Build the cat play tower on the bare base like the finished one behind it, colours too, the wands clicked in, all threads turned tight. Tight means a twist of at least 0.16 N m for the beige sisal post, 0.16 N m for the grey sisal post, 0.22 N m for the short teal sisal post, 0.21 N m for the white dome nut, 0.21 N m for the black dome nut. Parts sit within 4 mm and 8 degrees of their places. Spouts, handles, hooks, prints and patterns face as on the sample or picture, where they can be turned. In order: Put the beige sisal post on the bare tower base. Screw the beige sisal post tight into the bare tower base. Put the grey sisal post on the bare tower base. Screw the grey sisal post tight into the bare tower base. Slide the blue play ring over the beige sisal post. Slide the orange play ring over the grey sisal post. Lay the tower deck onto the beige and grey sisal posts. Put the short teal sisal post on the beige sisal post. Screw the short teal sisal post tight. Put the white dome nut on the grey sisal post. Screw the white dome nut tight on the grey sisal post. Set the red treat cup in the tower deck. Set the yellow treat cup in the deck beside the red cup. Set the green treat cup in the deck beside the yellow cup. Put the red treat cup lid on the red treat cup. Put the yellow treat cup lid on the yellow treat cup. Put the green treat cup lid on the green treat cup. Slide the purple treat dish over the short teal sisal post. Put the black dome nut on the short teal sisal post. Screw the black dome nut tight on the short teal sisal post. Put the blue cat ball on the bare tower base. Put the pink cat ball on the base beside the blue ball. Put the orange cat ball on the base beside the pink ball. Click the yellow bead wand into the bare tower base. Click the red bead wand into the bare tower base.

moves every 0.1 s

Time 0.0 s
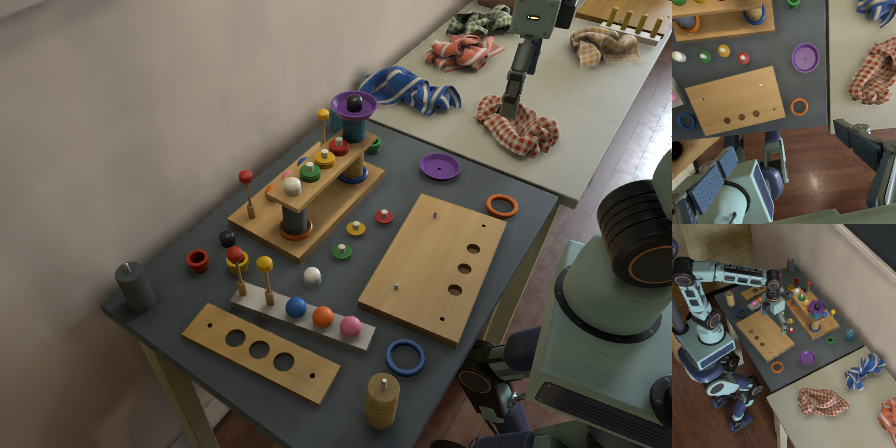C547 R580627444503600499545499589138e617540369

hold
R498501496500499500500
R495502490500497500500
R489503481500495500500
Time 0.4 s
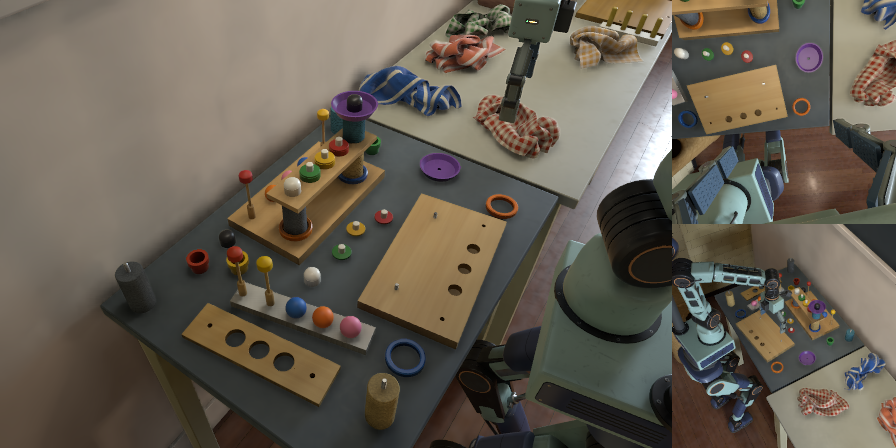C547 R578628441503600499542499591138e619540368

R484505470500492500500
R481506464500488500500
R480507463500485501489
R479507463499483501500
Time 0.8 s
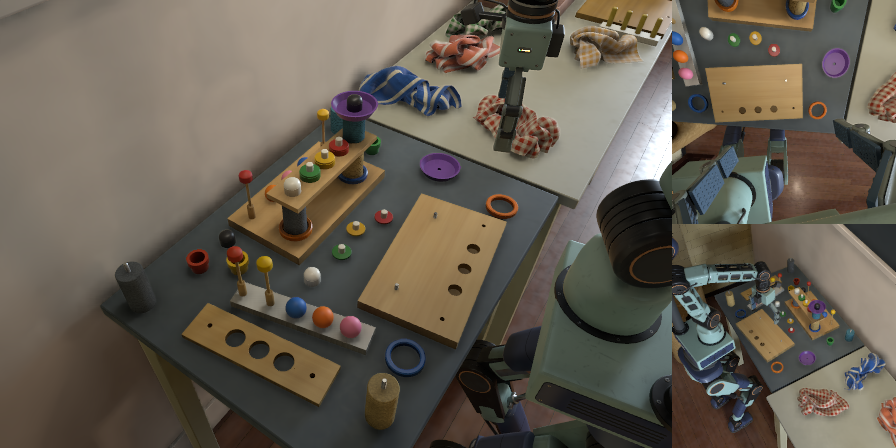C547 R569631426503600501524499597135e628543366

R479507462499481501480
R479507463499481501500
R479507462499481500490e508503508
R480507462499481500500
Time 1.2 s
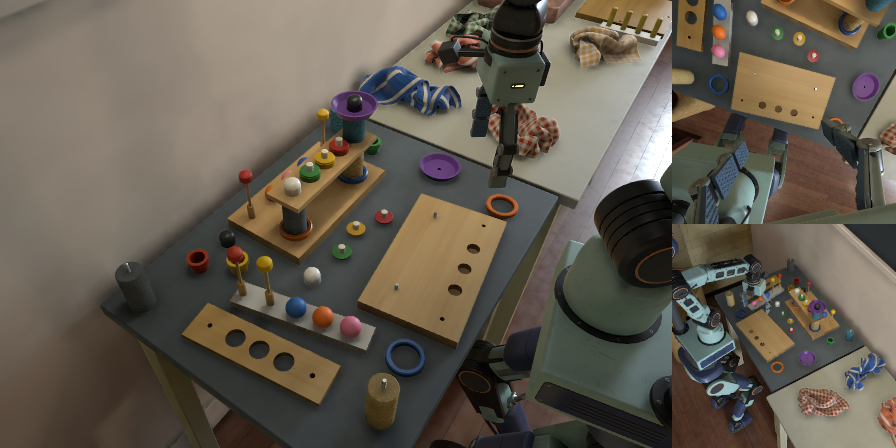C547 R559634409503600502494499600109e633544368

R480507463499482501488
R479506463498482501500
R479506463498481501488
R480507464499481501500
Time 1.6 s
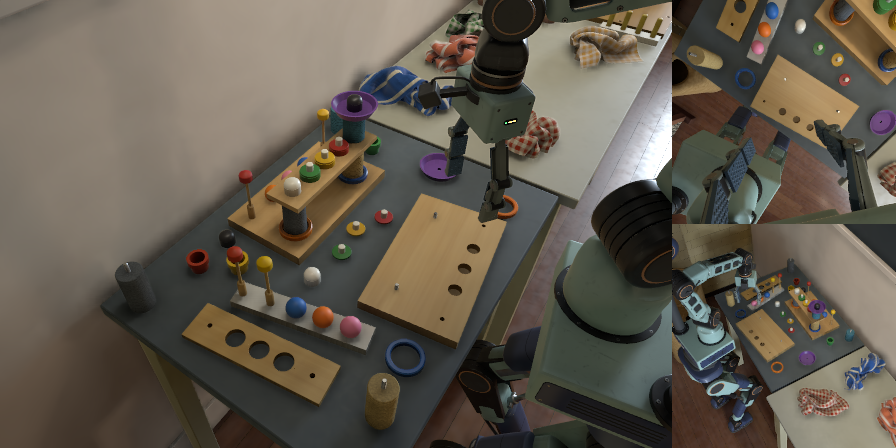C547 R550637393502600501466499594091e631544371

R479507463499482501488
R479507463499482500500
R479507462499481500489
R479507463499481501500
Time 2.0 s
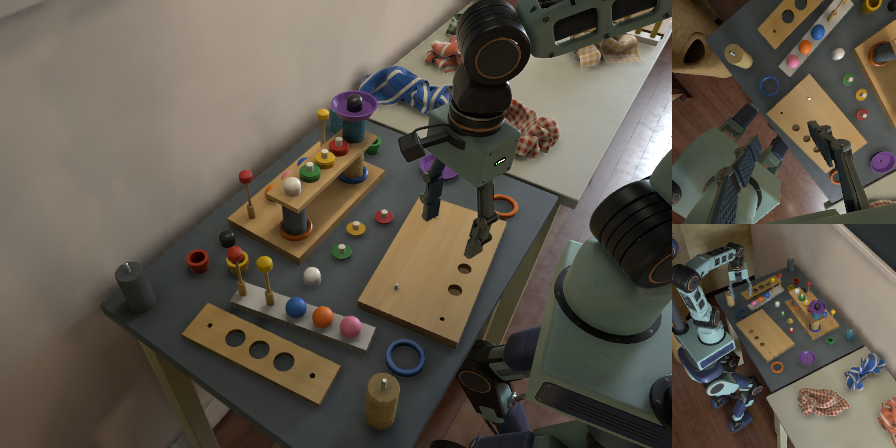C547 R541640376502600502441500581074e624542372

R479507463498481501489
R479507464498482501500
R479508463499482501500
R485506473499486501500e480497500
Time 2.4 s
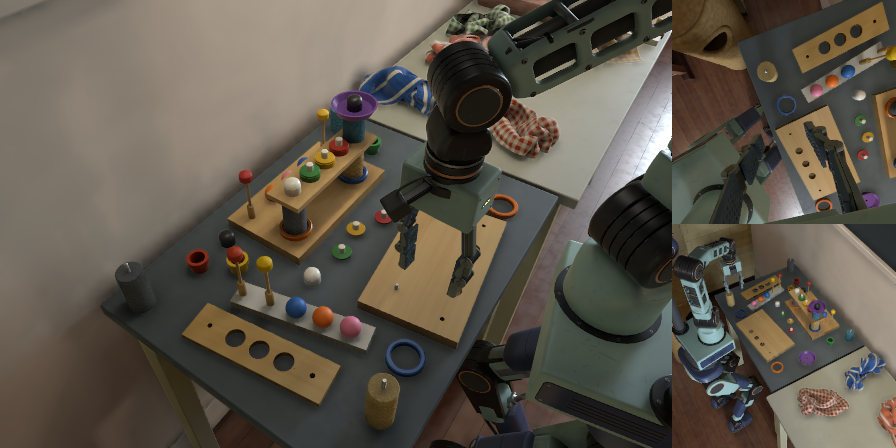C547 R531643361501600501421500562065e613540370

R493502488e491499508
R499500499e498501512
Re499502513
R500500501500500500500e498502514
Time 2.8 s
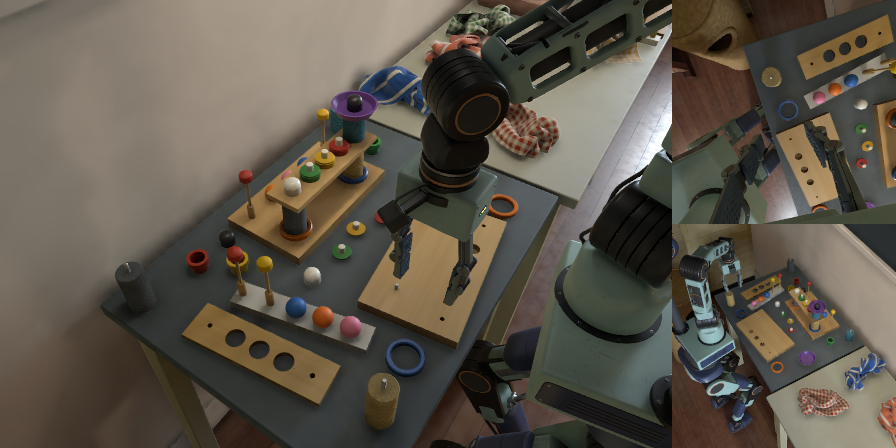C547 R530644359500600500420500560065e610540375

Re497502514
Re497503515
Re497503516
Re496503517
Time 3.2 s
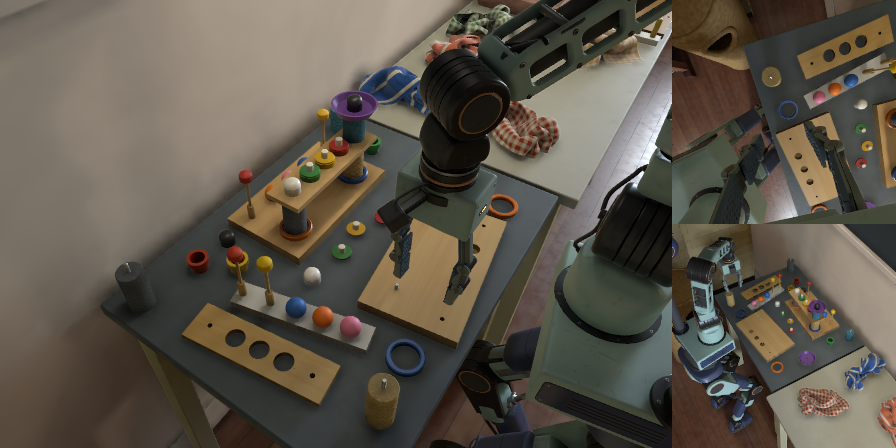C547 R530643360500600501420500560065e609541381

Re495504518
Re494505520
Re493506522
Re492507523
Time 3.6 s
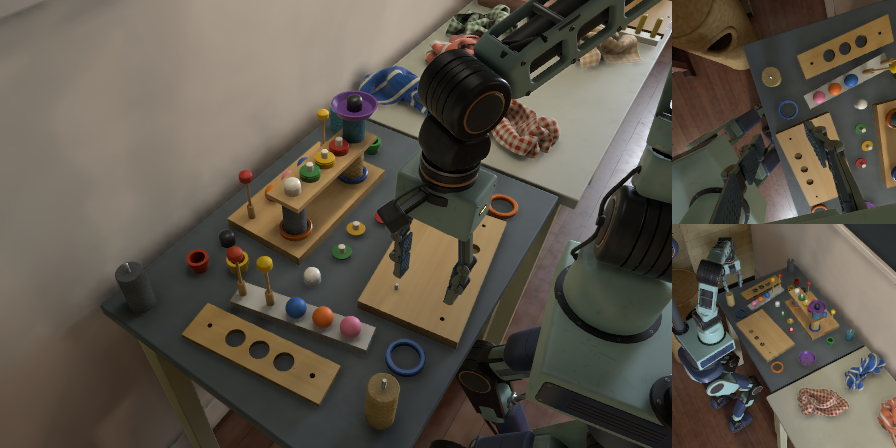C547 R530643360500600501420500559065e606543390

Re491508524
Re490510526
Re489512527
Re487513528
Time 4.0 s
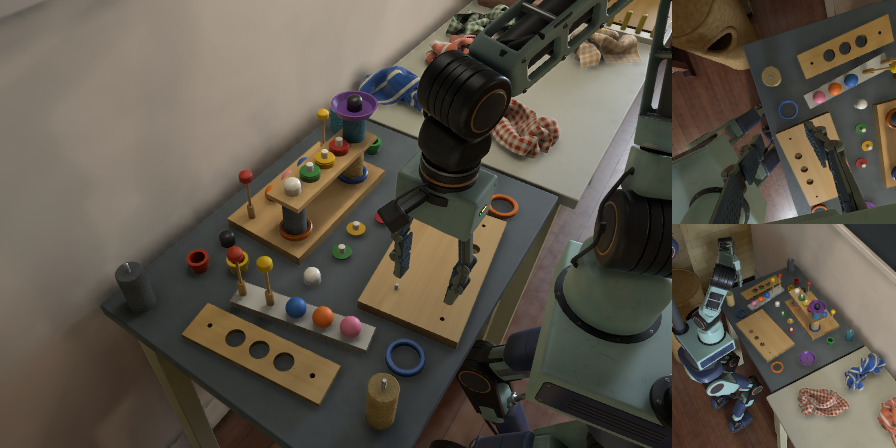C547 R530643360500600501420500559065e602547402

R500500500e485515529
Re484517529
Re483519528
R496503493500496500496e477515518
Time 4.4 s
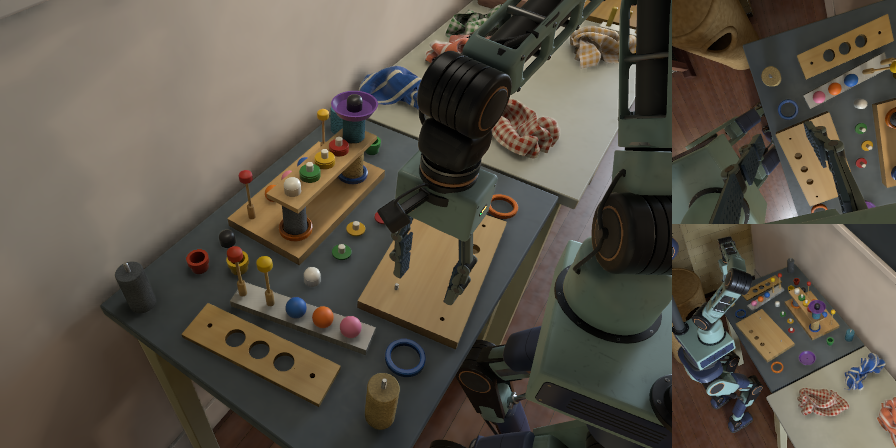C547 R530644359500600500419500559065e596554414

R488509479500489500500e467504499
R482515468500483500500e461496484
R481520466500482500500e460496479
R483525469499482500500e461501481
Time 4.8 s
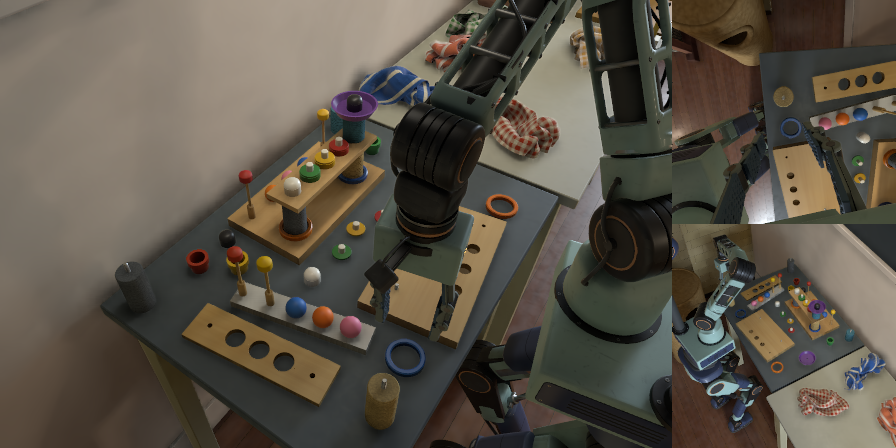C547 R523651346501600501407501538061e579555410

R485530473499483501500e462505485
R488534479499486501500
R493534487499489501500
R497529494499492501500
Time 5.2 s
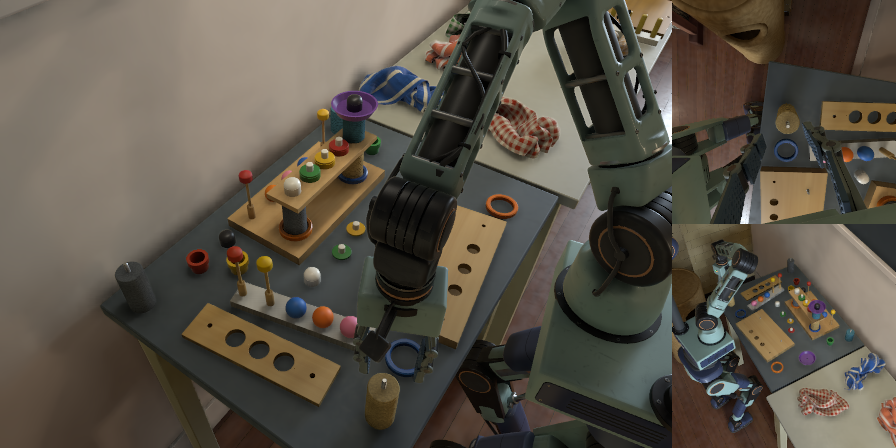C547 R518666339501600501402500518061e563558404

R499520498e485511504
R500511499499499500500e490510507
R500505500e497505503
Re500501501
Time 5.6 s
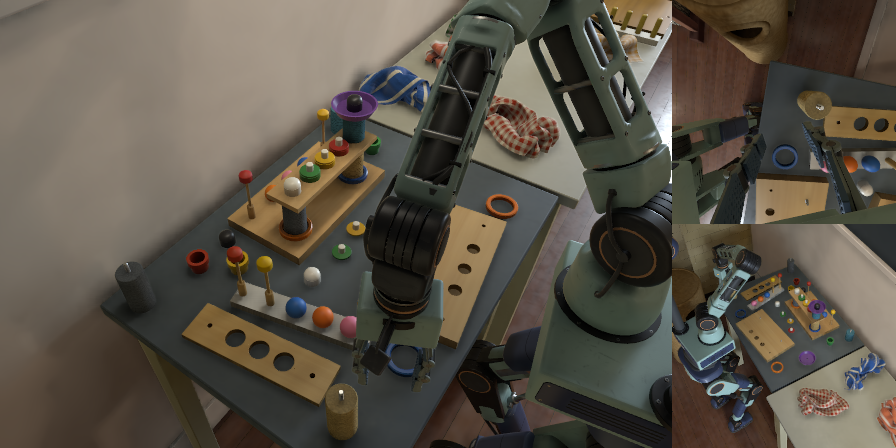C547 R518670338501600500401501516061e558561405

hold
hold
hold
R496497499
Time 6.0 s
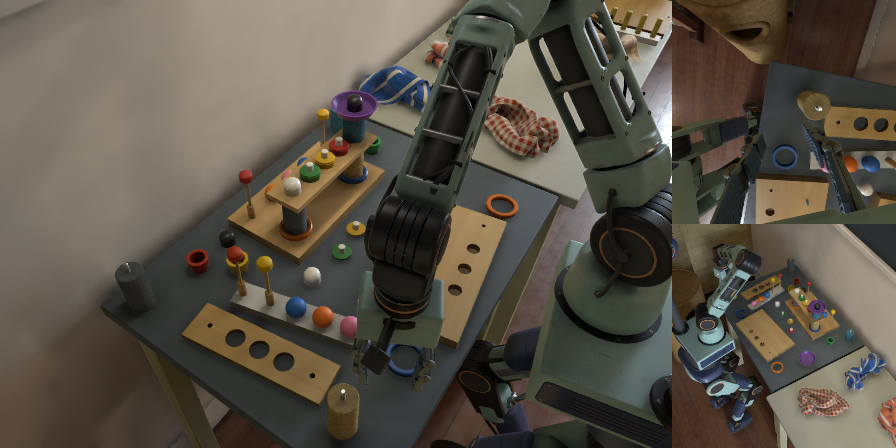C547 R518670338500600500401500516061e558561405

R491494498
R482497496
R474501494501500500500
R472503494
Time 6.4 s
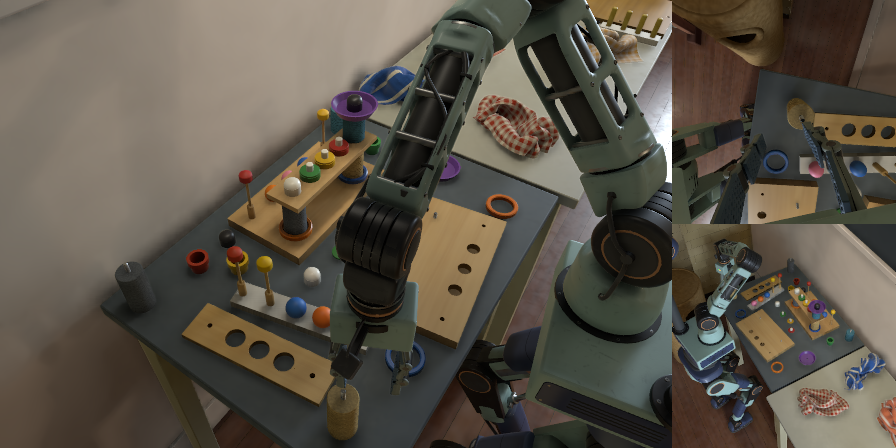C547 R509669336501600500401501516061e554563403

R476503494
R483503496500500501500
R488502498
R494500499
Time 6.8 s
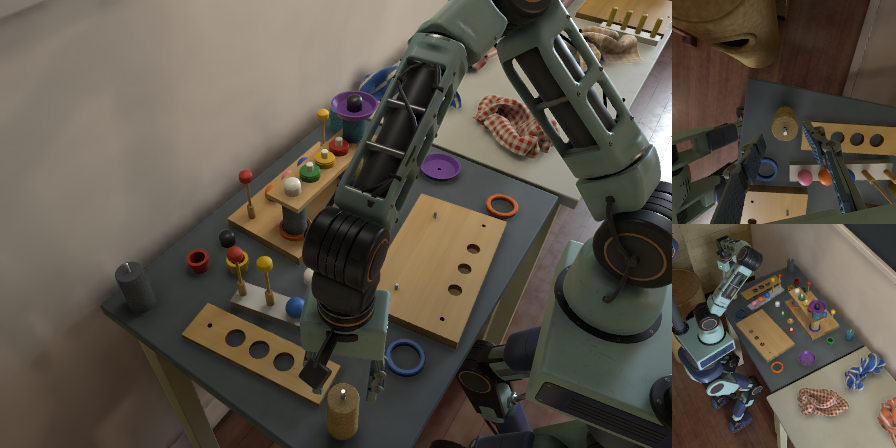C547 R502670335500600500401500516061e548566401

hold
hold
R500506500
R500513500e491511506
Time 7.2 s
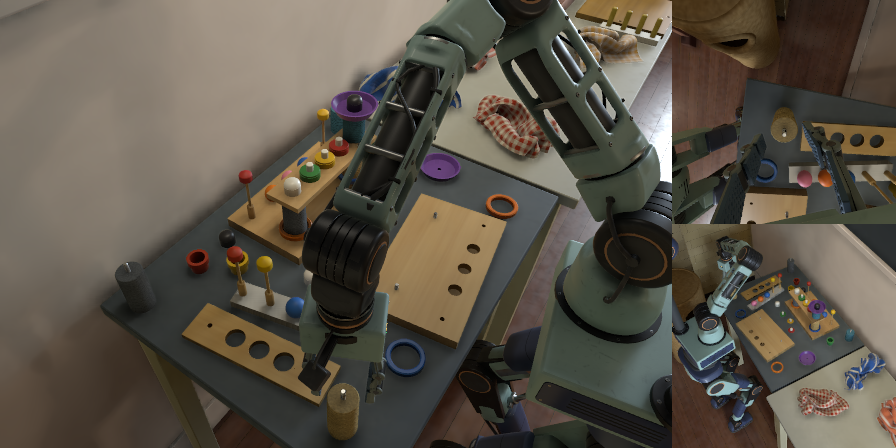C547 R502672335500600501401500517061e547567401

R500519500e484525514
R500521500e480534518
R500521500e481537518
R500519500500500501500e483536515
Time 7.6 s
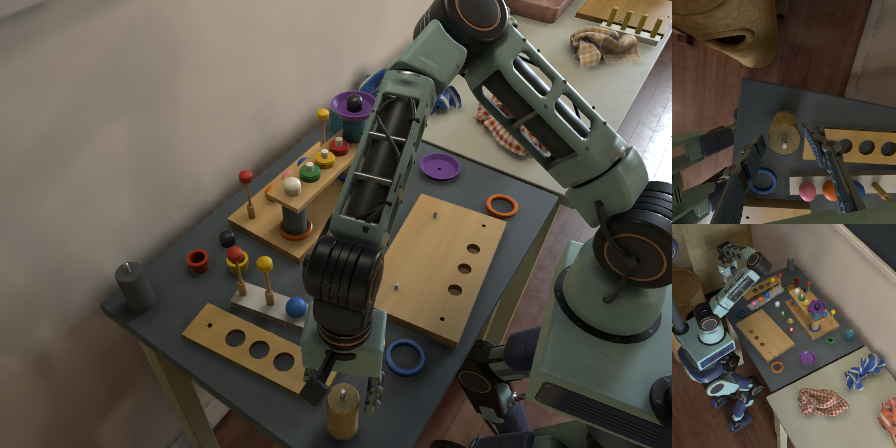C547 R502681335500600500401500516061e539580408

R500515500e488528512
R500510500e492520507
R500505500e496510503
hold
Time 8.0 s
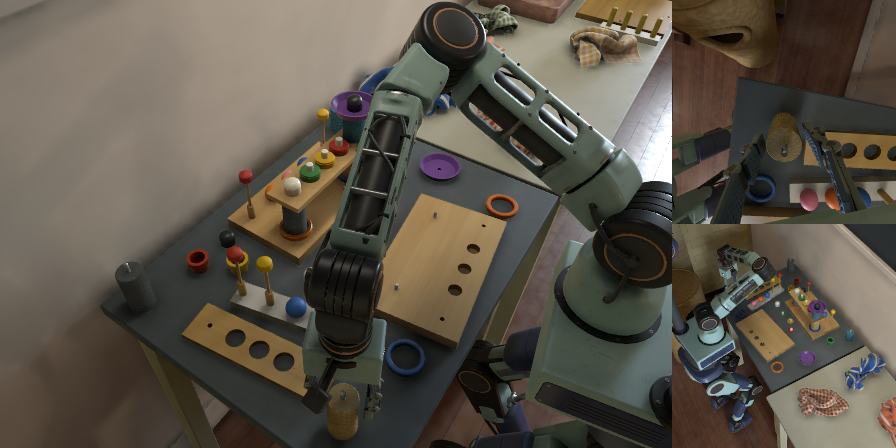C547 R502684335499600500401499516061e535590411

hold
R500500500500500500479
hold
hold
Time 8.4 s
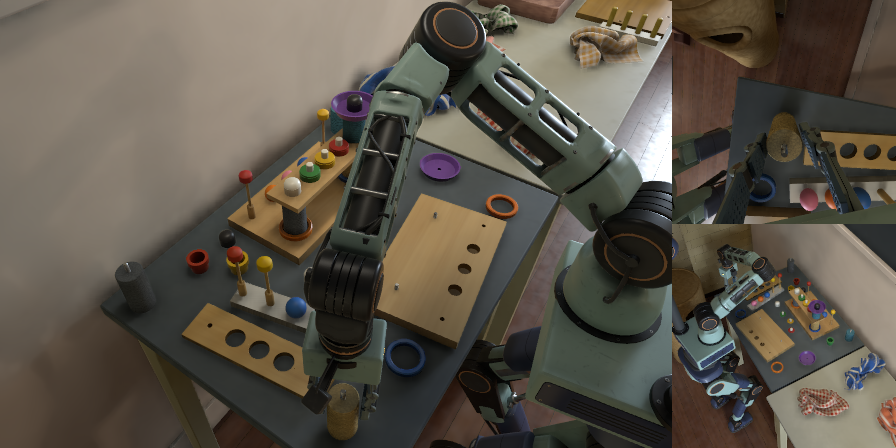C547 R502684335499600500401499516046e535590411

hold
hold
hold
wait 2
R500493501500499500500
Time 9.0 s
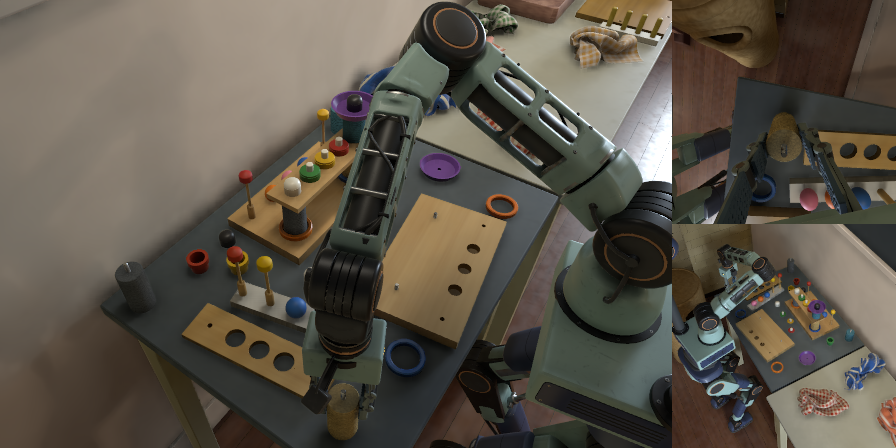C547 R502684335499600500401499516046e535590411

R501486502500497500500
R503476507500494500500
R506470514500491500500
R510470524500487500500e523494523
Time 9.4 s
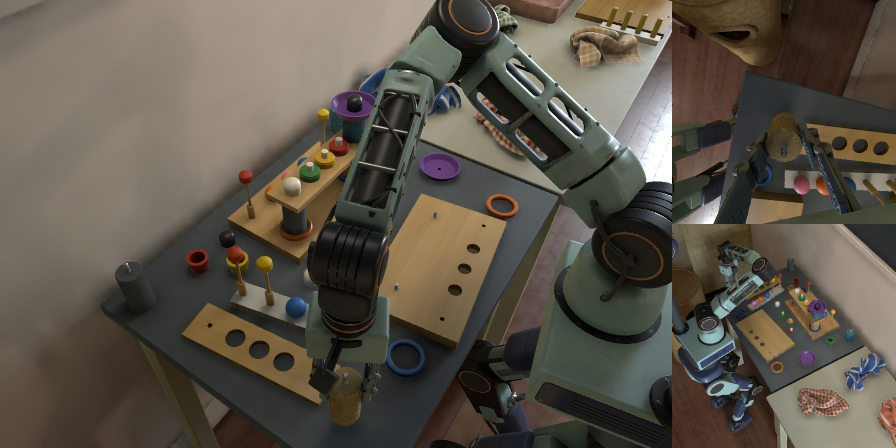C547 R503675338499600500400499508046e541586415

R513475532500483499500e527500529
R516481537500482499500e531503531
R516486539500482499500e533506531
R517490540501482499500e533509530
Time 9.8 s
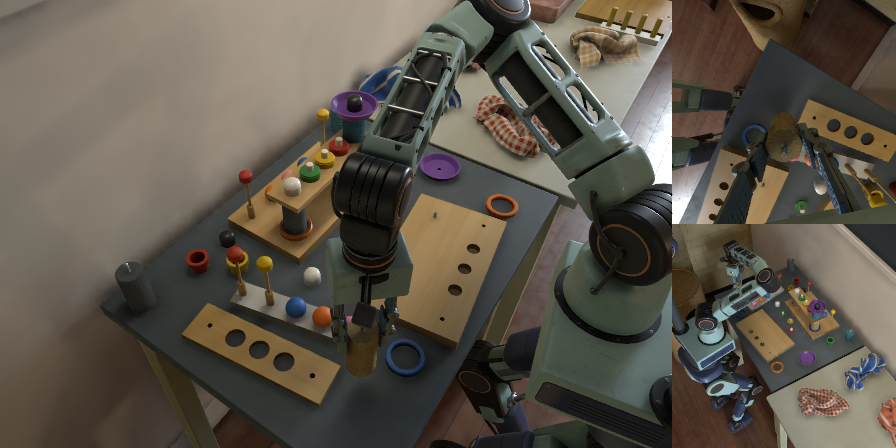C547 R510666354499600499402499481046e555587428

R517493541501482499500e534512529
R517495542501482500500e537514528
R517496542500482500500e542507523
R517498542500482499500e545501518
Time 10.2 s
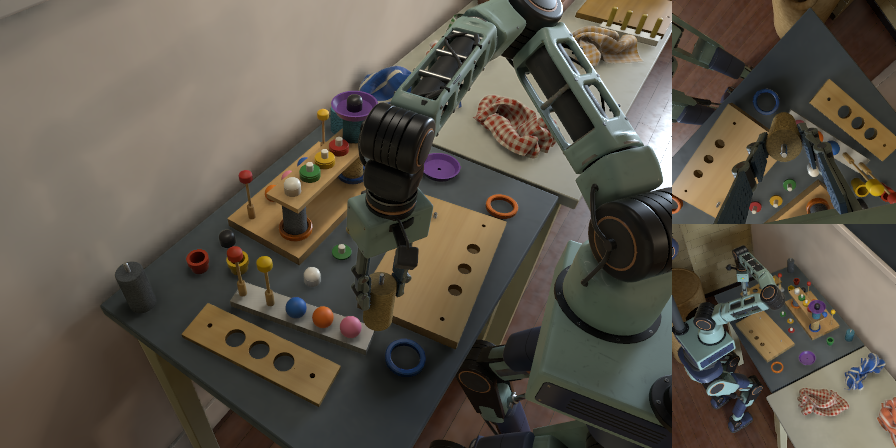C547 R518663372499600500411499455046e572592441

R518500542501482499500e546498513
R517503541501482499500e545500511
R516507539501483500500e543500508
R513514531500487500500e534499504
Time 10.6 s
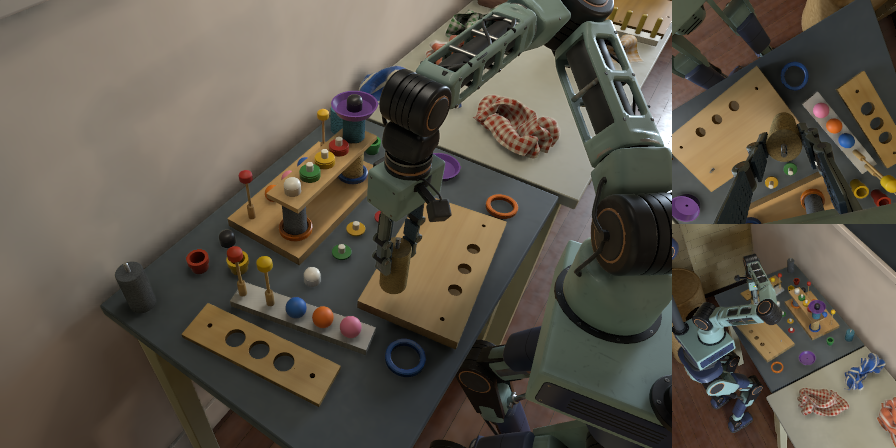C547 R526665390500600500426500433046e593592446

R509518521500491500500e522503503
R504516511501494500500e509502501
R501512504e502497498
R500506501e500496498
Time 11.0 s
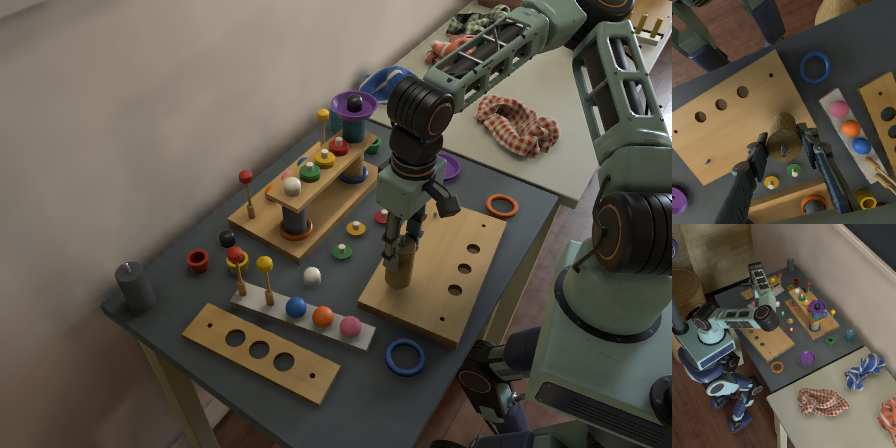C547 R528672396500600500433500426046e599593446

Re500498499
hold
hold
R500501500
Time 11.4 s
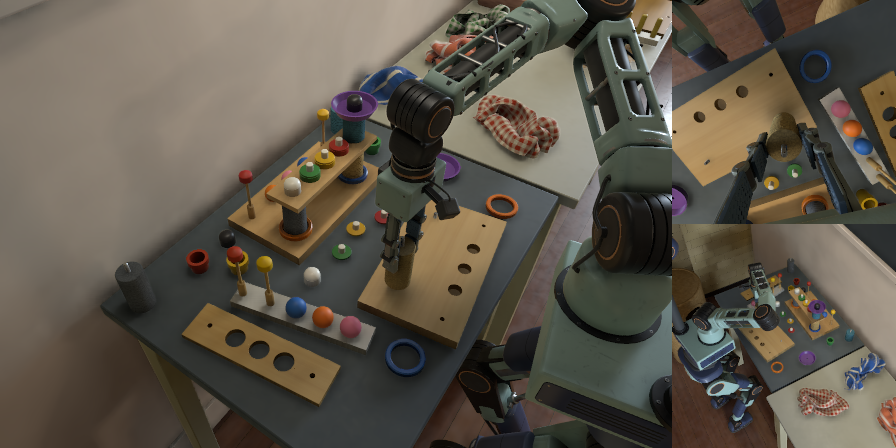C547 R528673396500600500433500426046e599592446

R500503500
R500504500
R501504500
R501504500
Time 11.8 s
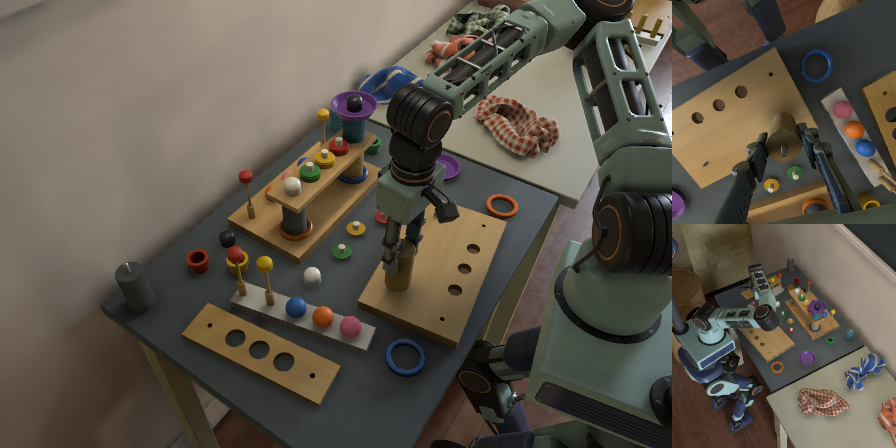C547 R529674396500600500433500426046e599593446

R500504500
R499505500
R500505500
R501504500
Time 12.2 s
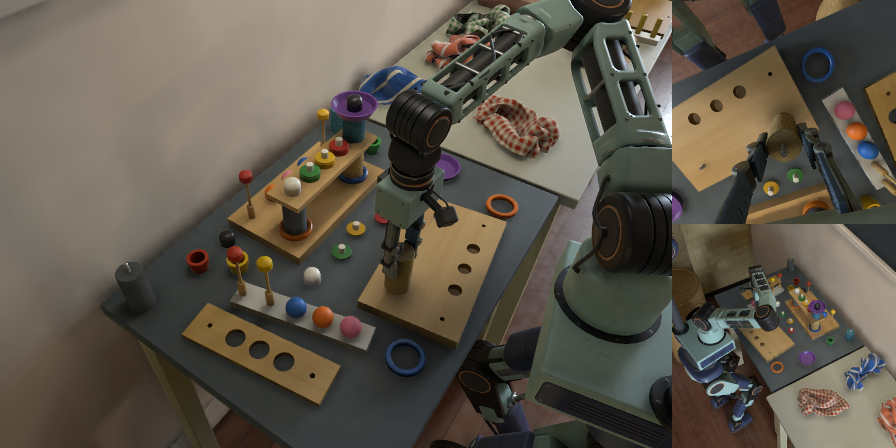C547 R529677396500600500433500426046e598593447

R500504500
R500503500
hold
hold
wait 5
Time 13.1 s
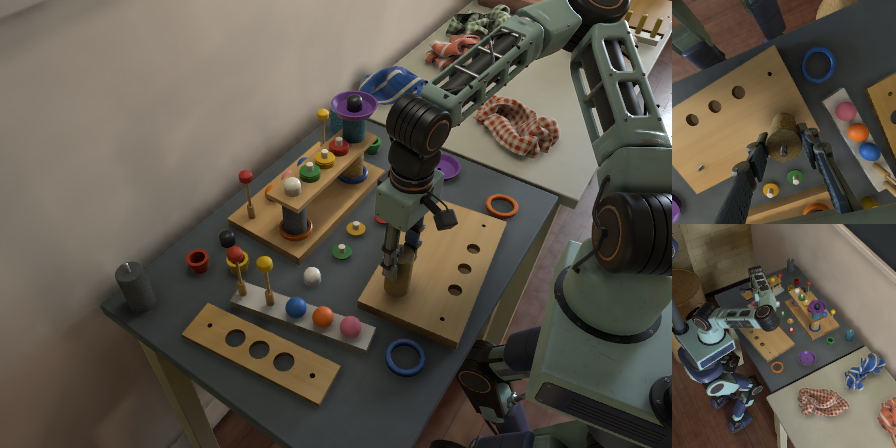C547 R528678396500600500433500426046e598594447

R500500501500516501500
R500500501500533501500
R500500501500544500500e503482492
R500500501500548500500
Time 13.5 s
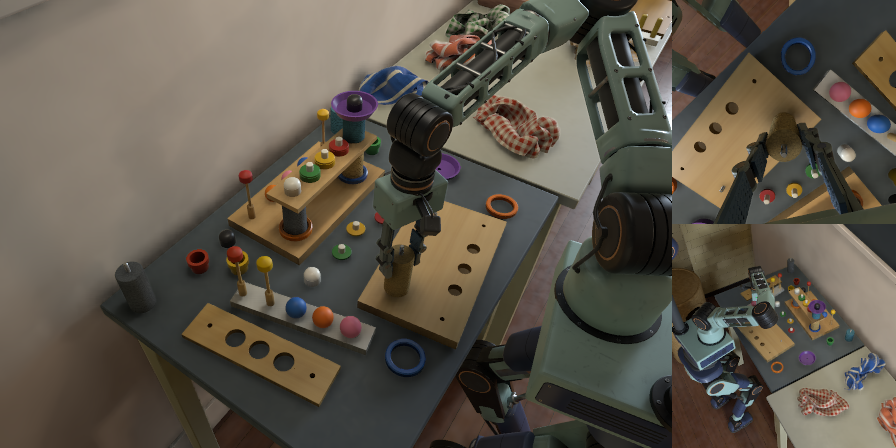C547 R529678396500600500408500460046e599588444

R500500501500539500500
R500500501500526500500
R500500501500520500500e501493496
R500500501500518500500
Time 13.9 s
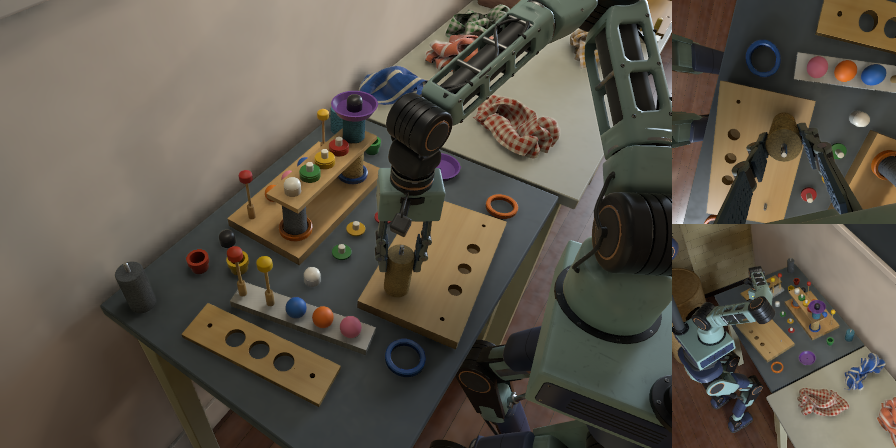C547 R528678396500600500400500505046e599582441

R500500501500518500500
R500500501501521500500
R500500501501533500500e500484489
R500500501501546500500
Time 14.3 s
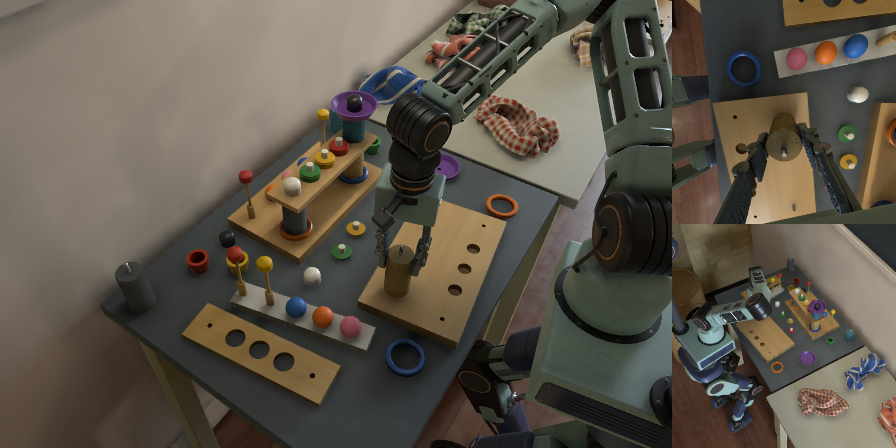C547 R528678396500600500409500541046e599577438

R500500501500553500500e499475481
R500500501500554500500
R500500501501554500500
R500500501501554500500e496474474
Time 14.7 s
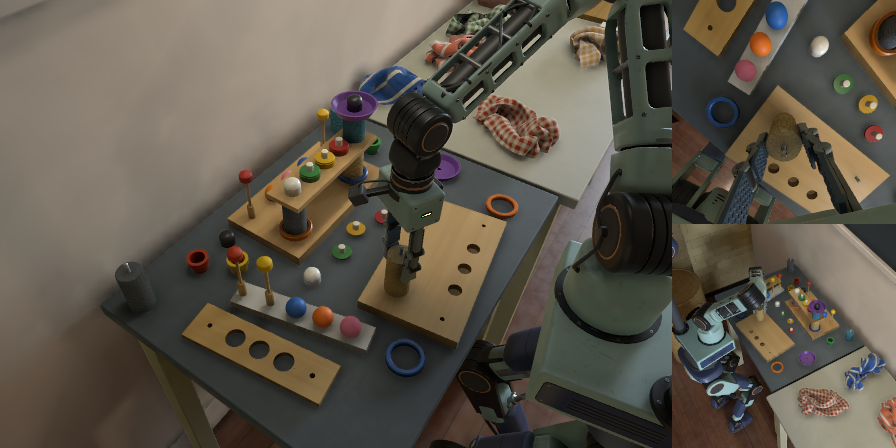C547 R528678396500600500466500594046e598566428

R501500501501555500500
R501500501501555500500
R501500501501554500500
R501500501500551500500
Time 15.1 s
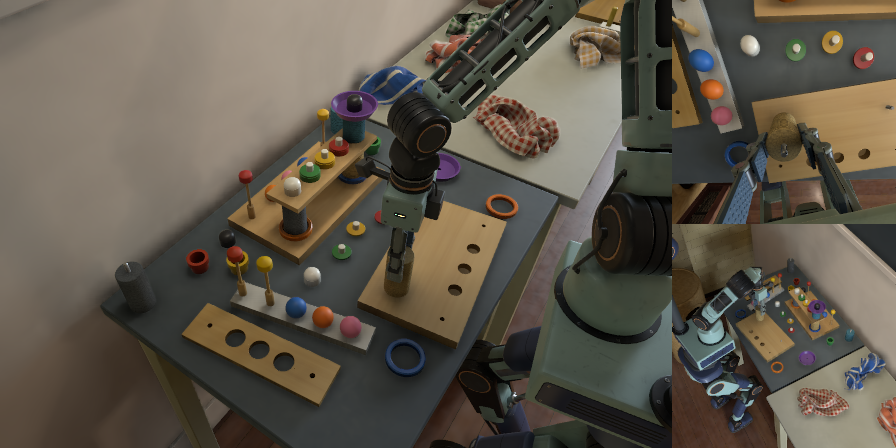C547 R528678396500600500547500588046e596555416

R501500501500538499500
R501500501501526499500e496492487
R501500501501520500500
R501500501501518500500
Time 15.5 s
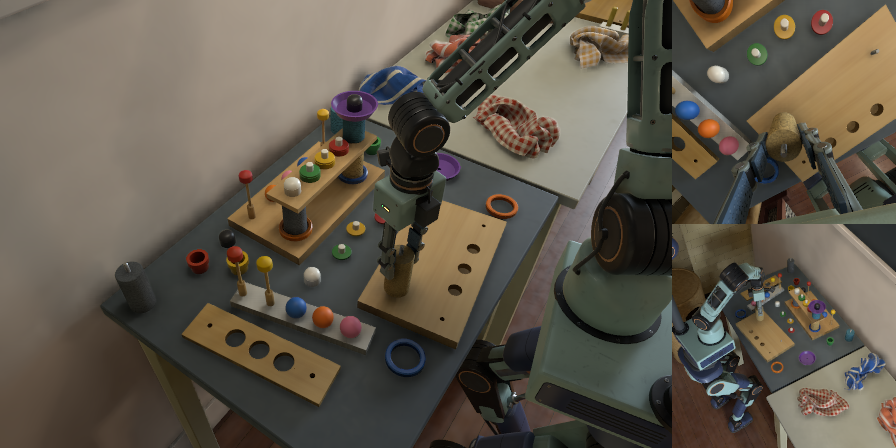C547 R528678396500600500581500558046e594551409

R501500501501518499500
R501500501500520499500
R501500501500533499500
R501500500501547499500
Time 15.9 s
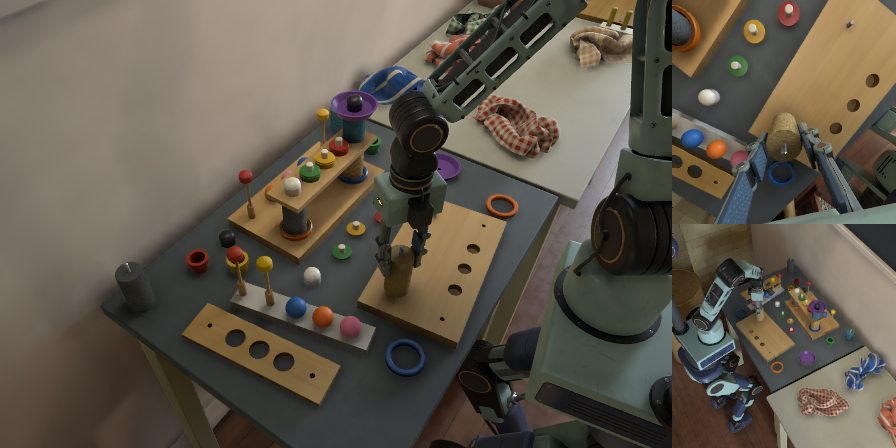C547 R528678396500600499597500525046e592549403

R501500500501553499500
R501500500501552499500
R501500500501539499500
R501500500500525499500
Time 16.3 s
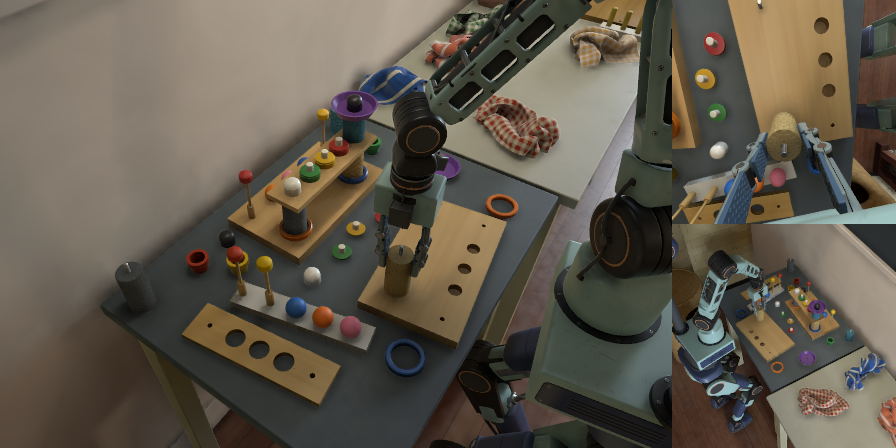C547 R529678396500600500591500460046e589545393

R501500500500519499500
R501500500500518499500
R501500500500517499500
R501500500500520499500
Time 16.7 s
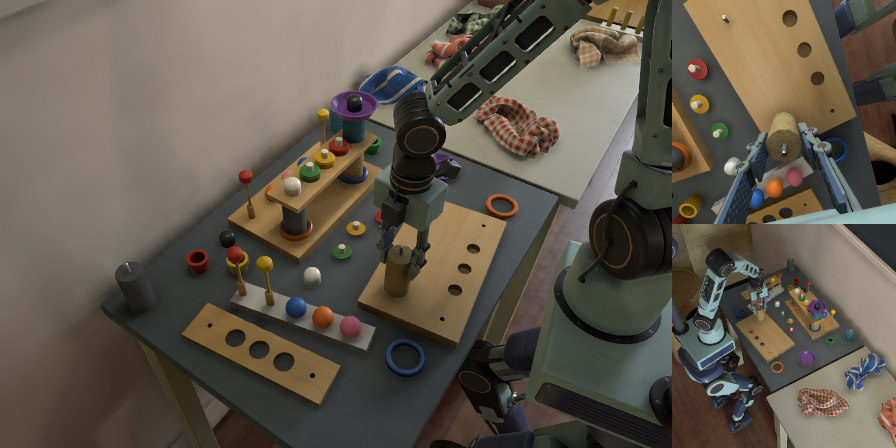C547 R529678396500600500573500432046e588544391

R501500500500533499500
R501500500500545499500
R501500499500546500500
R501500499499539500500
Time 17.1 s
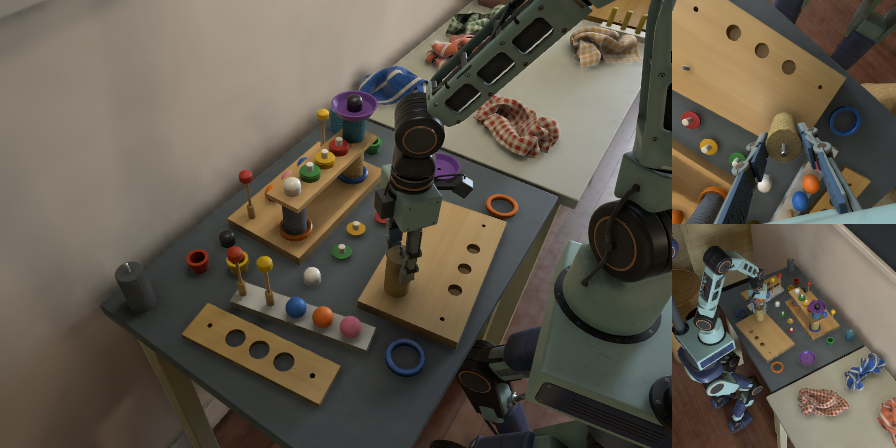C547 R529678396500600500530500405046e587543387

R501500500499522500500
R501500500500507499500
hold
hold
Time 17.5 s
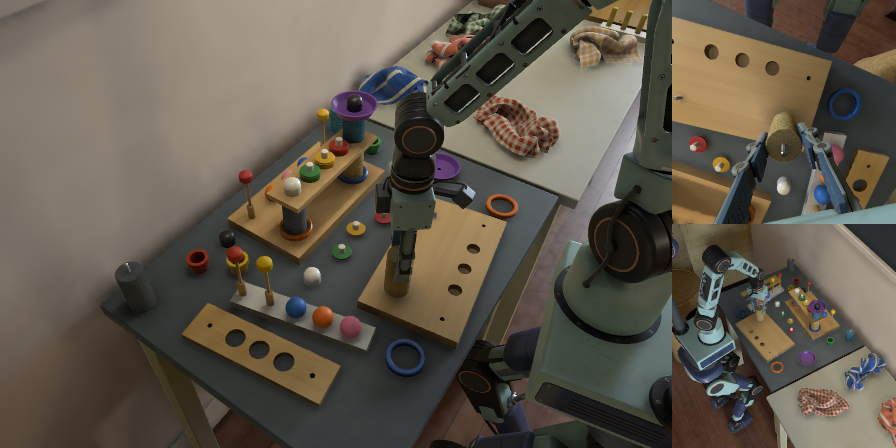C547 R529678396500600500502500400046e586543386

R501500500499485500510e500500501
R501499500499469500500
R500499500500457500500
R499499500500451500500
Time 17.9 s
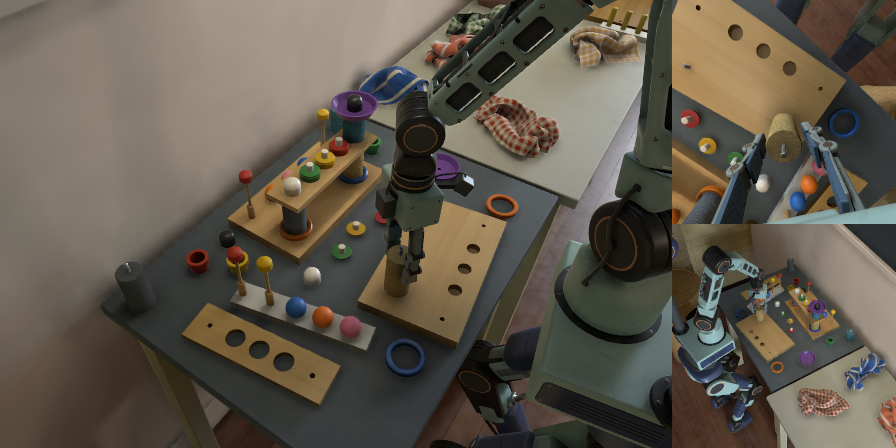C547 R529678396500600500541500409056e587543388

R499500500500450500500
R500500500500449500500e504504515
R500500500500449500500
R500500500500450500500
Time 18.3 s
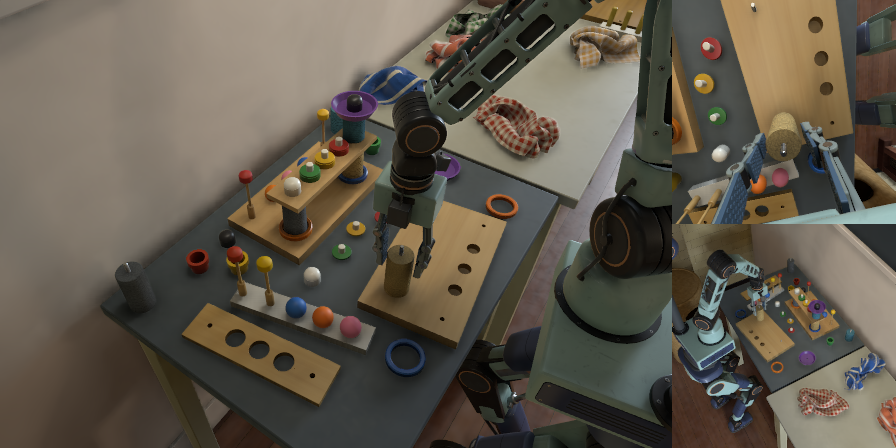C547 R529678396500600500593500464056e589545394

R500500500500449500500
R500500500500450500500
R500500500500449499500
R500500500500450500500
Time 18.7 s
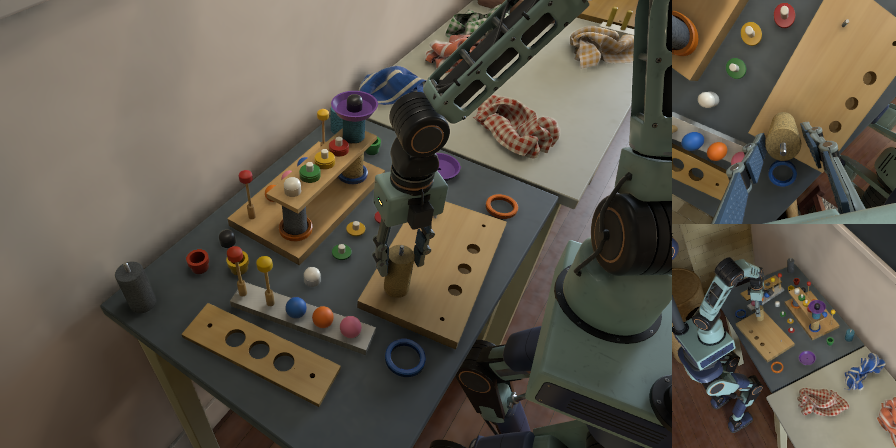C547 R529678396501600501592499540056e593549405

R499500500500449500500
R500501501500450500500
R500501501500450500500
R501500500500449500500
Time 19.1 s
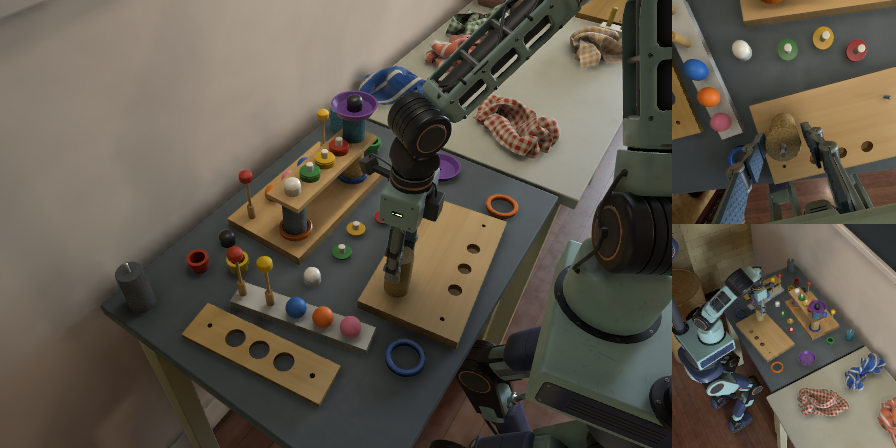C547 R529678396500600501538499593056e596556417

R500500499500449499500
R500500500500450499500
R499500500500450500500e504525526
R500500500500450500500
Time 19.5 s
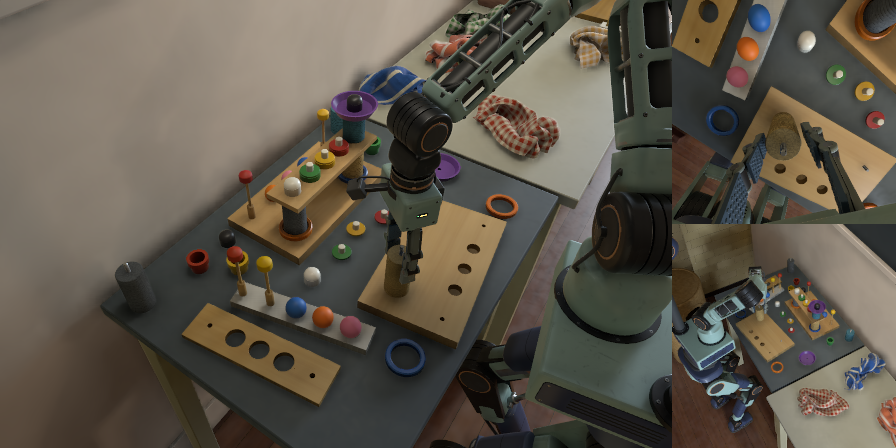C547 R529678396500600501471499596056e598567429

R500501500500449500500
R500501500500450500500e502525520
R500500500500450500500
R500500500500449500500
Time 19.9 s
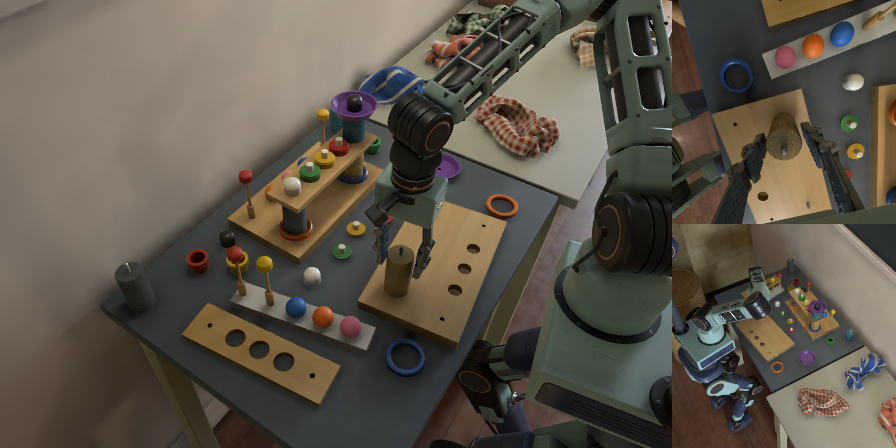C547 R529678396499600500412499548056e599578438

R500500500500449500500e499524515
R500500500501450500500
R500500500501449500500e497524513
R500500500500450500500
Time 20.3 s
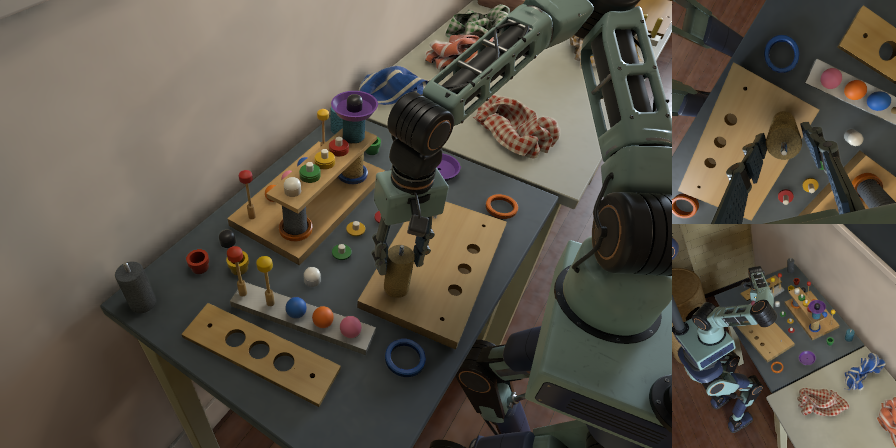C547 R529678396499600500407499463056e599588444

R500501500500456500500
R500500500500467500485
R500500500500495500500e500494497
R500500500500525500500e501482492
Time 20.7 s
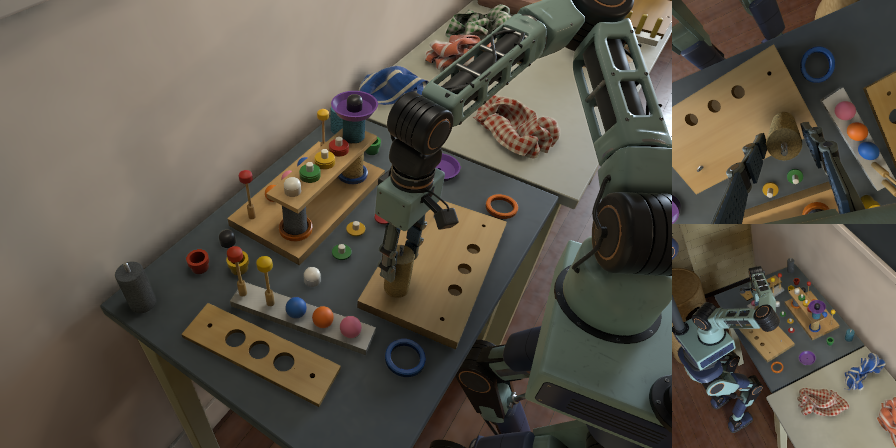C547 R528678396499600500433499426056e599592446

R501500500500544500500
R500500500500551500500e501477487
R500500500500554500500
R500500500500555500500e500475484
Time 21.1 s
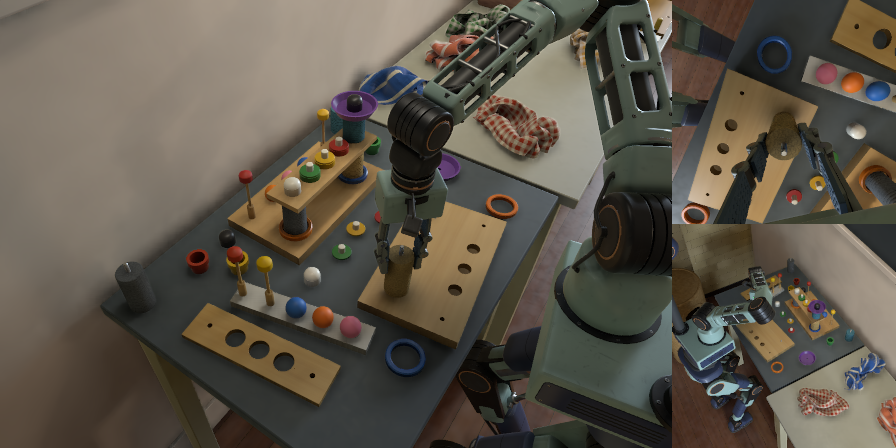C547 R528678396499600500400499494047e599581440

R500500500500555500500
R500500500500555500500
R500500500500554500500e498475479
R500500500500554500500
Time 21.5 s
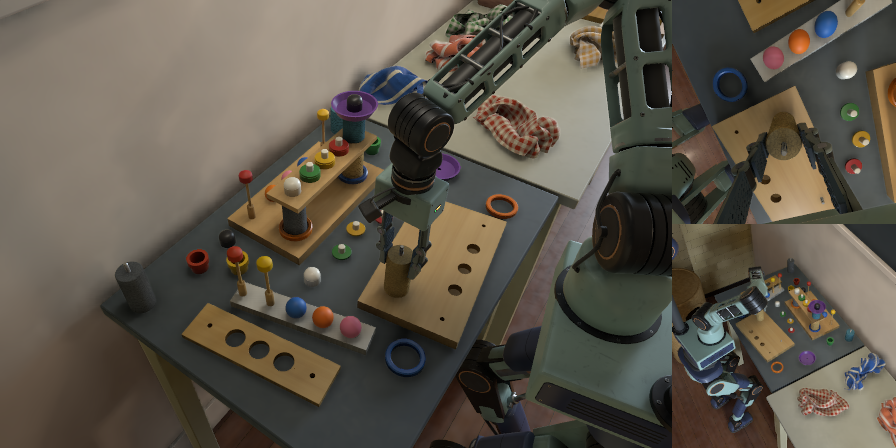C547 R529678396499600501428499570046e599570432

R500500500500555500500
R499500500500555500500e494475474
R499500500500555500500
R499500500500554500500
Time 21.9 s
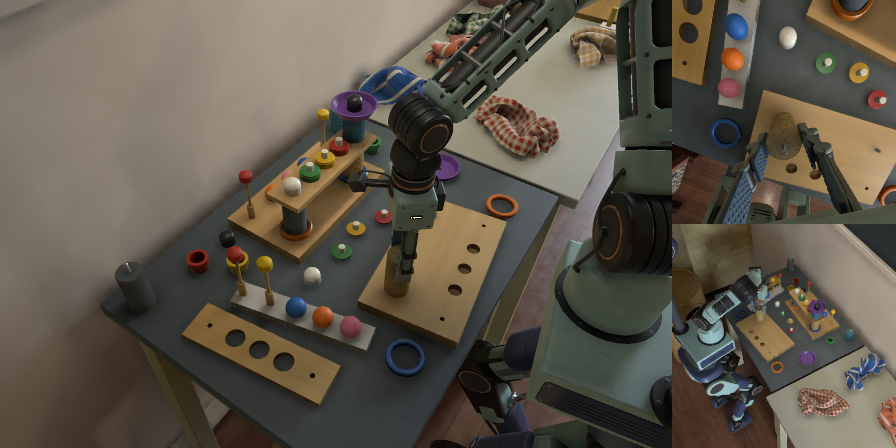C547 R529678396500600501503499600046e597558420

R500500501500555500500
R500500501500554500500
R500500501500554499500
R500500501501555499500
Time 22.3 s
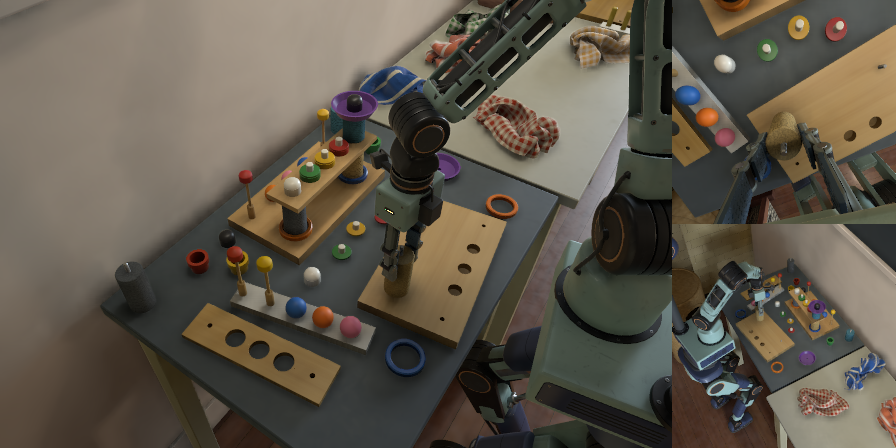C547 R529678396500600500577500564046e593550406

R500500501501554500500
R500500501501554500500
R501500501501554499500
R501500501501555499500
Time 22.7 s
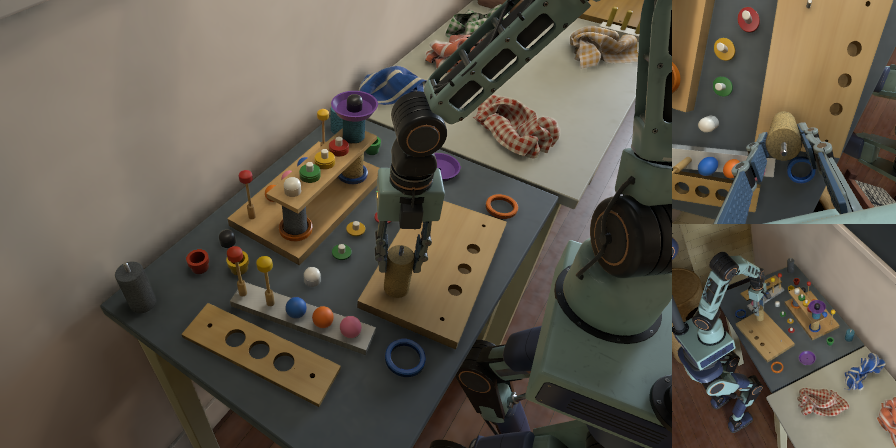C547 R528678396500600499599500487046e589545395

R501500501501555499500
R501500501500554499500
R501500501500554499500
R501500501500553499500
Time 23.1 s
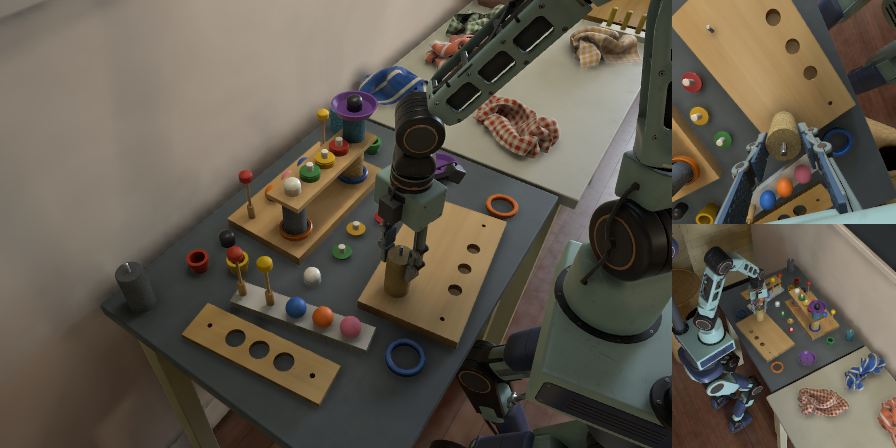C547 R528678396499600500556500417046e587543388

R501500500500547499500
R501500500500539499500
R501500500500523499500
hold
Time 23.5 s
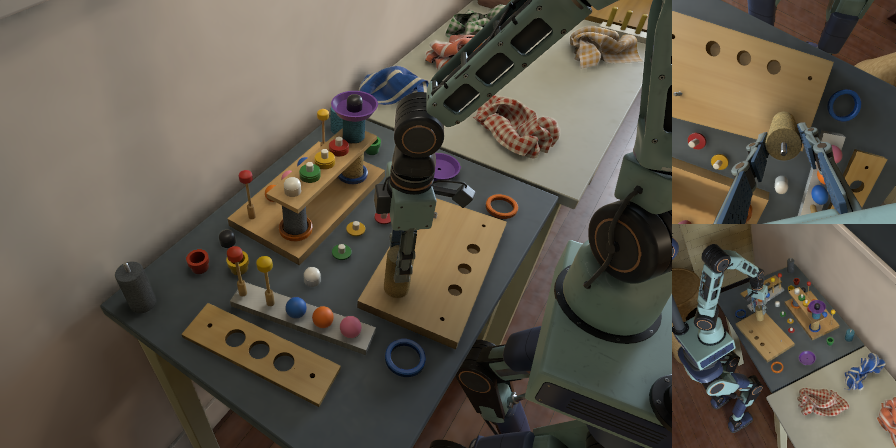C547 R528678396499600500504500400046e586543385

hold
hold
R502500500500485499510
R502500500500469499509
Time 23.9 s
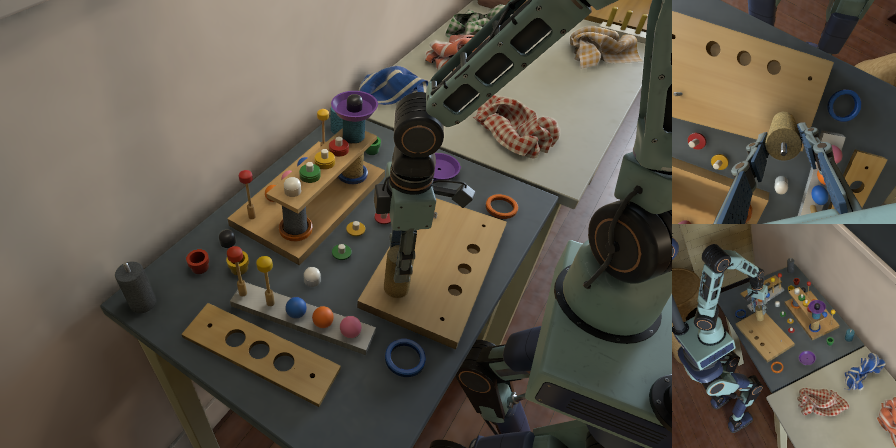C547 R529678396500600500511500401048e586543386

R500500500500458500500
R499500500499452500500
R500500500499449500500
R500500500500450500500
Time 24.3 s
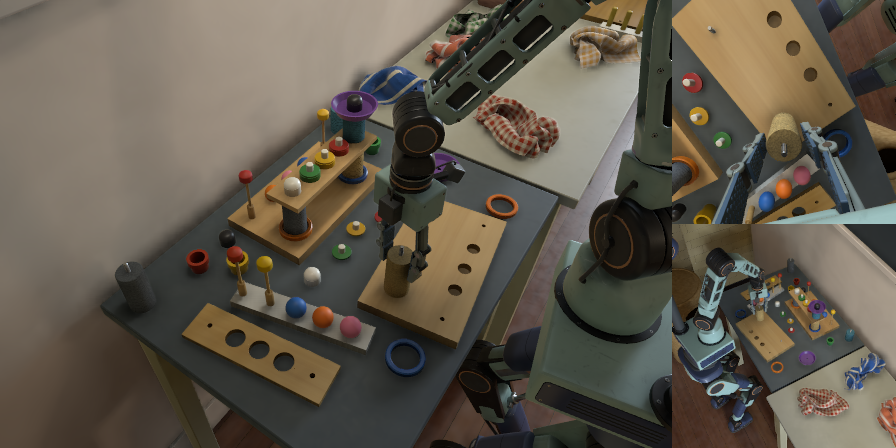C547 R529678396500600500573499431055e588544392

R500500500500449500500
R500500500500450500500
R500500501500449500500
R500501500500450500500
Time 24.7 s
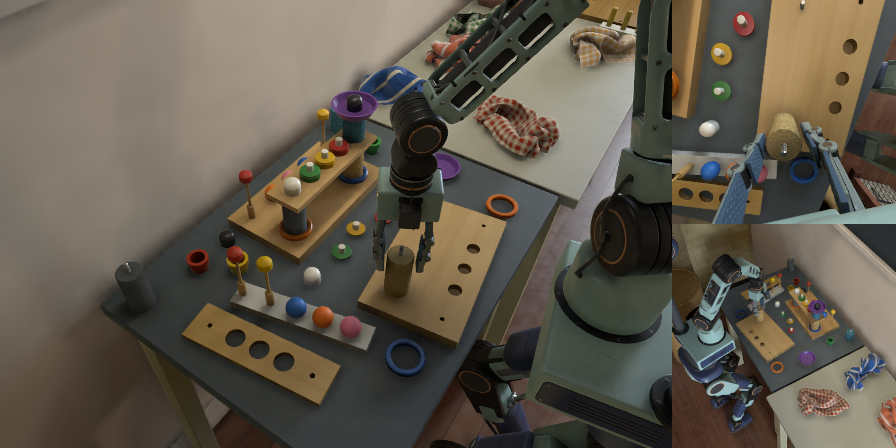C547 R529678396501600500600499502055e591547401

R500501500500450500500
R500500500500450500500
R500500500500450500500
R500500500500450500500
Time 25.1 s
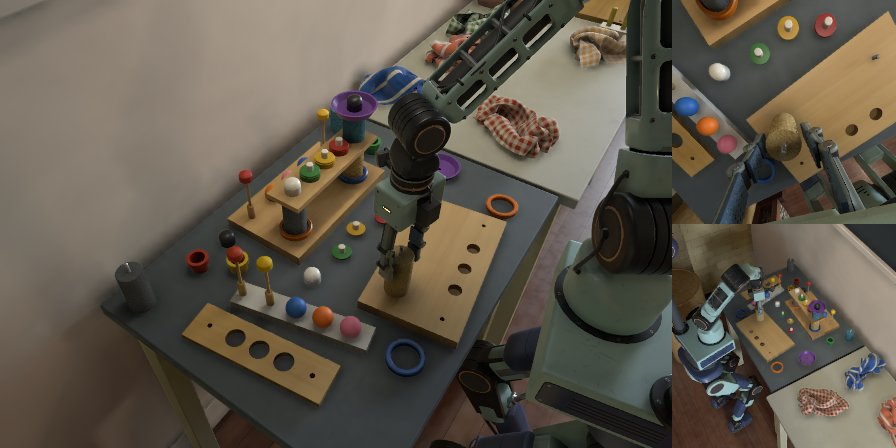C547 R529678396500600501577499564055e595553413

R500500500500449500500
R500500500500450500500
R500500500500450499500
R500500500500450499500e503525527
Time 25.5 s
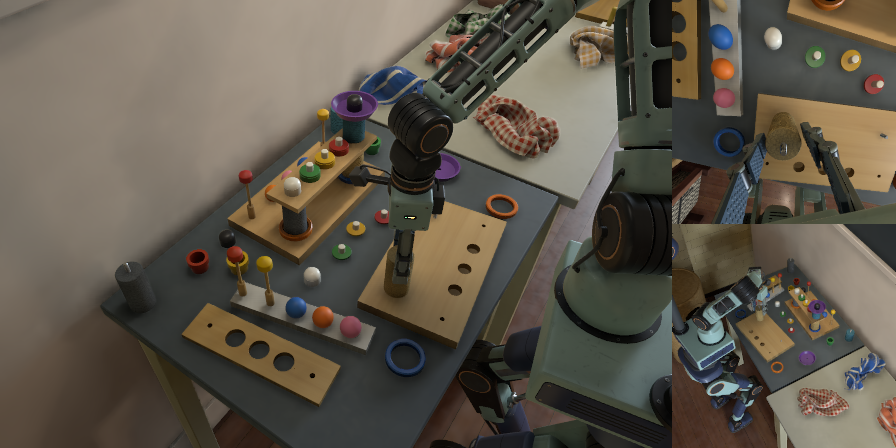C547 R529678396500600501500499600055e597562424

R499501500500450500500
R500501500500450500500
R500500500500449500500e502525521
R500500500500449500500
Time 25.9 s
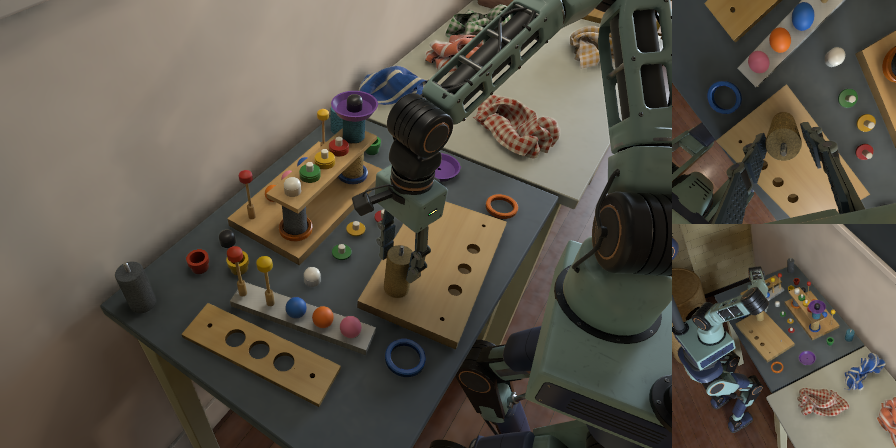C547 R529678396500600501430499571055e599573435

R500500500500450500500e500525517
R500500499500450500500
R499500500500450500500e499524514
R500501500500449500500
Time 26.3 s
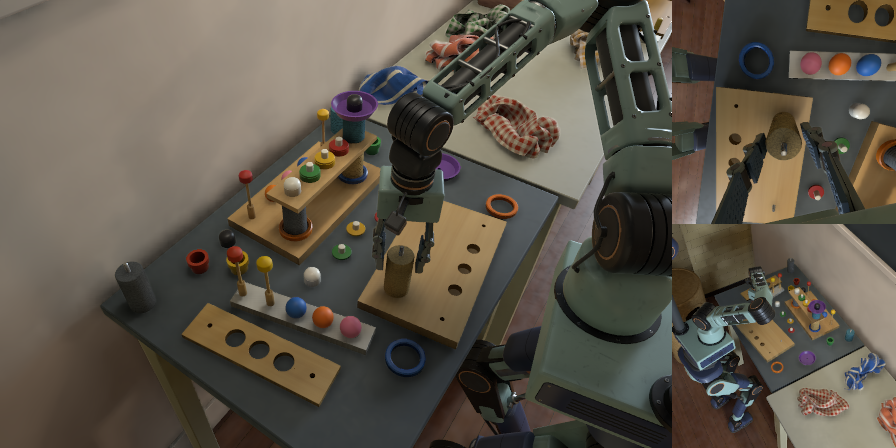C547 R528678396499600500400499502055e599584442

R500500500500449500500e498522512
R500500500501450500500
R500500500501457500500
R500500499500467500485e500500500
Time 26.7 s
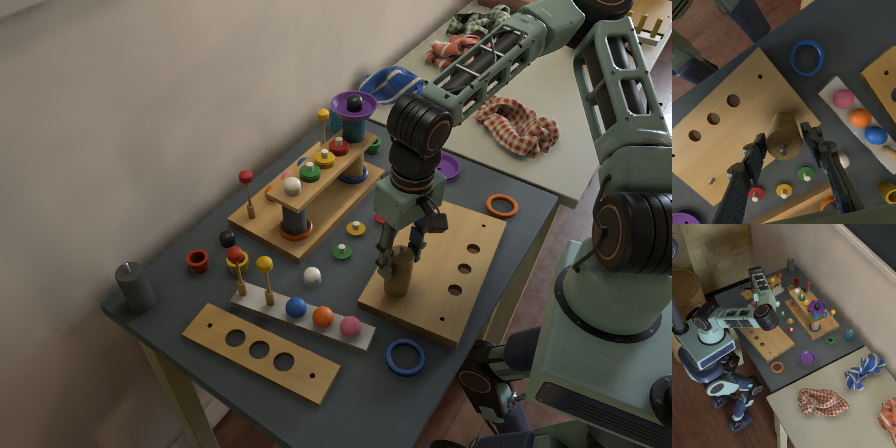C547 R528678396499600500420499440055e598592446

R500500500500495500500
R500500501500525500500
R500500500500544500500
R500500500500552500500
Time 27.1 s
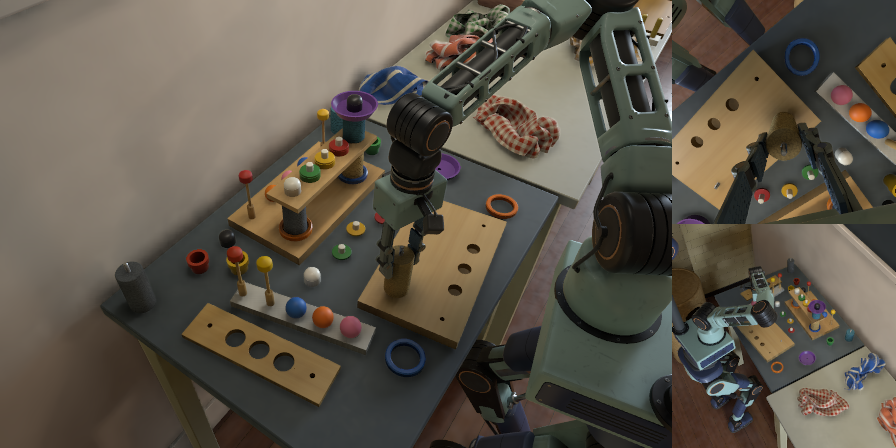C547 R528678396499600500411499454046e599585443

R500500500500554500500e501475485
R500500500500552500500
R500500500500539500500
R500500500500525500500
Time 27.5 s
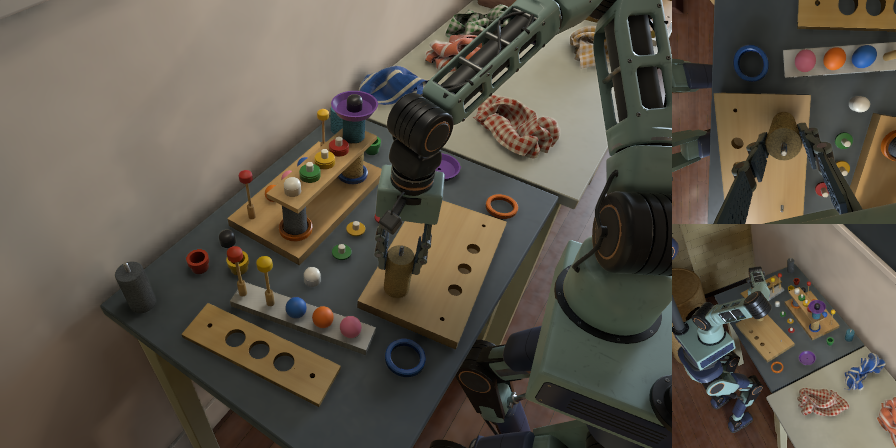C547 R529678396499600500403499525046e599575436

R500500500500520500500
R500500500500518500500e499493494
R500500500500518500500
R500500500500520500500
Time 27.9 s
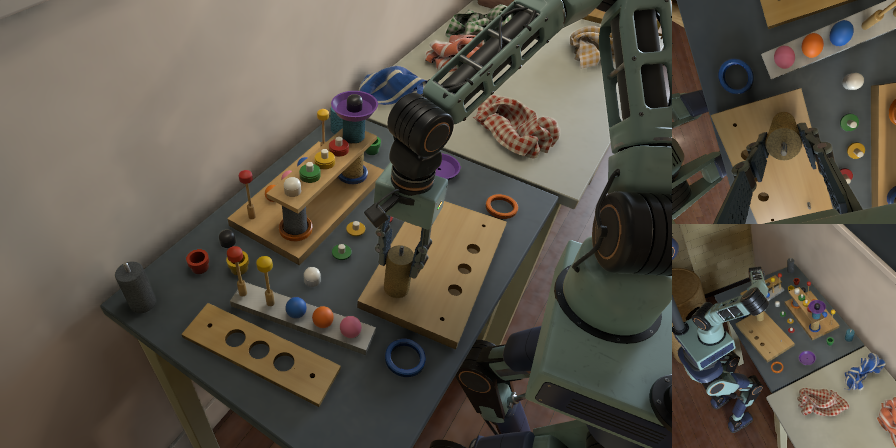C547 R529678396499600500415499552046e599571433

R500500500500533500500e497485486
R500500500500547500500
R500500500500553500500
R500500500500554499500e493477473
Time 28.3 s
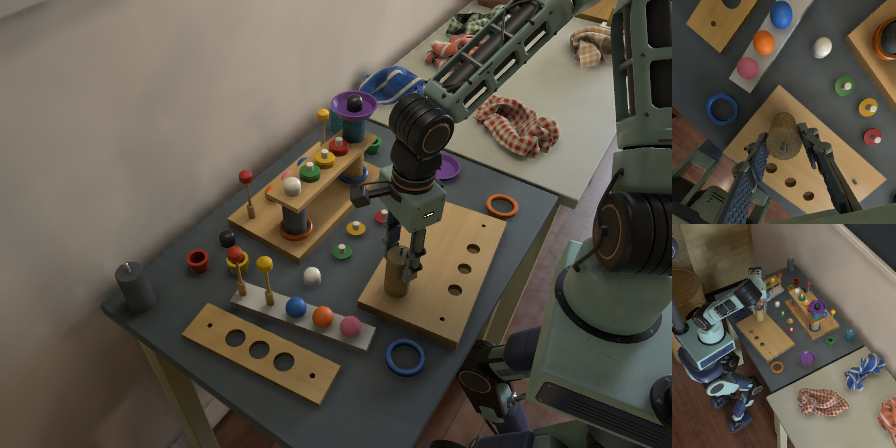C547 R529678396499600500463499593046e598562425

R499500500500555499500
R500500500500554500500
R500500500501554500500
R500500501501555500500
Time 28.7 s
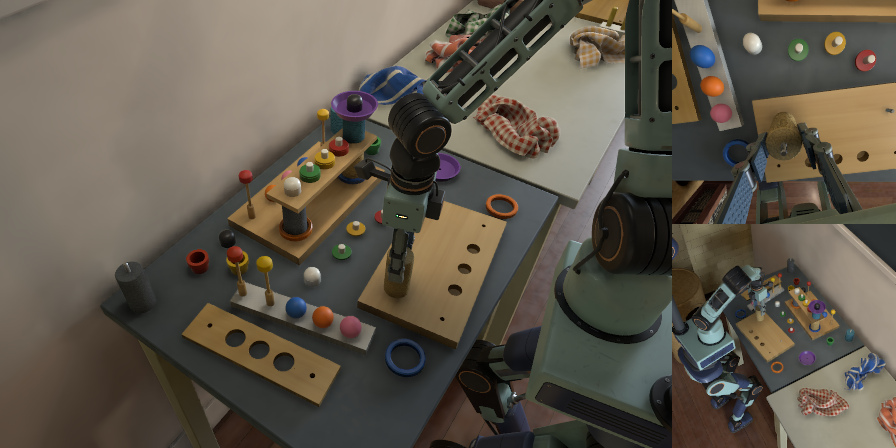C547 R529678396500600500534500594046e594552411

R500500501500554500500
R500500501500554499500
R500501501501554499500
R500501501501552500500
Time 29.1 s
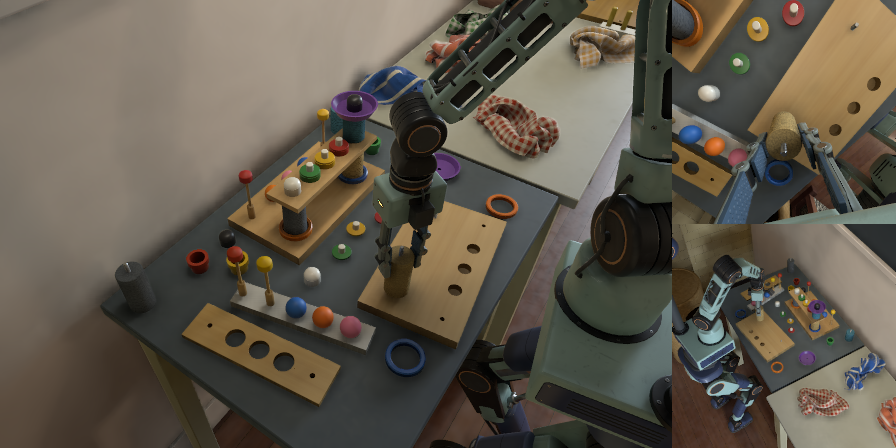C547 R529678396500600499596500528046e590547399

R501500501501539499500
R501500501501525499500
R501500501501519499500
R501500501501518499500
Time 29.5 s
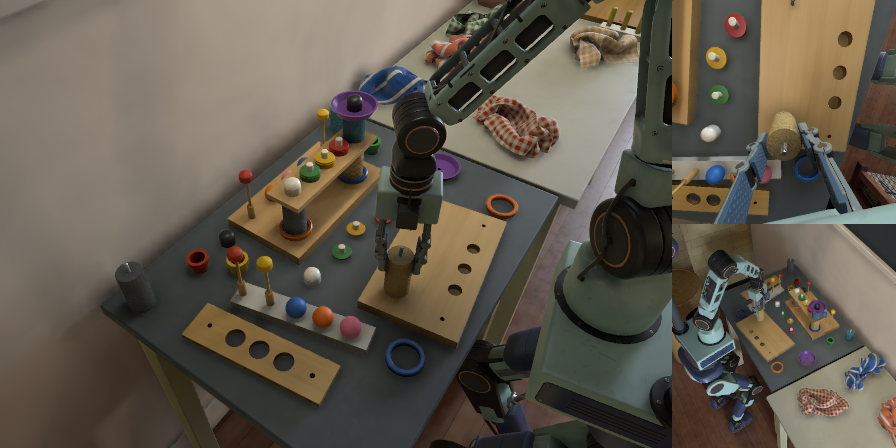C547 R528678396500600500598500481046e589545393

R501500501500517499500
R501500501500520499500
R501501501500533499500
R501501501500546499500e496499493
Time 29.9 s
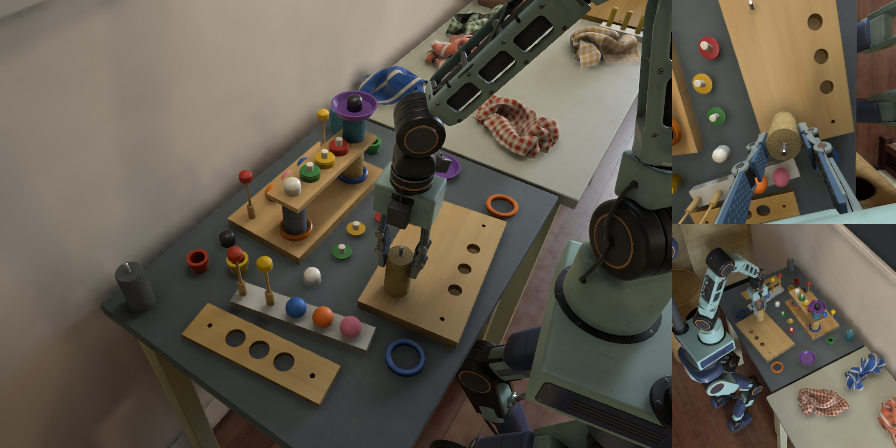C547 R528678396500600499584500446046e588544390

R501501501500553499500
R501501500500553499500
R501501500500547499500
R501501500500539499500
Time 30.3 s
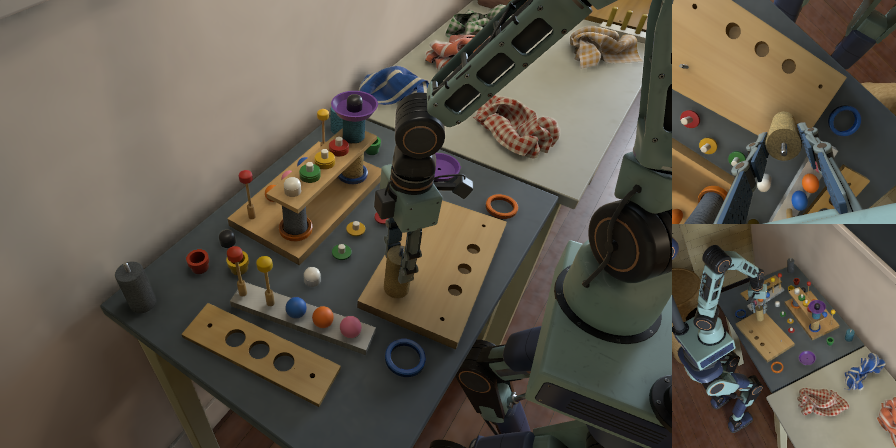C547 R528678396499600500523500403046e586543386

R501501500500522499500
R501501500500508499500
hold
hold
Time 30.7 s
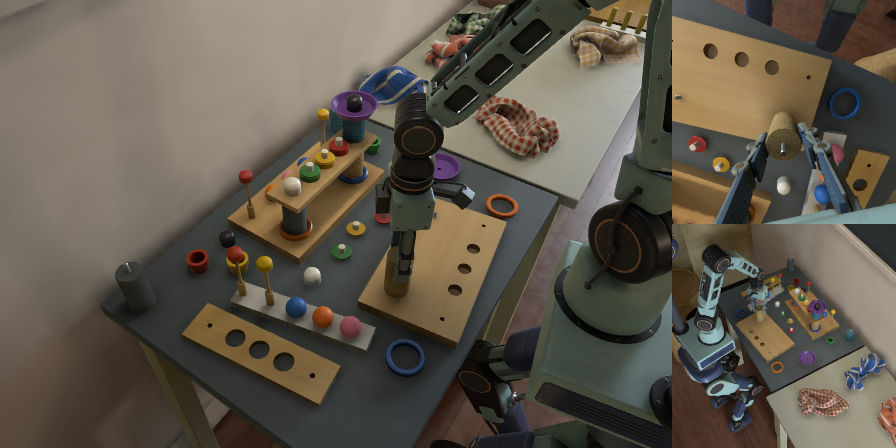C547 R528678396500600500502500400046e586543385

R501500500500484499510
R501500500500469499509
R500500500499458500500
R500500500499452500500e503502511
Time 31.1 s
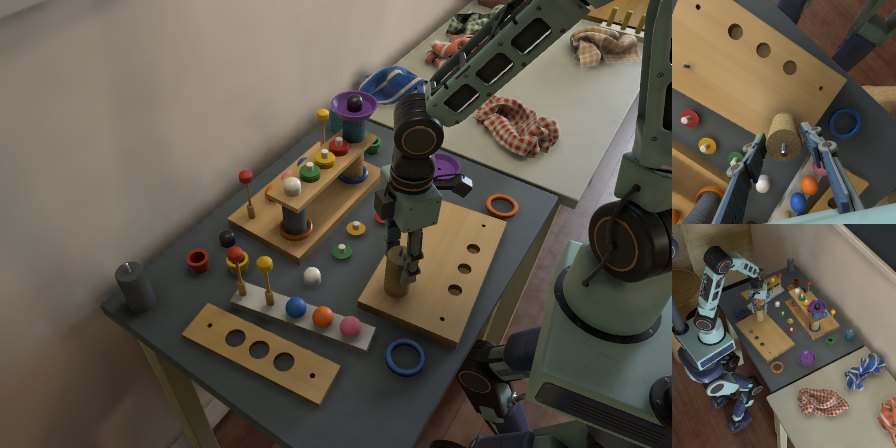C547 R529678396500600500541500409055e587543388

R500500500500450500500
R500500500500450500500
R501501500500449500500
R500500501500449500500
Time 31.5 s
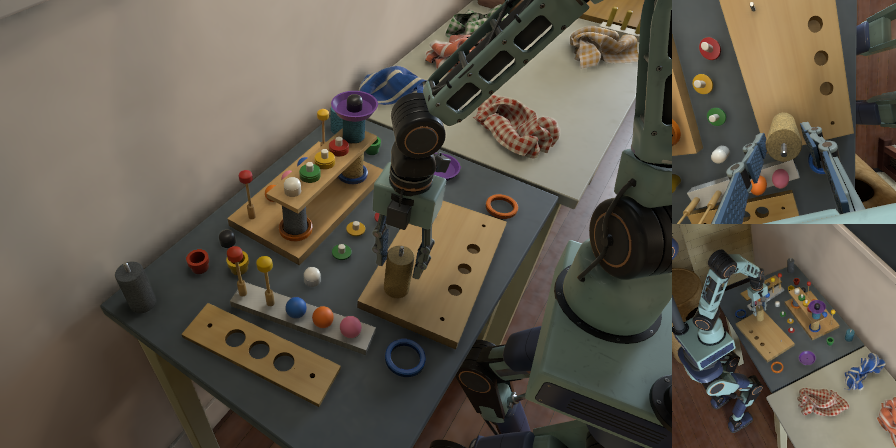C547 R529678396501600500593500464055e589545395

R500500500500449500500
R499500500500449500500
R500500500500450500500e507510523
R500500500499450500500
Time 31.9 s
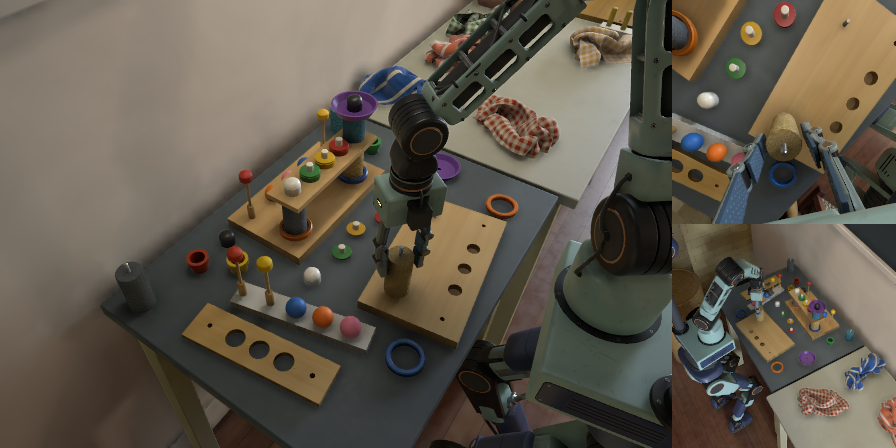C547 R529678396500600501592499539055e592549404

R501500500500449500500
R500500501500449500500
R500500500500450500500
R499501500500449500500
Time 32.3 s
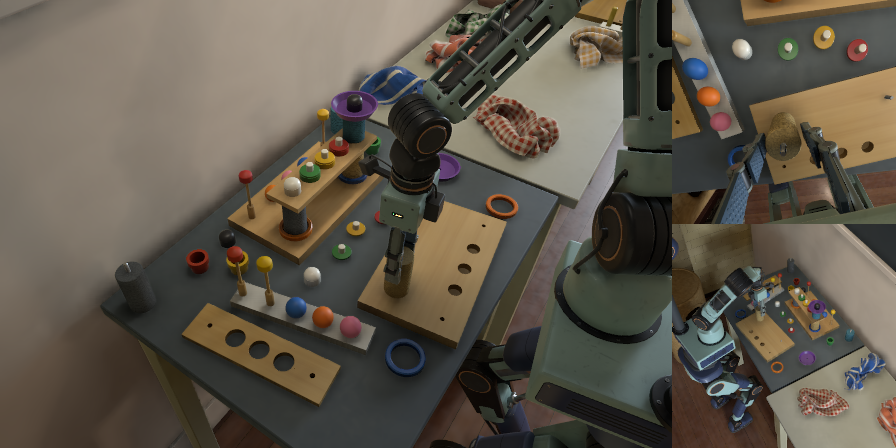C547 R529678396500600501537499593055e596556417

R500501500500450500500
R500500500500450500500
R500500500500449500500e503525526
R500500500500449499500
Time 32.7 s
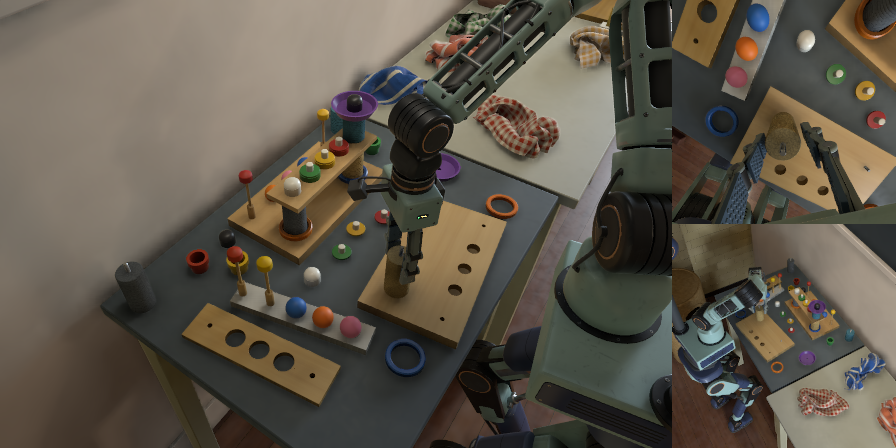C547 R529678396499600500462499593055e598566428

R499500500500449500500
R499500500500450500500e502525520
R500501500501450500500
R500501500501450500500e500524517
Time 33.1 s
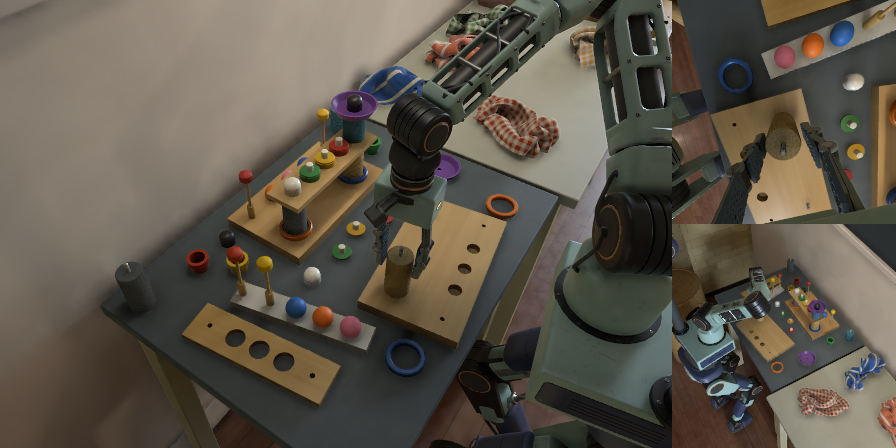C547 R528678396499600500408499540055e599577437

R501500499500449500500
R500500500500449500500
R500500500500450500500e498523512
R500500499500451500500
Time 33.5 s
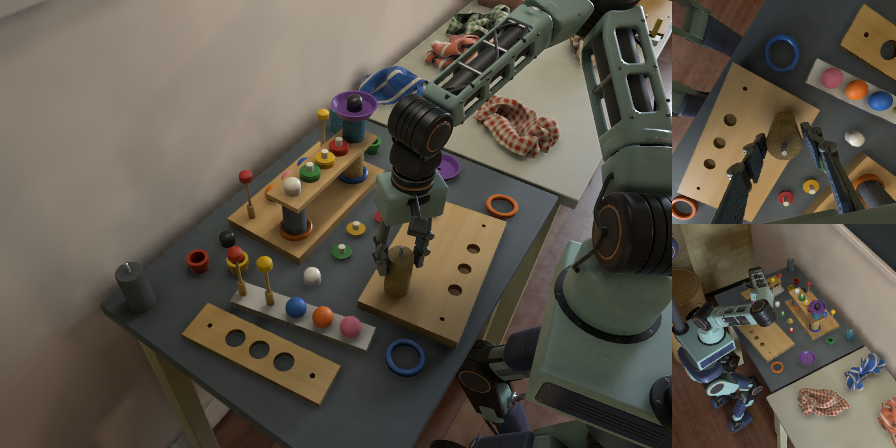C547 R529678396499600500407499464055e599587444

R500500500500456500500e497520509
R500500500500467500485
R499500500500495500500
R500501501501525500500e499490495
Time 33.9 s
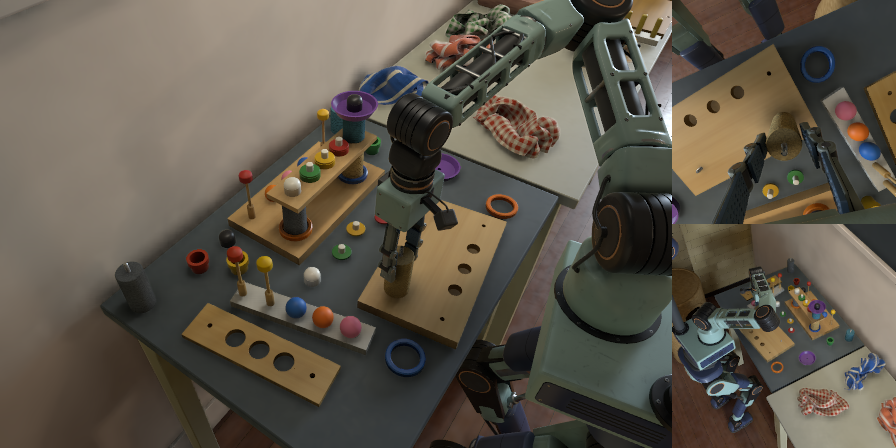C547 R528678396499600499430499429049e599593446

R500500500500543500500
R501500500500551500500
R500500500500555500500e500475487
R500500500500555500500
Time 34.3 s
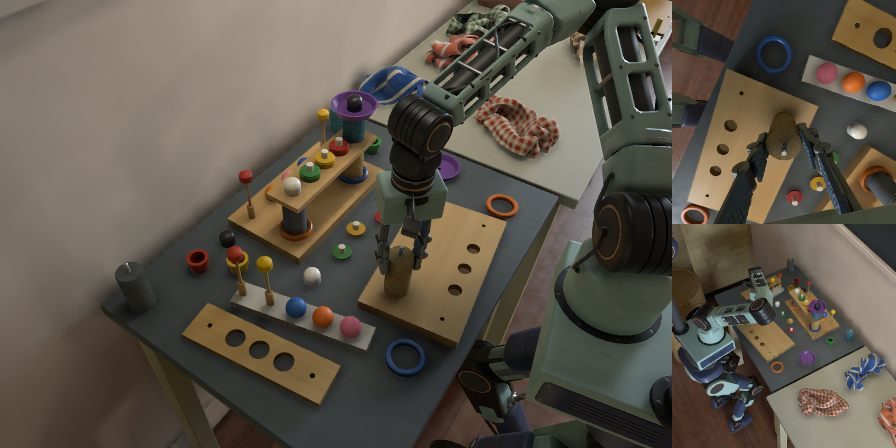C547 R529678396499600500400499494046e599583442

R500500500500554500500
R500500500500554500500e499476482
R500500500500555500500
R500500500500555500500
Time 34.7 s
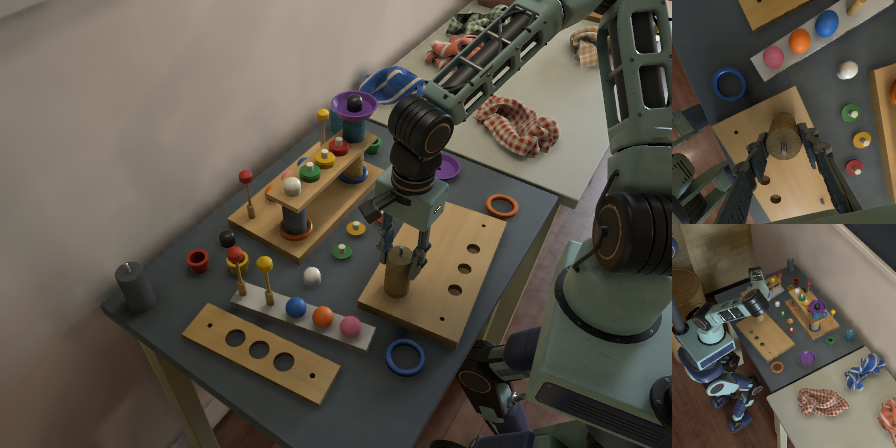C547 R529678396499600500428499570046e599572434

R499500500500555500500e495475477
R499500500500555500500
R499500500500554500500
R499501500500554499500
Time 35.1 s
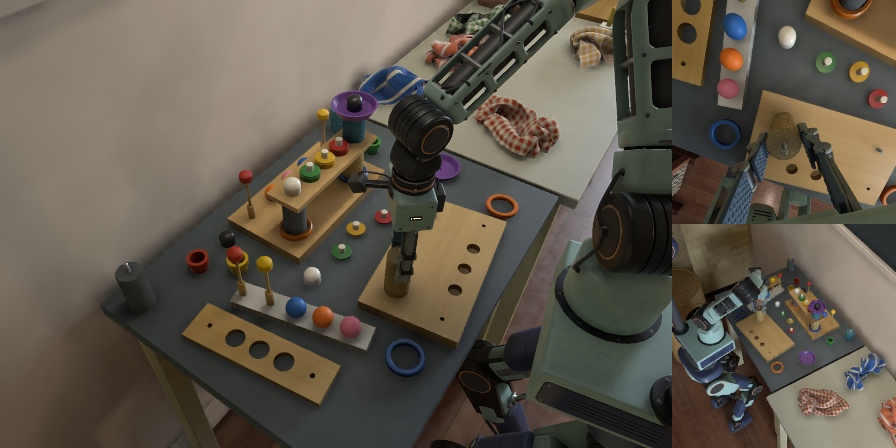C547 R529679396500600501494499600046e597560422

R499501501500554500500e493480472
R500500501501555500500
R500501501501555500500
R500501501501554500500
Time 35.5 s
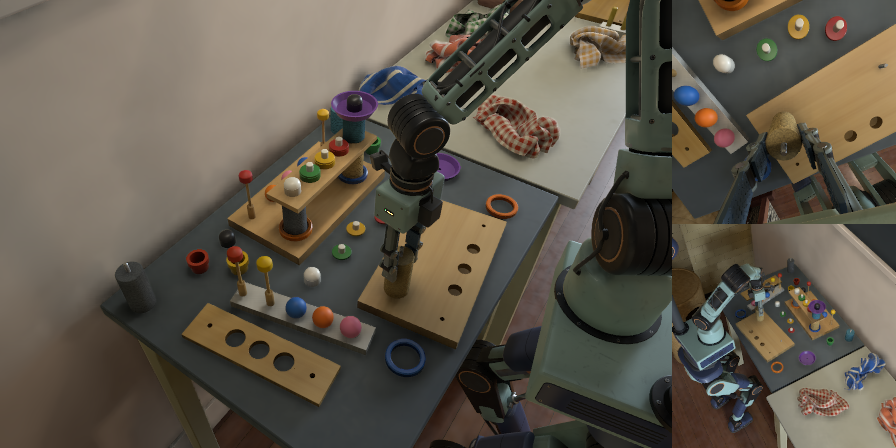C547 R529679396500600500577500564046e593552410

R500501501501554500500
R500501501501555499500
R500501501501555499500
R501501501501555499500
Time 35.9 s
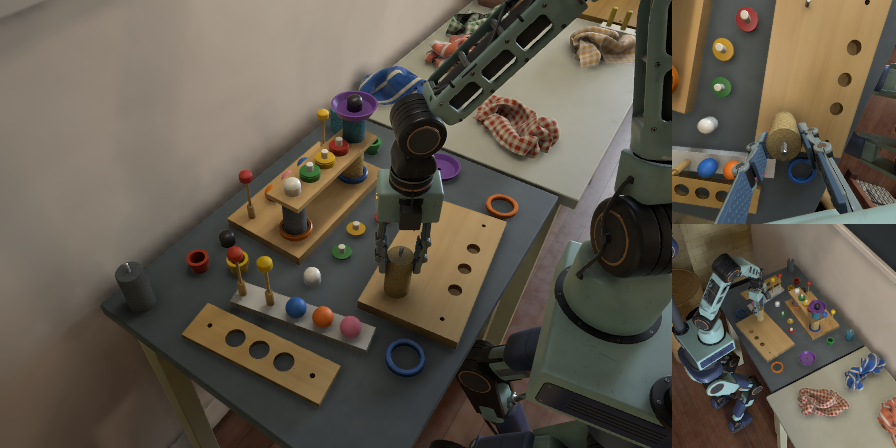C547 R528679396500600499600500496046e590546398

R501501501501554499500
R501501501501554499500
R501501501500554499500
R500500500500500500500
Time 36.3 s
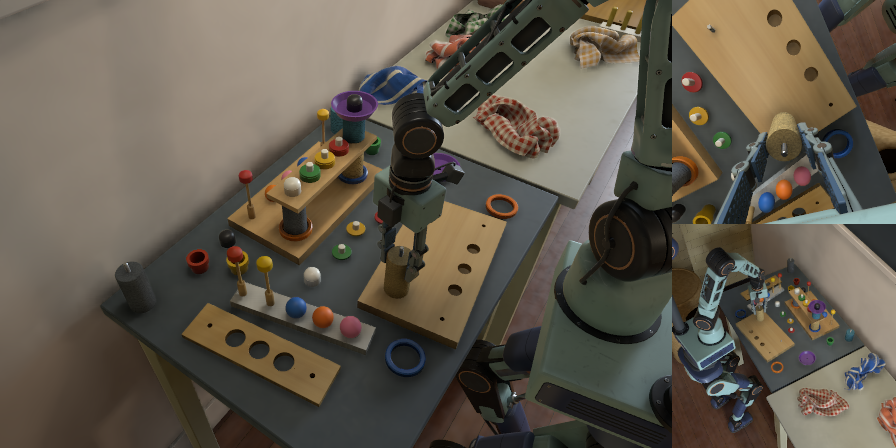C547 R528679396500600500566500425046e587544390

hold
hold
hold
hold
R500500500500500500500
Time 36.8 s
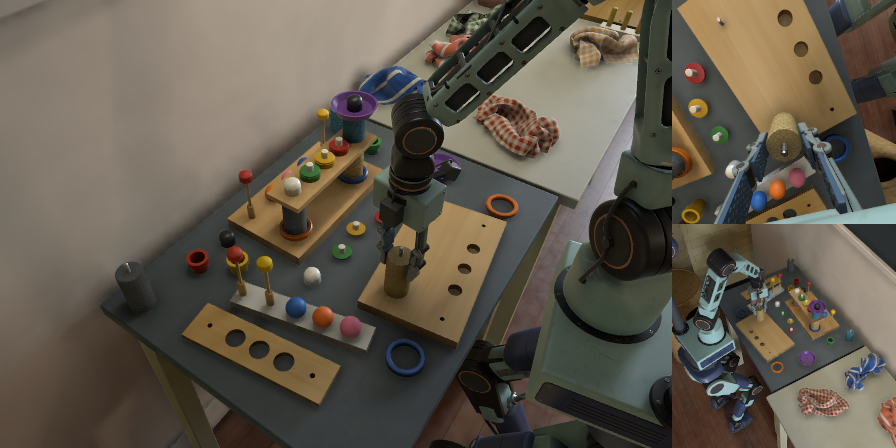C547 R529679396501600500573499431045e588544392

R500500500500507500500
R500500500500514500500
R500500500500516500500
R500500500500515500500
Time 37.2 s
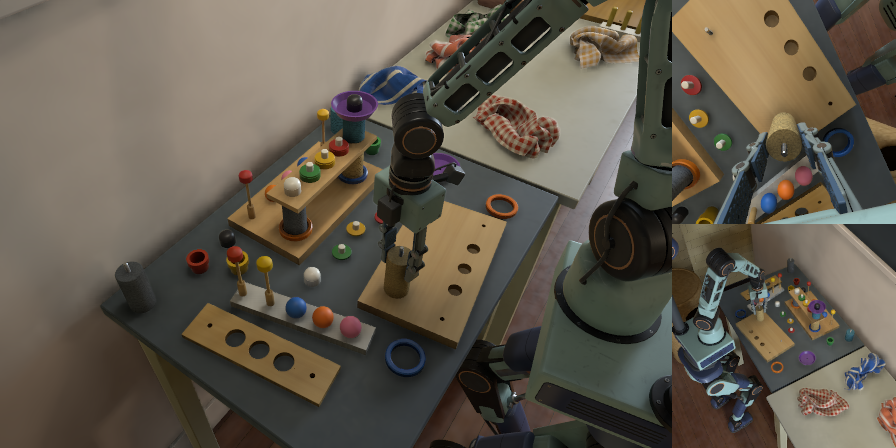C547 R529679396501600500564499423045e587544391

R500500500500510500500
hold
hold
R500500500500501500510
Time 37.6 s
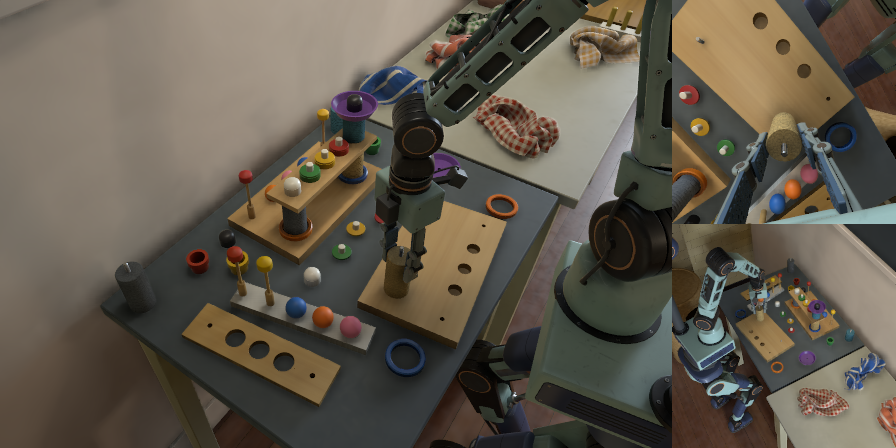C547 R529679396501600500555499417045e587544390

hold
hold
hold
hold
hold
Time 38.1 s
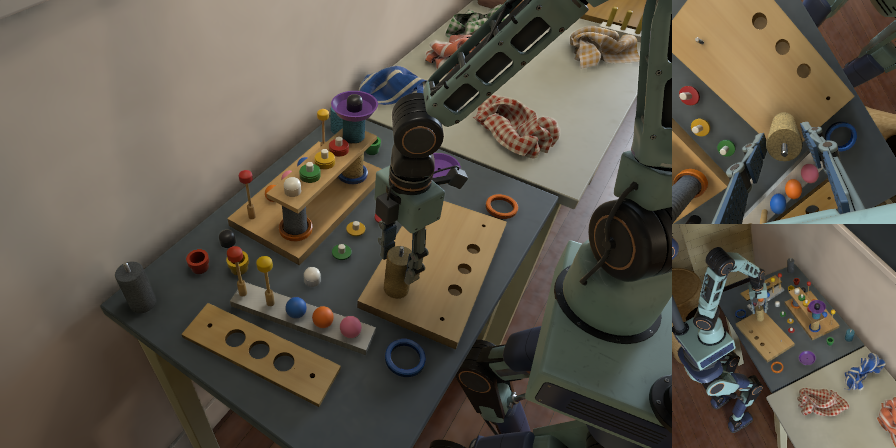C547 R528679396500600500554499416056e587544390

Re503503510
Re506505517
Re506506519
R500497500e507503512
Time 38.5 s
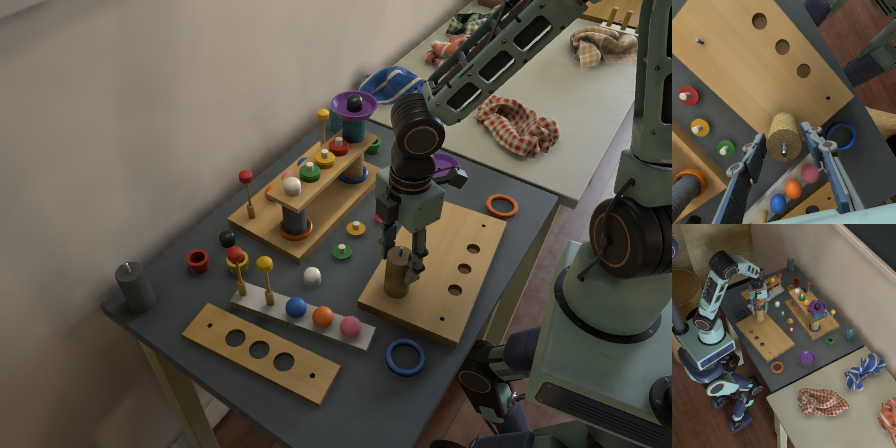C547 R529679396501600500554499416056e589546396

R499491500e508499500
R499483500e511494488
R500473500e517491481
R500466500e520491478
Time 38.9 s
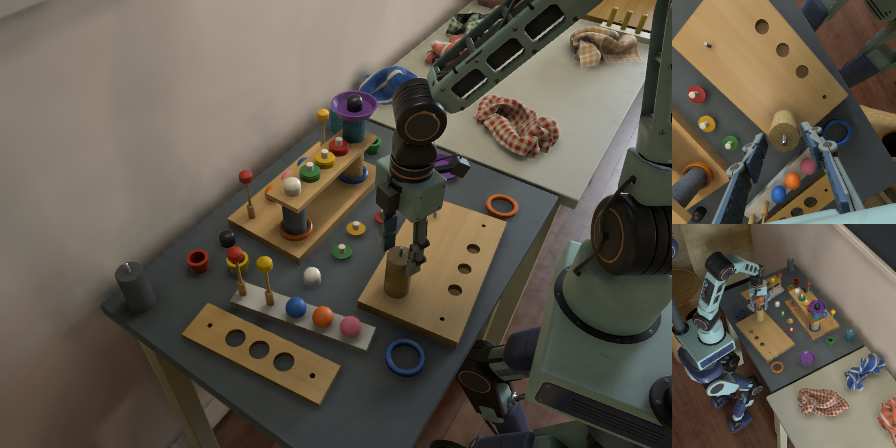C547 R528673396500600500554500416056e594544392

R500464501500500500500e519491473
R501465500e518493475
R501460499e523498493
R501454500e528503512
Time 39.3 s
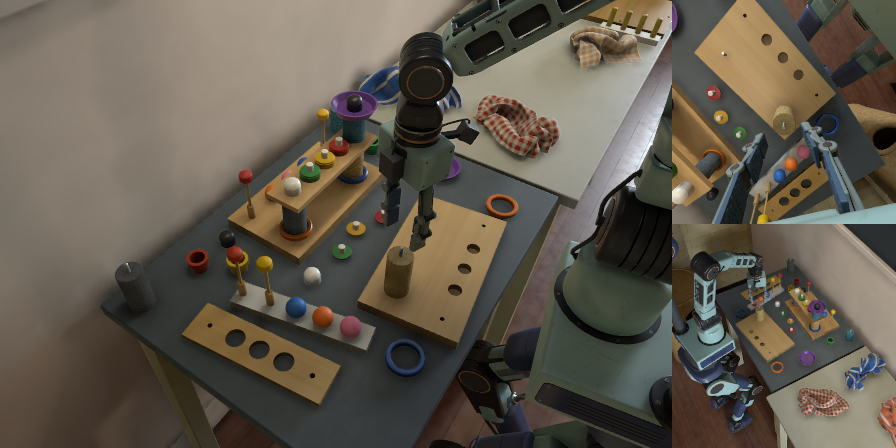C547 R528655396500600500554500416056e603541383

R501453501e526506517
R500456500e519506513
R500462500e513504509
R500469500e508502506
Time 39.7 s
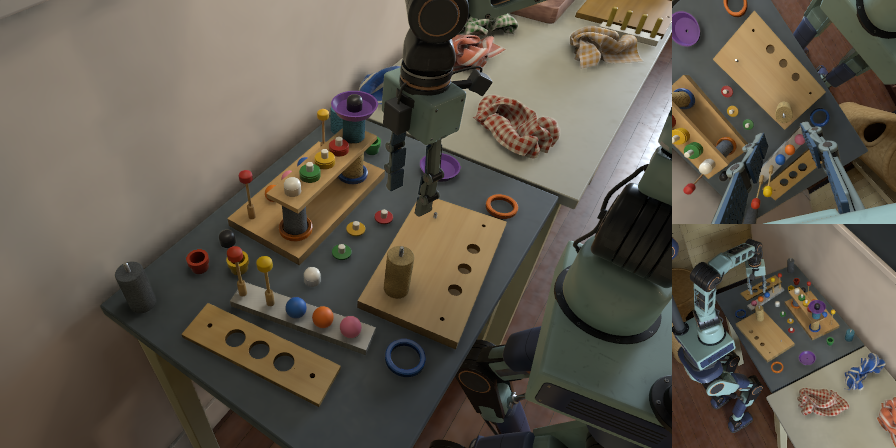C547 R529636396500600500555500416056e613543389

R500478500
R500486500500499500500
R500493500
hold
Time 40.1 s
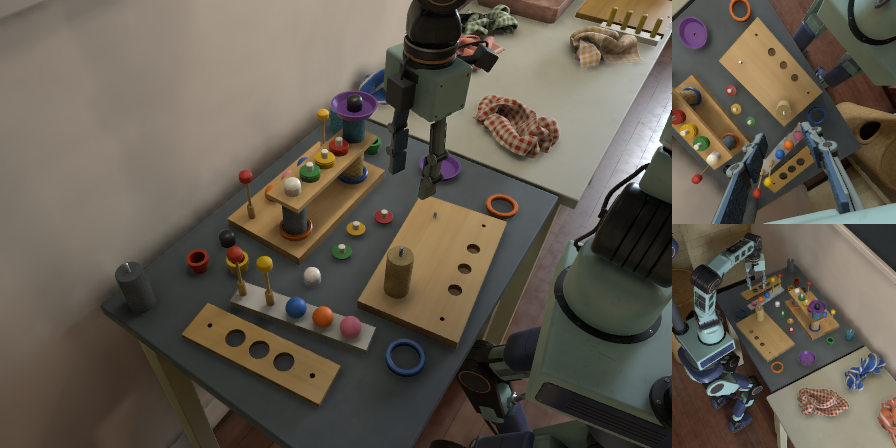C547 R529629396500600500555500417056e615544390

hold
hold
R499499500
R498498501500499500500
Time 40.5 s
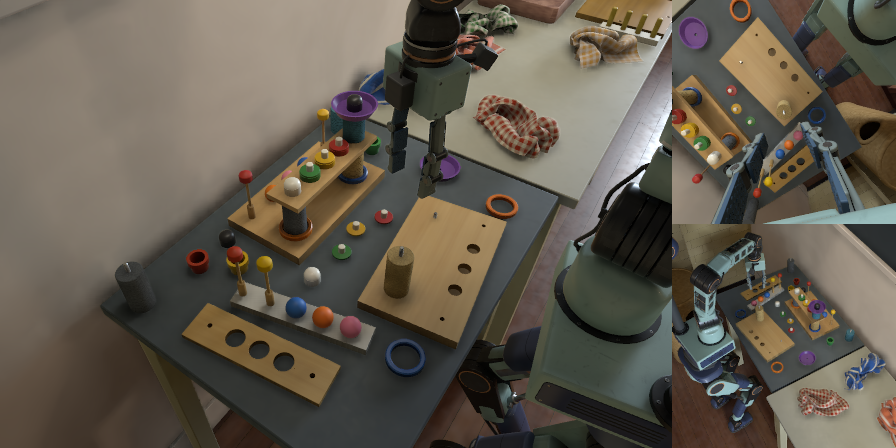C547 R528628396500600500555500417056e615544390

R496496502500496501500e499498494
R494493503501494502500e500497488
R492491503502492503500e499496485
R489489504502490504500e498495483
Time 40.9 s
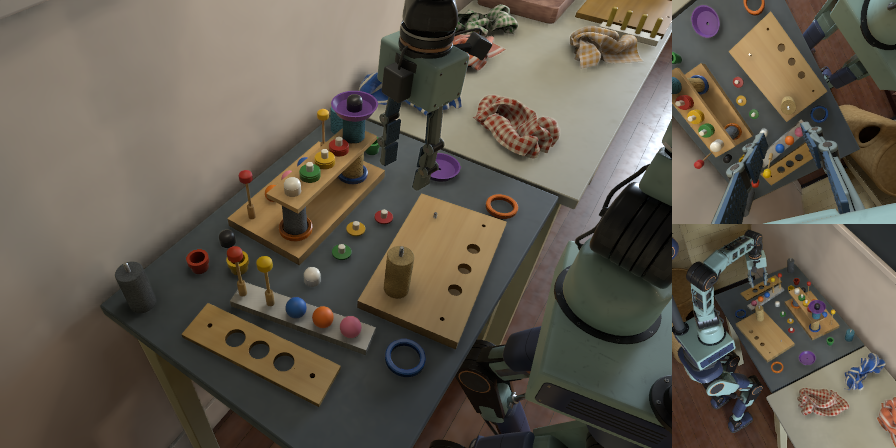C547 R525625397496600502564504423056e614543386

R487488506503488504500e496495481
R485488507504486504500e493495480
R483488507504485504500e490495479
R481489508504483504500e487496479
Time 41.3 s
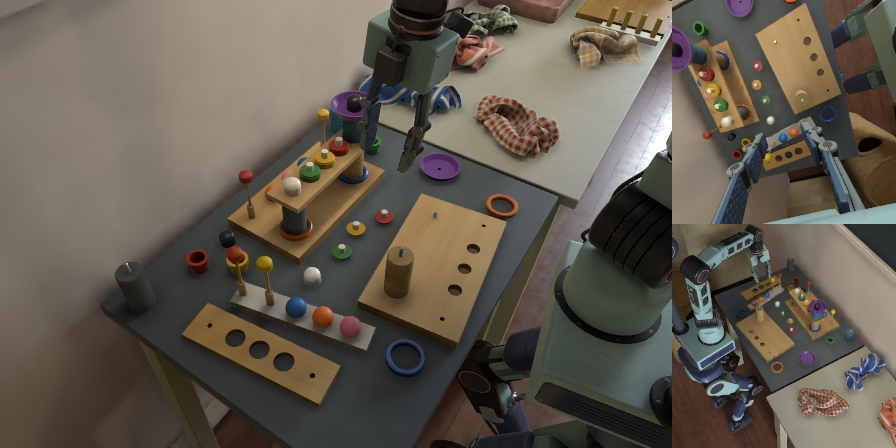C547 R518620401490599506579512439056e611540377

R479491510505481503500e484496480
R477493511505481502500e481497482
R476496512505480502500e478498485
R475499512505478502500e477499488
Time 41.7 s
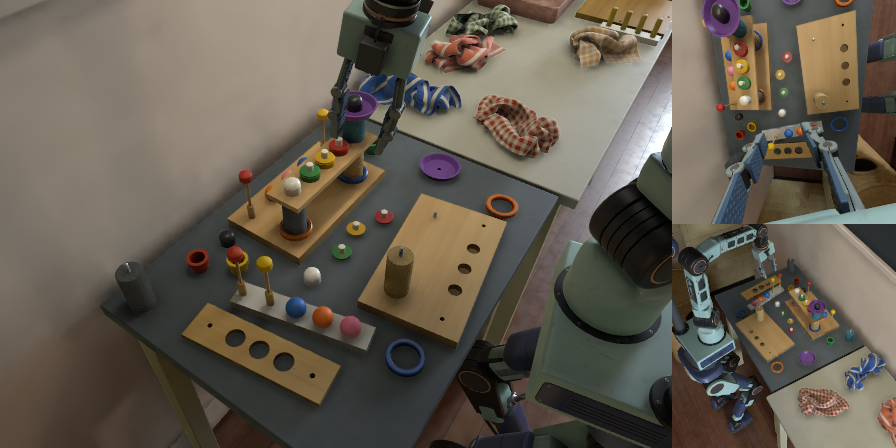C547 R508617406485598509593517467056e602539369

R470502505507472501500
R463506490511464498500
R459510476513458497500
R461512470512458497500e476503496
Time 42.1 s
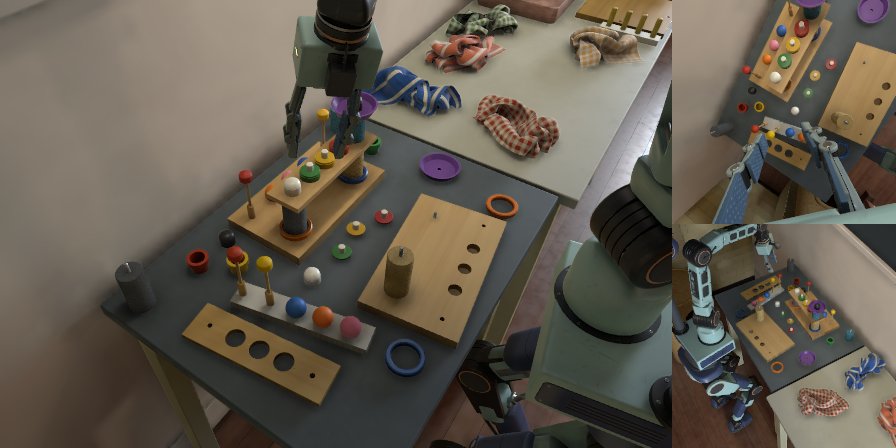C547 R492620400482597515596514524056e589540365

R466512470510461497500
R470512472509464497500
R473512471507467497500
R478510475505473498500e486504501
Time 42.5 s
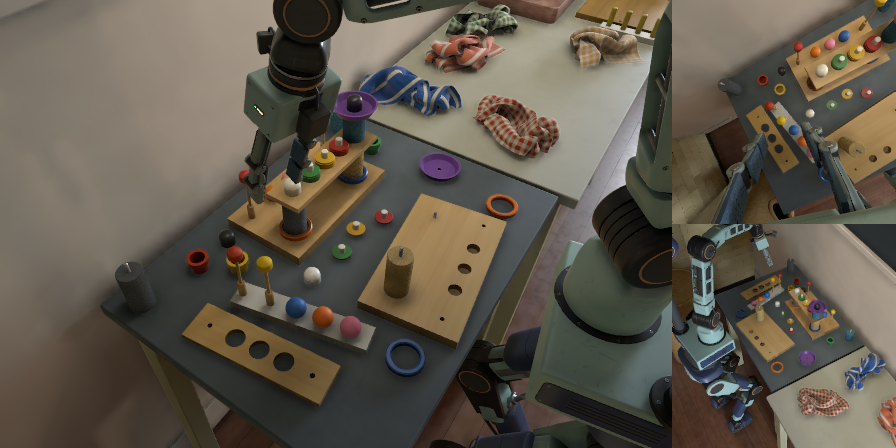C547 R479626388479596516571503571056e580541364

R484509480504479499500e490503503
R488506486503485500500
R492504490501490500500
R497502495500495500500
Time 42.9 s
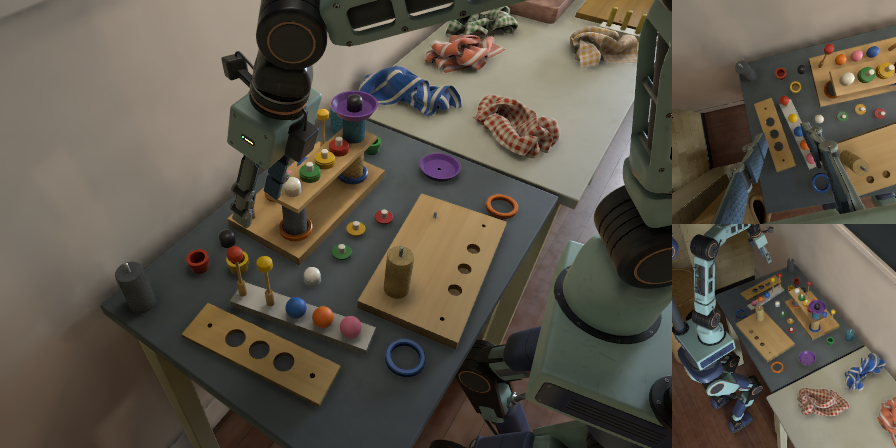C547 R474628382477596515555500584056e576542365

hold
hold
hold
R494502501
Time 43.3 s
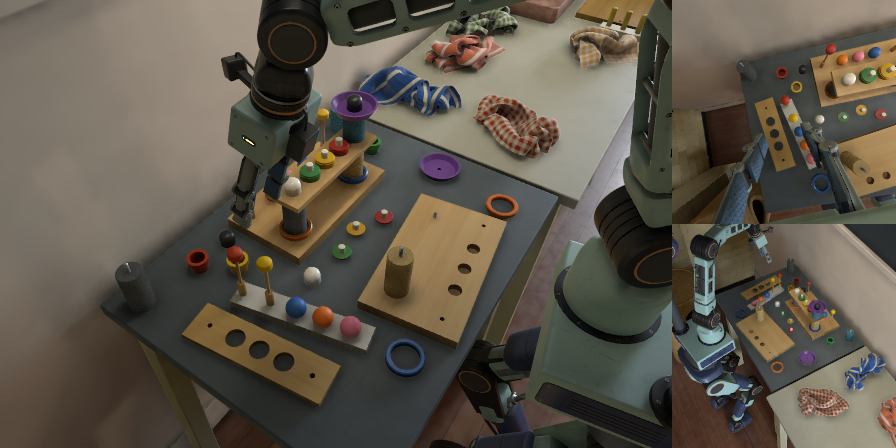C547 R474628382477596515554500584056e576542365

R487505502
R476510503
R467514504
R459517504
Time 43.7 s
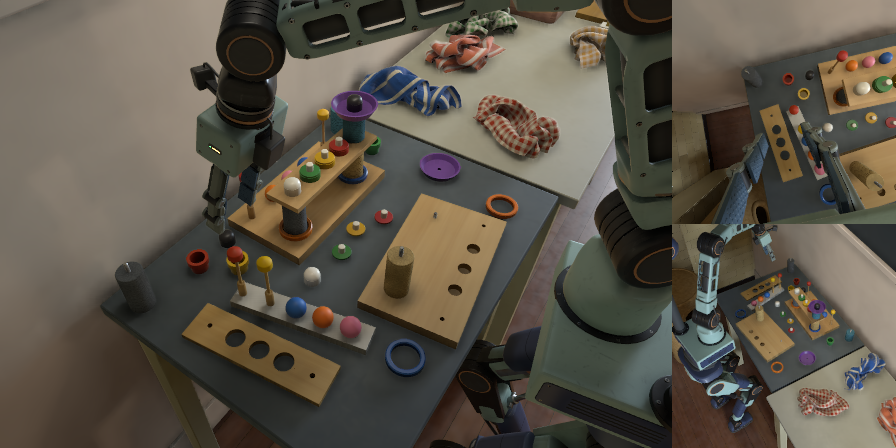C547 R462633384477596515554500584056e566546365

R455519504500500500503
R453520505
R453520505500500501504
R454522505
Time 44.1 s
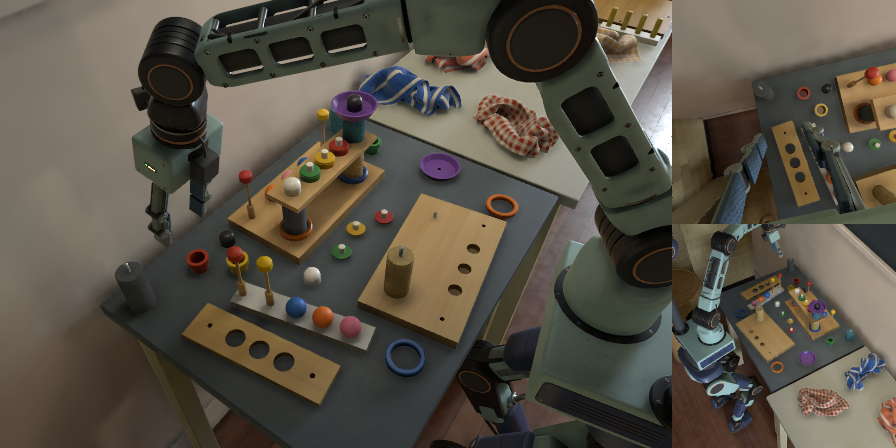C547 R441642387478596515555499584060e545558367

R455525505
R458528505
R461531506
R466535506
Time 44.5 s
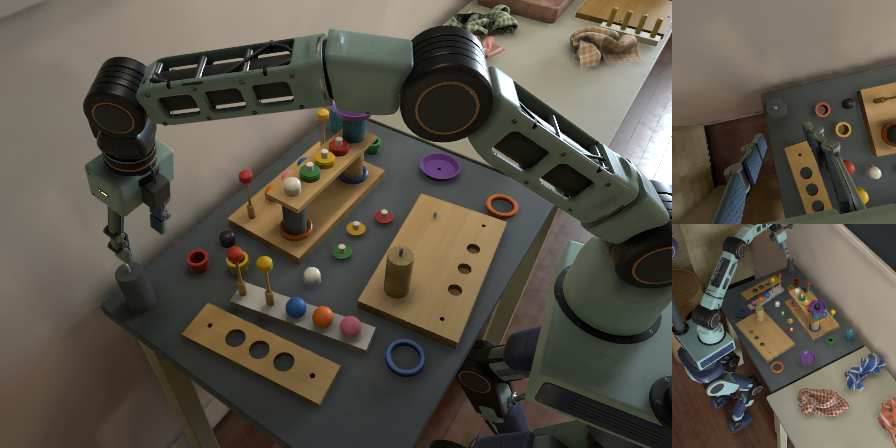C547 R426653389478596515554499584060e528577369

R471537506
R479533506
R486528505
R492520503
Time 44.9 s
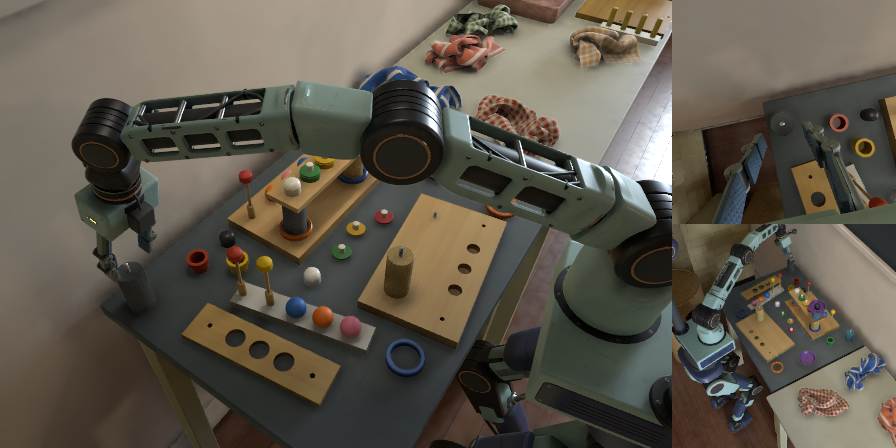C547 R416669392478596515555500584060e519593371

R496512501
R498505501
hold
R500500500
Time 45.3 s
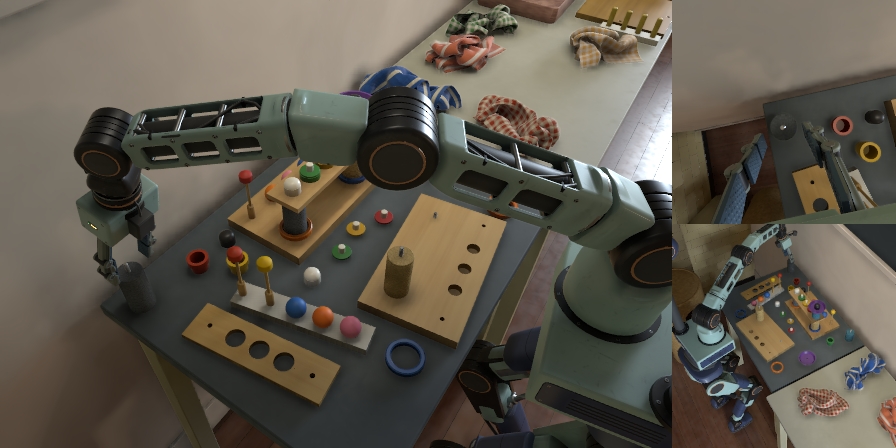C547 R415671393477596515554500584060e518596371

hold
R500501500
R498506501
R497512502
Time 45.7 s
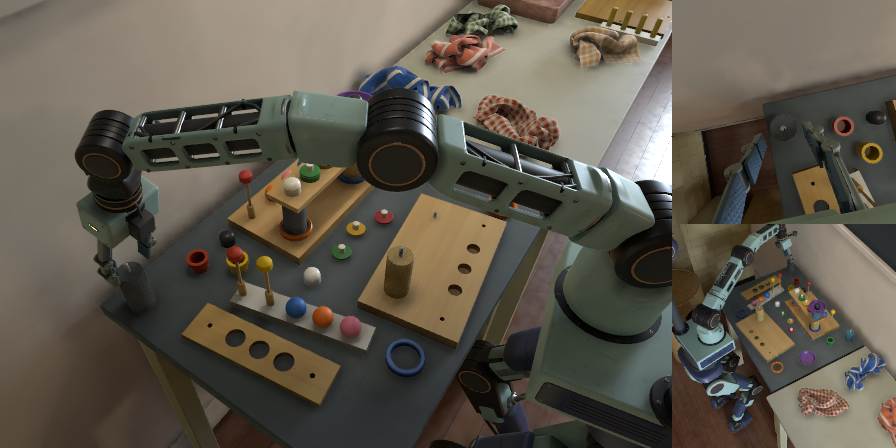C547 R414673393477596515554500584060e517596371

R496518503
R495520503
R495521503
R495519503
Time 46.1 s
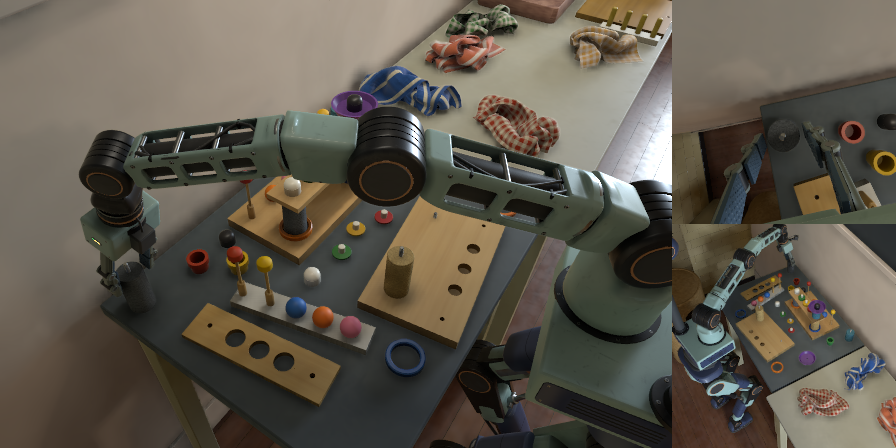C547 R412682394477596515554500584060e515603372

R497514502
R498509502
R499504501
hold
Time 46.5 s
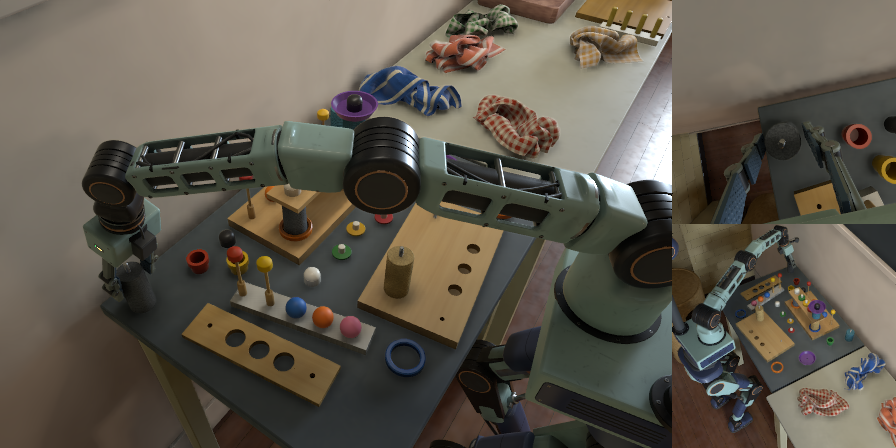C547 R412685395477596515554500584060e514607373

hold
R500500500500500500481
hold
hold
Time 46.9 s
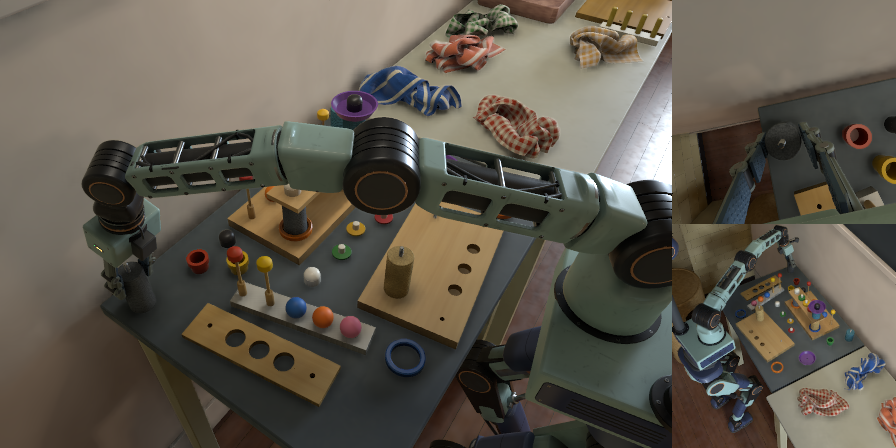C547 R412685395477596515554500584046e514607373

hold
hold
hold
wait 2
R501493499500499500500
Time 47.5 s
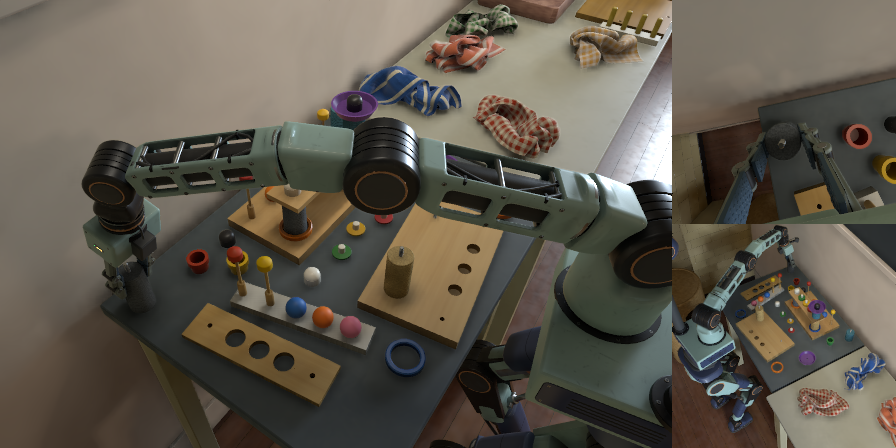C547 R412685395477596515554500584046e514607373

R504485498500498500500
R508473496500495500500
R512464495500493500500
R517456496500490500500
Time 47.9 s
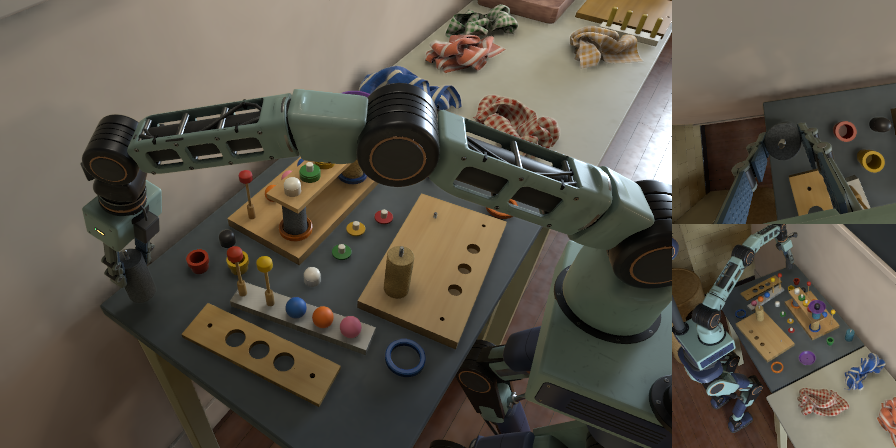C547 R416672393476596513547500588046e518595372

R522454498500487500500
R526458500500484499500
R530462502500483499500
R534467506500482499500
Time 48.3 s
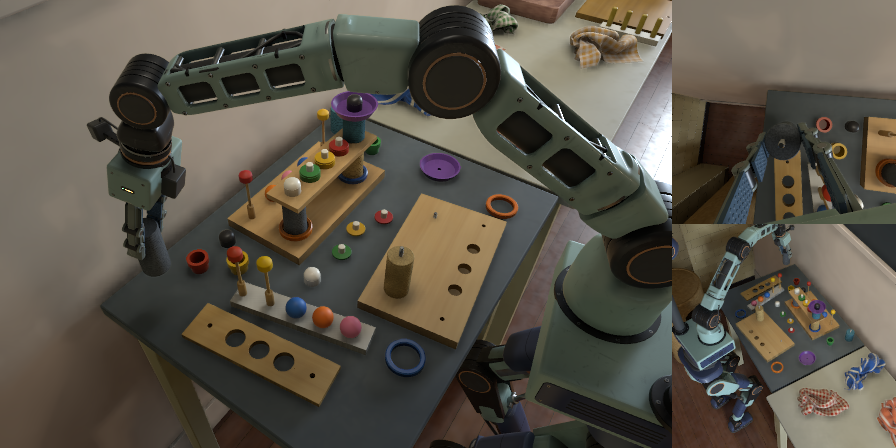C547 R428654393473596507524500597046e531574375

R539473509500482499500
R542480513499482499500
R544486515499482499500
R544493517500482499500
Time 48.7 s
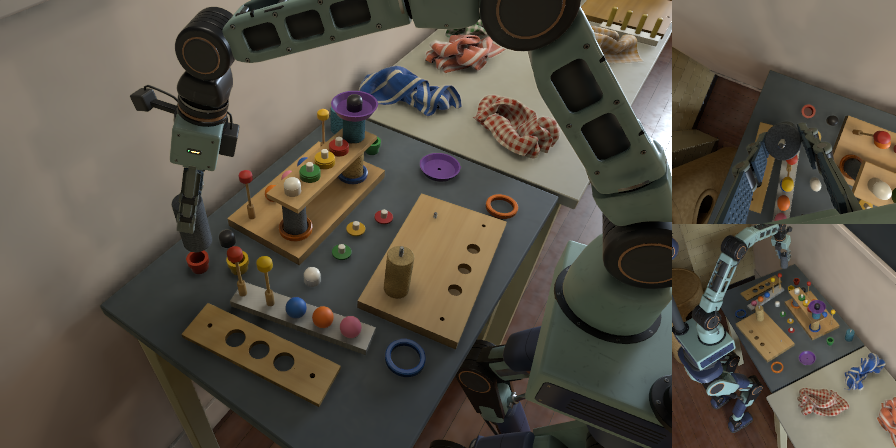C547 R447646398472596499496500600046e548559382

R544498518500482499500
R545502519500482499500
R546503520500482499500
R545503519500482499500
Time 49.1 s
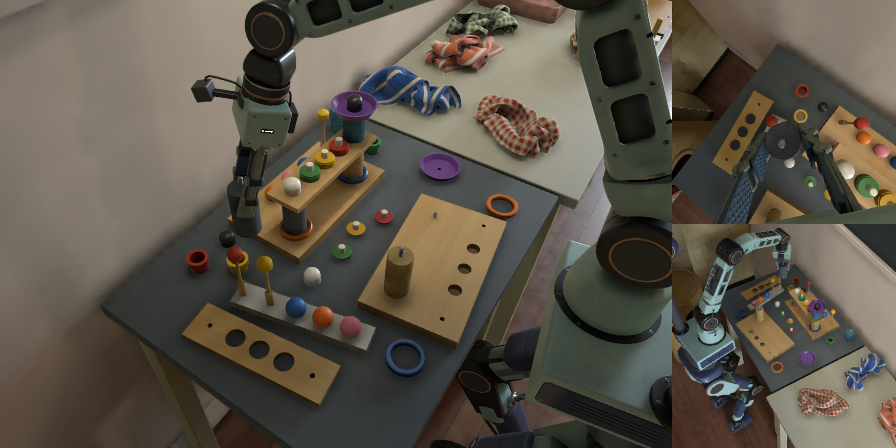C547 R467647406473596492469499595046e563551386

R544503519500482499500
R544503520500482499500
R544502519499482499500
R544503519499481499500
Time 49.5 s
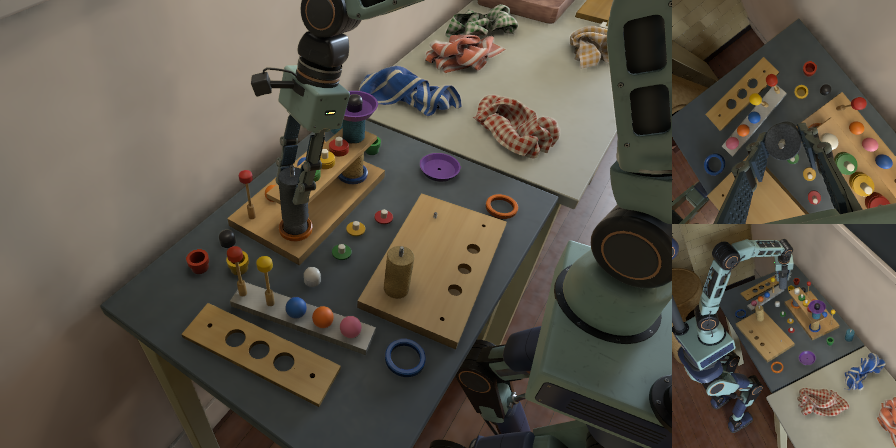C547 R486648414477596484444500583046e574547389

R545503520500481499500
R545503520500482499500
R545502519500482500500
R545503519500482500500
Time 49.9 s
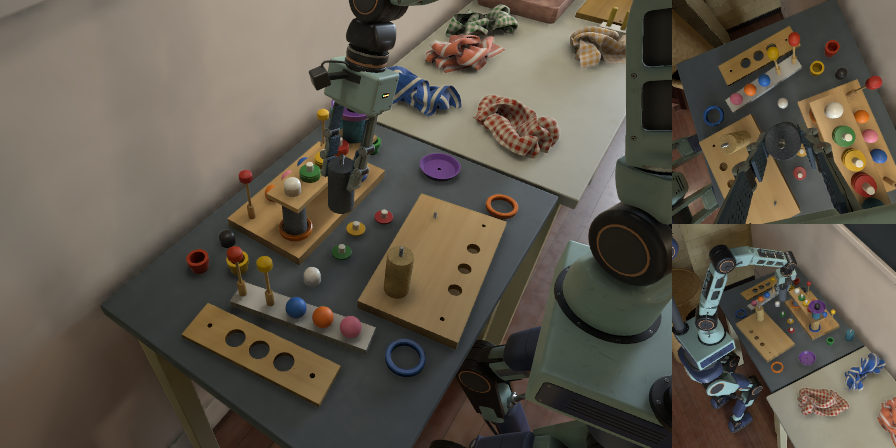C547 R507650423482596478423500564046e582545390

R544503519501482499500
R544503519501481499500
R544504520500481499500
R545506520500482499500
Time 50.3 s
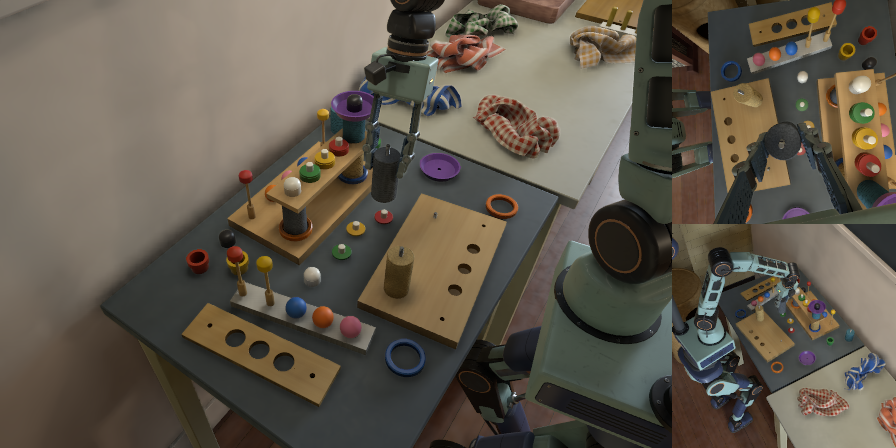C547 R527651431489596475408500540046e587544391

R544508519500482500500
R543511519500482500500
R541517518500482499500
R537525516500485499500
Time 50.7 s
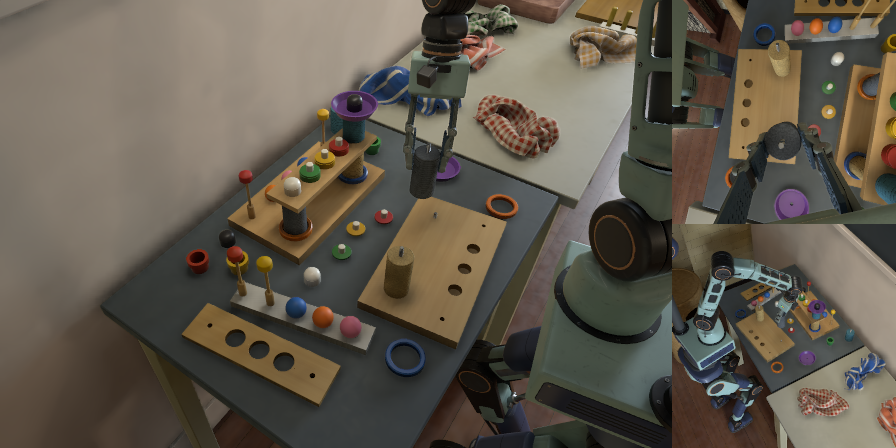C547 R545658438496596472401500514046e590545395

R531531514500488500500
R521532510501491500500
R511529505501493500500e501508518
R504521501
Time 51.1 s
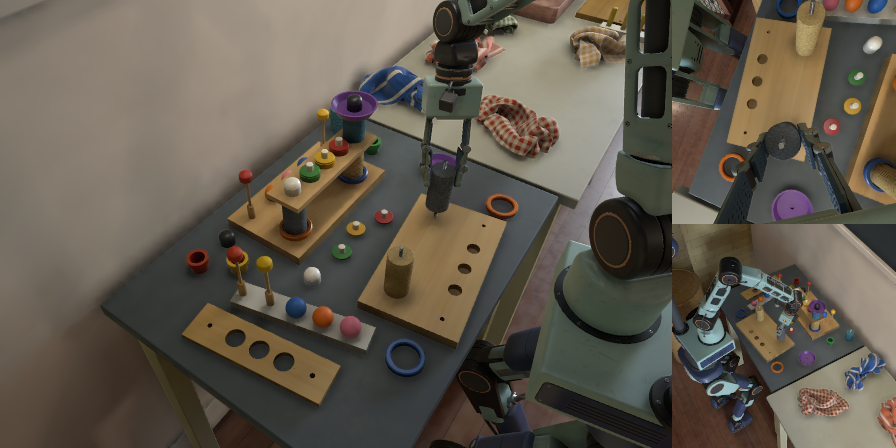C547 R553671441499596472400500501046e591548403

R501513500500498500500
R500507500
hold
R500499500
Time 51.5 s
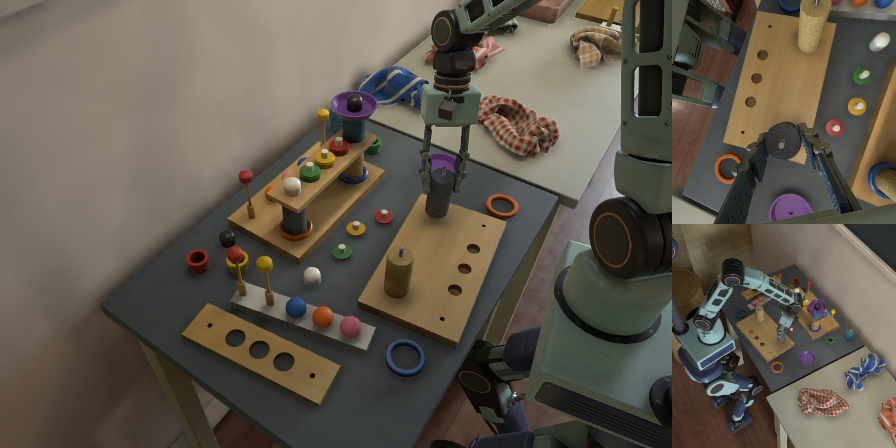C547 R554674442500596472400500500046e591550406

hold
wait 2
R500501501
R500503501
R500505501501500500500
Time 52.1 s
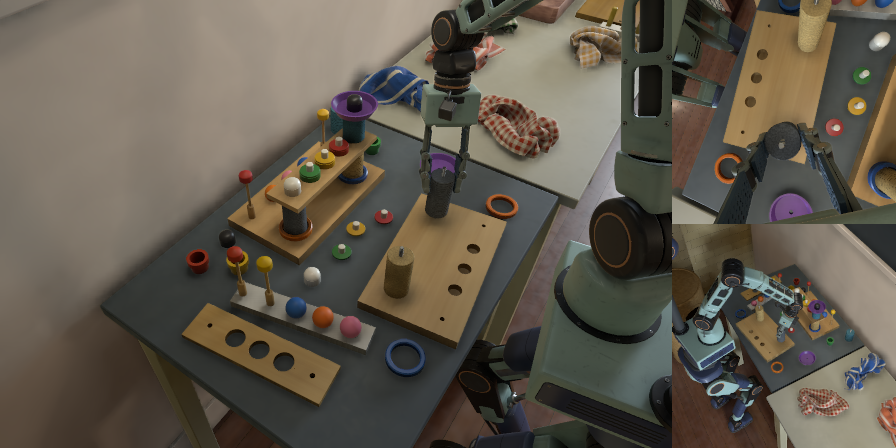C547 R554675442500596472400500500046e591550406

R500505500
R500504500
R500505500
R500505500
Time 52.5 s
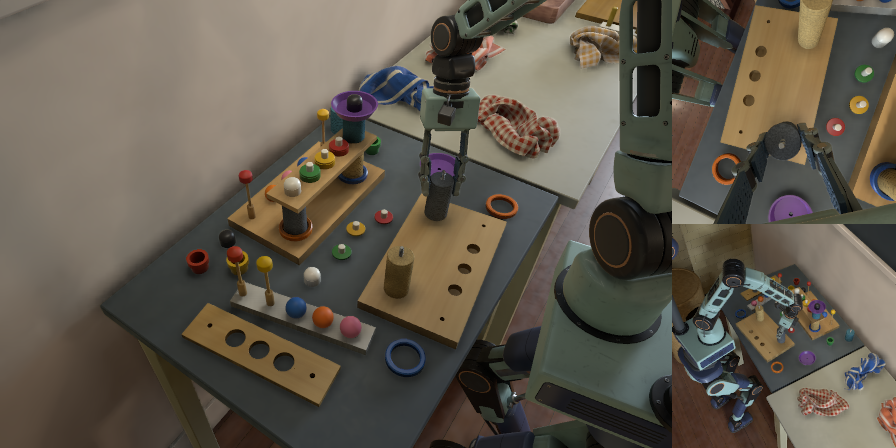C547 R554677442500596473400500500046e590551407

R500505500
R500503500
R500501500
hold
hold
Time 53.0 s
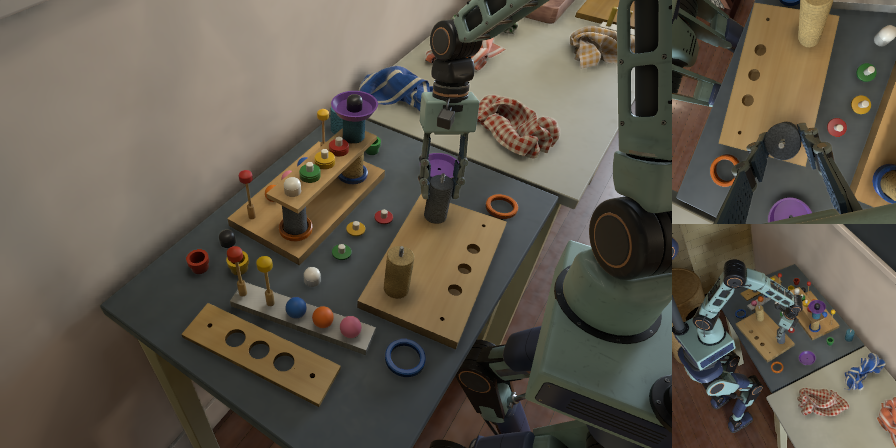C547 R554678442500596473400500500046e590551408

R500501500500500500510
hold
R500500500
hold
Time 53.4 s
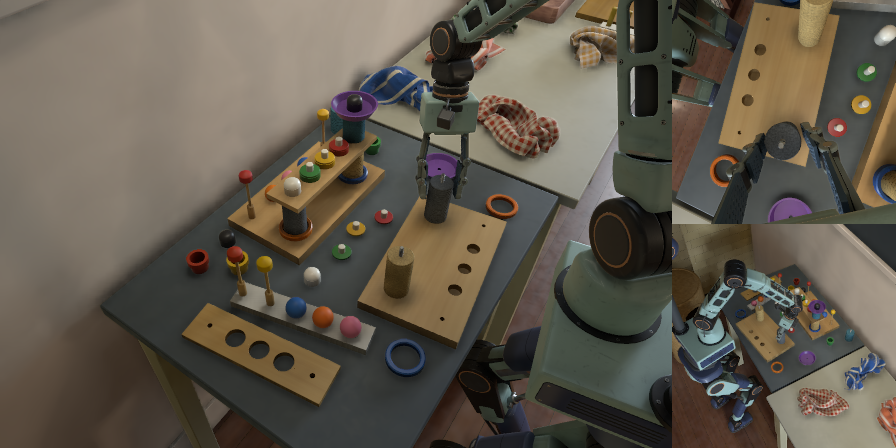C547 R554678442500596473400500500056e590551408

R500500500502500500500
R500500500506500500500
R500499500508500500500
R500499499509500500500
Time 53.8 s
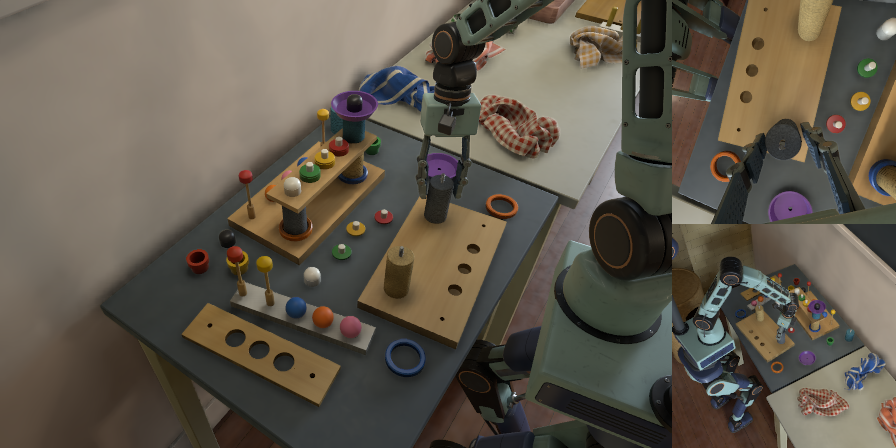C547 R554678442500598481400500500056e590549404

R500500499509500500500
R500500499509500500500
R500499500509500500500
R500499500509499500500
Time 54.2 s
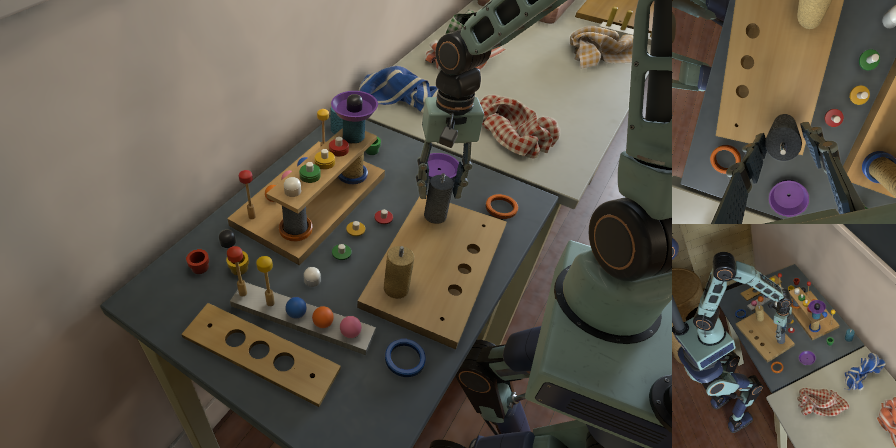C547 R554678442500600495400500500056e590546397

R500499500507495501500
R500500499503488501500
R500500500501483500500
R500500500500481500500
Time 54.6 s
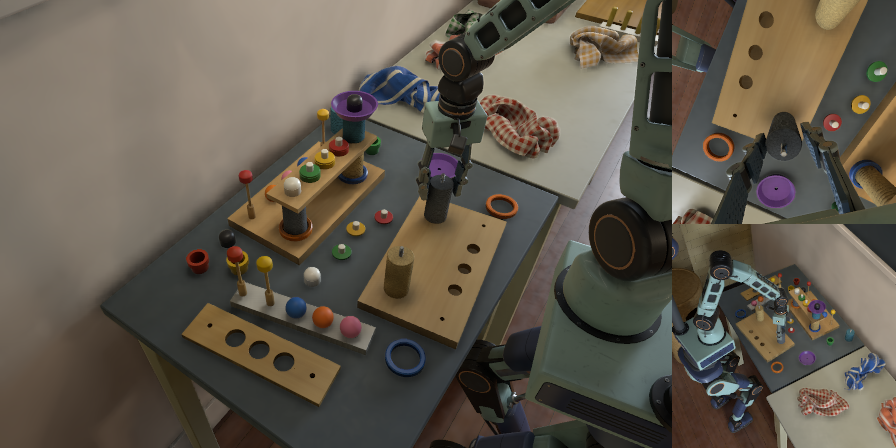C547 R553678441500600500402500481056e591544393

R500500500500494500485
R500500500500517500500
R500500500500536500500
R500500500500548500500
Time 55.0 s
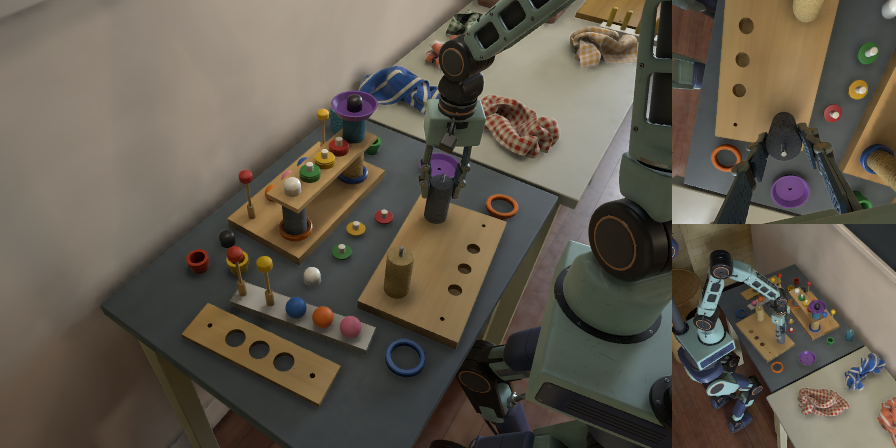C547 R554678441500600500401500514046e590544393

R500500500500553500500
R500500500500554500500
R500500500499555500500
R500500500500555500500
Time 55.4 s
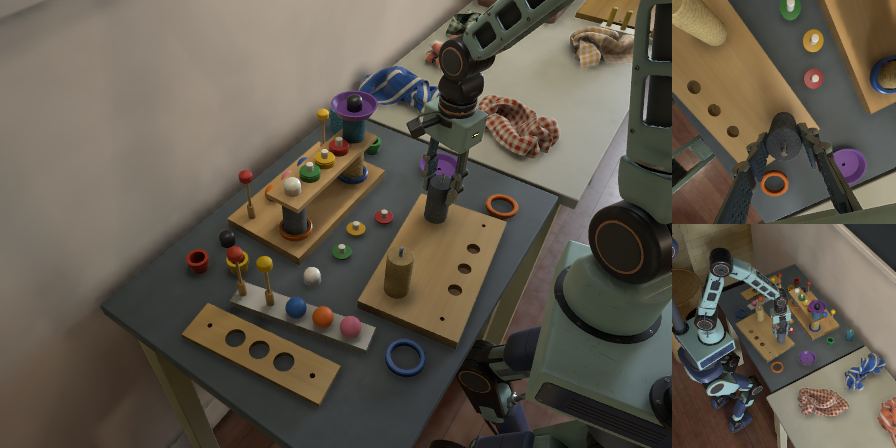C547 R554678441500600500443500582046e588544391

R500500500500554500500
R500500500500555500500
R499500500500555500500
R499500500500554500500
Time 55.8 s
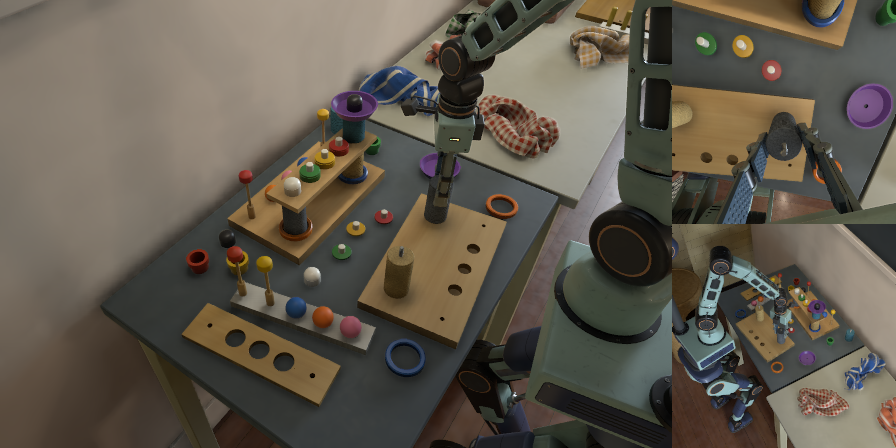C547 R554678441500600500522500597046e585544390

R499500501500555500500
R499500501500555500500
R500500501500554500500
R500500501500554501500
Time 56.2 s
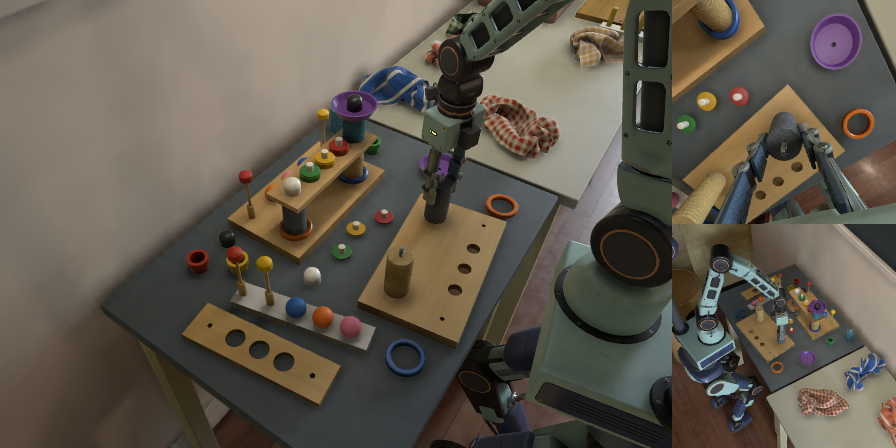C547 R554678441500600500587500549046e582544388

R500501501500555500500
R500501501500555500500
R500501501500555500500
R500501501501555500500
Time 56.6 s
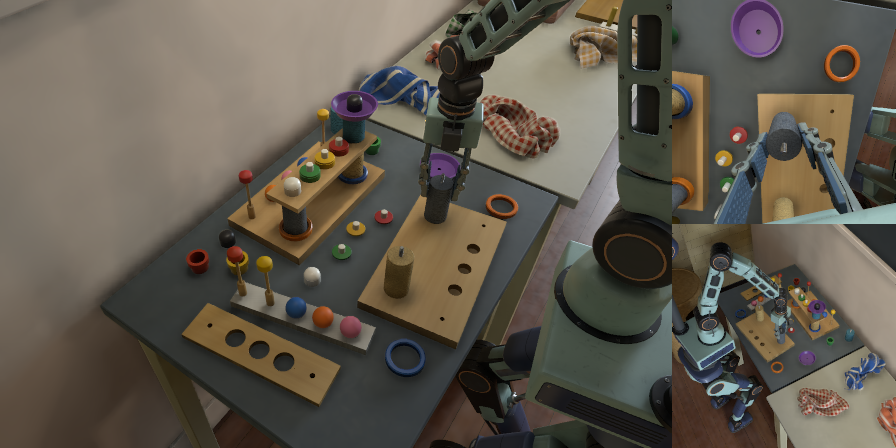C547 R554678441500600500595500468046e580544387

R500501501501555500500
R500501501500555500500
R500501501500554500500
R500501501500555500500
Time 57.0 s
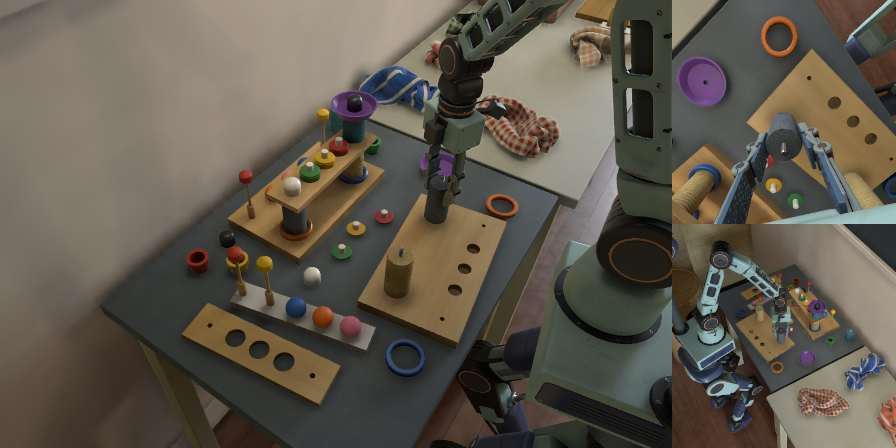C547 R554678441500600500549500413046e576545385

R500501501500554500500
R500501501500555500500
R500501501500551500500
R500500500500544499500
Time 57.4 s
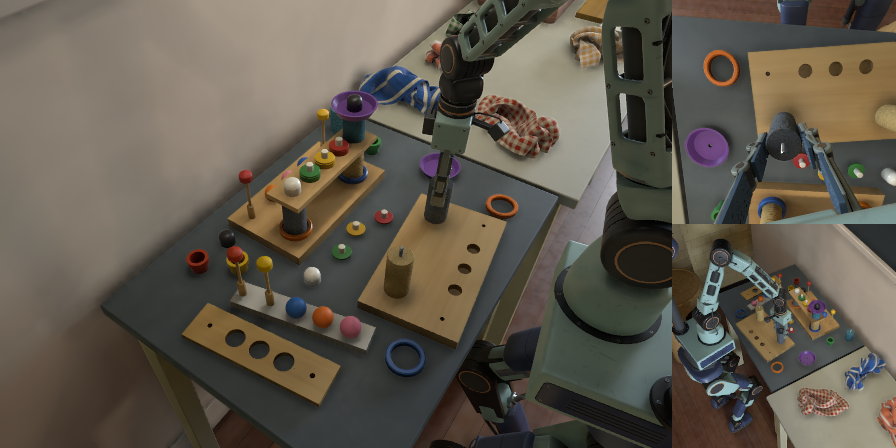C547 R554678441500600500463500407046e573545383

R500500500500531499500
R500500500500515500500
hold
hold
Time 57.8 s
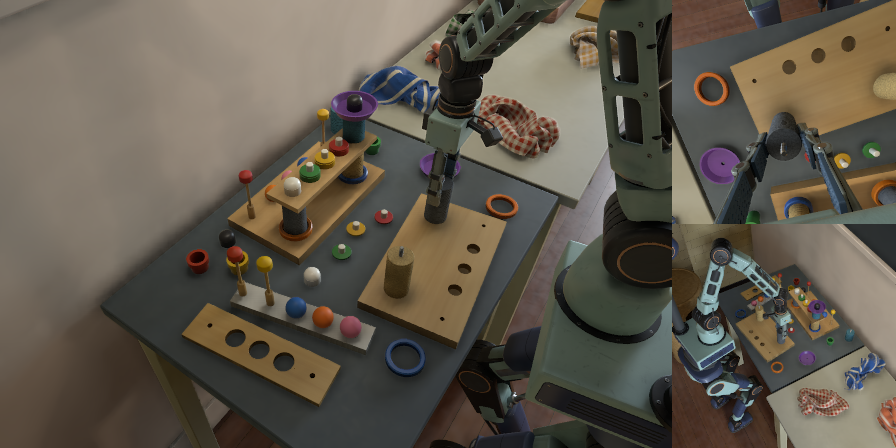C547 R554678441500600500445500417046e571546382

R500500500500485500510
R500500500500469500509
R500500500500458500500
R500500500500452500500
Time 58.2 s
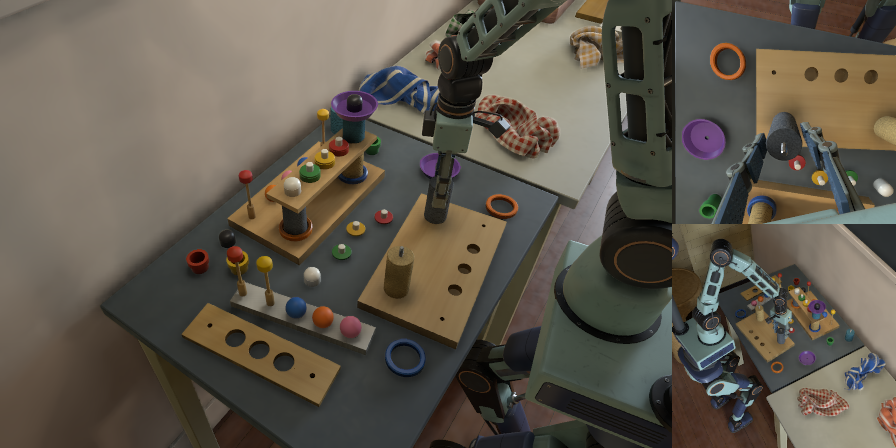C547 R554678442501600500491500400055e573545383

R500500500500450500500
R500500500500450500500
R501500500500449500500
R500500500500449501500
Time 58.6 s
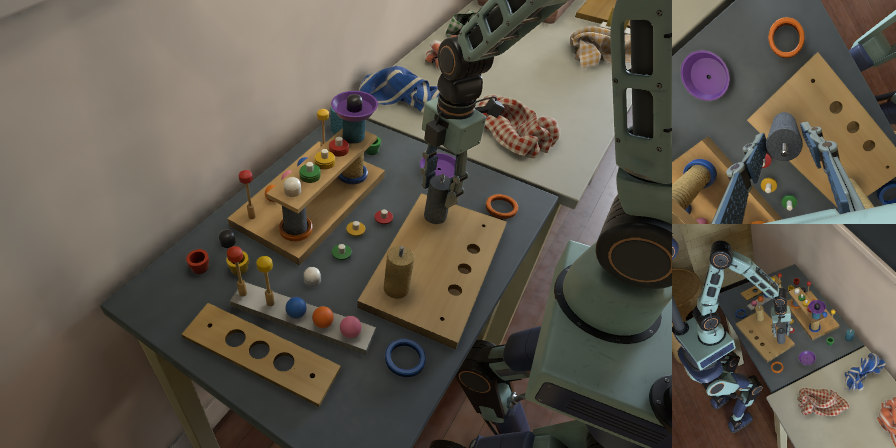C547 R554678441501600500556500417055e577545385

R500500500500449501500
R500500500500450500500
R500500500500450499500
R500500500500449500500
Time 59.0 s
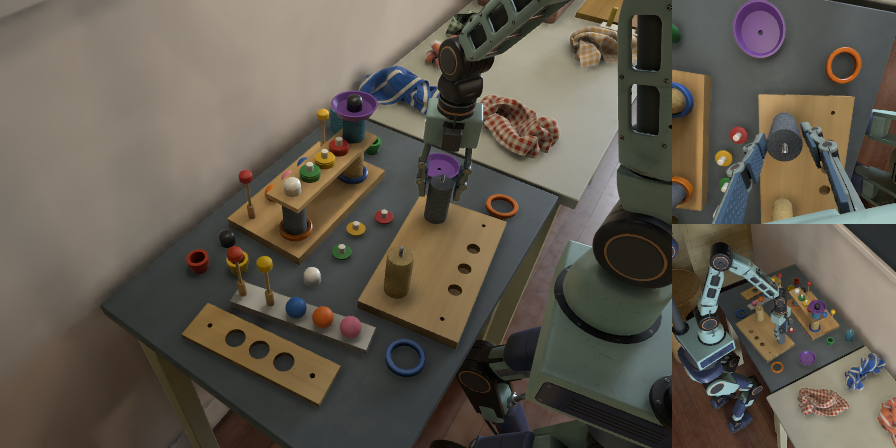C547 R554678442500600500599500489055e580544386

R500500500500449500500
R501500500500450500500
R500500500500450500500
R500500500500449500500
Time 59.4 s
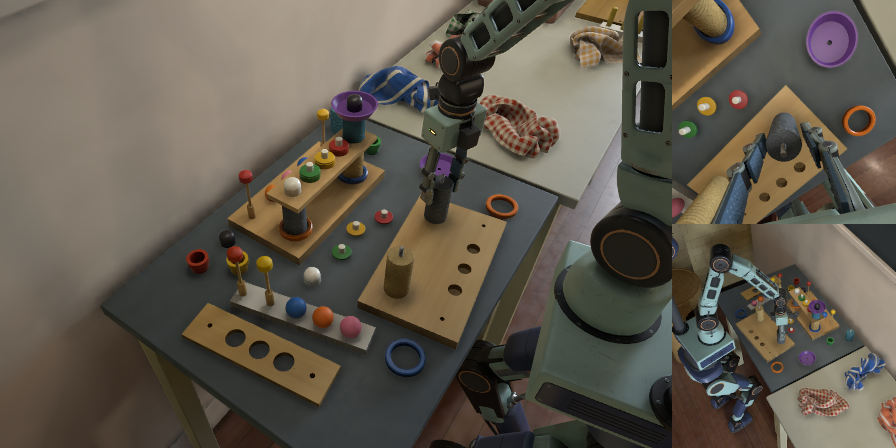C547 R554678441500600500579500562055e582544388

R500500500500448500500
R500500500500449500500
R500500500500450500500
R500500500500449500500
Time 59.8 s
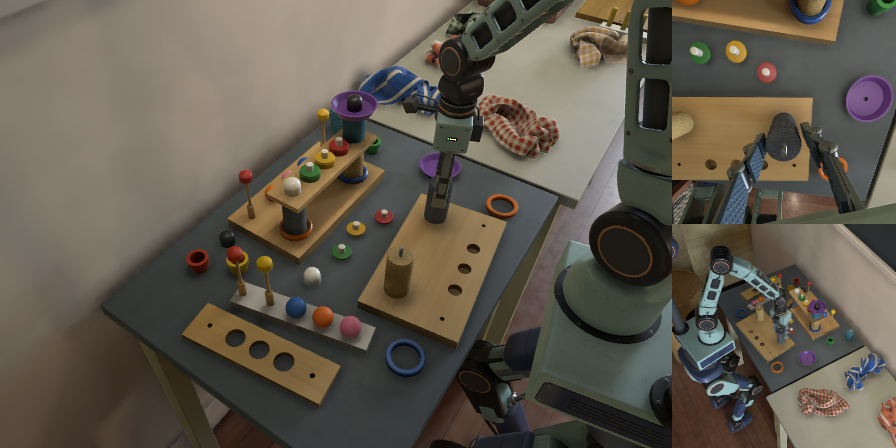C547 R554678441500600500513500599055e584544389

R500500500500450500500
R500500500500449500500
R500500500500449500500
R500500500500450500500
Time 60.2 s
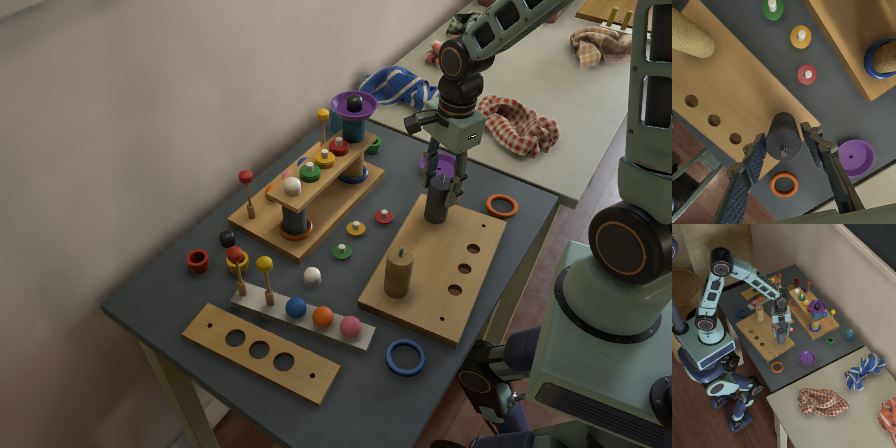C547 R554678441500600500447500585055e587544391

R500500500500450500500
R500500500500450500500
R500500500500449500500
R500500500500450500500
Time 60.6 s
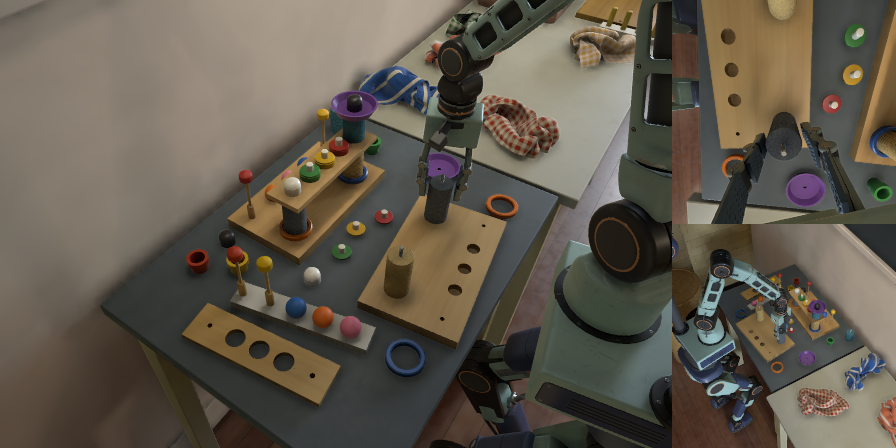C547 R554678441500600500401500514055e589544393

R500500500500456500500
R500500500500467500485
R500501500500495500500
R500501500500525500500
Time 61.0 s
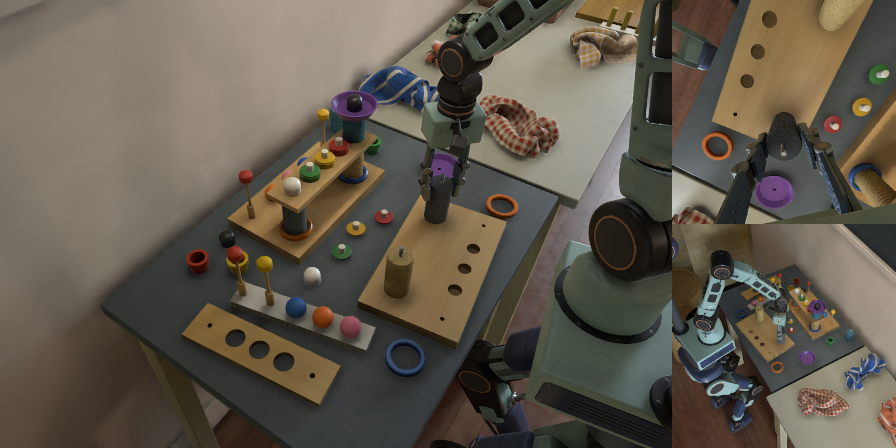C547 R554678441500600500401500487047e590545393

R500500500500543500500
R500500500500552500500
R500500500500554500500
R500500500500555500500
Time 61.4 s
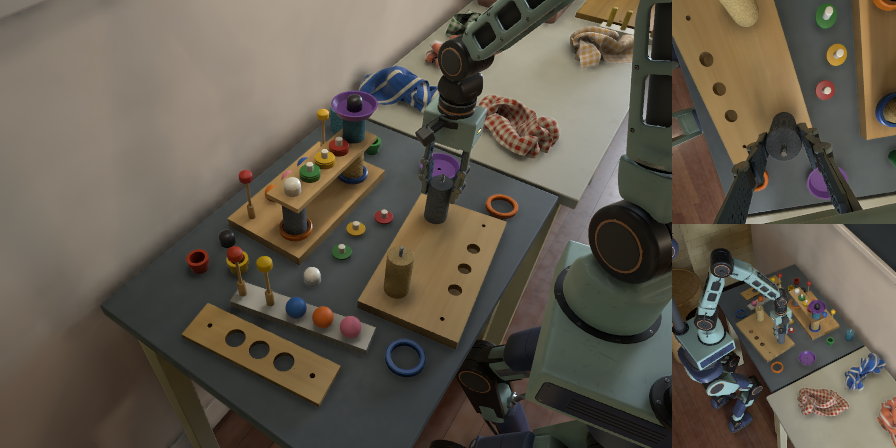C547 R554678441500600499415500552046e588544392

R500500500500554500500
R500500500500555500500
R500500500500555500500
R499500500500554500500
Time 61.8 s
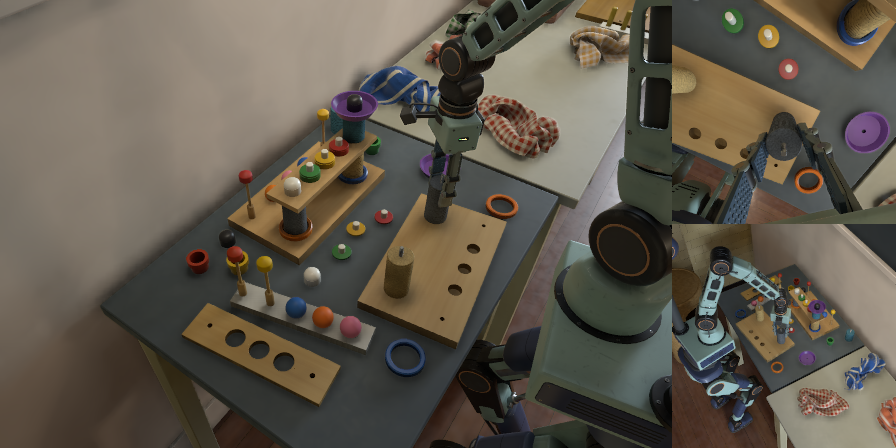C547 R554678441500600500491500600046e585544390

R499500500500555500500
R499500500500555500500
R499500501500555500500
R499500501500555500500
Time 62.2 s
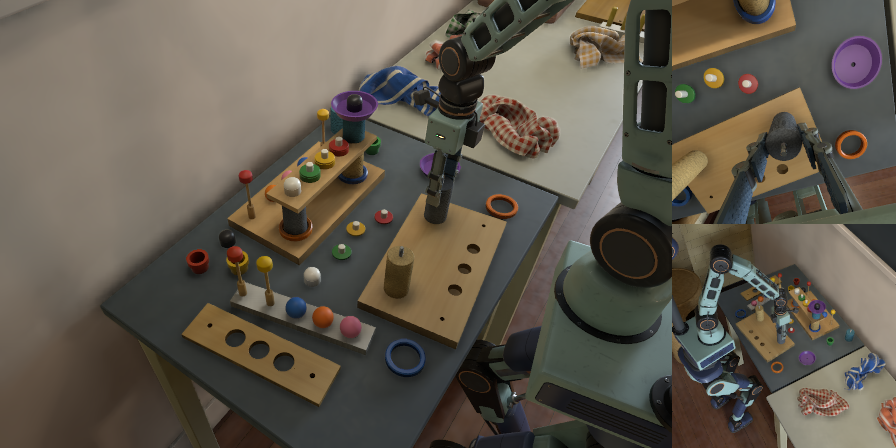C547 R554678441500600500568500573046e583544389

R499500501500555500500
R499500501500555500500
R500500501500554500500
R500500501500554500500
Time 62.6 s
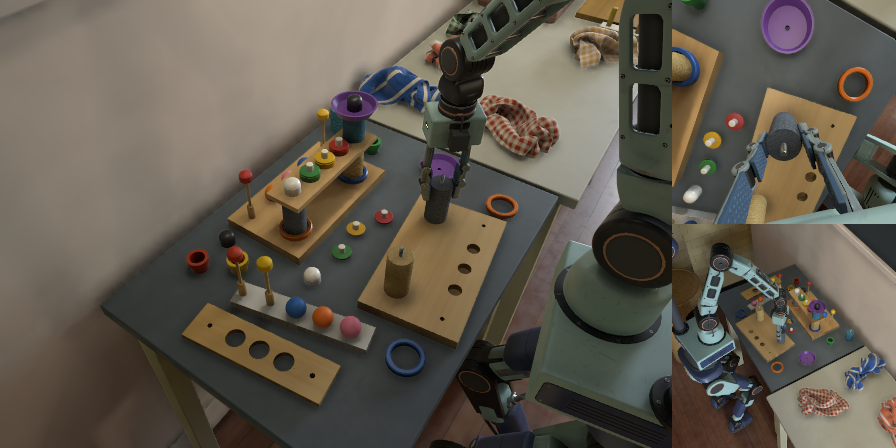C547 R554678441500600500600500498046e580544387

R500500501500554500500
R500501501500554500500
R500501501500555500500
R500501501500555500500
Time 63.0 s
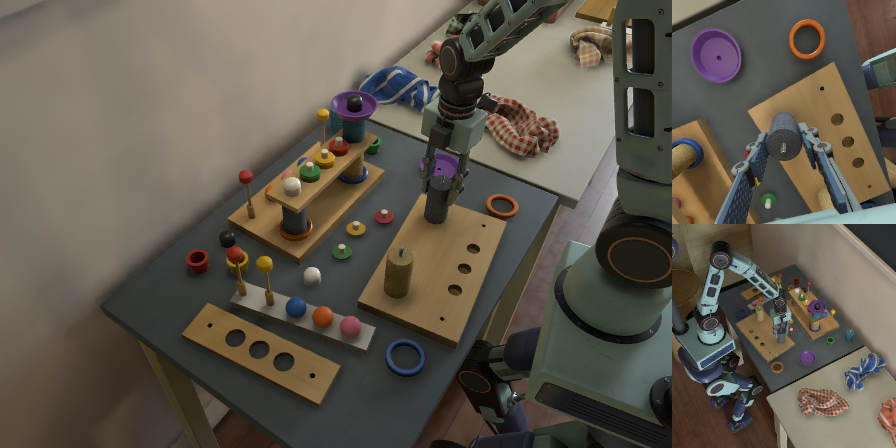C547 R554678441500600500566500425046e577545385

R500501501500555500500e495501497
R500501501500555499500
R500501501500554500500
R500500501500554500500
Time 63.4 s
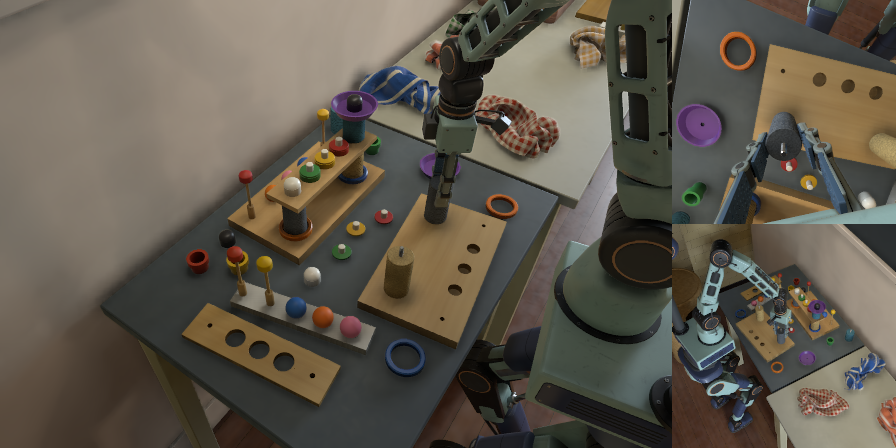C547 R554678441500600500499500400046e574545383

R500500501500548500500
R500500501500538500500
R500500501500522500500
hold
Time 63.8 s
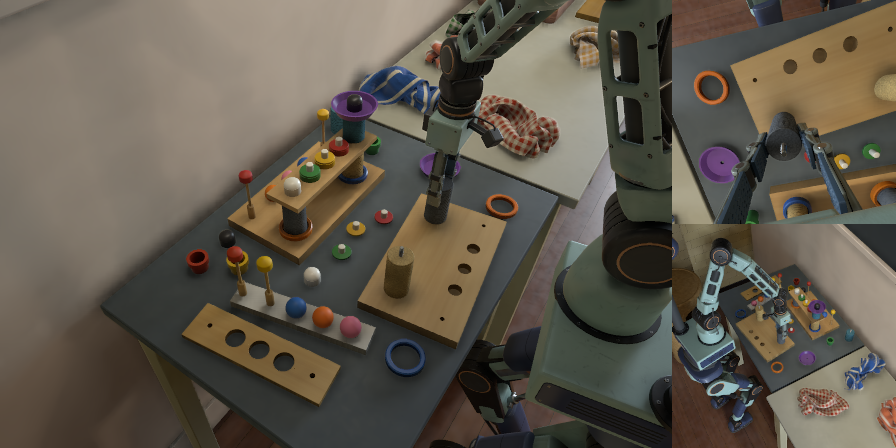C547 R554679441500600500445500416046e571546382

hold
R500500500500485500510
R500500500500469500509
R501500500500458500500
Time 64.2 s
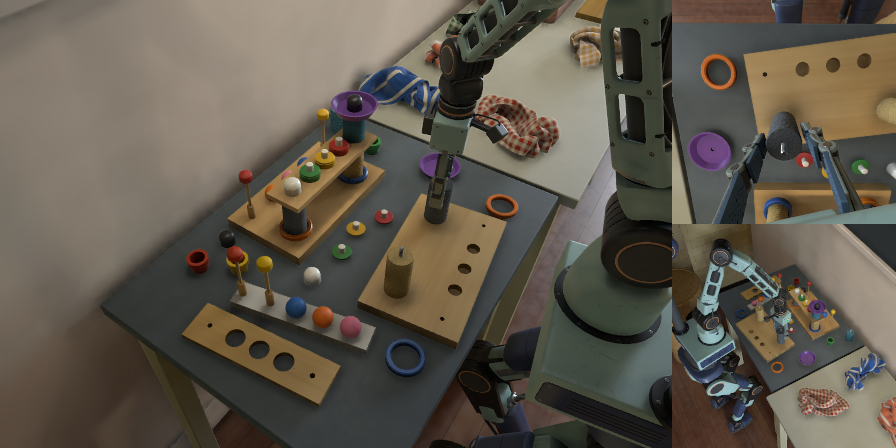C547 R554679442500600500473500404055e573546382

R501500500500452500500
R500500500500450499500
R500500500500449499500
R500500500500449500500
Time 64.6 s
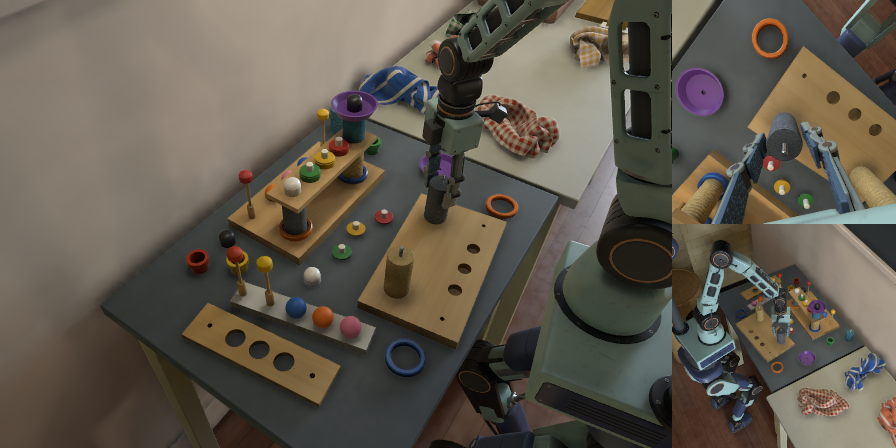C547 R554679442501600500548500412055e576545384

R500500500500449500500
R500500500500449500500
R500500500499449500500
R500500500499449500500
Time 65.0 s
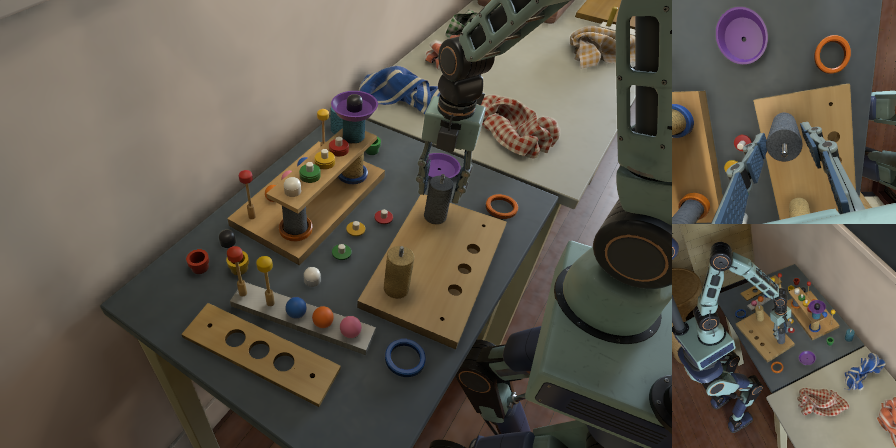C547 R554678442500600500596500471055e579545386

R500500500500449500500
R500500500500449500500
R500500500500449500500
R500500500500450500500
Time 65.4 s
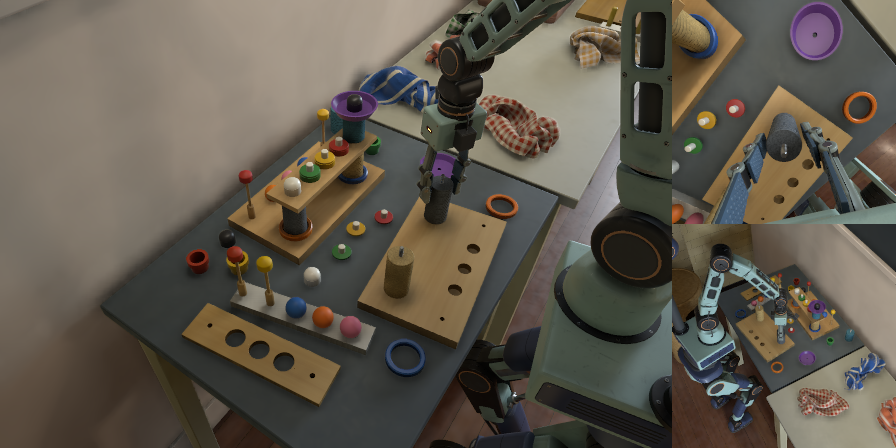C547 R554679442500600500593500537055e581544388

R500500500500449500500
R500500500500450500500
R500500500500449500500
R500500500500450500500
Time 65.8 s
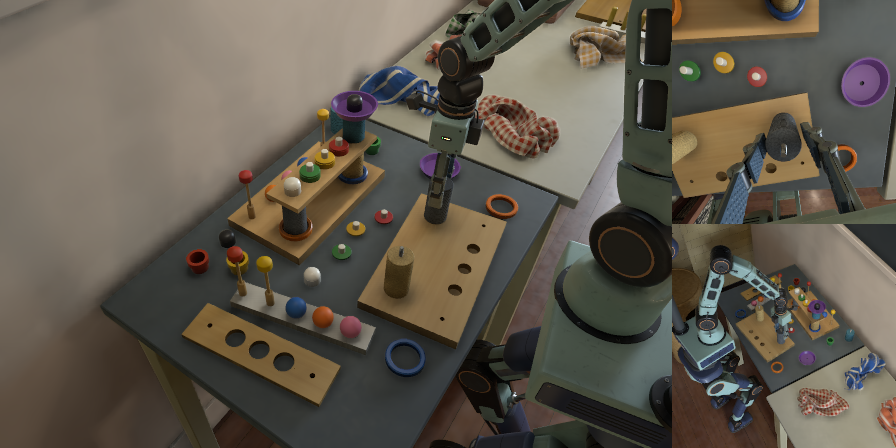C547 R554679442500600500531500595055e584544389

R500500500500450500500
R500500500500449500500
R500500500500449500500
R501500500500449500500
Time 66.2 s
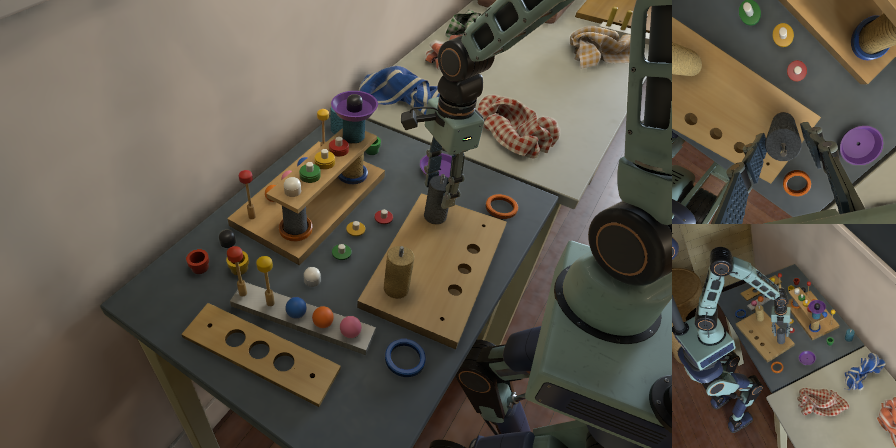C547 R554679442500600500456500590055e586544391

R500500500500449500500
R500500500500449500500
R500500500500449500500
R500500500500449500500
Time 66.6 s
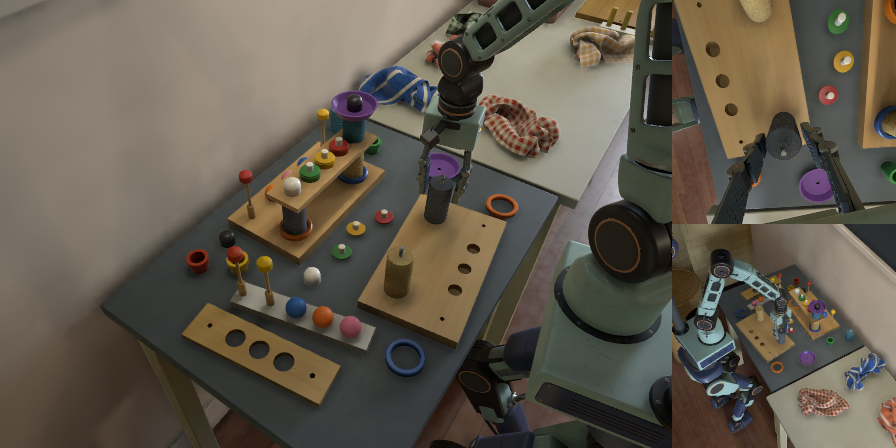C547 R554678442500600500405500533055e588544392

R500500500500450500500
R500500500500456500500
R500501500500467500485
R500501500500496500500
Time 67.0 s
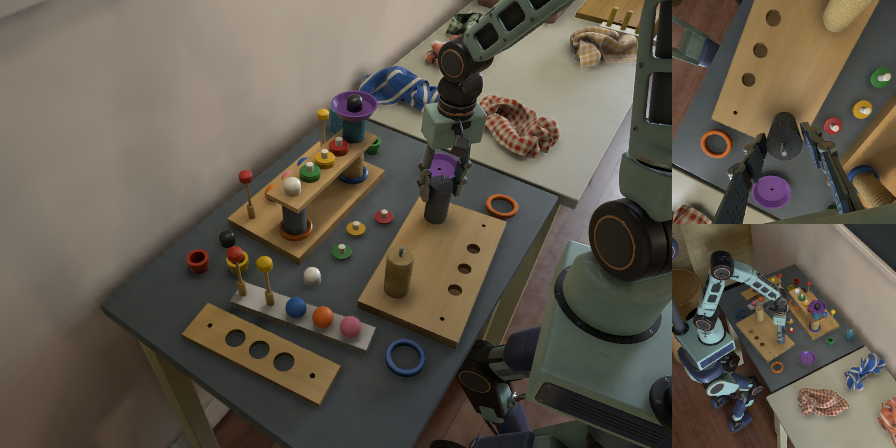C547 R554679442500600500403500478050e590545394

R500500500500525500500
R500500500500543500500
R500500500500551500500
R500500500500554500500
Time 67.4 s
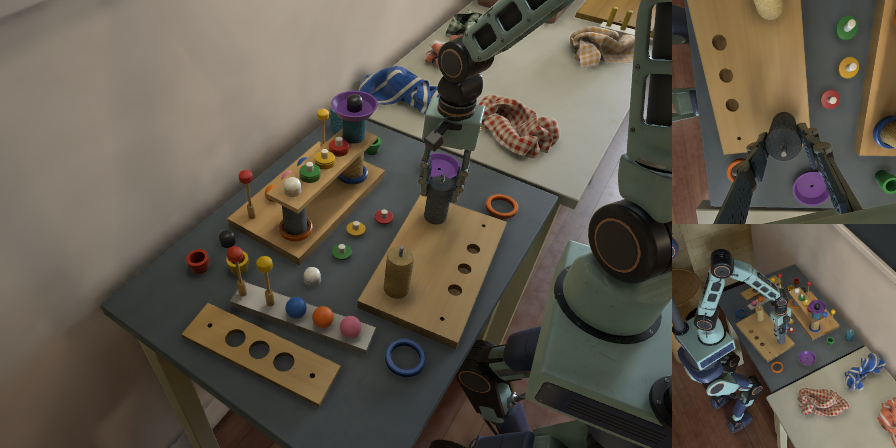C547 R554679441500600500410500543046e589545393

R500500500500555500500
R500500500500554500500
R500500500500555500500
R500500500500555500500
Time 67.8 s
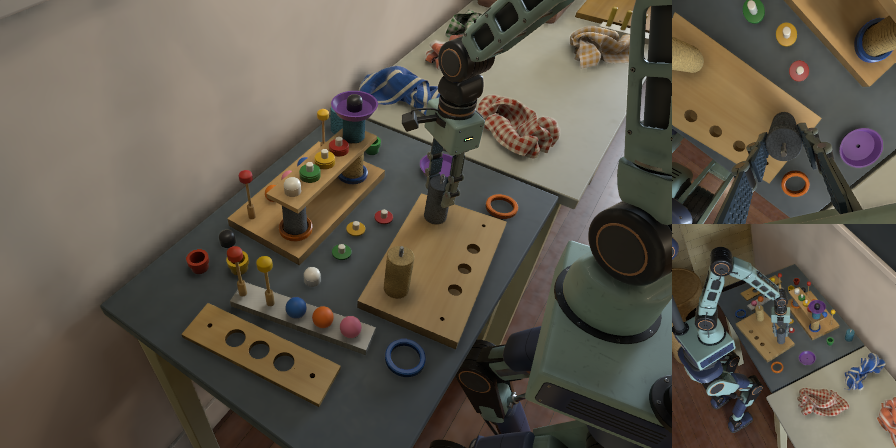C547 R554679441500600500471500596046e586544391

R499500500500554500500
R499500501500554500500
R499500501500555500500
R499500501500554500500
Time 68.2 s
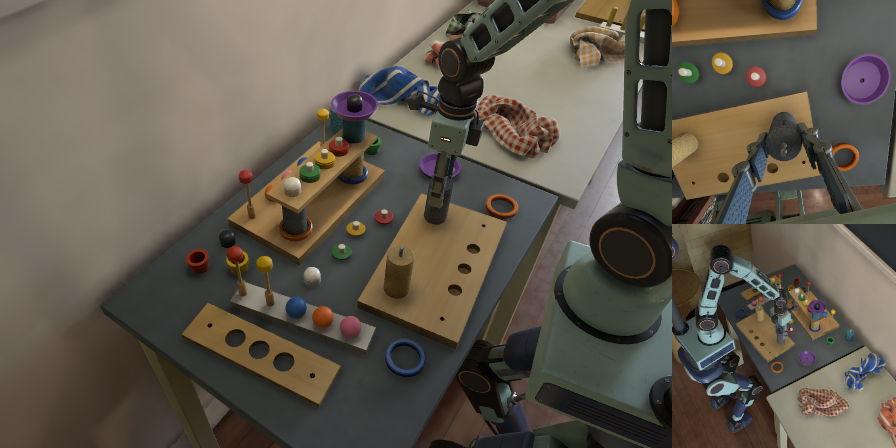C547 R554679441500600500552500586046e583544389

R499500501500554500500
R499500501500554500500
R500500501500555500500
R500500501500555500500
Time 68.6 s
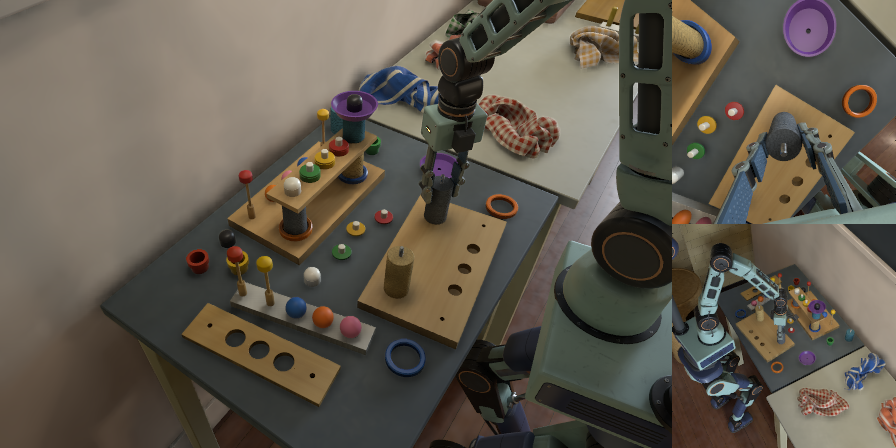C547 R554679441500600500595500530046e581545388

R500500501500555500500
R500500501500555500500
R500500501500555500500
R500500501500554500500
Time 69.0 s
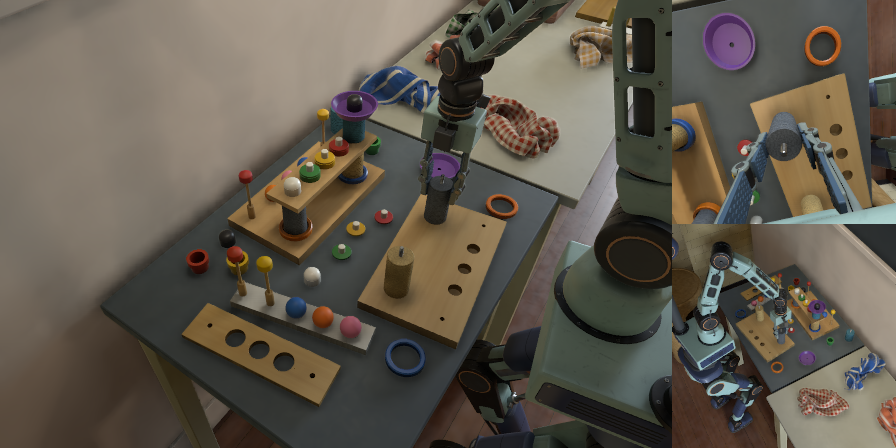C547 R554679441500600500586500449046e578545386

R500500501501554500500
R500500501500555500500e495501497
R500500501500555500500
R500500501500554499500
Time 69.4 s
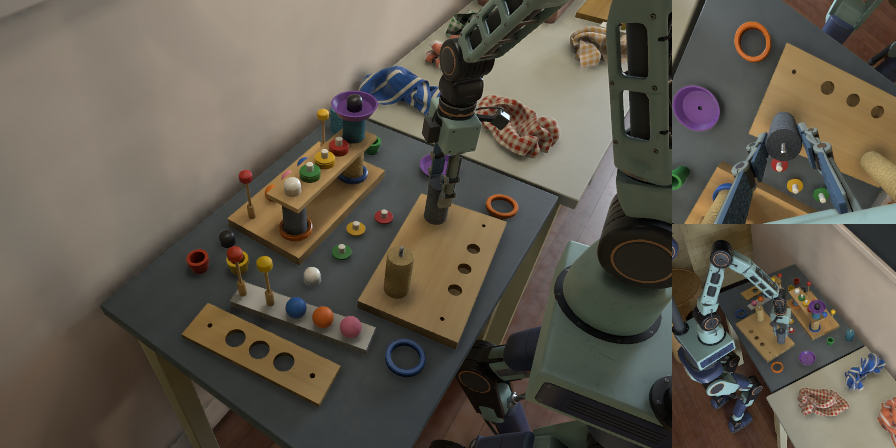C547 R554679441500600500510500401046e575545384

R500500501500553499500
R501500501500548500500
R501500501500539500500
R500500501500523500500
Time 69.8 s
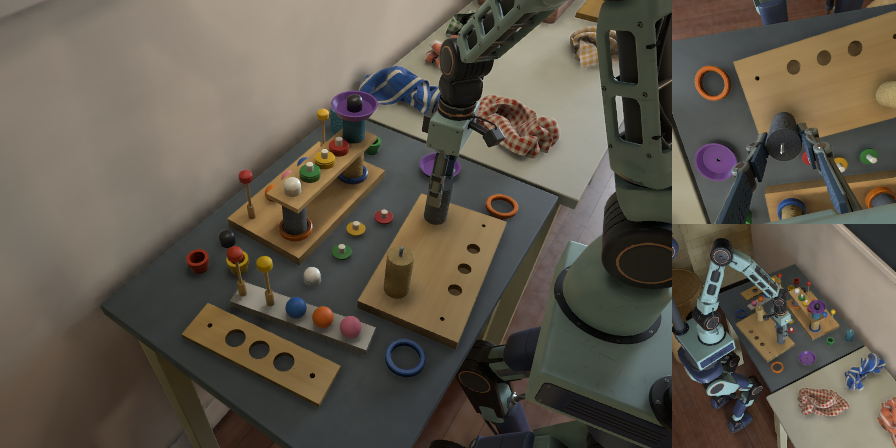C547 R554679441500600500448500415046e571546382

hold
hold
hold
R500499501500485500510
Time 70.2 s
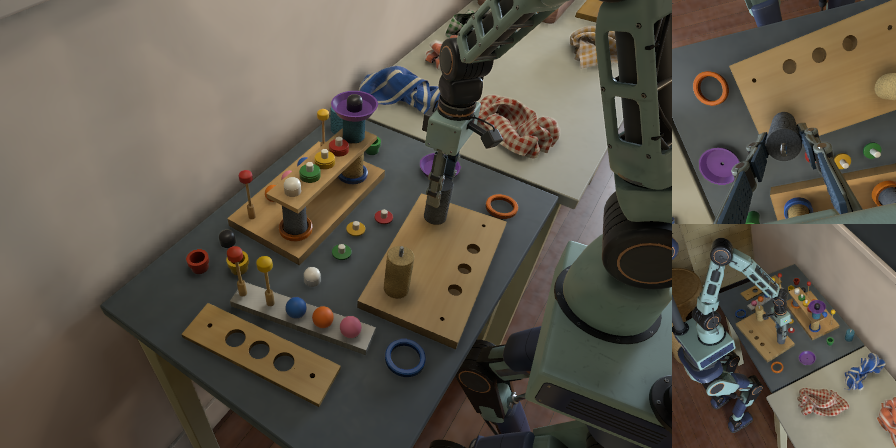C547 R554679441500600500447500415046e571546382

R500499501500469500509
R501499501500457500500
R501500499500451500500
R500500499500450500500
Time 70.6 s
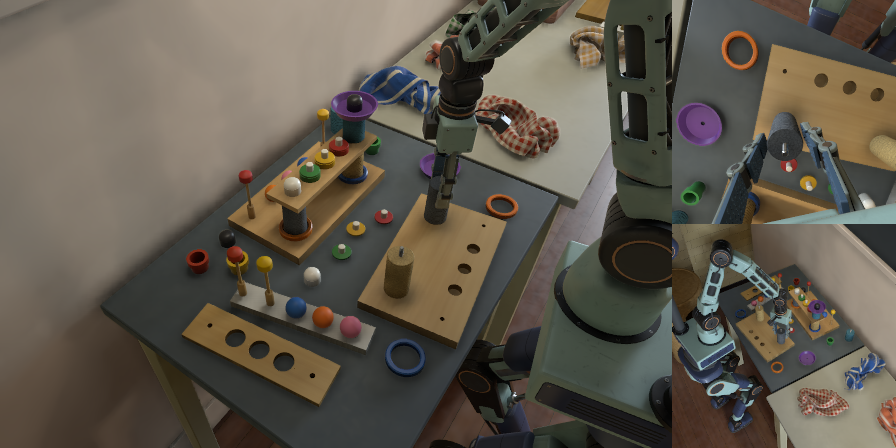C547 R554679442500600500501500400055e574545384

R500500499500449500500
R500500500500449500500
R500500500500449500500
R500500500500449500500
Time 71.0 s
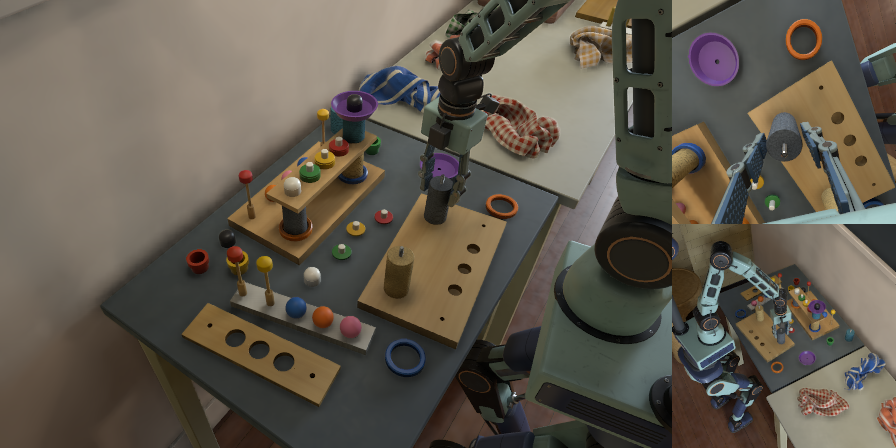C547 R554679442500600500577500437055e577545385

R500500500500450500500
R500500500500449500500
R500500500500449500500
R500500500500450500500
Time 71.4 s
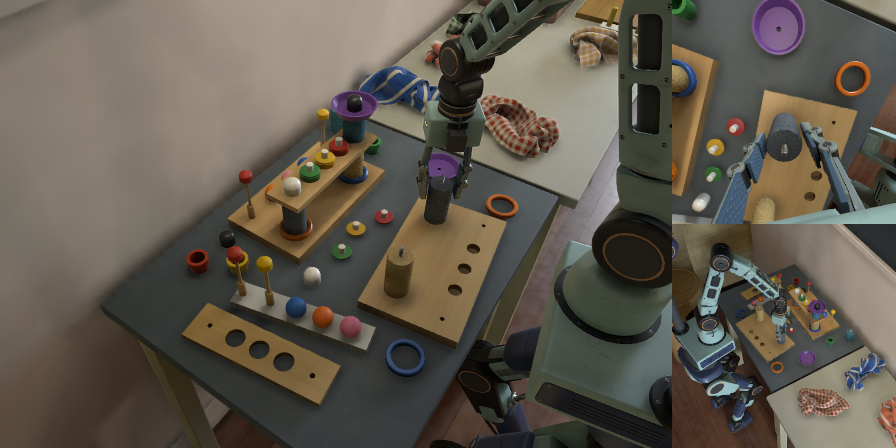C547 R554679442500600500600500499055e580545387

R500500500500449500500
R500500500500449500500
R500500500500450500500
R500500500500450500500
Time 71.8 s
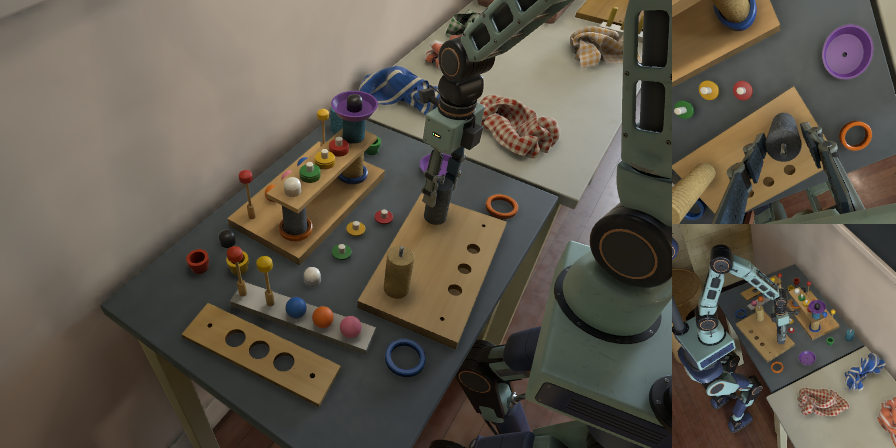C547 R554679442500600500565500576055e583544389

R500500500500450500500
R500500500500449500500
R500500500500449500500
R500500500500449500500
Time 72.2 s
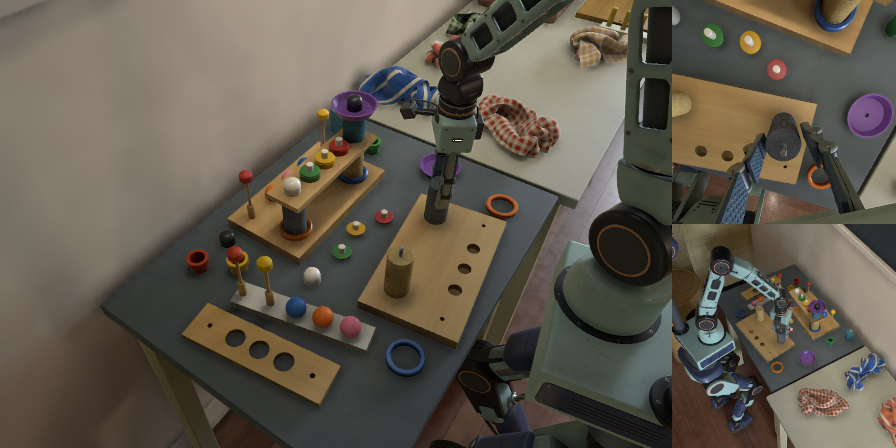C547 R554679442500600500493500600055e585544390

R500500500500450500500
R500500500500449500500
R500500500500449500500
R500500500500450500500
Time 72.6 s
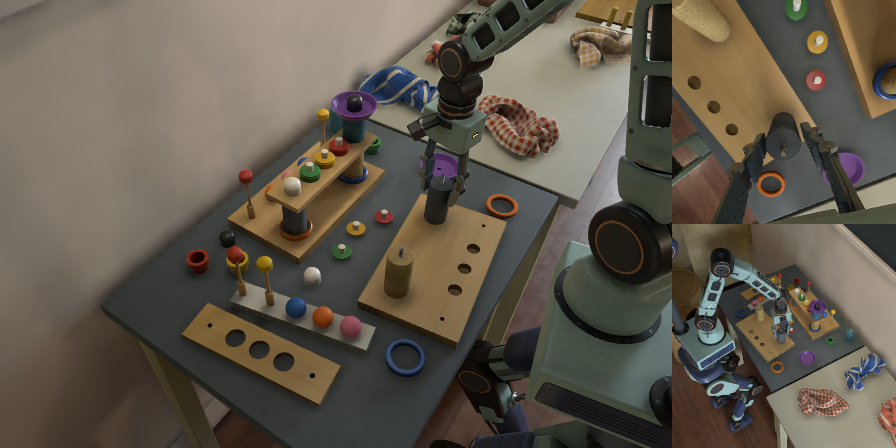C547 R554679442500600500425500566055e587545392

R500500500500450500500
R500500500500449500500
R500500500500450500500
R500500500500456500500
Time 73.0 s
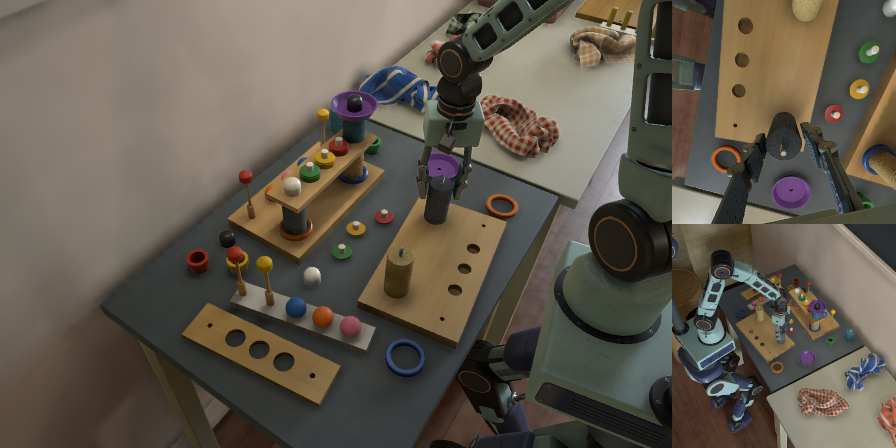C547 R554679441501600500400500497055e589545393

R500500500500467500487
R500500500500495500500
R500500500500524501500
R501500500500542500500
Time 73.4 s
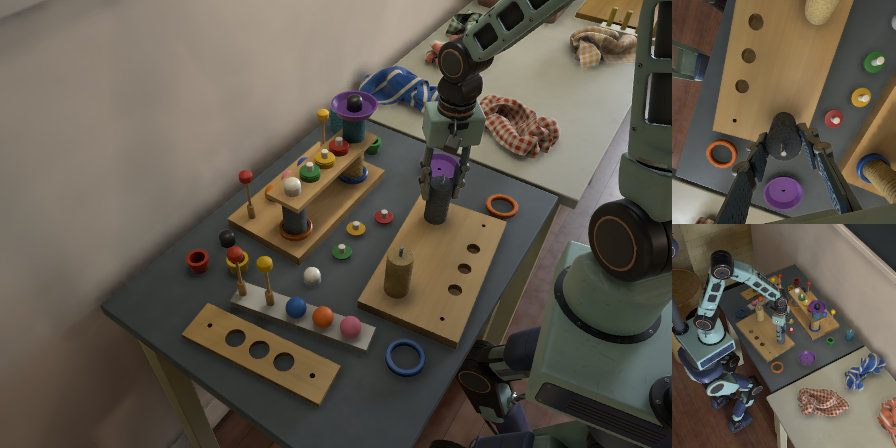C547 R554679441500600500400500503046e590545393

R500500500500551500500
R500500500500553500500
R500500500500553500500
R500500500500554500500
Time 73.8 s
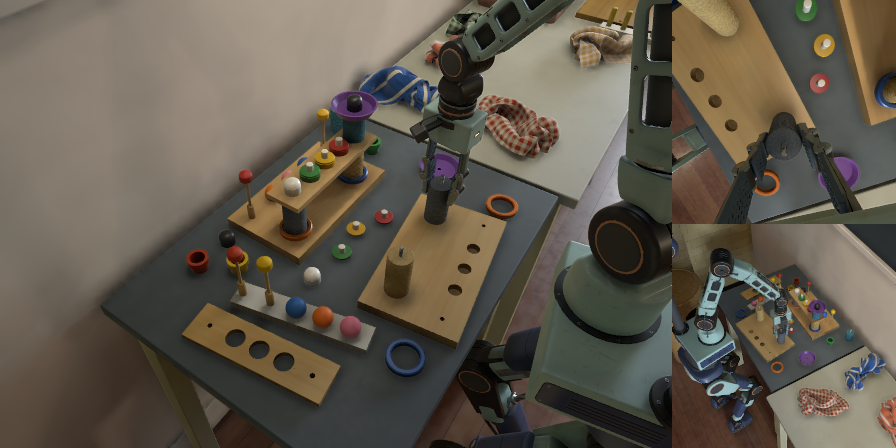C547 R554679441500600500433500574046e587544392

R500500500500554500500
R500500500500554500500
R500500501500554500500
R500500501500554500500
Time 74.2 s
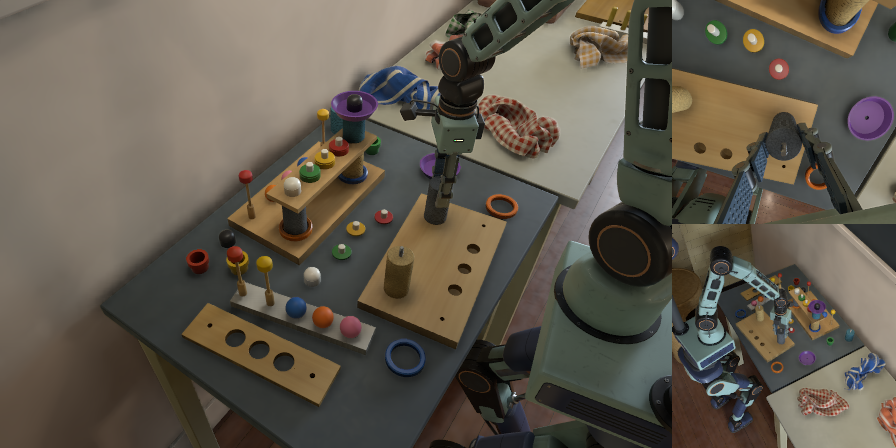C547 R554679441500600500498500600046e585544390

R500500501500553500500
R499500501500553500500
R499500501500554500500
R500500501500553500500
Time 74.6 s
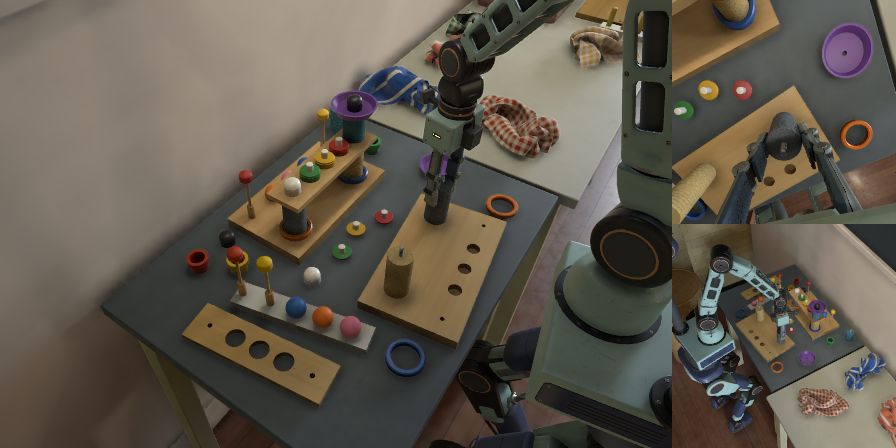C547 R554679441500600500572500569046e582544388

R500500501500553500500
R500500501500554500500
R500500501500554500500
R500500501500554500500
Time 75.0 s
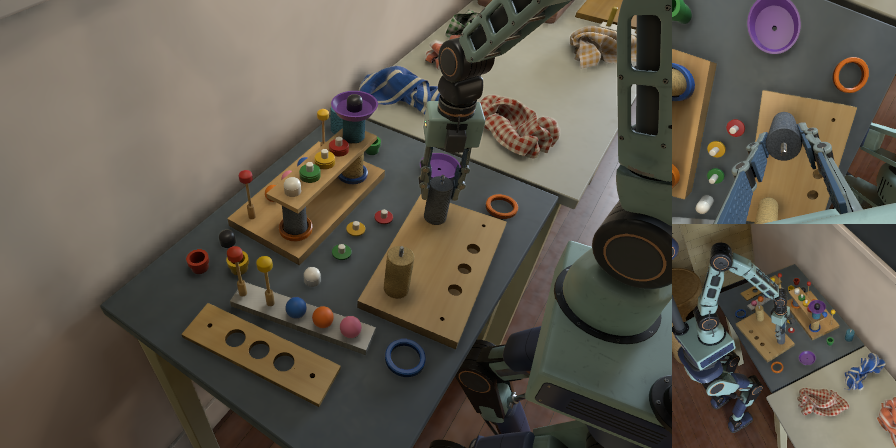C547 R554679441500600500599500485046e580545387

R500500501500554500500
R500501501500553500500
R500501501500552500500
R500500501500546500500
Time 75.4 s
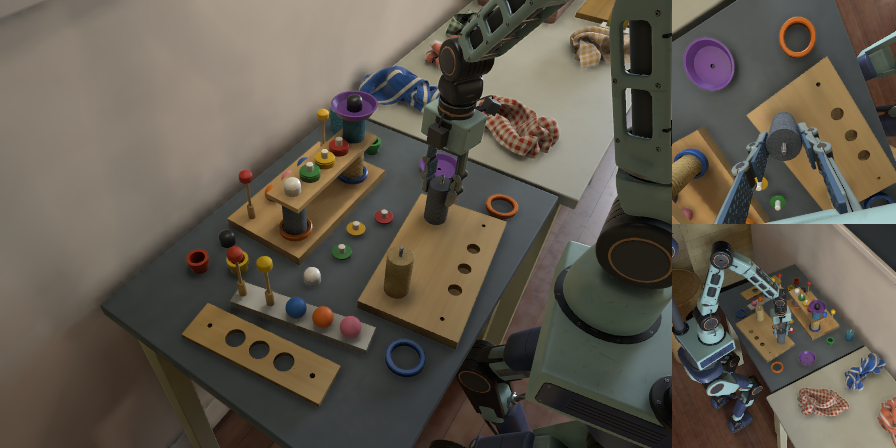C547 R554679441500600500559500419046e576545385

R500500501500541500500
R500500501501535500500
R500500501501531500500
R499501501500523500500
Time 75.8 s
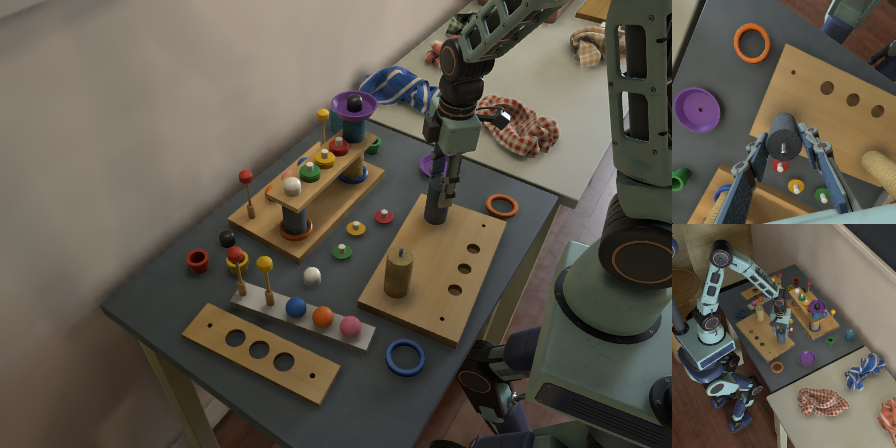C547 R554679441500600500515500401046e574545384

R499501501500513500500
R500501501500509500500
R500500501500509500500
R499500501501509500500
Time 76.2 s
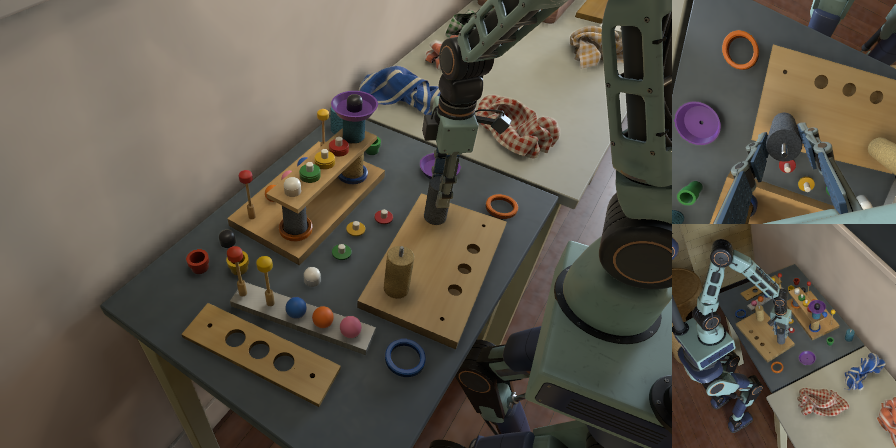C547 R554679441500600500502500400047e573546384

R499500501501510500500
R500500501500512500500
R500500501500512500500
R499500501500508500500
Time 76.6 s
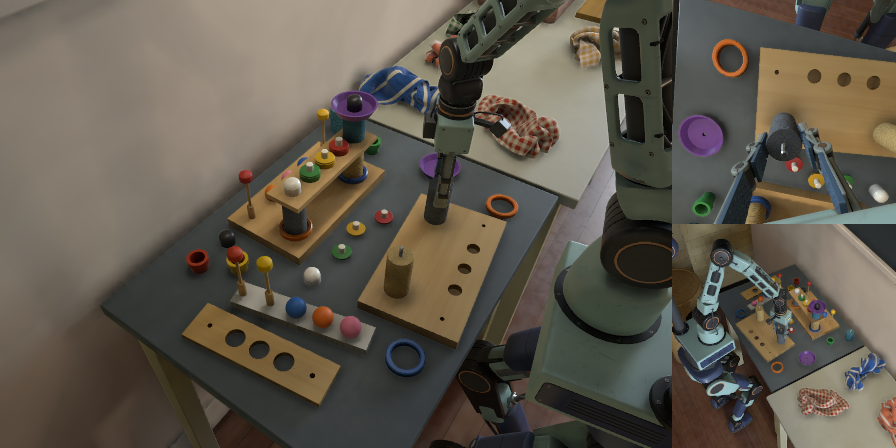C547 R554679441500600500486500401046e572546383

hold
hold
R500500501501509500500e502499501
R500500501501518500500
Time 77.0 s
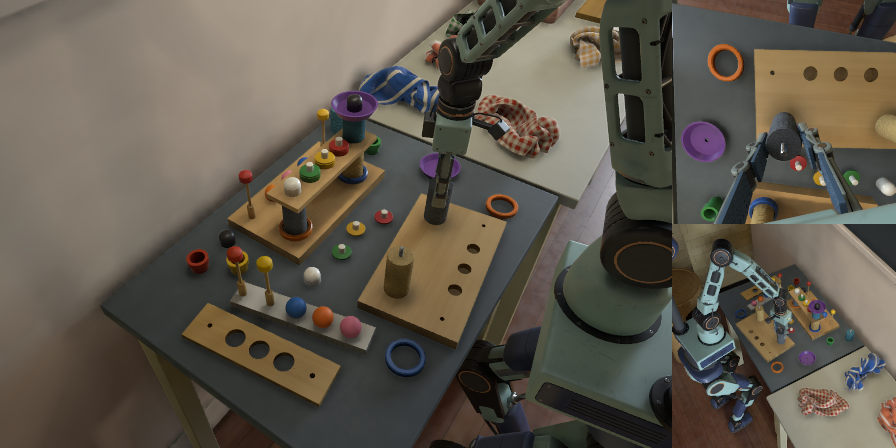C547 R554679441501600500480500402046e572546383

R500500501500520500500
R500500501500518500500
R500500501500512500500
hold
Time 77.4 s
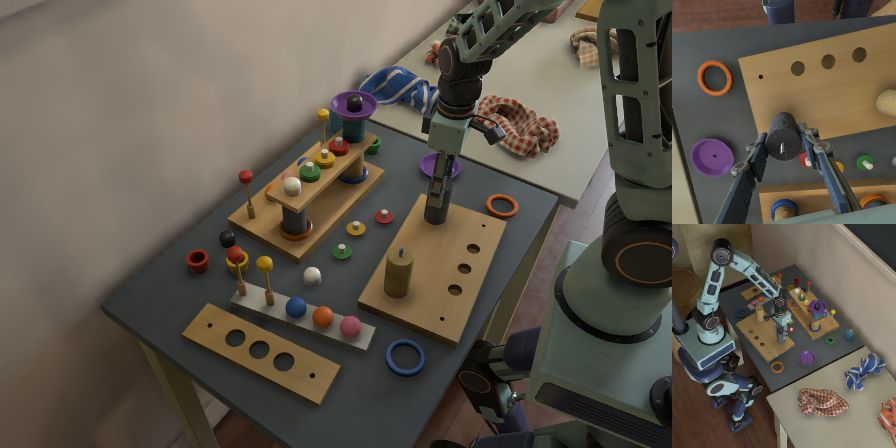C547 R554679441501600500457500410047e571546383

hold
R500500501501501500510
R500500500501501500509
hold
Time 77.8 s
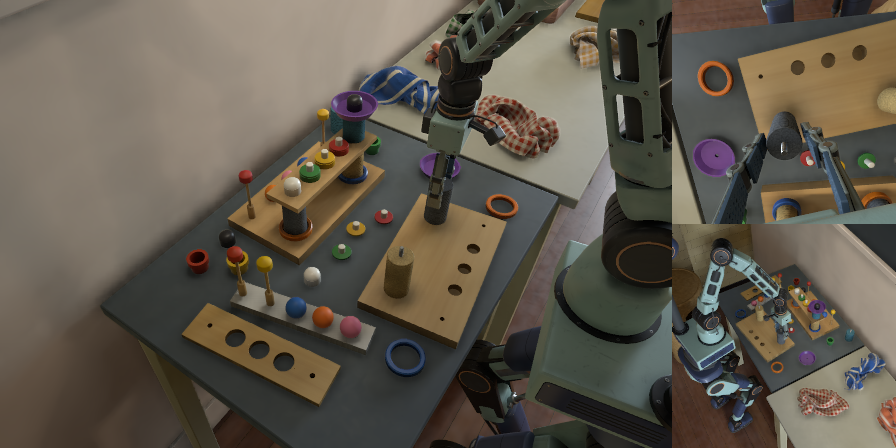C547 R554679442501600500456501410055e571546382

hold
R500500500
R500495500
R501488500
R500477500
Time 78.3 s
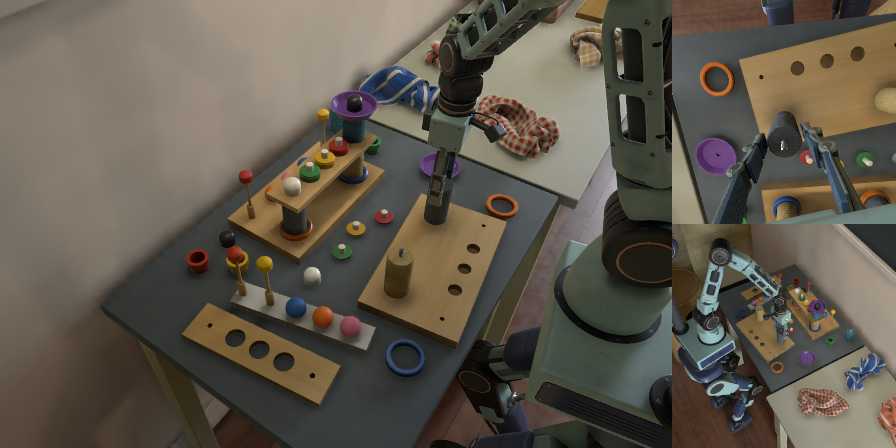C547 R554676442501600501456501410056e573545381

R500468500
R500459500
R500454500499500500500
R500453500
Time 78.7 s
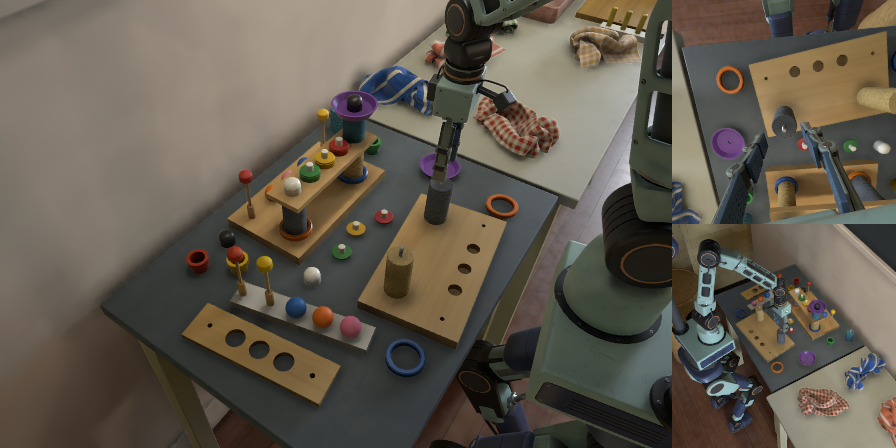C547 R554659442500600500456500410056e585541375

R499452500
R500453500
R500458500
R499465500
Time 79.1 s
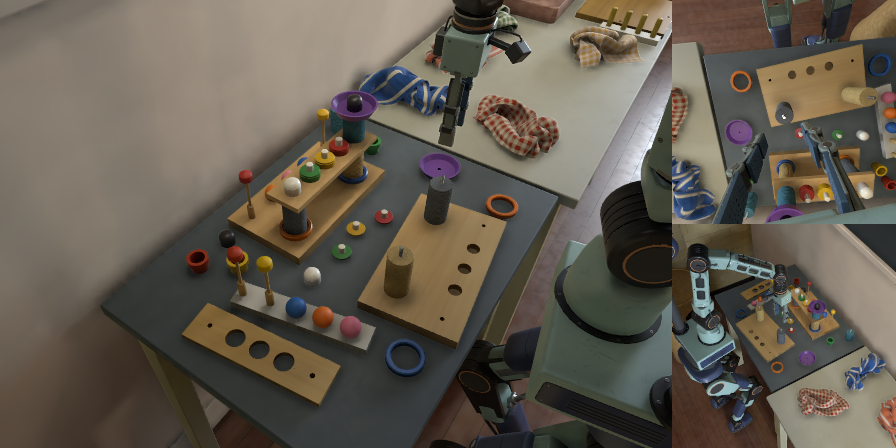C547 R554639442500600500456500410056e597539371

R499471500499499499500
R499480500
R499488500
R500495500
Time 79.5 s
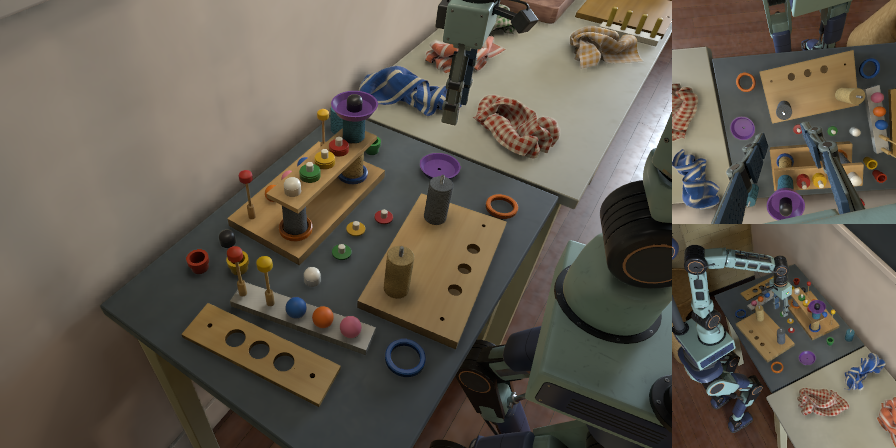C547 R553630442501600500457500410056e599539370

hold
R500500500
hold
hold
R495497493500497501500
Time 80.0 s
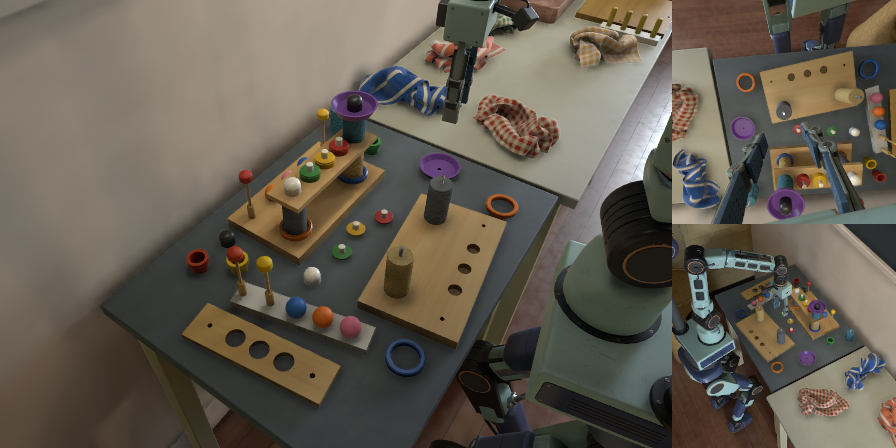C547 R553629441501600500458500409056e599539370

R486491476499491501500
R478483453497483501500
R476481438497478501500
R482495437497481503500e529503490
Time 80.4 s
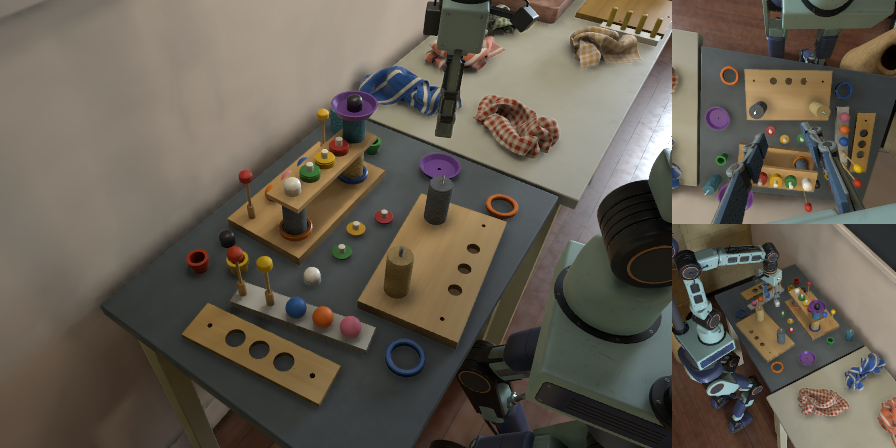C547 R543622420499600497483497402056e609539367

R490512442496486504500e524503489
R495518453497490504500e519503490
R498514467498493503500e513502492
R500507483498496501500
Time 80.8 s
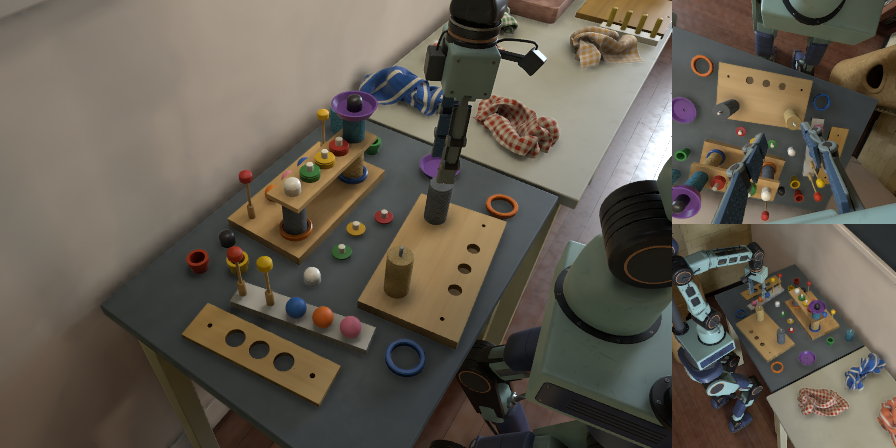C547 R541629402495600494497494400056e618540363

R500502495
hold
hold
R499500497500499500500
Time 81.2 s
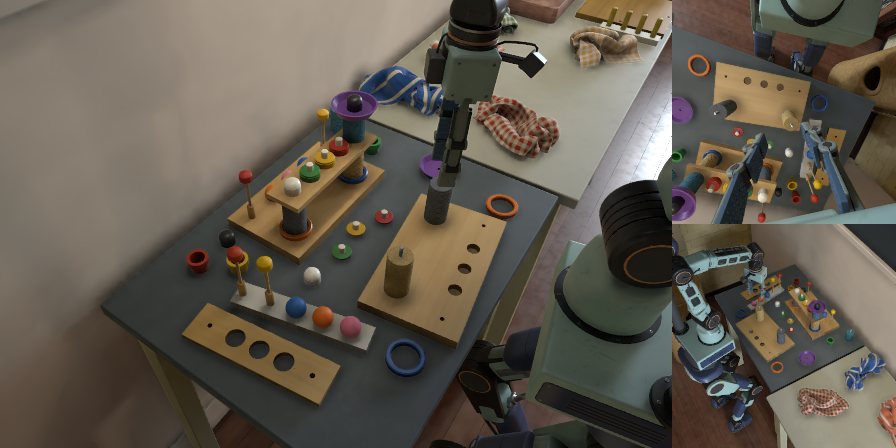C547 R541629402495600493497493400056e618540362

R494500486501495500500
R488500468502488500500
R486500454502482499500
R490500456502483499500
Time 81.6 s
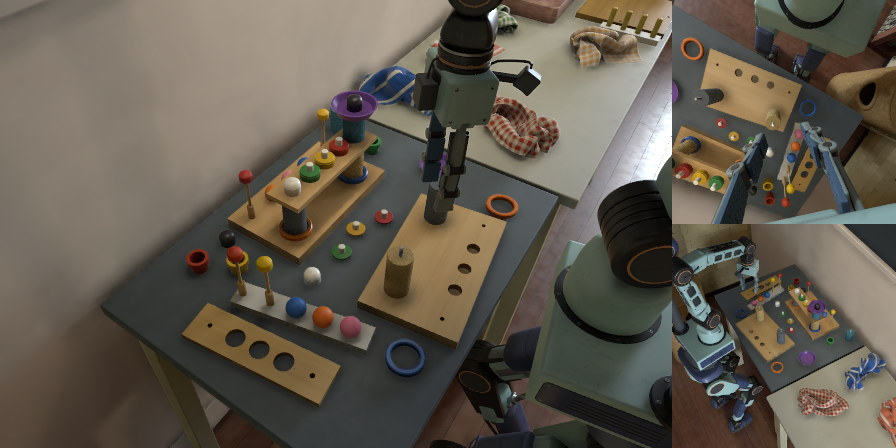C547 R536629387498600495517496402056e619541362

R495500472501489500500
R499500489
R500500498499499500500
hold
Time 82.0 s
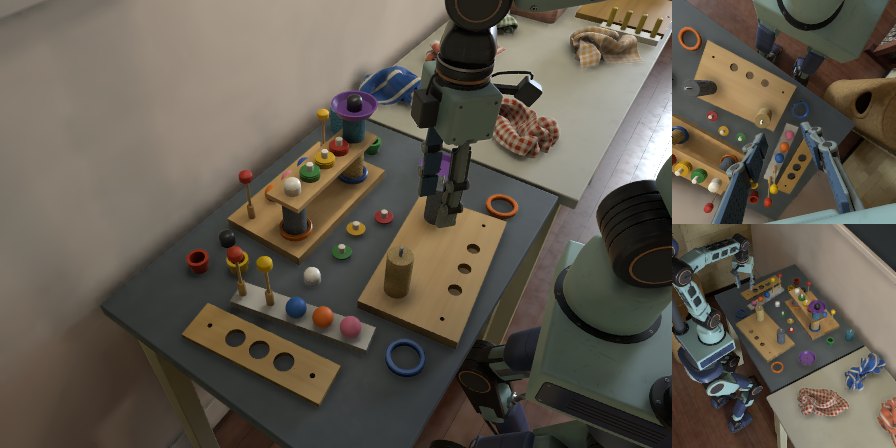C547 R535629382498600496524496403056e620541362

hold
R499500499500499500500
R496501490501495500500
R492501476502490499500
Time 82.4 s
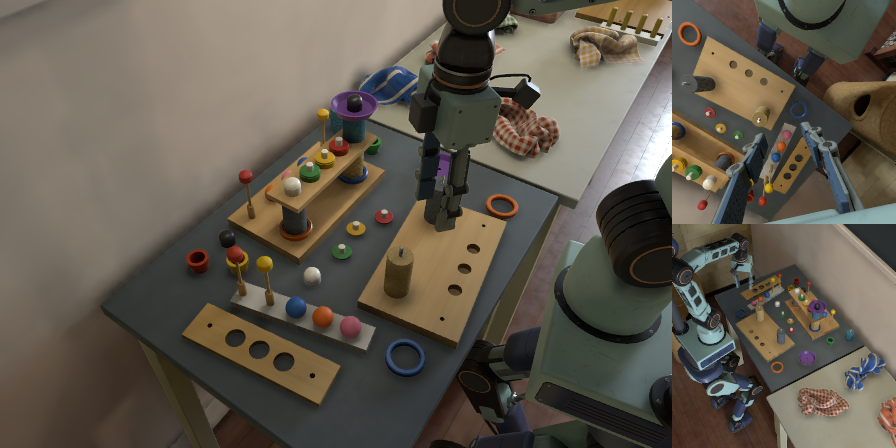C547 R534629379499600497529497404056e619541363

R492501472502489499500
R495500481501492499500
hold
hold
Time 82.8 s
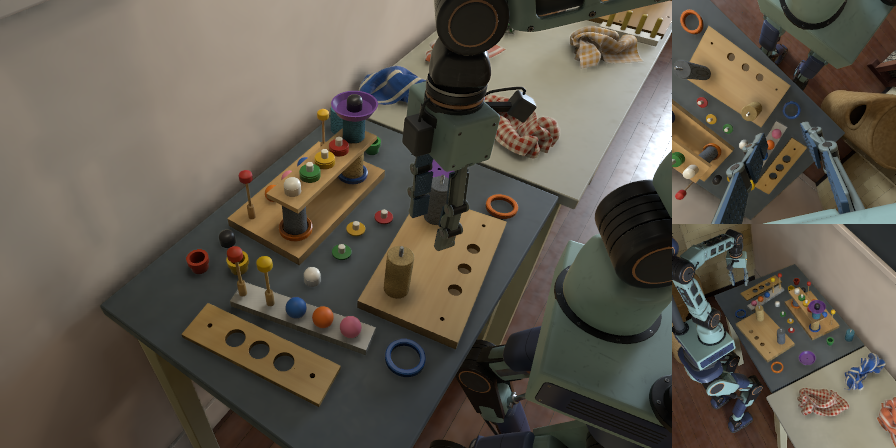C547 R532629372500600498538498408056e617540363

hold
hold
R501500500499501501500
R501499500e504501505
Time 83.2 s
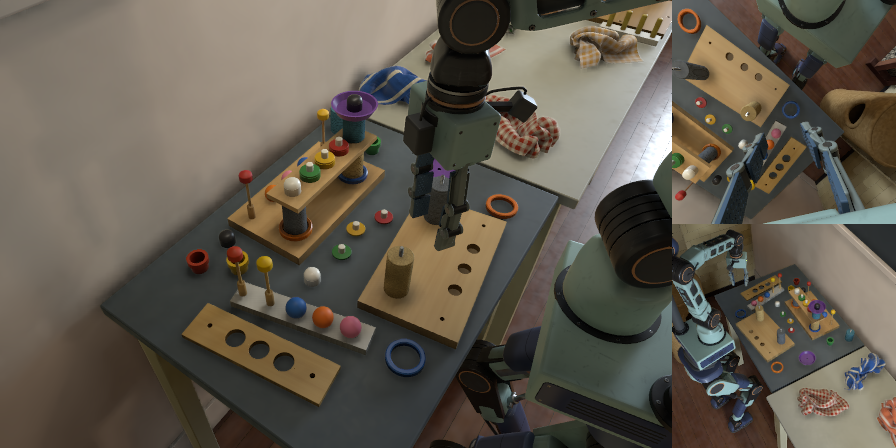C547 R532629372500600497537497407056e618540363

R501499500
hold
hold
R500500499
R498500493500497500500
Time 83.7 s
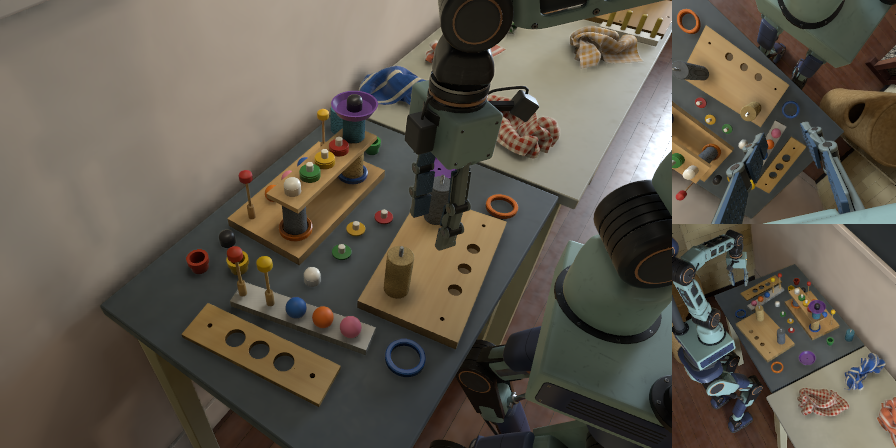C547 R532629372499600497537498407056e618540364

R496500486501494500500
R496500486501495500500
R498500493
hold
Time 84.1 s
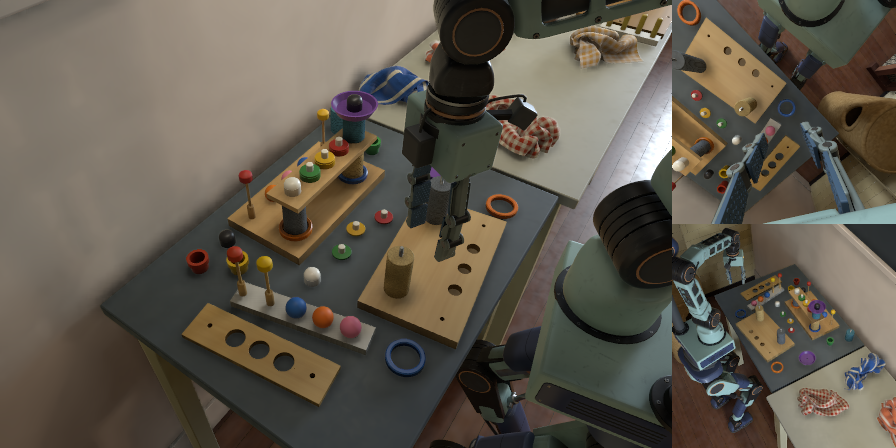C547 R531629367500600498543499410056e617540364

hold
R500501501
R501501511499503499500
R504502527499509499500
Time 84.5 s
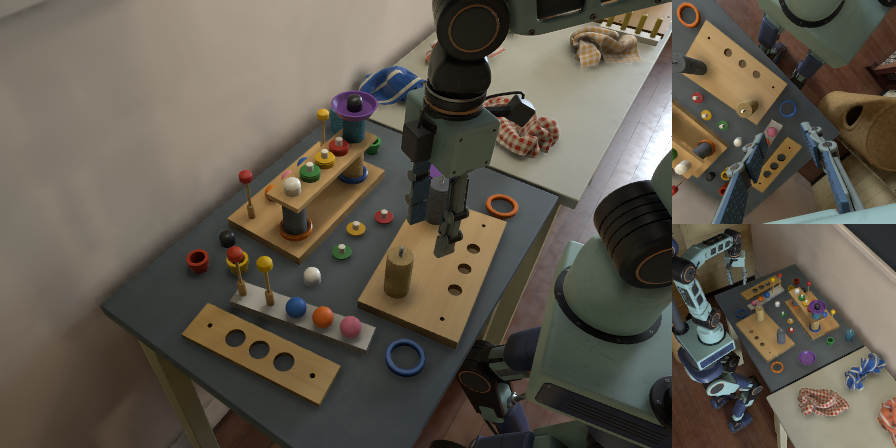C547 R531629371500600497540497408056e617540364

R506503539499513499500
R508503535499512499500e499500494
R505502519499507500500
R502501505
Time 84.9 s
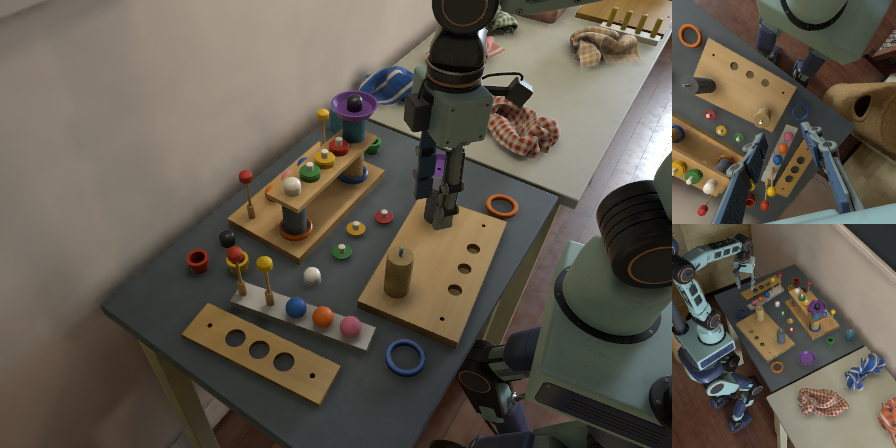C547 R534630382500600495526495404056e617540363

R500500501501501500500
hold
hold
R499500496501498500500
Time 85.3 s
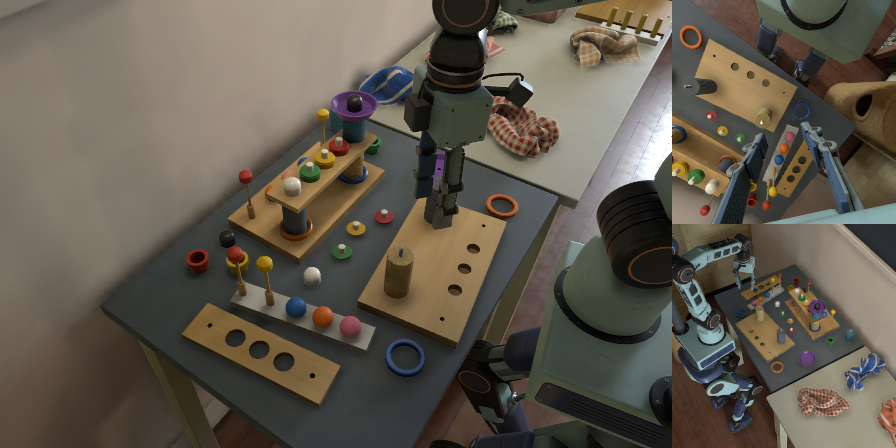C547 R534630382500600496526496403056e617540362

R496499484501494500500
R494498472501490500500
R495498473501491500500
R498499485501495501500
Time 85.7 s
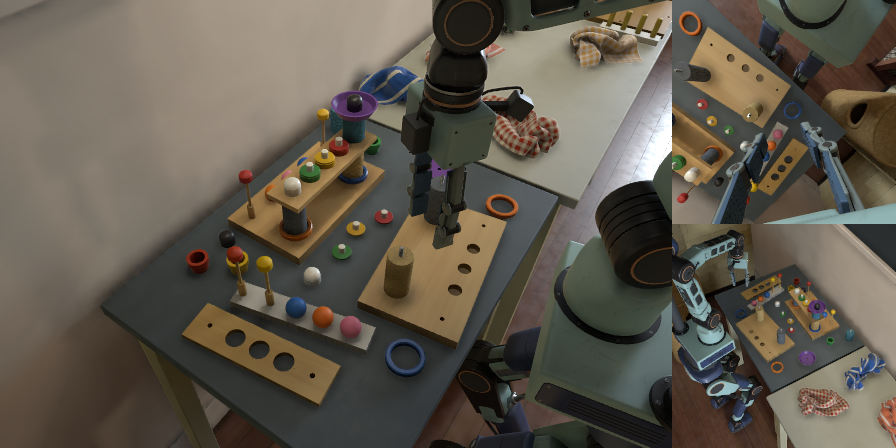C547 R532629373501600498537498407056e617540363

hold
R500500500499500500500
hold
hold
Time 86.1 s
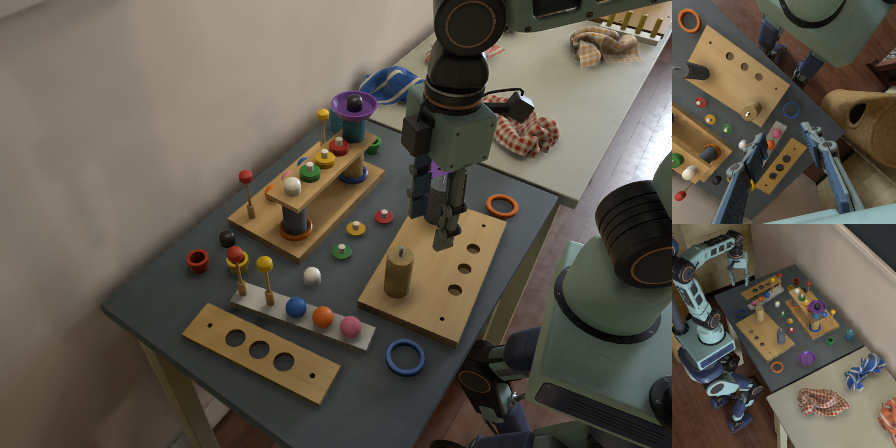C547 R532629372500600498538498407056e617540363

hold
R500500500499499500500
hold
hold
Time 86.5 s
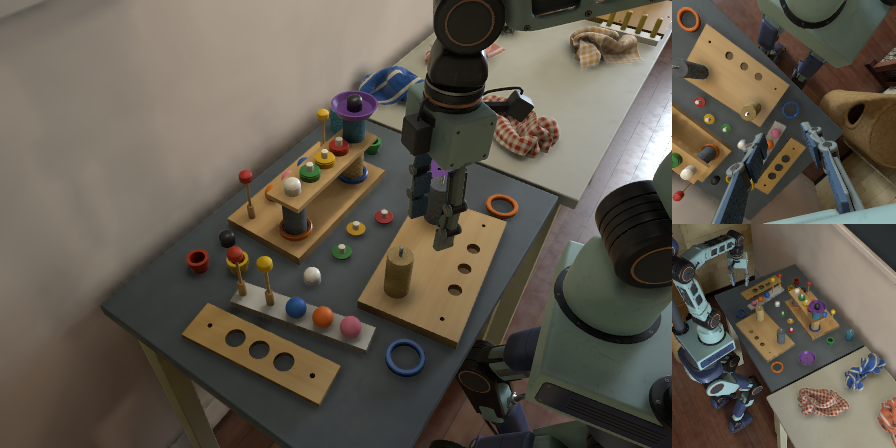C547 R532629372500600497538497408056e617540363

hold
R501500503
R504499512499505501500e505500504
R507498524498510502500e509501505
R509498526497511502500e510502503
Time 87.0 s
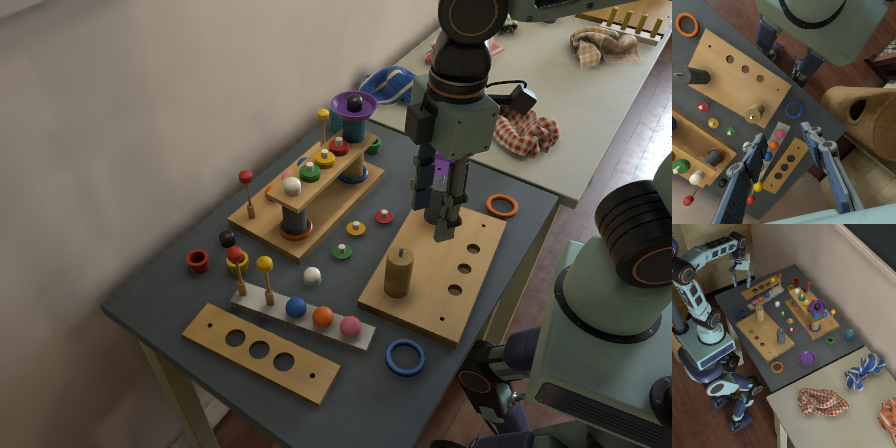C547 R534629378498600495531496405056e619540364

R507499517498507501500e506502502
R503500506500503500500
hold
hold
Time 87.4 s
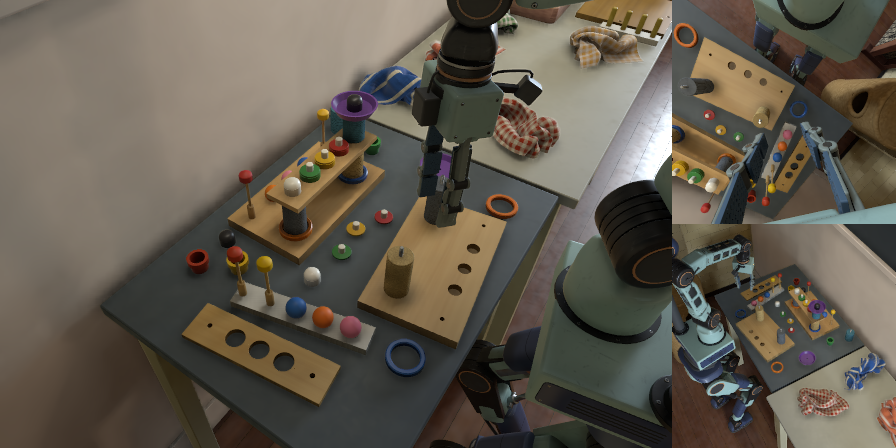C547 R535629382497600494525494403056e621541364

hold
R499500497500499500500
R496500488501495500500
R493500476502491499500
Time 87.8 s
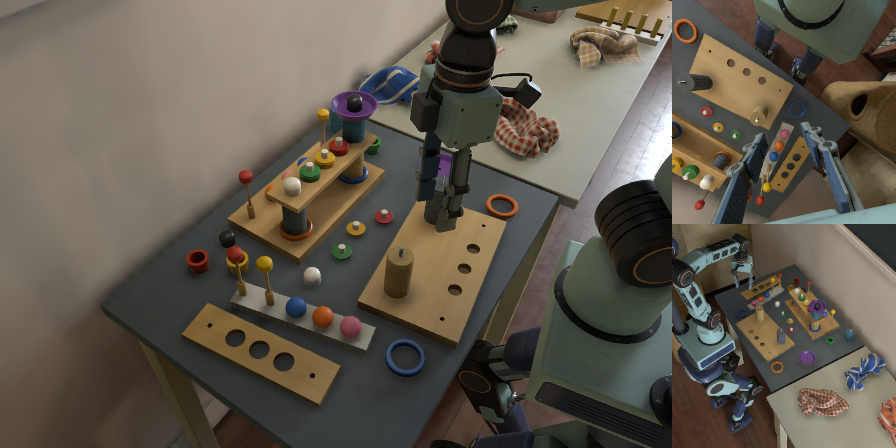C547 R534629378498600495530496405056e620541364

R493500473503490499500
R496500483502494499500
R499500494500498500500
hold
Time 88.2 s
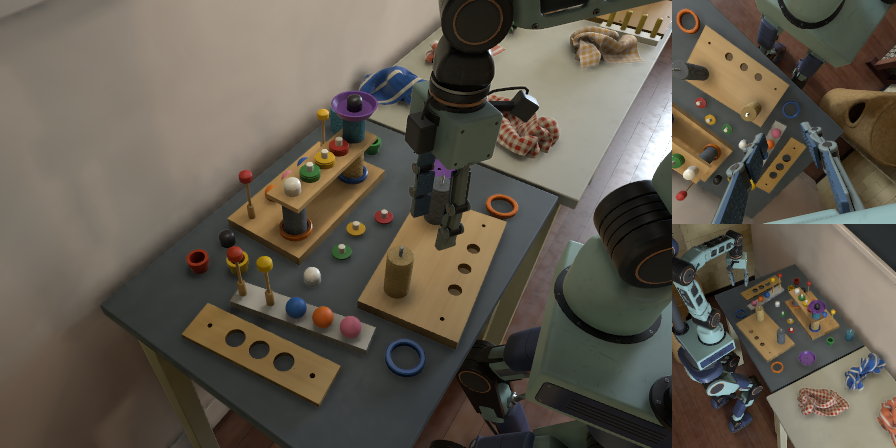C547 R533629372499600497537497407056e619540364

hold
R499500499500499500500
R498500493501497500500
R496500487501495500500
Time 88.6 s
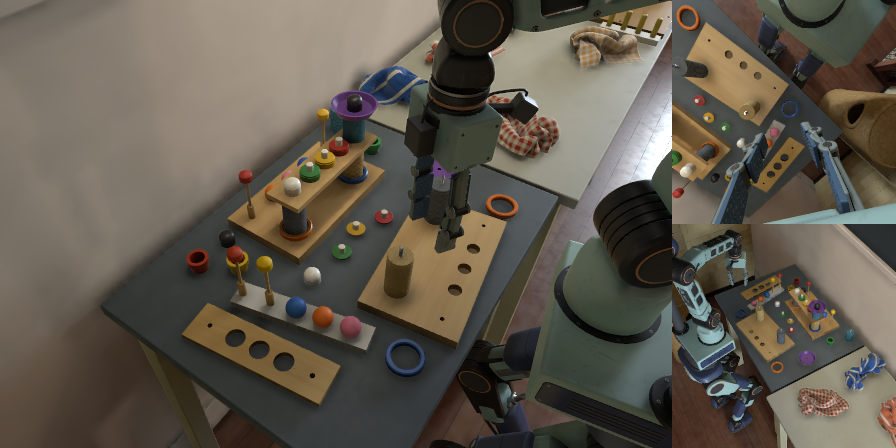C547 R532629371499600497539498408056e618540364

R496500486501495500500
R498500492500497499500
hold
hold
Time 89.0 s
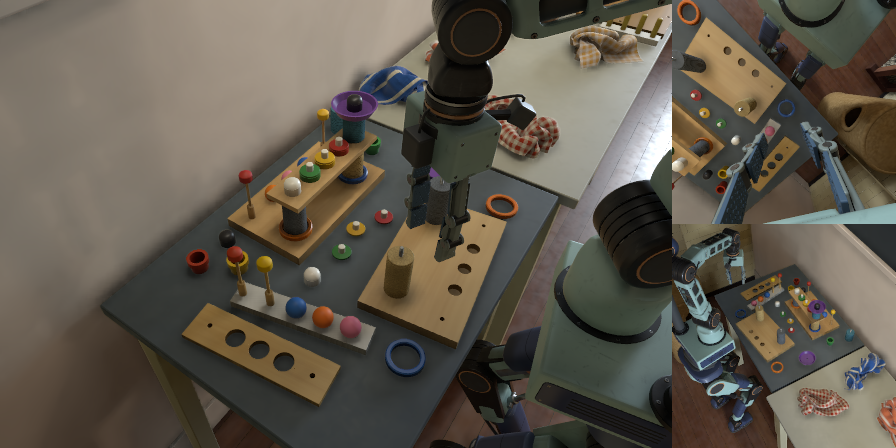C547 R531629367500600498543498410056e617540364

hold
R500500502
R501500507500502501500
R503501513499504501500
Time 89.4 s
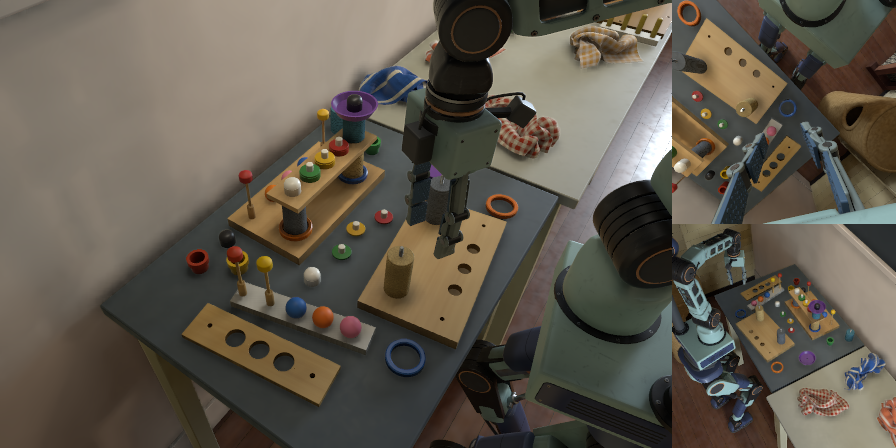C547 R531629369499600498541498409056e617540364

R504501514499504500500
hold
R500500502500501500500
hold
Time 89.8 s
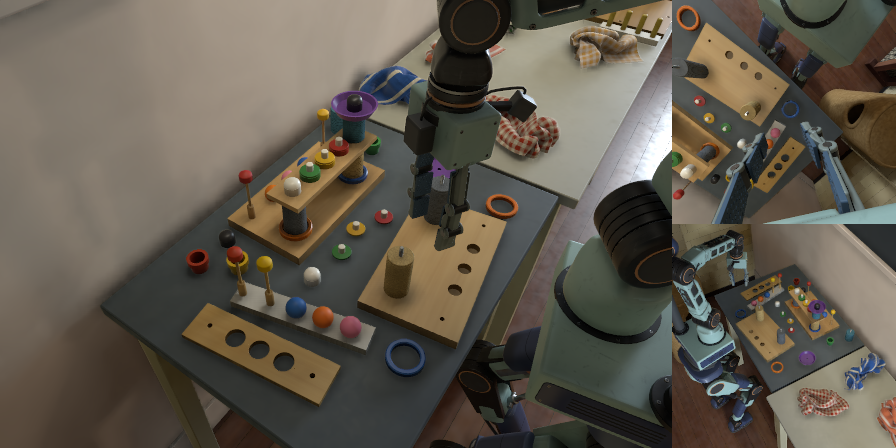C547 R532629372499600497539497408056e618540364

hold
R500500499
R499500495500498500500
R497499488501496500500
R496499485502495500500
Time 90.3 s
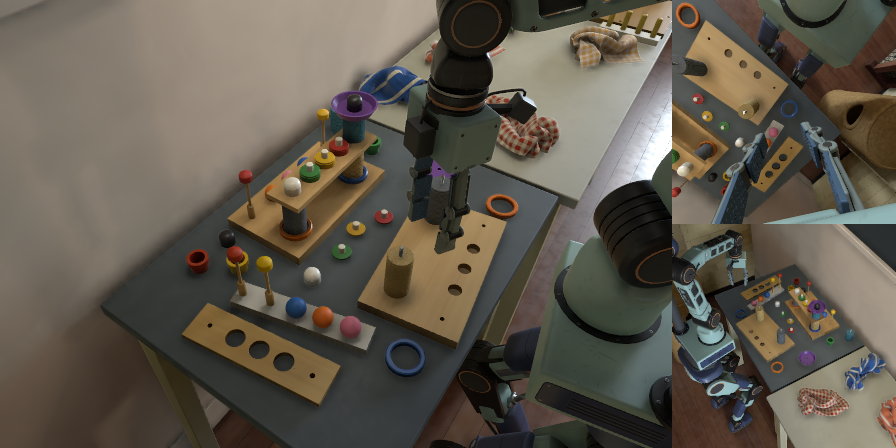C547 R532629371499600497540497409056e618540364

R497500490
hold
hold
hold
hold
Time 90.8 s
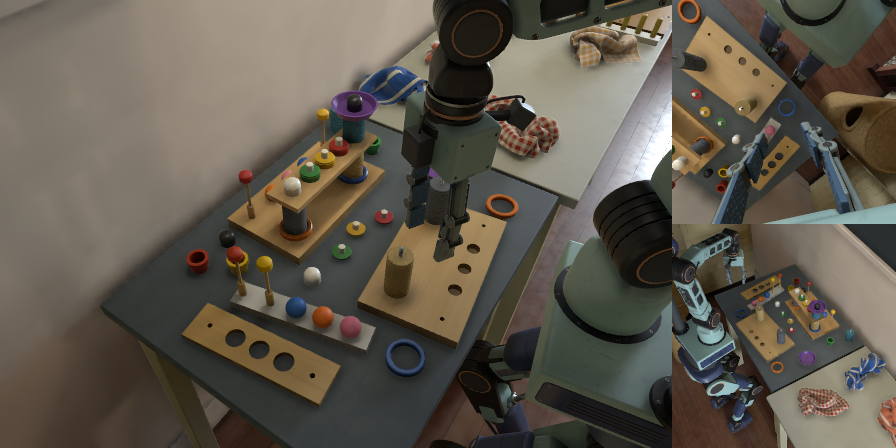C547 R531629367499600498544499410056e617540364

hold
R501500500499499500500
hold
R500500500
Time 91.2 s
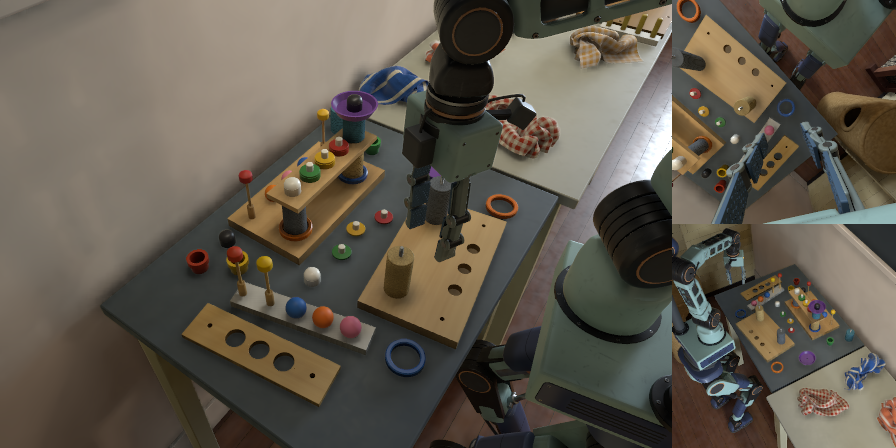C547 R531629367499600497544498410056e617540364

hold
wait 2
R501500502500501500500
R502500509499503500500
R504499515498506500500
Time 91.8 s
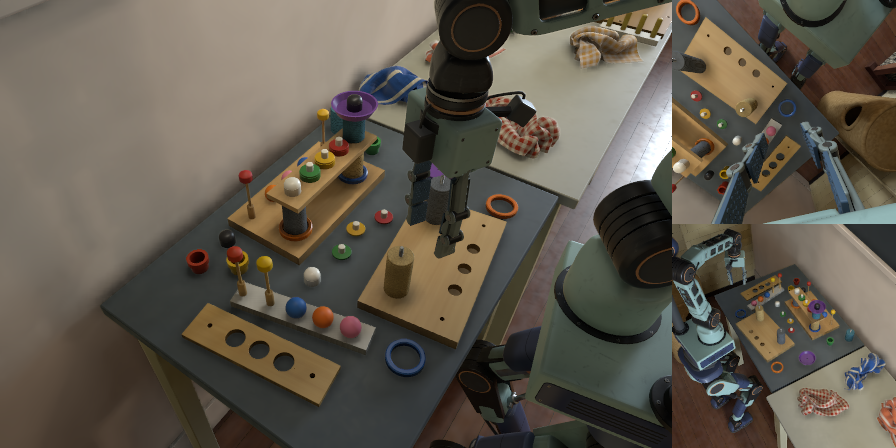C547 R532629370499600496541497409056e618540364

R504499513498505500500
hold
R500500500500501500500
hold
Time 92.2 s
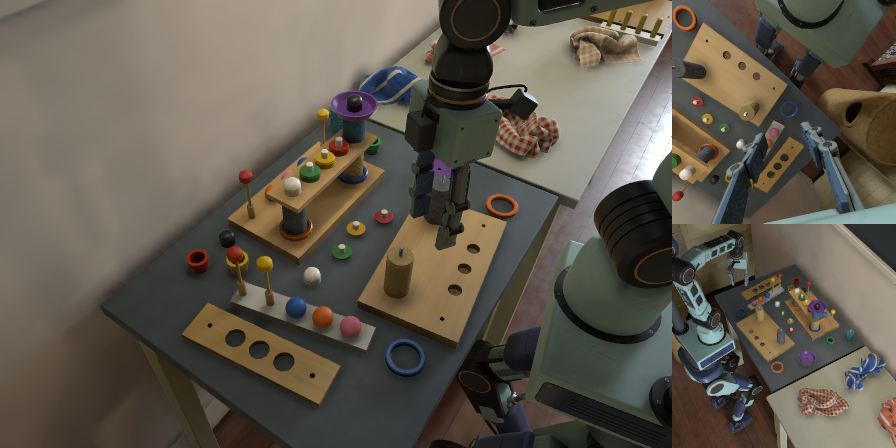C547 R532629372499600495538496408056e618540364

R500500500
R500500499500499500500
R498500494501497500500
R496500487502496500500
R496500486502496500500
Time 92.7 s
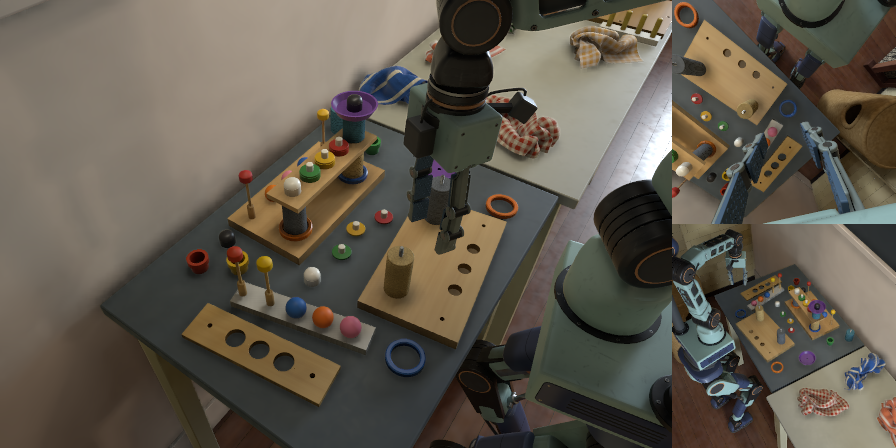C547 R532629369499600496541497409056e618540364

R498500492
R500500498500499500500
hold
hold
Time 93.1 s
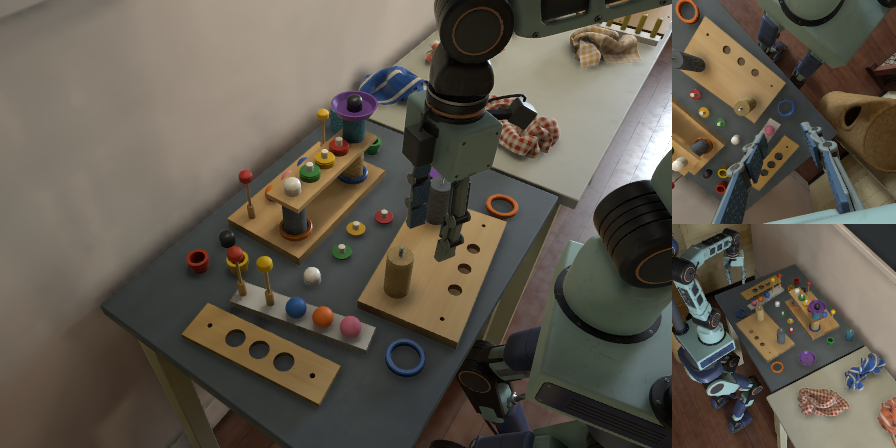C547 R531629367499600497543498410056e617540364

hold
hold
R500500500499499500500
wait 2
R500500501500501500500
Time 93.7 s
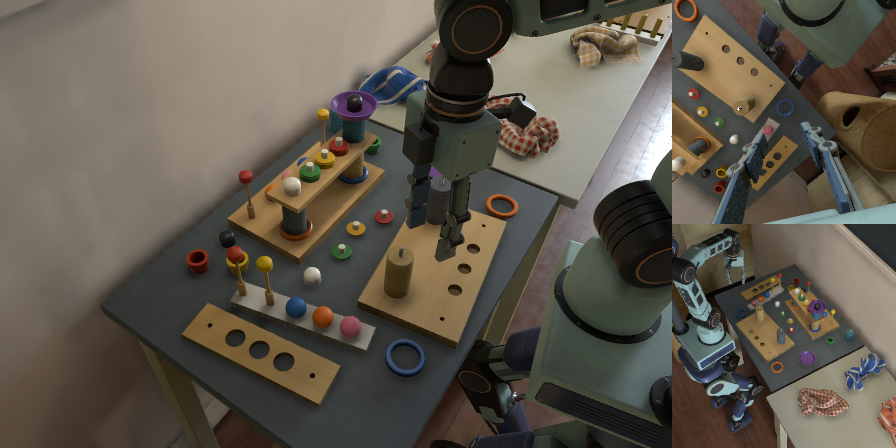C547 R531629367499600496544497410056e617540364

R500500508500504500500
R503500523499509500500
R507500541499516500500
R513499554499522500500e504501492
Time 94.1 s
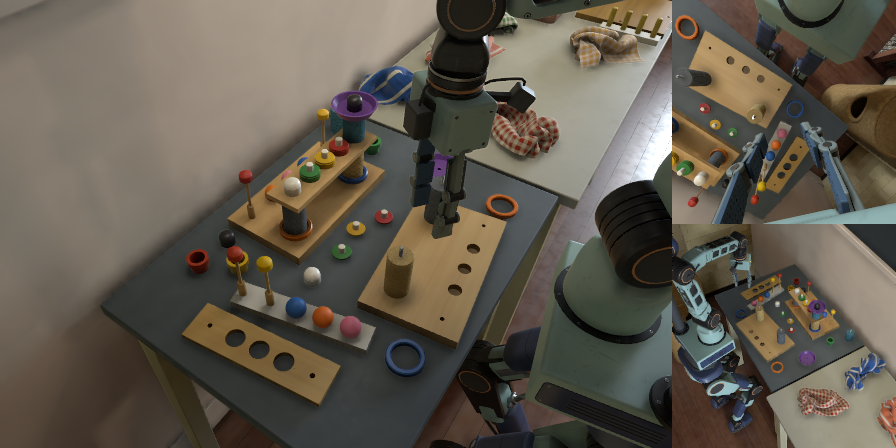C547 R533629380499600495527496404056e618540364

R520499558499524501500e505501490
R525500555499524501500e506501490
R525501545500520501500
R519501530501514500500
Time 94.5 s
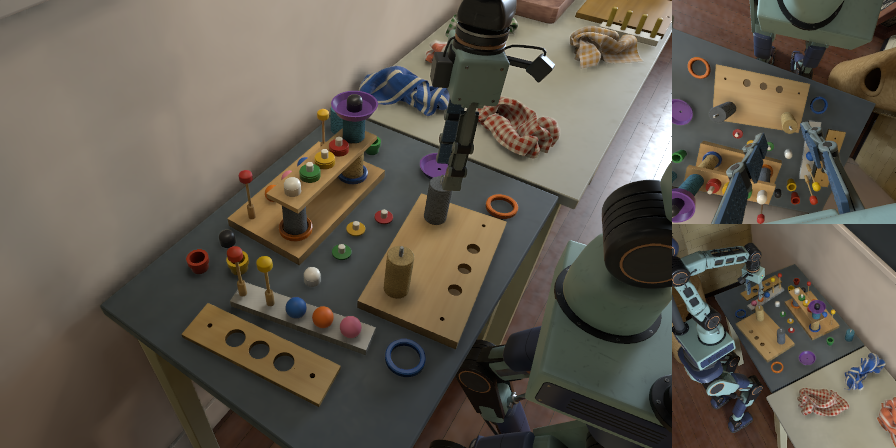C547 R543629400495600494497493400056e620541360

R510500514501507499500
hold
hold
hold
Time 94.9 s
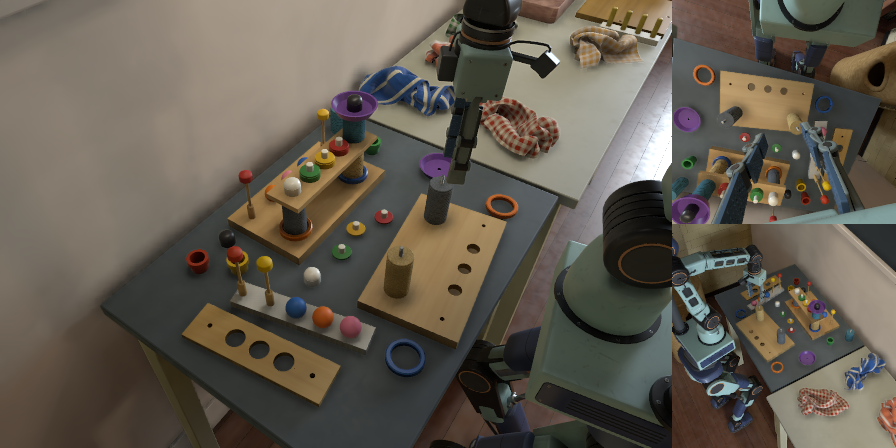C547 R546629404496600495491494401056e620541359

hold
R498500497500499500500
R492500484501493500500
R484500465502485500500
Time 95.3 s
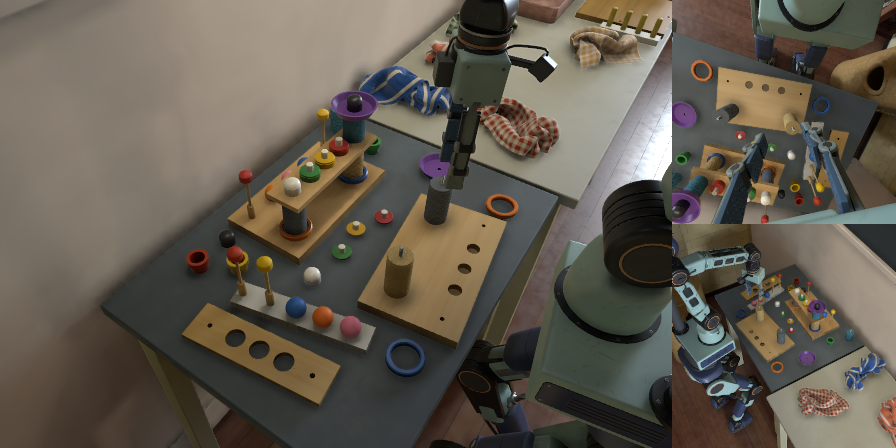C547 R543629399496600495498495400056e620541359

R481500451502479499500
R486500454501481499500
R493500471500488500500
R498500489
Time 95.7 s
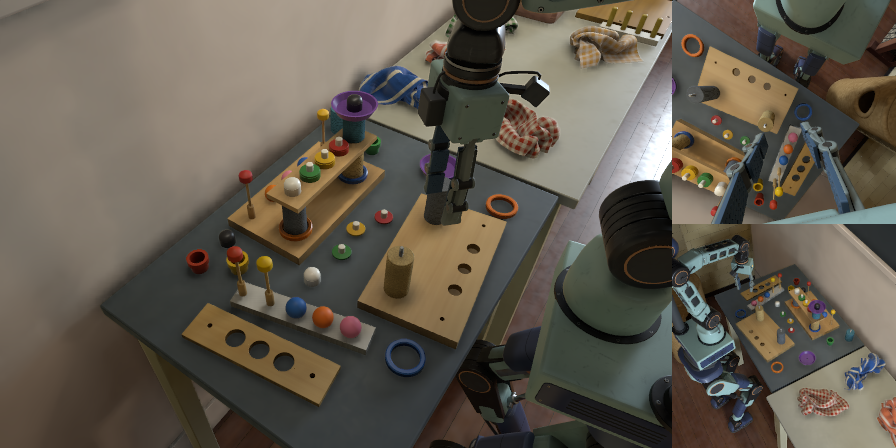C547 R538629383498600497521498402056e621541360

hold
hold
R500500501500500500500
R499500498500499500500
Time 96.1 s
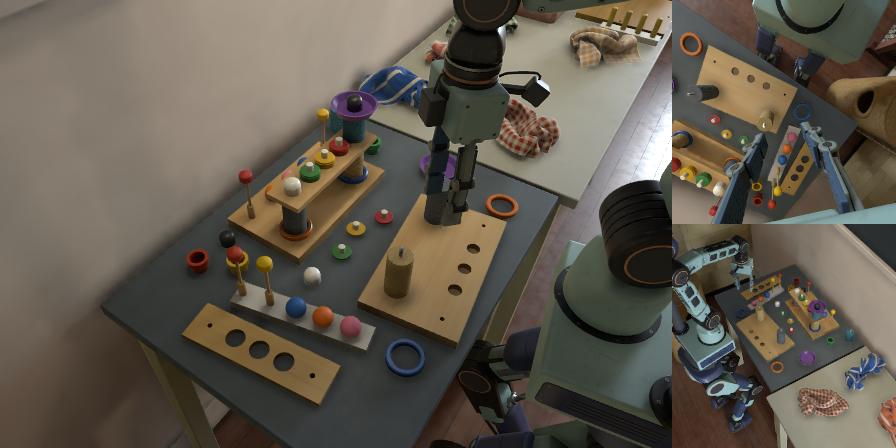C547 R538629383498600497521497402056e621541360

R495500489501495500500e499500505
R491500477501490499500e496499507
R490500472501488499500e494498506
R493500480501492500500
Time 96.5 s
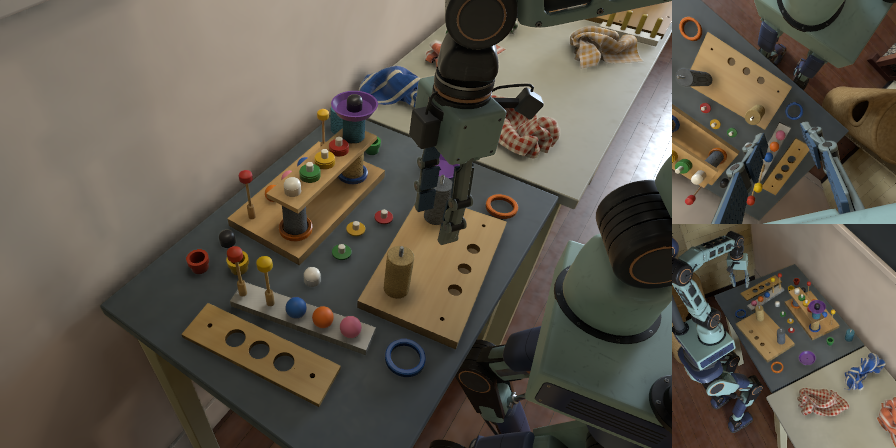C547 R534629373499600498535499406056e620541362

R498500492
hold
hold
hold
hold
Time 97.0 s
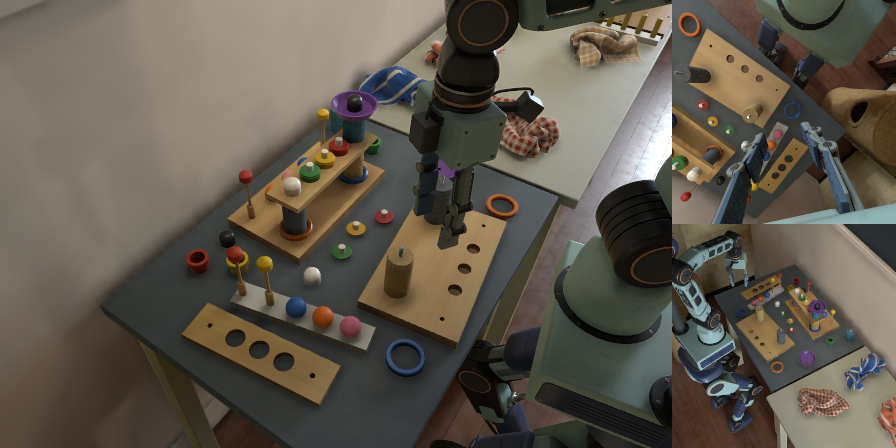C547 R534629373499600498536499407056e620541362

R500500500499499500500
hold
hold
R500500501500501500500
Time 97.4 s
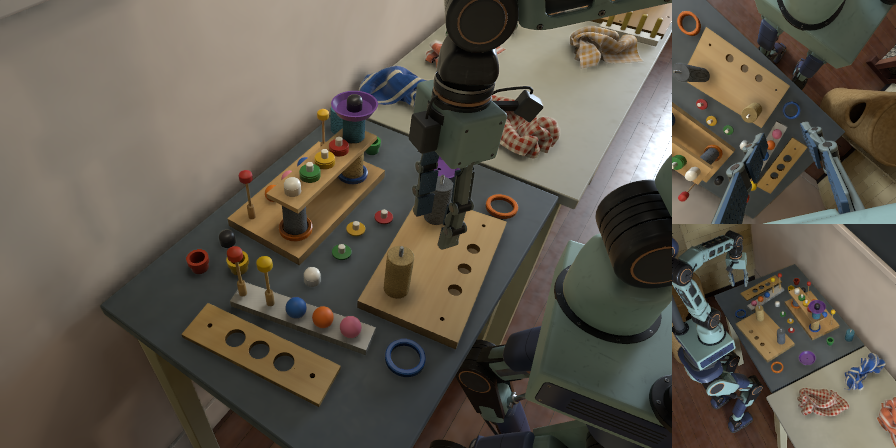C547 R534629373499600497536498407056e620541362

R503500509499504500500
R507500521498508500500e505501503
R510500528498511501500e507502504
R509500522499509501500e507502502
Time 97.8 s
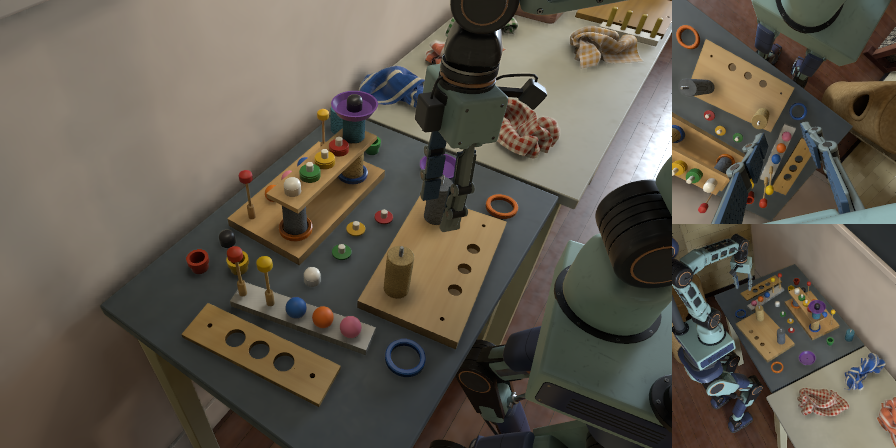C547 R537629382498600495524496403056e622541363

R505500510
R501500503500501500500
hold
hold
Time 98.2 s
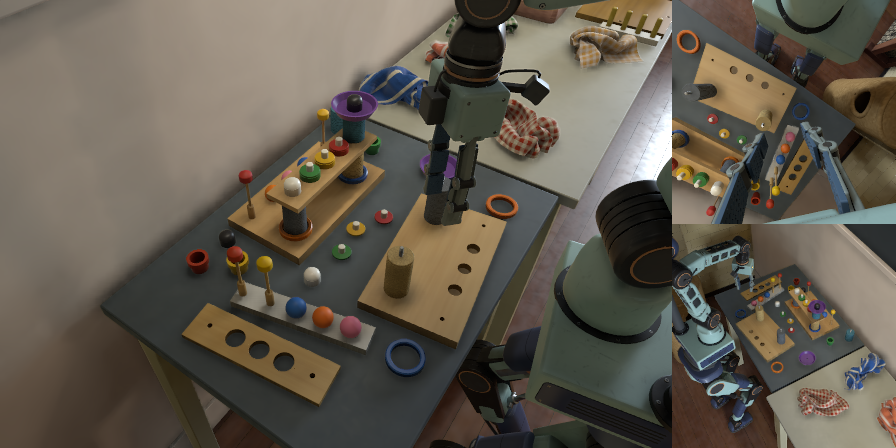C547 R538629383497600495522495403056e623541363

R499500499
R497500494501497500500
R493500482502492499500
R490500472502489499500
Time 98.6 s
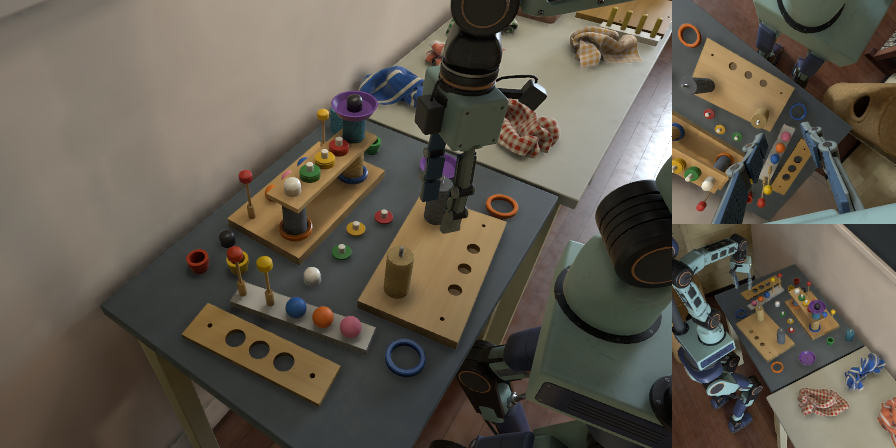C547 R536629380498600496528497404056e621541363

R491500474502490500500
R496500487
hold
R500500500499500500500
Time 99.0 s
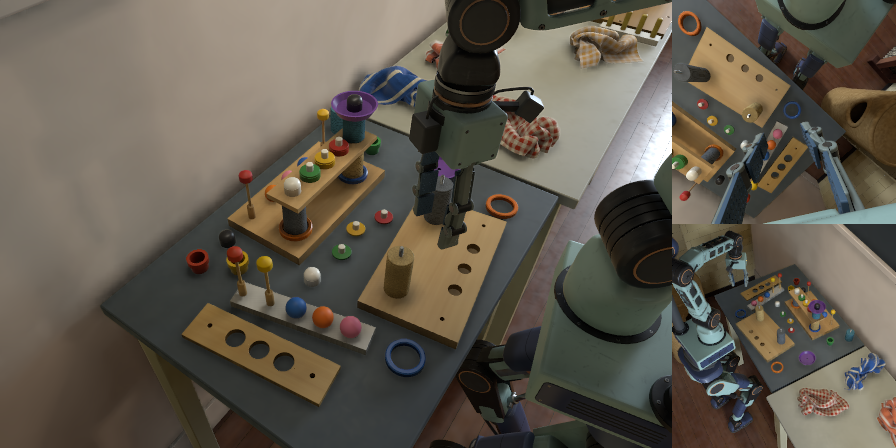C547 R534629373499600498536499407056e620541363

hold
hold
hold
R499501500500499499500
R499501500500498499500
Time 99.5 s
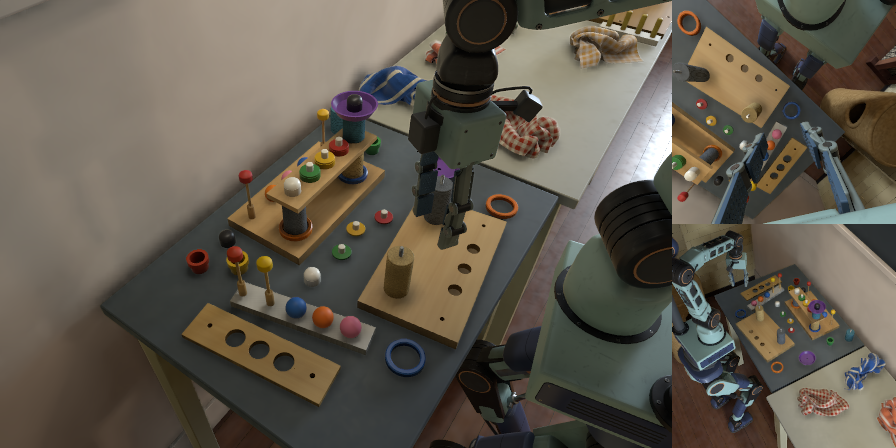C547 R533629373499600497537498407056e619541364

hold
hold
hold
hold
R501499500499501501500
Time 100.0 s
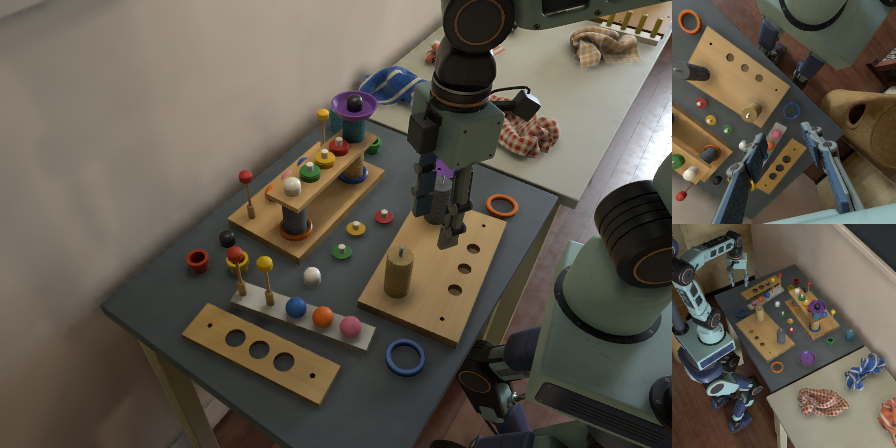C547 R533629373499600497538498407056e619541364

hold
hold
hold
hold
R500500504499501500500
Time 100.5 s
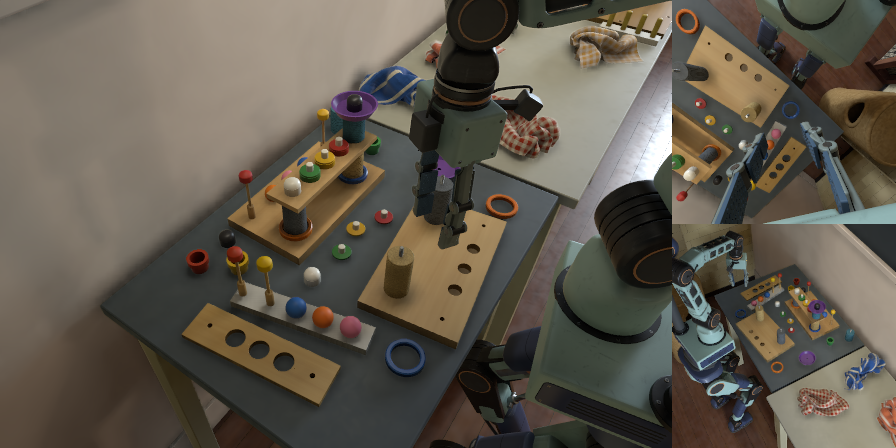C547 R534629373499600496537497407056e620541364

R501499513498505500500
R502499526497510501500e501500504
R504499538497514501500e502500507
R508499545496516502500e502501506
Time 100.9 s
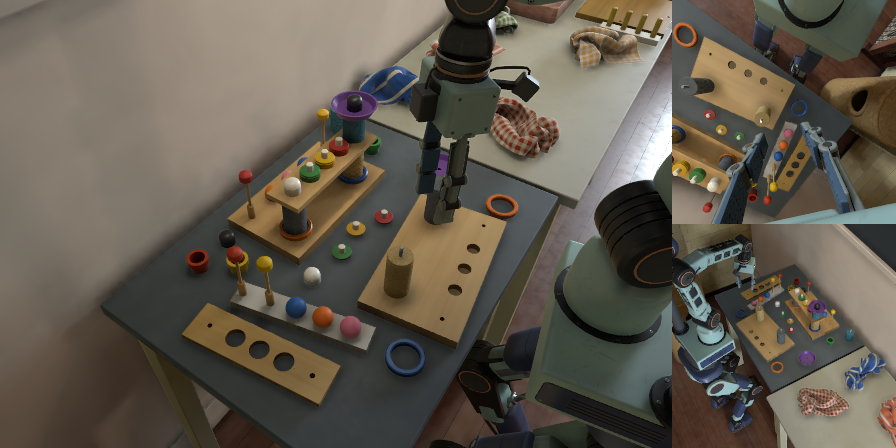C547 R535628383497600493524494403056e620541365

R512500546496517502500e503501504
R514501541497516501500e503501504
R512501530498512500500e502501503
R507501516500506500500e502500502
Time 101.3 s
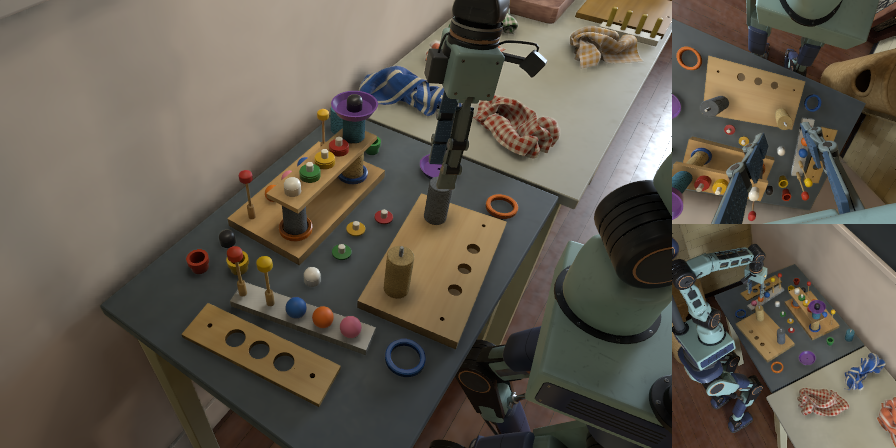C547 R541629401492599488501488401056e621541367

R502500505501502500500
R500500500
hold
hold
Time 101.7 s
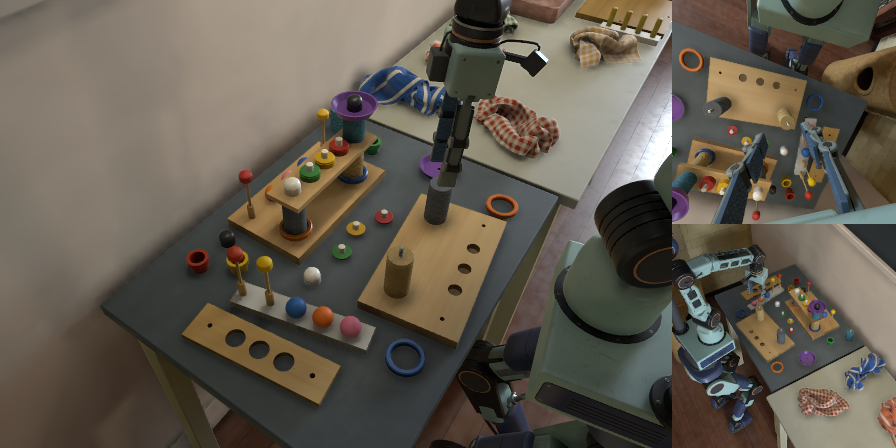C547 R541629402492599489500489401056e621541367

R500500499
R497500492501497500500
R491500477502491499500
R487499462503486498500
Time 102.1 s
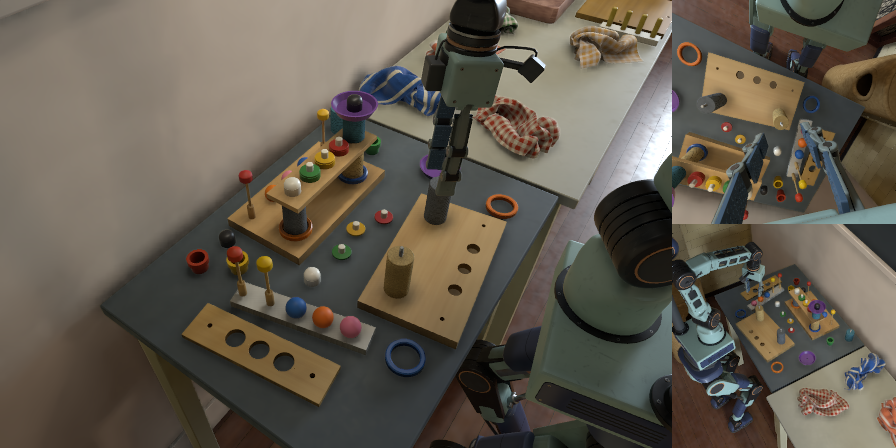C547 R538629395494599490509491401056e621541367

R488500456504484498500
R493500463503486499500
R497500479501492500500e500500496
hold
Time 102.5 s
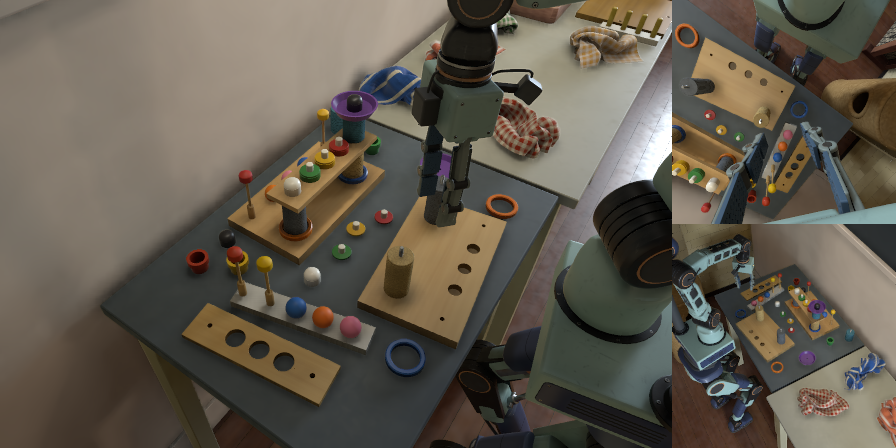C547 R535629382497600494525495403056e621541366

hold
hold
R500500500
R499500498500499500500
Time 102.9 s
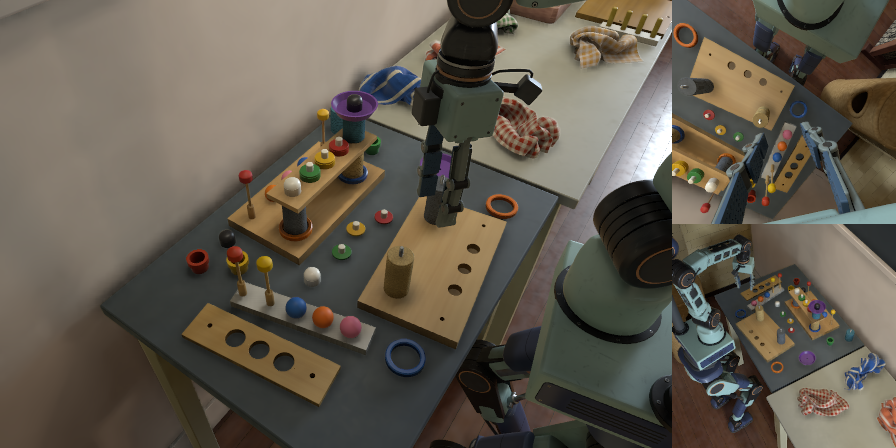C547 R535629382497600493525494403056e621541366

R497500491501496500500
R494500479502492499500
R493500473503491499500
R495500480503493499500
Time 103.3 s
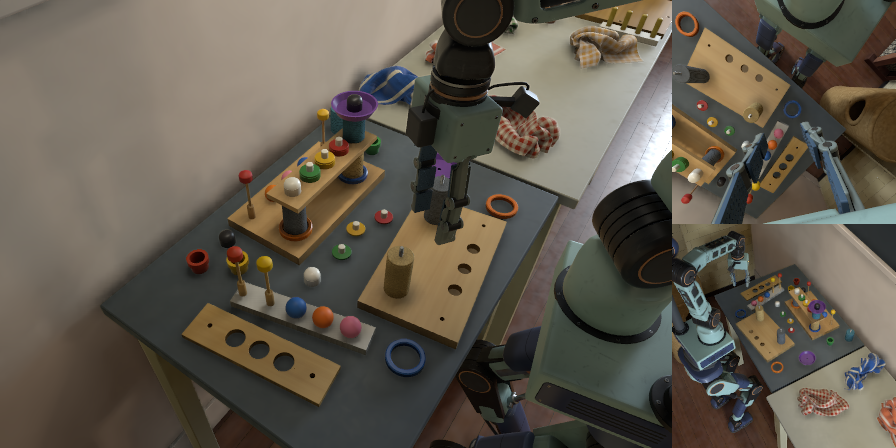C547 R533629374499600496534497406056e619541366

R498500491501496500500
hold
hold
hold
R500500500
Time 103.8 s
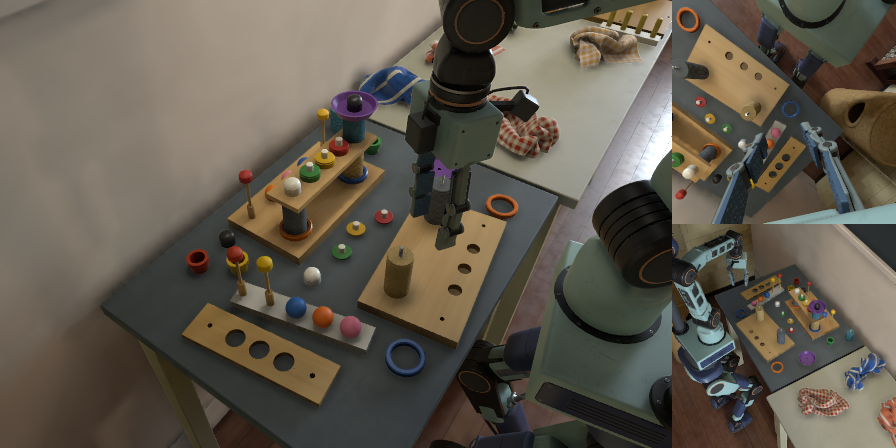C547 R532629372499600497538498407056e619541366

R498500493501498500500e497500496
R494500480502493499500e493499495
R492500472503490499500e490498496
R494500478502492500500
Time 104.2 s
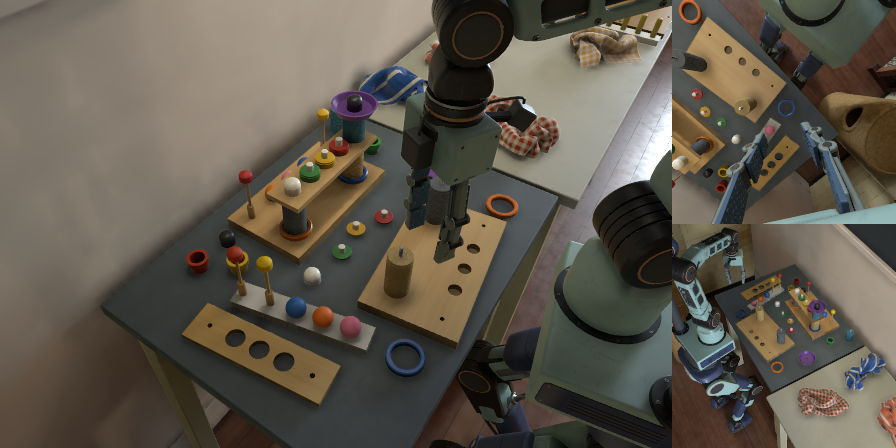C547 R530629365500600500546500411056e616540365

R498500490
R500500498499499500500
hold
hold
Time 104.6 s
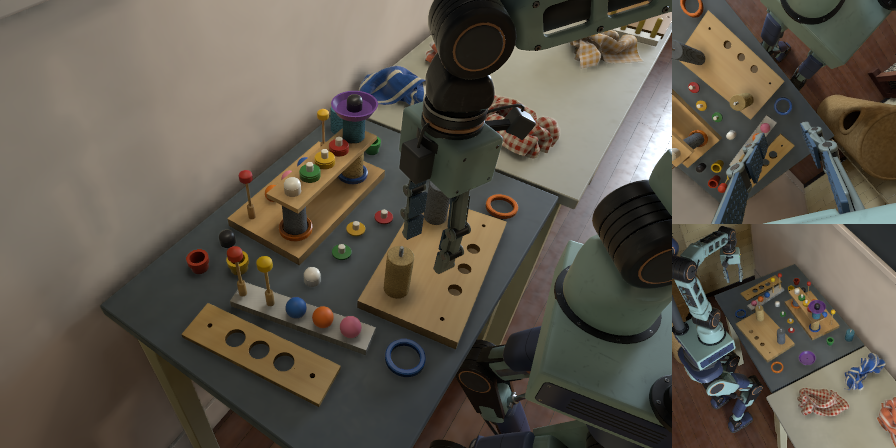C547 R530629362500600500549500413056e616540364

R497502505500499500500
R493505511500497500500
R487510519500493500500
R483514525500489500503
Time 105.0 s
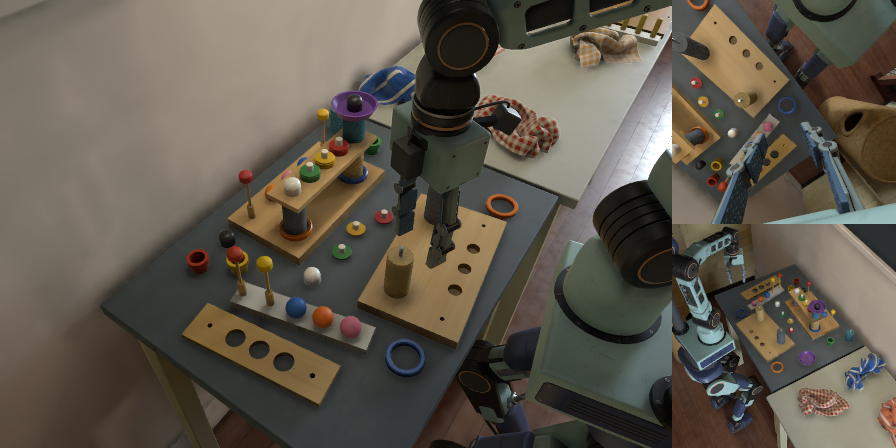C547 R527631367500600500553500415056e612539364

R481516527500486500500
R483516526500485500500
R490510516501490501500
R496503505501497501500e498500505
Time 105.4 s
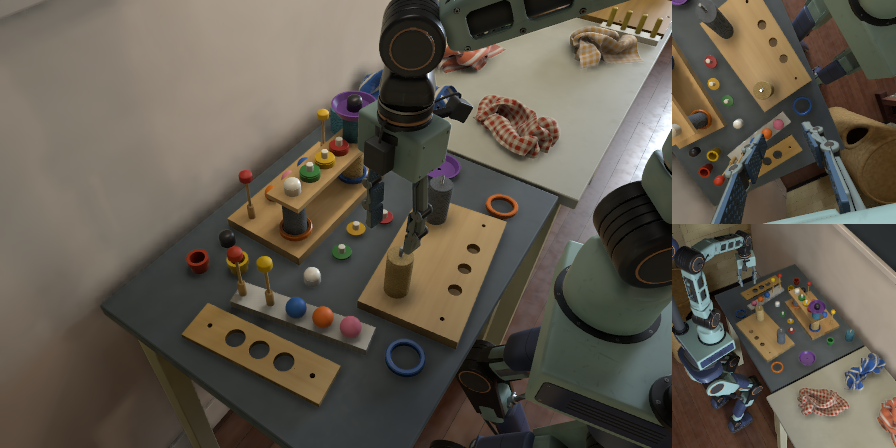C547 R520637377501600500569499427059e602539365

Re502500507
hold
hold
R497505505500497500504
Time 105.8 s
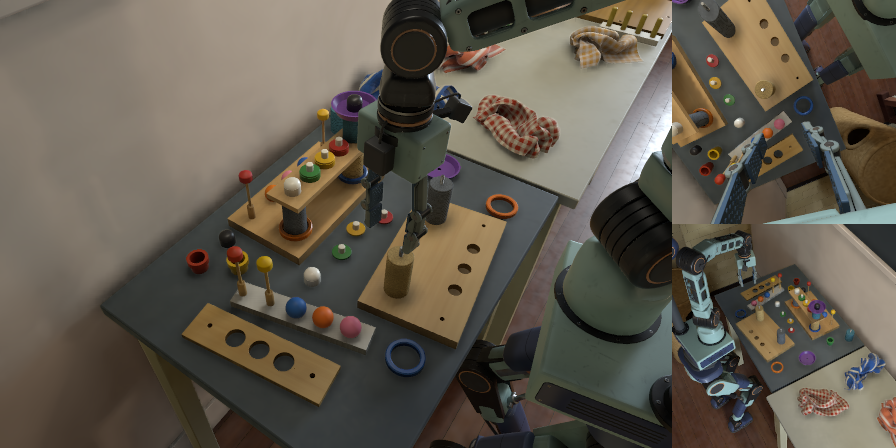C547 R520637377500600500569500427059e603539367

R491515514500489500500
R488518517500487500500
R493510510
R499502502
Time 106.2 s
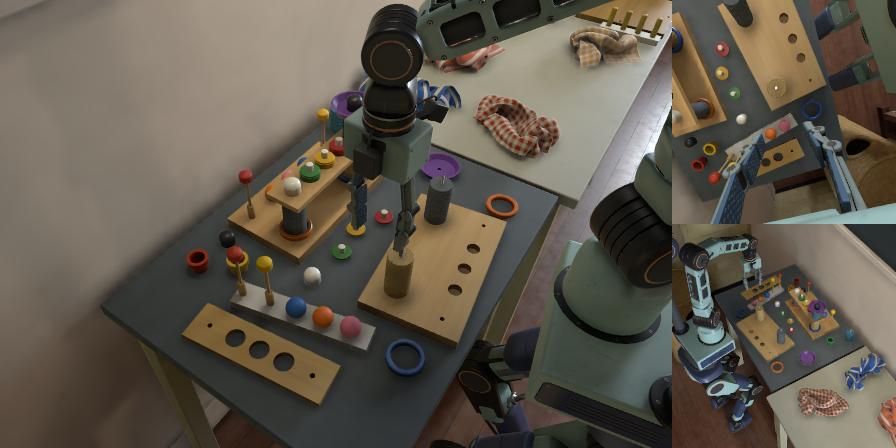C547 R516643383501600500578499437063e596539366

Re502500504
hold
R500501500500499500505
R498512504500494500500
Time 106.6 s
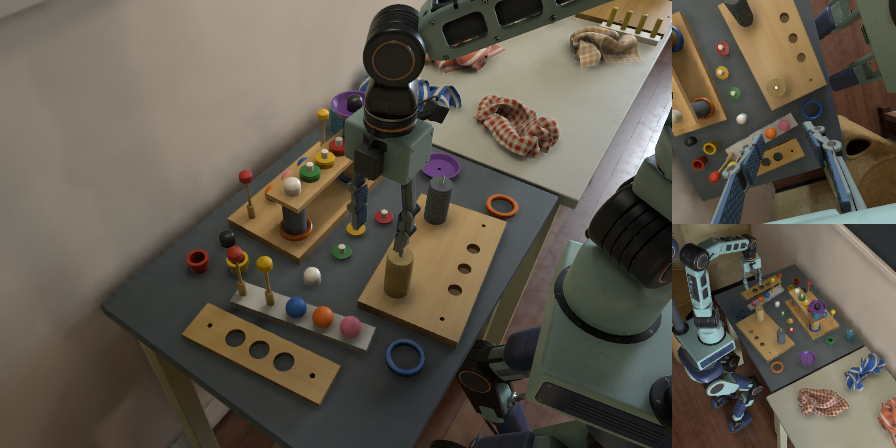C547 R517643383500600500578500438064e596539367

R496527507500487500508
R499535501500483500500
R505534492500482500505
R511532484500482501500
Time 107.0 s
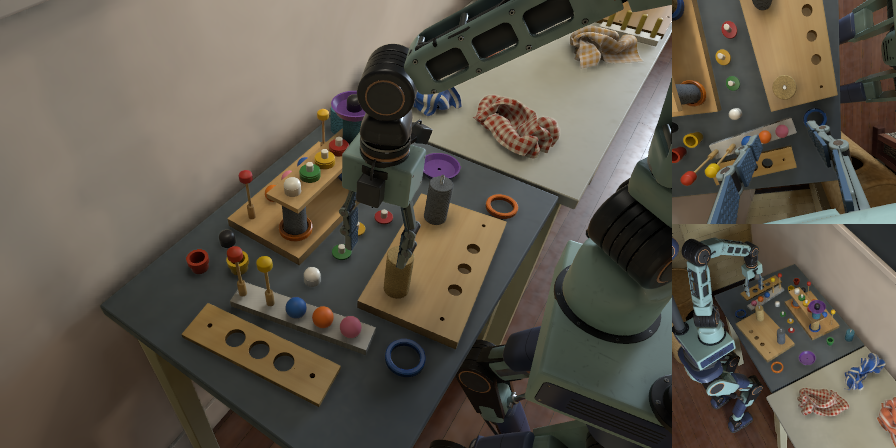C547 R517656383501600500590499457077e588540364

R513530481500483501505
R514528480500483500500
R514527479500483500500e494501491
R514528479500482500500
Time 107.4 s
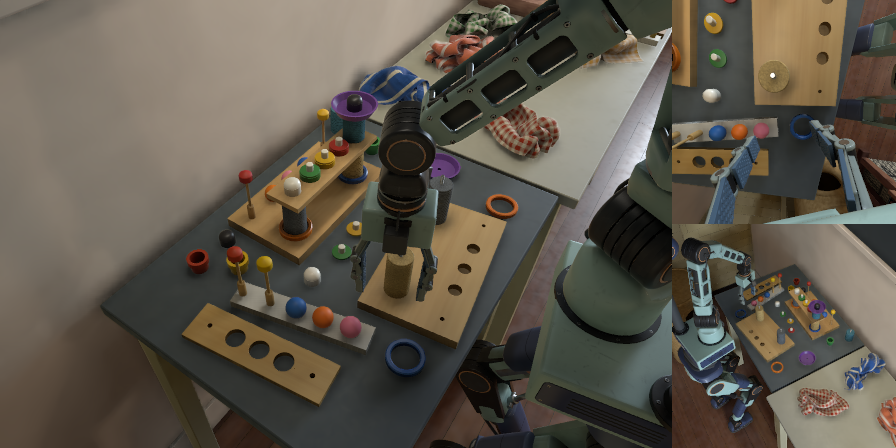C547 R522669374500600500598500483082e586540361

R514529479500482500500
R512531482500484500500
R511532484499484500500
R509531488499487500500
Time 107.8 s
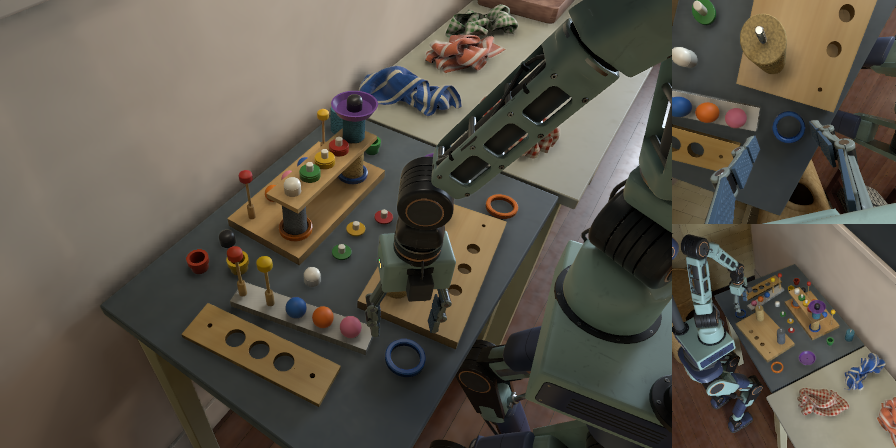C547 R528683365500600500600500509082e579542355

R506529492500491500500
R503523495500494500500
R501515498
R500507500
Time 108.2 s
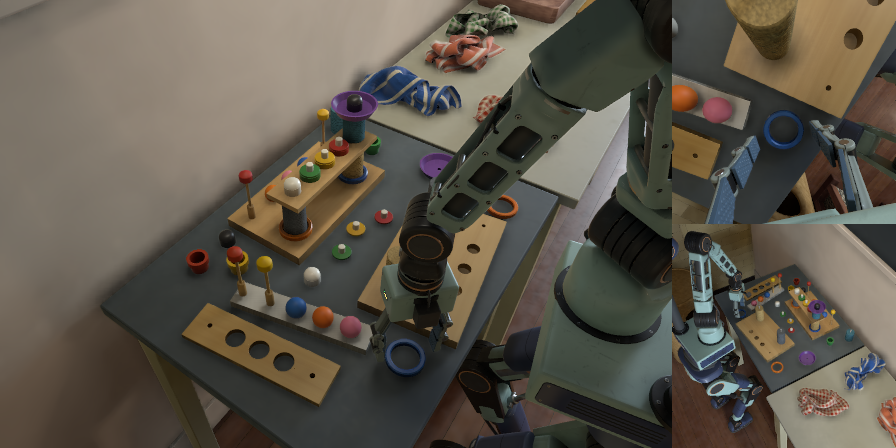C547 R529693363501600501598499519082e569546352

hold
R500500500
hold
R500500500
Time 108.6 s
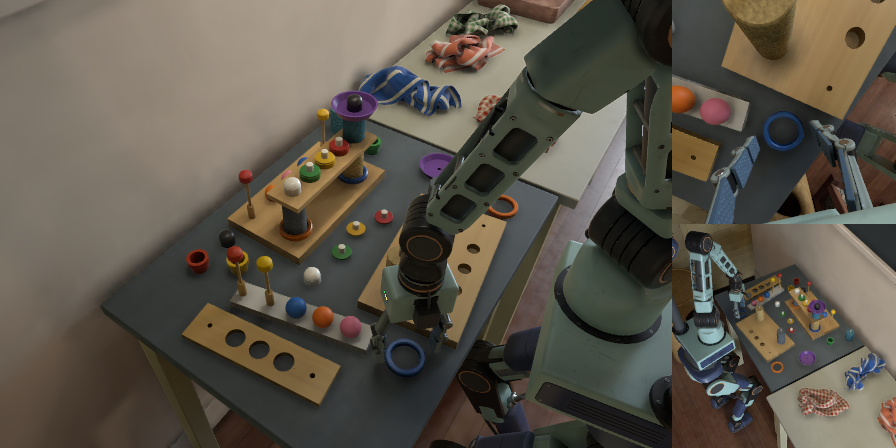C547 R530694363500600500598500519082e568546352

R500505500
R499511500
R499512500
R500510500
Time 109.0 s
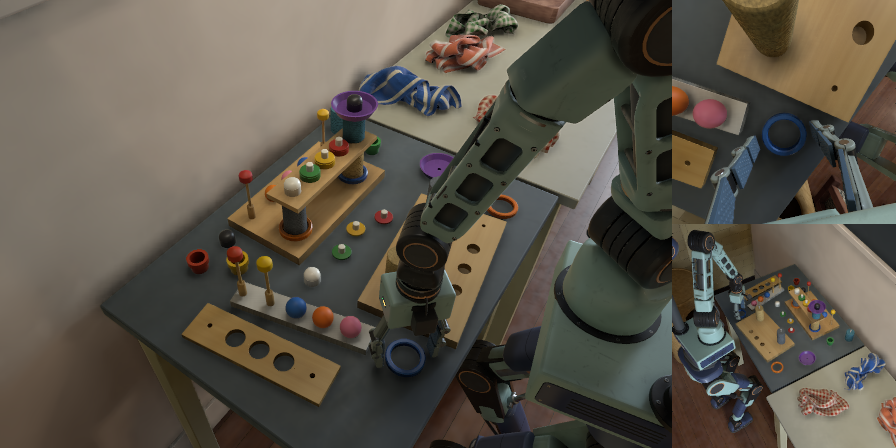C547 R529698363500600500598499519082e564548352

R501506500
hold
hold
R500500500500500501481
hold
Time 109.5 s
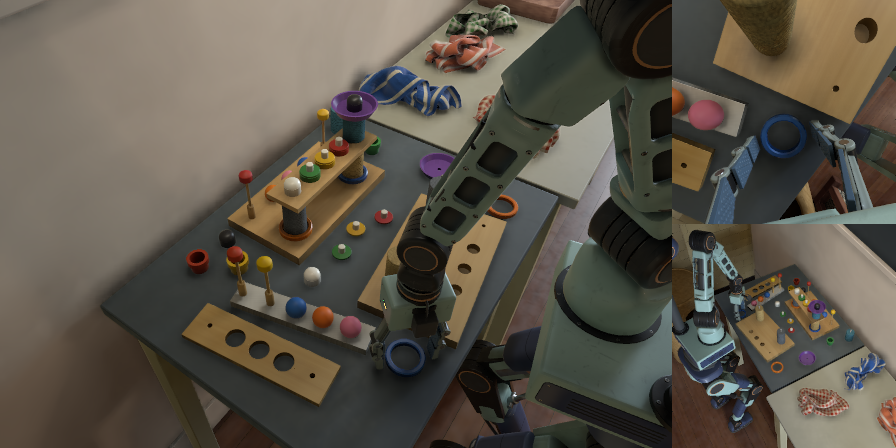C547 R530699363500600500598500519081e563548352

hold
hold
hold
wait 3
R500499500
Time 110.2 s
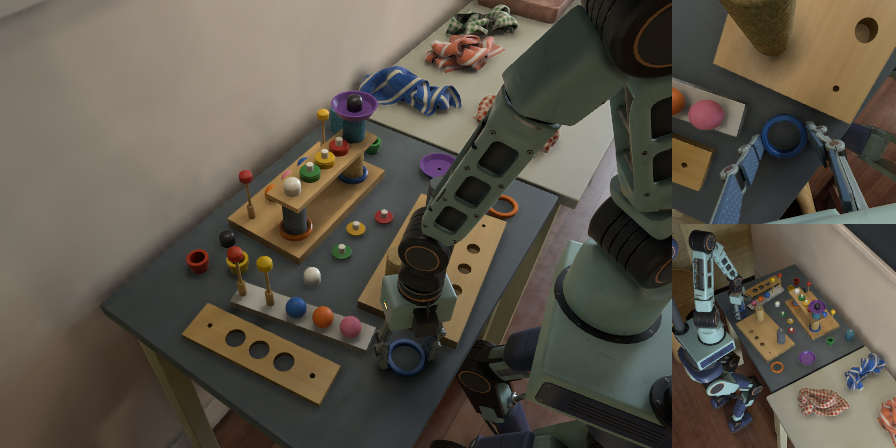C547 R530699363500600500598500519067e563548352

R500494500e500494499
R500486500e499487499
R500479500e500480499
R500474500e504477500
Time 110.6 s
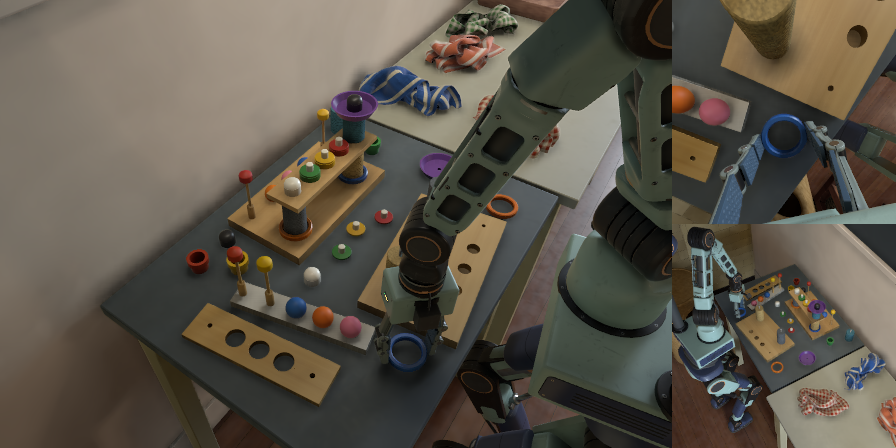C547 R529693363500600500598500519067e563543352

R500474500e505477500
R500477500e502479500
R499479500e500480500
R499480500e499480500
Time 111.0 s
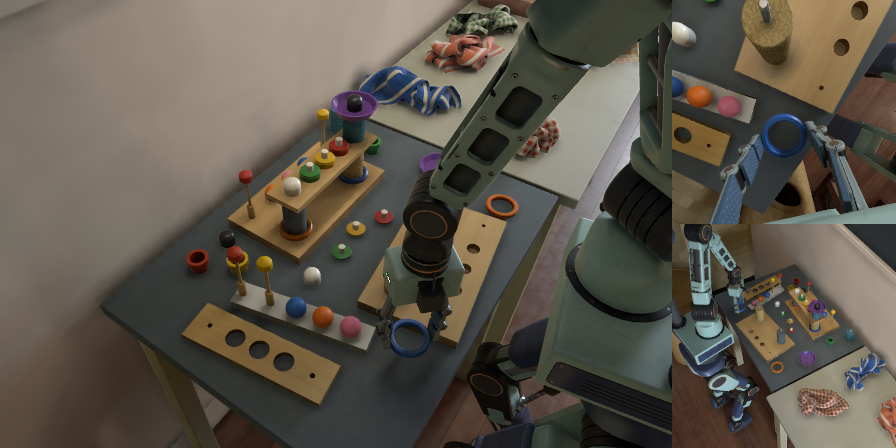C547 R529683363500600500598500519067e565533352

R500481500e498481500
R500482500e497481500
R501485500e493483500
R500492500e493489500
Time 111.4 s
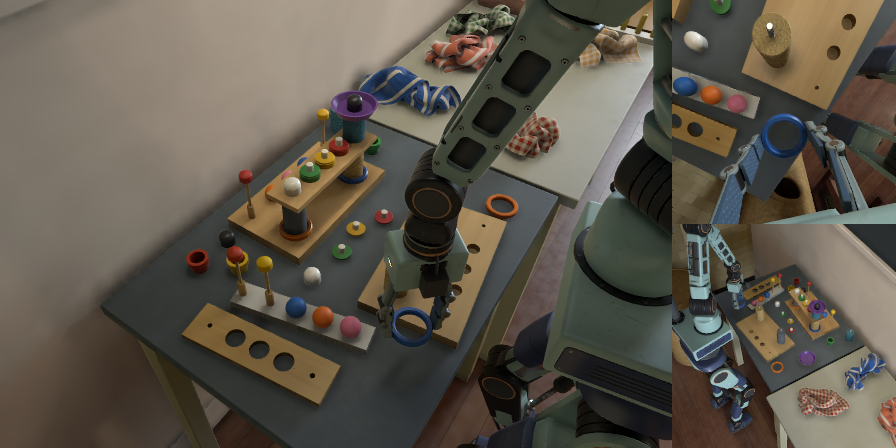C547 R529675363500600500598500519067e563524352

Re497497500
R500500500
hold
hold
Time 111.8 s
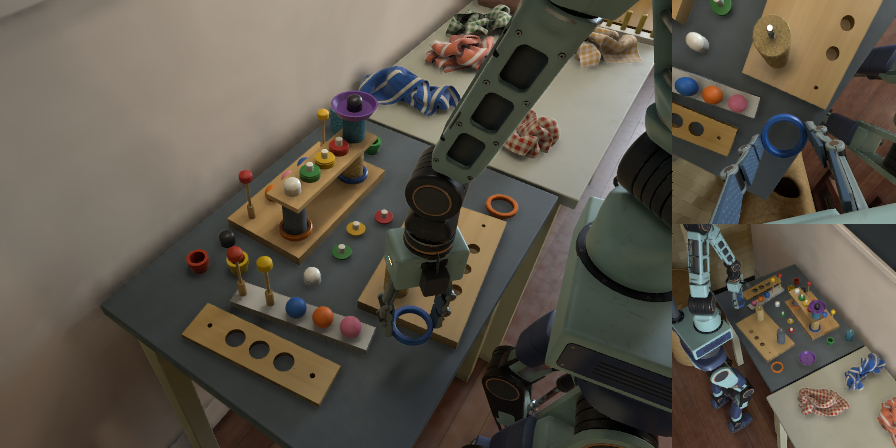C547 R529674363500600500598500519067e563523352

R500495505
R500489512
R499483523
R498480534500499499500
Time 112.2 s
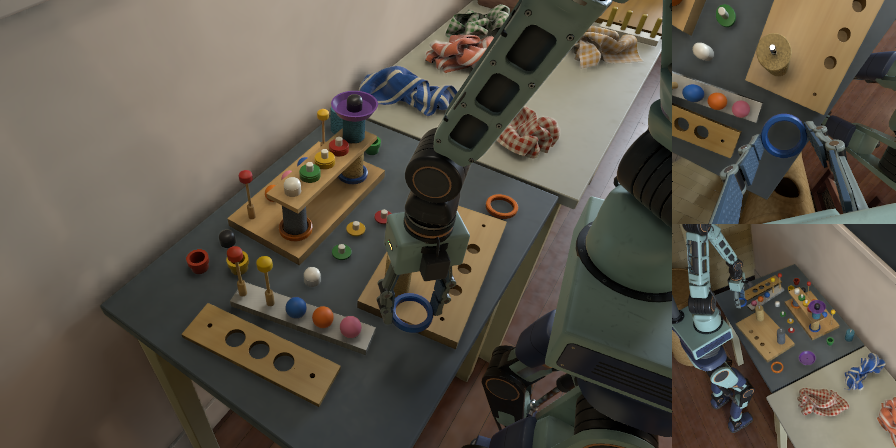C547 R529670368499600500598501519067e567521355

R498478542
R498478546
R498484544
R499492539501499500500
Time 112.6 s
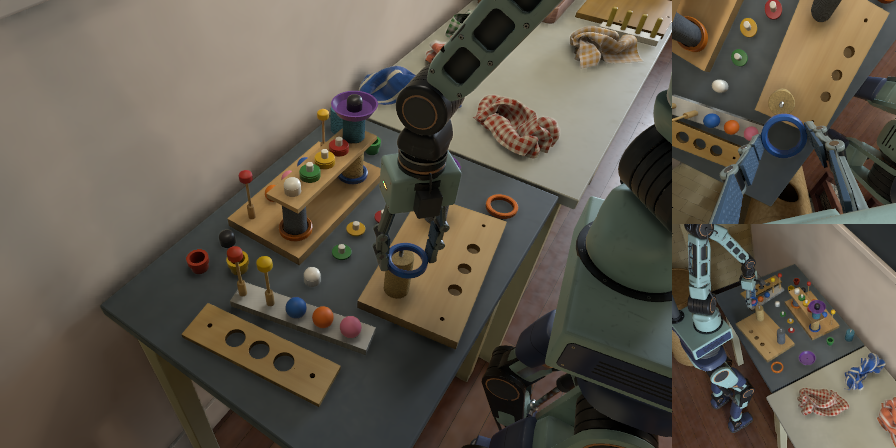C547 R529661387500600499598500520067e572519362

R499506528
R499516517
R499518508
R500514502
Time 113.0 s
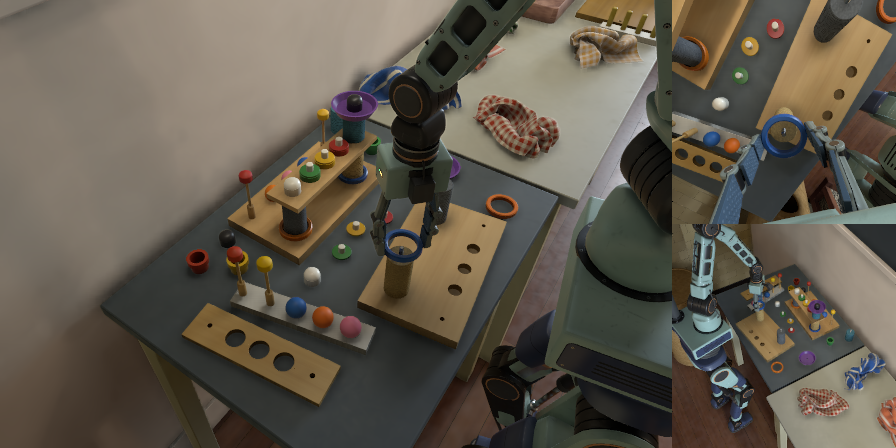C547 R529666396501600500598500521067e565522366

R500508500500500500500
hold
hold
hold
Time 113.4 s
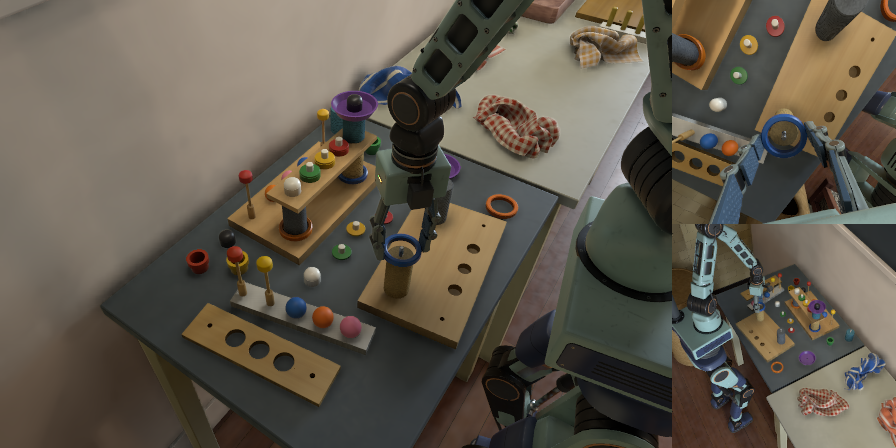C547 R529668396501600500598499521067e563523366

R500502500
R500505500
R500507500
R500508500
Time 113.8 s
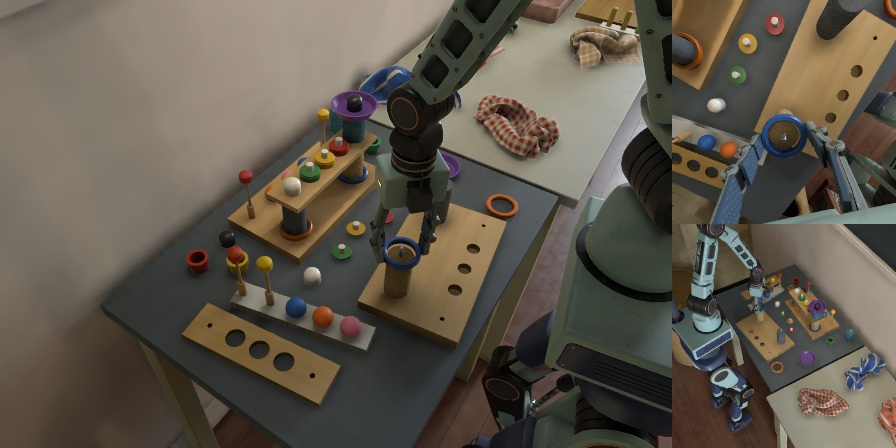C547 R529670396501600500598499521067e561523367

R500511499
R500515500
R500519500
R500522500
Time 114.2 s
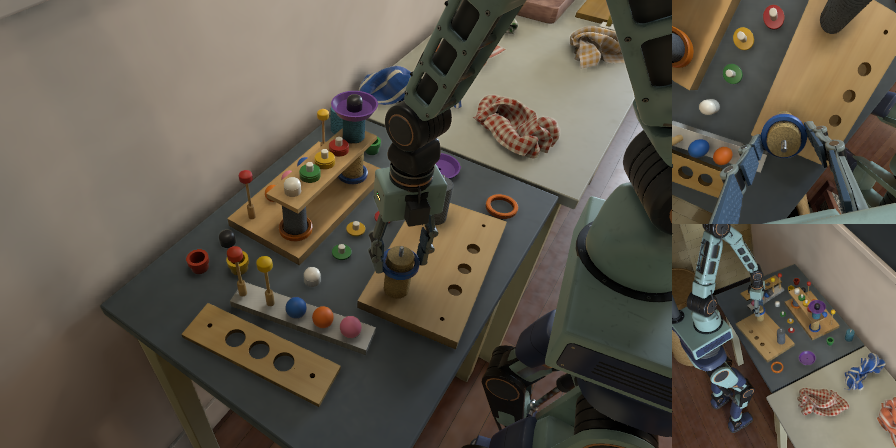C547 R529677396501600500598499521067e555527369

R500525500
R500525500
R500521500
R500515500
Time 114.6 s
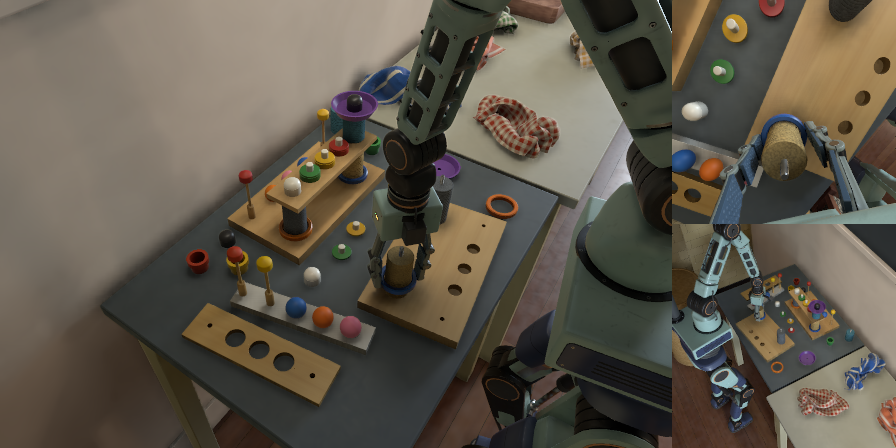C547 R529688396501600500598499521067e547533376

R500513500
R500513500
R500510500
R500507500
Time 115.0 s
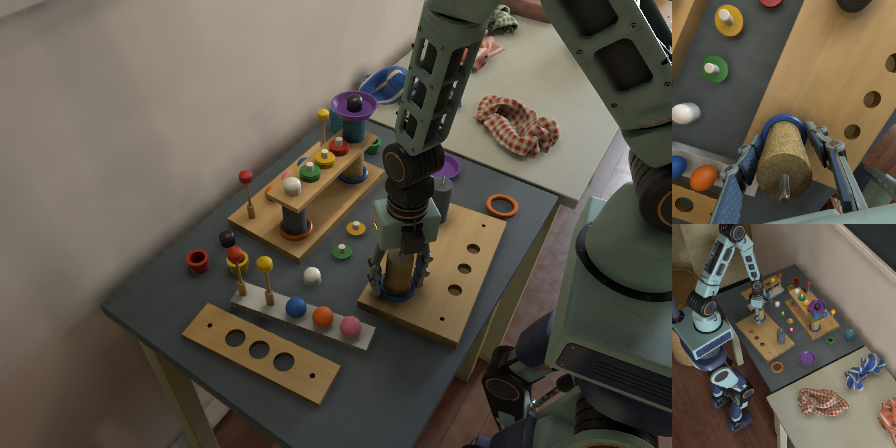C547 R529693396501600500598499521067e543537380

hold
R500501500
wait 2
R500500500500500500510
R500500500500500500509
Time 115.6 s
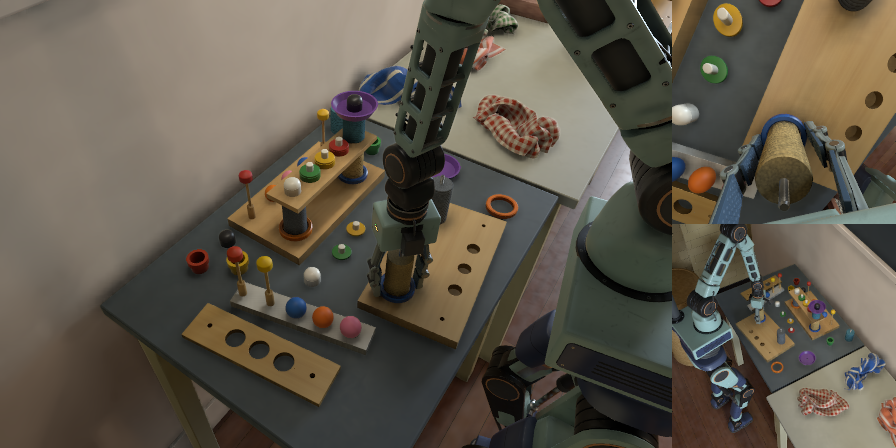C547 R529694396501600500598499521067e543538381

hold
hold
R500496500
R500489500
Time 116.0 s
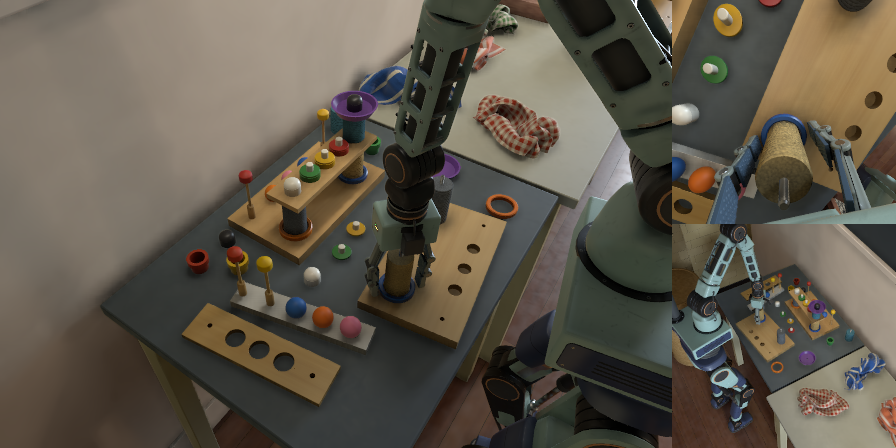C547 R529693396501600500598499521076e543537381

R500479500
R500466500
R500457500
R501453500
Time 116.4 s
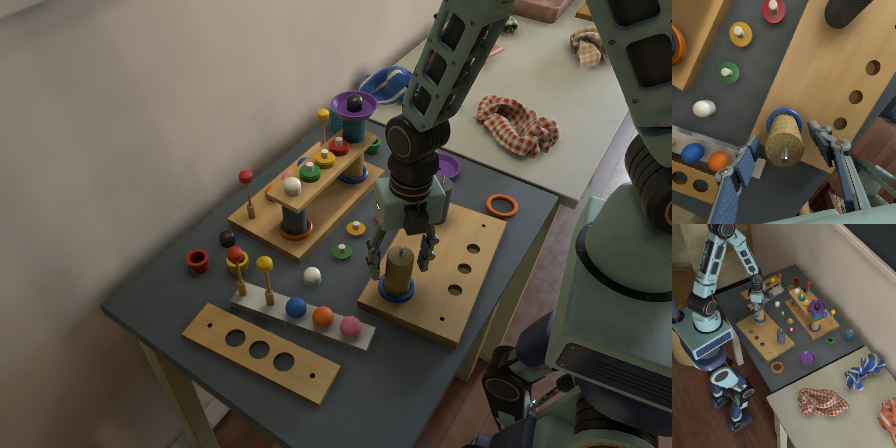C547 R529679396500600500598500521076e553528371

R506456506
R516464515
R527476525500499500500
R536487534
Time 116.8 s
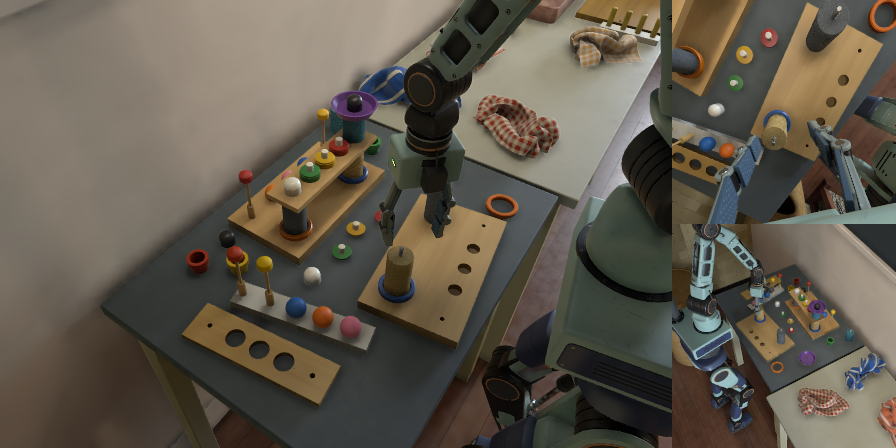C547 R533664400500600500598500521076e570519368

R539495537500499499503
R540500537
R540504538
R540506538
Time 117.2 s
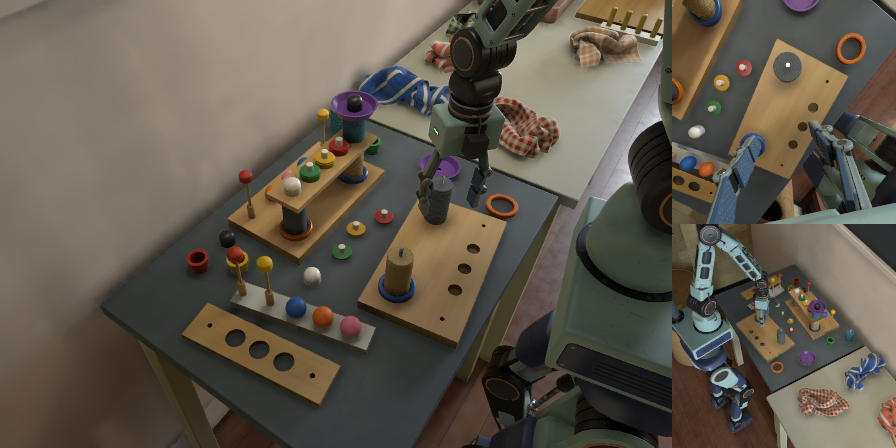C547 R553662418500600499598501522079e576518376

R540506538501499499500
R540506538
R539509537e495508527
R539512537501500499503e495511532
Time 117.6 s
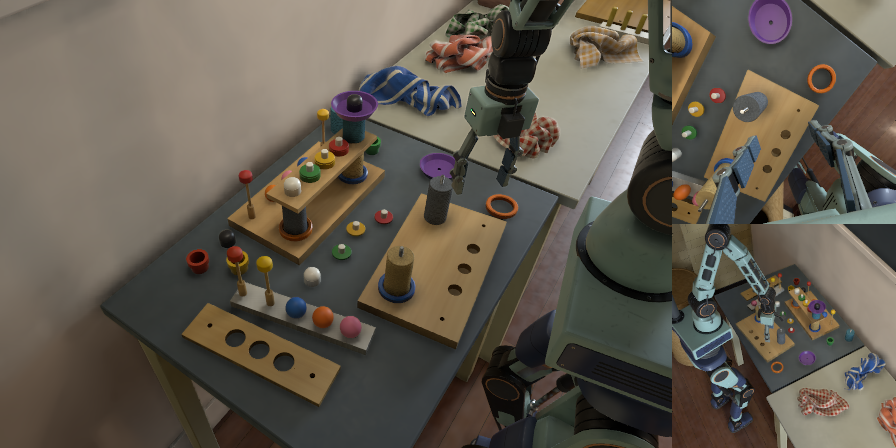C547 R571665434500600499597500523079e575521387

R538517536e498514538
R536522534501499500500e501517543
R531530529e503521546
R525537523e506525548
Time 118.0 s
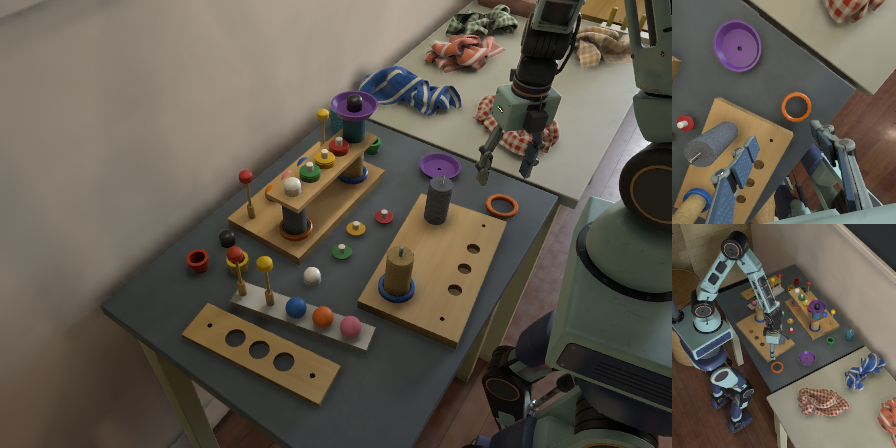C547 R587675448500600499597501524082e576529406

R518539516e509526543
R510536510e510524535
R503528504501499500500e508518525
R500519500e506512516
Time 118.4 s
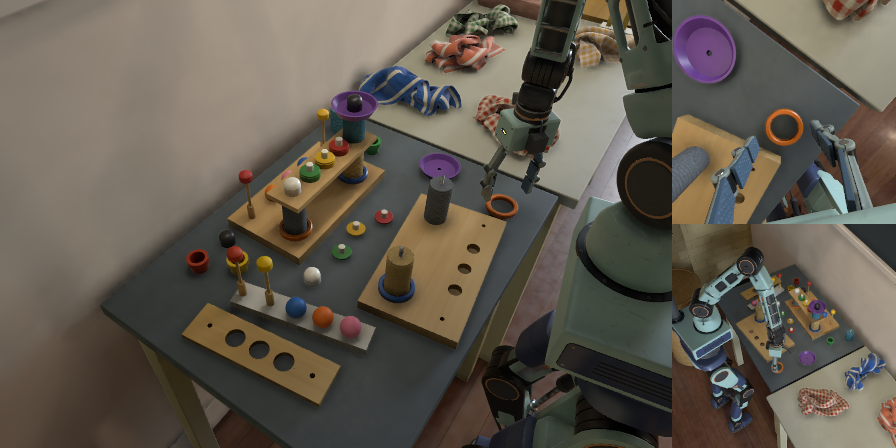C547 R593691453500600499597500525082e580539423

R500511500e504507509
Re502502503
hold
hold
hold
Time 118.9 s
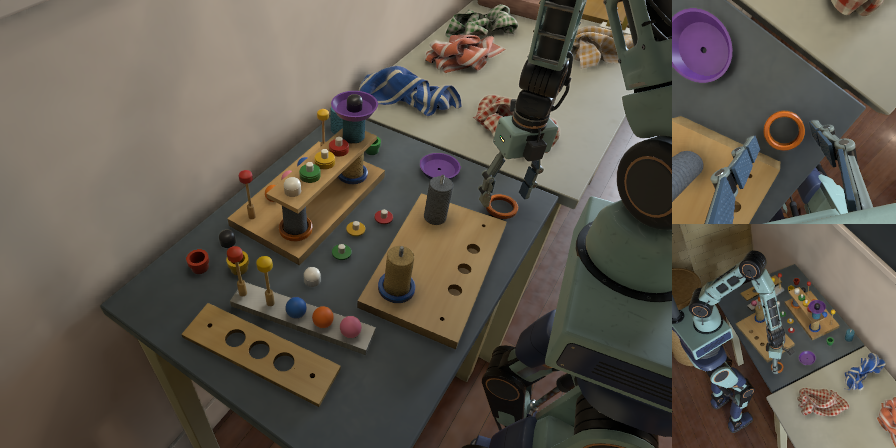C547 R593694453500600500597500525082e581541425

R500506500
R500512500
R500513500
R500510500
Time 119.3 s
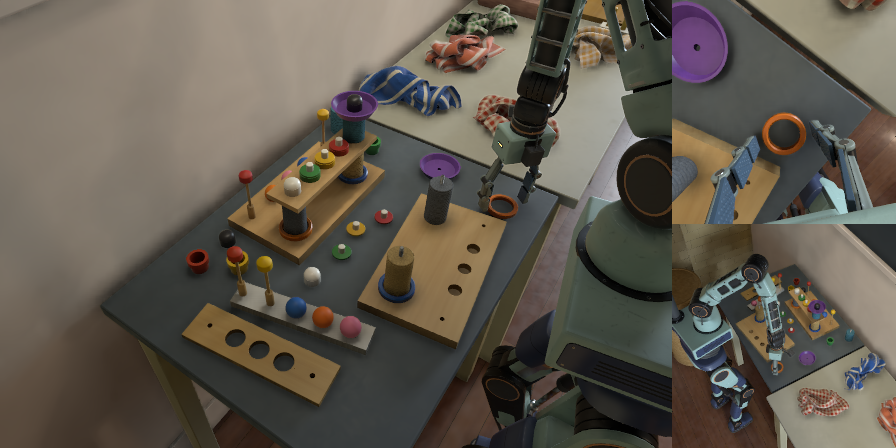C547 R593698453500600500597500525082e582544428

R500506500
hold
hold
R500500499500500500481
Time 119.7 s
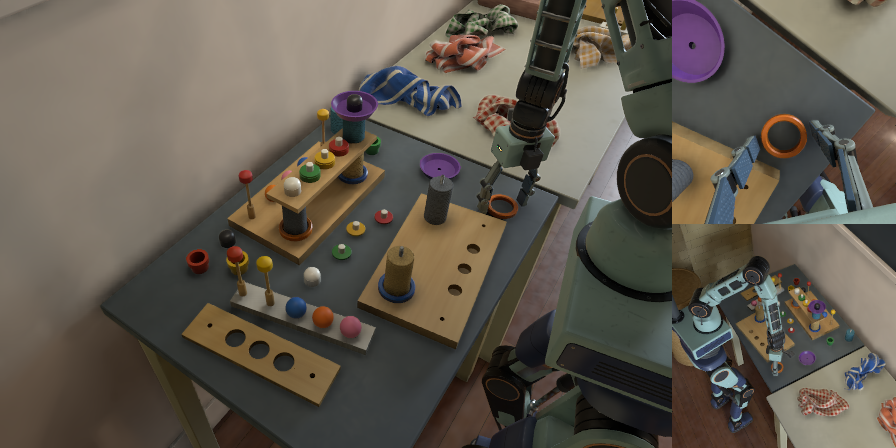C547 R593699453500600500597500525082e583545429

hold
hold
hold
hold
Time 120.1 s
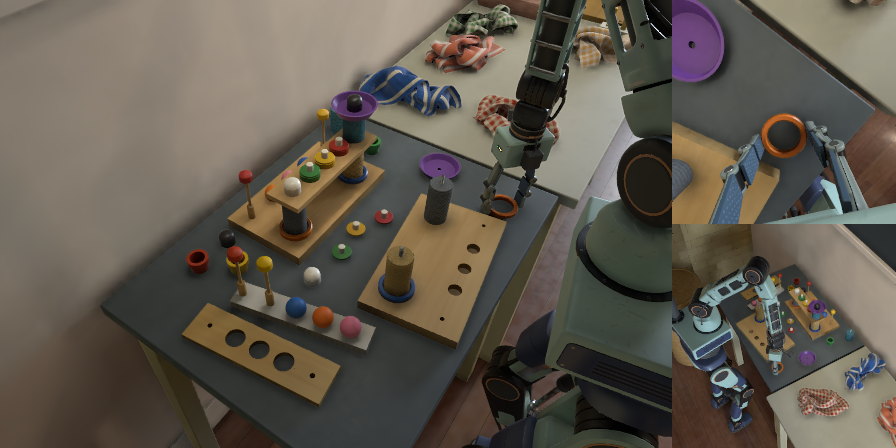C547 R593699453500600500597500525066e583545429

hold
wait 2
R500493500
R499486500
R498475500500499499500
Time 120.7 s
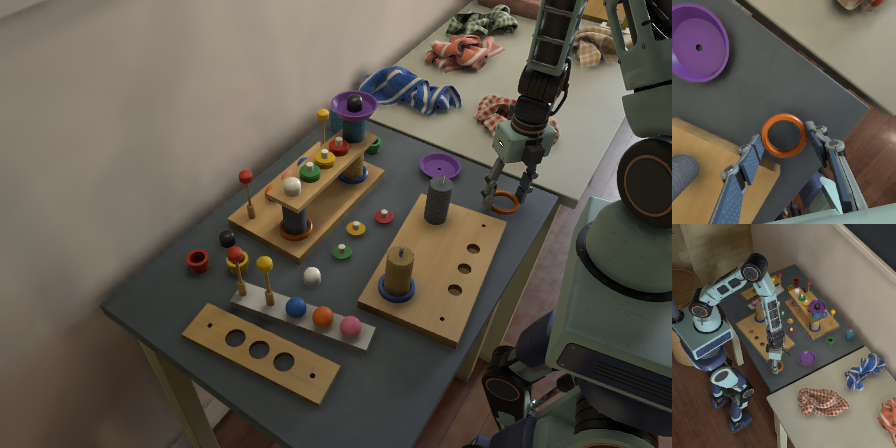C547 R593695452500600500597500525066e582543427

R497466499500497499500
R493459498499496500500
R489456496499495500500
R483458494500495499500
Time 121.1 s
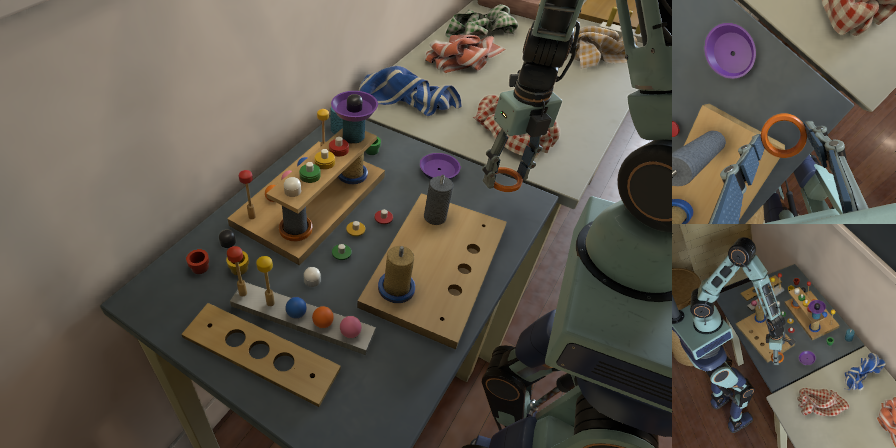C547 R589677452500600500595500531066e577532412

R477463492500495499500
R472470491499495500500
R466476490499495500500
R460482488500494500500
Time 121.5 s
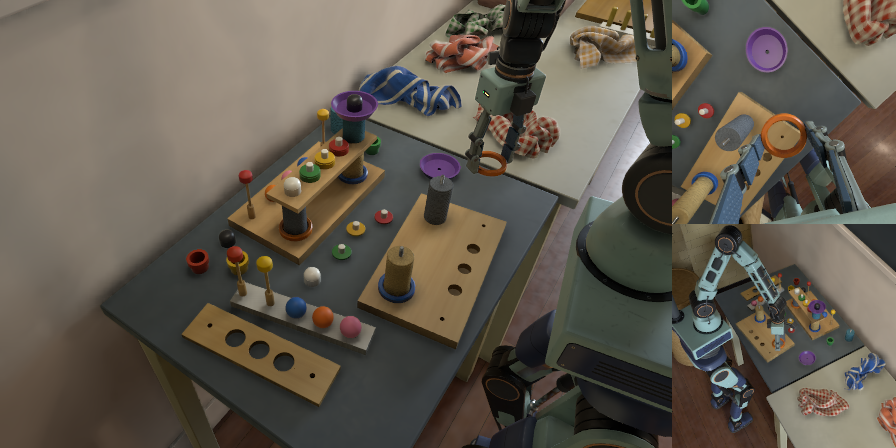C547 R575664448501600500592499538066e574524396

R456487486500494500500
R457493486500495500500
R460498488500496501500
R470507490499497501500
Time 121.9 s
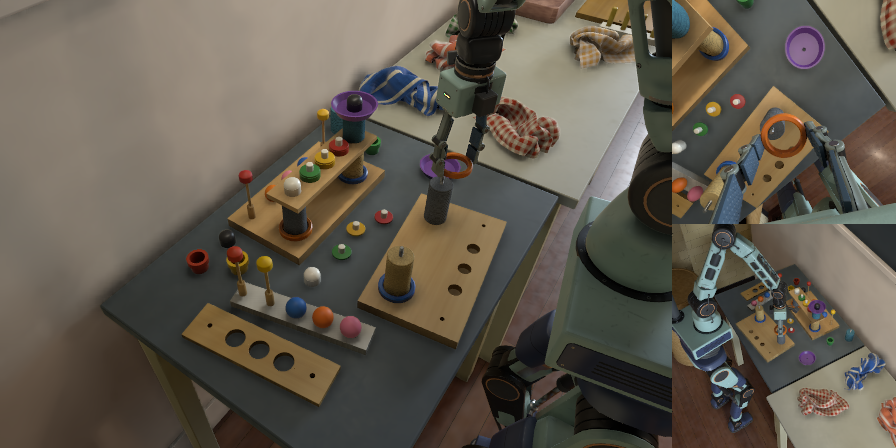C547 R559662443501600500590499545066e570523388

R482515494499498501500
R492516498500499501500
R498512500
hold
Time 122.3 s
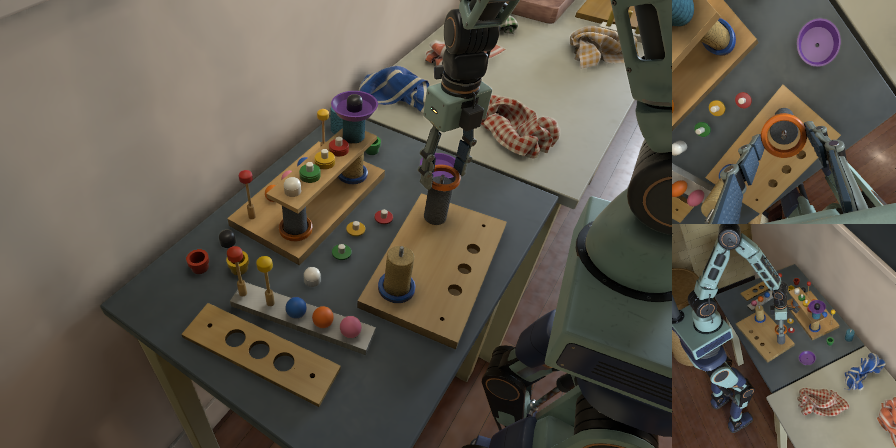C547 R554668441500600500589500546066e565526391

R501502500
hold
R500500500
hold
R500502500
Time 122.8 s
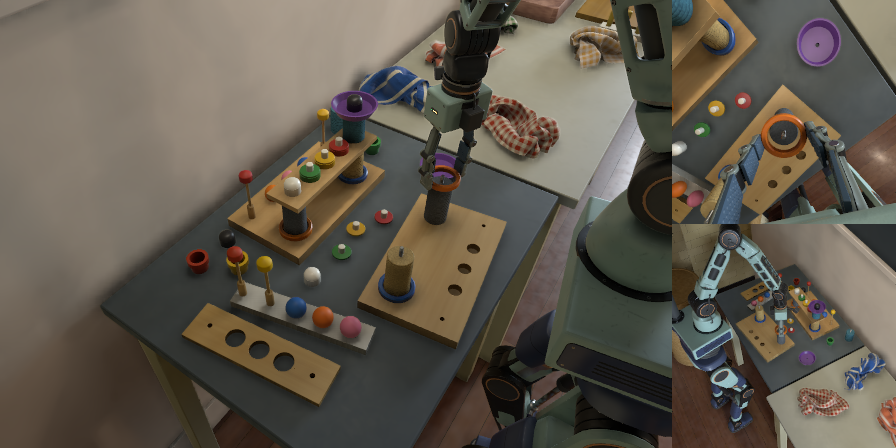C547 R554668441500600500589500546066e565526391

R500505500
R499507500
R499509500
R500511500
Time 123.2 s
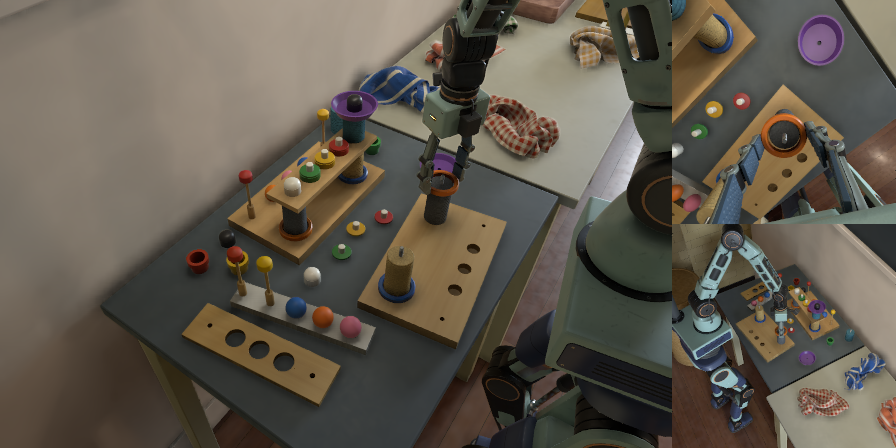C547 R554672441500600500589500546066e563528393

R501514500
R500519500
R500523500
R500525500
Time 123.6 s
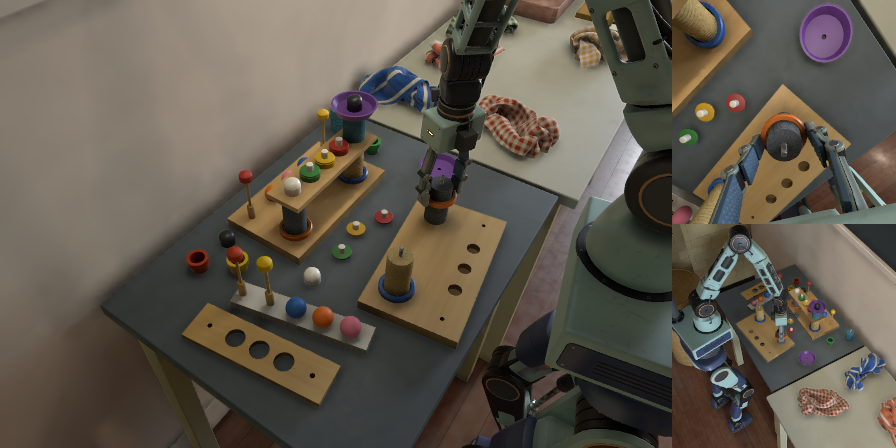C547 R554681441501600500589500546066e560532399

R500526500
R500521500
R500516500
R500513500
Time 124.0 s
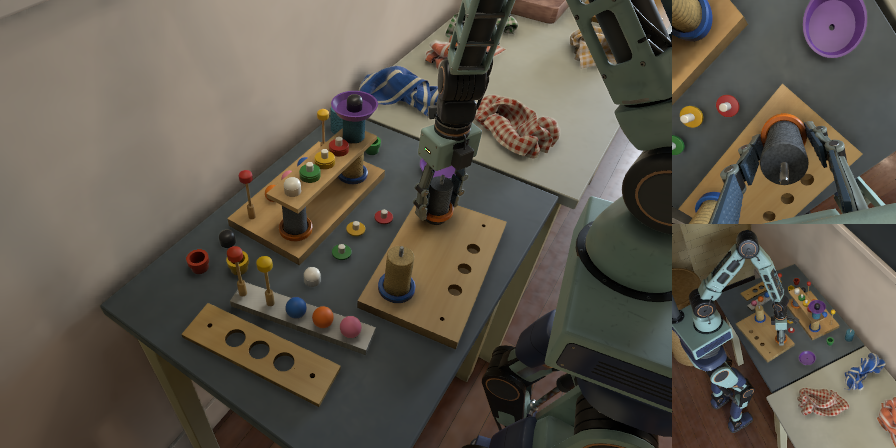C547 R554690441500600500589500546066e558538407

R500513500
R500510500
R500507500
R500504500
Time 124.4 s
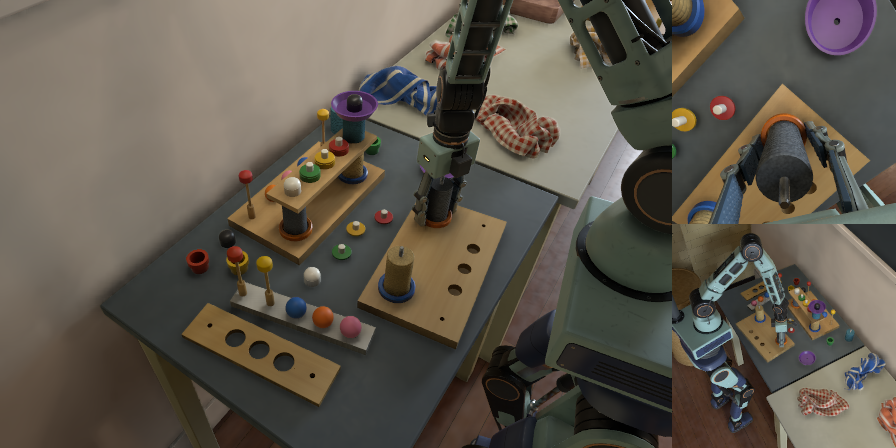C547 R554694441500600500589500546066e557541411

hold
hold
R500500500500500500510
hold
hold
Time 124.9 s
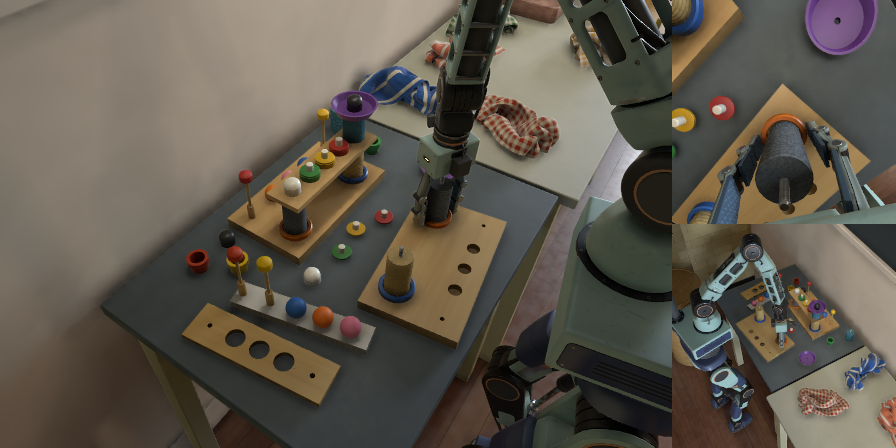C547 R554694441500600500589500546071e557541411

hold
R500497500
R500490500
R500480500
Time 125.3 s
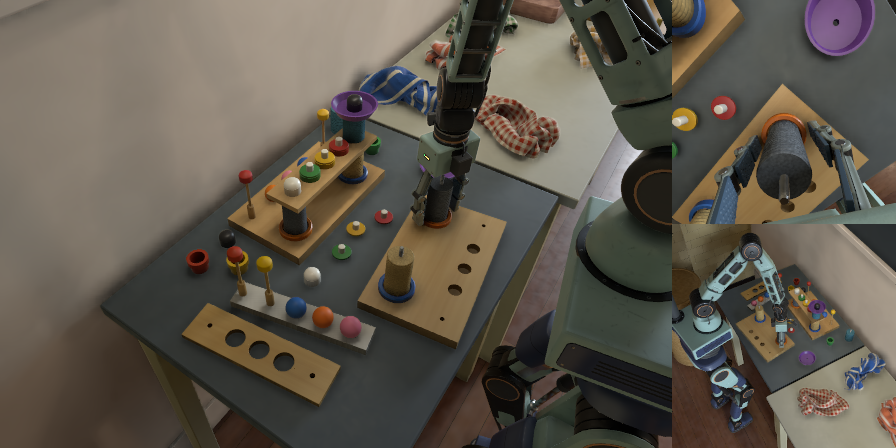C547 R554693441500600500589500546076e558540410

R500469500
R500460500
R500453500
R496455496500499499500
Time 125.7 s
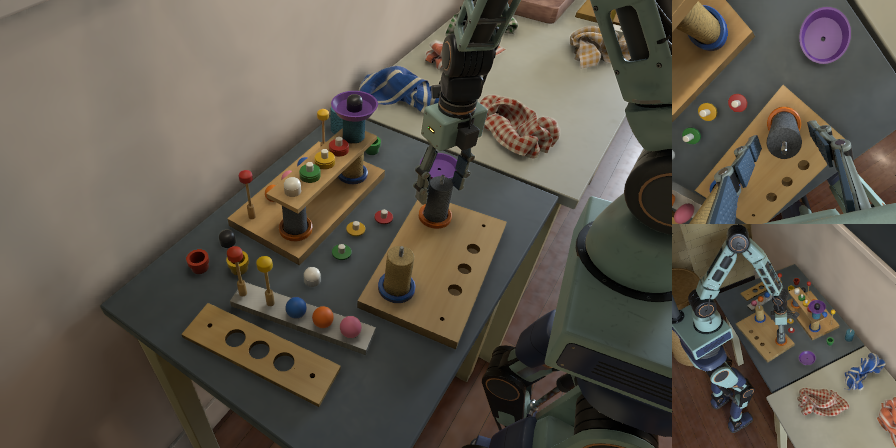C547 R554675441500600500589500546076e563529396

R487463488500498499500
R477474480500496500500
R468484472499495500500
R463491466499494499503
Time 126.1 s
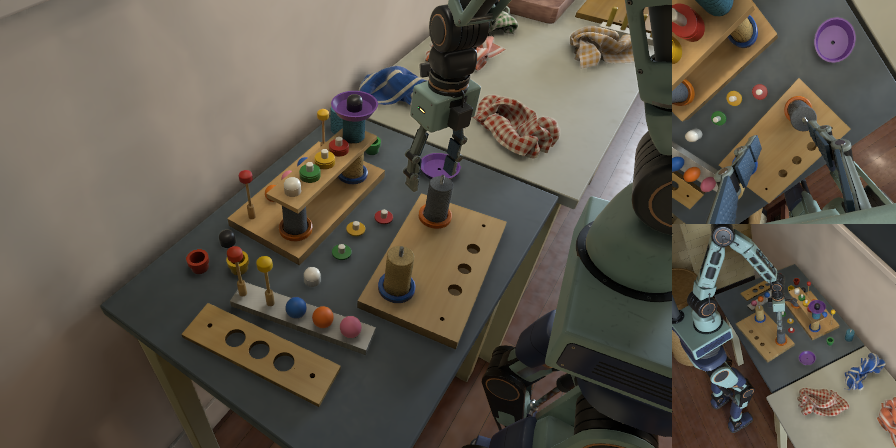C547 R544662433500600500586500551076e567523383

R460497465500493499500
R460501465500492500503
R461503465500492501500e486504483
R461503465499493501500e485505483
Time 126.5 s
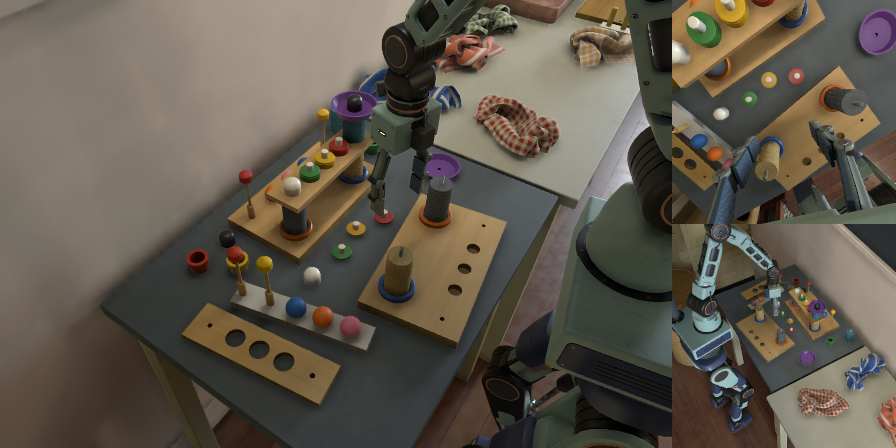C547 R527662418501600501580499560080e562524375

R462504465499493500500
R461504466500492500504
R461504466500493501500
R462504465499493501500
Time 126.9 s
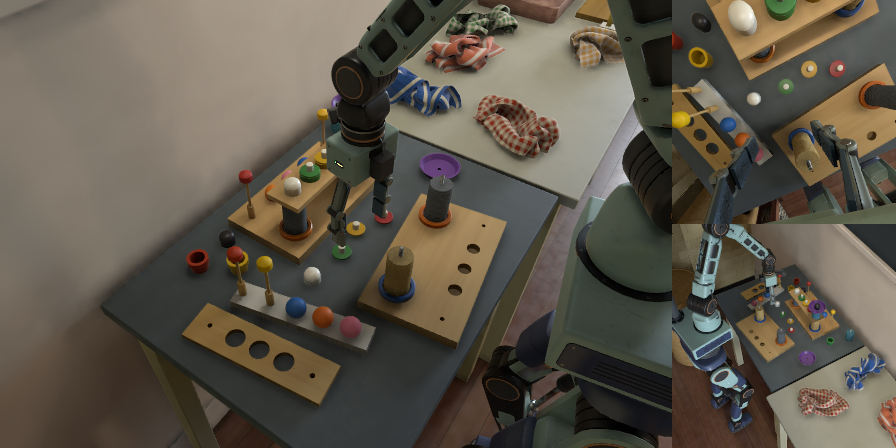C547 R509664403501600501573499569084e554527368

R462504465499492501500
R461505465500492501504
R461505465500493501500
R462508466500493500500
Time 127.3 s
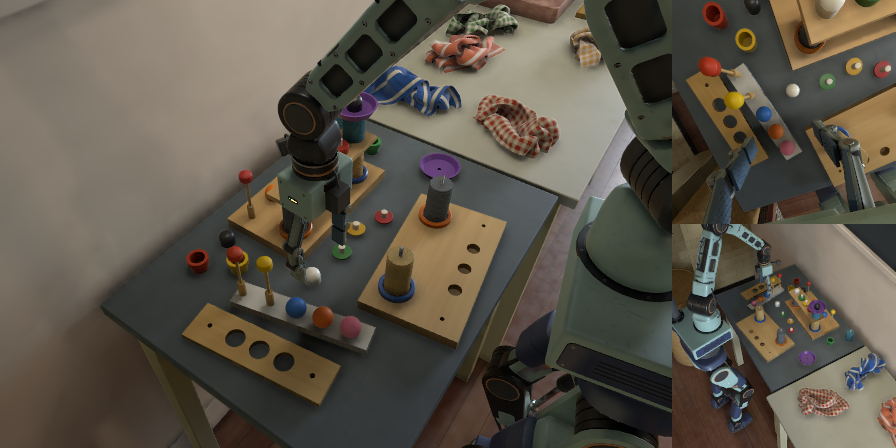C547 R492666388501600501564499577088e546532361

R462511467500493500500
R463517467499493501500
R466523470499493501500
R471531475500493501500
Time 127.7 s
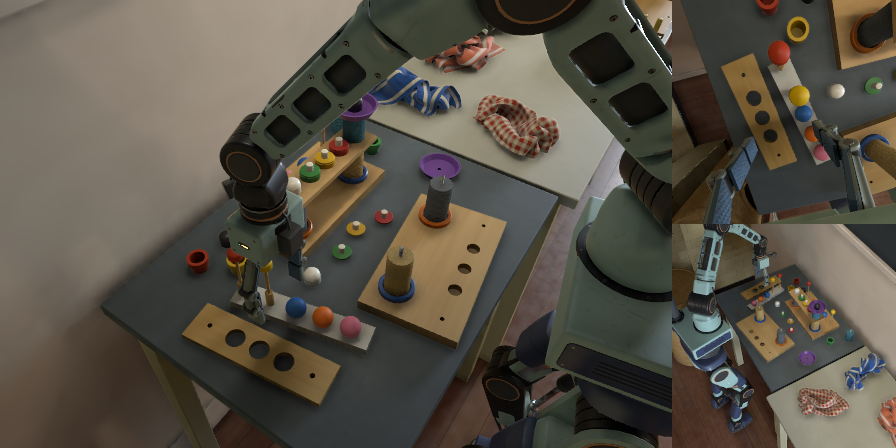C547 R475673374501600500556499583088e536542356

R478537480500494501500
R485538486499495501500
R492534493499496501500
R497527498
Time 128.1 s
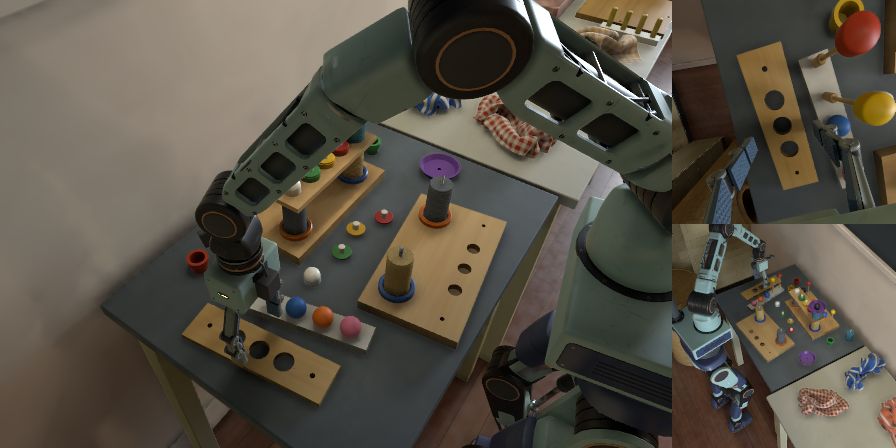C547 R468688368501600500549499587088e526555354

R499518500500499501500
R500510500
R500504500
hold
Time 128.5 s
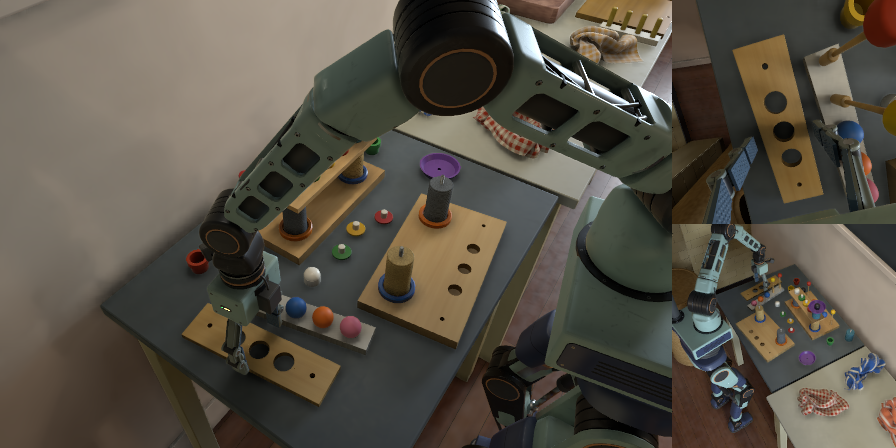C547 R468695368501600500548500588088e524558354

hold
R500506501
R500512501
R500513500
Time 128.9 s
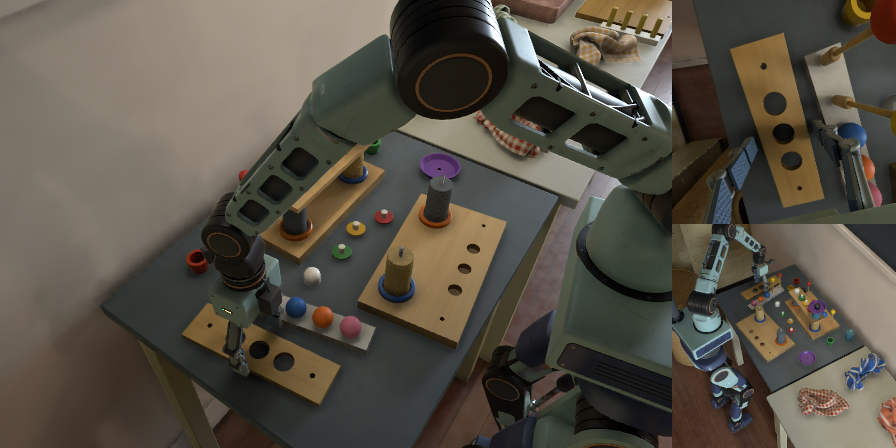C547 R468696368500600500548500588088e523560355

R500509500
R500504500
hold
hold
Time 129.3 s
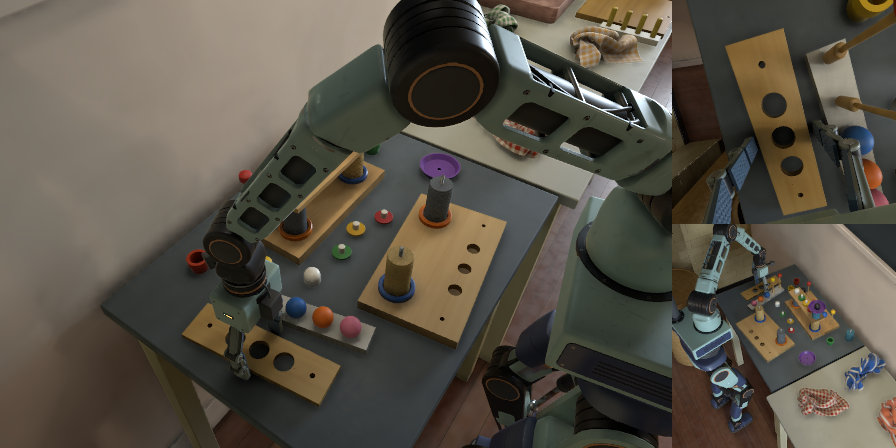C547 R468700368500600500548500588088e522562355

R500500500500500500479
hold
hold
hold
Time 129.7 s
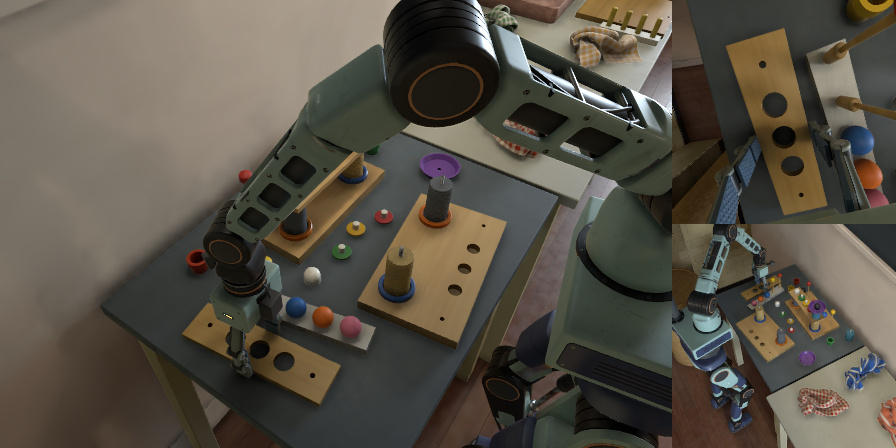C547 R468700368500600500548500588075e522562355

hold
hold
hold
hold
R500494500
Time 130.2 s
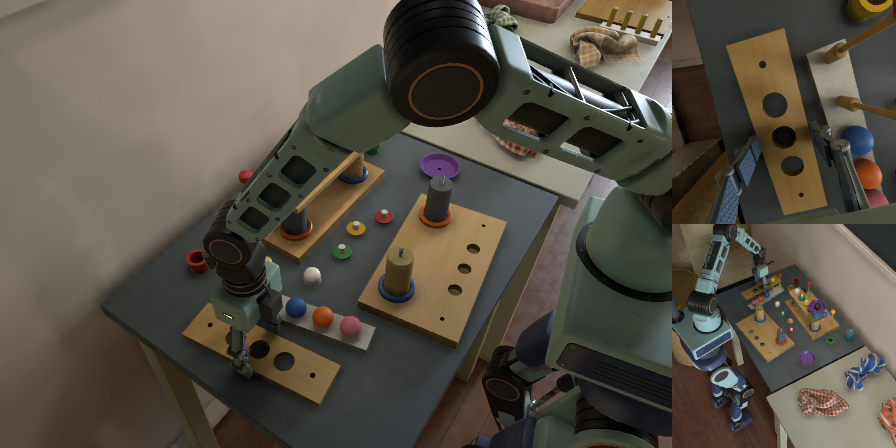C547 R468700368500600500548500588075e522562355

R500485500
R500472500e511483495
R500461500
R500453500
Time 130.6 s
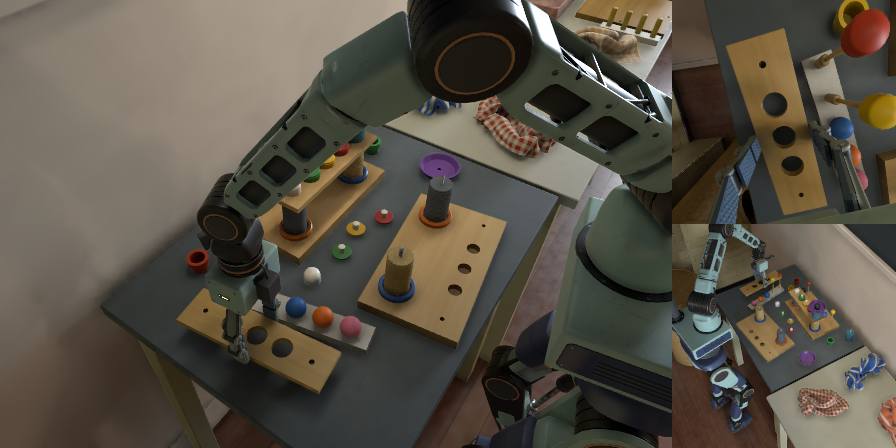C547 R468686368500600500548500588075e527554353

R501449501500501500500
R505450503500505500500
R510453507500510499500
R516463512500514499500
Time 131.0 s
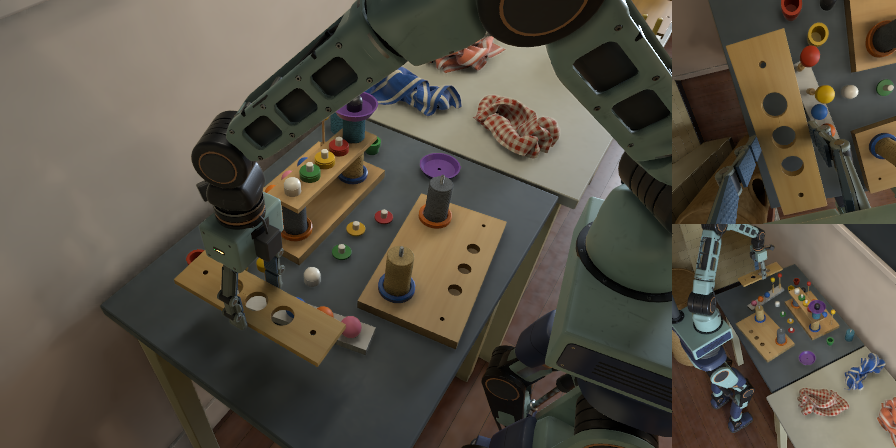C547 R471665370500600500557500582075e537542353

R522473517500517500500
R526481519500518500500
R528485520500518499500
R529489521500518499500
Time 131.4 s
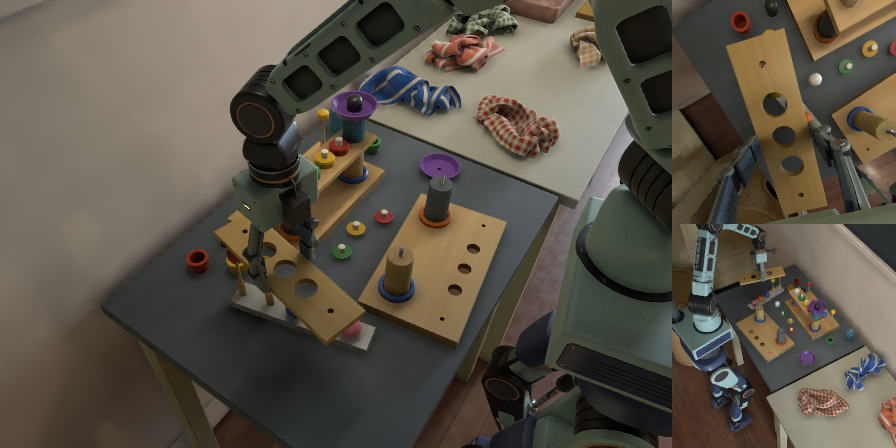C547 R483657378500600500577500563075e547533355

R530491522500518499500
R531493522500518499500
R531495522500518499500
R530497522500518499500
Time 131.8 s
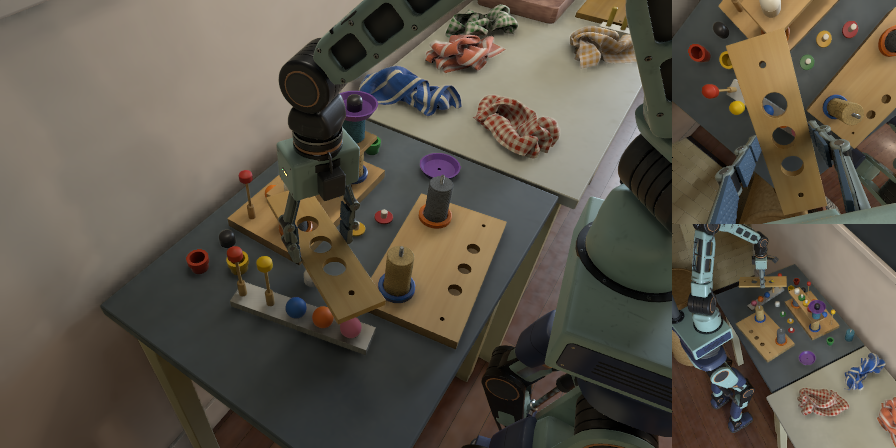C547 R495654386500600499590500543075e555527357

R530497523501518500500
R530497523501518500500e514492503
R531498522500518499500e513493503
R531498522500518499500e513494505
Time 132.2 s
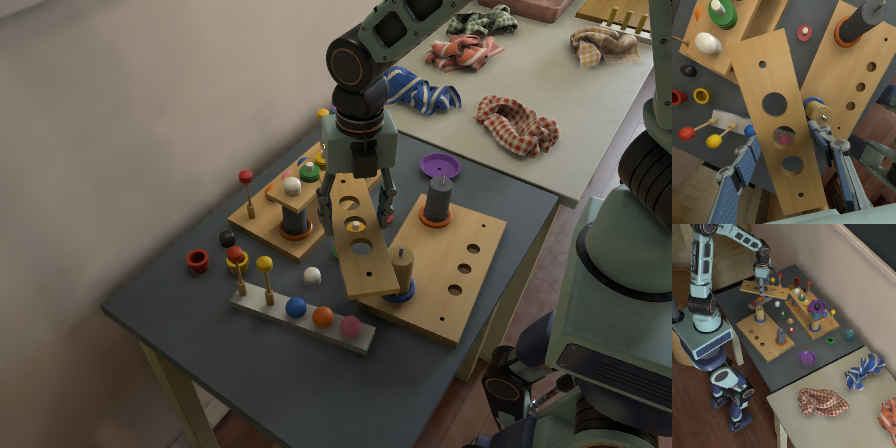C547 R510653397500600500599500512075e562523360

R531498523500518499500
R531498522500518500500
R531499522500518500500
R530501522500518499500
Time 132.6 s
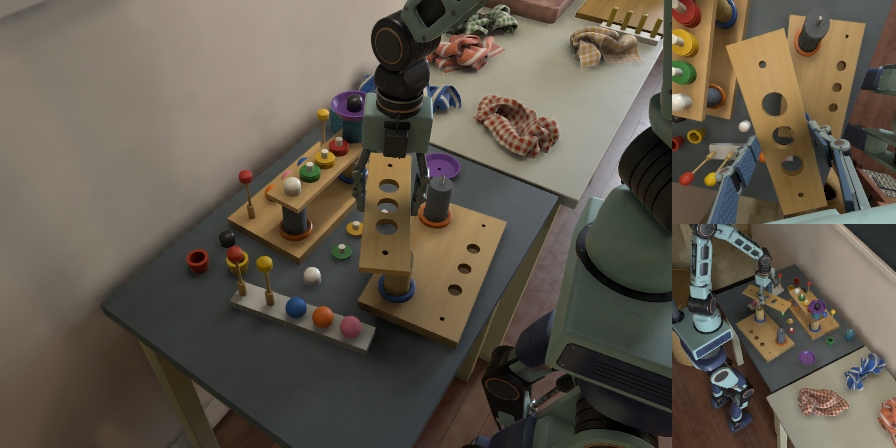C547 R524652407499600499599500484075e568520363

R530503523500518499500
R531506523501518499500
R529509521501516500500
R524515517500513500500
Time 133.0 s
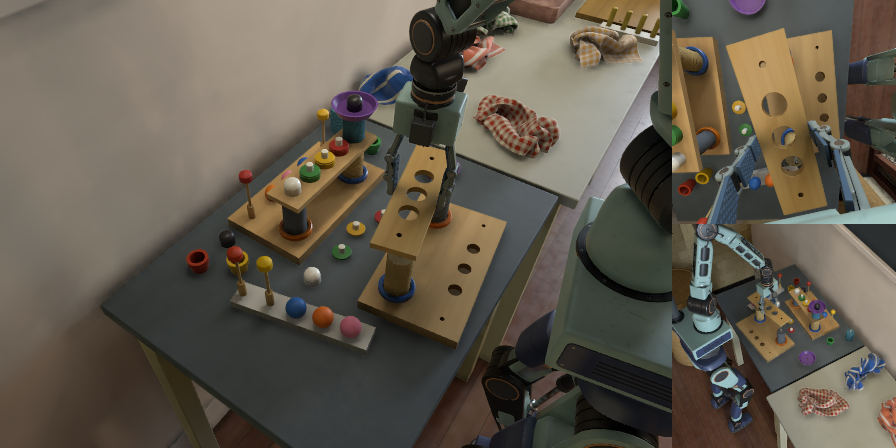C547 R538656416499600500591500459075e570520367

R518519513500509499500
R510518508501505499500
R504513503501503500500
R501506500500501500500
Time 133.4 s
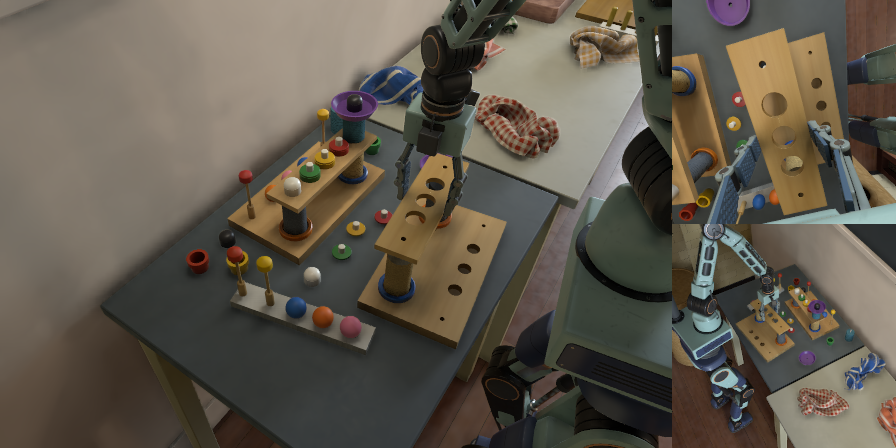C547 R542663419500600500588500452075e564522370

hold
hold
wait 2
R500500500
R499502500
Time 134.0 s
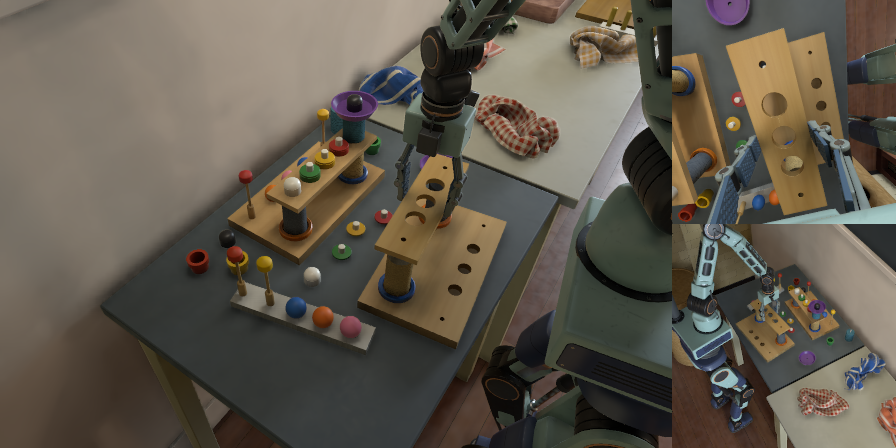C547 R541663419500600500588500452075e563523371

R499504500
R499504500
R500504500
R501504500
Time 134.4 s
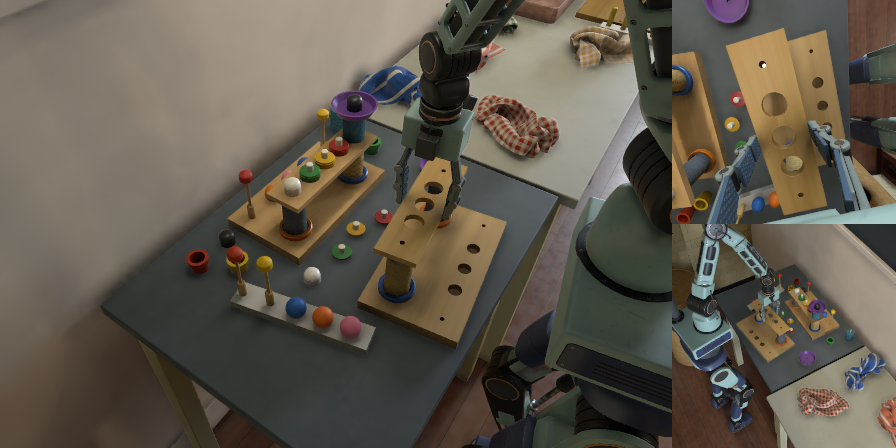C547 R541665419500600500588500453075e562523371

R500505500
R500505500
R500504500
R500504500
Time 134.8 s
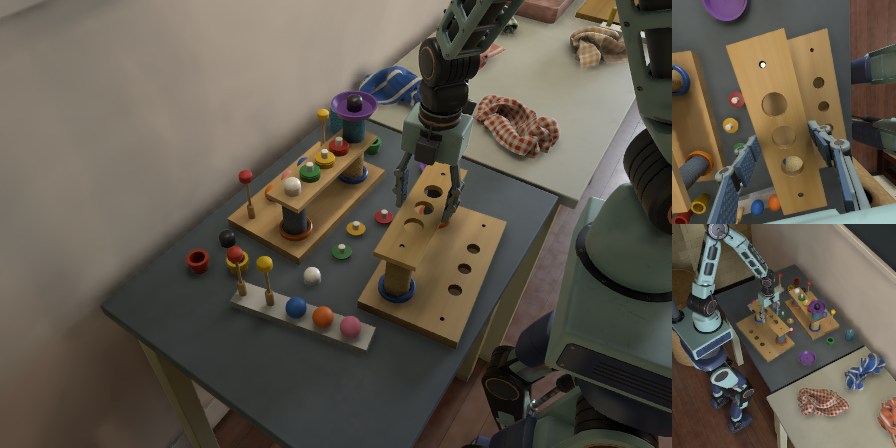C547 R541667419500600500588500453075e560524373

R500504500
R500504500
R500504500
R500504500
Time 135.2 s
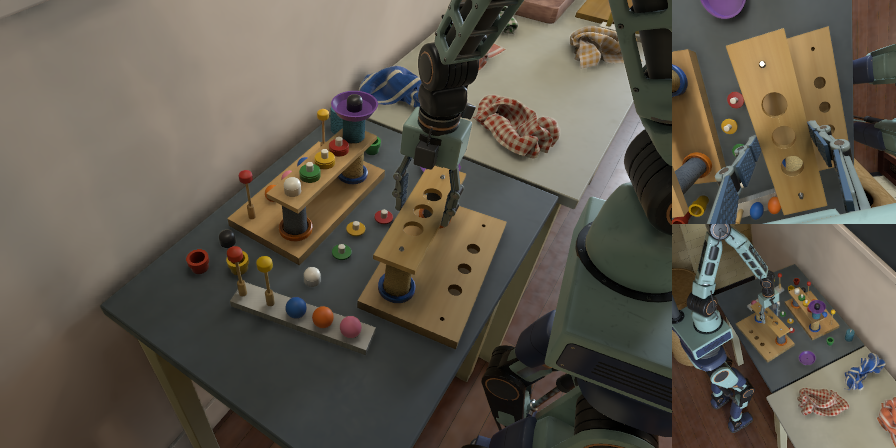C547 R541669419500600500588500453075e558525374

R500504500501500500510
R500503499501500500509
R500501499500500500500
hold
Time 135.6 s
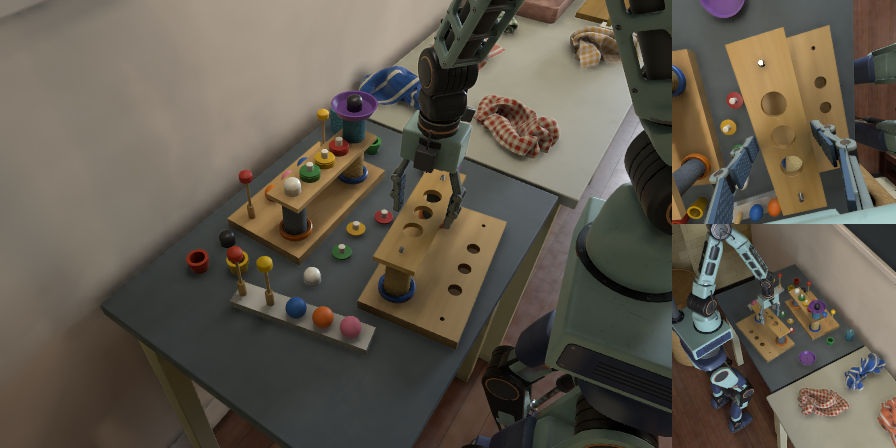C547 R541670419500600500588500452084e558526374

hold
hold
R500493500
R500486502500499500500
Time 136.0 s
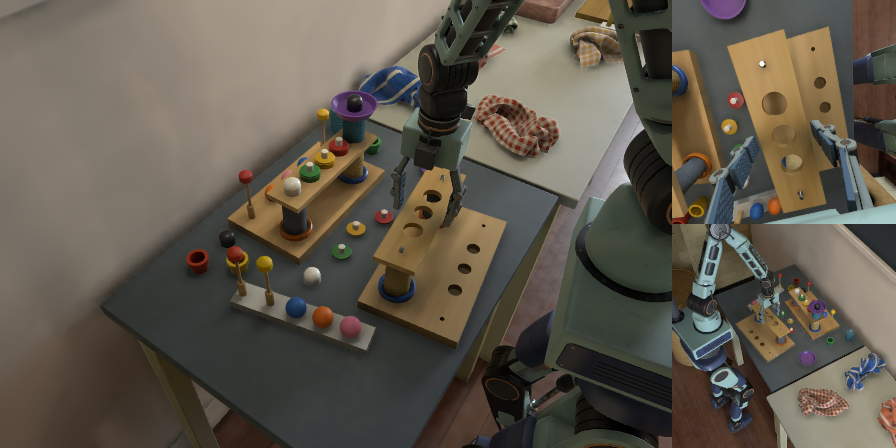C547 R541668419500600500588500453084e558525373

R501478510501496500500
R503475521501492499500
R504480533501488499500
R505488542502485499497
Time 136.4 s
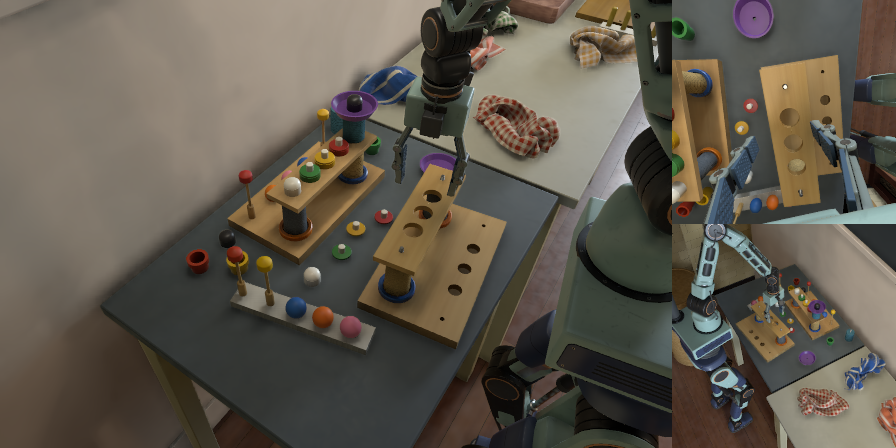C547 R543659430501600502594500466084e564523373

R506495545503484499500
R505499544504483499496
R505502543504483499500
R504503544503483500497
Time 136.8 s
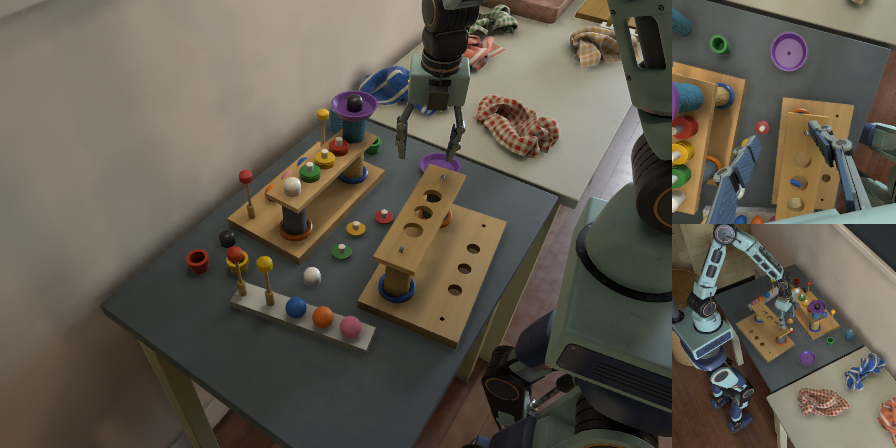C547 R545659447501600506599499488078e561526383

R502504544503483500500
R500504544504482500500
R496503543504482501497
R493503543504483501494
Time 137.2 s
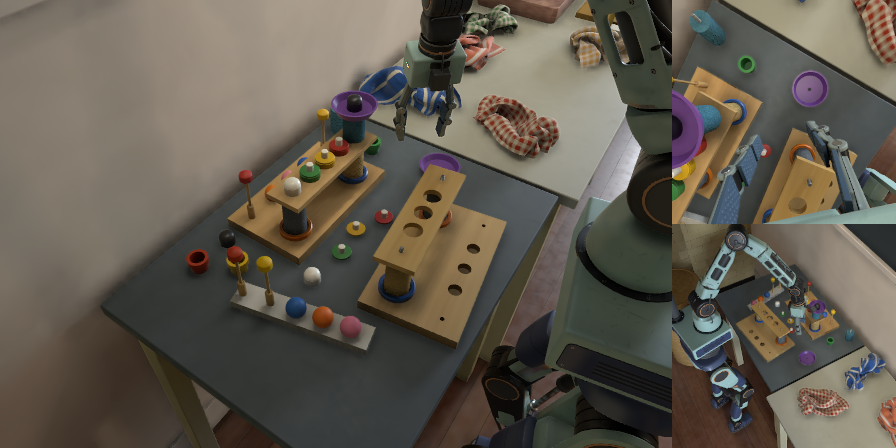C547 R545661469498599511598500519070e560531396

R490504543504483501500e496514526
R487504542504482501500e497515526
R483503541504482502500e500517527
R481503540503483502495e501518526
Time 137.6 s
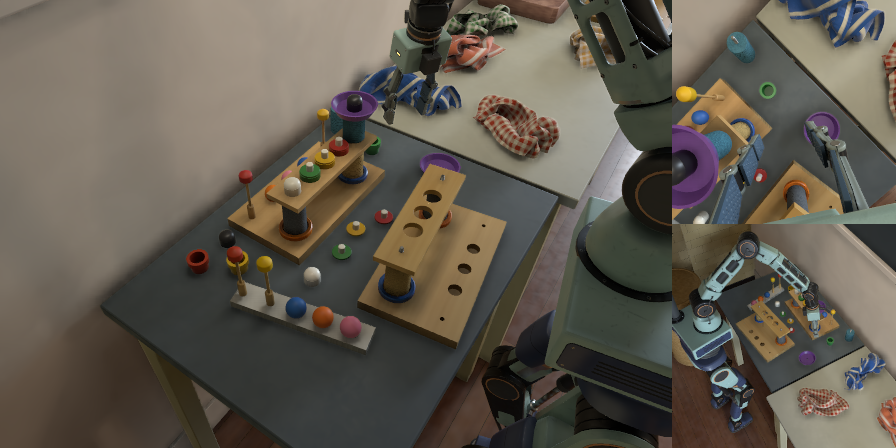C547 R539662487493599514590500544067e559538408

R478503538503483502500e500519526
R475504537503482503500e500520526
R473504535503482503500e501522525
R473505535503483503500
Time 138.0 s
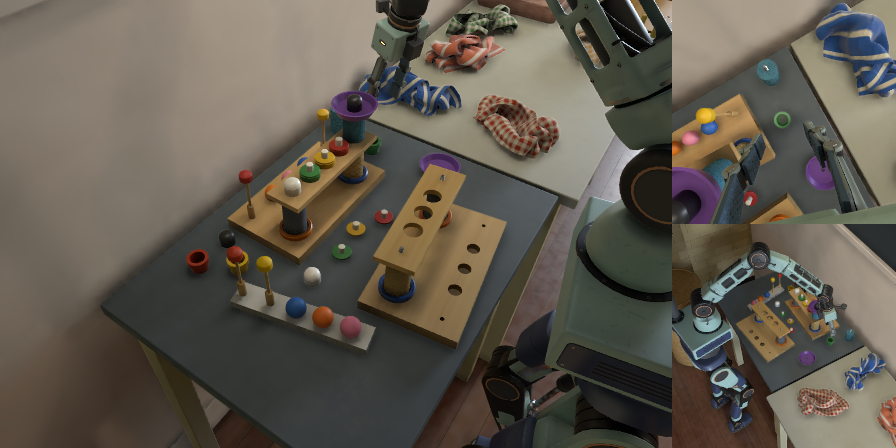C547 R529664504486598515574500567064e559548420

R472507534503483503500
R472509533503482503497
R472513532503484503500
R473516530503486503500
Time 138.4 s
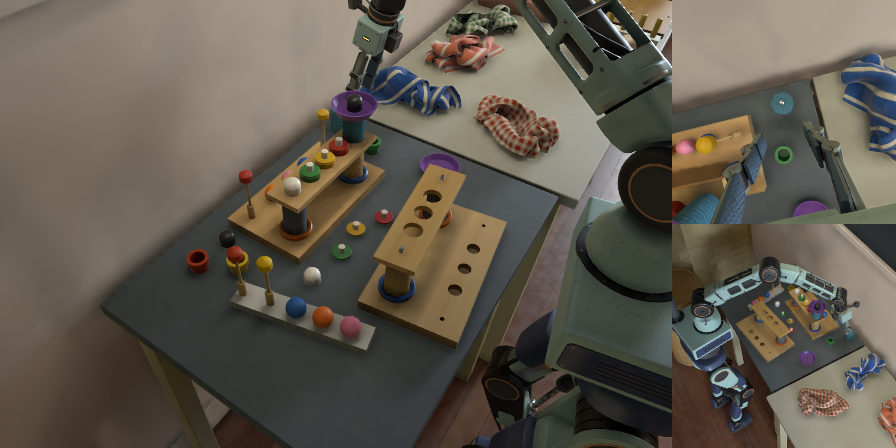C547 R517669519479597514555500583061e559563432

R478520523502489502500
R484522516501493502500
R490519509501496502500
R494513503501498501500
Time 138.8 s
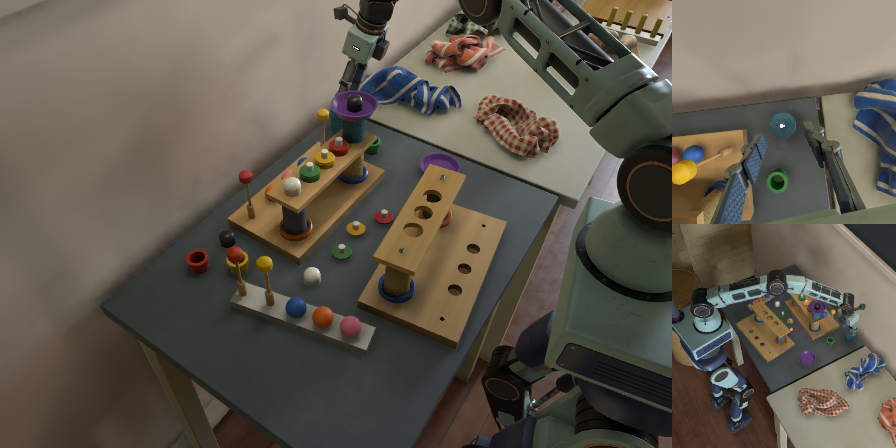C547 R511677525476596512546500589061e559579439

R497506501
R499502500
hold
hold
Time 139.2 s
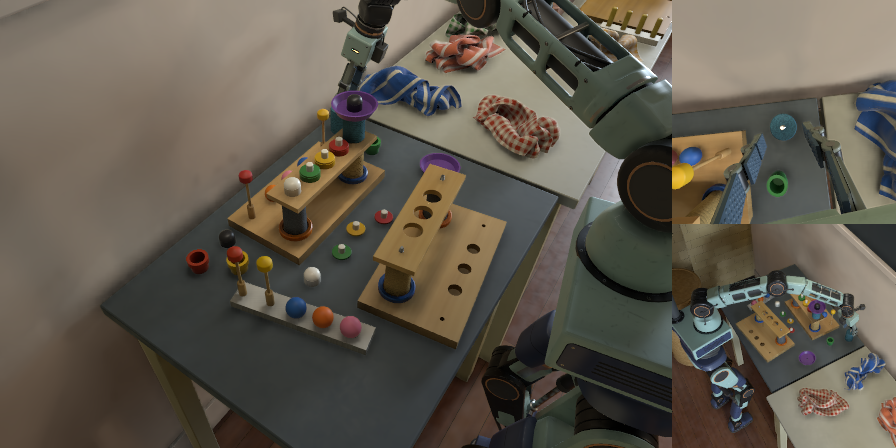C547 R510678525476596513546500589061e558581440

R498505501
R497512502
R496518502
R495520502
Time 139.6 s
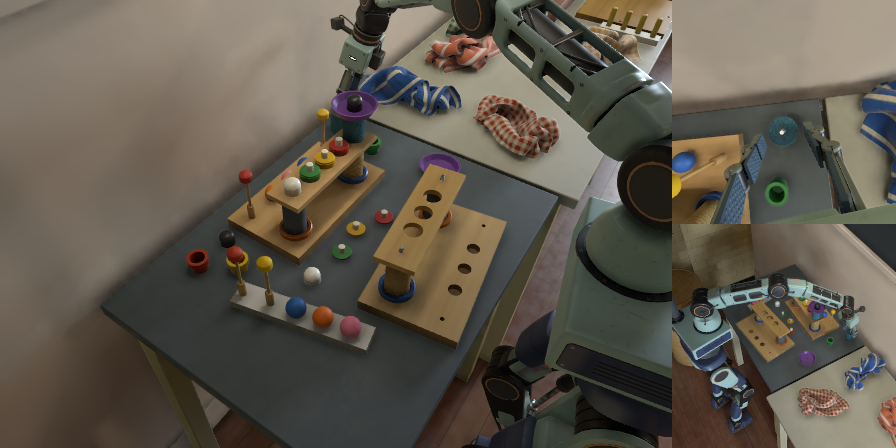C547 R509684526476596513546500589061e558585441

R495519503
R495518503
R496513502
R498508501
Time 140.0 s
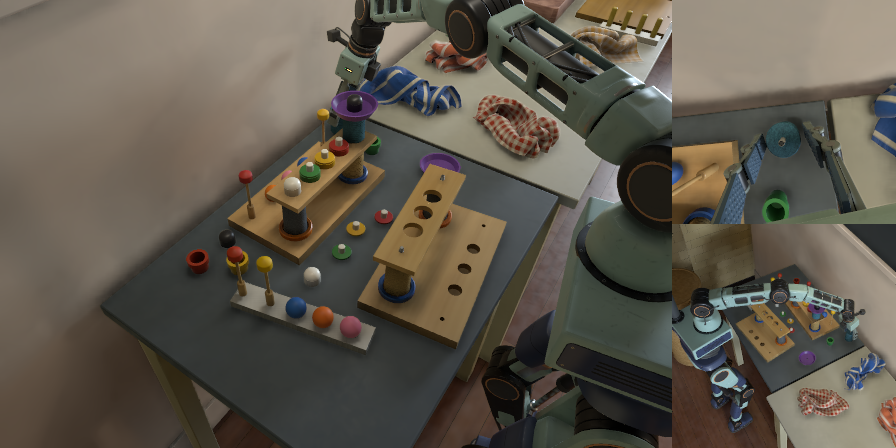C547 R507691527476596513546500589061e557594442

R499504500
hold
R500500500
R500499500500500500480
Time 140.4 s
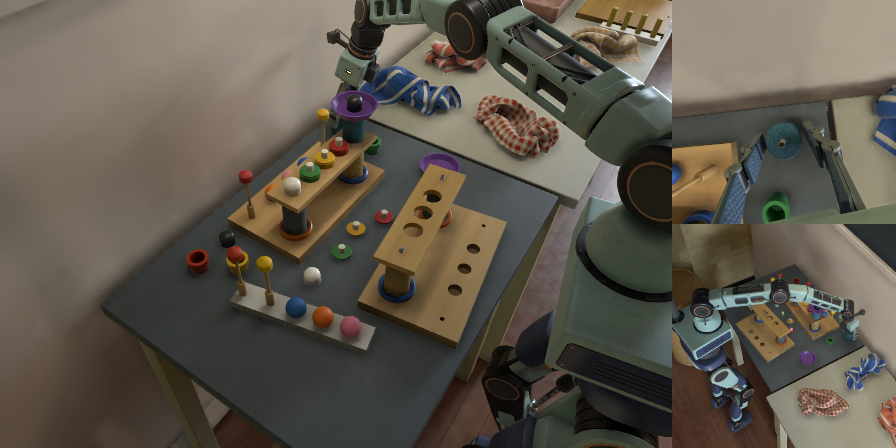C547 R507692527476596513546500589061e557594442

hold
hold
hold
hold
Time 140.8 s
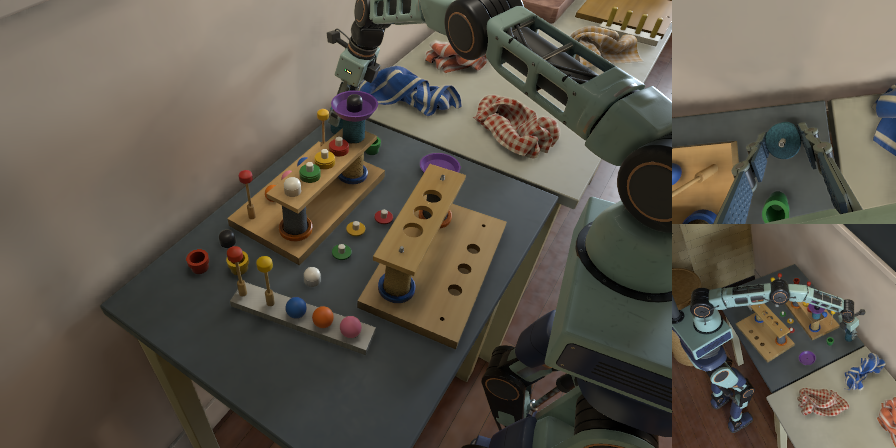C547 R507691527476596513546500589046e557594442

hold
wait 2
R502494499500499500500
R504486498500498500500
R508473495500495500500
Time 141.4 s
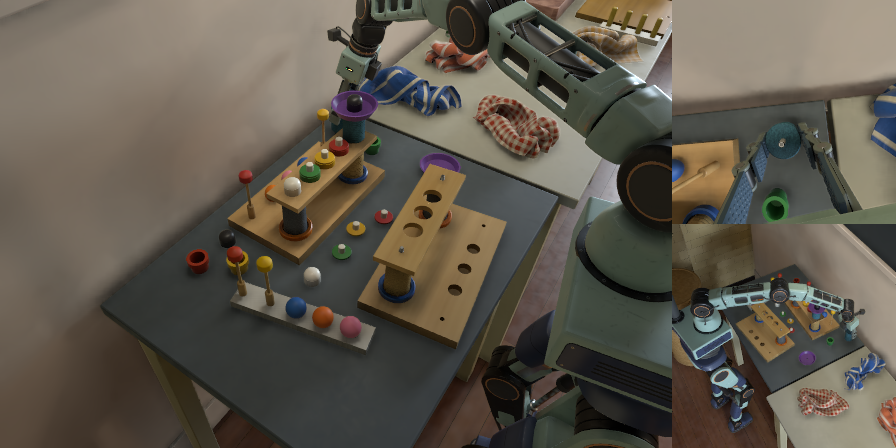C547 R508689526476596512545500589046e558591442

R512465490500492500500
R515461483500489500500
R518461477499485500500
R520465472499483499500
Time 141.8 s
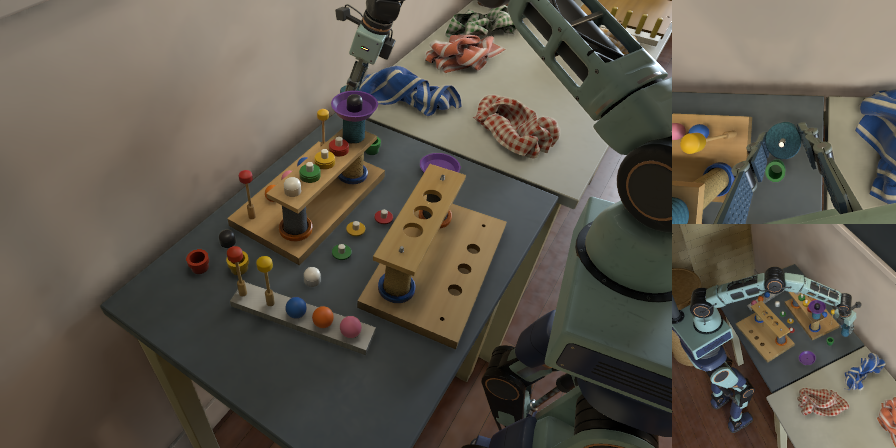C547 R514673519473596509529499596046e563571438

R521470468499482499500
R521476464499482500500
R522480462499481500500e517464483
R522485460499481500500
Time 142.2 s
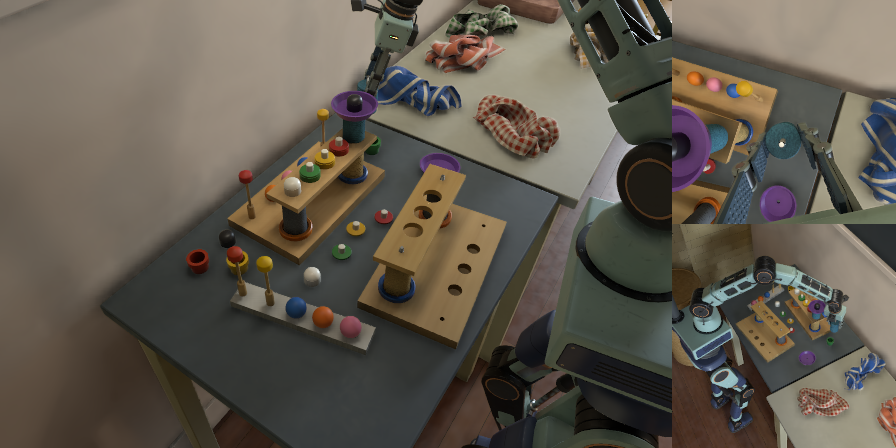C547 R523661504472596501502499600046e571552431

R522488459499482499500
R521491458499482499500
R520492458499481499500
R518493456499481500500
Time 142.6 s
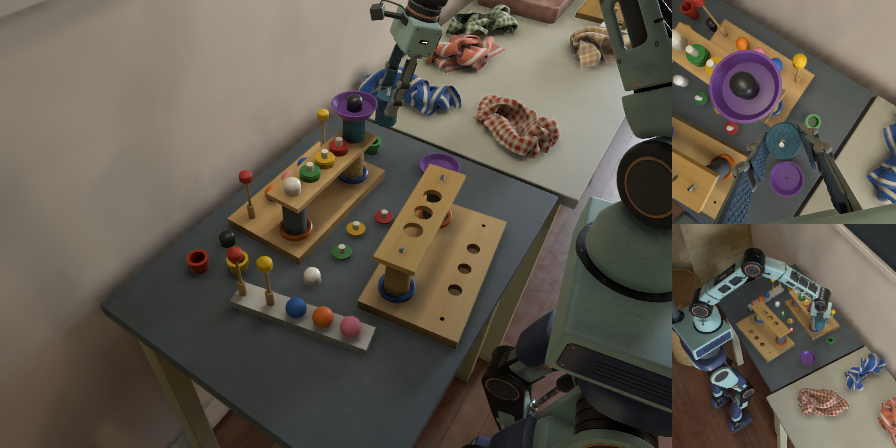C547 R532657485473596494474499597046e578540422

R516492455499482500500
R514492454499482499500
R511492454499481499500
R508492453499481500500
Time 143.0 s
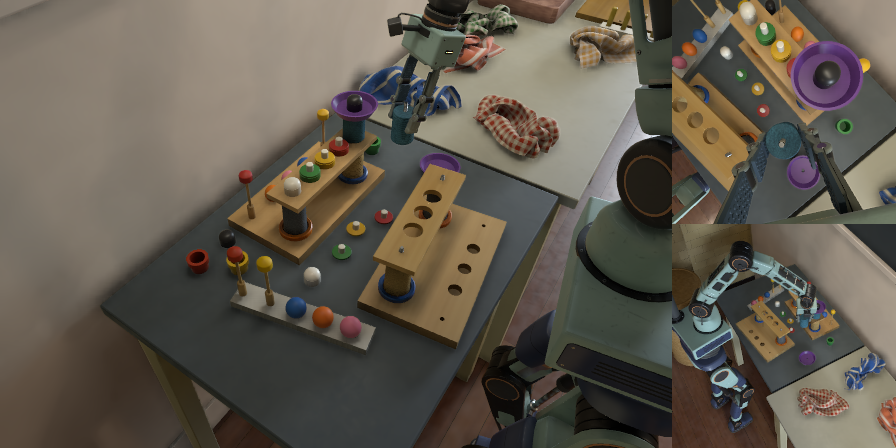C547 R537653465476596487449499586046e584530413

R505492453499481500500
R502492453499482499500
R500492453499482499500
R497492453499481500500
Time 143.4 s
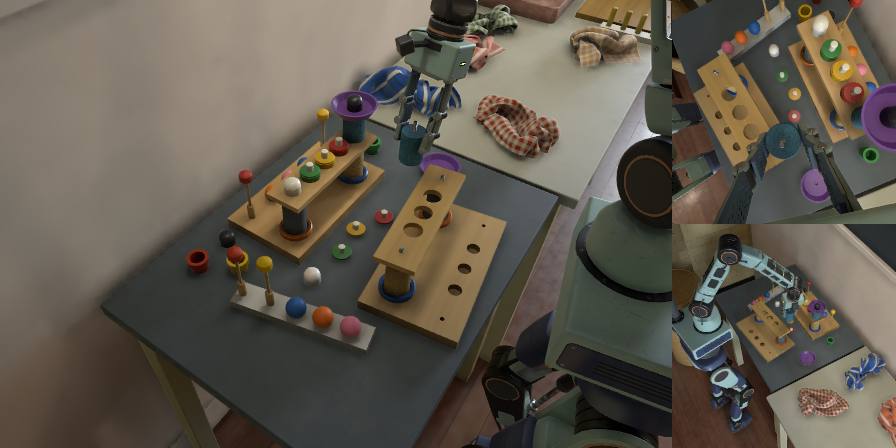C547 R538650444481596481427500568046e586524402

R495492453499481500500
R493493453499482500500
R491494453499482500500
R490495453500482500500
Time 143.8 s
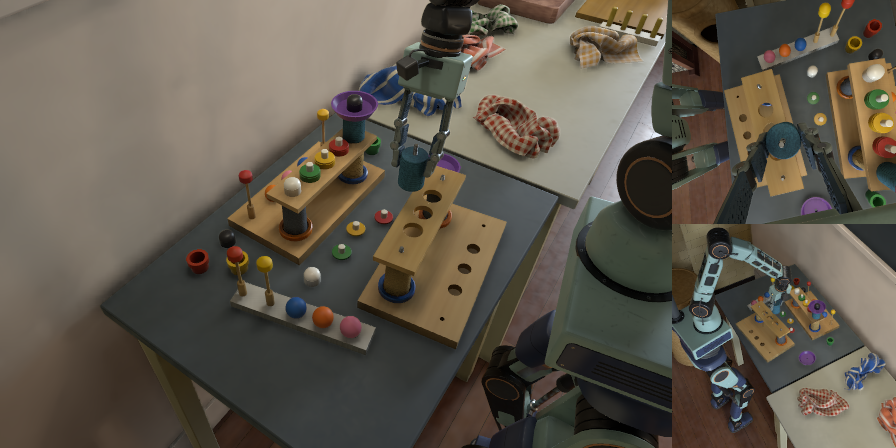C547 R535647426486596476412500548046e587520392

R490496454500482500500
R491500454499484500500
R492506456499487500500
R493513465499490500500
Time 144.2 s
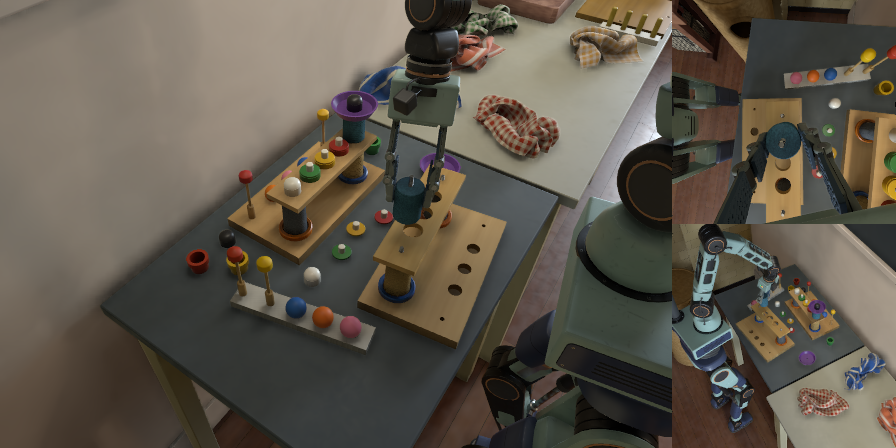C547 R531647405493596474403500524046e586518385

R495517476499493500500
R497517488499496500500
R499513496
R500507500
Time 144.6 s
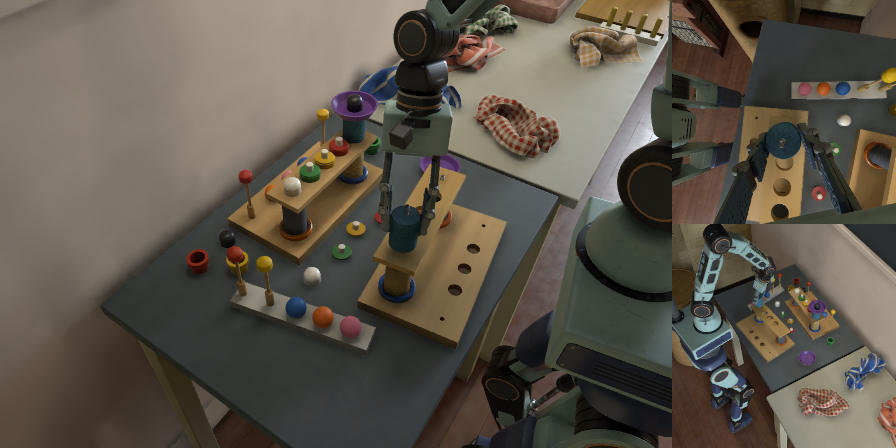C547 R529654396496596472401500515046e582520389

hold
hold
R500499500
hold
R500502500
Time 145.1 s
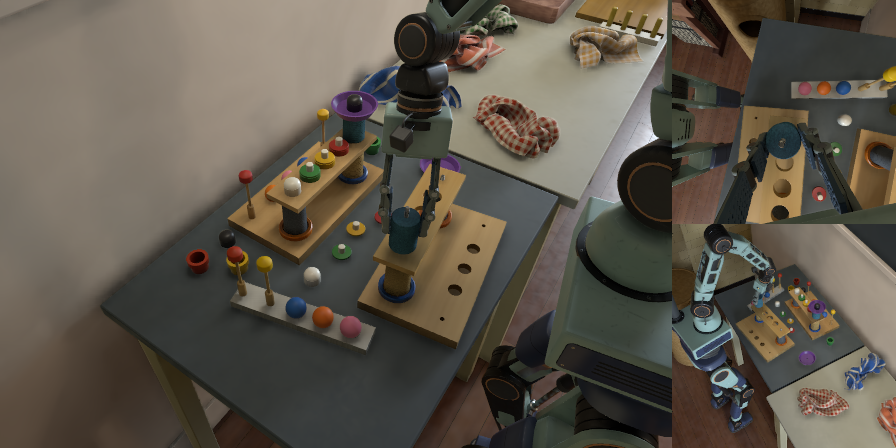C547 R529655396496596473401500515046e581520389

R500505500
R500505500
R500505500501500500500
R500505500
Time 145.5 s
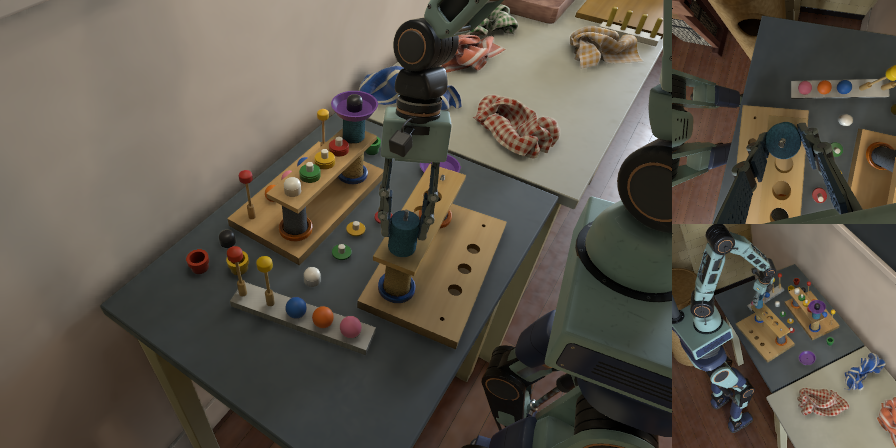C547 R529657396496596473401500515046e580521391

R500504500
R500502500
R500500500
hold
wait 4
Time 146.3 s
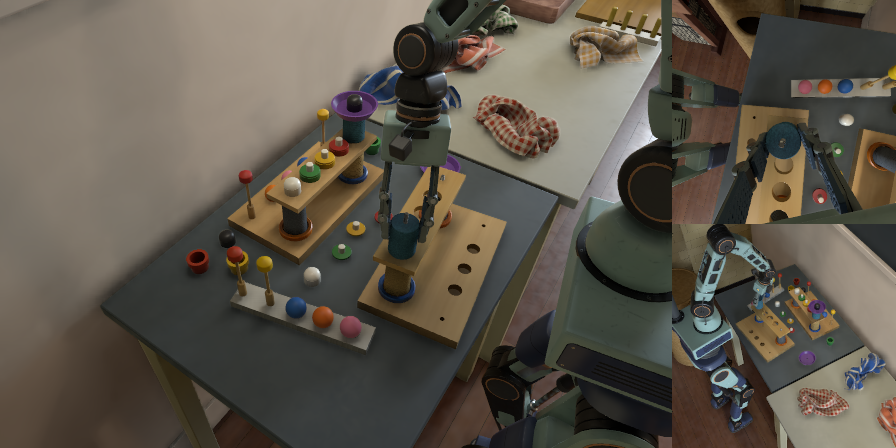C547 R529658396496596473401500515046e580521391

R500500500500500500510
R500500501500500500509
hold
hold
hold
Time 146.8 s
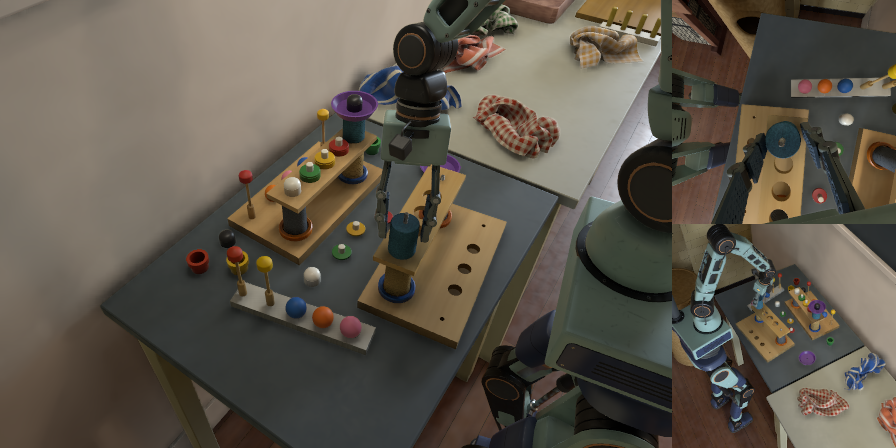C547 R529658397496596473401500515055e580521391

R500500499502500500500
R500500499506500499500
R500500499509499499500
R500500500509499499500
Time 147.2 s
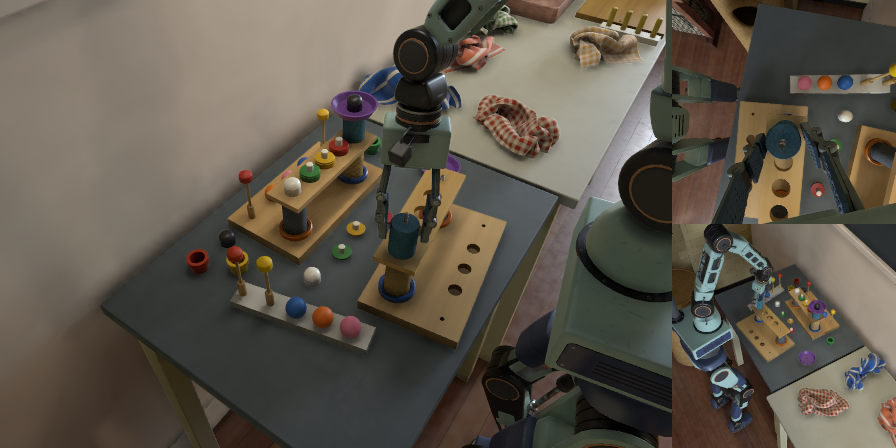C547 R529658396497598481401500514055e580520387

R500500500509500499500
R500500500509500499500
R500500500509500499500
R500500499509499499500
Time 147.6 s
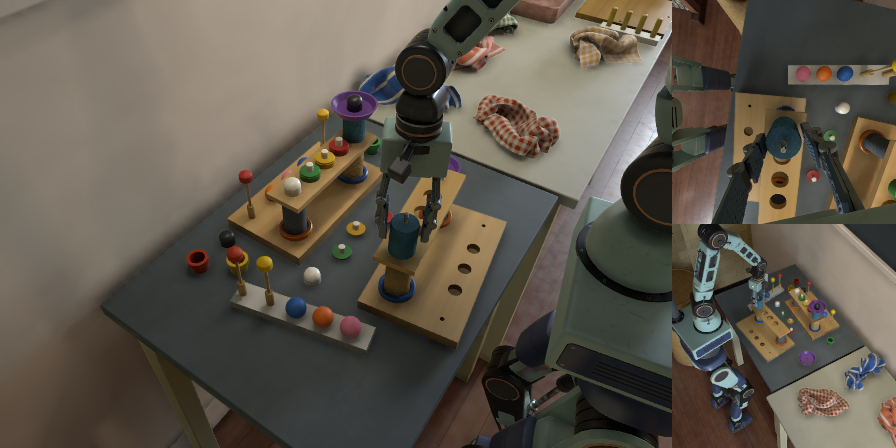C547 R529658396499600494401500514055e580518381

R499499499506491499500
R500499500502480500500
R500500501500470500500
R500500500500463500500
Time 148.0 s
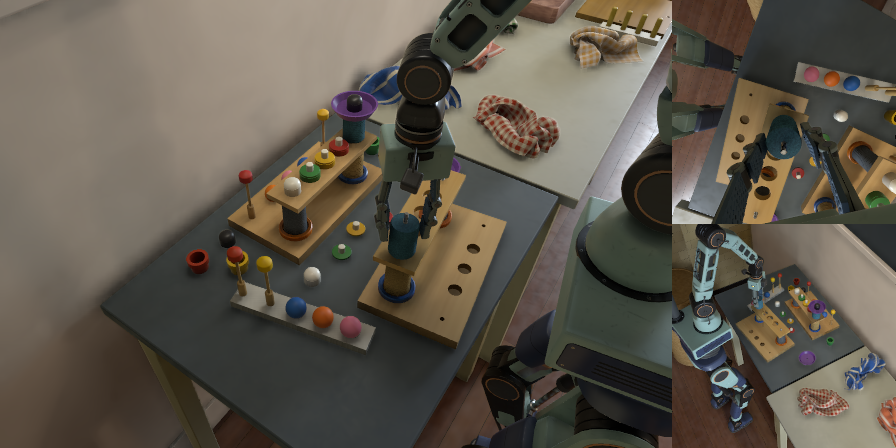C547 R529658396500600500401500486055e580518380

R500500500500461500500
R501500500500461500500
R500500500500464500500
R500500500500470500486
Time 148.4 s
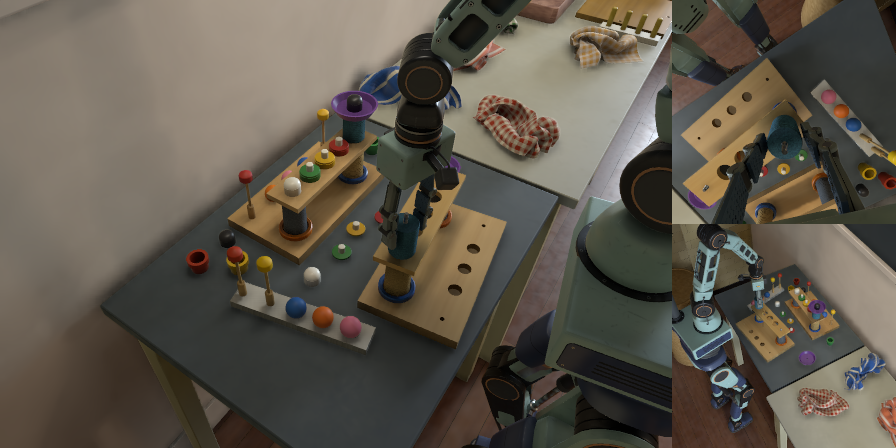C547 R529658396500600500425500434055e581518382

R500500500500492500500
R500501500500519500500
R500501500500539500500
R500501501500550500500
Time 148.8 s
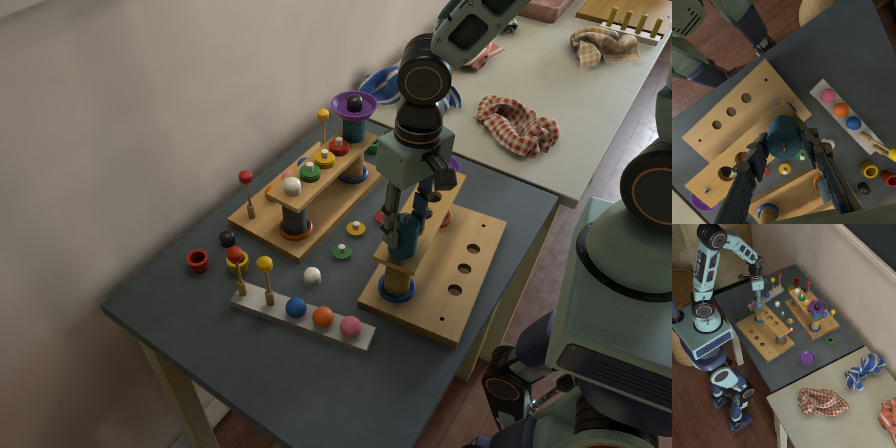C547 R529658396500600500414500448046e580518382

R500501501500555500500
R500501501500555500500
R500501501500556500500
R500501501500557500500
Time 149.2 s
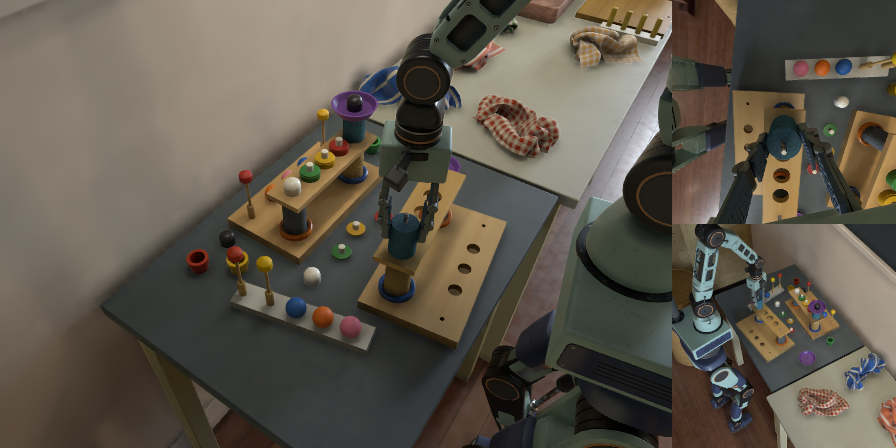C547 R529658396500600500404500528046e579518379

R500501501500556500500
R500501501500556500500
R500501501500555500500
R500501501500556500500
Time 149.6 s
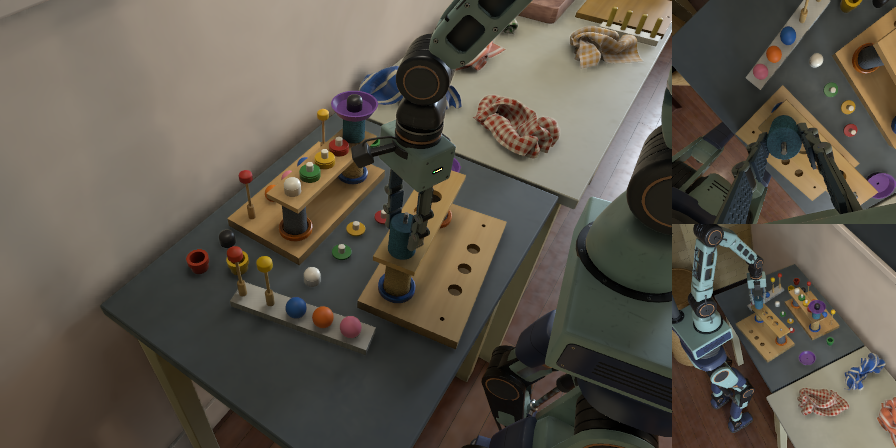C547 R529658396500600500456500590046e578518377

R500501501500556500500
R500501501500556500500
R500501501500556500500
R500501501500556500500
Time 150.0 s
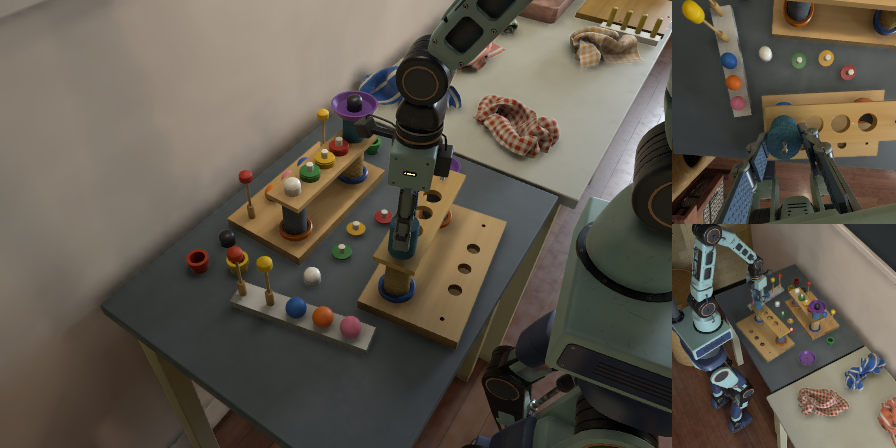C547 R529658396500600500537500593046e577518374

R500501501500556500500
R500501501500555500500
R500501501500555500500
R500501501500556500500
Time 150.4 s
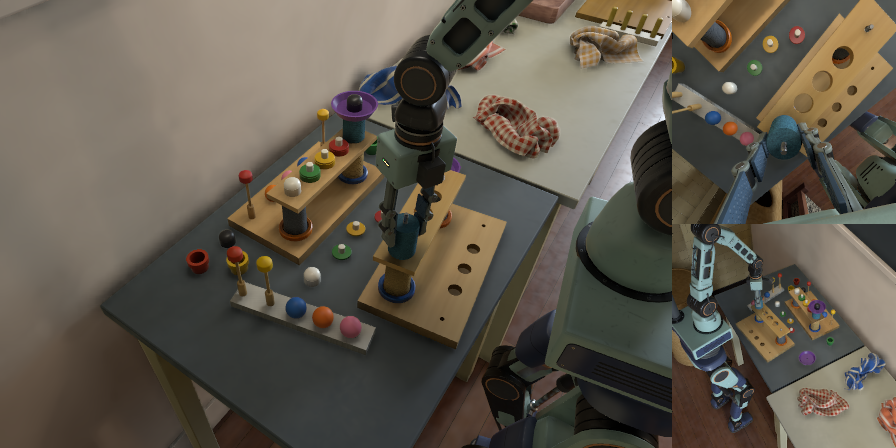C547 R529658396500600500594500535046e576518372

R500501501500555500500
R500501501500555500500
R500501501500555500500
R500501501500556500500
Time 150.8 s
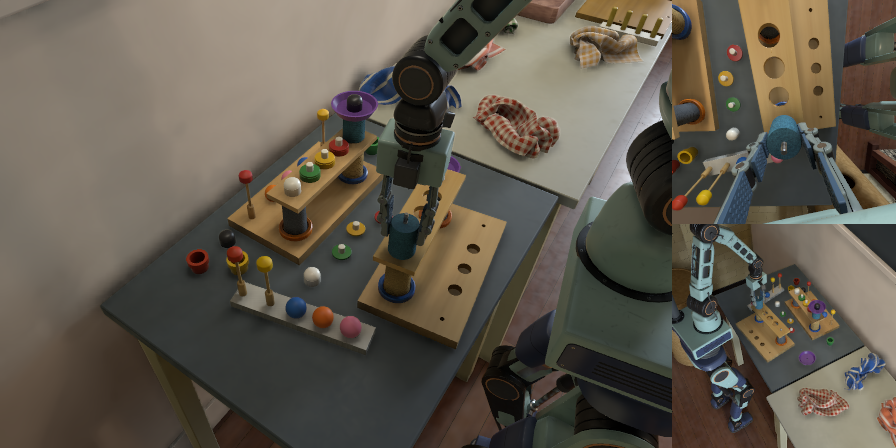C547 R529658396500600500588500453046e575518370

R500501501500555500500
R501501501500555500500
R501501501500550500500
R500501501500543500500
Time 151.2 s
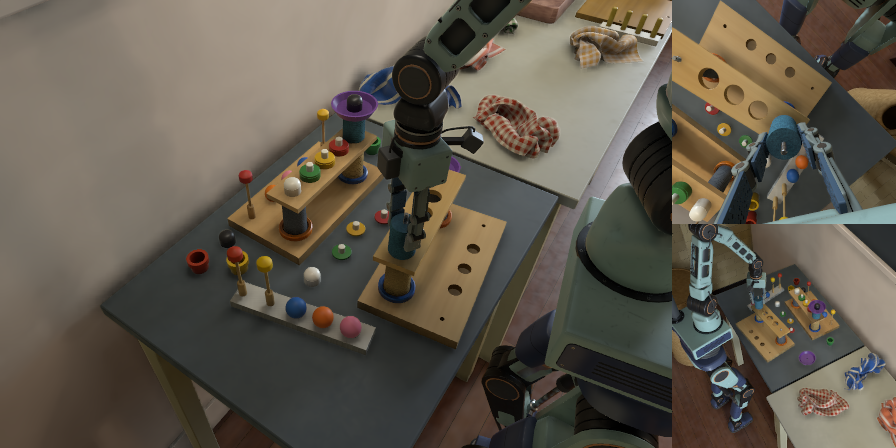C547 R529658396500600500528500404046e574518368

R500501501500528499500
R500501501500511500500
hold
R501501501500500500500
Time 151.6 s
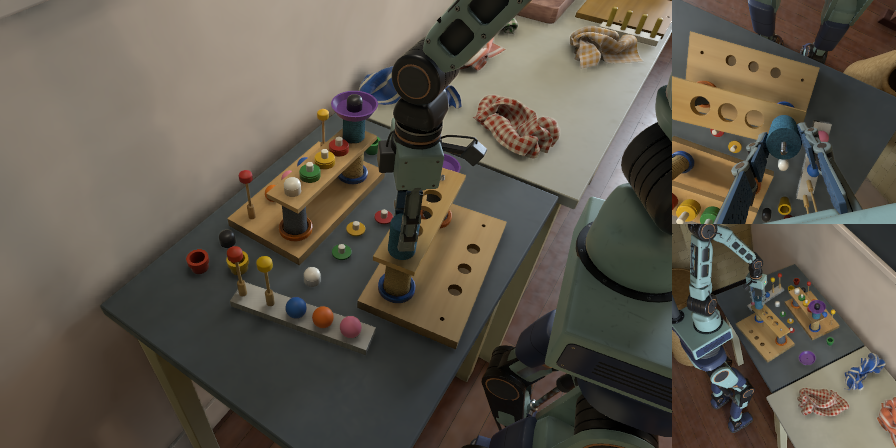C547 R529658396500600500503500400046e574518367

R500500500
hold
hold
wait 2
R500500501500484500510
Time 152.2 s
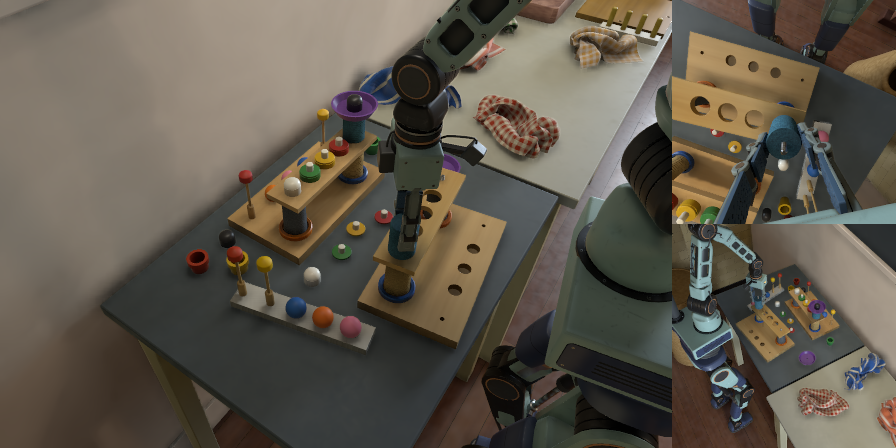C547 R529658396500600500503500400046e574518367

R500501501500466500509
R500501501500455500500
R500500500500449500500
R500500500500446500500
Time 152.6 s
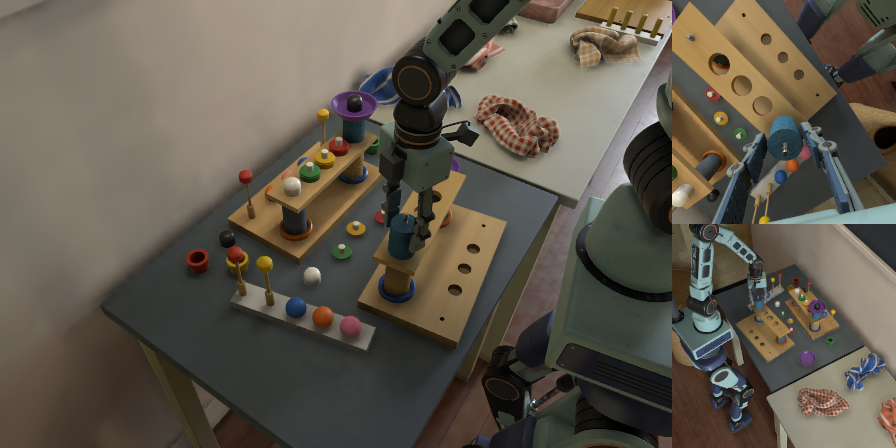C547 R529658396500600500562500422055e574518369

R500500500500446500500
R500500500500445500500
R500500500500445500500
R500500500500445500500
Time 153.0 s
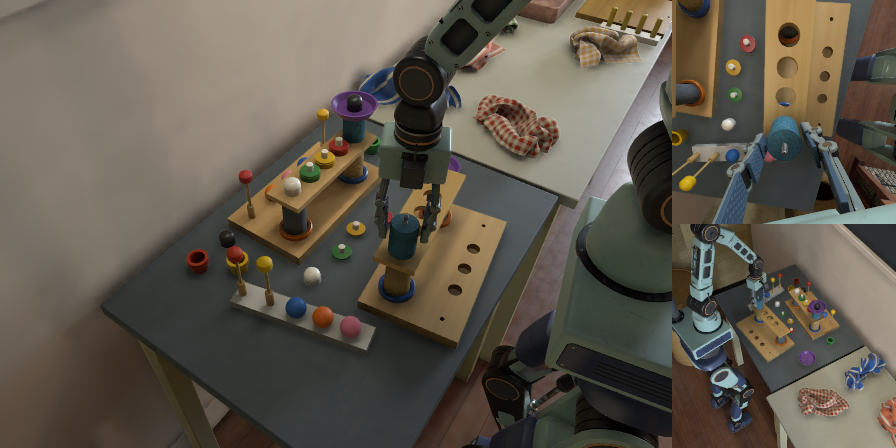C547 R529658396500600500600500493055e575518371

R500500500500445500500
R500500500500446500500
R500500500500446500500
R500500500500446500500
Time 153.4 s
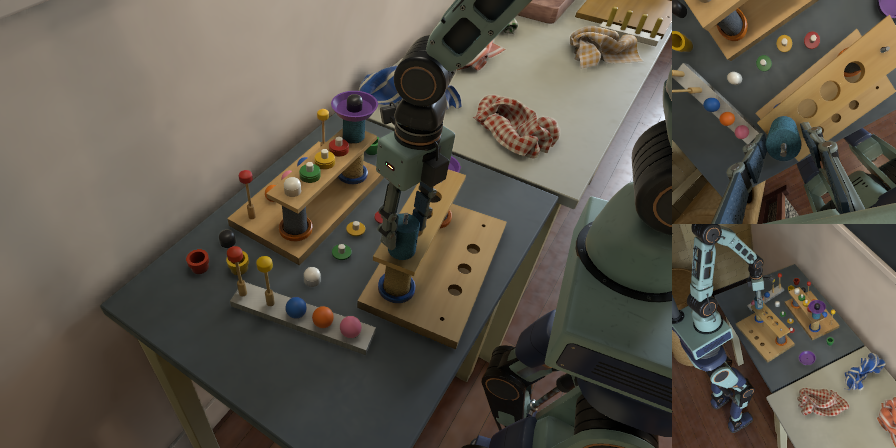C547 R529658396500600500572500569055e577518373

R500500500500445500500
R500500500500446500500
R500500500500446500500
R500500500500445500500
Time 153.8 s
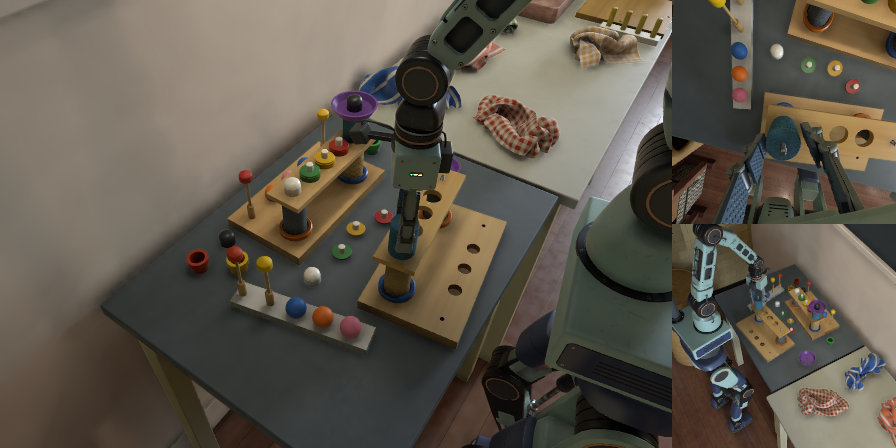C547 R529658396500600500498500600055e578518376

R500500500500445500500
R500500500500446500500
R500500500500445500500
R500500500500445500500
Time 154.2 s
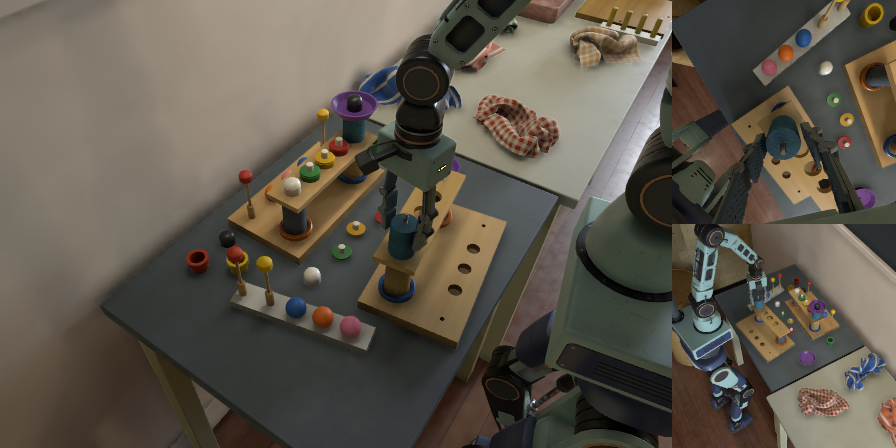C547 R529658396500600500431500573055e579518378

R500500500500446500500
R500500500500446500500
R500500500500445500500
R500500500500446500500
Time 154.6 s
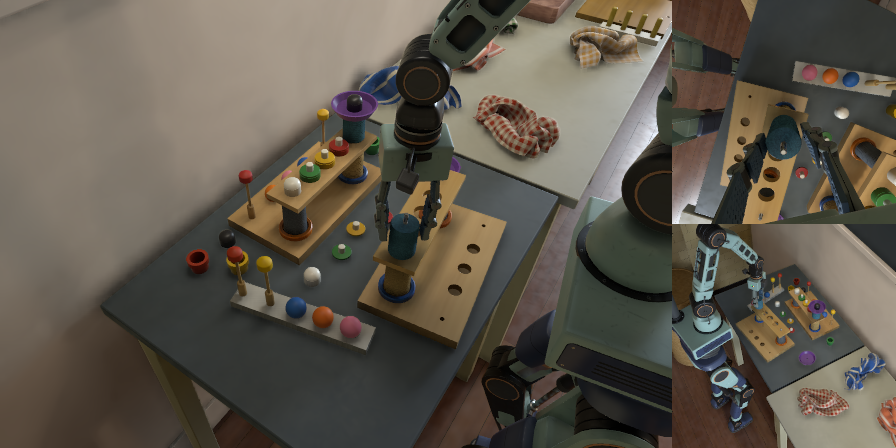C547 R529658396500600499401500488055e579518381

R500500500500447500500
R500500500500453500500
R500500500500464501485
R500500500500493501500
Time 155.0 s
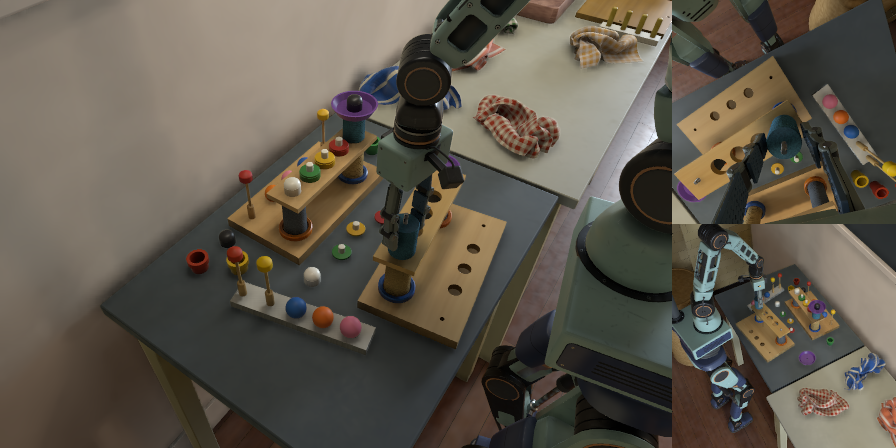C547 R528658396500600500432500427054e581518383

R501500500500524500500
R501501500500543499500
R501501500500552500500
R501501500500556500500
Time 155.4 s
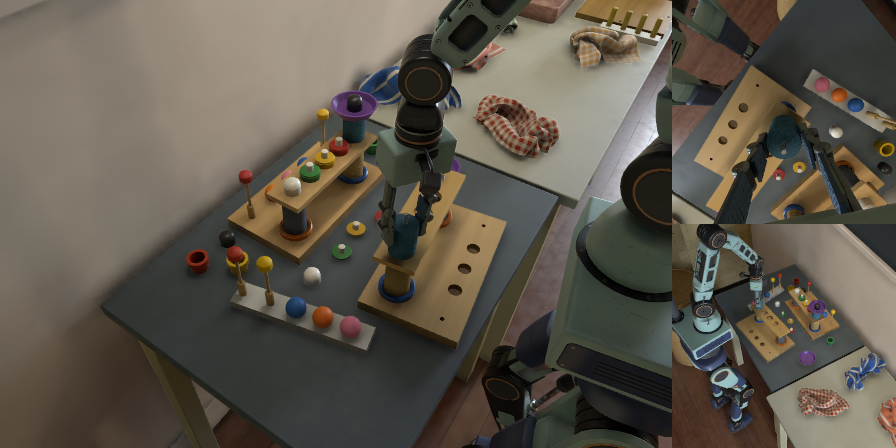C547 R529658396499600500404499473046e580518381

R500501500500555499500
R500501500500555500500
R500501500500555500500
R500501500500554500500
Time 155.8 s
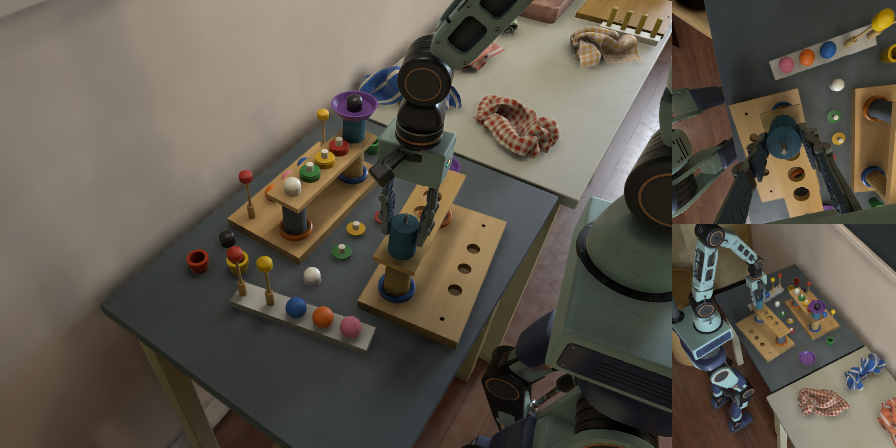C547 R529658396500600500416500554046e579518378

R500501500500554500500
R499501500500555500500
R499501500500554500500
R499501501500554500500
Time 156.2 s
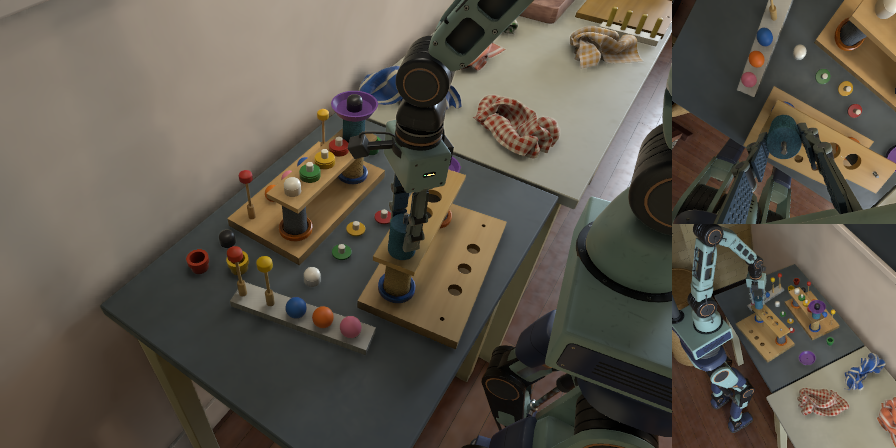C547 R529658396500600500483500599046e578518376

R499501501500552500500
R499501501500540500500
R499501501500526501500
R499501501500519501500
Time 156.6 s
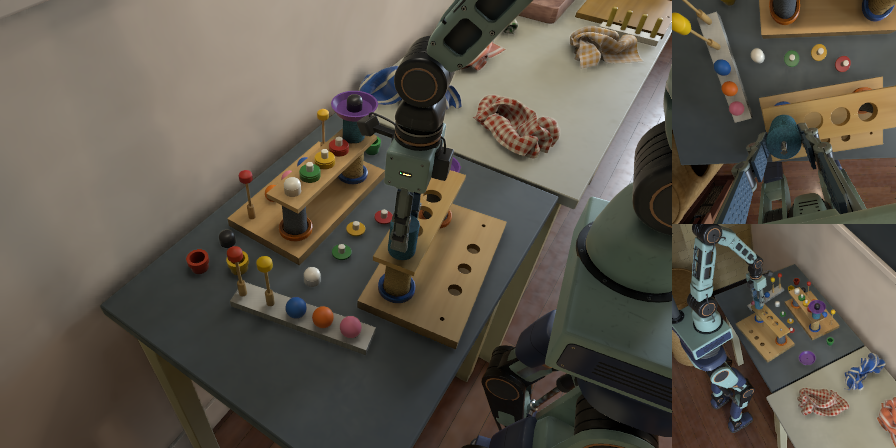C547 R529658396500600500542500591046e577518374

R499501501500518500500
R499501501500518500500
R499501502500520500500
R499501502500533500500
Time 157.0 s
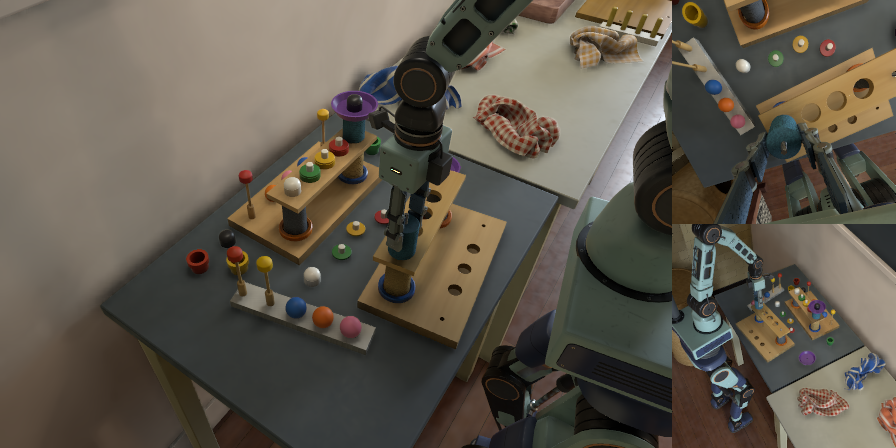C547 R529658396501600500566500575046e576518374

R499501502500547501500
R500501502500553501500
R500501502500555500500
R500501502500555500500
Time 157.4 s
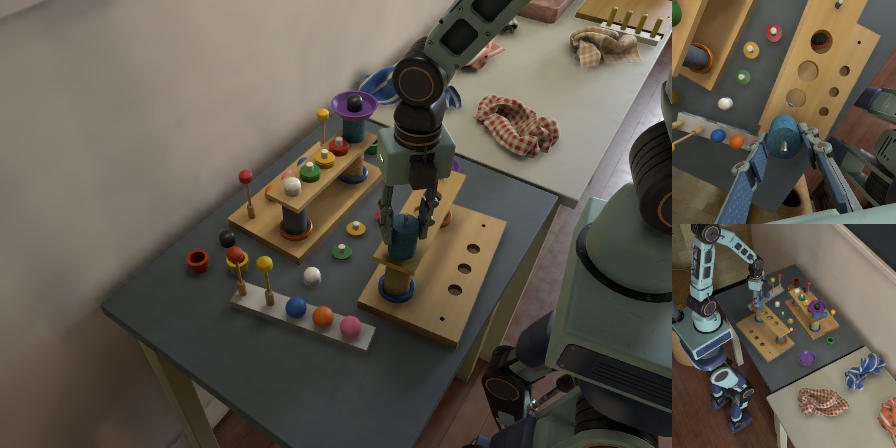C547 R529658396501600500600499508046e575518372

R500501502501555500500
R500501502501555500500
R501501502501554500500
R501501502501555500500
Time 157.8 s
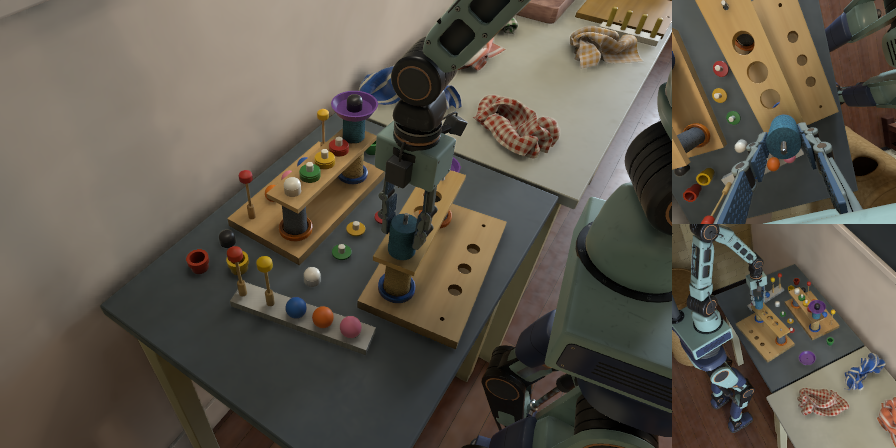C547 R529658396500600500573500431046e574518369

R501501502500553500500
R501501502500548500500
R501501501500539499500
R501501501500523499500
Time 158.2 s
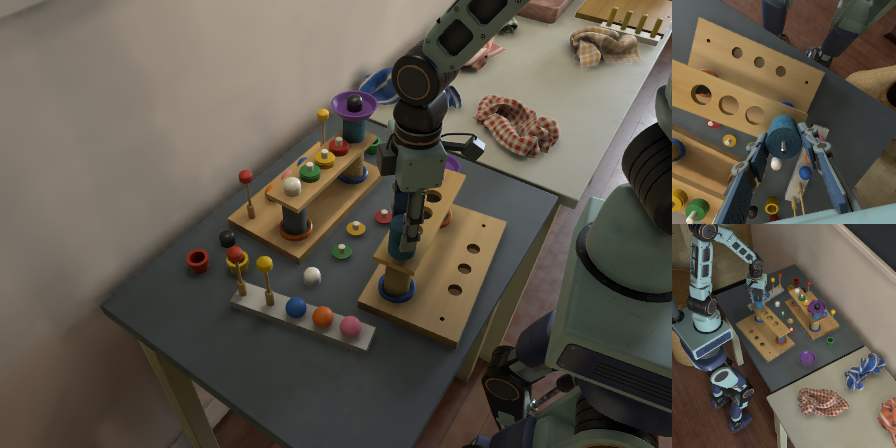C547 R528658396500600500509500400046e573518367

hold
R501501501500501500500
hold
hold
R500500500
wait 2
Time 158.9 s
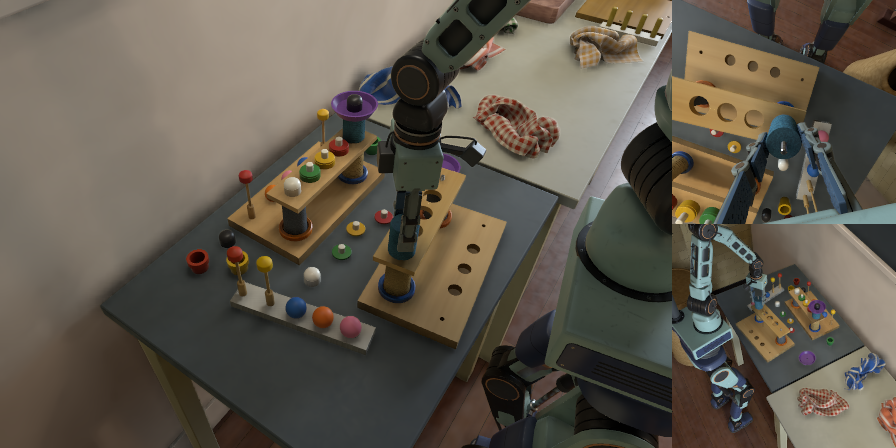C547 R528658396500600500503500400046e573518367

hold
R501500501500484500510
R501501501500466500509
R501501501500455500500
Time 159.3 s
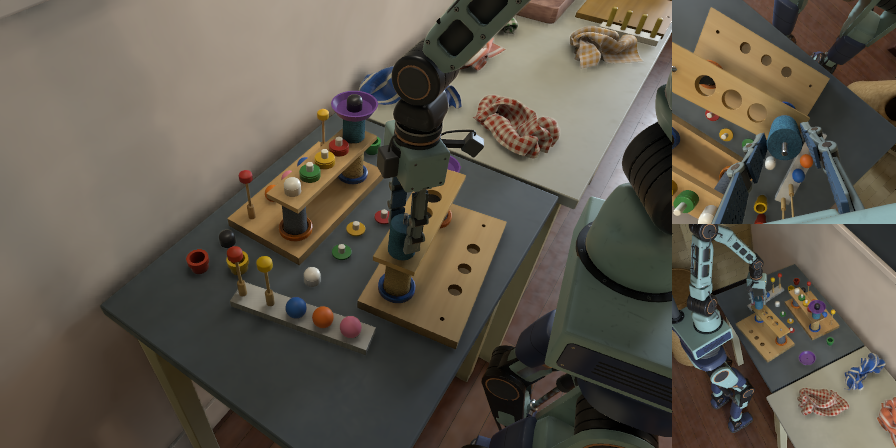C547 R529659396500600500528500404055e573518368

R500500500500449500500
R500499500501446500500
R500500500500446500500
R500500500500445500500
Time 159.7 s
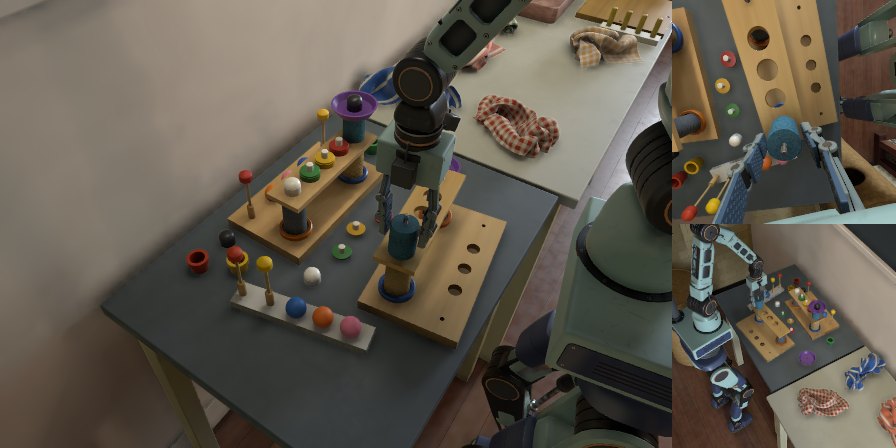C547 R529659396500600500593500462055e574518370

R500500500500445500500
R500500500500446500500
R500500500500445500500
R500500500500445500500
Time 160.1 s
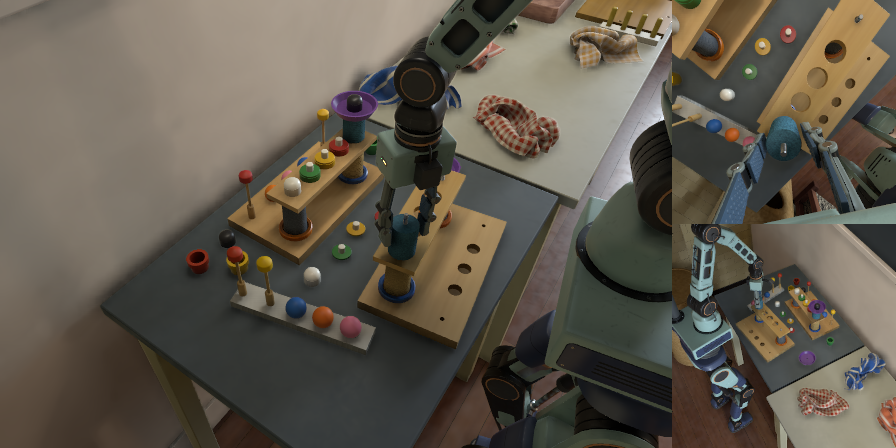C547 R529659396500600500590500544055e576518372

R500500500500446500500
R500500500500446500500
R500500500500446500500
R500500500500446500500
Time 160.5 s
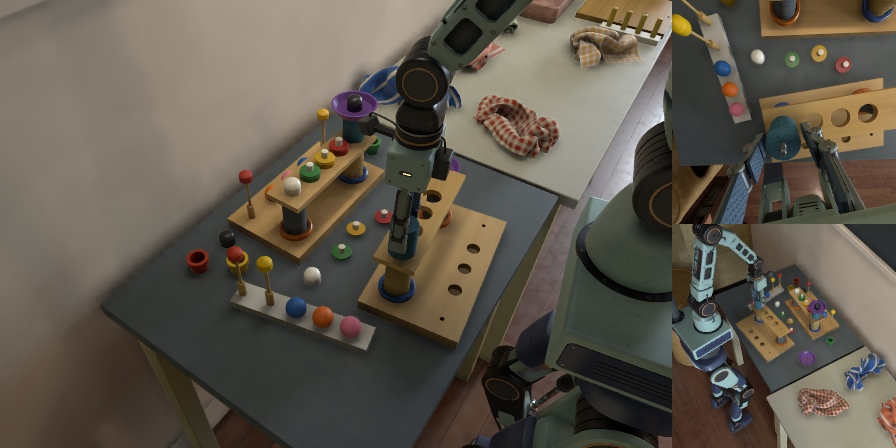C547 R529659396500600500528500596055e577518375

R500500500500445500500
R500500500500446500500
R500500500500446500500
R500500500500445500500
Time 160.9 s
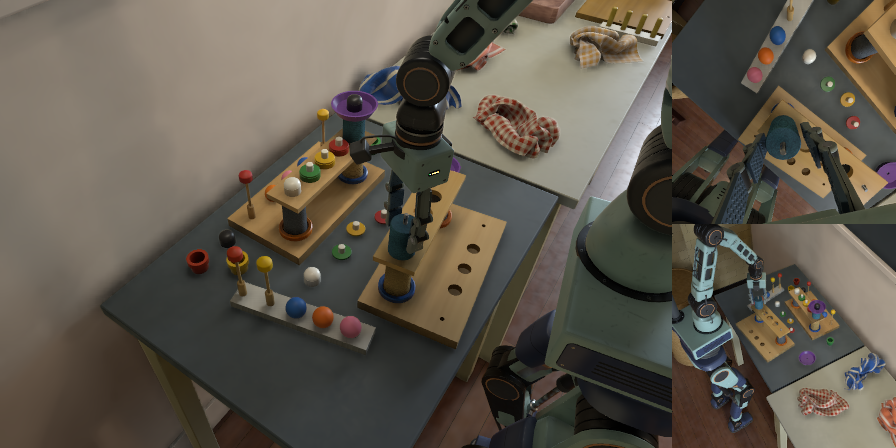C547 R529658396500600500448500586055e578518377

R500500500500445500500
R500500500500446500500
R500500500500445500500
R500500500500445500500
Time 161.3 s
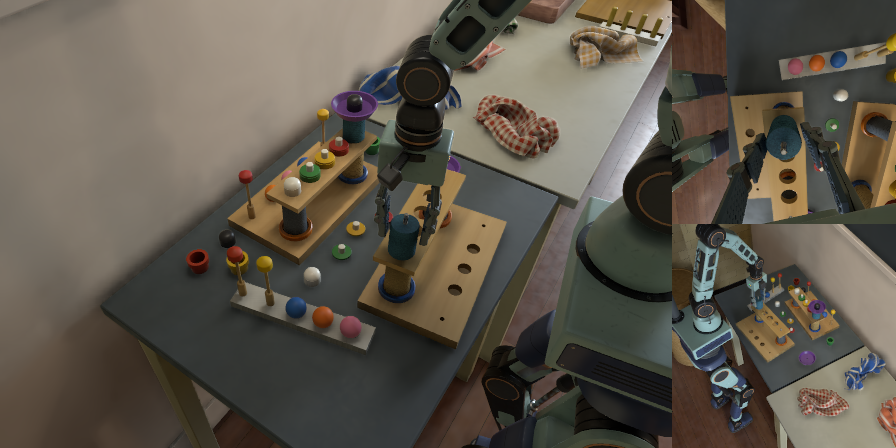C547 R529659396500600499404500529055e579518380

R500500500500446500500
R500500500500445500500
R500500500500446500500
R500500500500452500500
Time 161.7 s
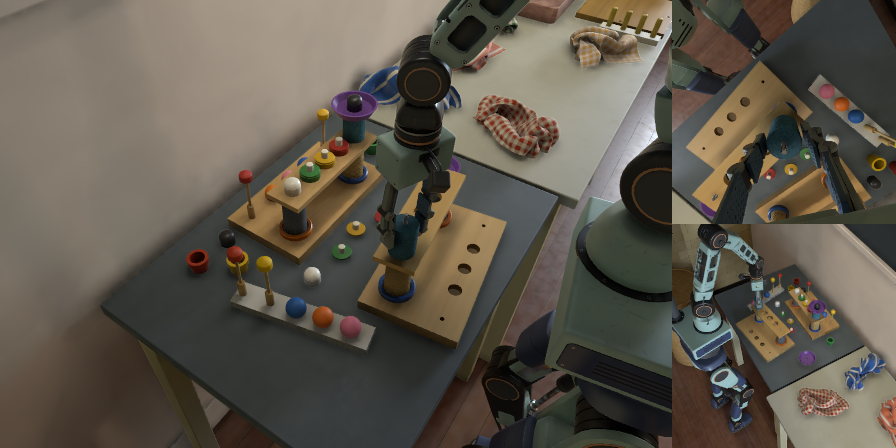C547 R529658396500600499414500449055e580518382

R500501500500464500485
R500501500500494501500
R500500500500525501500
R500499500500543500500
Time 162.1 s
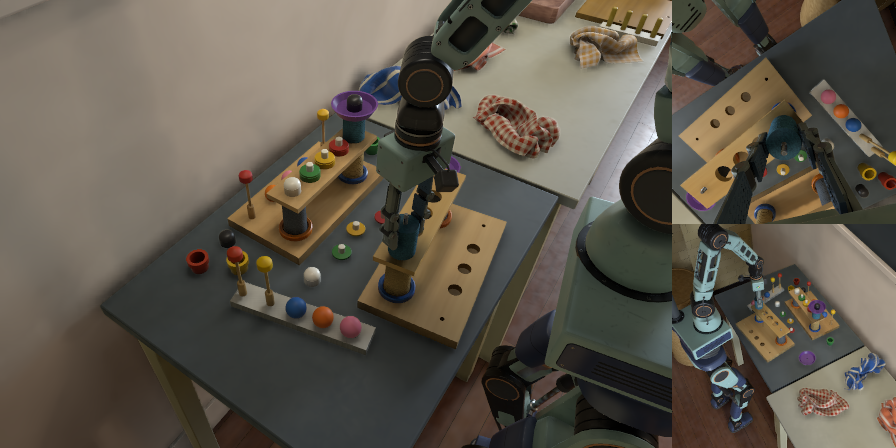C547 R529659396500600499421499439046e580518383

R500500500500552499500
R500500500500555500500
R500500500500555500500
R500500500500554500500
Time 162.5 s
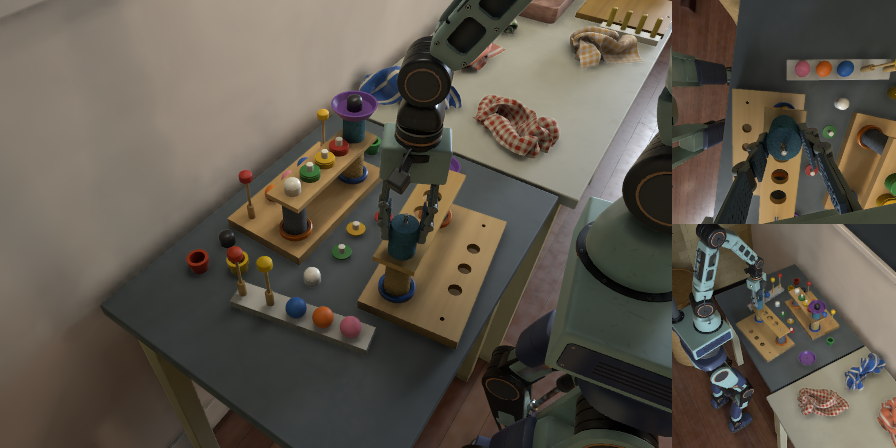C547 R529659396499600500403500525046e579518380

R500500500500555500500
R500500500500555500500
R500500500500555500500
R500500500500554500500
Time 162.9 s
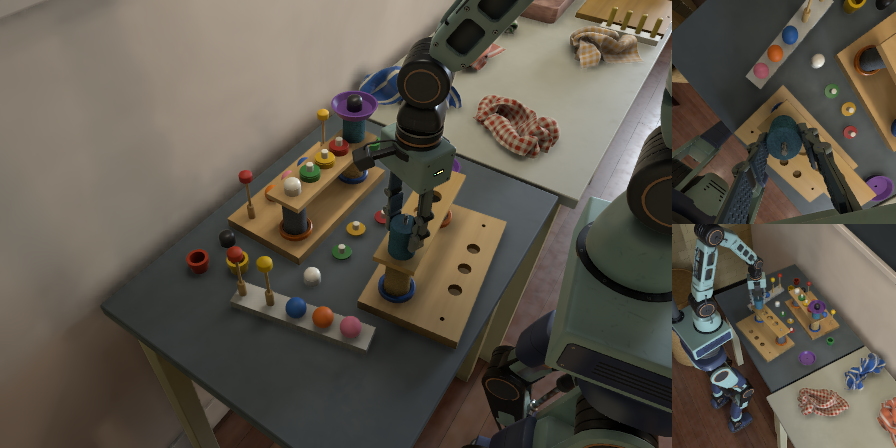C547 R529659396500600500453500588046e578518377

R499500501500554500500
R499500501500555500500
R499500501500554500500
R499500501500555500500
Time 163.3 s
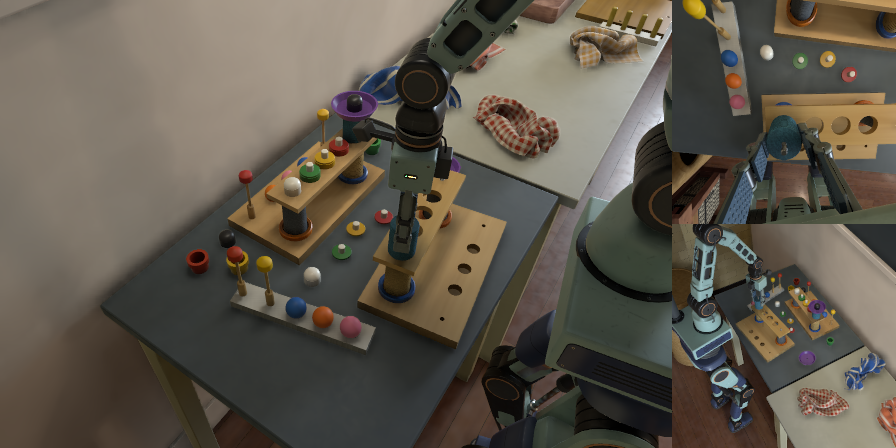C547 R529659396500600501534499594046e577518375

R500500501500555500500
R500500501500555500500
R500500501500555500500
R500500502500555500500
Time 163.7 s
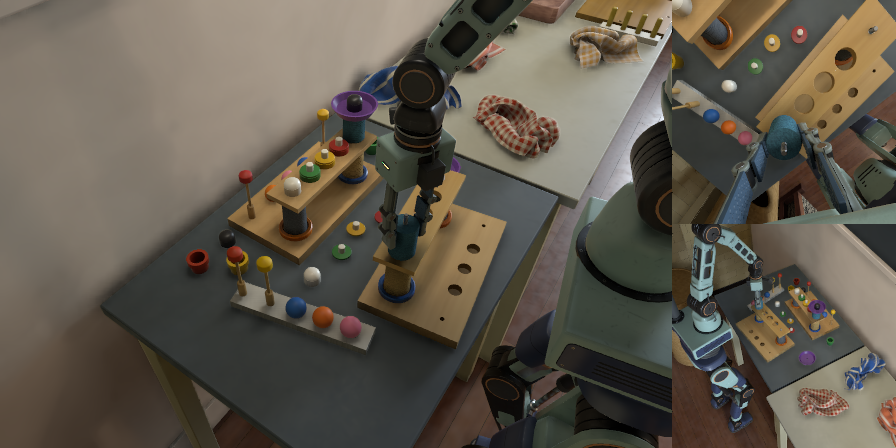C547 R529659396501600500593499538046e575518373

R500500502500555500500
R500500502500555500500
R500500502500554500500
R500500502501554500500
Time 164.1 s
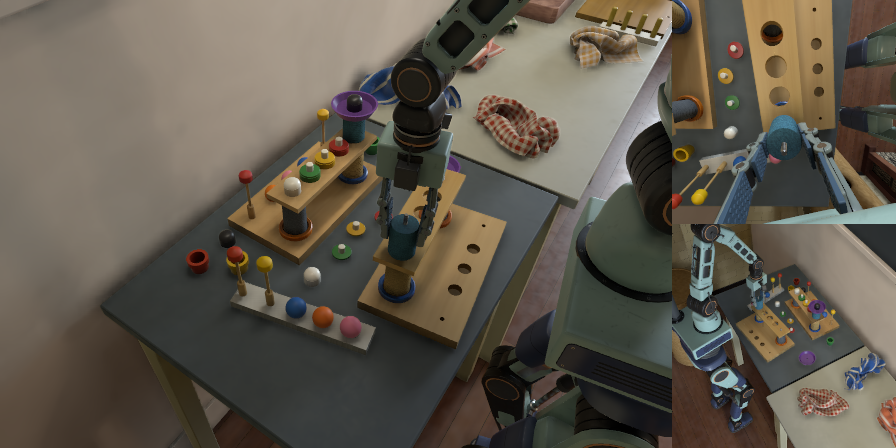C547 R529659396501600499590499457046e574518370

R501500501501554500500
R501500501501555500500
R501500502500554500500
R501500501500548500500
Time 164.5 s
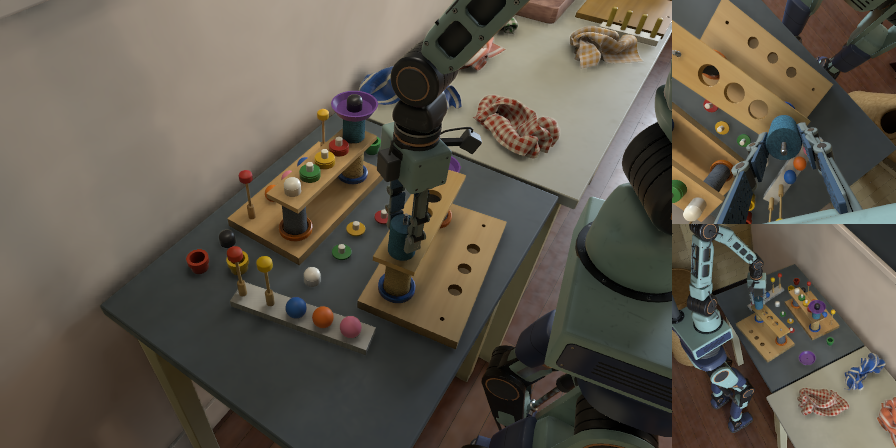C547 R529659396500600499530499405046e573519368

R501500501501539500500
R501500501500522499500
hold
R501500501501501500500
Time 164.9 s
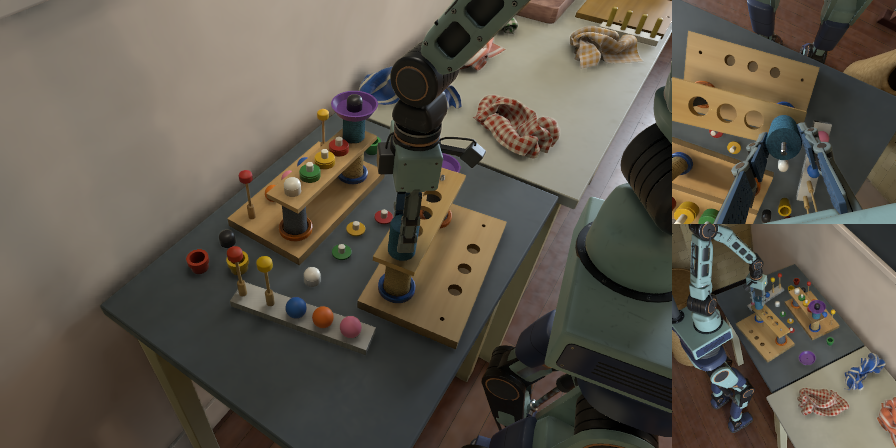C547 R529659396500600500503500400046e572519366

hold
hold
R500500500500500500500
hold
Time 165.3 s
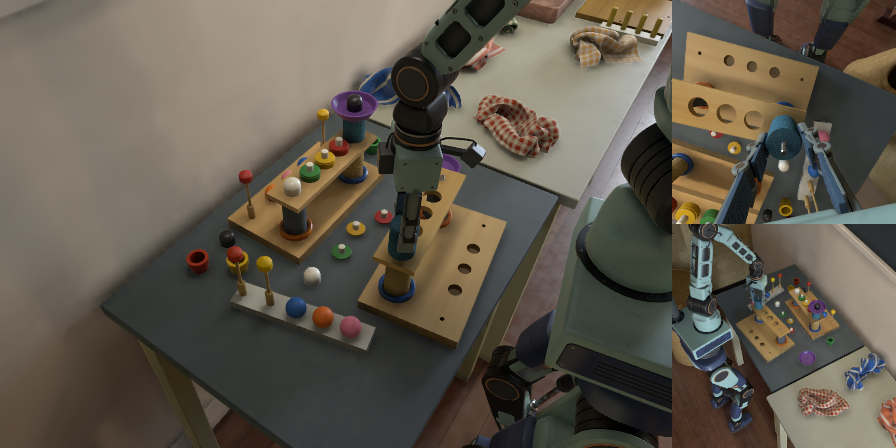C547 R529659396500600500502500400046e572519366

hold
hold
R501499501500484500510
R501499501500468500500
R501499501501458500500
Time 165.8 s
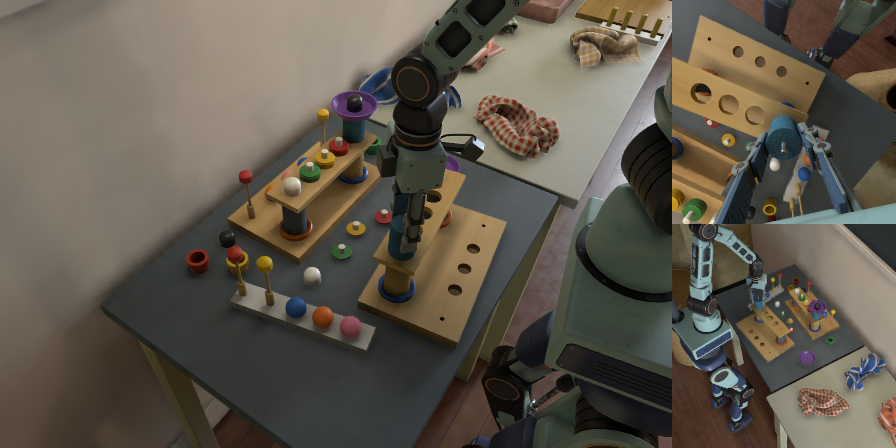C547 R529659396500600499525499403046e573519367

R501499501501452500500
R501499501500449500500
R500499500500448500500
R499500500500449500500
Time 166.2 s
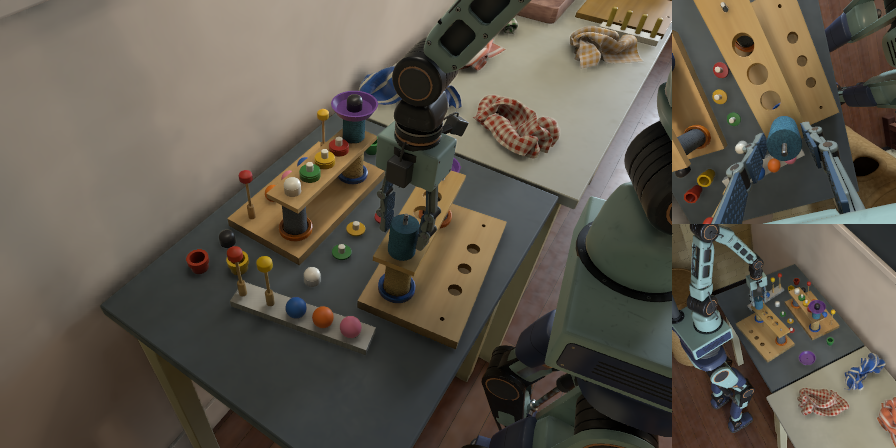C547 R529659396500600500585500447056e574518370

R500500500500450500500
R500500500500449500500
R500500500500449500500
R500500500500449500500
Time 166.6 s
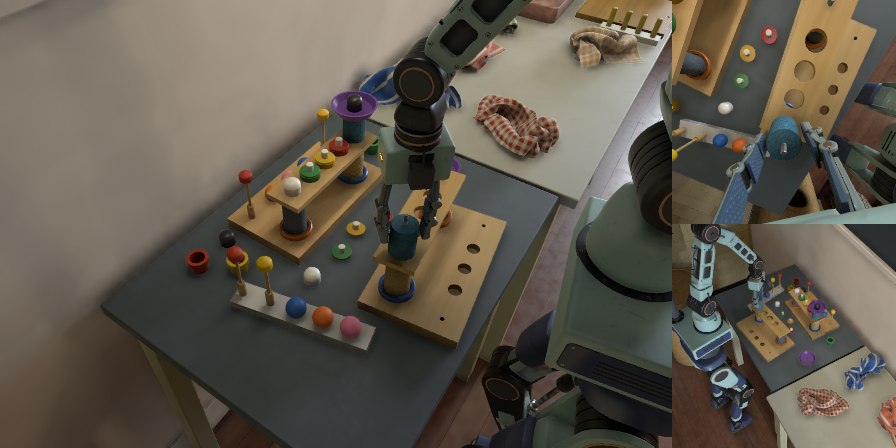C547 R529659396500600500599500512056e575518372

R500500500500450500500
R500500500500449500500
R500500500500450500500
R500500500500450500500
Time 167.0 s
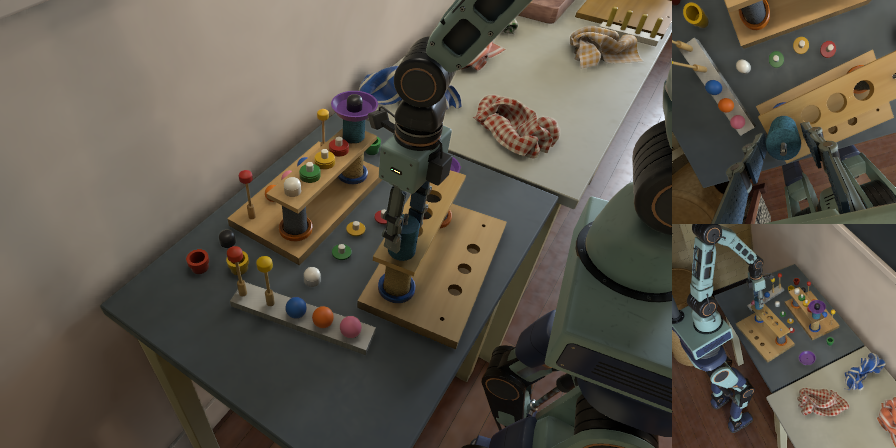C547 R529659396500600500555500584056e576518374

R500500500500450500500
R500500500500449500500
R500500500500449500500
R500500499500449500500
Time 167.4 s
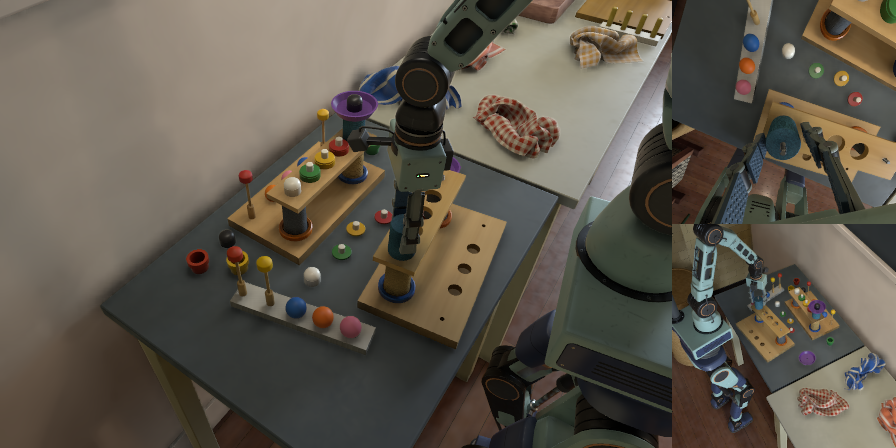C547 R529659396500600500480500598056e577518376

R500500500500450500500
R500500500500449500500
R500500500500449500500
R500500500500449500500
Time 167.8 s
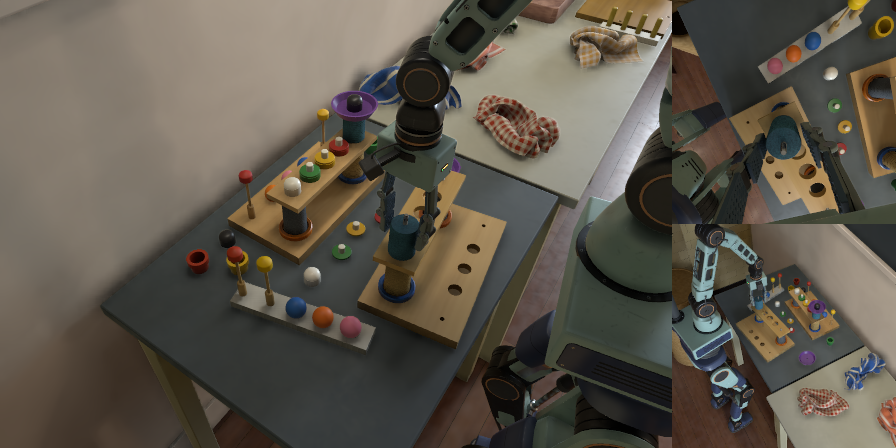C547 R529659396500600500423500564056e578518378

R500500500500450500500
R500500500500449500500
R500500500500450500500
R500500500500450500500
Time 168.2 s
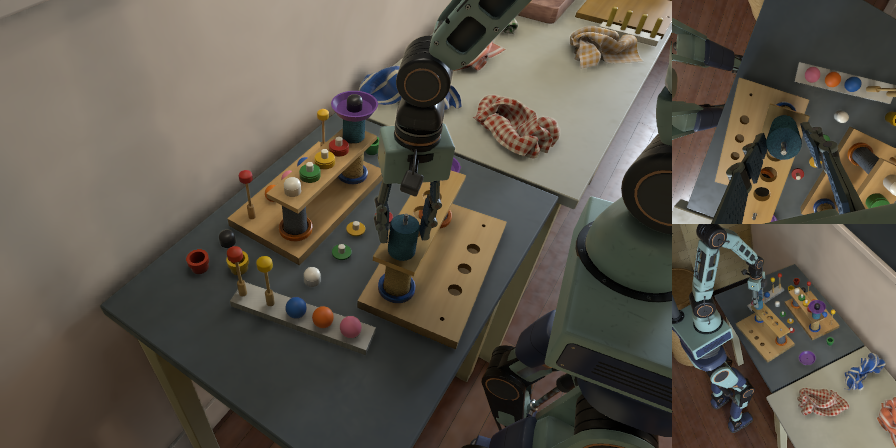C547 R529659396500600500400500492056e579518381

R500500500500450500500
R500500500500455500500
R500500500500466500484
R500500500500495500500
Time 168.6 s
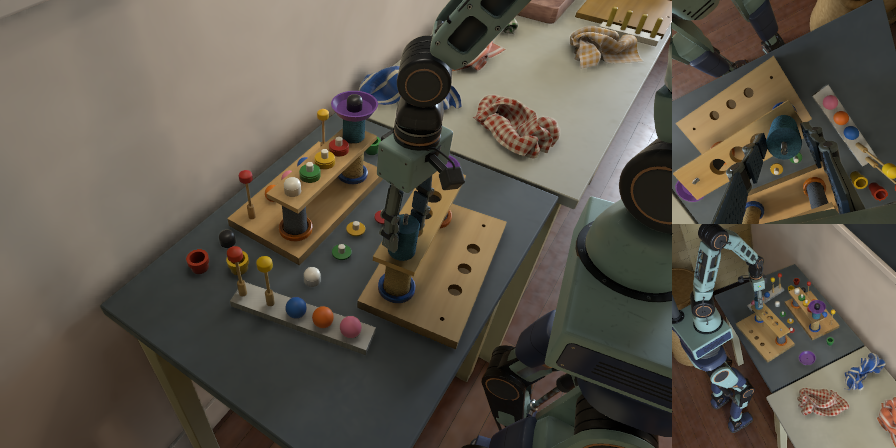C547 R529659396500600500432500426055e580519383

R500500500500524500500
R500500500500542500500
R500500500500551500500
R500500500500553500500
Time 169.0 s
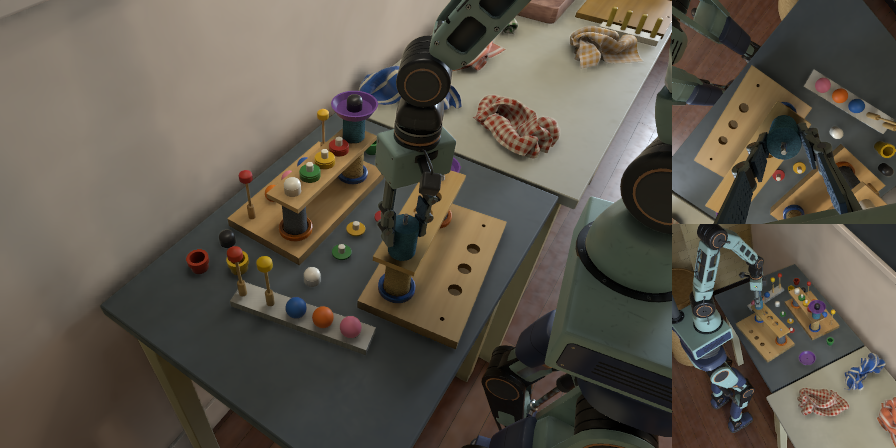C547 R529659396500600500407500463046e579518381

R500500500500553500500
R500500500500554500500
R500500500500553500500
R500500500500553500500
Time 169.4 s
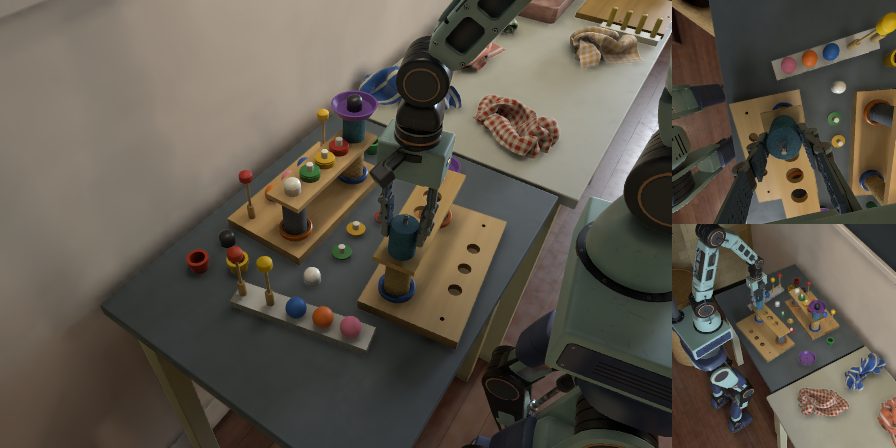C547 R529659396500600500409500542046e578518379

R500501500500553500500
R500501500500553500500
R500501501500553500500
R500501501500554500500
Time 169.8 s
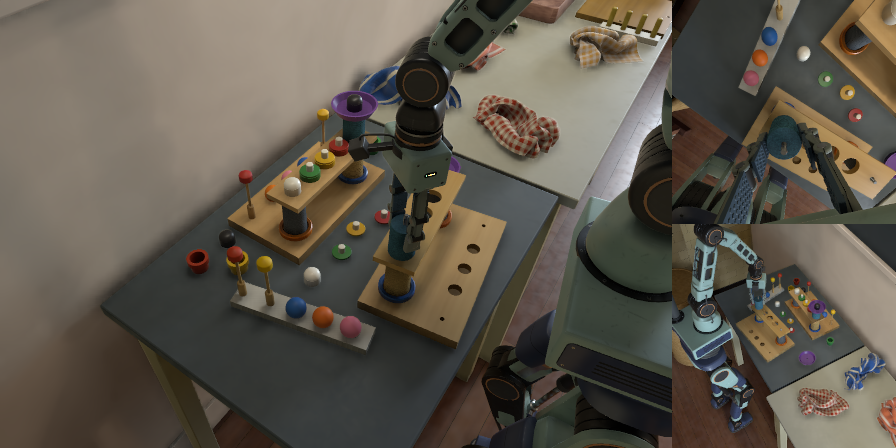C547 R529659396500600500478500597046e577518376

R500501501500553500500
R500501501500553500500
R500501501500553500500
R500501501500554500500
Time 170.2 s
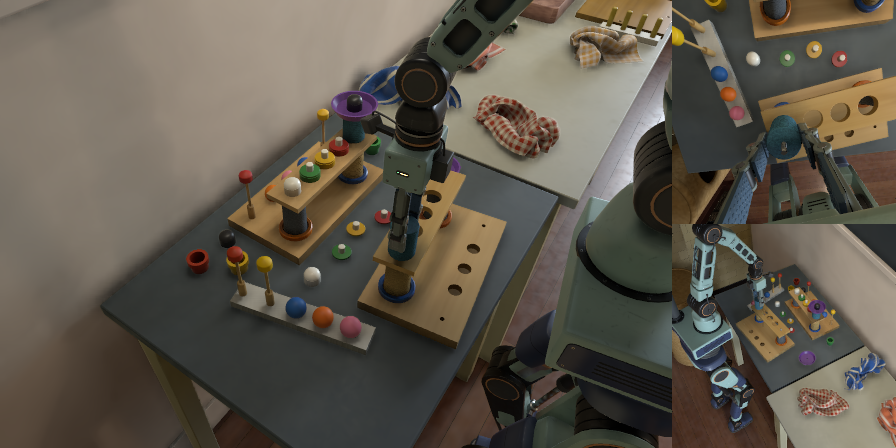C547 R529659396500600500556500583046e576518374

R500501501500553500500
R500501501500553500500
R500501501500553500500
R500501501500553500500
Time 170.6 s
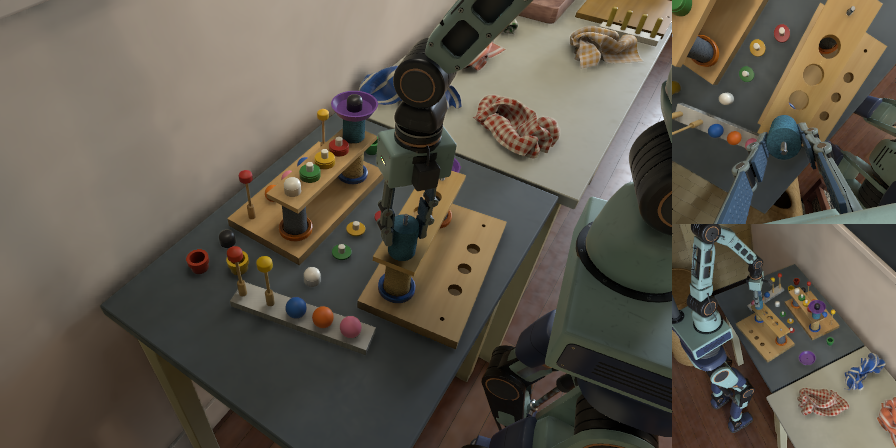C547 R529659396500600500599500517046e575518372

R500501501500553500500
R500501501500554500500
R500501501500553500500
R500501501500546500500
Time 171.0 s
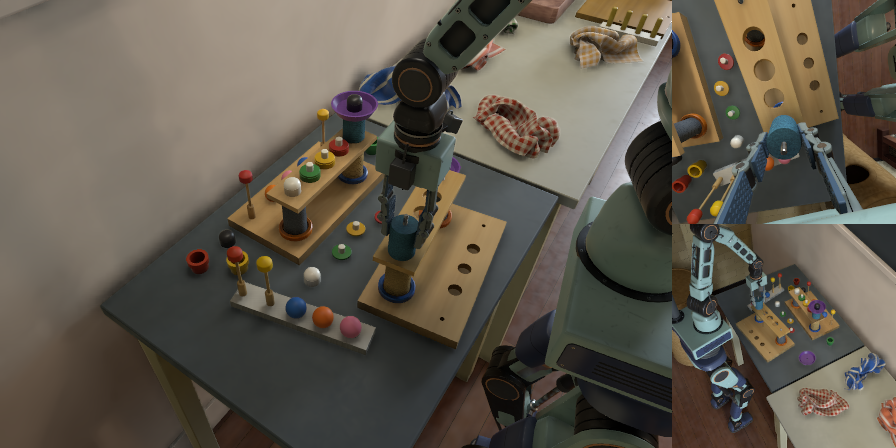C547 R529659396500600500580500441046e574518369

R500501501500539500500
R500501501500534500500
R500500501500531500500
R500500501500529500500
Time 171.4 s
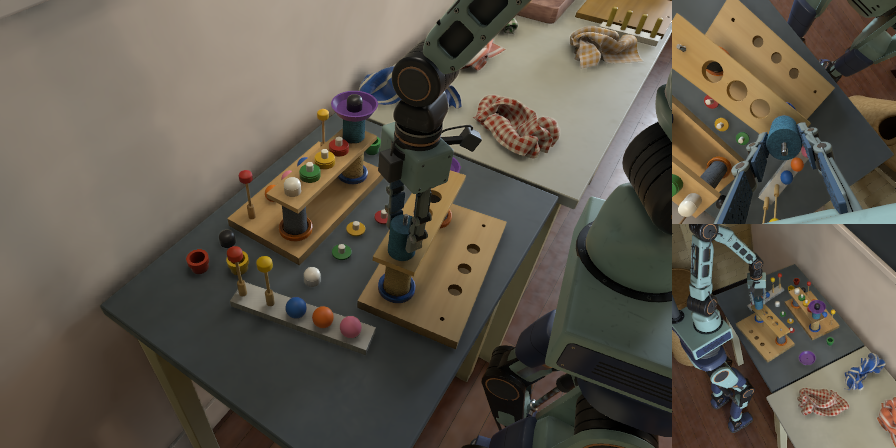C547 R529659396500600500540500408047e573518368

R500500500500525500500
R499500500500518500504
R499501501500510500500
R500501501500506500500
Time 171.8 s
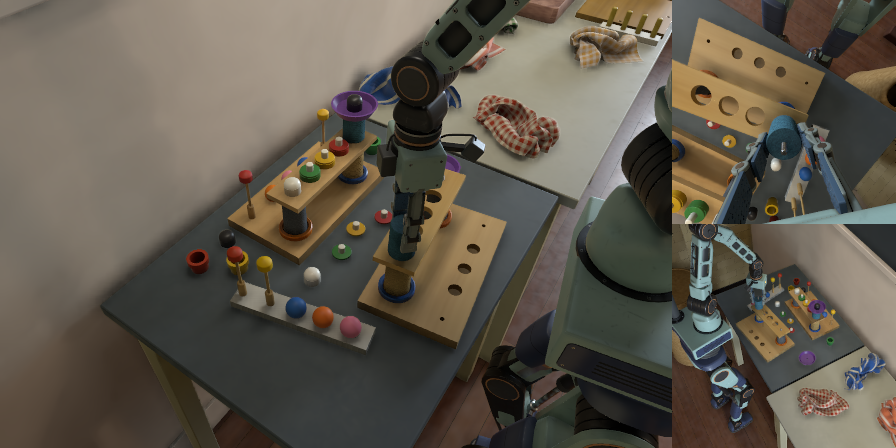C547 R529659396500600499515499401046e573519367

R500500501501505500500
R500500501501505500504
R500501501500505500500
hold
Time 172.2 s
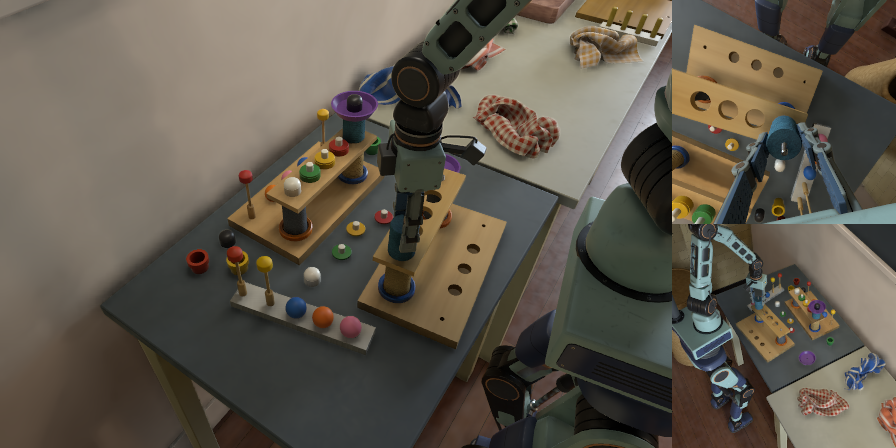C547 R529659396500600500510500400046e573519366

hold
hold
hold
R499500501500501500510
hold
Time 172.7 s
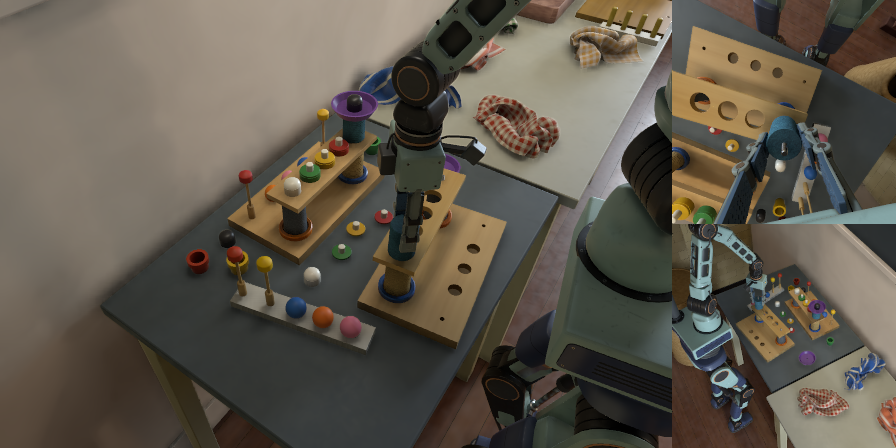C547 R529659396500600500508500400047e573519367

R500501500
hold
R500496499
R500490500
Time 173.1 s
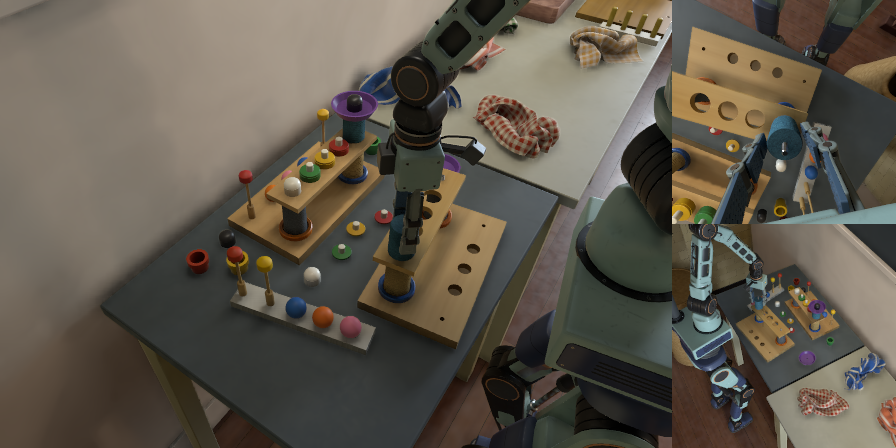C547 R529658396500600500507500400056e573518366

R499482500
R498474501501499500500
R490477503501495500500
R477486505500491500500
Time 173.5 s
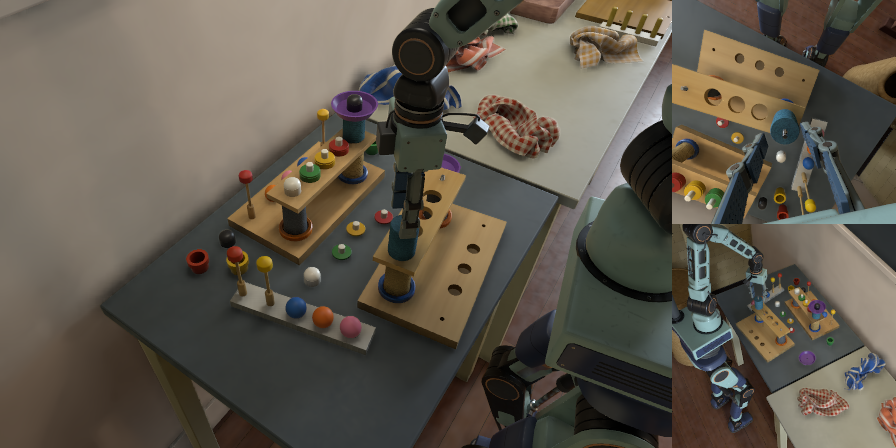C547 R527649397500600500511500401056e581516366

R467497508500487499497
R464504509500484499500
R465509508500482500496
R465511508500482501500
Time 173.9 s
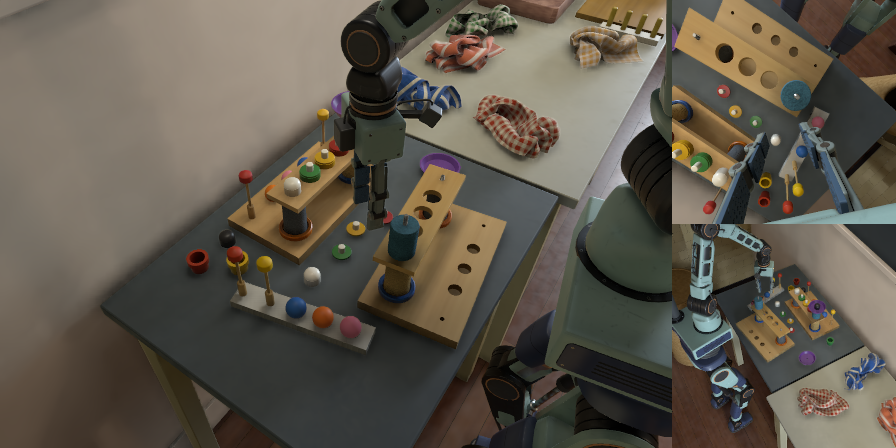C547 R512650401501600500533500406051e567521367

R467515508500482501500
R469519507500482501500
R473524507500482501497
R477528506500482501500
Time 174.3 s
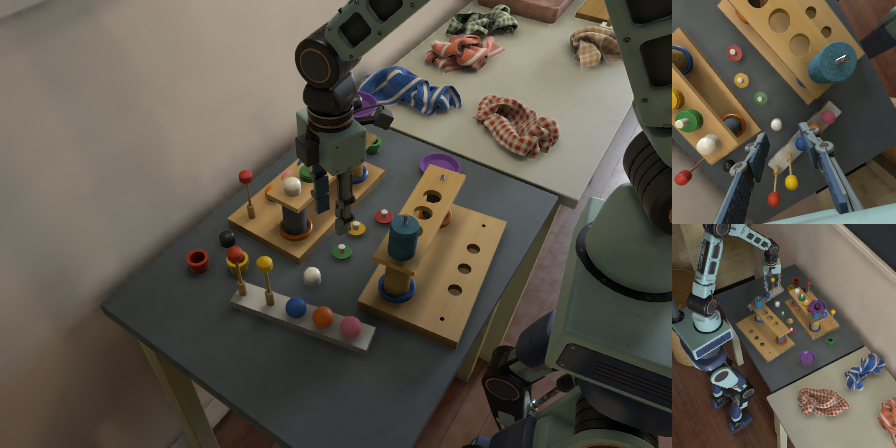C547 R498658404501600500558499419048e553528370

R481531505500482501500
R485534503500482501500
R489536502500482501500
R493536502500482501500
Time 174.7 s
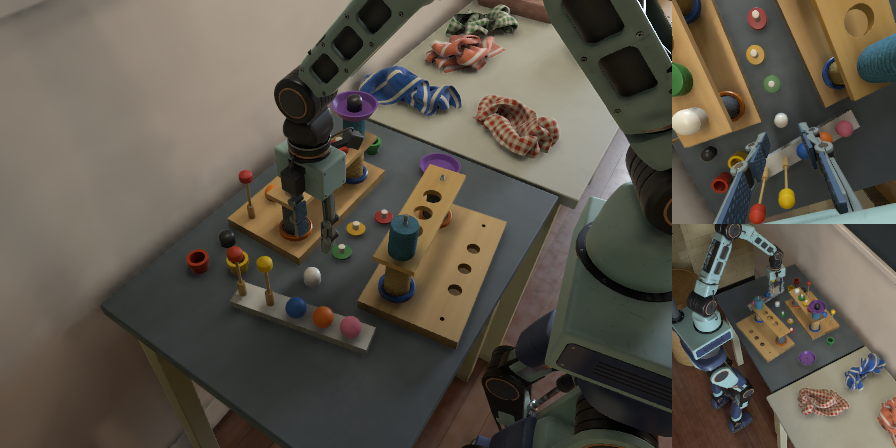C547 R491673406501600500578499438048e541538376

R496534502500484501497
R497532501500488501500
R499527500500492500500
R500518499500496500500
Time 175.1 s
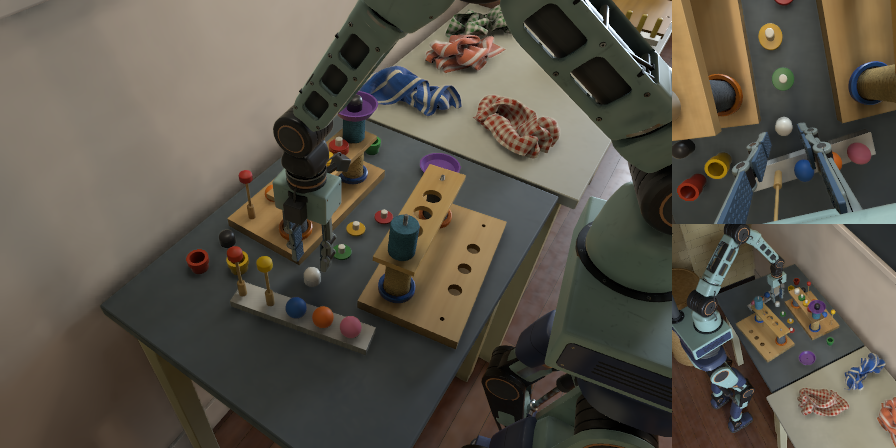C547 R490687406501600500589499454045e534546381

R500510500
R500504500500499501500
hold
hold
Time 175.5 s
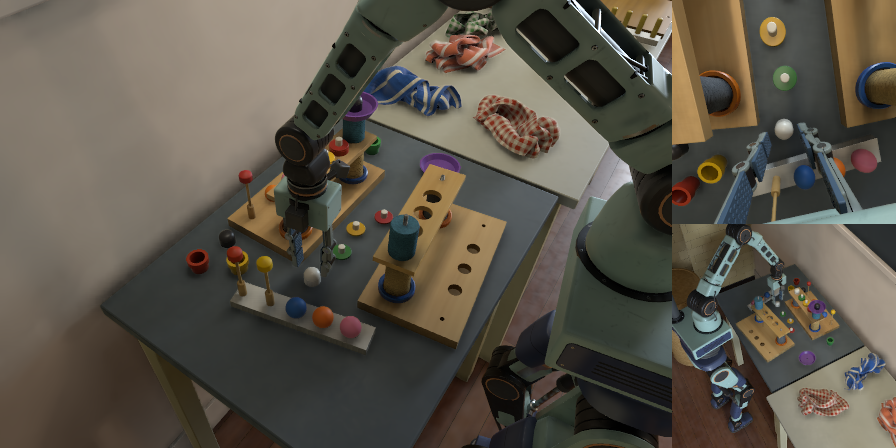C547 R490690406500600500590500456045e533547382

R500505500
R500512500500501500500
R500517500
R500517500
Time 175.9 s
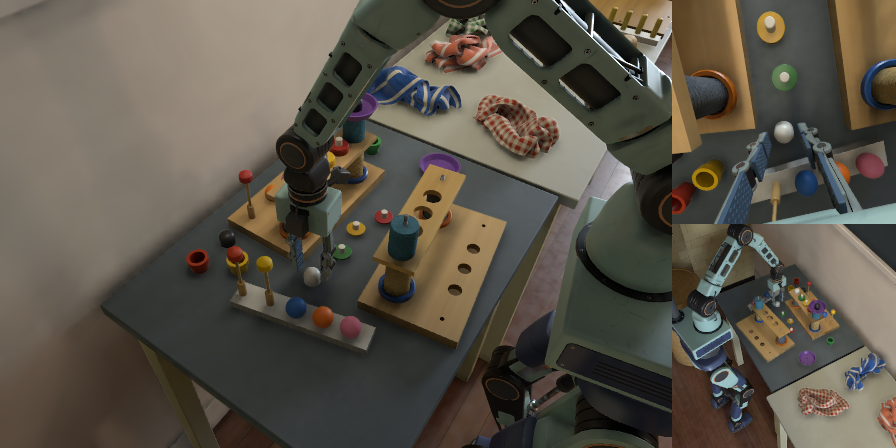C547 R490694406500600500590500455045e531550382

R500514500
R500509500
R500505500
hold
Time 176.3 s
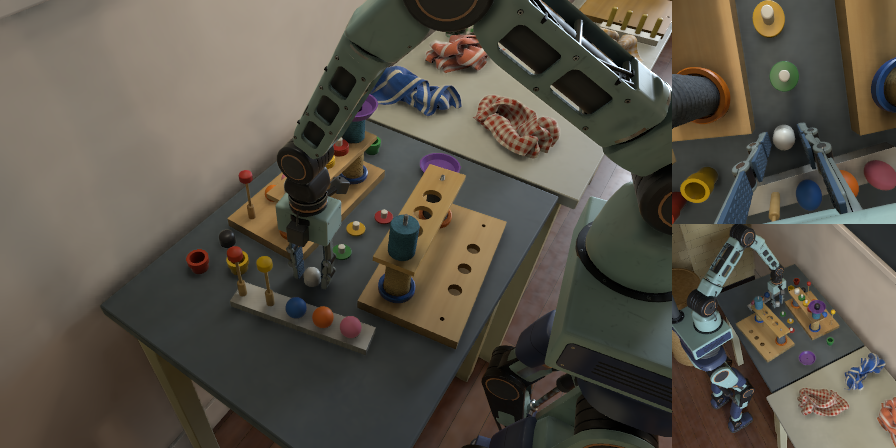C547 R490699406500600500590500455045e529554383

hold
R500499500501500500479
hold
R500500500500500500500
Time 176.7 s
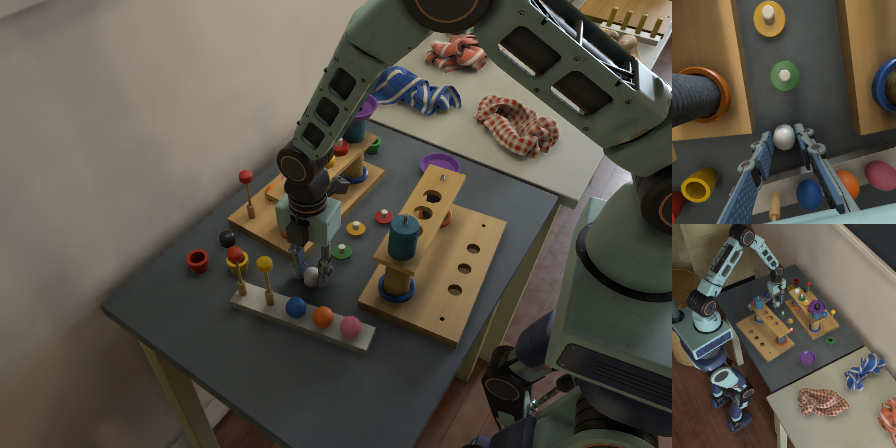C547 R490699406500600501590500455031e529553383

hold
hold
hold
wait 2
R500494500500499500500
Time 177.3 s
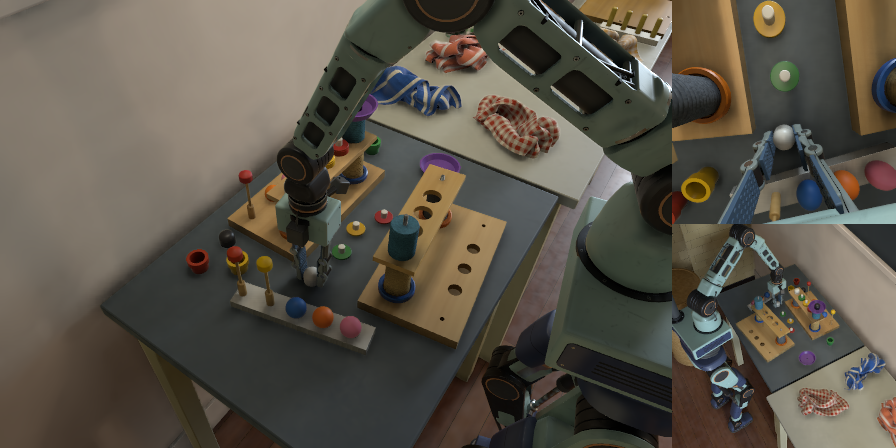C547 R490699406500600500590500455030e529553383

R501486500500497500500
R503475501500495500500
R506466503500492500500
R510461506500487499500
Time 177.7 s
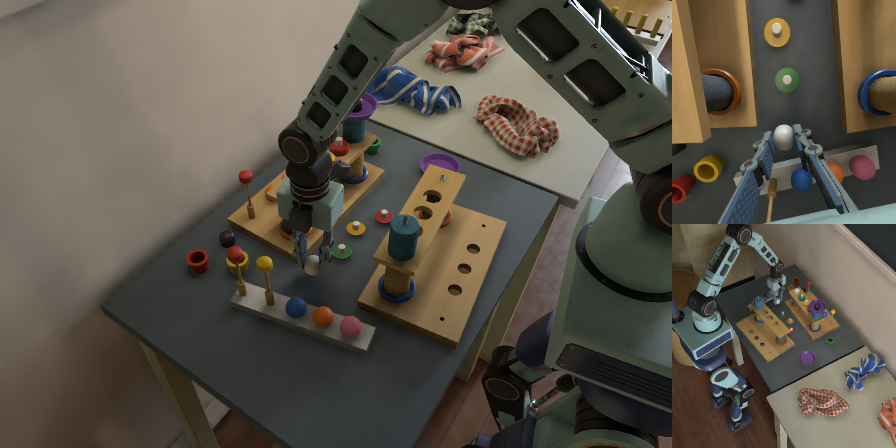C547 R491688407500600501593501463030e535546382

R515461509500484499500
R520463512500483499500
R525466515499482500500
R529471517499482500500
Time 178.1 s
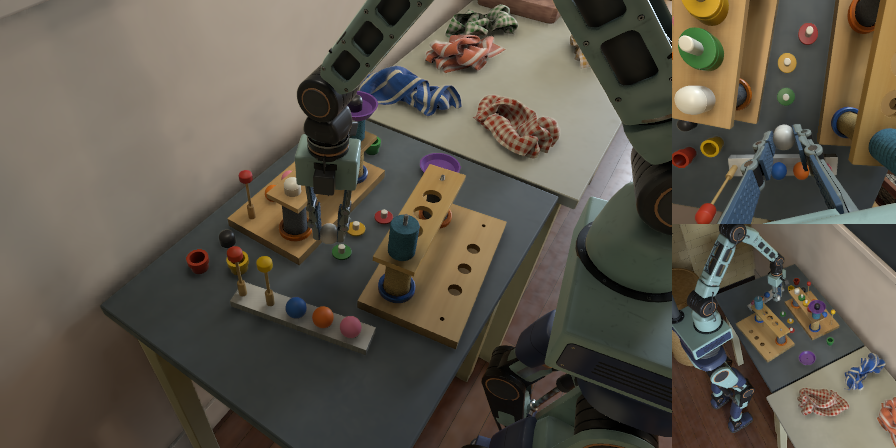C547 R500672412500600500599500488030e548534384

R531476518500483499500
R533480519500483499500
R535482520500482499500
R536485522500482499500
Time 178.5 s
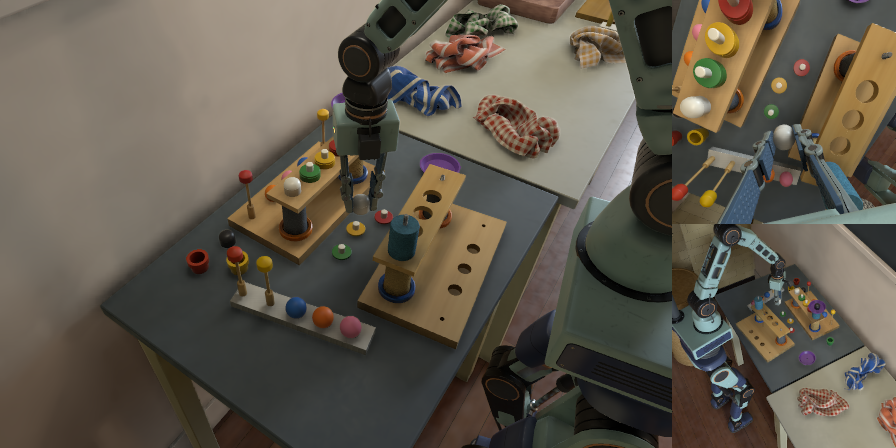C547 R515662420500600500599500515030e562526386

R537487522500482499500
R537489521500483499500
R537490522500483500500
R537491522500483500500
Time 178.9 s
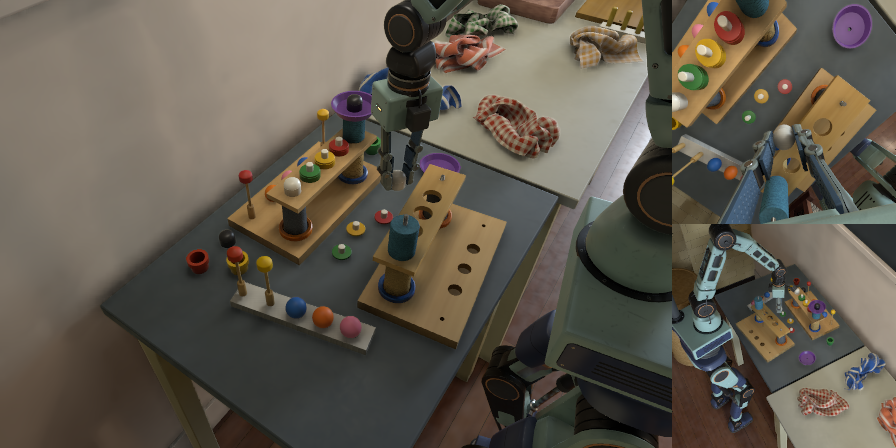C547 R529658428500600500593500538030e574522388

R538493522500482499500
R537497522501483499500
R536502521501484499500
R529508517500488500500
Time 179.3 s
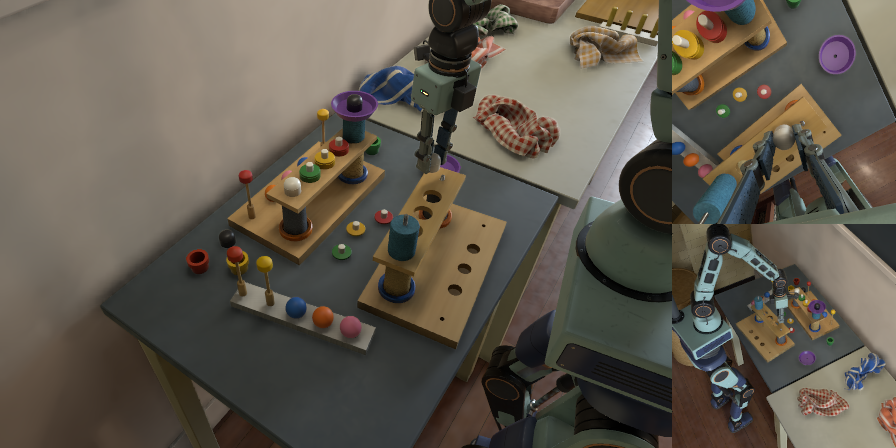C547 R548656438500600500578500563030e582520390

R520515512500492500500
R510516506501495499500
R504513502
hold
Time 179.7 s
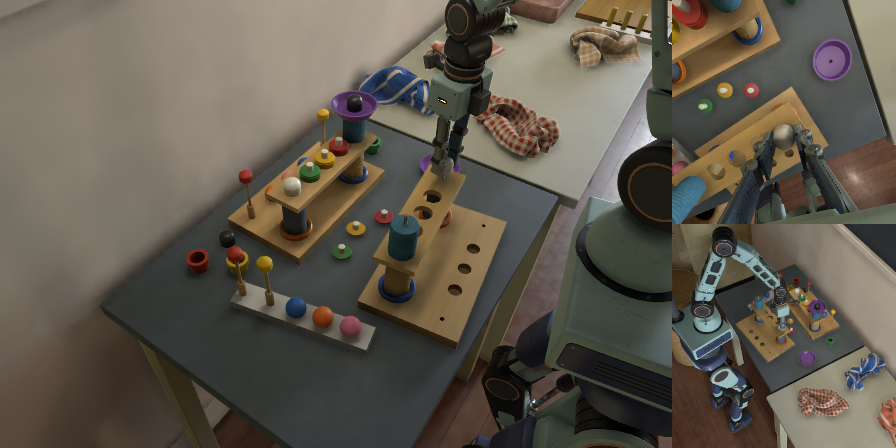C547 R554662442500600500572500569030e581522395

R500502500500500500500
R499500500
hold
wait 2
R500501500
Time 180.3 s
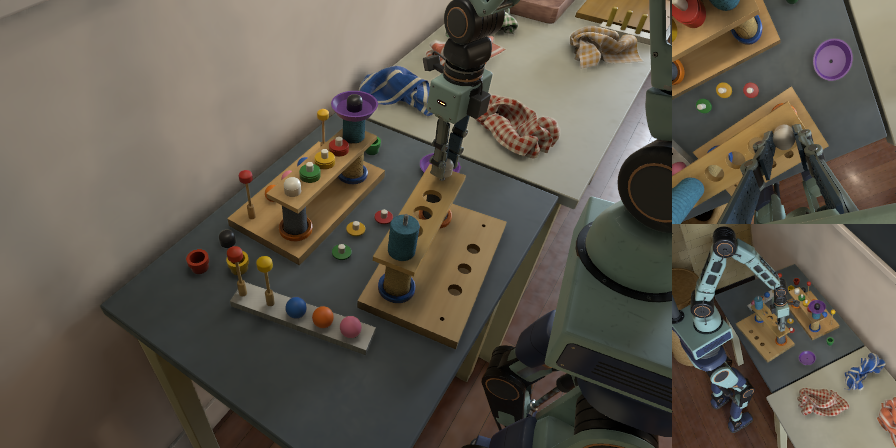C547 R554662442500600501572500569030e581522395

R500503500
R500504500
R500504500
R500504500
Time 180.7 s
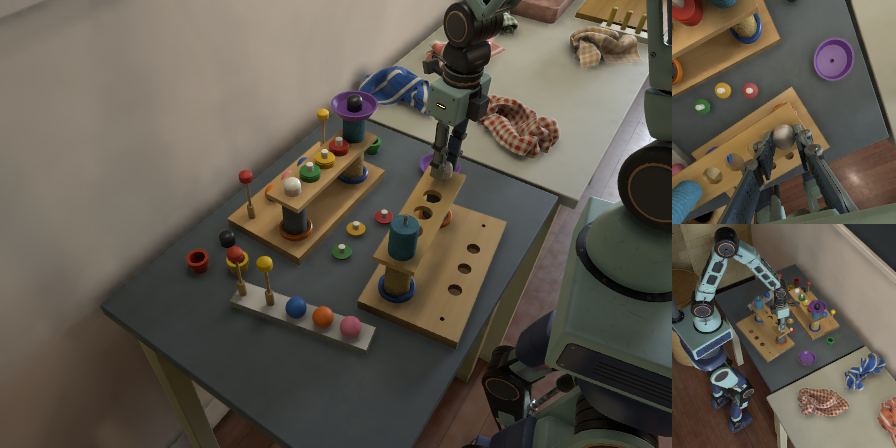C547 R554664442500600500572500569030e580523397

R500504499
R500504499
R500504500
R500503501
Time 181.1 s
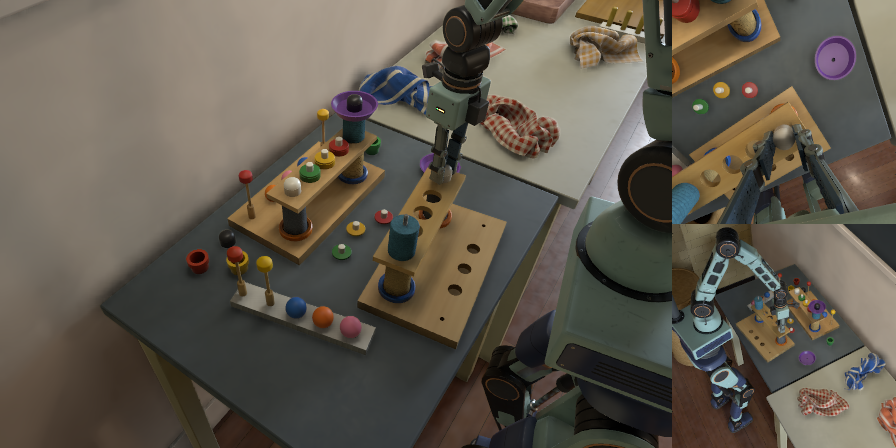C547 R554666441500600500572500569030e579523398

R500501500500500501500
R500500500
R500500500500500500500
hold
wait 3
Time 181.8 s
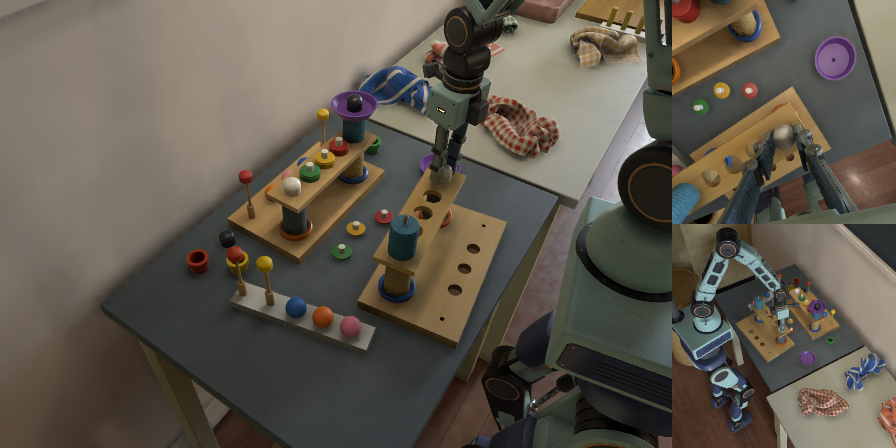C547 R554666441500600501572500569030e580523398

R500500500500515500500
R500500501499531500500
R500500501499542500500
R500500501500549500500
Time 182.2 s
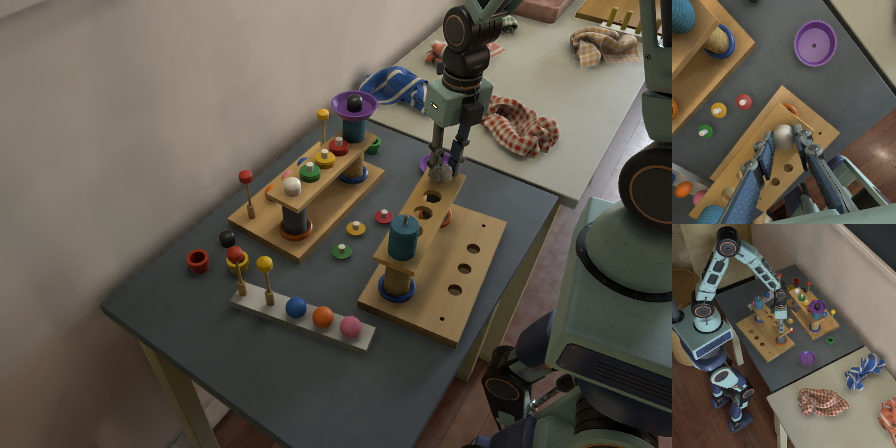C547 R554666441500600500594500535030e577524397

R500500501500551500500
R500500501500551500500
R500500501500551500500
R500500500500551500500
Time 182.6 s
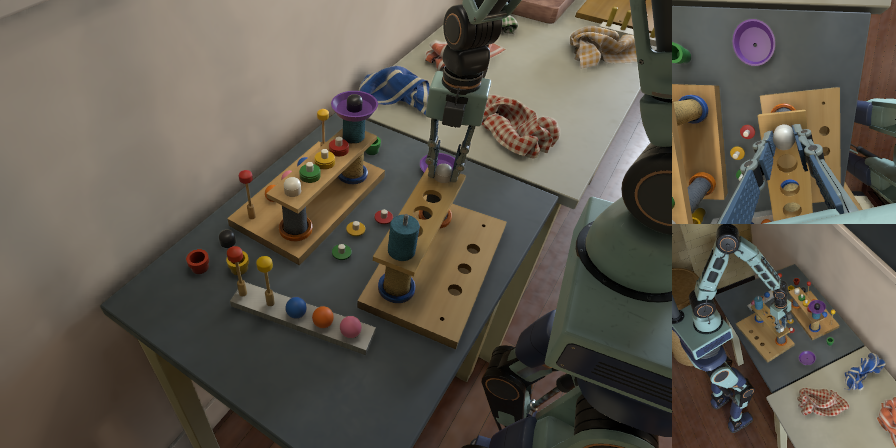C547 R554666441500600500591500458030e572524394

R500500500500551500500
R500500500500551500500
R500500500500551499500
R500500500500551499500
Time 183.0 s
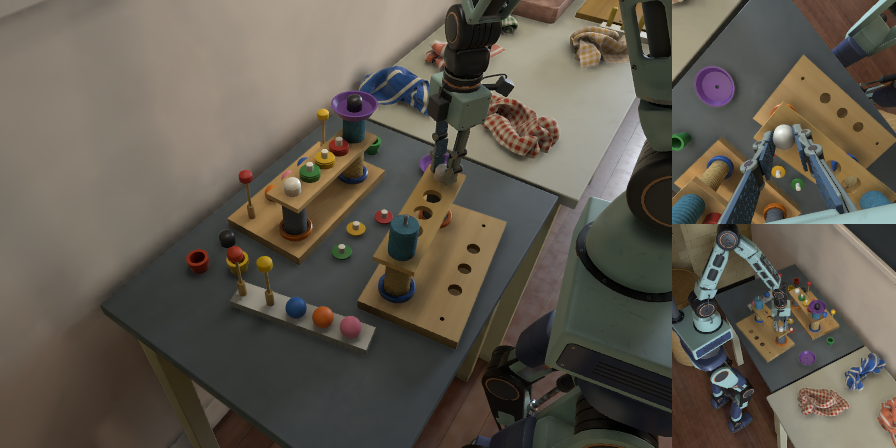C547 R554666441500600500535500406030e567525391

R500500500500552500500
R500500500500551500500
R500500500500544499500
R500500500500536499500
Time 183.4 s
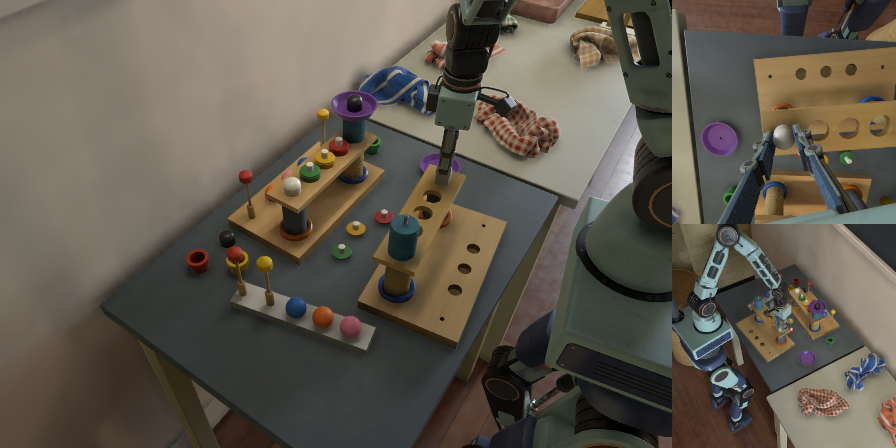C547 R554666441500600500463500407030e561527387

R500500500500521500500
R500500500500507500500
hold
hold
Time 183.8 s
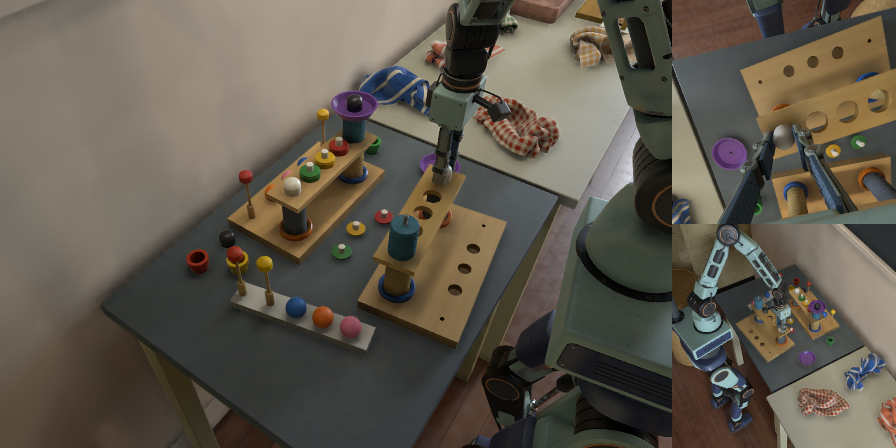C547 R554666441501600500446500416030e559527386

R500500500500484500510
R500500500500466500500
R500500500500455500500
R500500500500449500500
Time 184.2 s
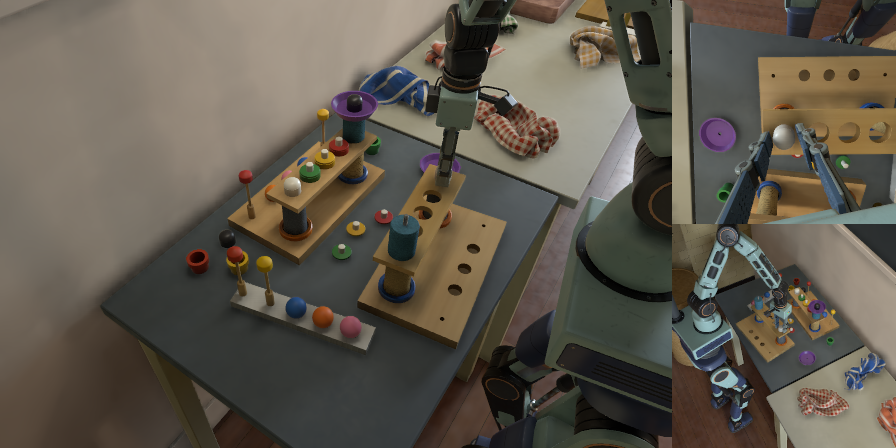C547 R554666441501600500486500401040e563526388

R500500500500446500500
R500500500500446501500
R500500500500445501500
R500500500500445500500
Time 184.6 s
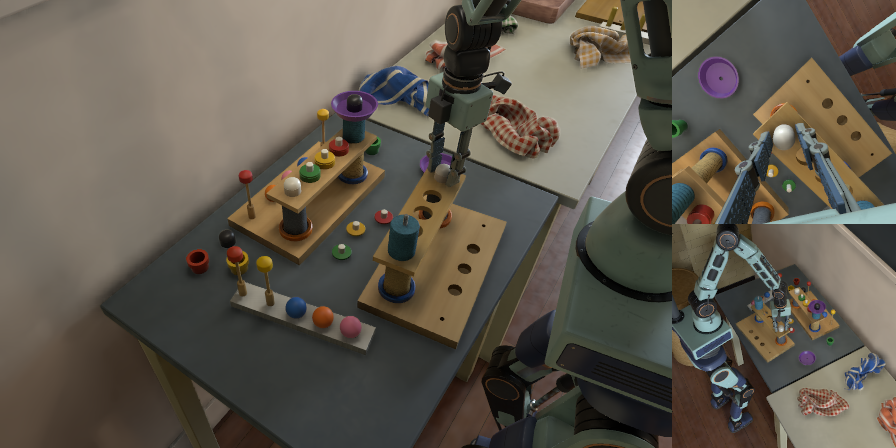C547 R554666441500600500555500417040e569525392

R500500500500446500500
R500500500500446500500
R500500500500446500500
R500500500500446500500
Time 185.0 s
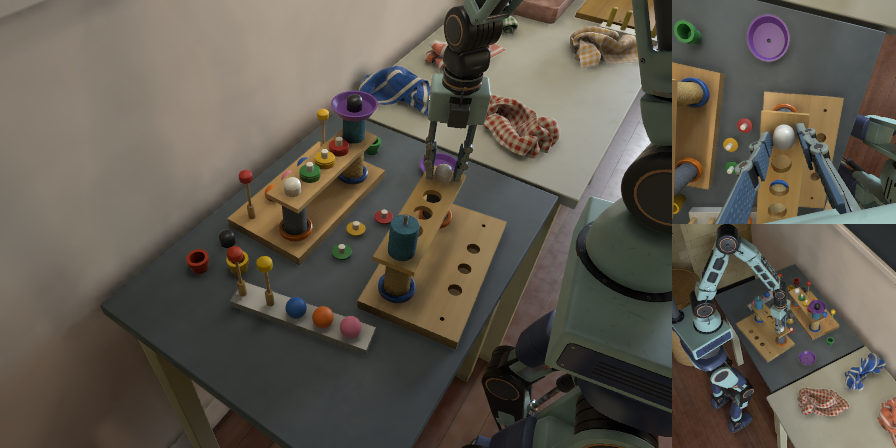C547 R554666441500600500600500495040e574524395

R500500500500445500500
R500500500500446500500
R500500500500446500500
R500500500500446500500
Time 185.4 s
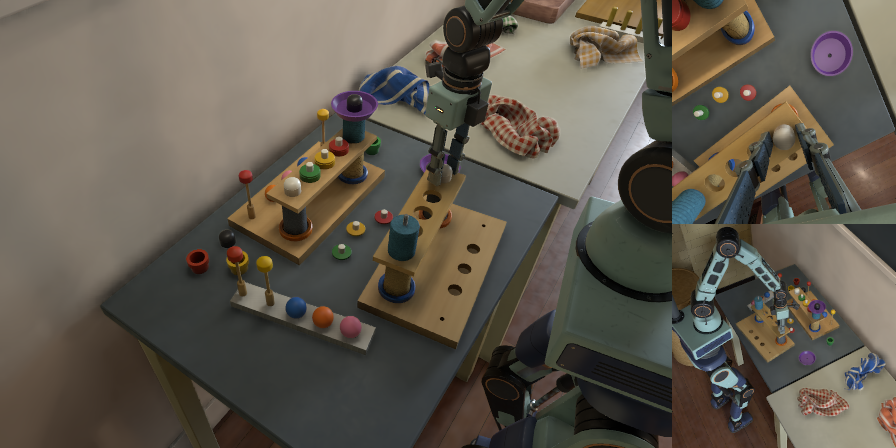C547 R554666441500600500570500571040e579524398

R500500500500446500500
R500500500500445500500
R500500500500446500500
R500500500500446500500
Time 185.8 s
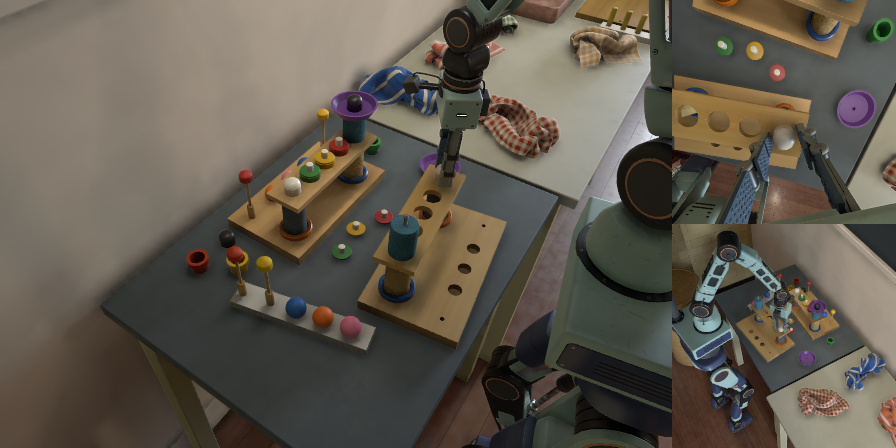C547 R554666441500600500494500600040e584524401

R500500500500446500500
R500500500500446500500e514502510
R500500500500447500500
R500500500500446500500
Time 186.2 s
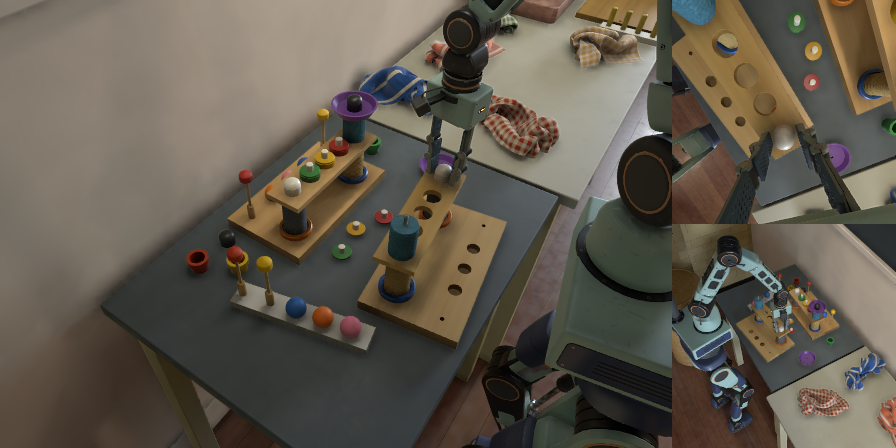C547 R554666441500600500429500571040e590525405

R500500500500446500500
R500500500500448500500
R500500500500452500500
R500500500500464500484
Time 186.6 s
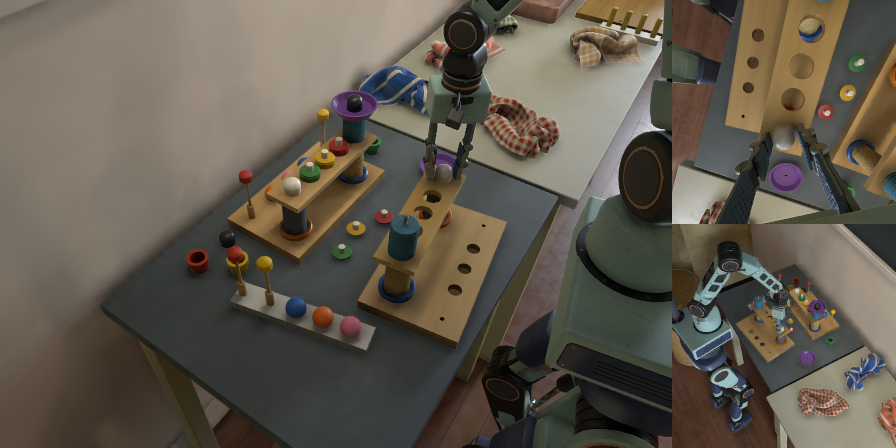C547 R553666441500600500401500490040e595526408

R500500500500494500500
R500500500500524500500
R500500500500543500500
R500500500500552500500
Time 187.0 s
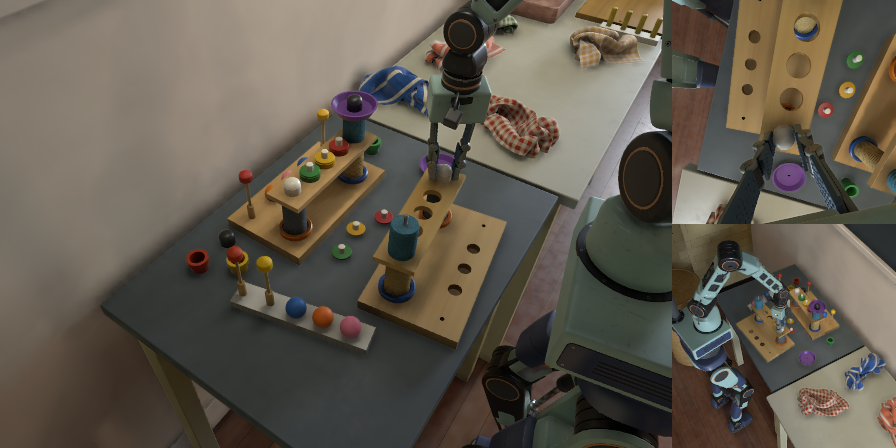C547 R554666441500600500401500513030e593525407

R500500500500554500500
R500500500500554500500
R500500500500554500500
R500500500500555500500
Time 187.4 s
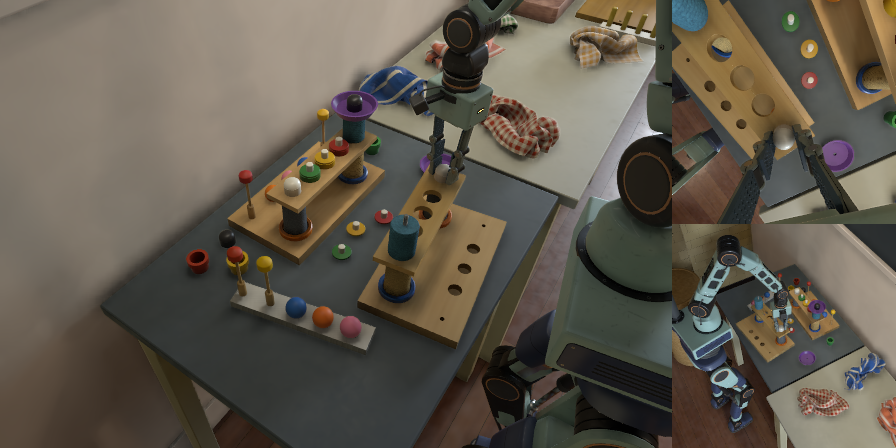C547 R554666441500600499442501582030e588524404

R500500500500555500500
R500500500500554500500
R500500500500554500500
R500500500500554500500
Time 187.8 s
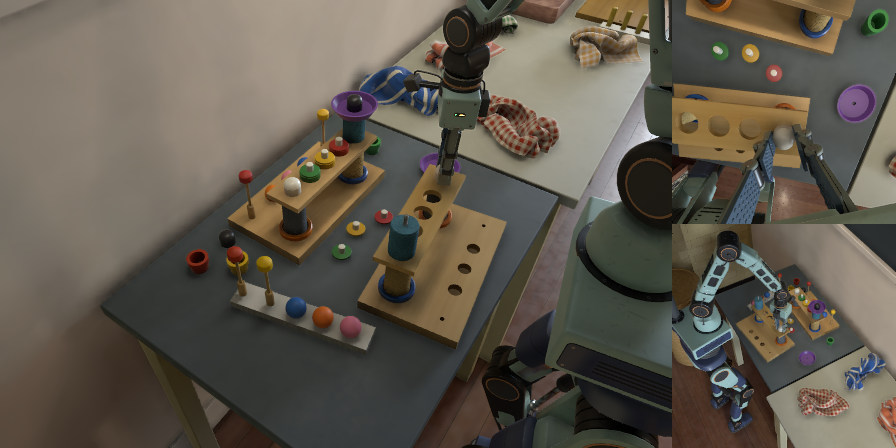C547 R554666441500600499522501598030e583524400

R500500500500554500500
R500500500500554500500
R500500500500555500500
R500500500500555500500
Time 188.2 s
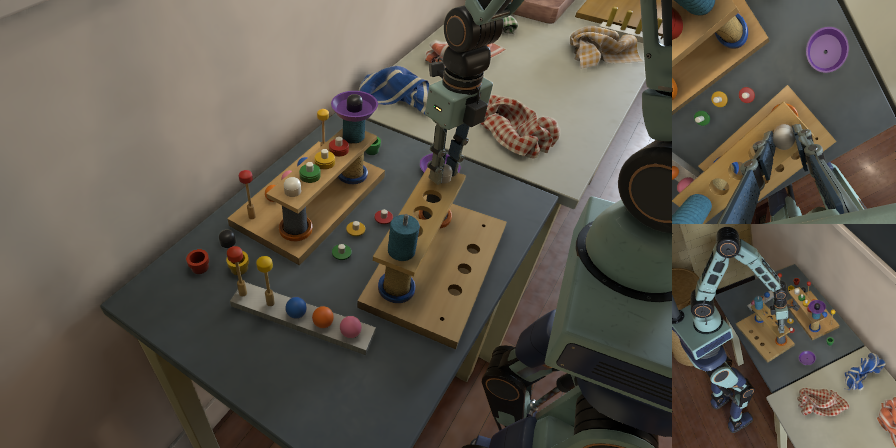C547 R554666441500600500587500549030e578524397

R500500500500554500500
R500500500500554500500
R500500500500554500500
R500500501500555500500
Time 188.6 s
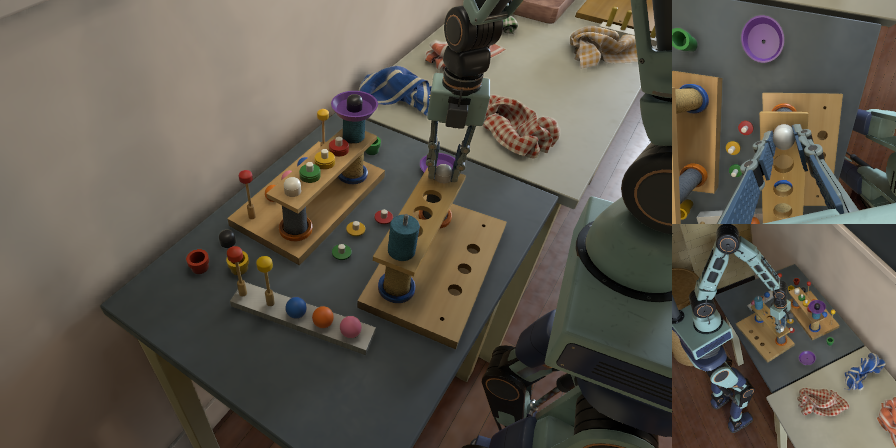C547 R554666441500600500595500468030e573524394

R500500501500554500500
R500500500500554500500
R500500500500554500500
R500500500500555500500
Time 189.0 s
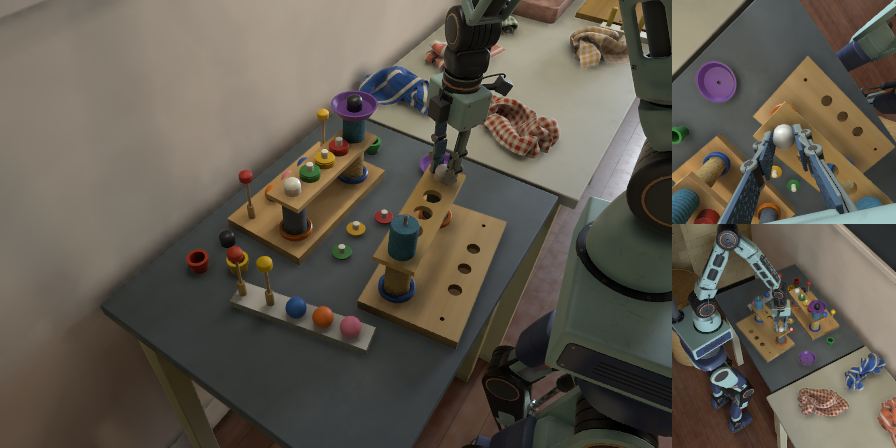C547 R554666441500600500540500409030e567525390

R500500500500554500500
R500500500500553500500
R500500500500547500500
R500500500500539500500
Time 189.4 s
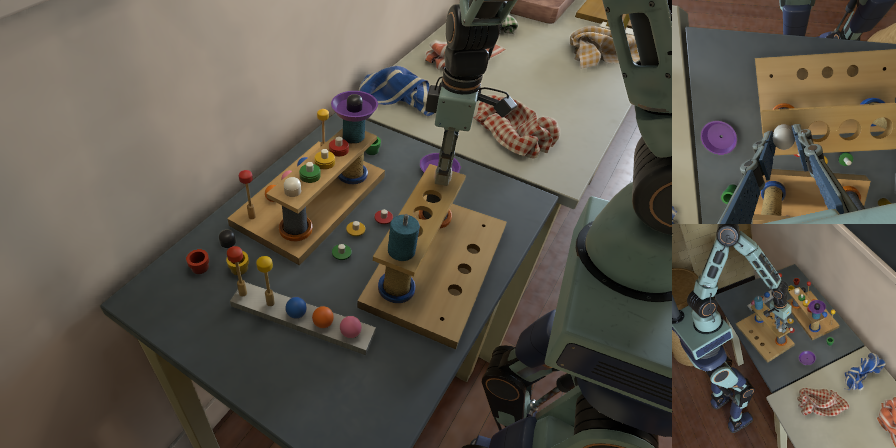C547 R554666441500600500464500407030e560527387

R500500500500523500500
hold
hold
R500500500500484500510
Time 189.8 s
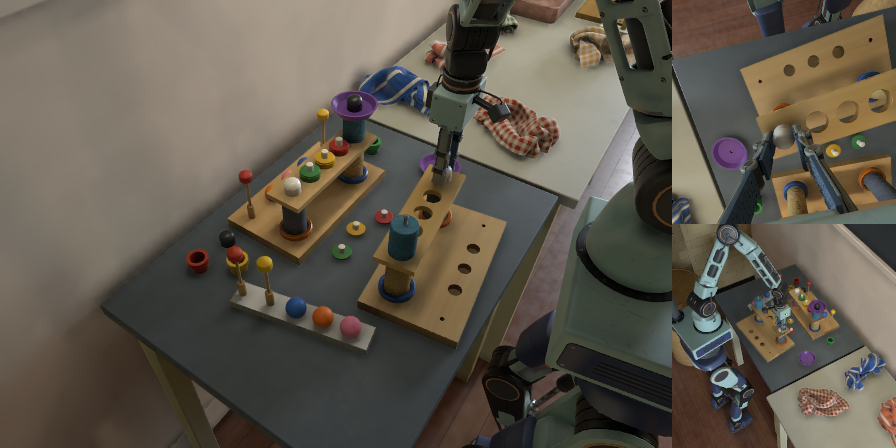C547 R554666441500600500446501416030e559528386

R500500500500466500500
R501500500500455500500
R501500500500449500500
R500500500500446500500
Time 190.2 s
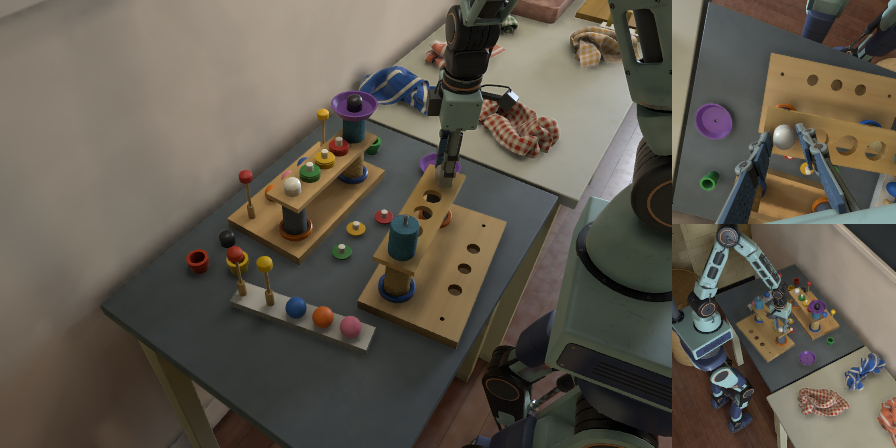C547 R554666441500600500507500400040e564526389

R500500500500446500500
R500500500500446500500
R500500500500445500500
R500500500499446500500
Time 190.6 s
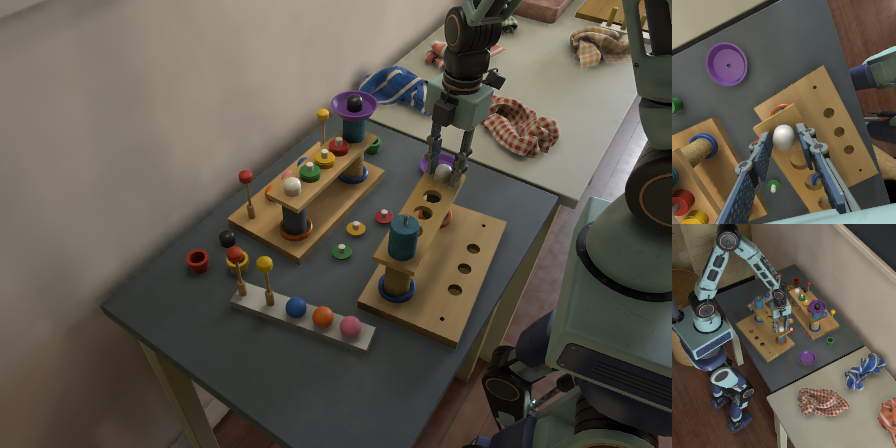C547 R554666441500600501578500438040e570524392

R500500500499446500500
R500500501500446500500
R500500500500445500500
R500500500500445500500e515499509
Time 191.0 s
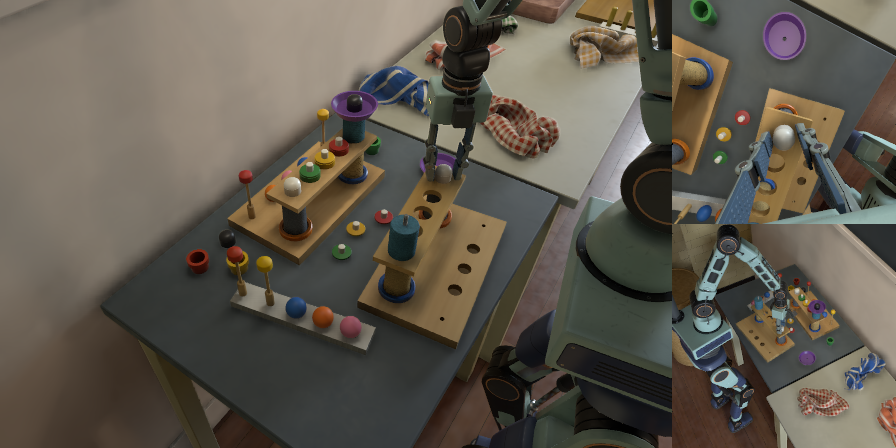C547 R554666441500600500599500516040e575524396

R500500500500446500500
R500500500500447500500
R499500500500446500500
R500500500500446500500
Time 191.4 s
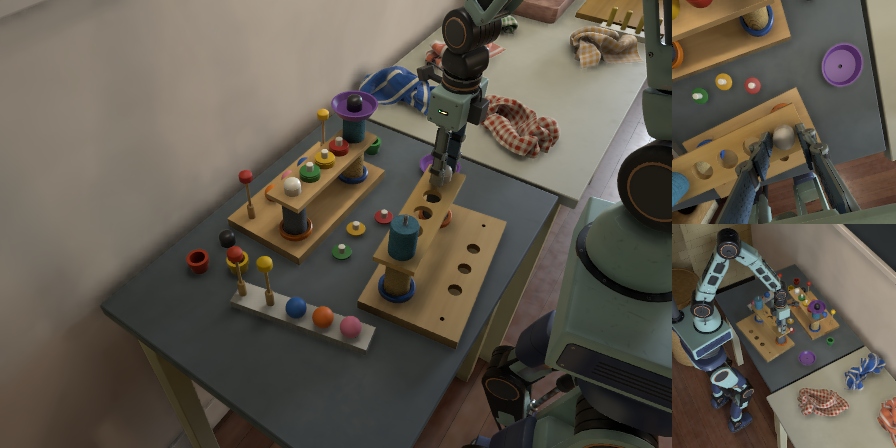C547 R554666441500600500554500584040e580524399

R500500500499446500500
R500500500499446500500
R500500500500446500500
R500500500500446500500
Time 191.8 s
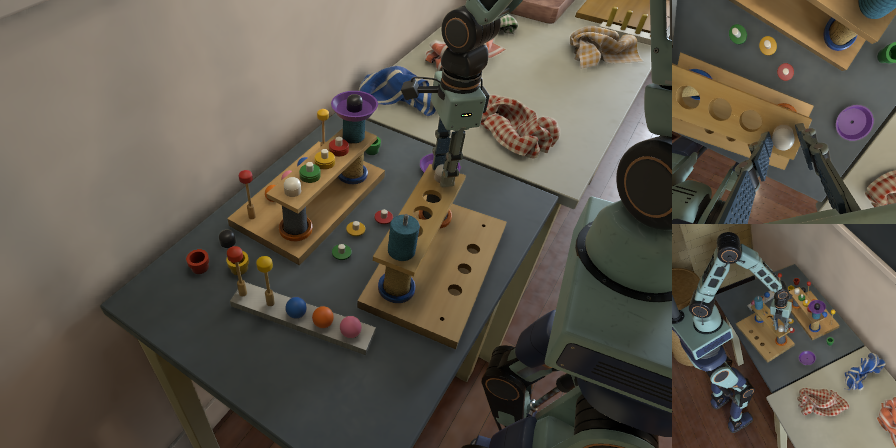C547 R554666442500600500485501599040e585524402

R500500500500445500500
R500500500500445500500
R500500499500446500500
R500500500500446500500
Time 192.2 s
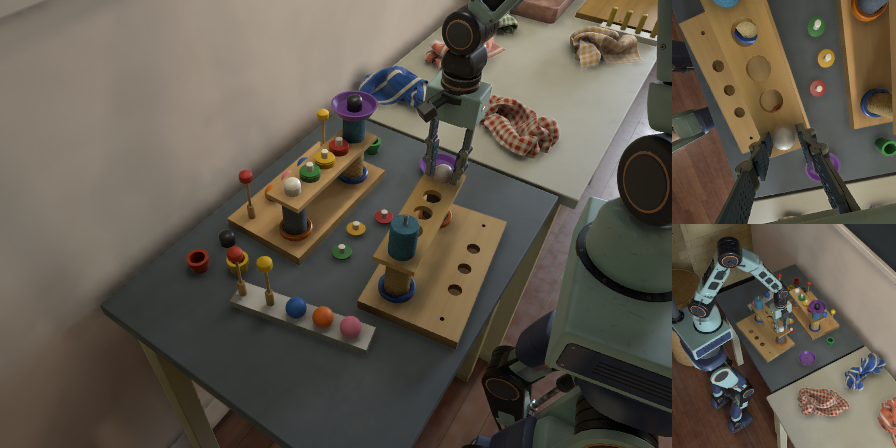C547 R553666441501600500416501555040e590525406

R500500500499447500500
R500500500499453500500
R500500500500464501484
R500500500500493501500
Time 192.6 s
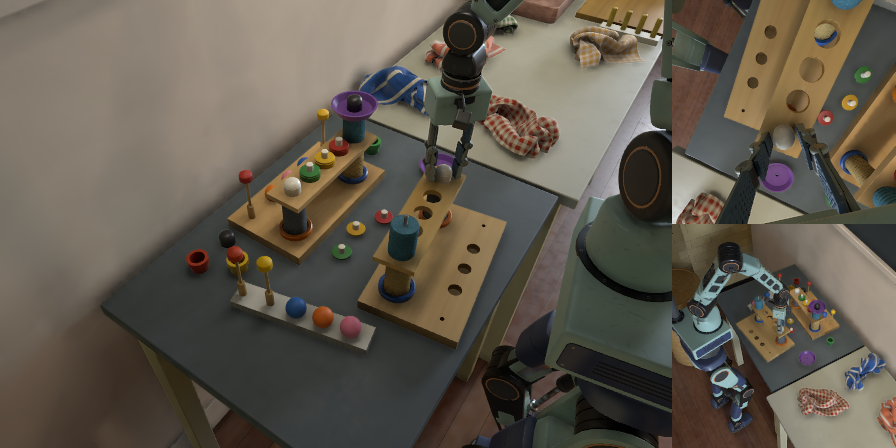C547 R553666441500600500402500478038e595526409

R500501500500524500500
R500501500500543500500
R500501500500552500500
R500501500500555500500
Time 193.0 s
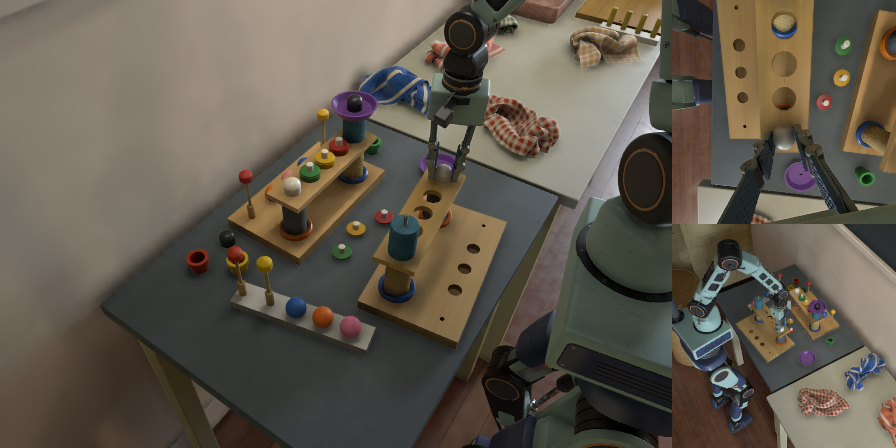C547 R554666441500600500405500533030e592525406

R500501500500555500500
R500501500500555499500
R500501500500555499500
R500501500500555500500
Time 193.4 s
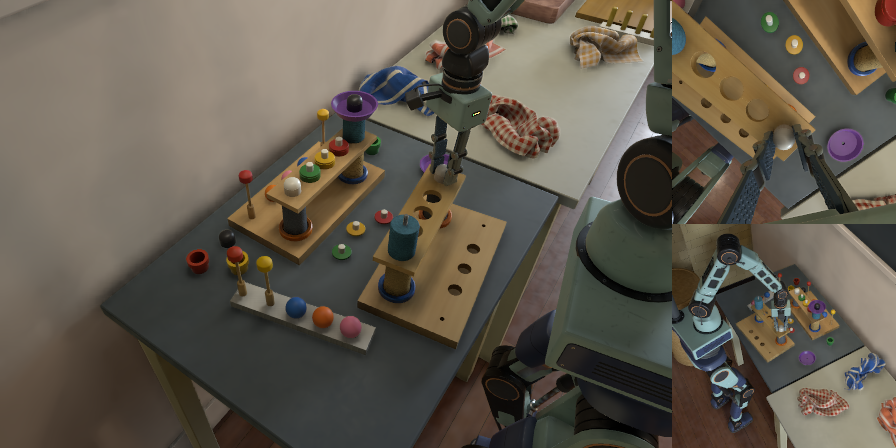C547 R554666441500600500461500592030e586524403

R500501500500554500500
R500501500500554500500
R500501500500555500500
R500501500500555500500
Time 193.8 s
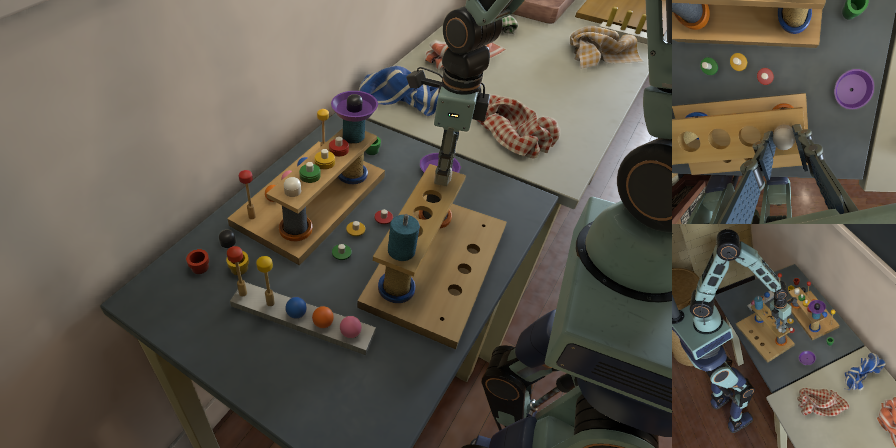C547 R554666441500600500542500591030e581524399

R500501500500555500500
R500501500500555500500
R500501500500555500500
R500501500500554500500
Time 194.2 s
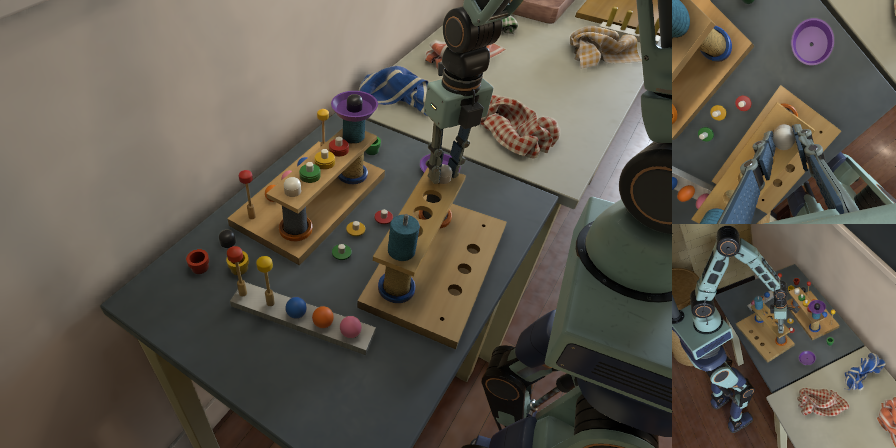C547 R554666441500600500595500530030e576524396

R500501500500555500500
R500501500500555500500
R500501500500554500500
R500501500500554500500
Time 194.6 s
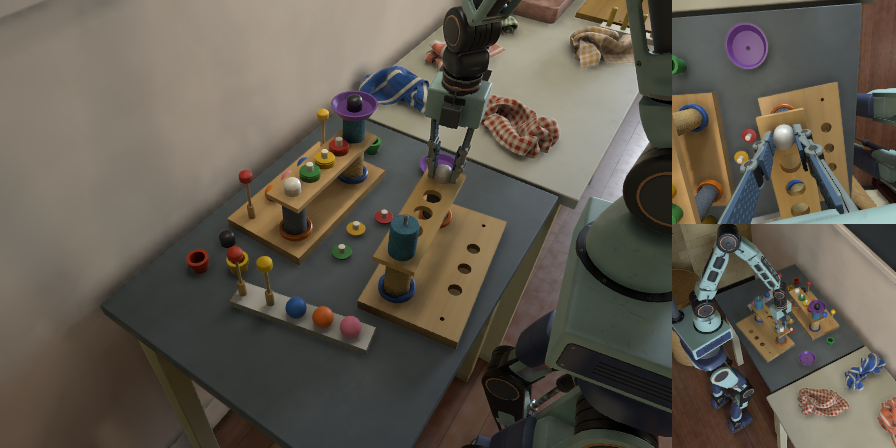C547 R554666441500600500586500449030e570525393

R500501500500554500500
R500501500500554500500e490502494
R500501500500554500500
R500501500500555500500
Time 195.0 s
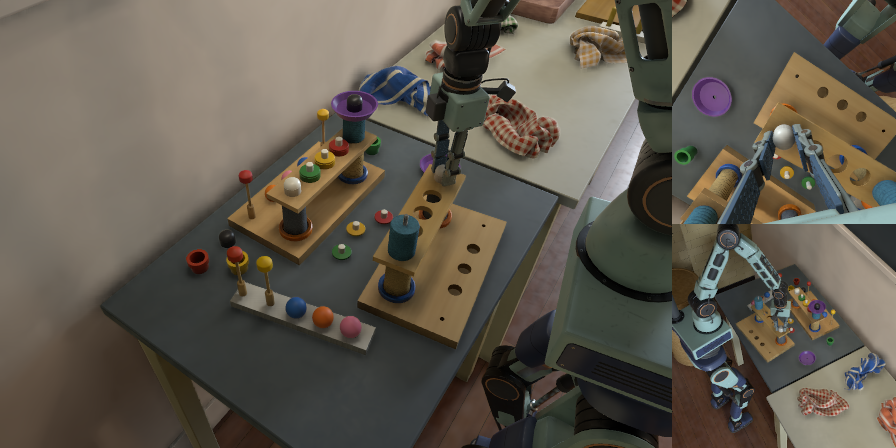C547 R554666441500600500531500405030e565526390

R500500500500553500500
R500500500500548500500
R500500500500539500500
R500500500500522500500
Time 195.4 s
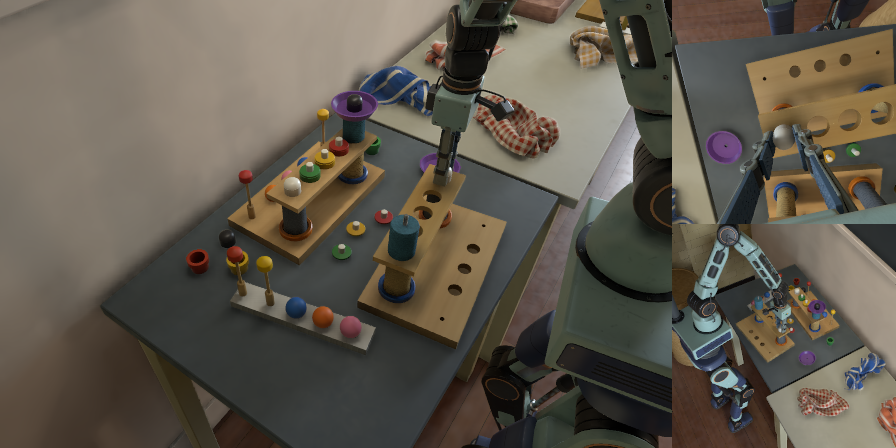C547 R554666441500600500457500410030e560527387

R500500500500507500500
hold
hold
R500501500500484500510
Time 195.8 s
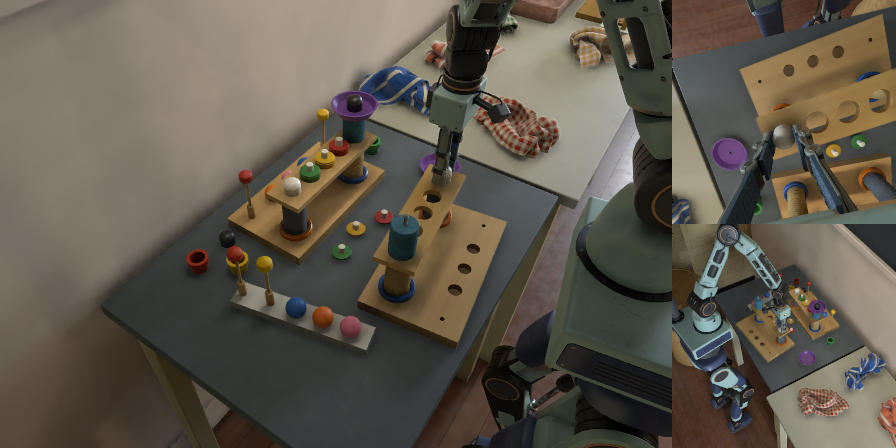C547 R554666441500600500446500416030e559528386

R500501500500467500500
R500500501500456500500
R500499501500450500500
R500500500500448500500
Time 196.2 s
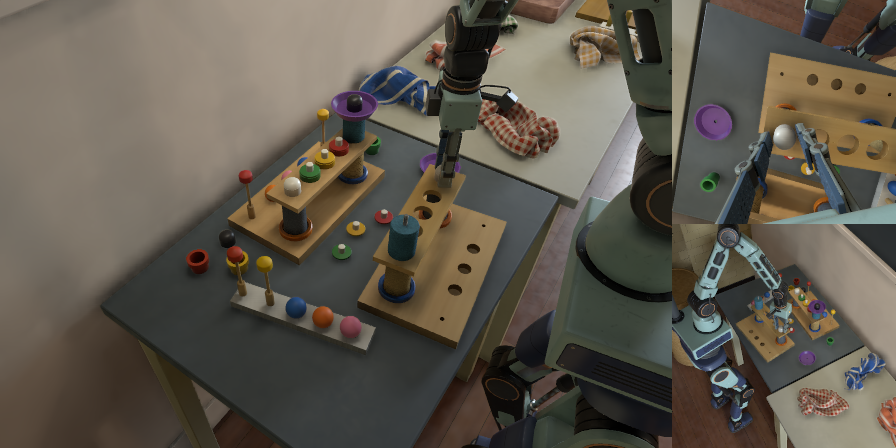C547 R554666442500600500506500400040e564526389

R500500500500447500500
R500500500500446500500
R500500500500447500500
R500500500500448500500
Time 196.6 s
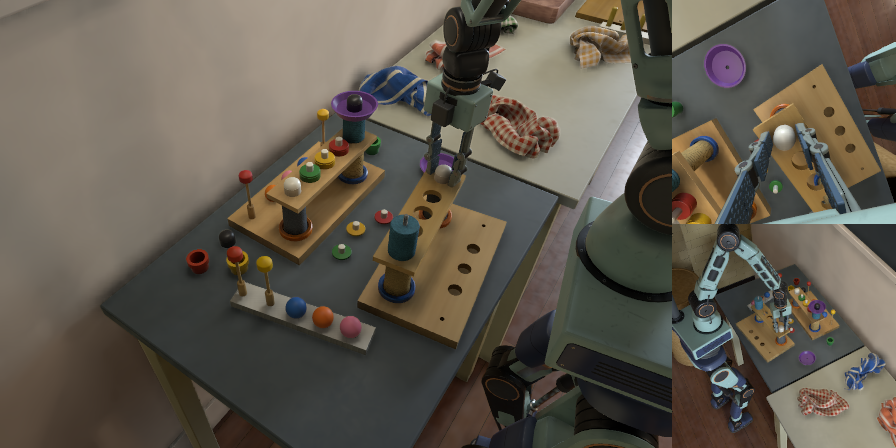C547 R554667442500600500569500428040e570525393

R500500500500447500500
R500500500500446500500
R500500500499447500500
R500500500499447500500
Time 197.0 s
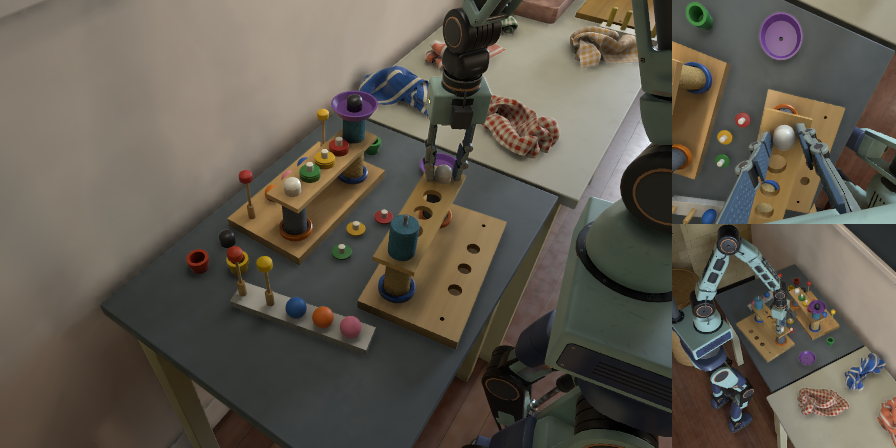C547 R554667441500600500599500511040e575524396

R500500500500447500500
R500500500500446500500
R500500500500447500500
R500500500500447500500
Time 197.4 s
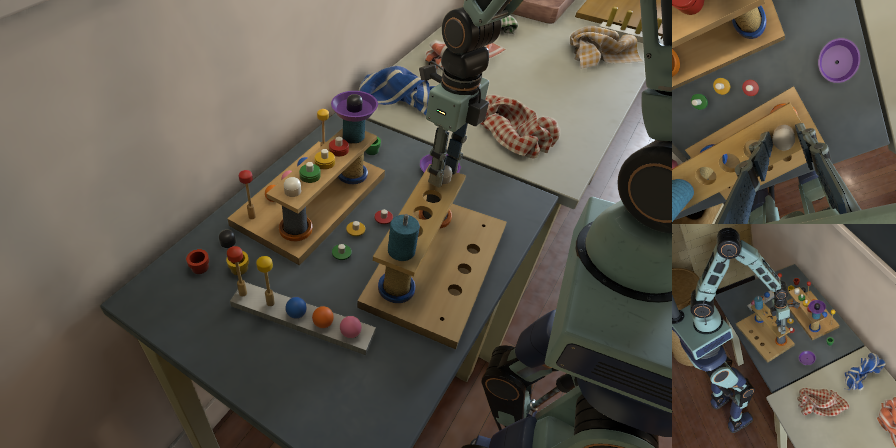C547 R554667441500600500560500580040e579524399

R500500500500447500500
R500500500500447500500
R500500500499447500500
R500500500499447500500
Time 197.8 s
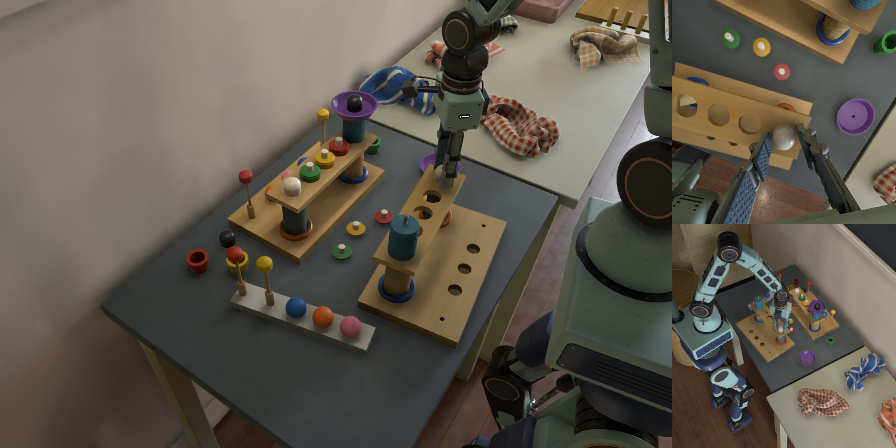C547 R554667441500600500494500600040e584524402

R500500500500447500500
R500500499500447500500e515502509
R500500499500447500500
R500500501500447501500
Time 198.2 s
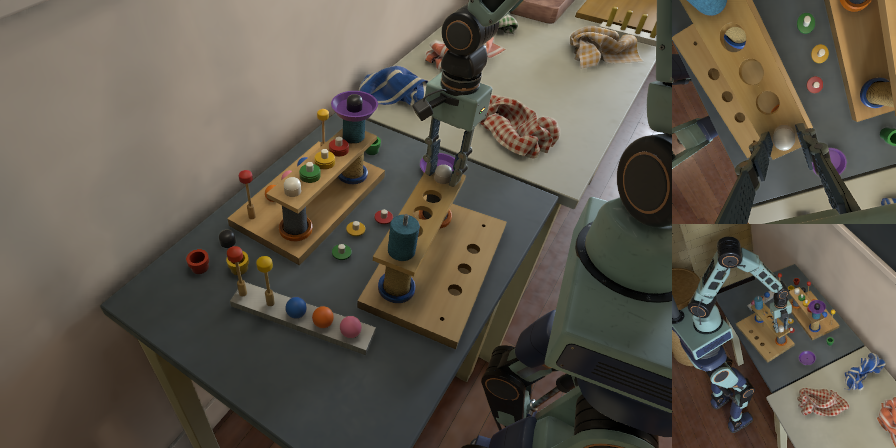C547 R554666441501600500417501556040e590525406

R500500500500448500500
R500500500500454500500
R500500500500465500484
R500500500500494500500
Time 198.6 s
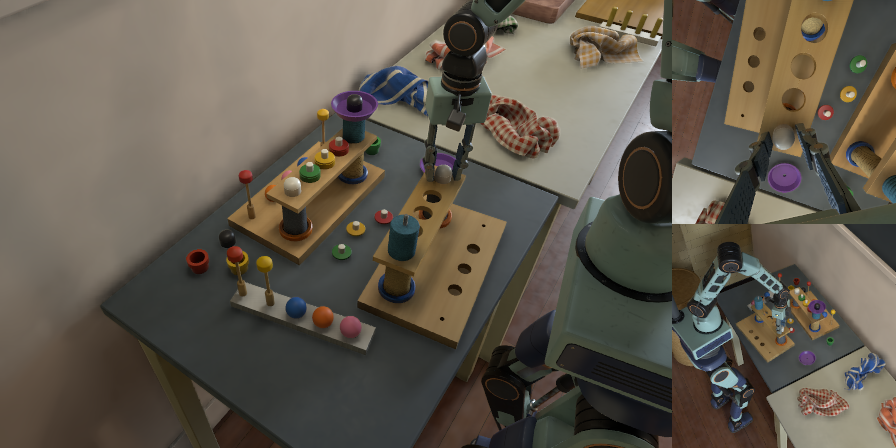C547 R553666441500600500400500496040e595526409

R500501500500523500500
R500501500500542500500
R500501500500551500500
R500501500500554500500
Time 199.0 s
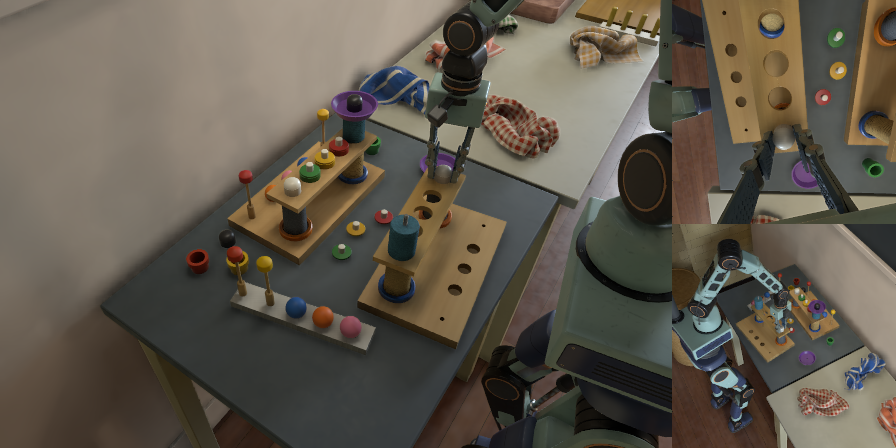C547 R554666441500600500410500543031e591525406

R500501500500554500500
R500501500500554500500
R500501500500554500500
R499501500500554500500
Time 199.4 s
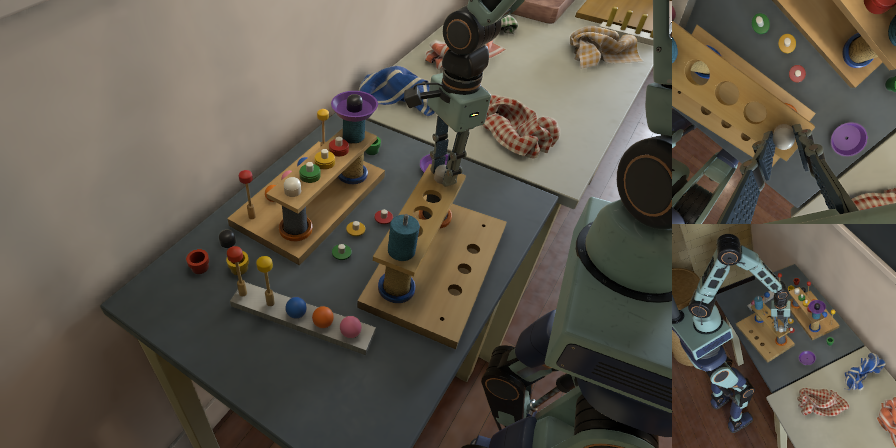C547 R554667441500600500470500595031e586524403

R499501500500553500500
R499501500500553500500
R499501500500553500500
R499501501500554500500
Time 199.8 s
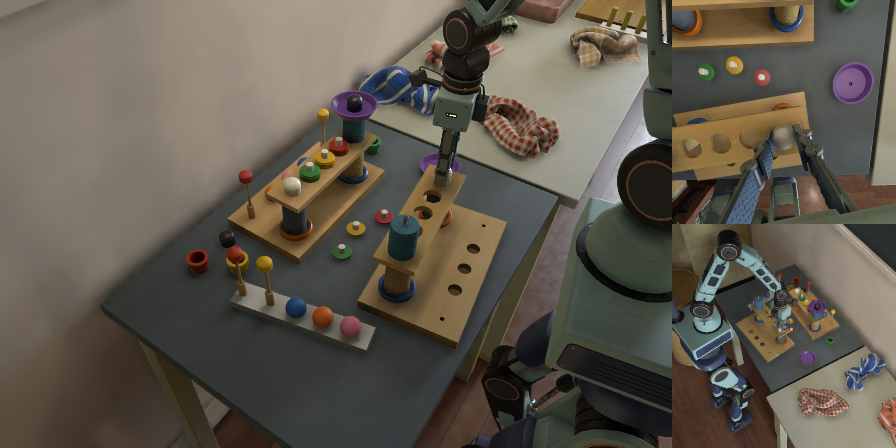C547 R554667441500600500548500588031e581524400

R499501501500554500500
R500501501500553500500
R500501501500553500500
R500501501500553500500
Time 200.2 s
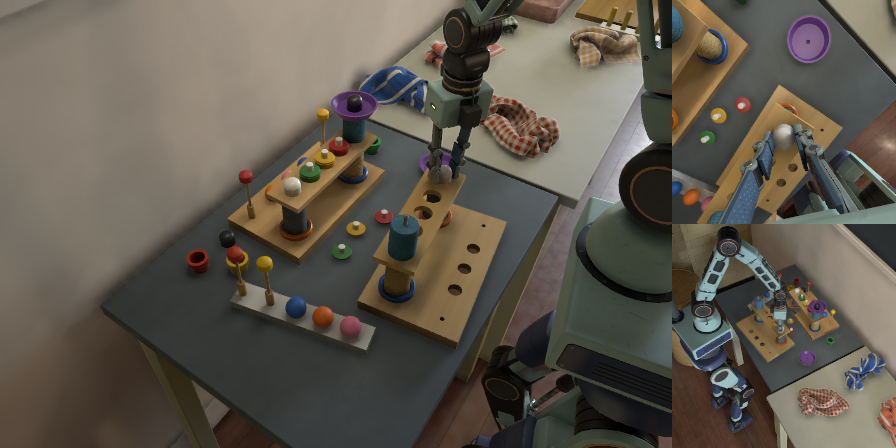C547 R554667441500600500597500526031e576524397

R500501501500554500500
R500501501500553500500
R500501501500554500500
R500501501500554499500
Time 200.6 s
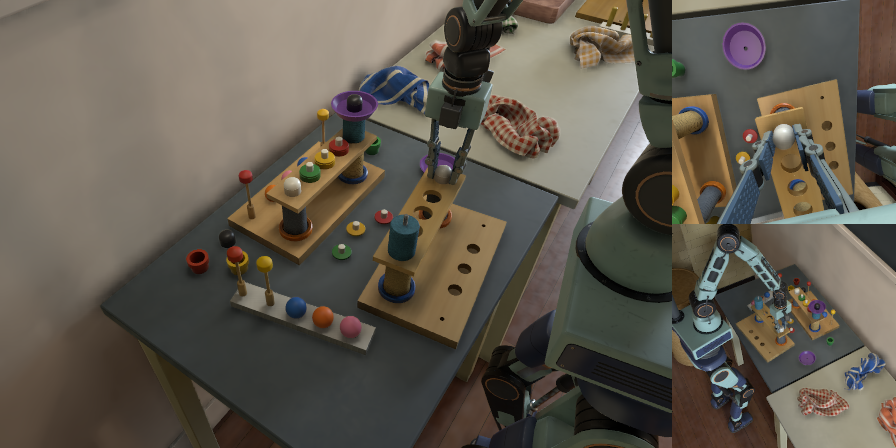C547 R554667441500600500584500446031e571525394

R500501501500553499500
R501501501500553499500
R501501501500553500500
R501501501500553500500
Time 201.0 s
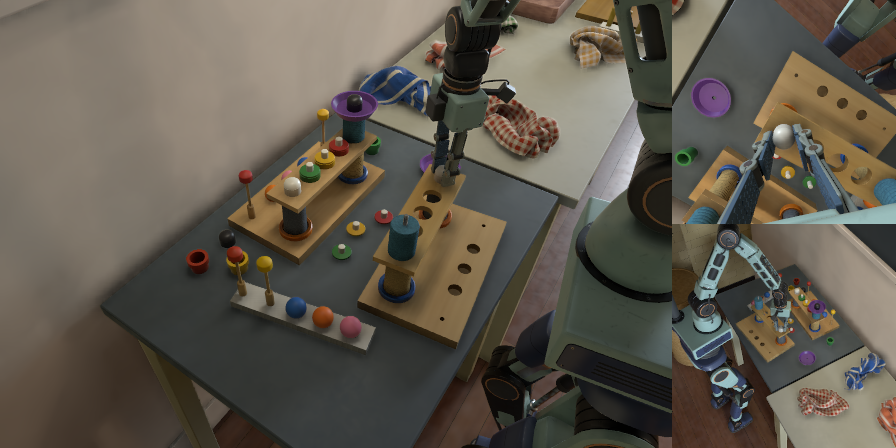C547 R554667441500600500529500404031e565526390

R501501500500553499500
R501501500500547499500
R501500500500538499500
R501500500500522499500
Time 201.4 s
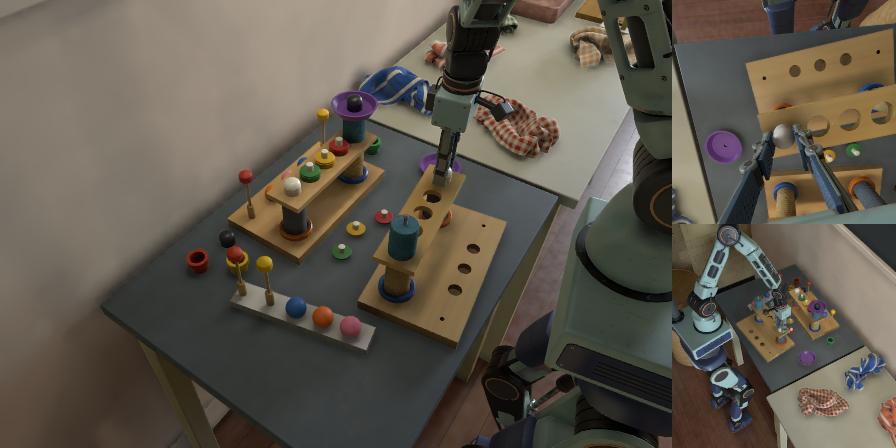C547 R554667441500600500451500413031e559528387

hold
hold
R501500500500483500510
R501500500500466500500
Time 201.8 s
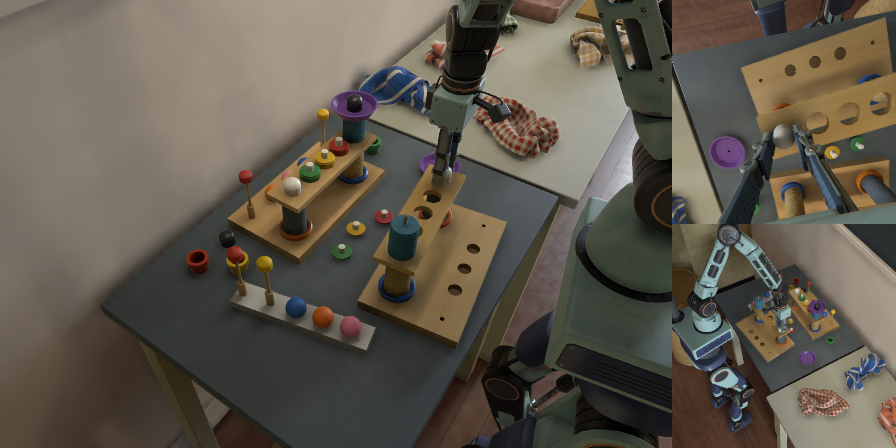C547 R554667441500600500454500411031e559528387

R501501500500455500500
R499500500500449500500
R499500500500447500500
R500500500500446500500
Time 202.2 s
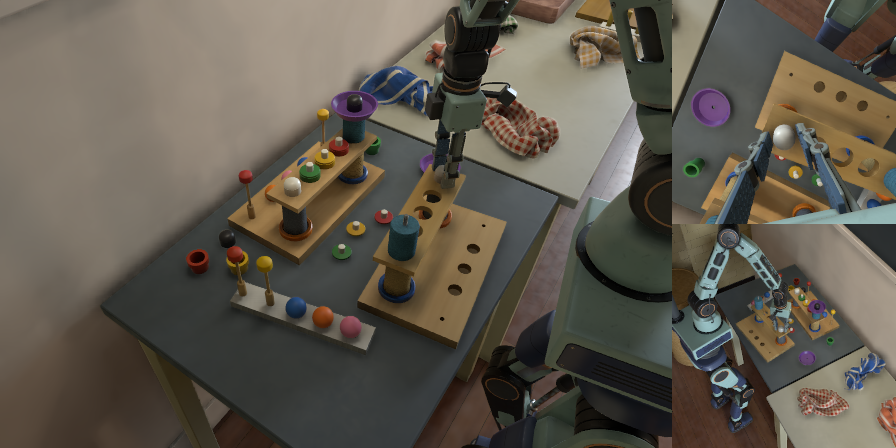C547 R554667441500600500527500404041e565526390

R500500500500446500500
R500500500500445500500
R500500500500446500500
R500499500500447501500
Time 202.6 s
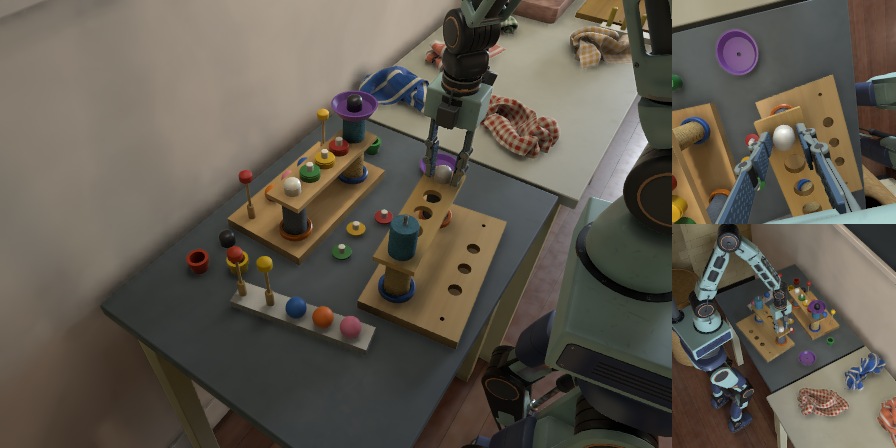C547 R554667441500600500589500455041e571525394

R500499500500447500500
R500500500500447500500
R500501500500446500500
R500500501500446500500
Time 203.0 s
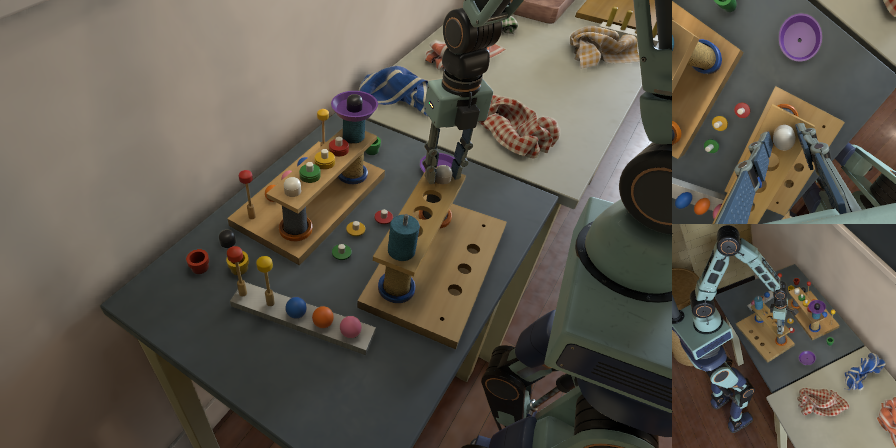C547 R554667441500600500597500524041e576524397

R500500500499445500500
R500500500499446500500
R500500500500447500500
R500500500500446500500e514500509
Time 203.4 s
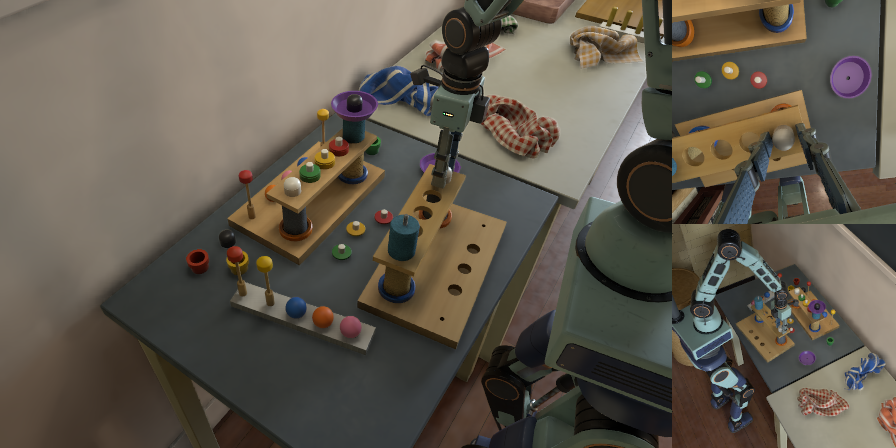C547 R554667442500600499538500593041e581524400

R500500500500446500500
R500500500500446500500
R500500500500446500500
R500500500500446500500
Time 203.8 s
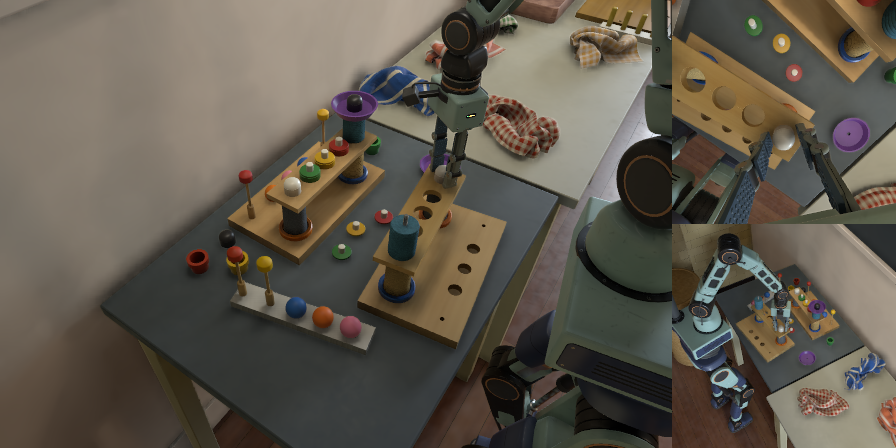C547 R554667441501600500457500591041e586525404

R500500500500446500500
R500500500500448500500
R500500500500453500500
R500501500499464500482
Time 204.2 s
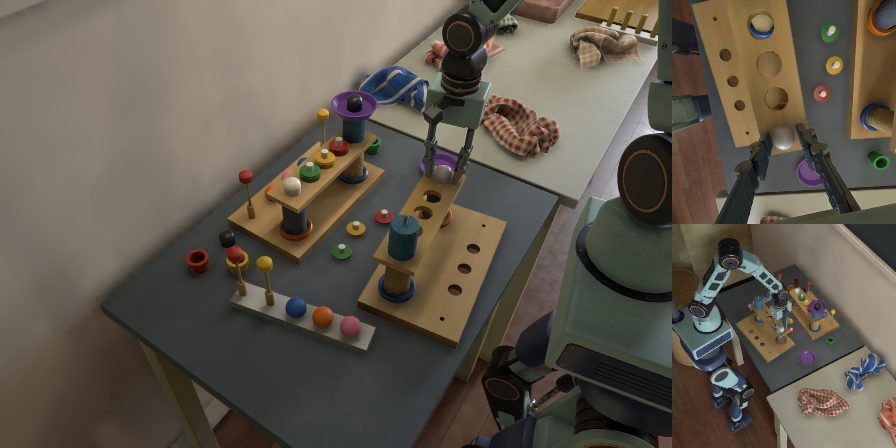C547 R553667441501600500406500534041e591525407

R500501500499492500500
R500500500500520501500
R500499499501536500500
R500499499500543500500
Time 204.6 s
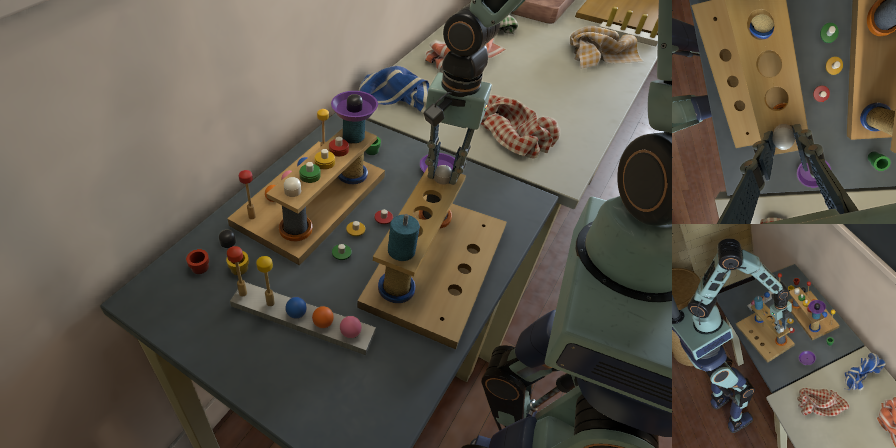C547 R554667442500600500413500549030e590525406

R500499500500546500500
R499499500500546500493
R499499500500546500504
R499499500500546500500
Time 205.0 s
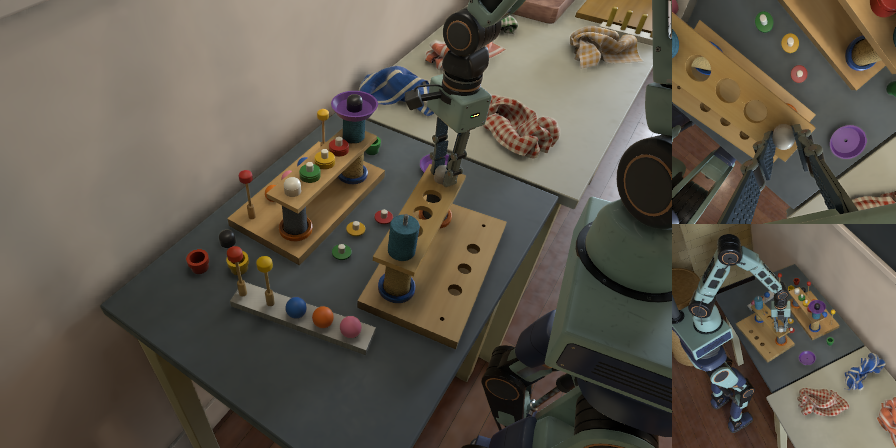C547 R554667441500600500456500590029e586525403

R499500500500546500500
R499500500500546500500
R499499501500546500500
R499499501500545500500
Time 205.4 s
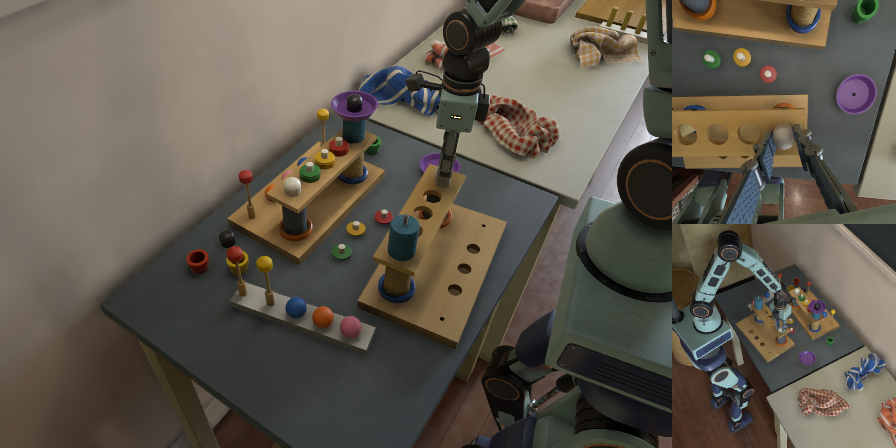C547 R554667441500600500532500595030e582524401

R499499501500543500500
R500500501500539500500
R501500500500535500490
R501500500500532500500
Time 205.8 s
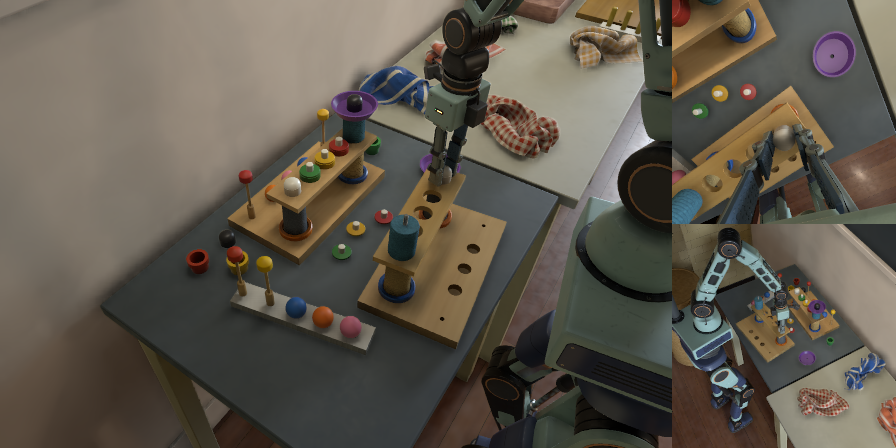C547 R554667441500600500580500561031e578524398

R500500500500527500500
R500500500500524500500
R500500500500519500500
R500500500500515500500
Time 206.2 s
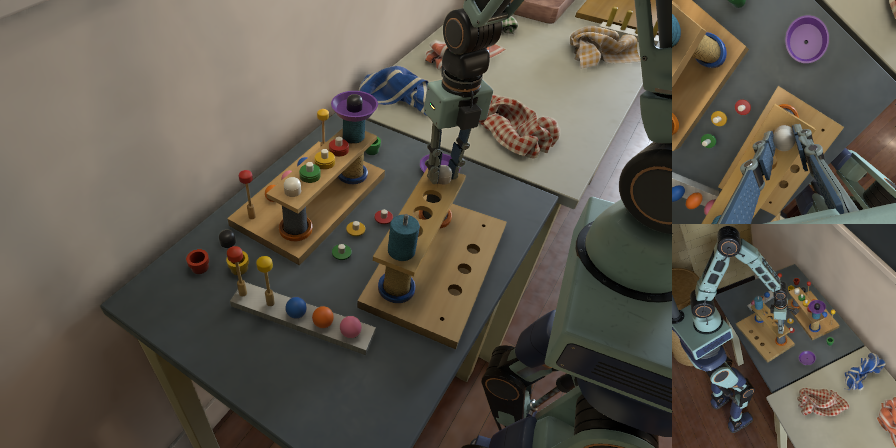C547 R554667442500600500595500532030e576524397

R500500500500510500500
hold
hold
R500500499500502500510
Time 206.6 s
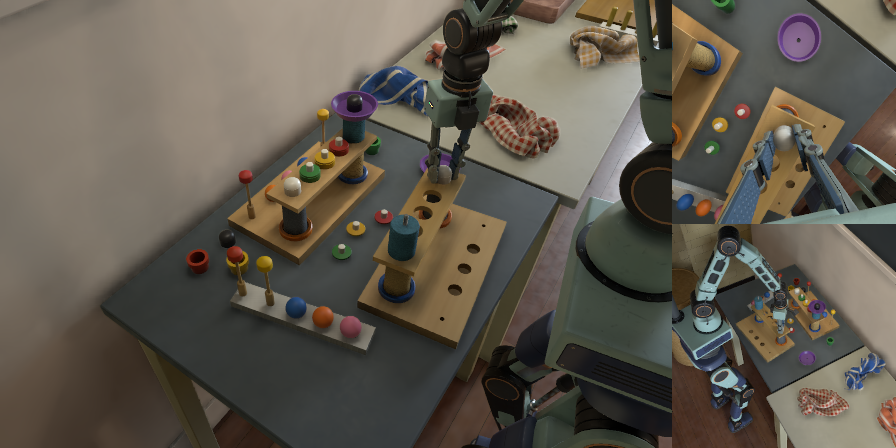C547 R554667442500600500597500523030e575524397

hold
hold
hold
R500499500
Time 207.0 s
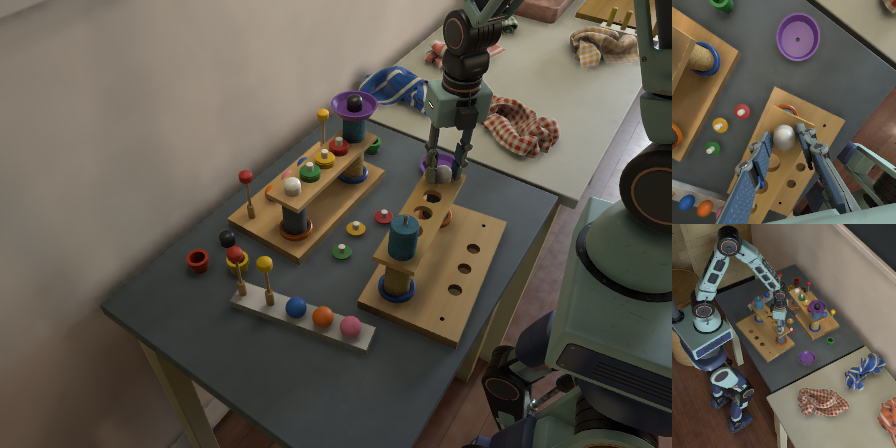C547 R554667441500600500598500522040e575524397

R500493500
R500486500
R498477499
R493471496
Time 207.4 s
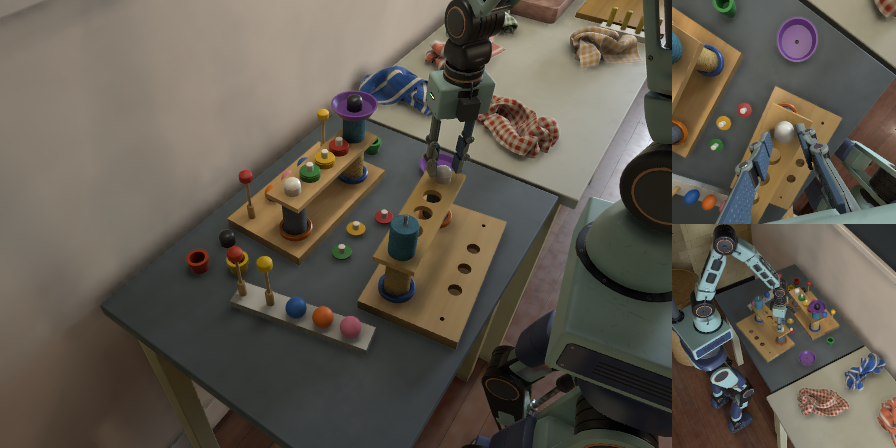C547 R553661441500600500598500521040e578522392

R479475488
R466485480499501500500
R458495476
R455502475500501499504
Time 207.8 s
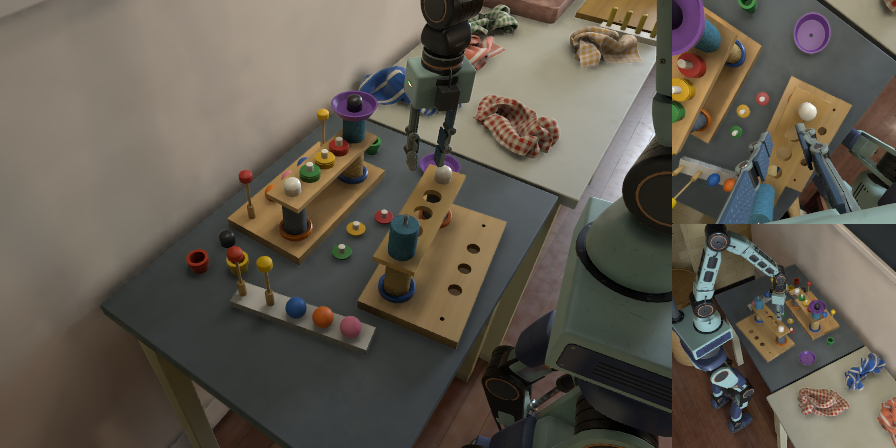C547 R543653435500600500598500520040e577520386

R455507474
R455509475500500501505
R455511476
R455511478499501501500
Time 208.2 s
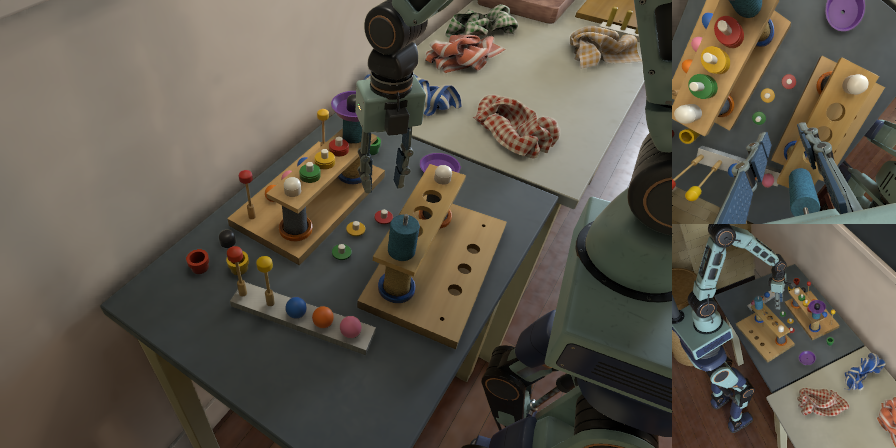C547 R520657424500600500598500520046e567523385

R453511480
R453511483500501501504
R453511485
R452511488
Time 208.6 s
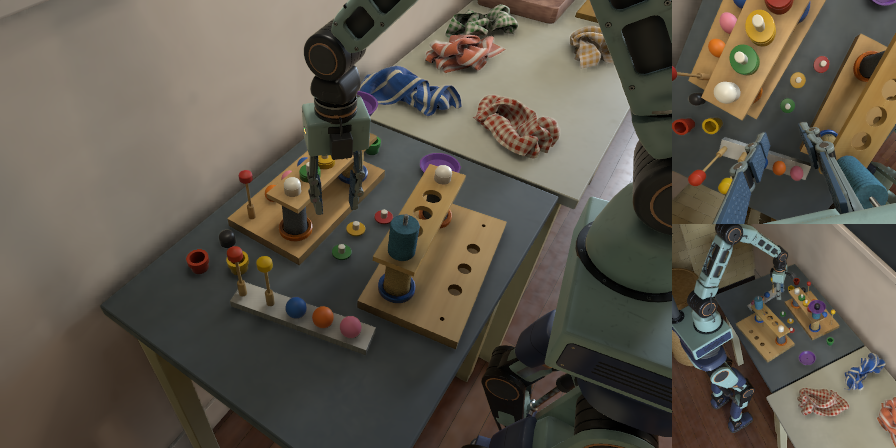C547 R499662416500600500598500518050e553531384

R451511491
R450511493500501500504
R449511495
R449511497
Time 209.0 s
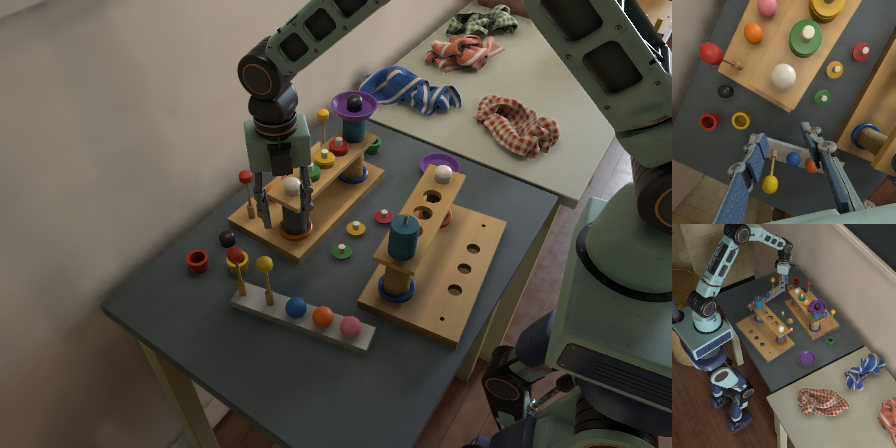C547 R476667413501600500598499517054e538543384

R450511500
R450512502
R451514503500501502500
R451517502500501502503
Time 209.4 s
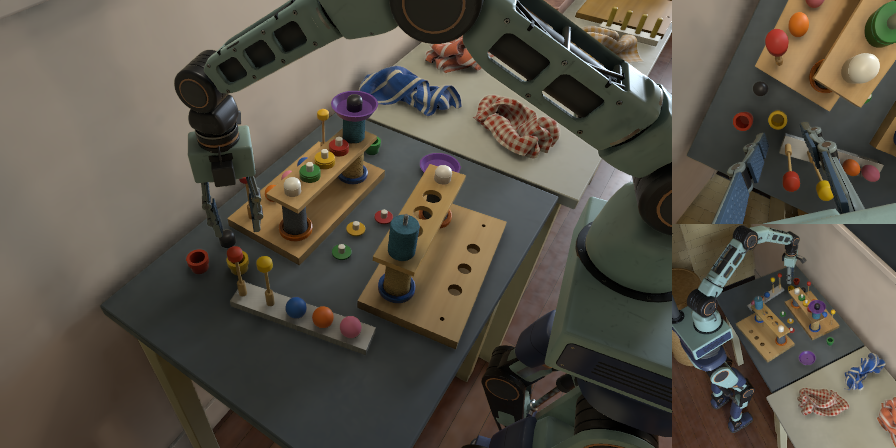C547 R454673414501600500599499517054e525560386

R454520502
R459523502
R470525502
R481525502
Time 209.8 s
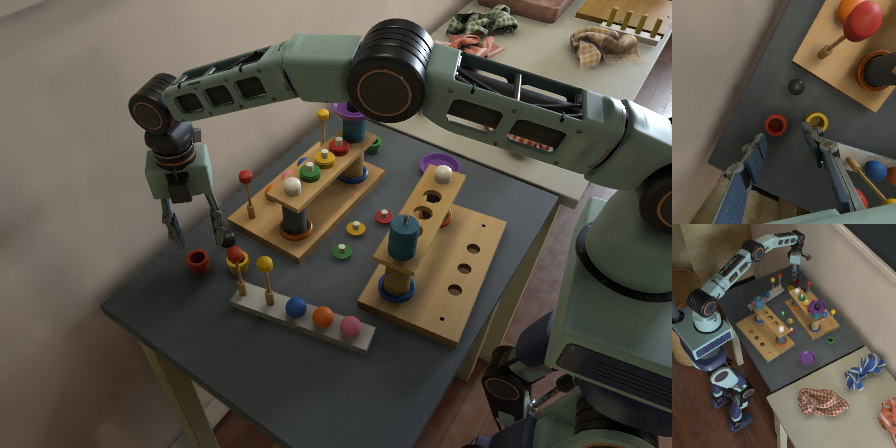C547 R437683415501600500599499516057e516586387

R490519502
R496513501
R498506501
hold
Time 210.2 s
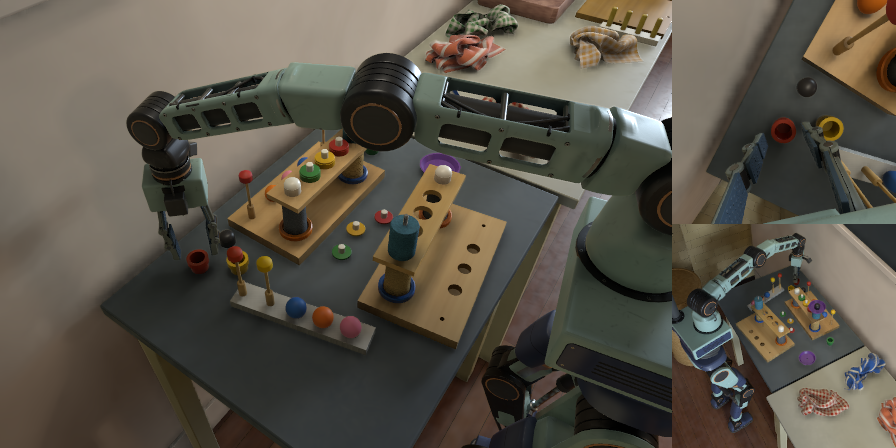C547 R435689415500600500599500516057e515595388

hold
R500500500
R500501500
R500506500
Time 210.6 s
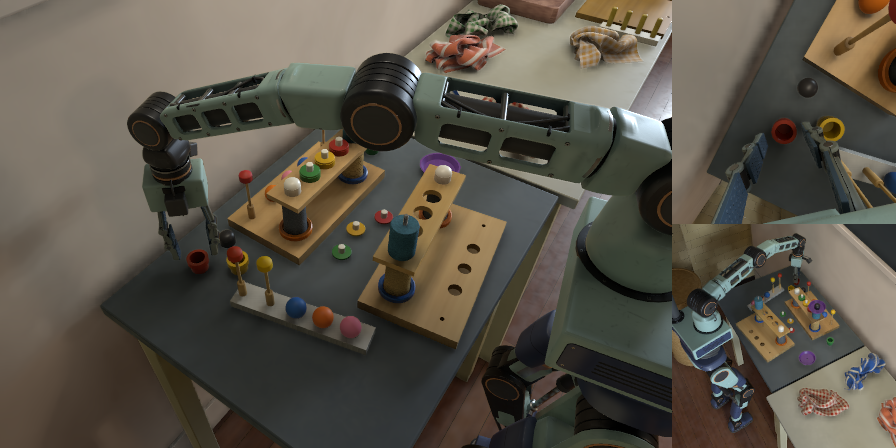C547 R435689415500600500599500516057e515595388

R500512500
R500513500
R500510500
hold
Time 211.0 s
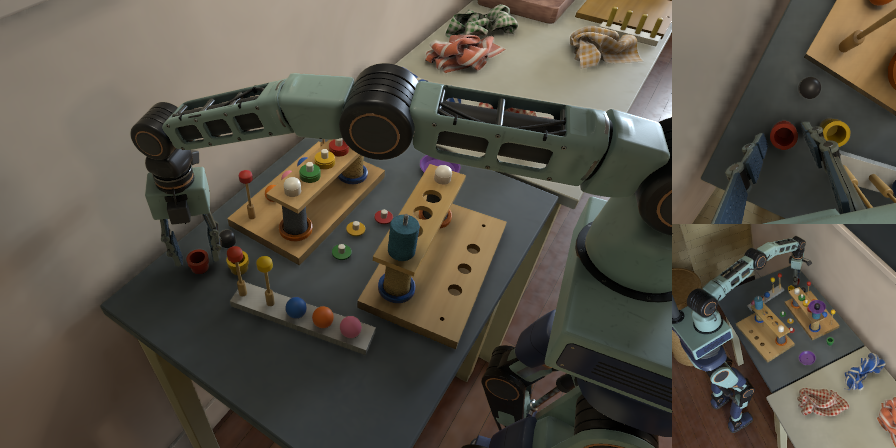C547 R435694415500600500599500516057e515598388

hold
hold
R500500500500500500480
hold
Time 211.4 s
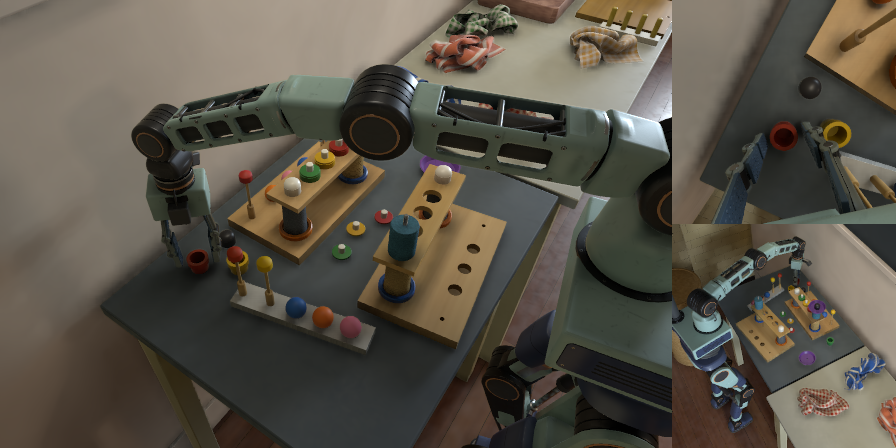C547 R435694415500600500599500516056e515599388

hold
hold
hold
hold
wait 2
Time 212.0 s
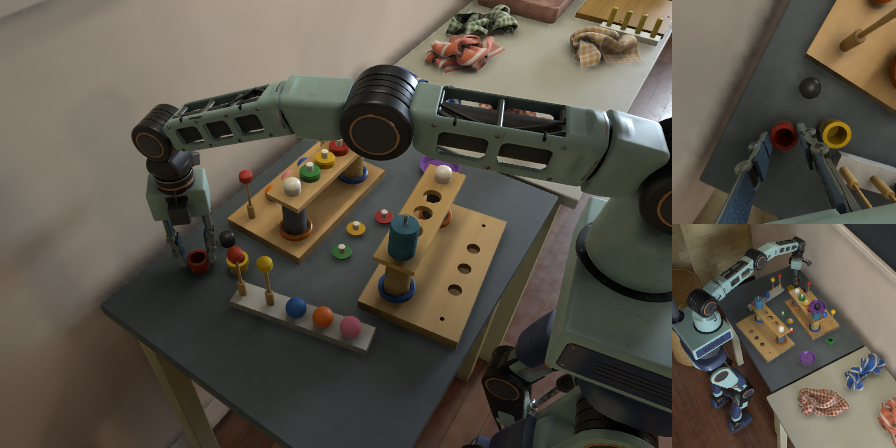C547 R435694415500600500599500516041e515599388

R500493500
R502485500
R511475499
R522469498500501499500
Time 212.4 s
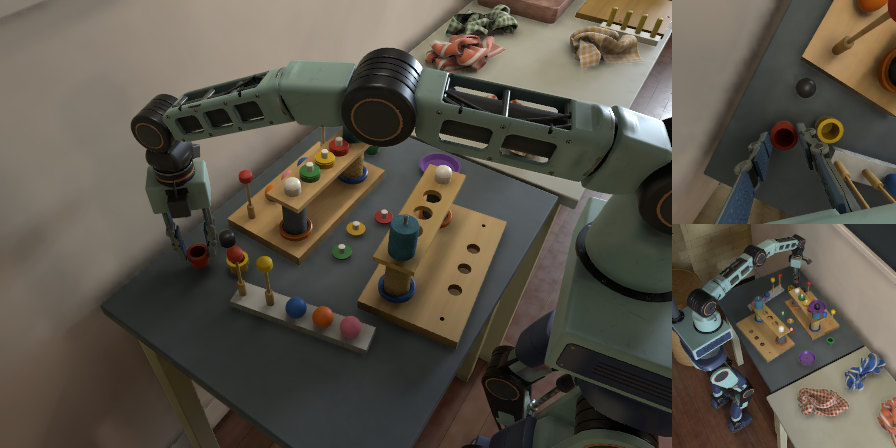C547 R437689415500600500599500516041e516589388

R533465498
R540467498500501499500
R546470498500501499500e528439498
R548474498500502499500
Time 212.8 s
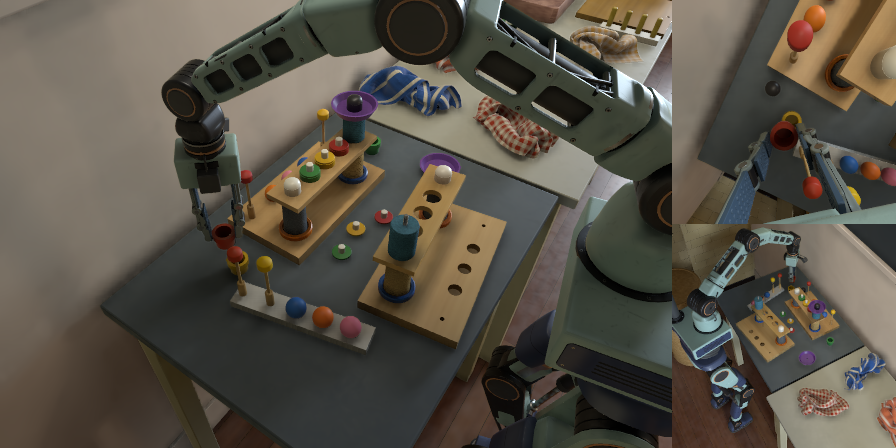C547 R450675414499600500599501515041e525561386

R549476498
R550477498
R550478498500502498500
R550478498
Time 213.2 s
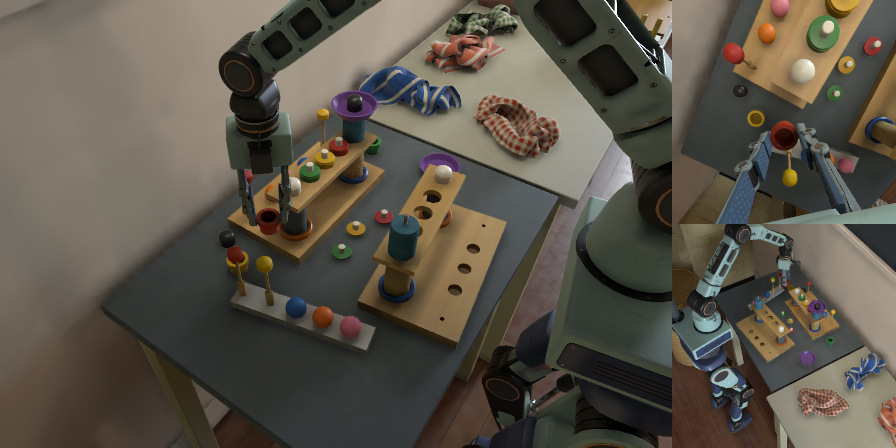C547 R474663412499600501599501513041e540541383

R550478498499501498500
R550478498499501498500
R549478498499502499500
R550478498
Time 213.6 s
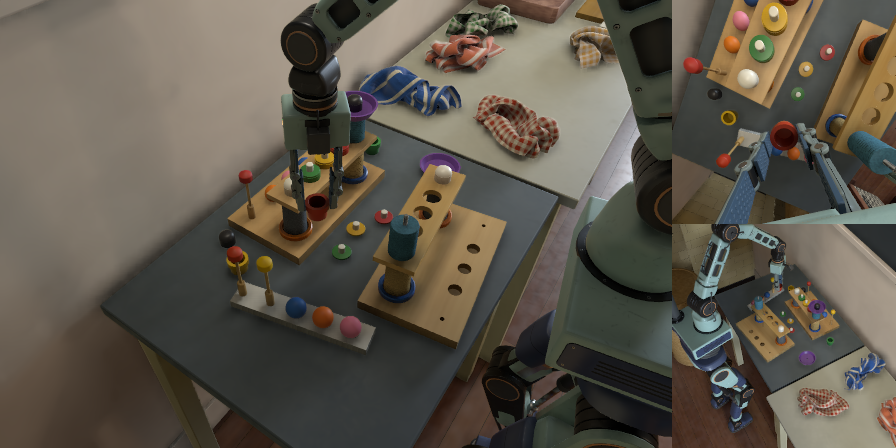C547 R496653411499600500599501511041e557527380

R551479499500501498500
R550481499500502498500
R550487498
R551495498
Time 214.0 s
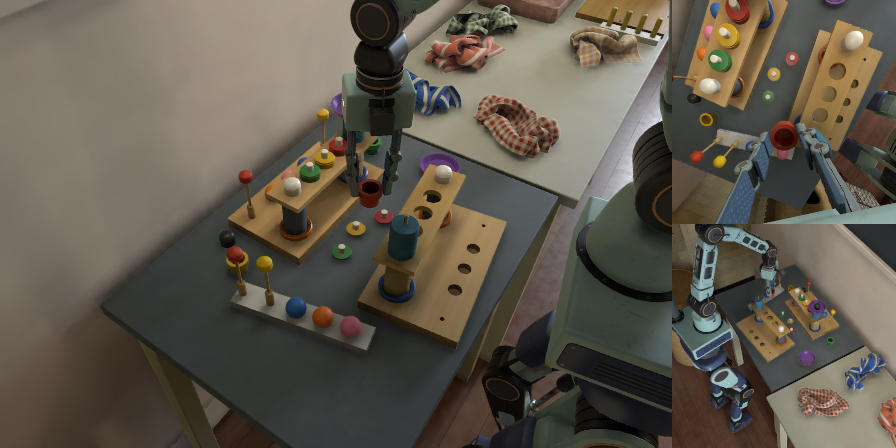C547 R515645409499600500600501509041e576518375

R545508499500501499500
R536521499
R522529499
R511530500500501499500
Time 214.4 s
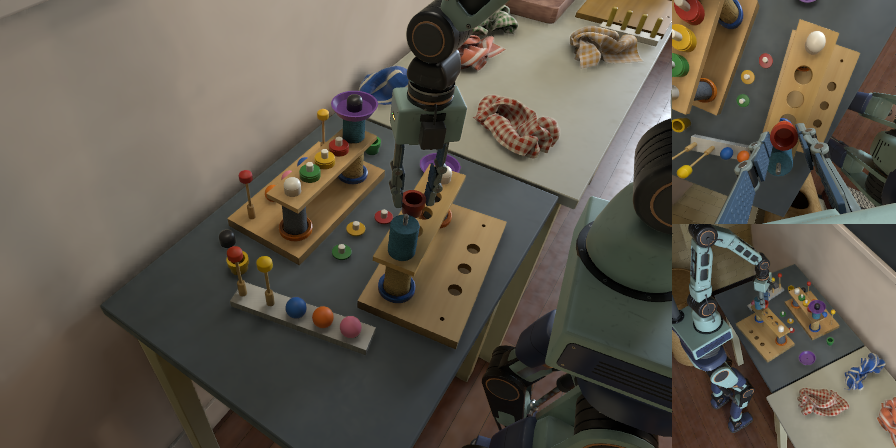C547 R534653408499600500600501508041e582517374

R504523500
R501515500
R501507500
R500502500
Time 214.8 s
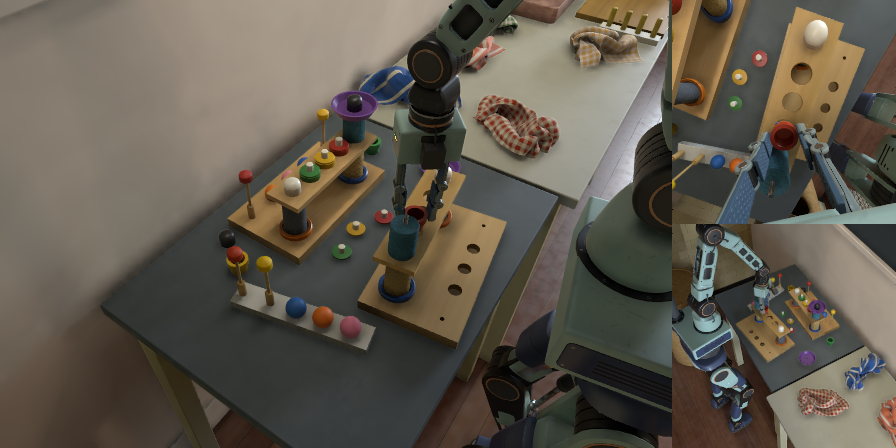C547 R535660408500600500600500507041e576518377

hold
hold
R500501500
R500503500
R500504500
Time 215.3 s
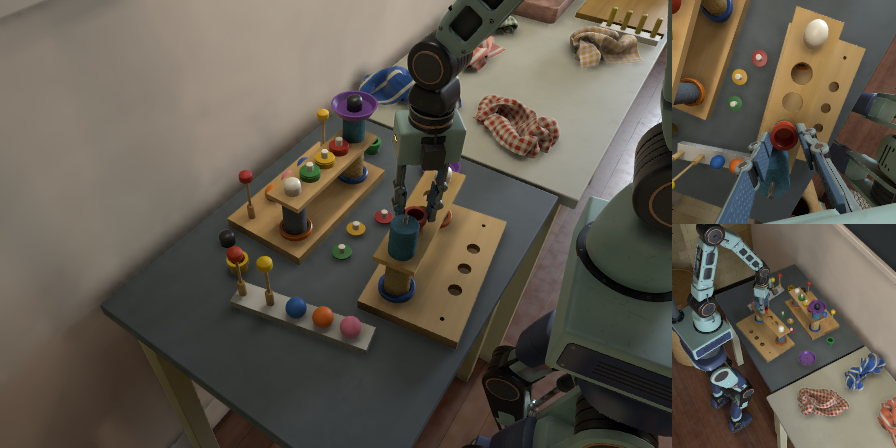C547 R535661408500600500600500507041e575519377

R500505500499500500500
R500505500
R499504500
R500504500
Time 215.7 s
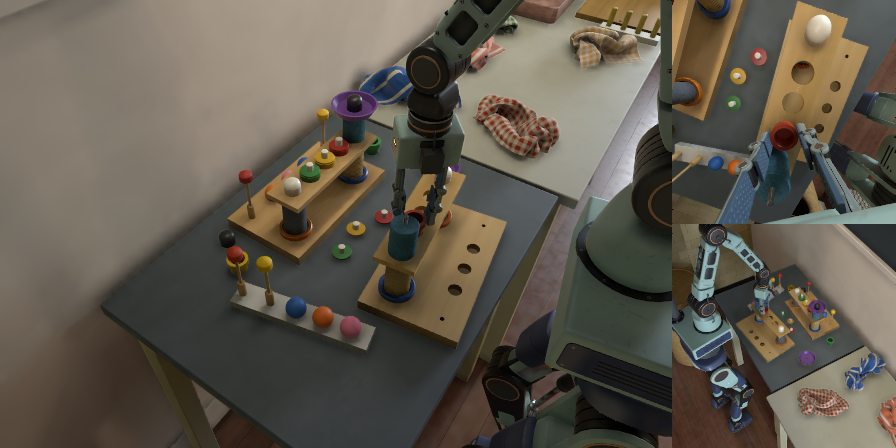C547 R535663408500600499600500507041e573519378

R500505500
R500505500
R500505500
R500504500
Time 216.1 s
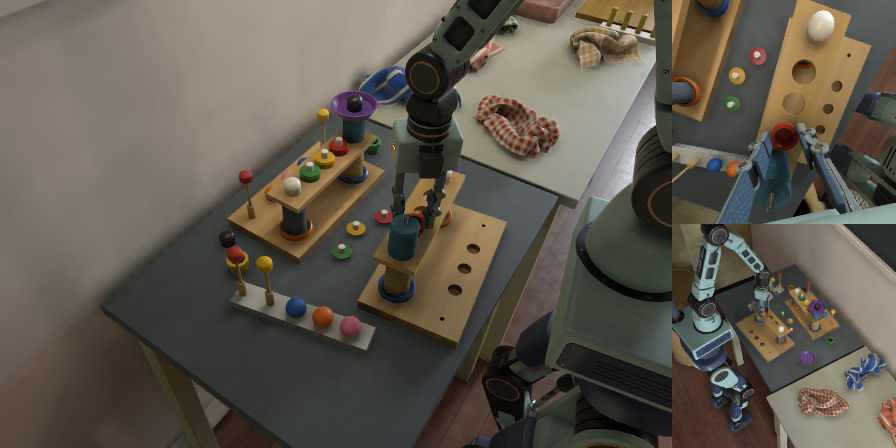C547 R535665408500600499600500507041e572520379

R500504500
R500505500
R500505500
R500504500500500500510
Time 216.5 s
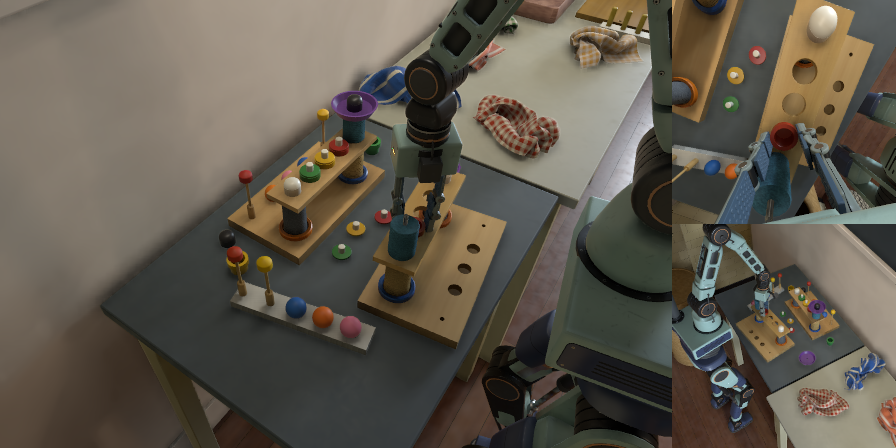C547 R535667408500600499600500507041e570521380

R500501500500500500509
R500500500
hold
hold
hold
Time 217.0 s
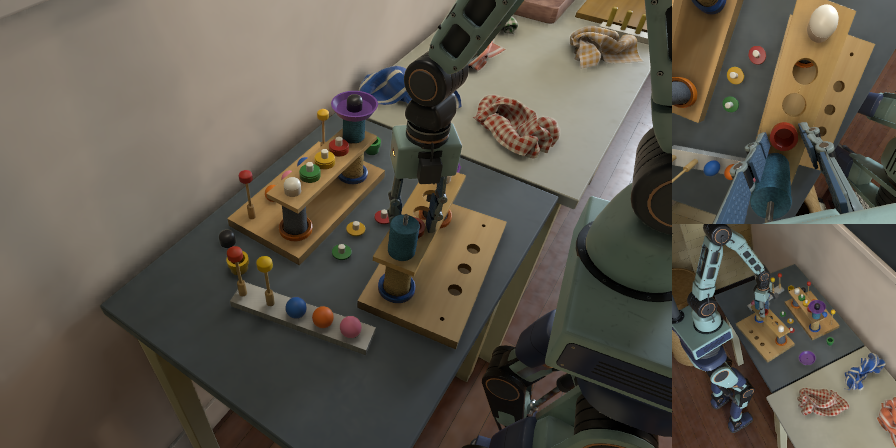C547 R535667408500600499600500507050e569521381

R500494500
R499486500
R490480500
R479479501
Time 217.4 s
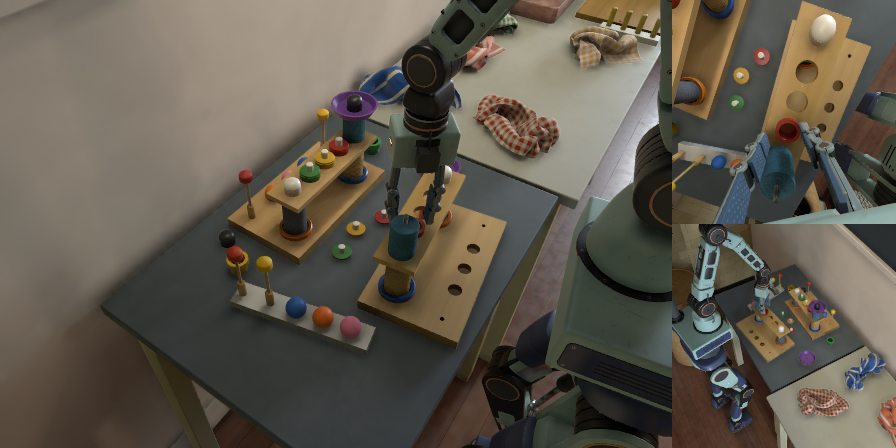C547 R532661408500600499600500507050e573519378

R465485502500501500500
R455494502
R449502502500501500500
R448506503500501500503
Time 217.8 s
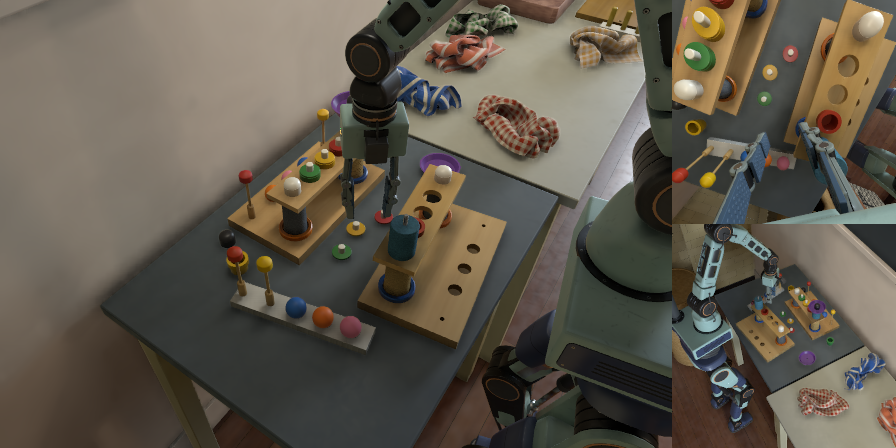C547 R512659410501600499600499505050e565523379

R448508503500501500500
R449509503501502501503
R449511502
R449511502500501501500
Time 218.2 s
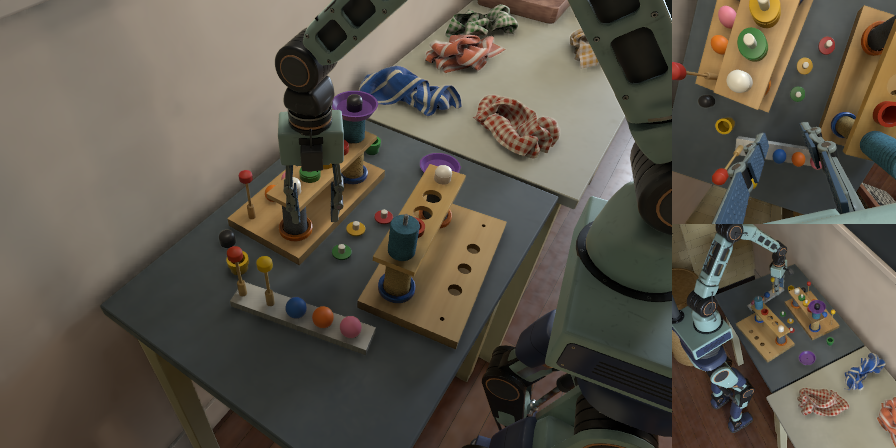C547 R490663411501600500600499503053e549533381

R450513503500501501500
R450515503
R451518503500502501503
R454522502
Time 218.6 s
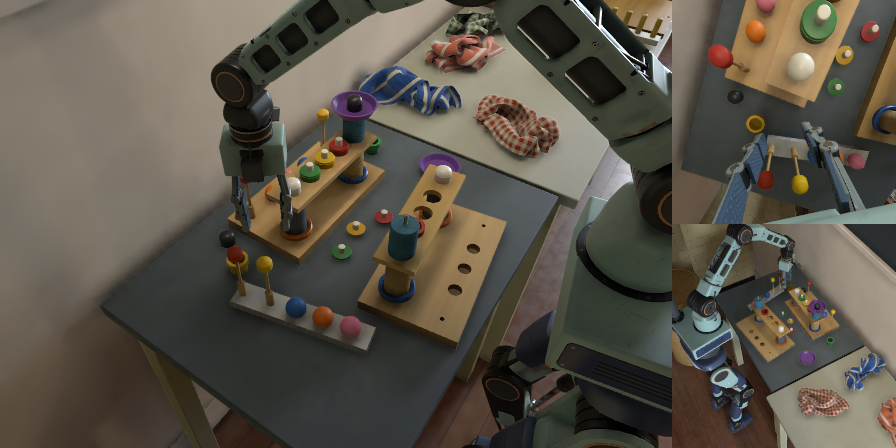C547 R468670413501600499600499501056e534547383

R459527502
R465531502501501502500
R477532502
R487529502
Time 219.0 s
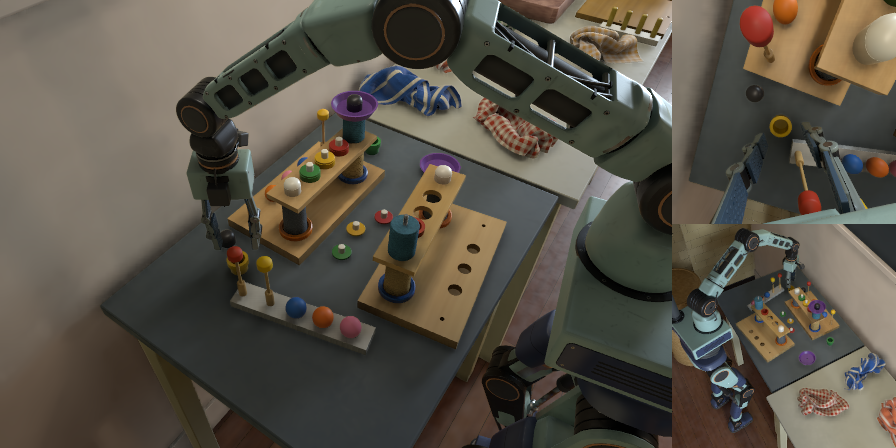C547 R455684414501600500600499500056e523564385

R495522501
R499514500
R500506500
hold
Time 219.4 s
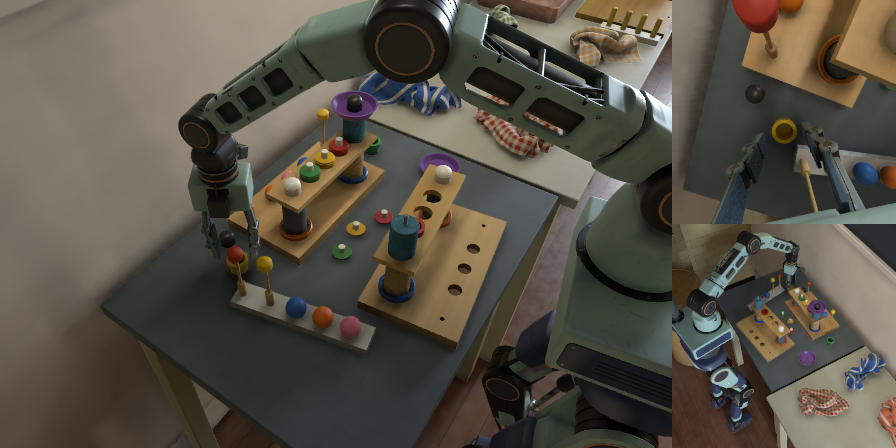C547 R454689414500600500600500500056e521569385

hold
R500506501
R500513501
R501514500
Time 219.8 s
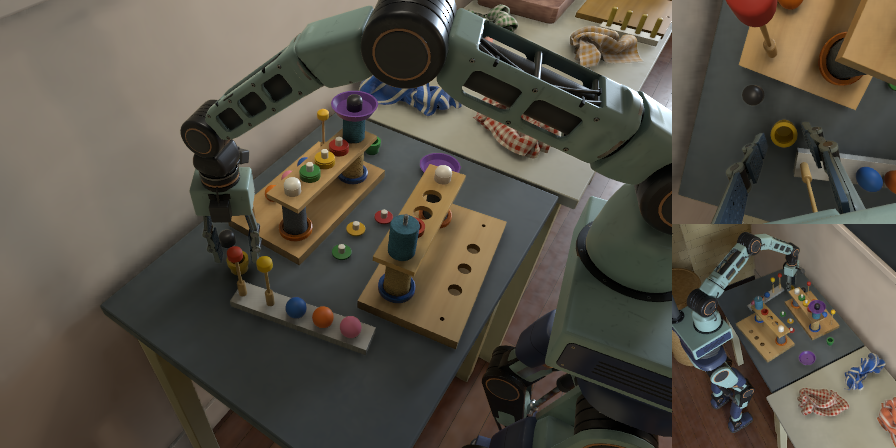C547 R454693414500600500600500500056e520571386

R500509500500501500500
R500505500
hold
hold
R500499500500500500480
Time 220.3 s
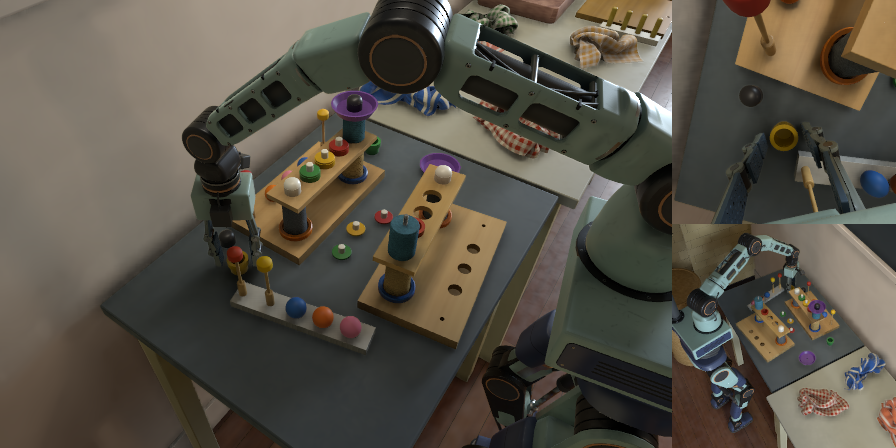C547 R454695414500600500600500499056e520573386

hold
R500500500
hold
hold
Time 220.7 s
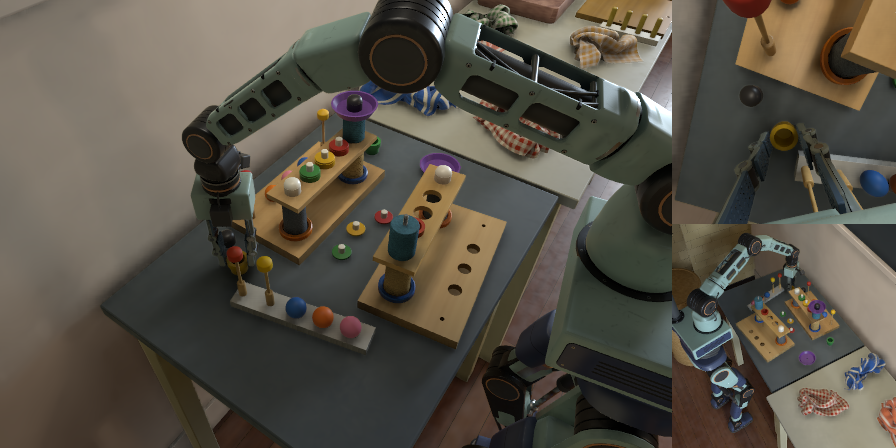C547 R454694414500600500600500499040e520573386

hold
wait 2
R500494500
R501485500
R503473500
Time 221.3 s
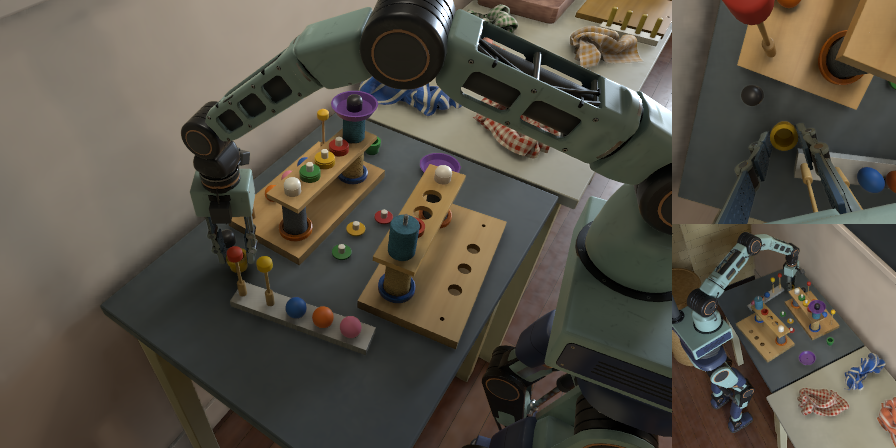C547 R454691414500600500600500499040e520570385

R506464500
R513457501
R521455502500501499500
R530458503
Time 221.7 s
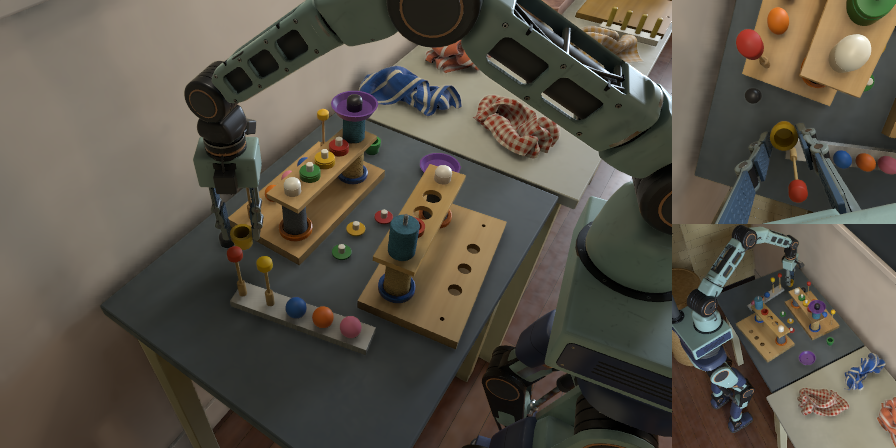C547 R460673415499600501600501498040e528556384

R537464503499501499500
R543471503e533463501
R547477504500501499500
R549484504500501499500
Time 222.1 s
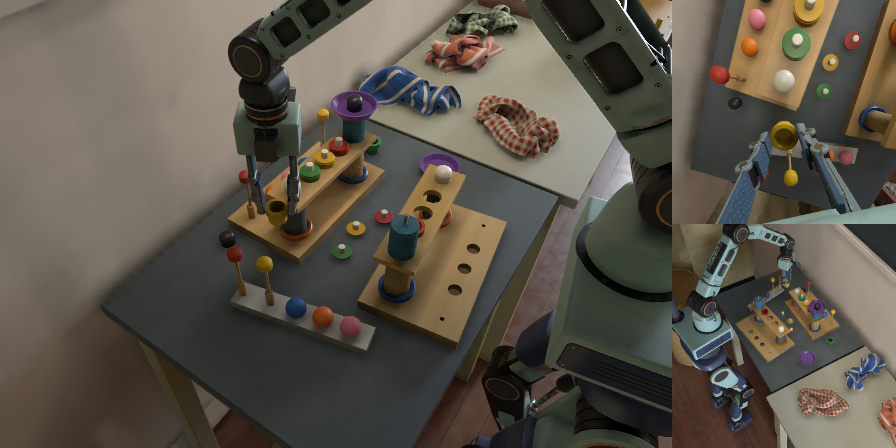C547 R478660416499600500600501497040e542538382

R550487504
R551490504500501499500
R552491504500502499500
R551491504
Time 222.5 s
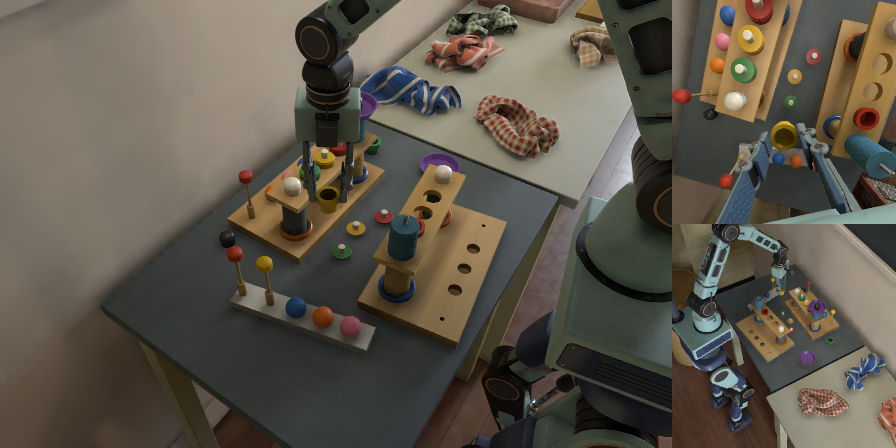C547 R501655417499600501600501495040e558527381

R551491504
R552493504499501499500
R552496504
R550500504500501499500
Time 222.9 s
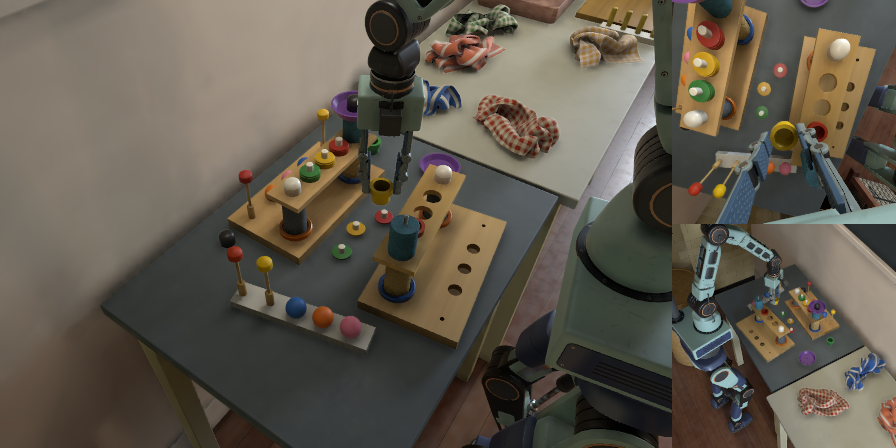C547 R524652418499600500600501494040e573520378

R546505504
R536512503500501499500
R525517502
R513517501
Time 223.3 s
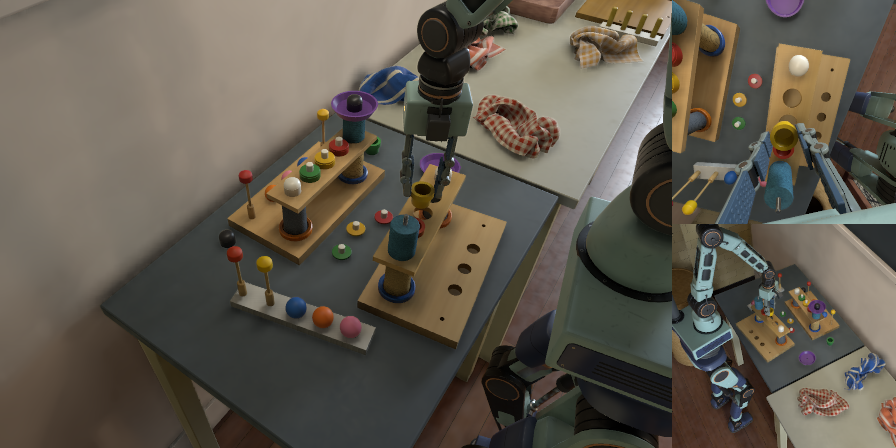C547 R540657419500600500600500493040e578518379

R504513501
R500507500
hold
hold
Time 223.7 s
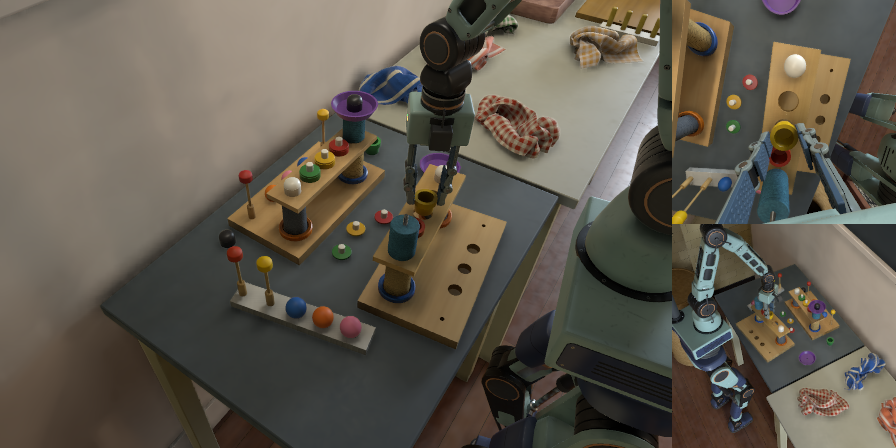C547 R541660419500600500600500493040e576519380

hold
hold
R500502500
R500504500
R500505500
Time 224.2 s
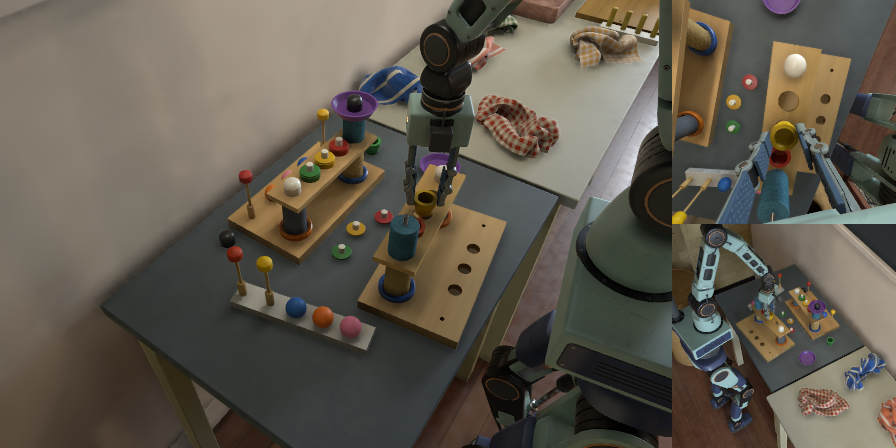C547 R541661419500600500600500493040e575519381

R500505500
R500505500
R500505500
R500504500
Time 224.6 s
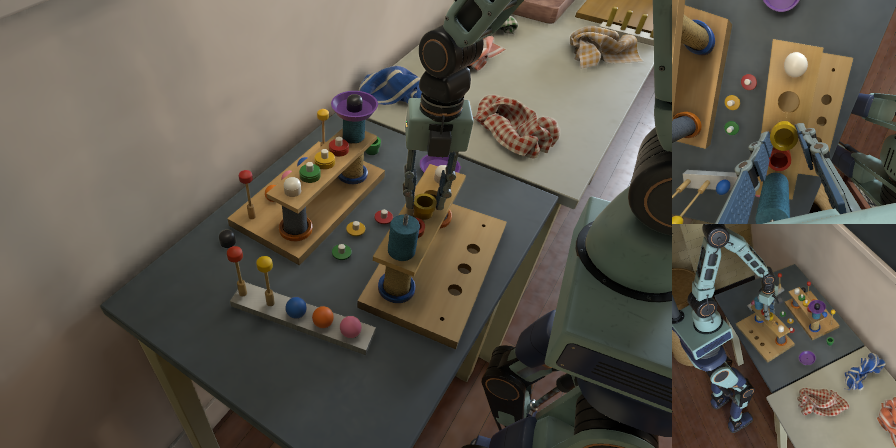C547 R541663419500600500600500493040e574520382

R500504500
R500504500
R500505500
R500505501
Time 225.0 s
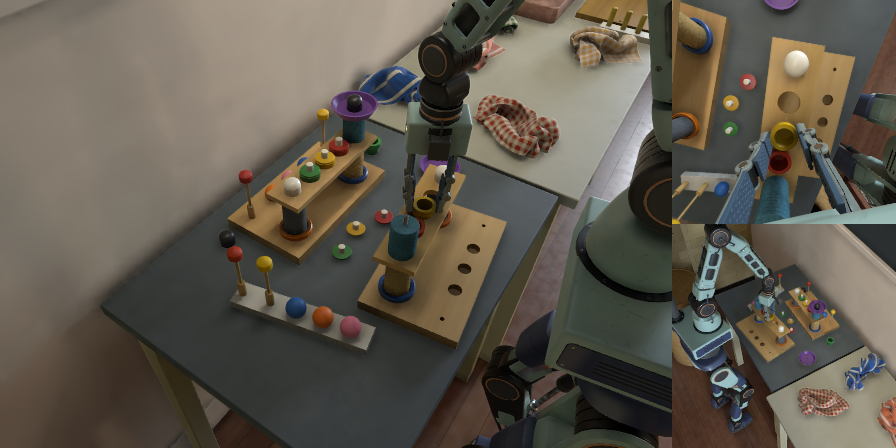C547 R541665419500600500600500493040e572521383

R500504501
R499504500
R500504499500500500510
R500503500
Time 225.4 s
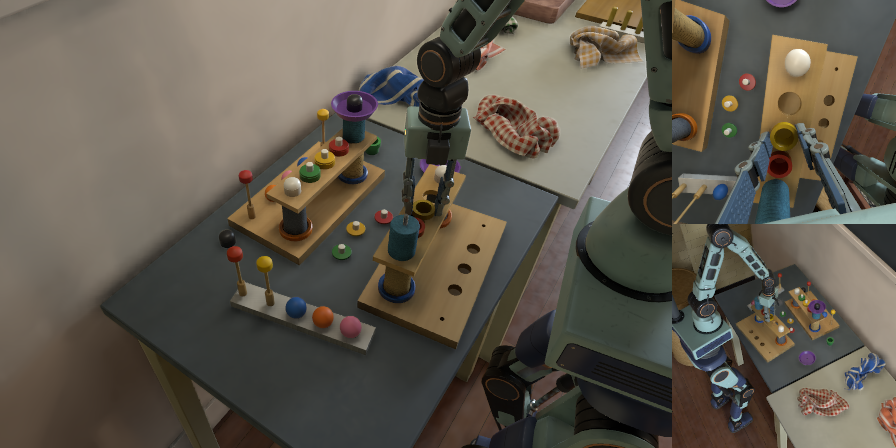C547 R541667419500600500600500493040e571522384

hold
hold
hold
hold
R500493500
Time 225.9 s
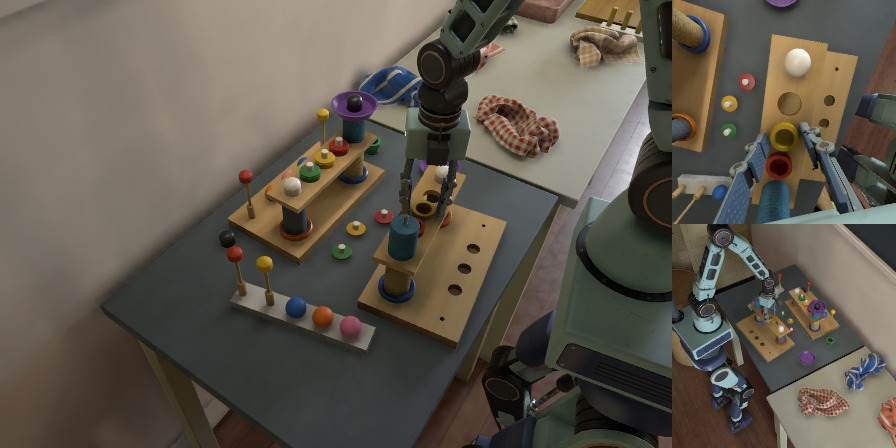C547 R541667419500600500600500493050e570522384

R501485502
R505478510500498500500
R509475522500496500500
R514482536500495500500
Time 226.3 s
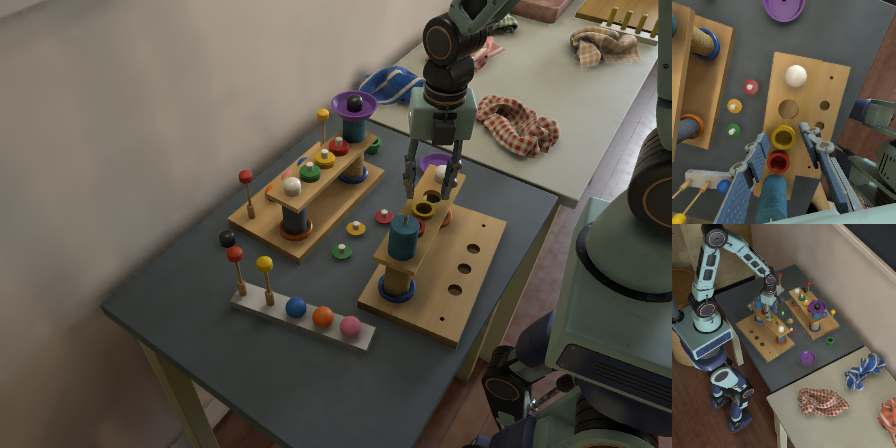C547 R543659424500600500600500496050e577519382

R518493545500493500500
R519502550500492499500
R519506551500491499503
R515508551501491500500
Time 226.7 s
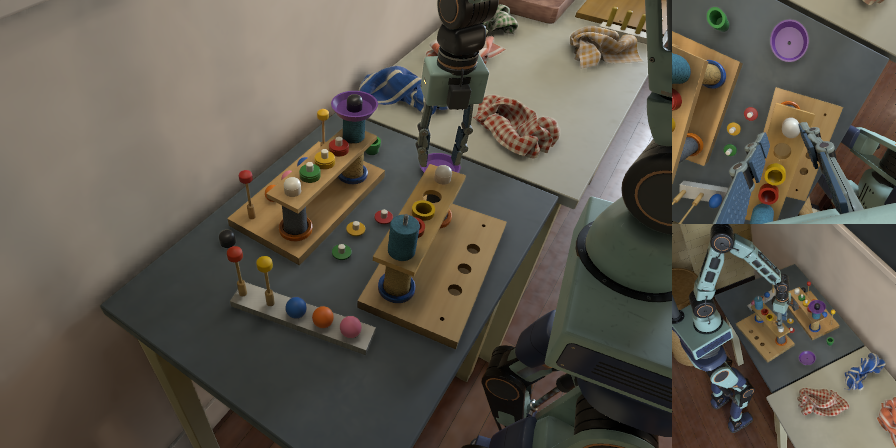C547 R552658445500600499600500508051e576522392

R510509552501491500500
R502510552501492500500
R494511552501492500500
R485511550501491500500
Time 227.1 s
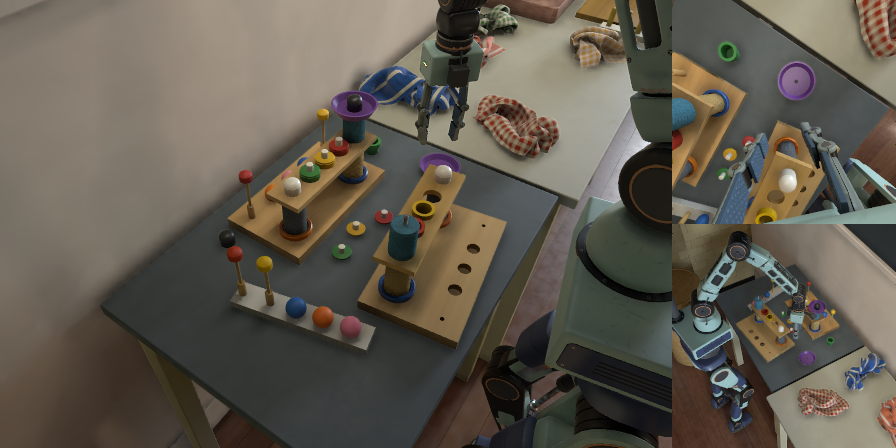C547 R554662465500600499598500519053e572531408

R477510548501491500500
R470510543501492500503
R465510541501492500500
R463513538501491501500
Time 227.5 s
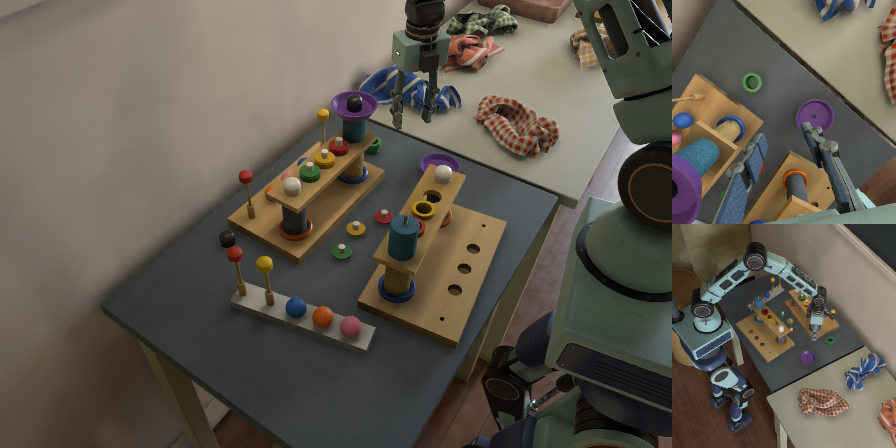C547 R542667488501600499594500533056e565545421

R463518535501491501500
R467526532501492501500
R472532526501493501500
R482534518501495501500
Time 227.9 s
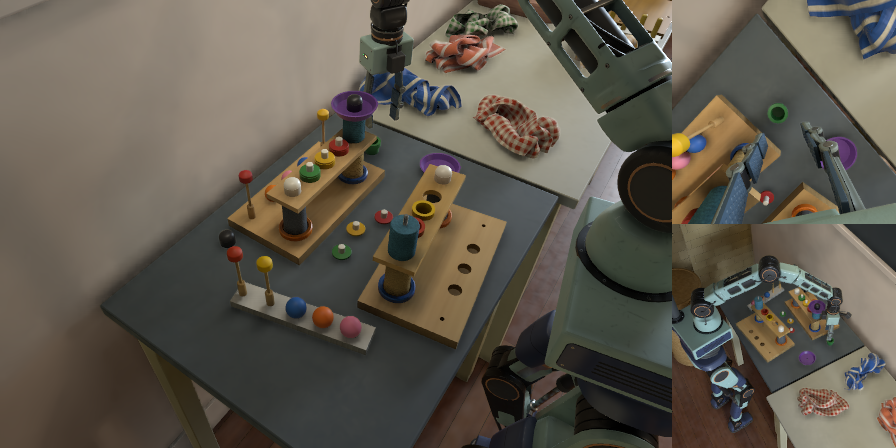C547 R528678502500600499589500545056e559564433

R490531509502497500500
R495524504502498500500
R498515501501499501500
R500507500
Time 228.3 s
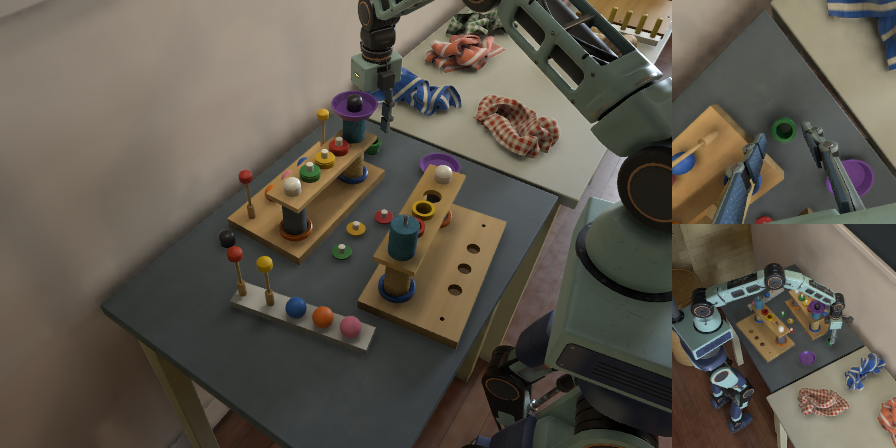C547 R525688505500600500588500548056e557573436

hold
hold
hold
R500506500
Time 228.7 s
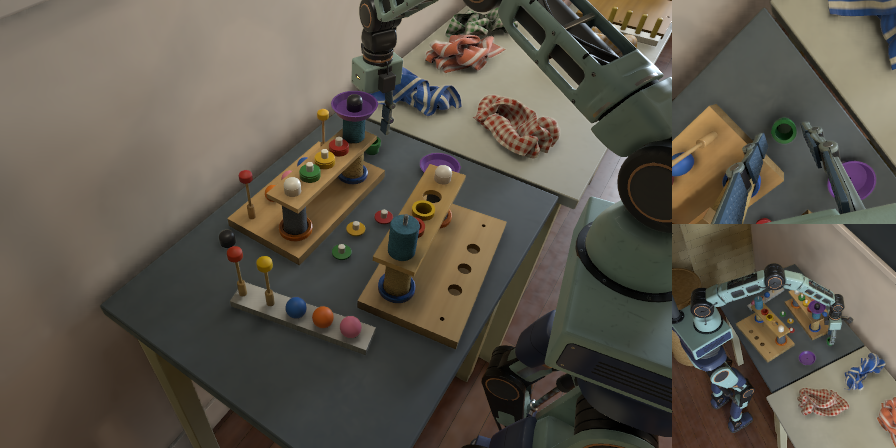C547 R526689505500600500588500548056e557573436

R500512500
R500513500
R500510500
R500506500
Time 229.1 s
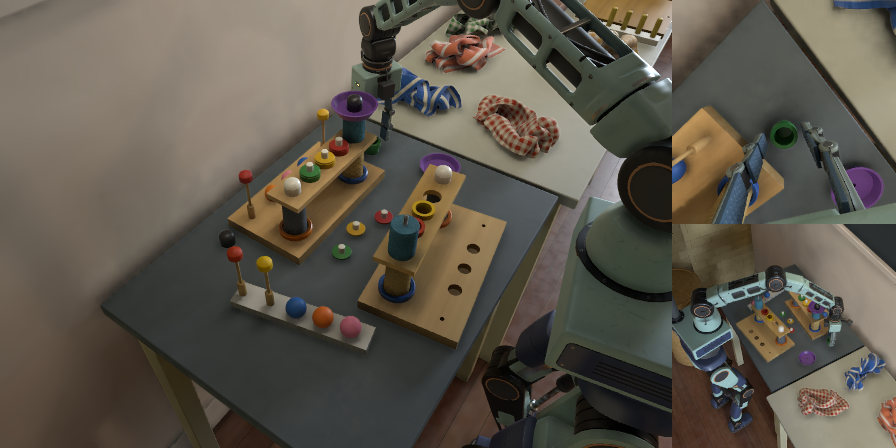C547 R526694505500600500588500548056e556576437

hold
hold
R500499500500500500481
hold
R500500500
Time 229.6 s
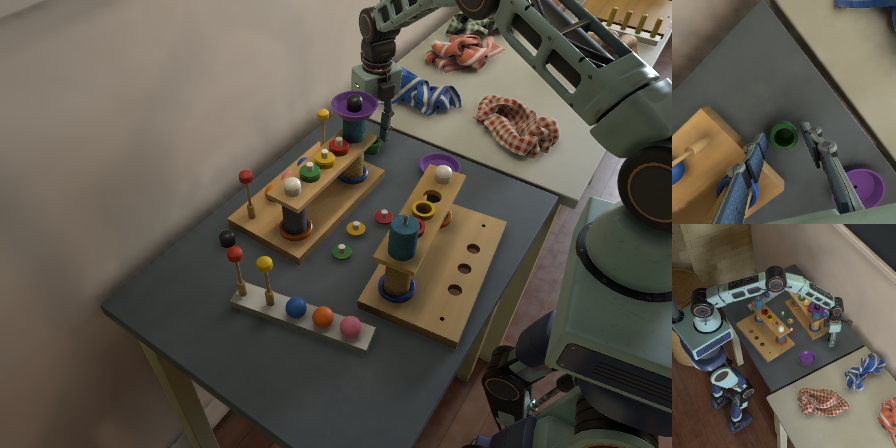C547 R525694505500600500588500548050e556577437

hold
hold
hold
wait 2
R500494500
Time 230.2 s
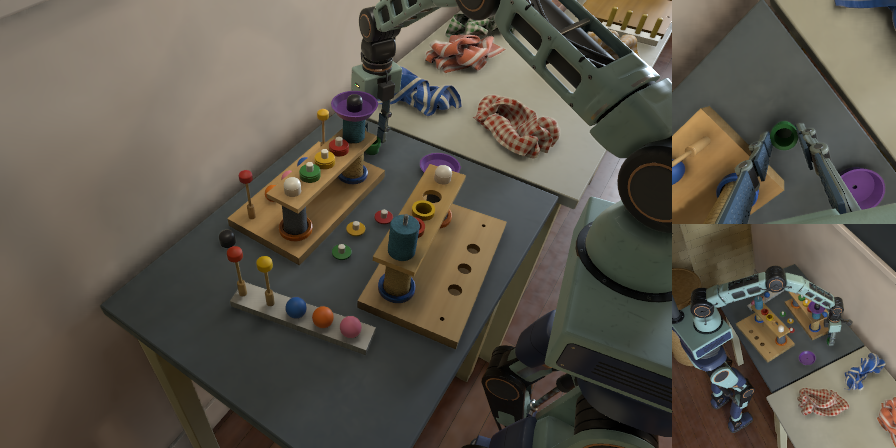C547 R526694505500600500588500548040e556577437

R501486500
R501474499500501500500
R503465496500503500500
R506458492500504500500
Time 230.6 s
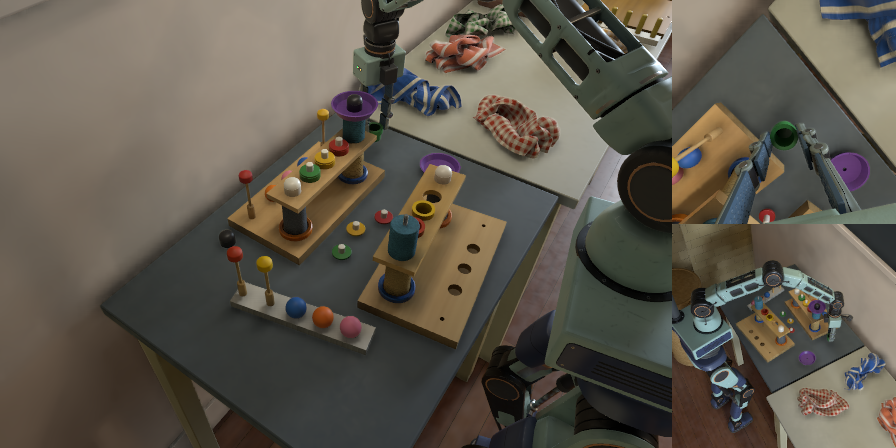C547 R527681503500600500589500545040e557569434

R511455486500506499500
R516459479500507499500
R520465473499506500500
R525473467499506500500
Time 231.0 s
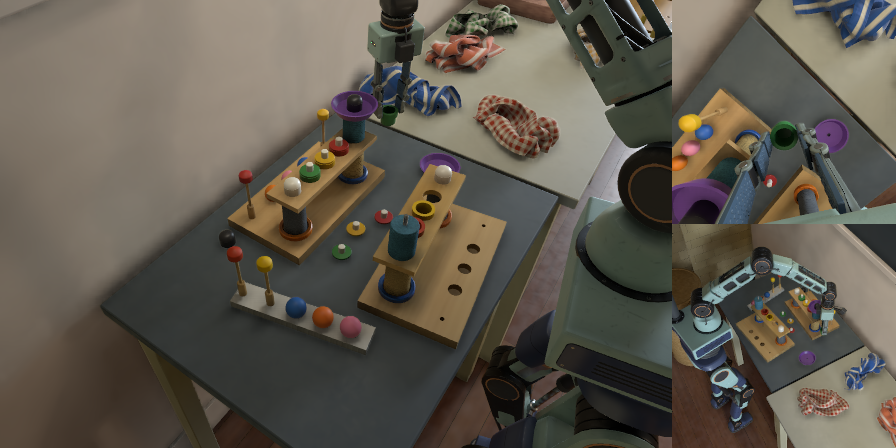C547 R534664493500600501593500537040e562550425

R528481463499507499500
R527486460499507499500
R524488458499506500500
R521489455499506500500
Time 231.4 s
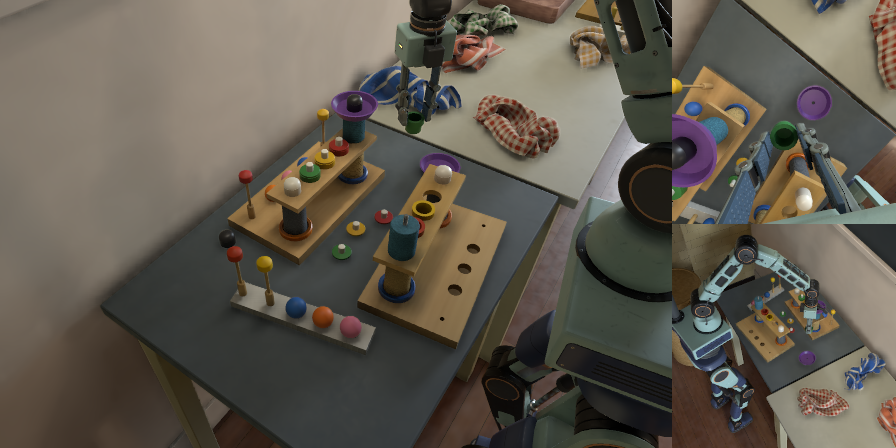C547 R544659477500600501596500528040e569535412

R517488453499507499500
R511488452499507499500
R506489451499506499500
R502490451499506499500
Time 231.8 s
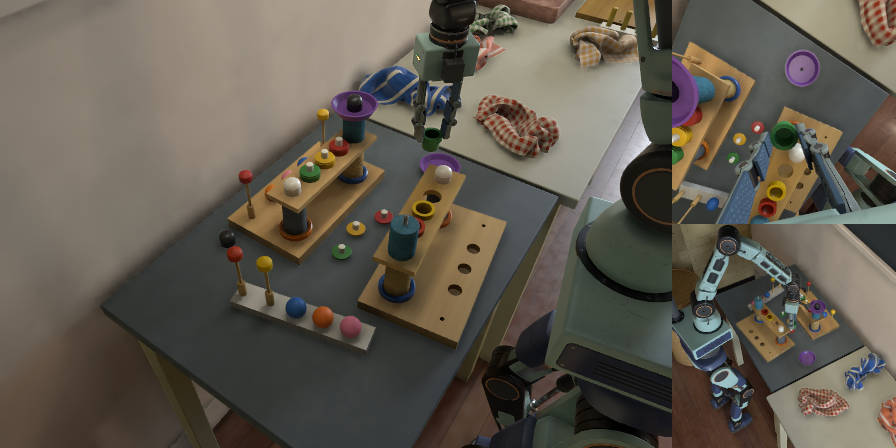C547 R549653456500600501598500518040e575524396

R499491450499506500500
R497496451499506500500
R497504456499506499500
R498513468499504499500
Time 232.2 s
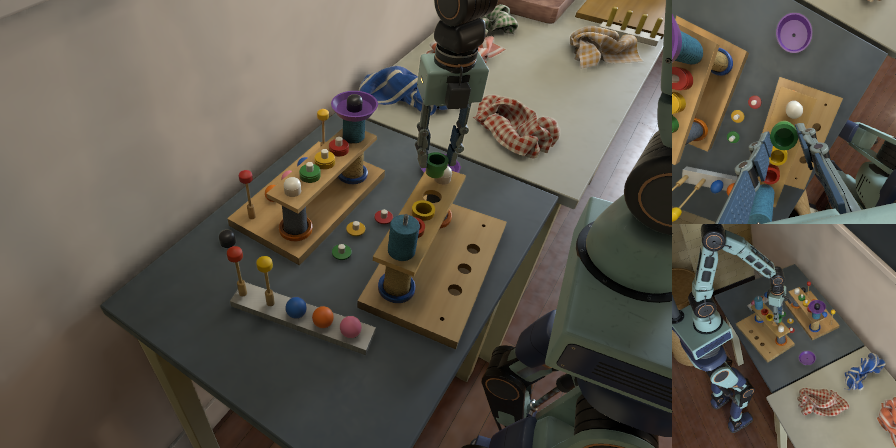C547 R547653433500600501600500508040e580519383

R499519481499502500500
R500518491
R499513497500501500500
R499507500
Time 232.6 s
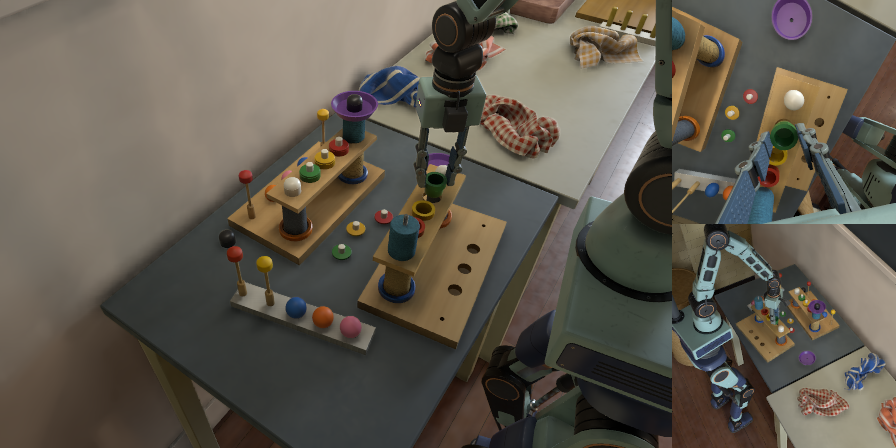C547 R547660430500600501600499506040e577520385

hold
hold
hold
R500501500
R500503500
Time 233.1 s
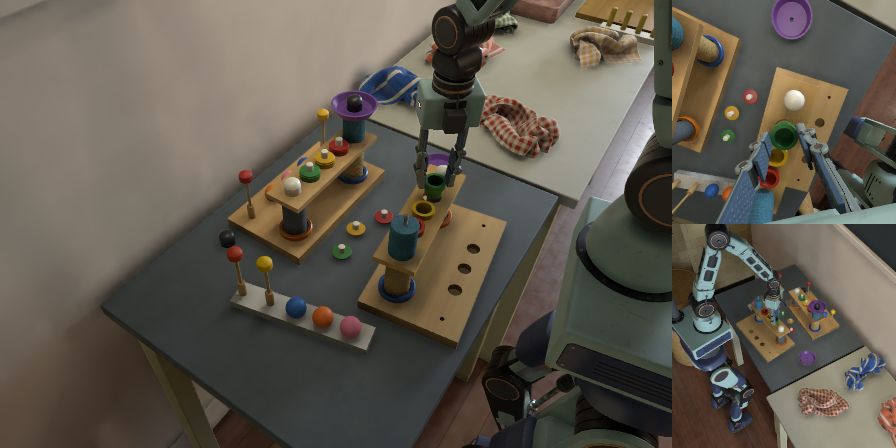C547 R547660430500600500600500506040e577520385

R500504500
R500505500
R500505500
R500504500
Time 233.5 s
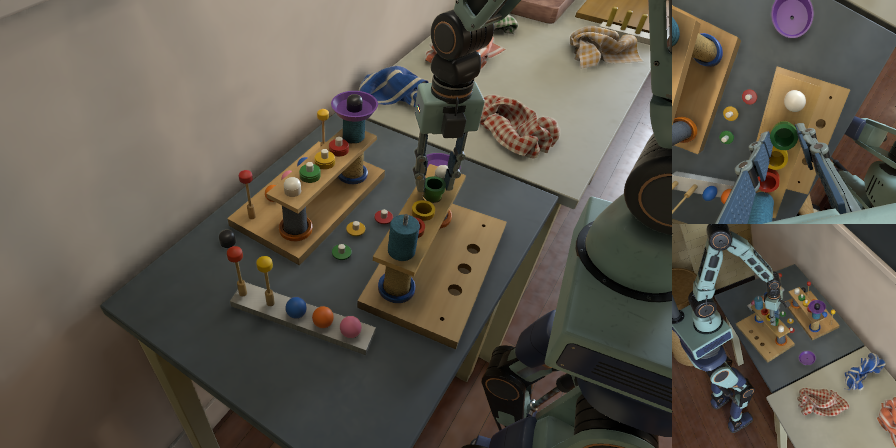C547 R547662430500600501600500507040e575521386

R500504500
R500505500
R500505500
R500504500
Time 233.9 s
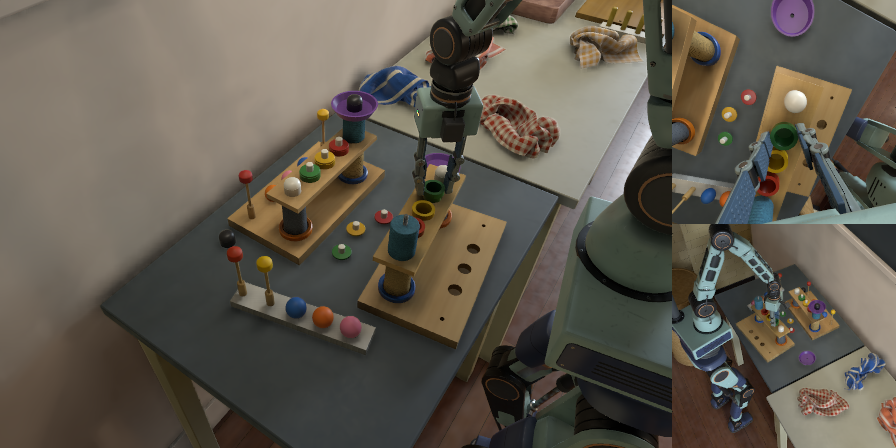C547 R547664430500600500600500506040e574521388

R500504500
R500505500
R500505500
R500505500
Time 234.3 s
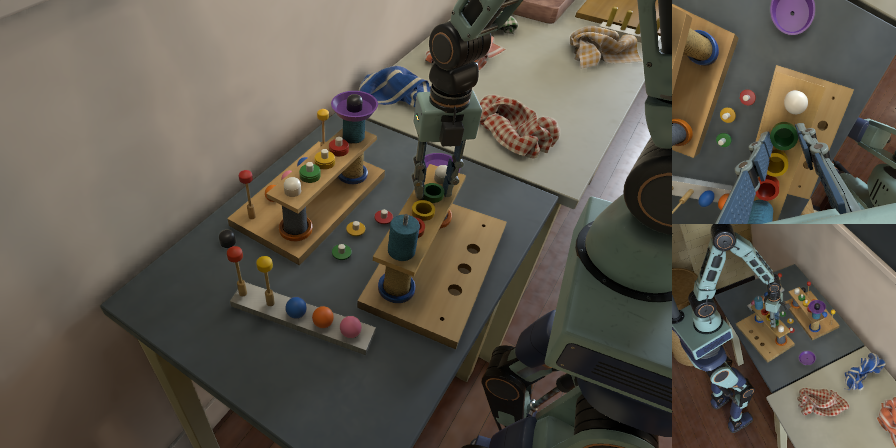C547 R547666430500600500600499506040e573522389

R500503500500500501510
hold
hold
hold
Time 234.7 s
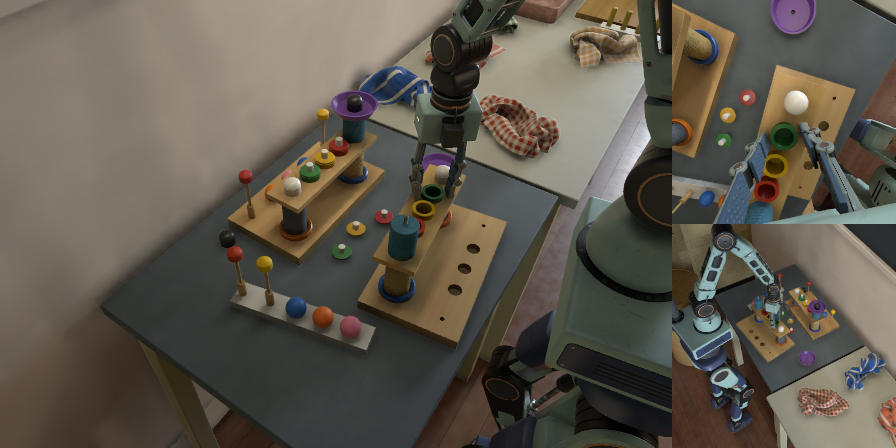C547 R547667430500600500600500506050e573523389

hold
hold
R500494500
R499488501
R491483507
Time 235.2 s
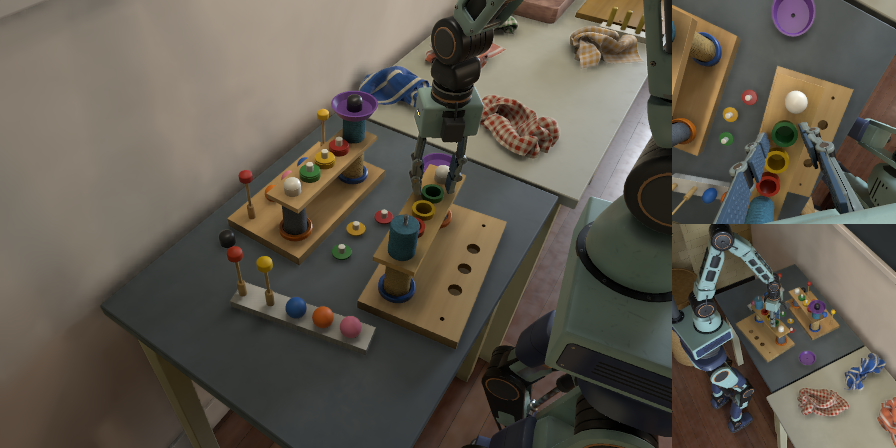C547 R547663430500600500600500506050e574521388

R482483514499500499494
R475488520
R473497522500501500489
R474506520
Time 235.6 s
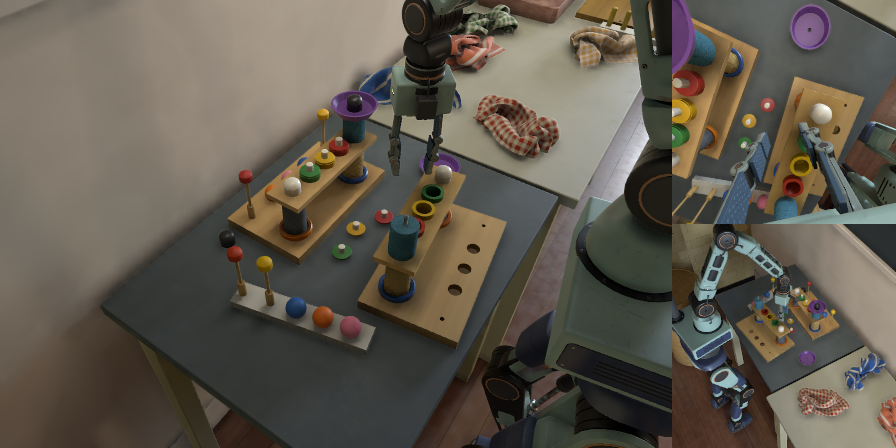C547 R536660439500600500600500505044e570523390

R479515517500500500483
R483526514
R486536511501501501497
R491543507501501501500
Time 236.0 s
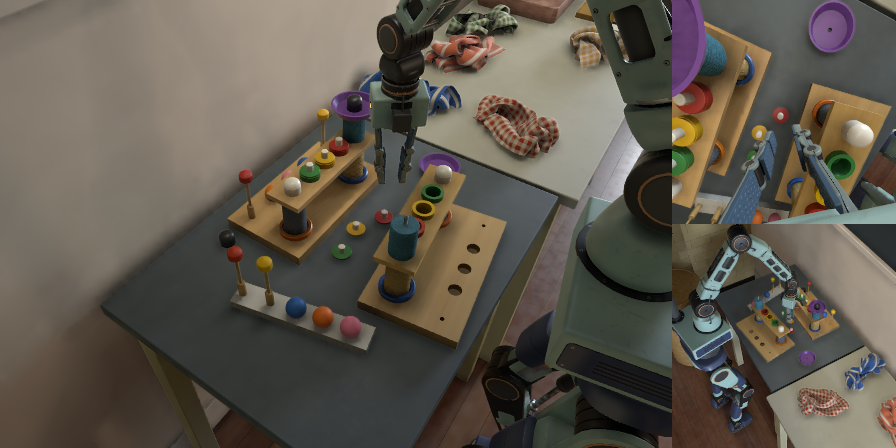C547 R529673445501600500600499505028e560532398

R495544505
R497538503
R498531501
R500522500
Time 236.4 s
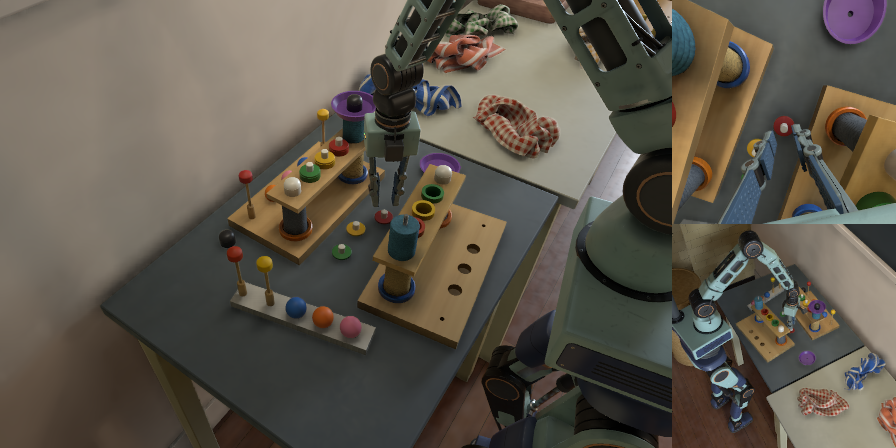C547 R528689446501600500600499505028e552542407

R500513500
R500506500
hold
hold
hold
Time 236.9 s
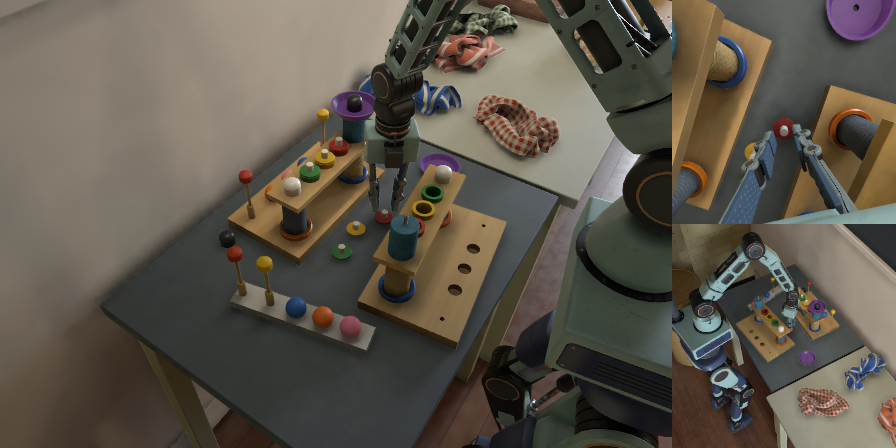C547 R528691446500600500600500505028e551544409

R500507500
R500514500
R500515500
R500511500
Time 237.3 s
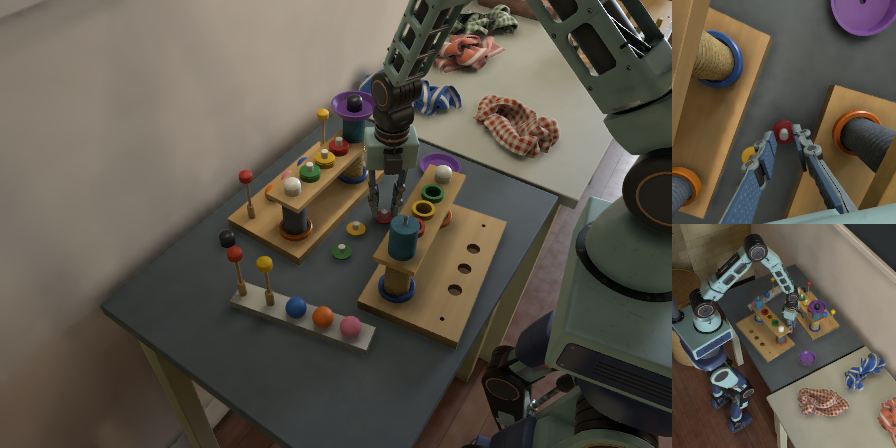C547 R528696446500600500600500505028e549547411

R500506500500501500500
hold
hold
R500499500500500500482
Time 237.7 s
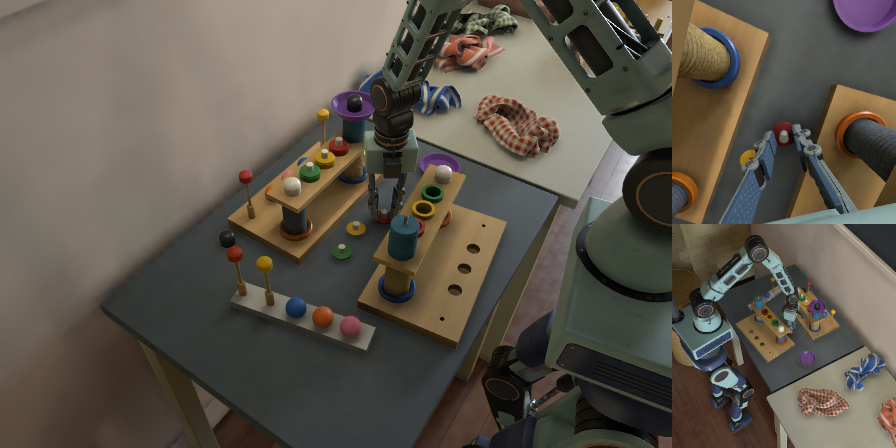C547 R528697446500600500600500504028e549549412

hold
R500500500
hold
hold
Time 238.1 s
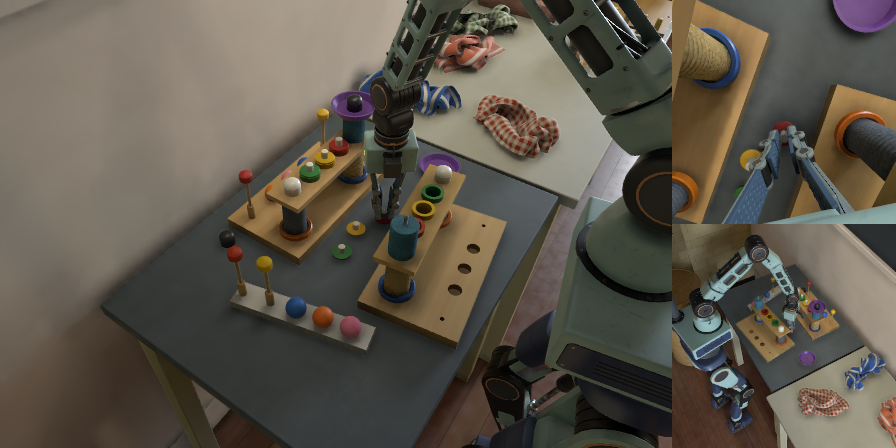C547 R528697446500600500600500504013e549548412

hold
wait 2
R500494500
R500487500
R501476499
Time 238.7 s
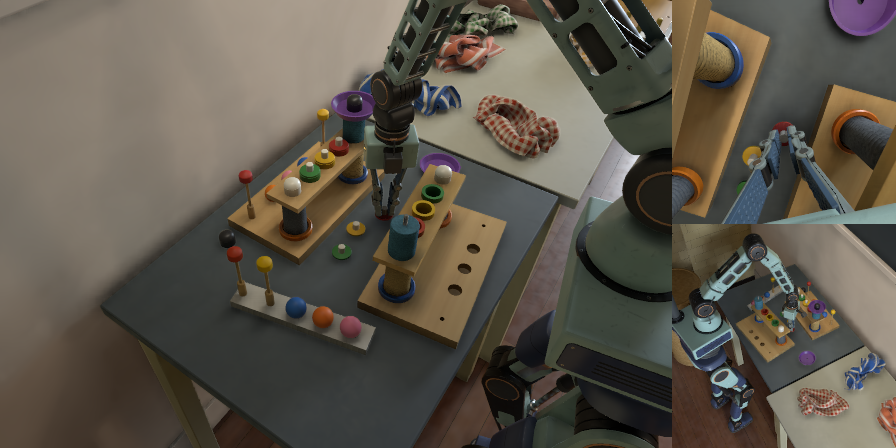C547 R528693446500600500600500504013e550546410

R501467497500501500500
R502459492500502500500
R502455487499503499500
R504455480499503499500
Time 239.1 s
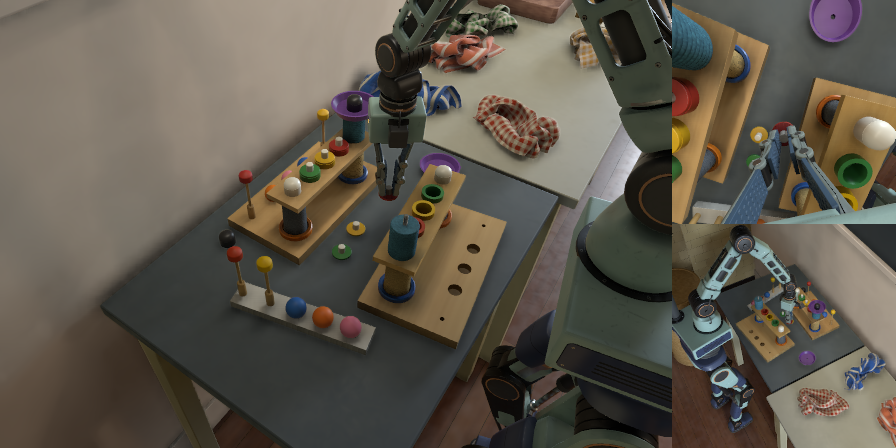C547 R528674441500600500600500500013e557535400

R505459475500502500500
R507462469500502500500
R508466464499503499500
R509472461499503499500
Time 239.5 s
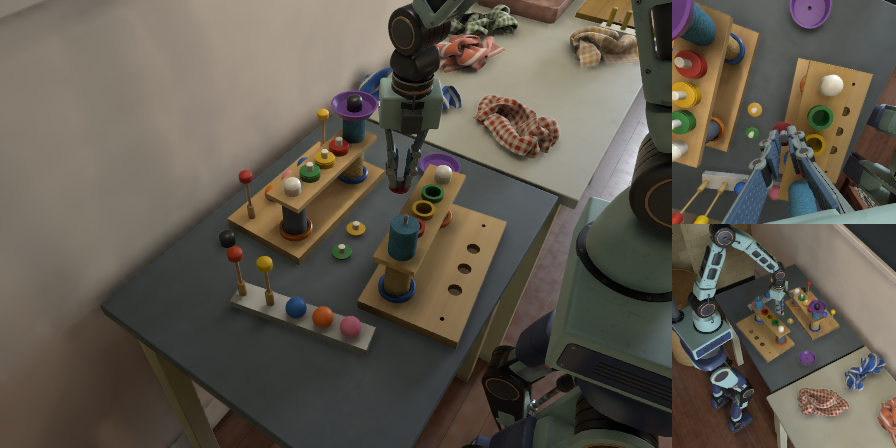C547 R531660429500600500600500497013e568523385

R509478460499503499500
R509486462
R507495465500502500500
R505507475
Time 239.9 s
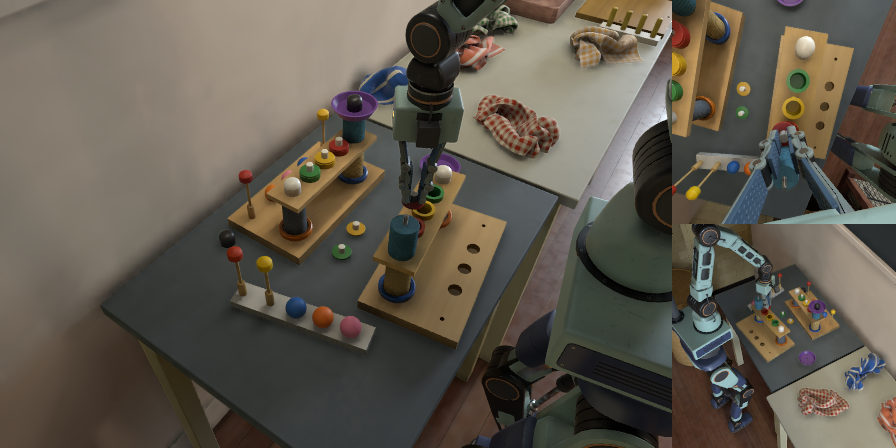C547 R535654411500600501600500493013e579517374

R503516485499501499500
R501517493
R500512498
R501506500500500501500
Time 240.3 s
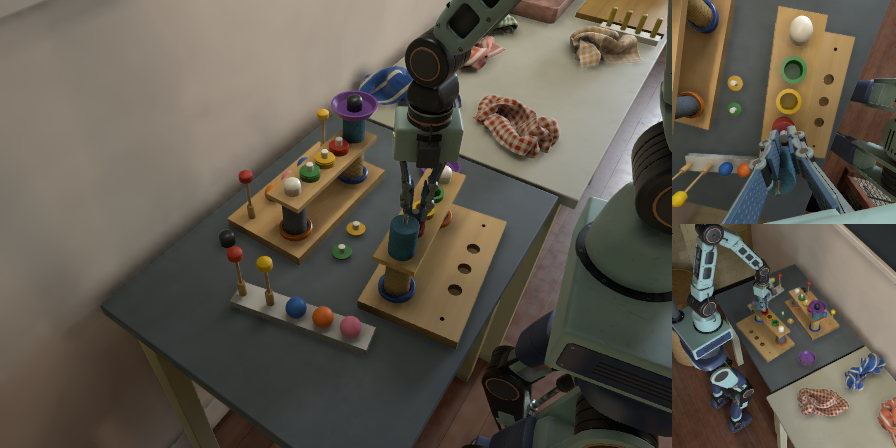C547 R535660408501600500600499493013e575519375

hold
R500500500
hold
hold
R500502500
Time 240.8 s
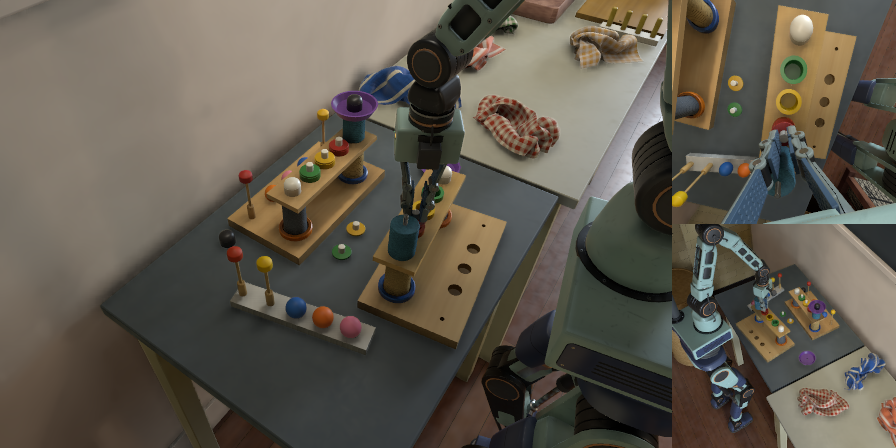C547 R535660408500600500600500493013e575519375

R500504500
R500504500
R500504500
R500504500
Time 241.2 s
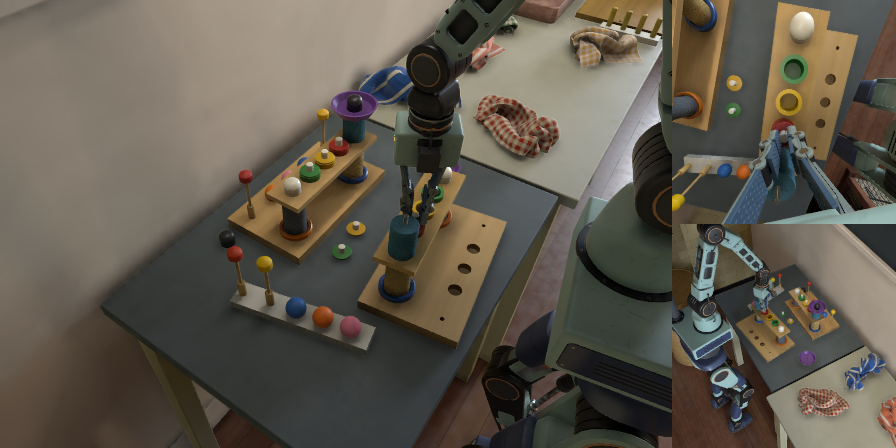C547 R535662408500600500600500493013e574519376

R499504500
R500504500
R500504500500500500510
R500503500500500500509
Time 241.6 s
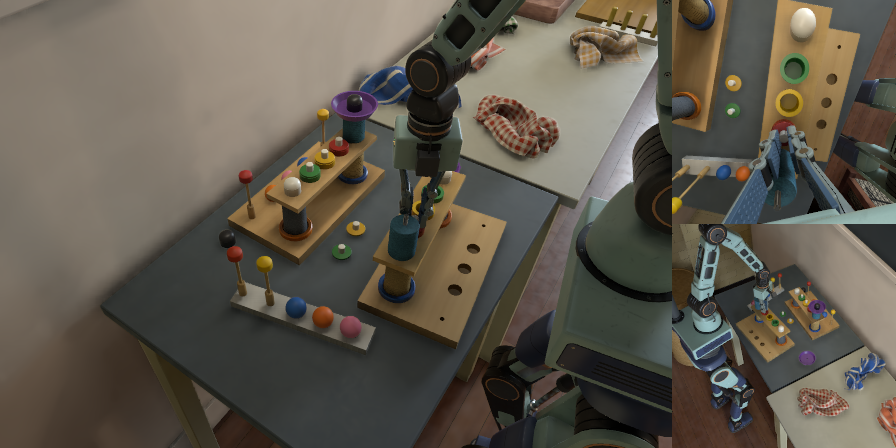C547 R535663408500600500600500493013e572520377

hold
hold
hold
hold
R500493500
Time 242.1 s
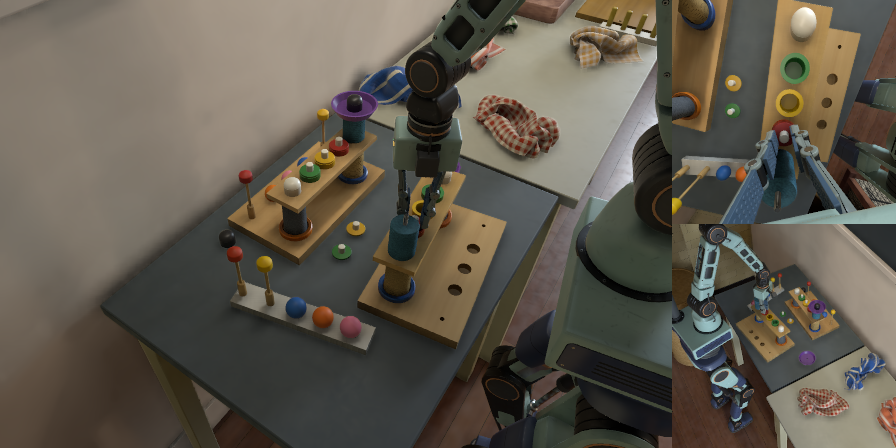C547 R535663408500600500600500493022e572520377

R500486501
R497480504
R492480509500499500500
R485492518500498500500
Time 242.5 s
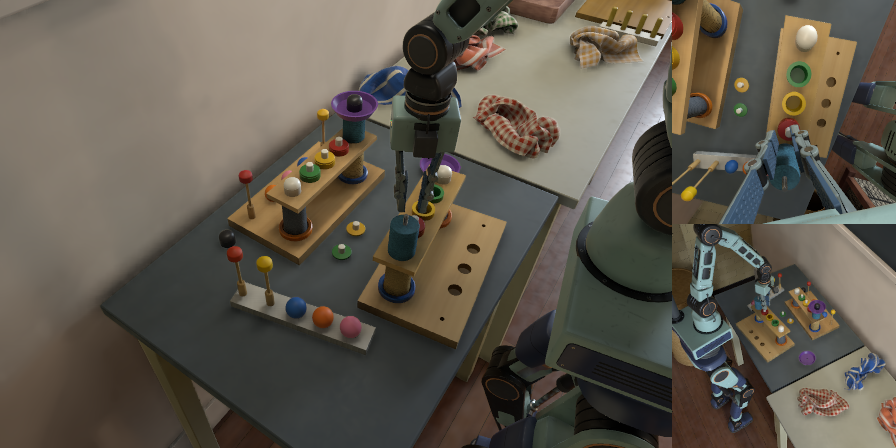C547 R533656411500600500600500494022e577518375

R480507526499497499503
R475520531500497499500
R473528533500497500505e464522530
R475533531500496501500
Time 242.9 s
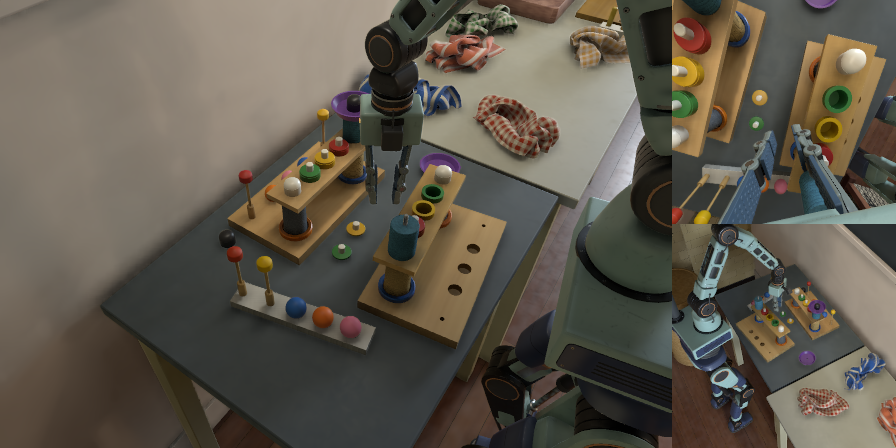C547 R522665425501600499600499499028e563525385

R476536531501496501500
R478539527501497501500
R481539522501497501500
R487536516
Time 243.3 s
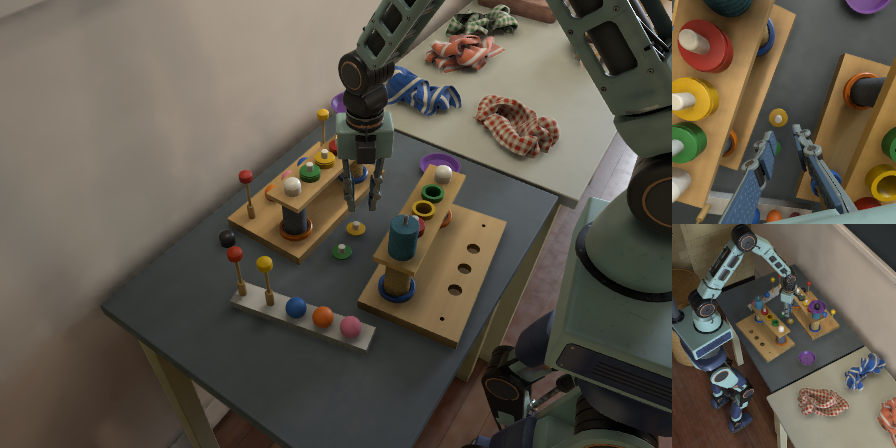C547 R514682436501600499600499504028e549539398

R492531509501498501500
R497523504
R499515501
R500507500
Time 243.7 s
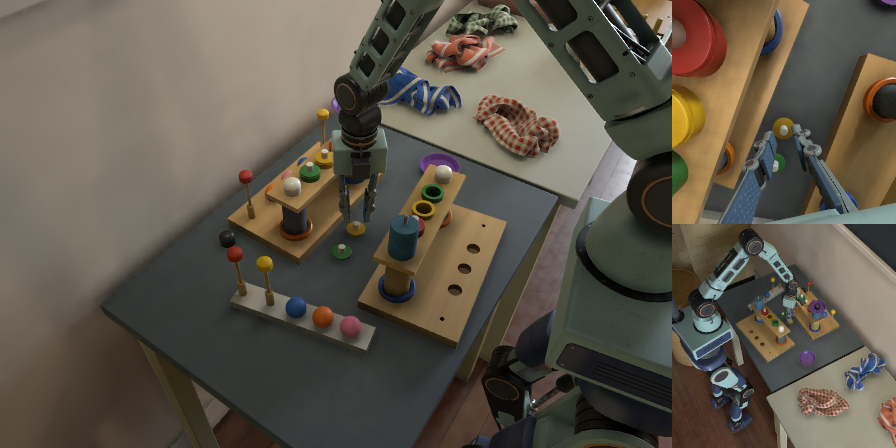C547 R513690438501600500600499505028e544546403

hold
hold
hold
R500507499
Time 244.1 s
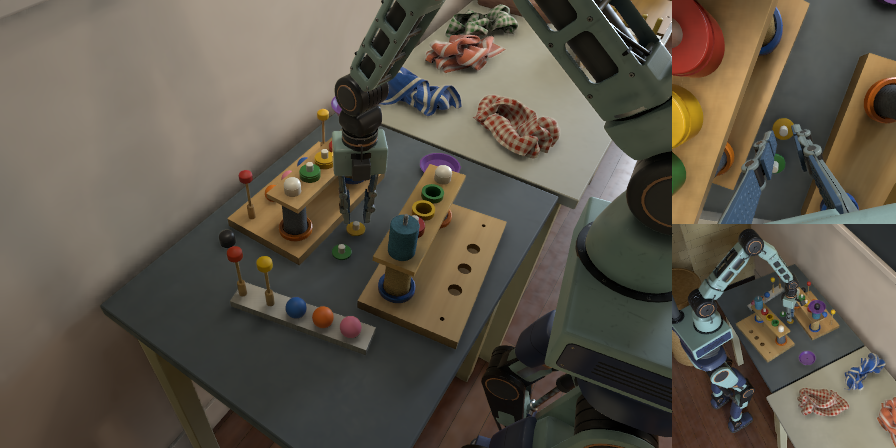C547 R512691438500600500600500505028e544546403

R500514499
R499515500
R499511500
R500506500
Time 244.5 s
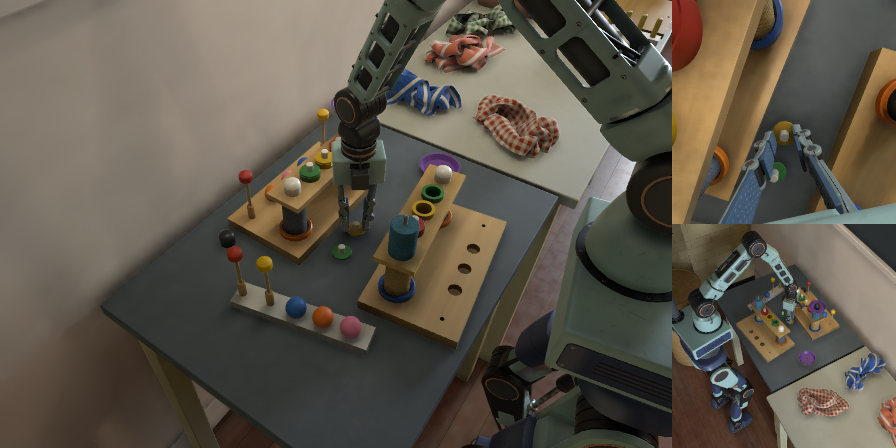C547 R512697438500600500600500505028e542550405

hold
hold
R500500500500500500482
hold
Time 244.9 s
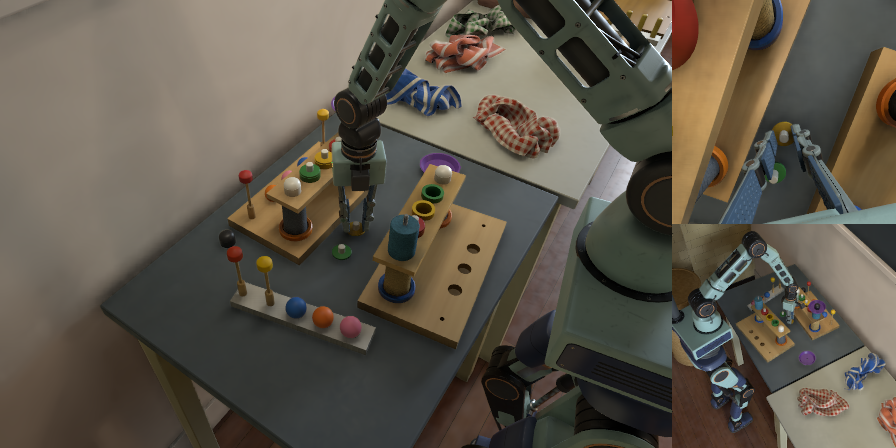C547 R512697438500600500600500505022e542551405

hold
hold
hold
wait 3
R500493500
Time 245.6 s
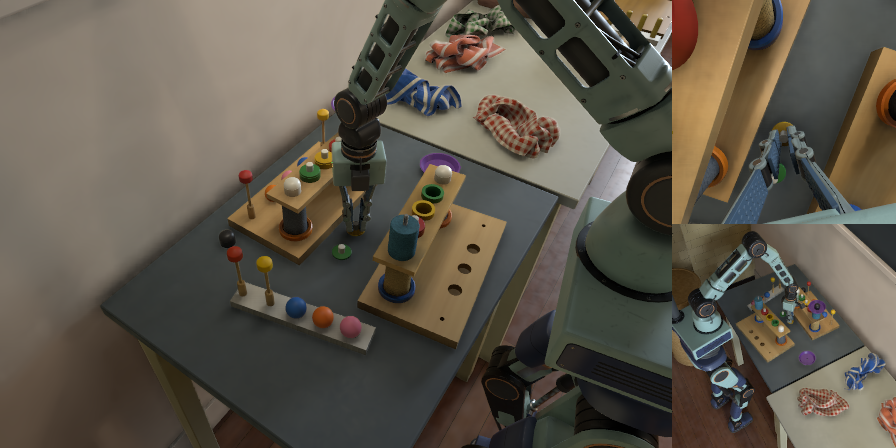C547 R512697438500600500600500505013e542551405

R501486500
R502476499
R503466498
R507459495500499500500
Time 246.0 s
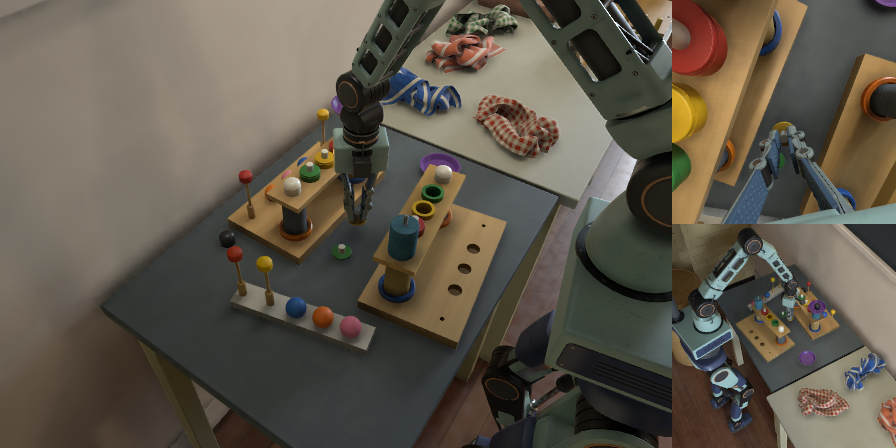C547 R513689437500600500600500505013e546543401

R512456492
R518458489
R522463486
R527469483
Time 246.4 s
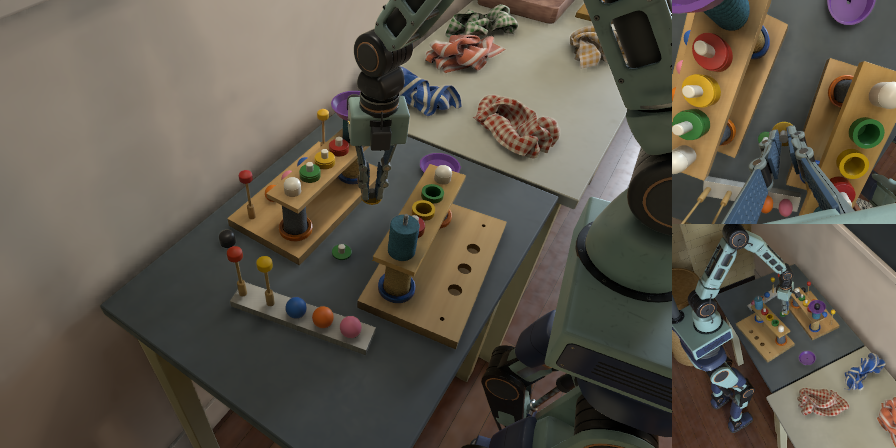C547 R520669432499600501600501506013e558530392

R532473481499499499500
R534477479
R535482479
R530491481
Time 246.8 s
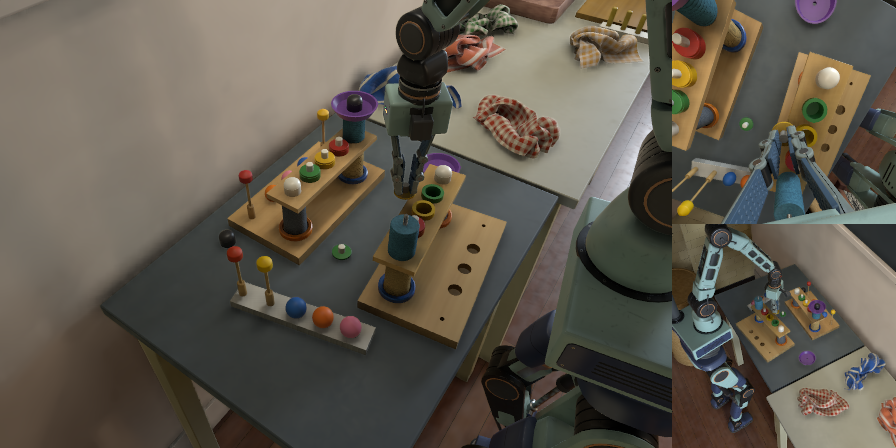C547 R535658423499600500600501507013e574520382

R523499485
R513505492
R505509497
R501507499
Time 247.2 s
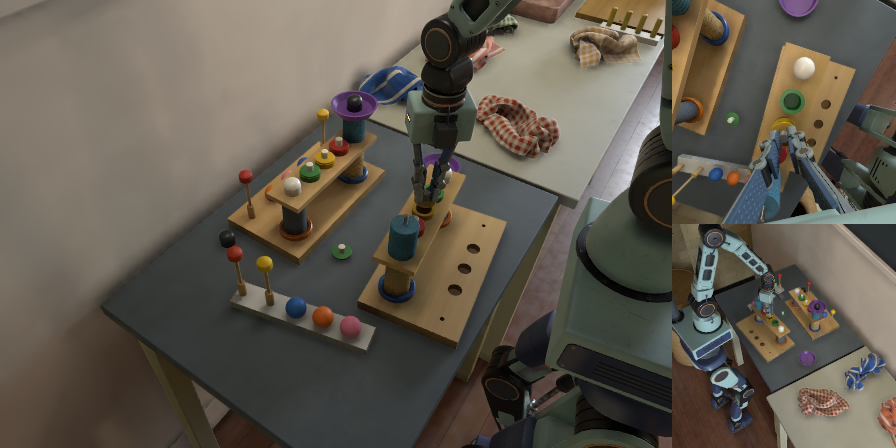C547 R541659419500600500600500507013e577519380

hold
hold
hold
R500502501
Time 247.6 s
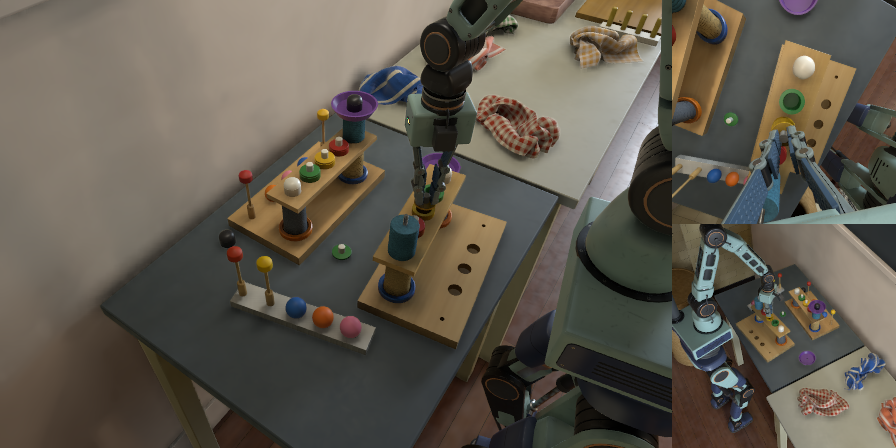C547 R541660419500600500600500507013e577519380

R500504501
R499504500
R499504500
R500504500
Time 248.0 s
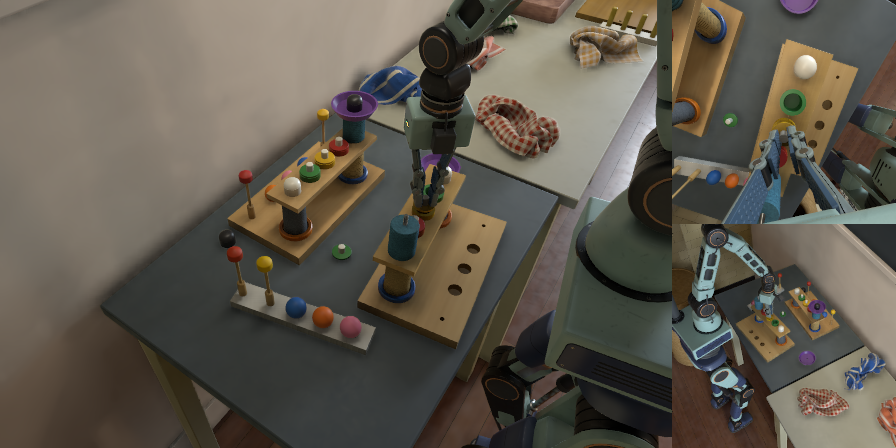C547 R541662419500600500600500507013e575520381

R500504500
R500504500
R500504500499500500510
R500502500499500500509
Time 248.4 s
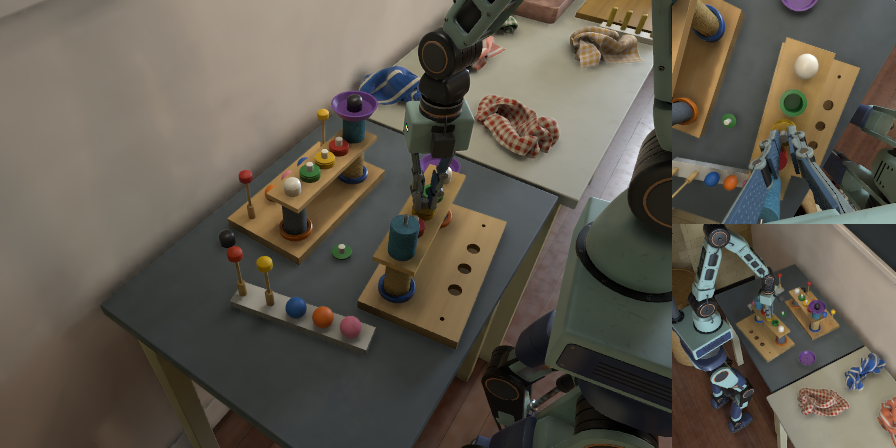C547 R541664419500600499600500507016e574520383

hold
R500500500
hold
hold
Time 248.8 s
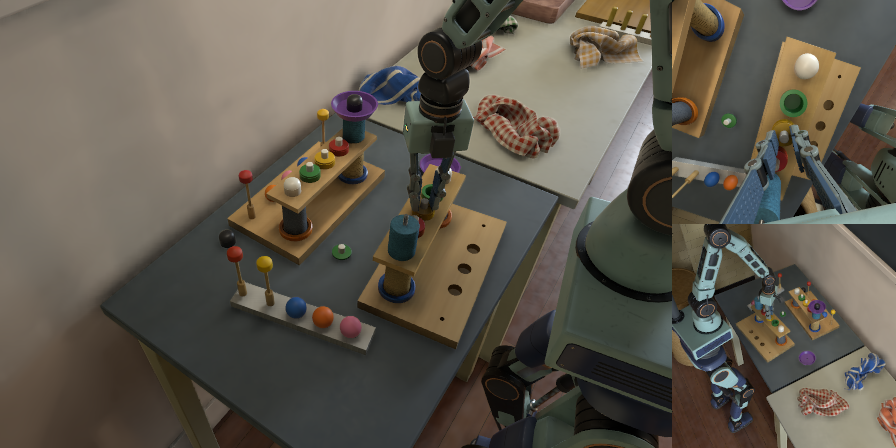C547 R541664419500600499600500507022e573521383

R501494500
R500486500
R495480500
R488480501
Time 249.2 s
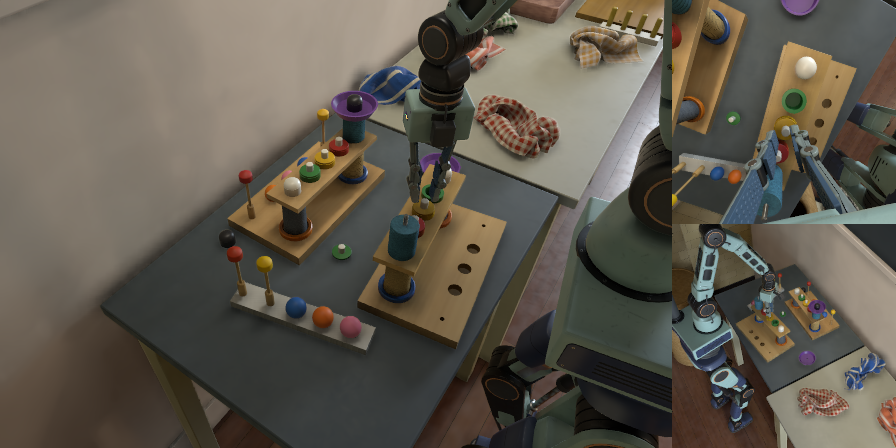C547 R540657419500600499600500507022e577519380

R477492502
R468507502500500500503
R461521502
R459528502501500500505
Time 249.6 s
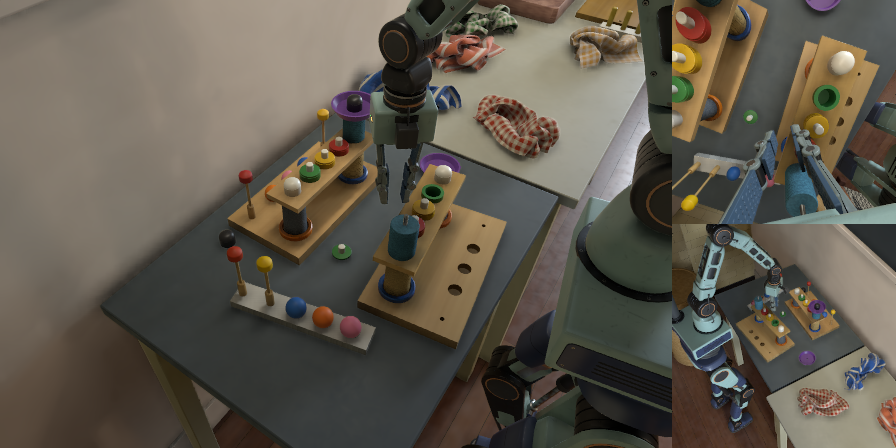C547 R525662420501600499600499506027e568522383

R459533503
R462535502
R466538502
R471539502
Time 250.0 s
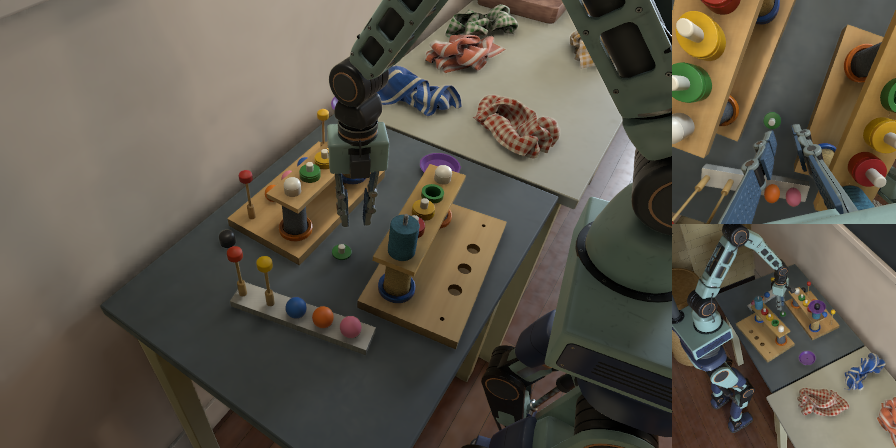C547 R509678422501600500600499506028e550534389

R480536502
R489530501
R495522501
R499514500
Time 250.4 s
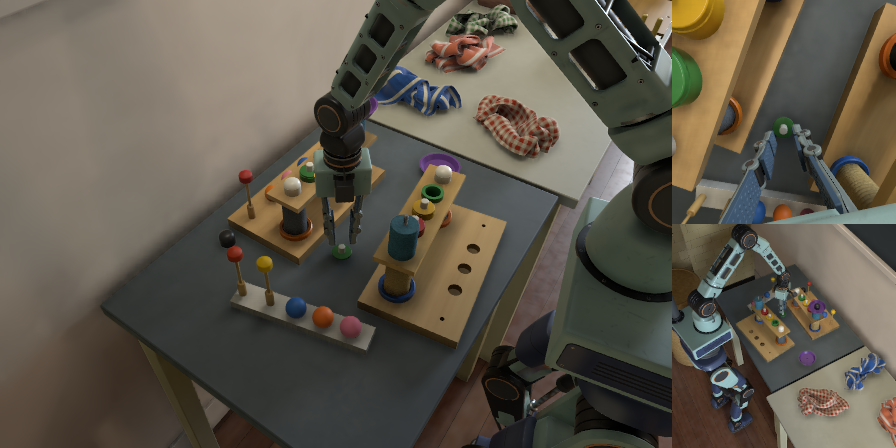C547 R505690422501600500600499506028e540544393

R500507500
hold
hold
hold
R500507500
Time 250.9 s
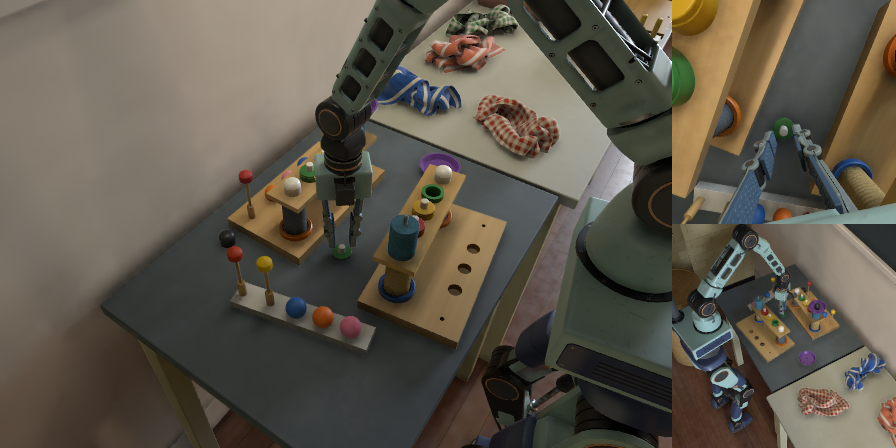C547 R505691422500600500600500506028e540545394

R500514500
R499515500
R499511500
hold
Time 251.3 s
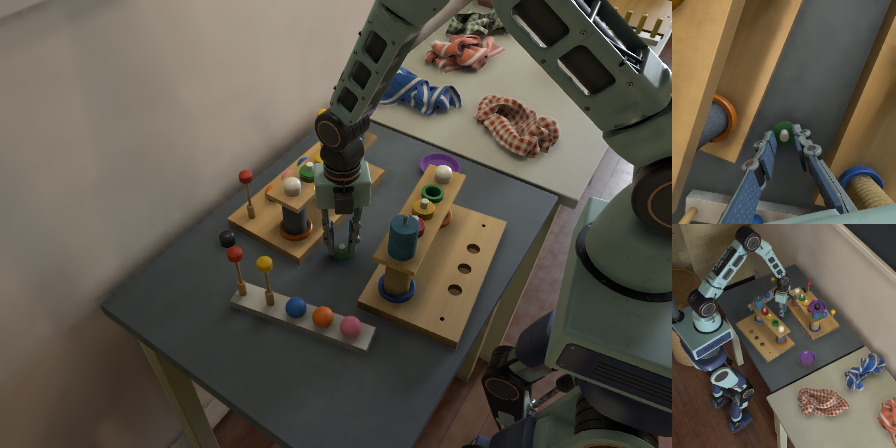C547 R504697422500600500600500507028e537549395

R501501500
R501500500
R500500500500501500482
hold
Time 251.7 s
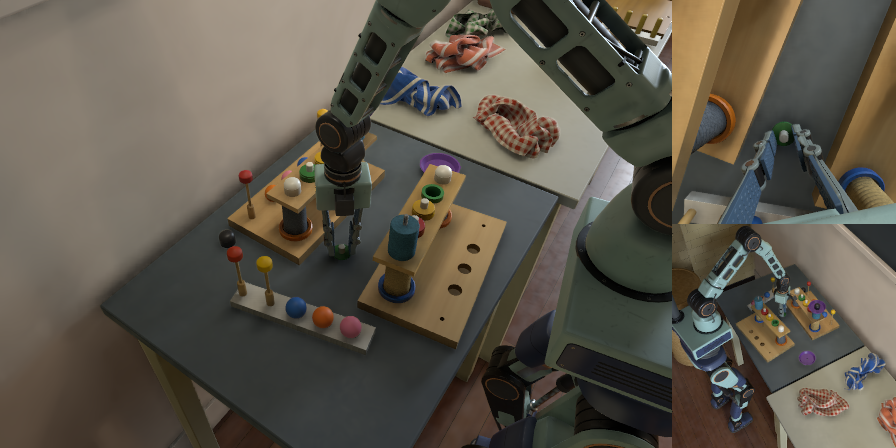C547 R505697422500600500600500506028e537549395

hold
hold
hold
hold
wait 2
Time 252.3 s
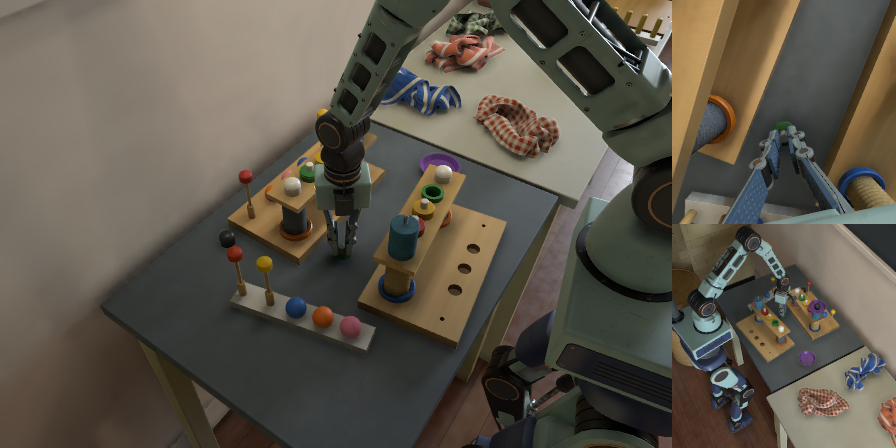C547 R504697422500600500600500506013e537549395

R500493500
R501485500
R503473501
R506463501500499500500
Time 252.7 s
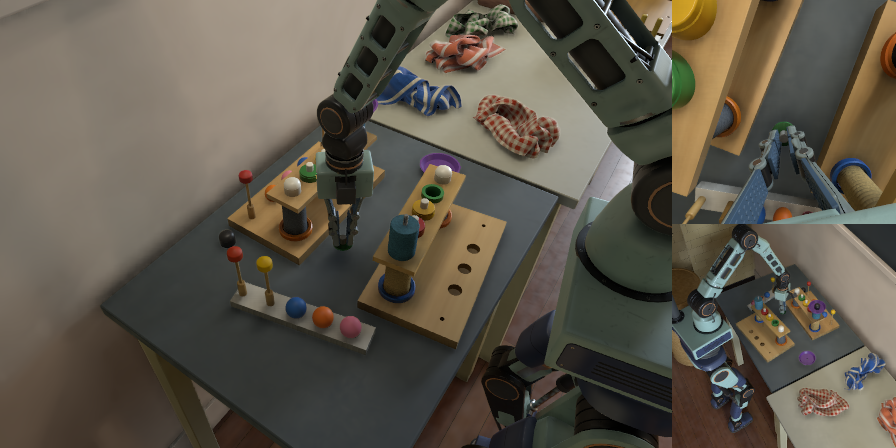C547 R505688422500600500600500506013e540545393

R514456502
R521455504
R529457507
R536463508
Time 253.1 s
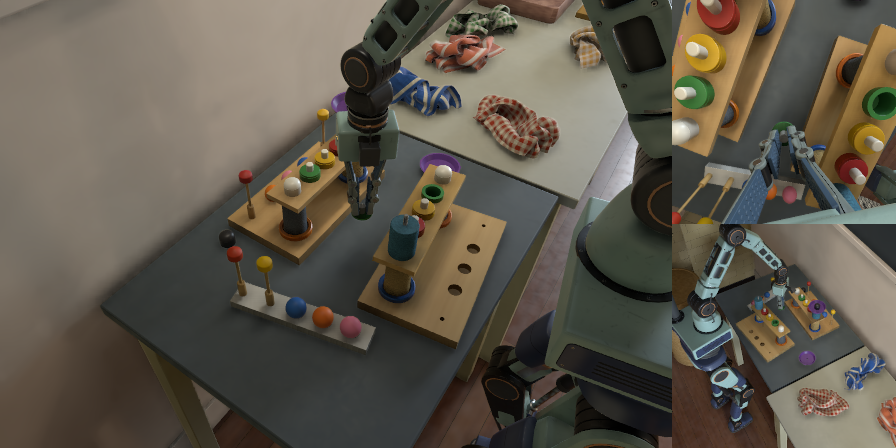C547 R516669424499600500600501507013e554531388

R542469509
R546474509
R546479509
R545484509
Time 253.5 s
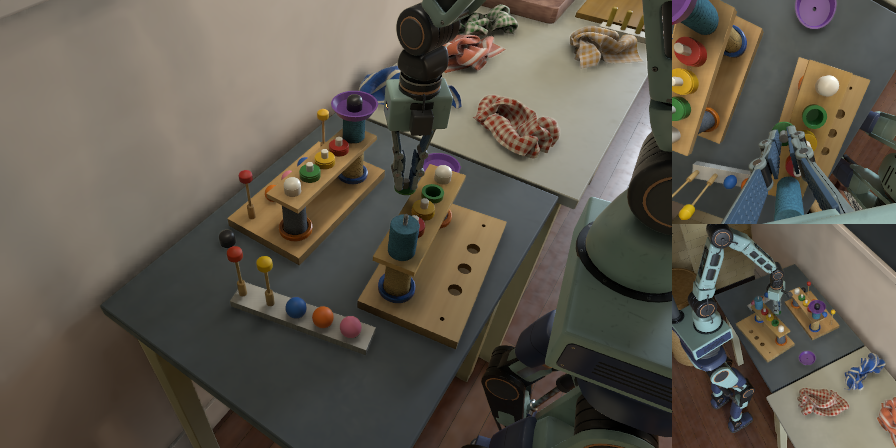C547 R536658428499600500600501506013e571522384

R539492508
R530501507
R518508505
R507510501
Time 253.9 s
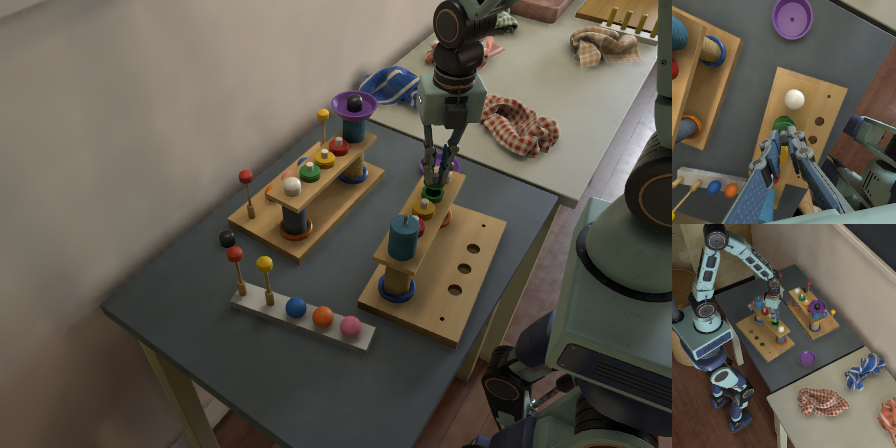C547 R547659430500600500600500506013e578519384

R501507500
R499503500
hold
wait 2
R500502500
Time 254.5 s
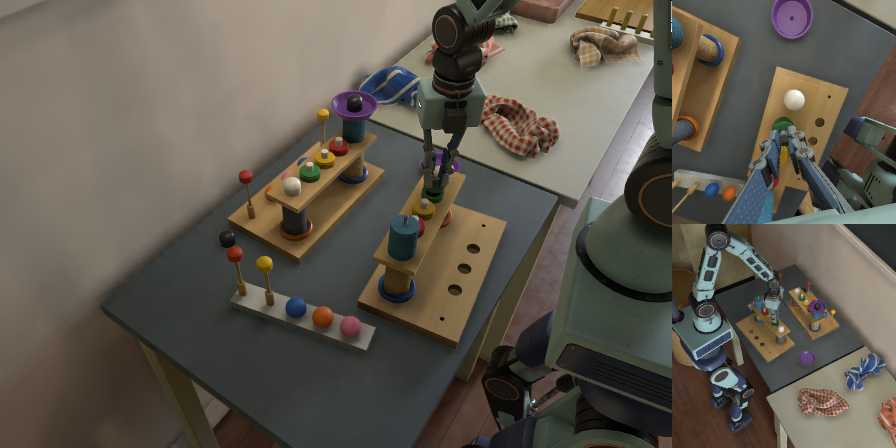C547 R547660430500600500600500506013e577520385

R500504500
R500504500
R499504500
R500504500
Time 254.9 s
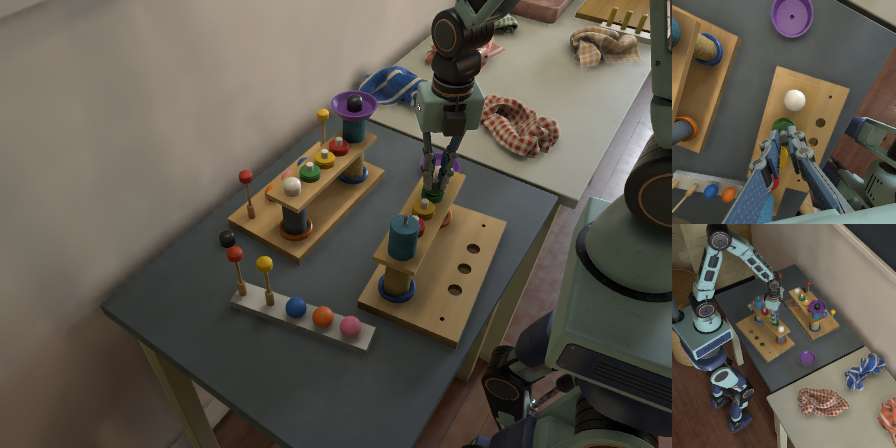C547 R547662430500600500600500506013e575521386

R500504500
R500504500
R500504500500500500510
R500502500500500500509
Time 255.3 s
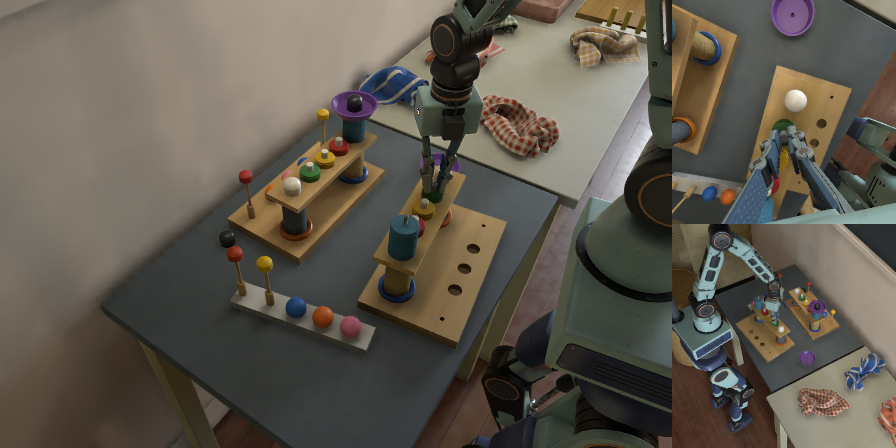C547 R547664430500600500600500506013e574521387

hold
hold
hold
hold
R500494500
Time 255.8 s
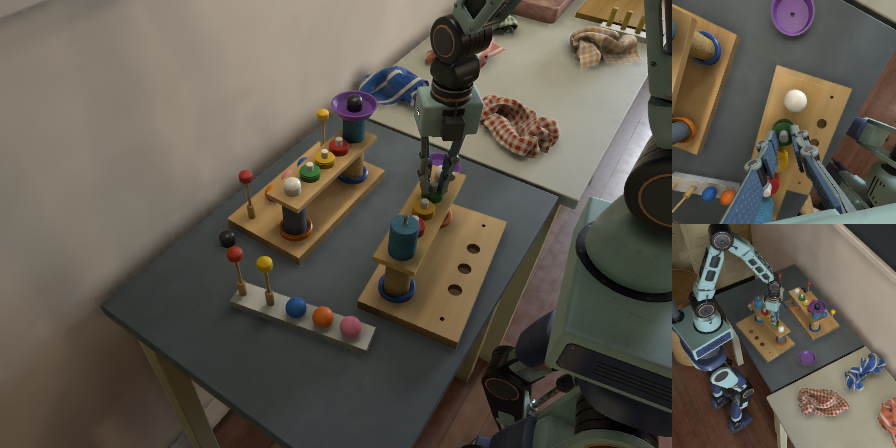C547 R547664430500600500600500506022e574521387

R501487502
R503482508500499500500
R504482516500498500509
R507490529500497500500
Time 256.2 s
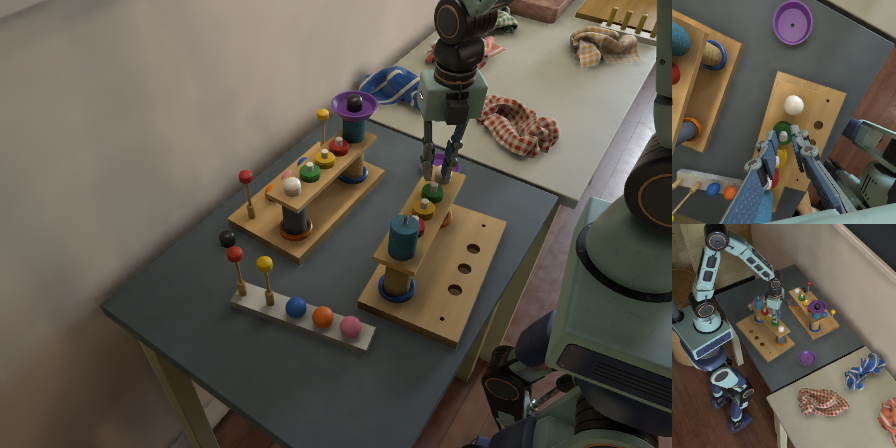C547 R548657433500600500600500508022e578520385

R511500540500496500530
R513509545499496500500
R513513547500496500532
R513515546501495500500
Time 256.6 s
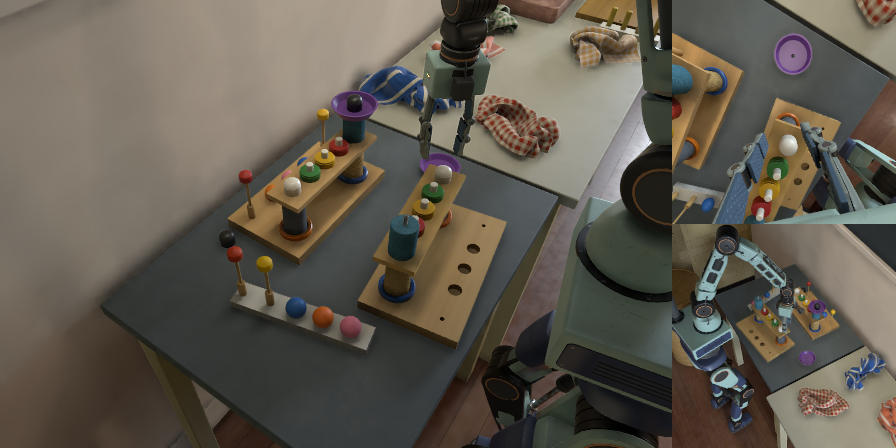C547 R554659452500600499599500514059e575524397

R513517544501495500534
R512521543501495500500
R511524542501495500525e500523538
R511528539501495500500
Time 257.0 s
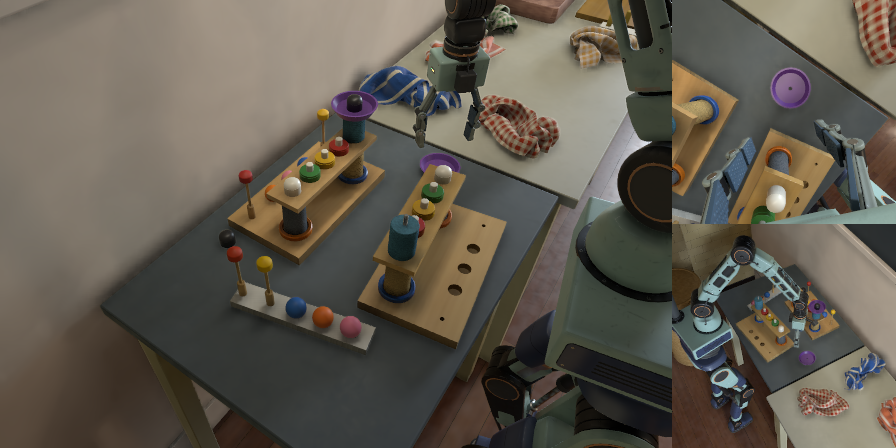C547 R559668471500600499598500522098e574534413

R510532535501495500500
R507536527501495500500
R505537519501496500500
R503534511501497501500
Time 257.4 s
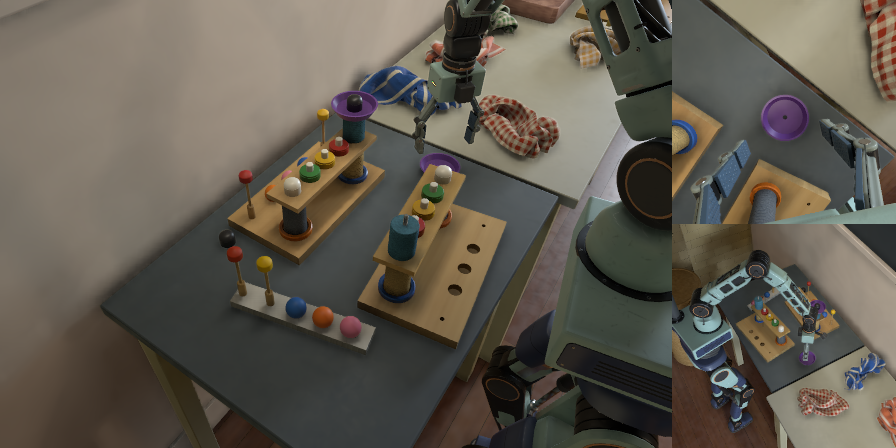C547 R563682482500600499596500528109e574547428

R501529506
R500520502501499500500
R500513500
R500506500501500500500
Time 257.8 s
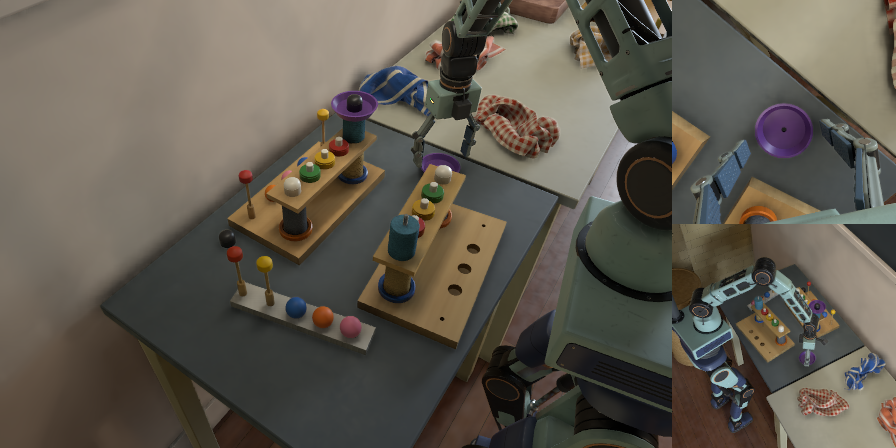C547 R564694485500600499595500531109e573553433

hold
hold
hold
R500507500
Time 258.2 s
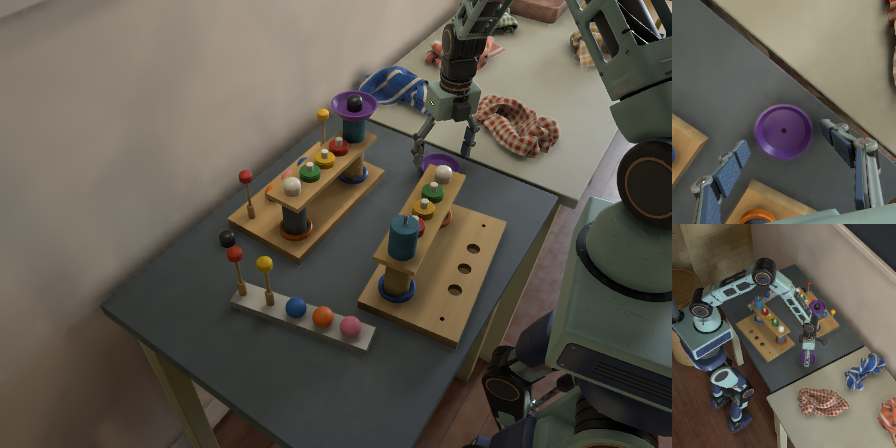C547 R564694485500600500595500531109e573553433

R500513500
R500514500
R500511500
R500506500
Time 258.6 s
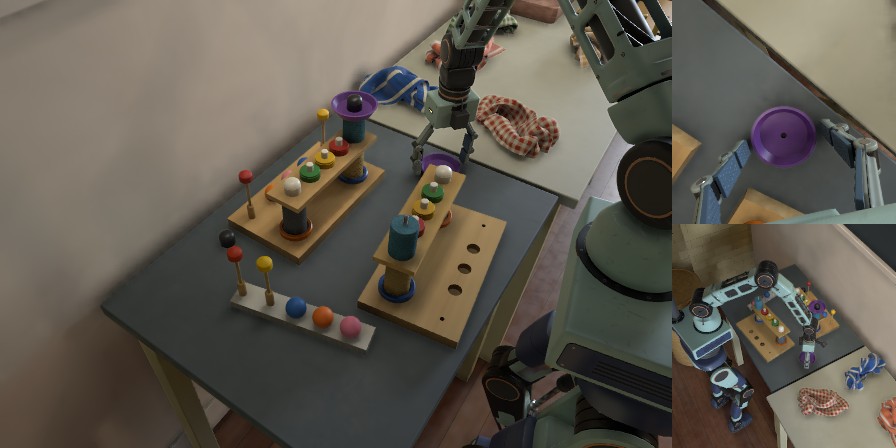C547 R564699485500600500595500531109e572557435

hold
hold
R500500500500500500480
hold
hold
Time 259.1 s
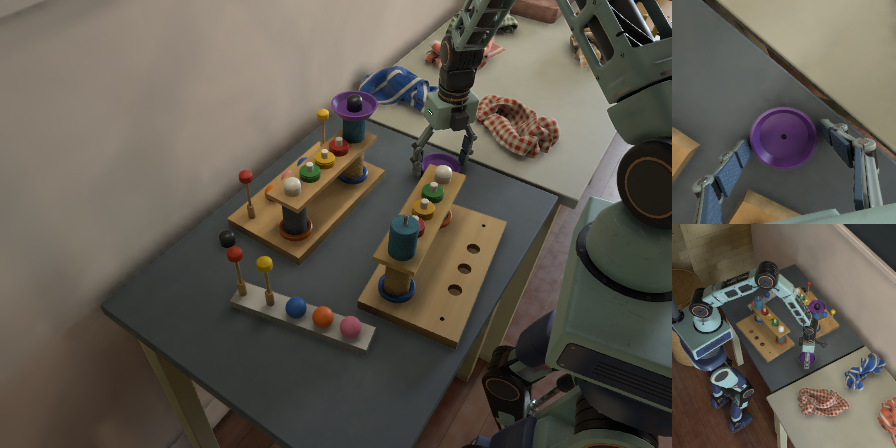C547 R564700485500600500595500531103e572557435

hold
hold
hold
hold
hold
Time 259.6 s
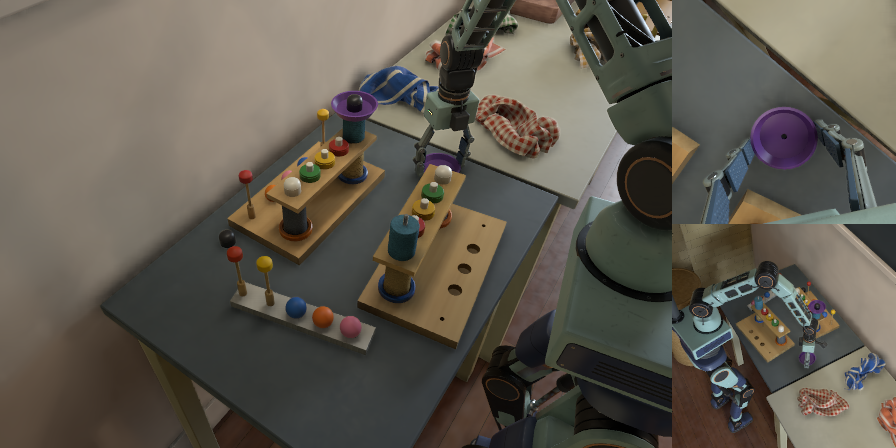C547 R564700485500600500595500531093e572557435

R500493500
R500484499
R499471497
R498460496
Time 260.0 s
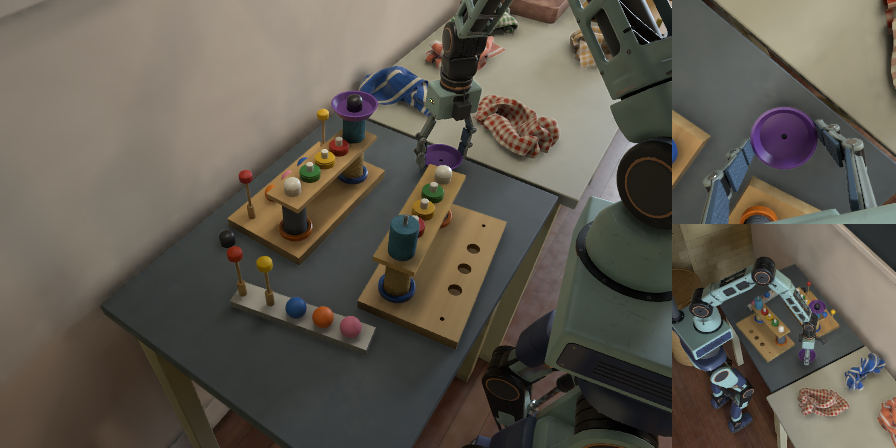C547 R563690484500600500595500531093e573552432

R497453491
R495450486
R492451479
R490454473499499499500
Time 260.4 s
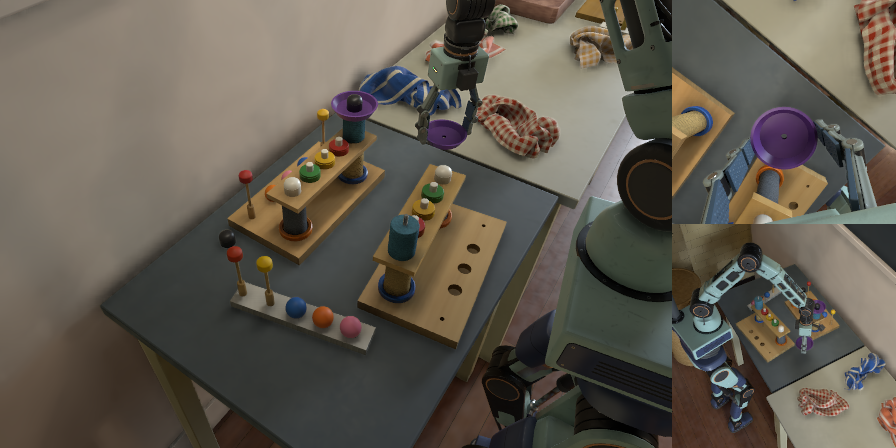C547 R561671479500600500595500531093e575538419

R488459467
R486465462
R484471457
R483476454499499500500
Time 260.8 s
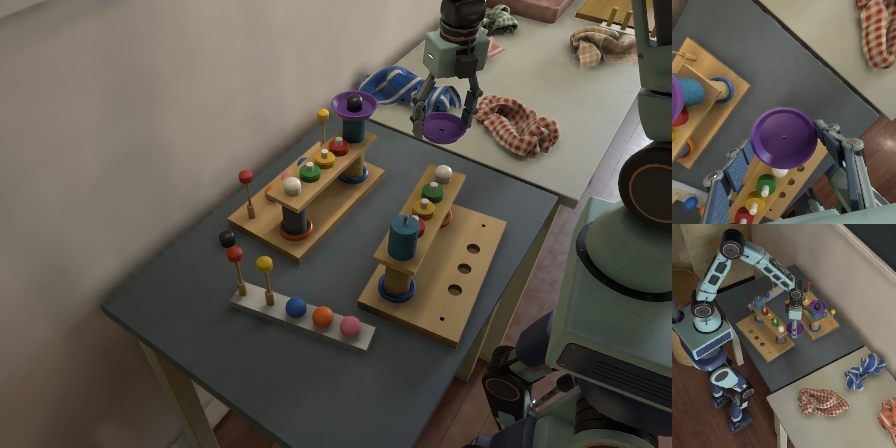C547 R554654460500600500595500532093e577526401

R482480453
R482482452
R482484452
R482484451
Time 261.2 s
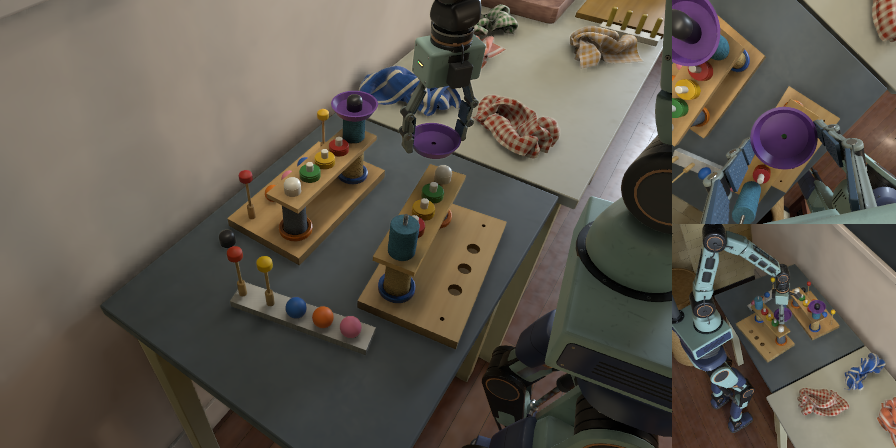C547 R545646438500600500595500532093e582519385

R482484451499499500500
R482484452
R481485451
R482487451
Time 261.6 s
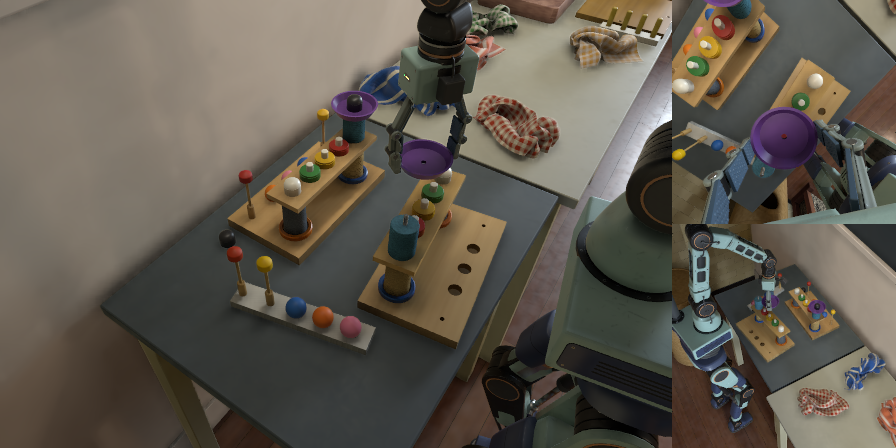C547 R537639417500600501594499533093e589515373

R482491452
R482496453499499500500
R485505462
R490514472
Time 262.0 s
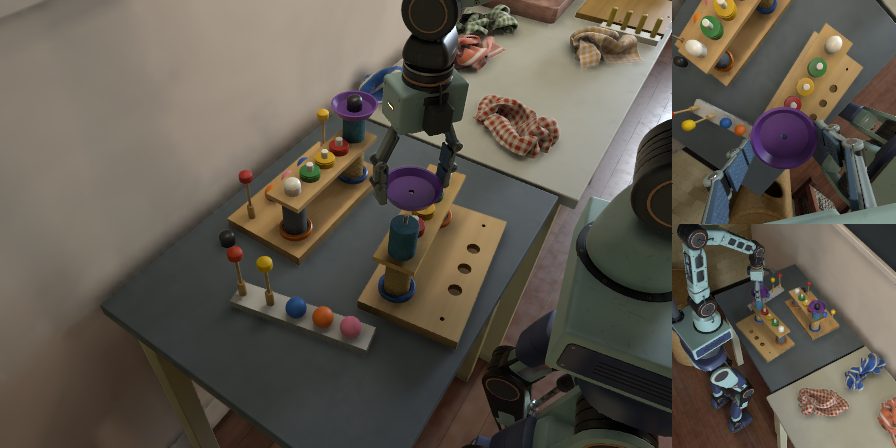C547 R530639398501600501594499534093e592514368

R495516486
R497513496
R500507499
R500502500
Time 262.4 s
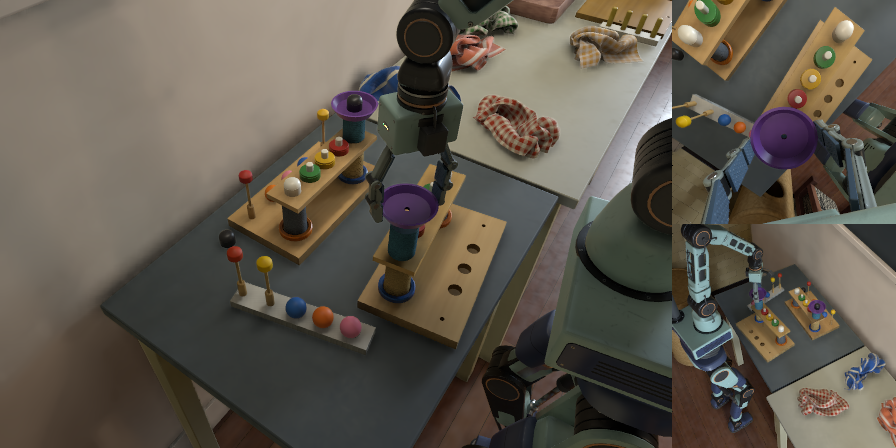C547 R529644396501600500594500534093e588515370

R500500500
hold
hold
R500502500
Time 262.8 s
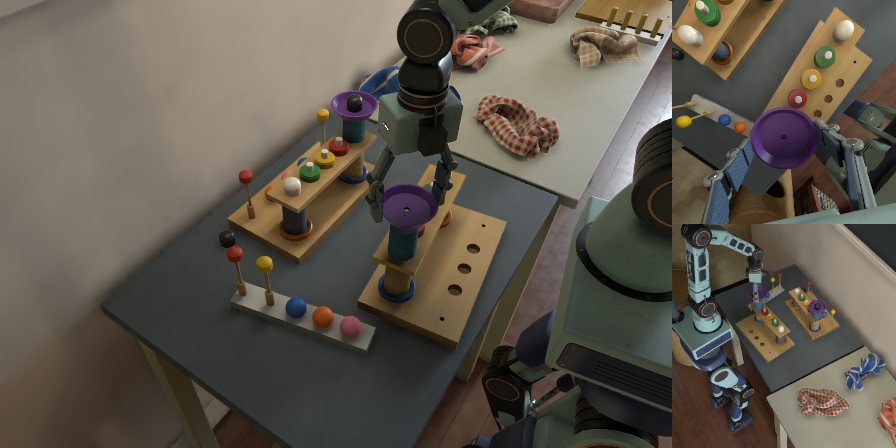C547 R529644396500600500594500534093e588515370

R500504500
R500505500500500501500
R500504500
R500504500
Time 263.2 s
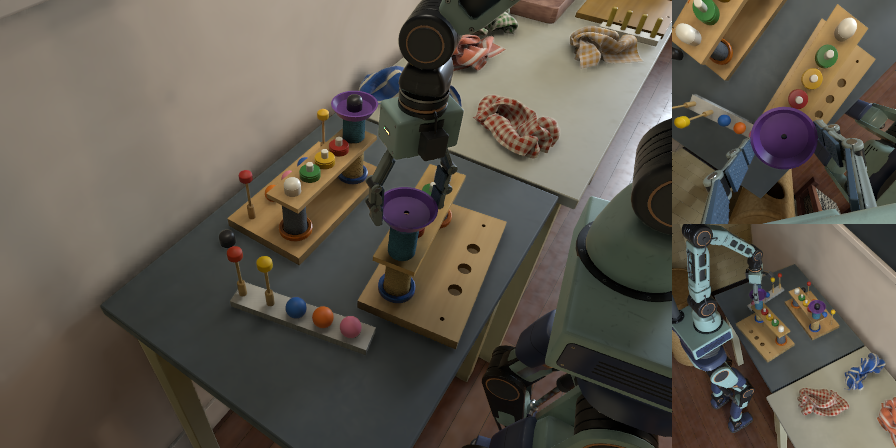C547 R529646396500600500594500534093e587515370

R500505500
R500505500
R500504500
R500504500
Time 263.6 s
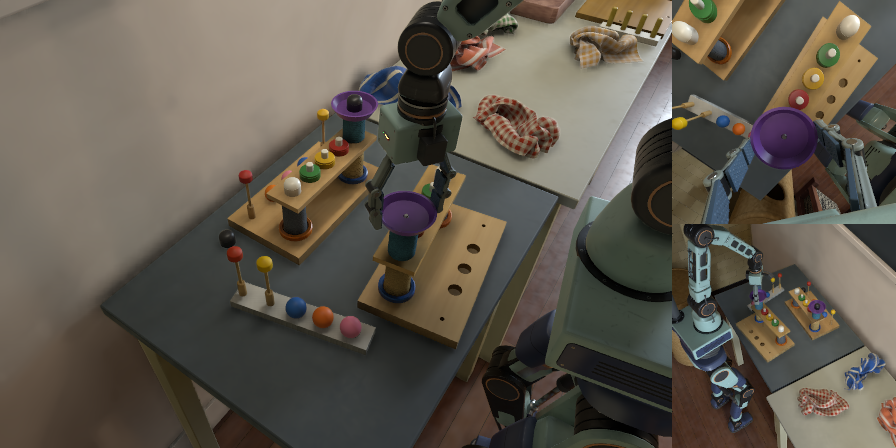C547 R529648396500600500594500534093e586515371

R500505500
R500505500
R500504500
R500504500
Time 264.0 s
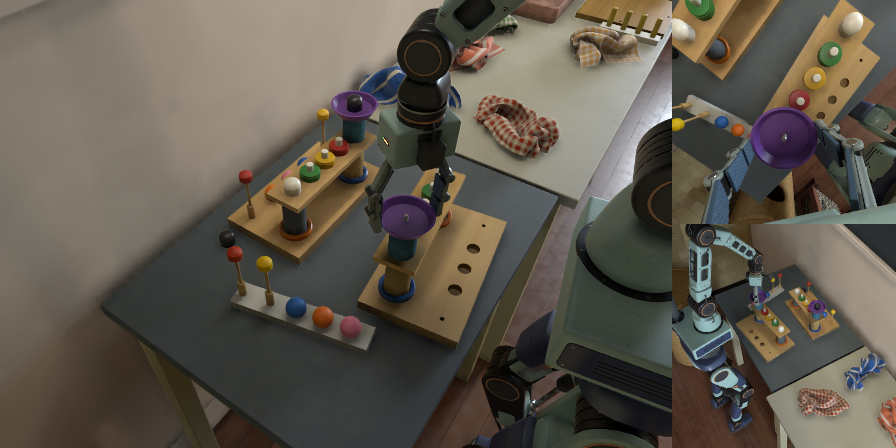C547 R529650396500600500594500534093e584516372

R500504500500500500510
R500503500
hold
hold
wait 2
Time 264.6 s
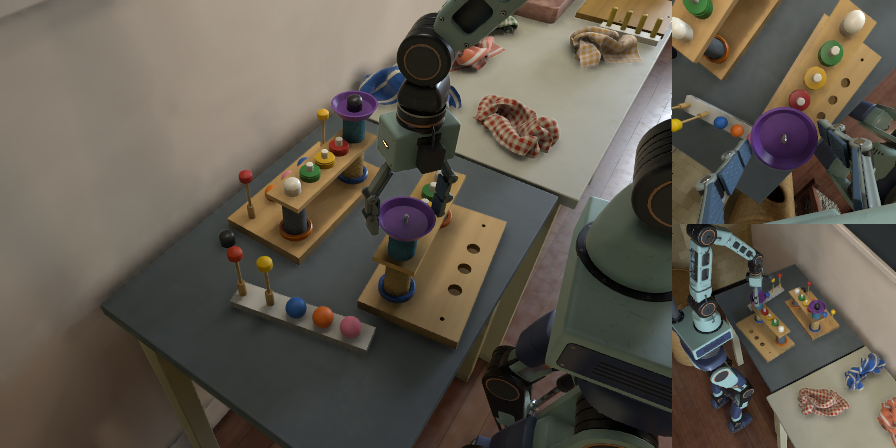C547 R529651396500600500594500534103e583516372

R500493500
R499486501500499500500
R491480504500495500500
R481480507500491500500
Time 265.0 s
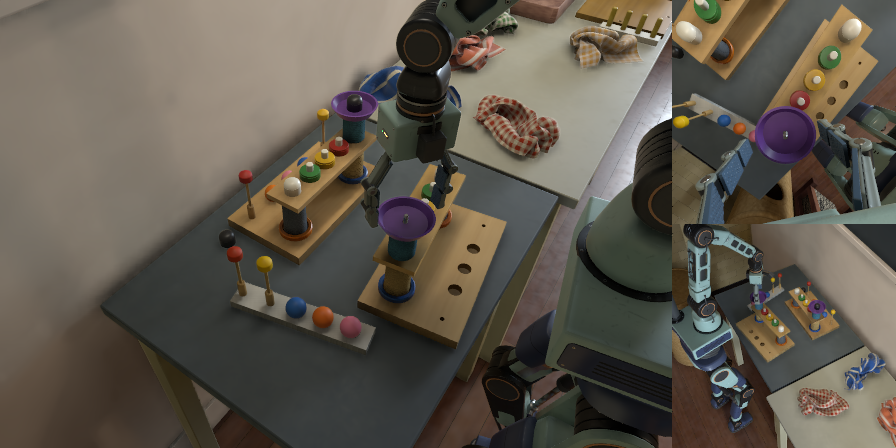C547 R527646397499600500593501537103e586515371

R472488511500488499500
R468497513500485499494
R466504514500483500500
R468506514500483501488
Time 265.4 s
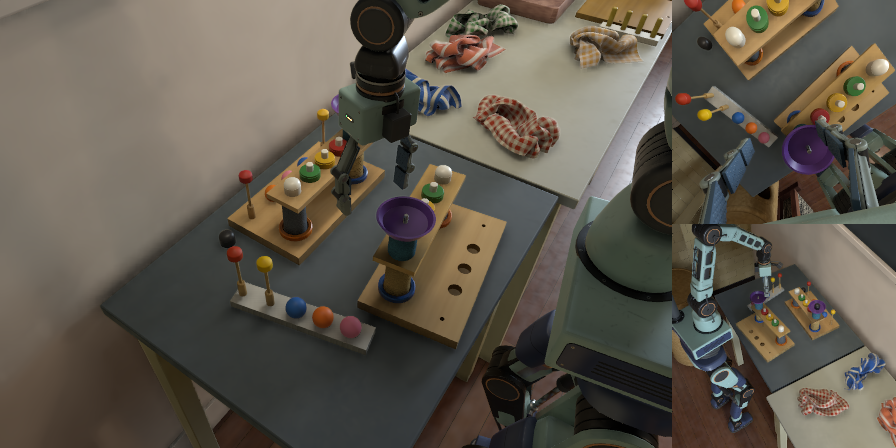C547 R516643402501600500585500553098e576518376

R469508513500482501500
R469510513500482501492
R469511513501482500500
R468511513501482501493
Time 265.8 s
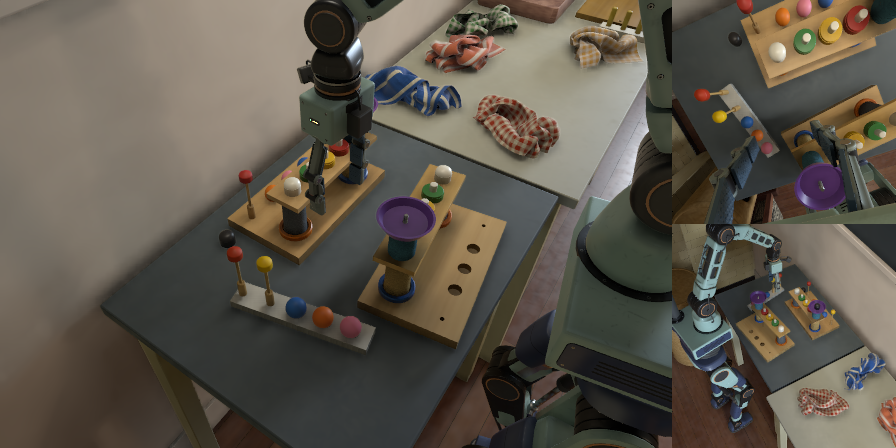C547 R500648409501600500564500577083e564524383

R469511512500483501500
R470510512500483501492
R469511513500482501500
R469511513500482501492
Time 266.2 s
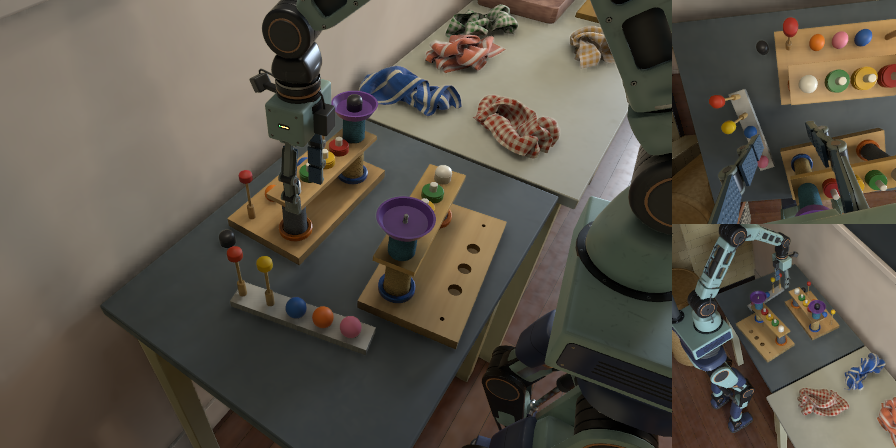C547 R486652414500600499541500591070e554532390

R469512513500482500500
R469512512501482501492
R469512512501482501500
R470512513500482501493
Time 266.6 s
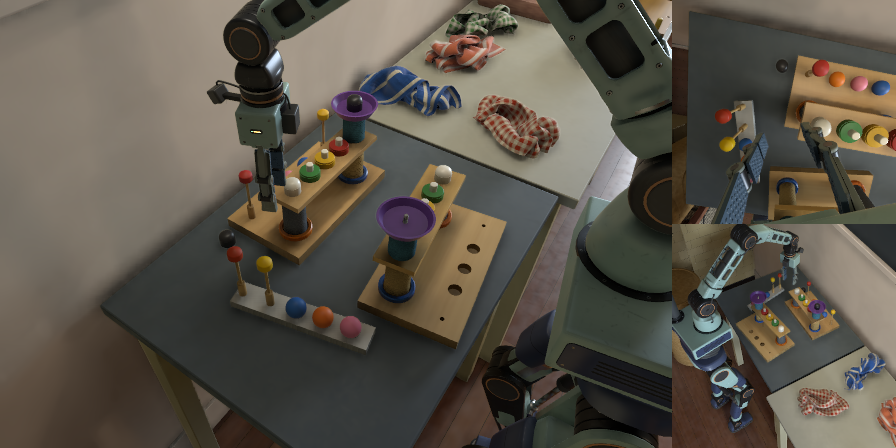C547 R473658420501600500514500599056e544542396

R470515512500482501500
R471516512501482501496
R472517511500483501500
R473520511500482501500
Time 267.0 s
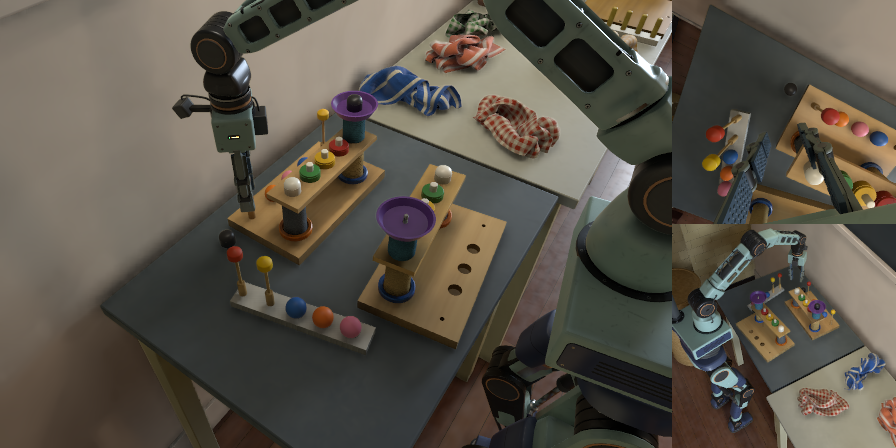C547 R462663425501600500489500599047e535556402

R475523511501482501500
R477525508501483501500
R480528507500483501500
R483532507500484500500
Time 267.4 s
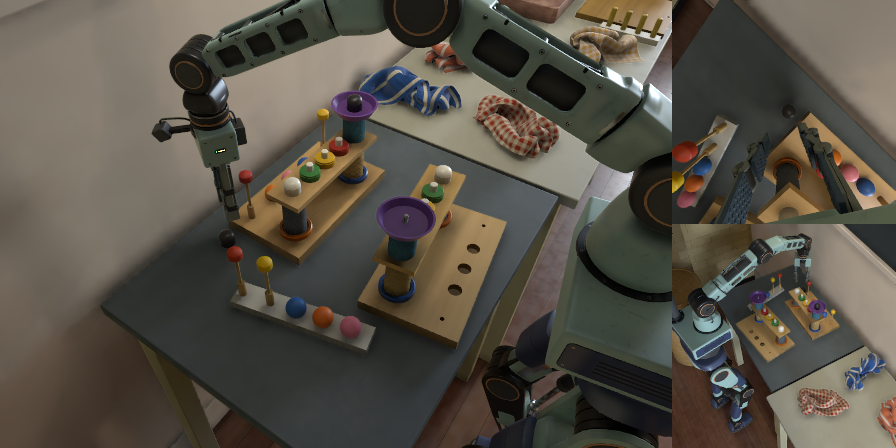C547 R450676430501600499460501592046e527573405

R488532505500487501500
R492530503501491501500
R496522502501495501500
R499514500500497501500
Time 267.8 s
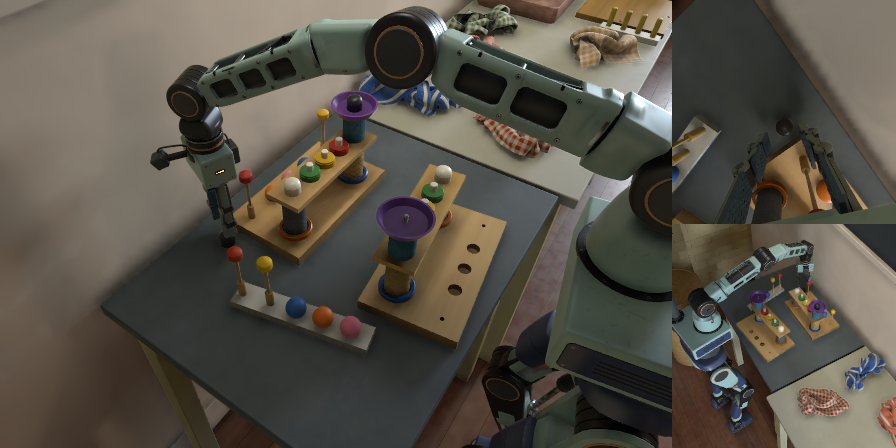C547 R446688432500600500447500585046e523586405

R500507500
hold
hold
hold
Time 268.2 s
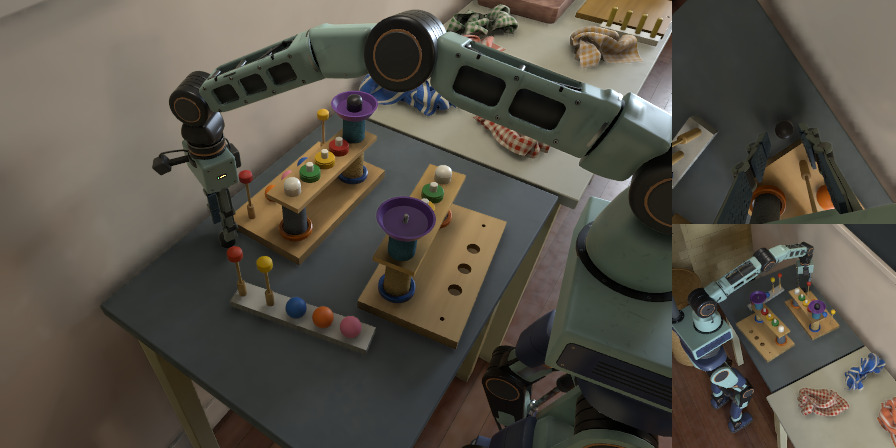C547 R446690432500600500446500584047e523587406

R500505500
R500512500
R500517500
R500518500
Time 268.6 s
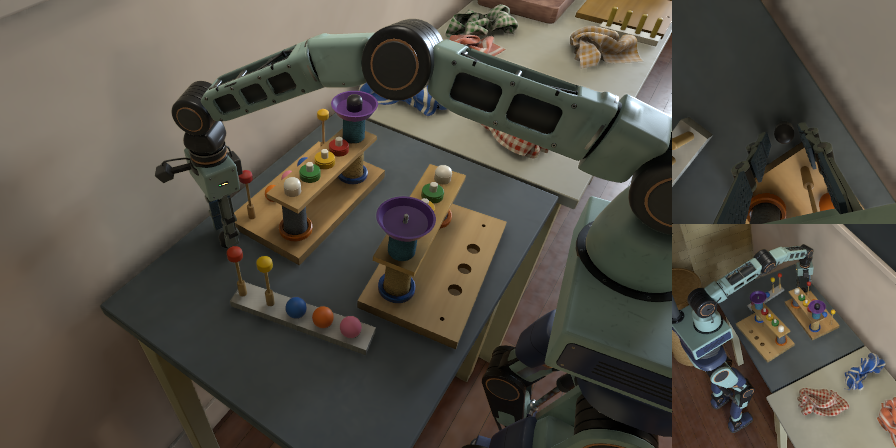C547 R446696432500600499446500584046e523590406

R500514500
R500510500
hold
hold
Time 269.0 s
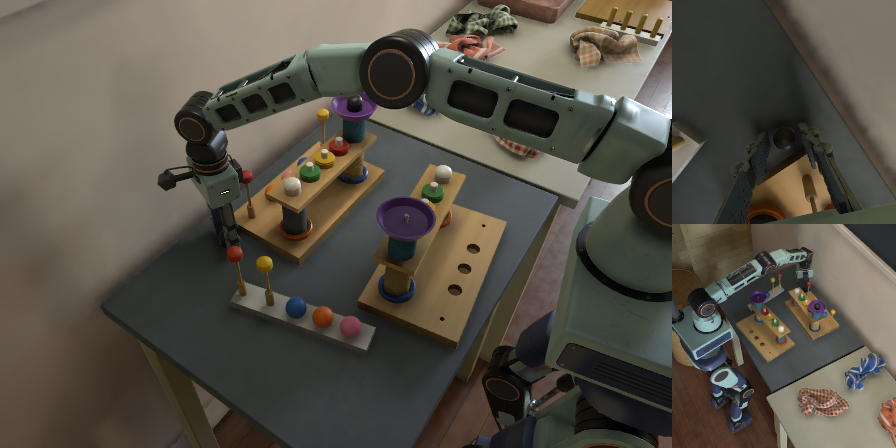C547 R446699432500600500446500584047e522593406

R500500500501500500478
hold
R500500500
hold
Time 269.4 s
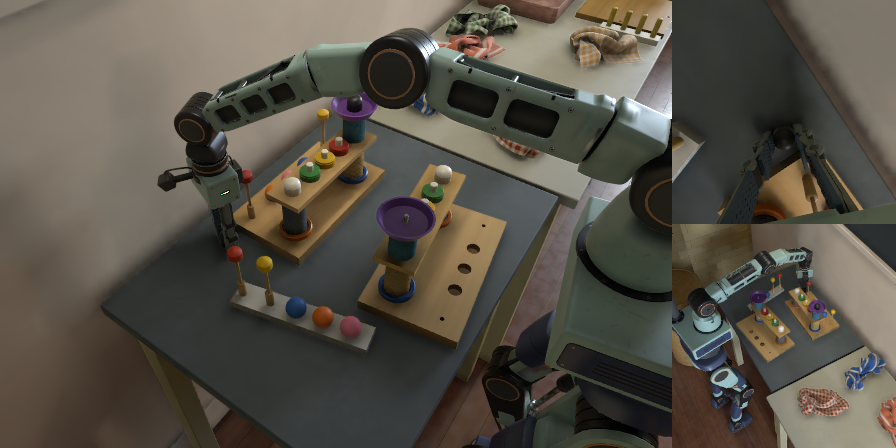C547 R446699432500600500446500584032e522593405

hold
hold
hold
hold
R500493500
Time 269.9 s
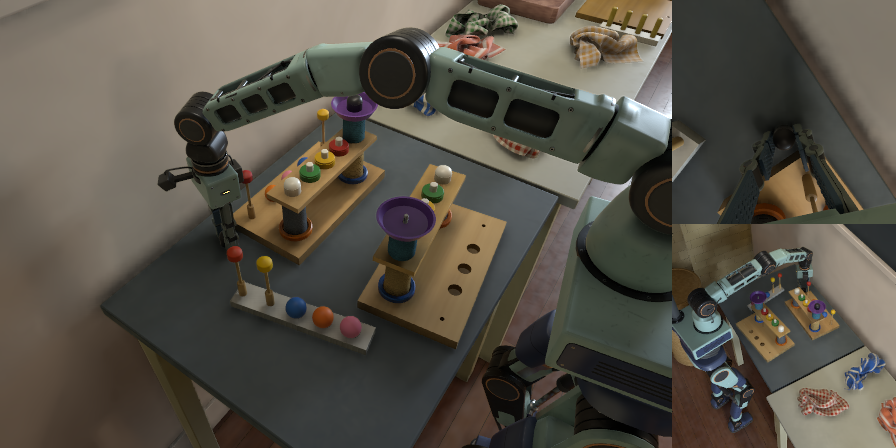C547 R446699432500600500446499584031e522593405

R500484500500498500500
R502471499499495500500
R505461498499492499500
R509453497500487499500e514463505
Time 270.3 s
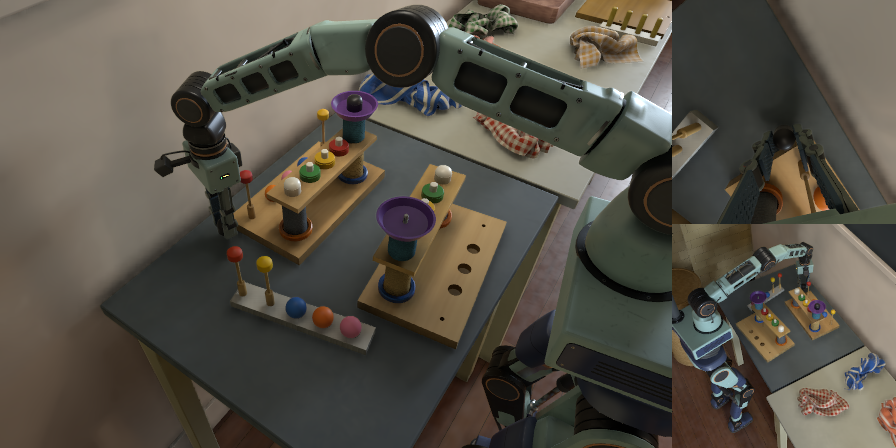C547 R447687431500600500440500580031e524583406

R513452495500483499500
R519452493500482499500
R524455490499481499500
R530459487499481500500
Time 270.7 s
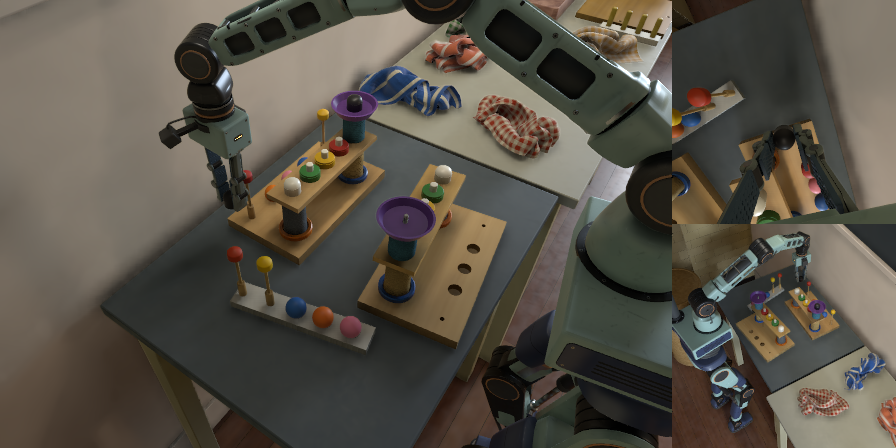C547 R455667428500600500421500561031e534563407

R535465486499482499500
R539470484500481499500
R541474483500481499500
R543478482499482499500
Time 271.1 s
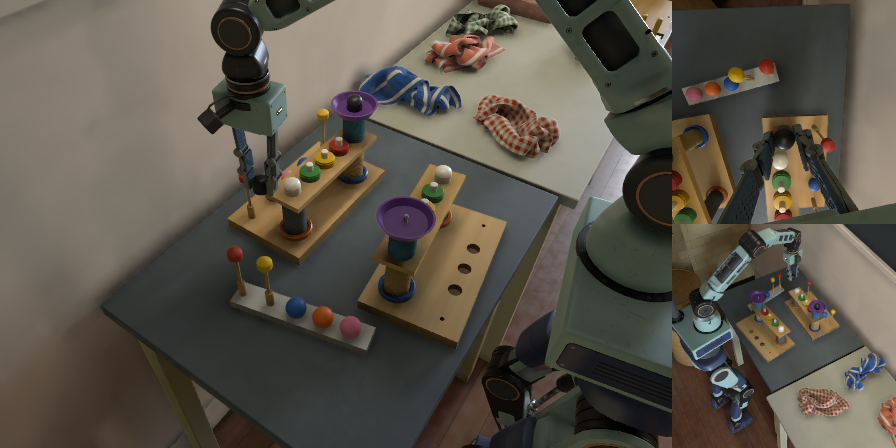C547 R471653421499600501407499536031e549544406

R545481482499482499500
R545484482499482499500
R545484481499481499500
R545484481499481499500
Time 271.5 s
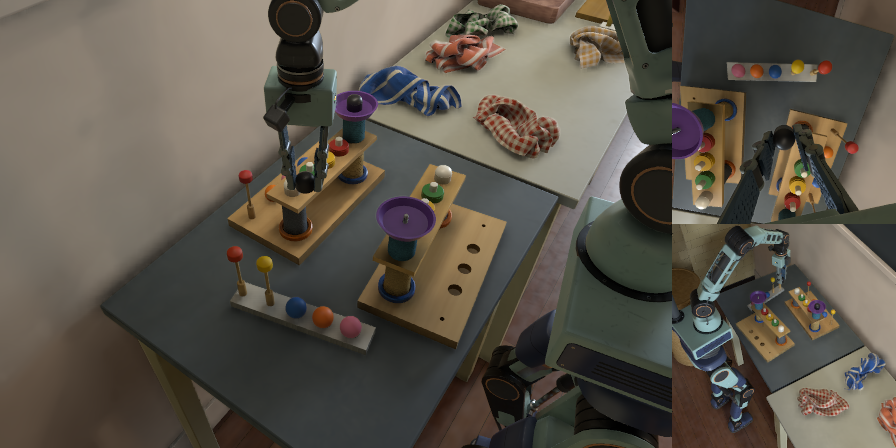C547 R491645412499600500400499508031e566529400

R546483481499481499500
R546485481500482499500
R546487481500482498500
R546490481499483499500
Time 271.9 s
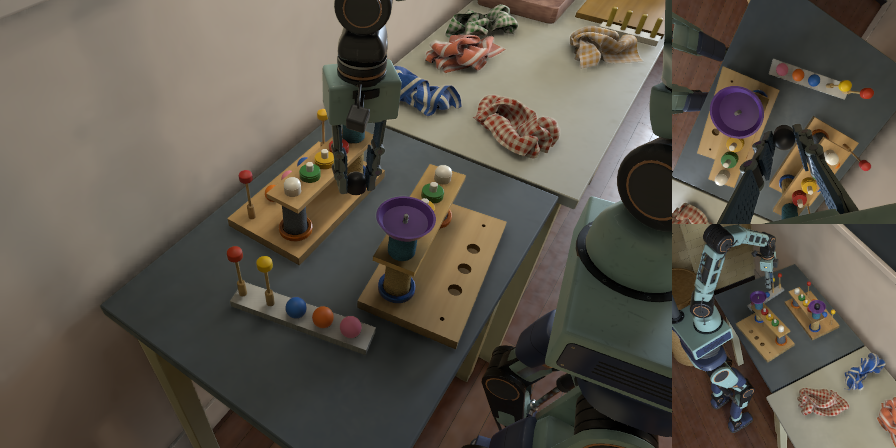C547 R511638404499600501402500479031e583519387

R544495482499485499500
R536505485499488499500
R526513489499492499500
R513515494499496499500
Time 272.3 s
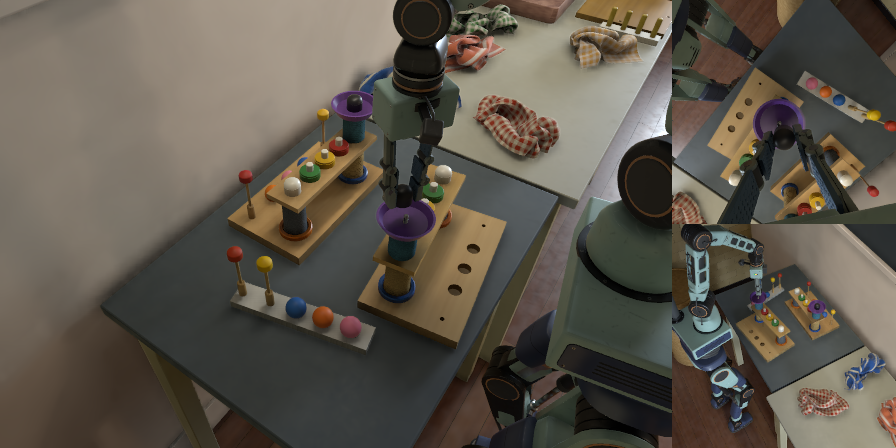C547 R527640397500600500408500462031e592515372

R505513498500498500500
R500507500
hold
R500500500
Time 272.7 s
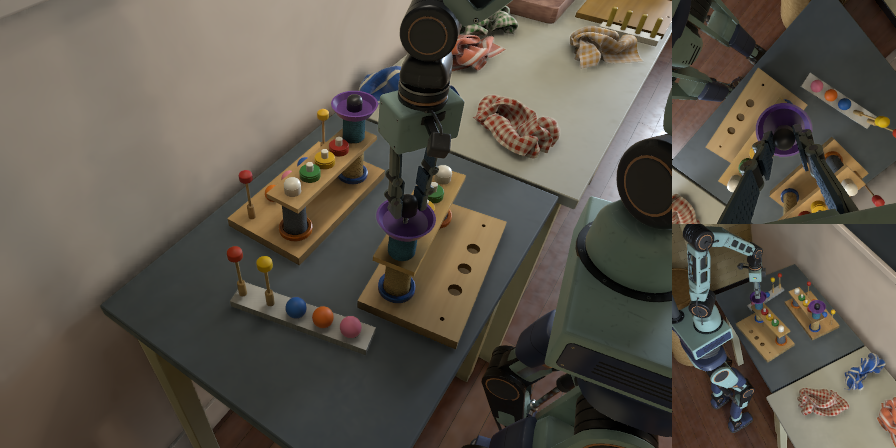C547 R529643396500600500408500460031e591515374

hold
hold
R500502500
R500504499
R500505500
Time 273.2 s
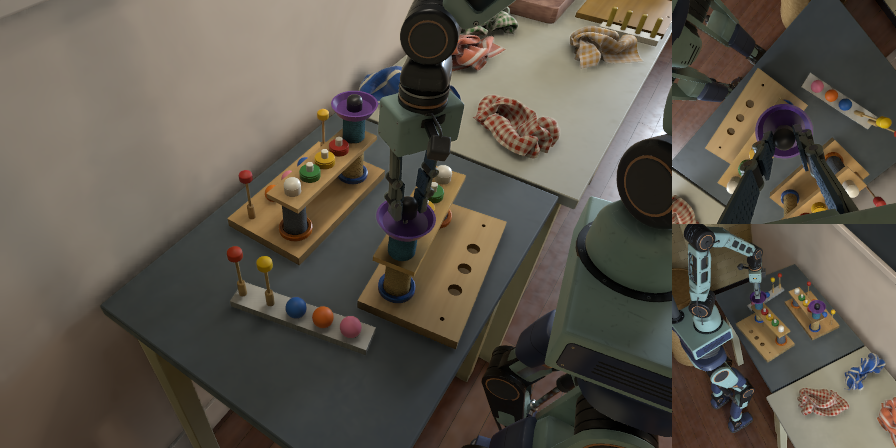C547 R529644396500600500408500460031e591515375

R500504500
R500504500
R500504500
R500505500
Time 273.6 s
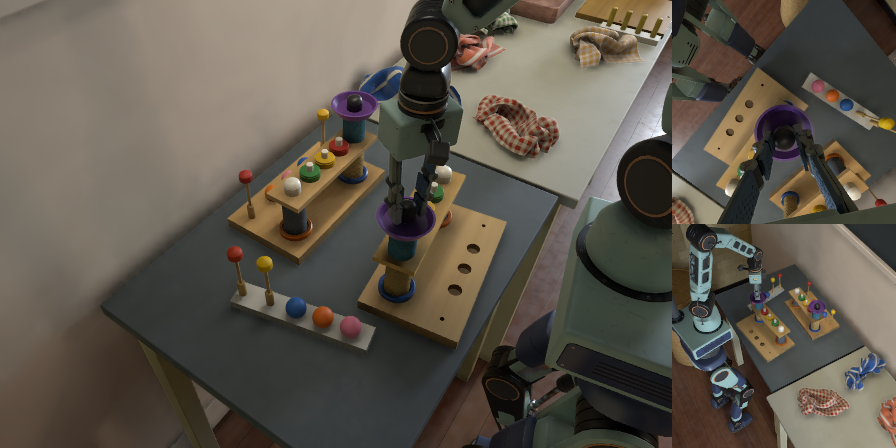C547 R529646396500600500408500460031e590516377

R500505500
R500504500
R500504500
hold
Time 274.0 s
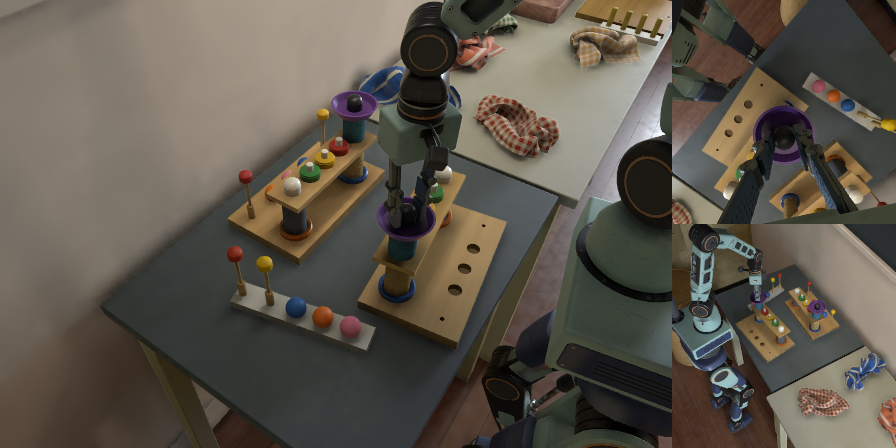C547 R529648396500600500408500460031e589516379

R500501500
R500500500
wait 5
R500500500500516499500
R500500500500533499500
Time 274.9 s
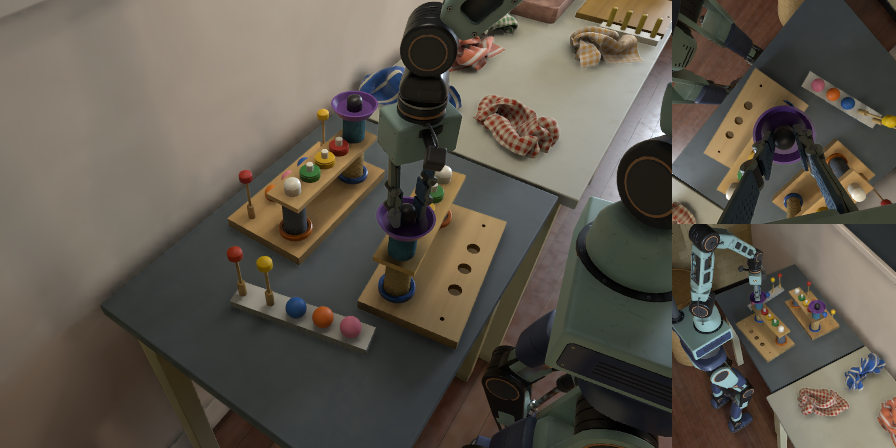C547 R529648396500600500405500469031e588516379

R500500500500544500500
R500500500500550500500
R500500500500552499500
R500500500500553500500
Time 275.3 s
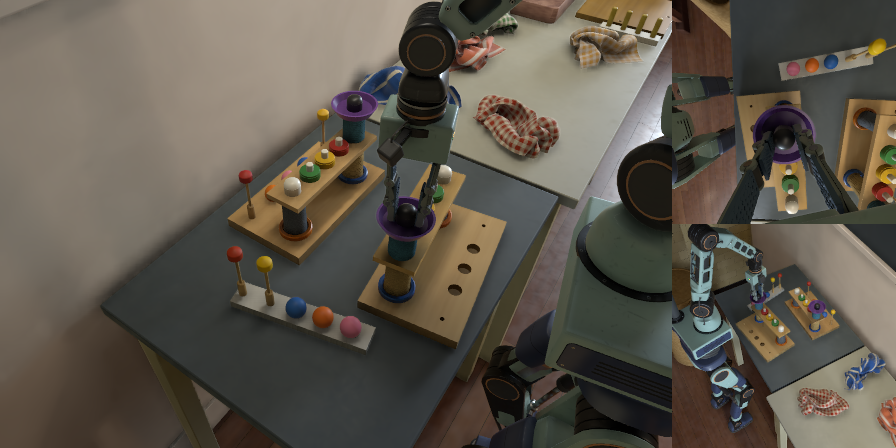C547 R529648396500600500409500540031e588516377

R500500500500554500500
R500500500500555500500
R500500500500554500500
R500500500500553500500
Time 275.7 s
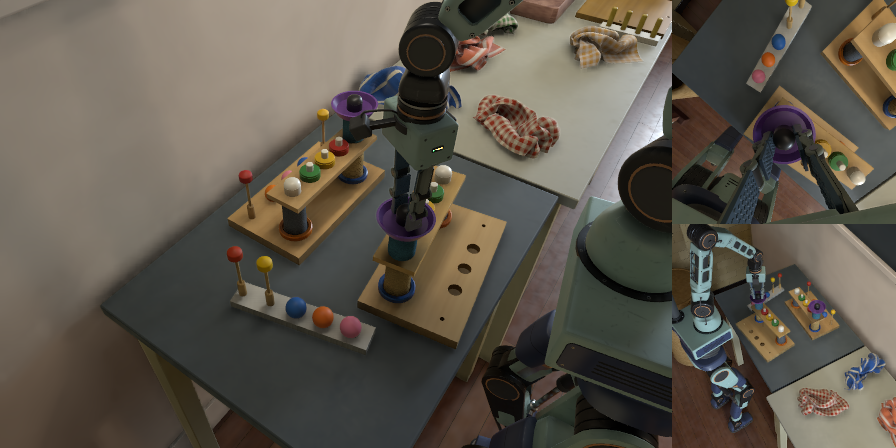C547 R529648396500600500468500595031e587516376

R500500500500554500500
R500500500500554500500
R500500500500554500500
R500500500500551500500
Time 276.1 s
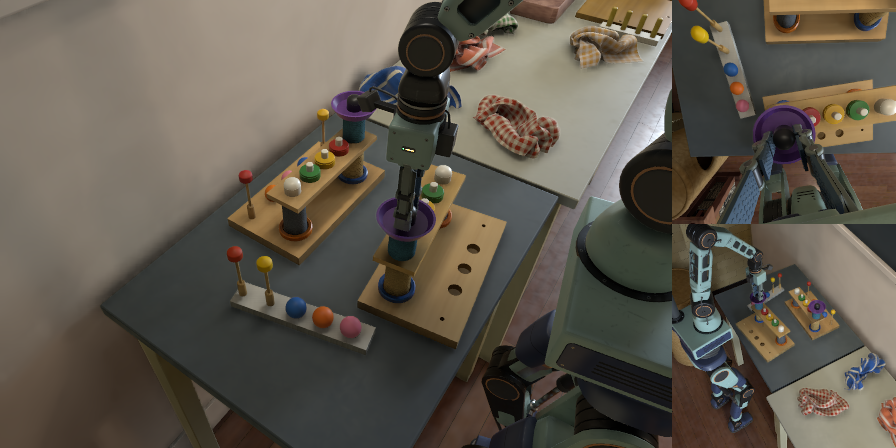C547 R529648396500600500547500588031e587516375

R500500500500539500500
R500500500500525500500
R500500500500519500500
R500500500500518500500
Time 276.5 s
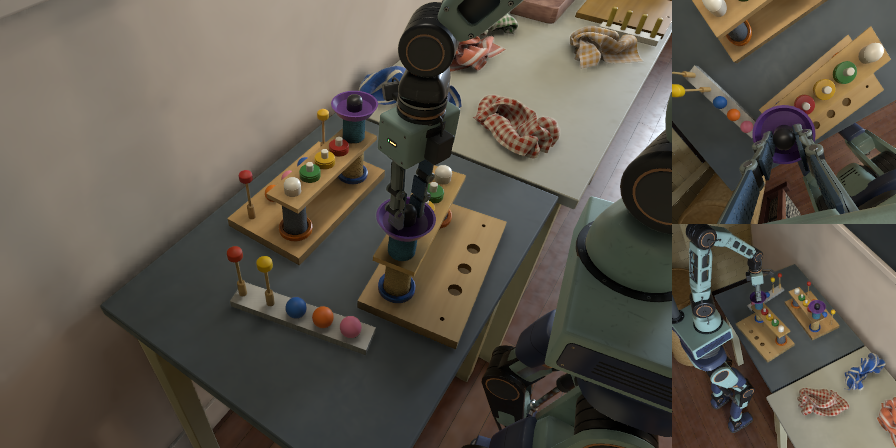C547 R529648396500600500581500558031e587516374

R500500500500518500500
R500500500500520500500
R500500500500532500500
R500500500500546500500
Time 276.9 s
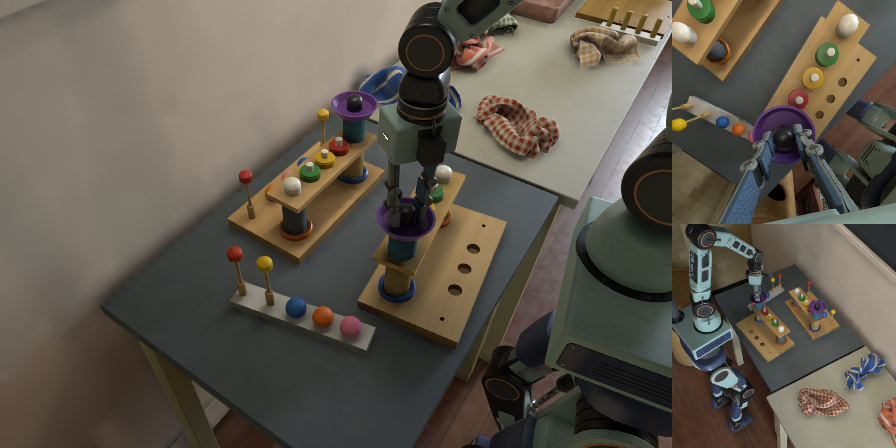C547 R529648396500600500597500525031e586516374

R500500500500553500500
R500500500500554500500
R500500500501554500500
R500500500500554500500
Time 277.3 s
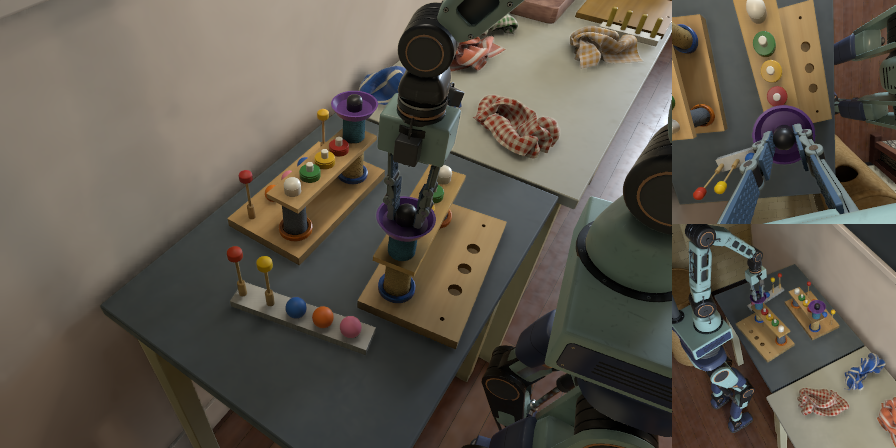C547 R529648396500600501585500447031e586516373

R500500500500554500500
R500500500500552500500
R500500500500547500500
R500500500500539500500
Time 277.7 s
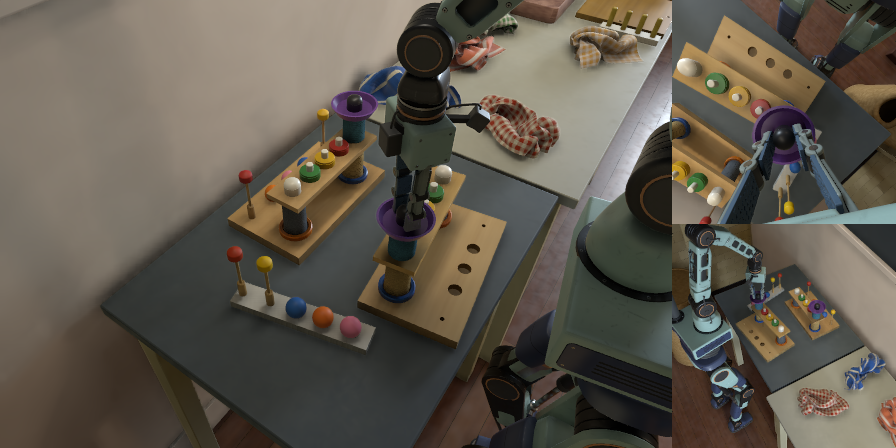C547 R529648396500600500523500403031e586516372

R500500500500523500500
hold
R500500500500501500500
hold
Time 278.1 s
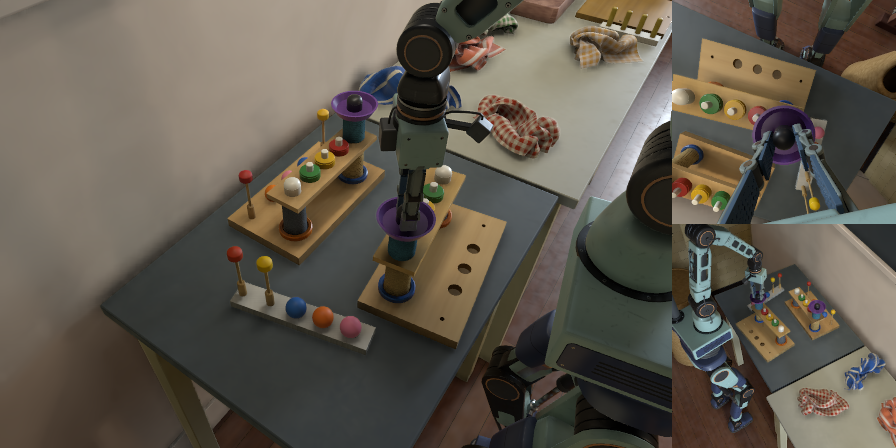C547 R529648396500600500503500400031e586516372

R500500500500497500510
R500500501500484500509
R500500501500468500500
R500500500500456500500
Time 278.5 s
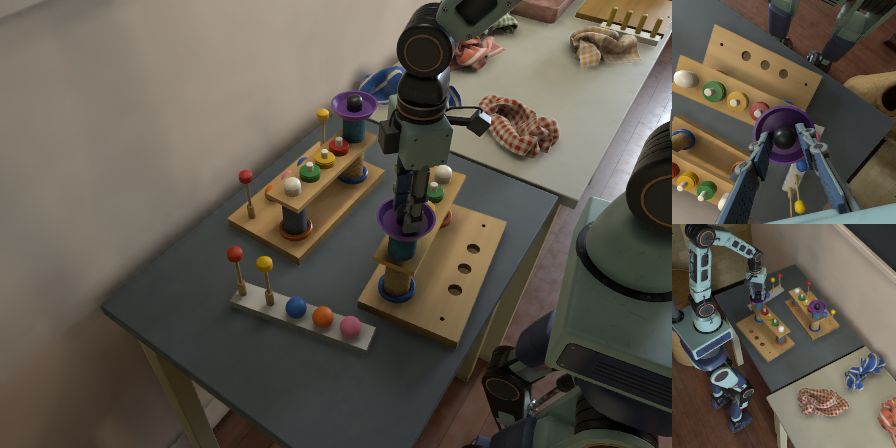C547 R529648396500600500528500404040e586516372

R500500500500448500500
R500500500500446500500
R500500500500445500500
R500500500500445500500e502500505
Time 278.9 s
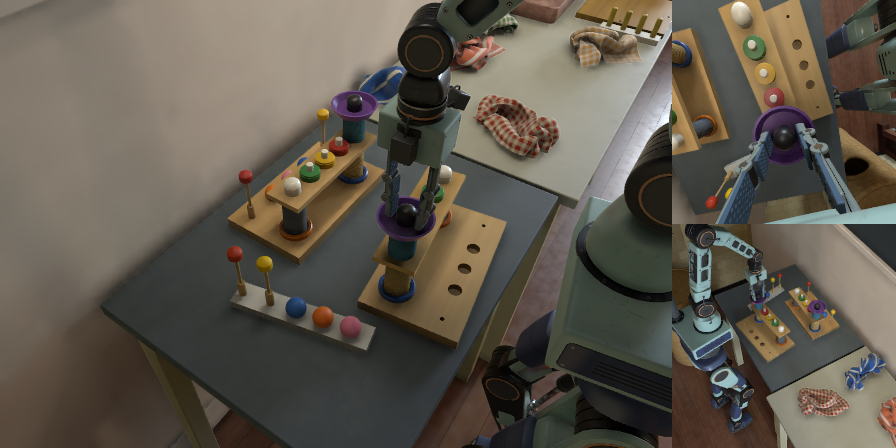C547 R529648396500600500583500444040e586516373

R500500500500446500500
R500500500500446500500
R500500499500446500500
R500500500500445500500
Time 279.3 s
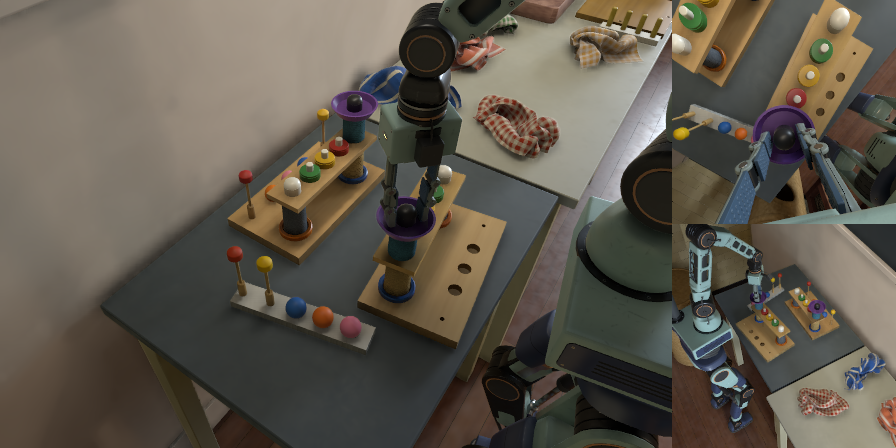C547 R529648396500600500594500534040e587515374

R500500501500445500500
R500500500500445500500
R500500500500445500500
R500500500500446500500
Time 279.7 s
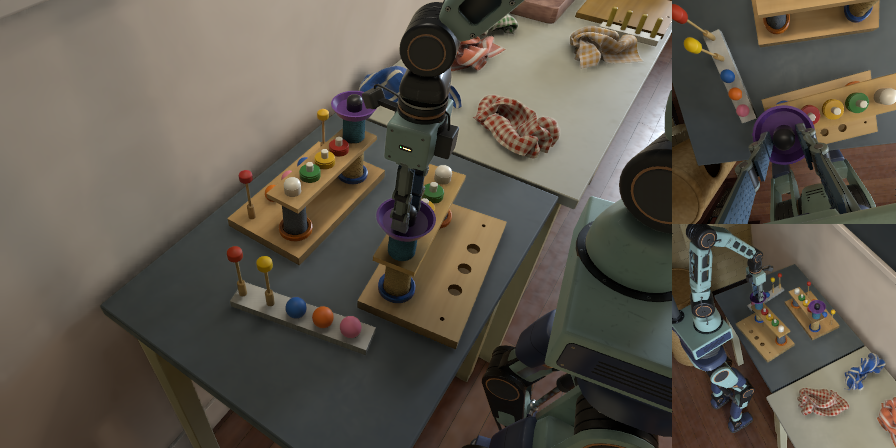C547 R529648396499600500538501593040e587516375

R500500500500446500500
R500500500500446500500
R500500500500445500500
R500500500500445500500
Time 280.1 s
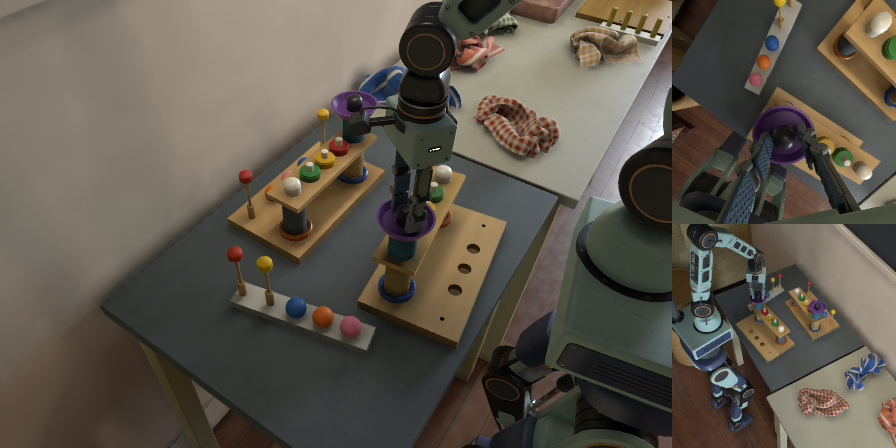C547 R529648396500600499457501590040e587516376

R500500500501445500500
R500500500501445500500e502501505
R500500500500446500500
R500500501500446500500
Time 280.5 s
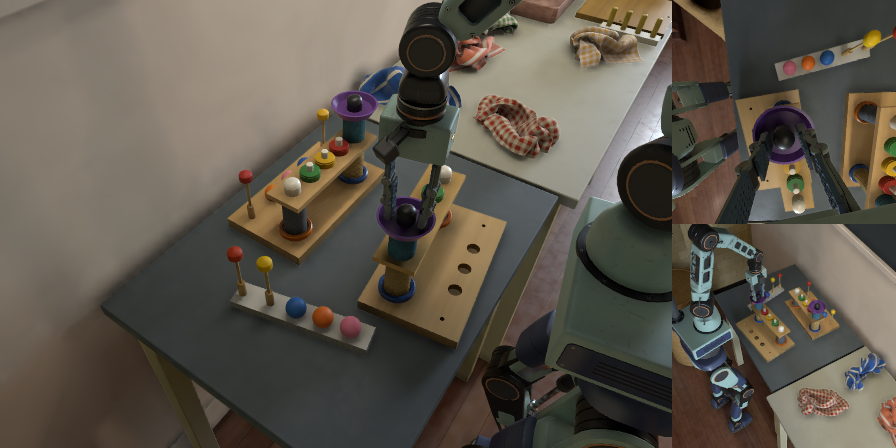C547 R529648396500600500404500529040e588516378

R500500500500446500500
R500500499500445500500
R500500500500446500500
R500500500500452500500
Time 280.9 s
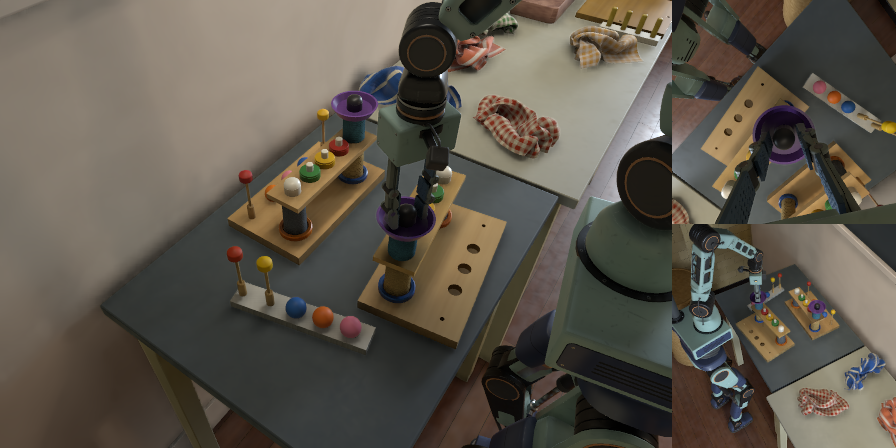C547 R529648396500600500414500449040e588516379

R500500500500464500484
R500500500500494500500
R500500500500525500500
R500500500500543500500
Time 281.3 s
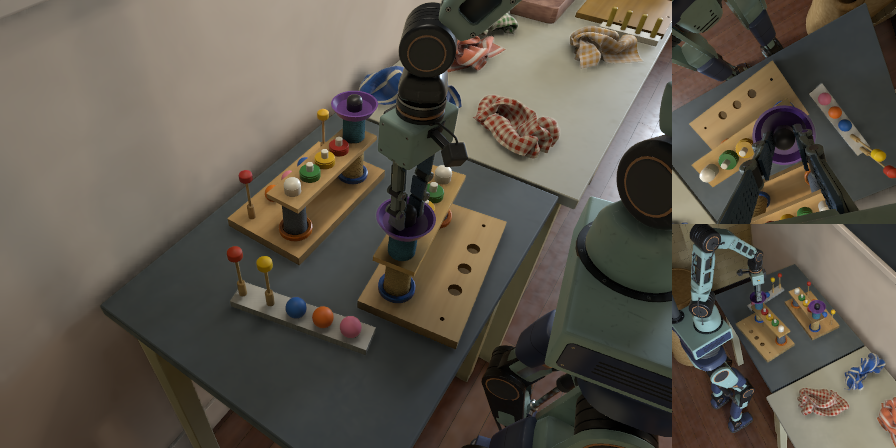C547 R529648396500600500426500433032e588516380

R500500501500551500500
R500500501500554500500
R500500501500555500500
R500500501500555500504
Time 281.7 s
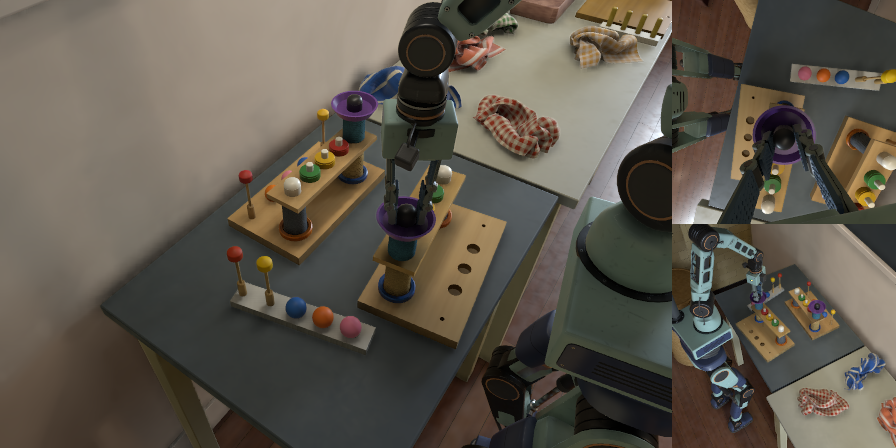C547 R529648396500600499401500515031e588516378

R500500500500555500500
R500500500500555500500
R500500501500554500500
R500500501500554500500
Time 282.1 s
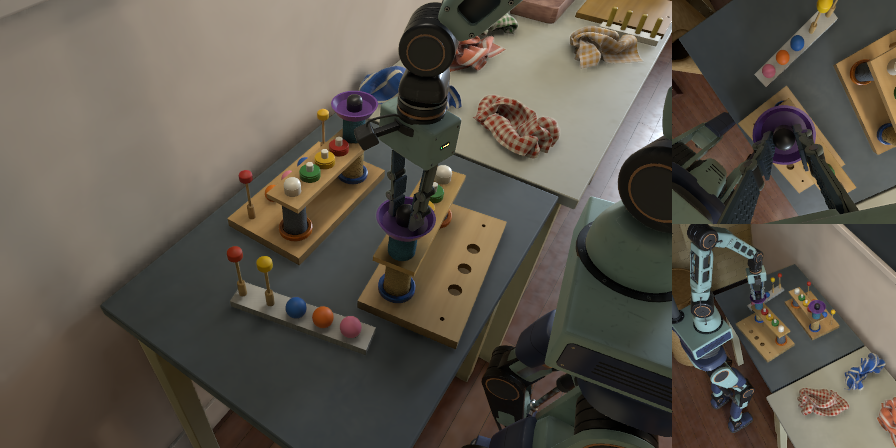C547 R529648396500600499444501583031e587516376

R500500501500555500500
R500500500500555500500
R500500500500555500500
R500500500500554500500
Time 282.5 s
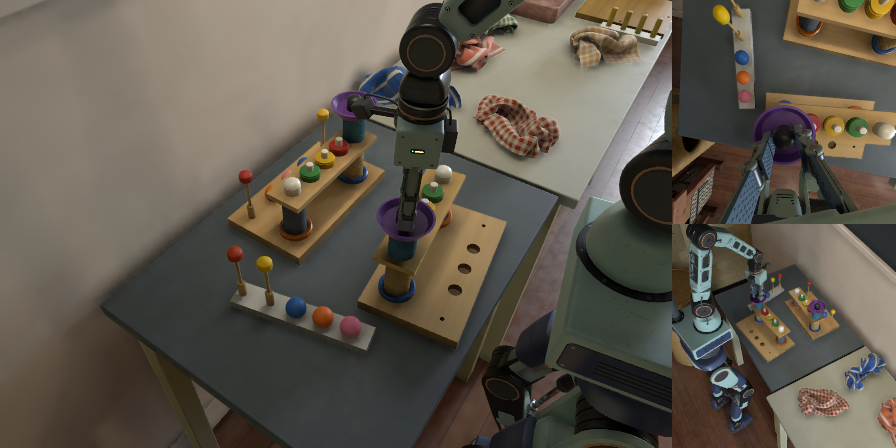C547 R529648396499600500525501597031e587516375

R500500501500554500500
R500500501500555500500
R500500500500554500500
R500500500500554500500
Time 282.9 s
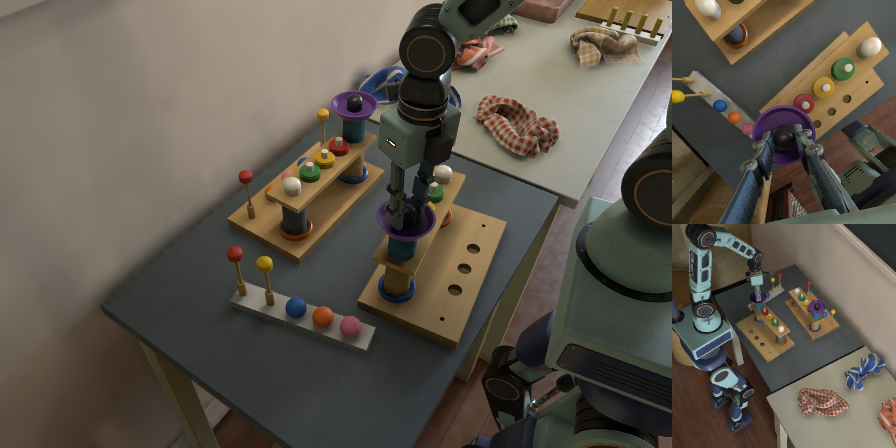C547 R529648396500600500588500548031e586516374

R500500500500555500500
R500500501500555500500
R500500501500555500500
R500500500500555500500
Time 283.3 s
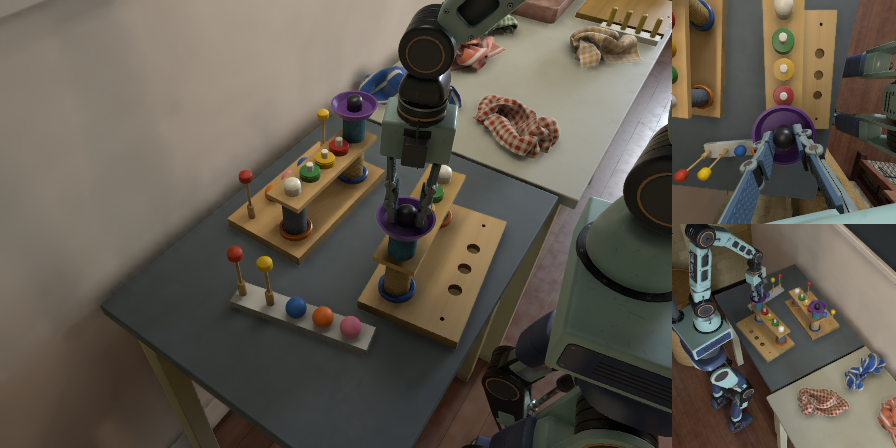C547 R529649396500600500594500467031e586516373

R500500500500555500500
R500500501500554500500
R500500501500553500500
R500500501500547500500
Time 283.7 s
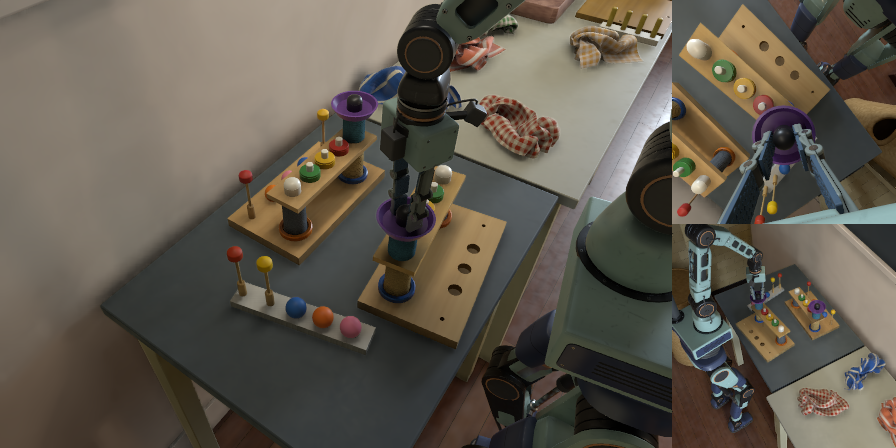C547 R529649396500600500539500408031e585516372

R500500500500539500500
R500500500500523500500
hold
hold
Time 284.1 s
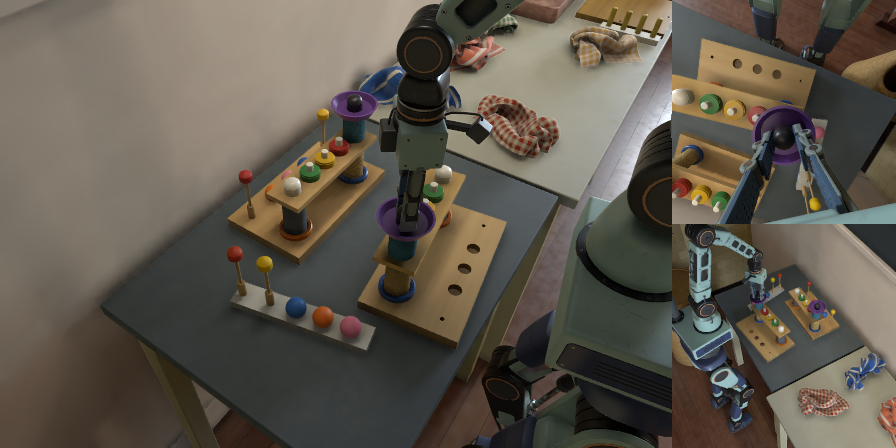C547 R529649396500600500503500400031e585516372

hold
R500500501500484500510
R500499501500466500509
R500499501500455500500
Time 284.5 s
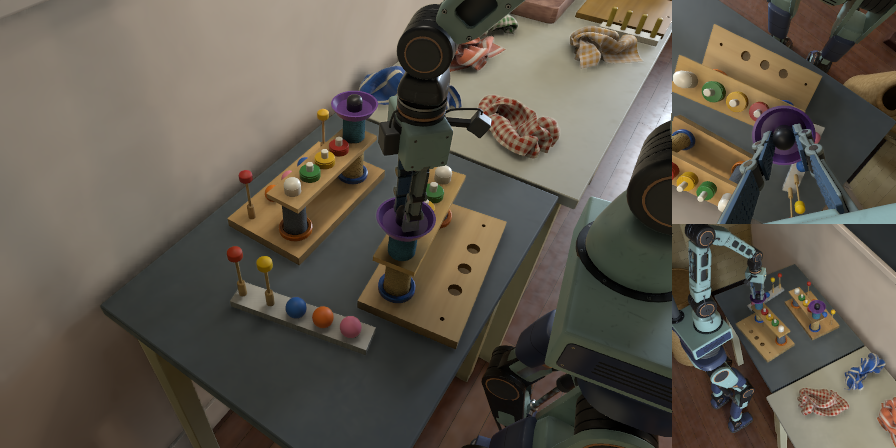C547 R529649396500600500527500404031e585516372

R500500501500449500500e502500505
R500500500500446500500
R500500500500446500500
R500500499500445500500
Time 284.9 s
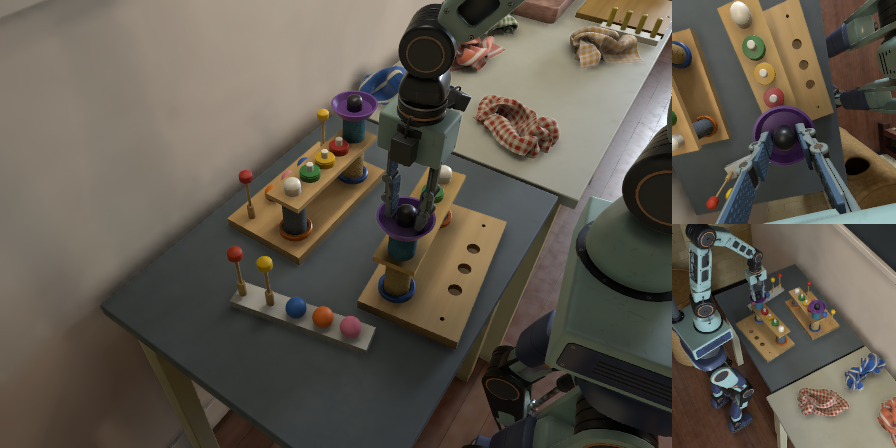C547 R529649396500600501583500444040e586516373

R500500500500445500500
R500500500500446499500
R500500500500445499500
R500500500500445500500
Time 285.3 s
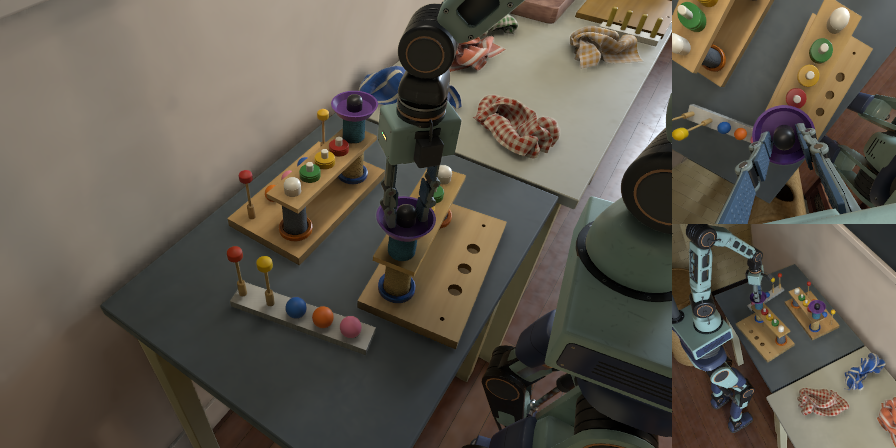C547 R529648396500600500594500534040e586516374

R500500500500446500500
R500500500500446500500
R500500500500446500500
R500500500500445500500
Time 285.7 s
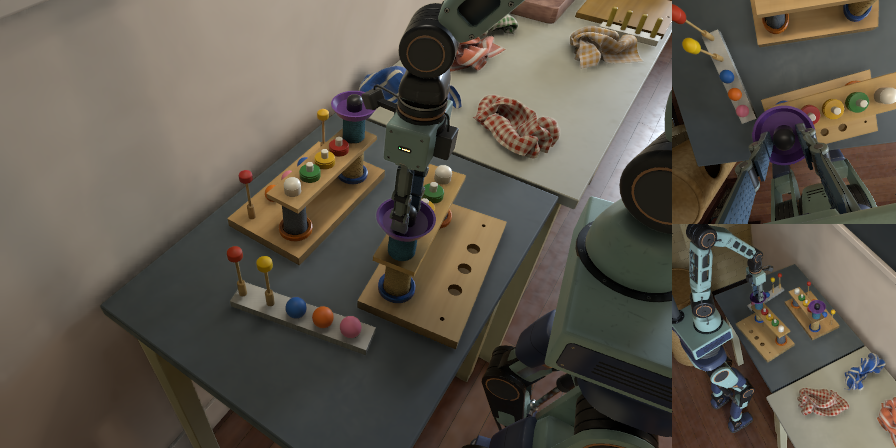C547 R529648396500600500539500592040e587516375

R500500500500445500500
R500500500500446500500
R500500500500446500500
R500500500500445500500e502501506
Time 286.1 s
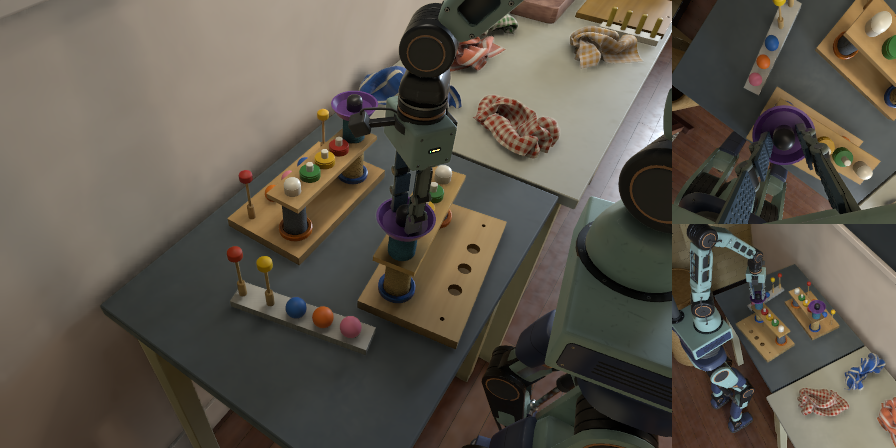C547 R529649396500600500458500591040e587516376

R500500500500445500500
R501500501500446500500
R500500500500446500500
R500500500500446500500
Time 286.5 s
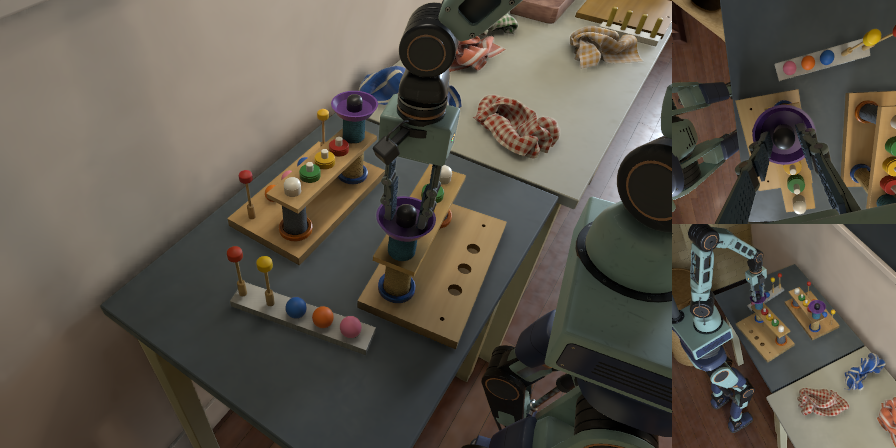C547 R529648396500600499404500530040e588516378

R500500500500445500500
R500500500500445500500
R500500500500446500500
R500500500500453500500
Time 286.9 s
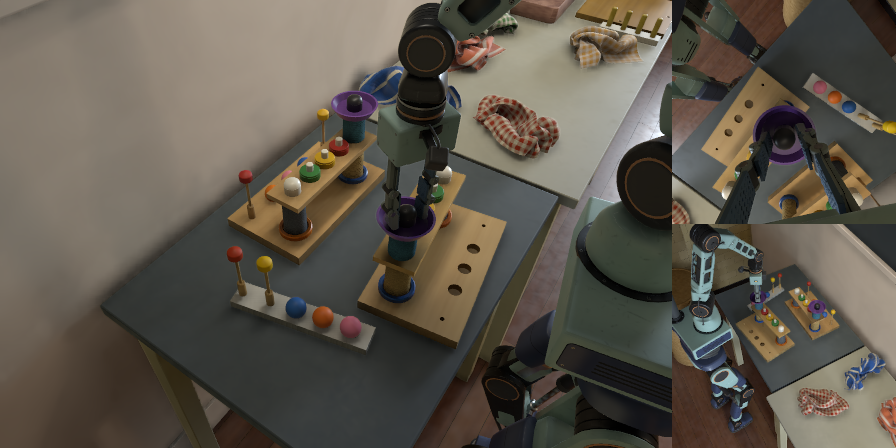C547 R529649396501600499414500450040e588516380

R500500500500464500484
R500500500500493500500
R500500500500524500500
R500500500500543500500
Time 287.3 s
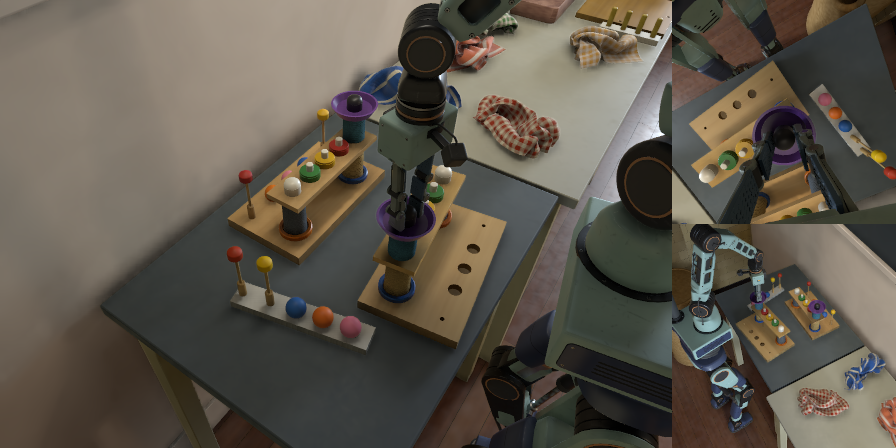C547 R529649396501600499421500439032e588516380

R500500501500552500500
R500500501501554500500
R500500501501555500500
R500500501500555500504
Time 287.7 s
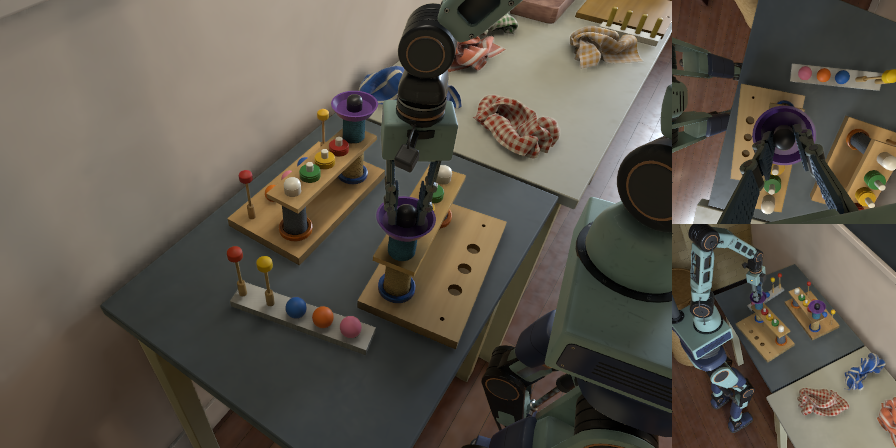C547 R529649396500600500400500504031e587516378

R500500501500555500500
R500500501500555500500
R500500501500554500500
R500500501500554500500
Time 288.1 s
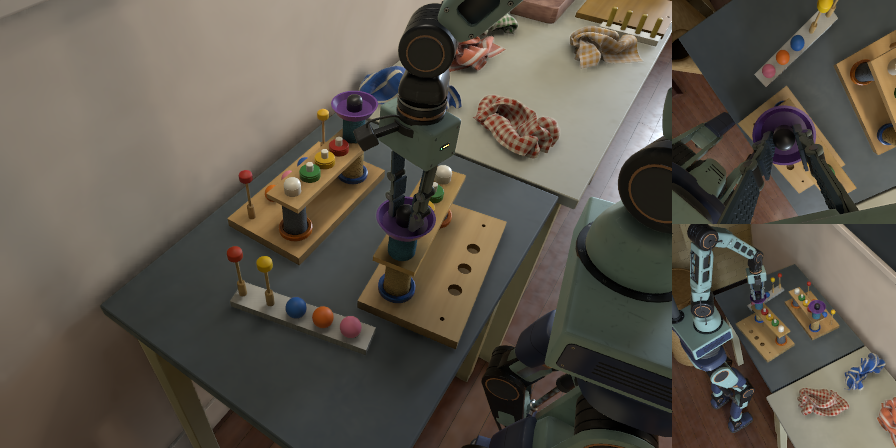C547 R529649396500600499444501583031e587516376

R500500501500555500500
R500500500500555500500
R500500500500555500500
R500500501500554500500
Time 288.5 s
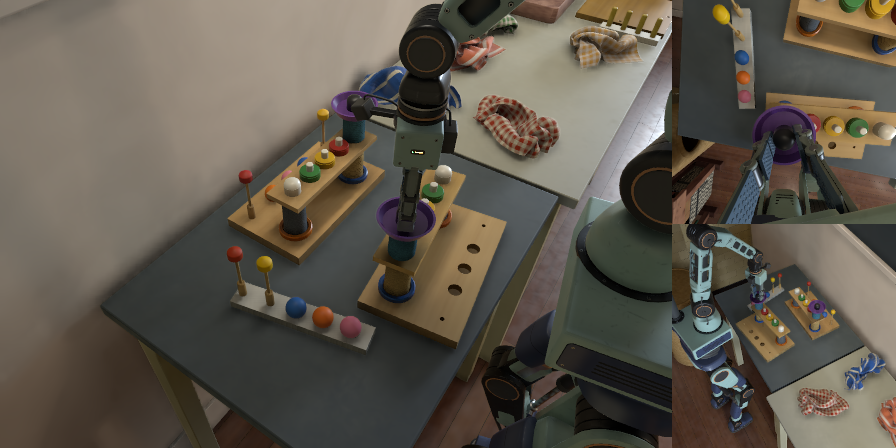C547 R529649396499600500525500597031e587516375

R500500501500554500500
R500500500500555500500
R500500500500555500500
R500500500500555500500
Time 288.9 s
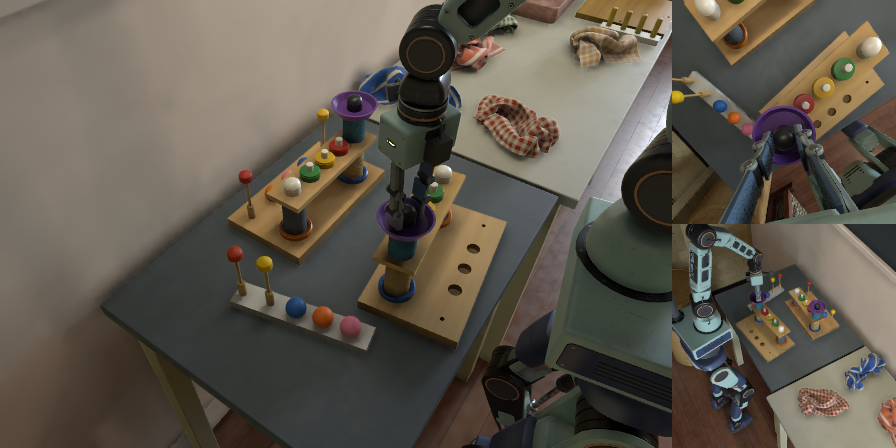C547 R529649396500600500588500547031e586516374

R500500500500555500500
R500500500500554500500
R500500500500555500500
R500500500500555500500
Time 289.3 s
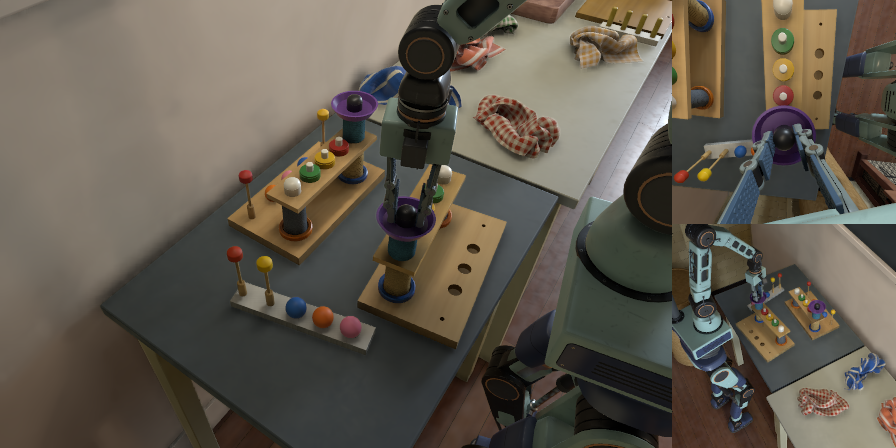C547 R529649396500600501594500466031e586516373

R500500500500554500500
R500500500500554500500
R500500500500554500500
R500500500500548500500
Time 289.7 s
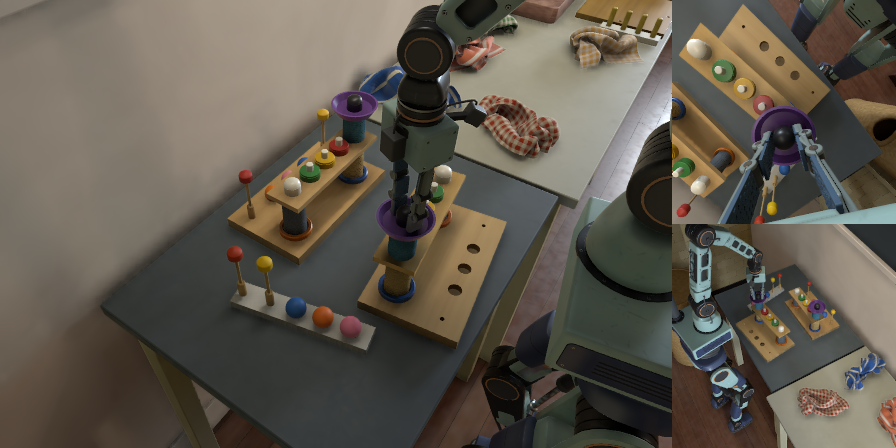C547 R529649396500600501539500408031e585516372

R500500500500539500500
R500500501500523500500
hold
R500500500500501500500
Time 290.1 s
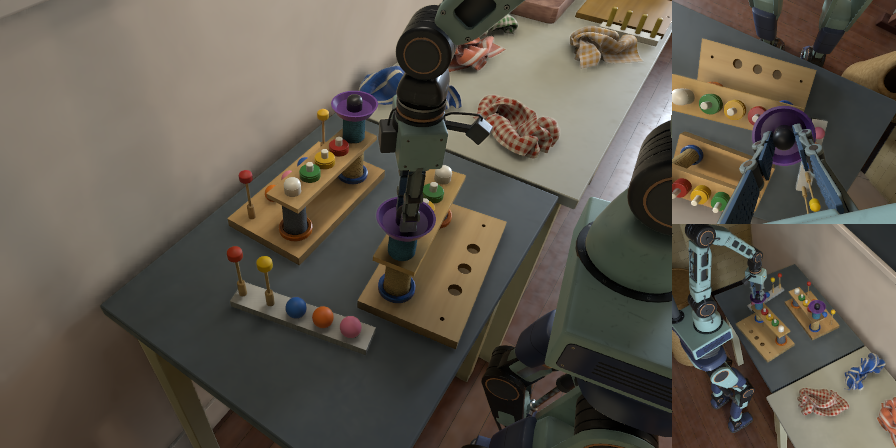C547 R529649396501600500503500400031e585516372

hold
hold
R500499501500485500510
R500499501500469500509
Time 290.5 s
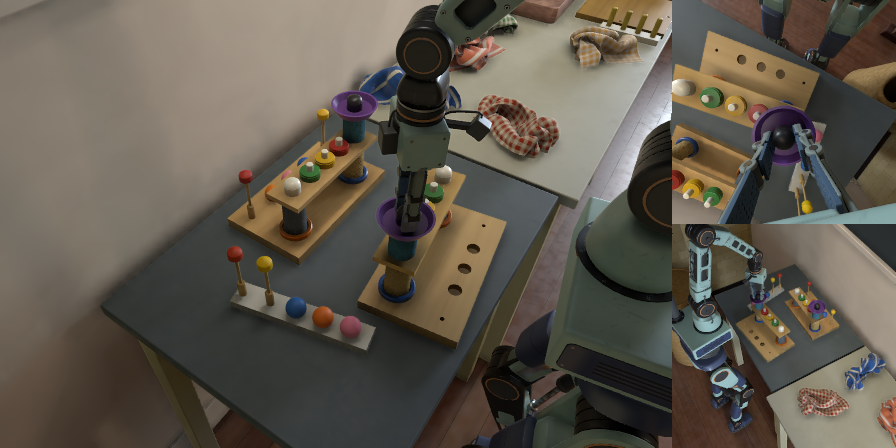C547 R529649396501600501519500402033e585516372

R500499501500458500500e502500505
R500500500500452500500
R500500500500450500500
R500500499500449500500
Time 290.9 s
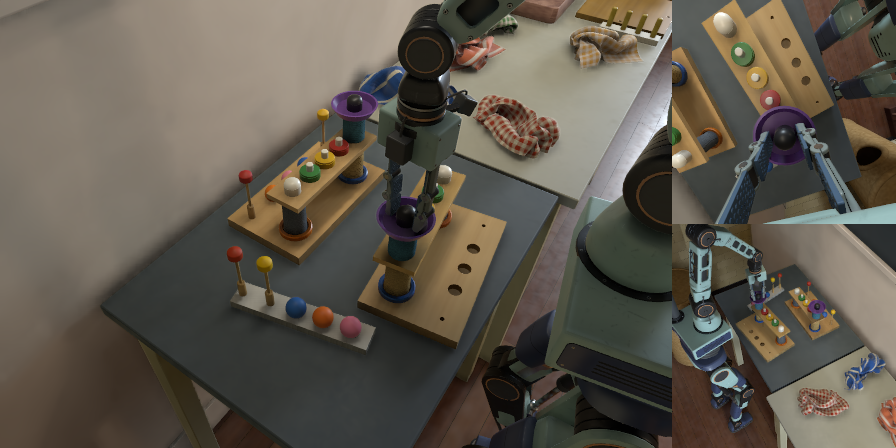C547 R529649396500600501579501439040e586516373

R500500499500448500500
R500500500500449500500
R500500500500449500500
R500500500500449499500
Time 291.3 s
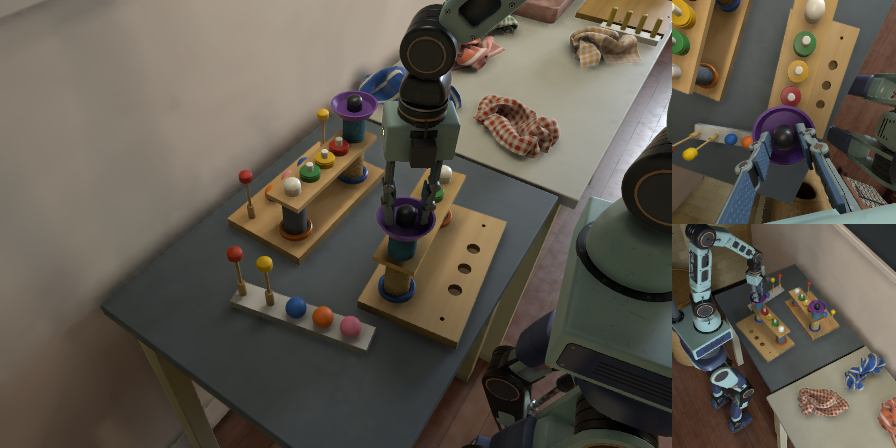C547 R529649396499600501599500512040e586516374

R500500500500449499500
R500500500500449500500
R500500501500449500500
R500500500500449500500
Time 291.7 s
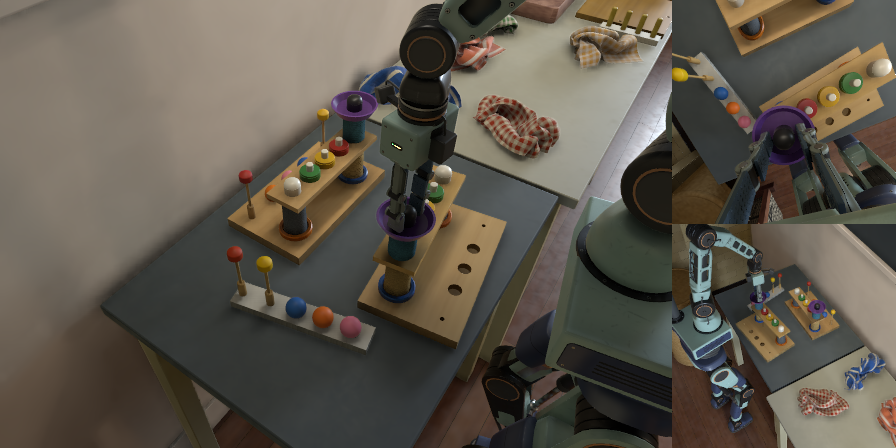C547 R529648396499600500569500572040e587516374

R500501500500449500500
R500500500500450500500
R500500500500455500500
R500500500500466500484
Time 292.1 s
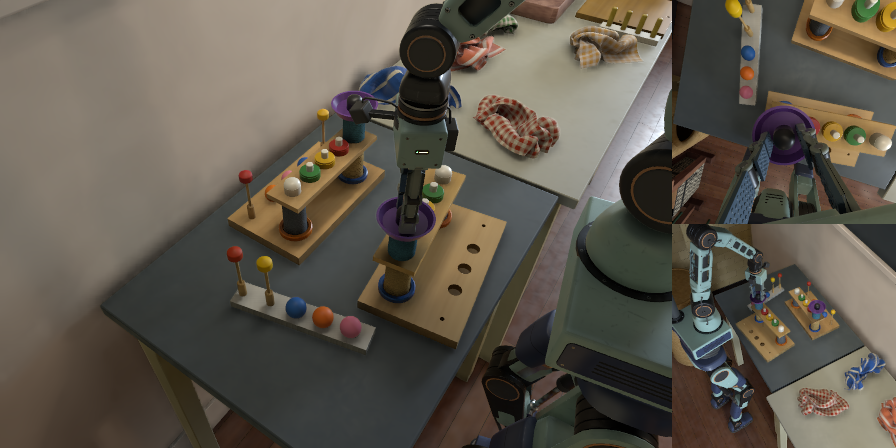C547 R529649396499600500497500600040e587516375

R500500500500494500500
R500500500500523500500
R500500500500540500500
R500500501500548500500
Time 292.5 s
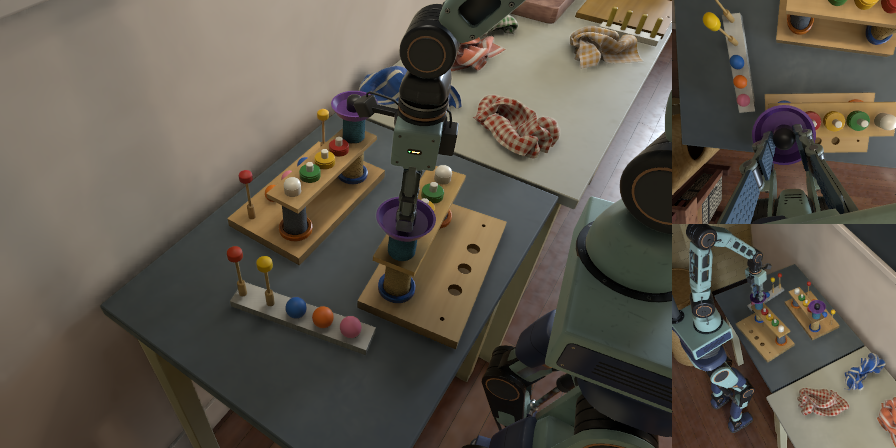C547 R529649396499600500524500597031e587516375

R500500500500551500500
R500500501500551500500
R500500501500551500504
R500500501500551500500
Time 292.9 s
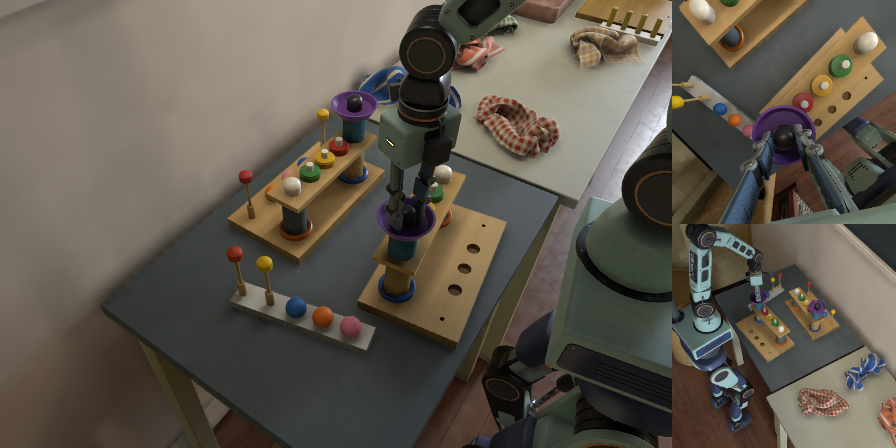C547 R529649396500600500590500544031e586516374

R500500501500551500500
R500500501500551500500
R500500501500551500500
R500500501500550500500
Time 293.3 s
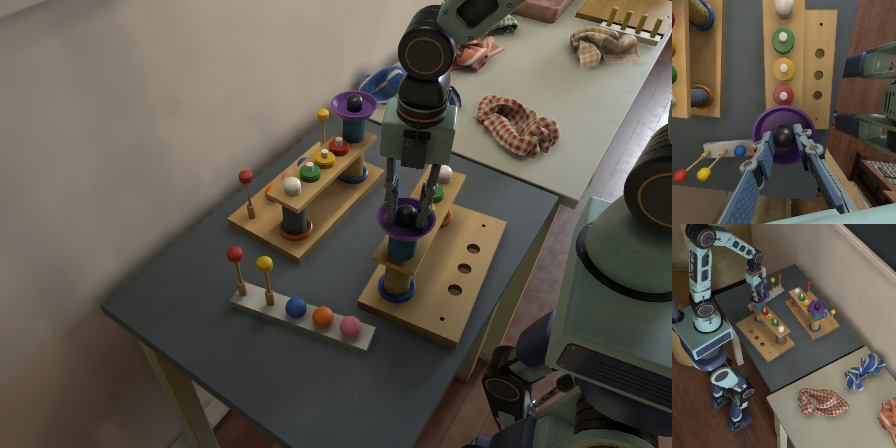C547 R529649396500600500595500468031e586516373

R500500501500551500500
R500500501500551500500
R500500501500551500500
R500500501500550500500
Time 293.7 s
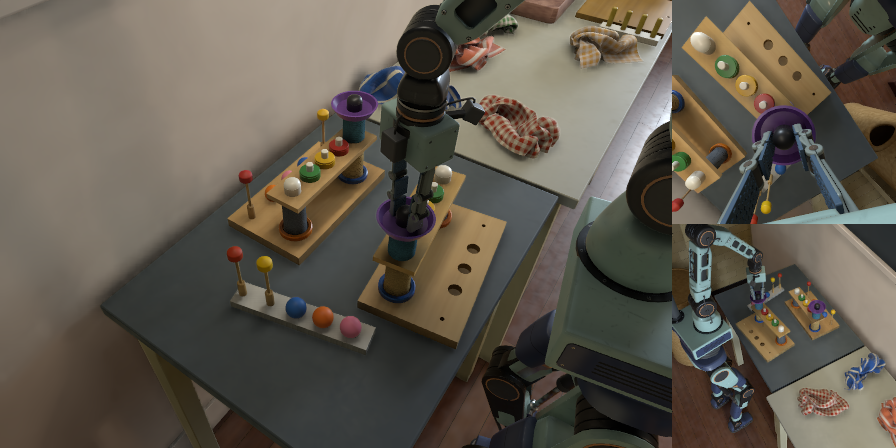C547 R529649396500600500545500411031e585516373

R500500501500545500500
R500500501500536500500
R500500500500521500500
hold
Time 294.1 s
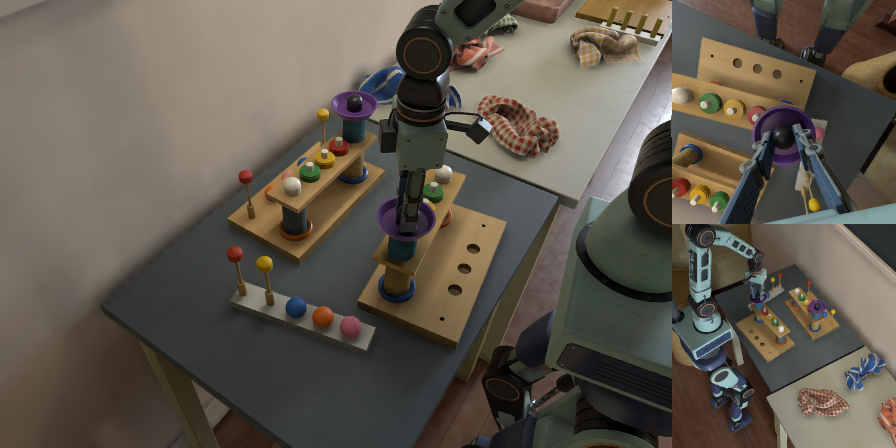C547 R529649396500600500503500400031e585516372

hold
hold
R500500501500484500510
R500500501500467500509
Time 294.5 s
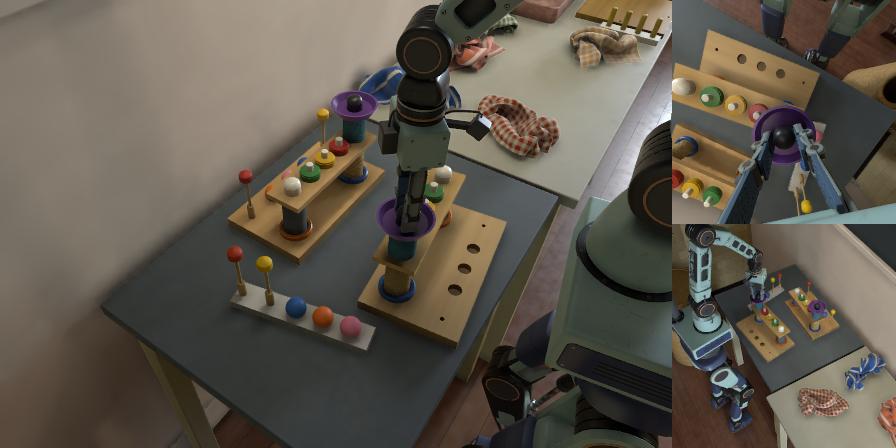C547 R529649396500600500520500402037e585516372

R500500500500455500500
R500500499500449500500e503500505
R500500500500446500500
R501500501500446500500
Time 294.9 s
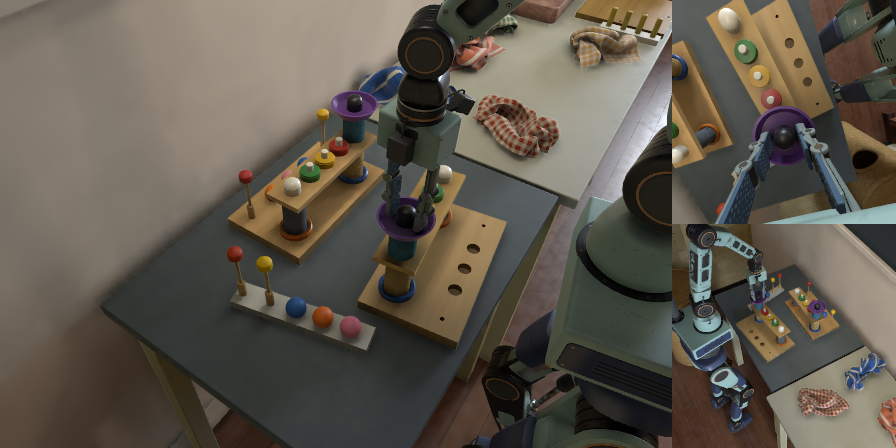C547 R529649396500600500583500444040e586516374

R500500499500445500500
R500500499500446500500
R500500500500446500500
R500500501500446500500
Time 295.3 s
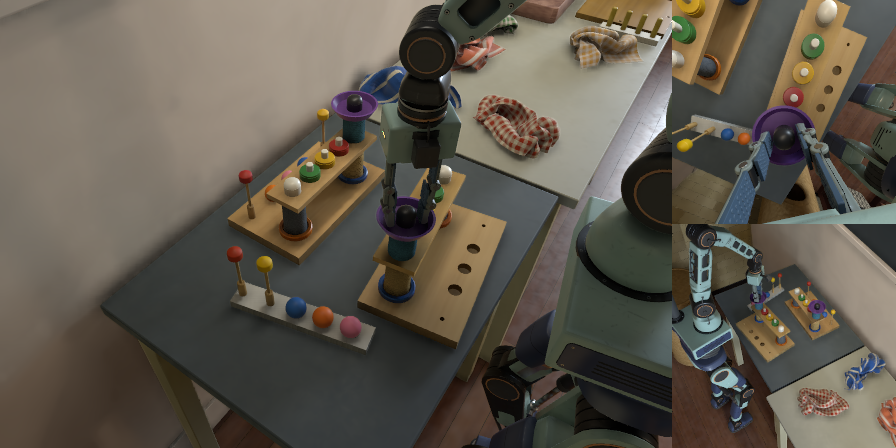C547 R529649396499600500597500523040e586516374

R500500500500446500500
R500500500500446500500
R500500500500445500500
R500500500500446500500
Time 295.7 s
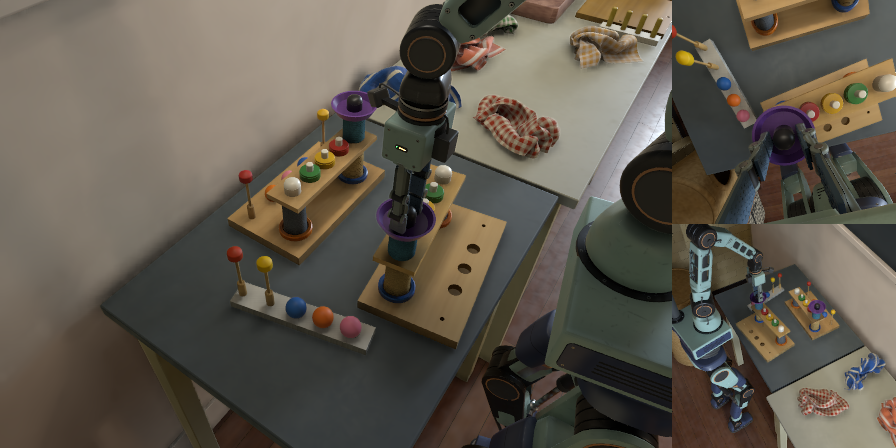C547 R529649396499600500549501587040e587516375

R500500500500446500500
R500500500500446500500
R500500500501446500500
R500500500501446500500
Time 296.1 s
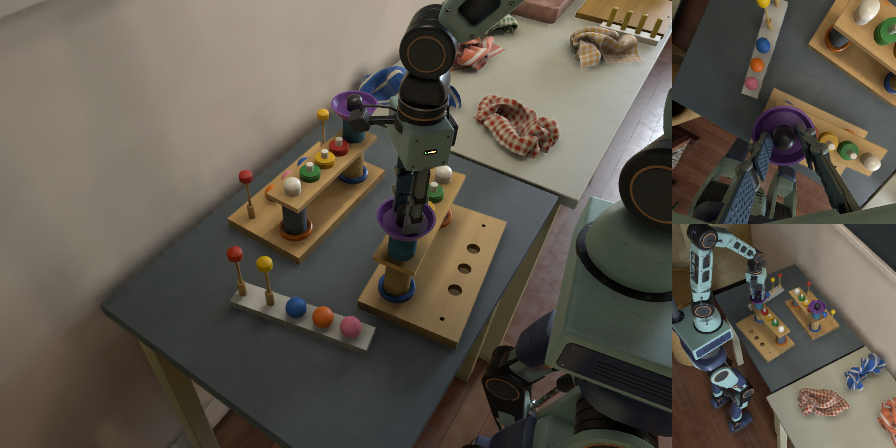C547 R529649396499600500479500598040e587516376

R500500500500446500500
R500500500500445500500
R500500500500446500500e502501507
R500500500500446500500
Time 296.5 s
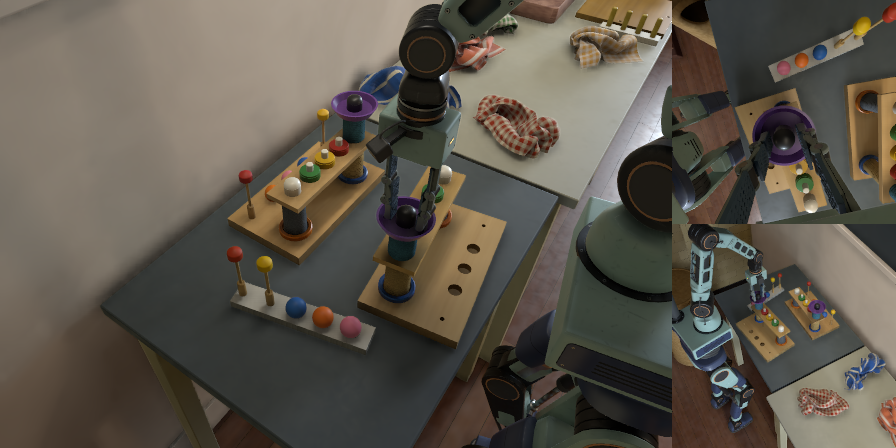C547 R529649396500600499409500542040e587516377

R500500501500446500500
R500500500500447500500
R500500500500453500500
R500500500500463500482
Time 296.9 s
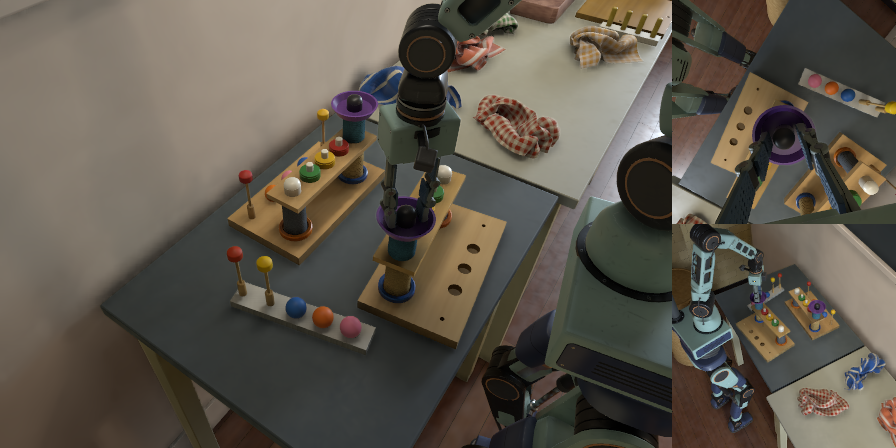C547 R529649396500600499405500469040e588516380

R500500500500491500500
R500500500500520500500
R500500500500536500500
R500500500500543500500
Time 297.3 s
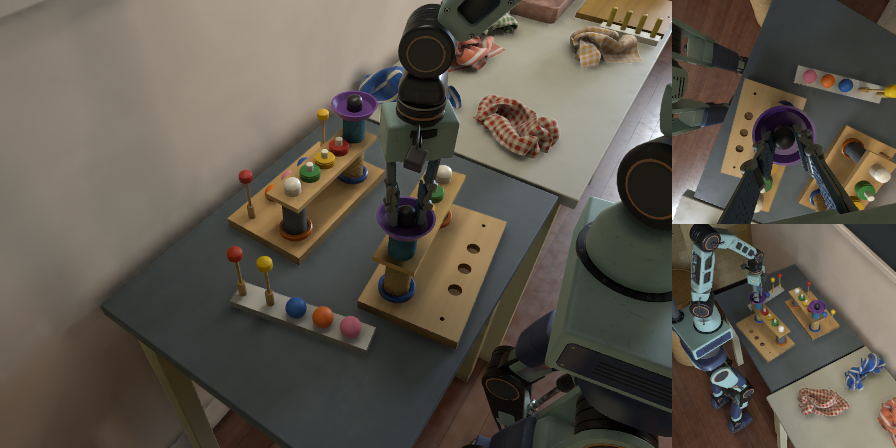C547 R529649396500600499400500499030e588516379

R500500500500546500500
R500500500500546500500
R500500500500545500500
R500500500500545500500
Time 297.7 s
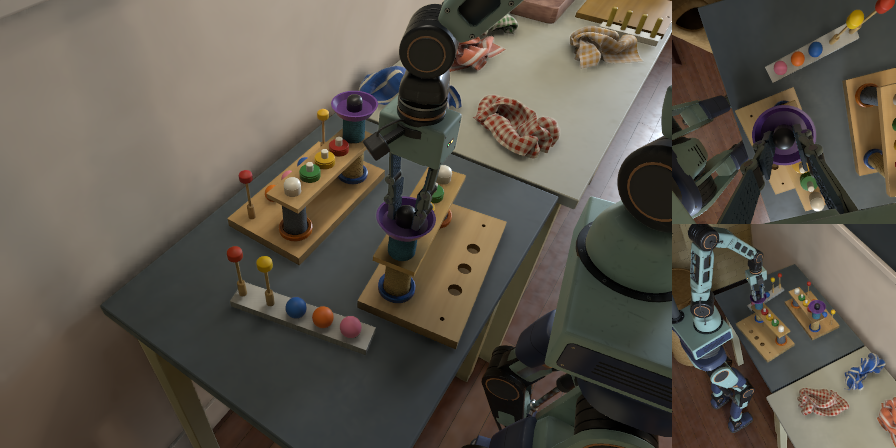C547 R529649396500600499423500564030e587516377

R500500500500546500500
R500500500500546500500
R500500500500545500500
R500500500500545500500
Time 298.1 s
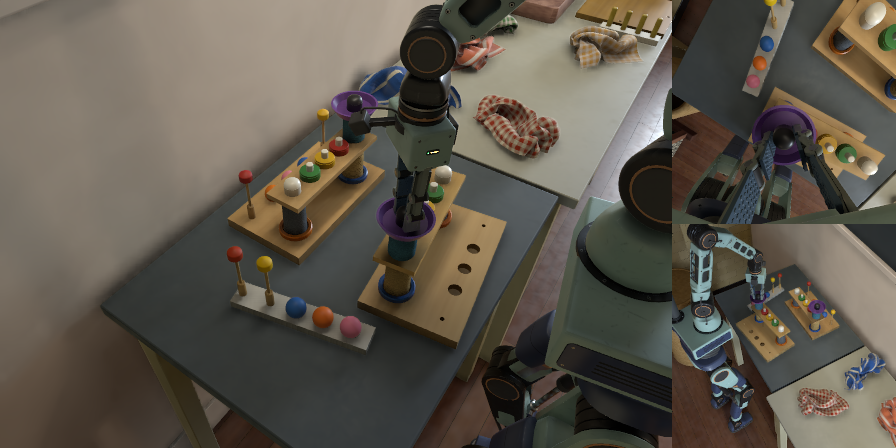C547 R529649396499600500474500597030e587516376

R499500500500541500500
R499500500500538500500
R500500501500534500500
R500500501500531500500
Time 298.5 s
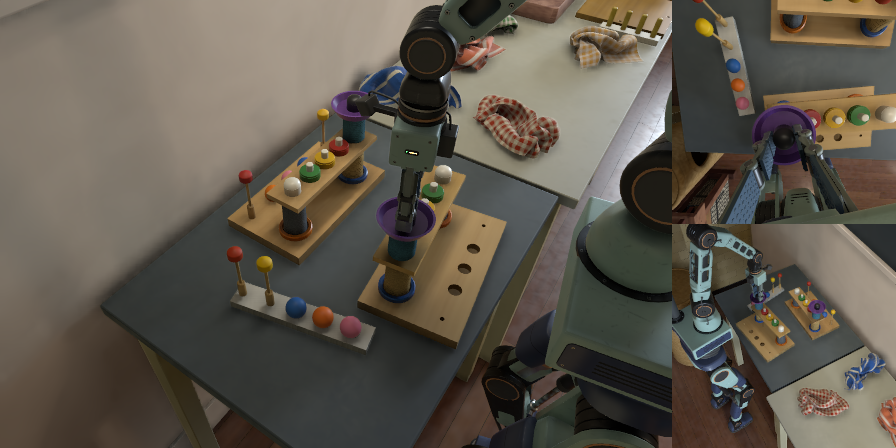C547 R529649396500600500536500593030e587516375

R500500501500528500500
R500500501500524500500
R500500500500520500500
R500500500500517500500
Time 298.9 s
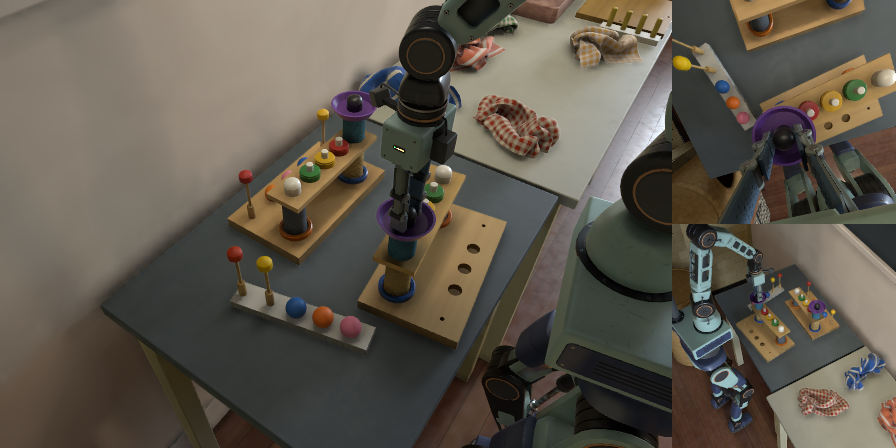C547 R529649396500600500564500577031e586516375

R500500500500510500500
hold
hold
R500500500500508500500
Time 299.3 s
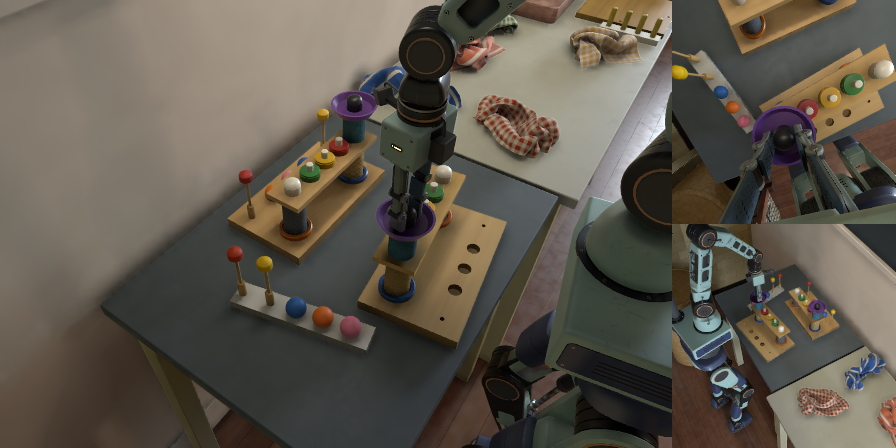C547 R529649396500600500569500572031e586516374

R500500500500516500500
R500500500500517500500
R500500500500515500500
R500500500500509500500
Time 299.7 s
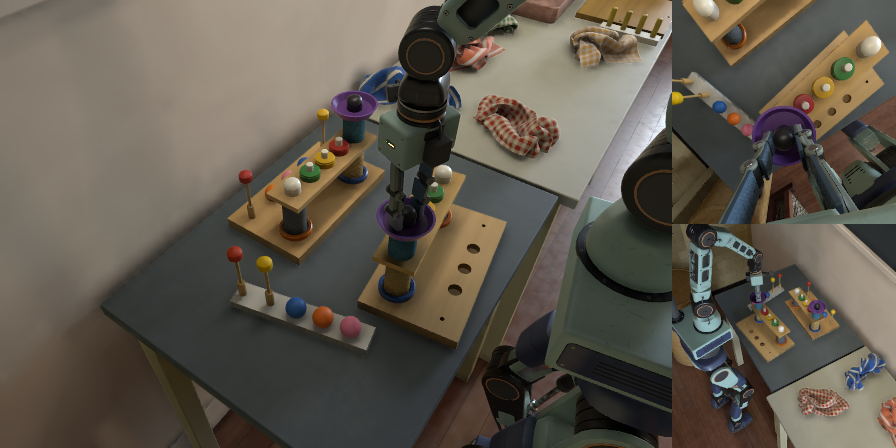C547 R529649396500600500584500554030e586516374

hold
hold
R500499500500513500490
R500499500500525500500
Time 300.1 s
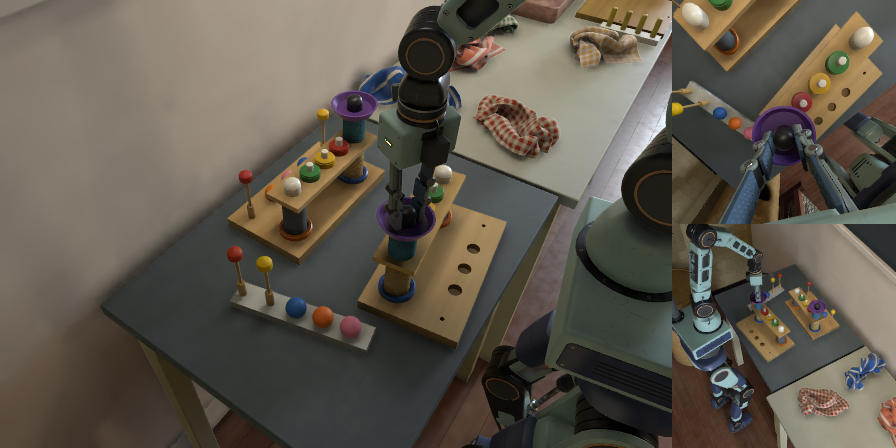C547 R529649396500600500588500547030e586516374

R500499500500528500500
R500499500500526500500
R500500500500516500500
hold
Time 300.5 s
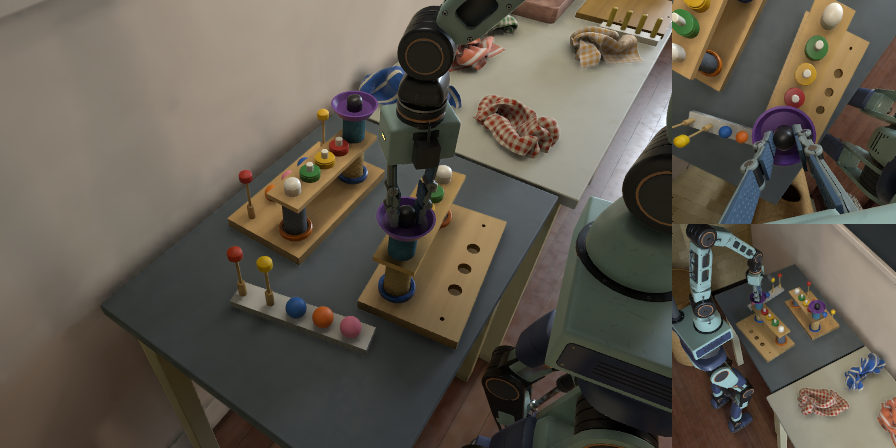C547 R529649396500600501598500517029e586516374

hold
R500499500500503500511
hold
hold
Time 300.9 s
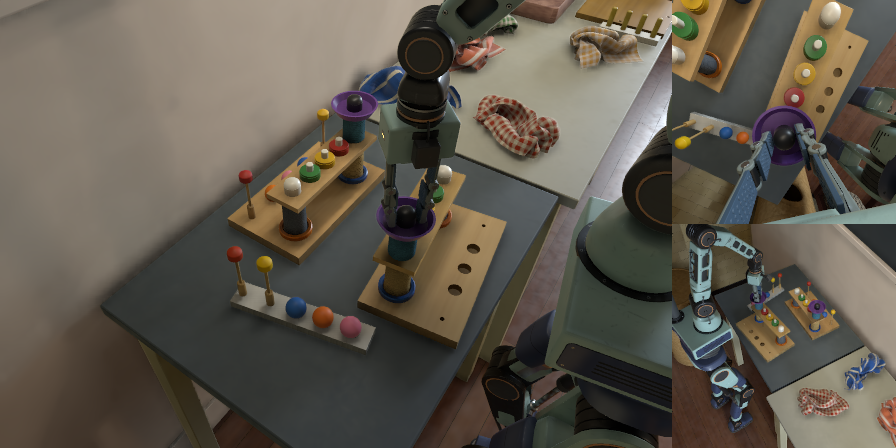C547 R529649396500600501599500515041e586516374

hold
hold
R500494500
R500486500
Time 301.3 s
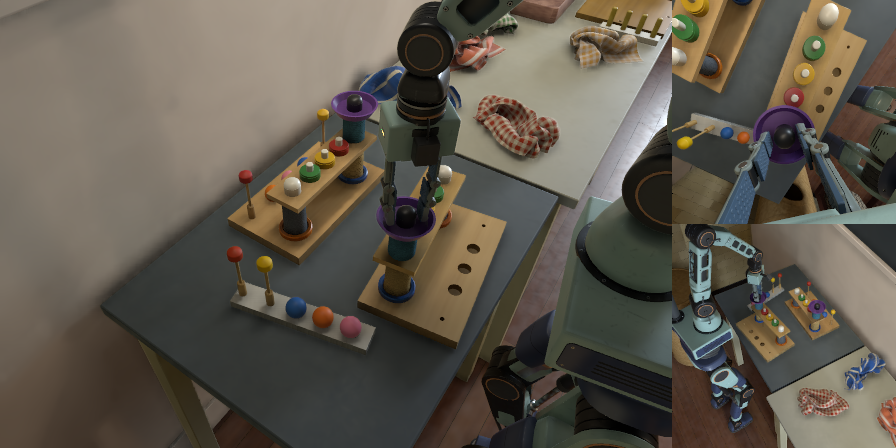C547 R528647396500600501599500515041e586516373

R497480499500499500500
R490478498500497500500
R475484495500492500500
R461491492500487500500
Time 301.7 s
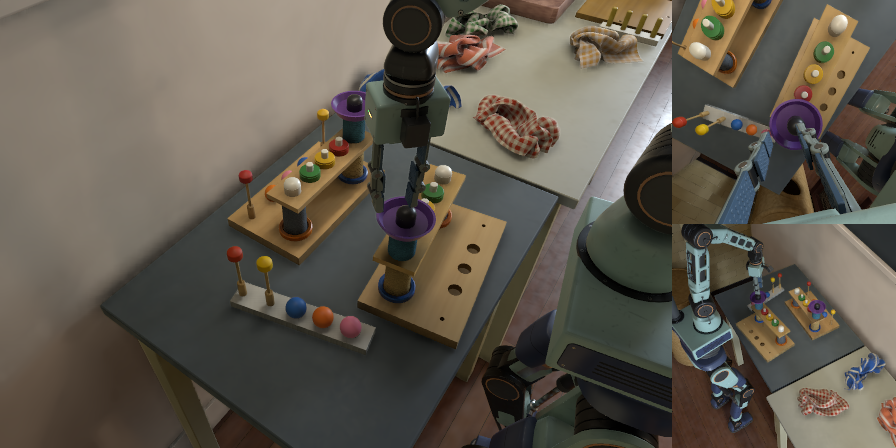C547 R521639395500600501597500523041e588515371

R453497490499485500500e471508521
R452499489499485500500e468510523
R458500491500487500500
R465500492500489501500
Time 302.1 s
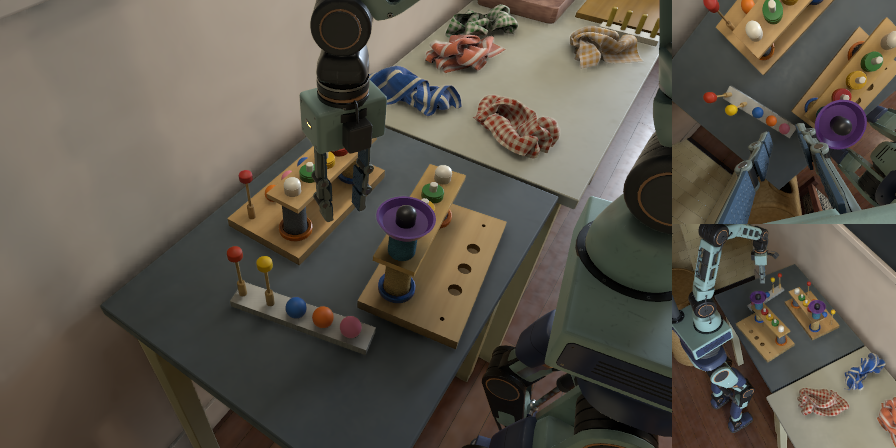C547 R501639391501600500590499543041e575519380

R475500494500493501500
R485500497500496501500
R492500498500498501500
hold
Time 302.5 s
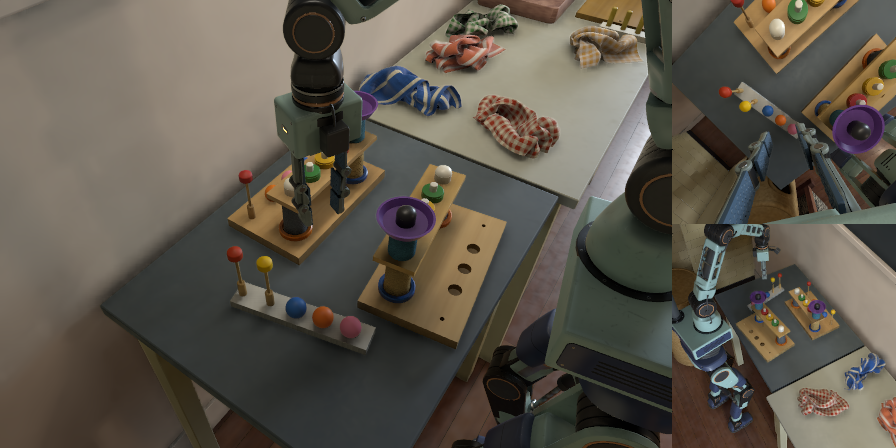C547 R495639389500600500587500548041e569522382

hold
hold
B496501500
B483502500
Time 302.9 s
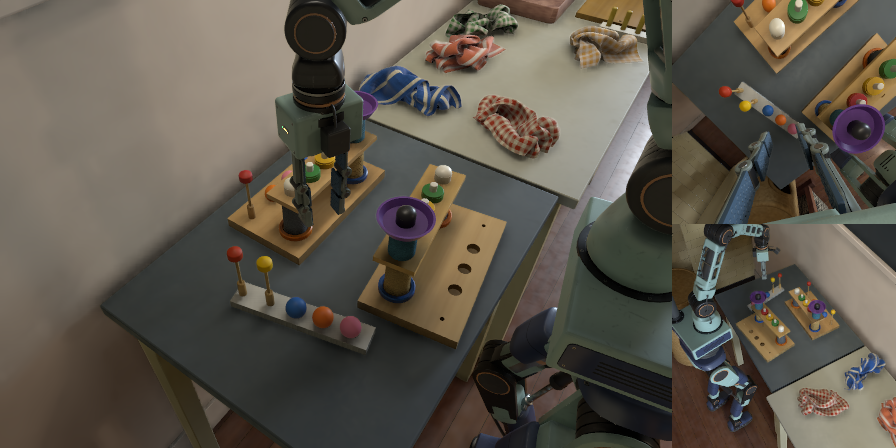C547 R495639389500600500588500548041e570522382

B468504500
B458506500
B459506499
B469504499
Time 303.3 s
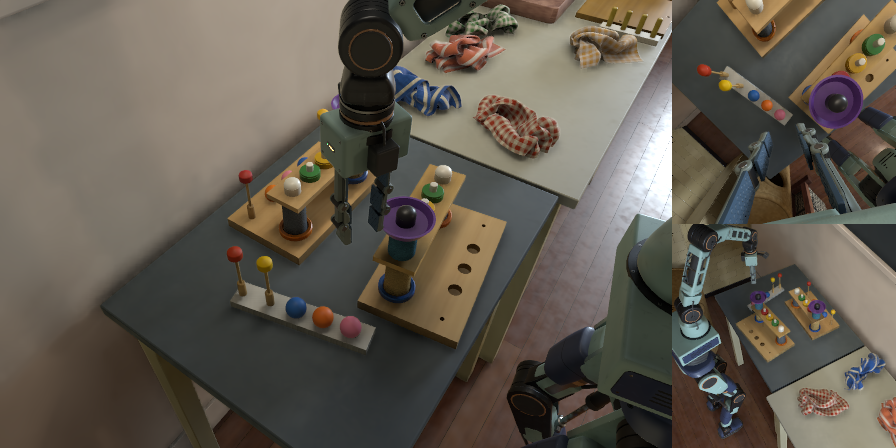C547 R511638379500600500588500548041e583522373

B485502500
hold
hold
hold
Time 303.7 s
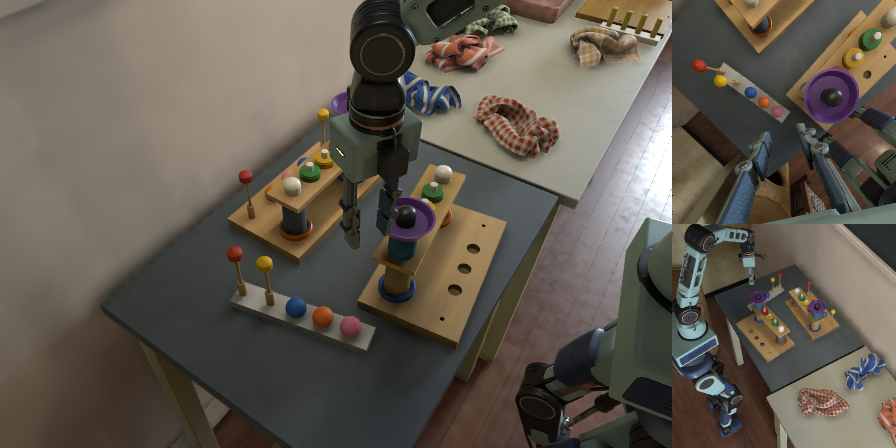C547 R512639378500600500588500548041e586522371

hold
hold
hold
R495505501
R489510502
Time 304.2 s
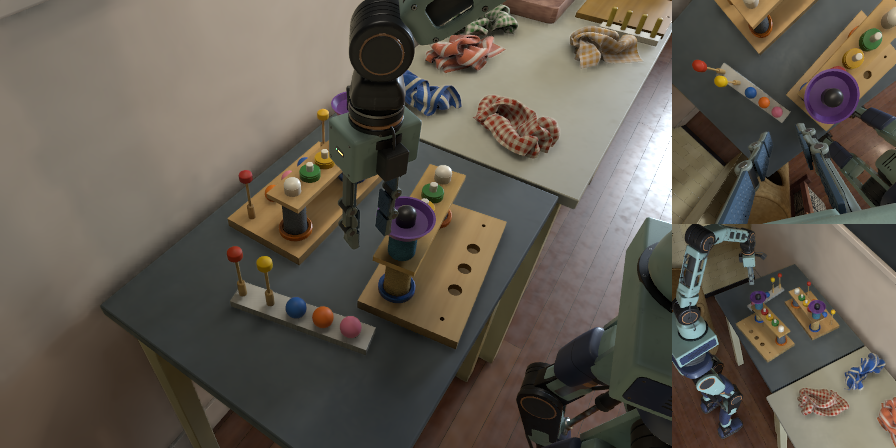C547 R512639378500600500588500548041e585522371

R481519504
R474526506500500500505
R467532508
R464536508500500500507
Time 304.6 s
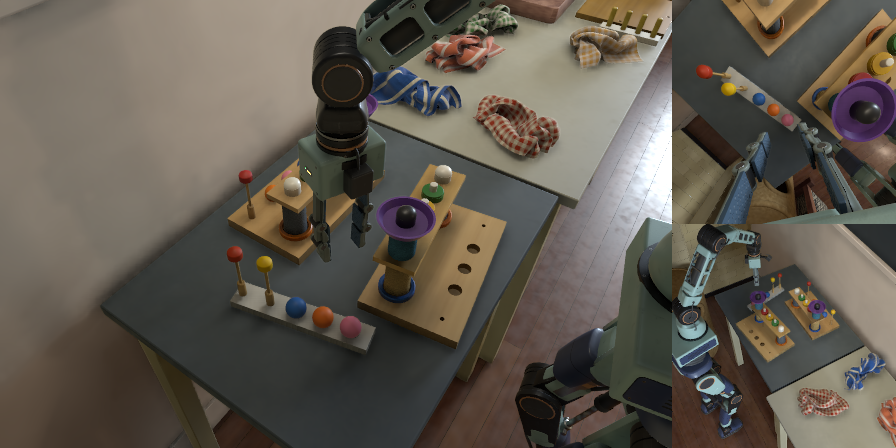C547 R500650381500600500588500548046e572530377

R465540508
R468541506
R474543505
R480544505
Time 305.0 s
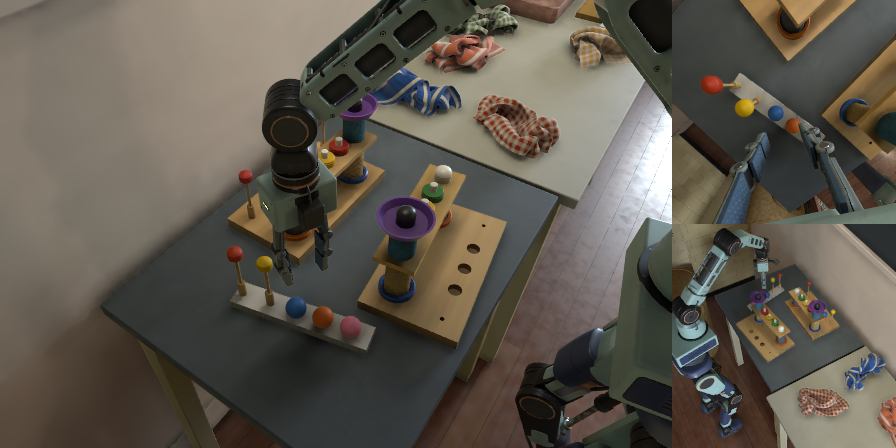C547 R487668384501600500588499548050e556545381

R487540503
R493533501500500501503
R498522501e492513505
R499514501
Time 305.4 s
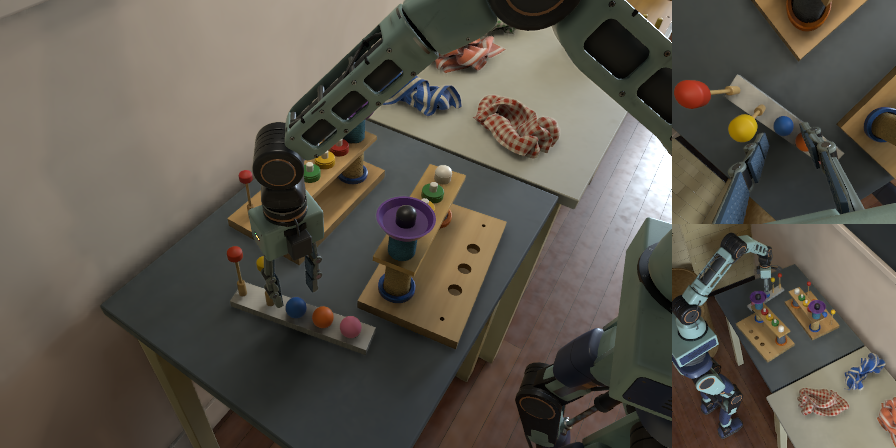C547 R483683385501600500588499548053e549555383

R500507500
hold
hold
hold
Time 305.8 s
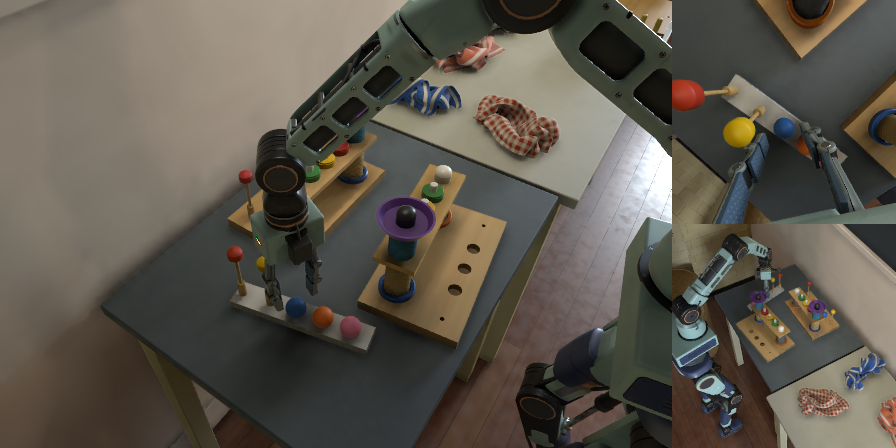C547 R483685385501600500588500548053e548556383

hold
hold
R500506500
R500513500
R500518500
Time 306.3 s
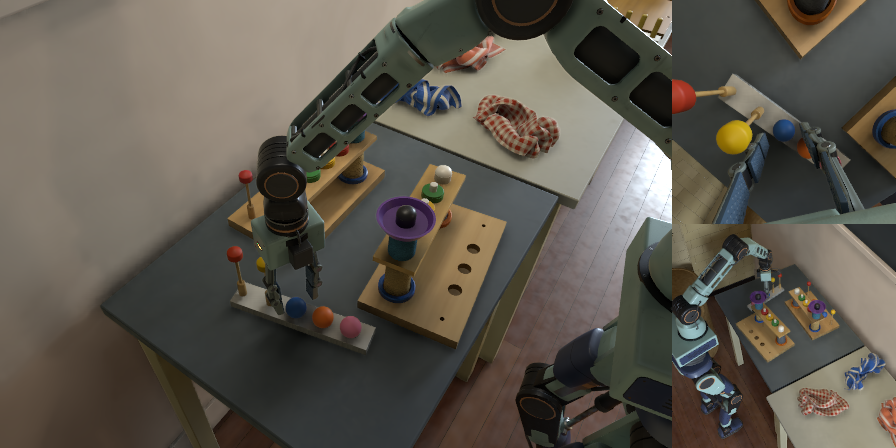C547 R483689385501600500588500548053e547558384

R500518500500500501500
R500515500
R501510500
R500505500
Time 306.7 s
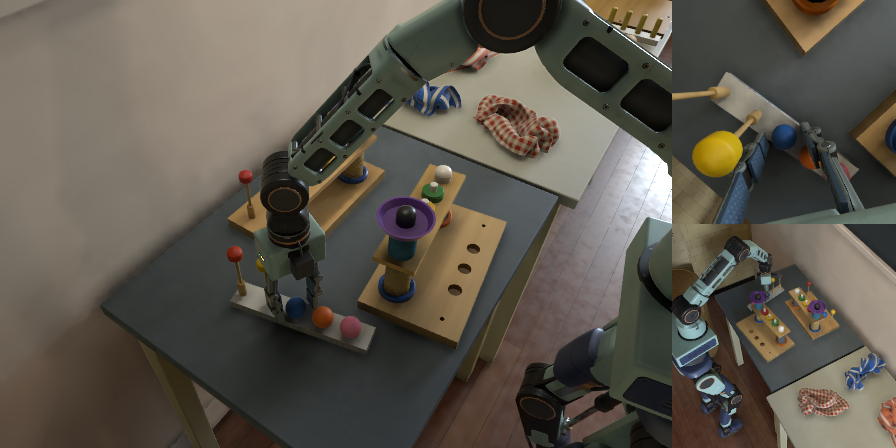C547 R483694385500600500588500548053e545561384

hold
hold
R500499500500500500480
hold
hold
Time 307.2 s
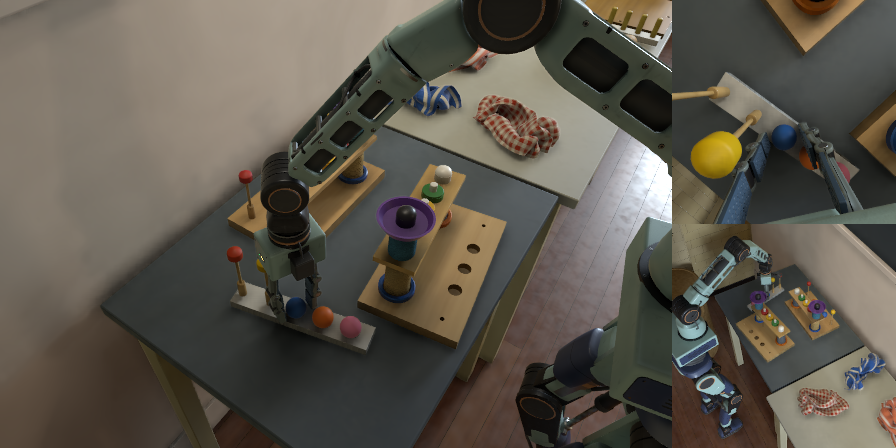C547 R483694385500600500588500548043e545562384

hold
hold
hold
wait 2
R500493500
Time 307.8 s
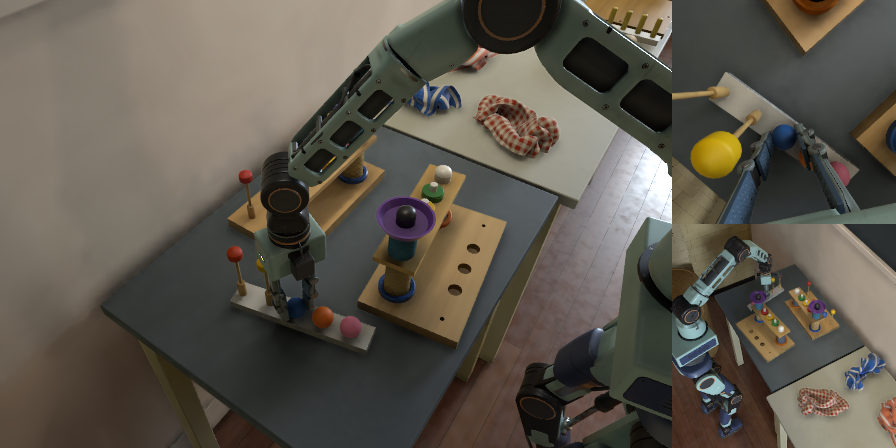C547 R483694385500600500588500548036e545562384

R500484500
R501472500500501500500
R502461501500502500500
R505452501500503499500
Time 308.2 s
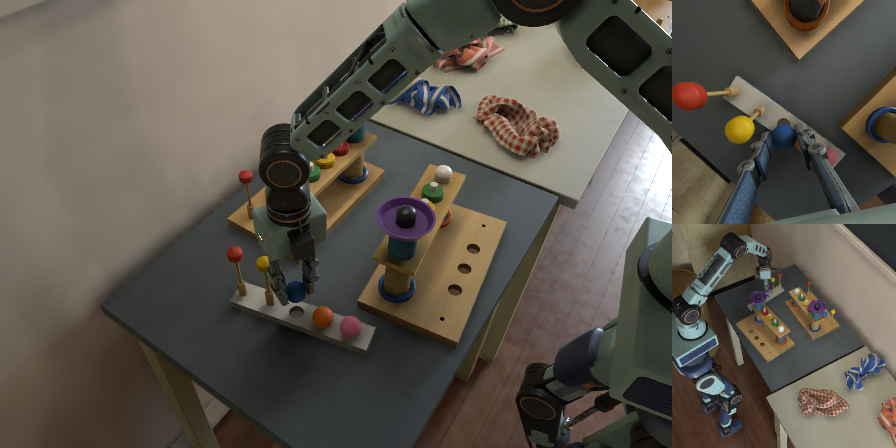C547 R483683385499600500588501547036e549554383

R508448501500504499500e524470498
R512448502500505499500
R517449503500505499500
R523451503500505499500
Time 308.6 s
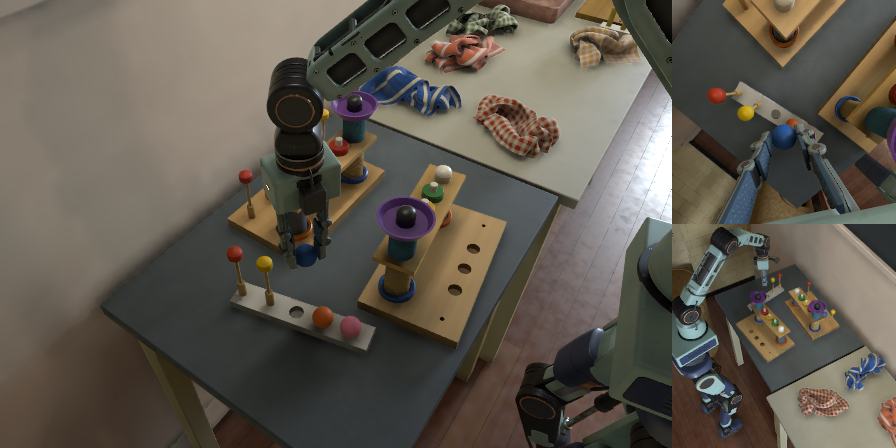C547 R490657386500600500592500540036e561540381

R529455504500505499500
R536462506499505500500
R541469507499505499500
R546476507500505499500
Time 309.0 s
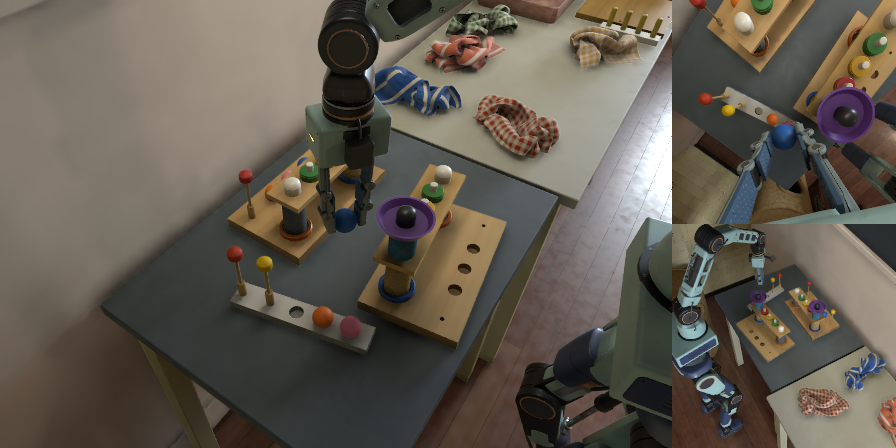C547 R507641389499600500595501533036e578526376

R550483507500505499500
R552490507500505499500
R553496508500505499500
R553502509500505499500
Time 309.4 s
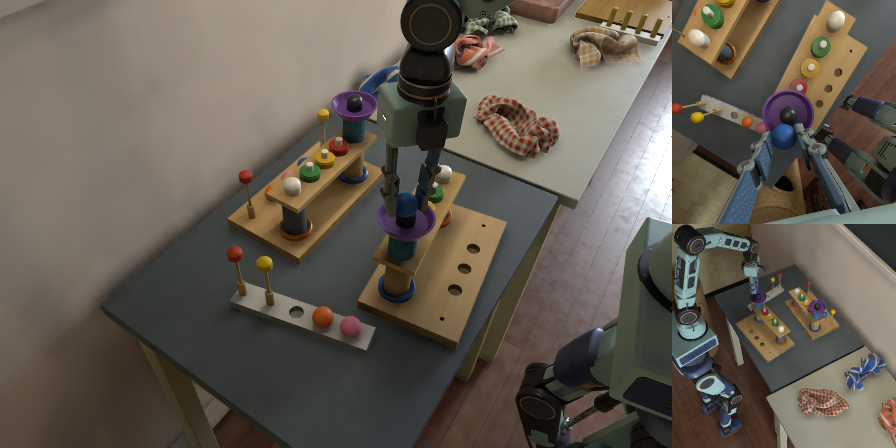C547 R530637391499600500597501525036e596518367

R552507508500505499500
R549516508500505499500
R544526507500505499500
R534538506500505499500
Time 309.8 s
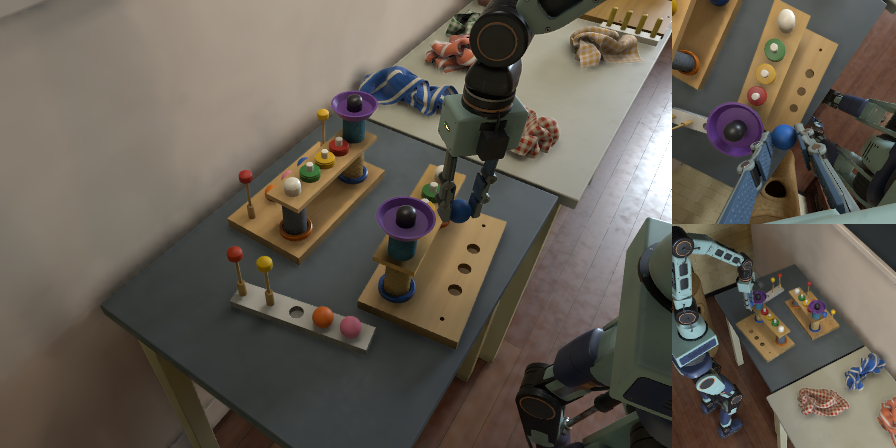C547 R550646394499600500598501518036e606515362

R524546504500505499500
R513551502500504499500
R506552501500504500500
R502551500500504500500
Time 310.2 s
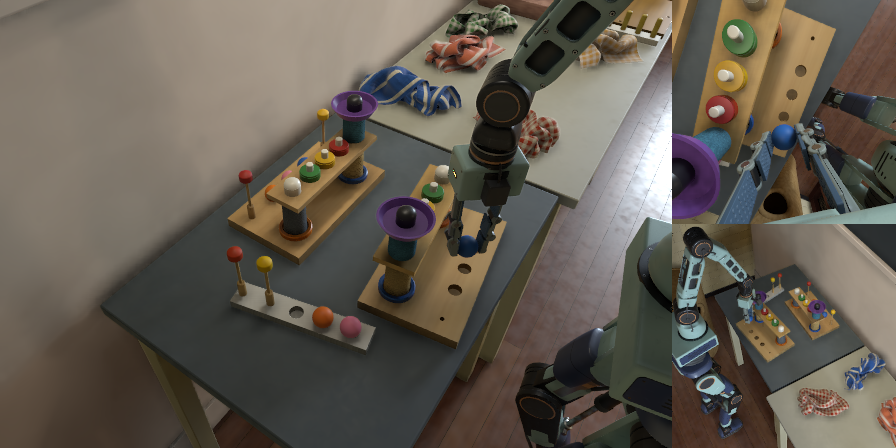C547 R556669395500600499599500511036e594520374

R500550500501504500500
R500543500501503500500
R500534499501502501500
R500523500
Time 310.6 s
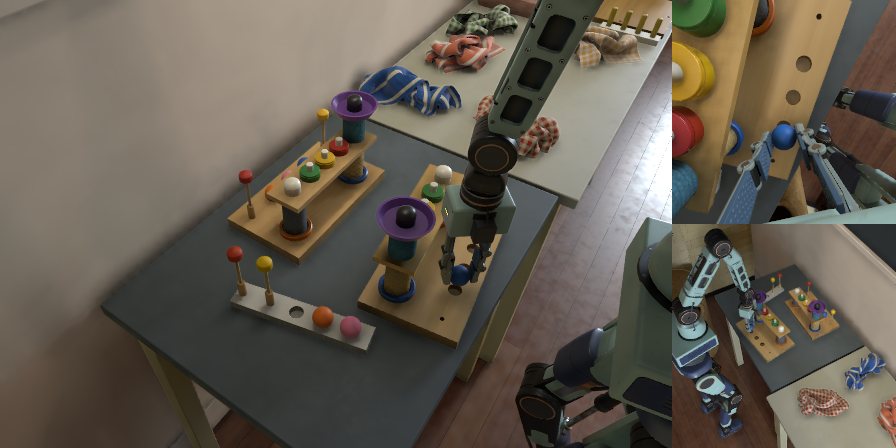C547 R556687394500600500600500507036e576530384

R500514500
R500507500500500500500
hold
hold
R500500500
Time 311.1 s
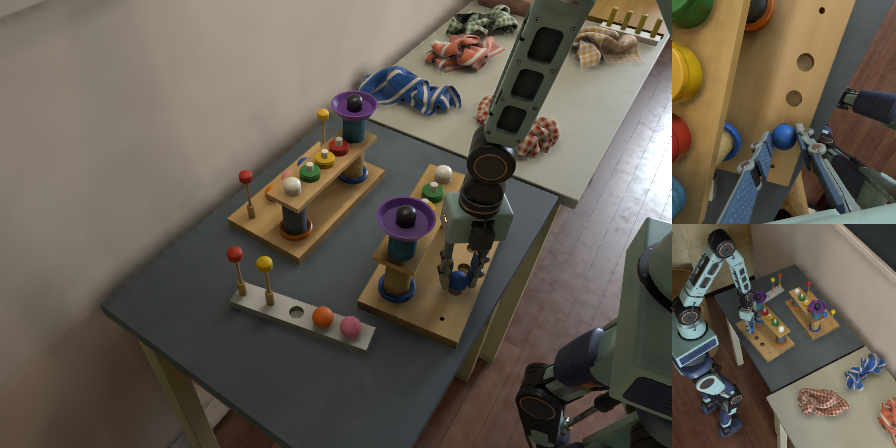C547 R556689395500600500600500507036e573533385

R500502500
R500505500
R500505500
R499505500
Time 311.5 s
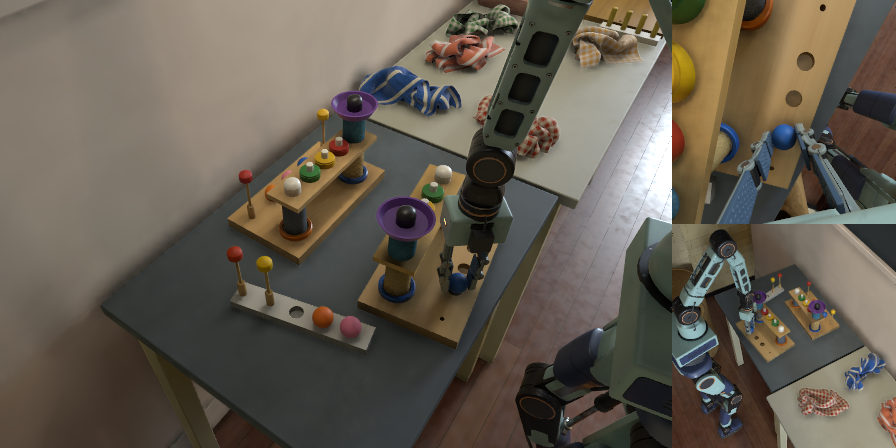C547 R556691395500600500600500507036e571535386

R499505500
R500505500500500500510
hold
R500500500
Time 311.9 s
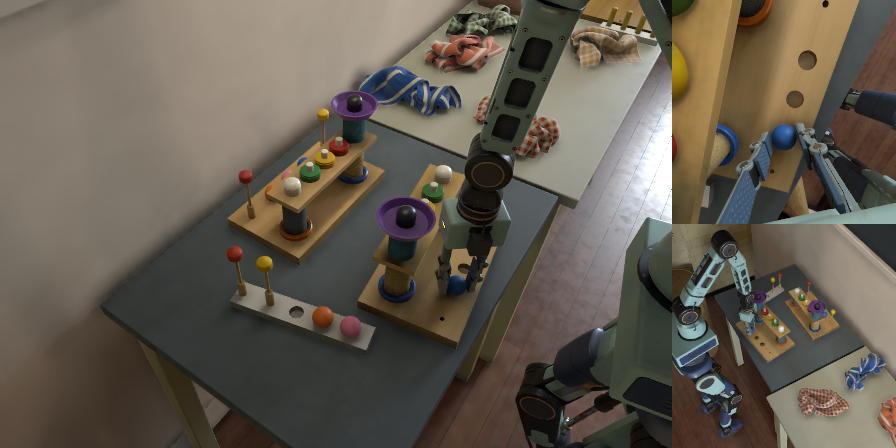C547 R556693395500600500600500507039e569536387

hold
hold
hold
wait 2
R500493500
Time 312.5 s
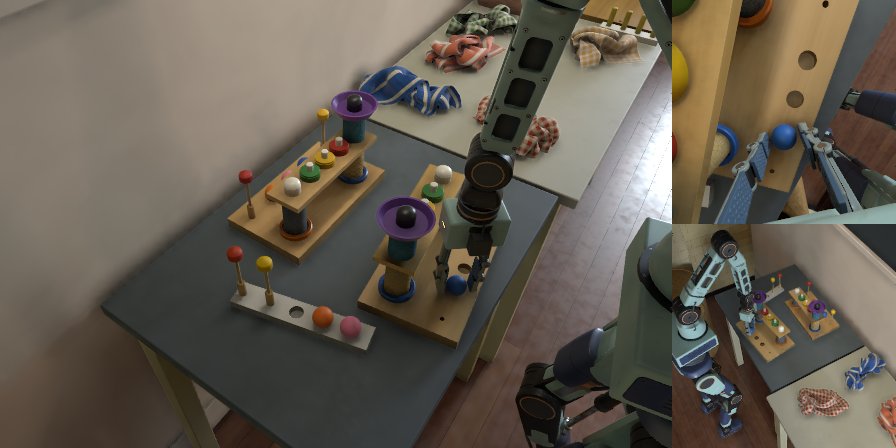C547 R556692395500600500600500507046e569536387

R500484499
R499475496500499500500
R498470491500498500500
R494472477500495500500
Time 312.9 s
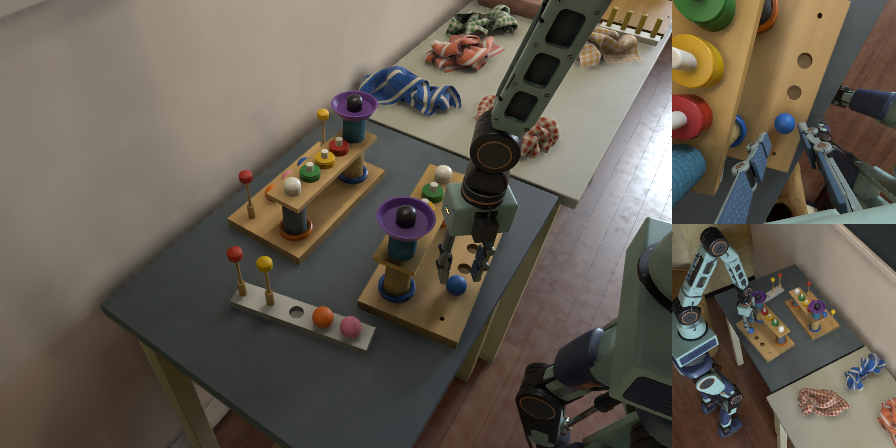C547 R555681392500600500600500509046e578528381

R489480462500493500503
R485488452500491500503
R484495450499490499500
R479498454499490499500
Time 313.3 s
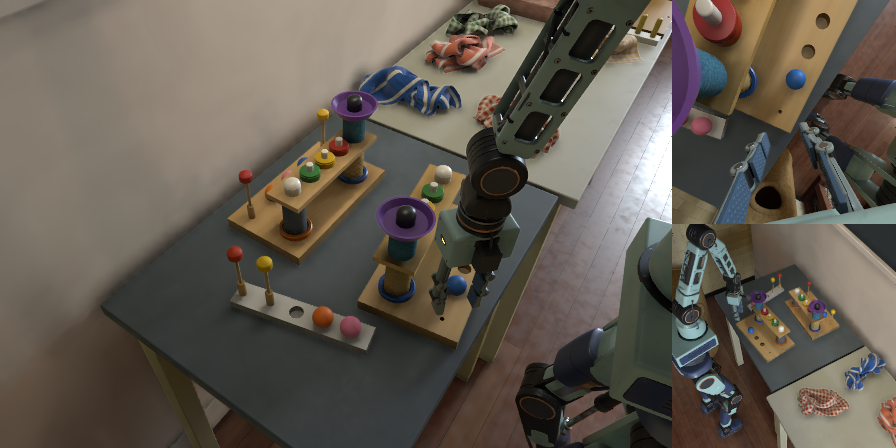C547 R548676371500600501597499523049e579524368

R472498461499491500500
R465498475499492500500
R459498490499492500503
R455499506499491501500e483512514
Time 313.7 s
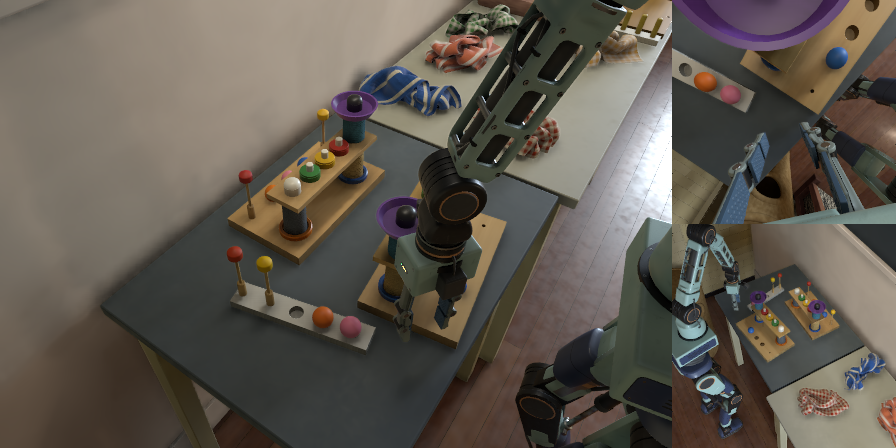C547 R534675362501600500594499534052e573527363

R452500517499490501500e481515521
R453503522500490500500e479518521
R455507522500491501500e478521519
R465513518500493501500
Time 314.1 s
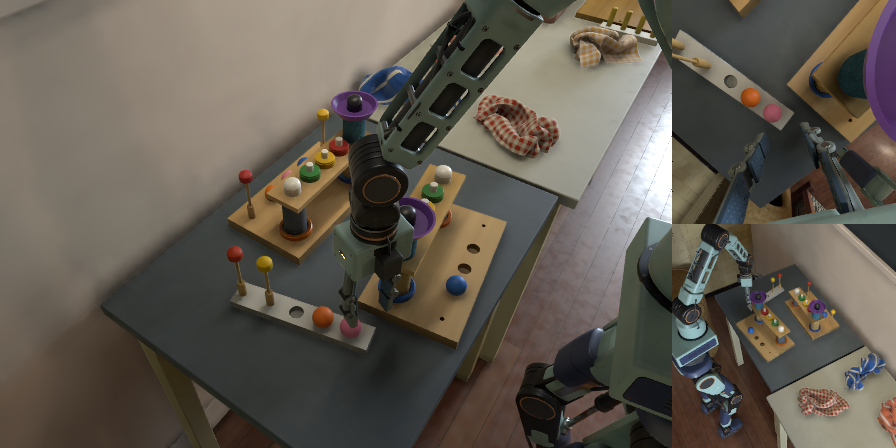C547 R513677371501600500588499548052e563535372

R477518513500495501500
R488518507
R496514502
R500507500
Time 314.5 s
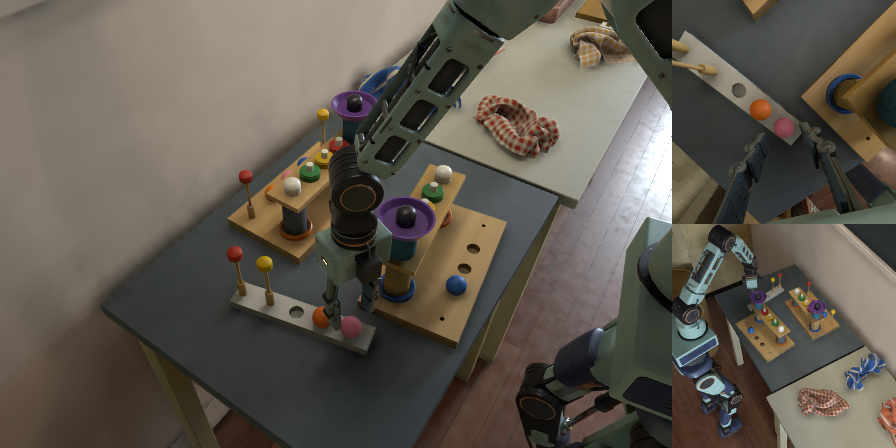C547 R507684375500600500586500551052e557542375

hold
R500500500
hold
R500501500
R500506500
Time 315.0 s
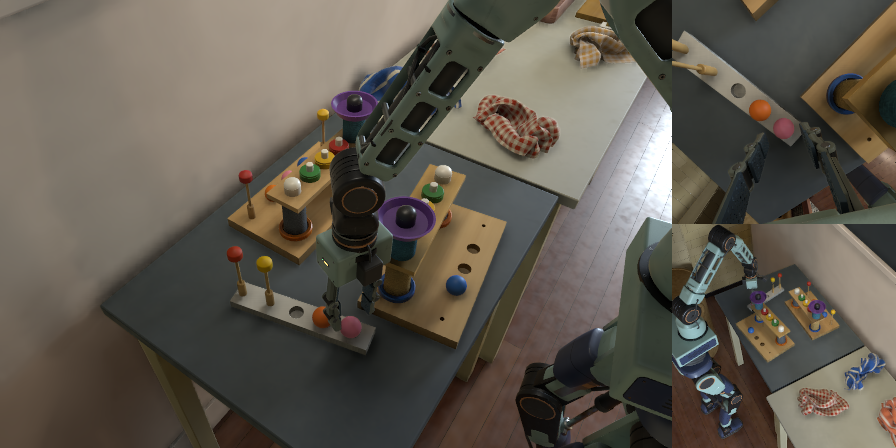C547 R507685375500600500586500551052e556542375

R500512500
R499517500
R500519500
R500515500
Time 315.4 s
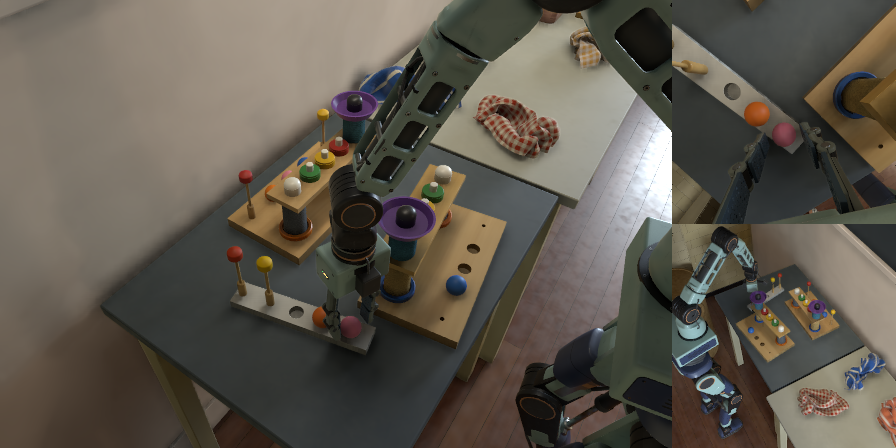C547 R507692375500600500586500551052e552546375

R500510500
R500505500
hold
hold
R500500500500499500481
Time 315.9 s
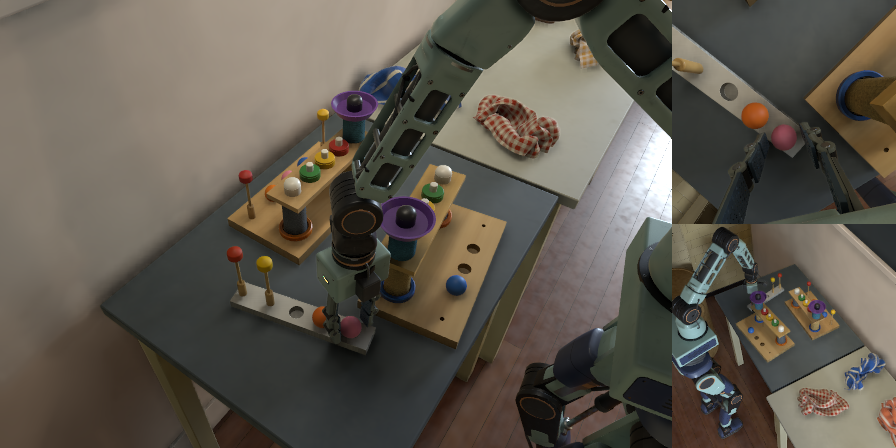C547 R507694375500600500586500551052e551548375

R500500500
R500500500500500500500
hold
hold
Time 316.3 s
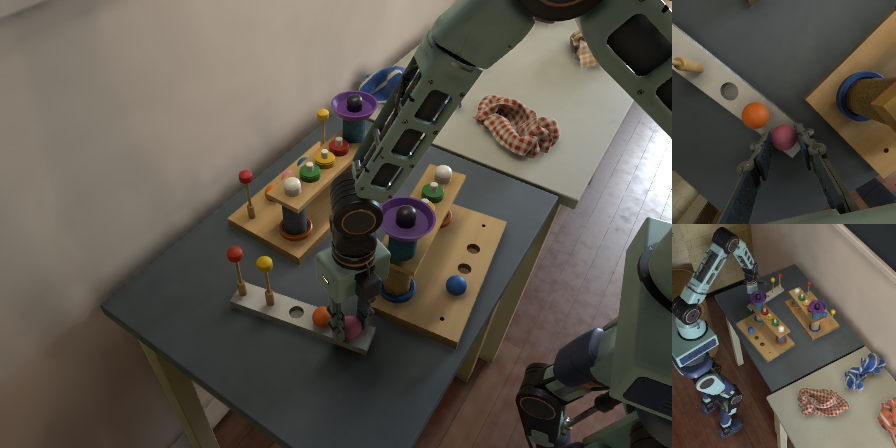C547 R507694375500600500586500552036e551548375

hold
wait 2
R500493500
R501484500500501500500
R507472499500502500500
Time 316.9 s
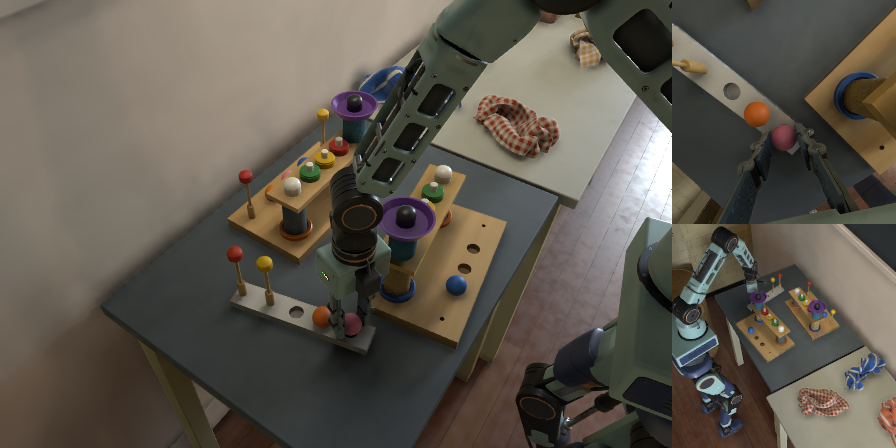C547 R507691375500600500586500551036e553546374

R513465498500503500500
R526467497500504499500
R539475495500505499500
R548486494500506500500
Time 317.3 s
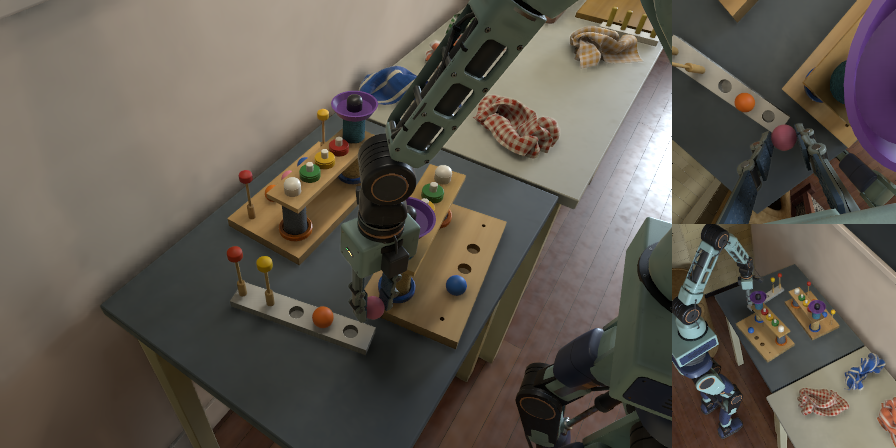C547 R518677373500600500589500546036e566533371

R552495496500507499500
R553500502499507499500
R551502510499506499500
R547502522500506499500
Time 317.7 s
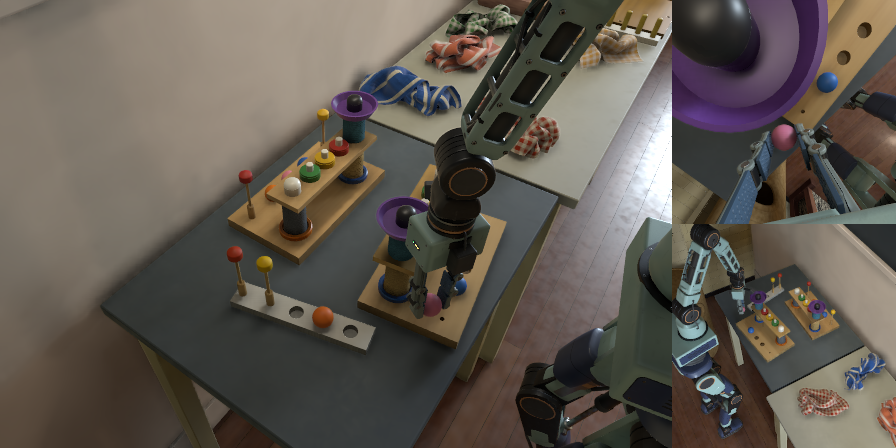C547 R541676373499600500593501537036e577526370

R540502533500506499500
R531503542500506499500
R524504548500507499500e514503529
R519508549501507499500e510507531
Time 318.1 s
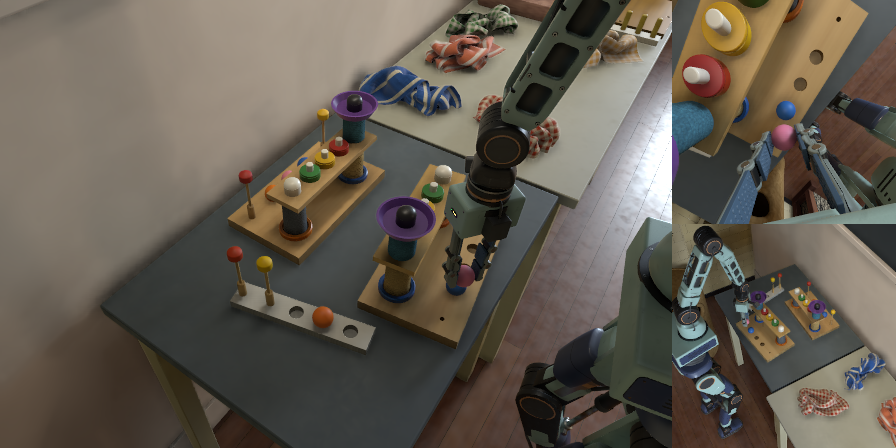C547 R556678391500600499596501527036e584525380

R517512546501506500500e503510529
R513519535501504500500e494514526
R508523523501503500500
R503520511
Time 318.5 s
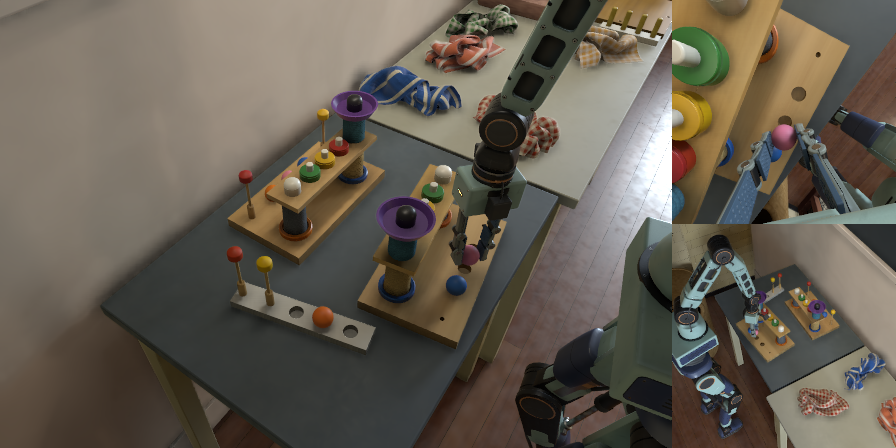C547 R562685406500600499598501521036e584531393

R501515503
R501507501
R500502500
hold
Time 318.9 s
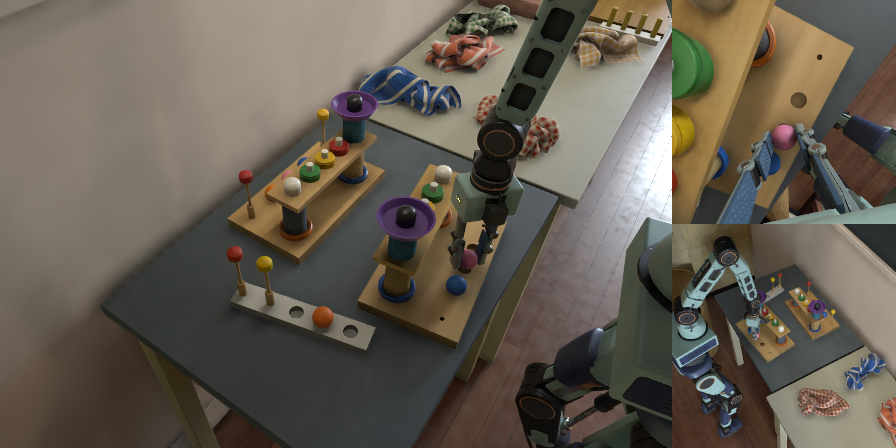C547 R563689407500600500598500520036e580534395

hold
hold
R500502500
R500504500
R499506500
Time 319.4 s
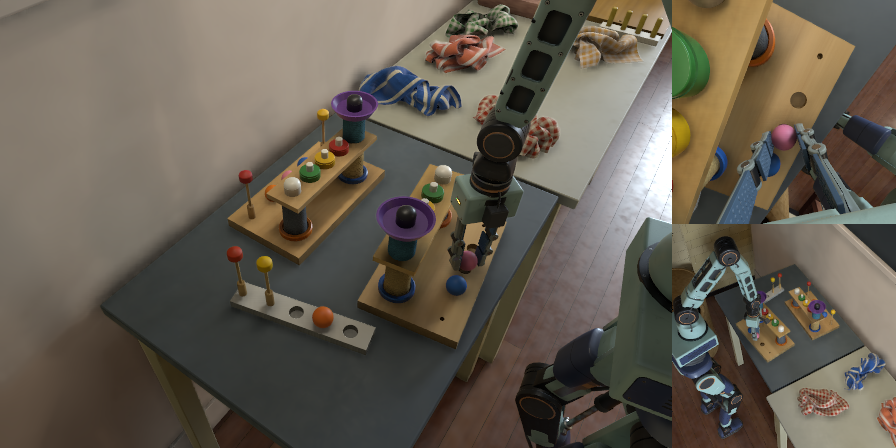C547 R563690407500600500598500520036e579535395

R499506500
R500505500
R500504500500500500510
R500503500
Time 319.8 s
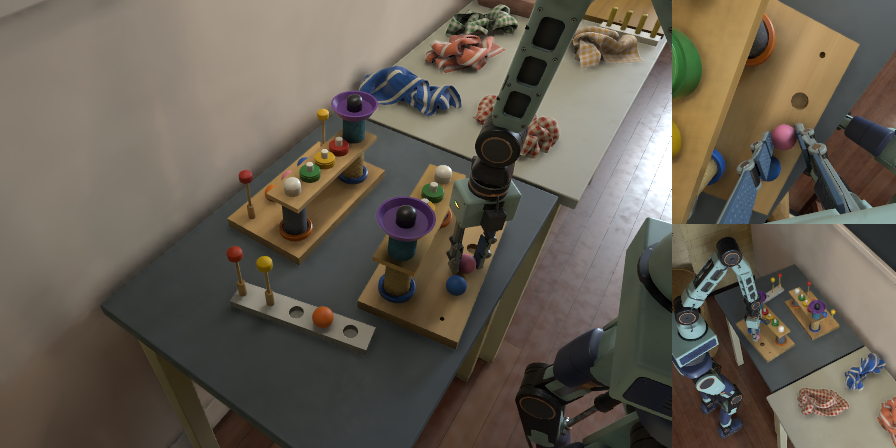C547 R563693407500600500598500520040e577536396

hold
hold
hold
hold
R500493500
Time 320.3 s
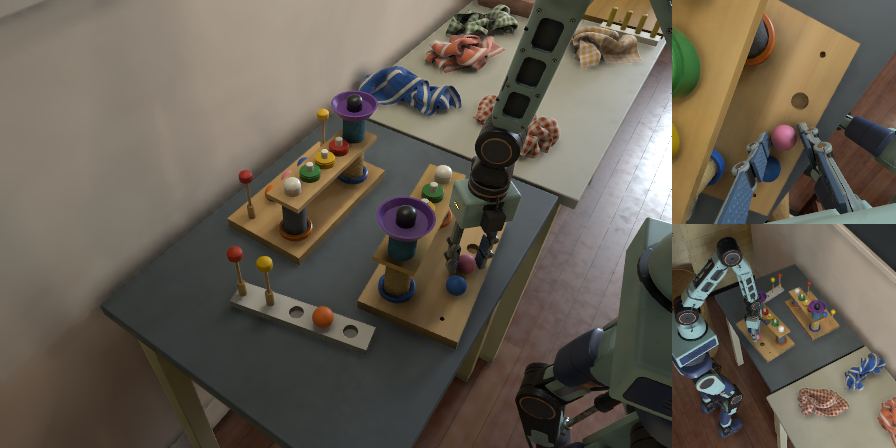C547 R563693407500600500598500520046e577537396

R500485500
R499475498
R497467494
R492466482
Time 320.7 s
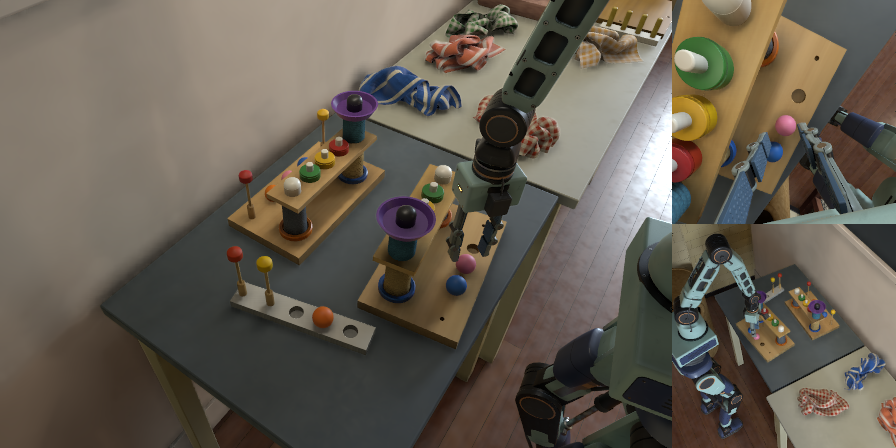C547 R562680405499600500598500520046e585529390

R487472468
R482481459500499500500
R481489454500499500503
R479495454499499500500
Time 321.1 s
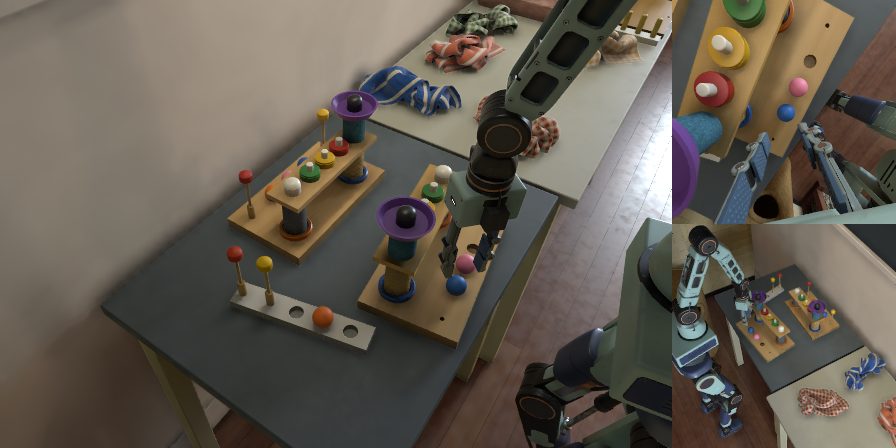C547 R555673390499600501598500521047e587522375

R477498453
R471499458
R465499465e481506489
R458499476499499500500e479509496
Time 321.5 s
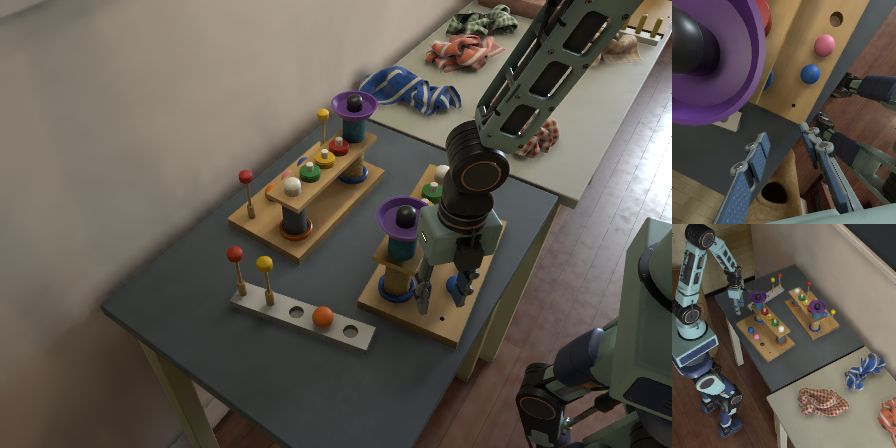C547 R539672370500600500598500522049e580523367

R453500487e477512500
R450500498499499500503e476515505
R450500507e477516509
R451501515e477518511
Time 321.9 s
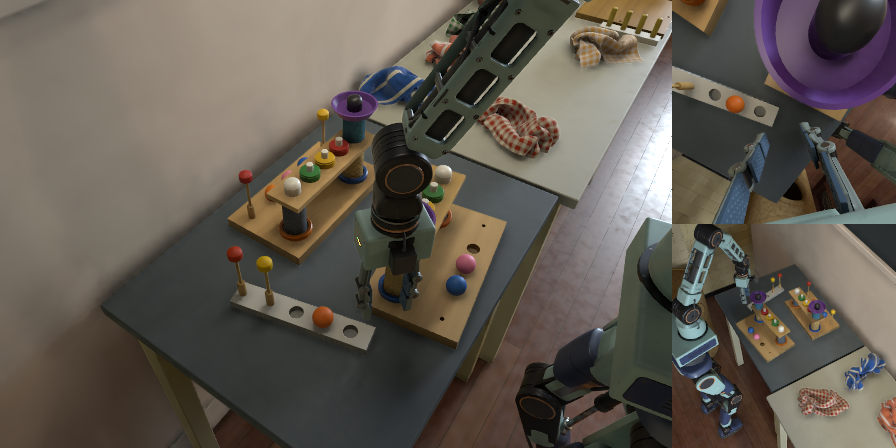C547 R517672371501600500597499523052e569530368

R452503518e476520512
R453508518500499501500e474523512
R459514516e474525510
R470520512e478524508
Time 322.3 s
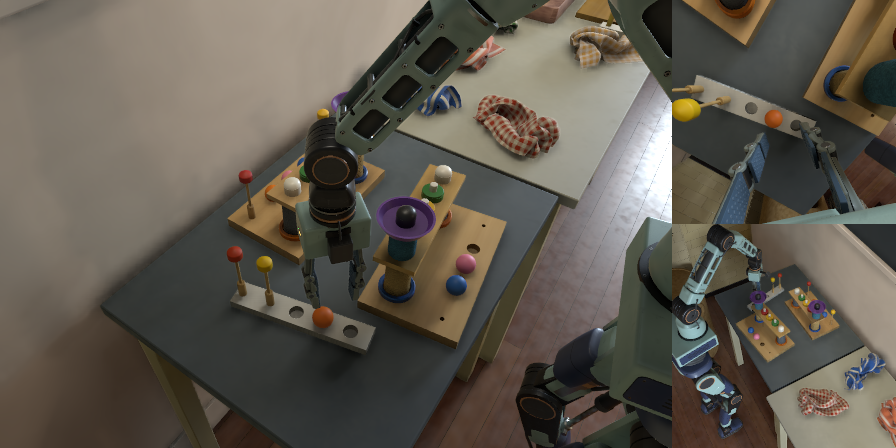C547 R498677379501600499597499524052e558540374

R482523507e482521505
R492519503e488514503
R497513500e494508501
R499507500e497503500
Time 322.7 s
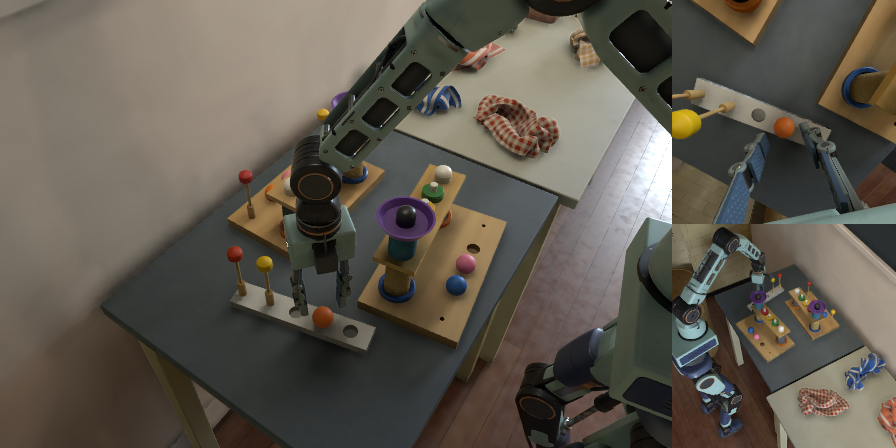C547 R495684380500600499597500524052e552547376

Re499500499
R501500500
hold
R500500500
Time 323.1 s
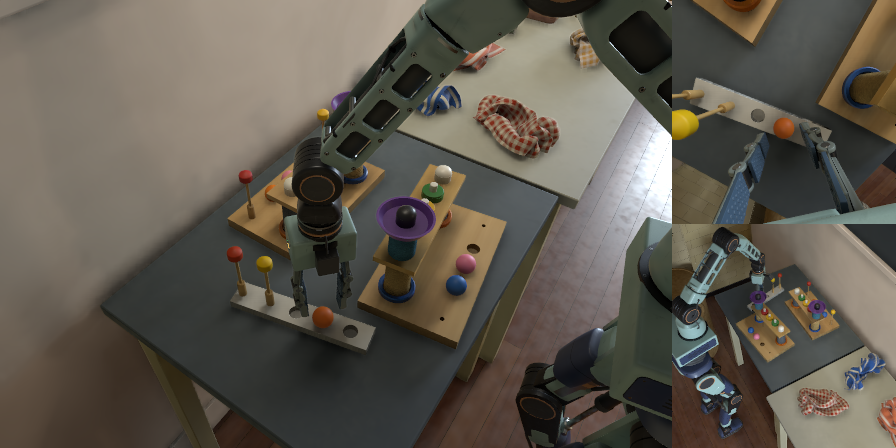C547 R495685380500600500597500524052e551547375

R500506500
R500513500
R500517500
R500518500501500500500
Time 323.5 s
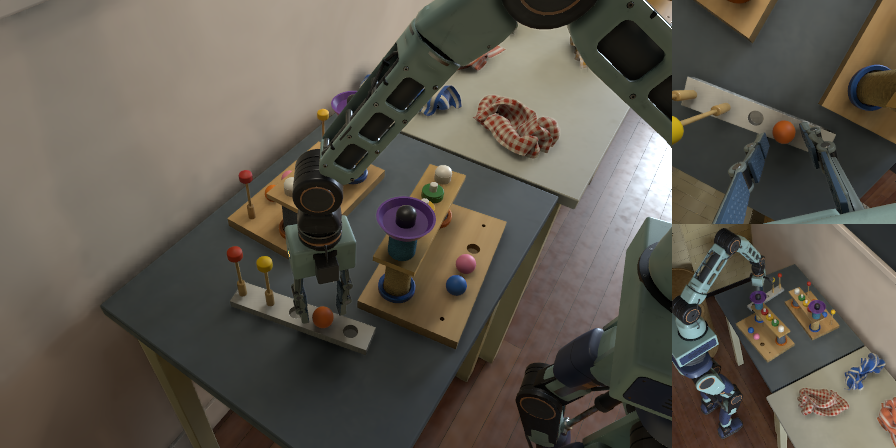C547 R495690380500600500597500524052e549550376

R500515500
R500510500
R500505500
hold
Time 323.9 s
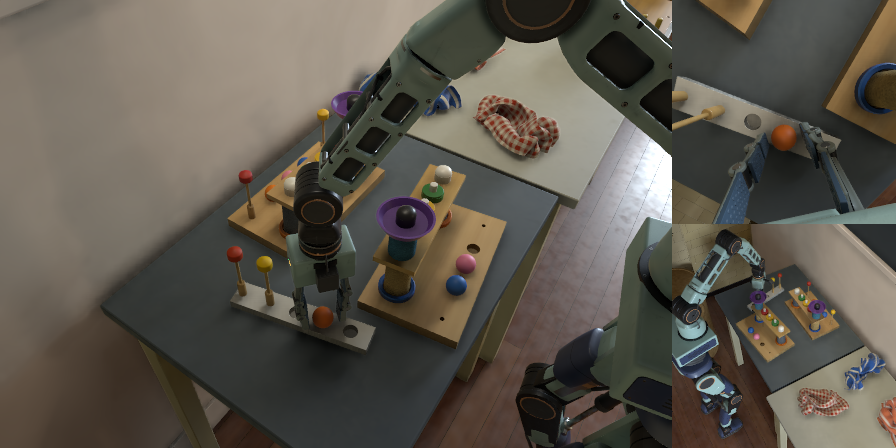C547 R495694380500600500597500524052e547553375

hold
R501500500500500500481
hold
R500500500
hold
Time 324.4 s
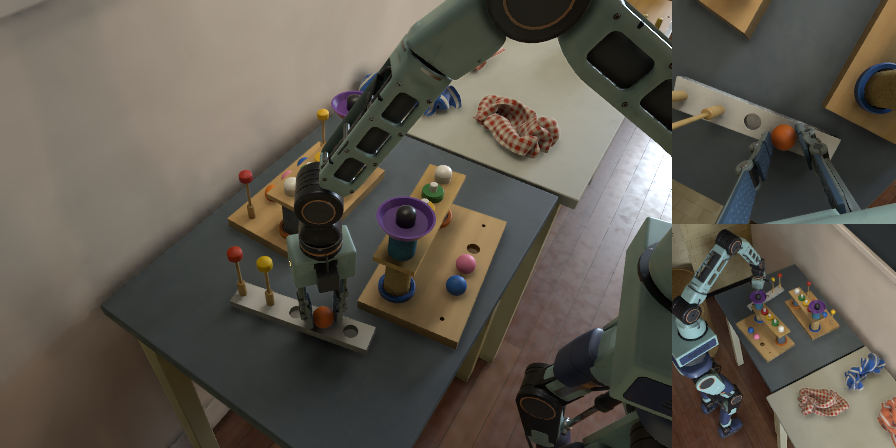C547 R495694380500600500597500524037e547553375

hold
hold
hold
hold
R500493500
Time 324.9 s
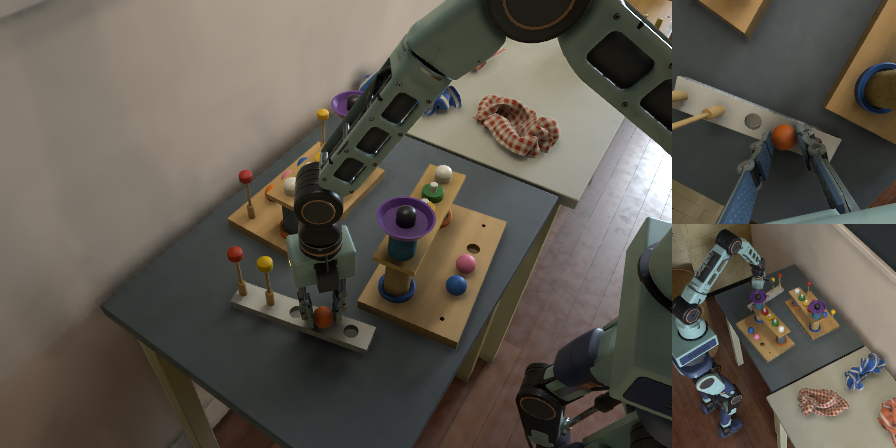C547 R495694380500600500597500524036e547553375

R501484500
R507473499
R515467497
R529468494e529468499
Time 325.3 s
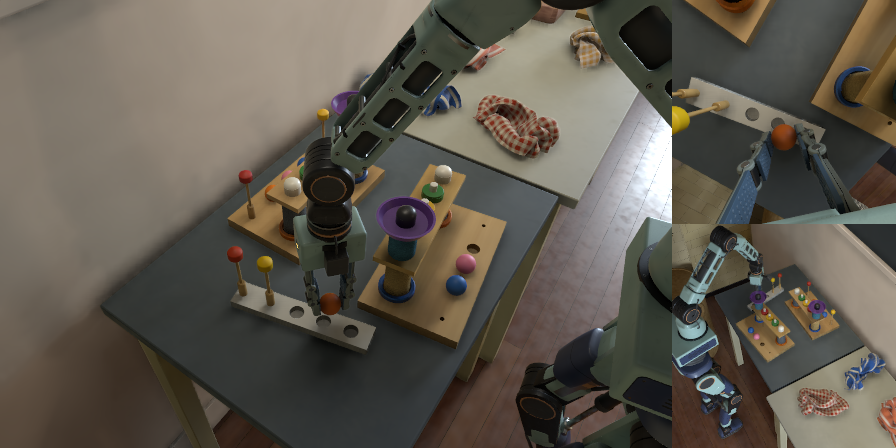C547 R500682379500600501597500524036e553545374

R543475492e533468497
R551484492499501500500
R553491490
R554496493500501499500
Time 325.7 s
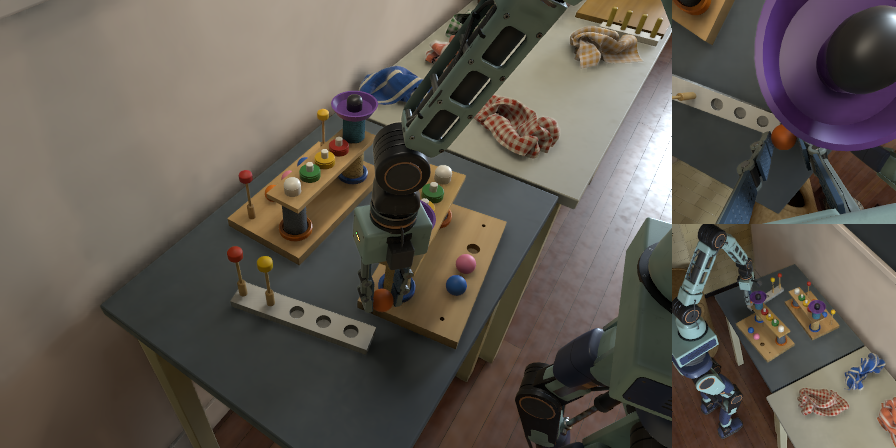C547 R522675375499600500597501523036e568532371

R554498497
R554499504
R551499513
R547499525500501499500
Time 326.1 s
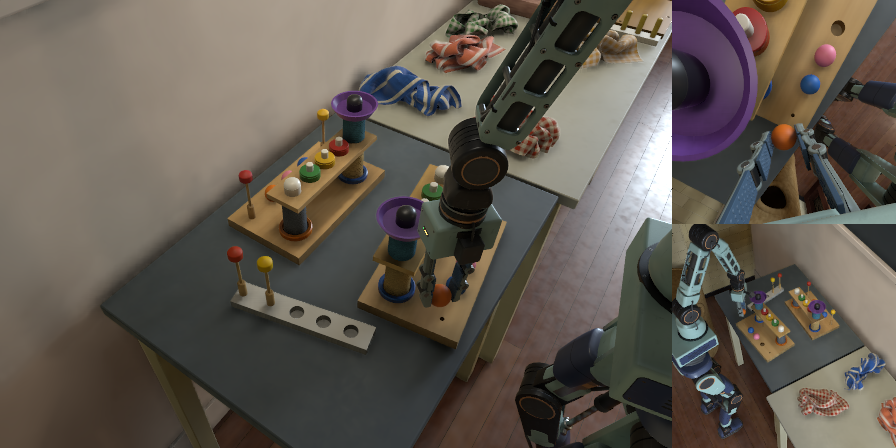C547 R545675377499600500597501522036e579525370

R541498534
R534499542
R528499547500501499500
R522501550
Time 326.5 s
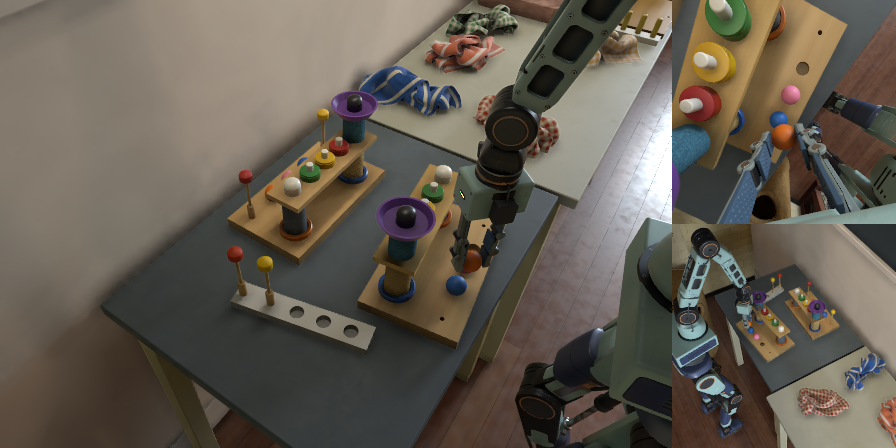C547 R560674396499600499598501521036e589523379

R520504551
R519512549e507511533
R517518544e502515535
R511524532e493518530
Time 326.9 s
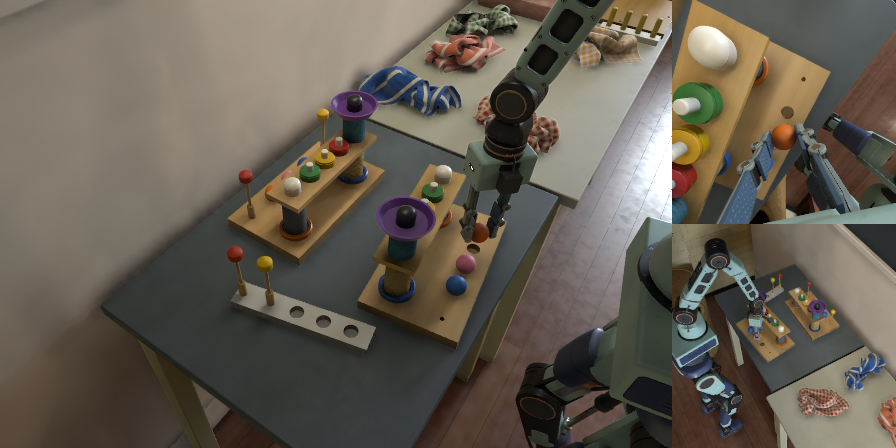C547 R568680416499600499598501521036e594527394

R506527519e486520524
R503523508e485516514
R501515502501501500500e487511508
R500507500e493505503
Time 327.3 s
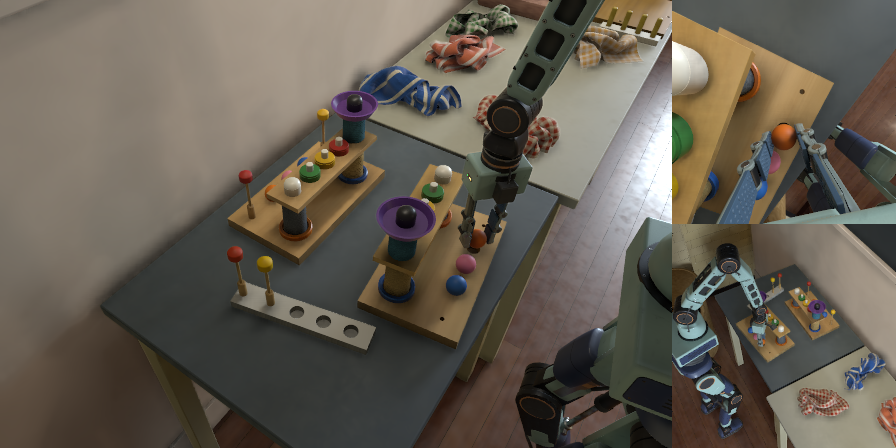C547 R570689419500600500598500520036e589534402

Re497501500
hold
hold
hold
R500502500
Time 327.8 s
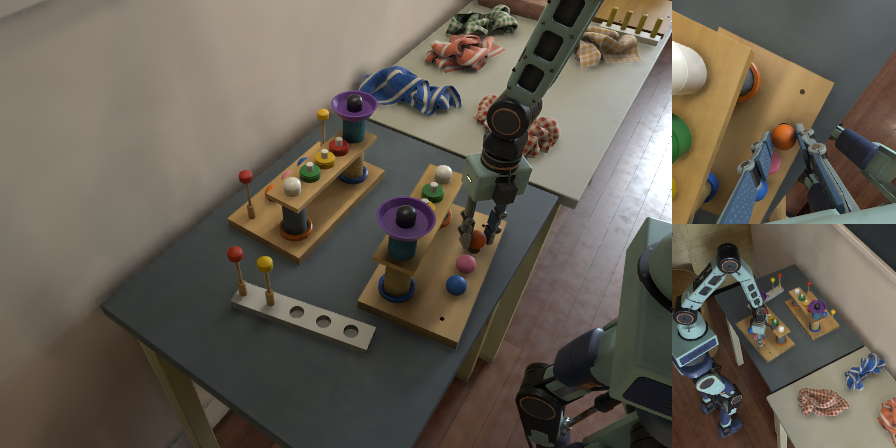C547 R570689419500600500598500520036e588535402

R499503500
R499504500
R500504500
R500504500
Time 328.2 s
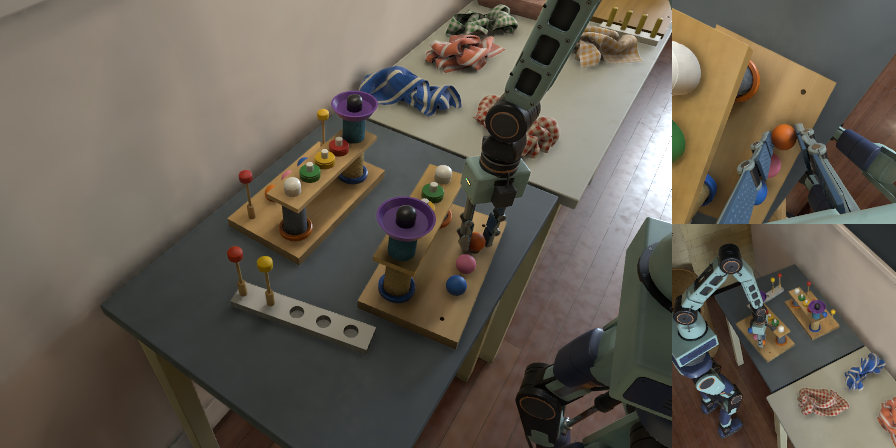C547 R569691419500600500598500520036e587536403

R500504500
R500504500
R500504500500500500510
hold
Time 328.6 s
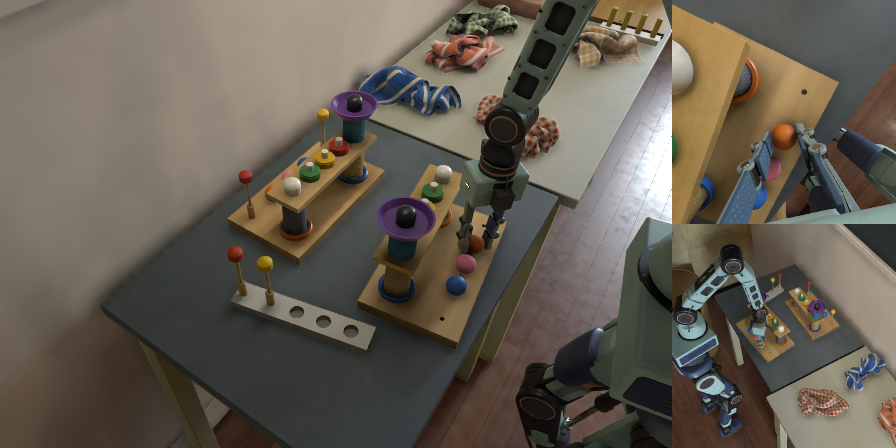C547 R569693419500600500598500520037e585537404

hold
hold
hold
hold
R500493500
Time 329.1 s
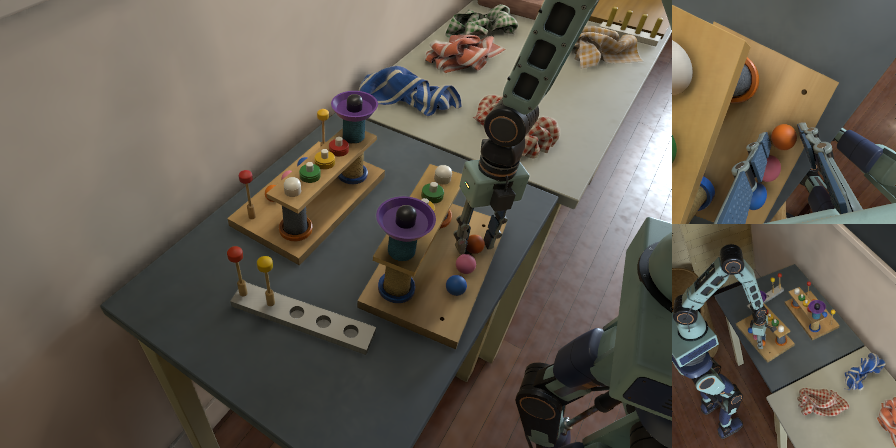C547 R569693419500600500598500520046e585537404

R500485500
R500473500500498500500
R498463500500497500500
R494455500500495500500
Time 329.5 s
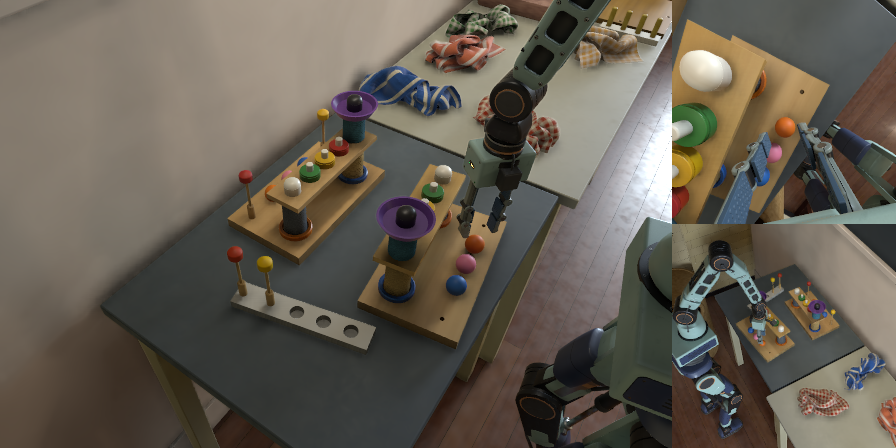C547 R569679419499600500597500523046e593530397

R488452500500492500500
R478453501500489500500e521483475
R469459501499488499500
R460468501499487499500
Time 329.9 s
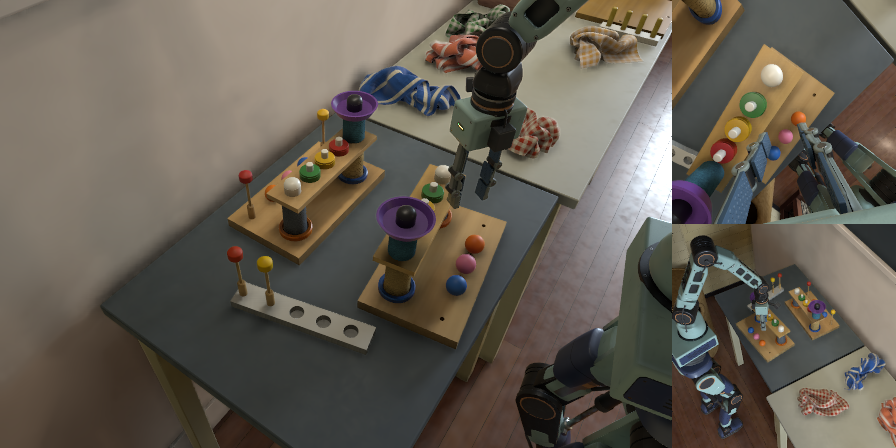C547 R560661420500600501593500537046e601521385

R452478500499487500497
R448487500499487500500
R447493500500487500500
R446496498500487501500
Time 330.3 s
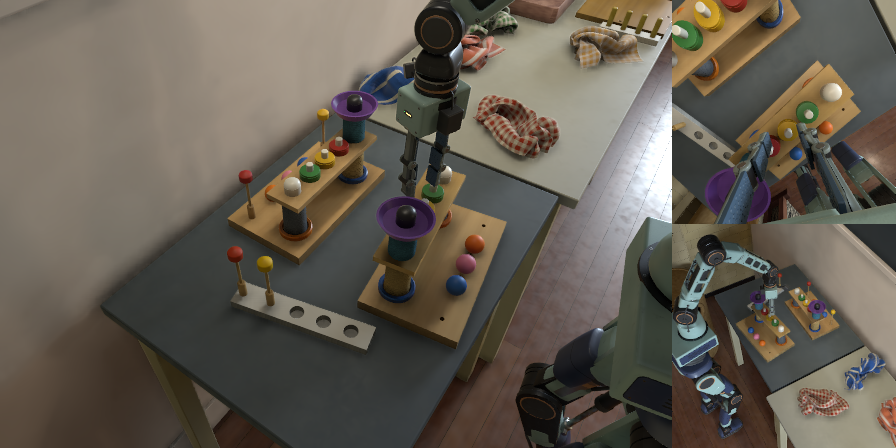C547 R535654420501600500583500556043e594525388

R447496494500488501500
R449496490500488501500
R449496486500487501500
R450497483500487501497e474517506
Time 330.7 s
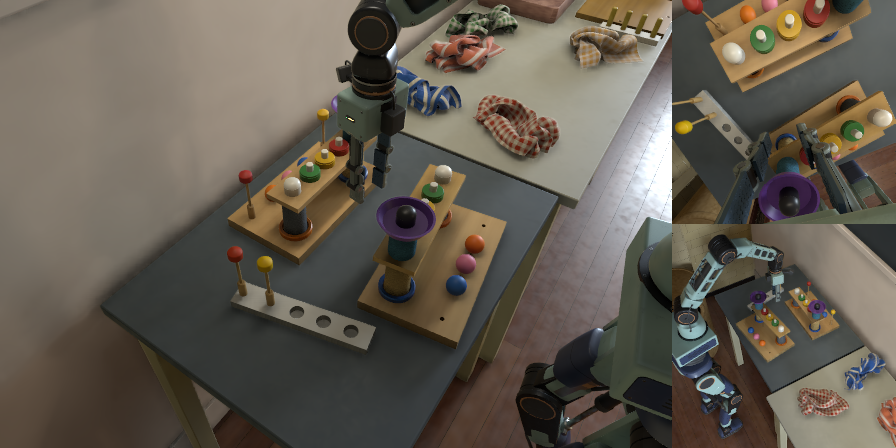C547 R512652416500600500570500571043e582531393

R452497480500488501500e474517504
R454496476501488501500e473516499
R455496472501487501500
R456498469500487501500
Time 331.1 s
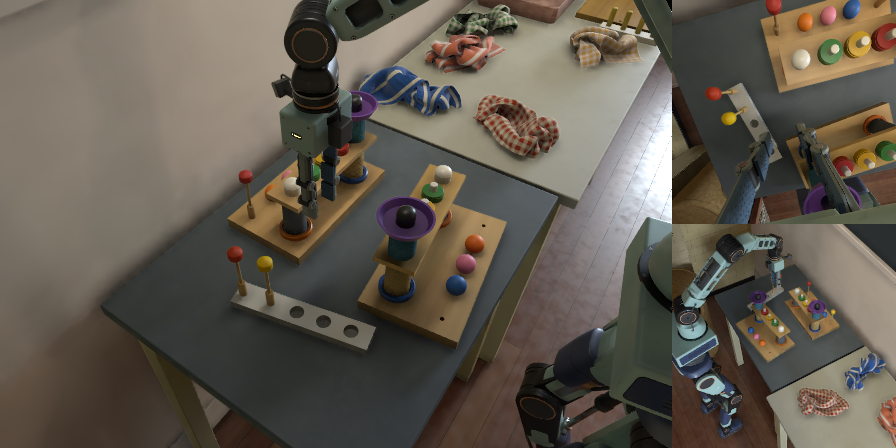C547 R492651405500600500555500583040e570539393

R457501469500488500500
R459506470500489500500
R462511472500490501500
R472518479500493501500
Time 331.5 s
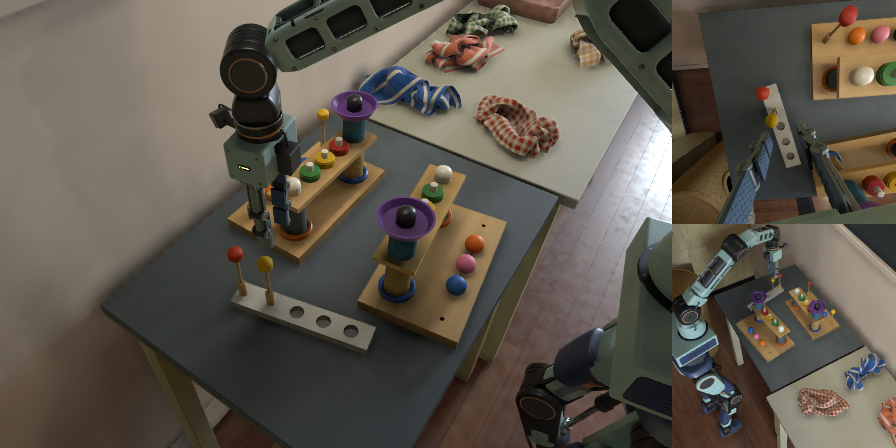C547 R474654393501600500541500591040e556549389

R482522487500495501500
R491520494
R498513499500499501500
R500506500
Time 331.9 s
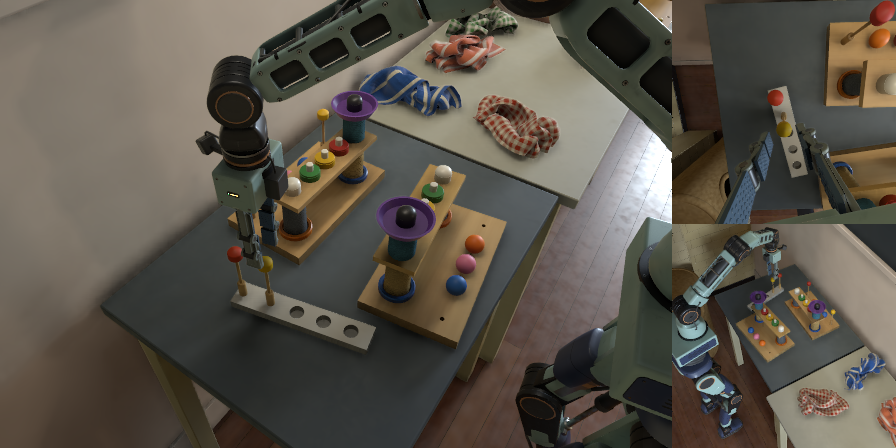C547 R471662391500600500538500593040e551555388

R500502500
hold
hold
R500506500
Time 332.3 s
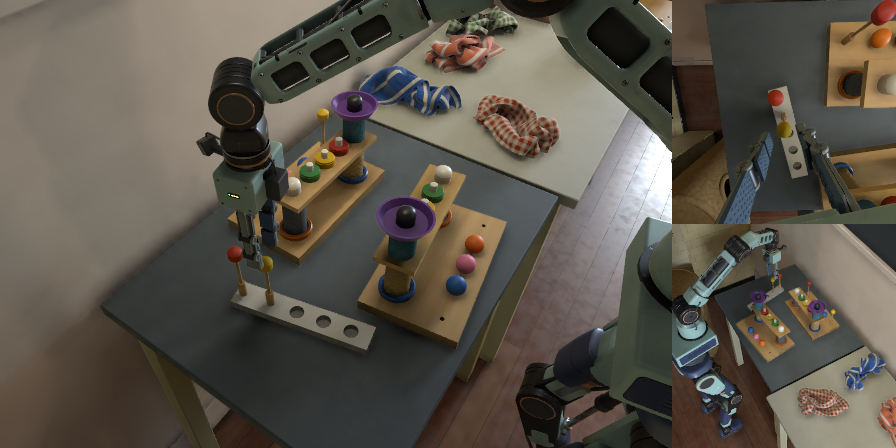C547 R471662391500600500538500593040e551555388

R501513500
R501519500
R500519500
R500516500e497509505
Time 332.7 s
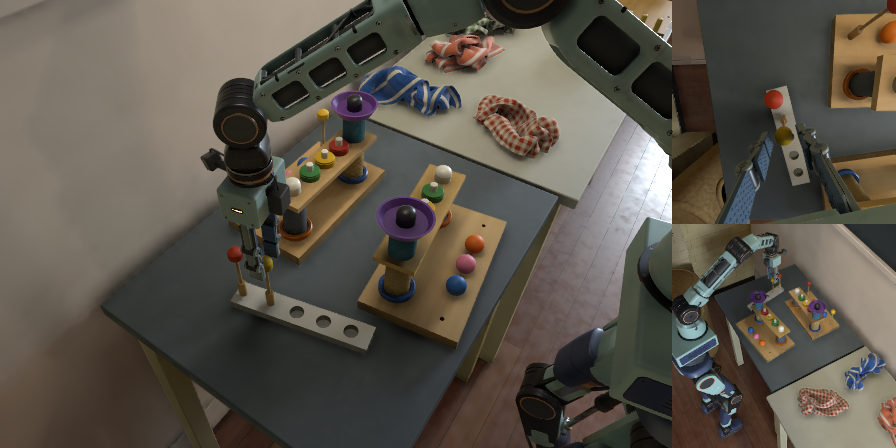C547 R471670390500600500538500593040e549558388

R500511500e498507505
R500505501e499503501
hold
hold
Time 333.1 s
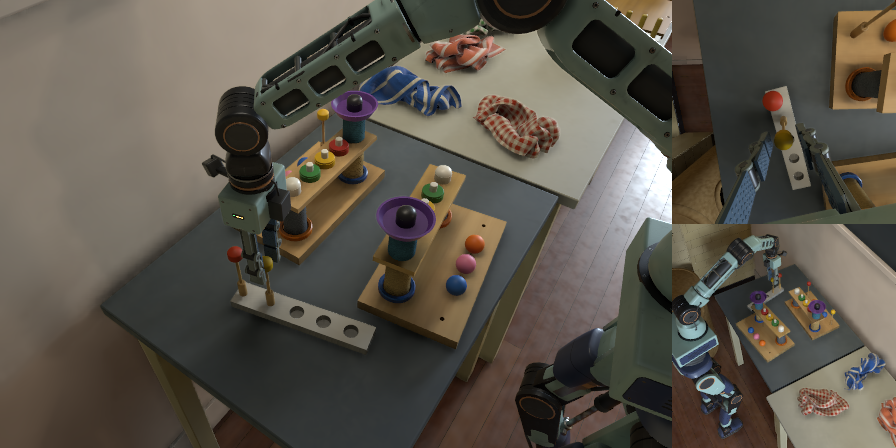C547 R471672391500600500538500593040e548560389

R500500500500500500481
hold
hold
hold
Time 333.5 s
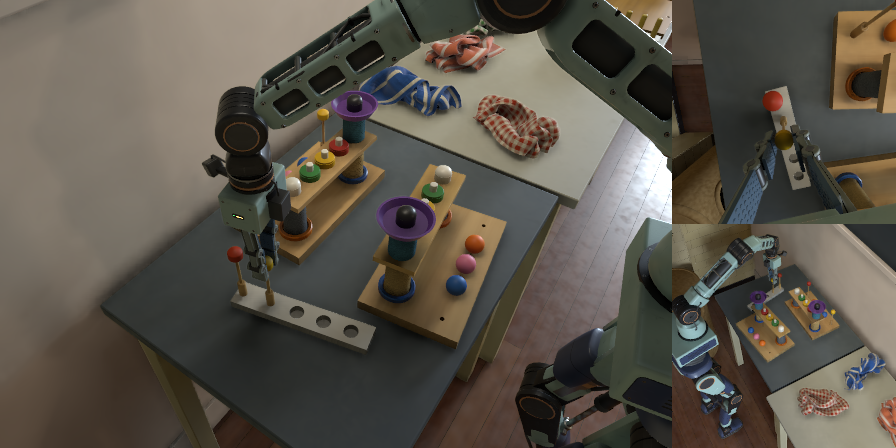C547 R471672391500600500538500593025e548560389

hold
hold
R500492500
R501484499
R507475493
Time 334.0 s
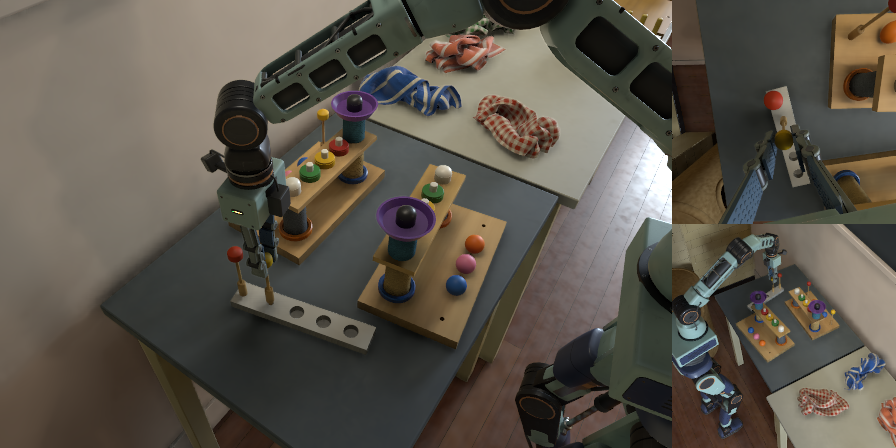C547 R471669391500600500538500593025e549558389

R514470485
R523473475
R531481466
R536489461
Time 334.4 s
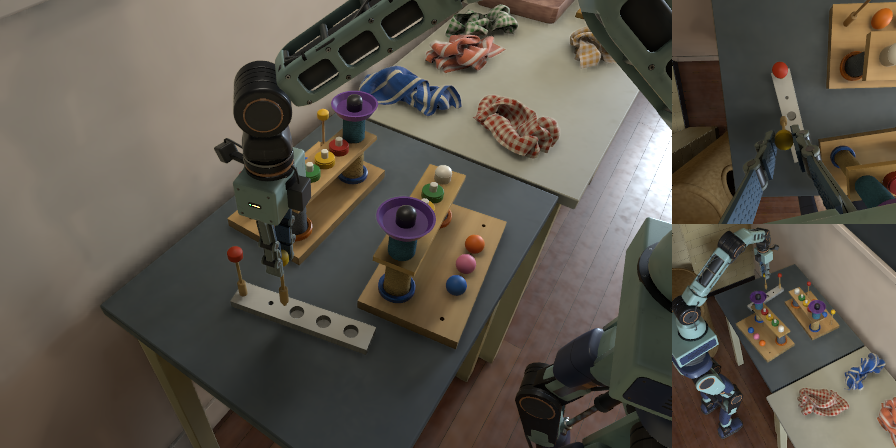C547 R481658380499600500538500593025e558545384

R538493461
R541496464e523475488
R544497470
R549498481
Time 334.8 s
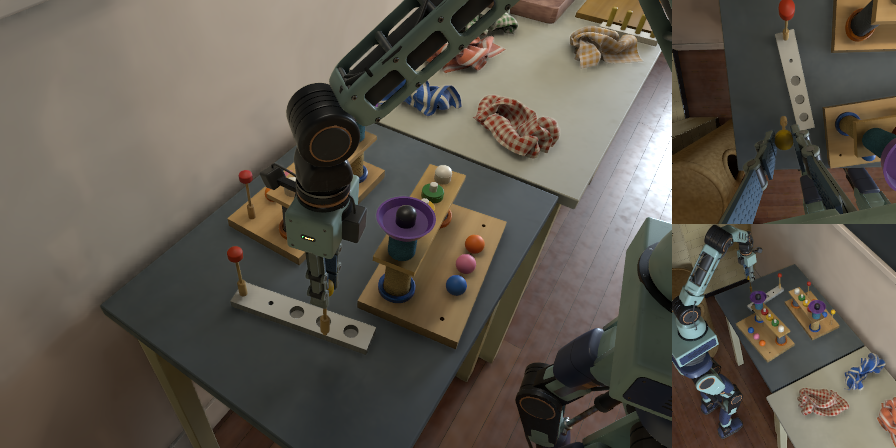C547 R499655364499600501538500593025e568533377

R552498492
R552497505
R551497515
R549499523
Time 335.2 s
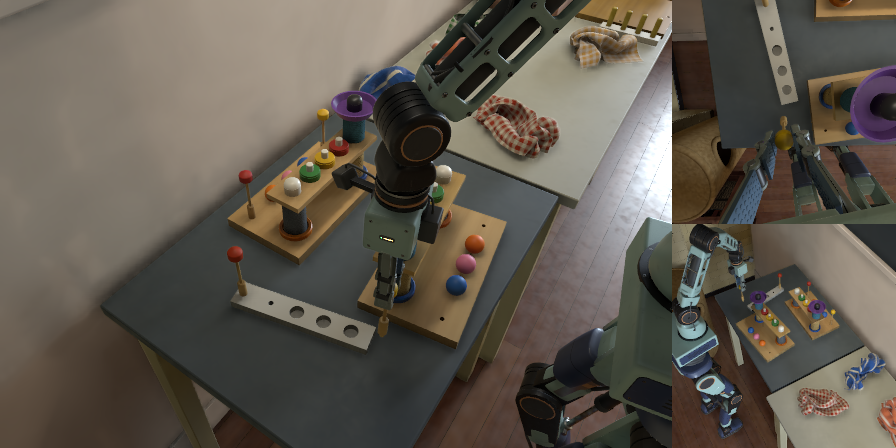C547 R519654363499600500538500593025e584523373

R546501527
R544505528
R541511527
R532518521
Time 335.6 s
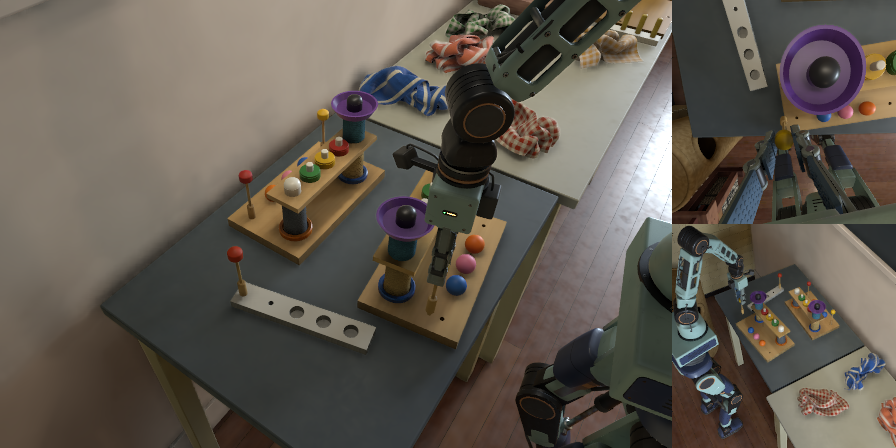C547 R541657376499600500538501593025e597518371

R520522513
R509520506
R503514502
R500507500
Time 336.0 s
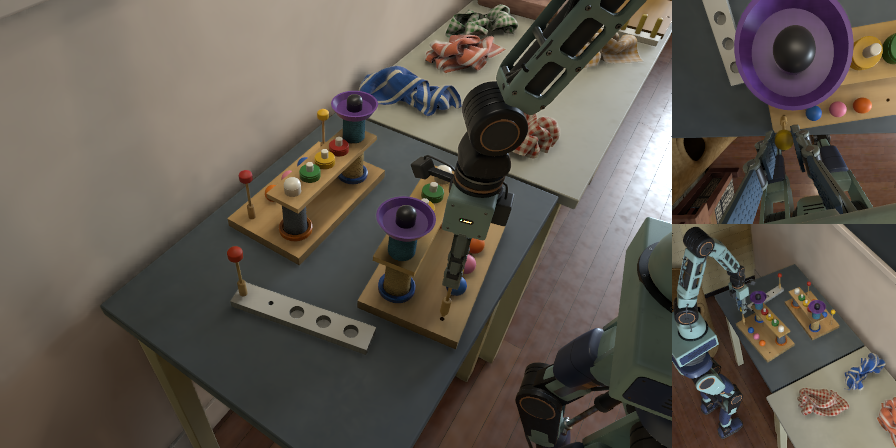C547 R547665379500600500538500593025e593520375

R500502500
hold
hold
R500500500
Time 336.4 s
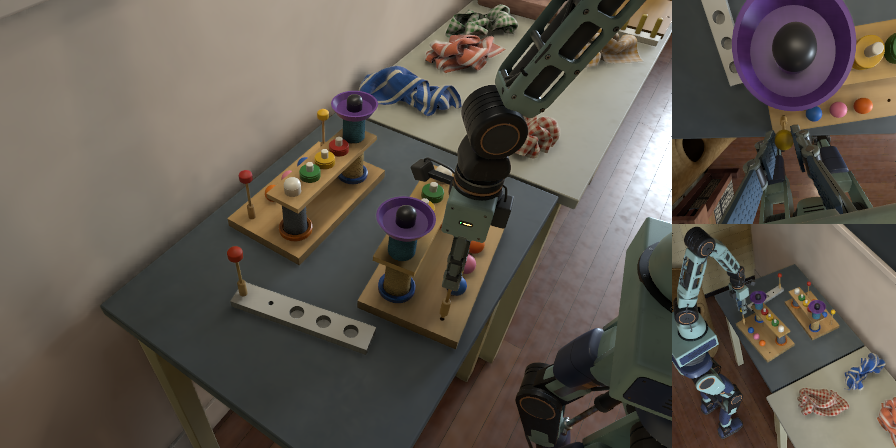C547 R547666379500600500538500593025e593520375

R500502500
R500505500
R500506500
R500505500
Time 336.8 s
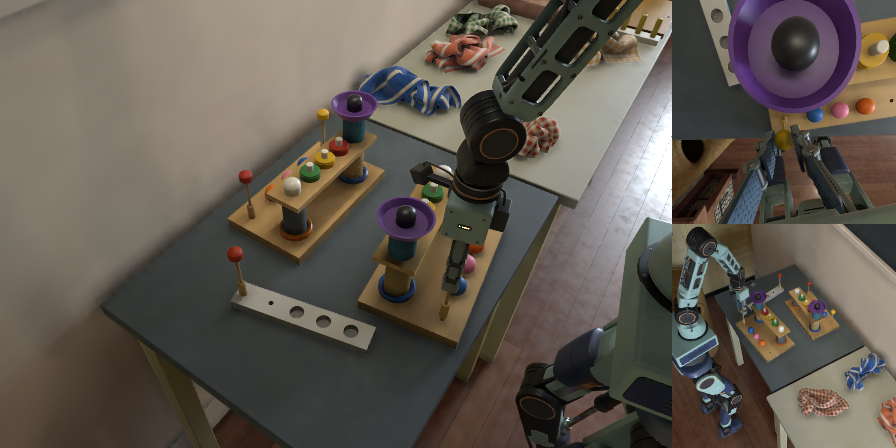C547 R547668379500600500538500593025e591521376

R500505500
R500505500
R500505500
R500505500
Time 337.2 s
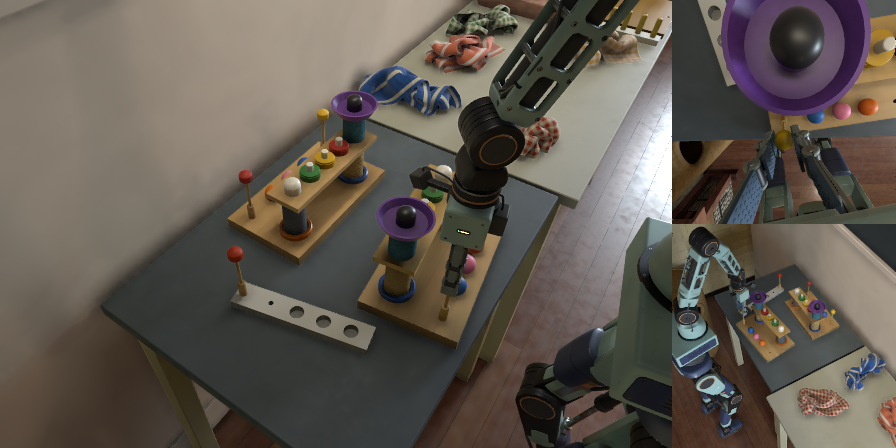C547 R547670379500600500538500593025e589522377

hold
hold
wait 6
R500502500500500500490
R500505500
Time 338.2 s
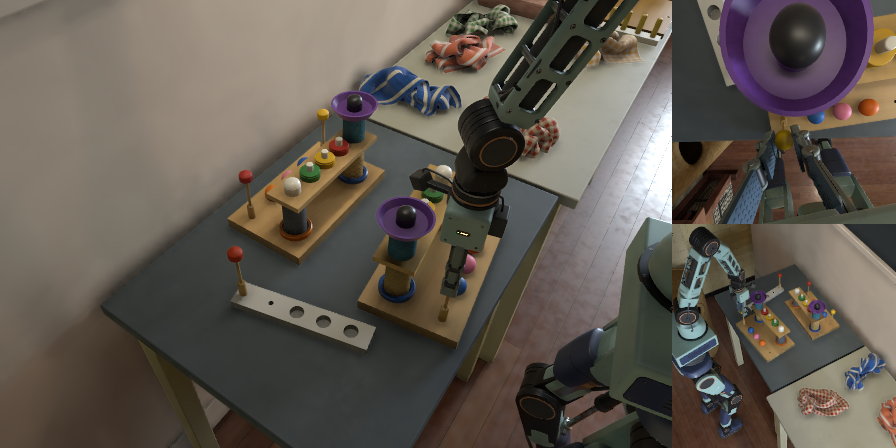C547 R547670379500600500538500593024e588522377

R500507500
R500509500
R500511500
R500513500
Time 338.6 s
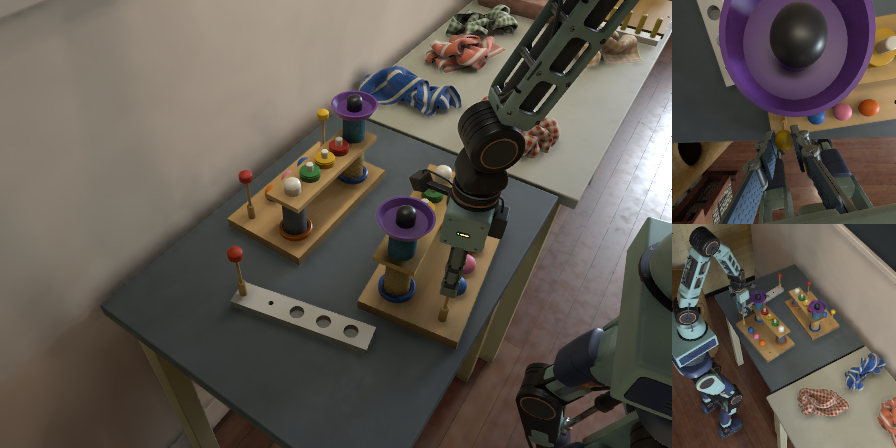C547 R547671379500600501538499593024e587523377

hold
hold
hold
R500506500
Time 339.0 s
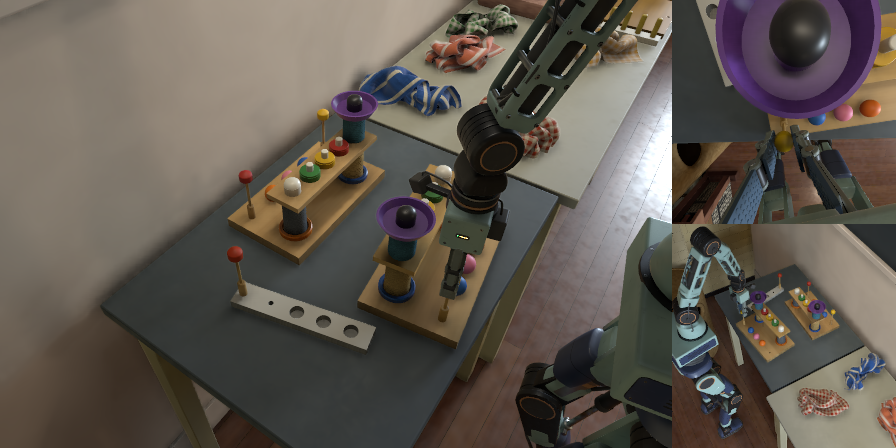C547 R547672379500600501538500593024e587523378

R501503499
R500501499
R500500500
R500499500
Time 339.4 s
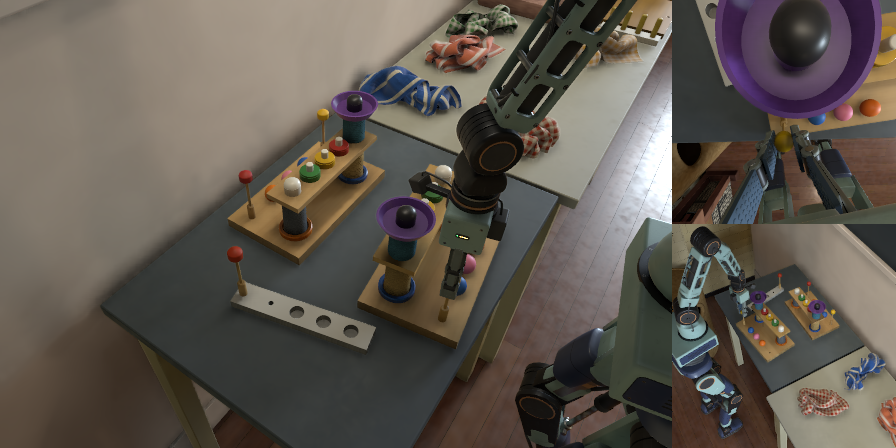C547 R547672379500600500538500593023e587523378

hold
hold
R500500500500500500500
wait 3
R500500500500500500511
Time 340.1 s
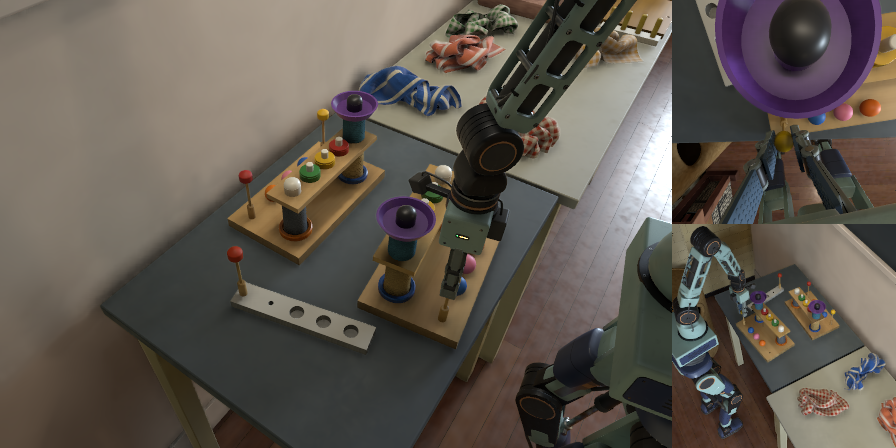C547 R547672379500600501538499593023e587523378

hold
hold
hold
R500498500
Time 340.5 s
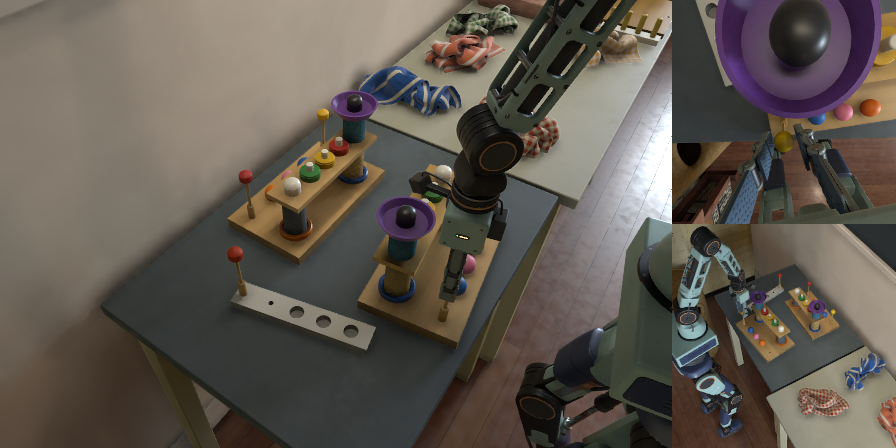C547 R547671379500600500538500593035e587523378

R500491500
R500482500
R500471500
R497462500
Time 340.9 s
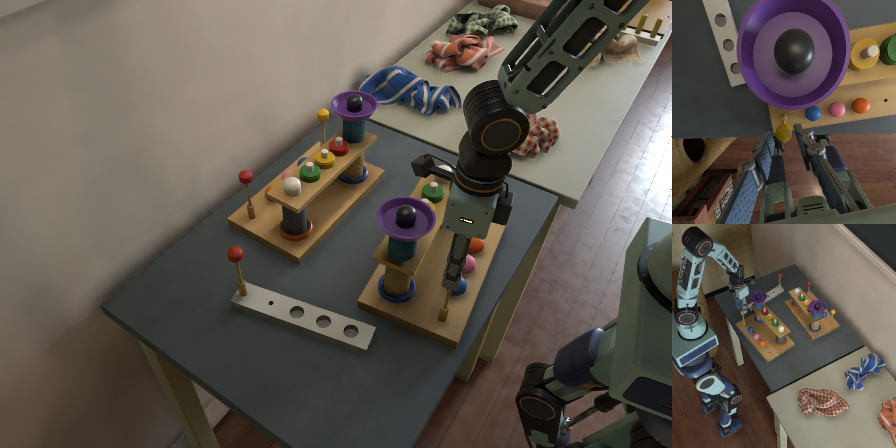C547 R547661379500600501538499593035e594520374

R492456501
R484456503
R475461504
R467470506
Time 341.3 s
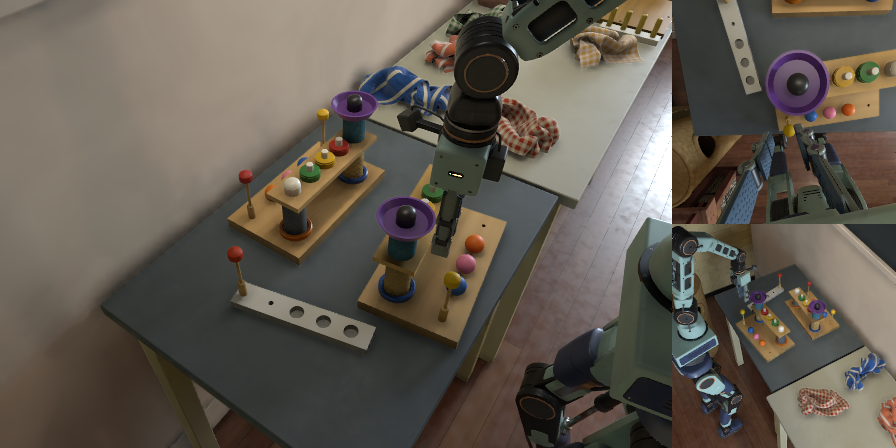C547 R539643381500600501538499593035e603516364

R458479507
R452488508499501500503
R449497509
R449503509
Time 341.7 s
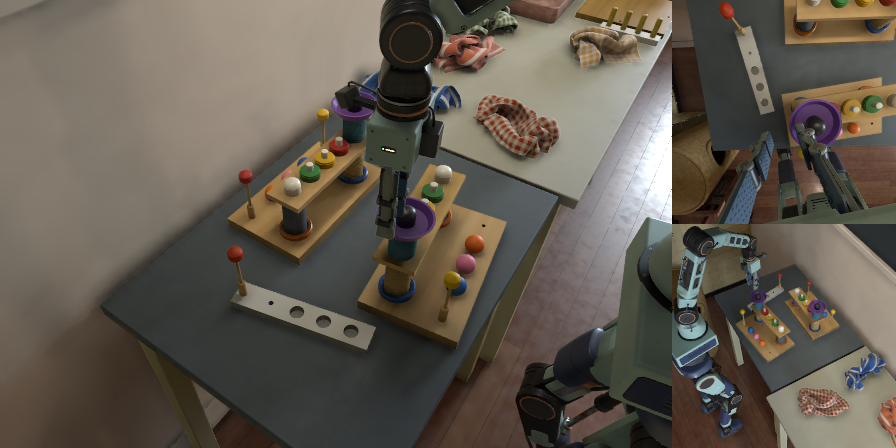C547 R518639385501600500538500592038e593520374

R448506508e462523526
R449508508e462525523
R450510509
R450510509501500501503
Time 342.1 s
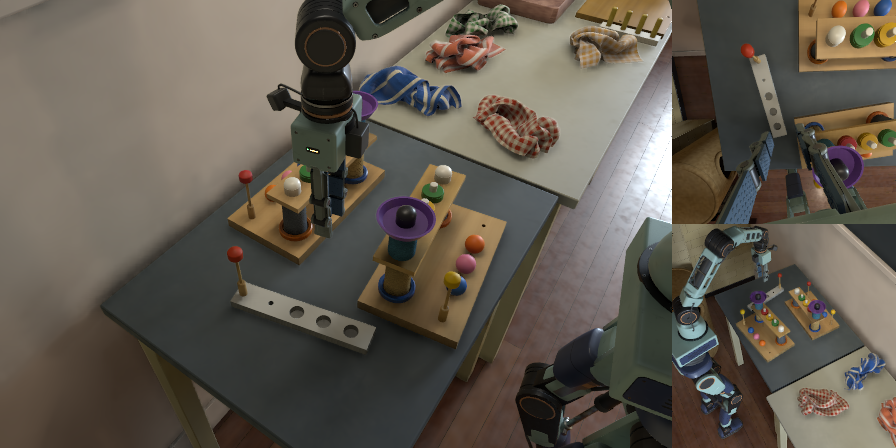C547 R496643389501600500539500592038e575531384

R449510508
R450511508
R451513508
R452515508
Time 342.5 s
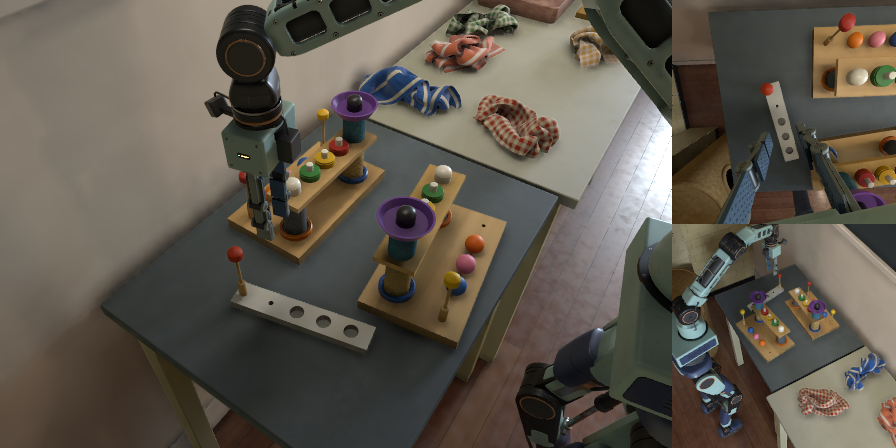C547 R474648393501600500539500592041e558547387

R454519508
R462523507
R473525504
R484522503
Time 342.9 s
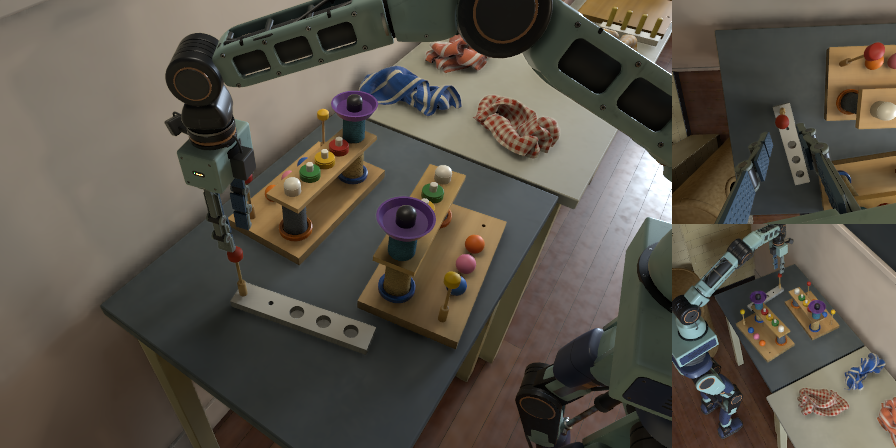C547 R459658396501600500539500592041e544565386

R493517502
R498511501
hold
R500501500
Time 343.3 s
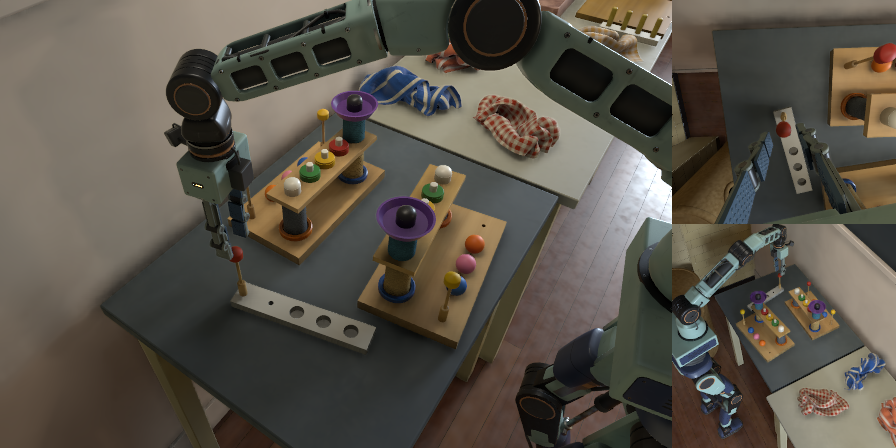C547 R458662396500600500539499592041e542569386

hold
hold
R500507499
R500514499
R500519500
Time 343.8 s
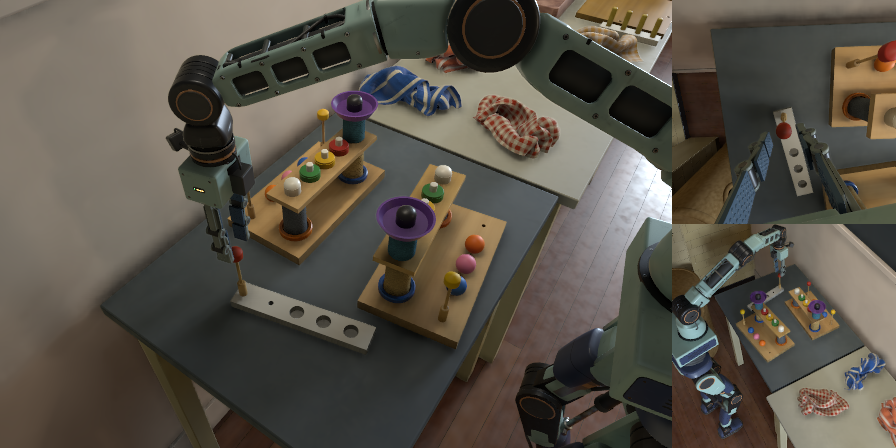C547 R458665396500600500539500592041e542570386

R499518501
R500515500e498509504
R500511500
R500505500
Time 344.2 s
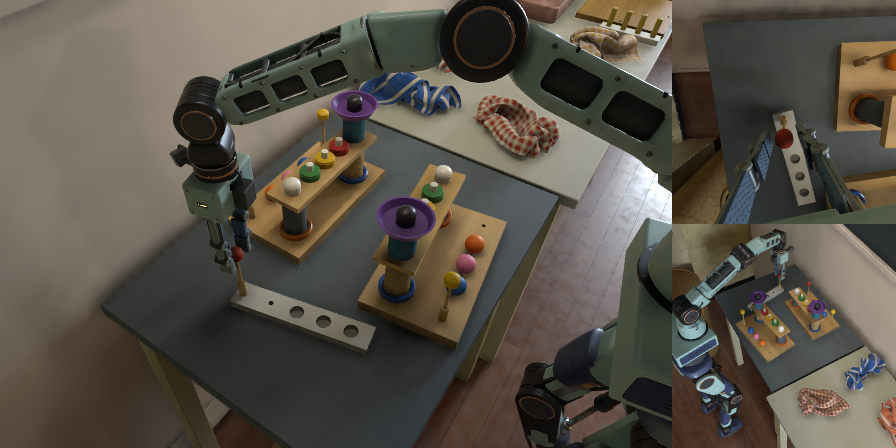C547 R458672396500600500538500592041e541573387

R500501500500501500500
hold
R500500500500500500481
hold
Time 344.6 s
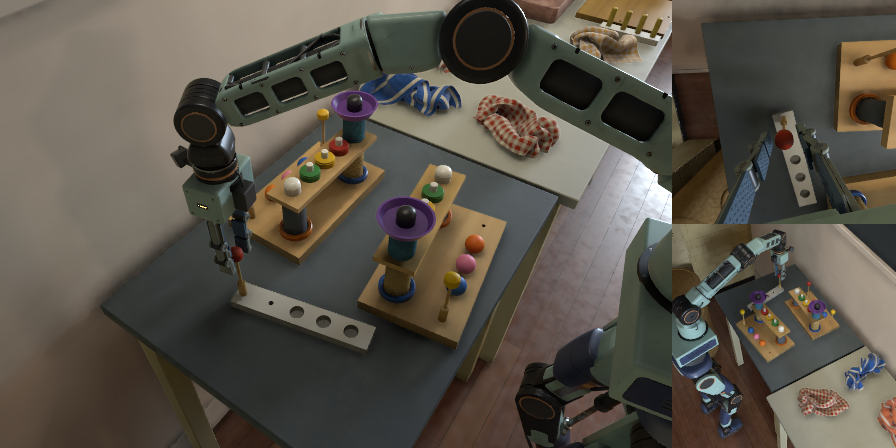C547 R458672396500600500539500592039e541574387

hold
hold
hold
hold
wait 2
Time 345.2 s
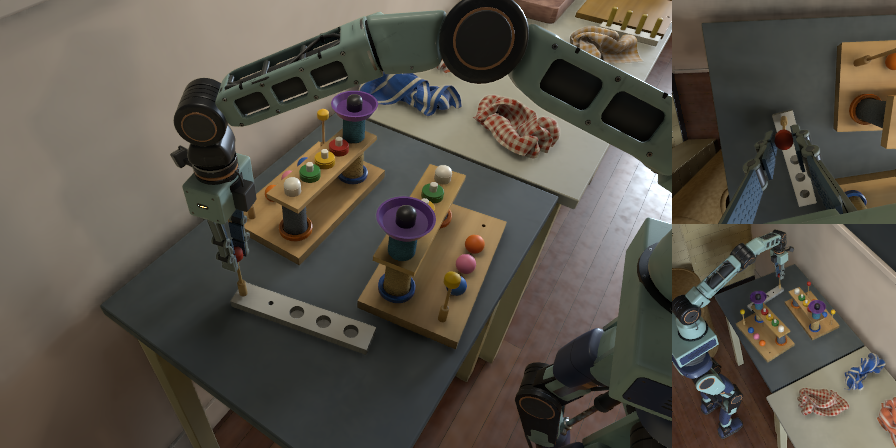C547 R458672396500600500539500592025e541574387

R500493500
R500485500
R502472501500501500500
R503462501500503500500
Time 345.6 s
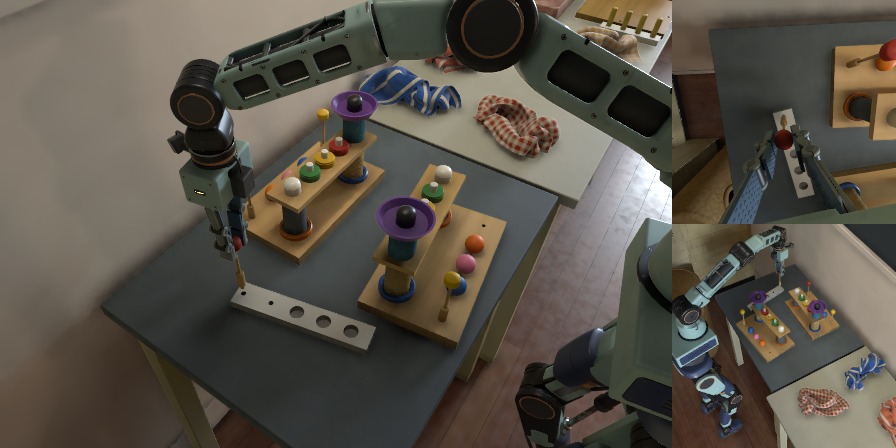C547 R459663396500600501540499592025e542570387

R508454503499504500500
R514452505499504499500
R521453508500505499500
R529457509500507499500
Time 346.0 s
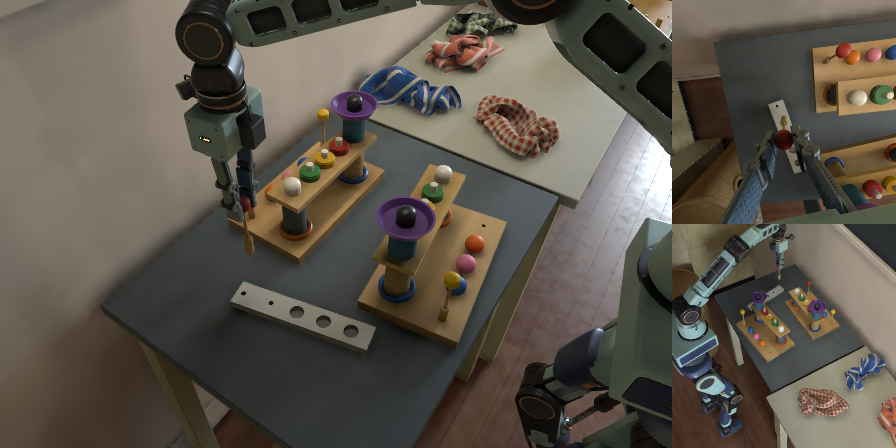C547 R466643399500600500547500588025e550557387

R537466512500507500500
R542474515500507500500e538464508
R546482516499507499500
R549489517499507499500
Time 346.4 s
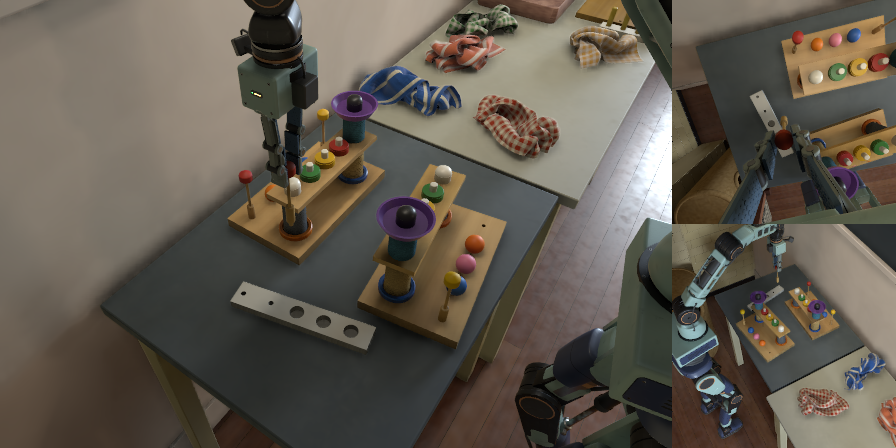C547 R485632405499600500556500583025e566540389

R550494517500506499500
R550497517500506499500
R550499518500507499500
R550499518499507499500
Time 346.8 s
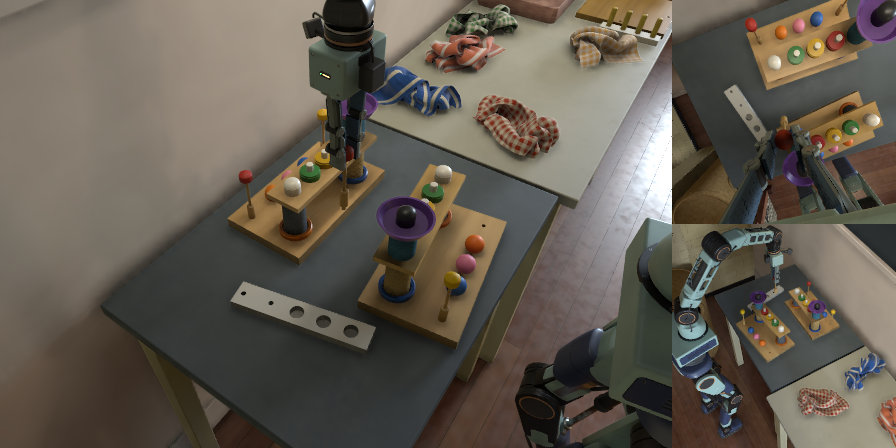C547 R505631411499600500563500577025e583528387

R551498518499507499500
R551499518500507499500
R550499517500507499500
R550498517500506499500
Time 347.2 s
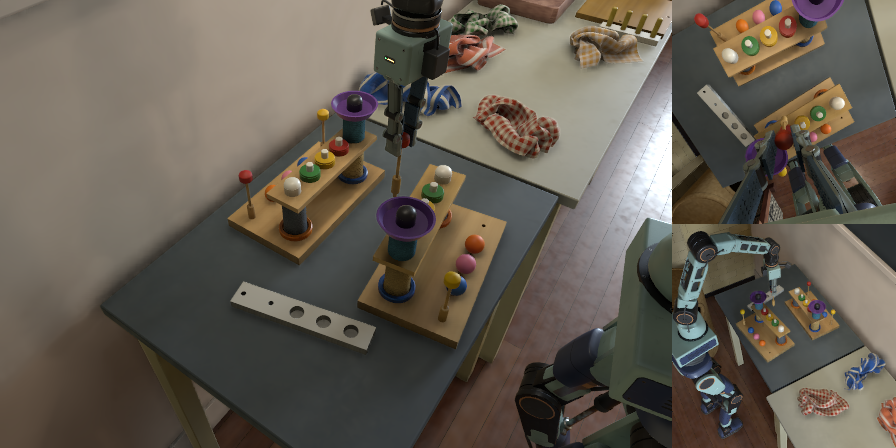C547 R530630419499600500572501569025e597521381

R550498518500506499500
R551499518500507499500
R550502518500507499500
R550506517500507499500
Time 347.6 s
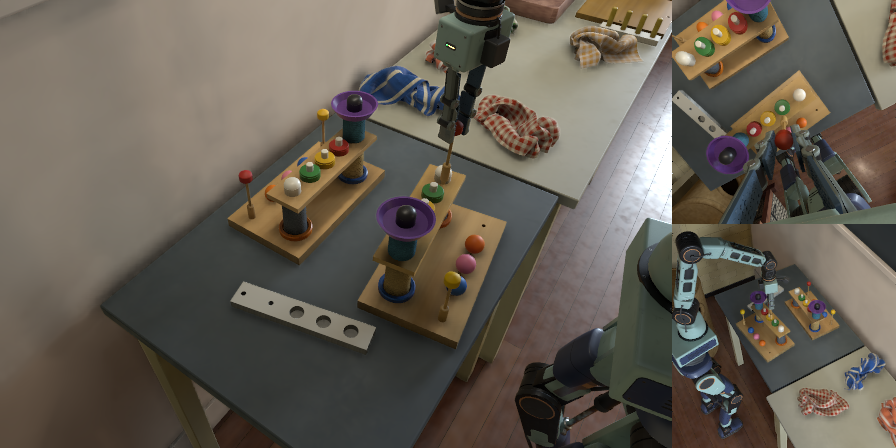C547 R553631427499600500579501561025e606517374

R548513516500507499500
R545521516500507499500
R538530514500507499500
R532538512501506500500
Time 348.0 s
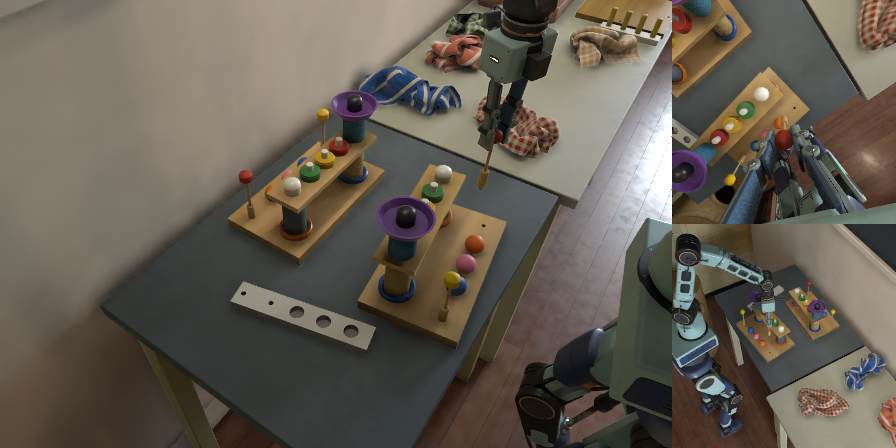C547 R570639432500600499584501554025e610517374

R523543509501505500500e501507527
R516545505501504499500
R508541503501504500500
R503533501
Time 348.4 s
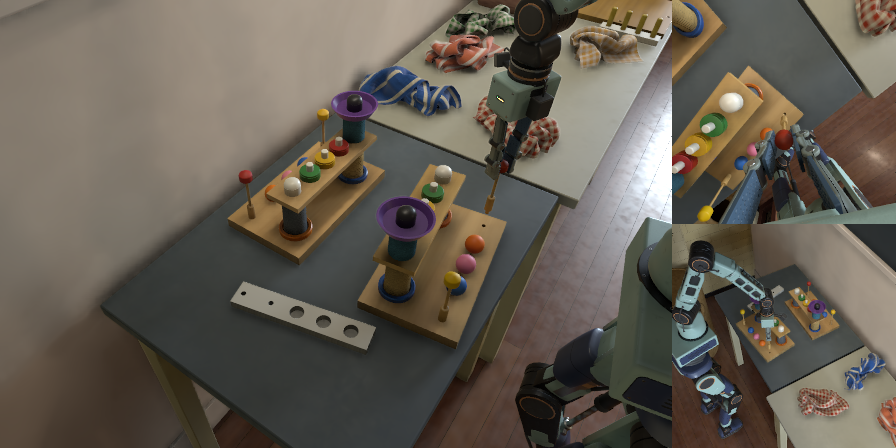C547 R578658435500600500588500548025e609521387

R502523500500501500500
R501514500
R499506500
hold
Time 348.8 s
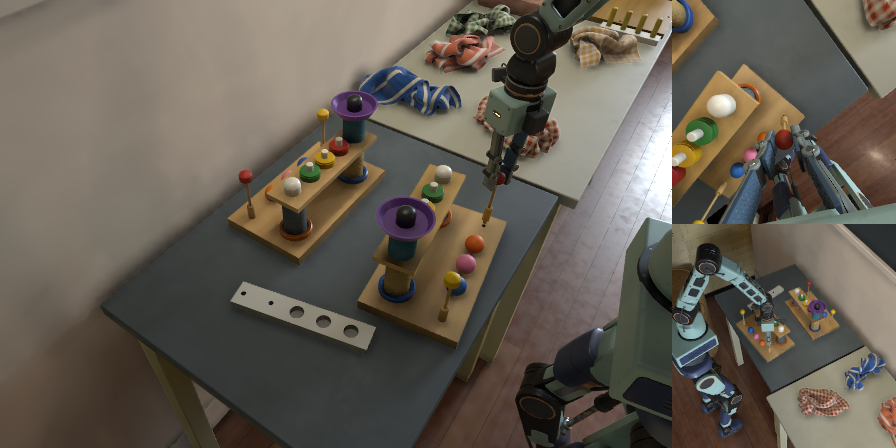C547 R578666435500600500588500547025e607524393

R500500500
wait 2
R500502500
R500504500
R500504500
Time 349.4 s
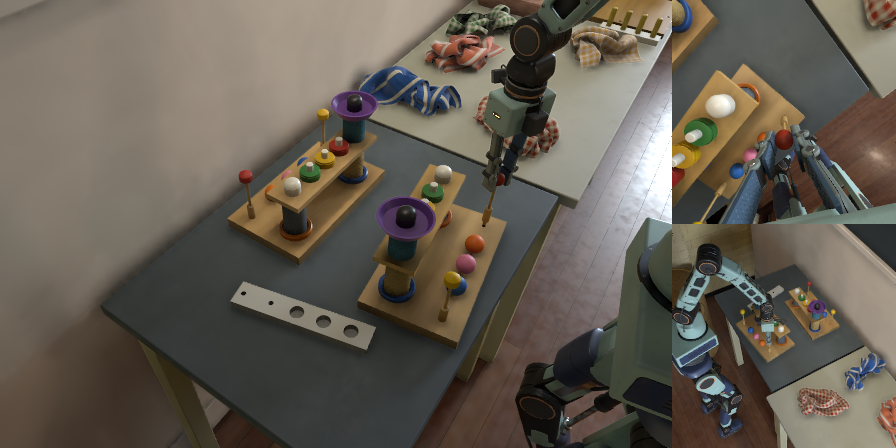C547 R578667435500600500588500547025e607524393

R500504500
R500504500
R500504500
R500504500
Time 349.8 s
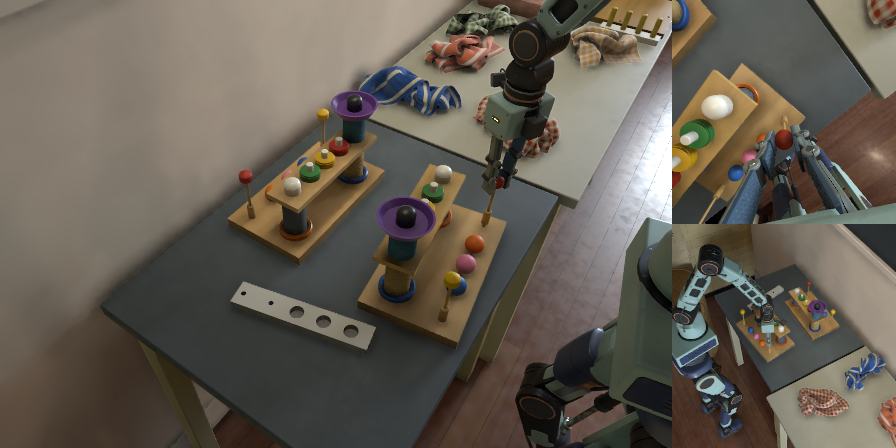C547 R578668435500600500588500547025e606525395

R500504500
R500504500
R500504500
hold
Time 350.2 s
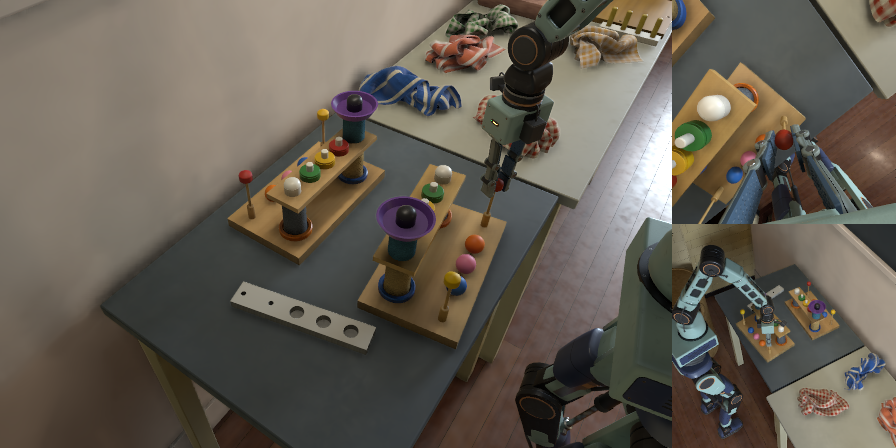C547 R578670435500600500588500547025e606526396

hold
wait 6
R500502500500500499490
R500505500
R500507500
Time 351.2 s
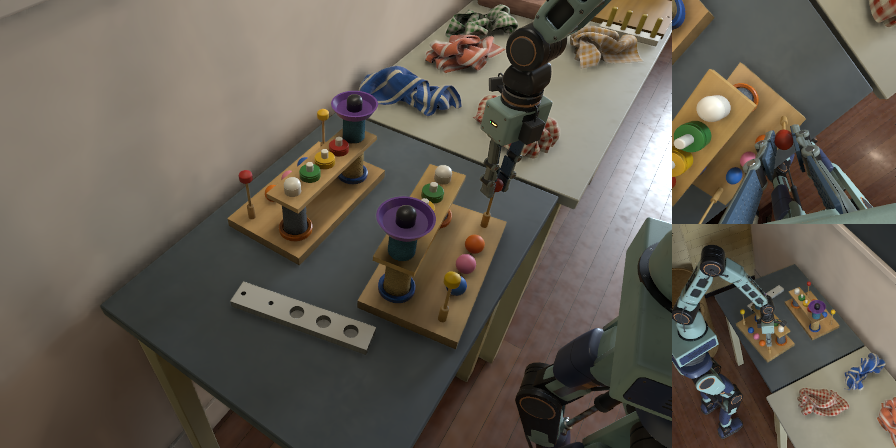C547 R578670435500600500588500547024e605526396

R501509500
R501511499500500500500
R501513499
R501512498
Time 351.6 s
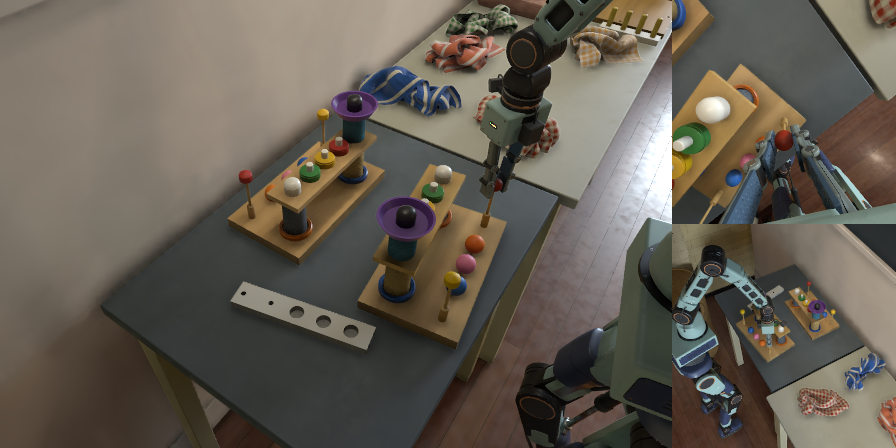C547 R578671435500600501588500547024e604527397

hold
hold
hold
R501510499
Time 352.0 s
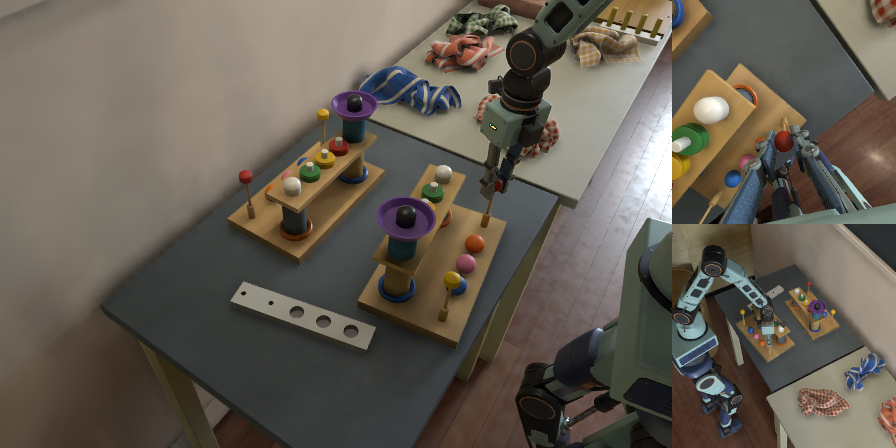C547 R578672435500600501588499547023e604527397

R501512499
hold
hold
hold
R500510498
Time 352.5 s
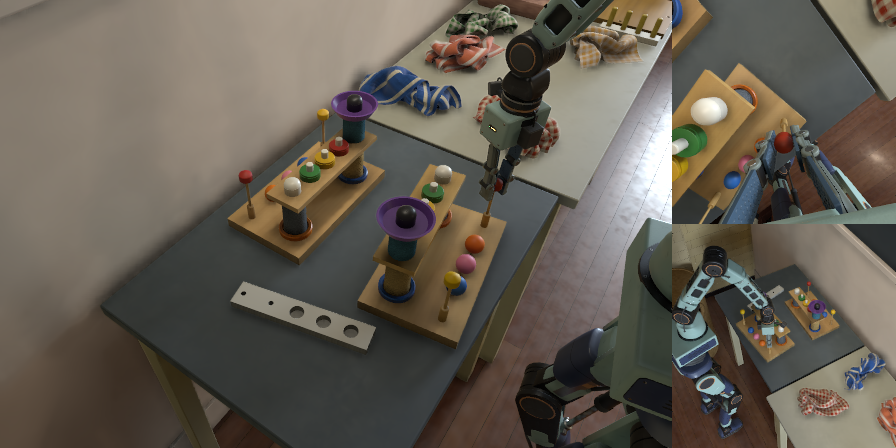C547 R578673435500600501588499547024e604527398

R500512498
hold
hold
R501510499
hold
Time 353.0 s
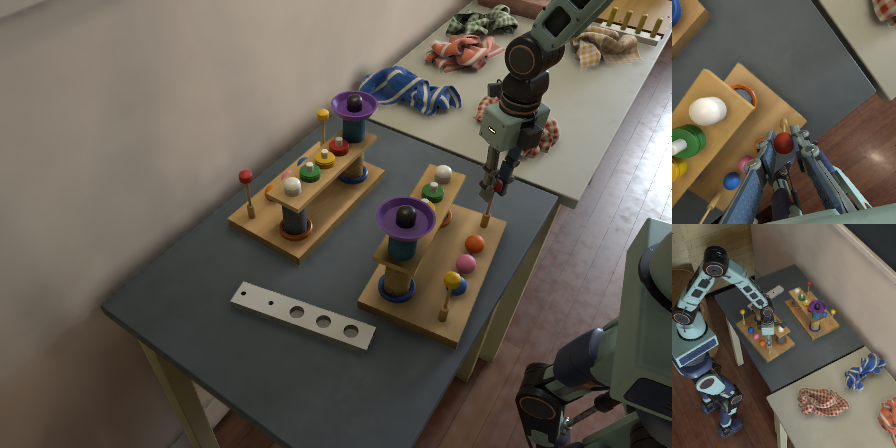C547 R578673435500600501588499547023e603528398

hold
R501506499
R501503499
R500501499
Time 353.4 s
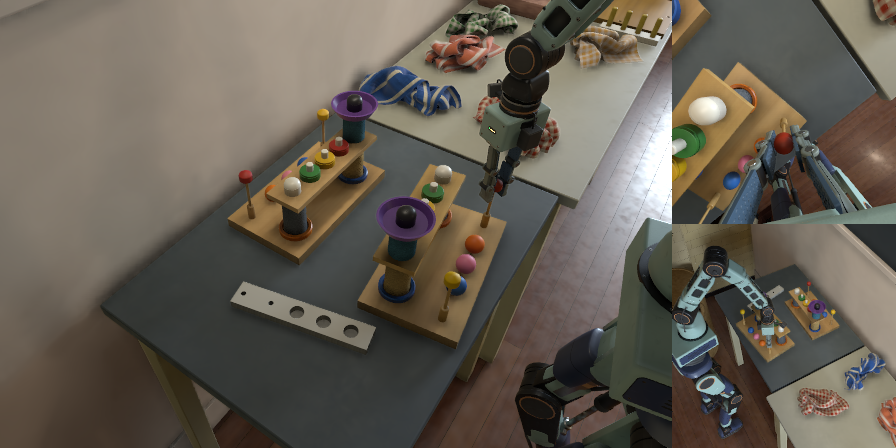C547 R578673435500600501588499547023e604528398

R500499499
hold
R500498500
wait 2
R500500500500500500500
hold
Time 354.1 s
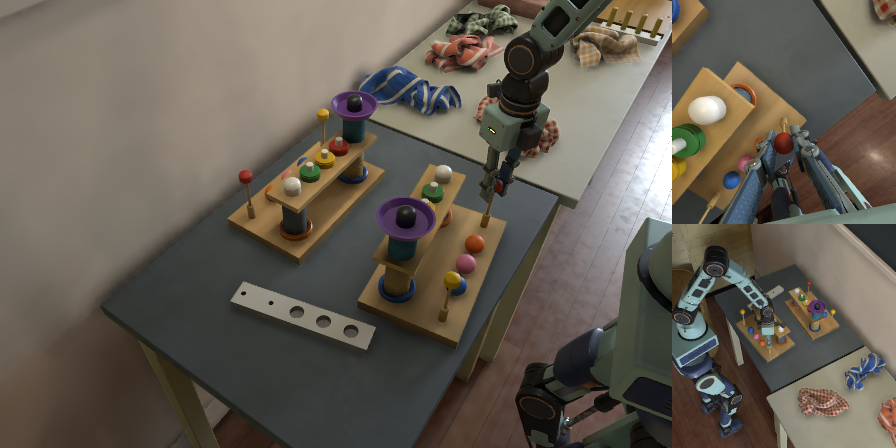C547 R578673435501600500588499547023e603528398

hold
hold
R500500500500500500511
hold
hold
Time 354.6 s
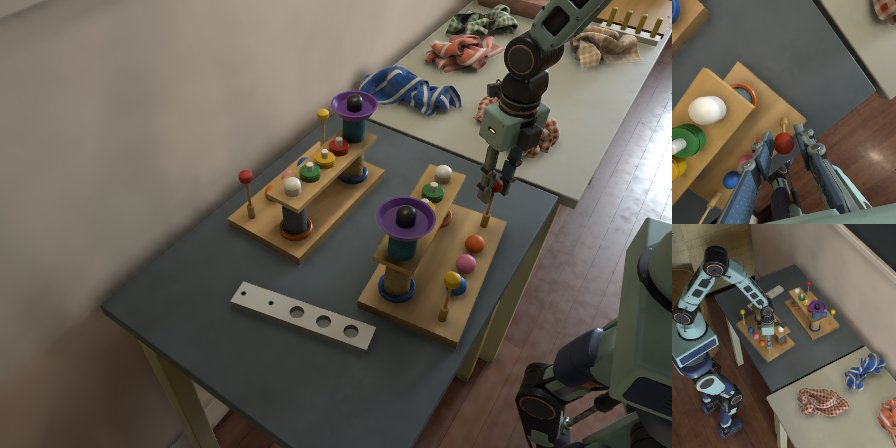C547 R578673435501600500588499547035e603528398

hold
R500497500
R500490500
R500481499
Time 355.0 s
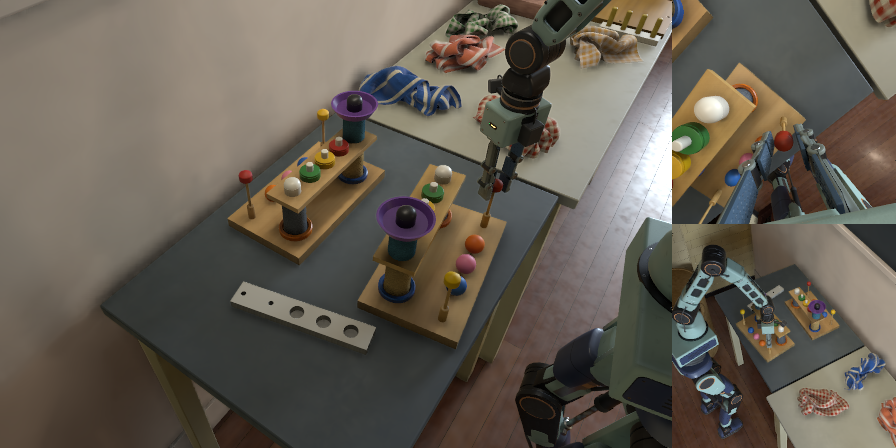C547 R578670435501600500588499547034e604527397

R500470499
R501460498500500500518
R503453496
R505454491500500500532
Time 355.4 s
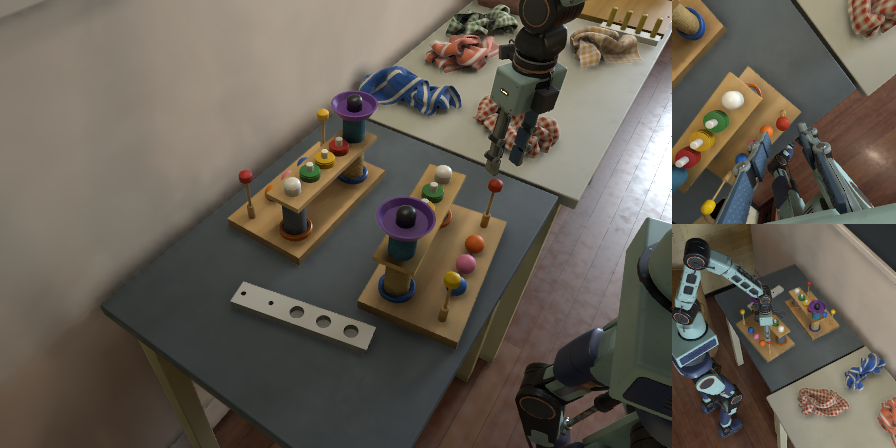C547 R579652434501600501588499547051e609519383

R507461485
R508472484
R505487491
Re506500501
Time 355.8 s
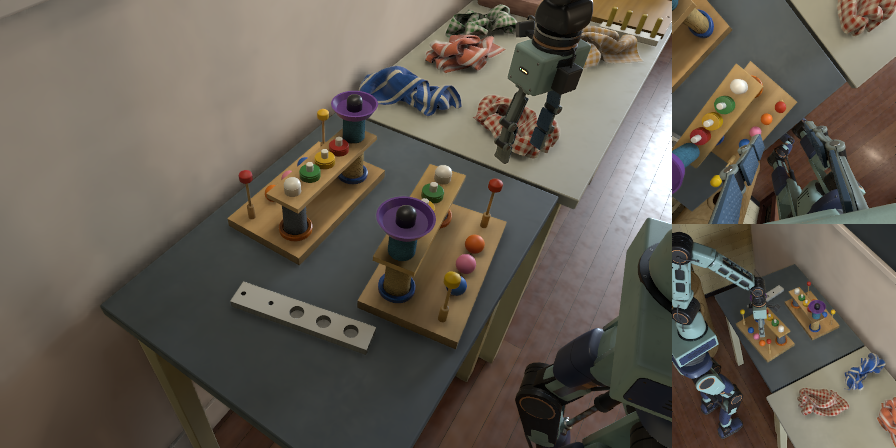C547 R581642428501600501588499547067e613515368

hold
Re507501505
hold
Re507501505
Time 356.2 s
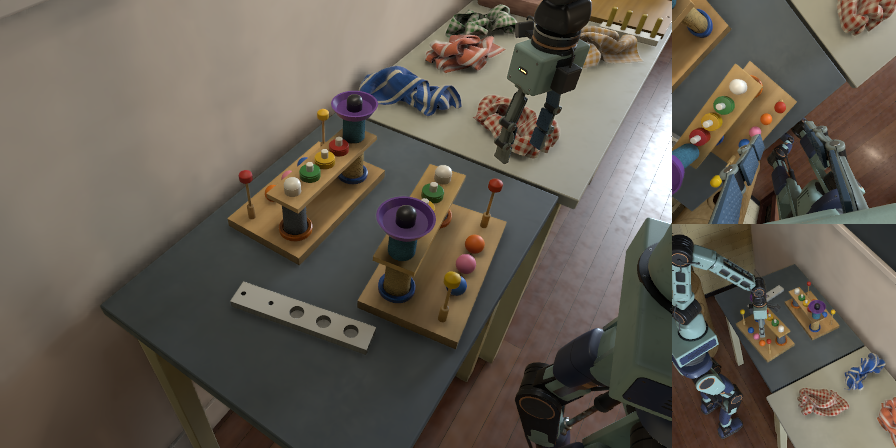C547 R581642429501600501588499547067e615516370

hold
Re508501505
Re510502506
Re511502507
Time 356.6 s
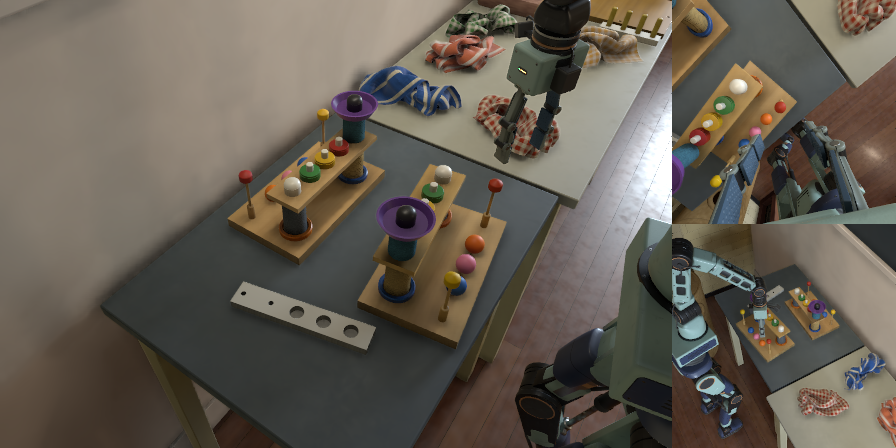C547 R581642429501600501588499547067e619516372

Re511502507
R502499497500500500513e509501502
R508497485
R514495473
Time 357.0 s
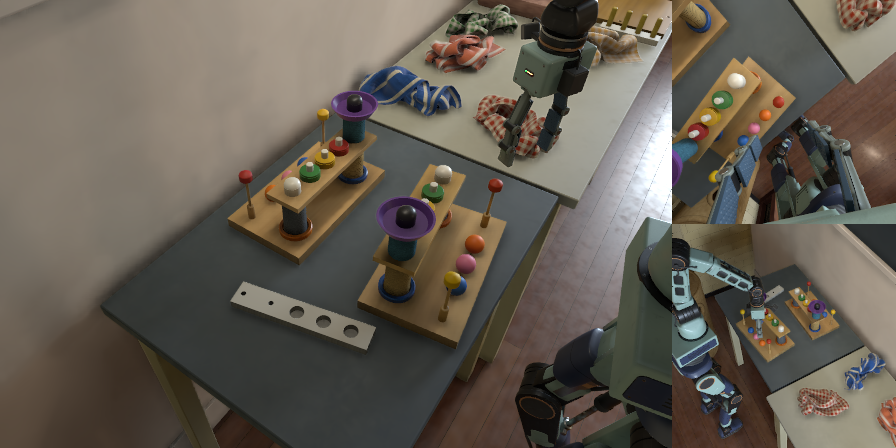C547 R583641424500600501588499547080e621516370

R515497468
R514500472
R510501480
R506500487e484503479
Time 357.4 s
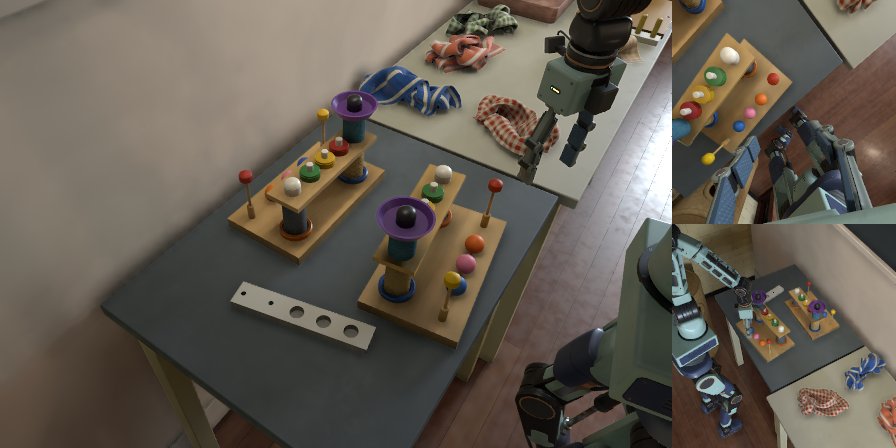C547 R588641414501600501589499546080e605515347

R503500494499500499500
hold
hold
hold
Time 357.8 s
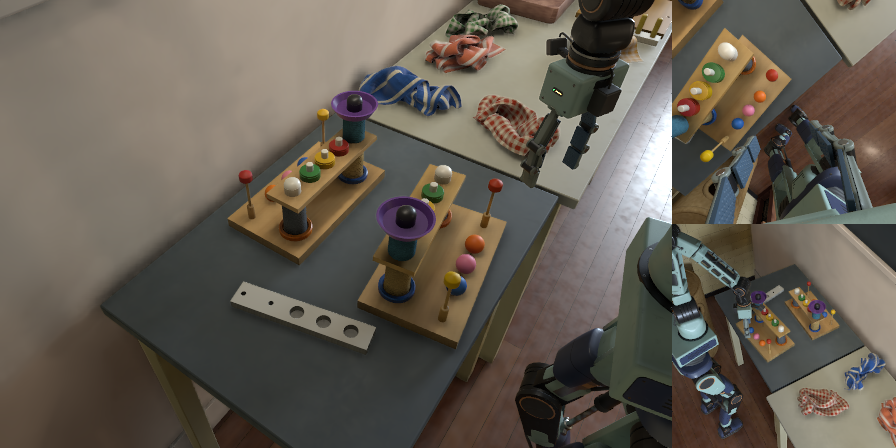C547 R589641413501600501588499547080e603515345

hold
hold
hold
hold
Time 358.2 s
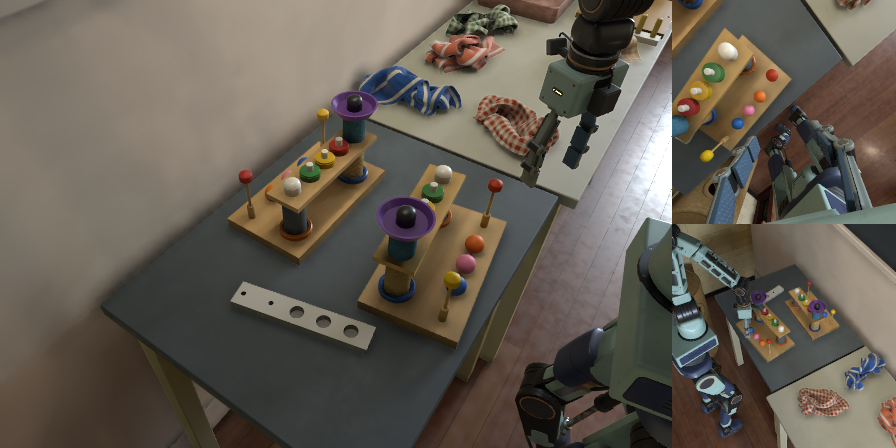C547 R589641413501600501589498547080e603515345

hold
hold
hold
hold
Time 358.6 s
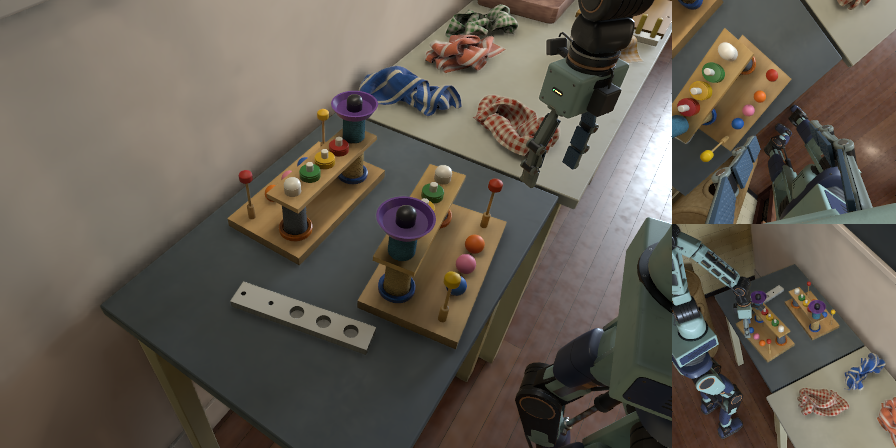C547 R589641413501600501589498547080e603515346

done
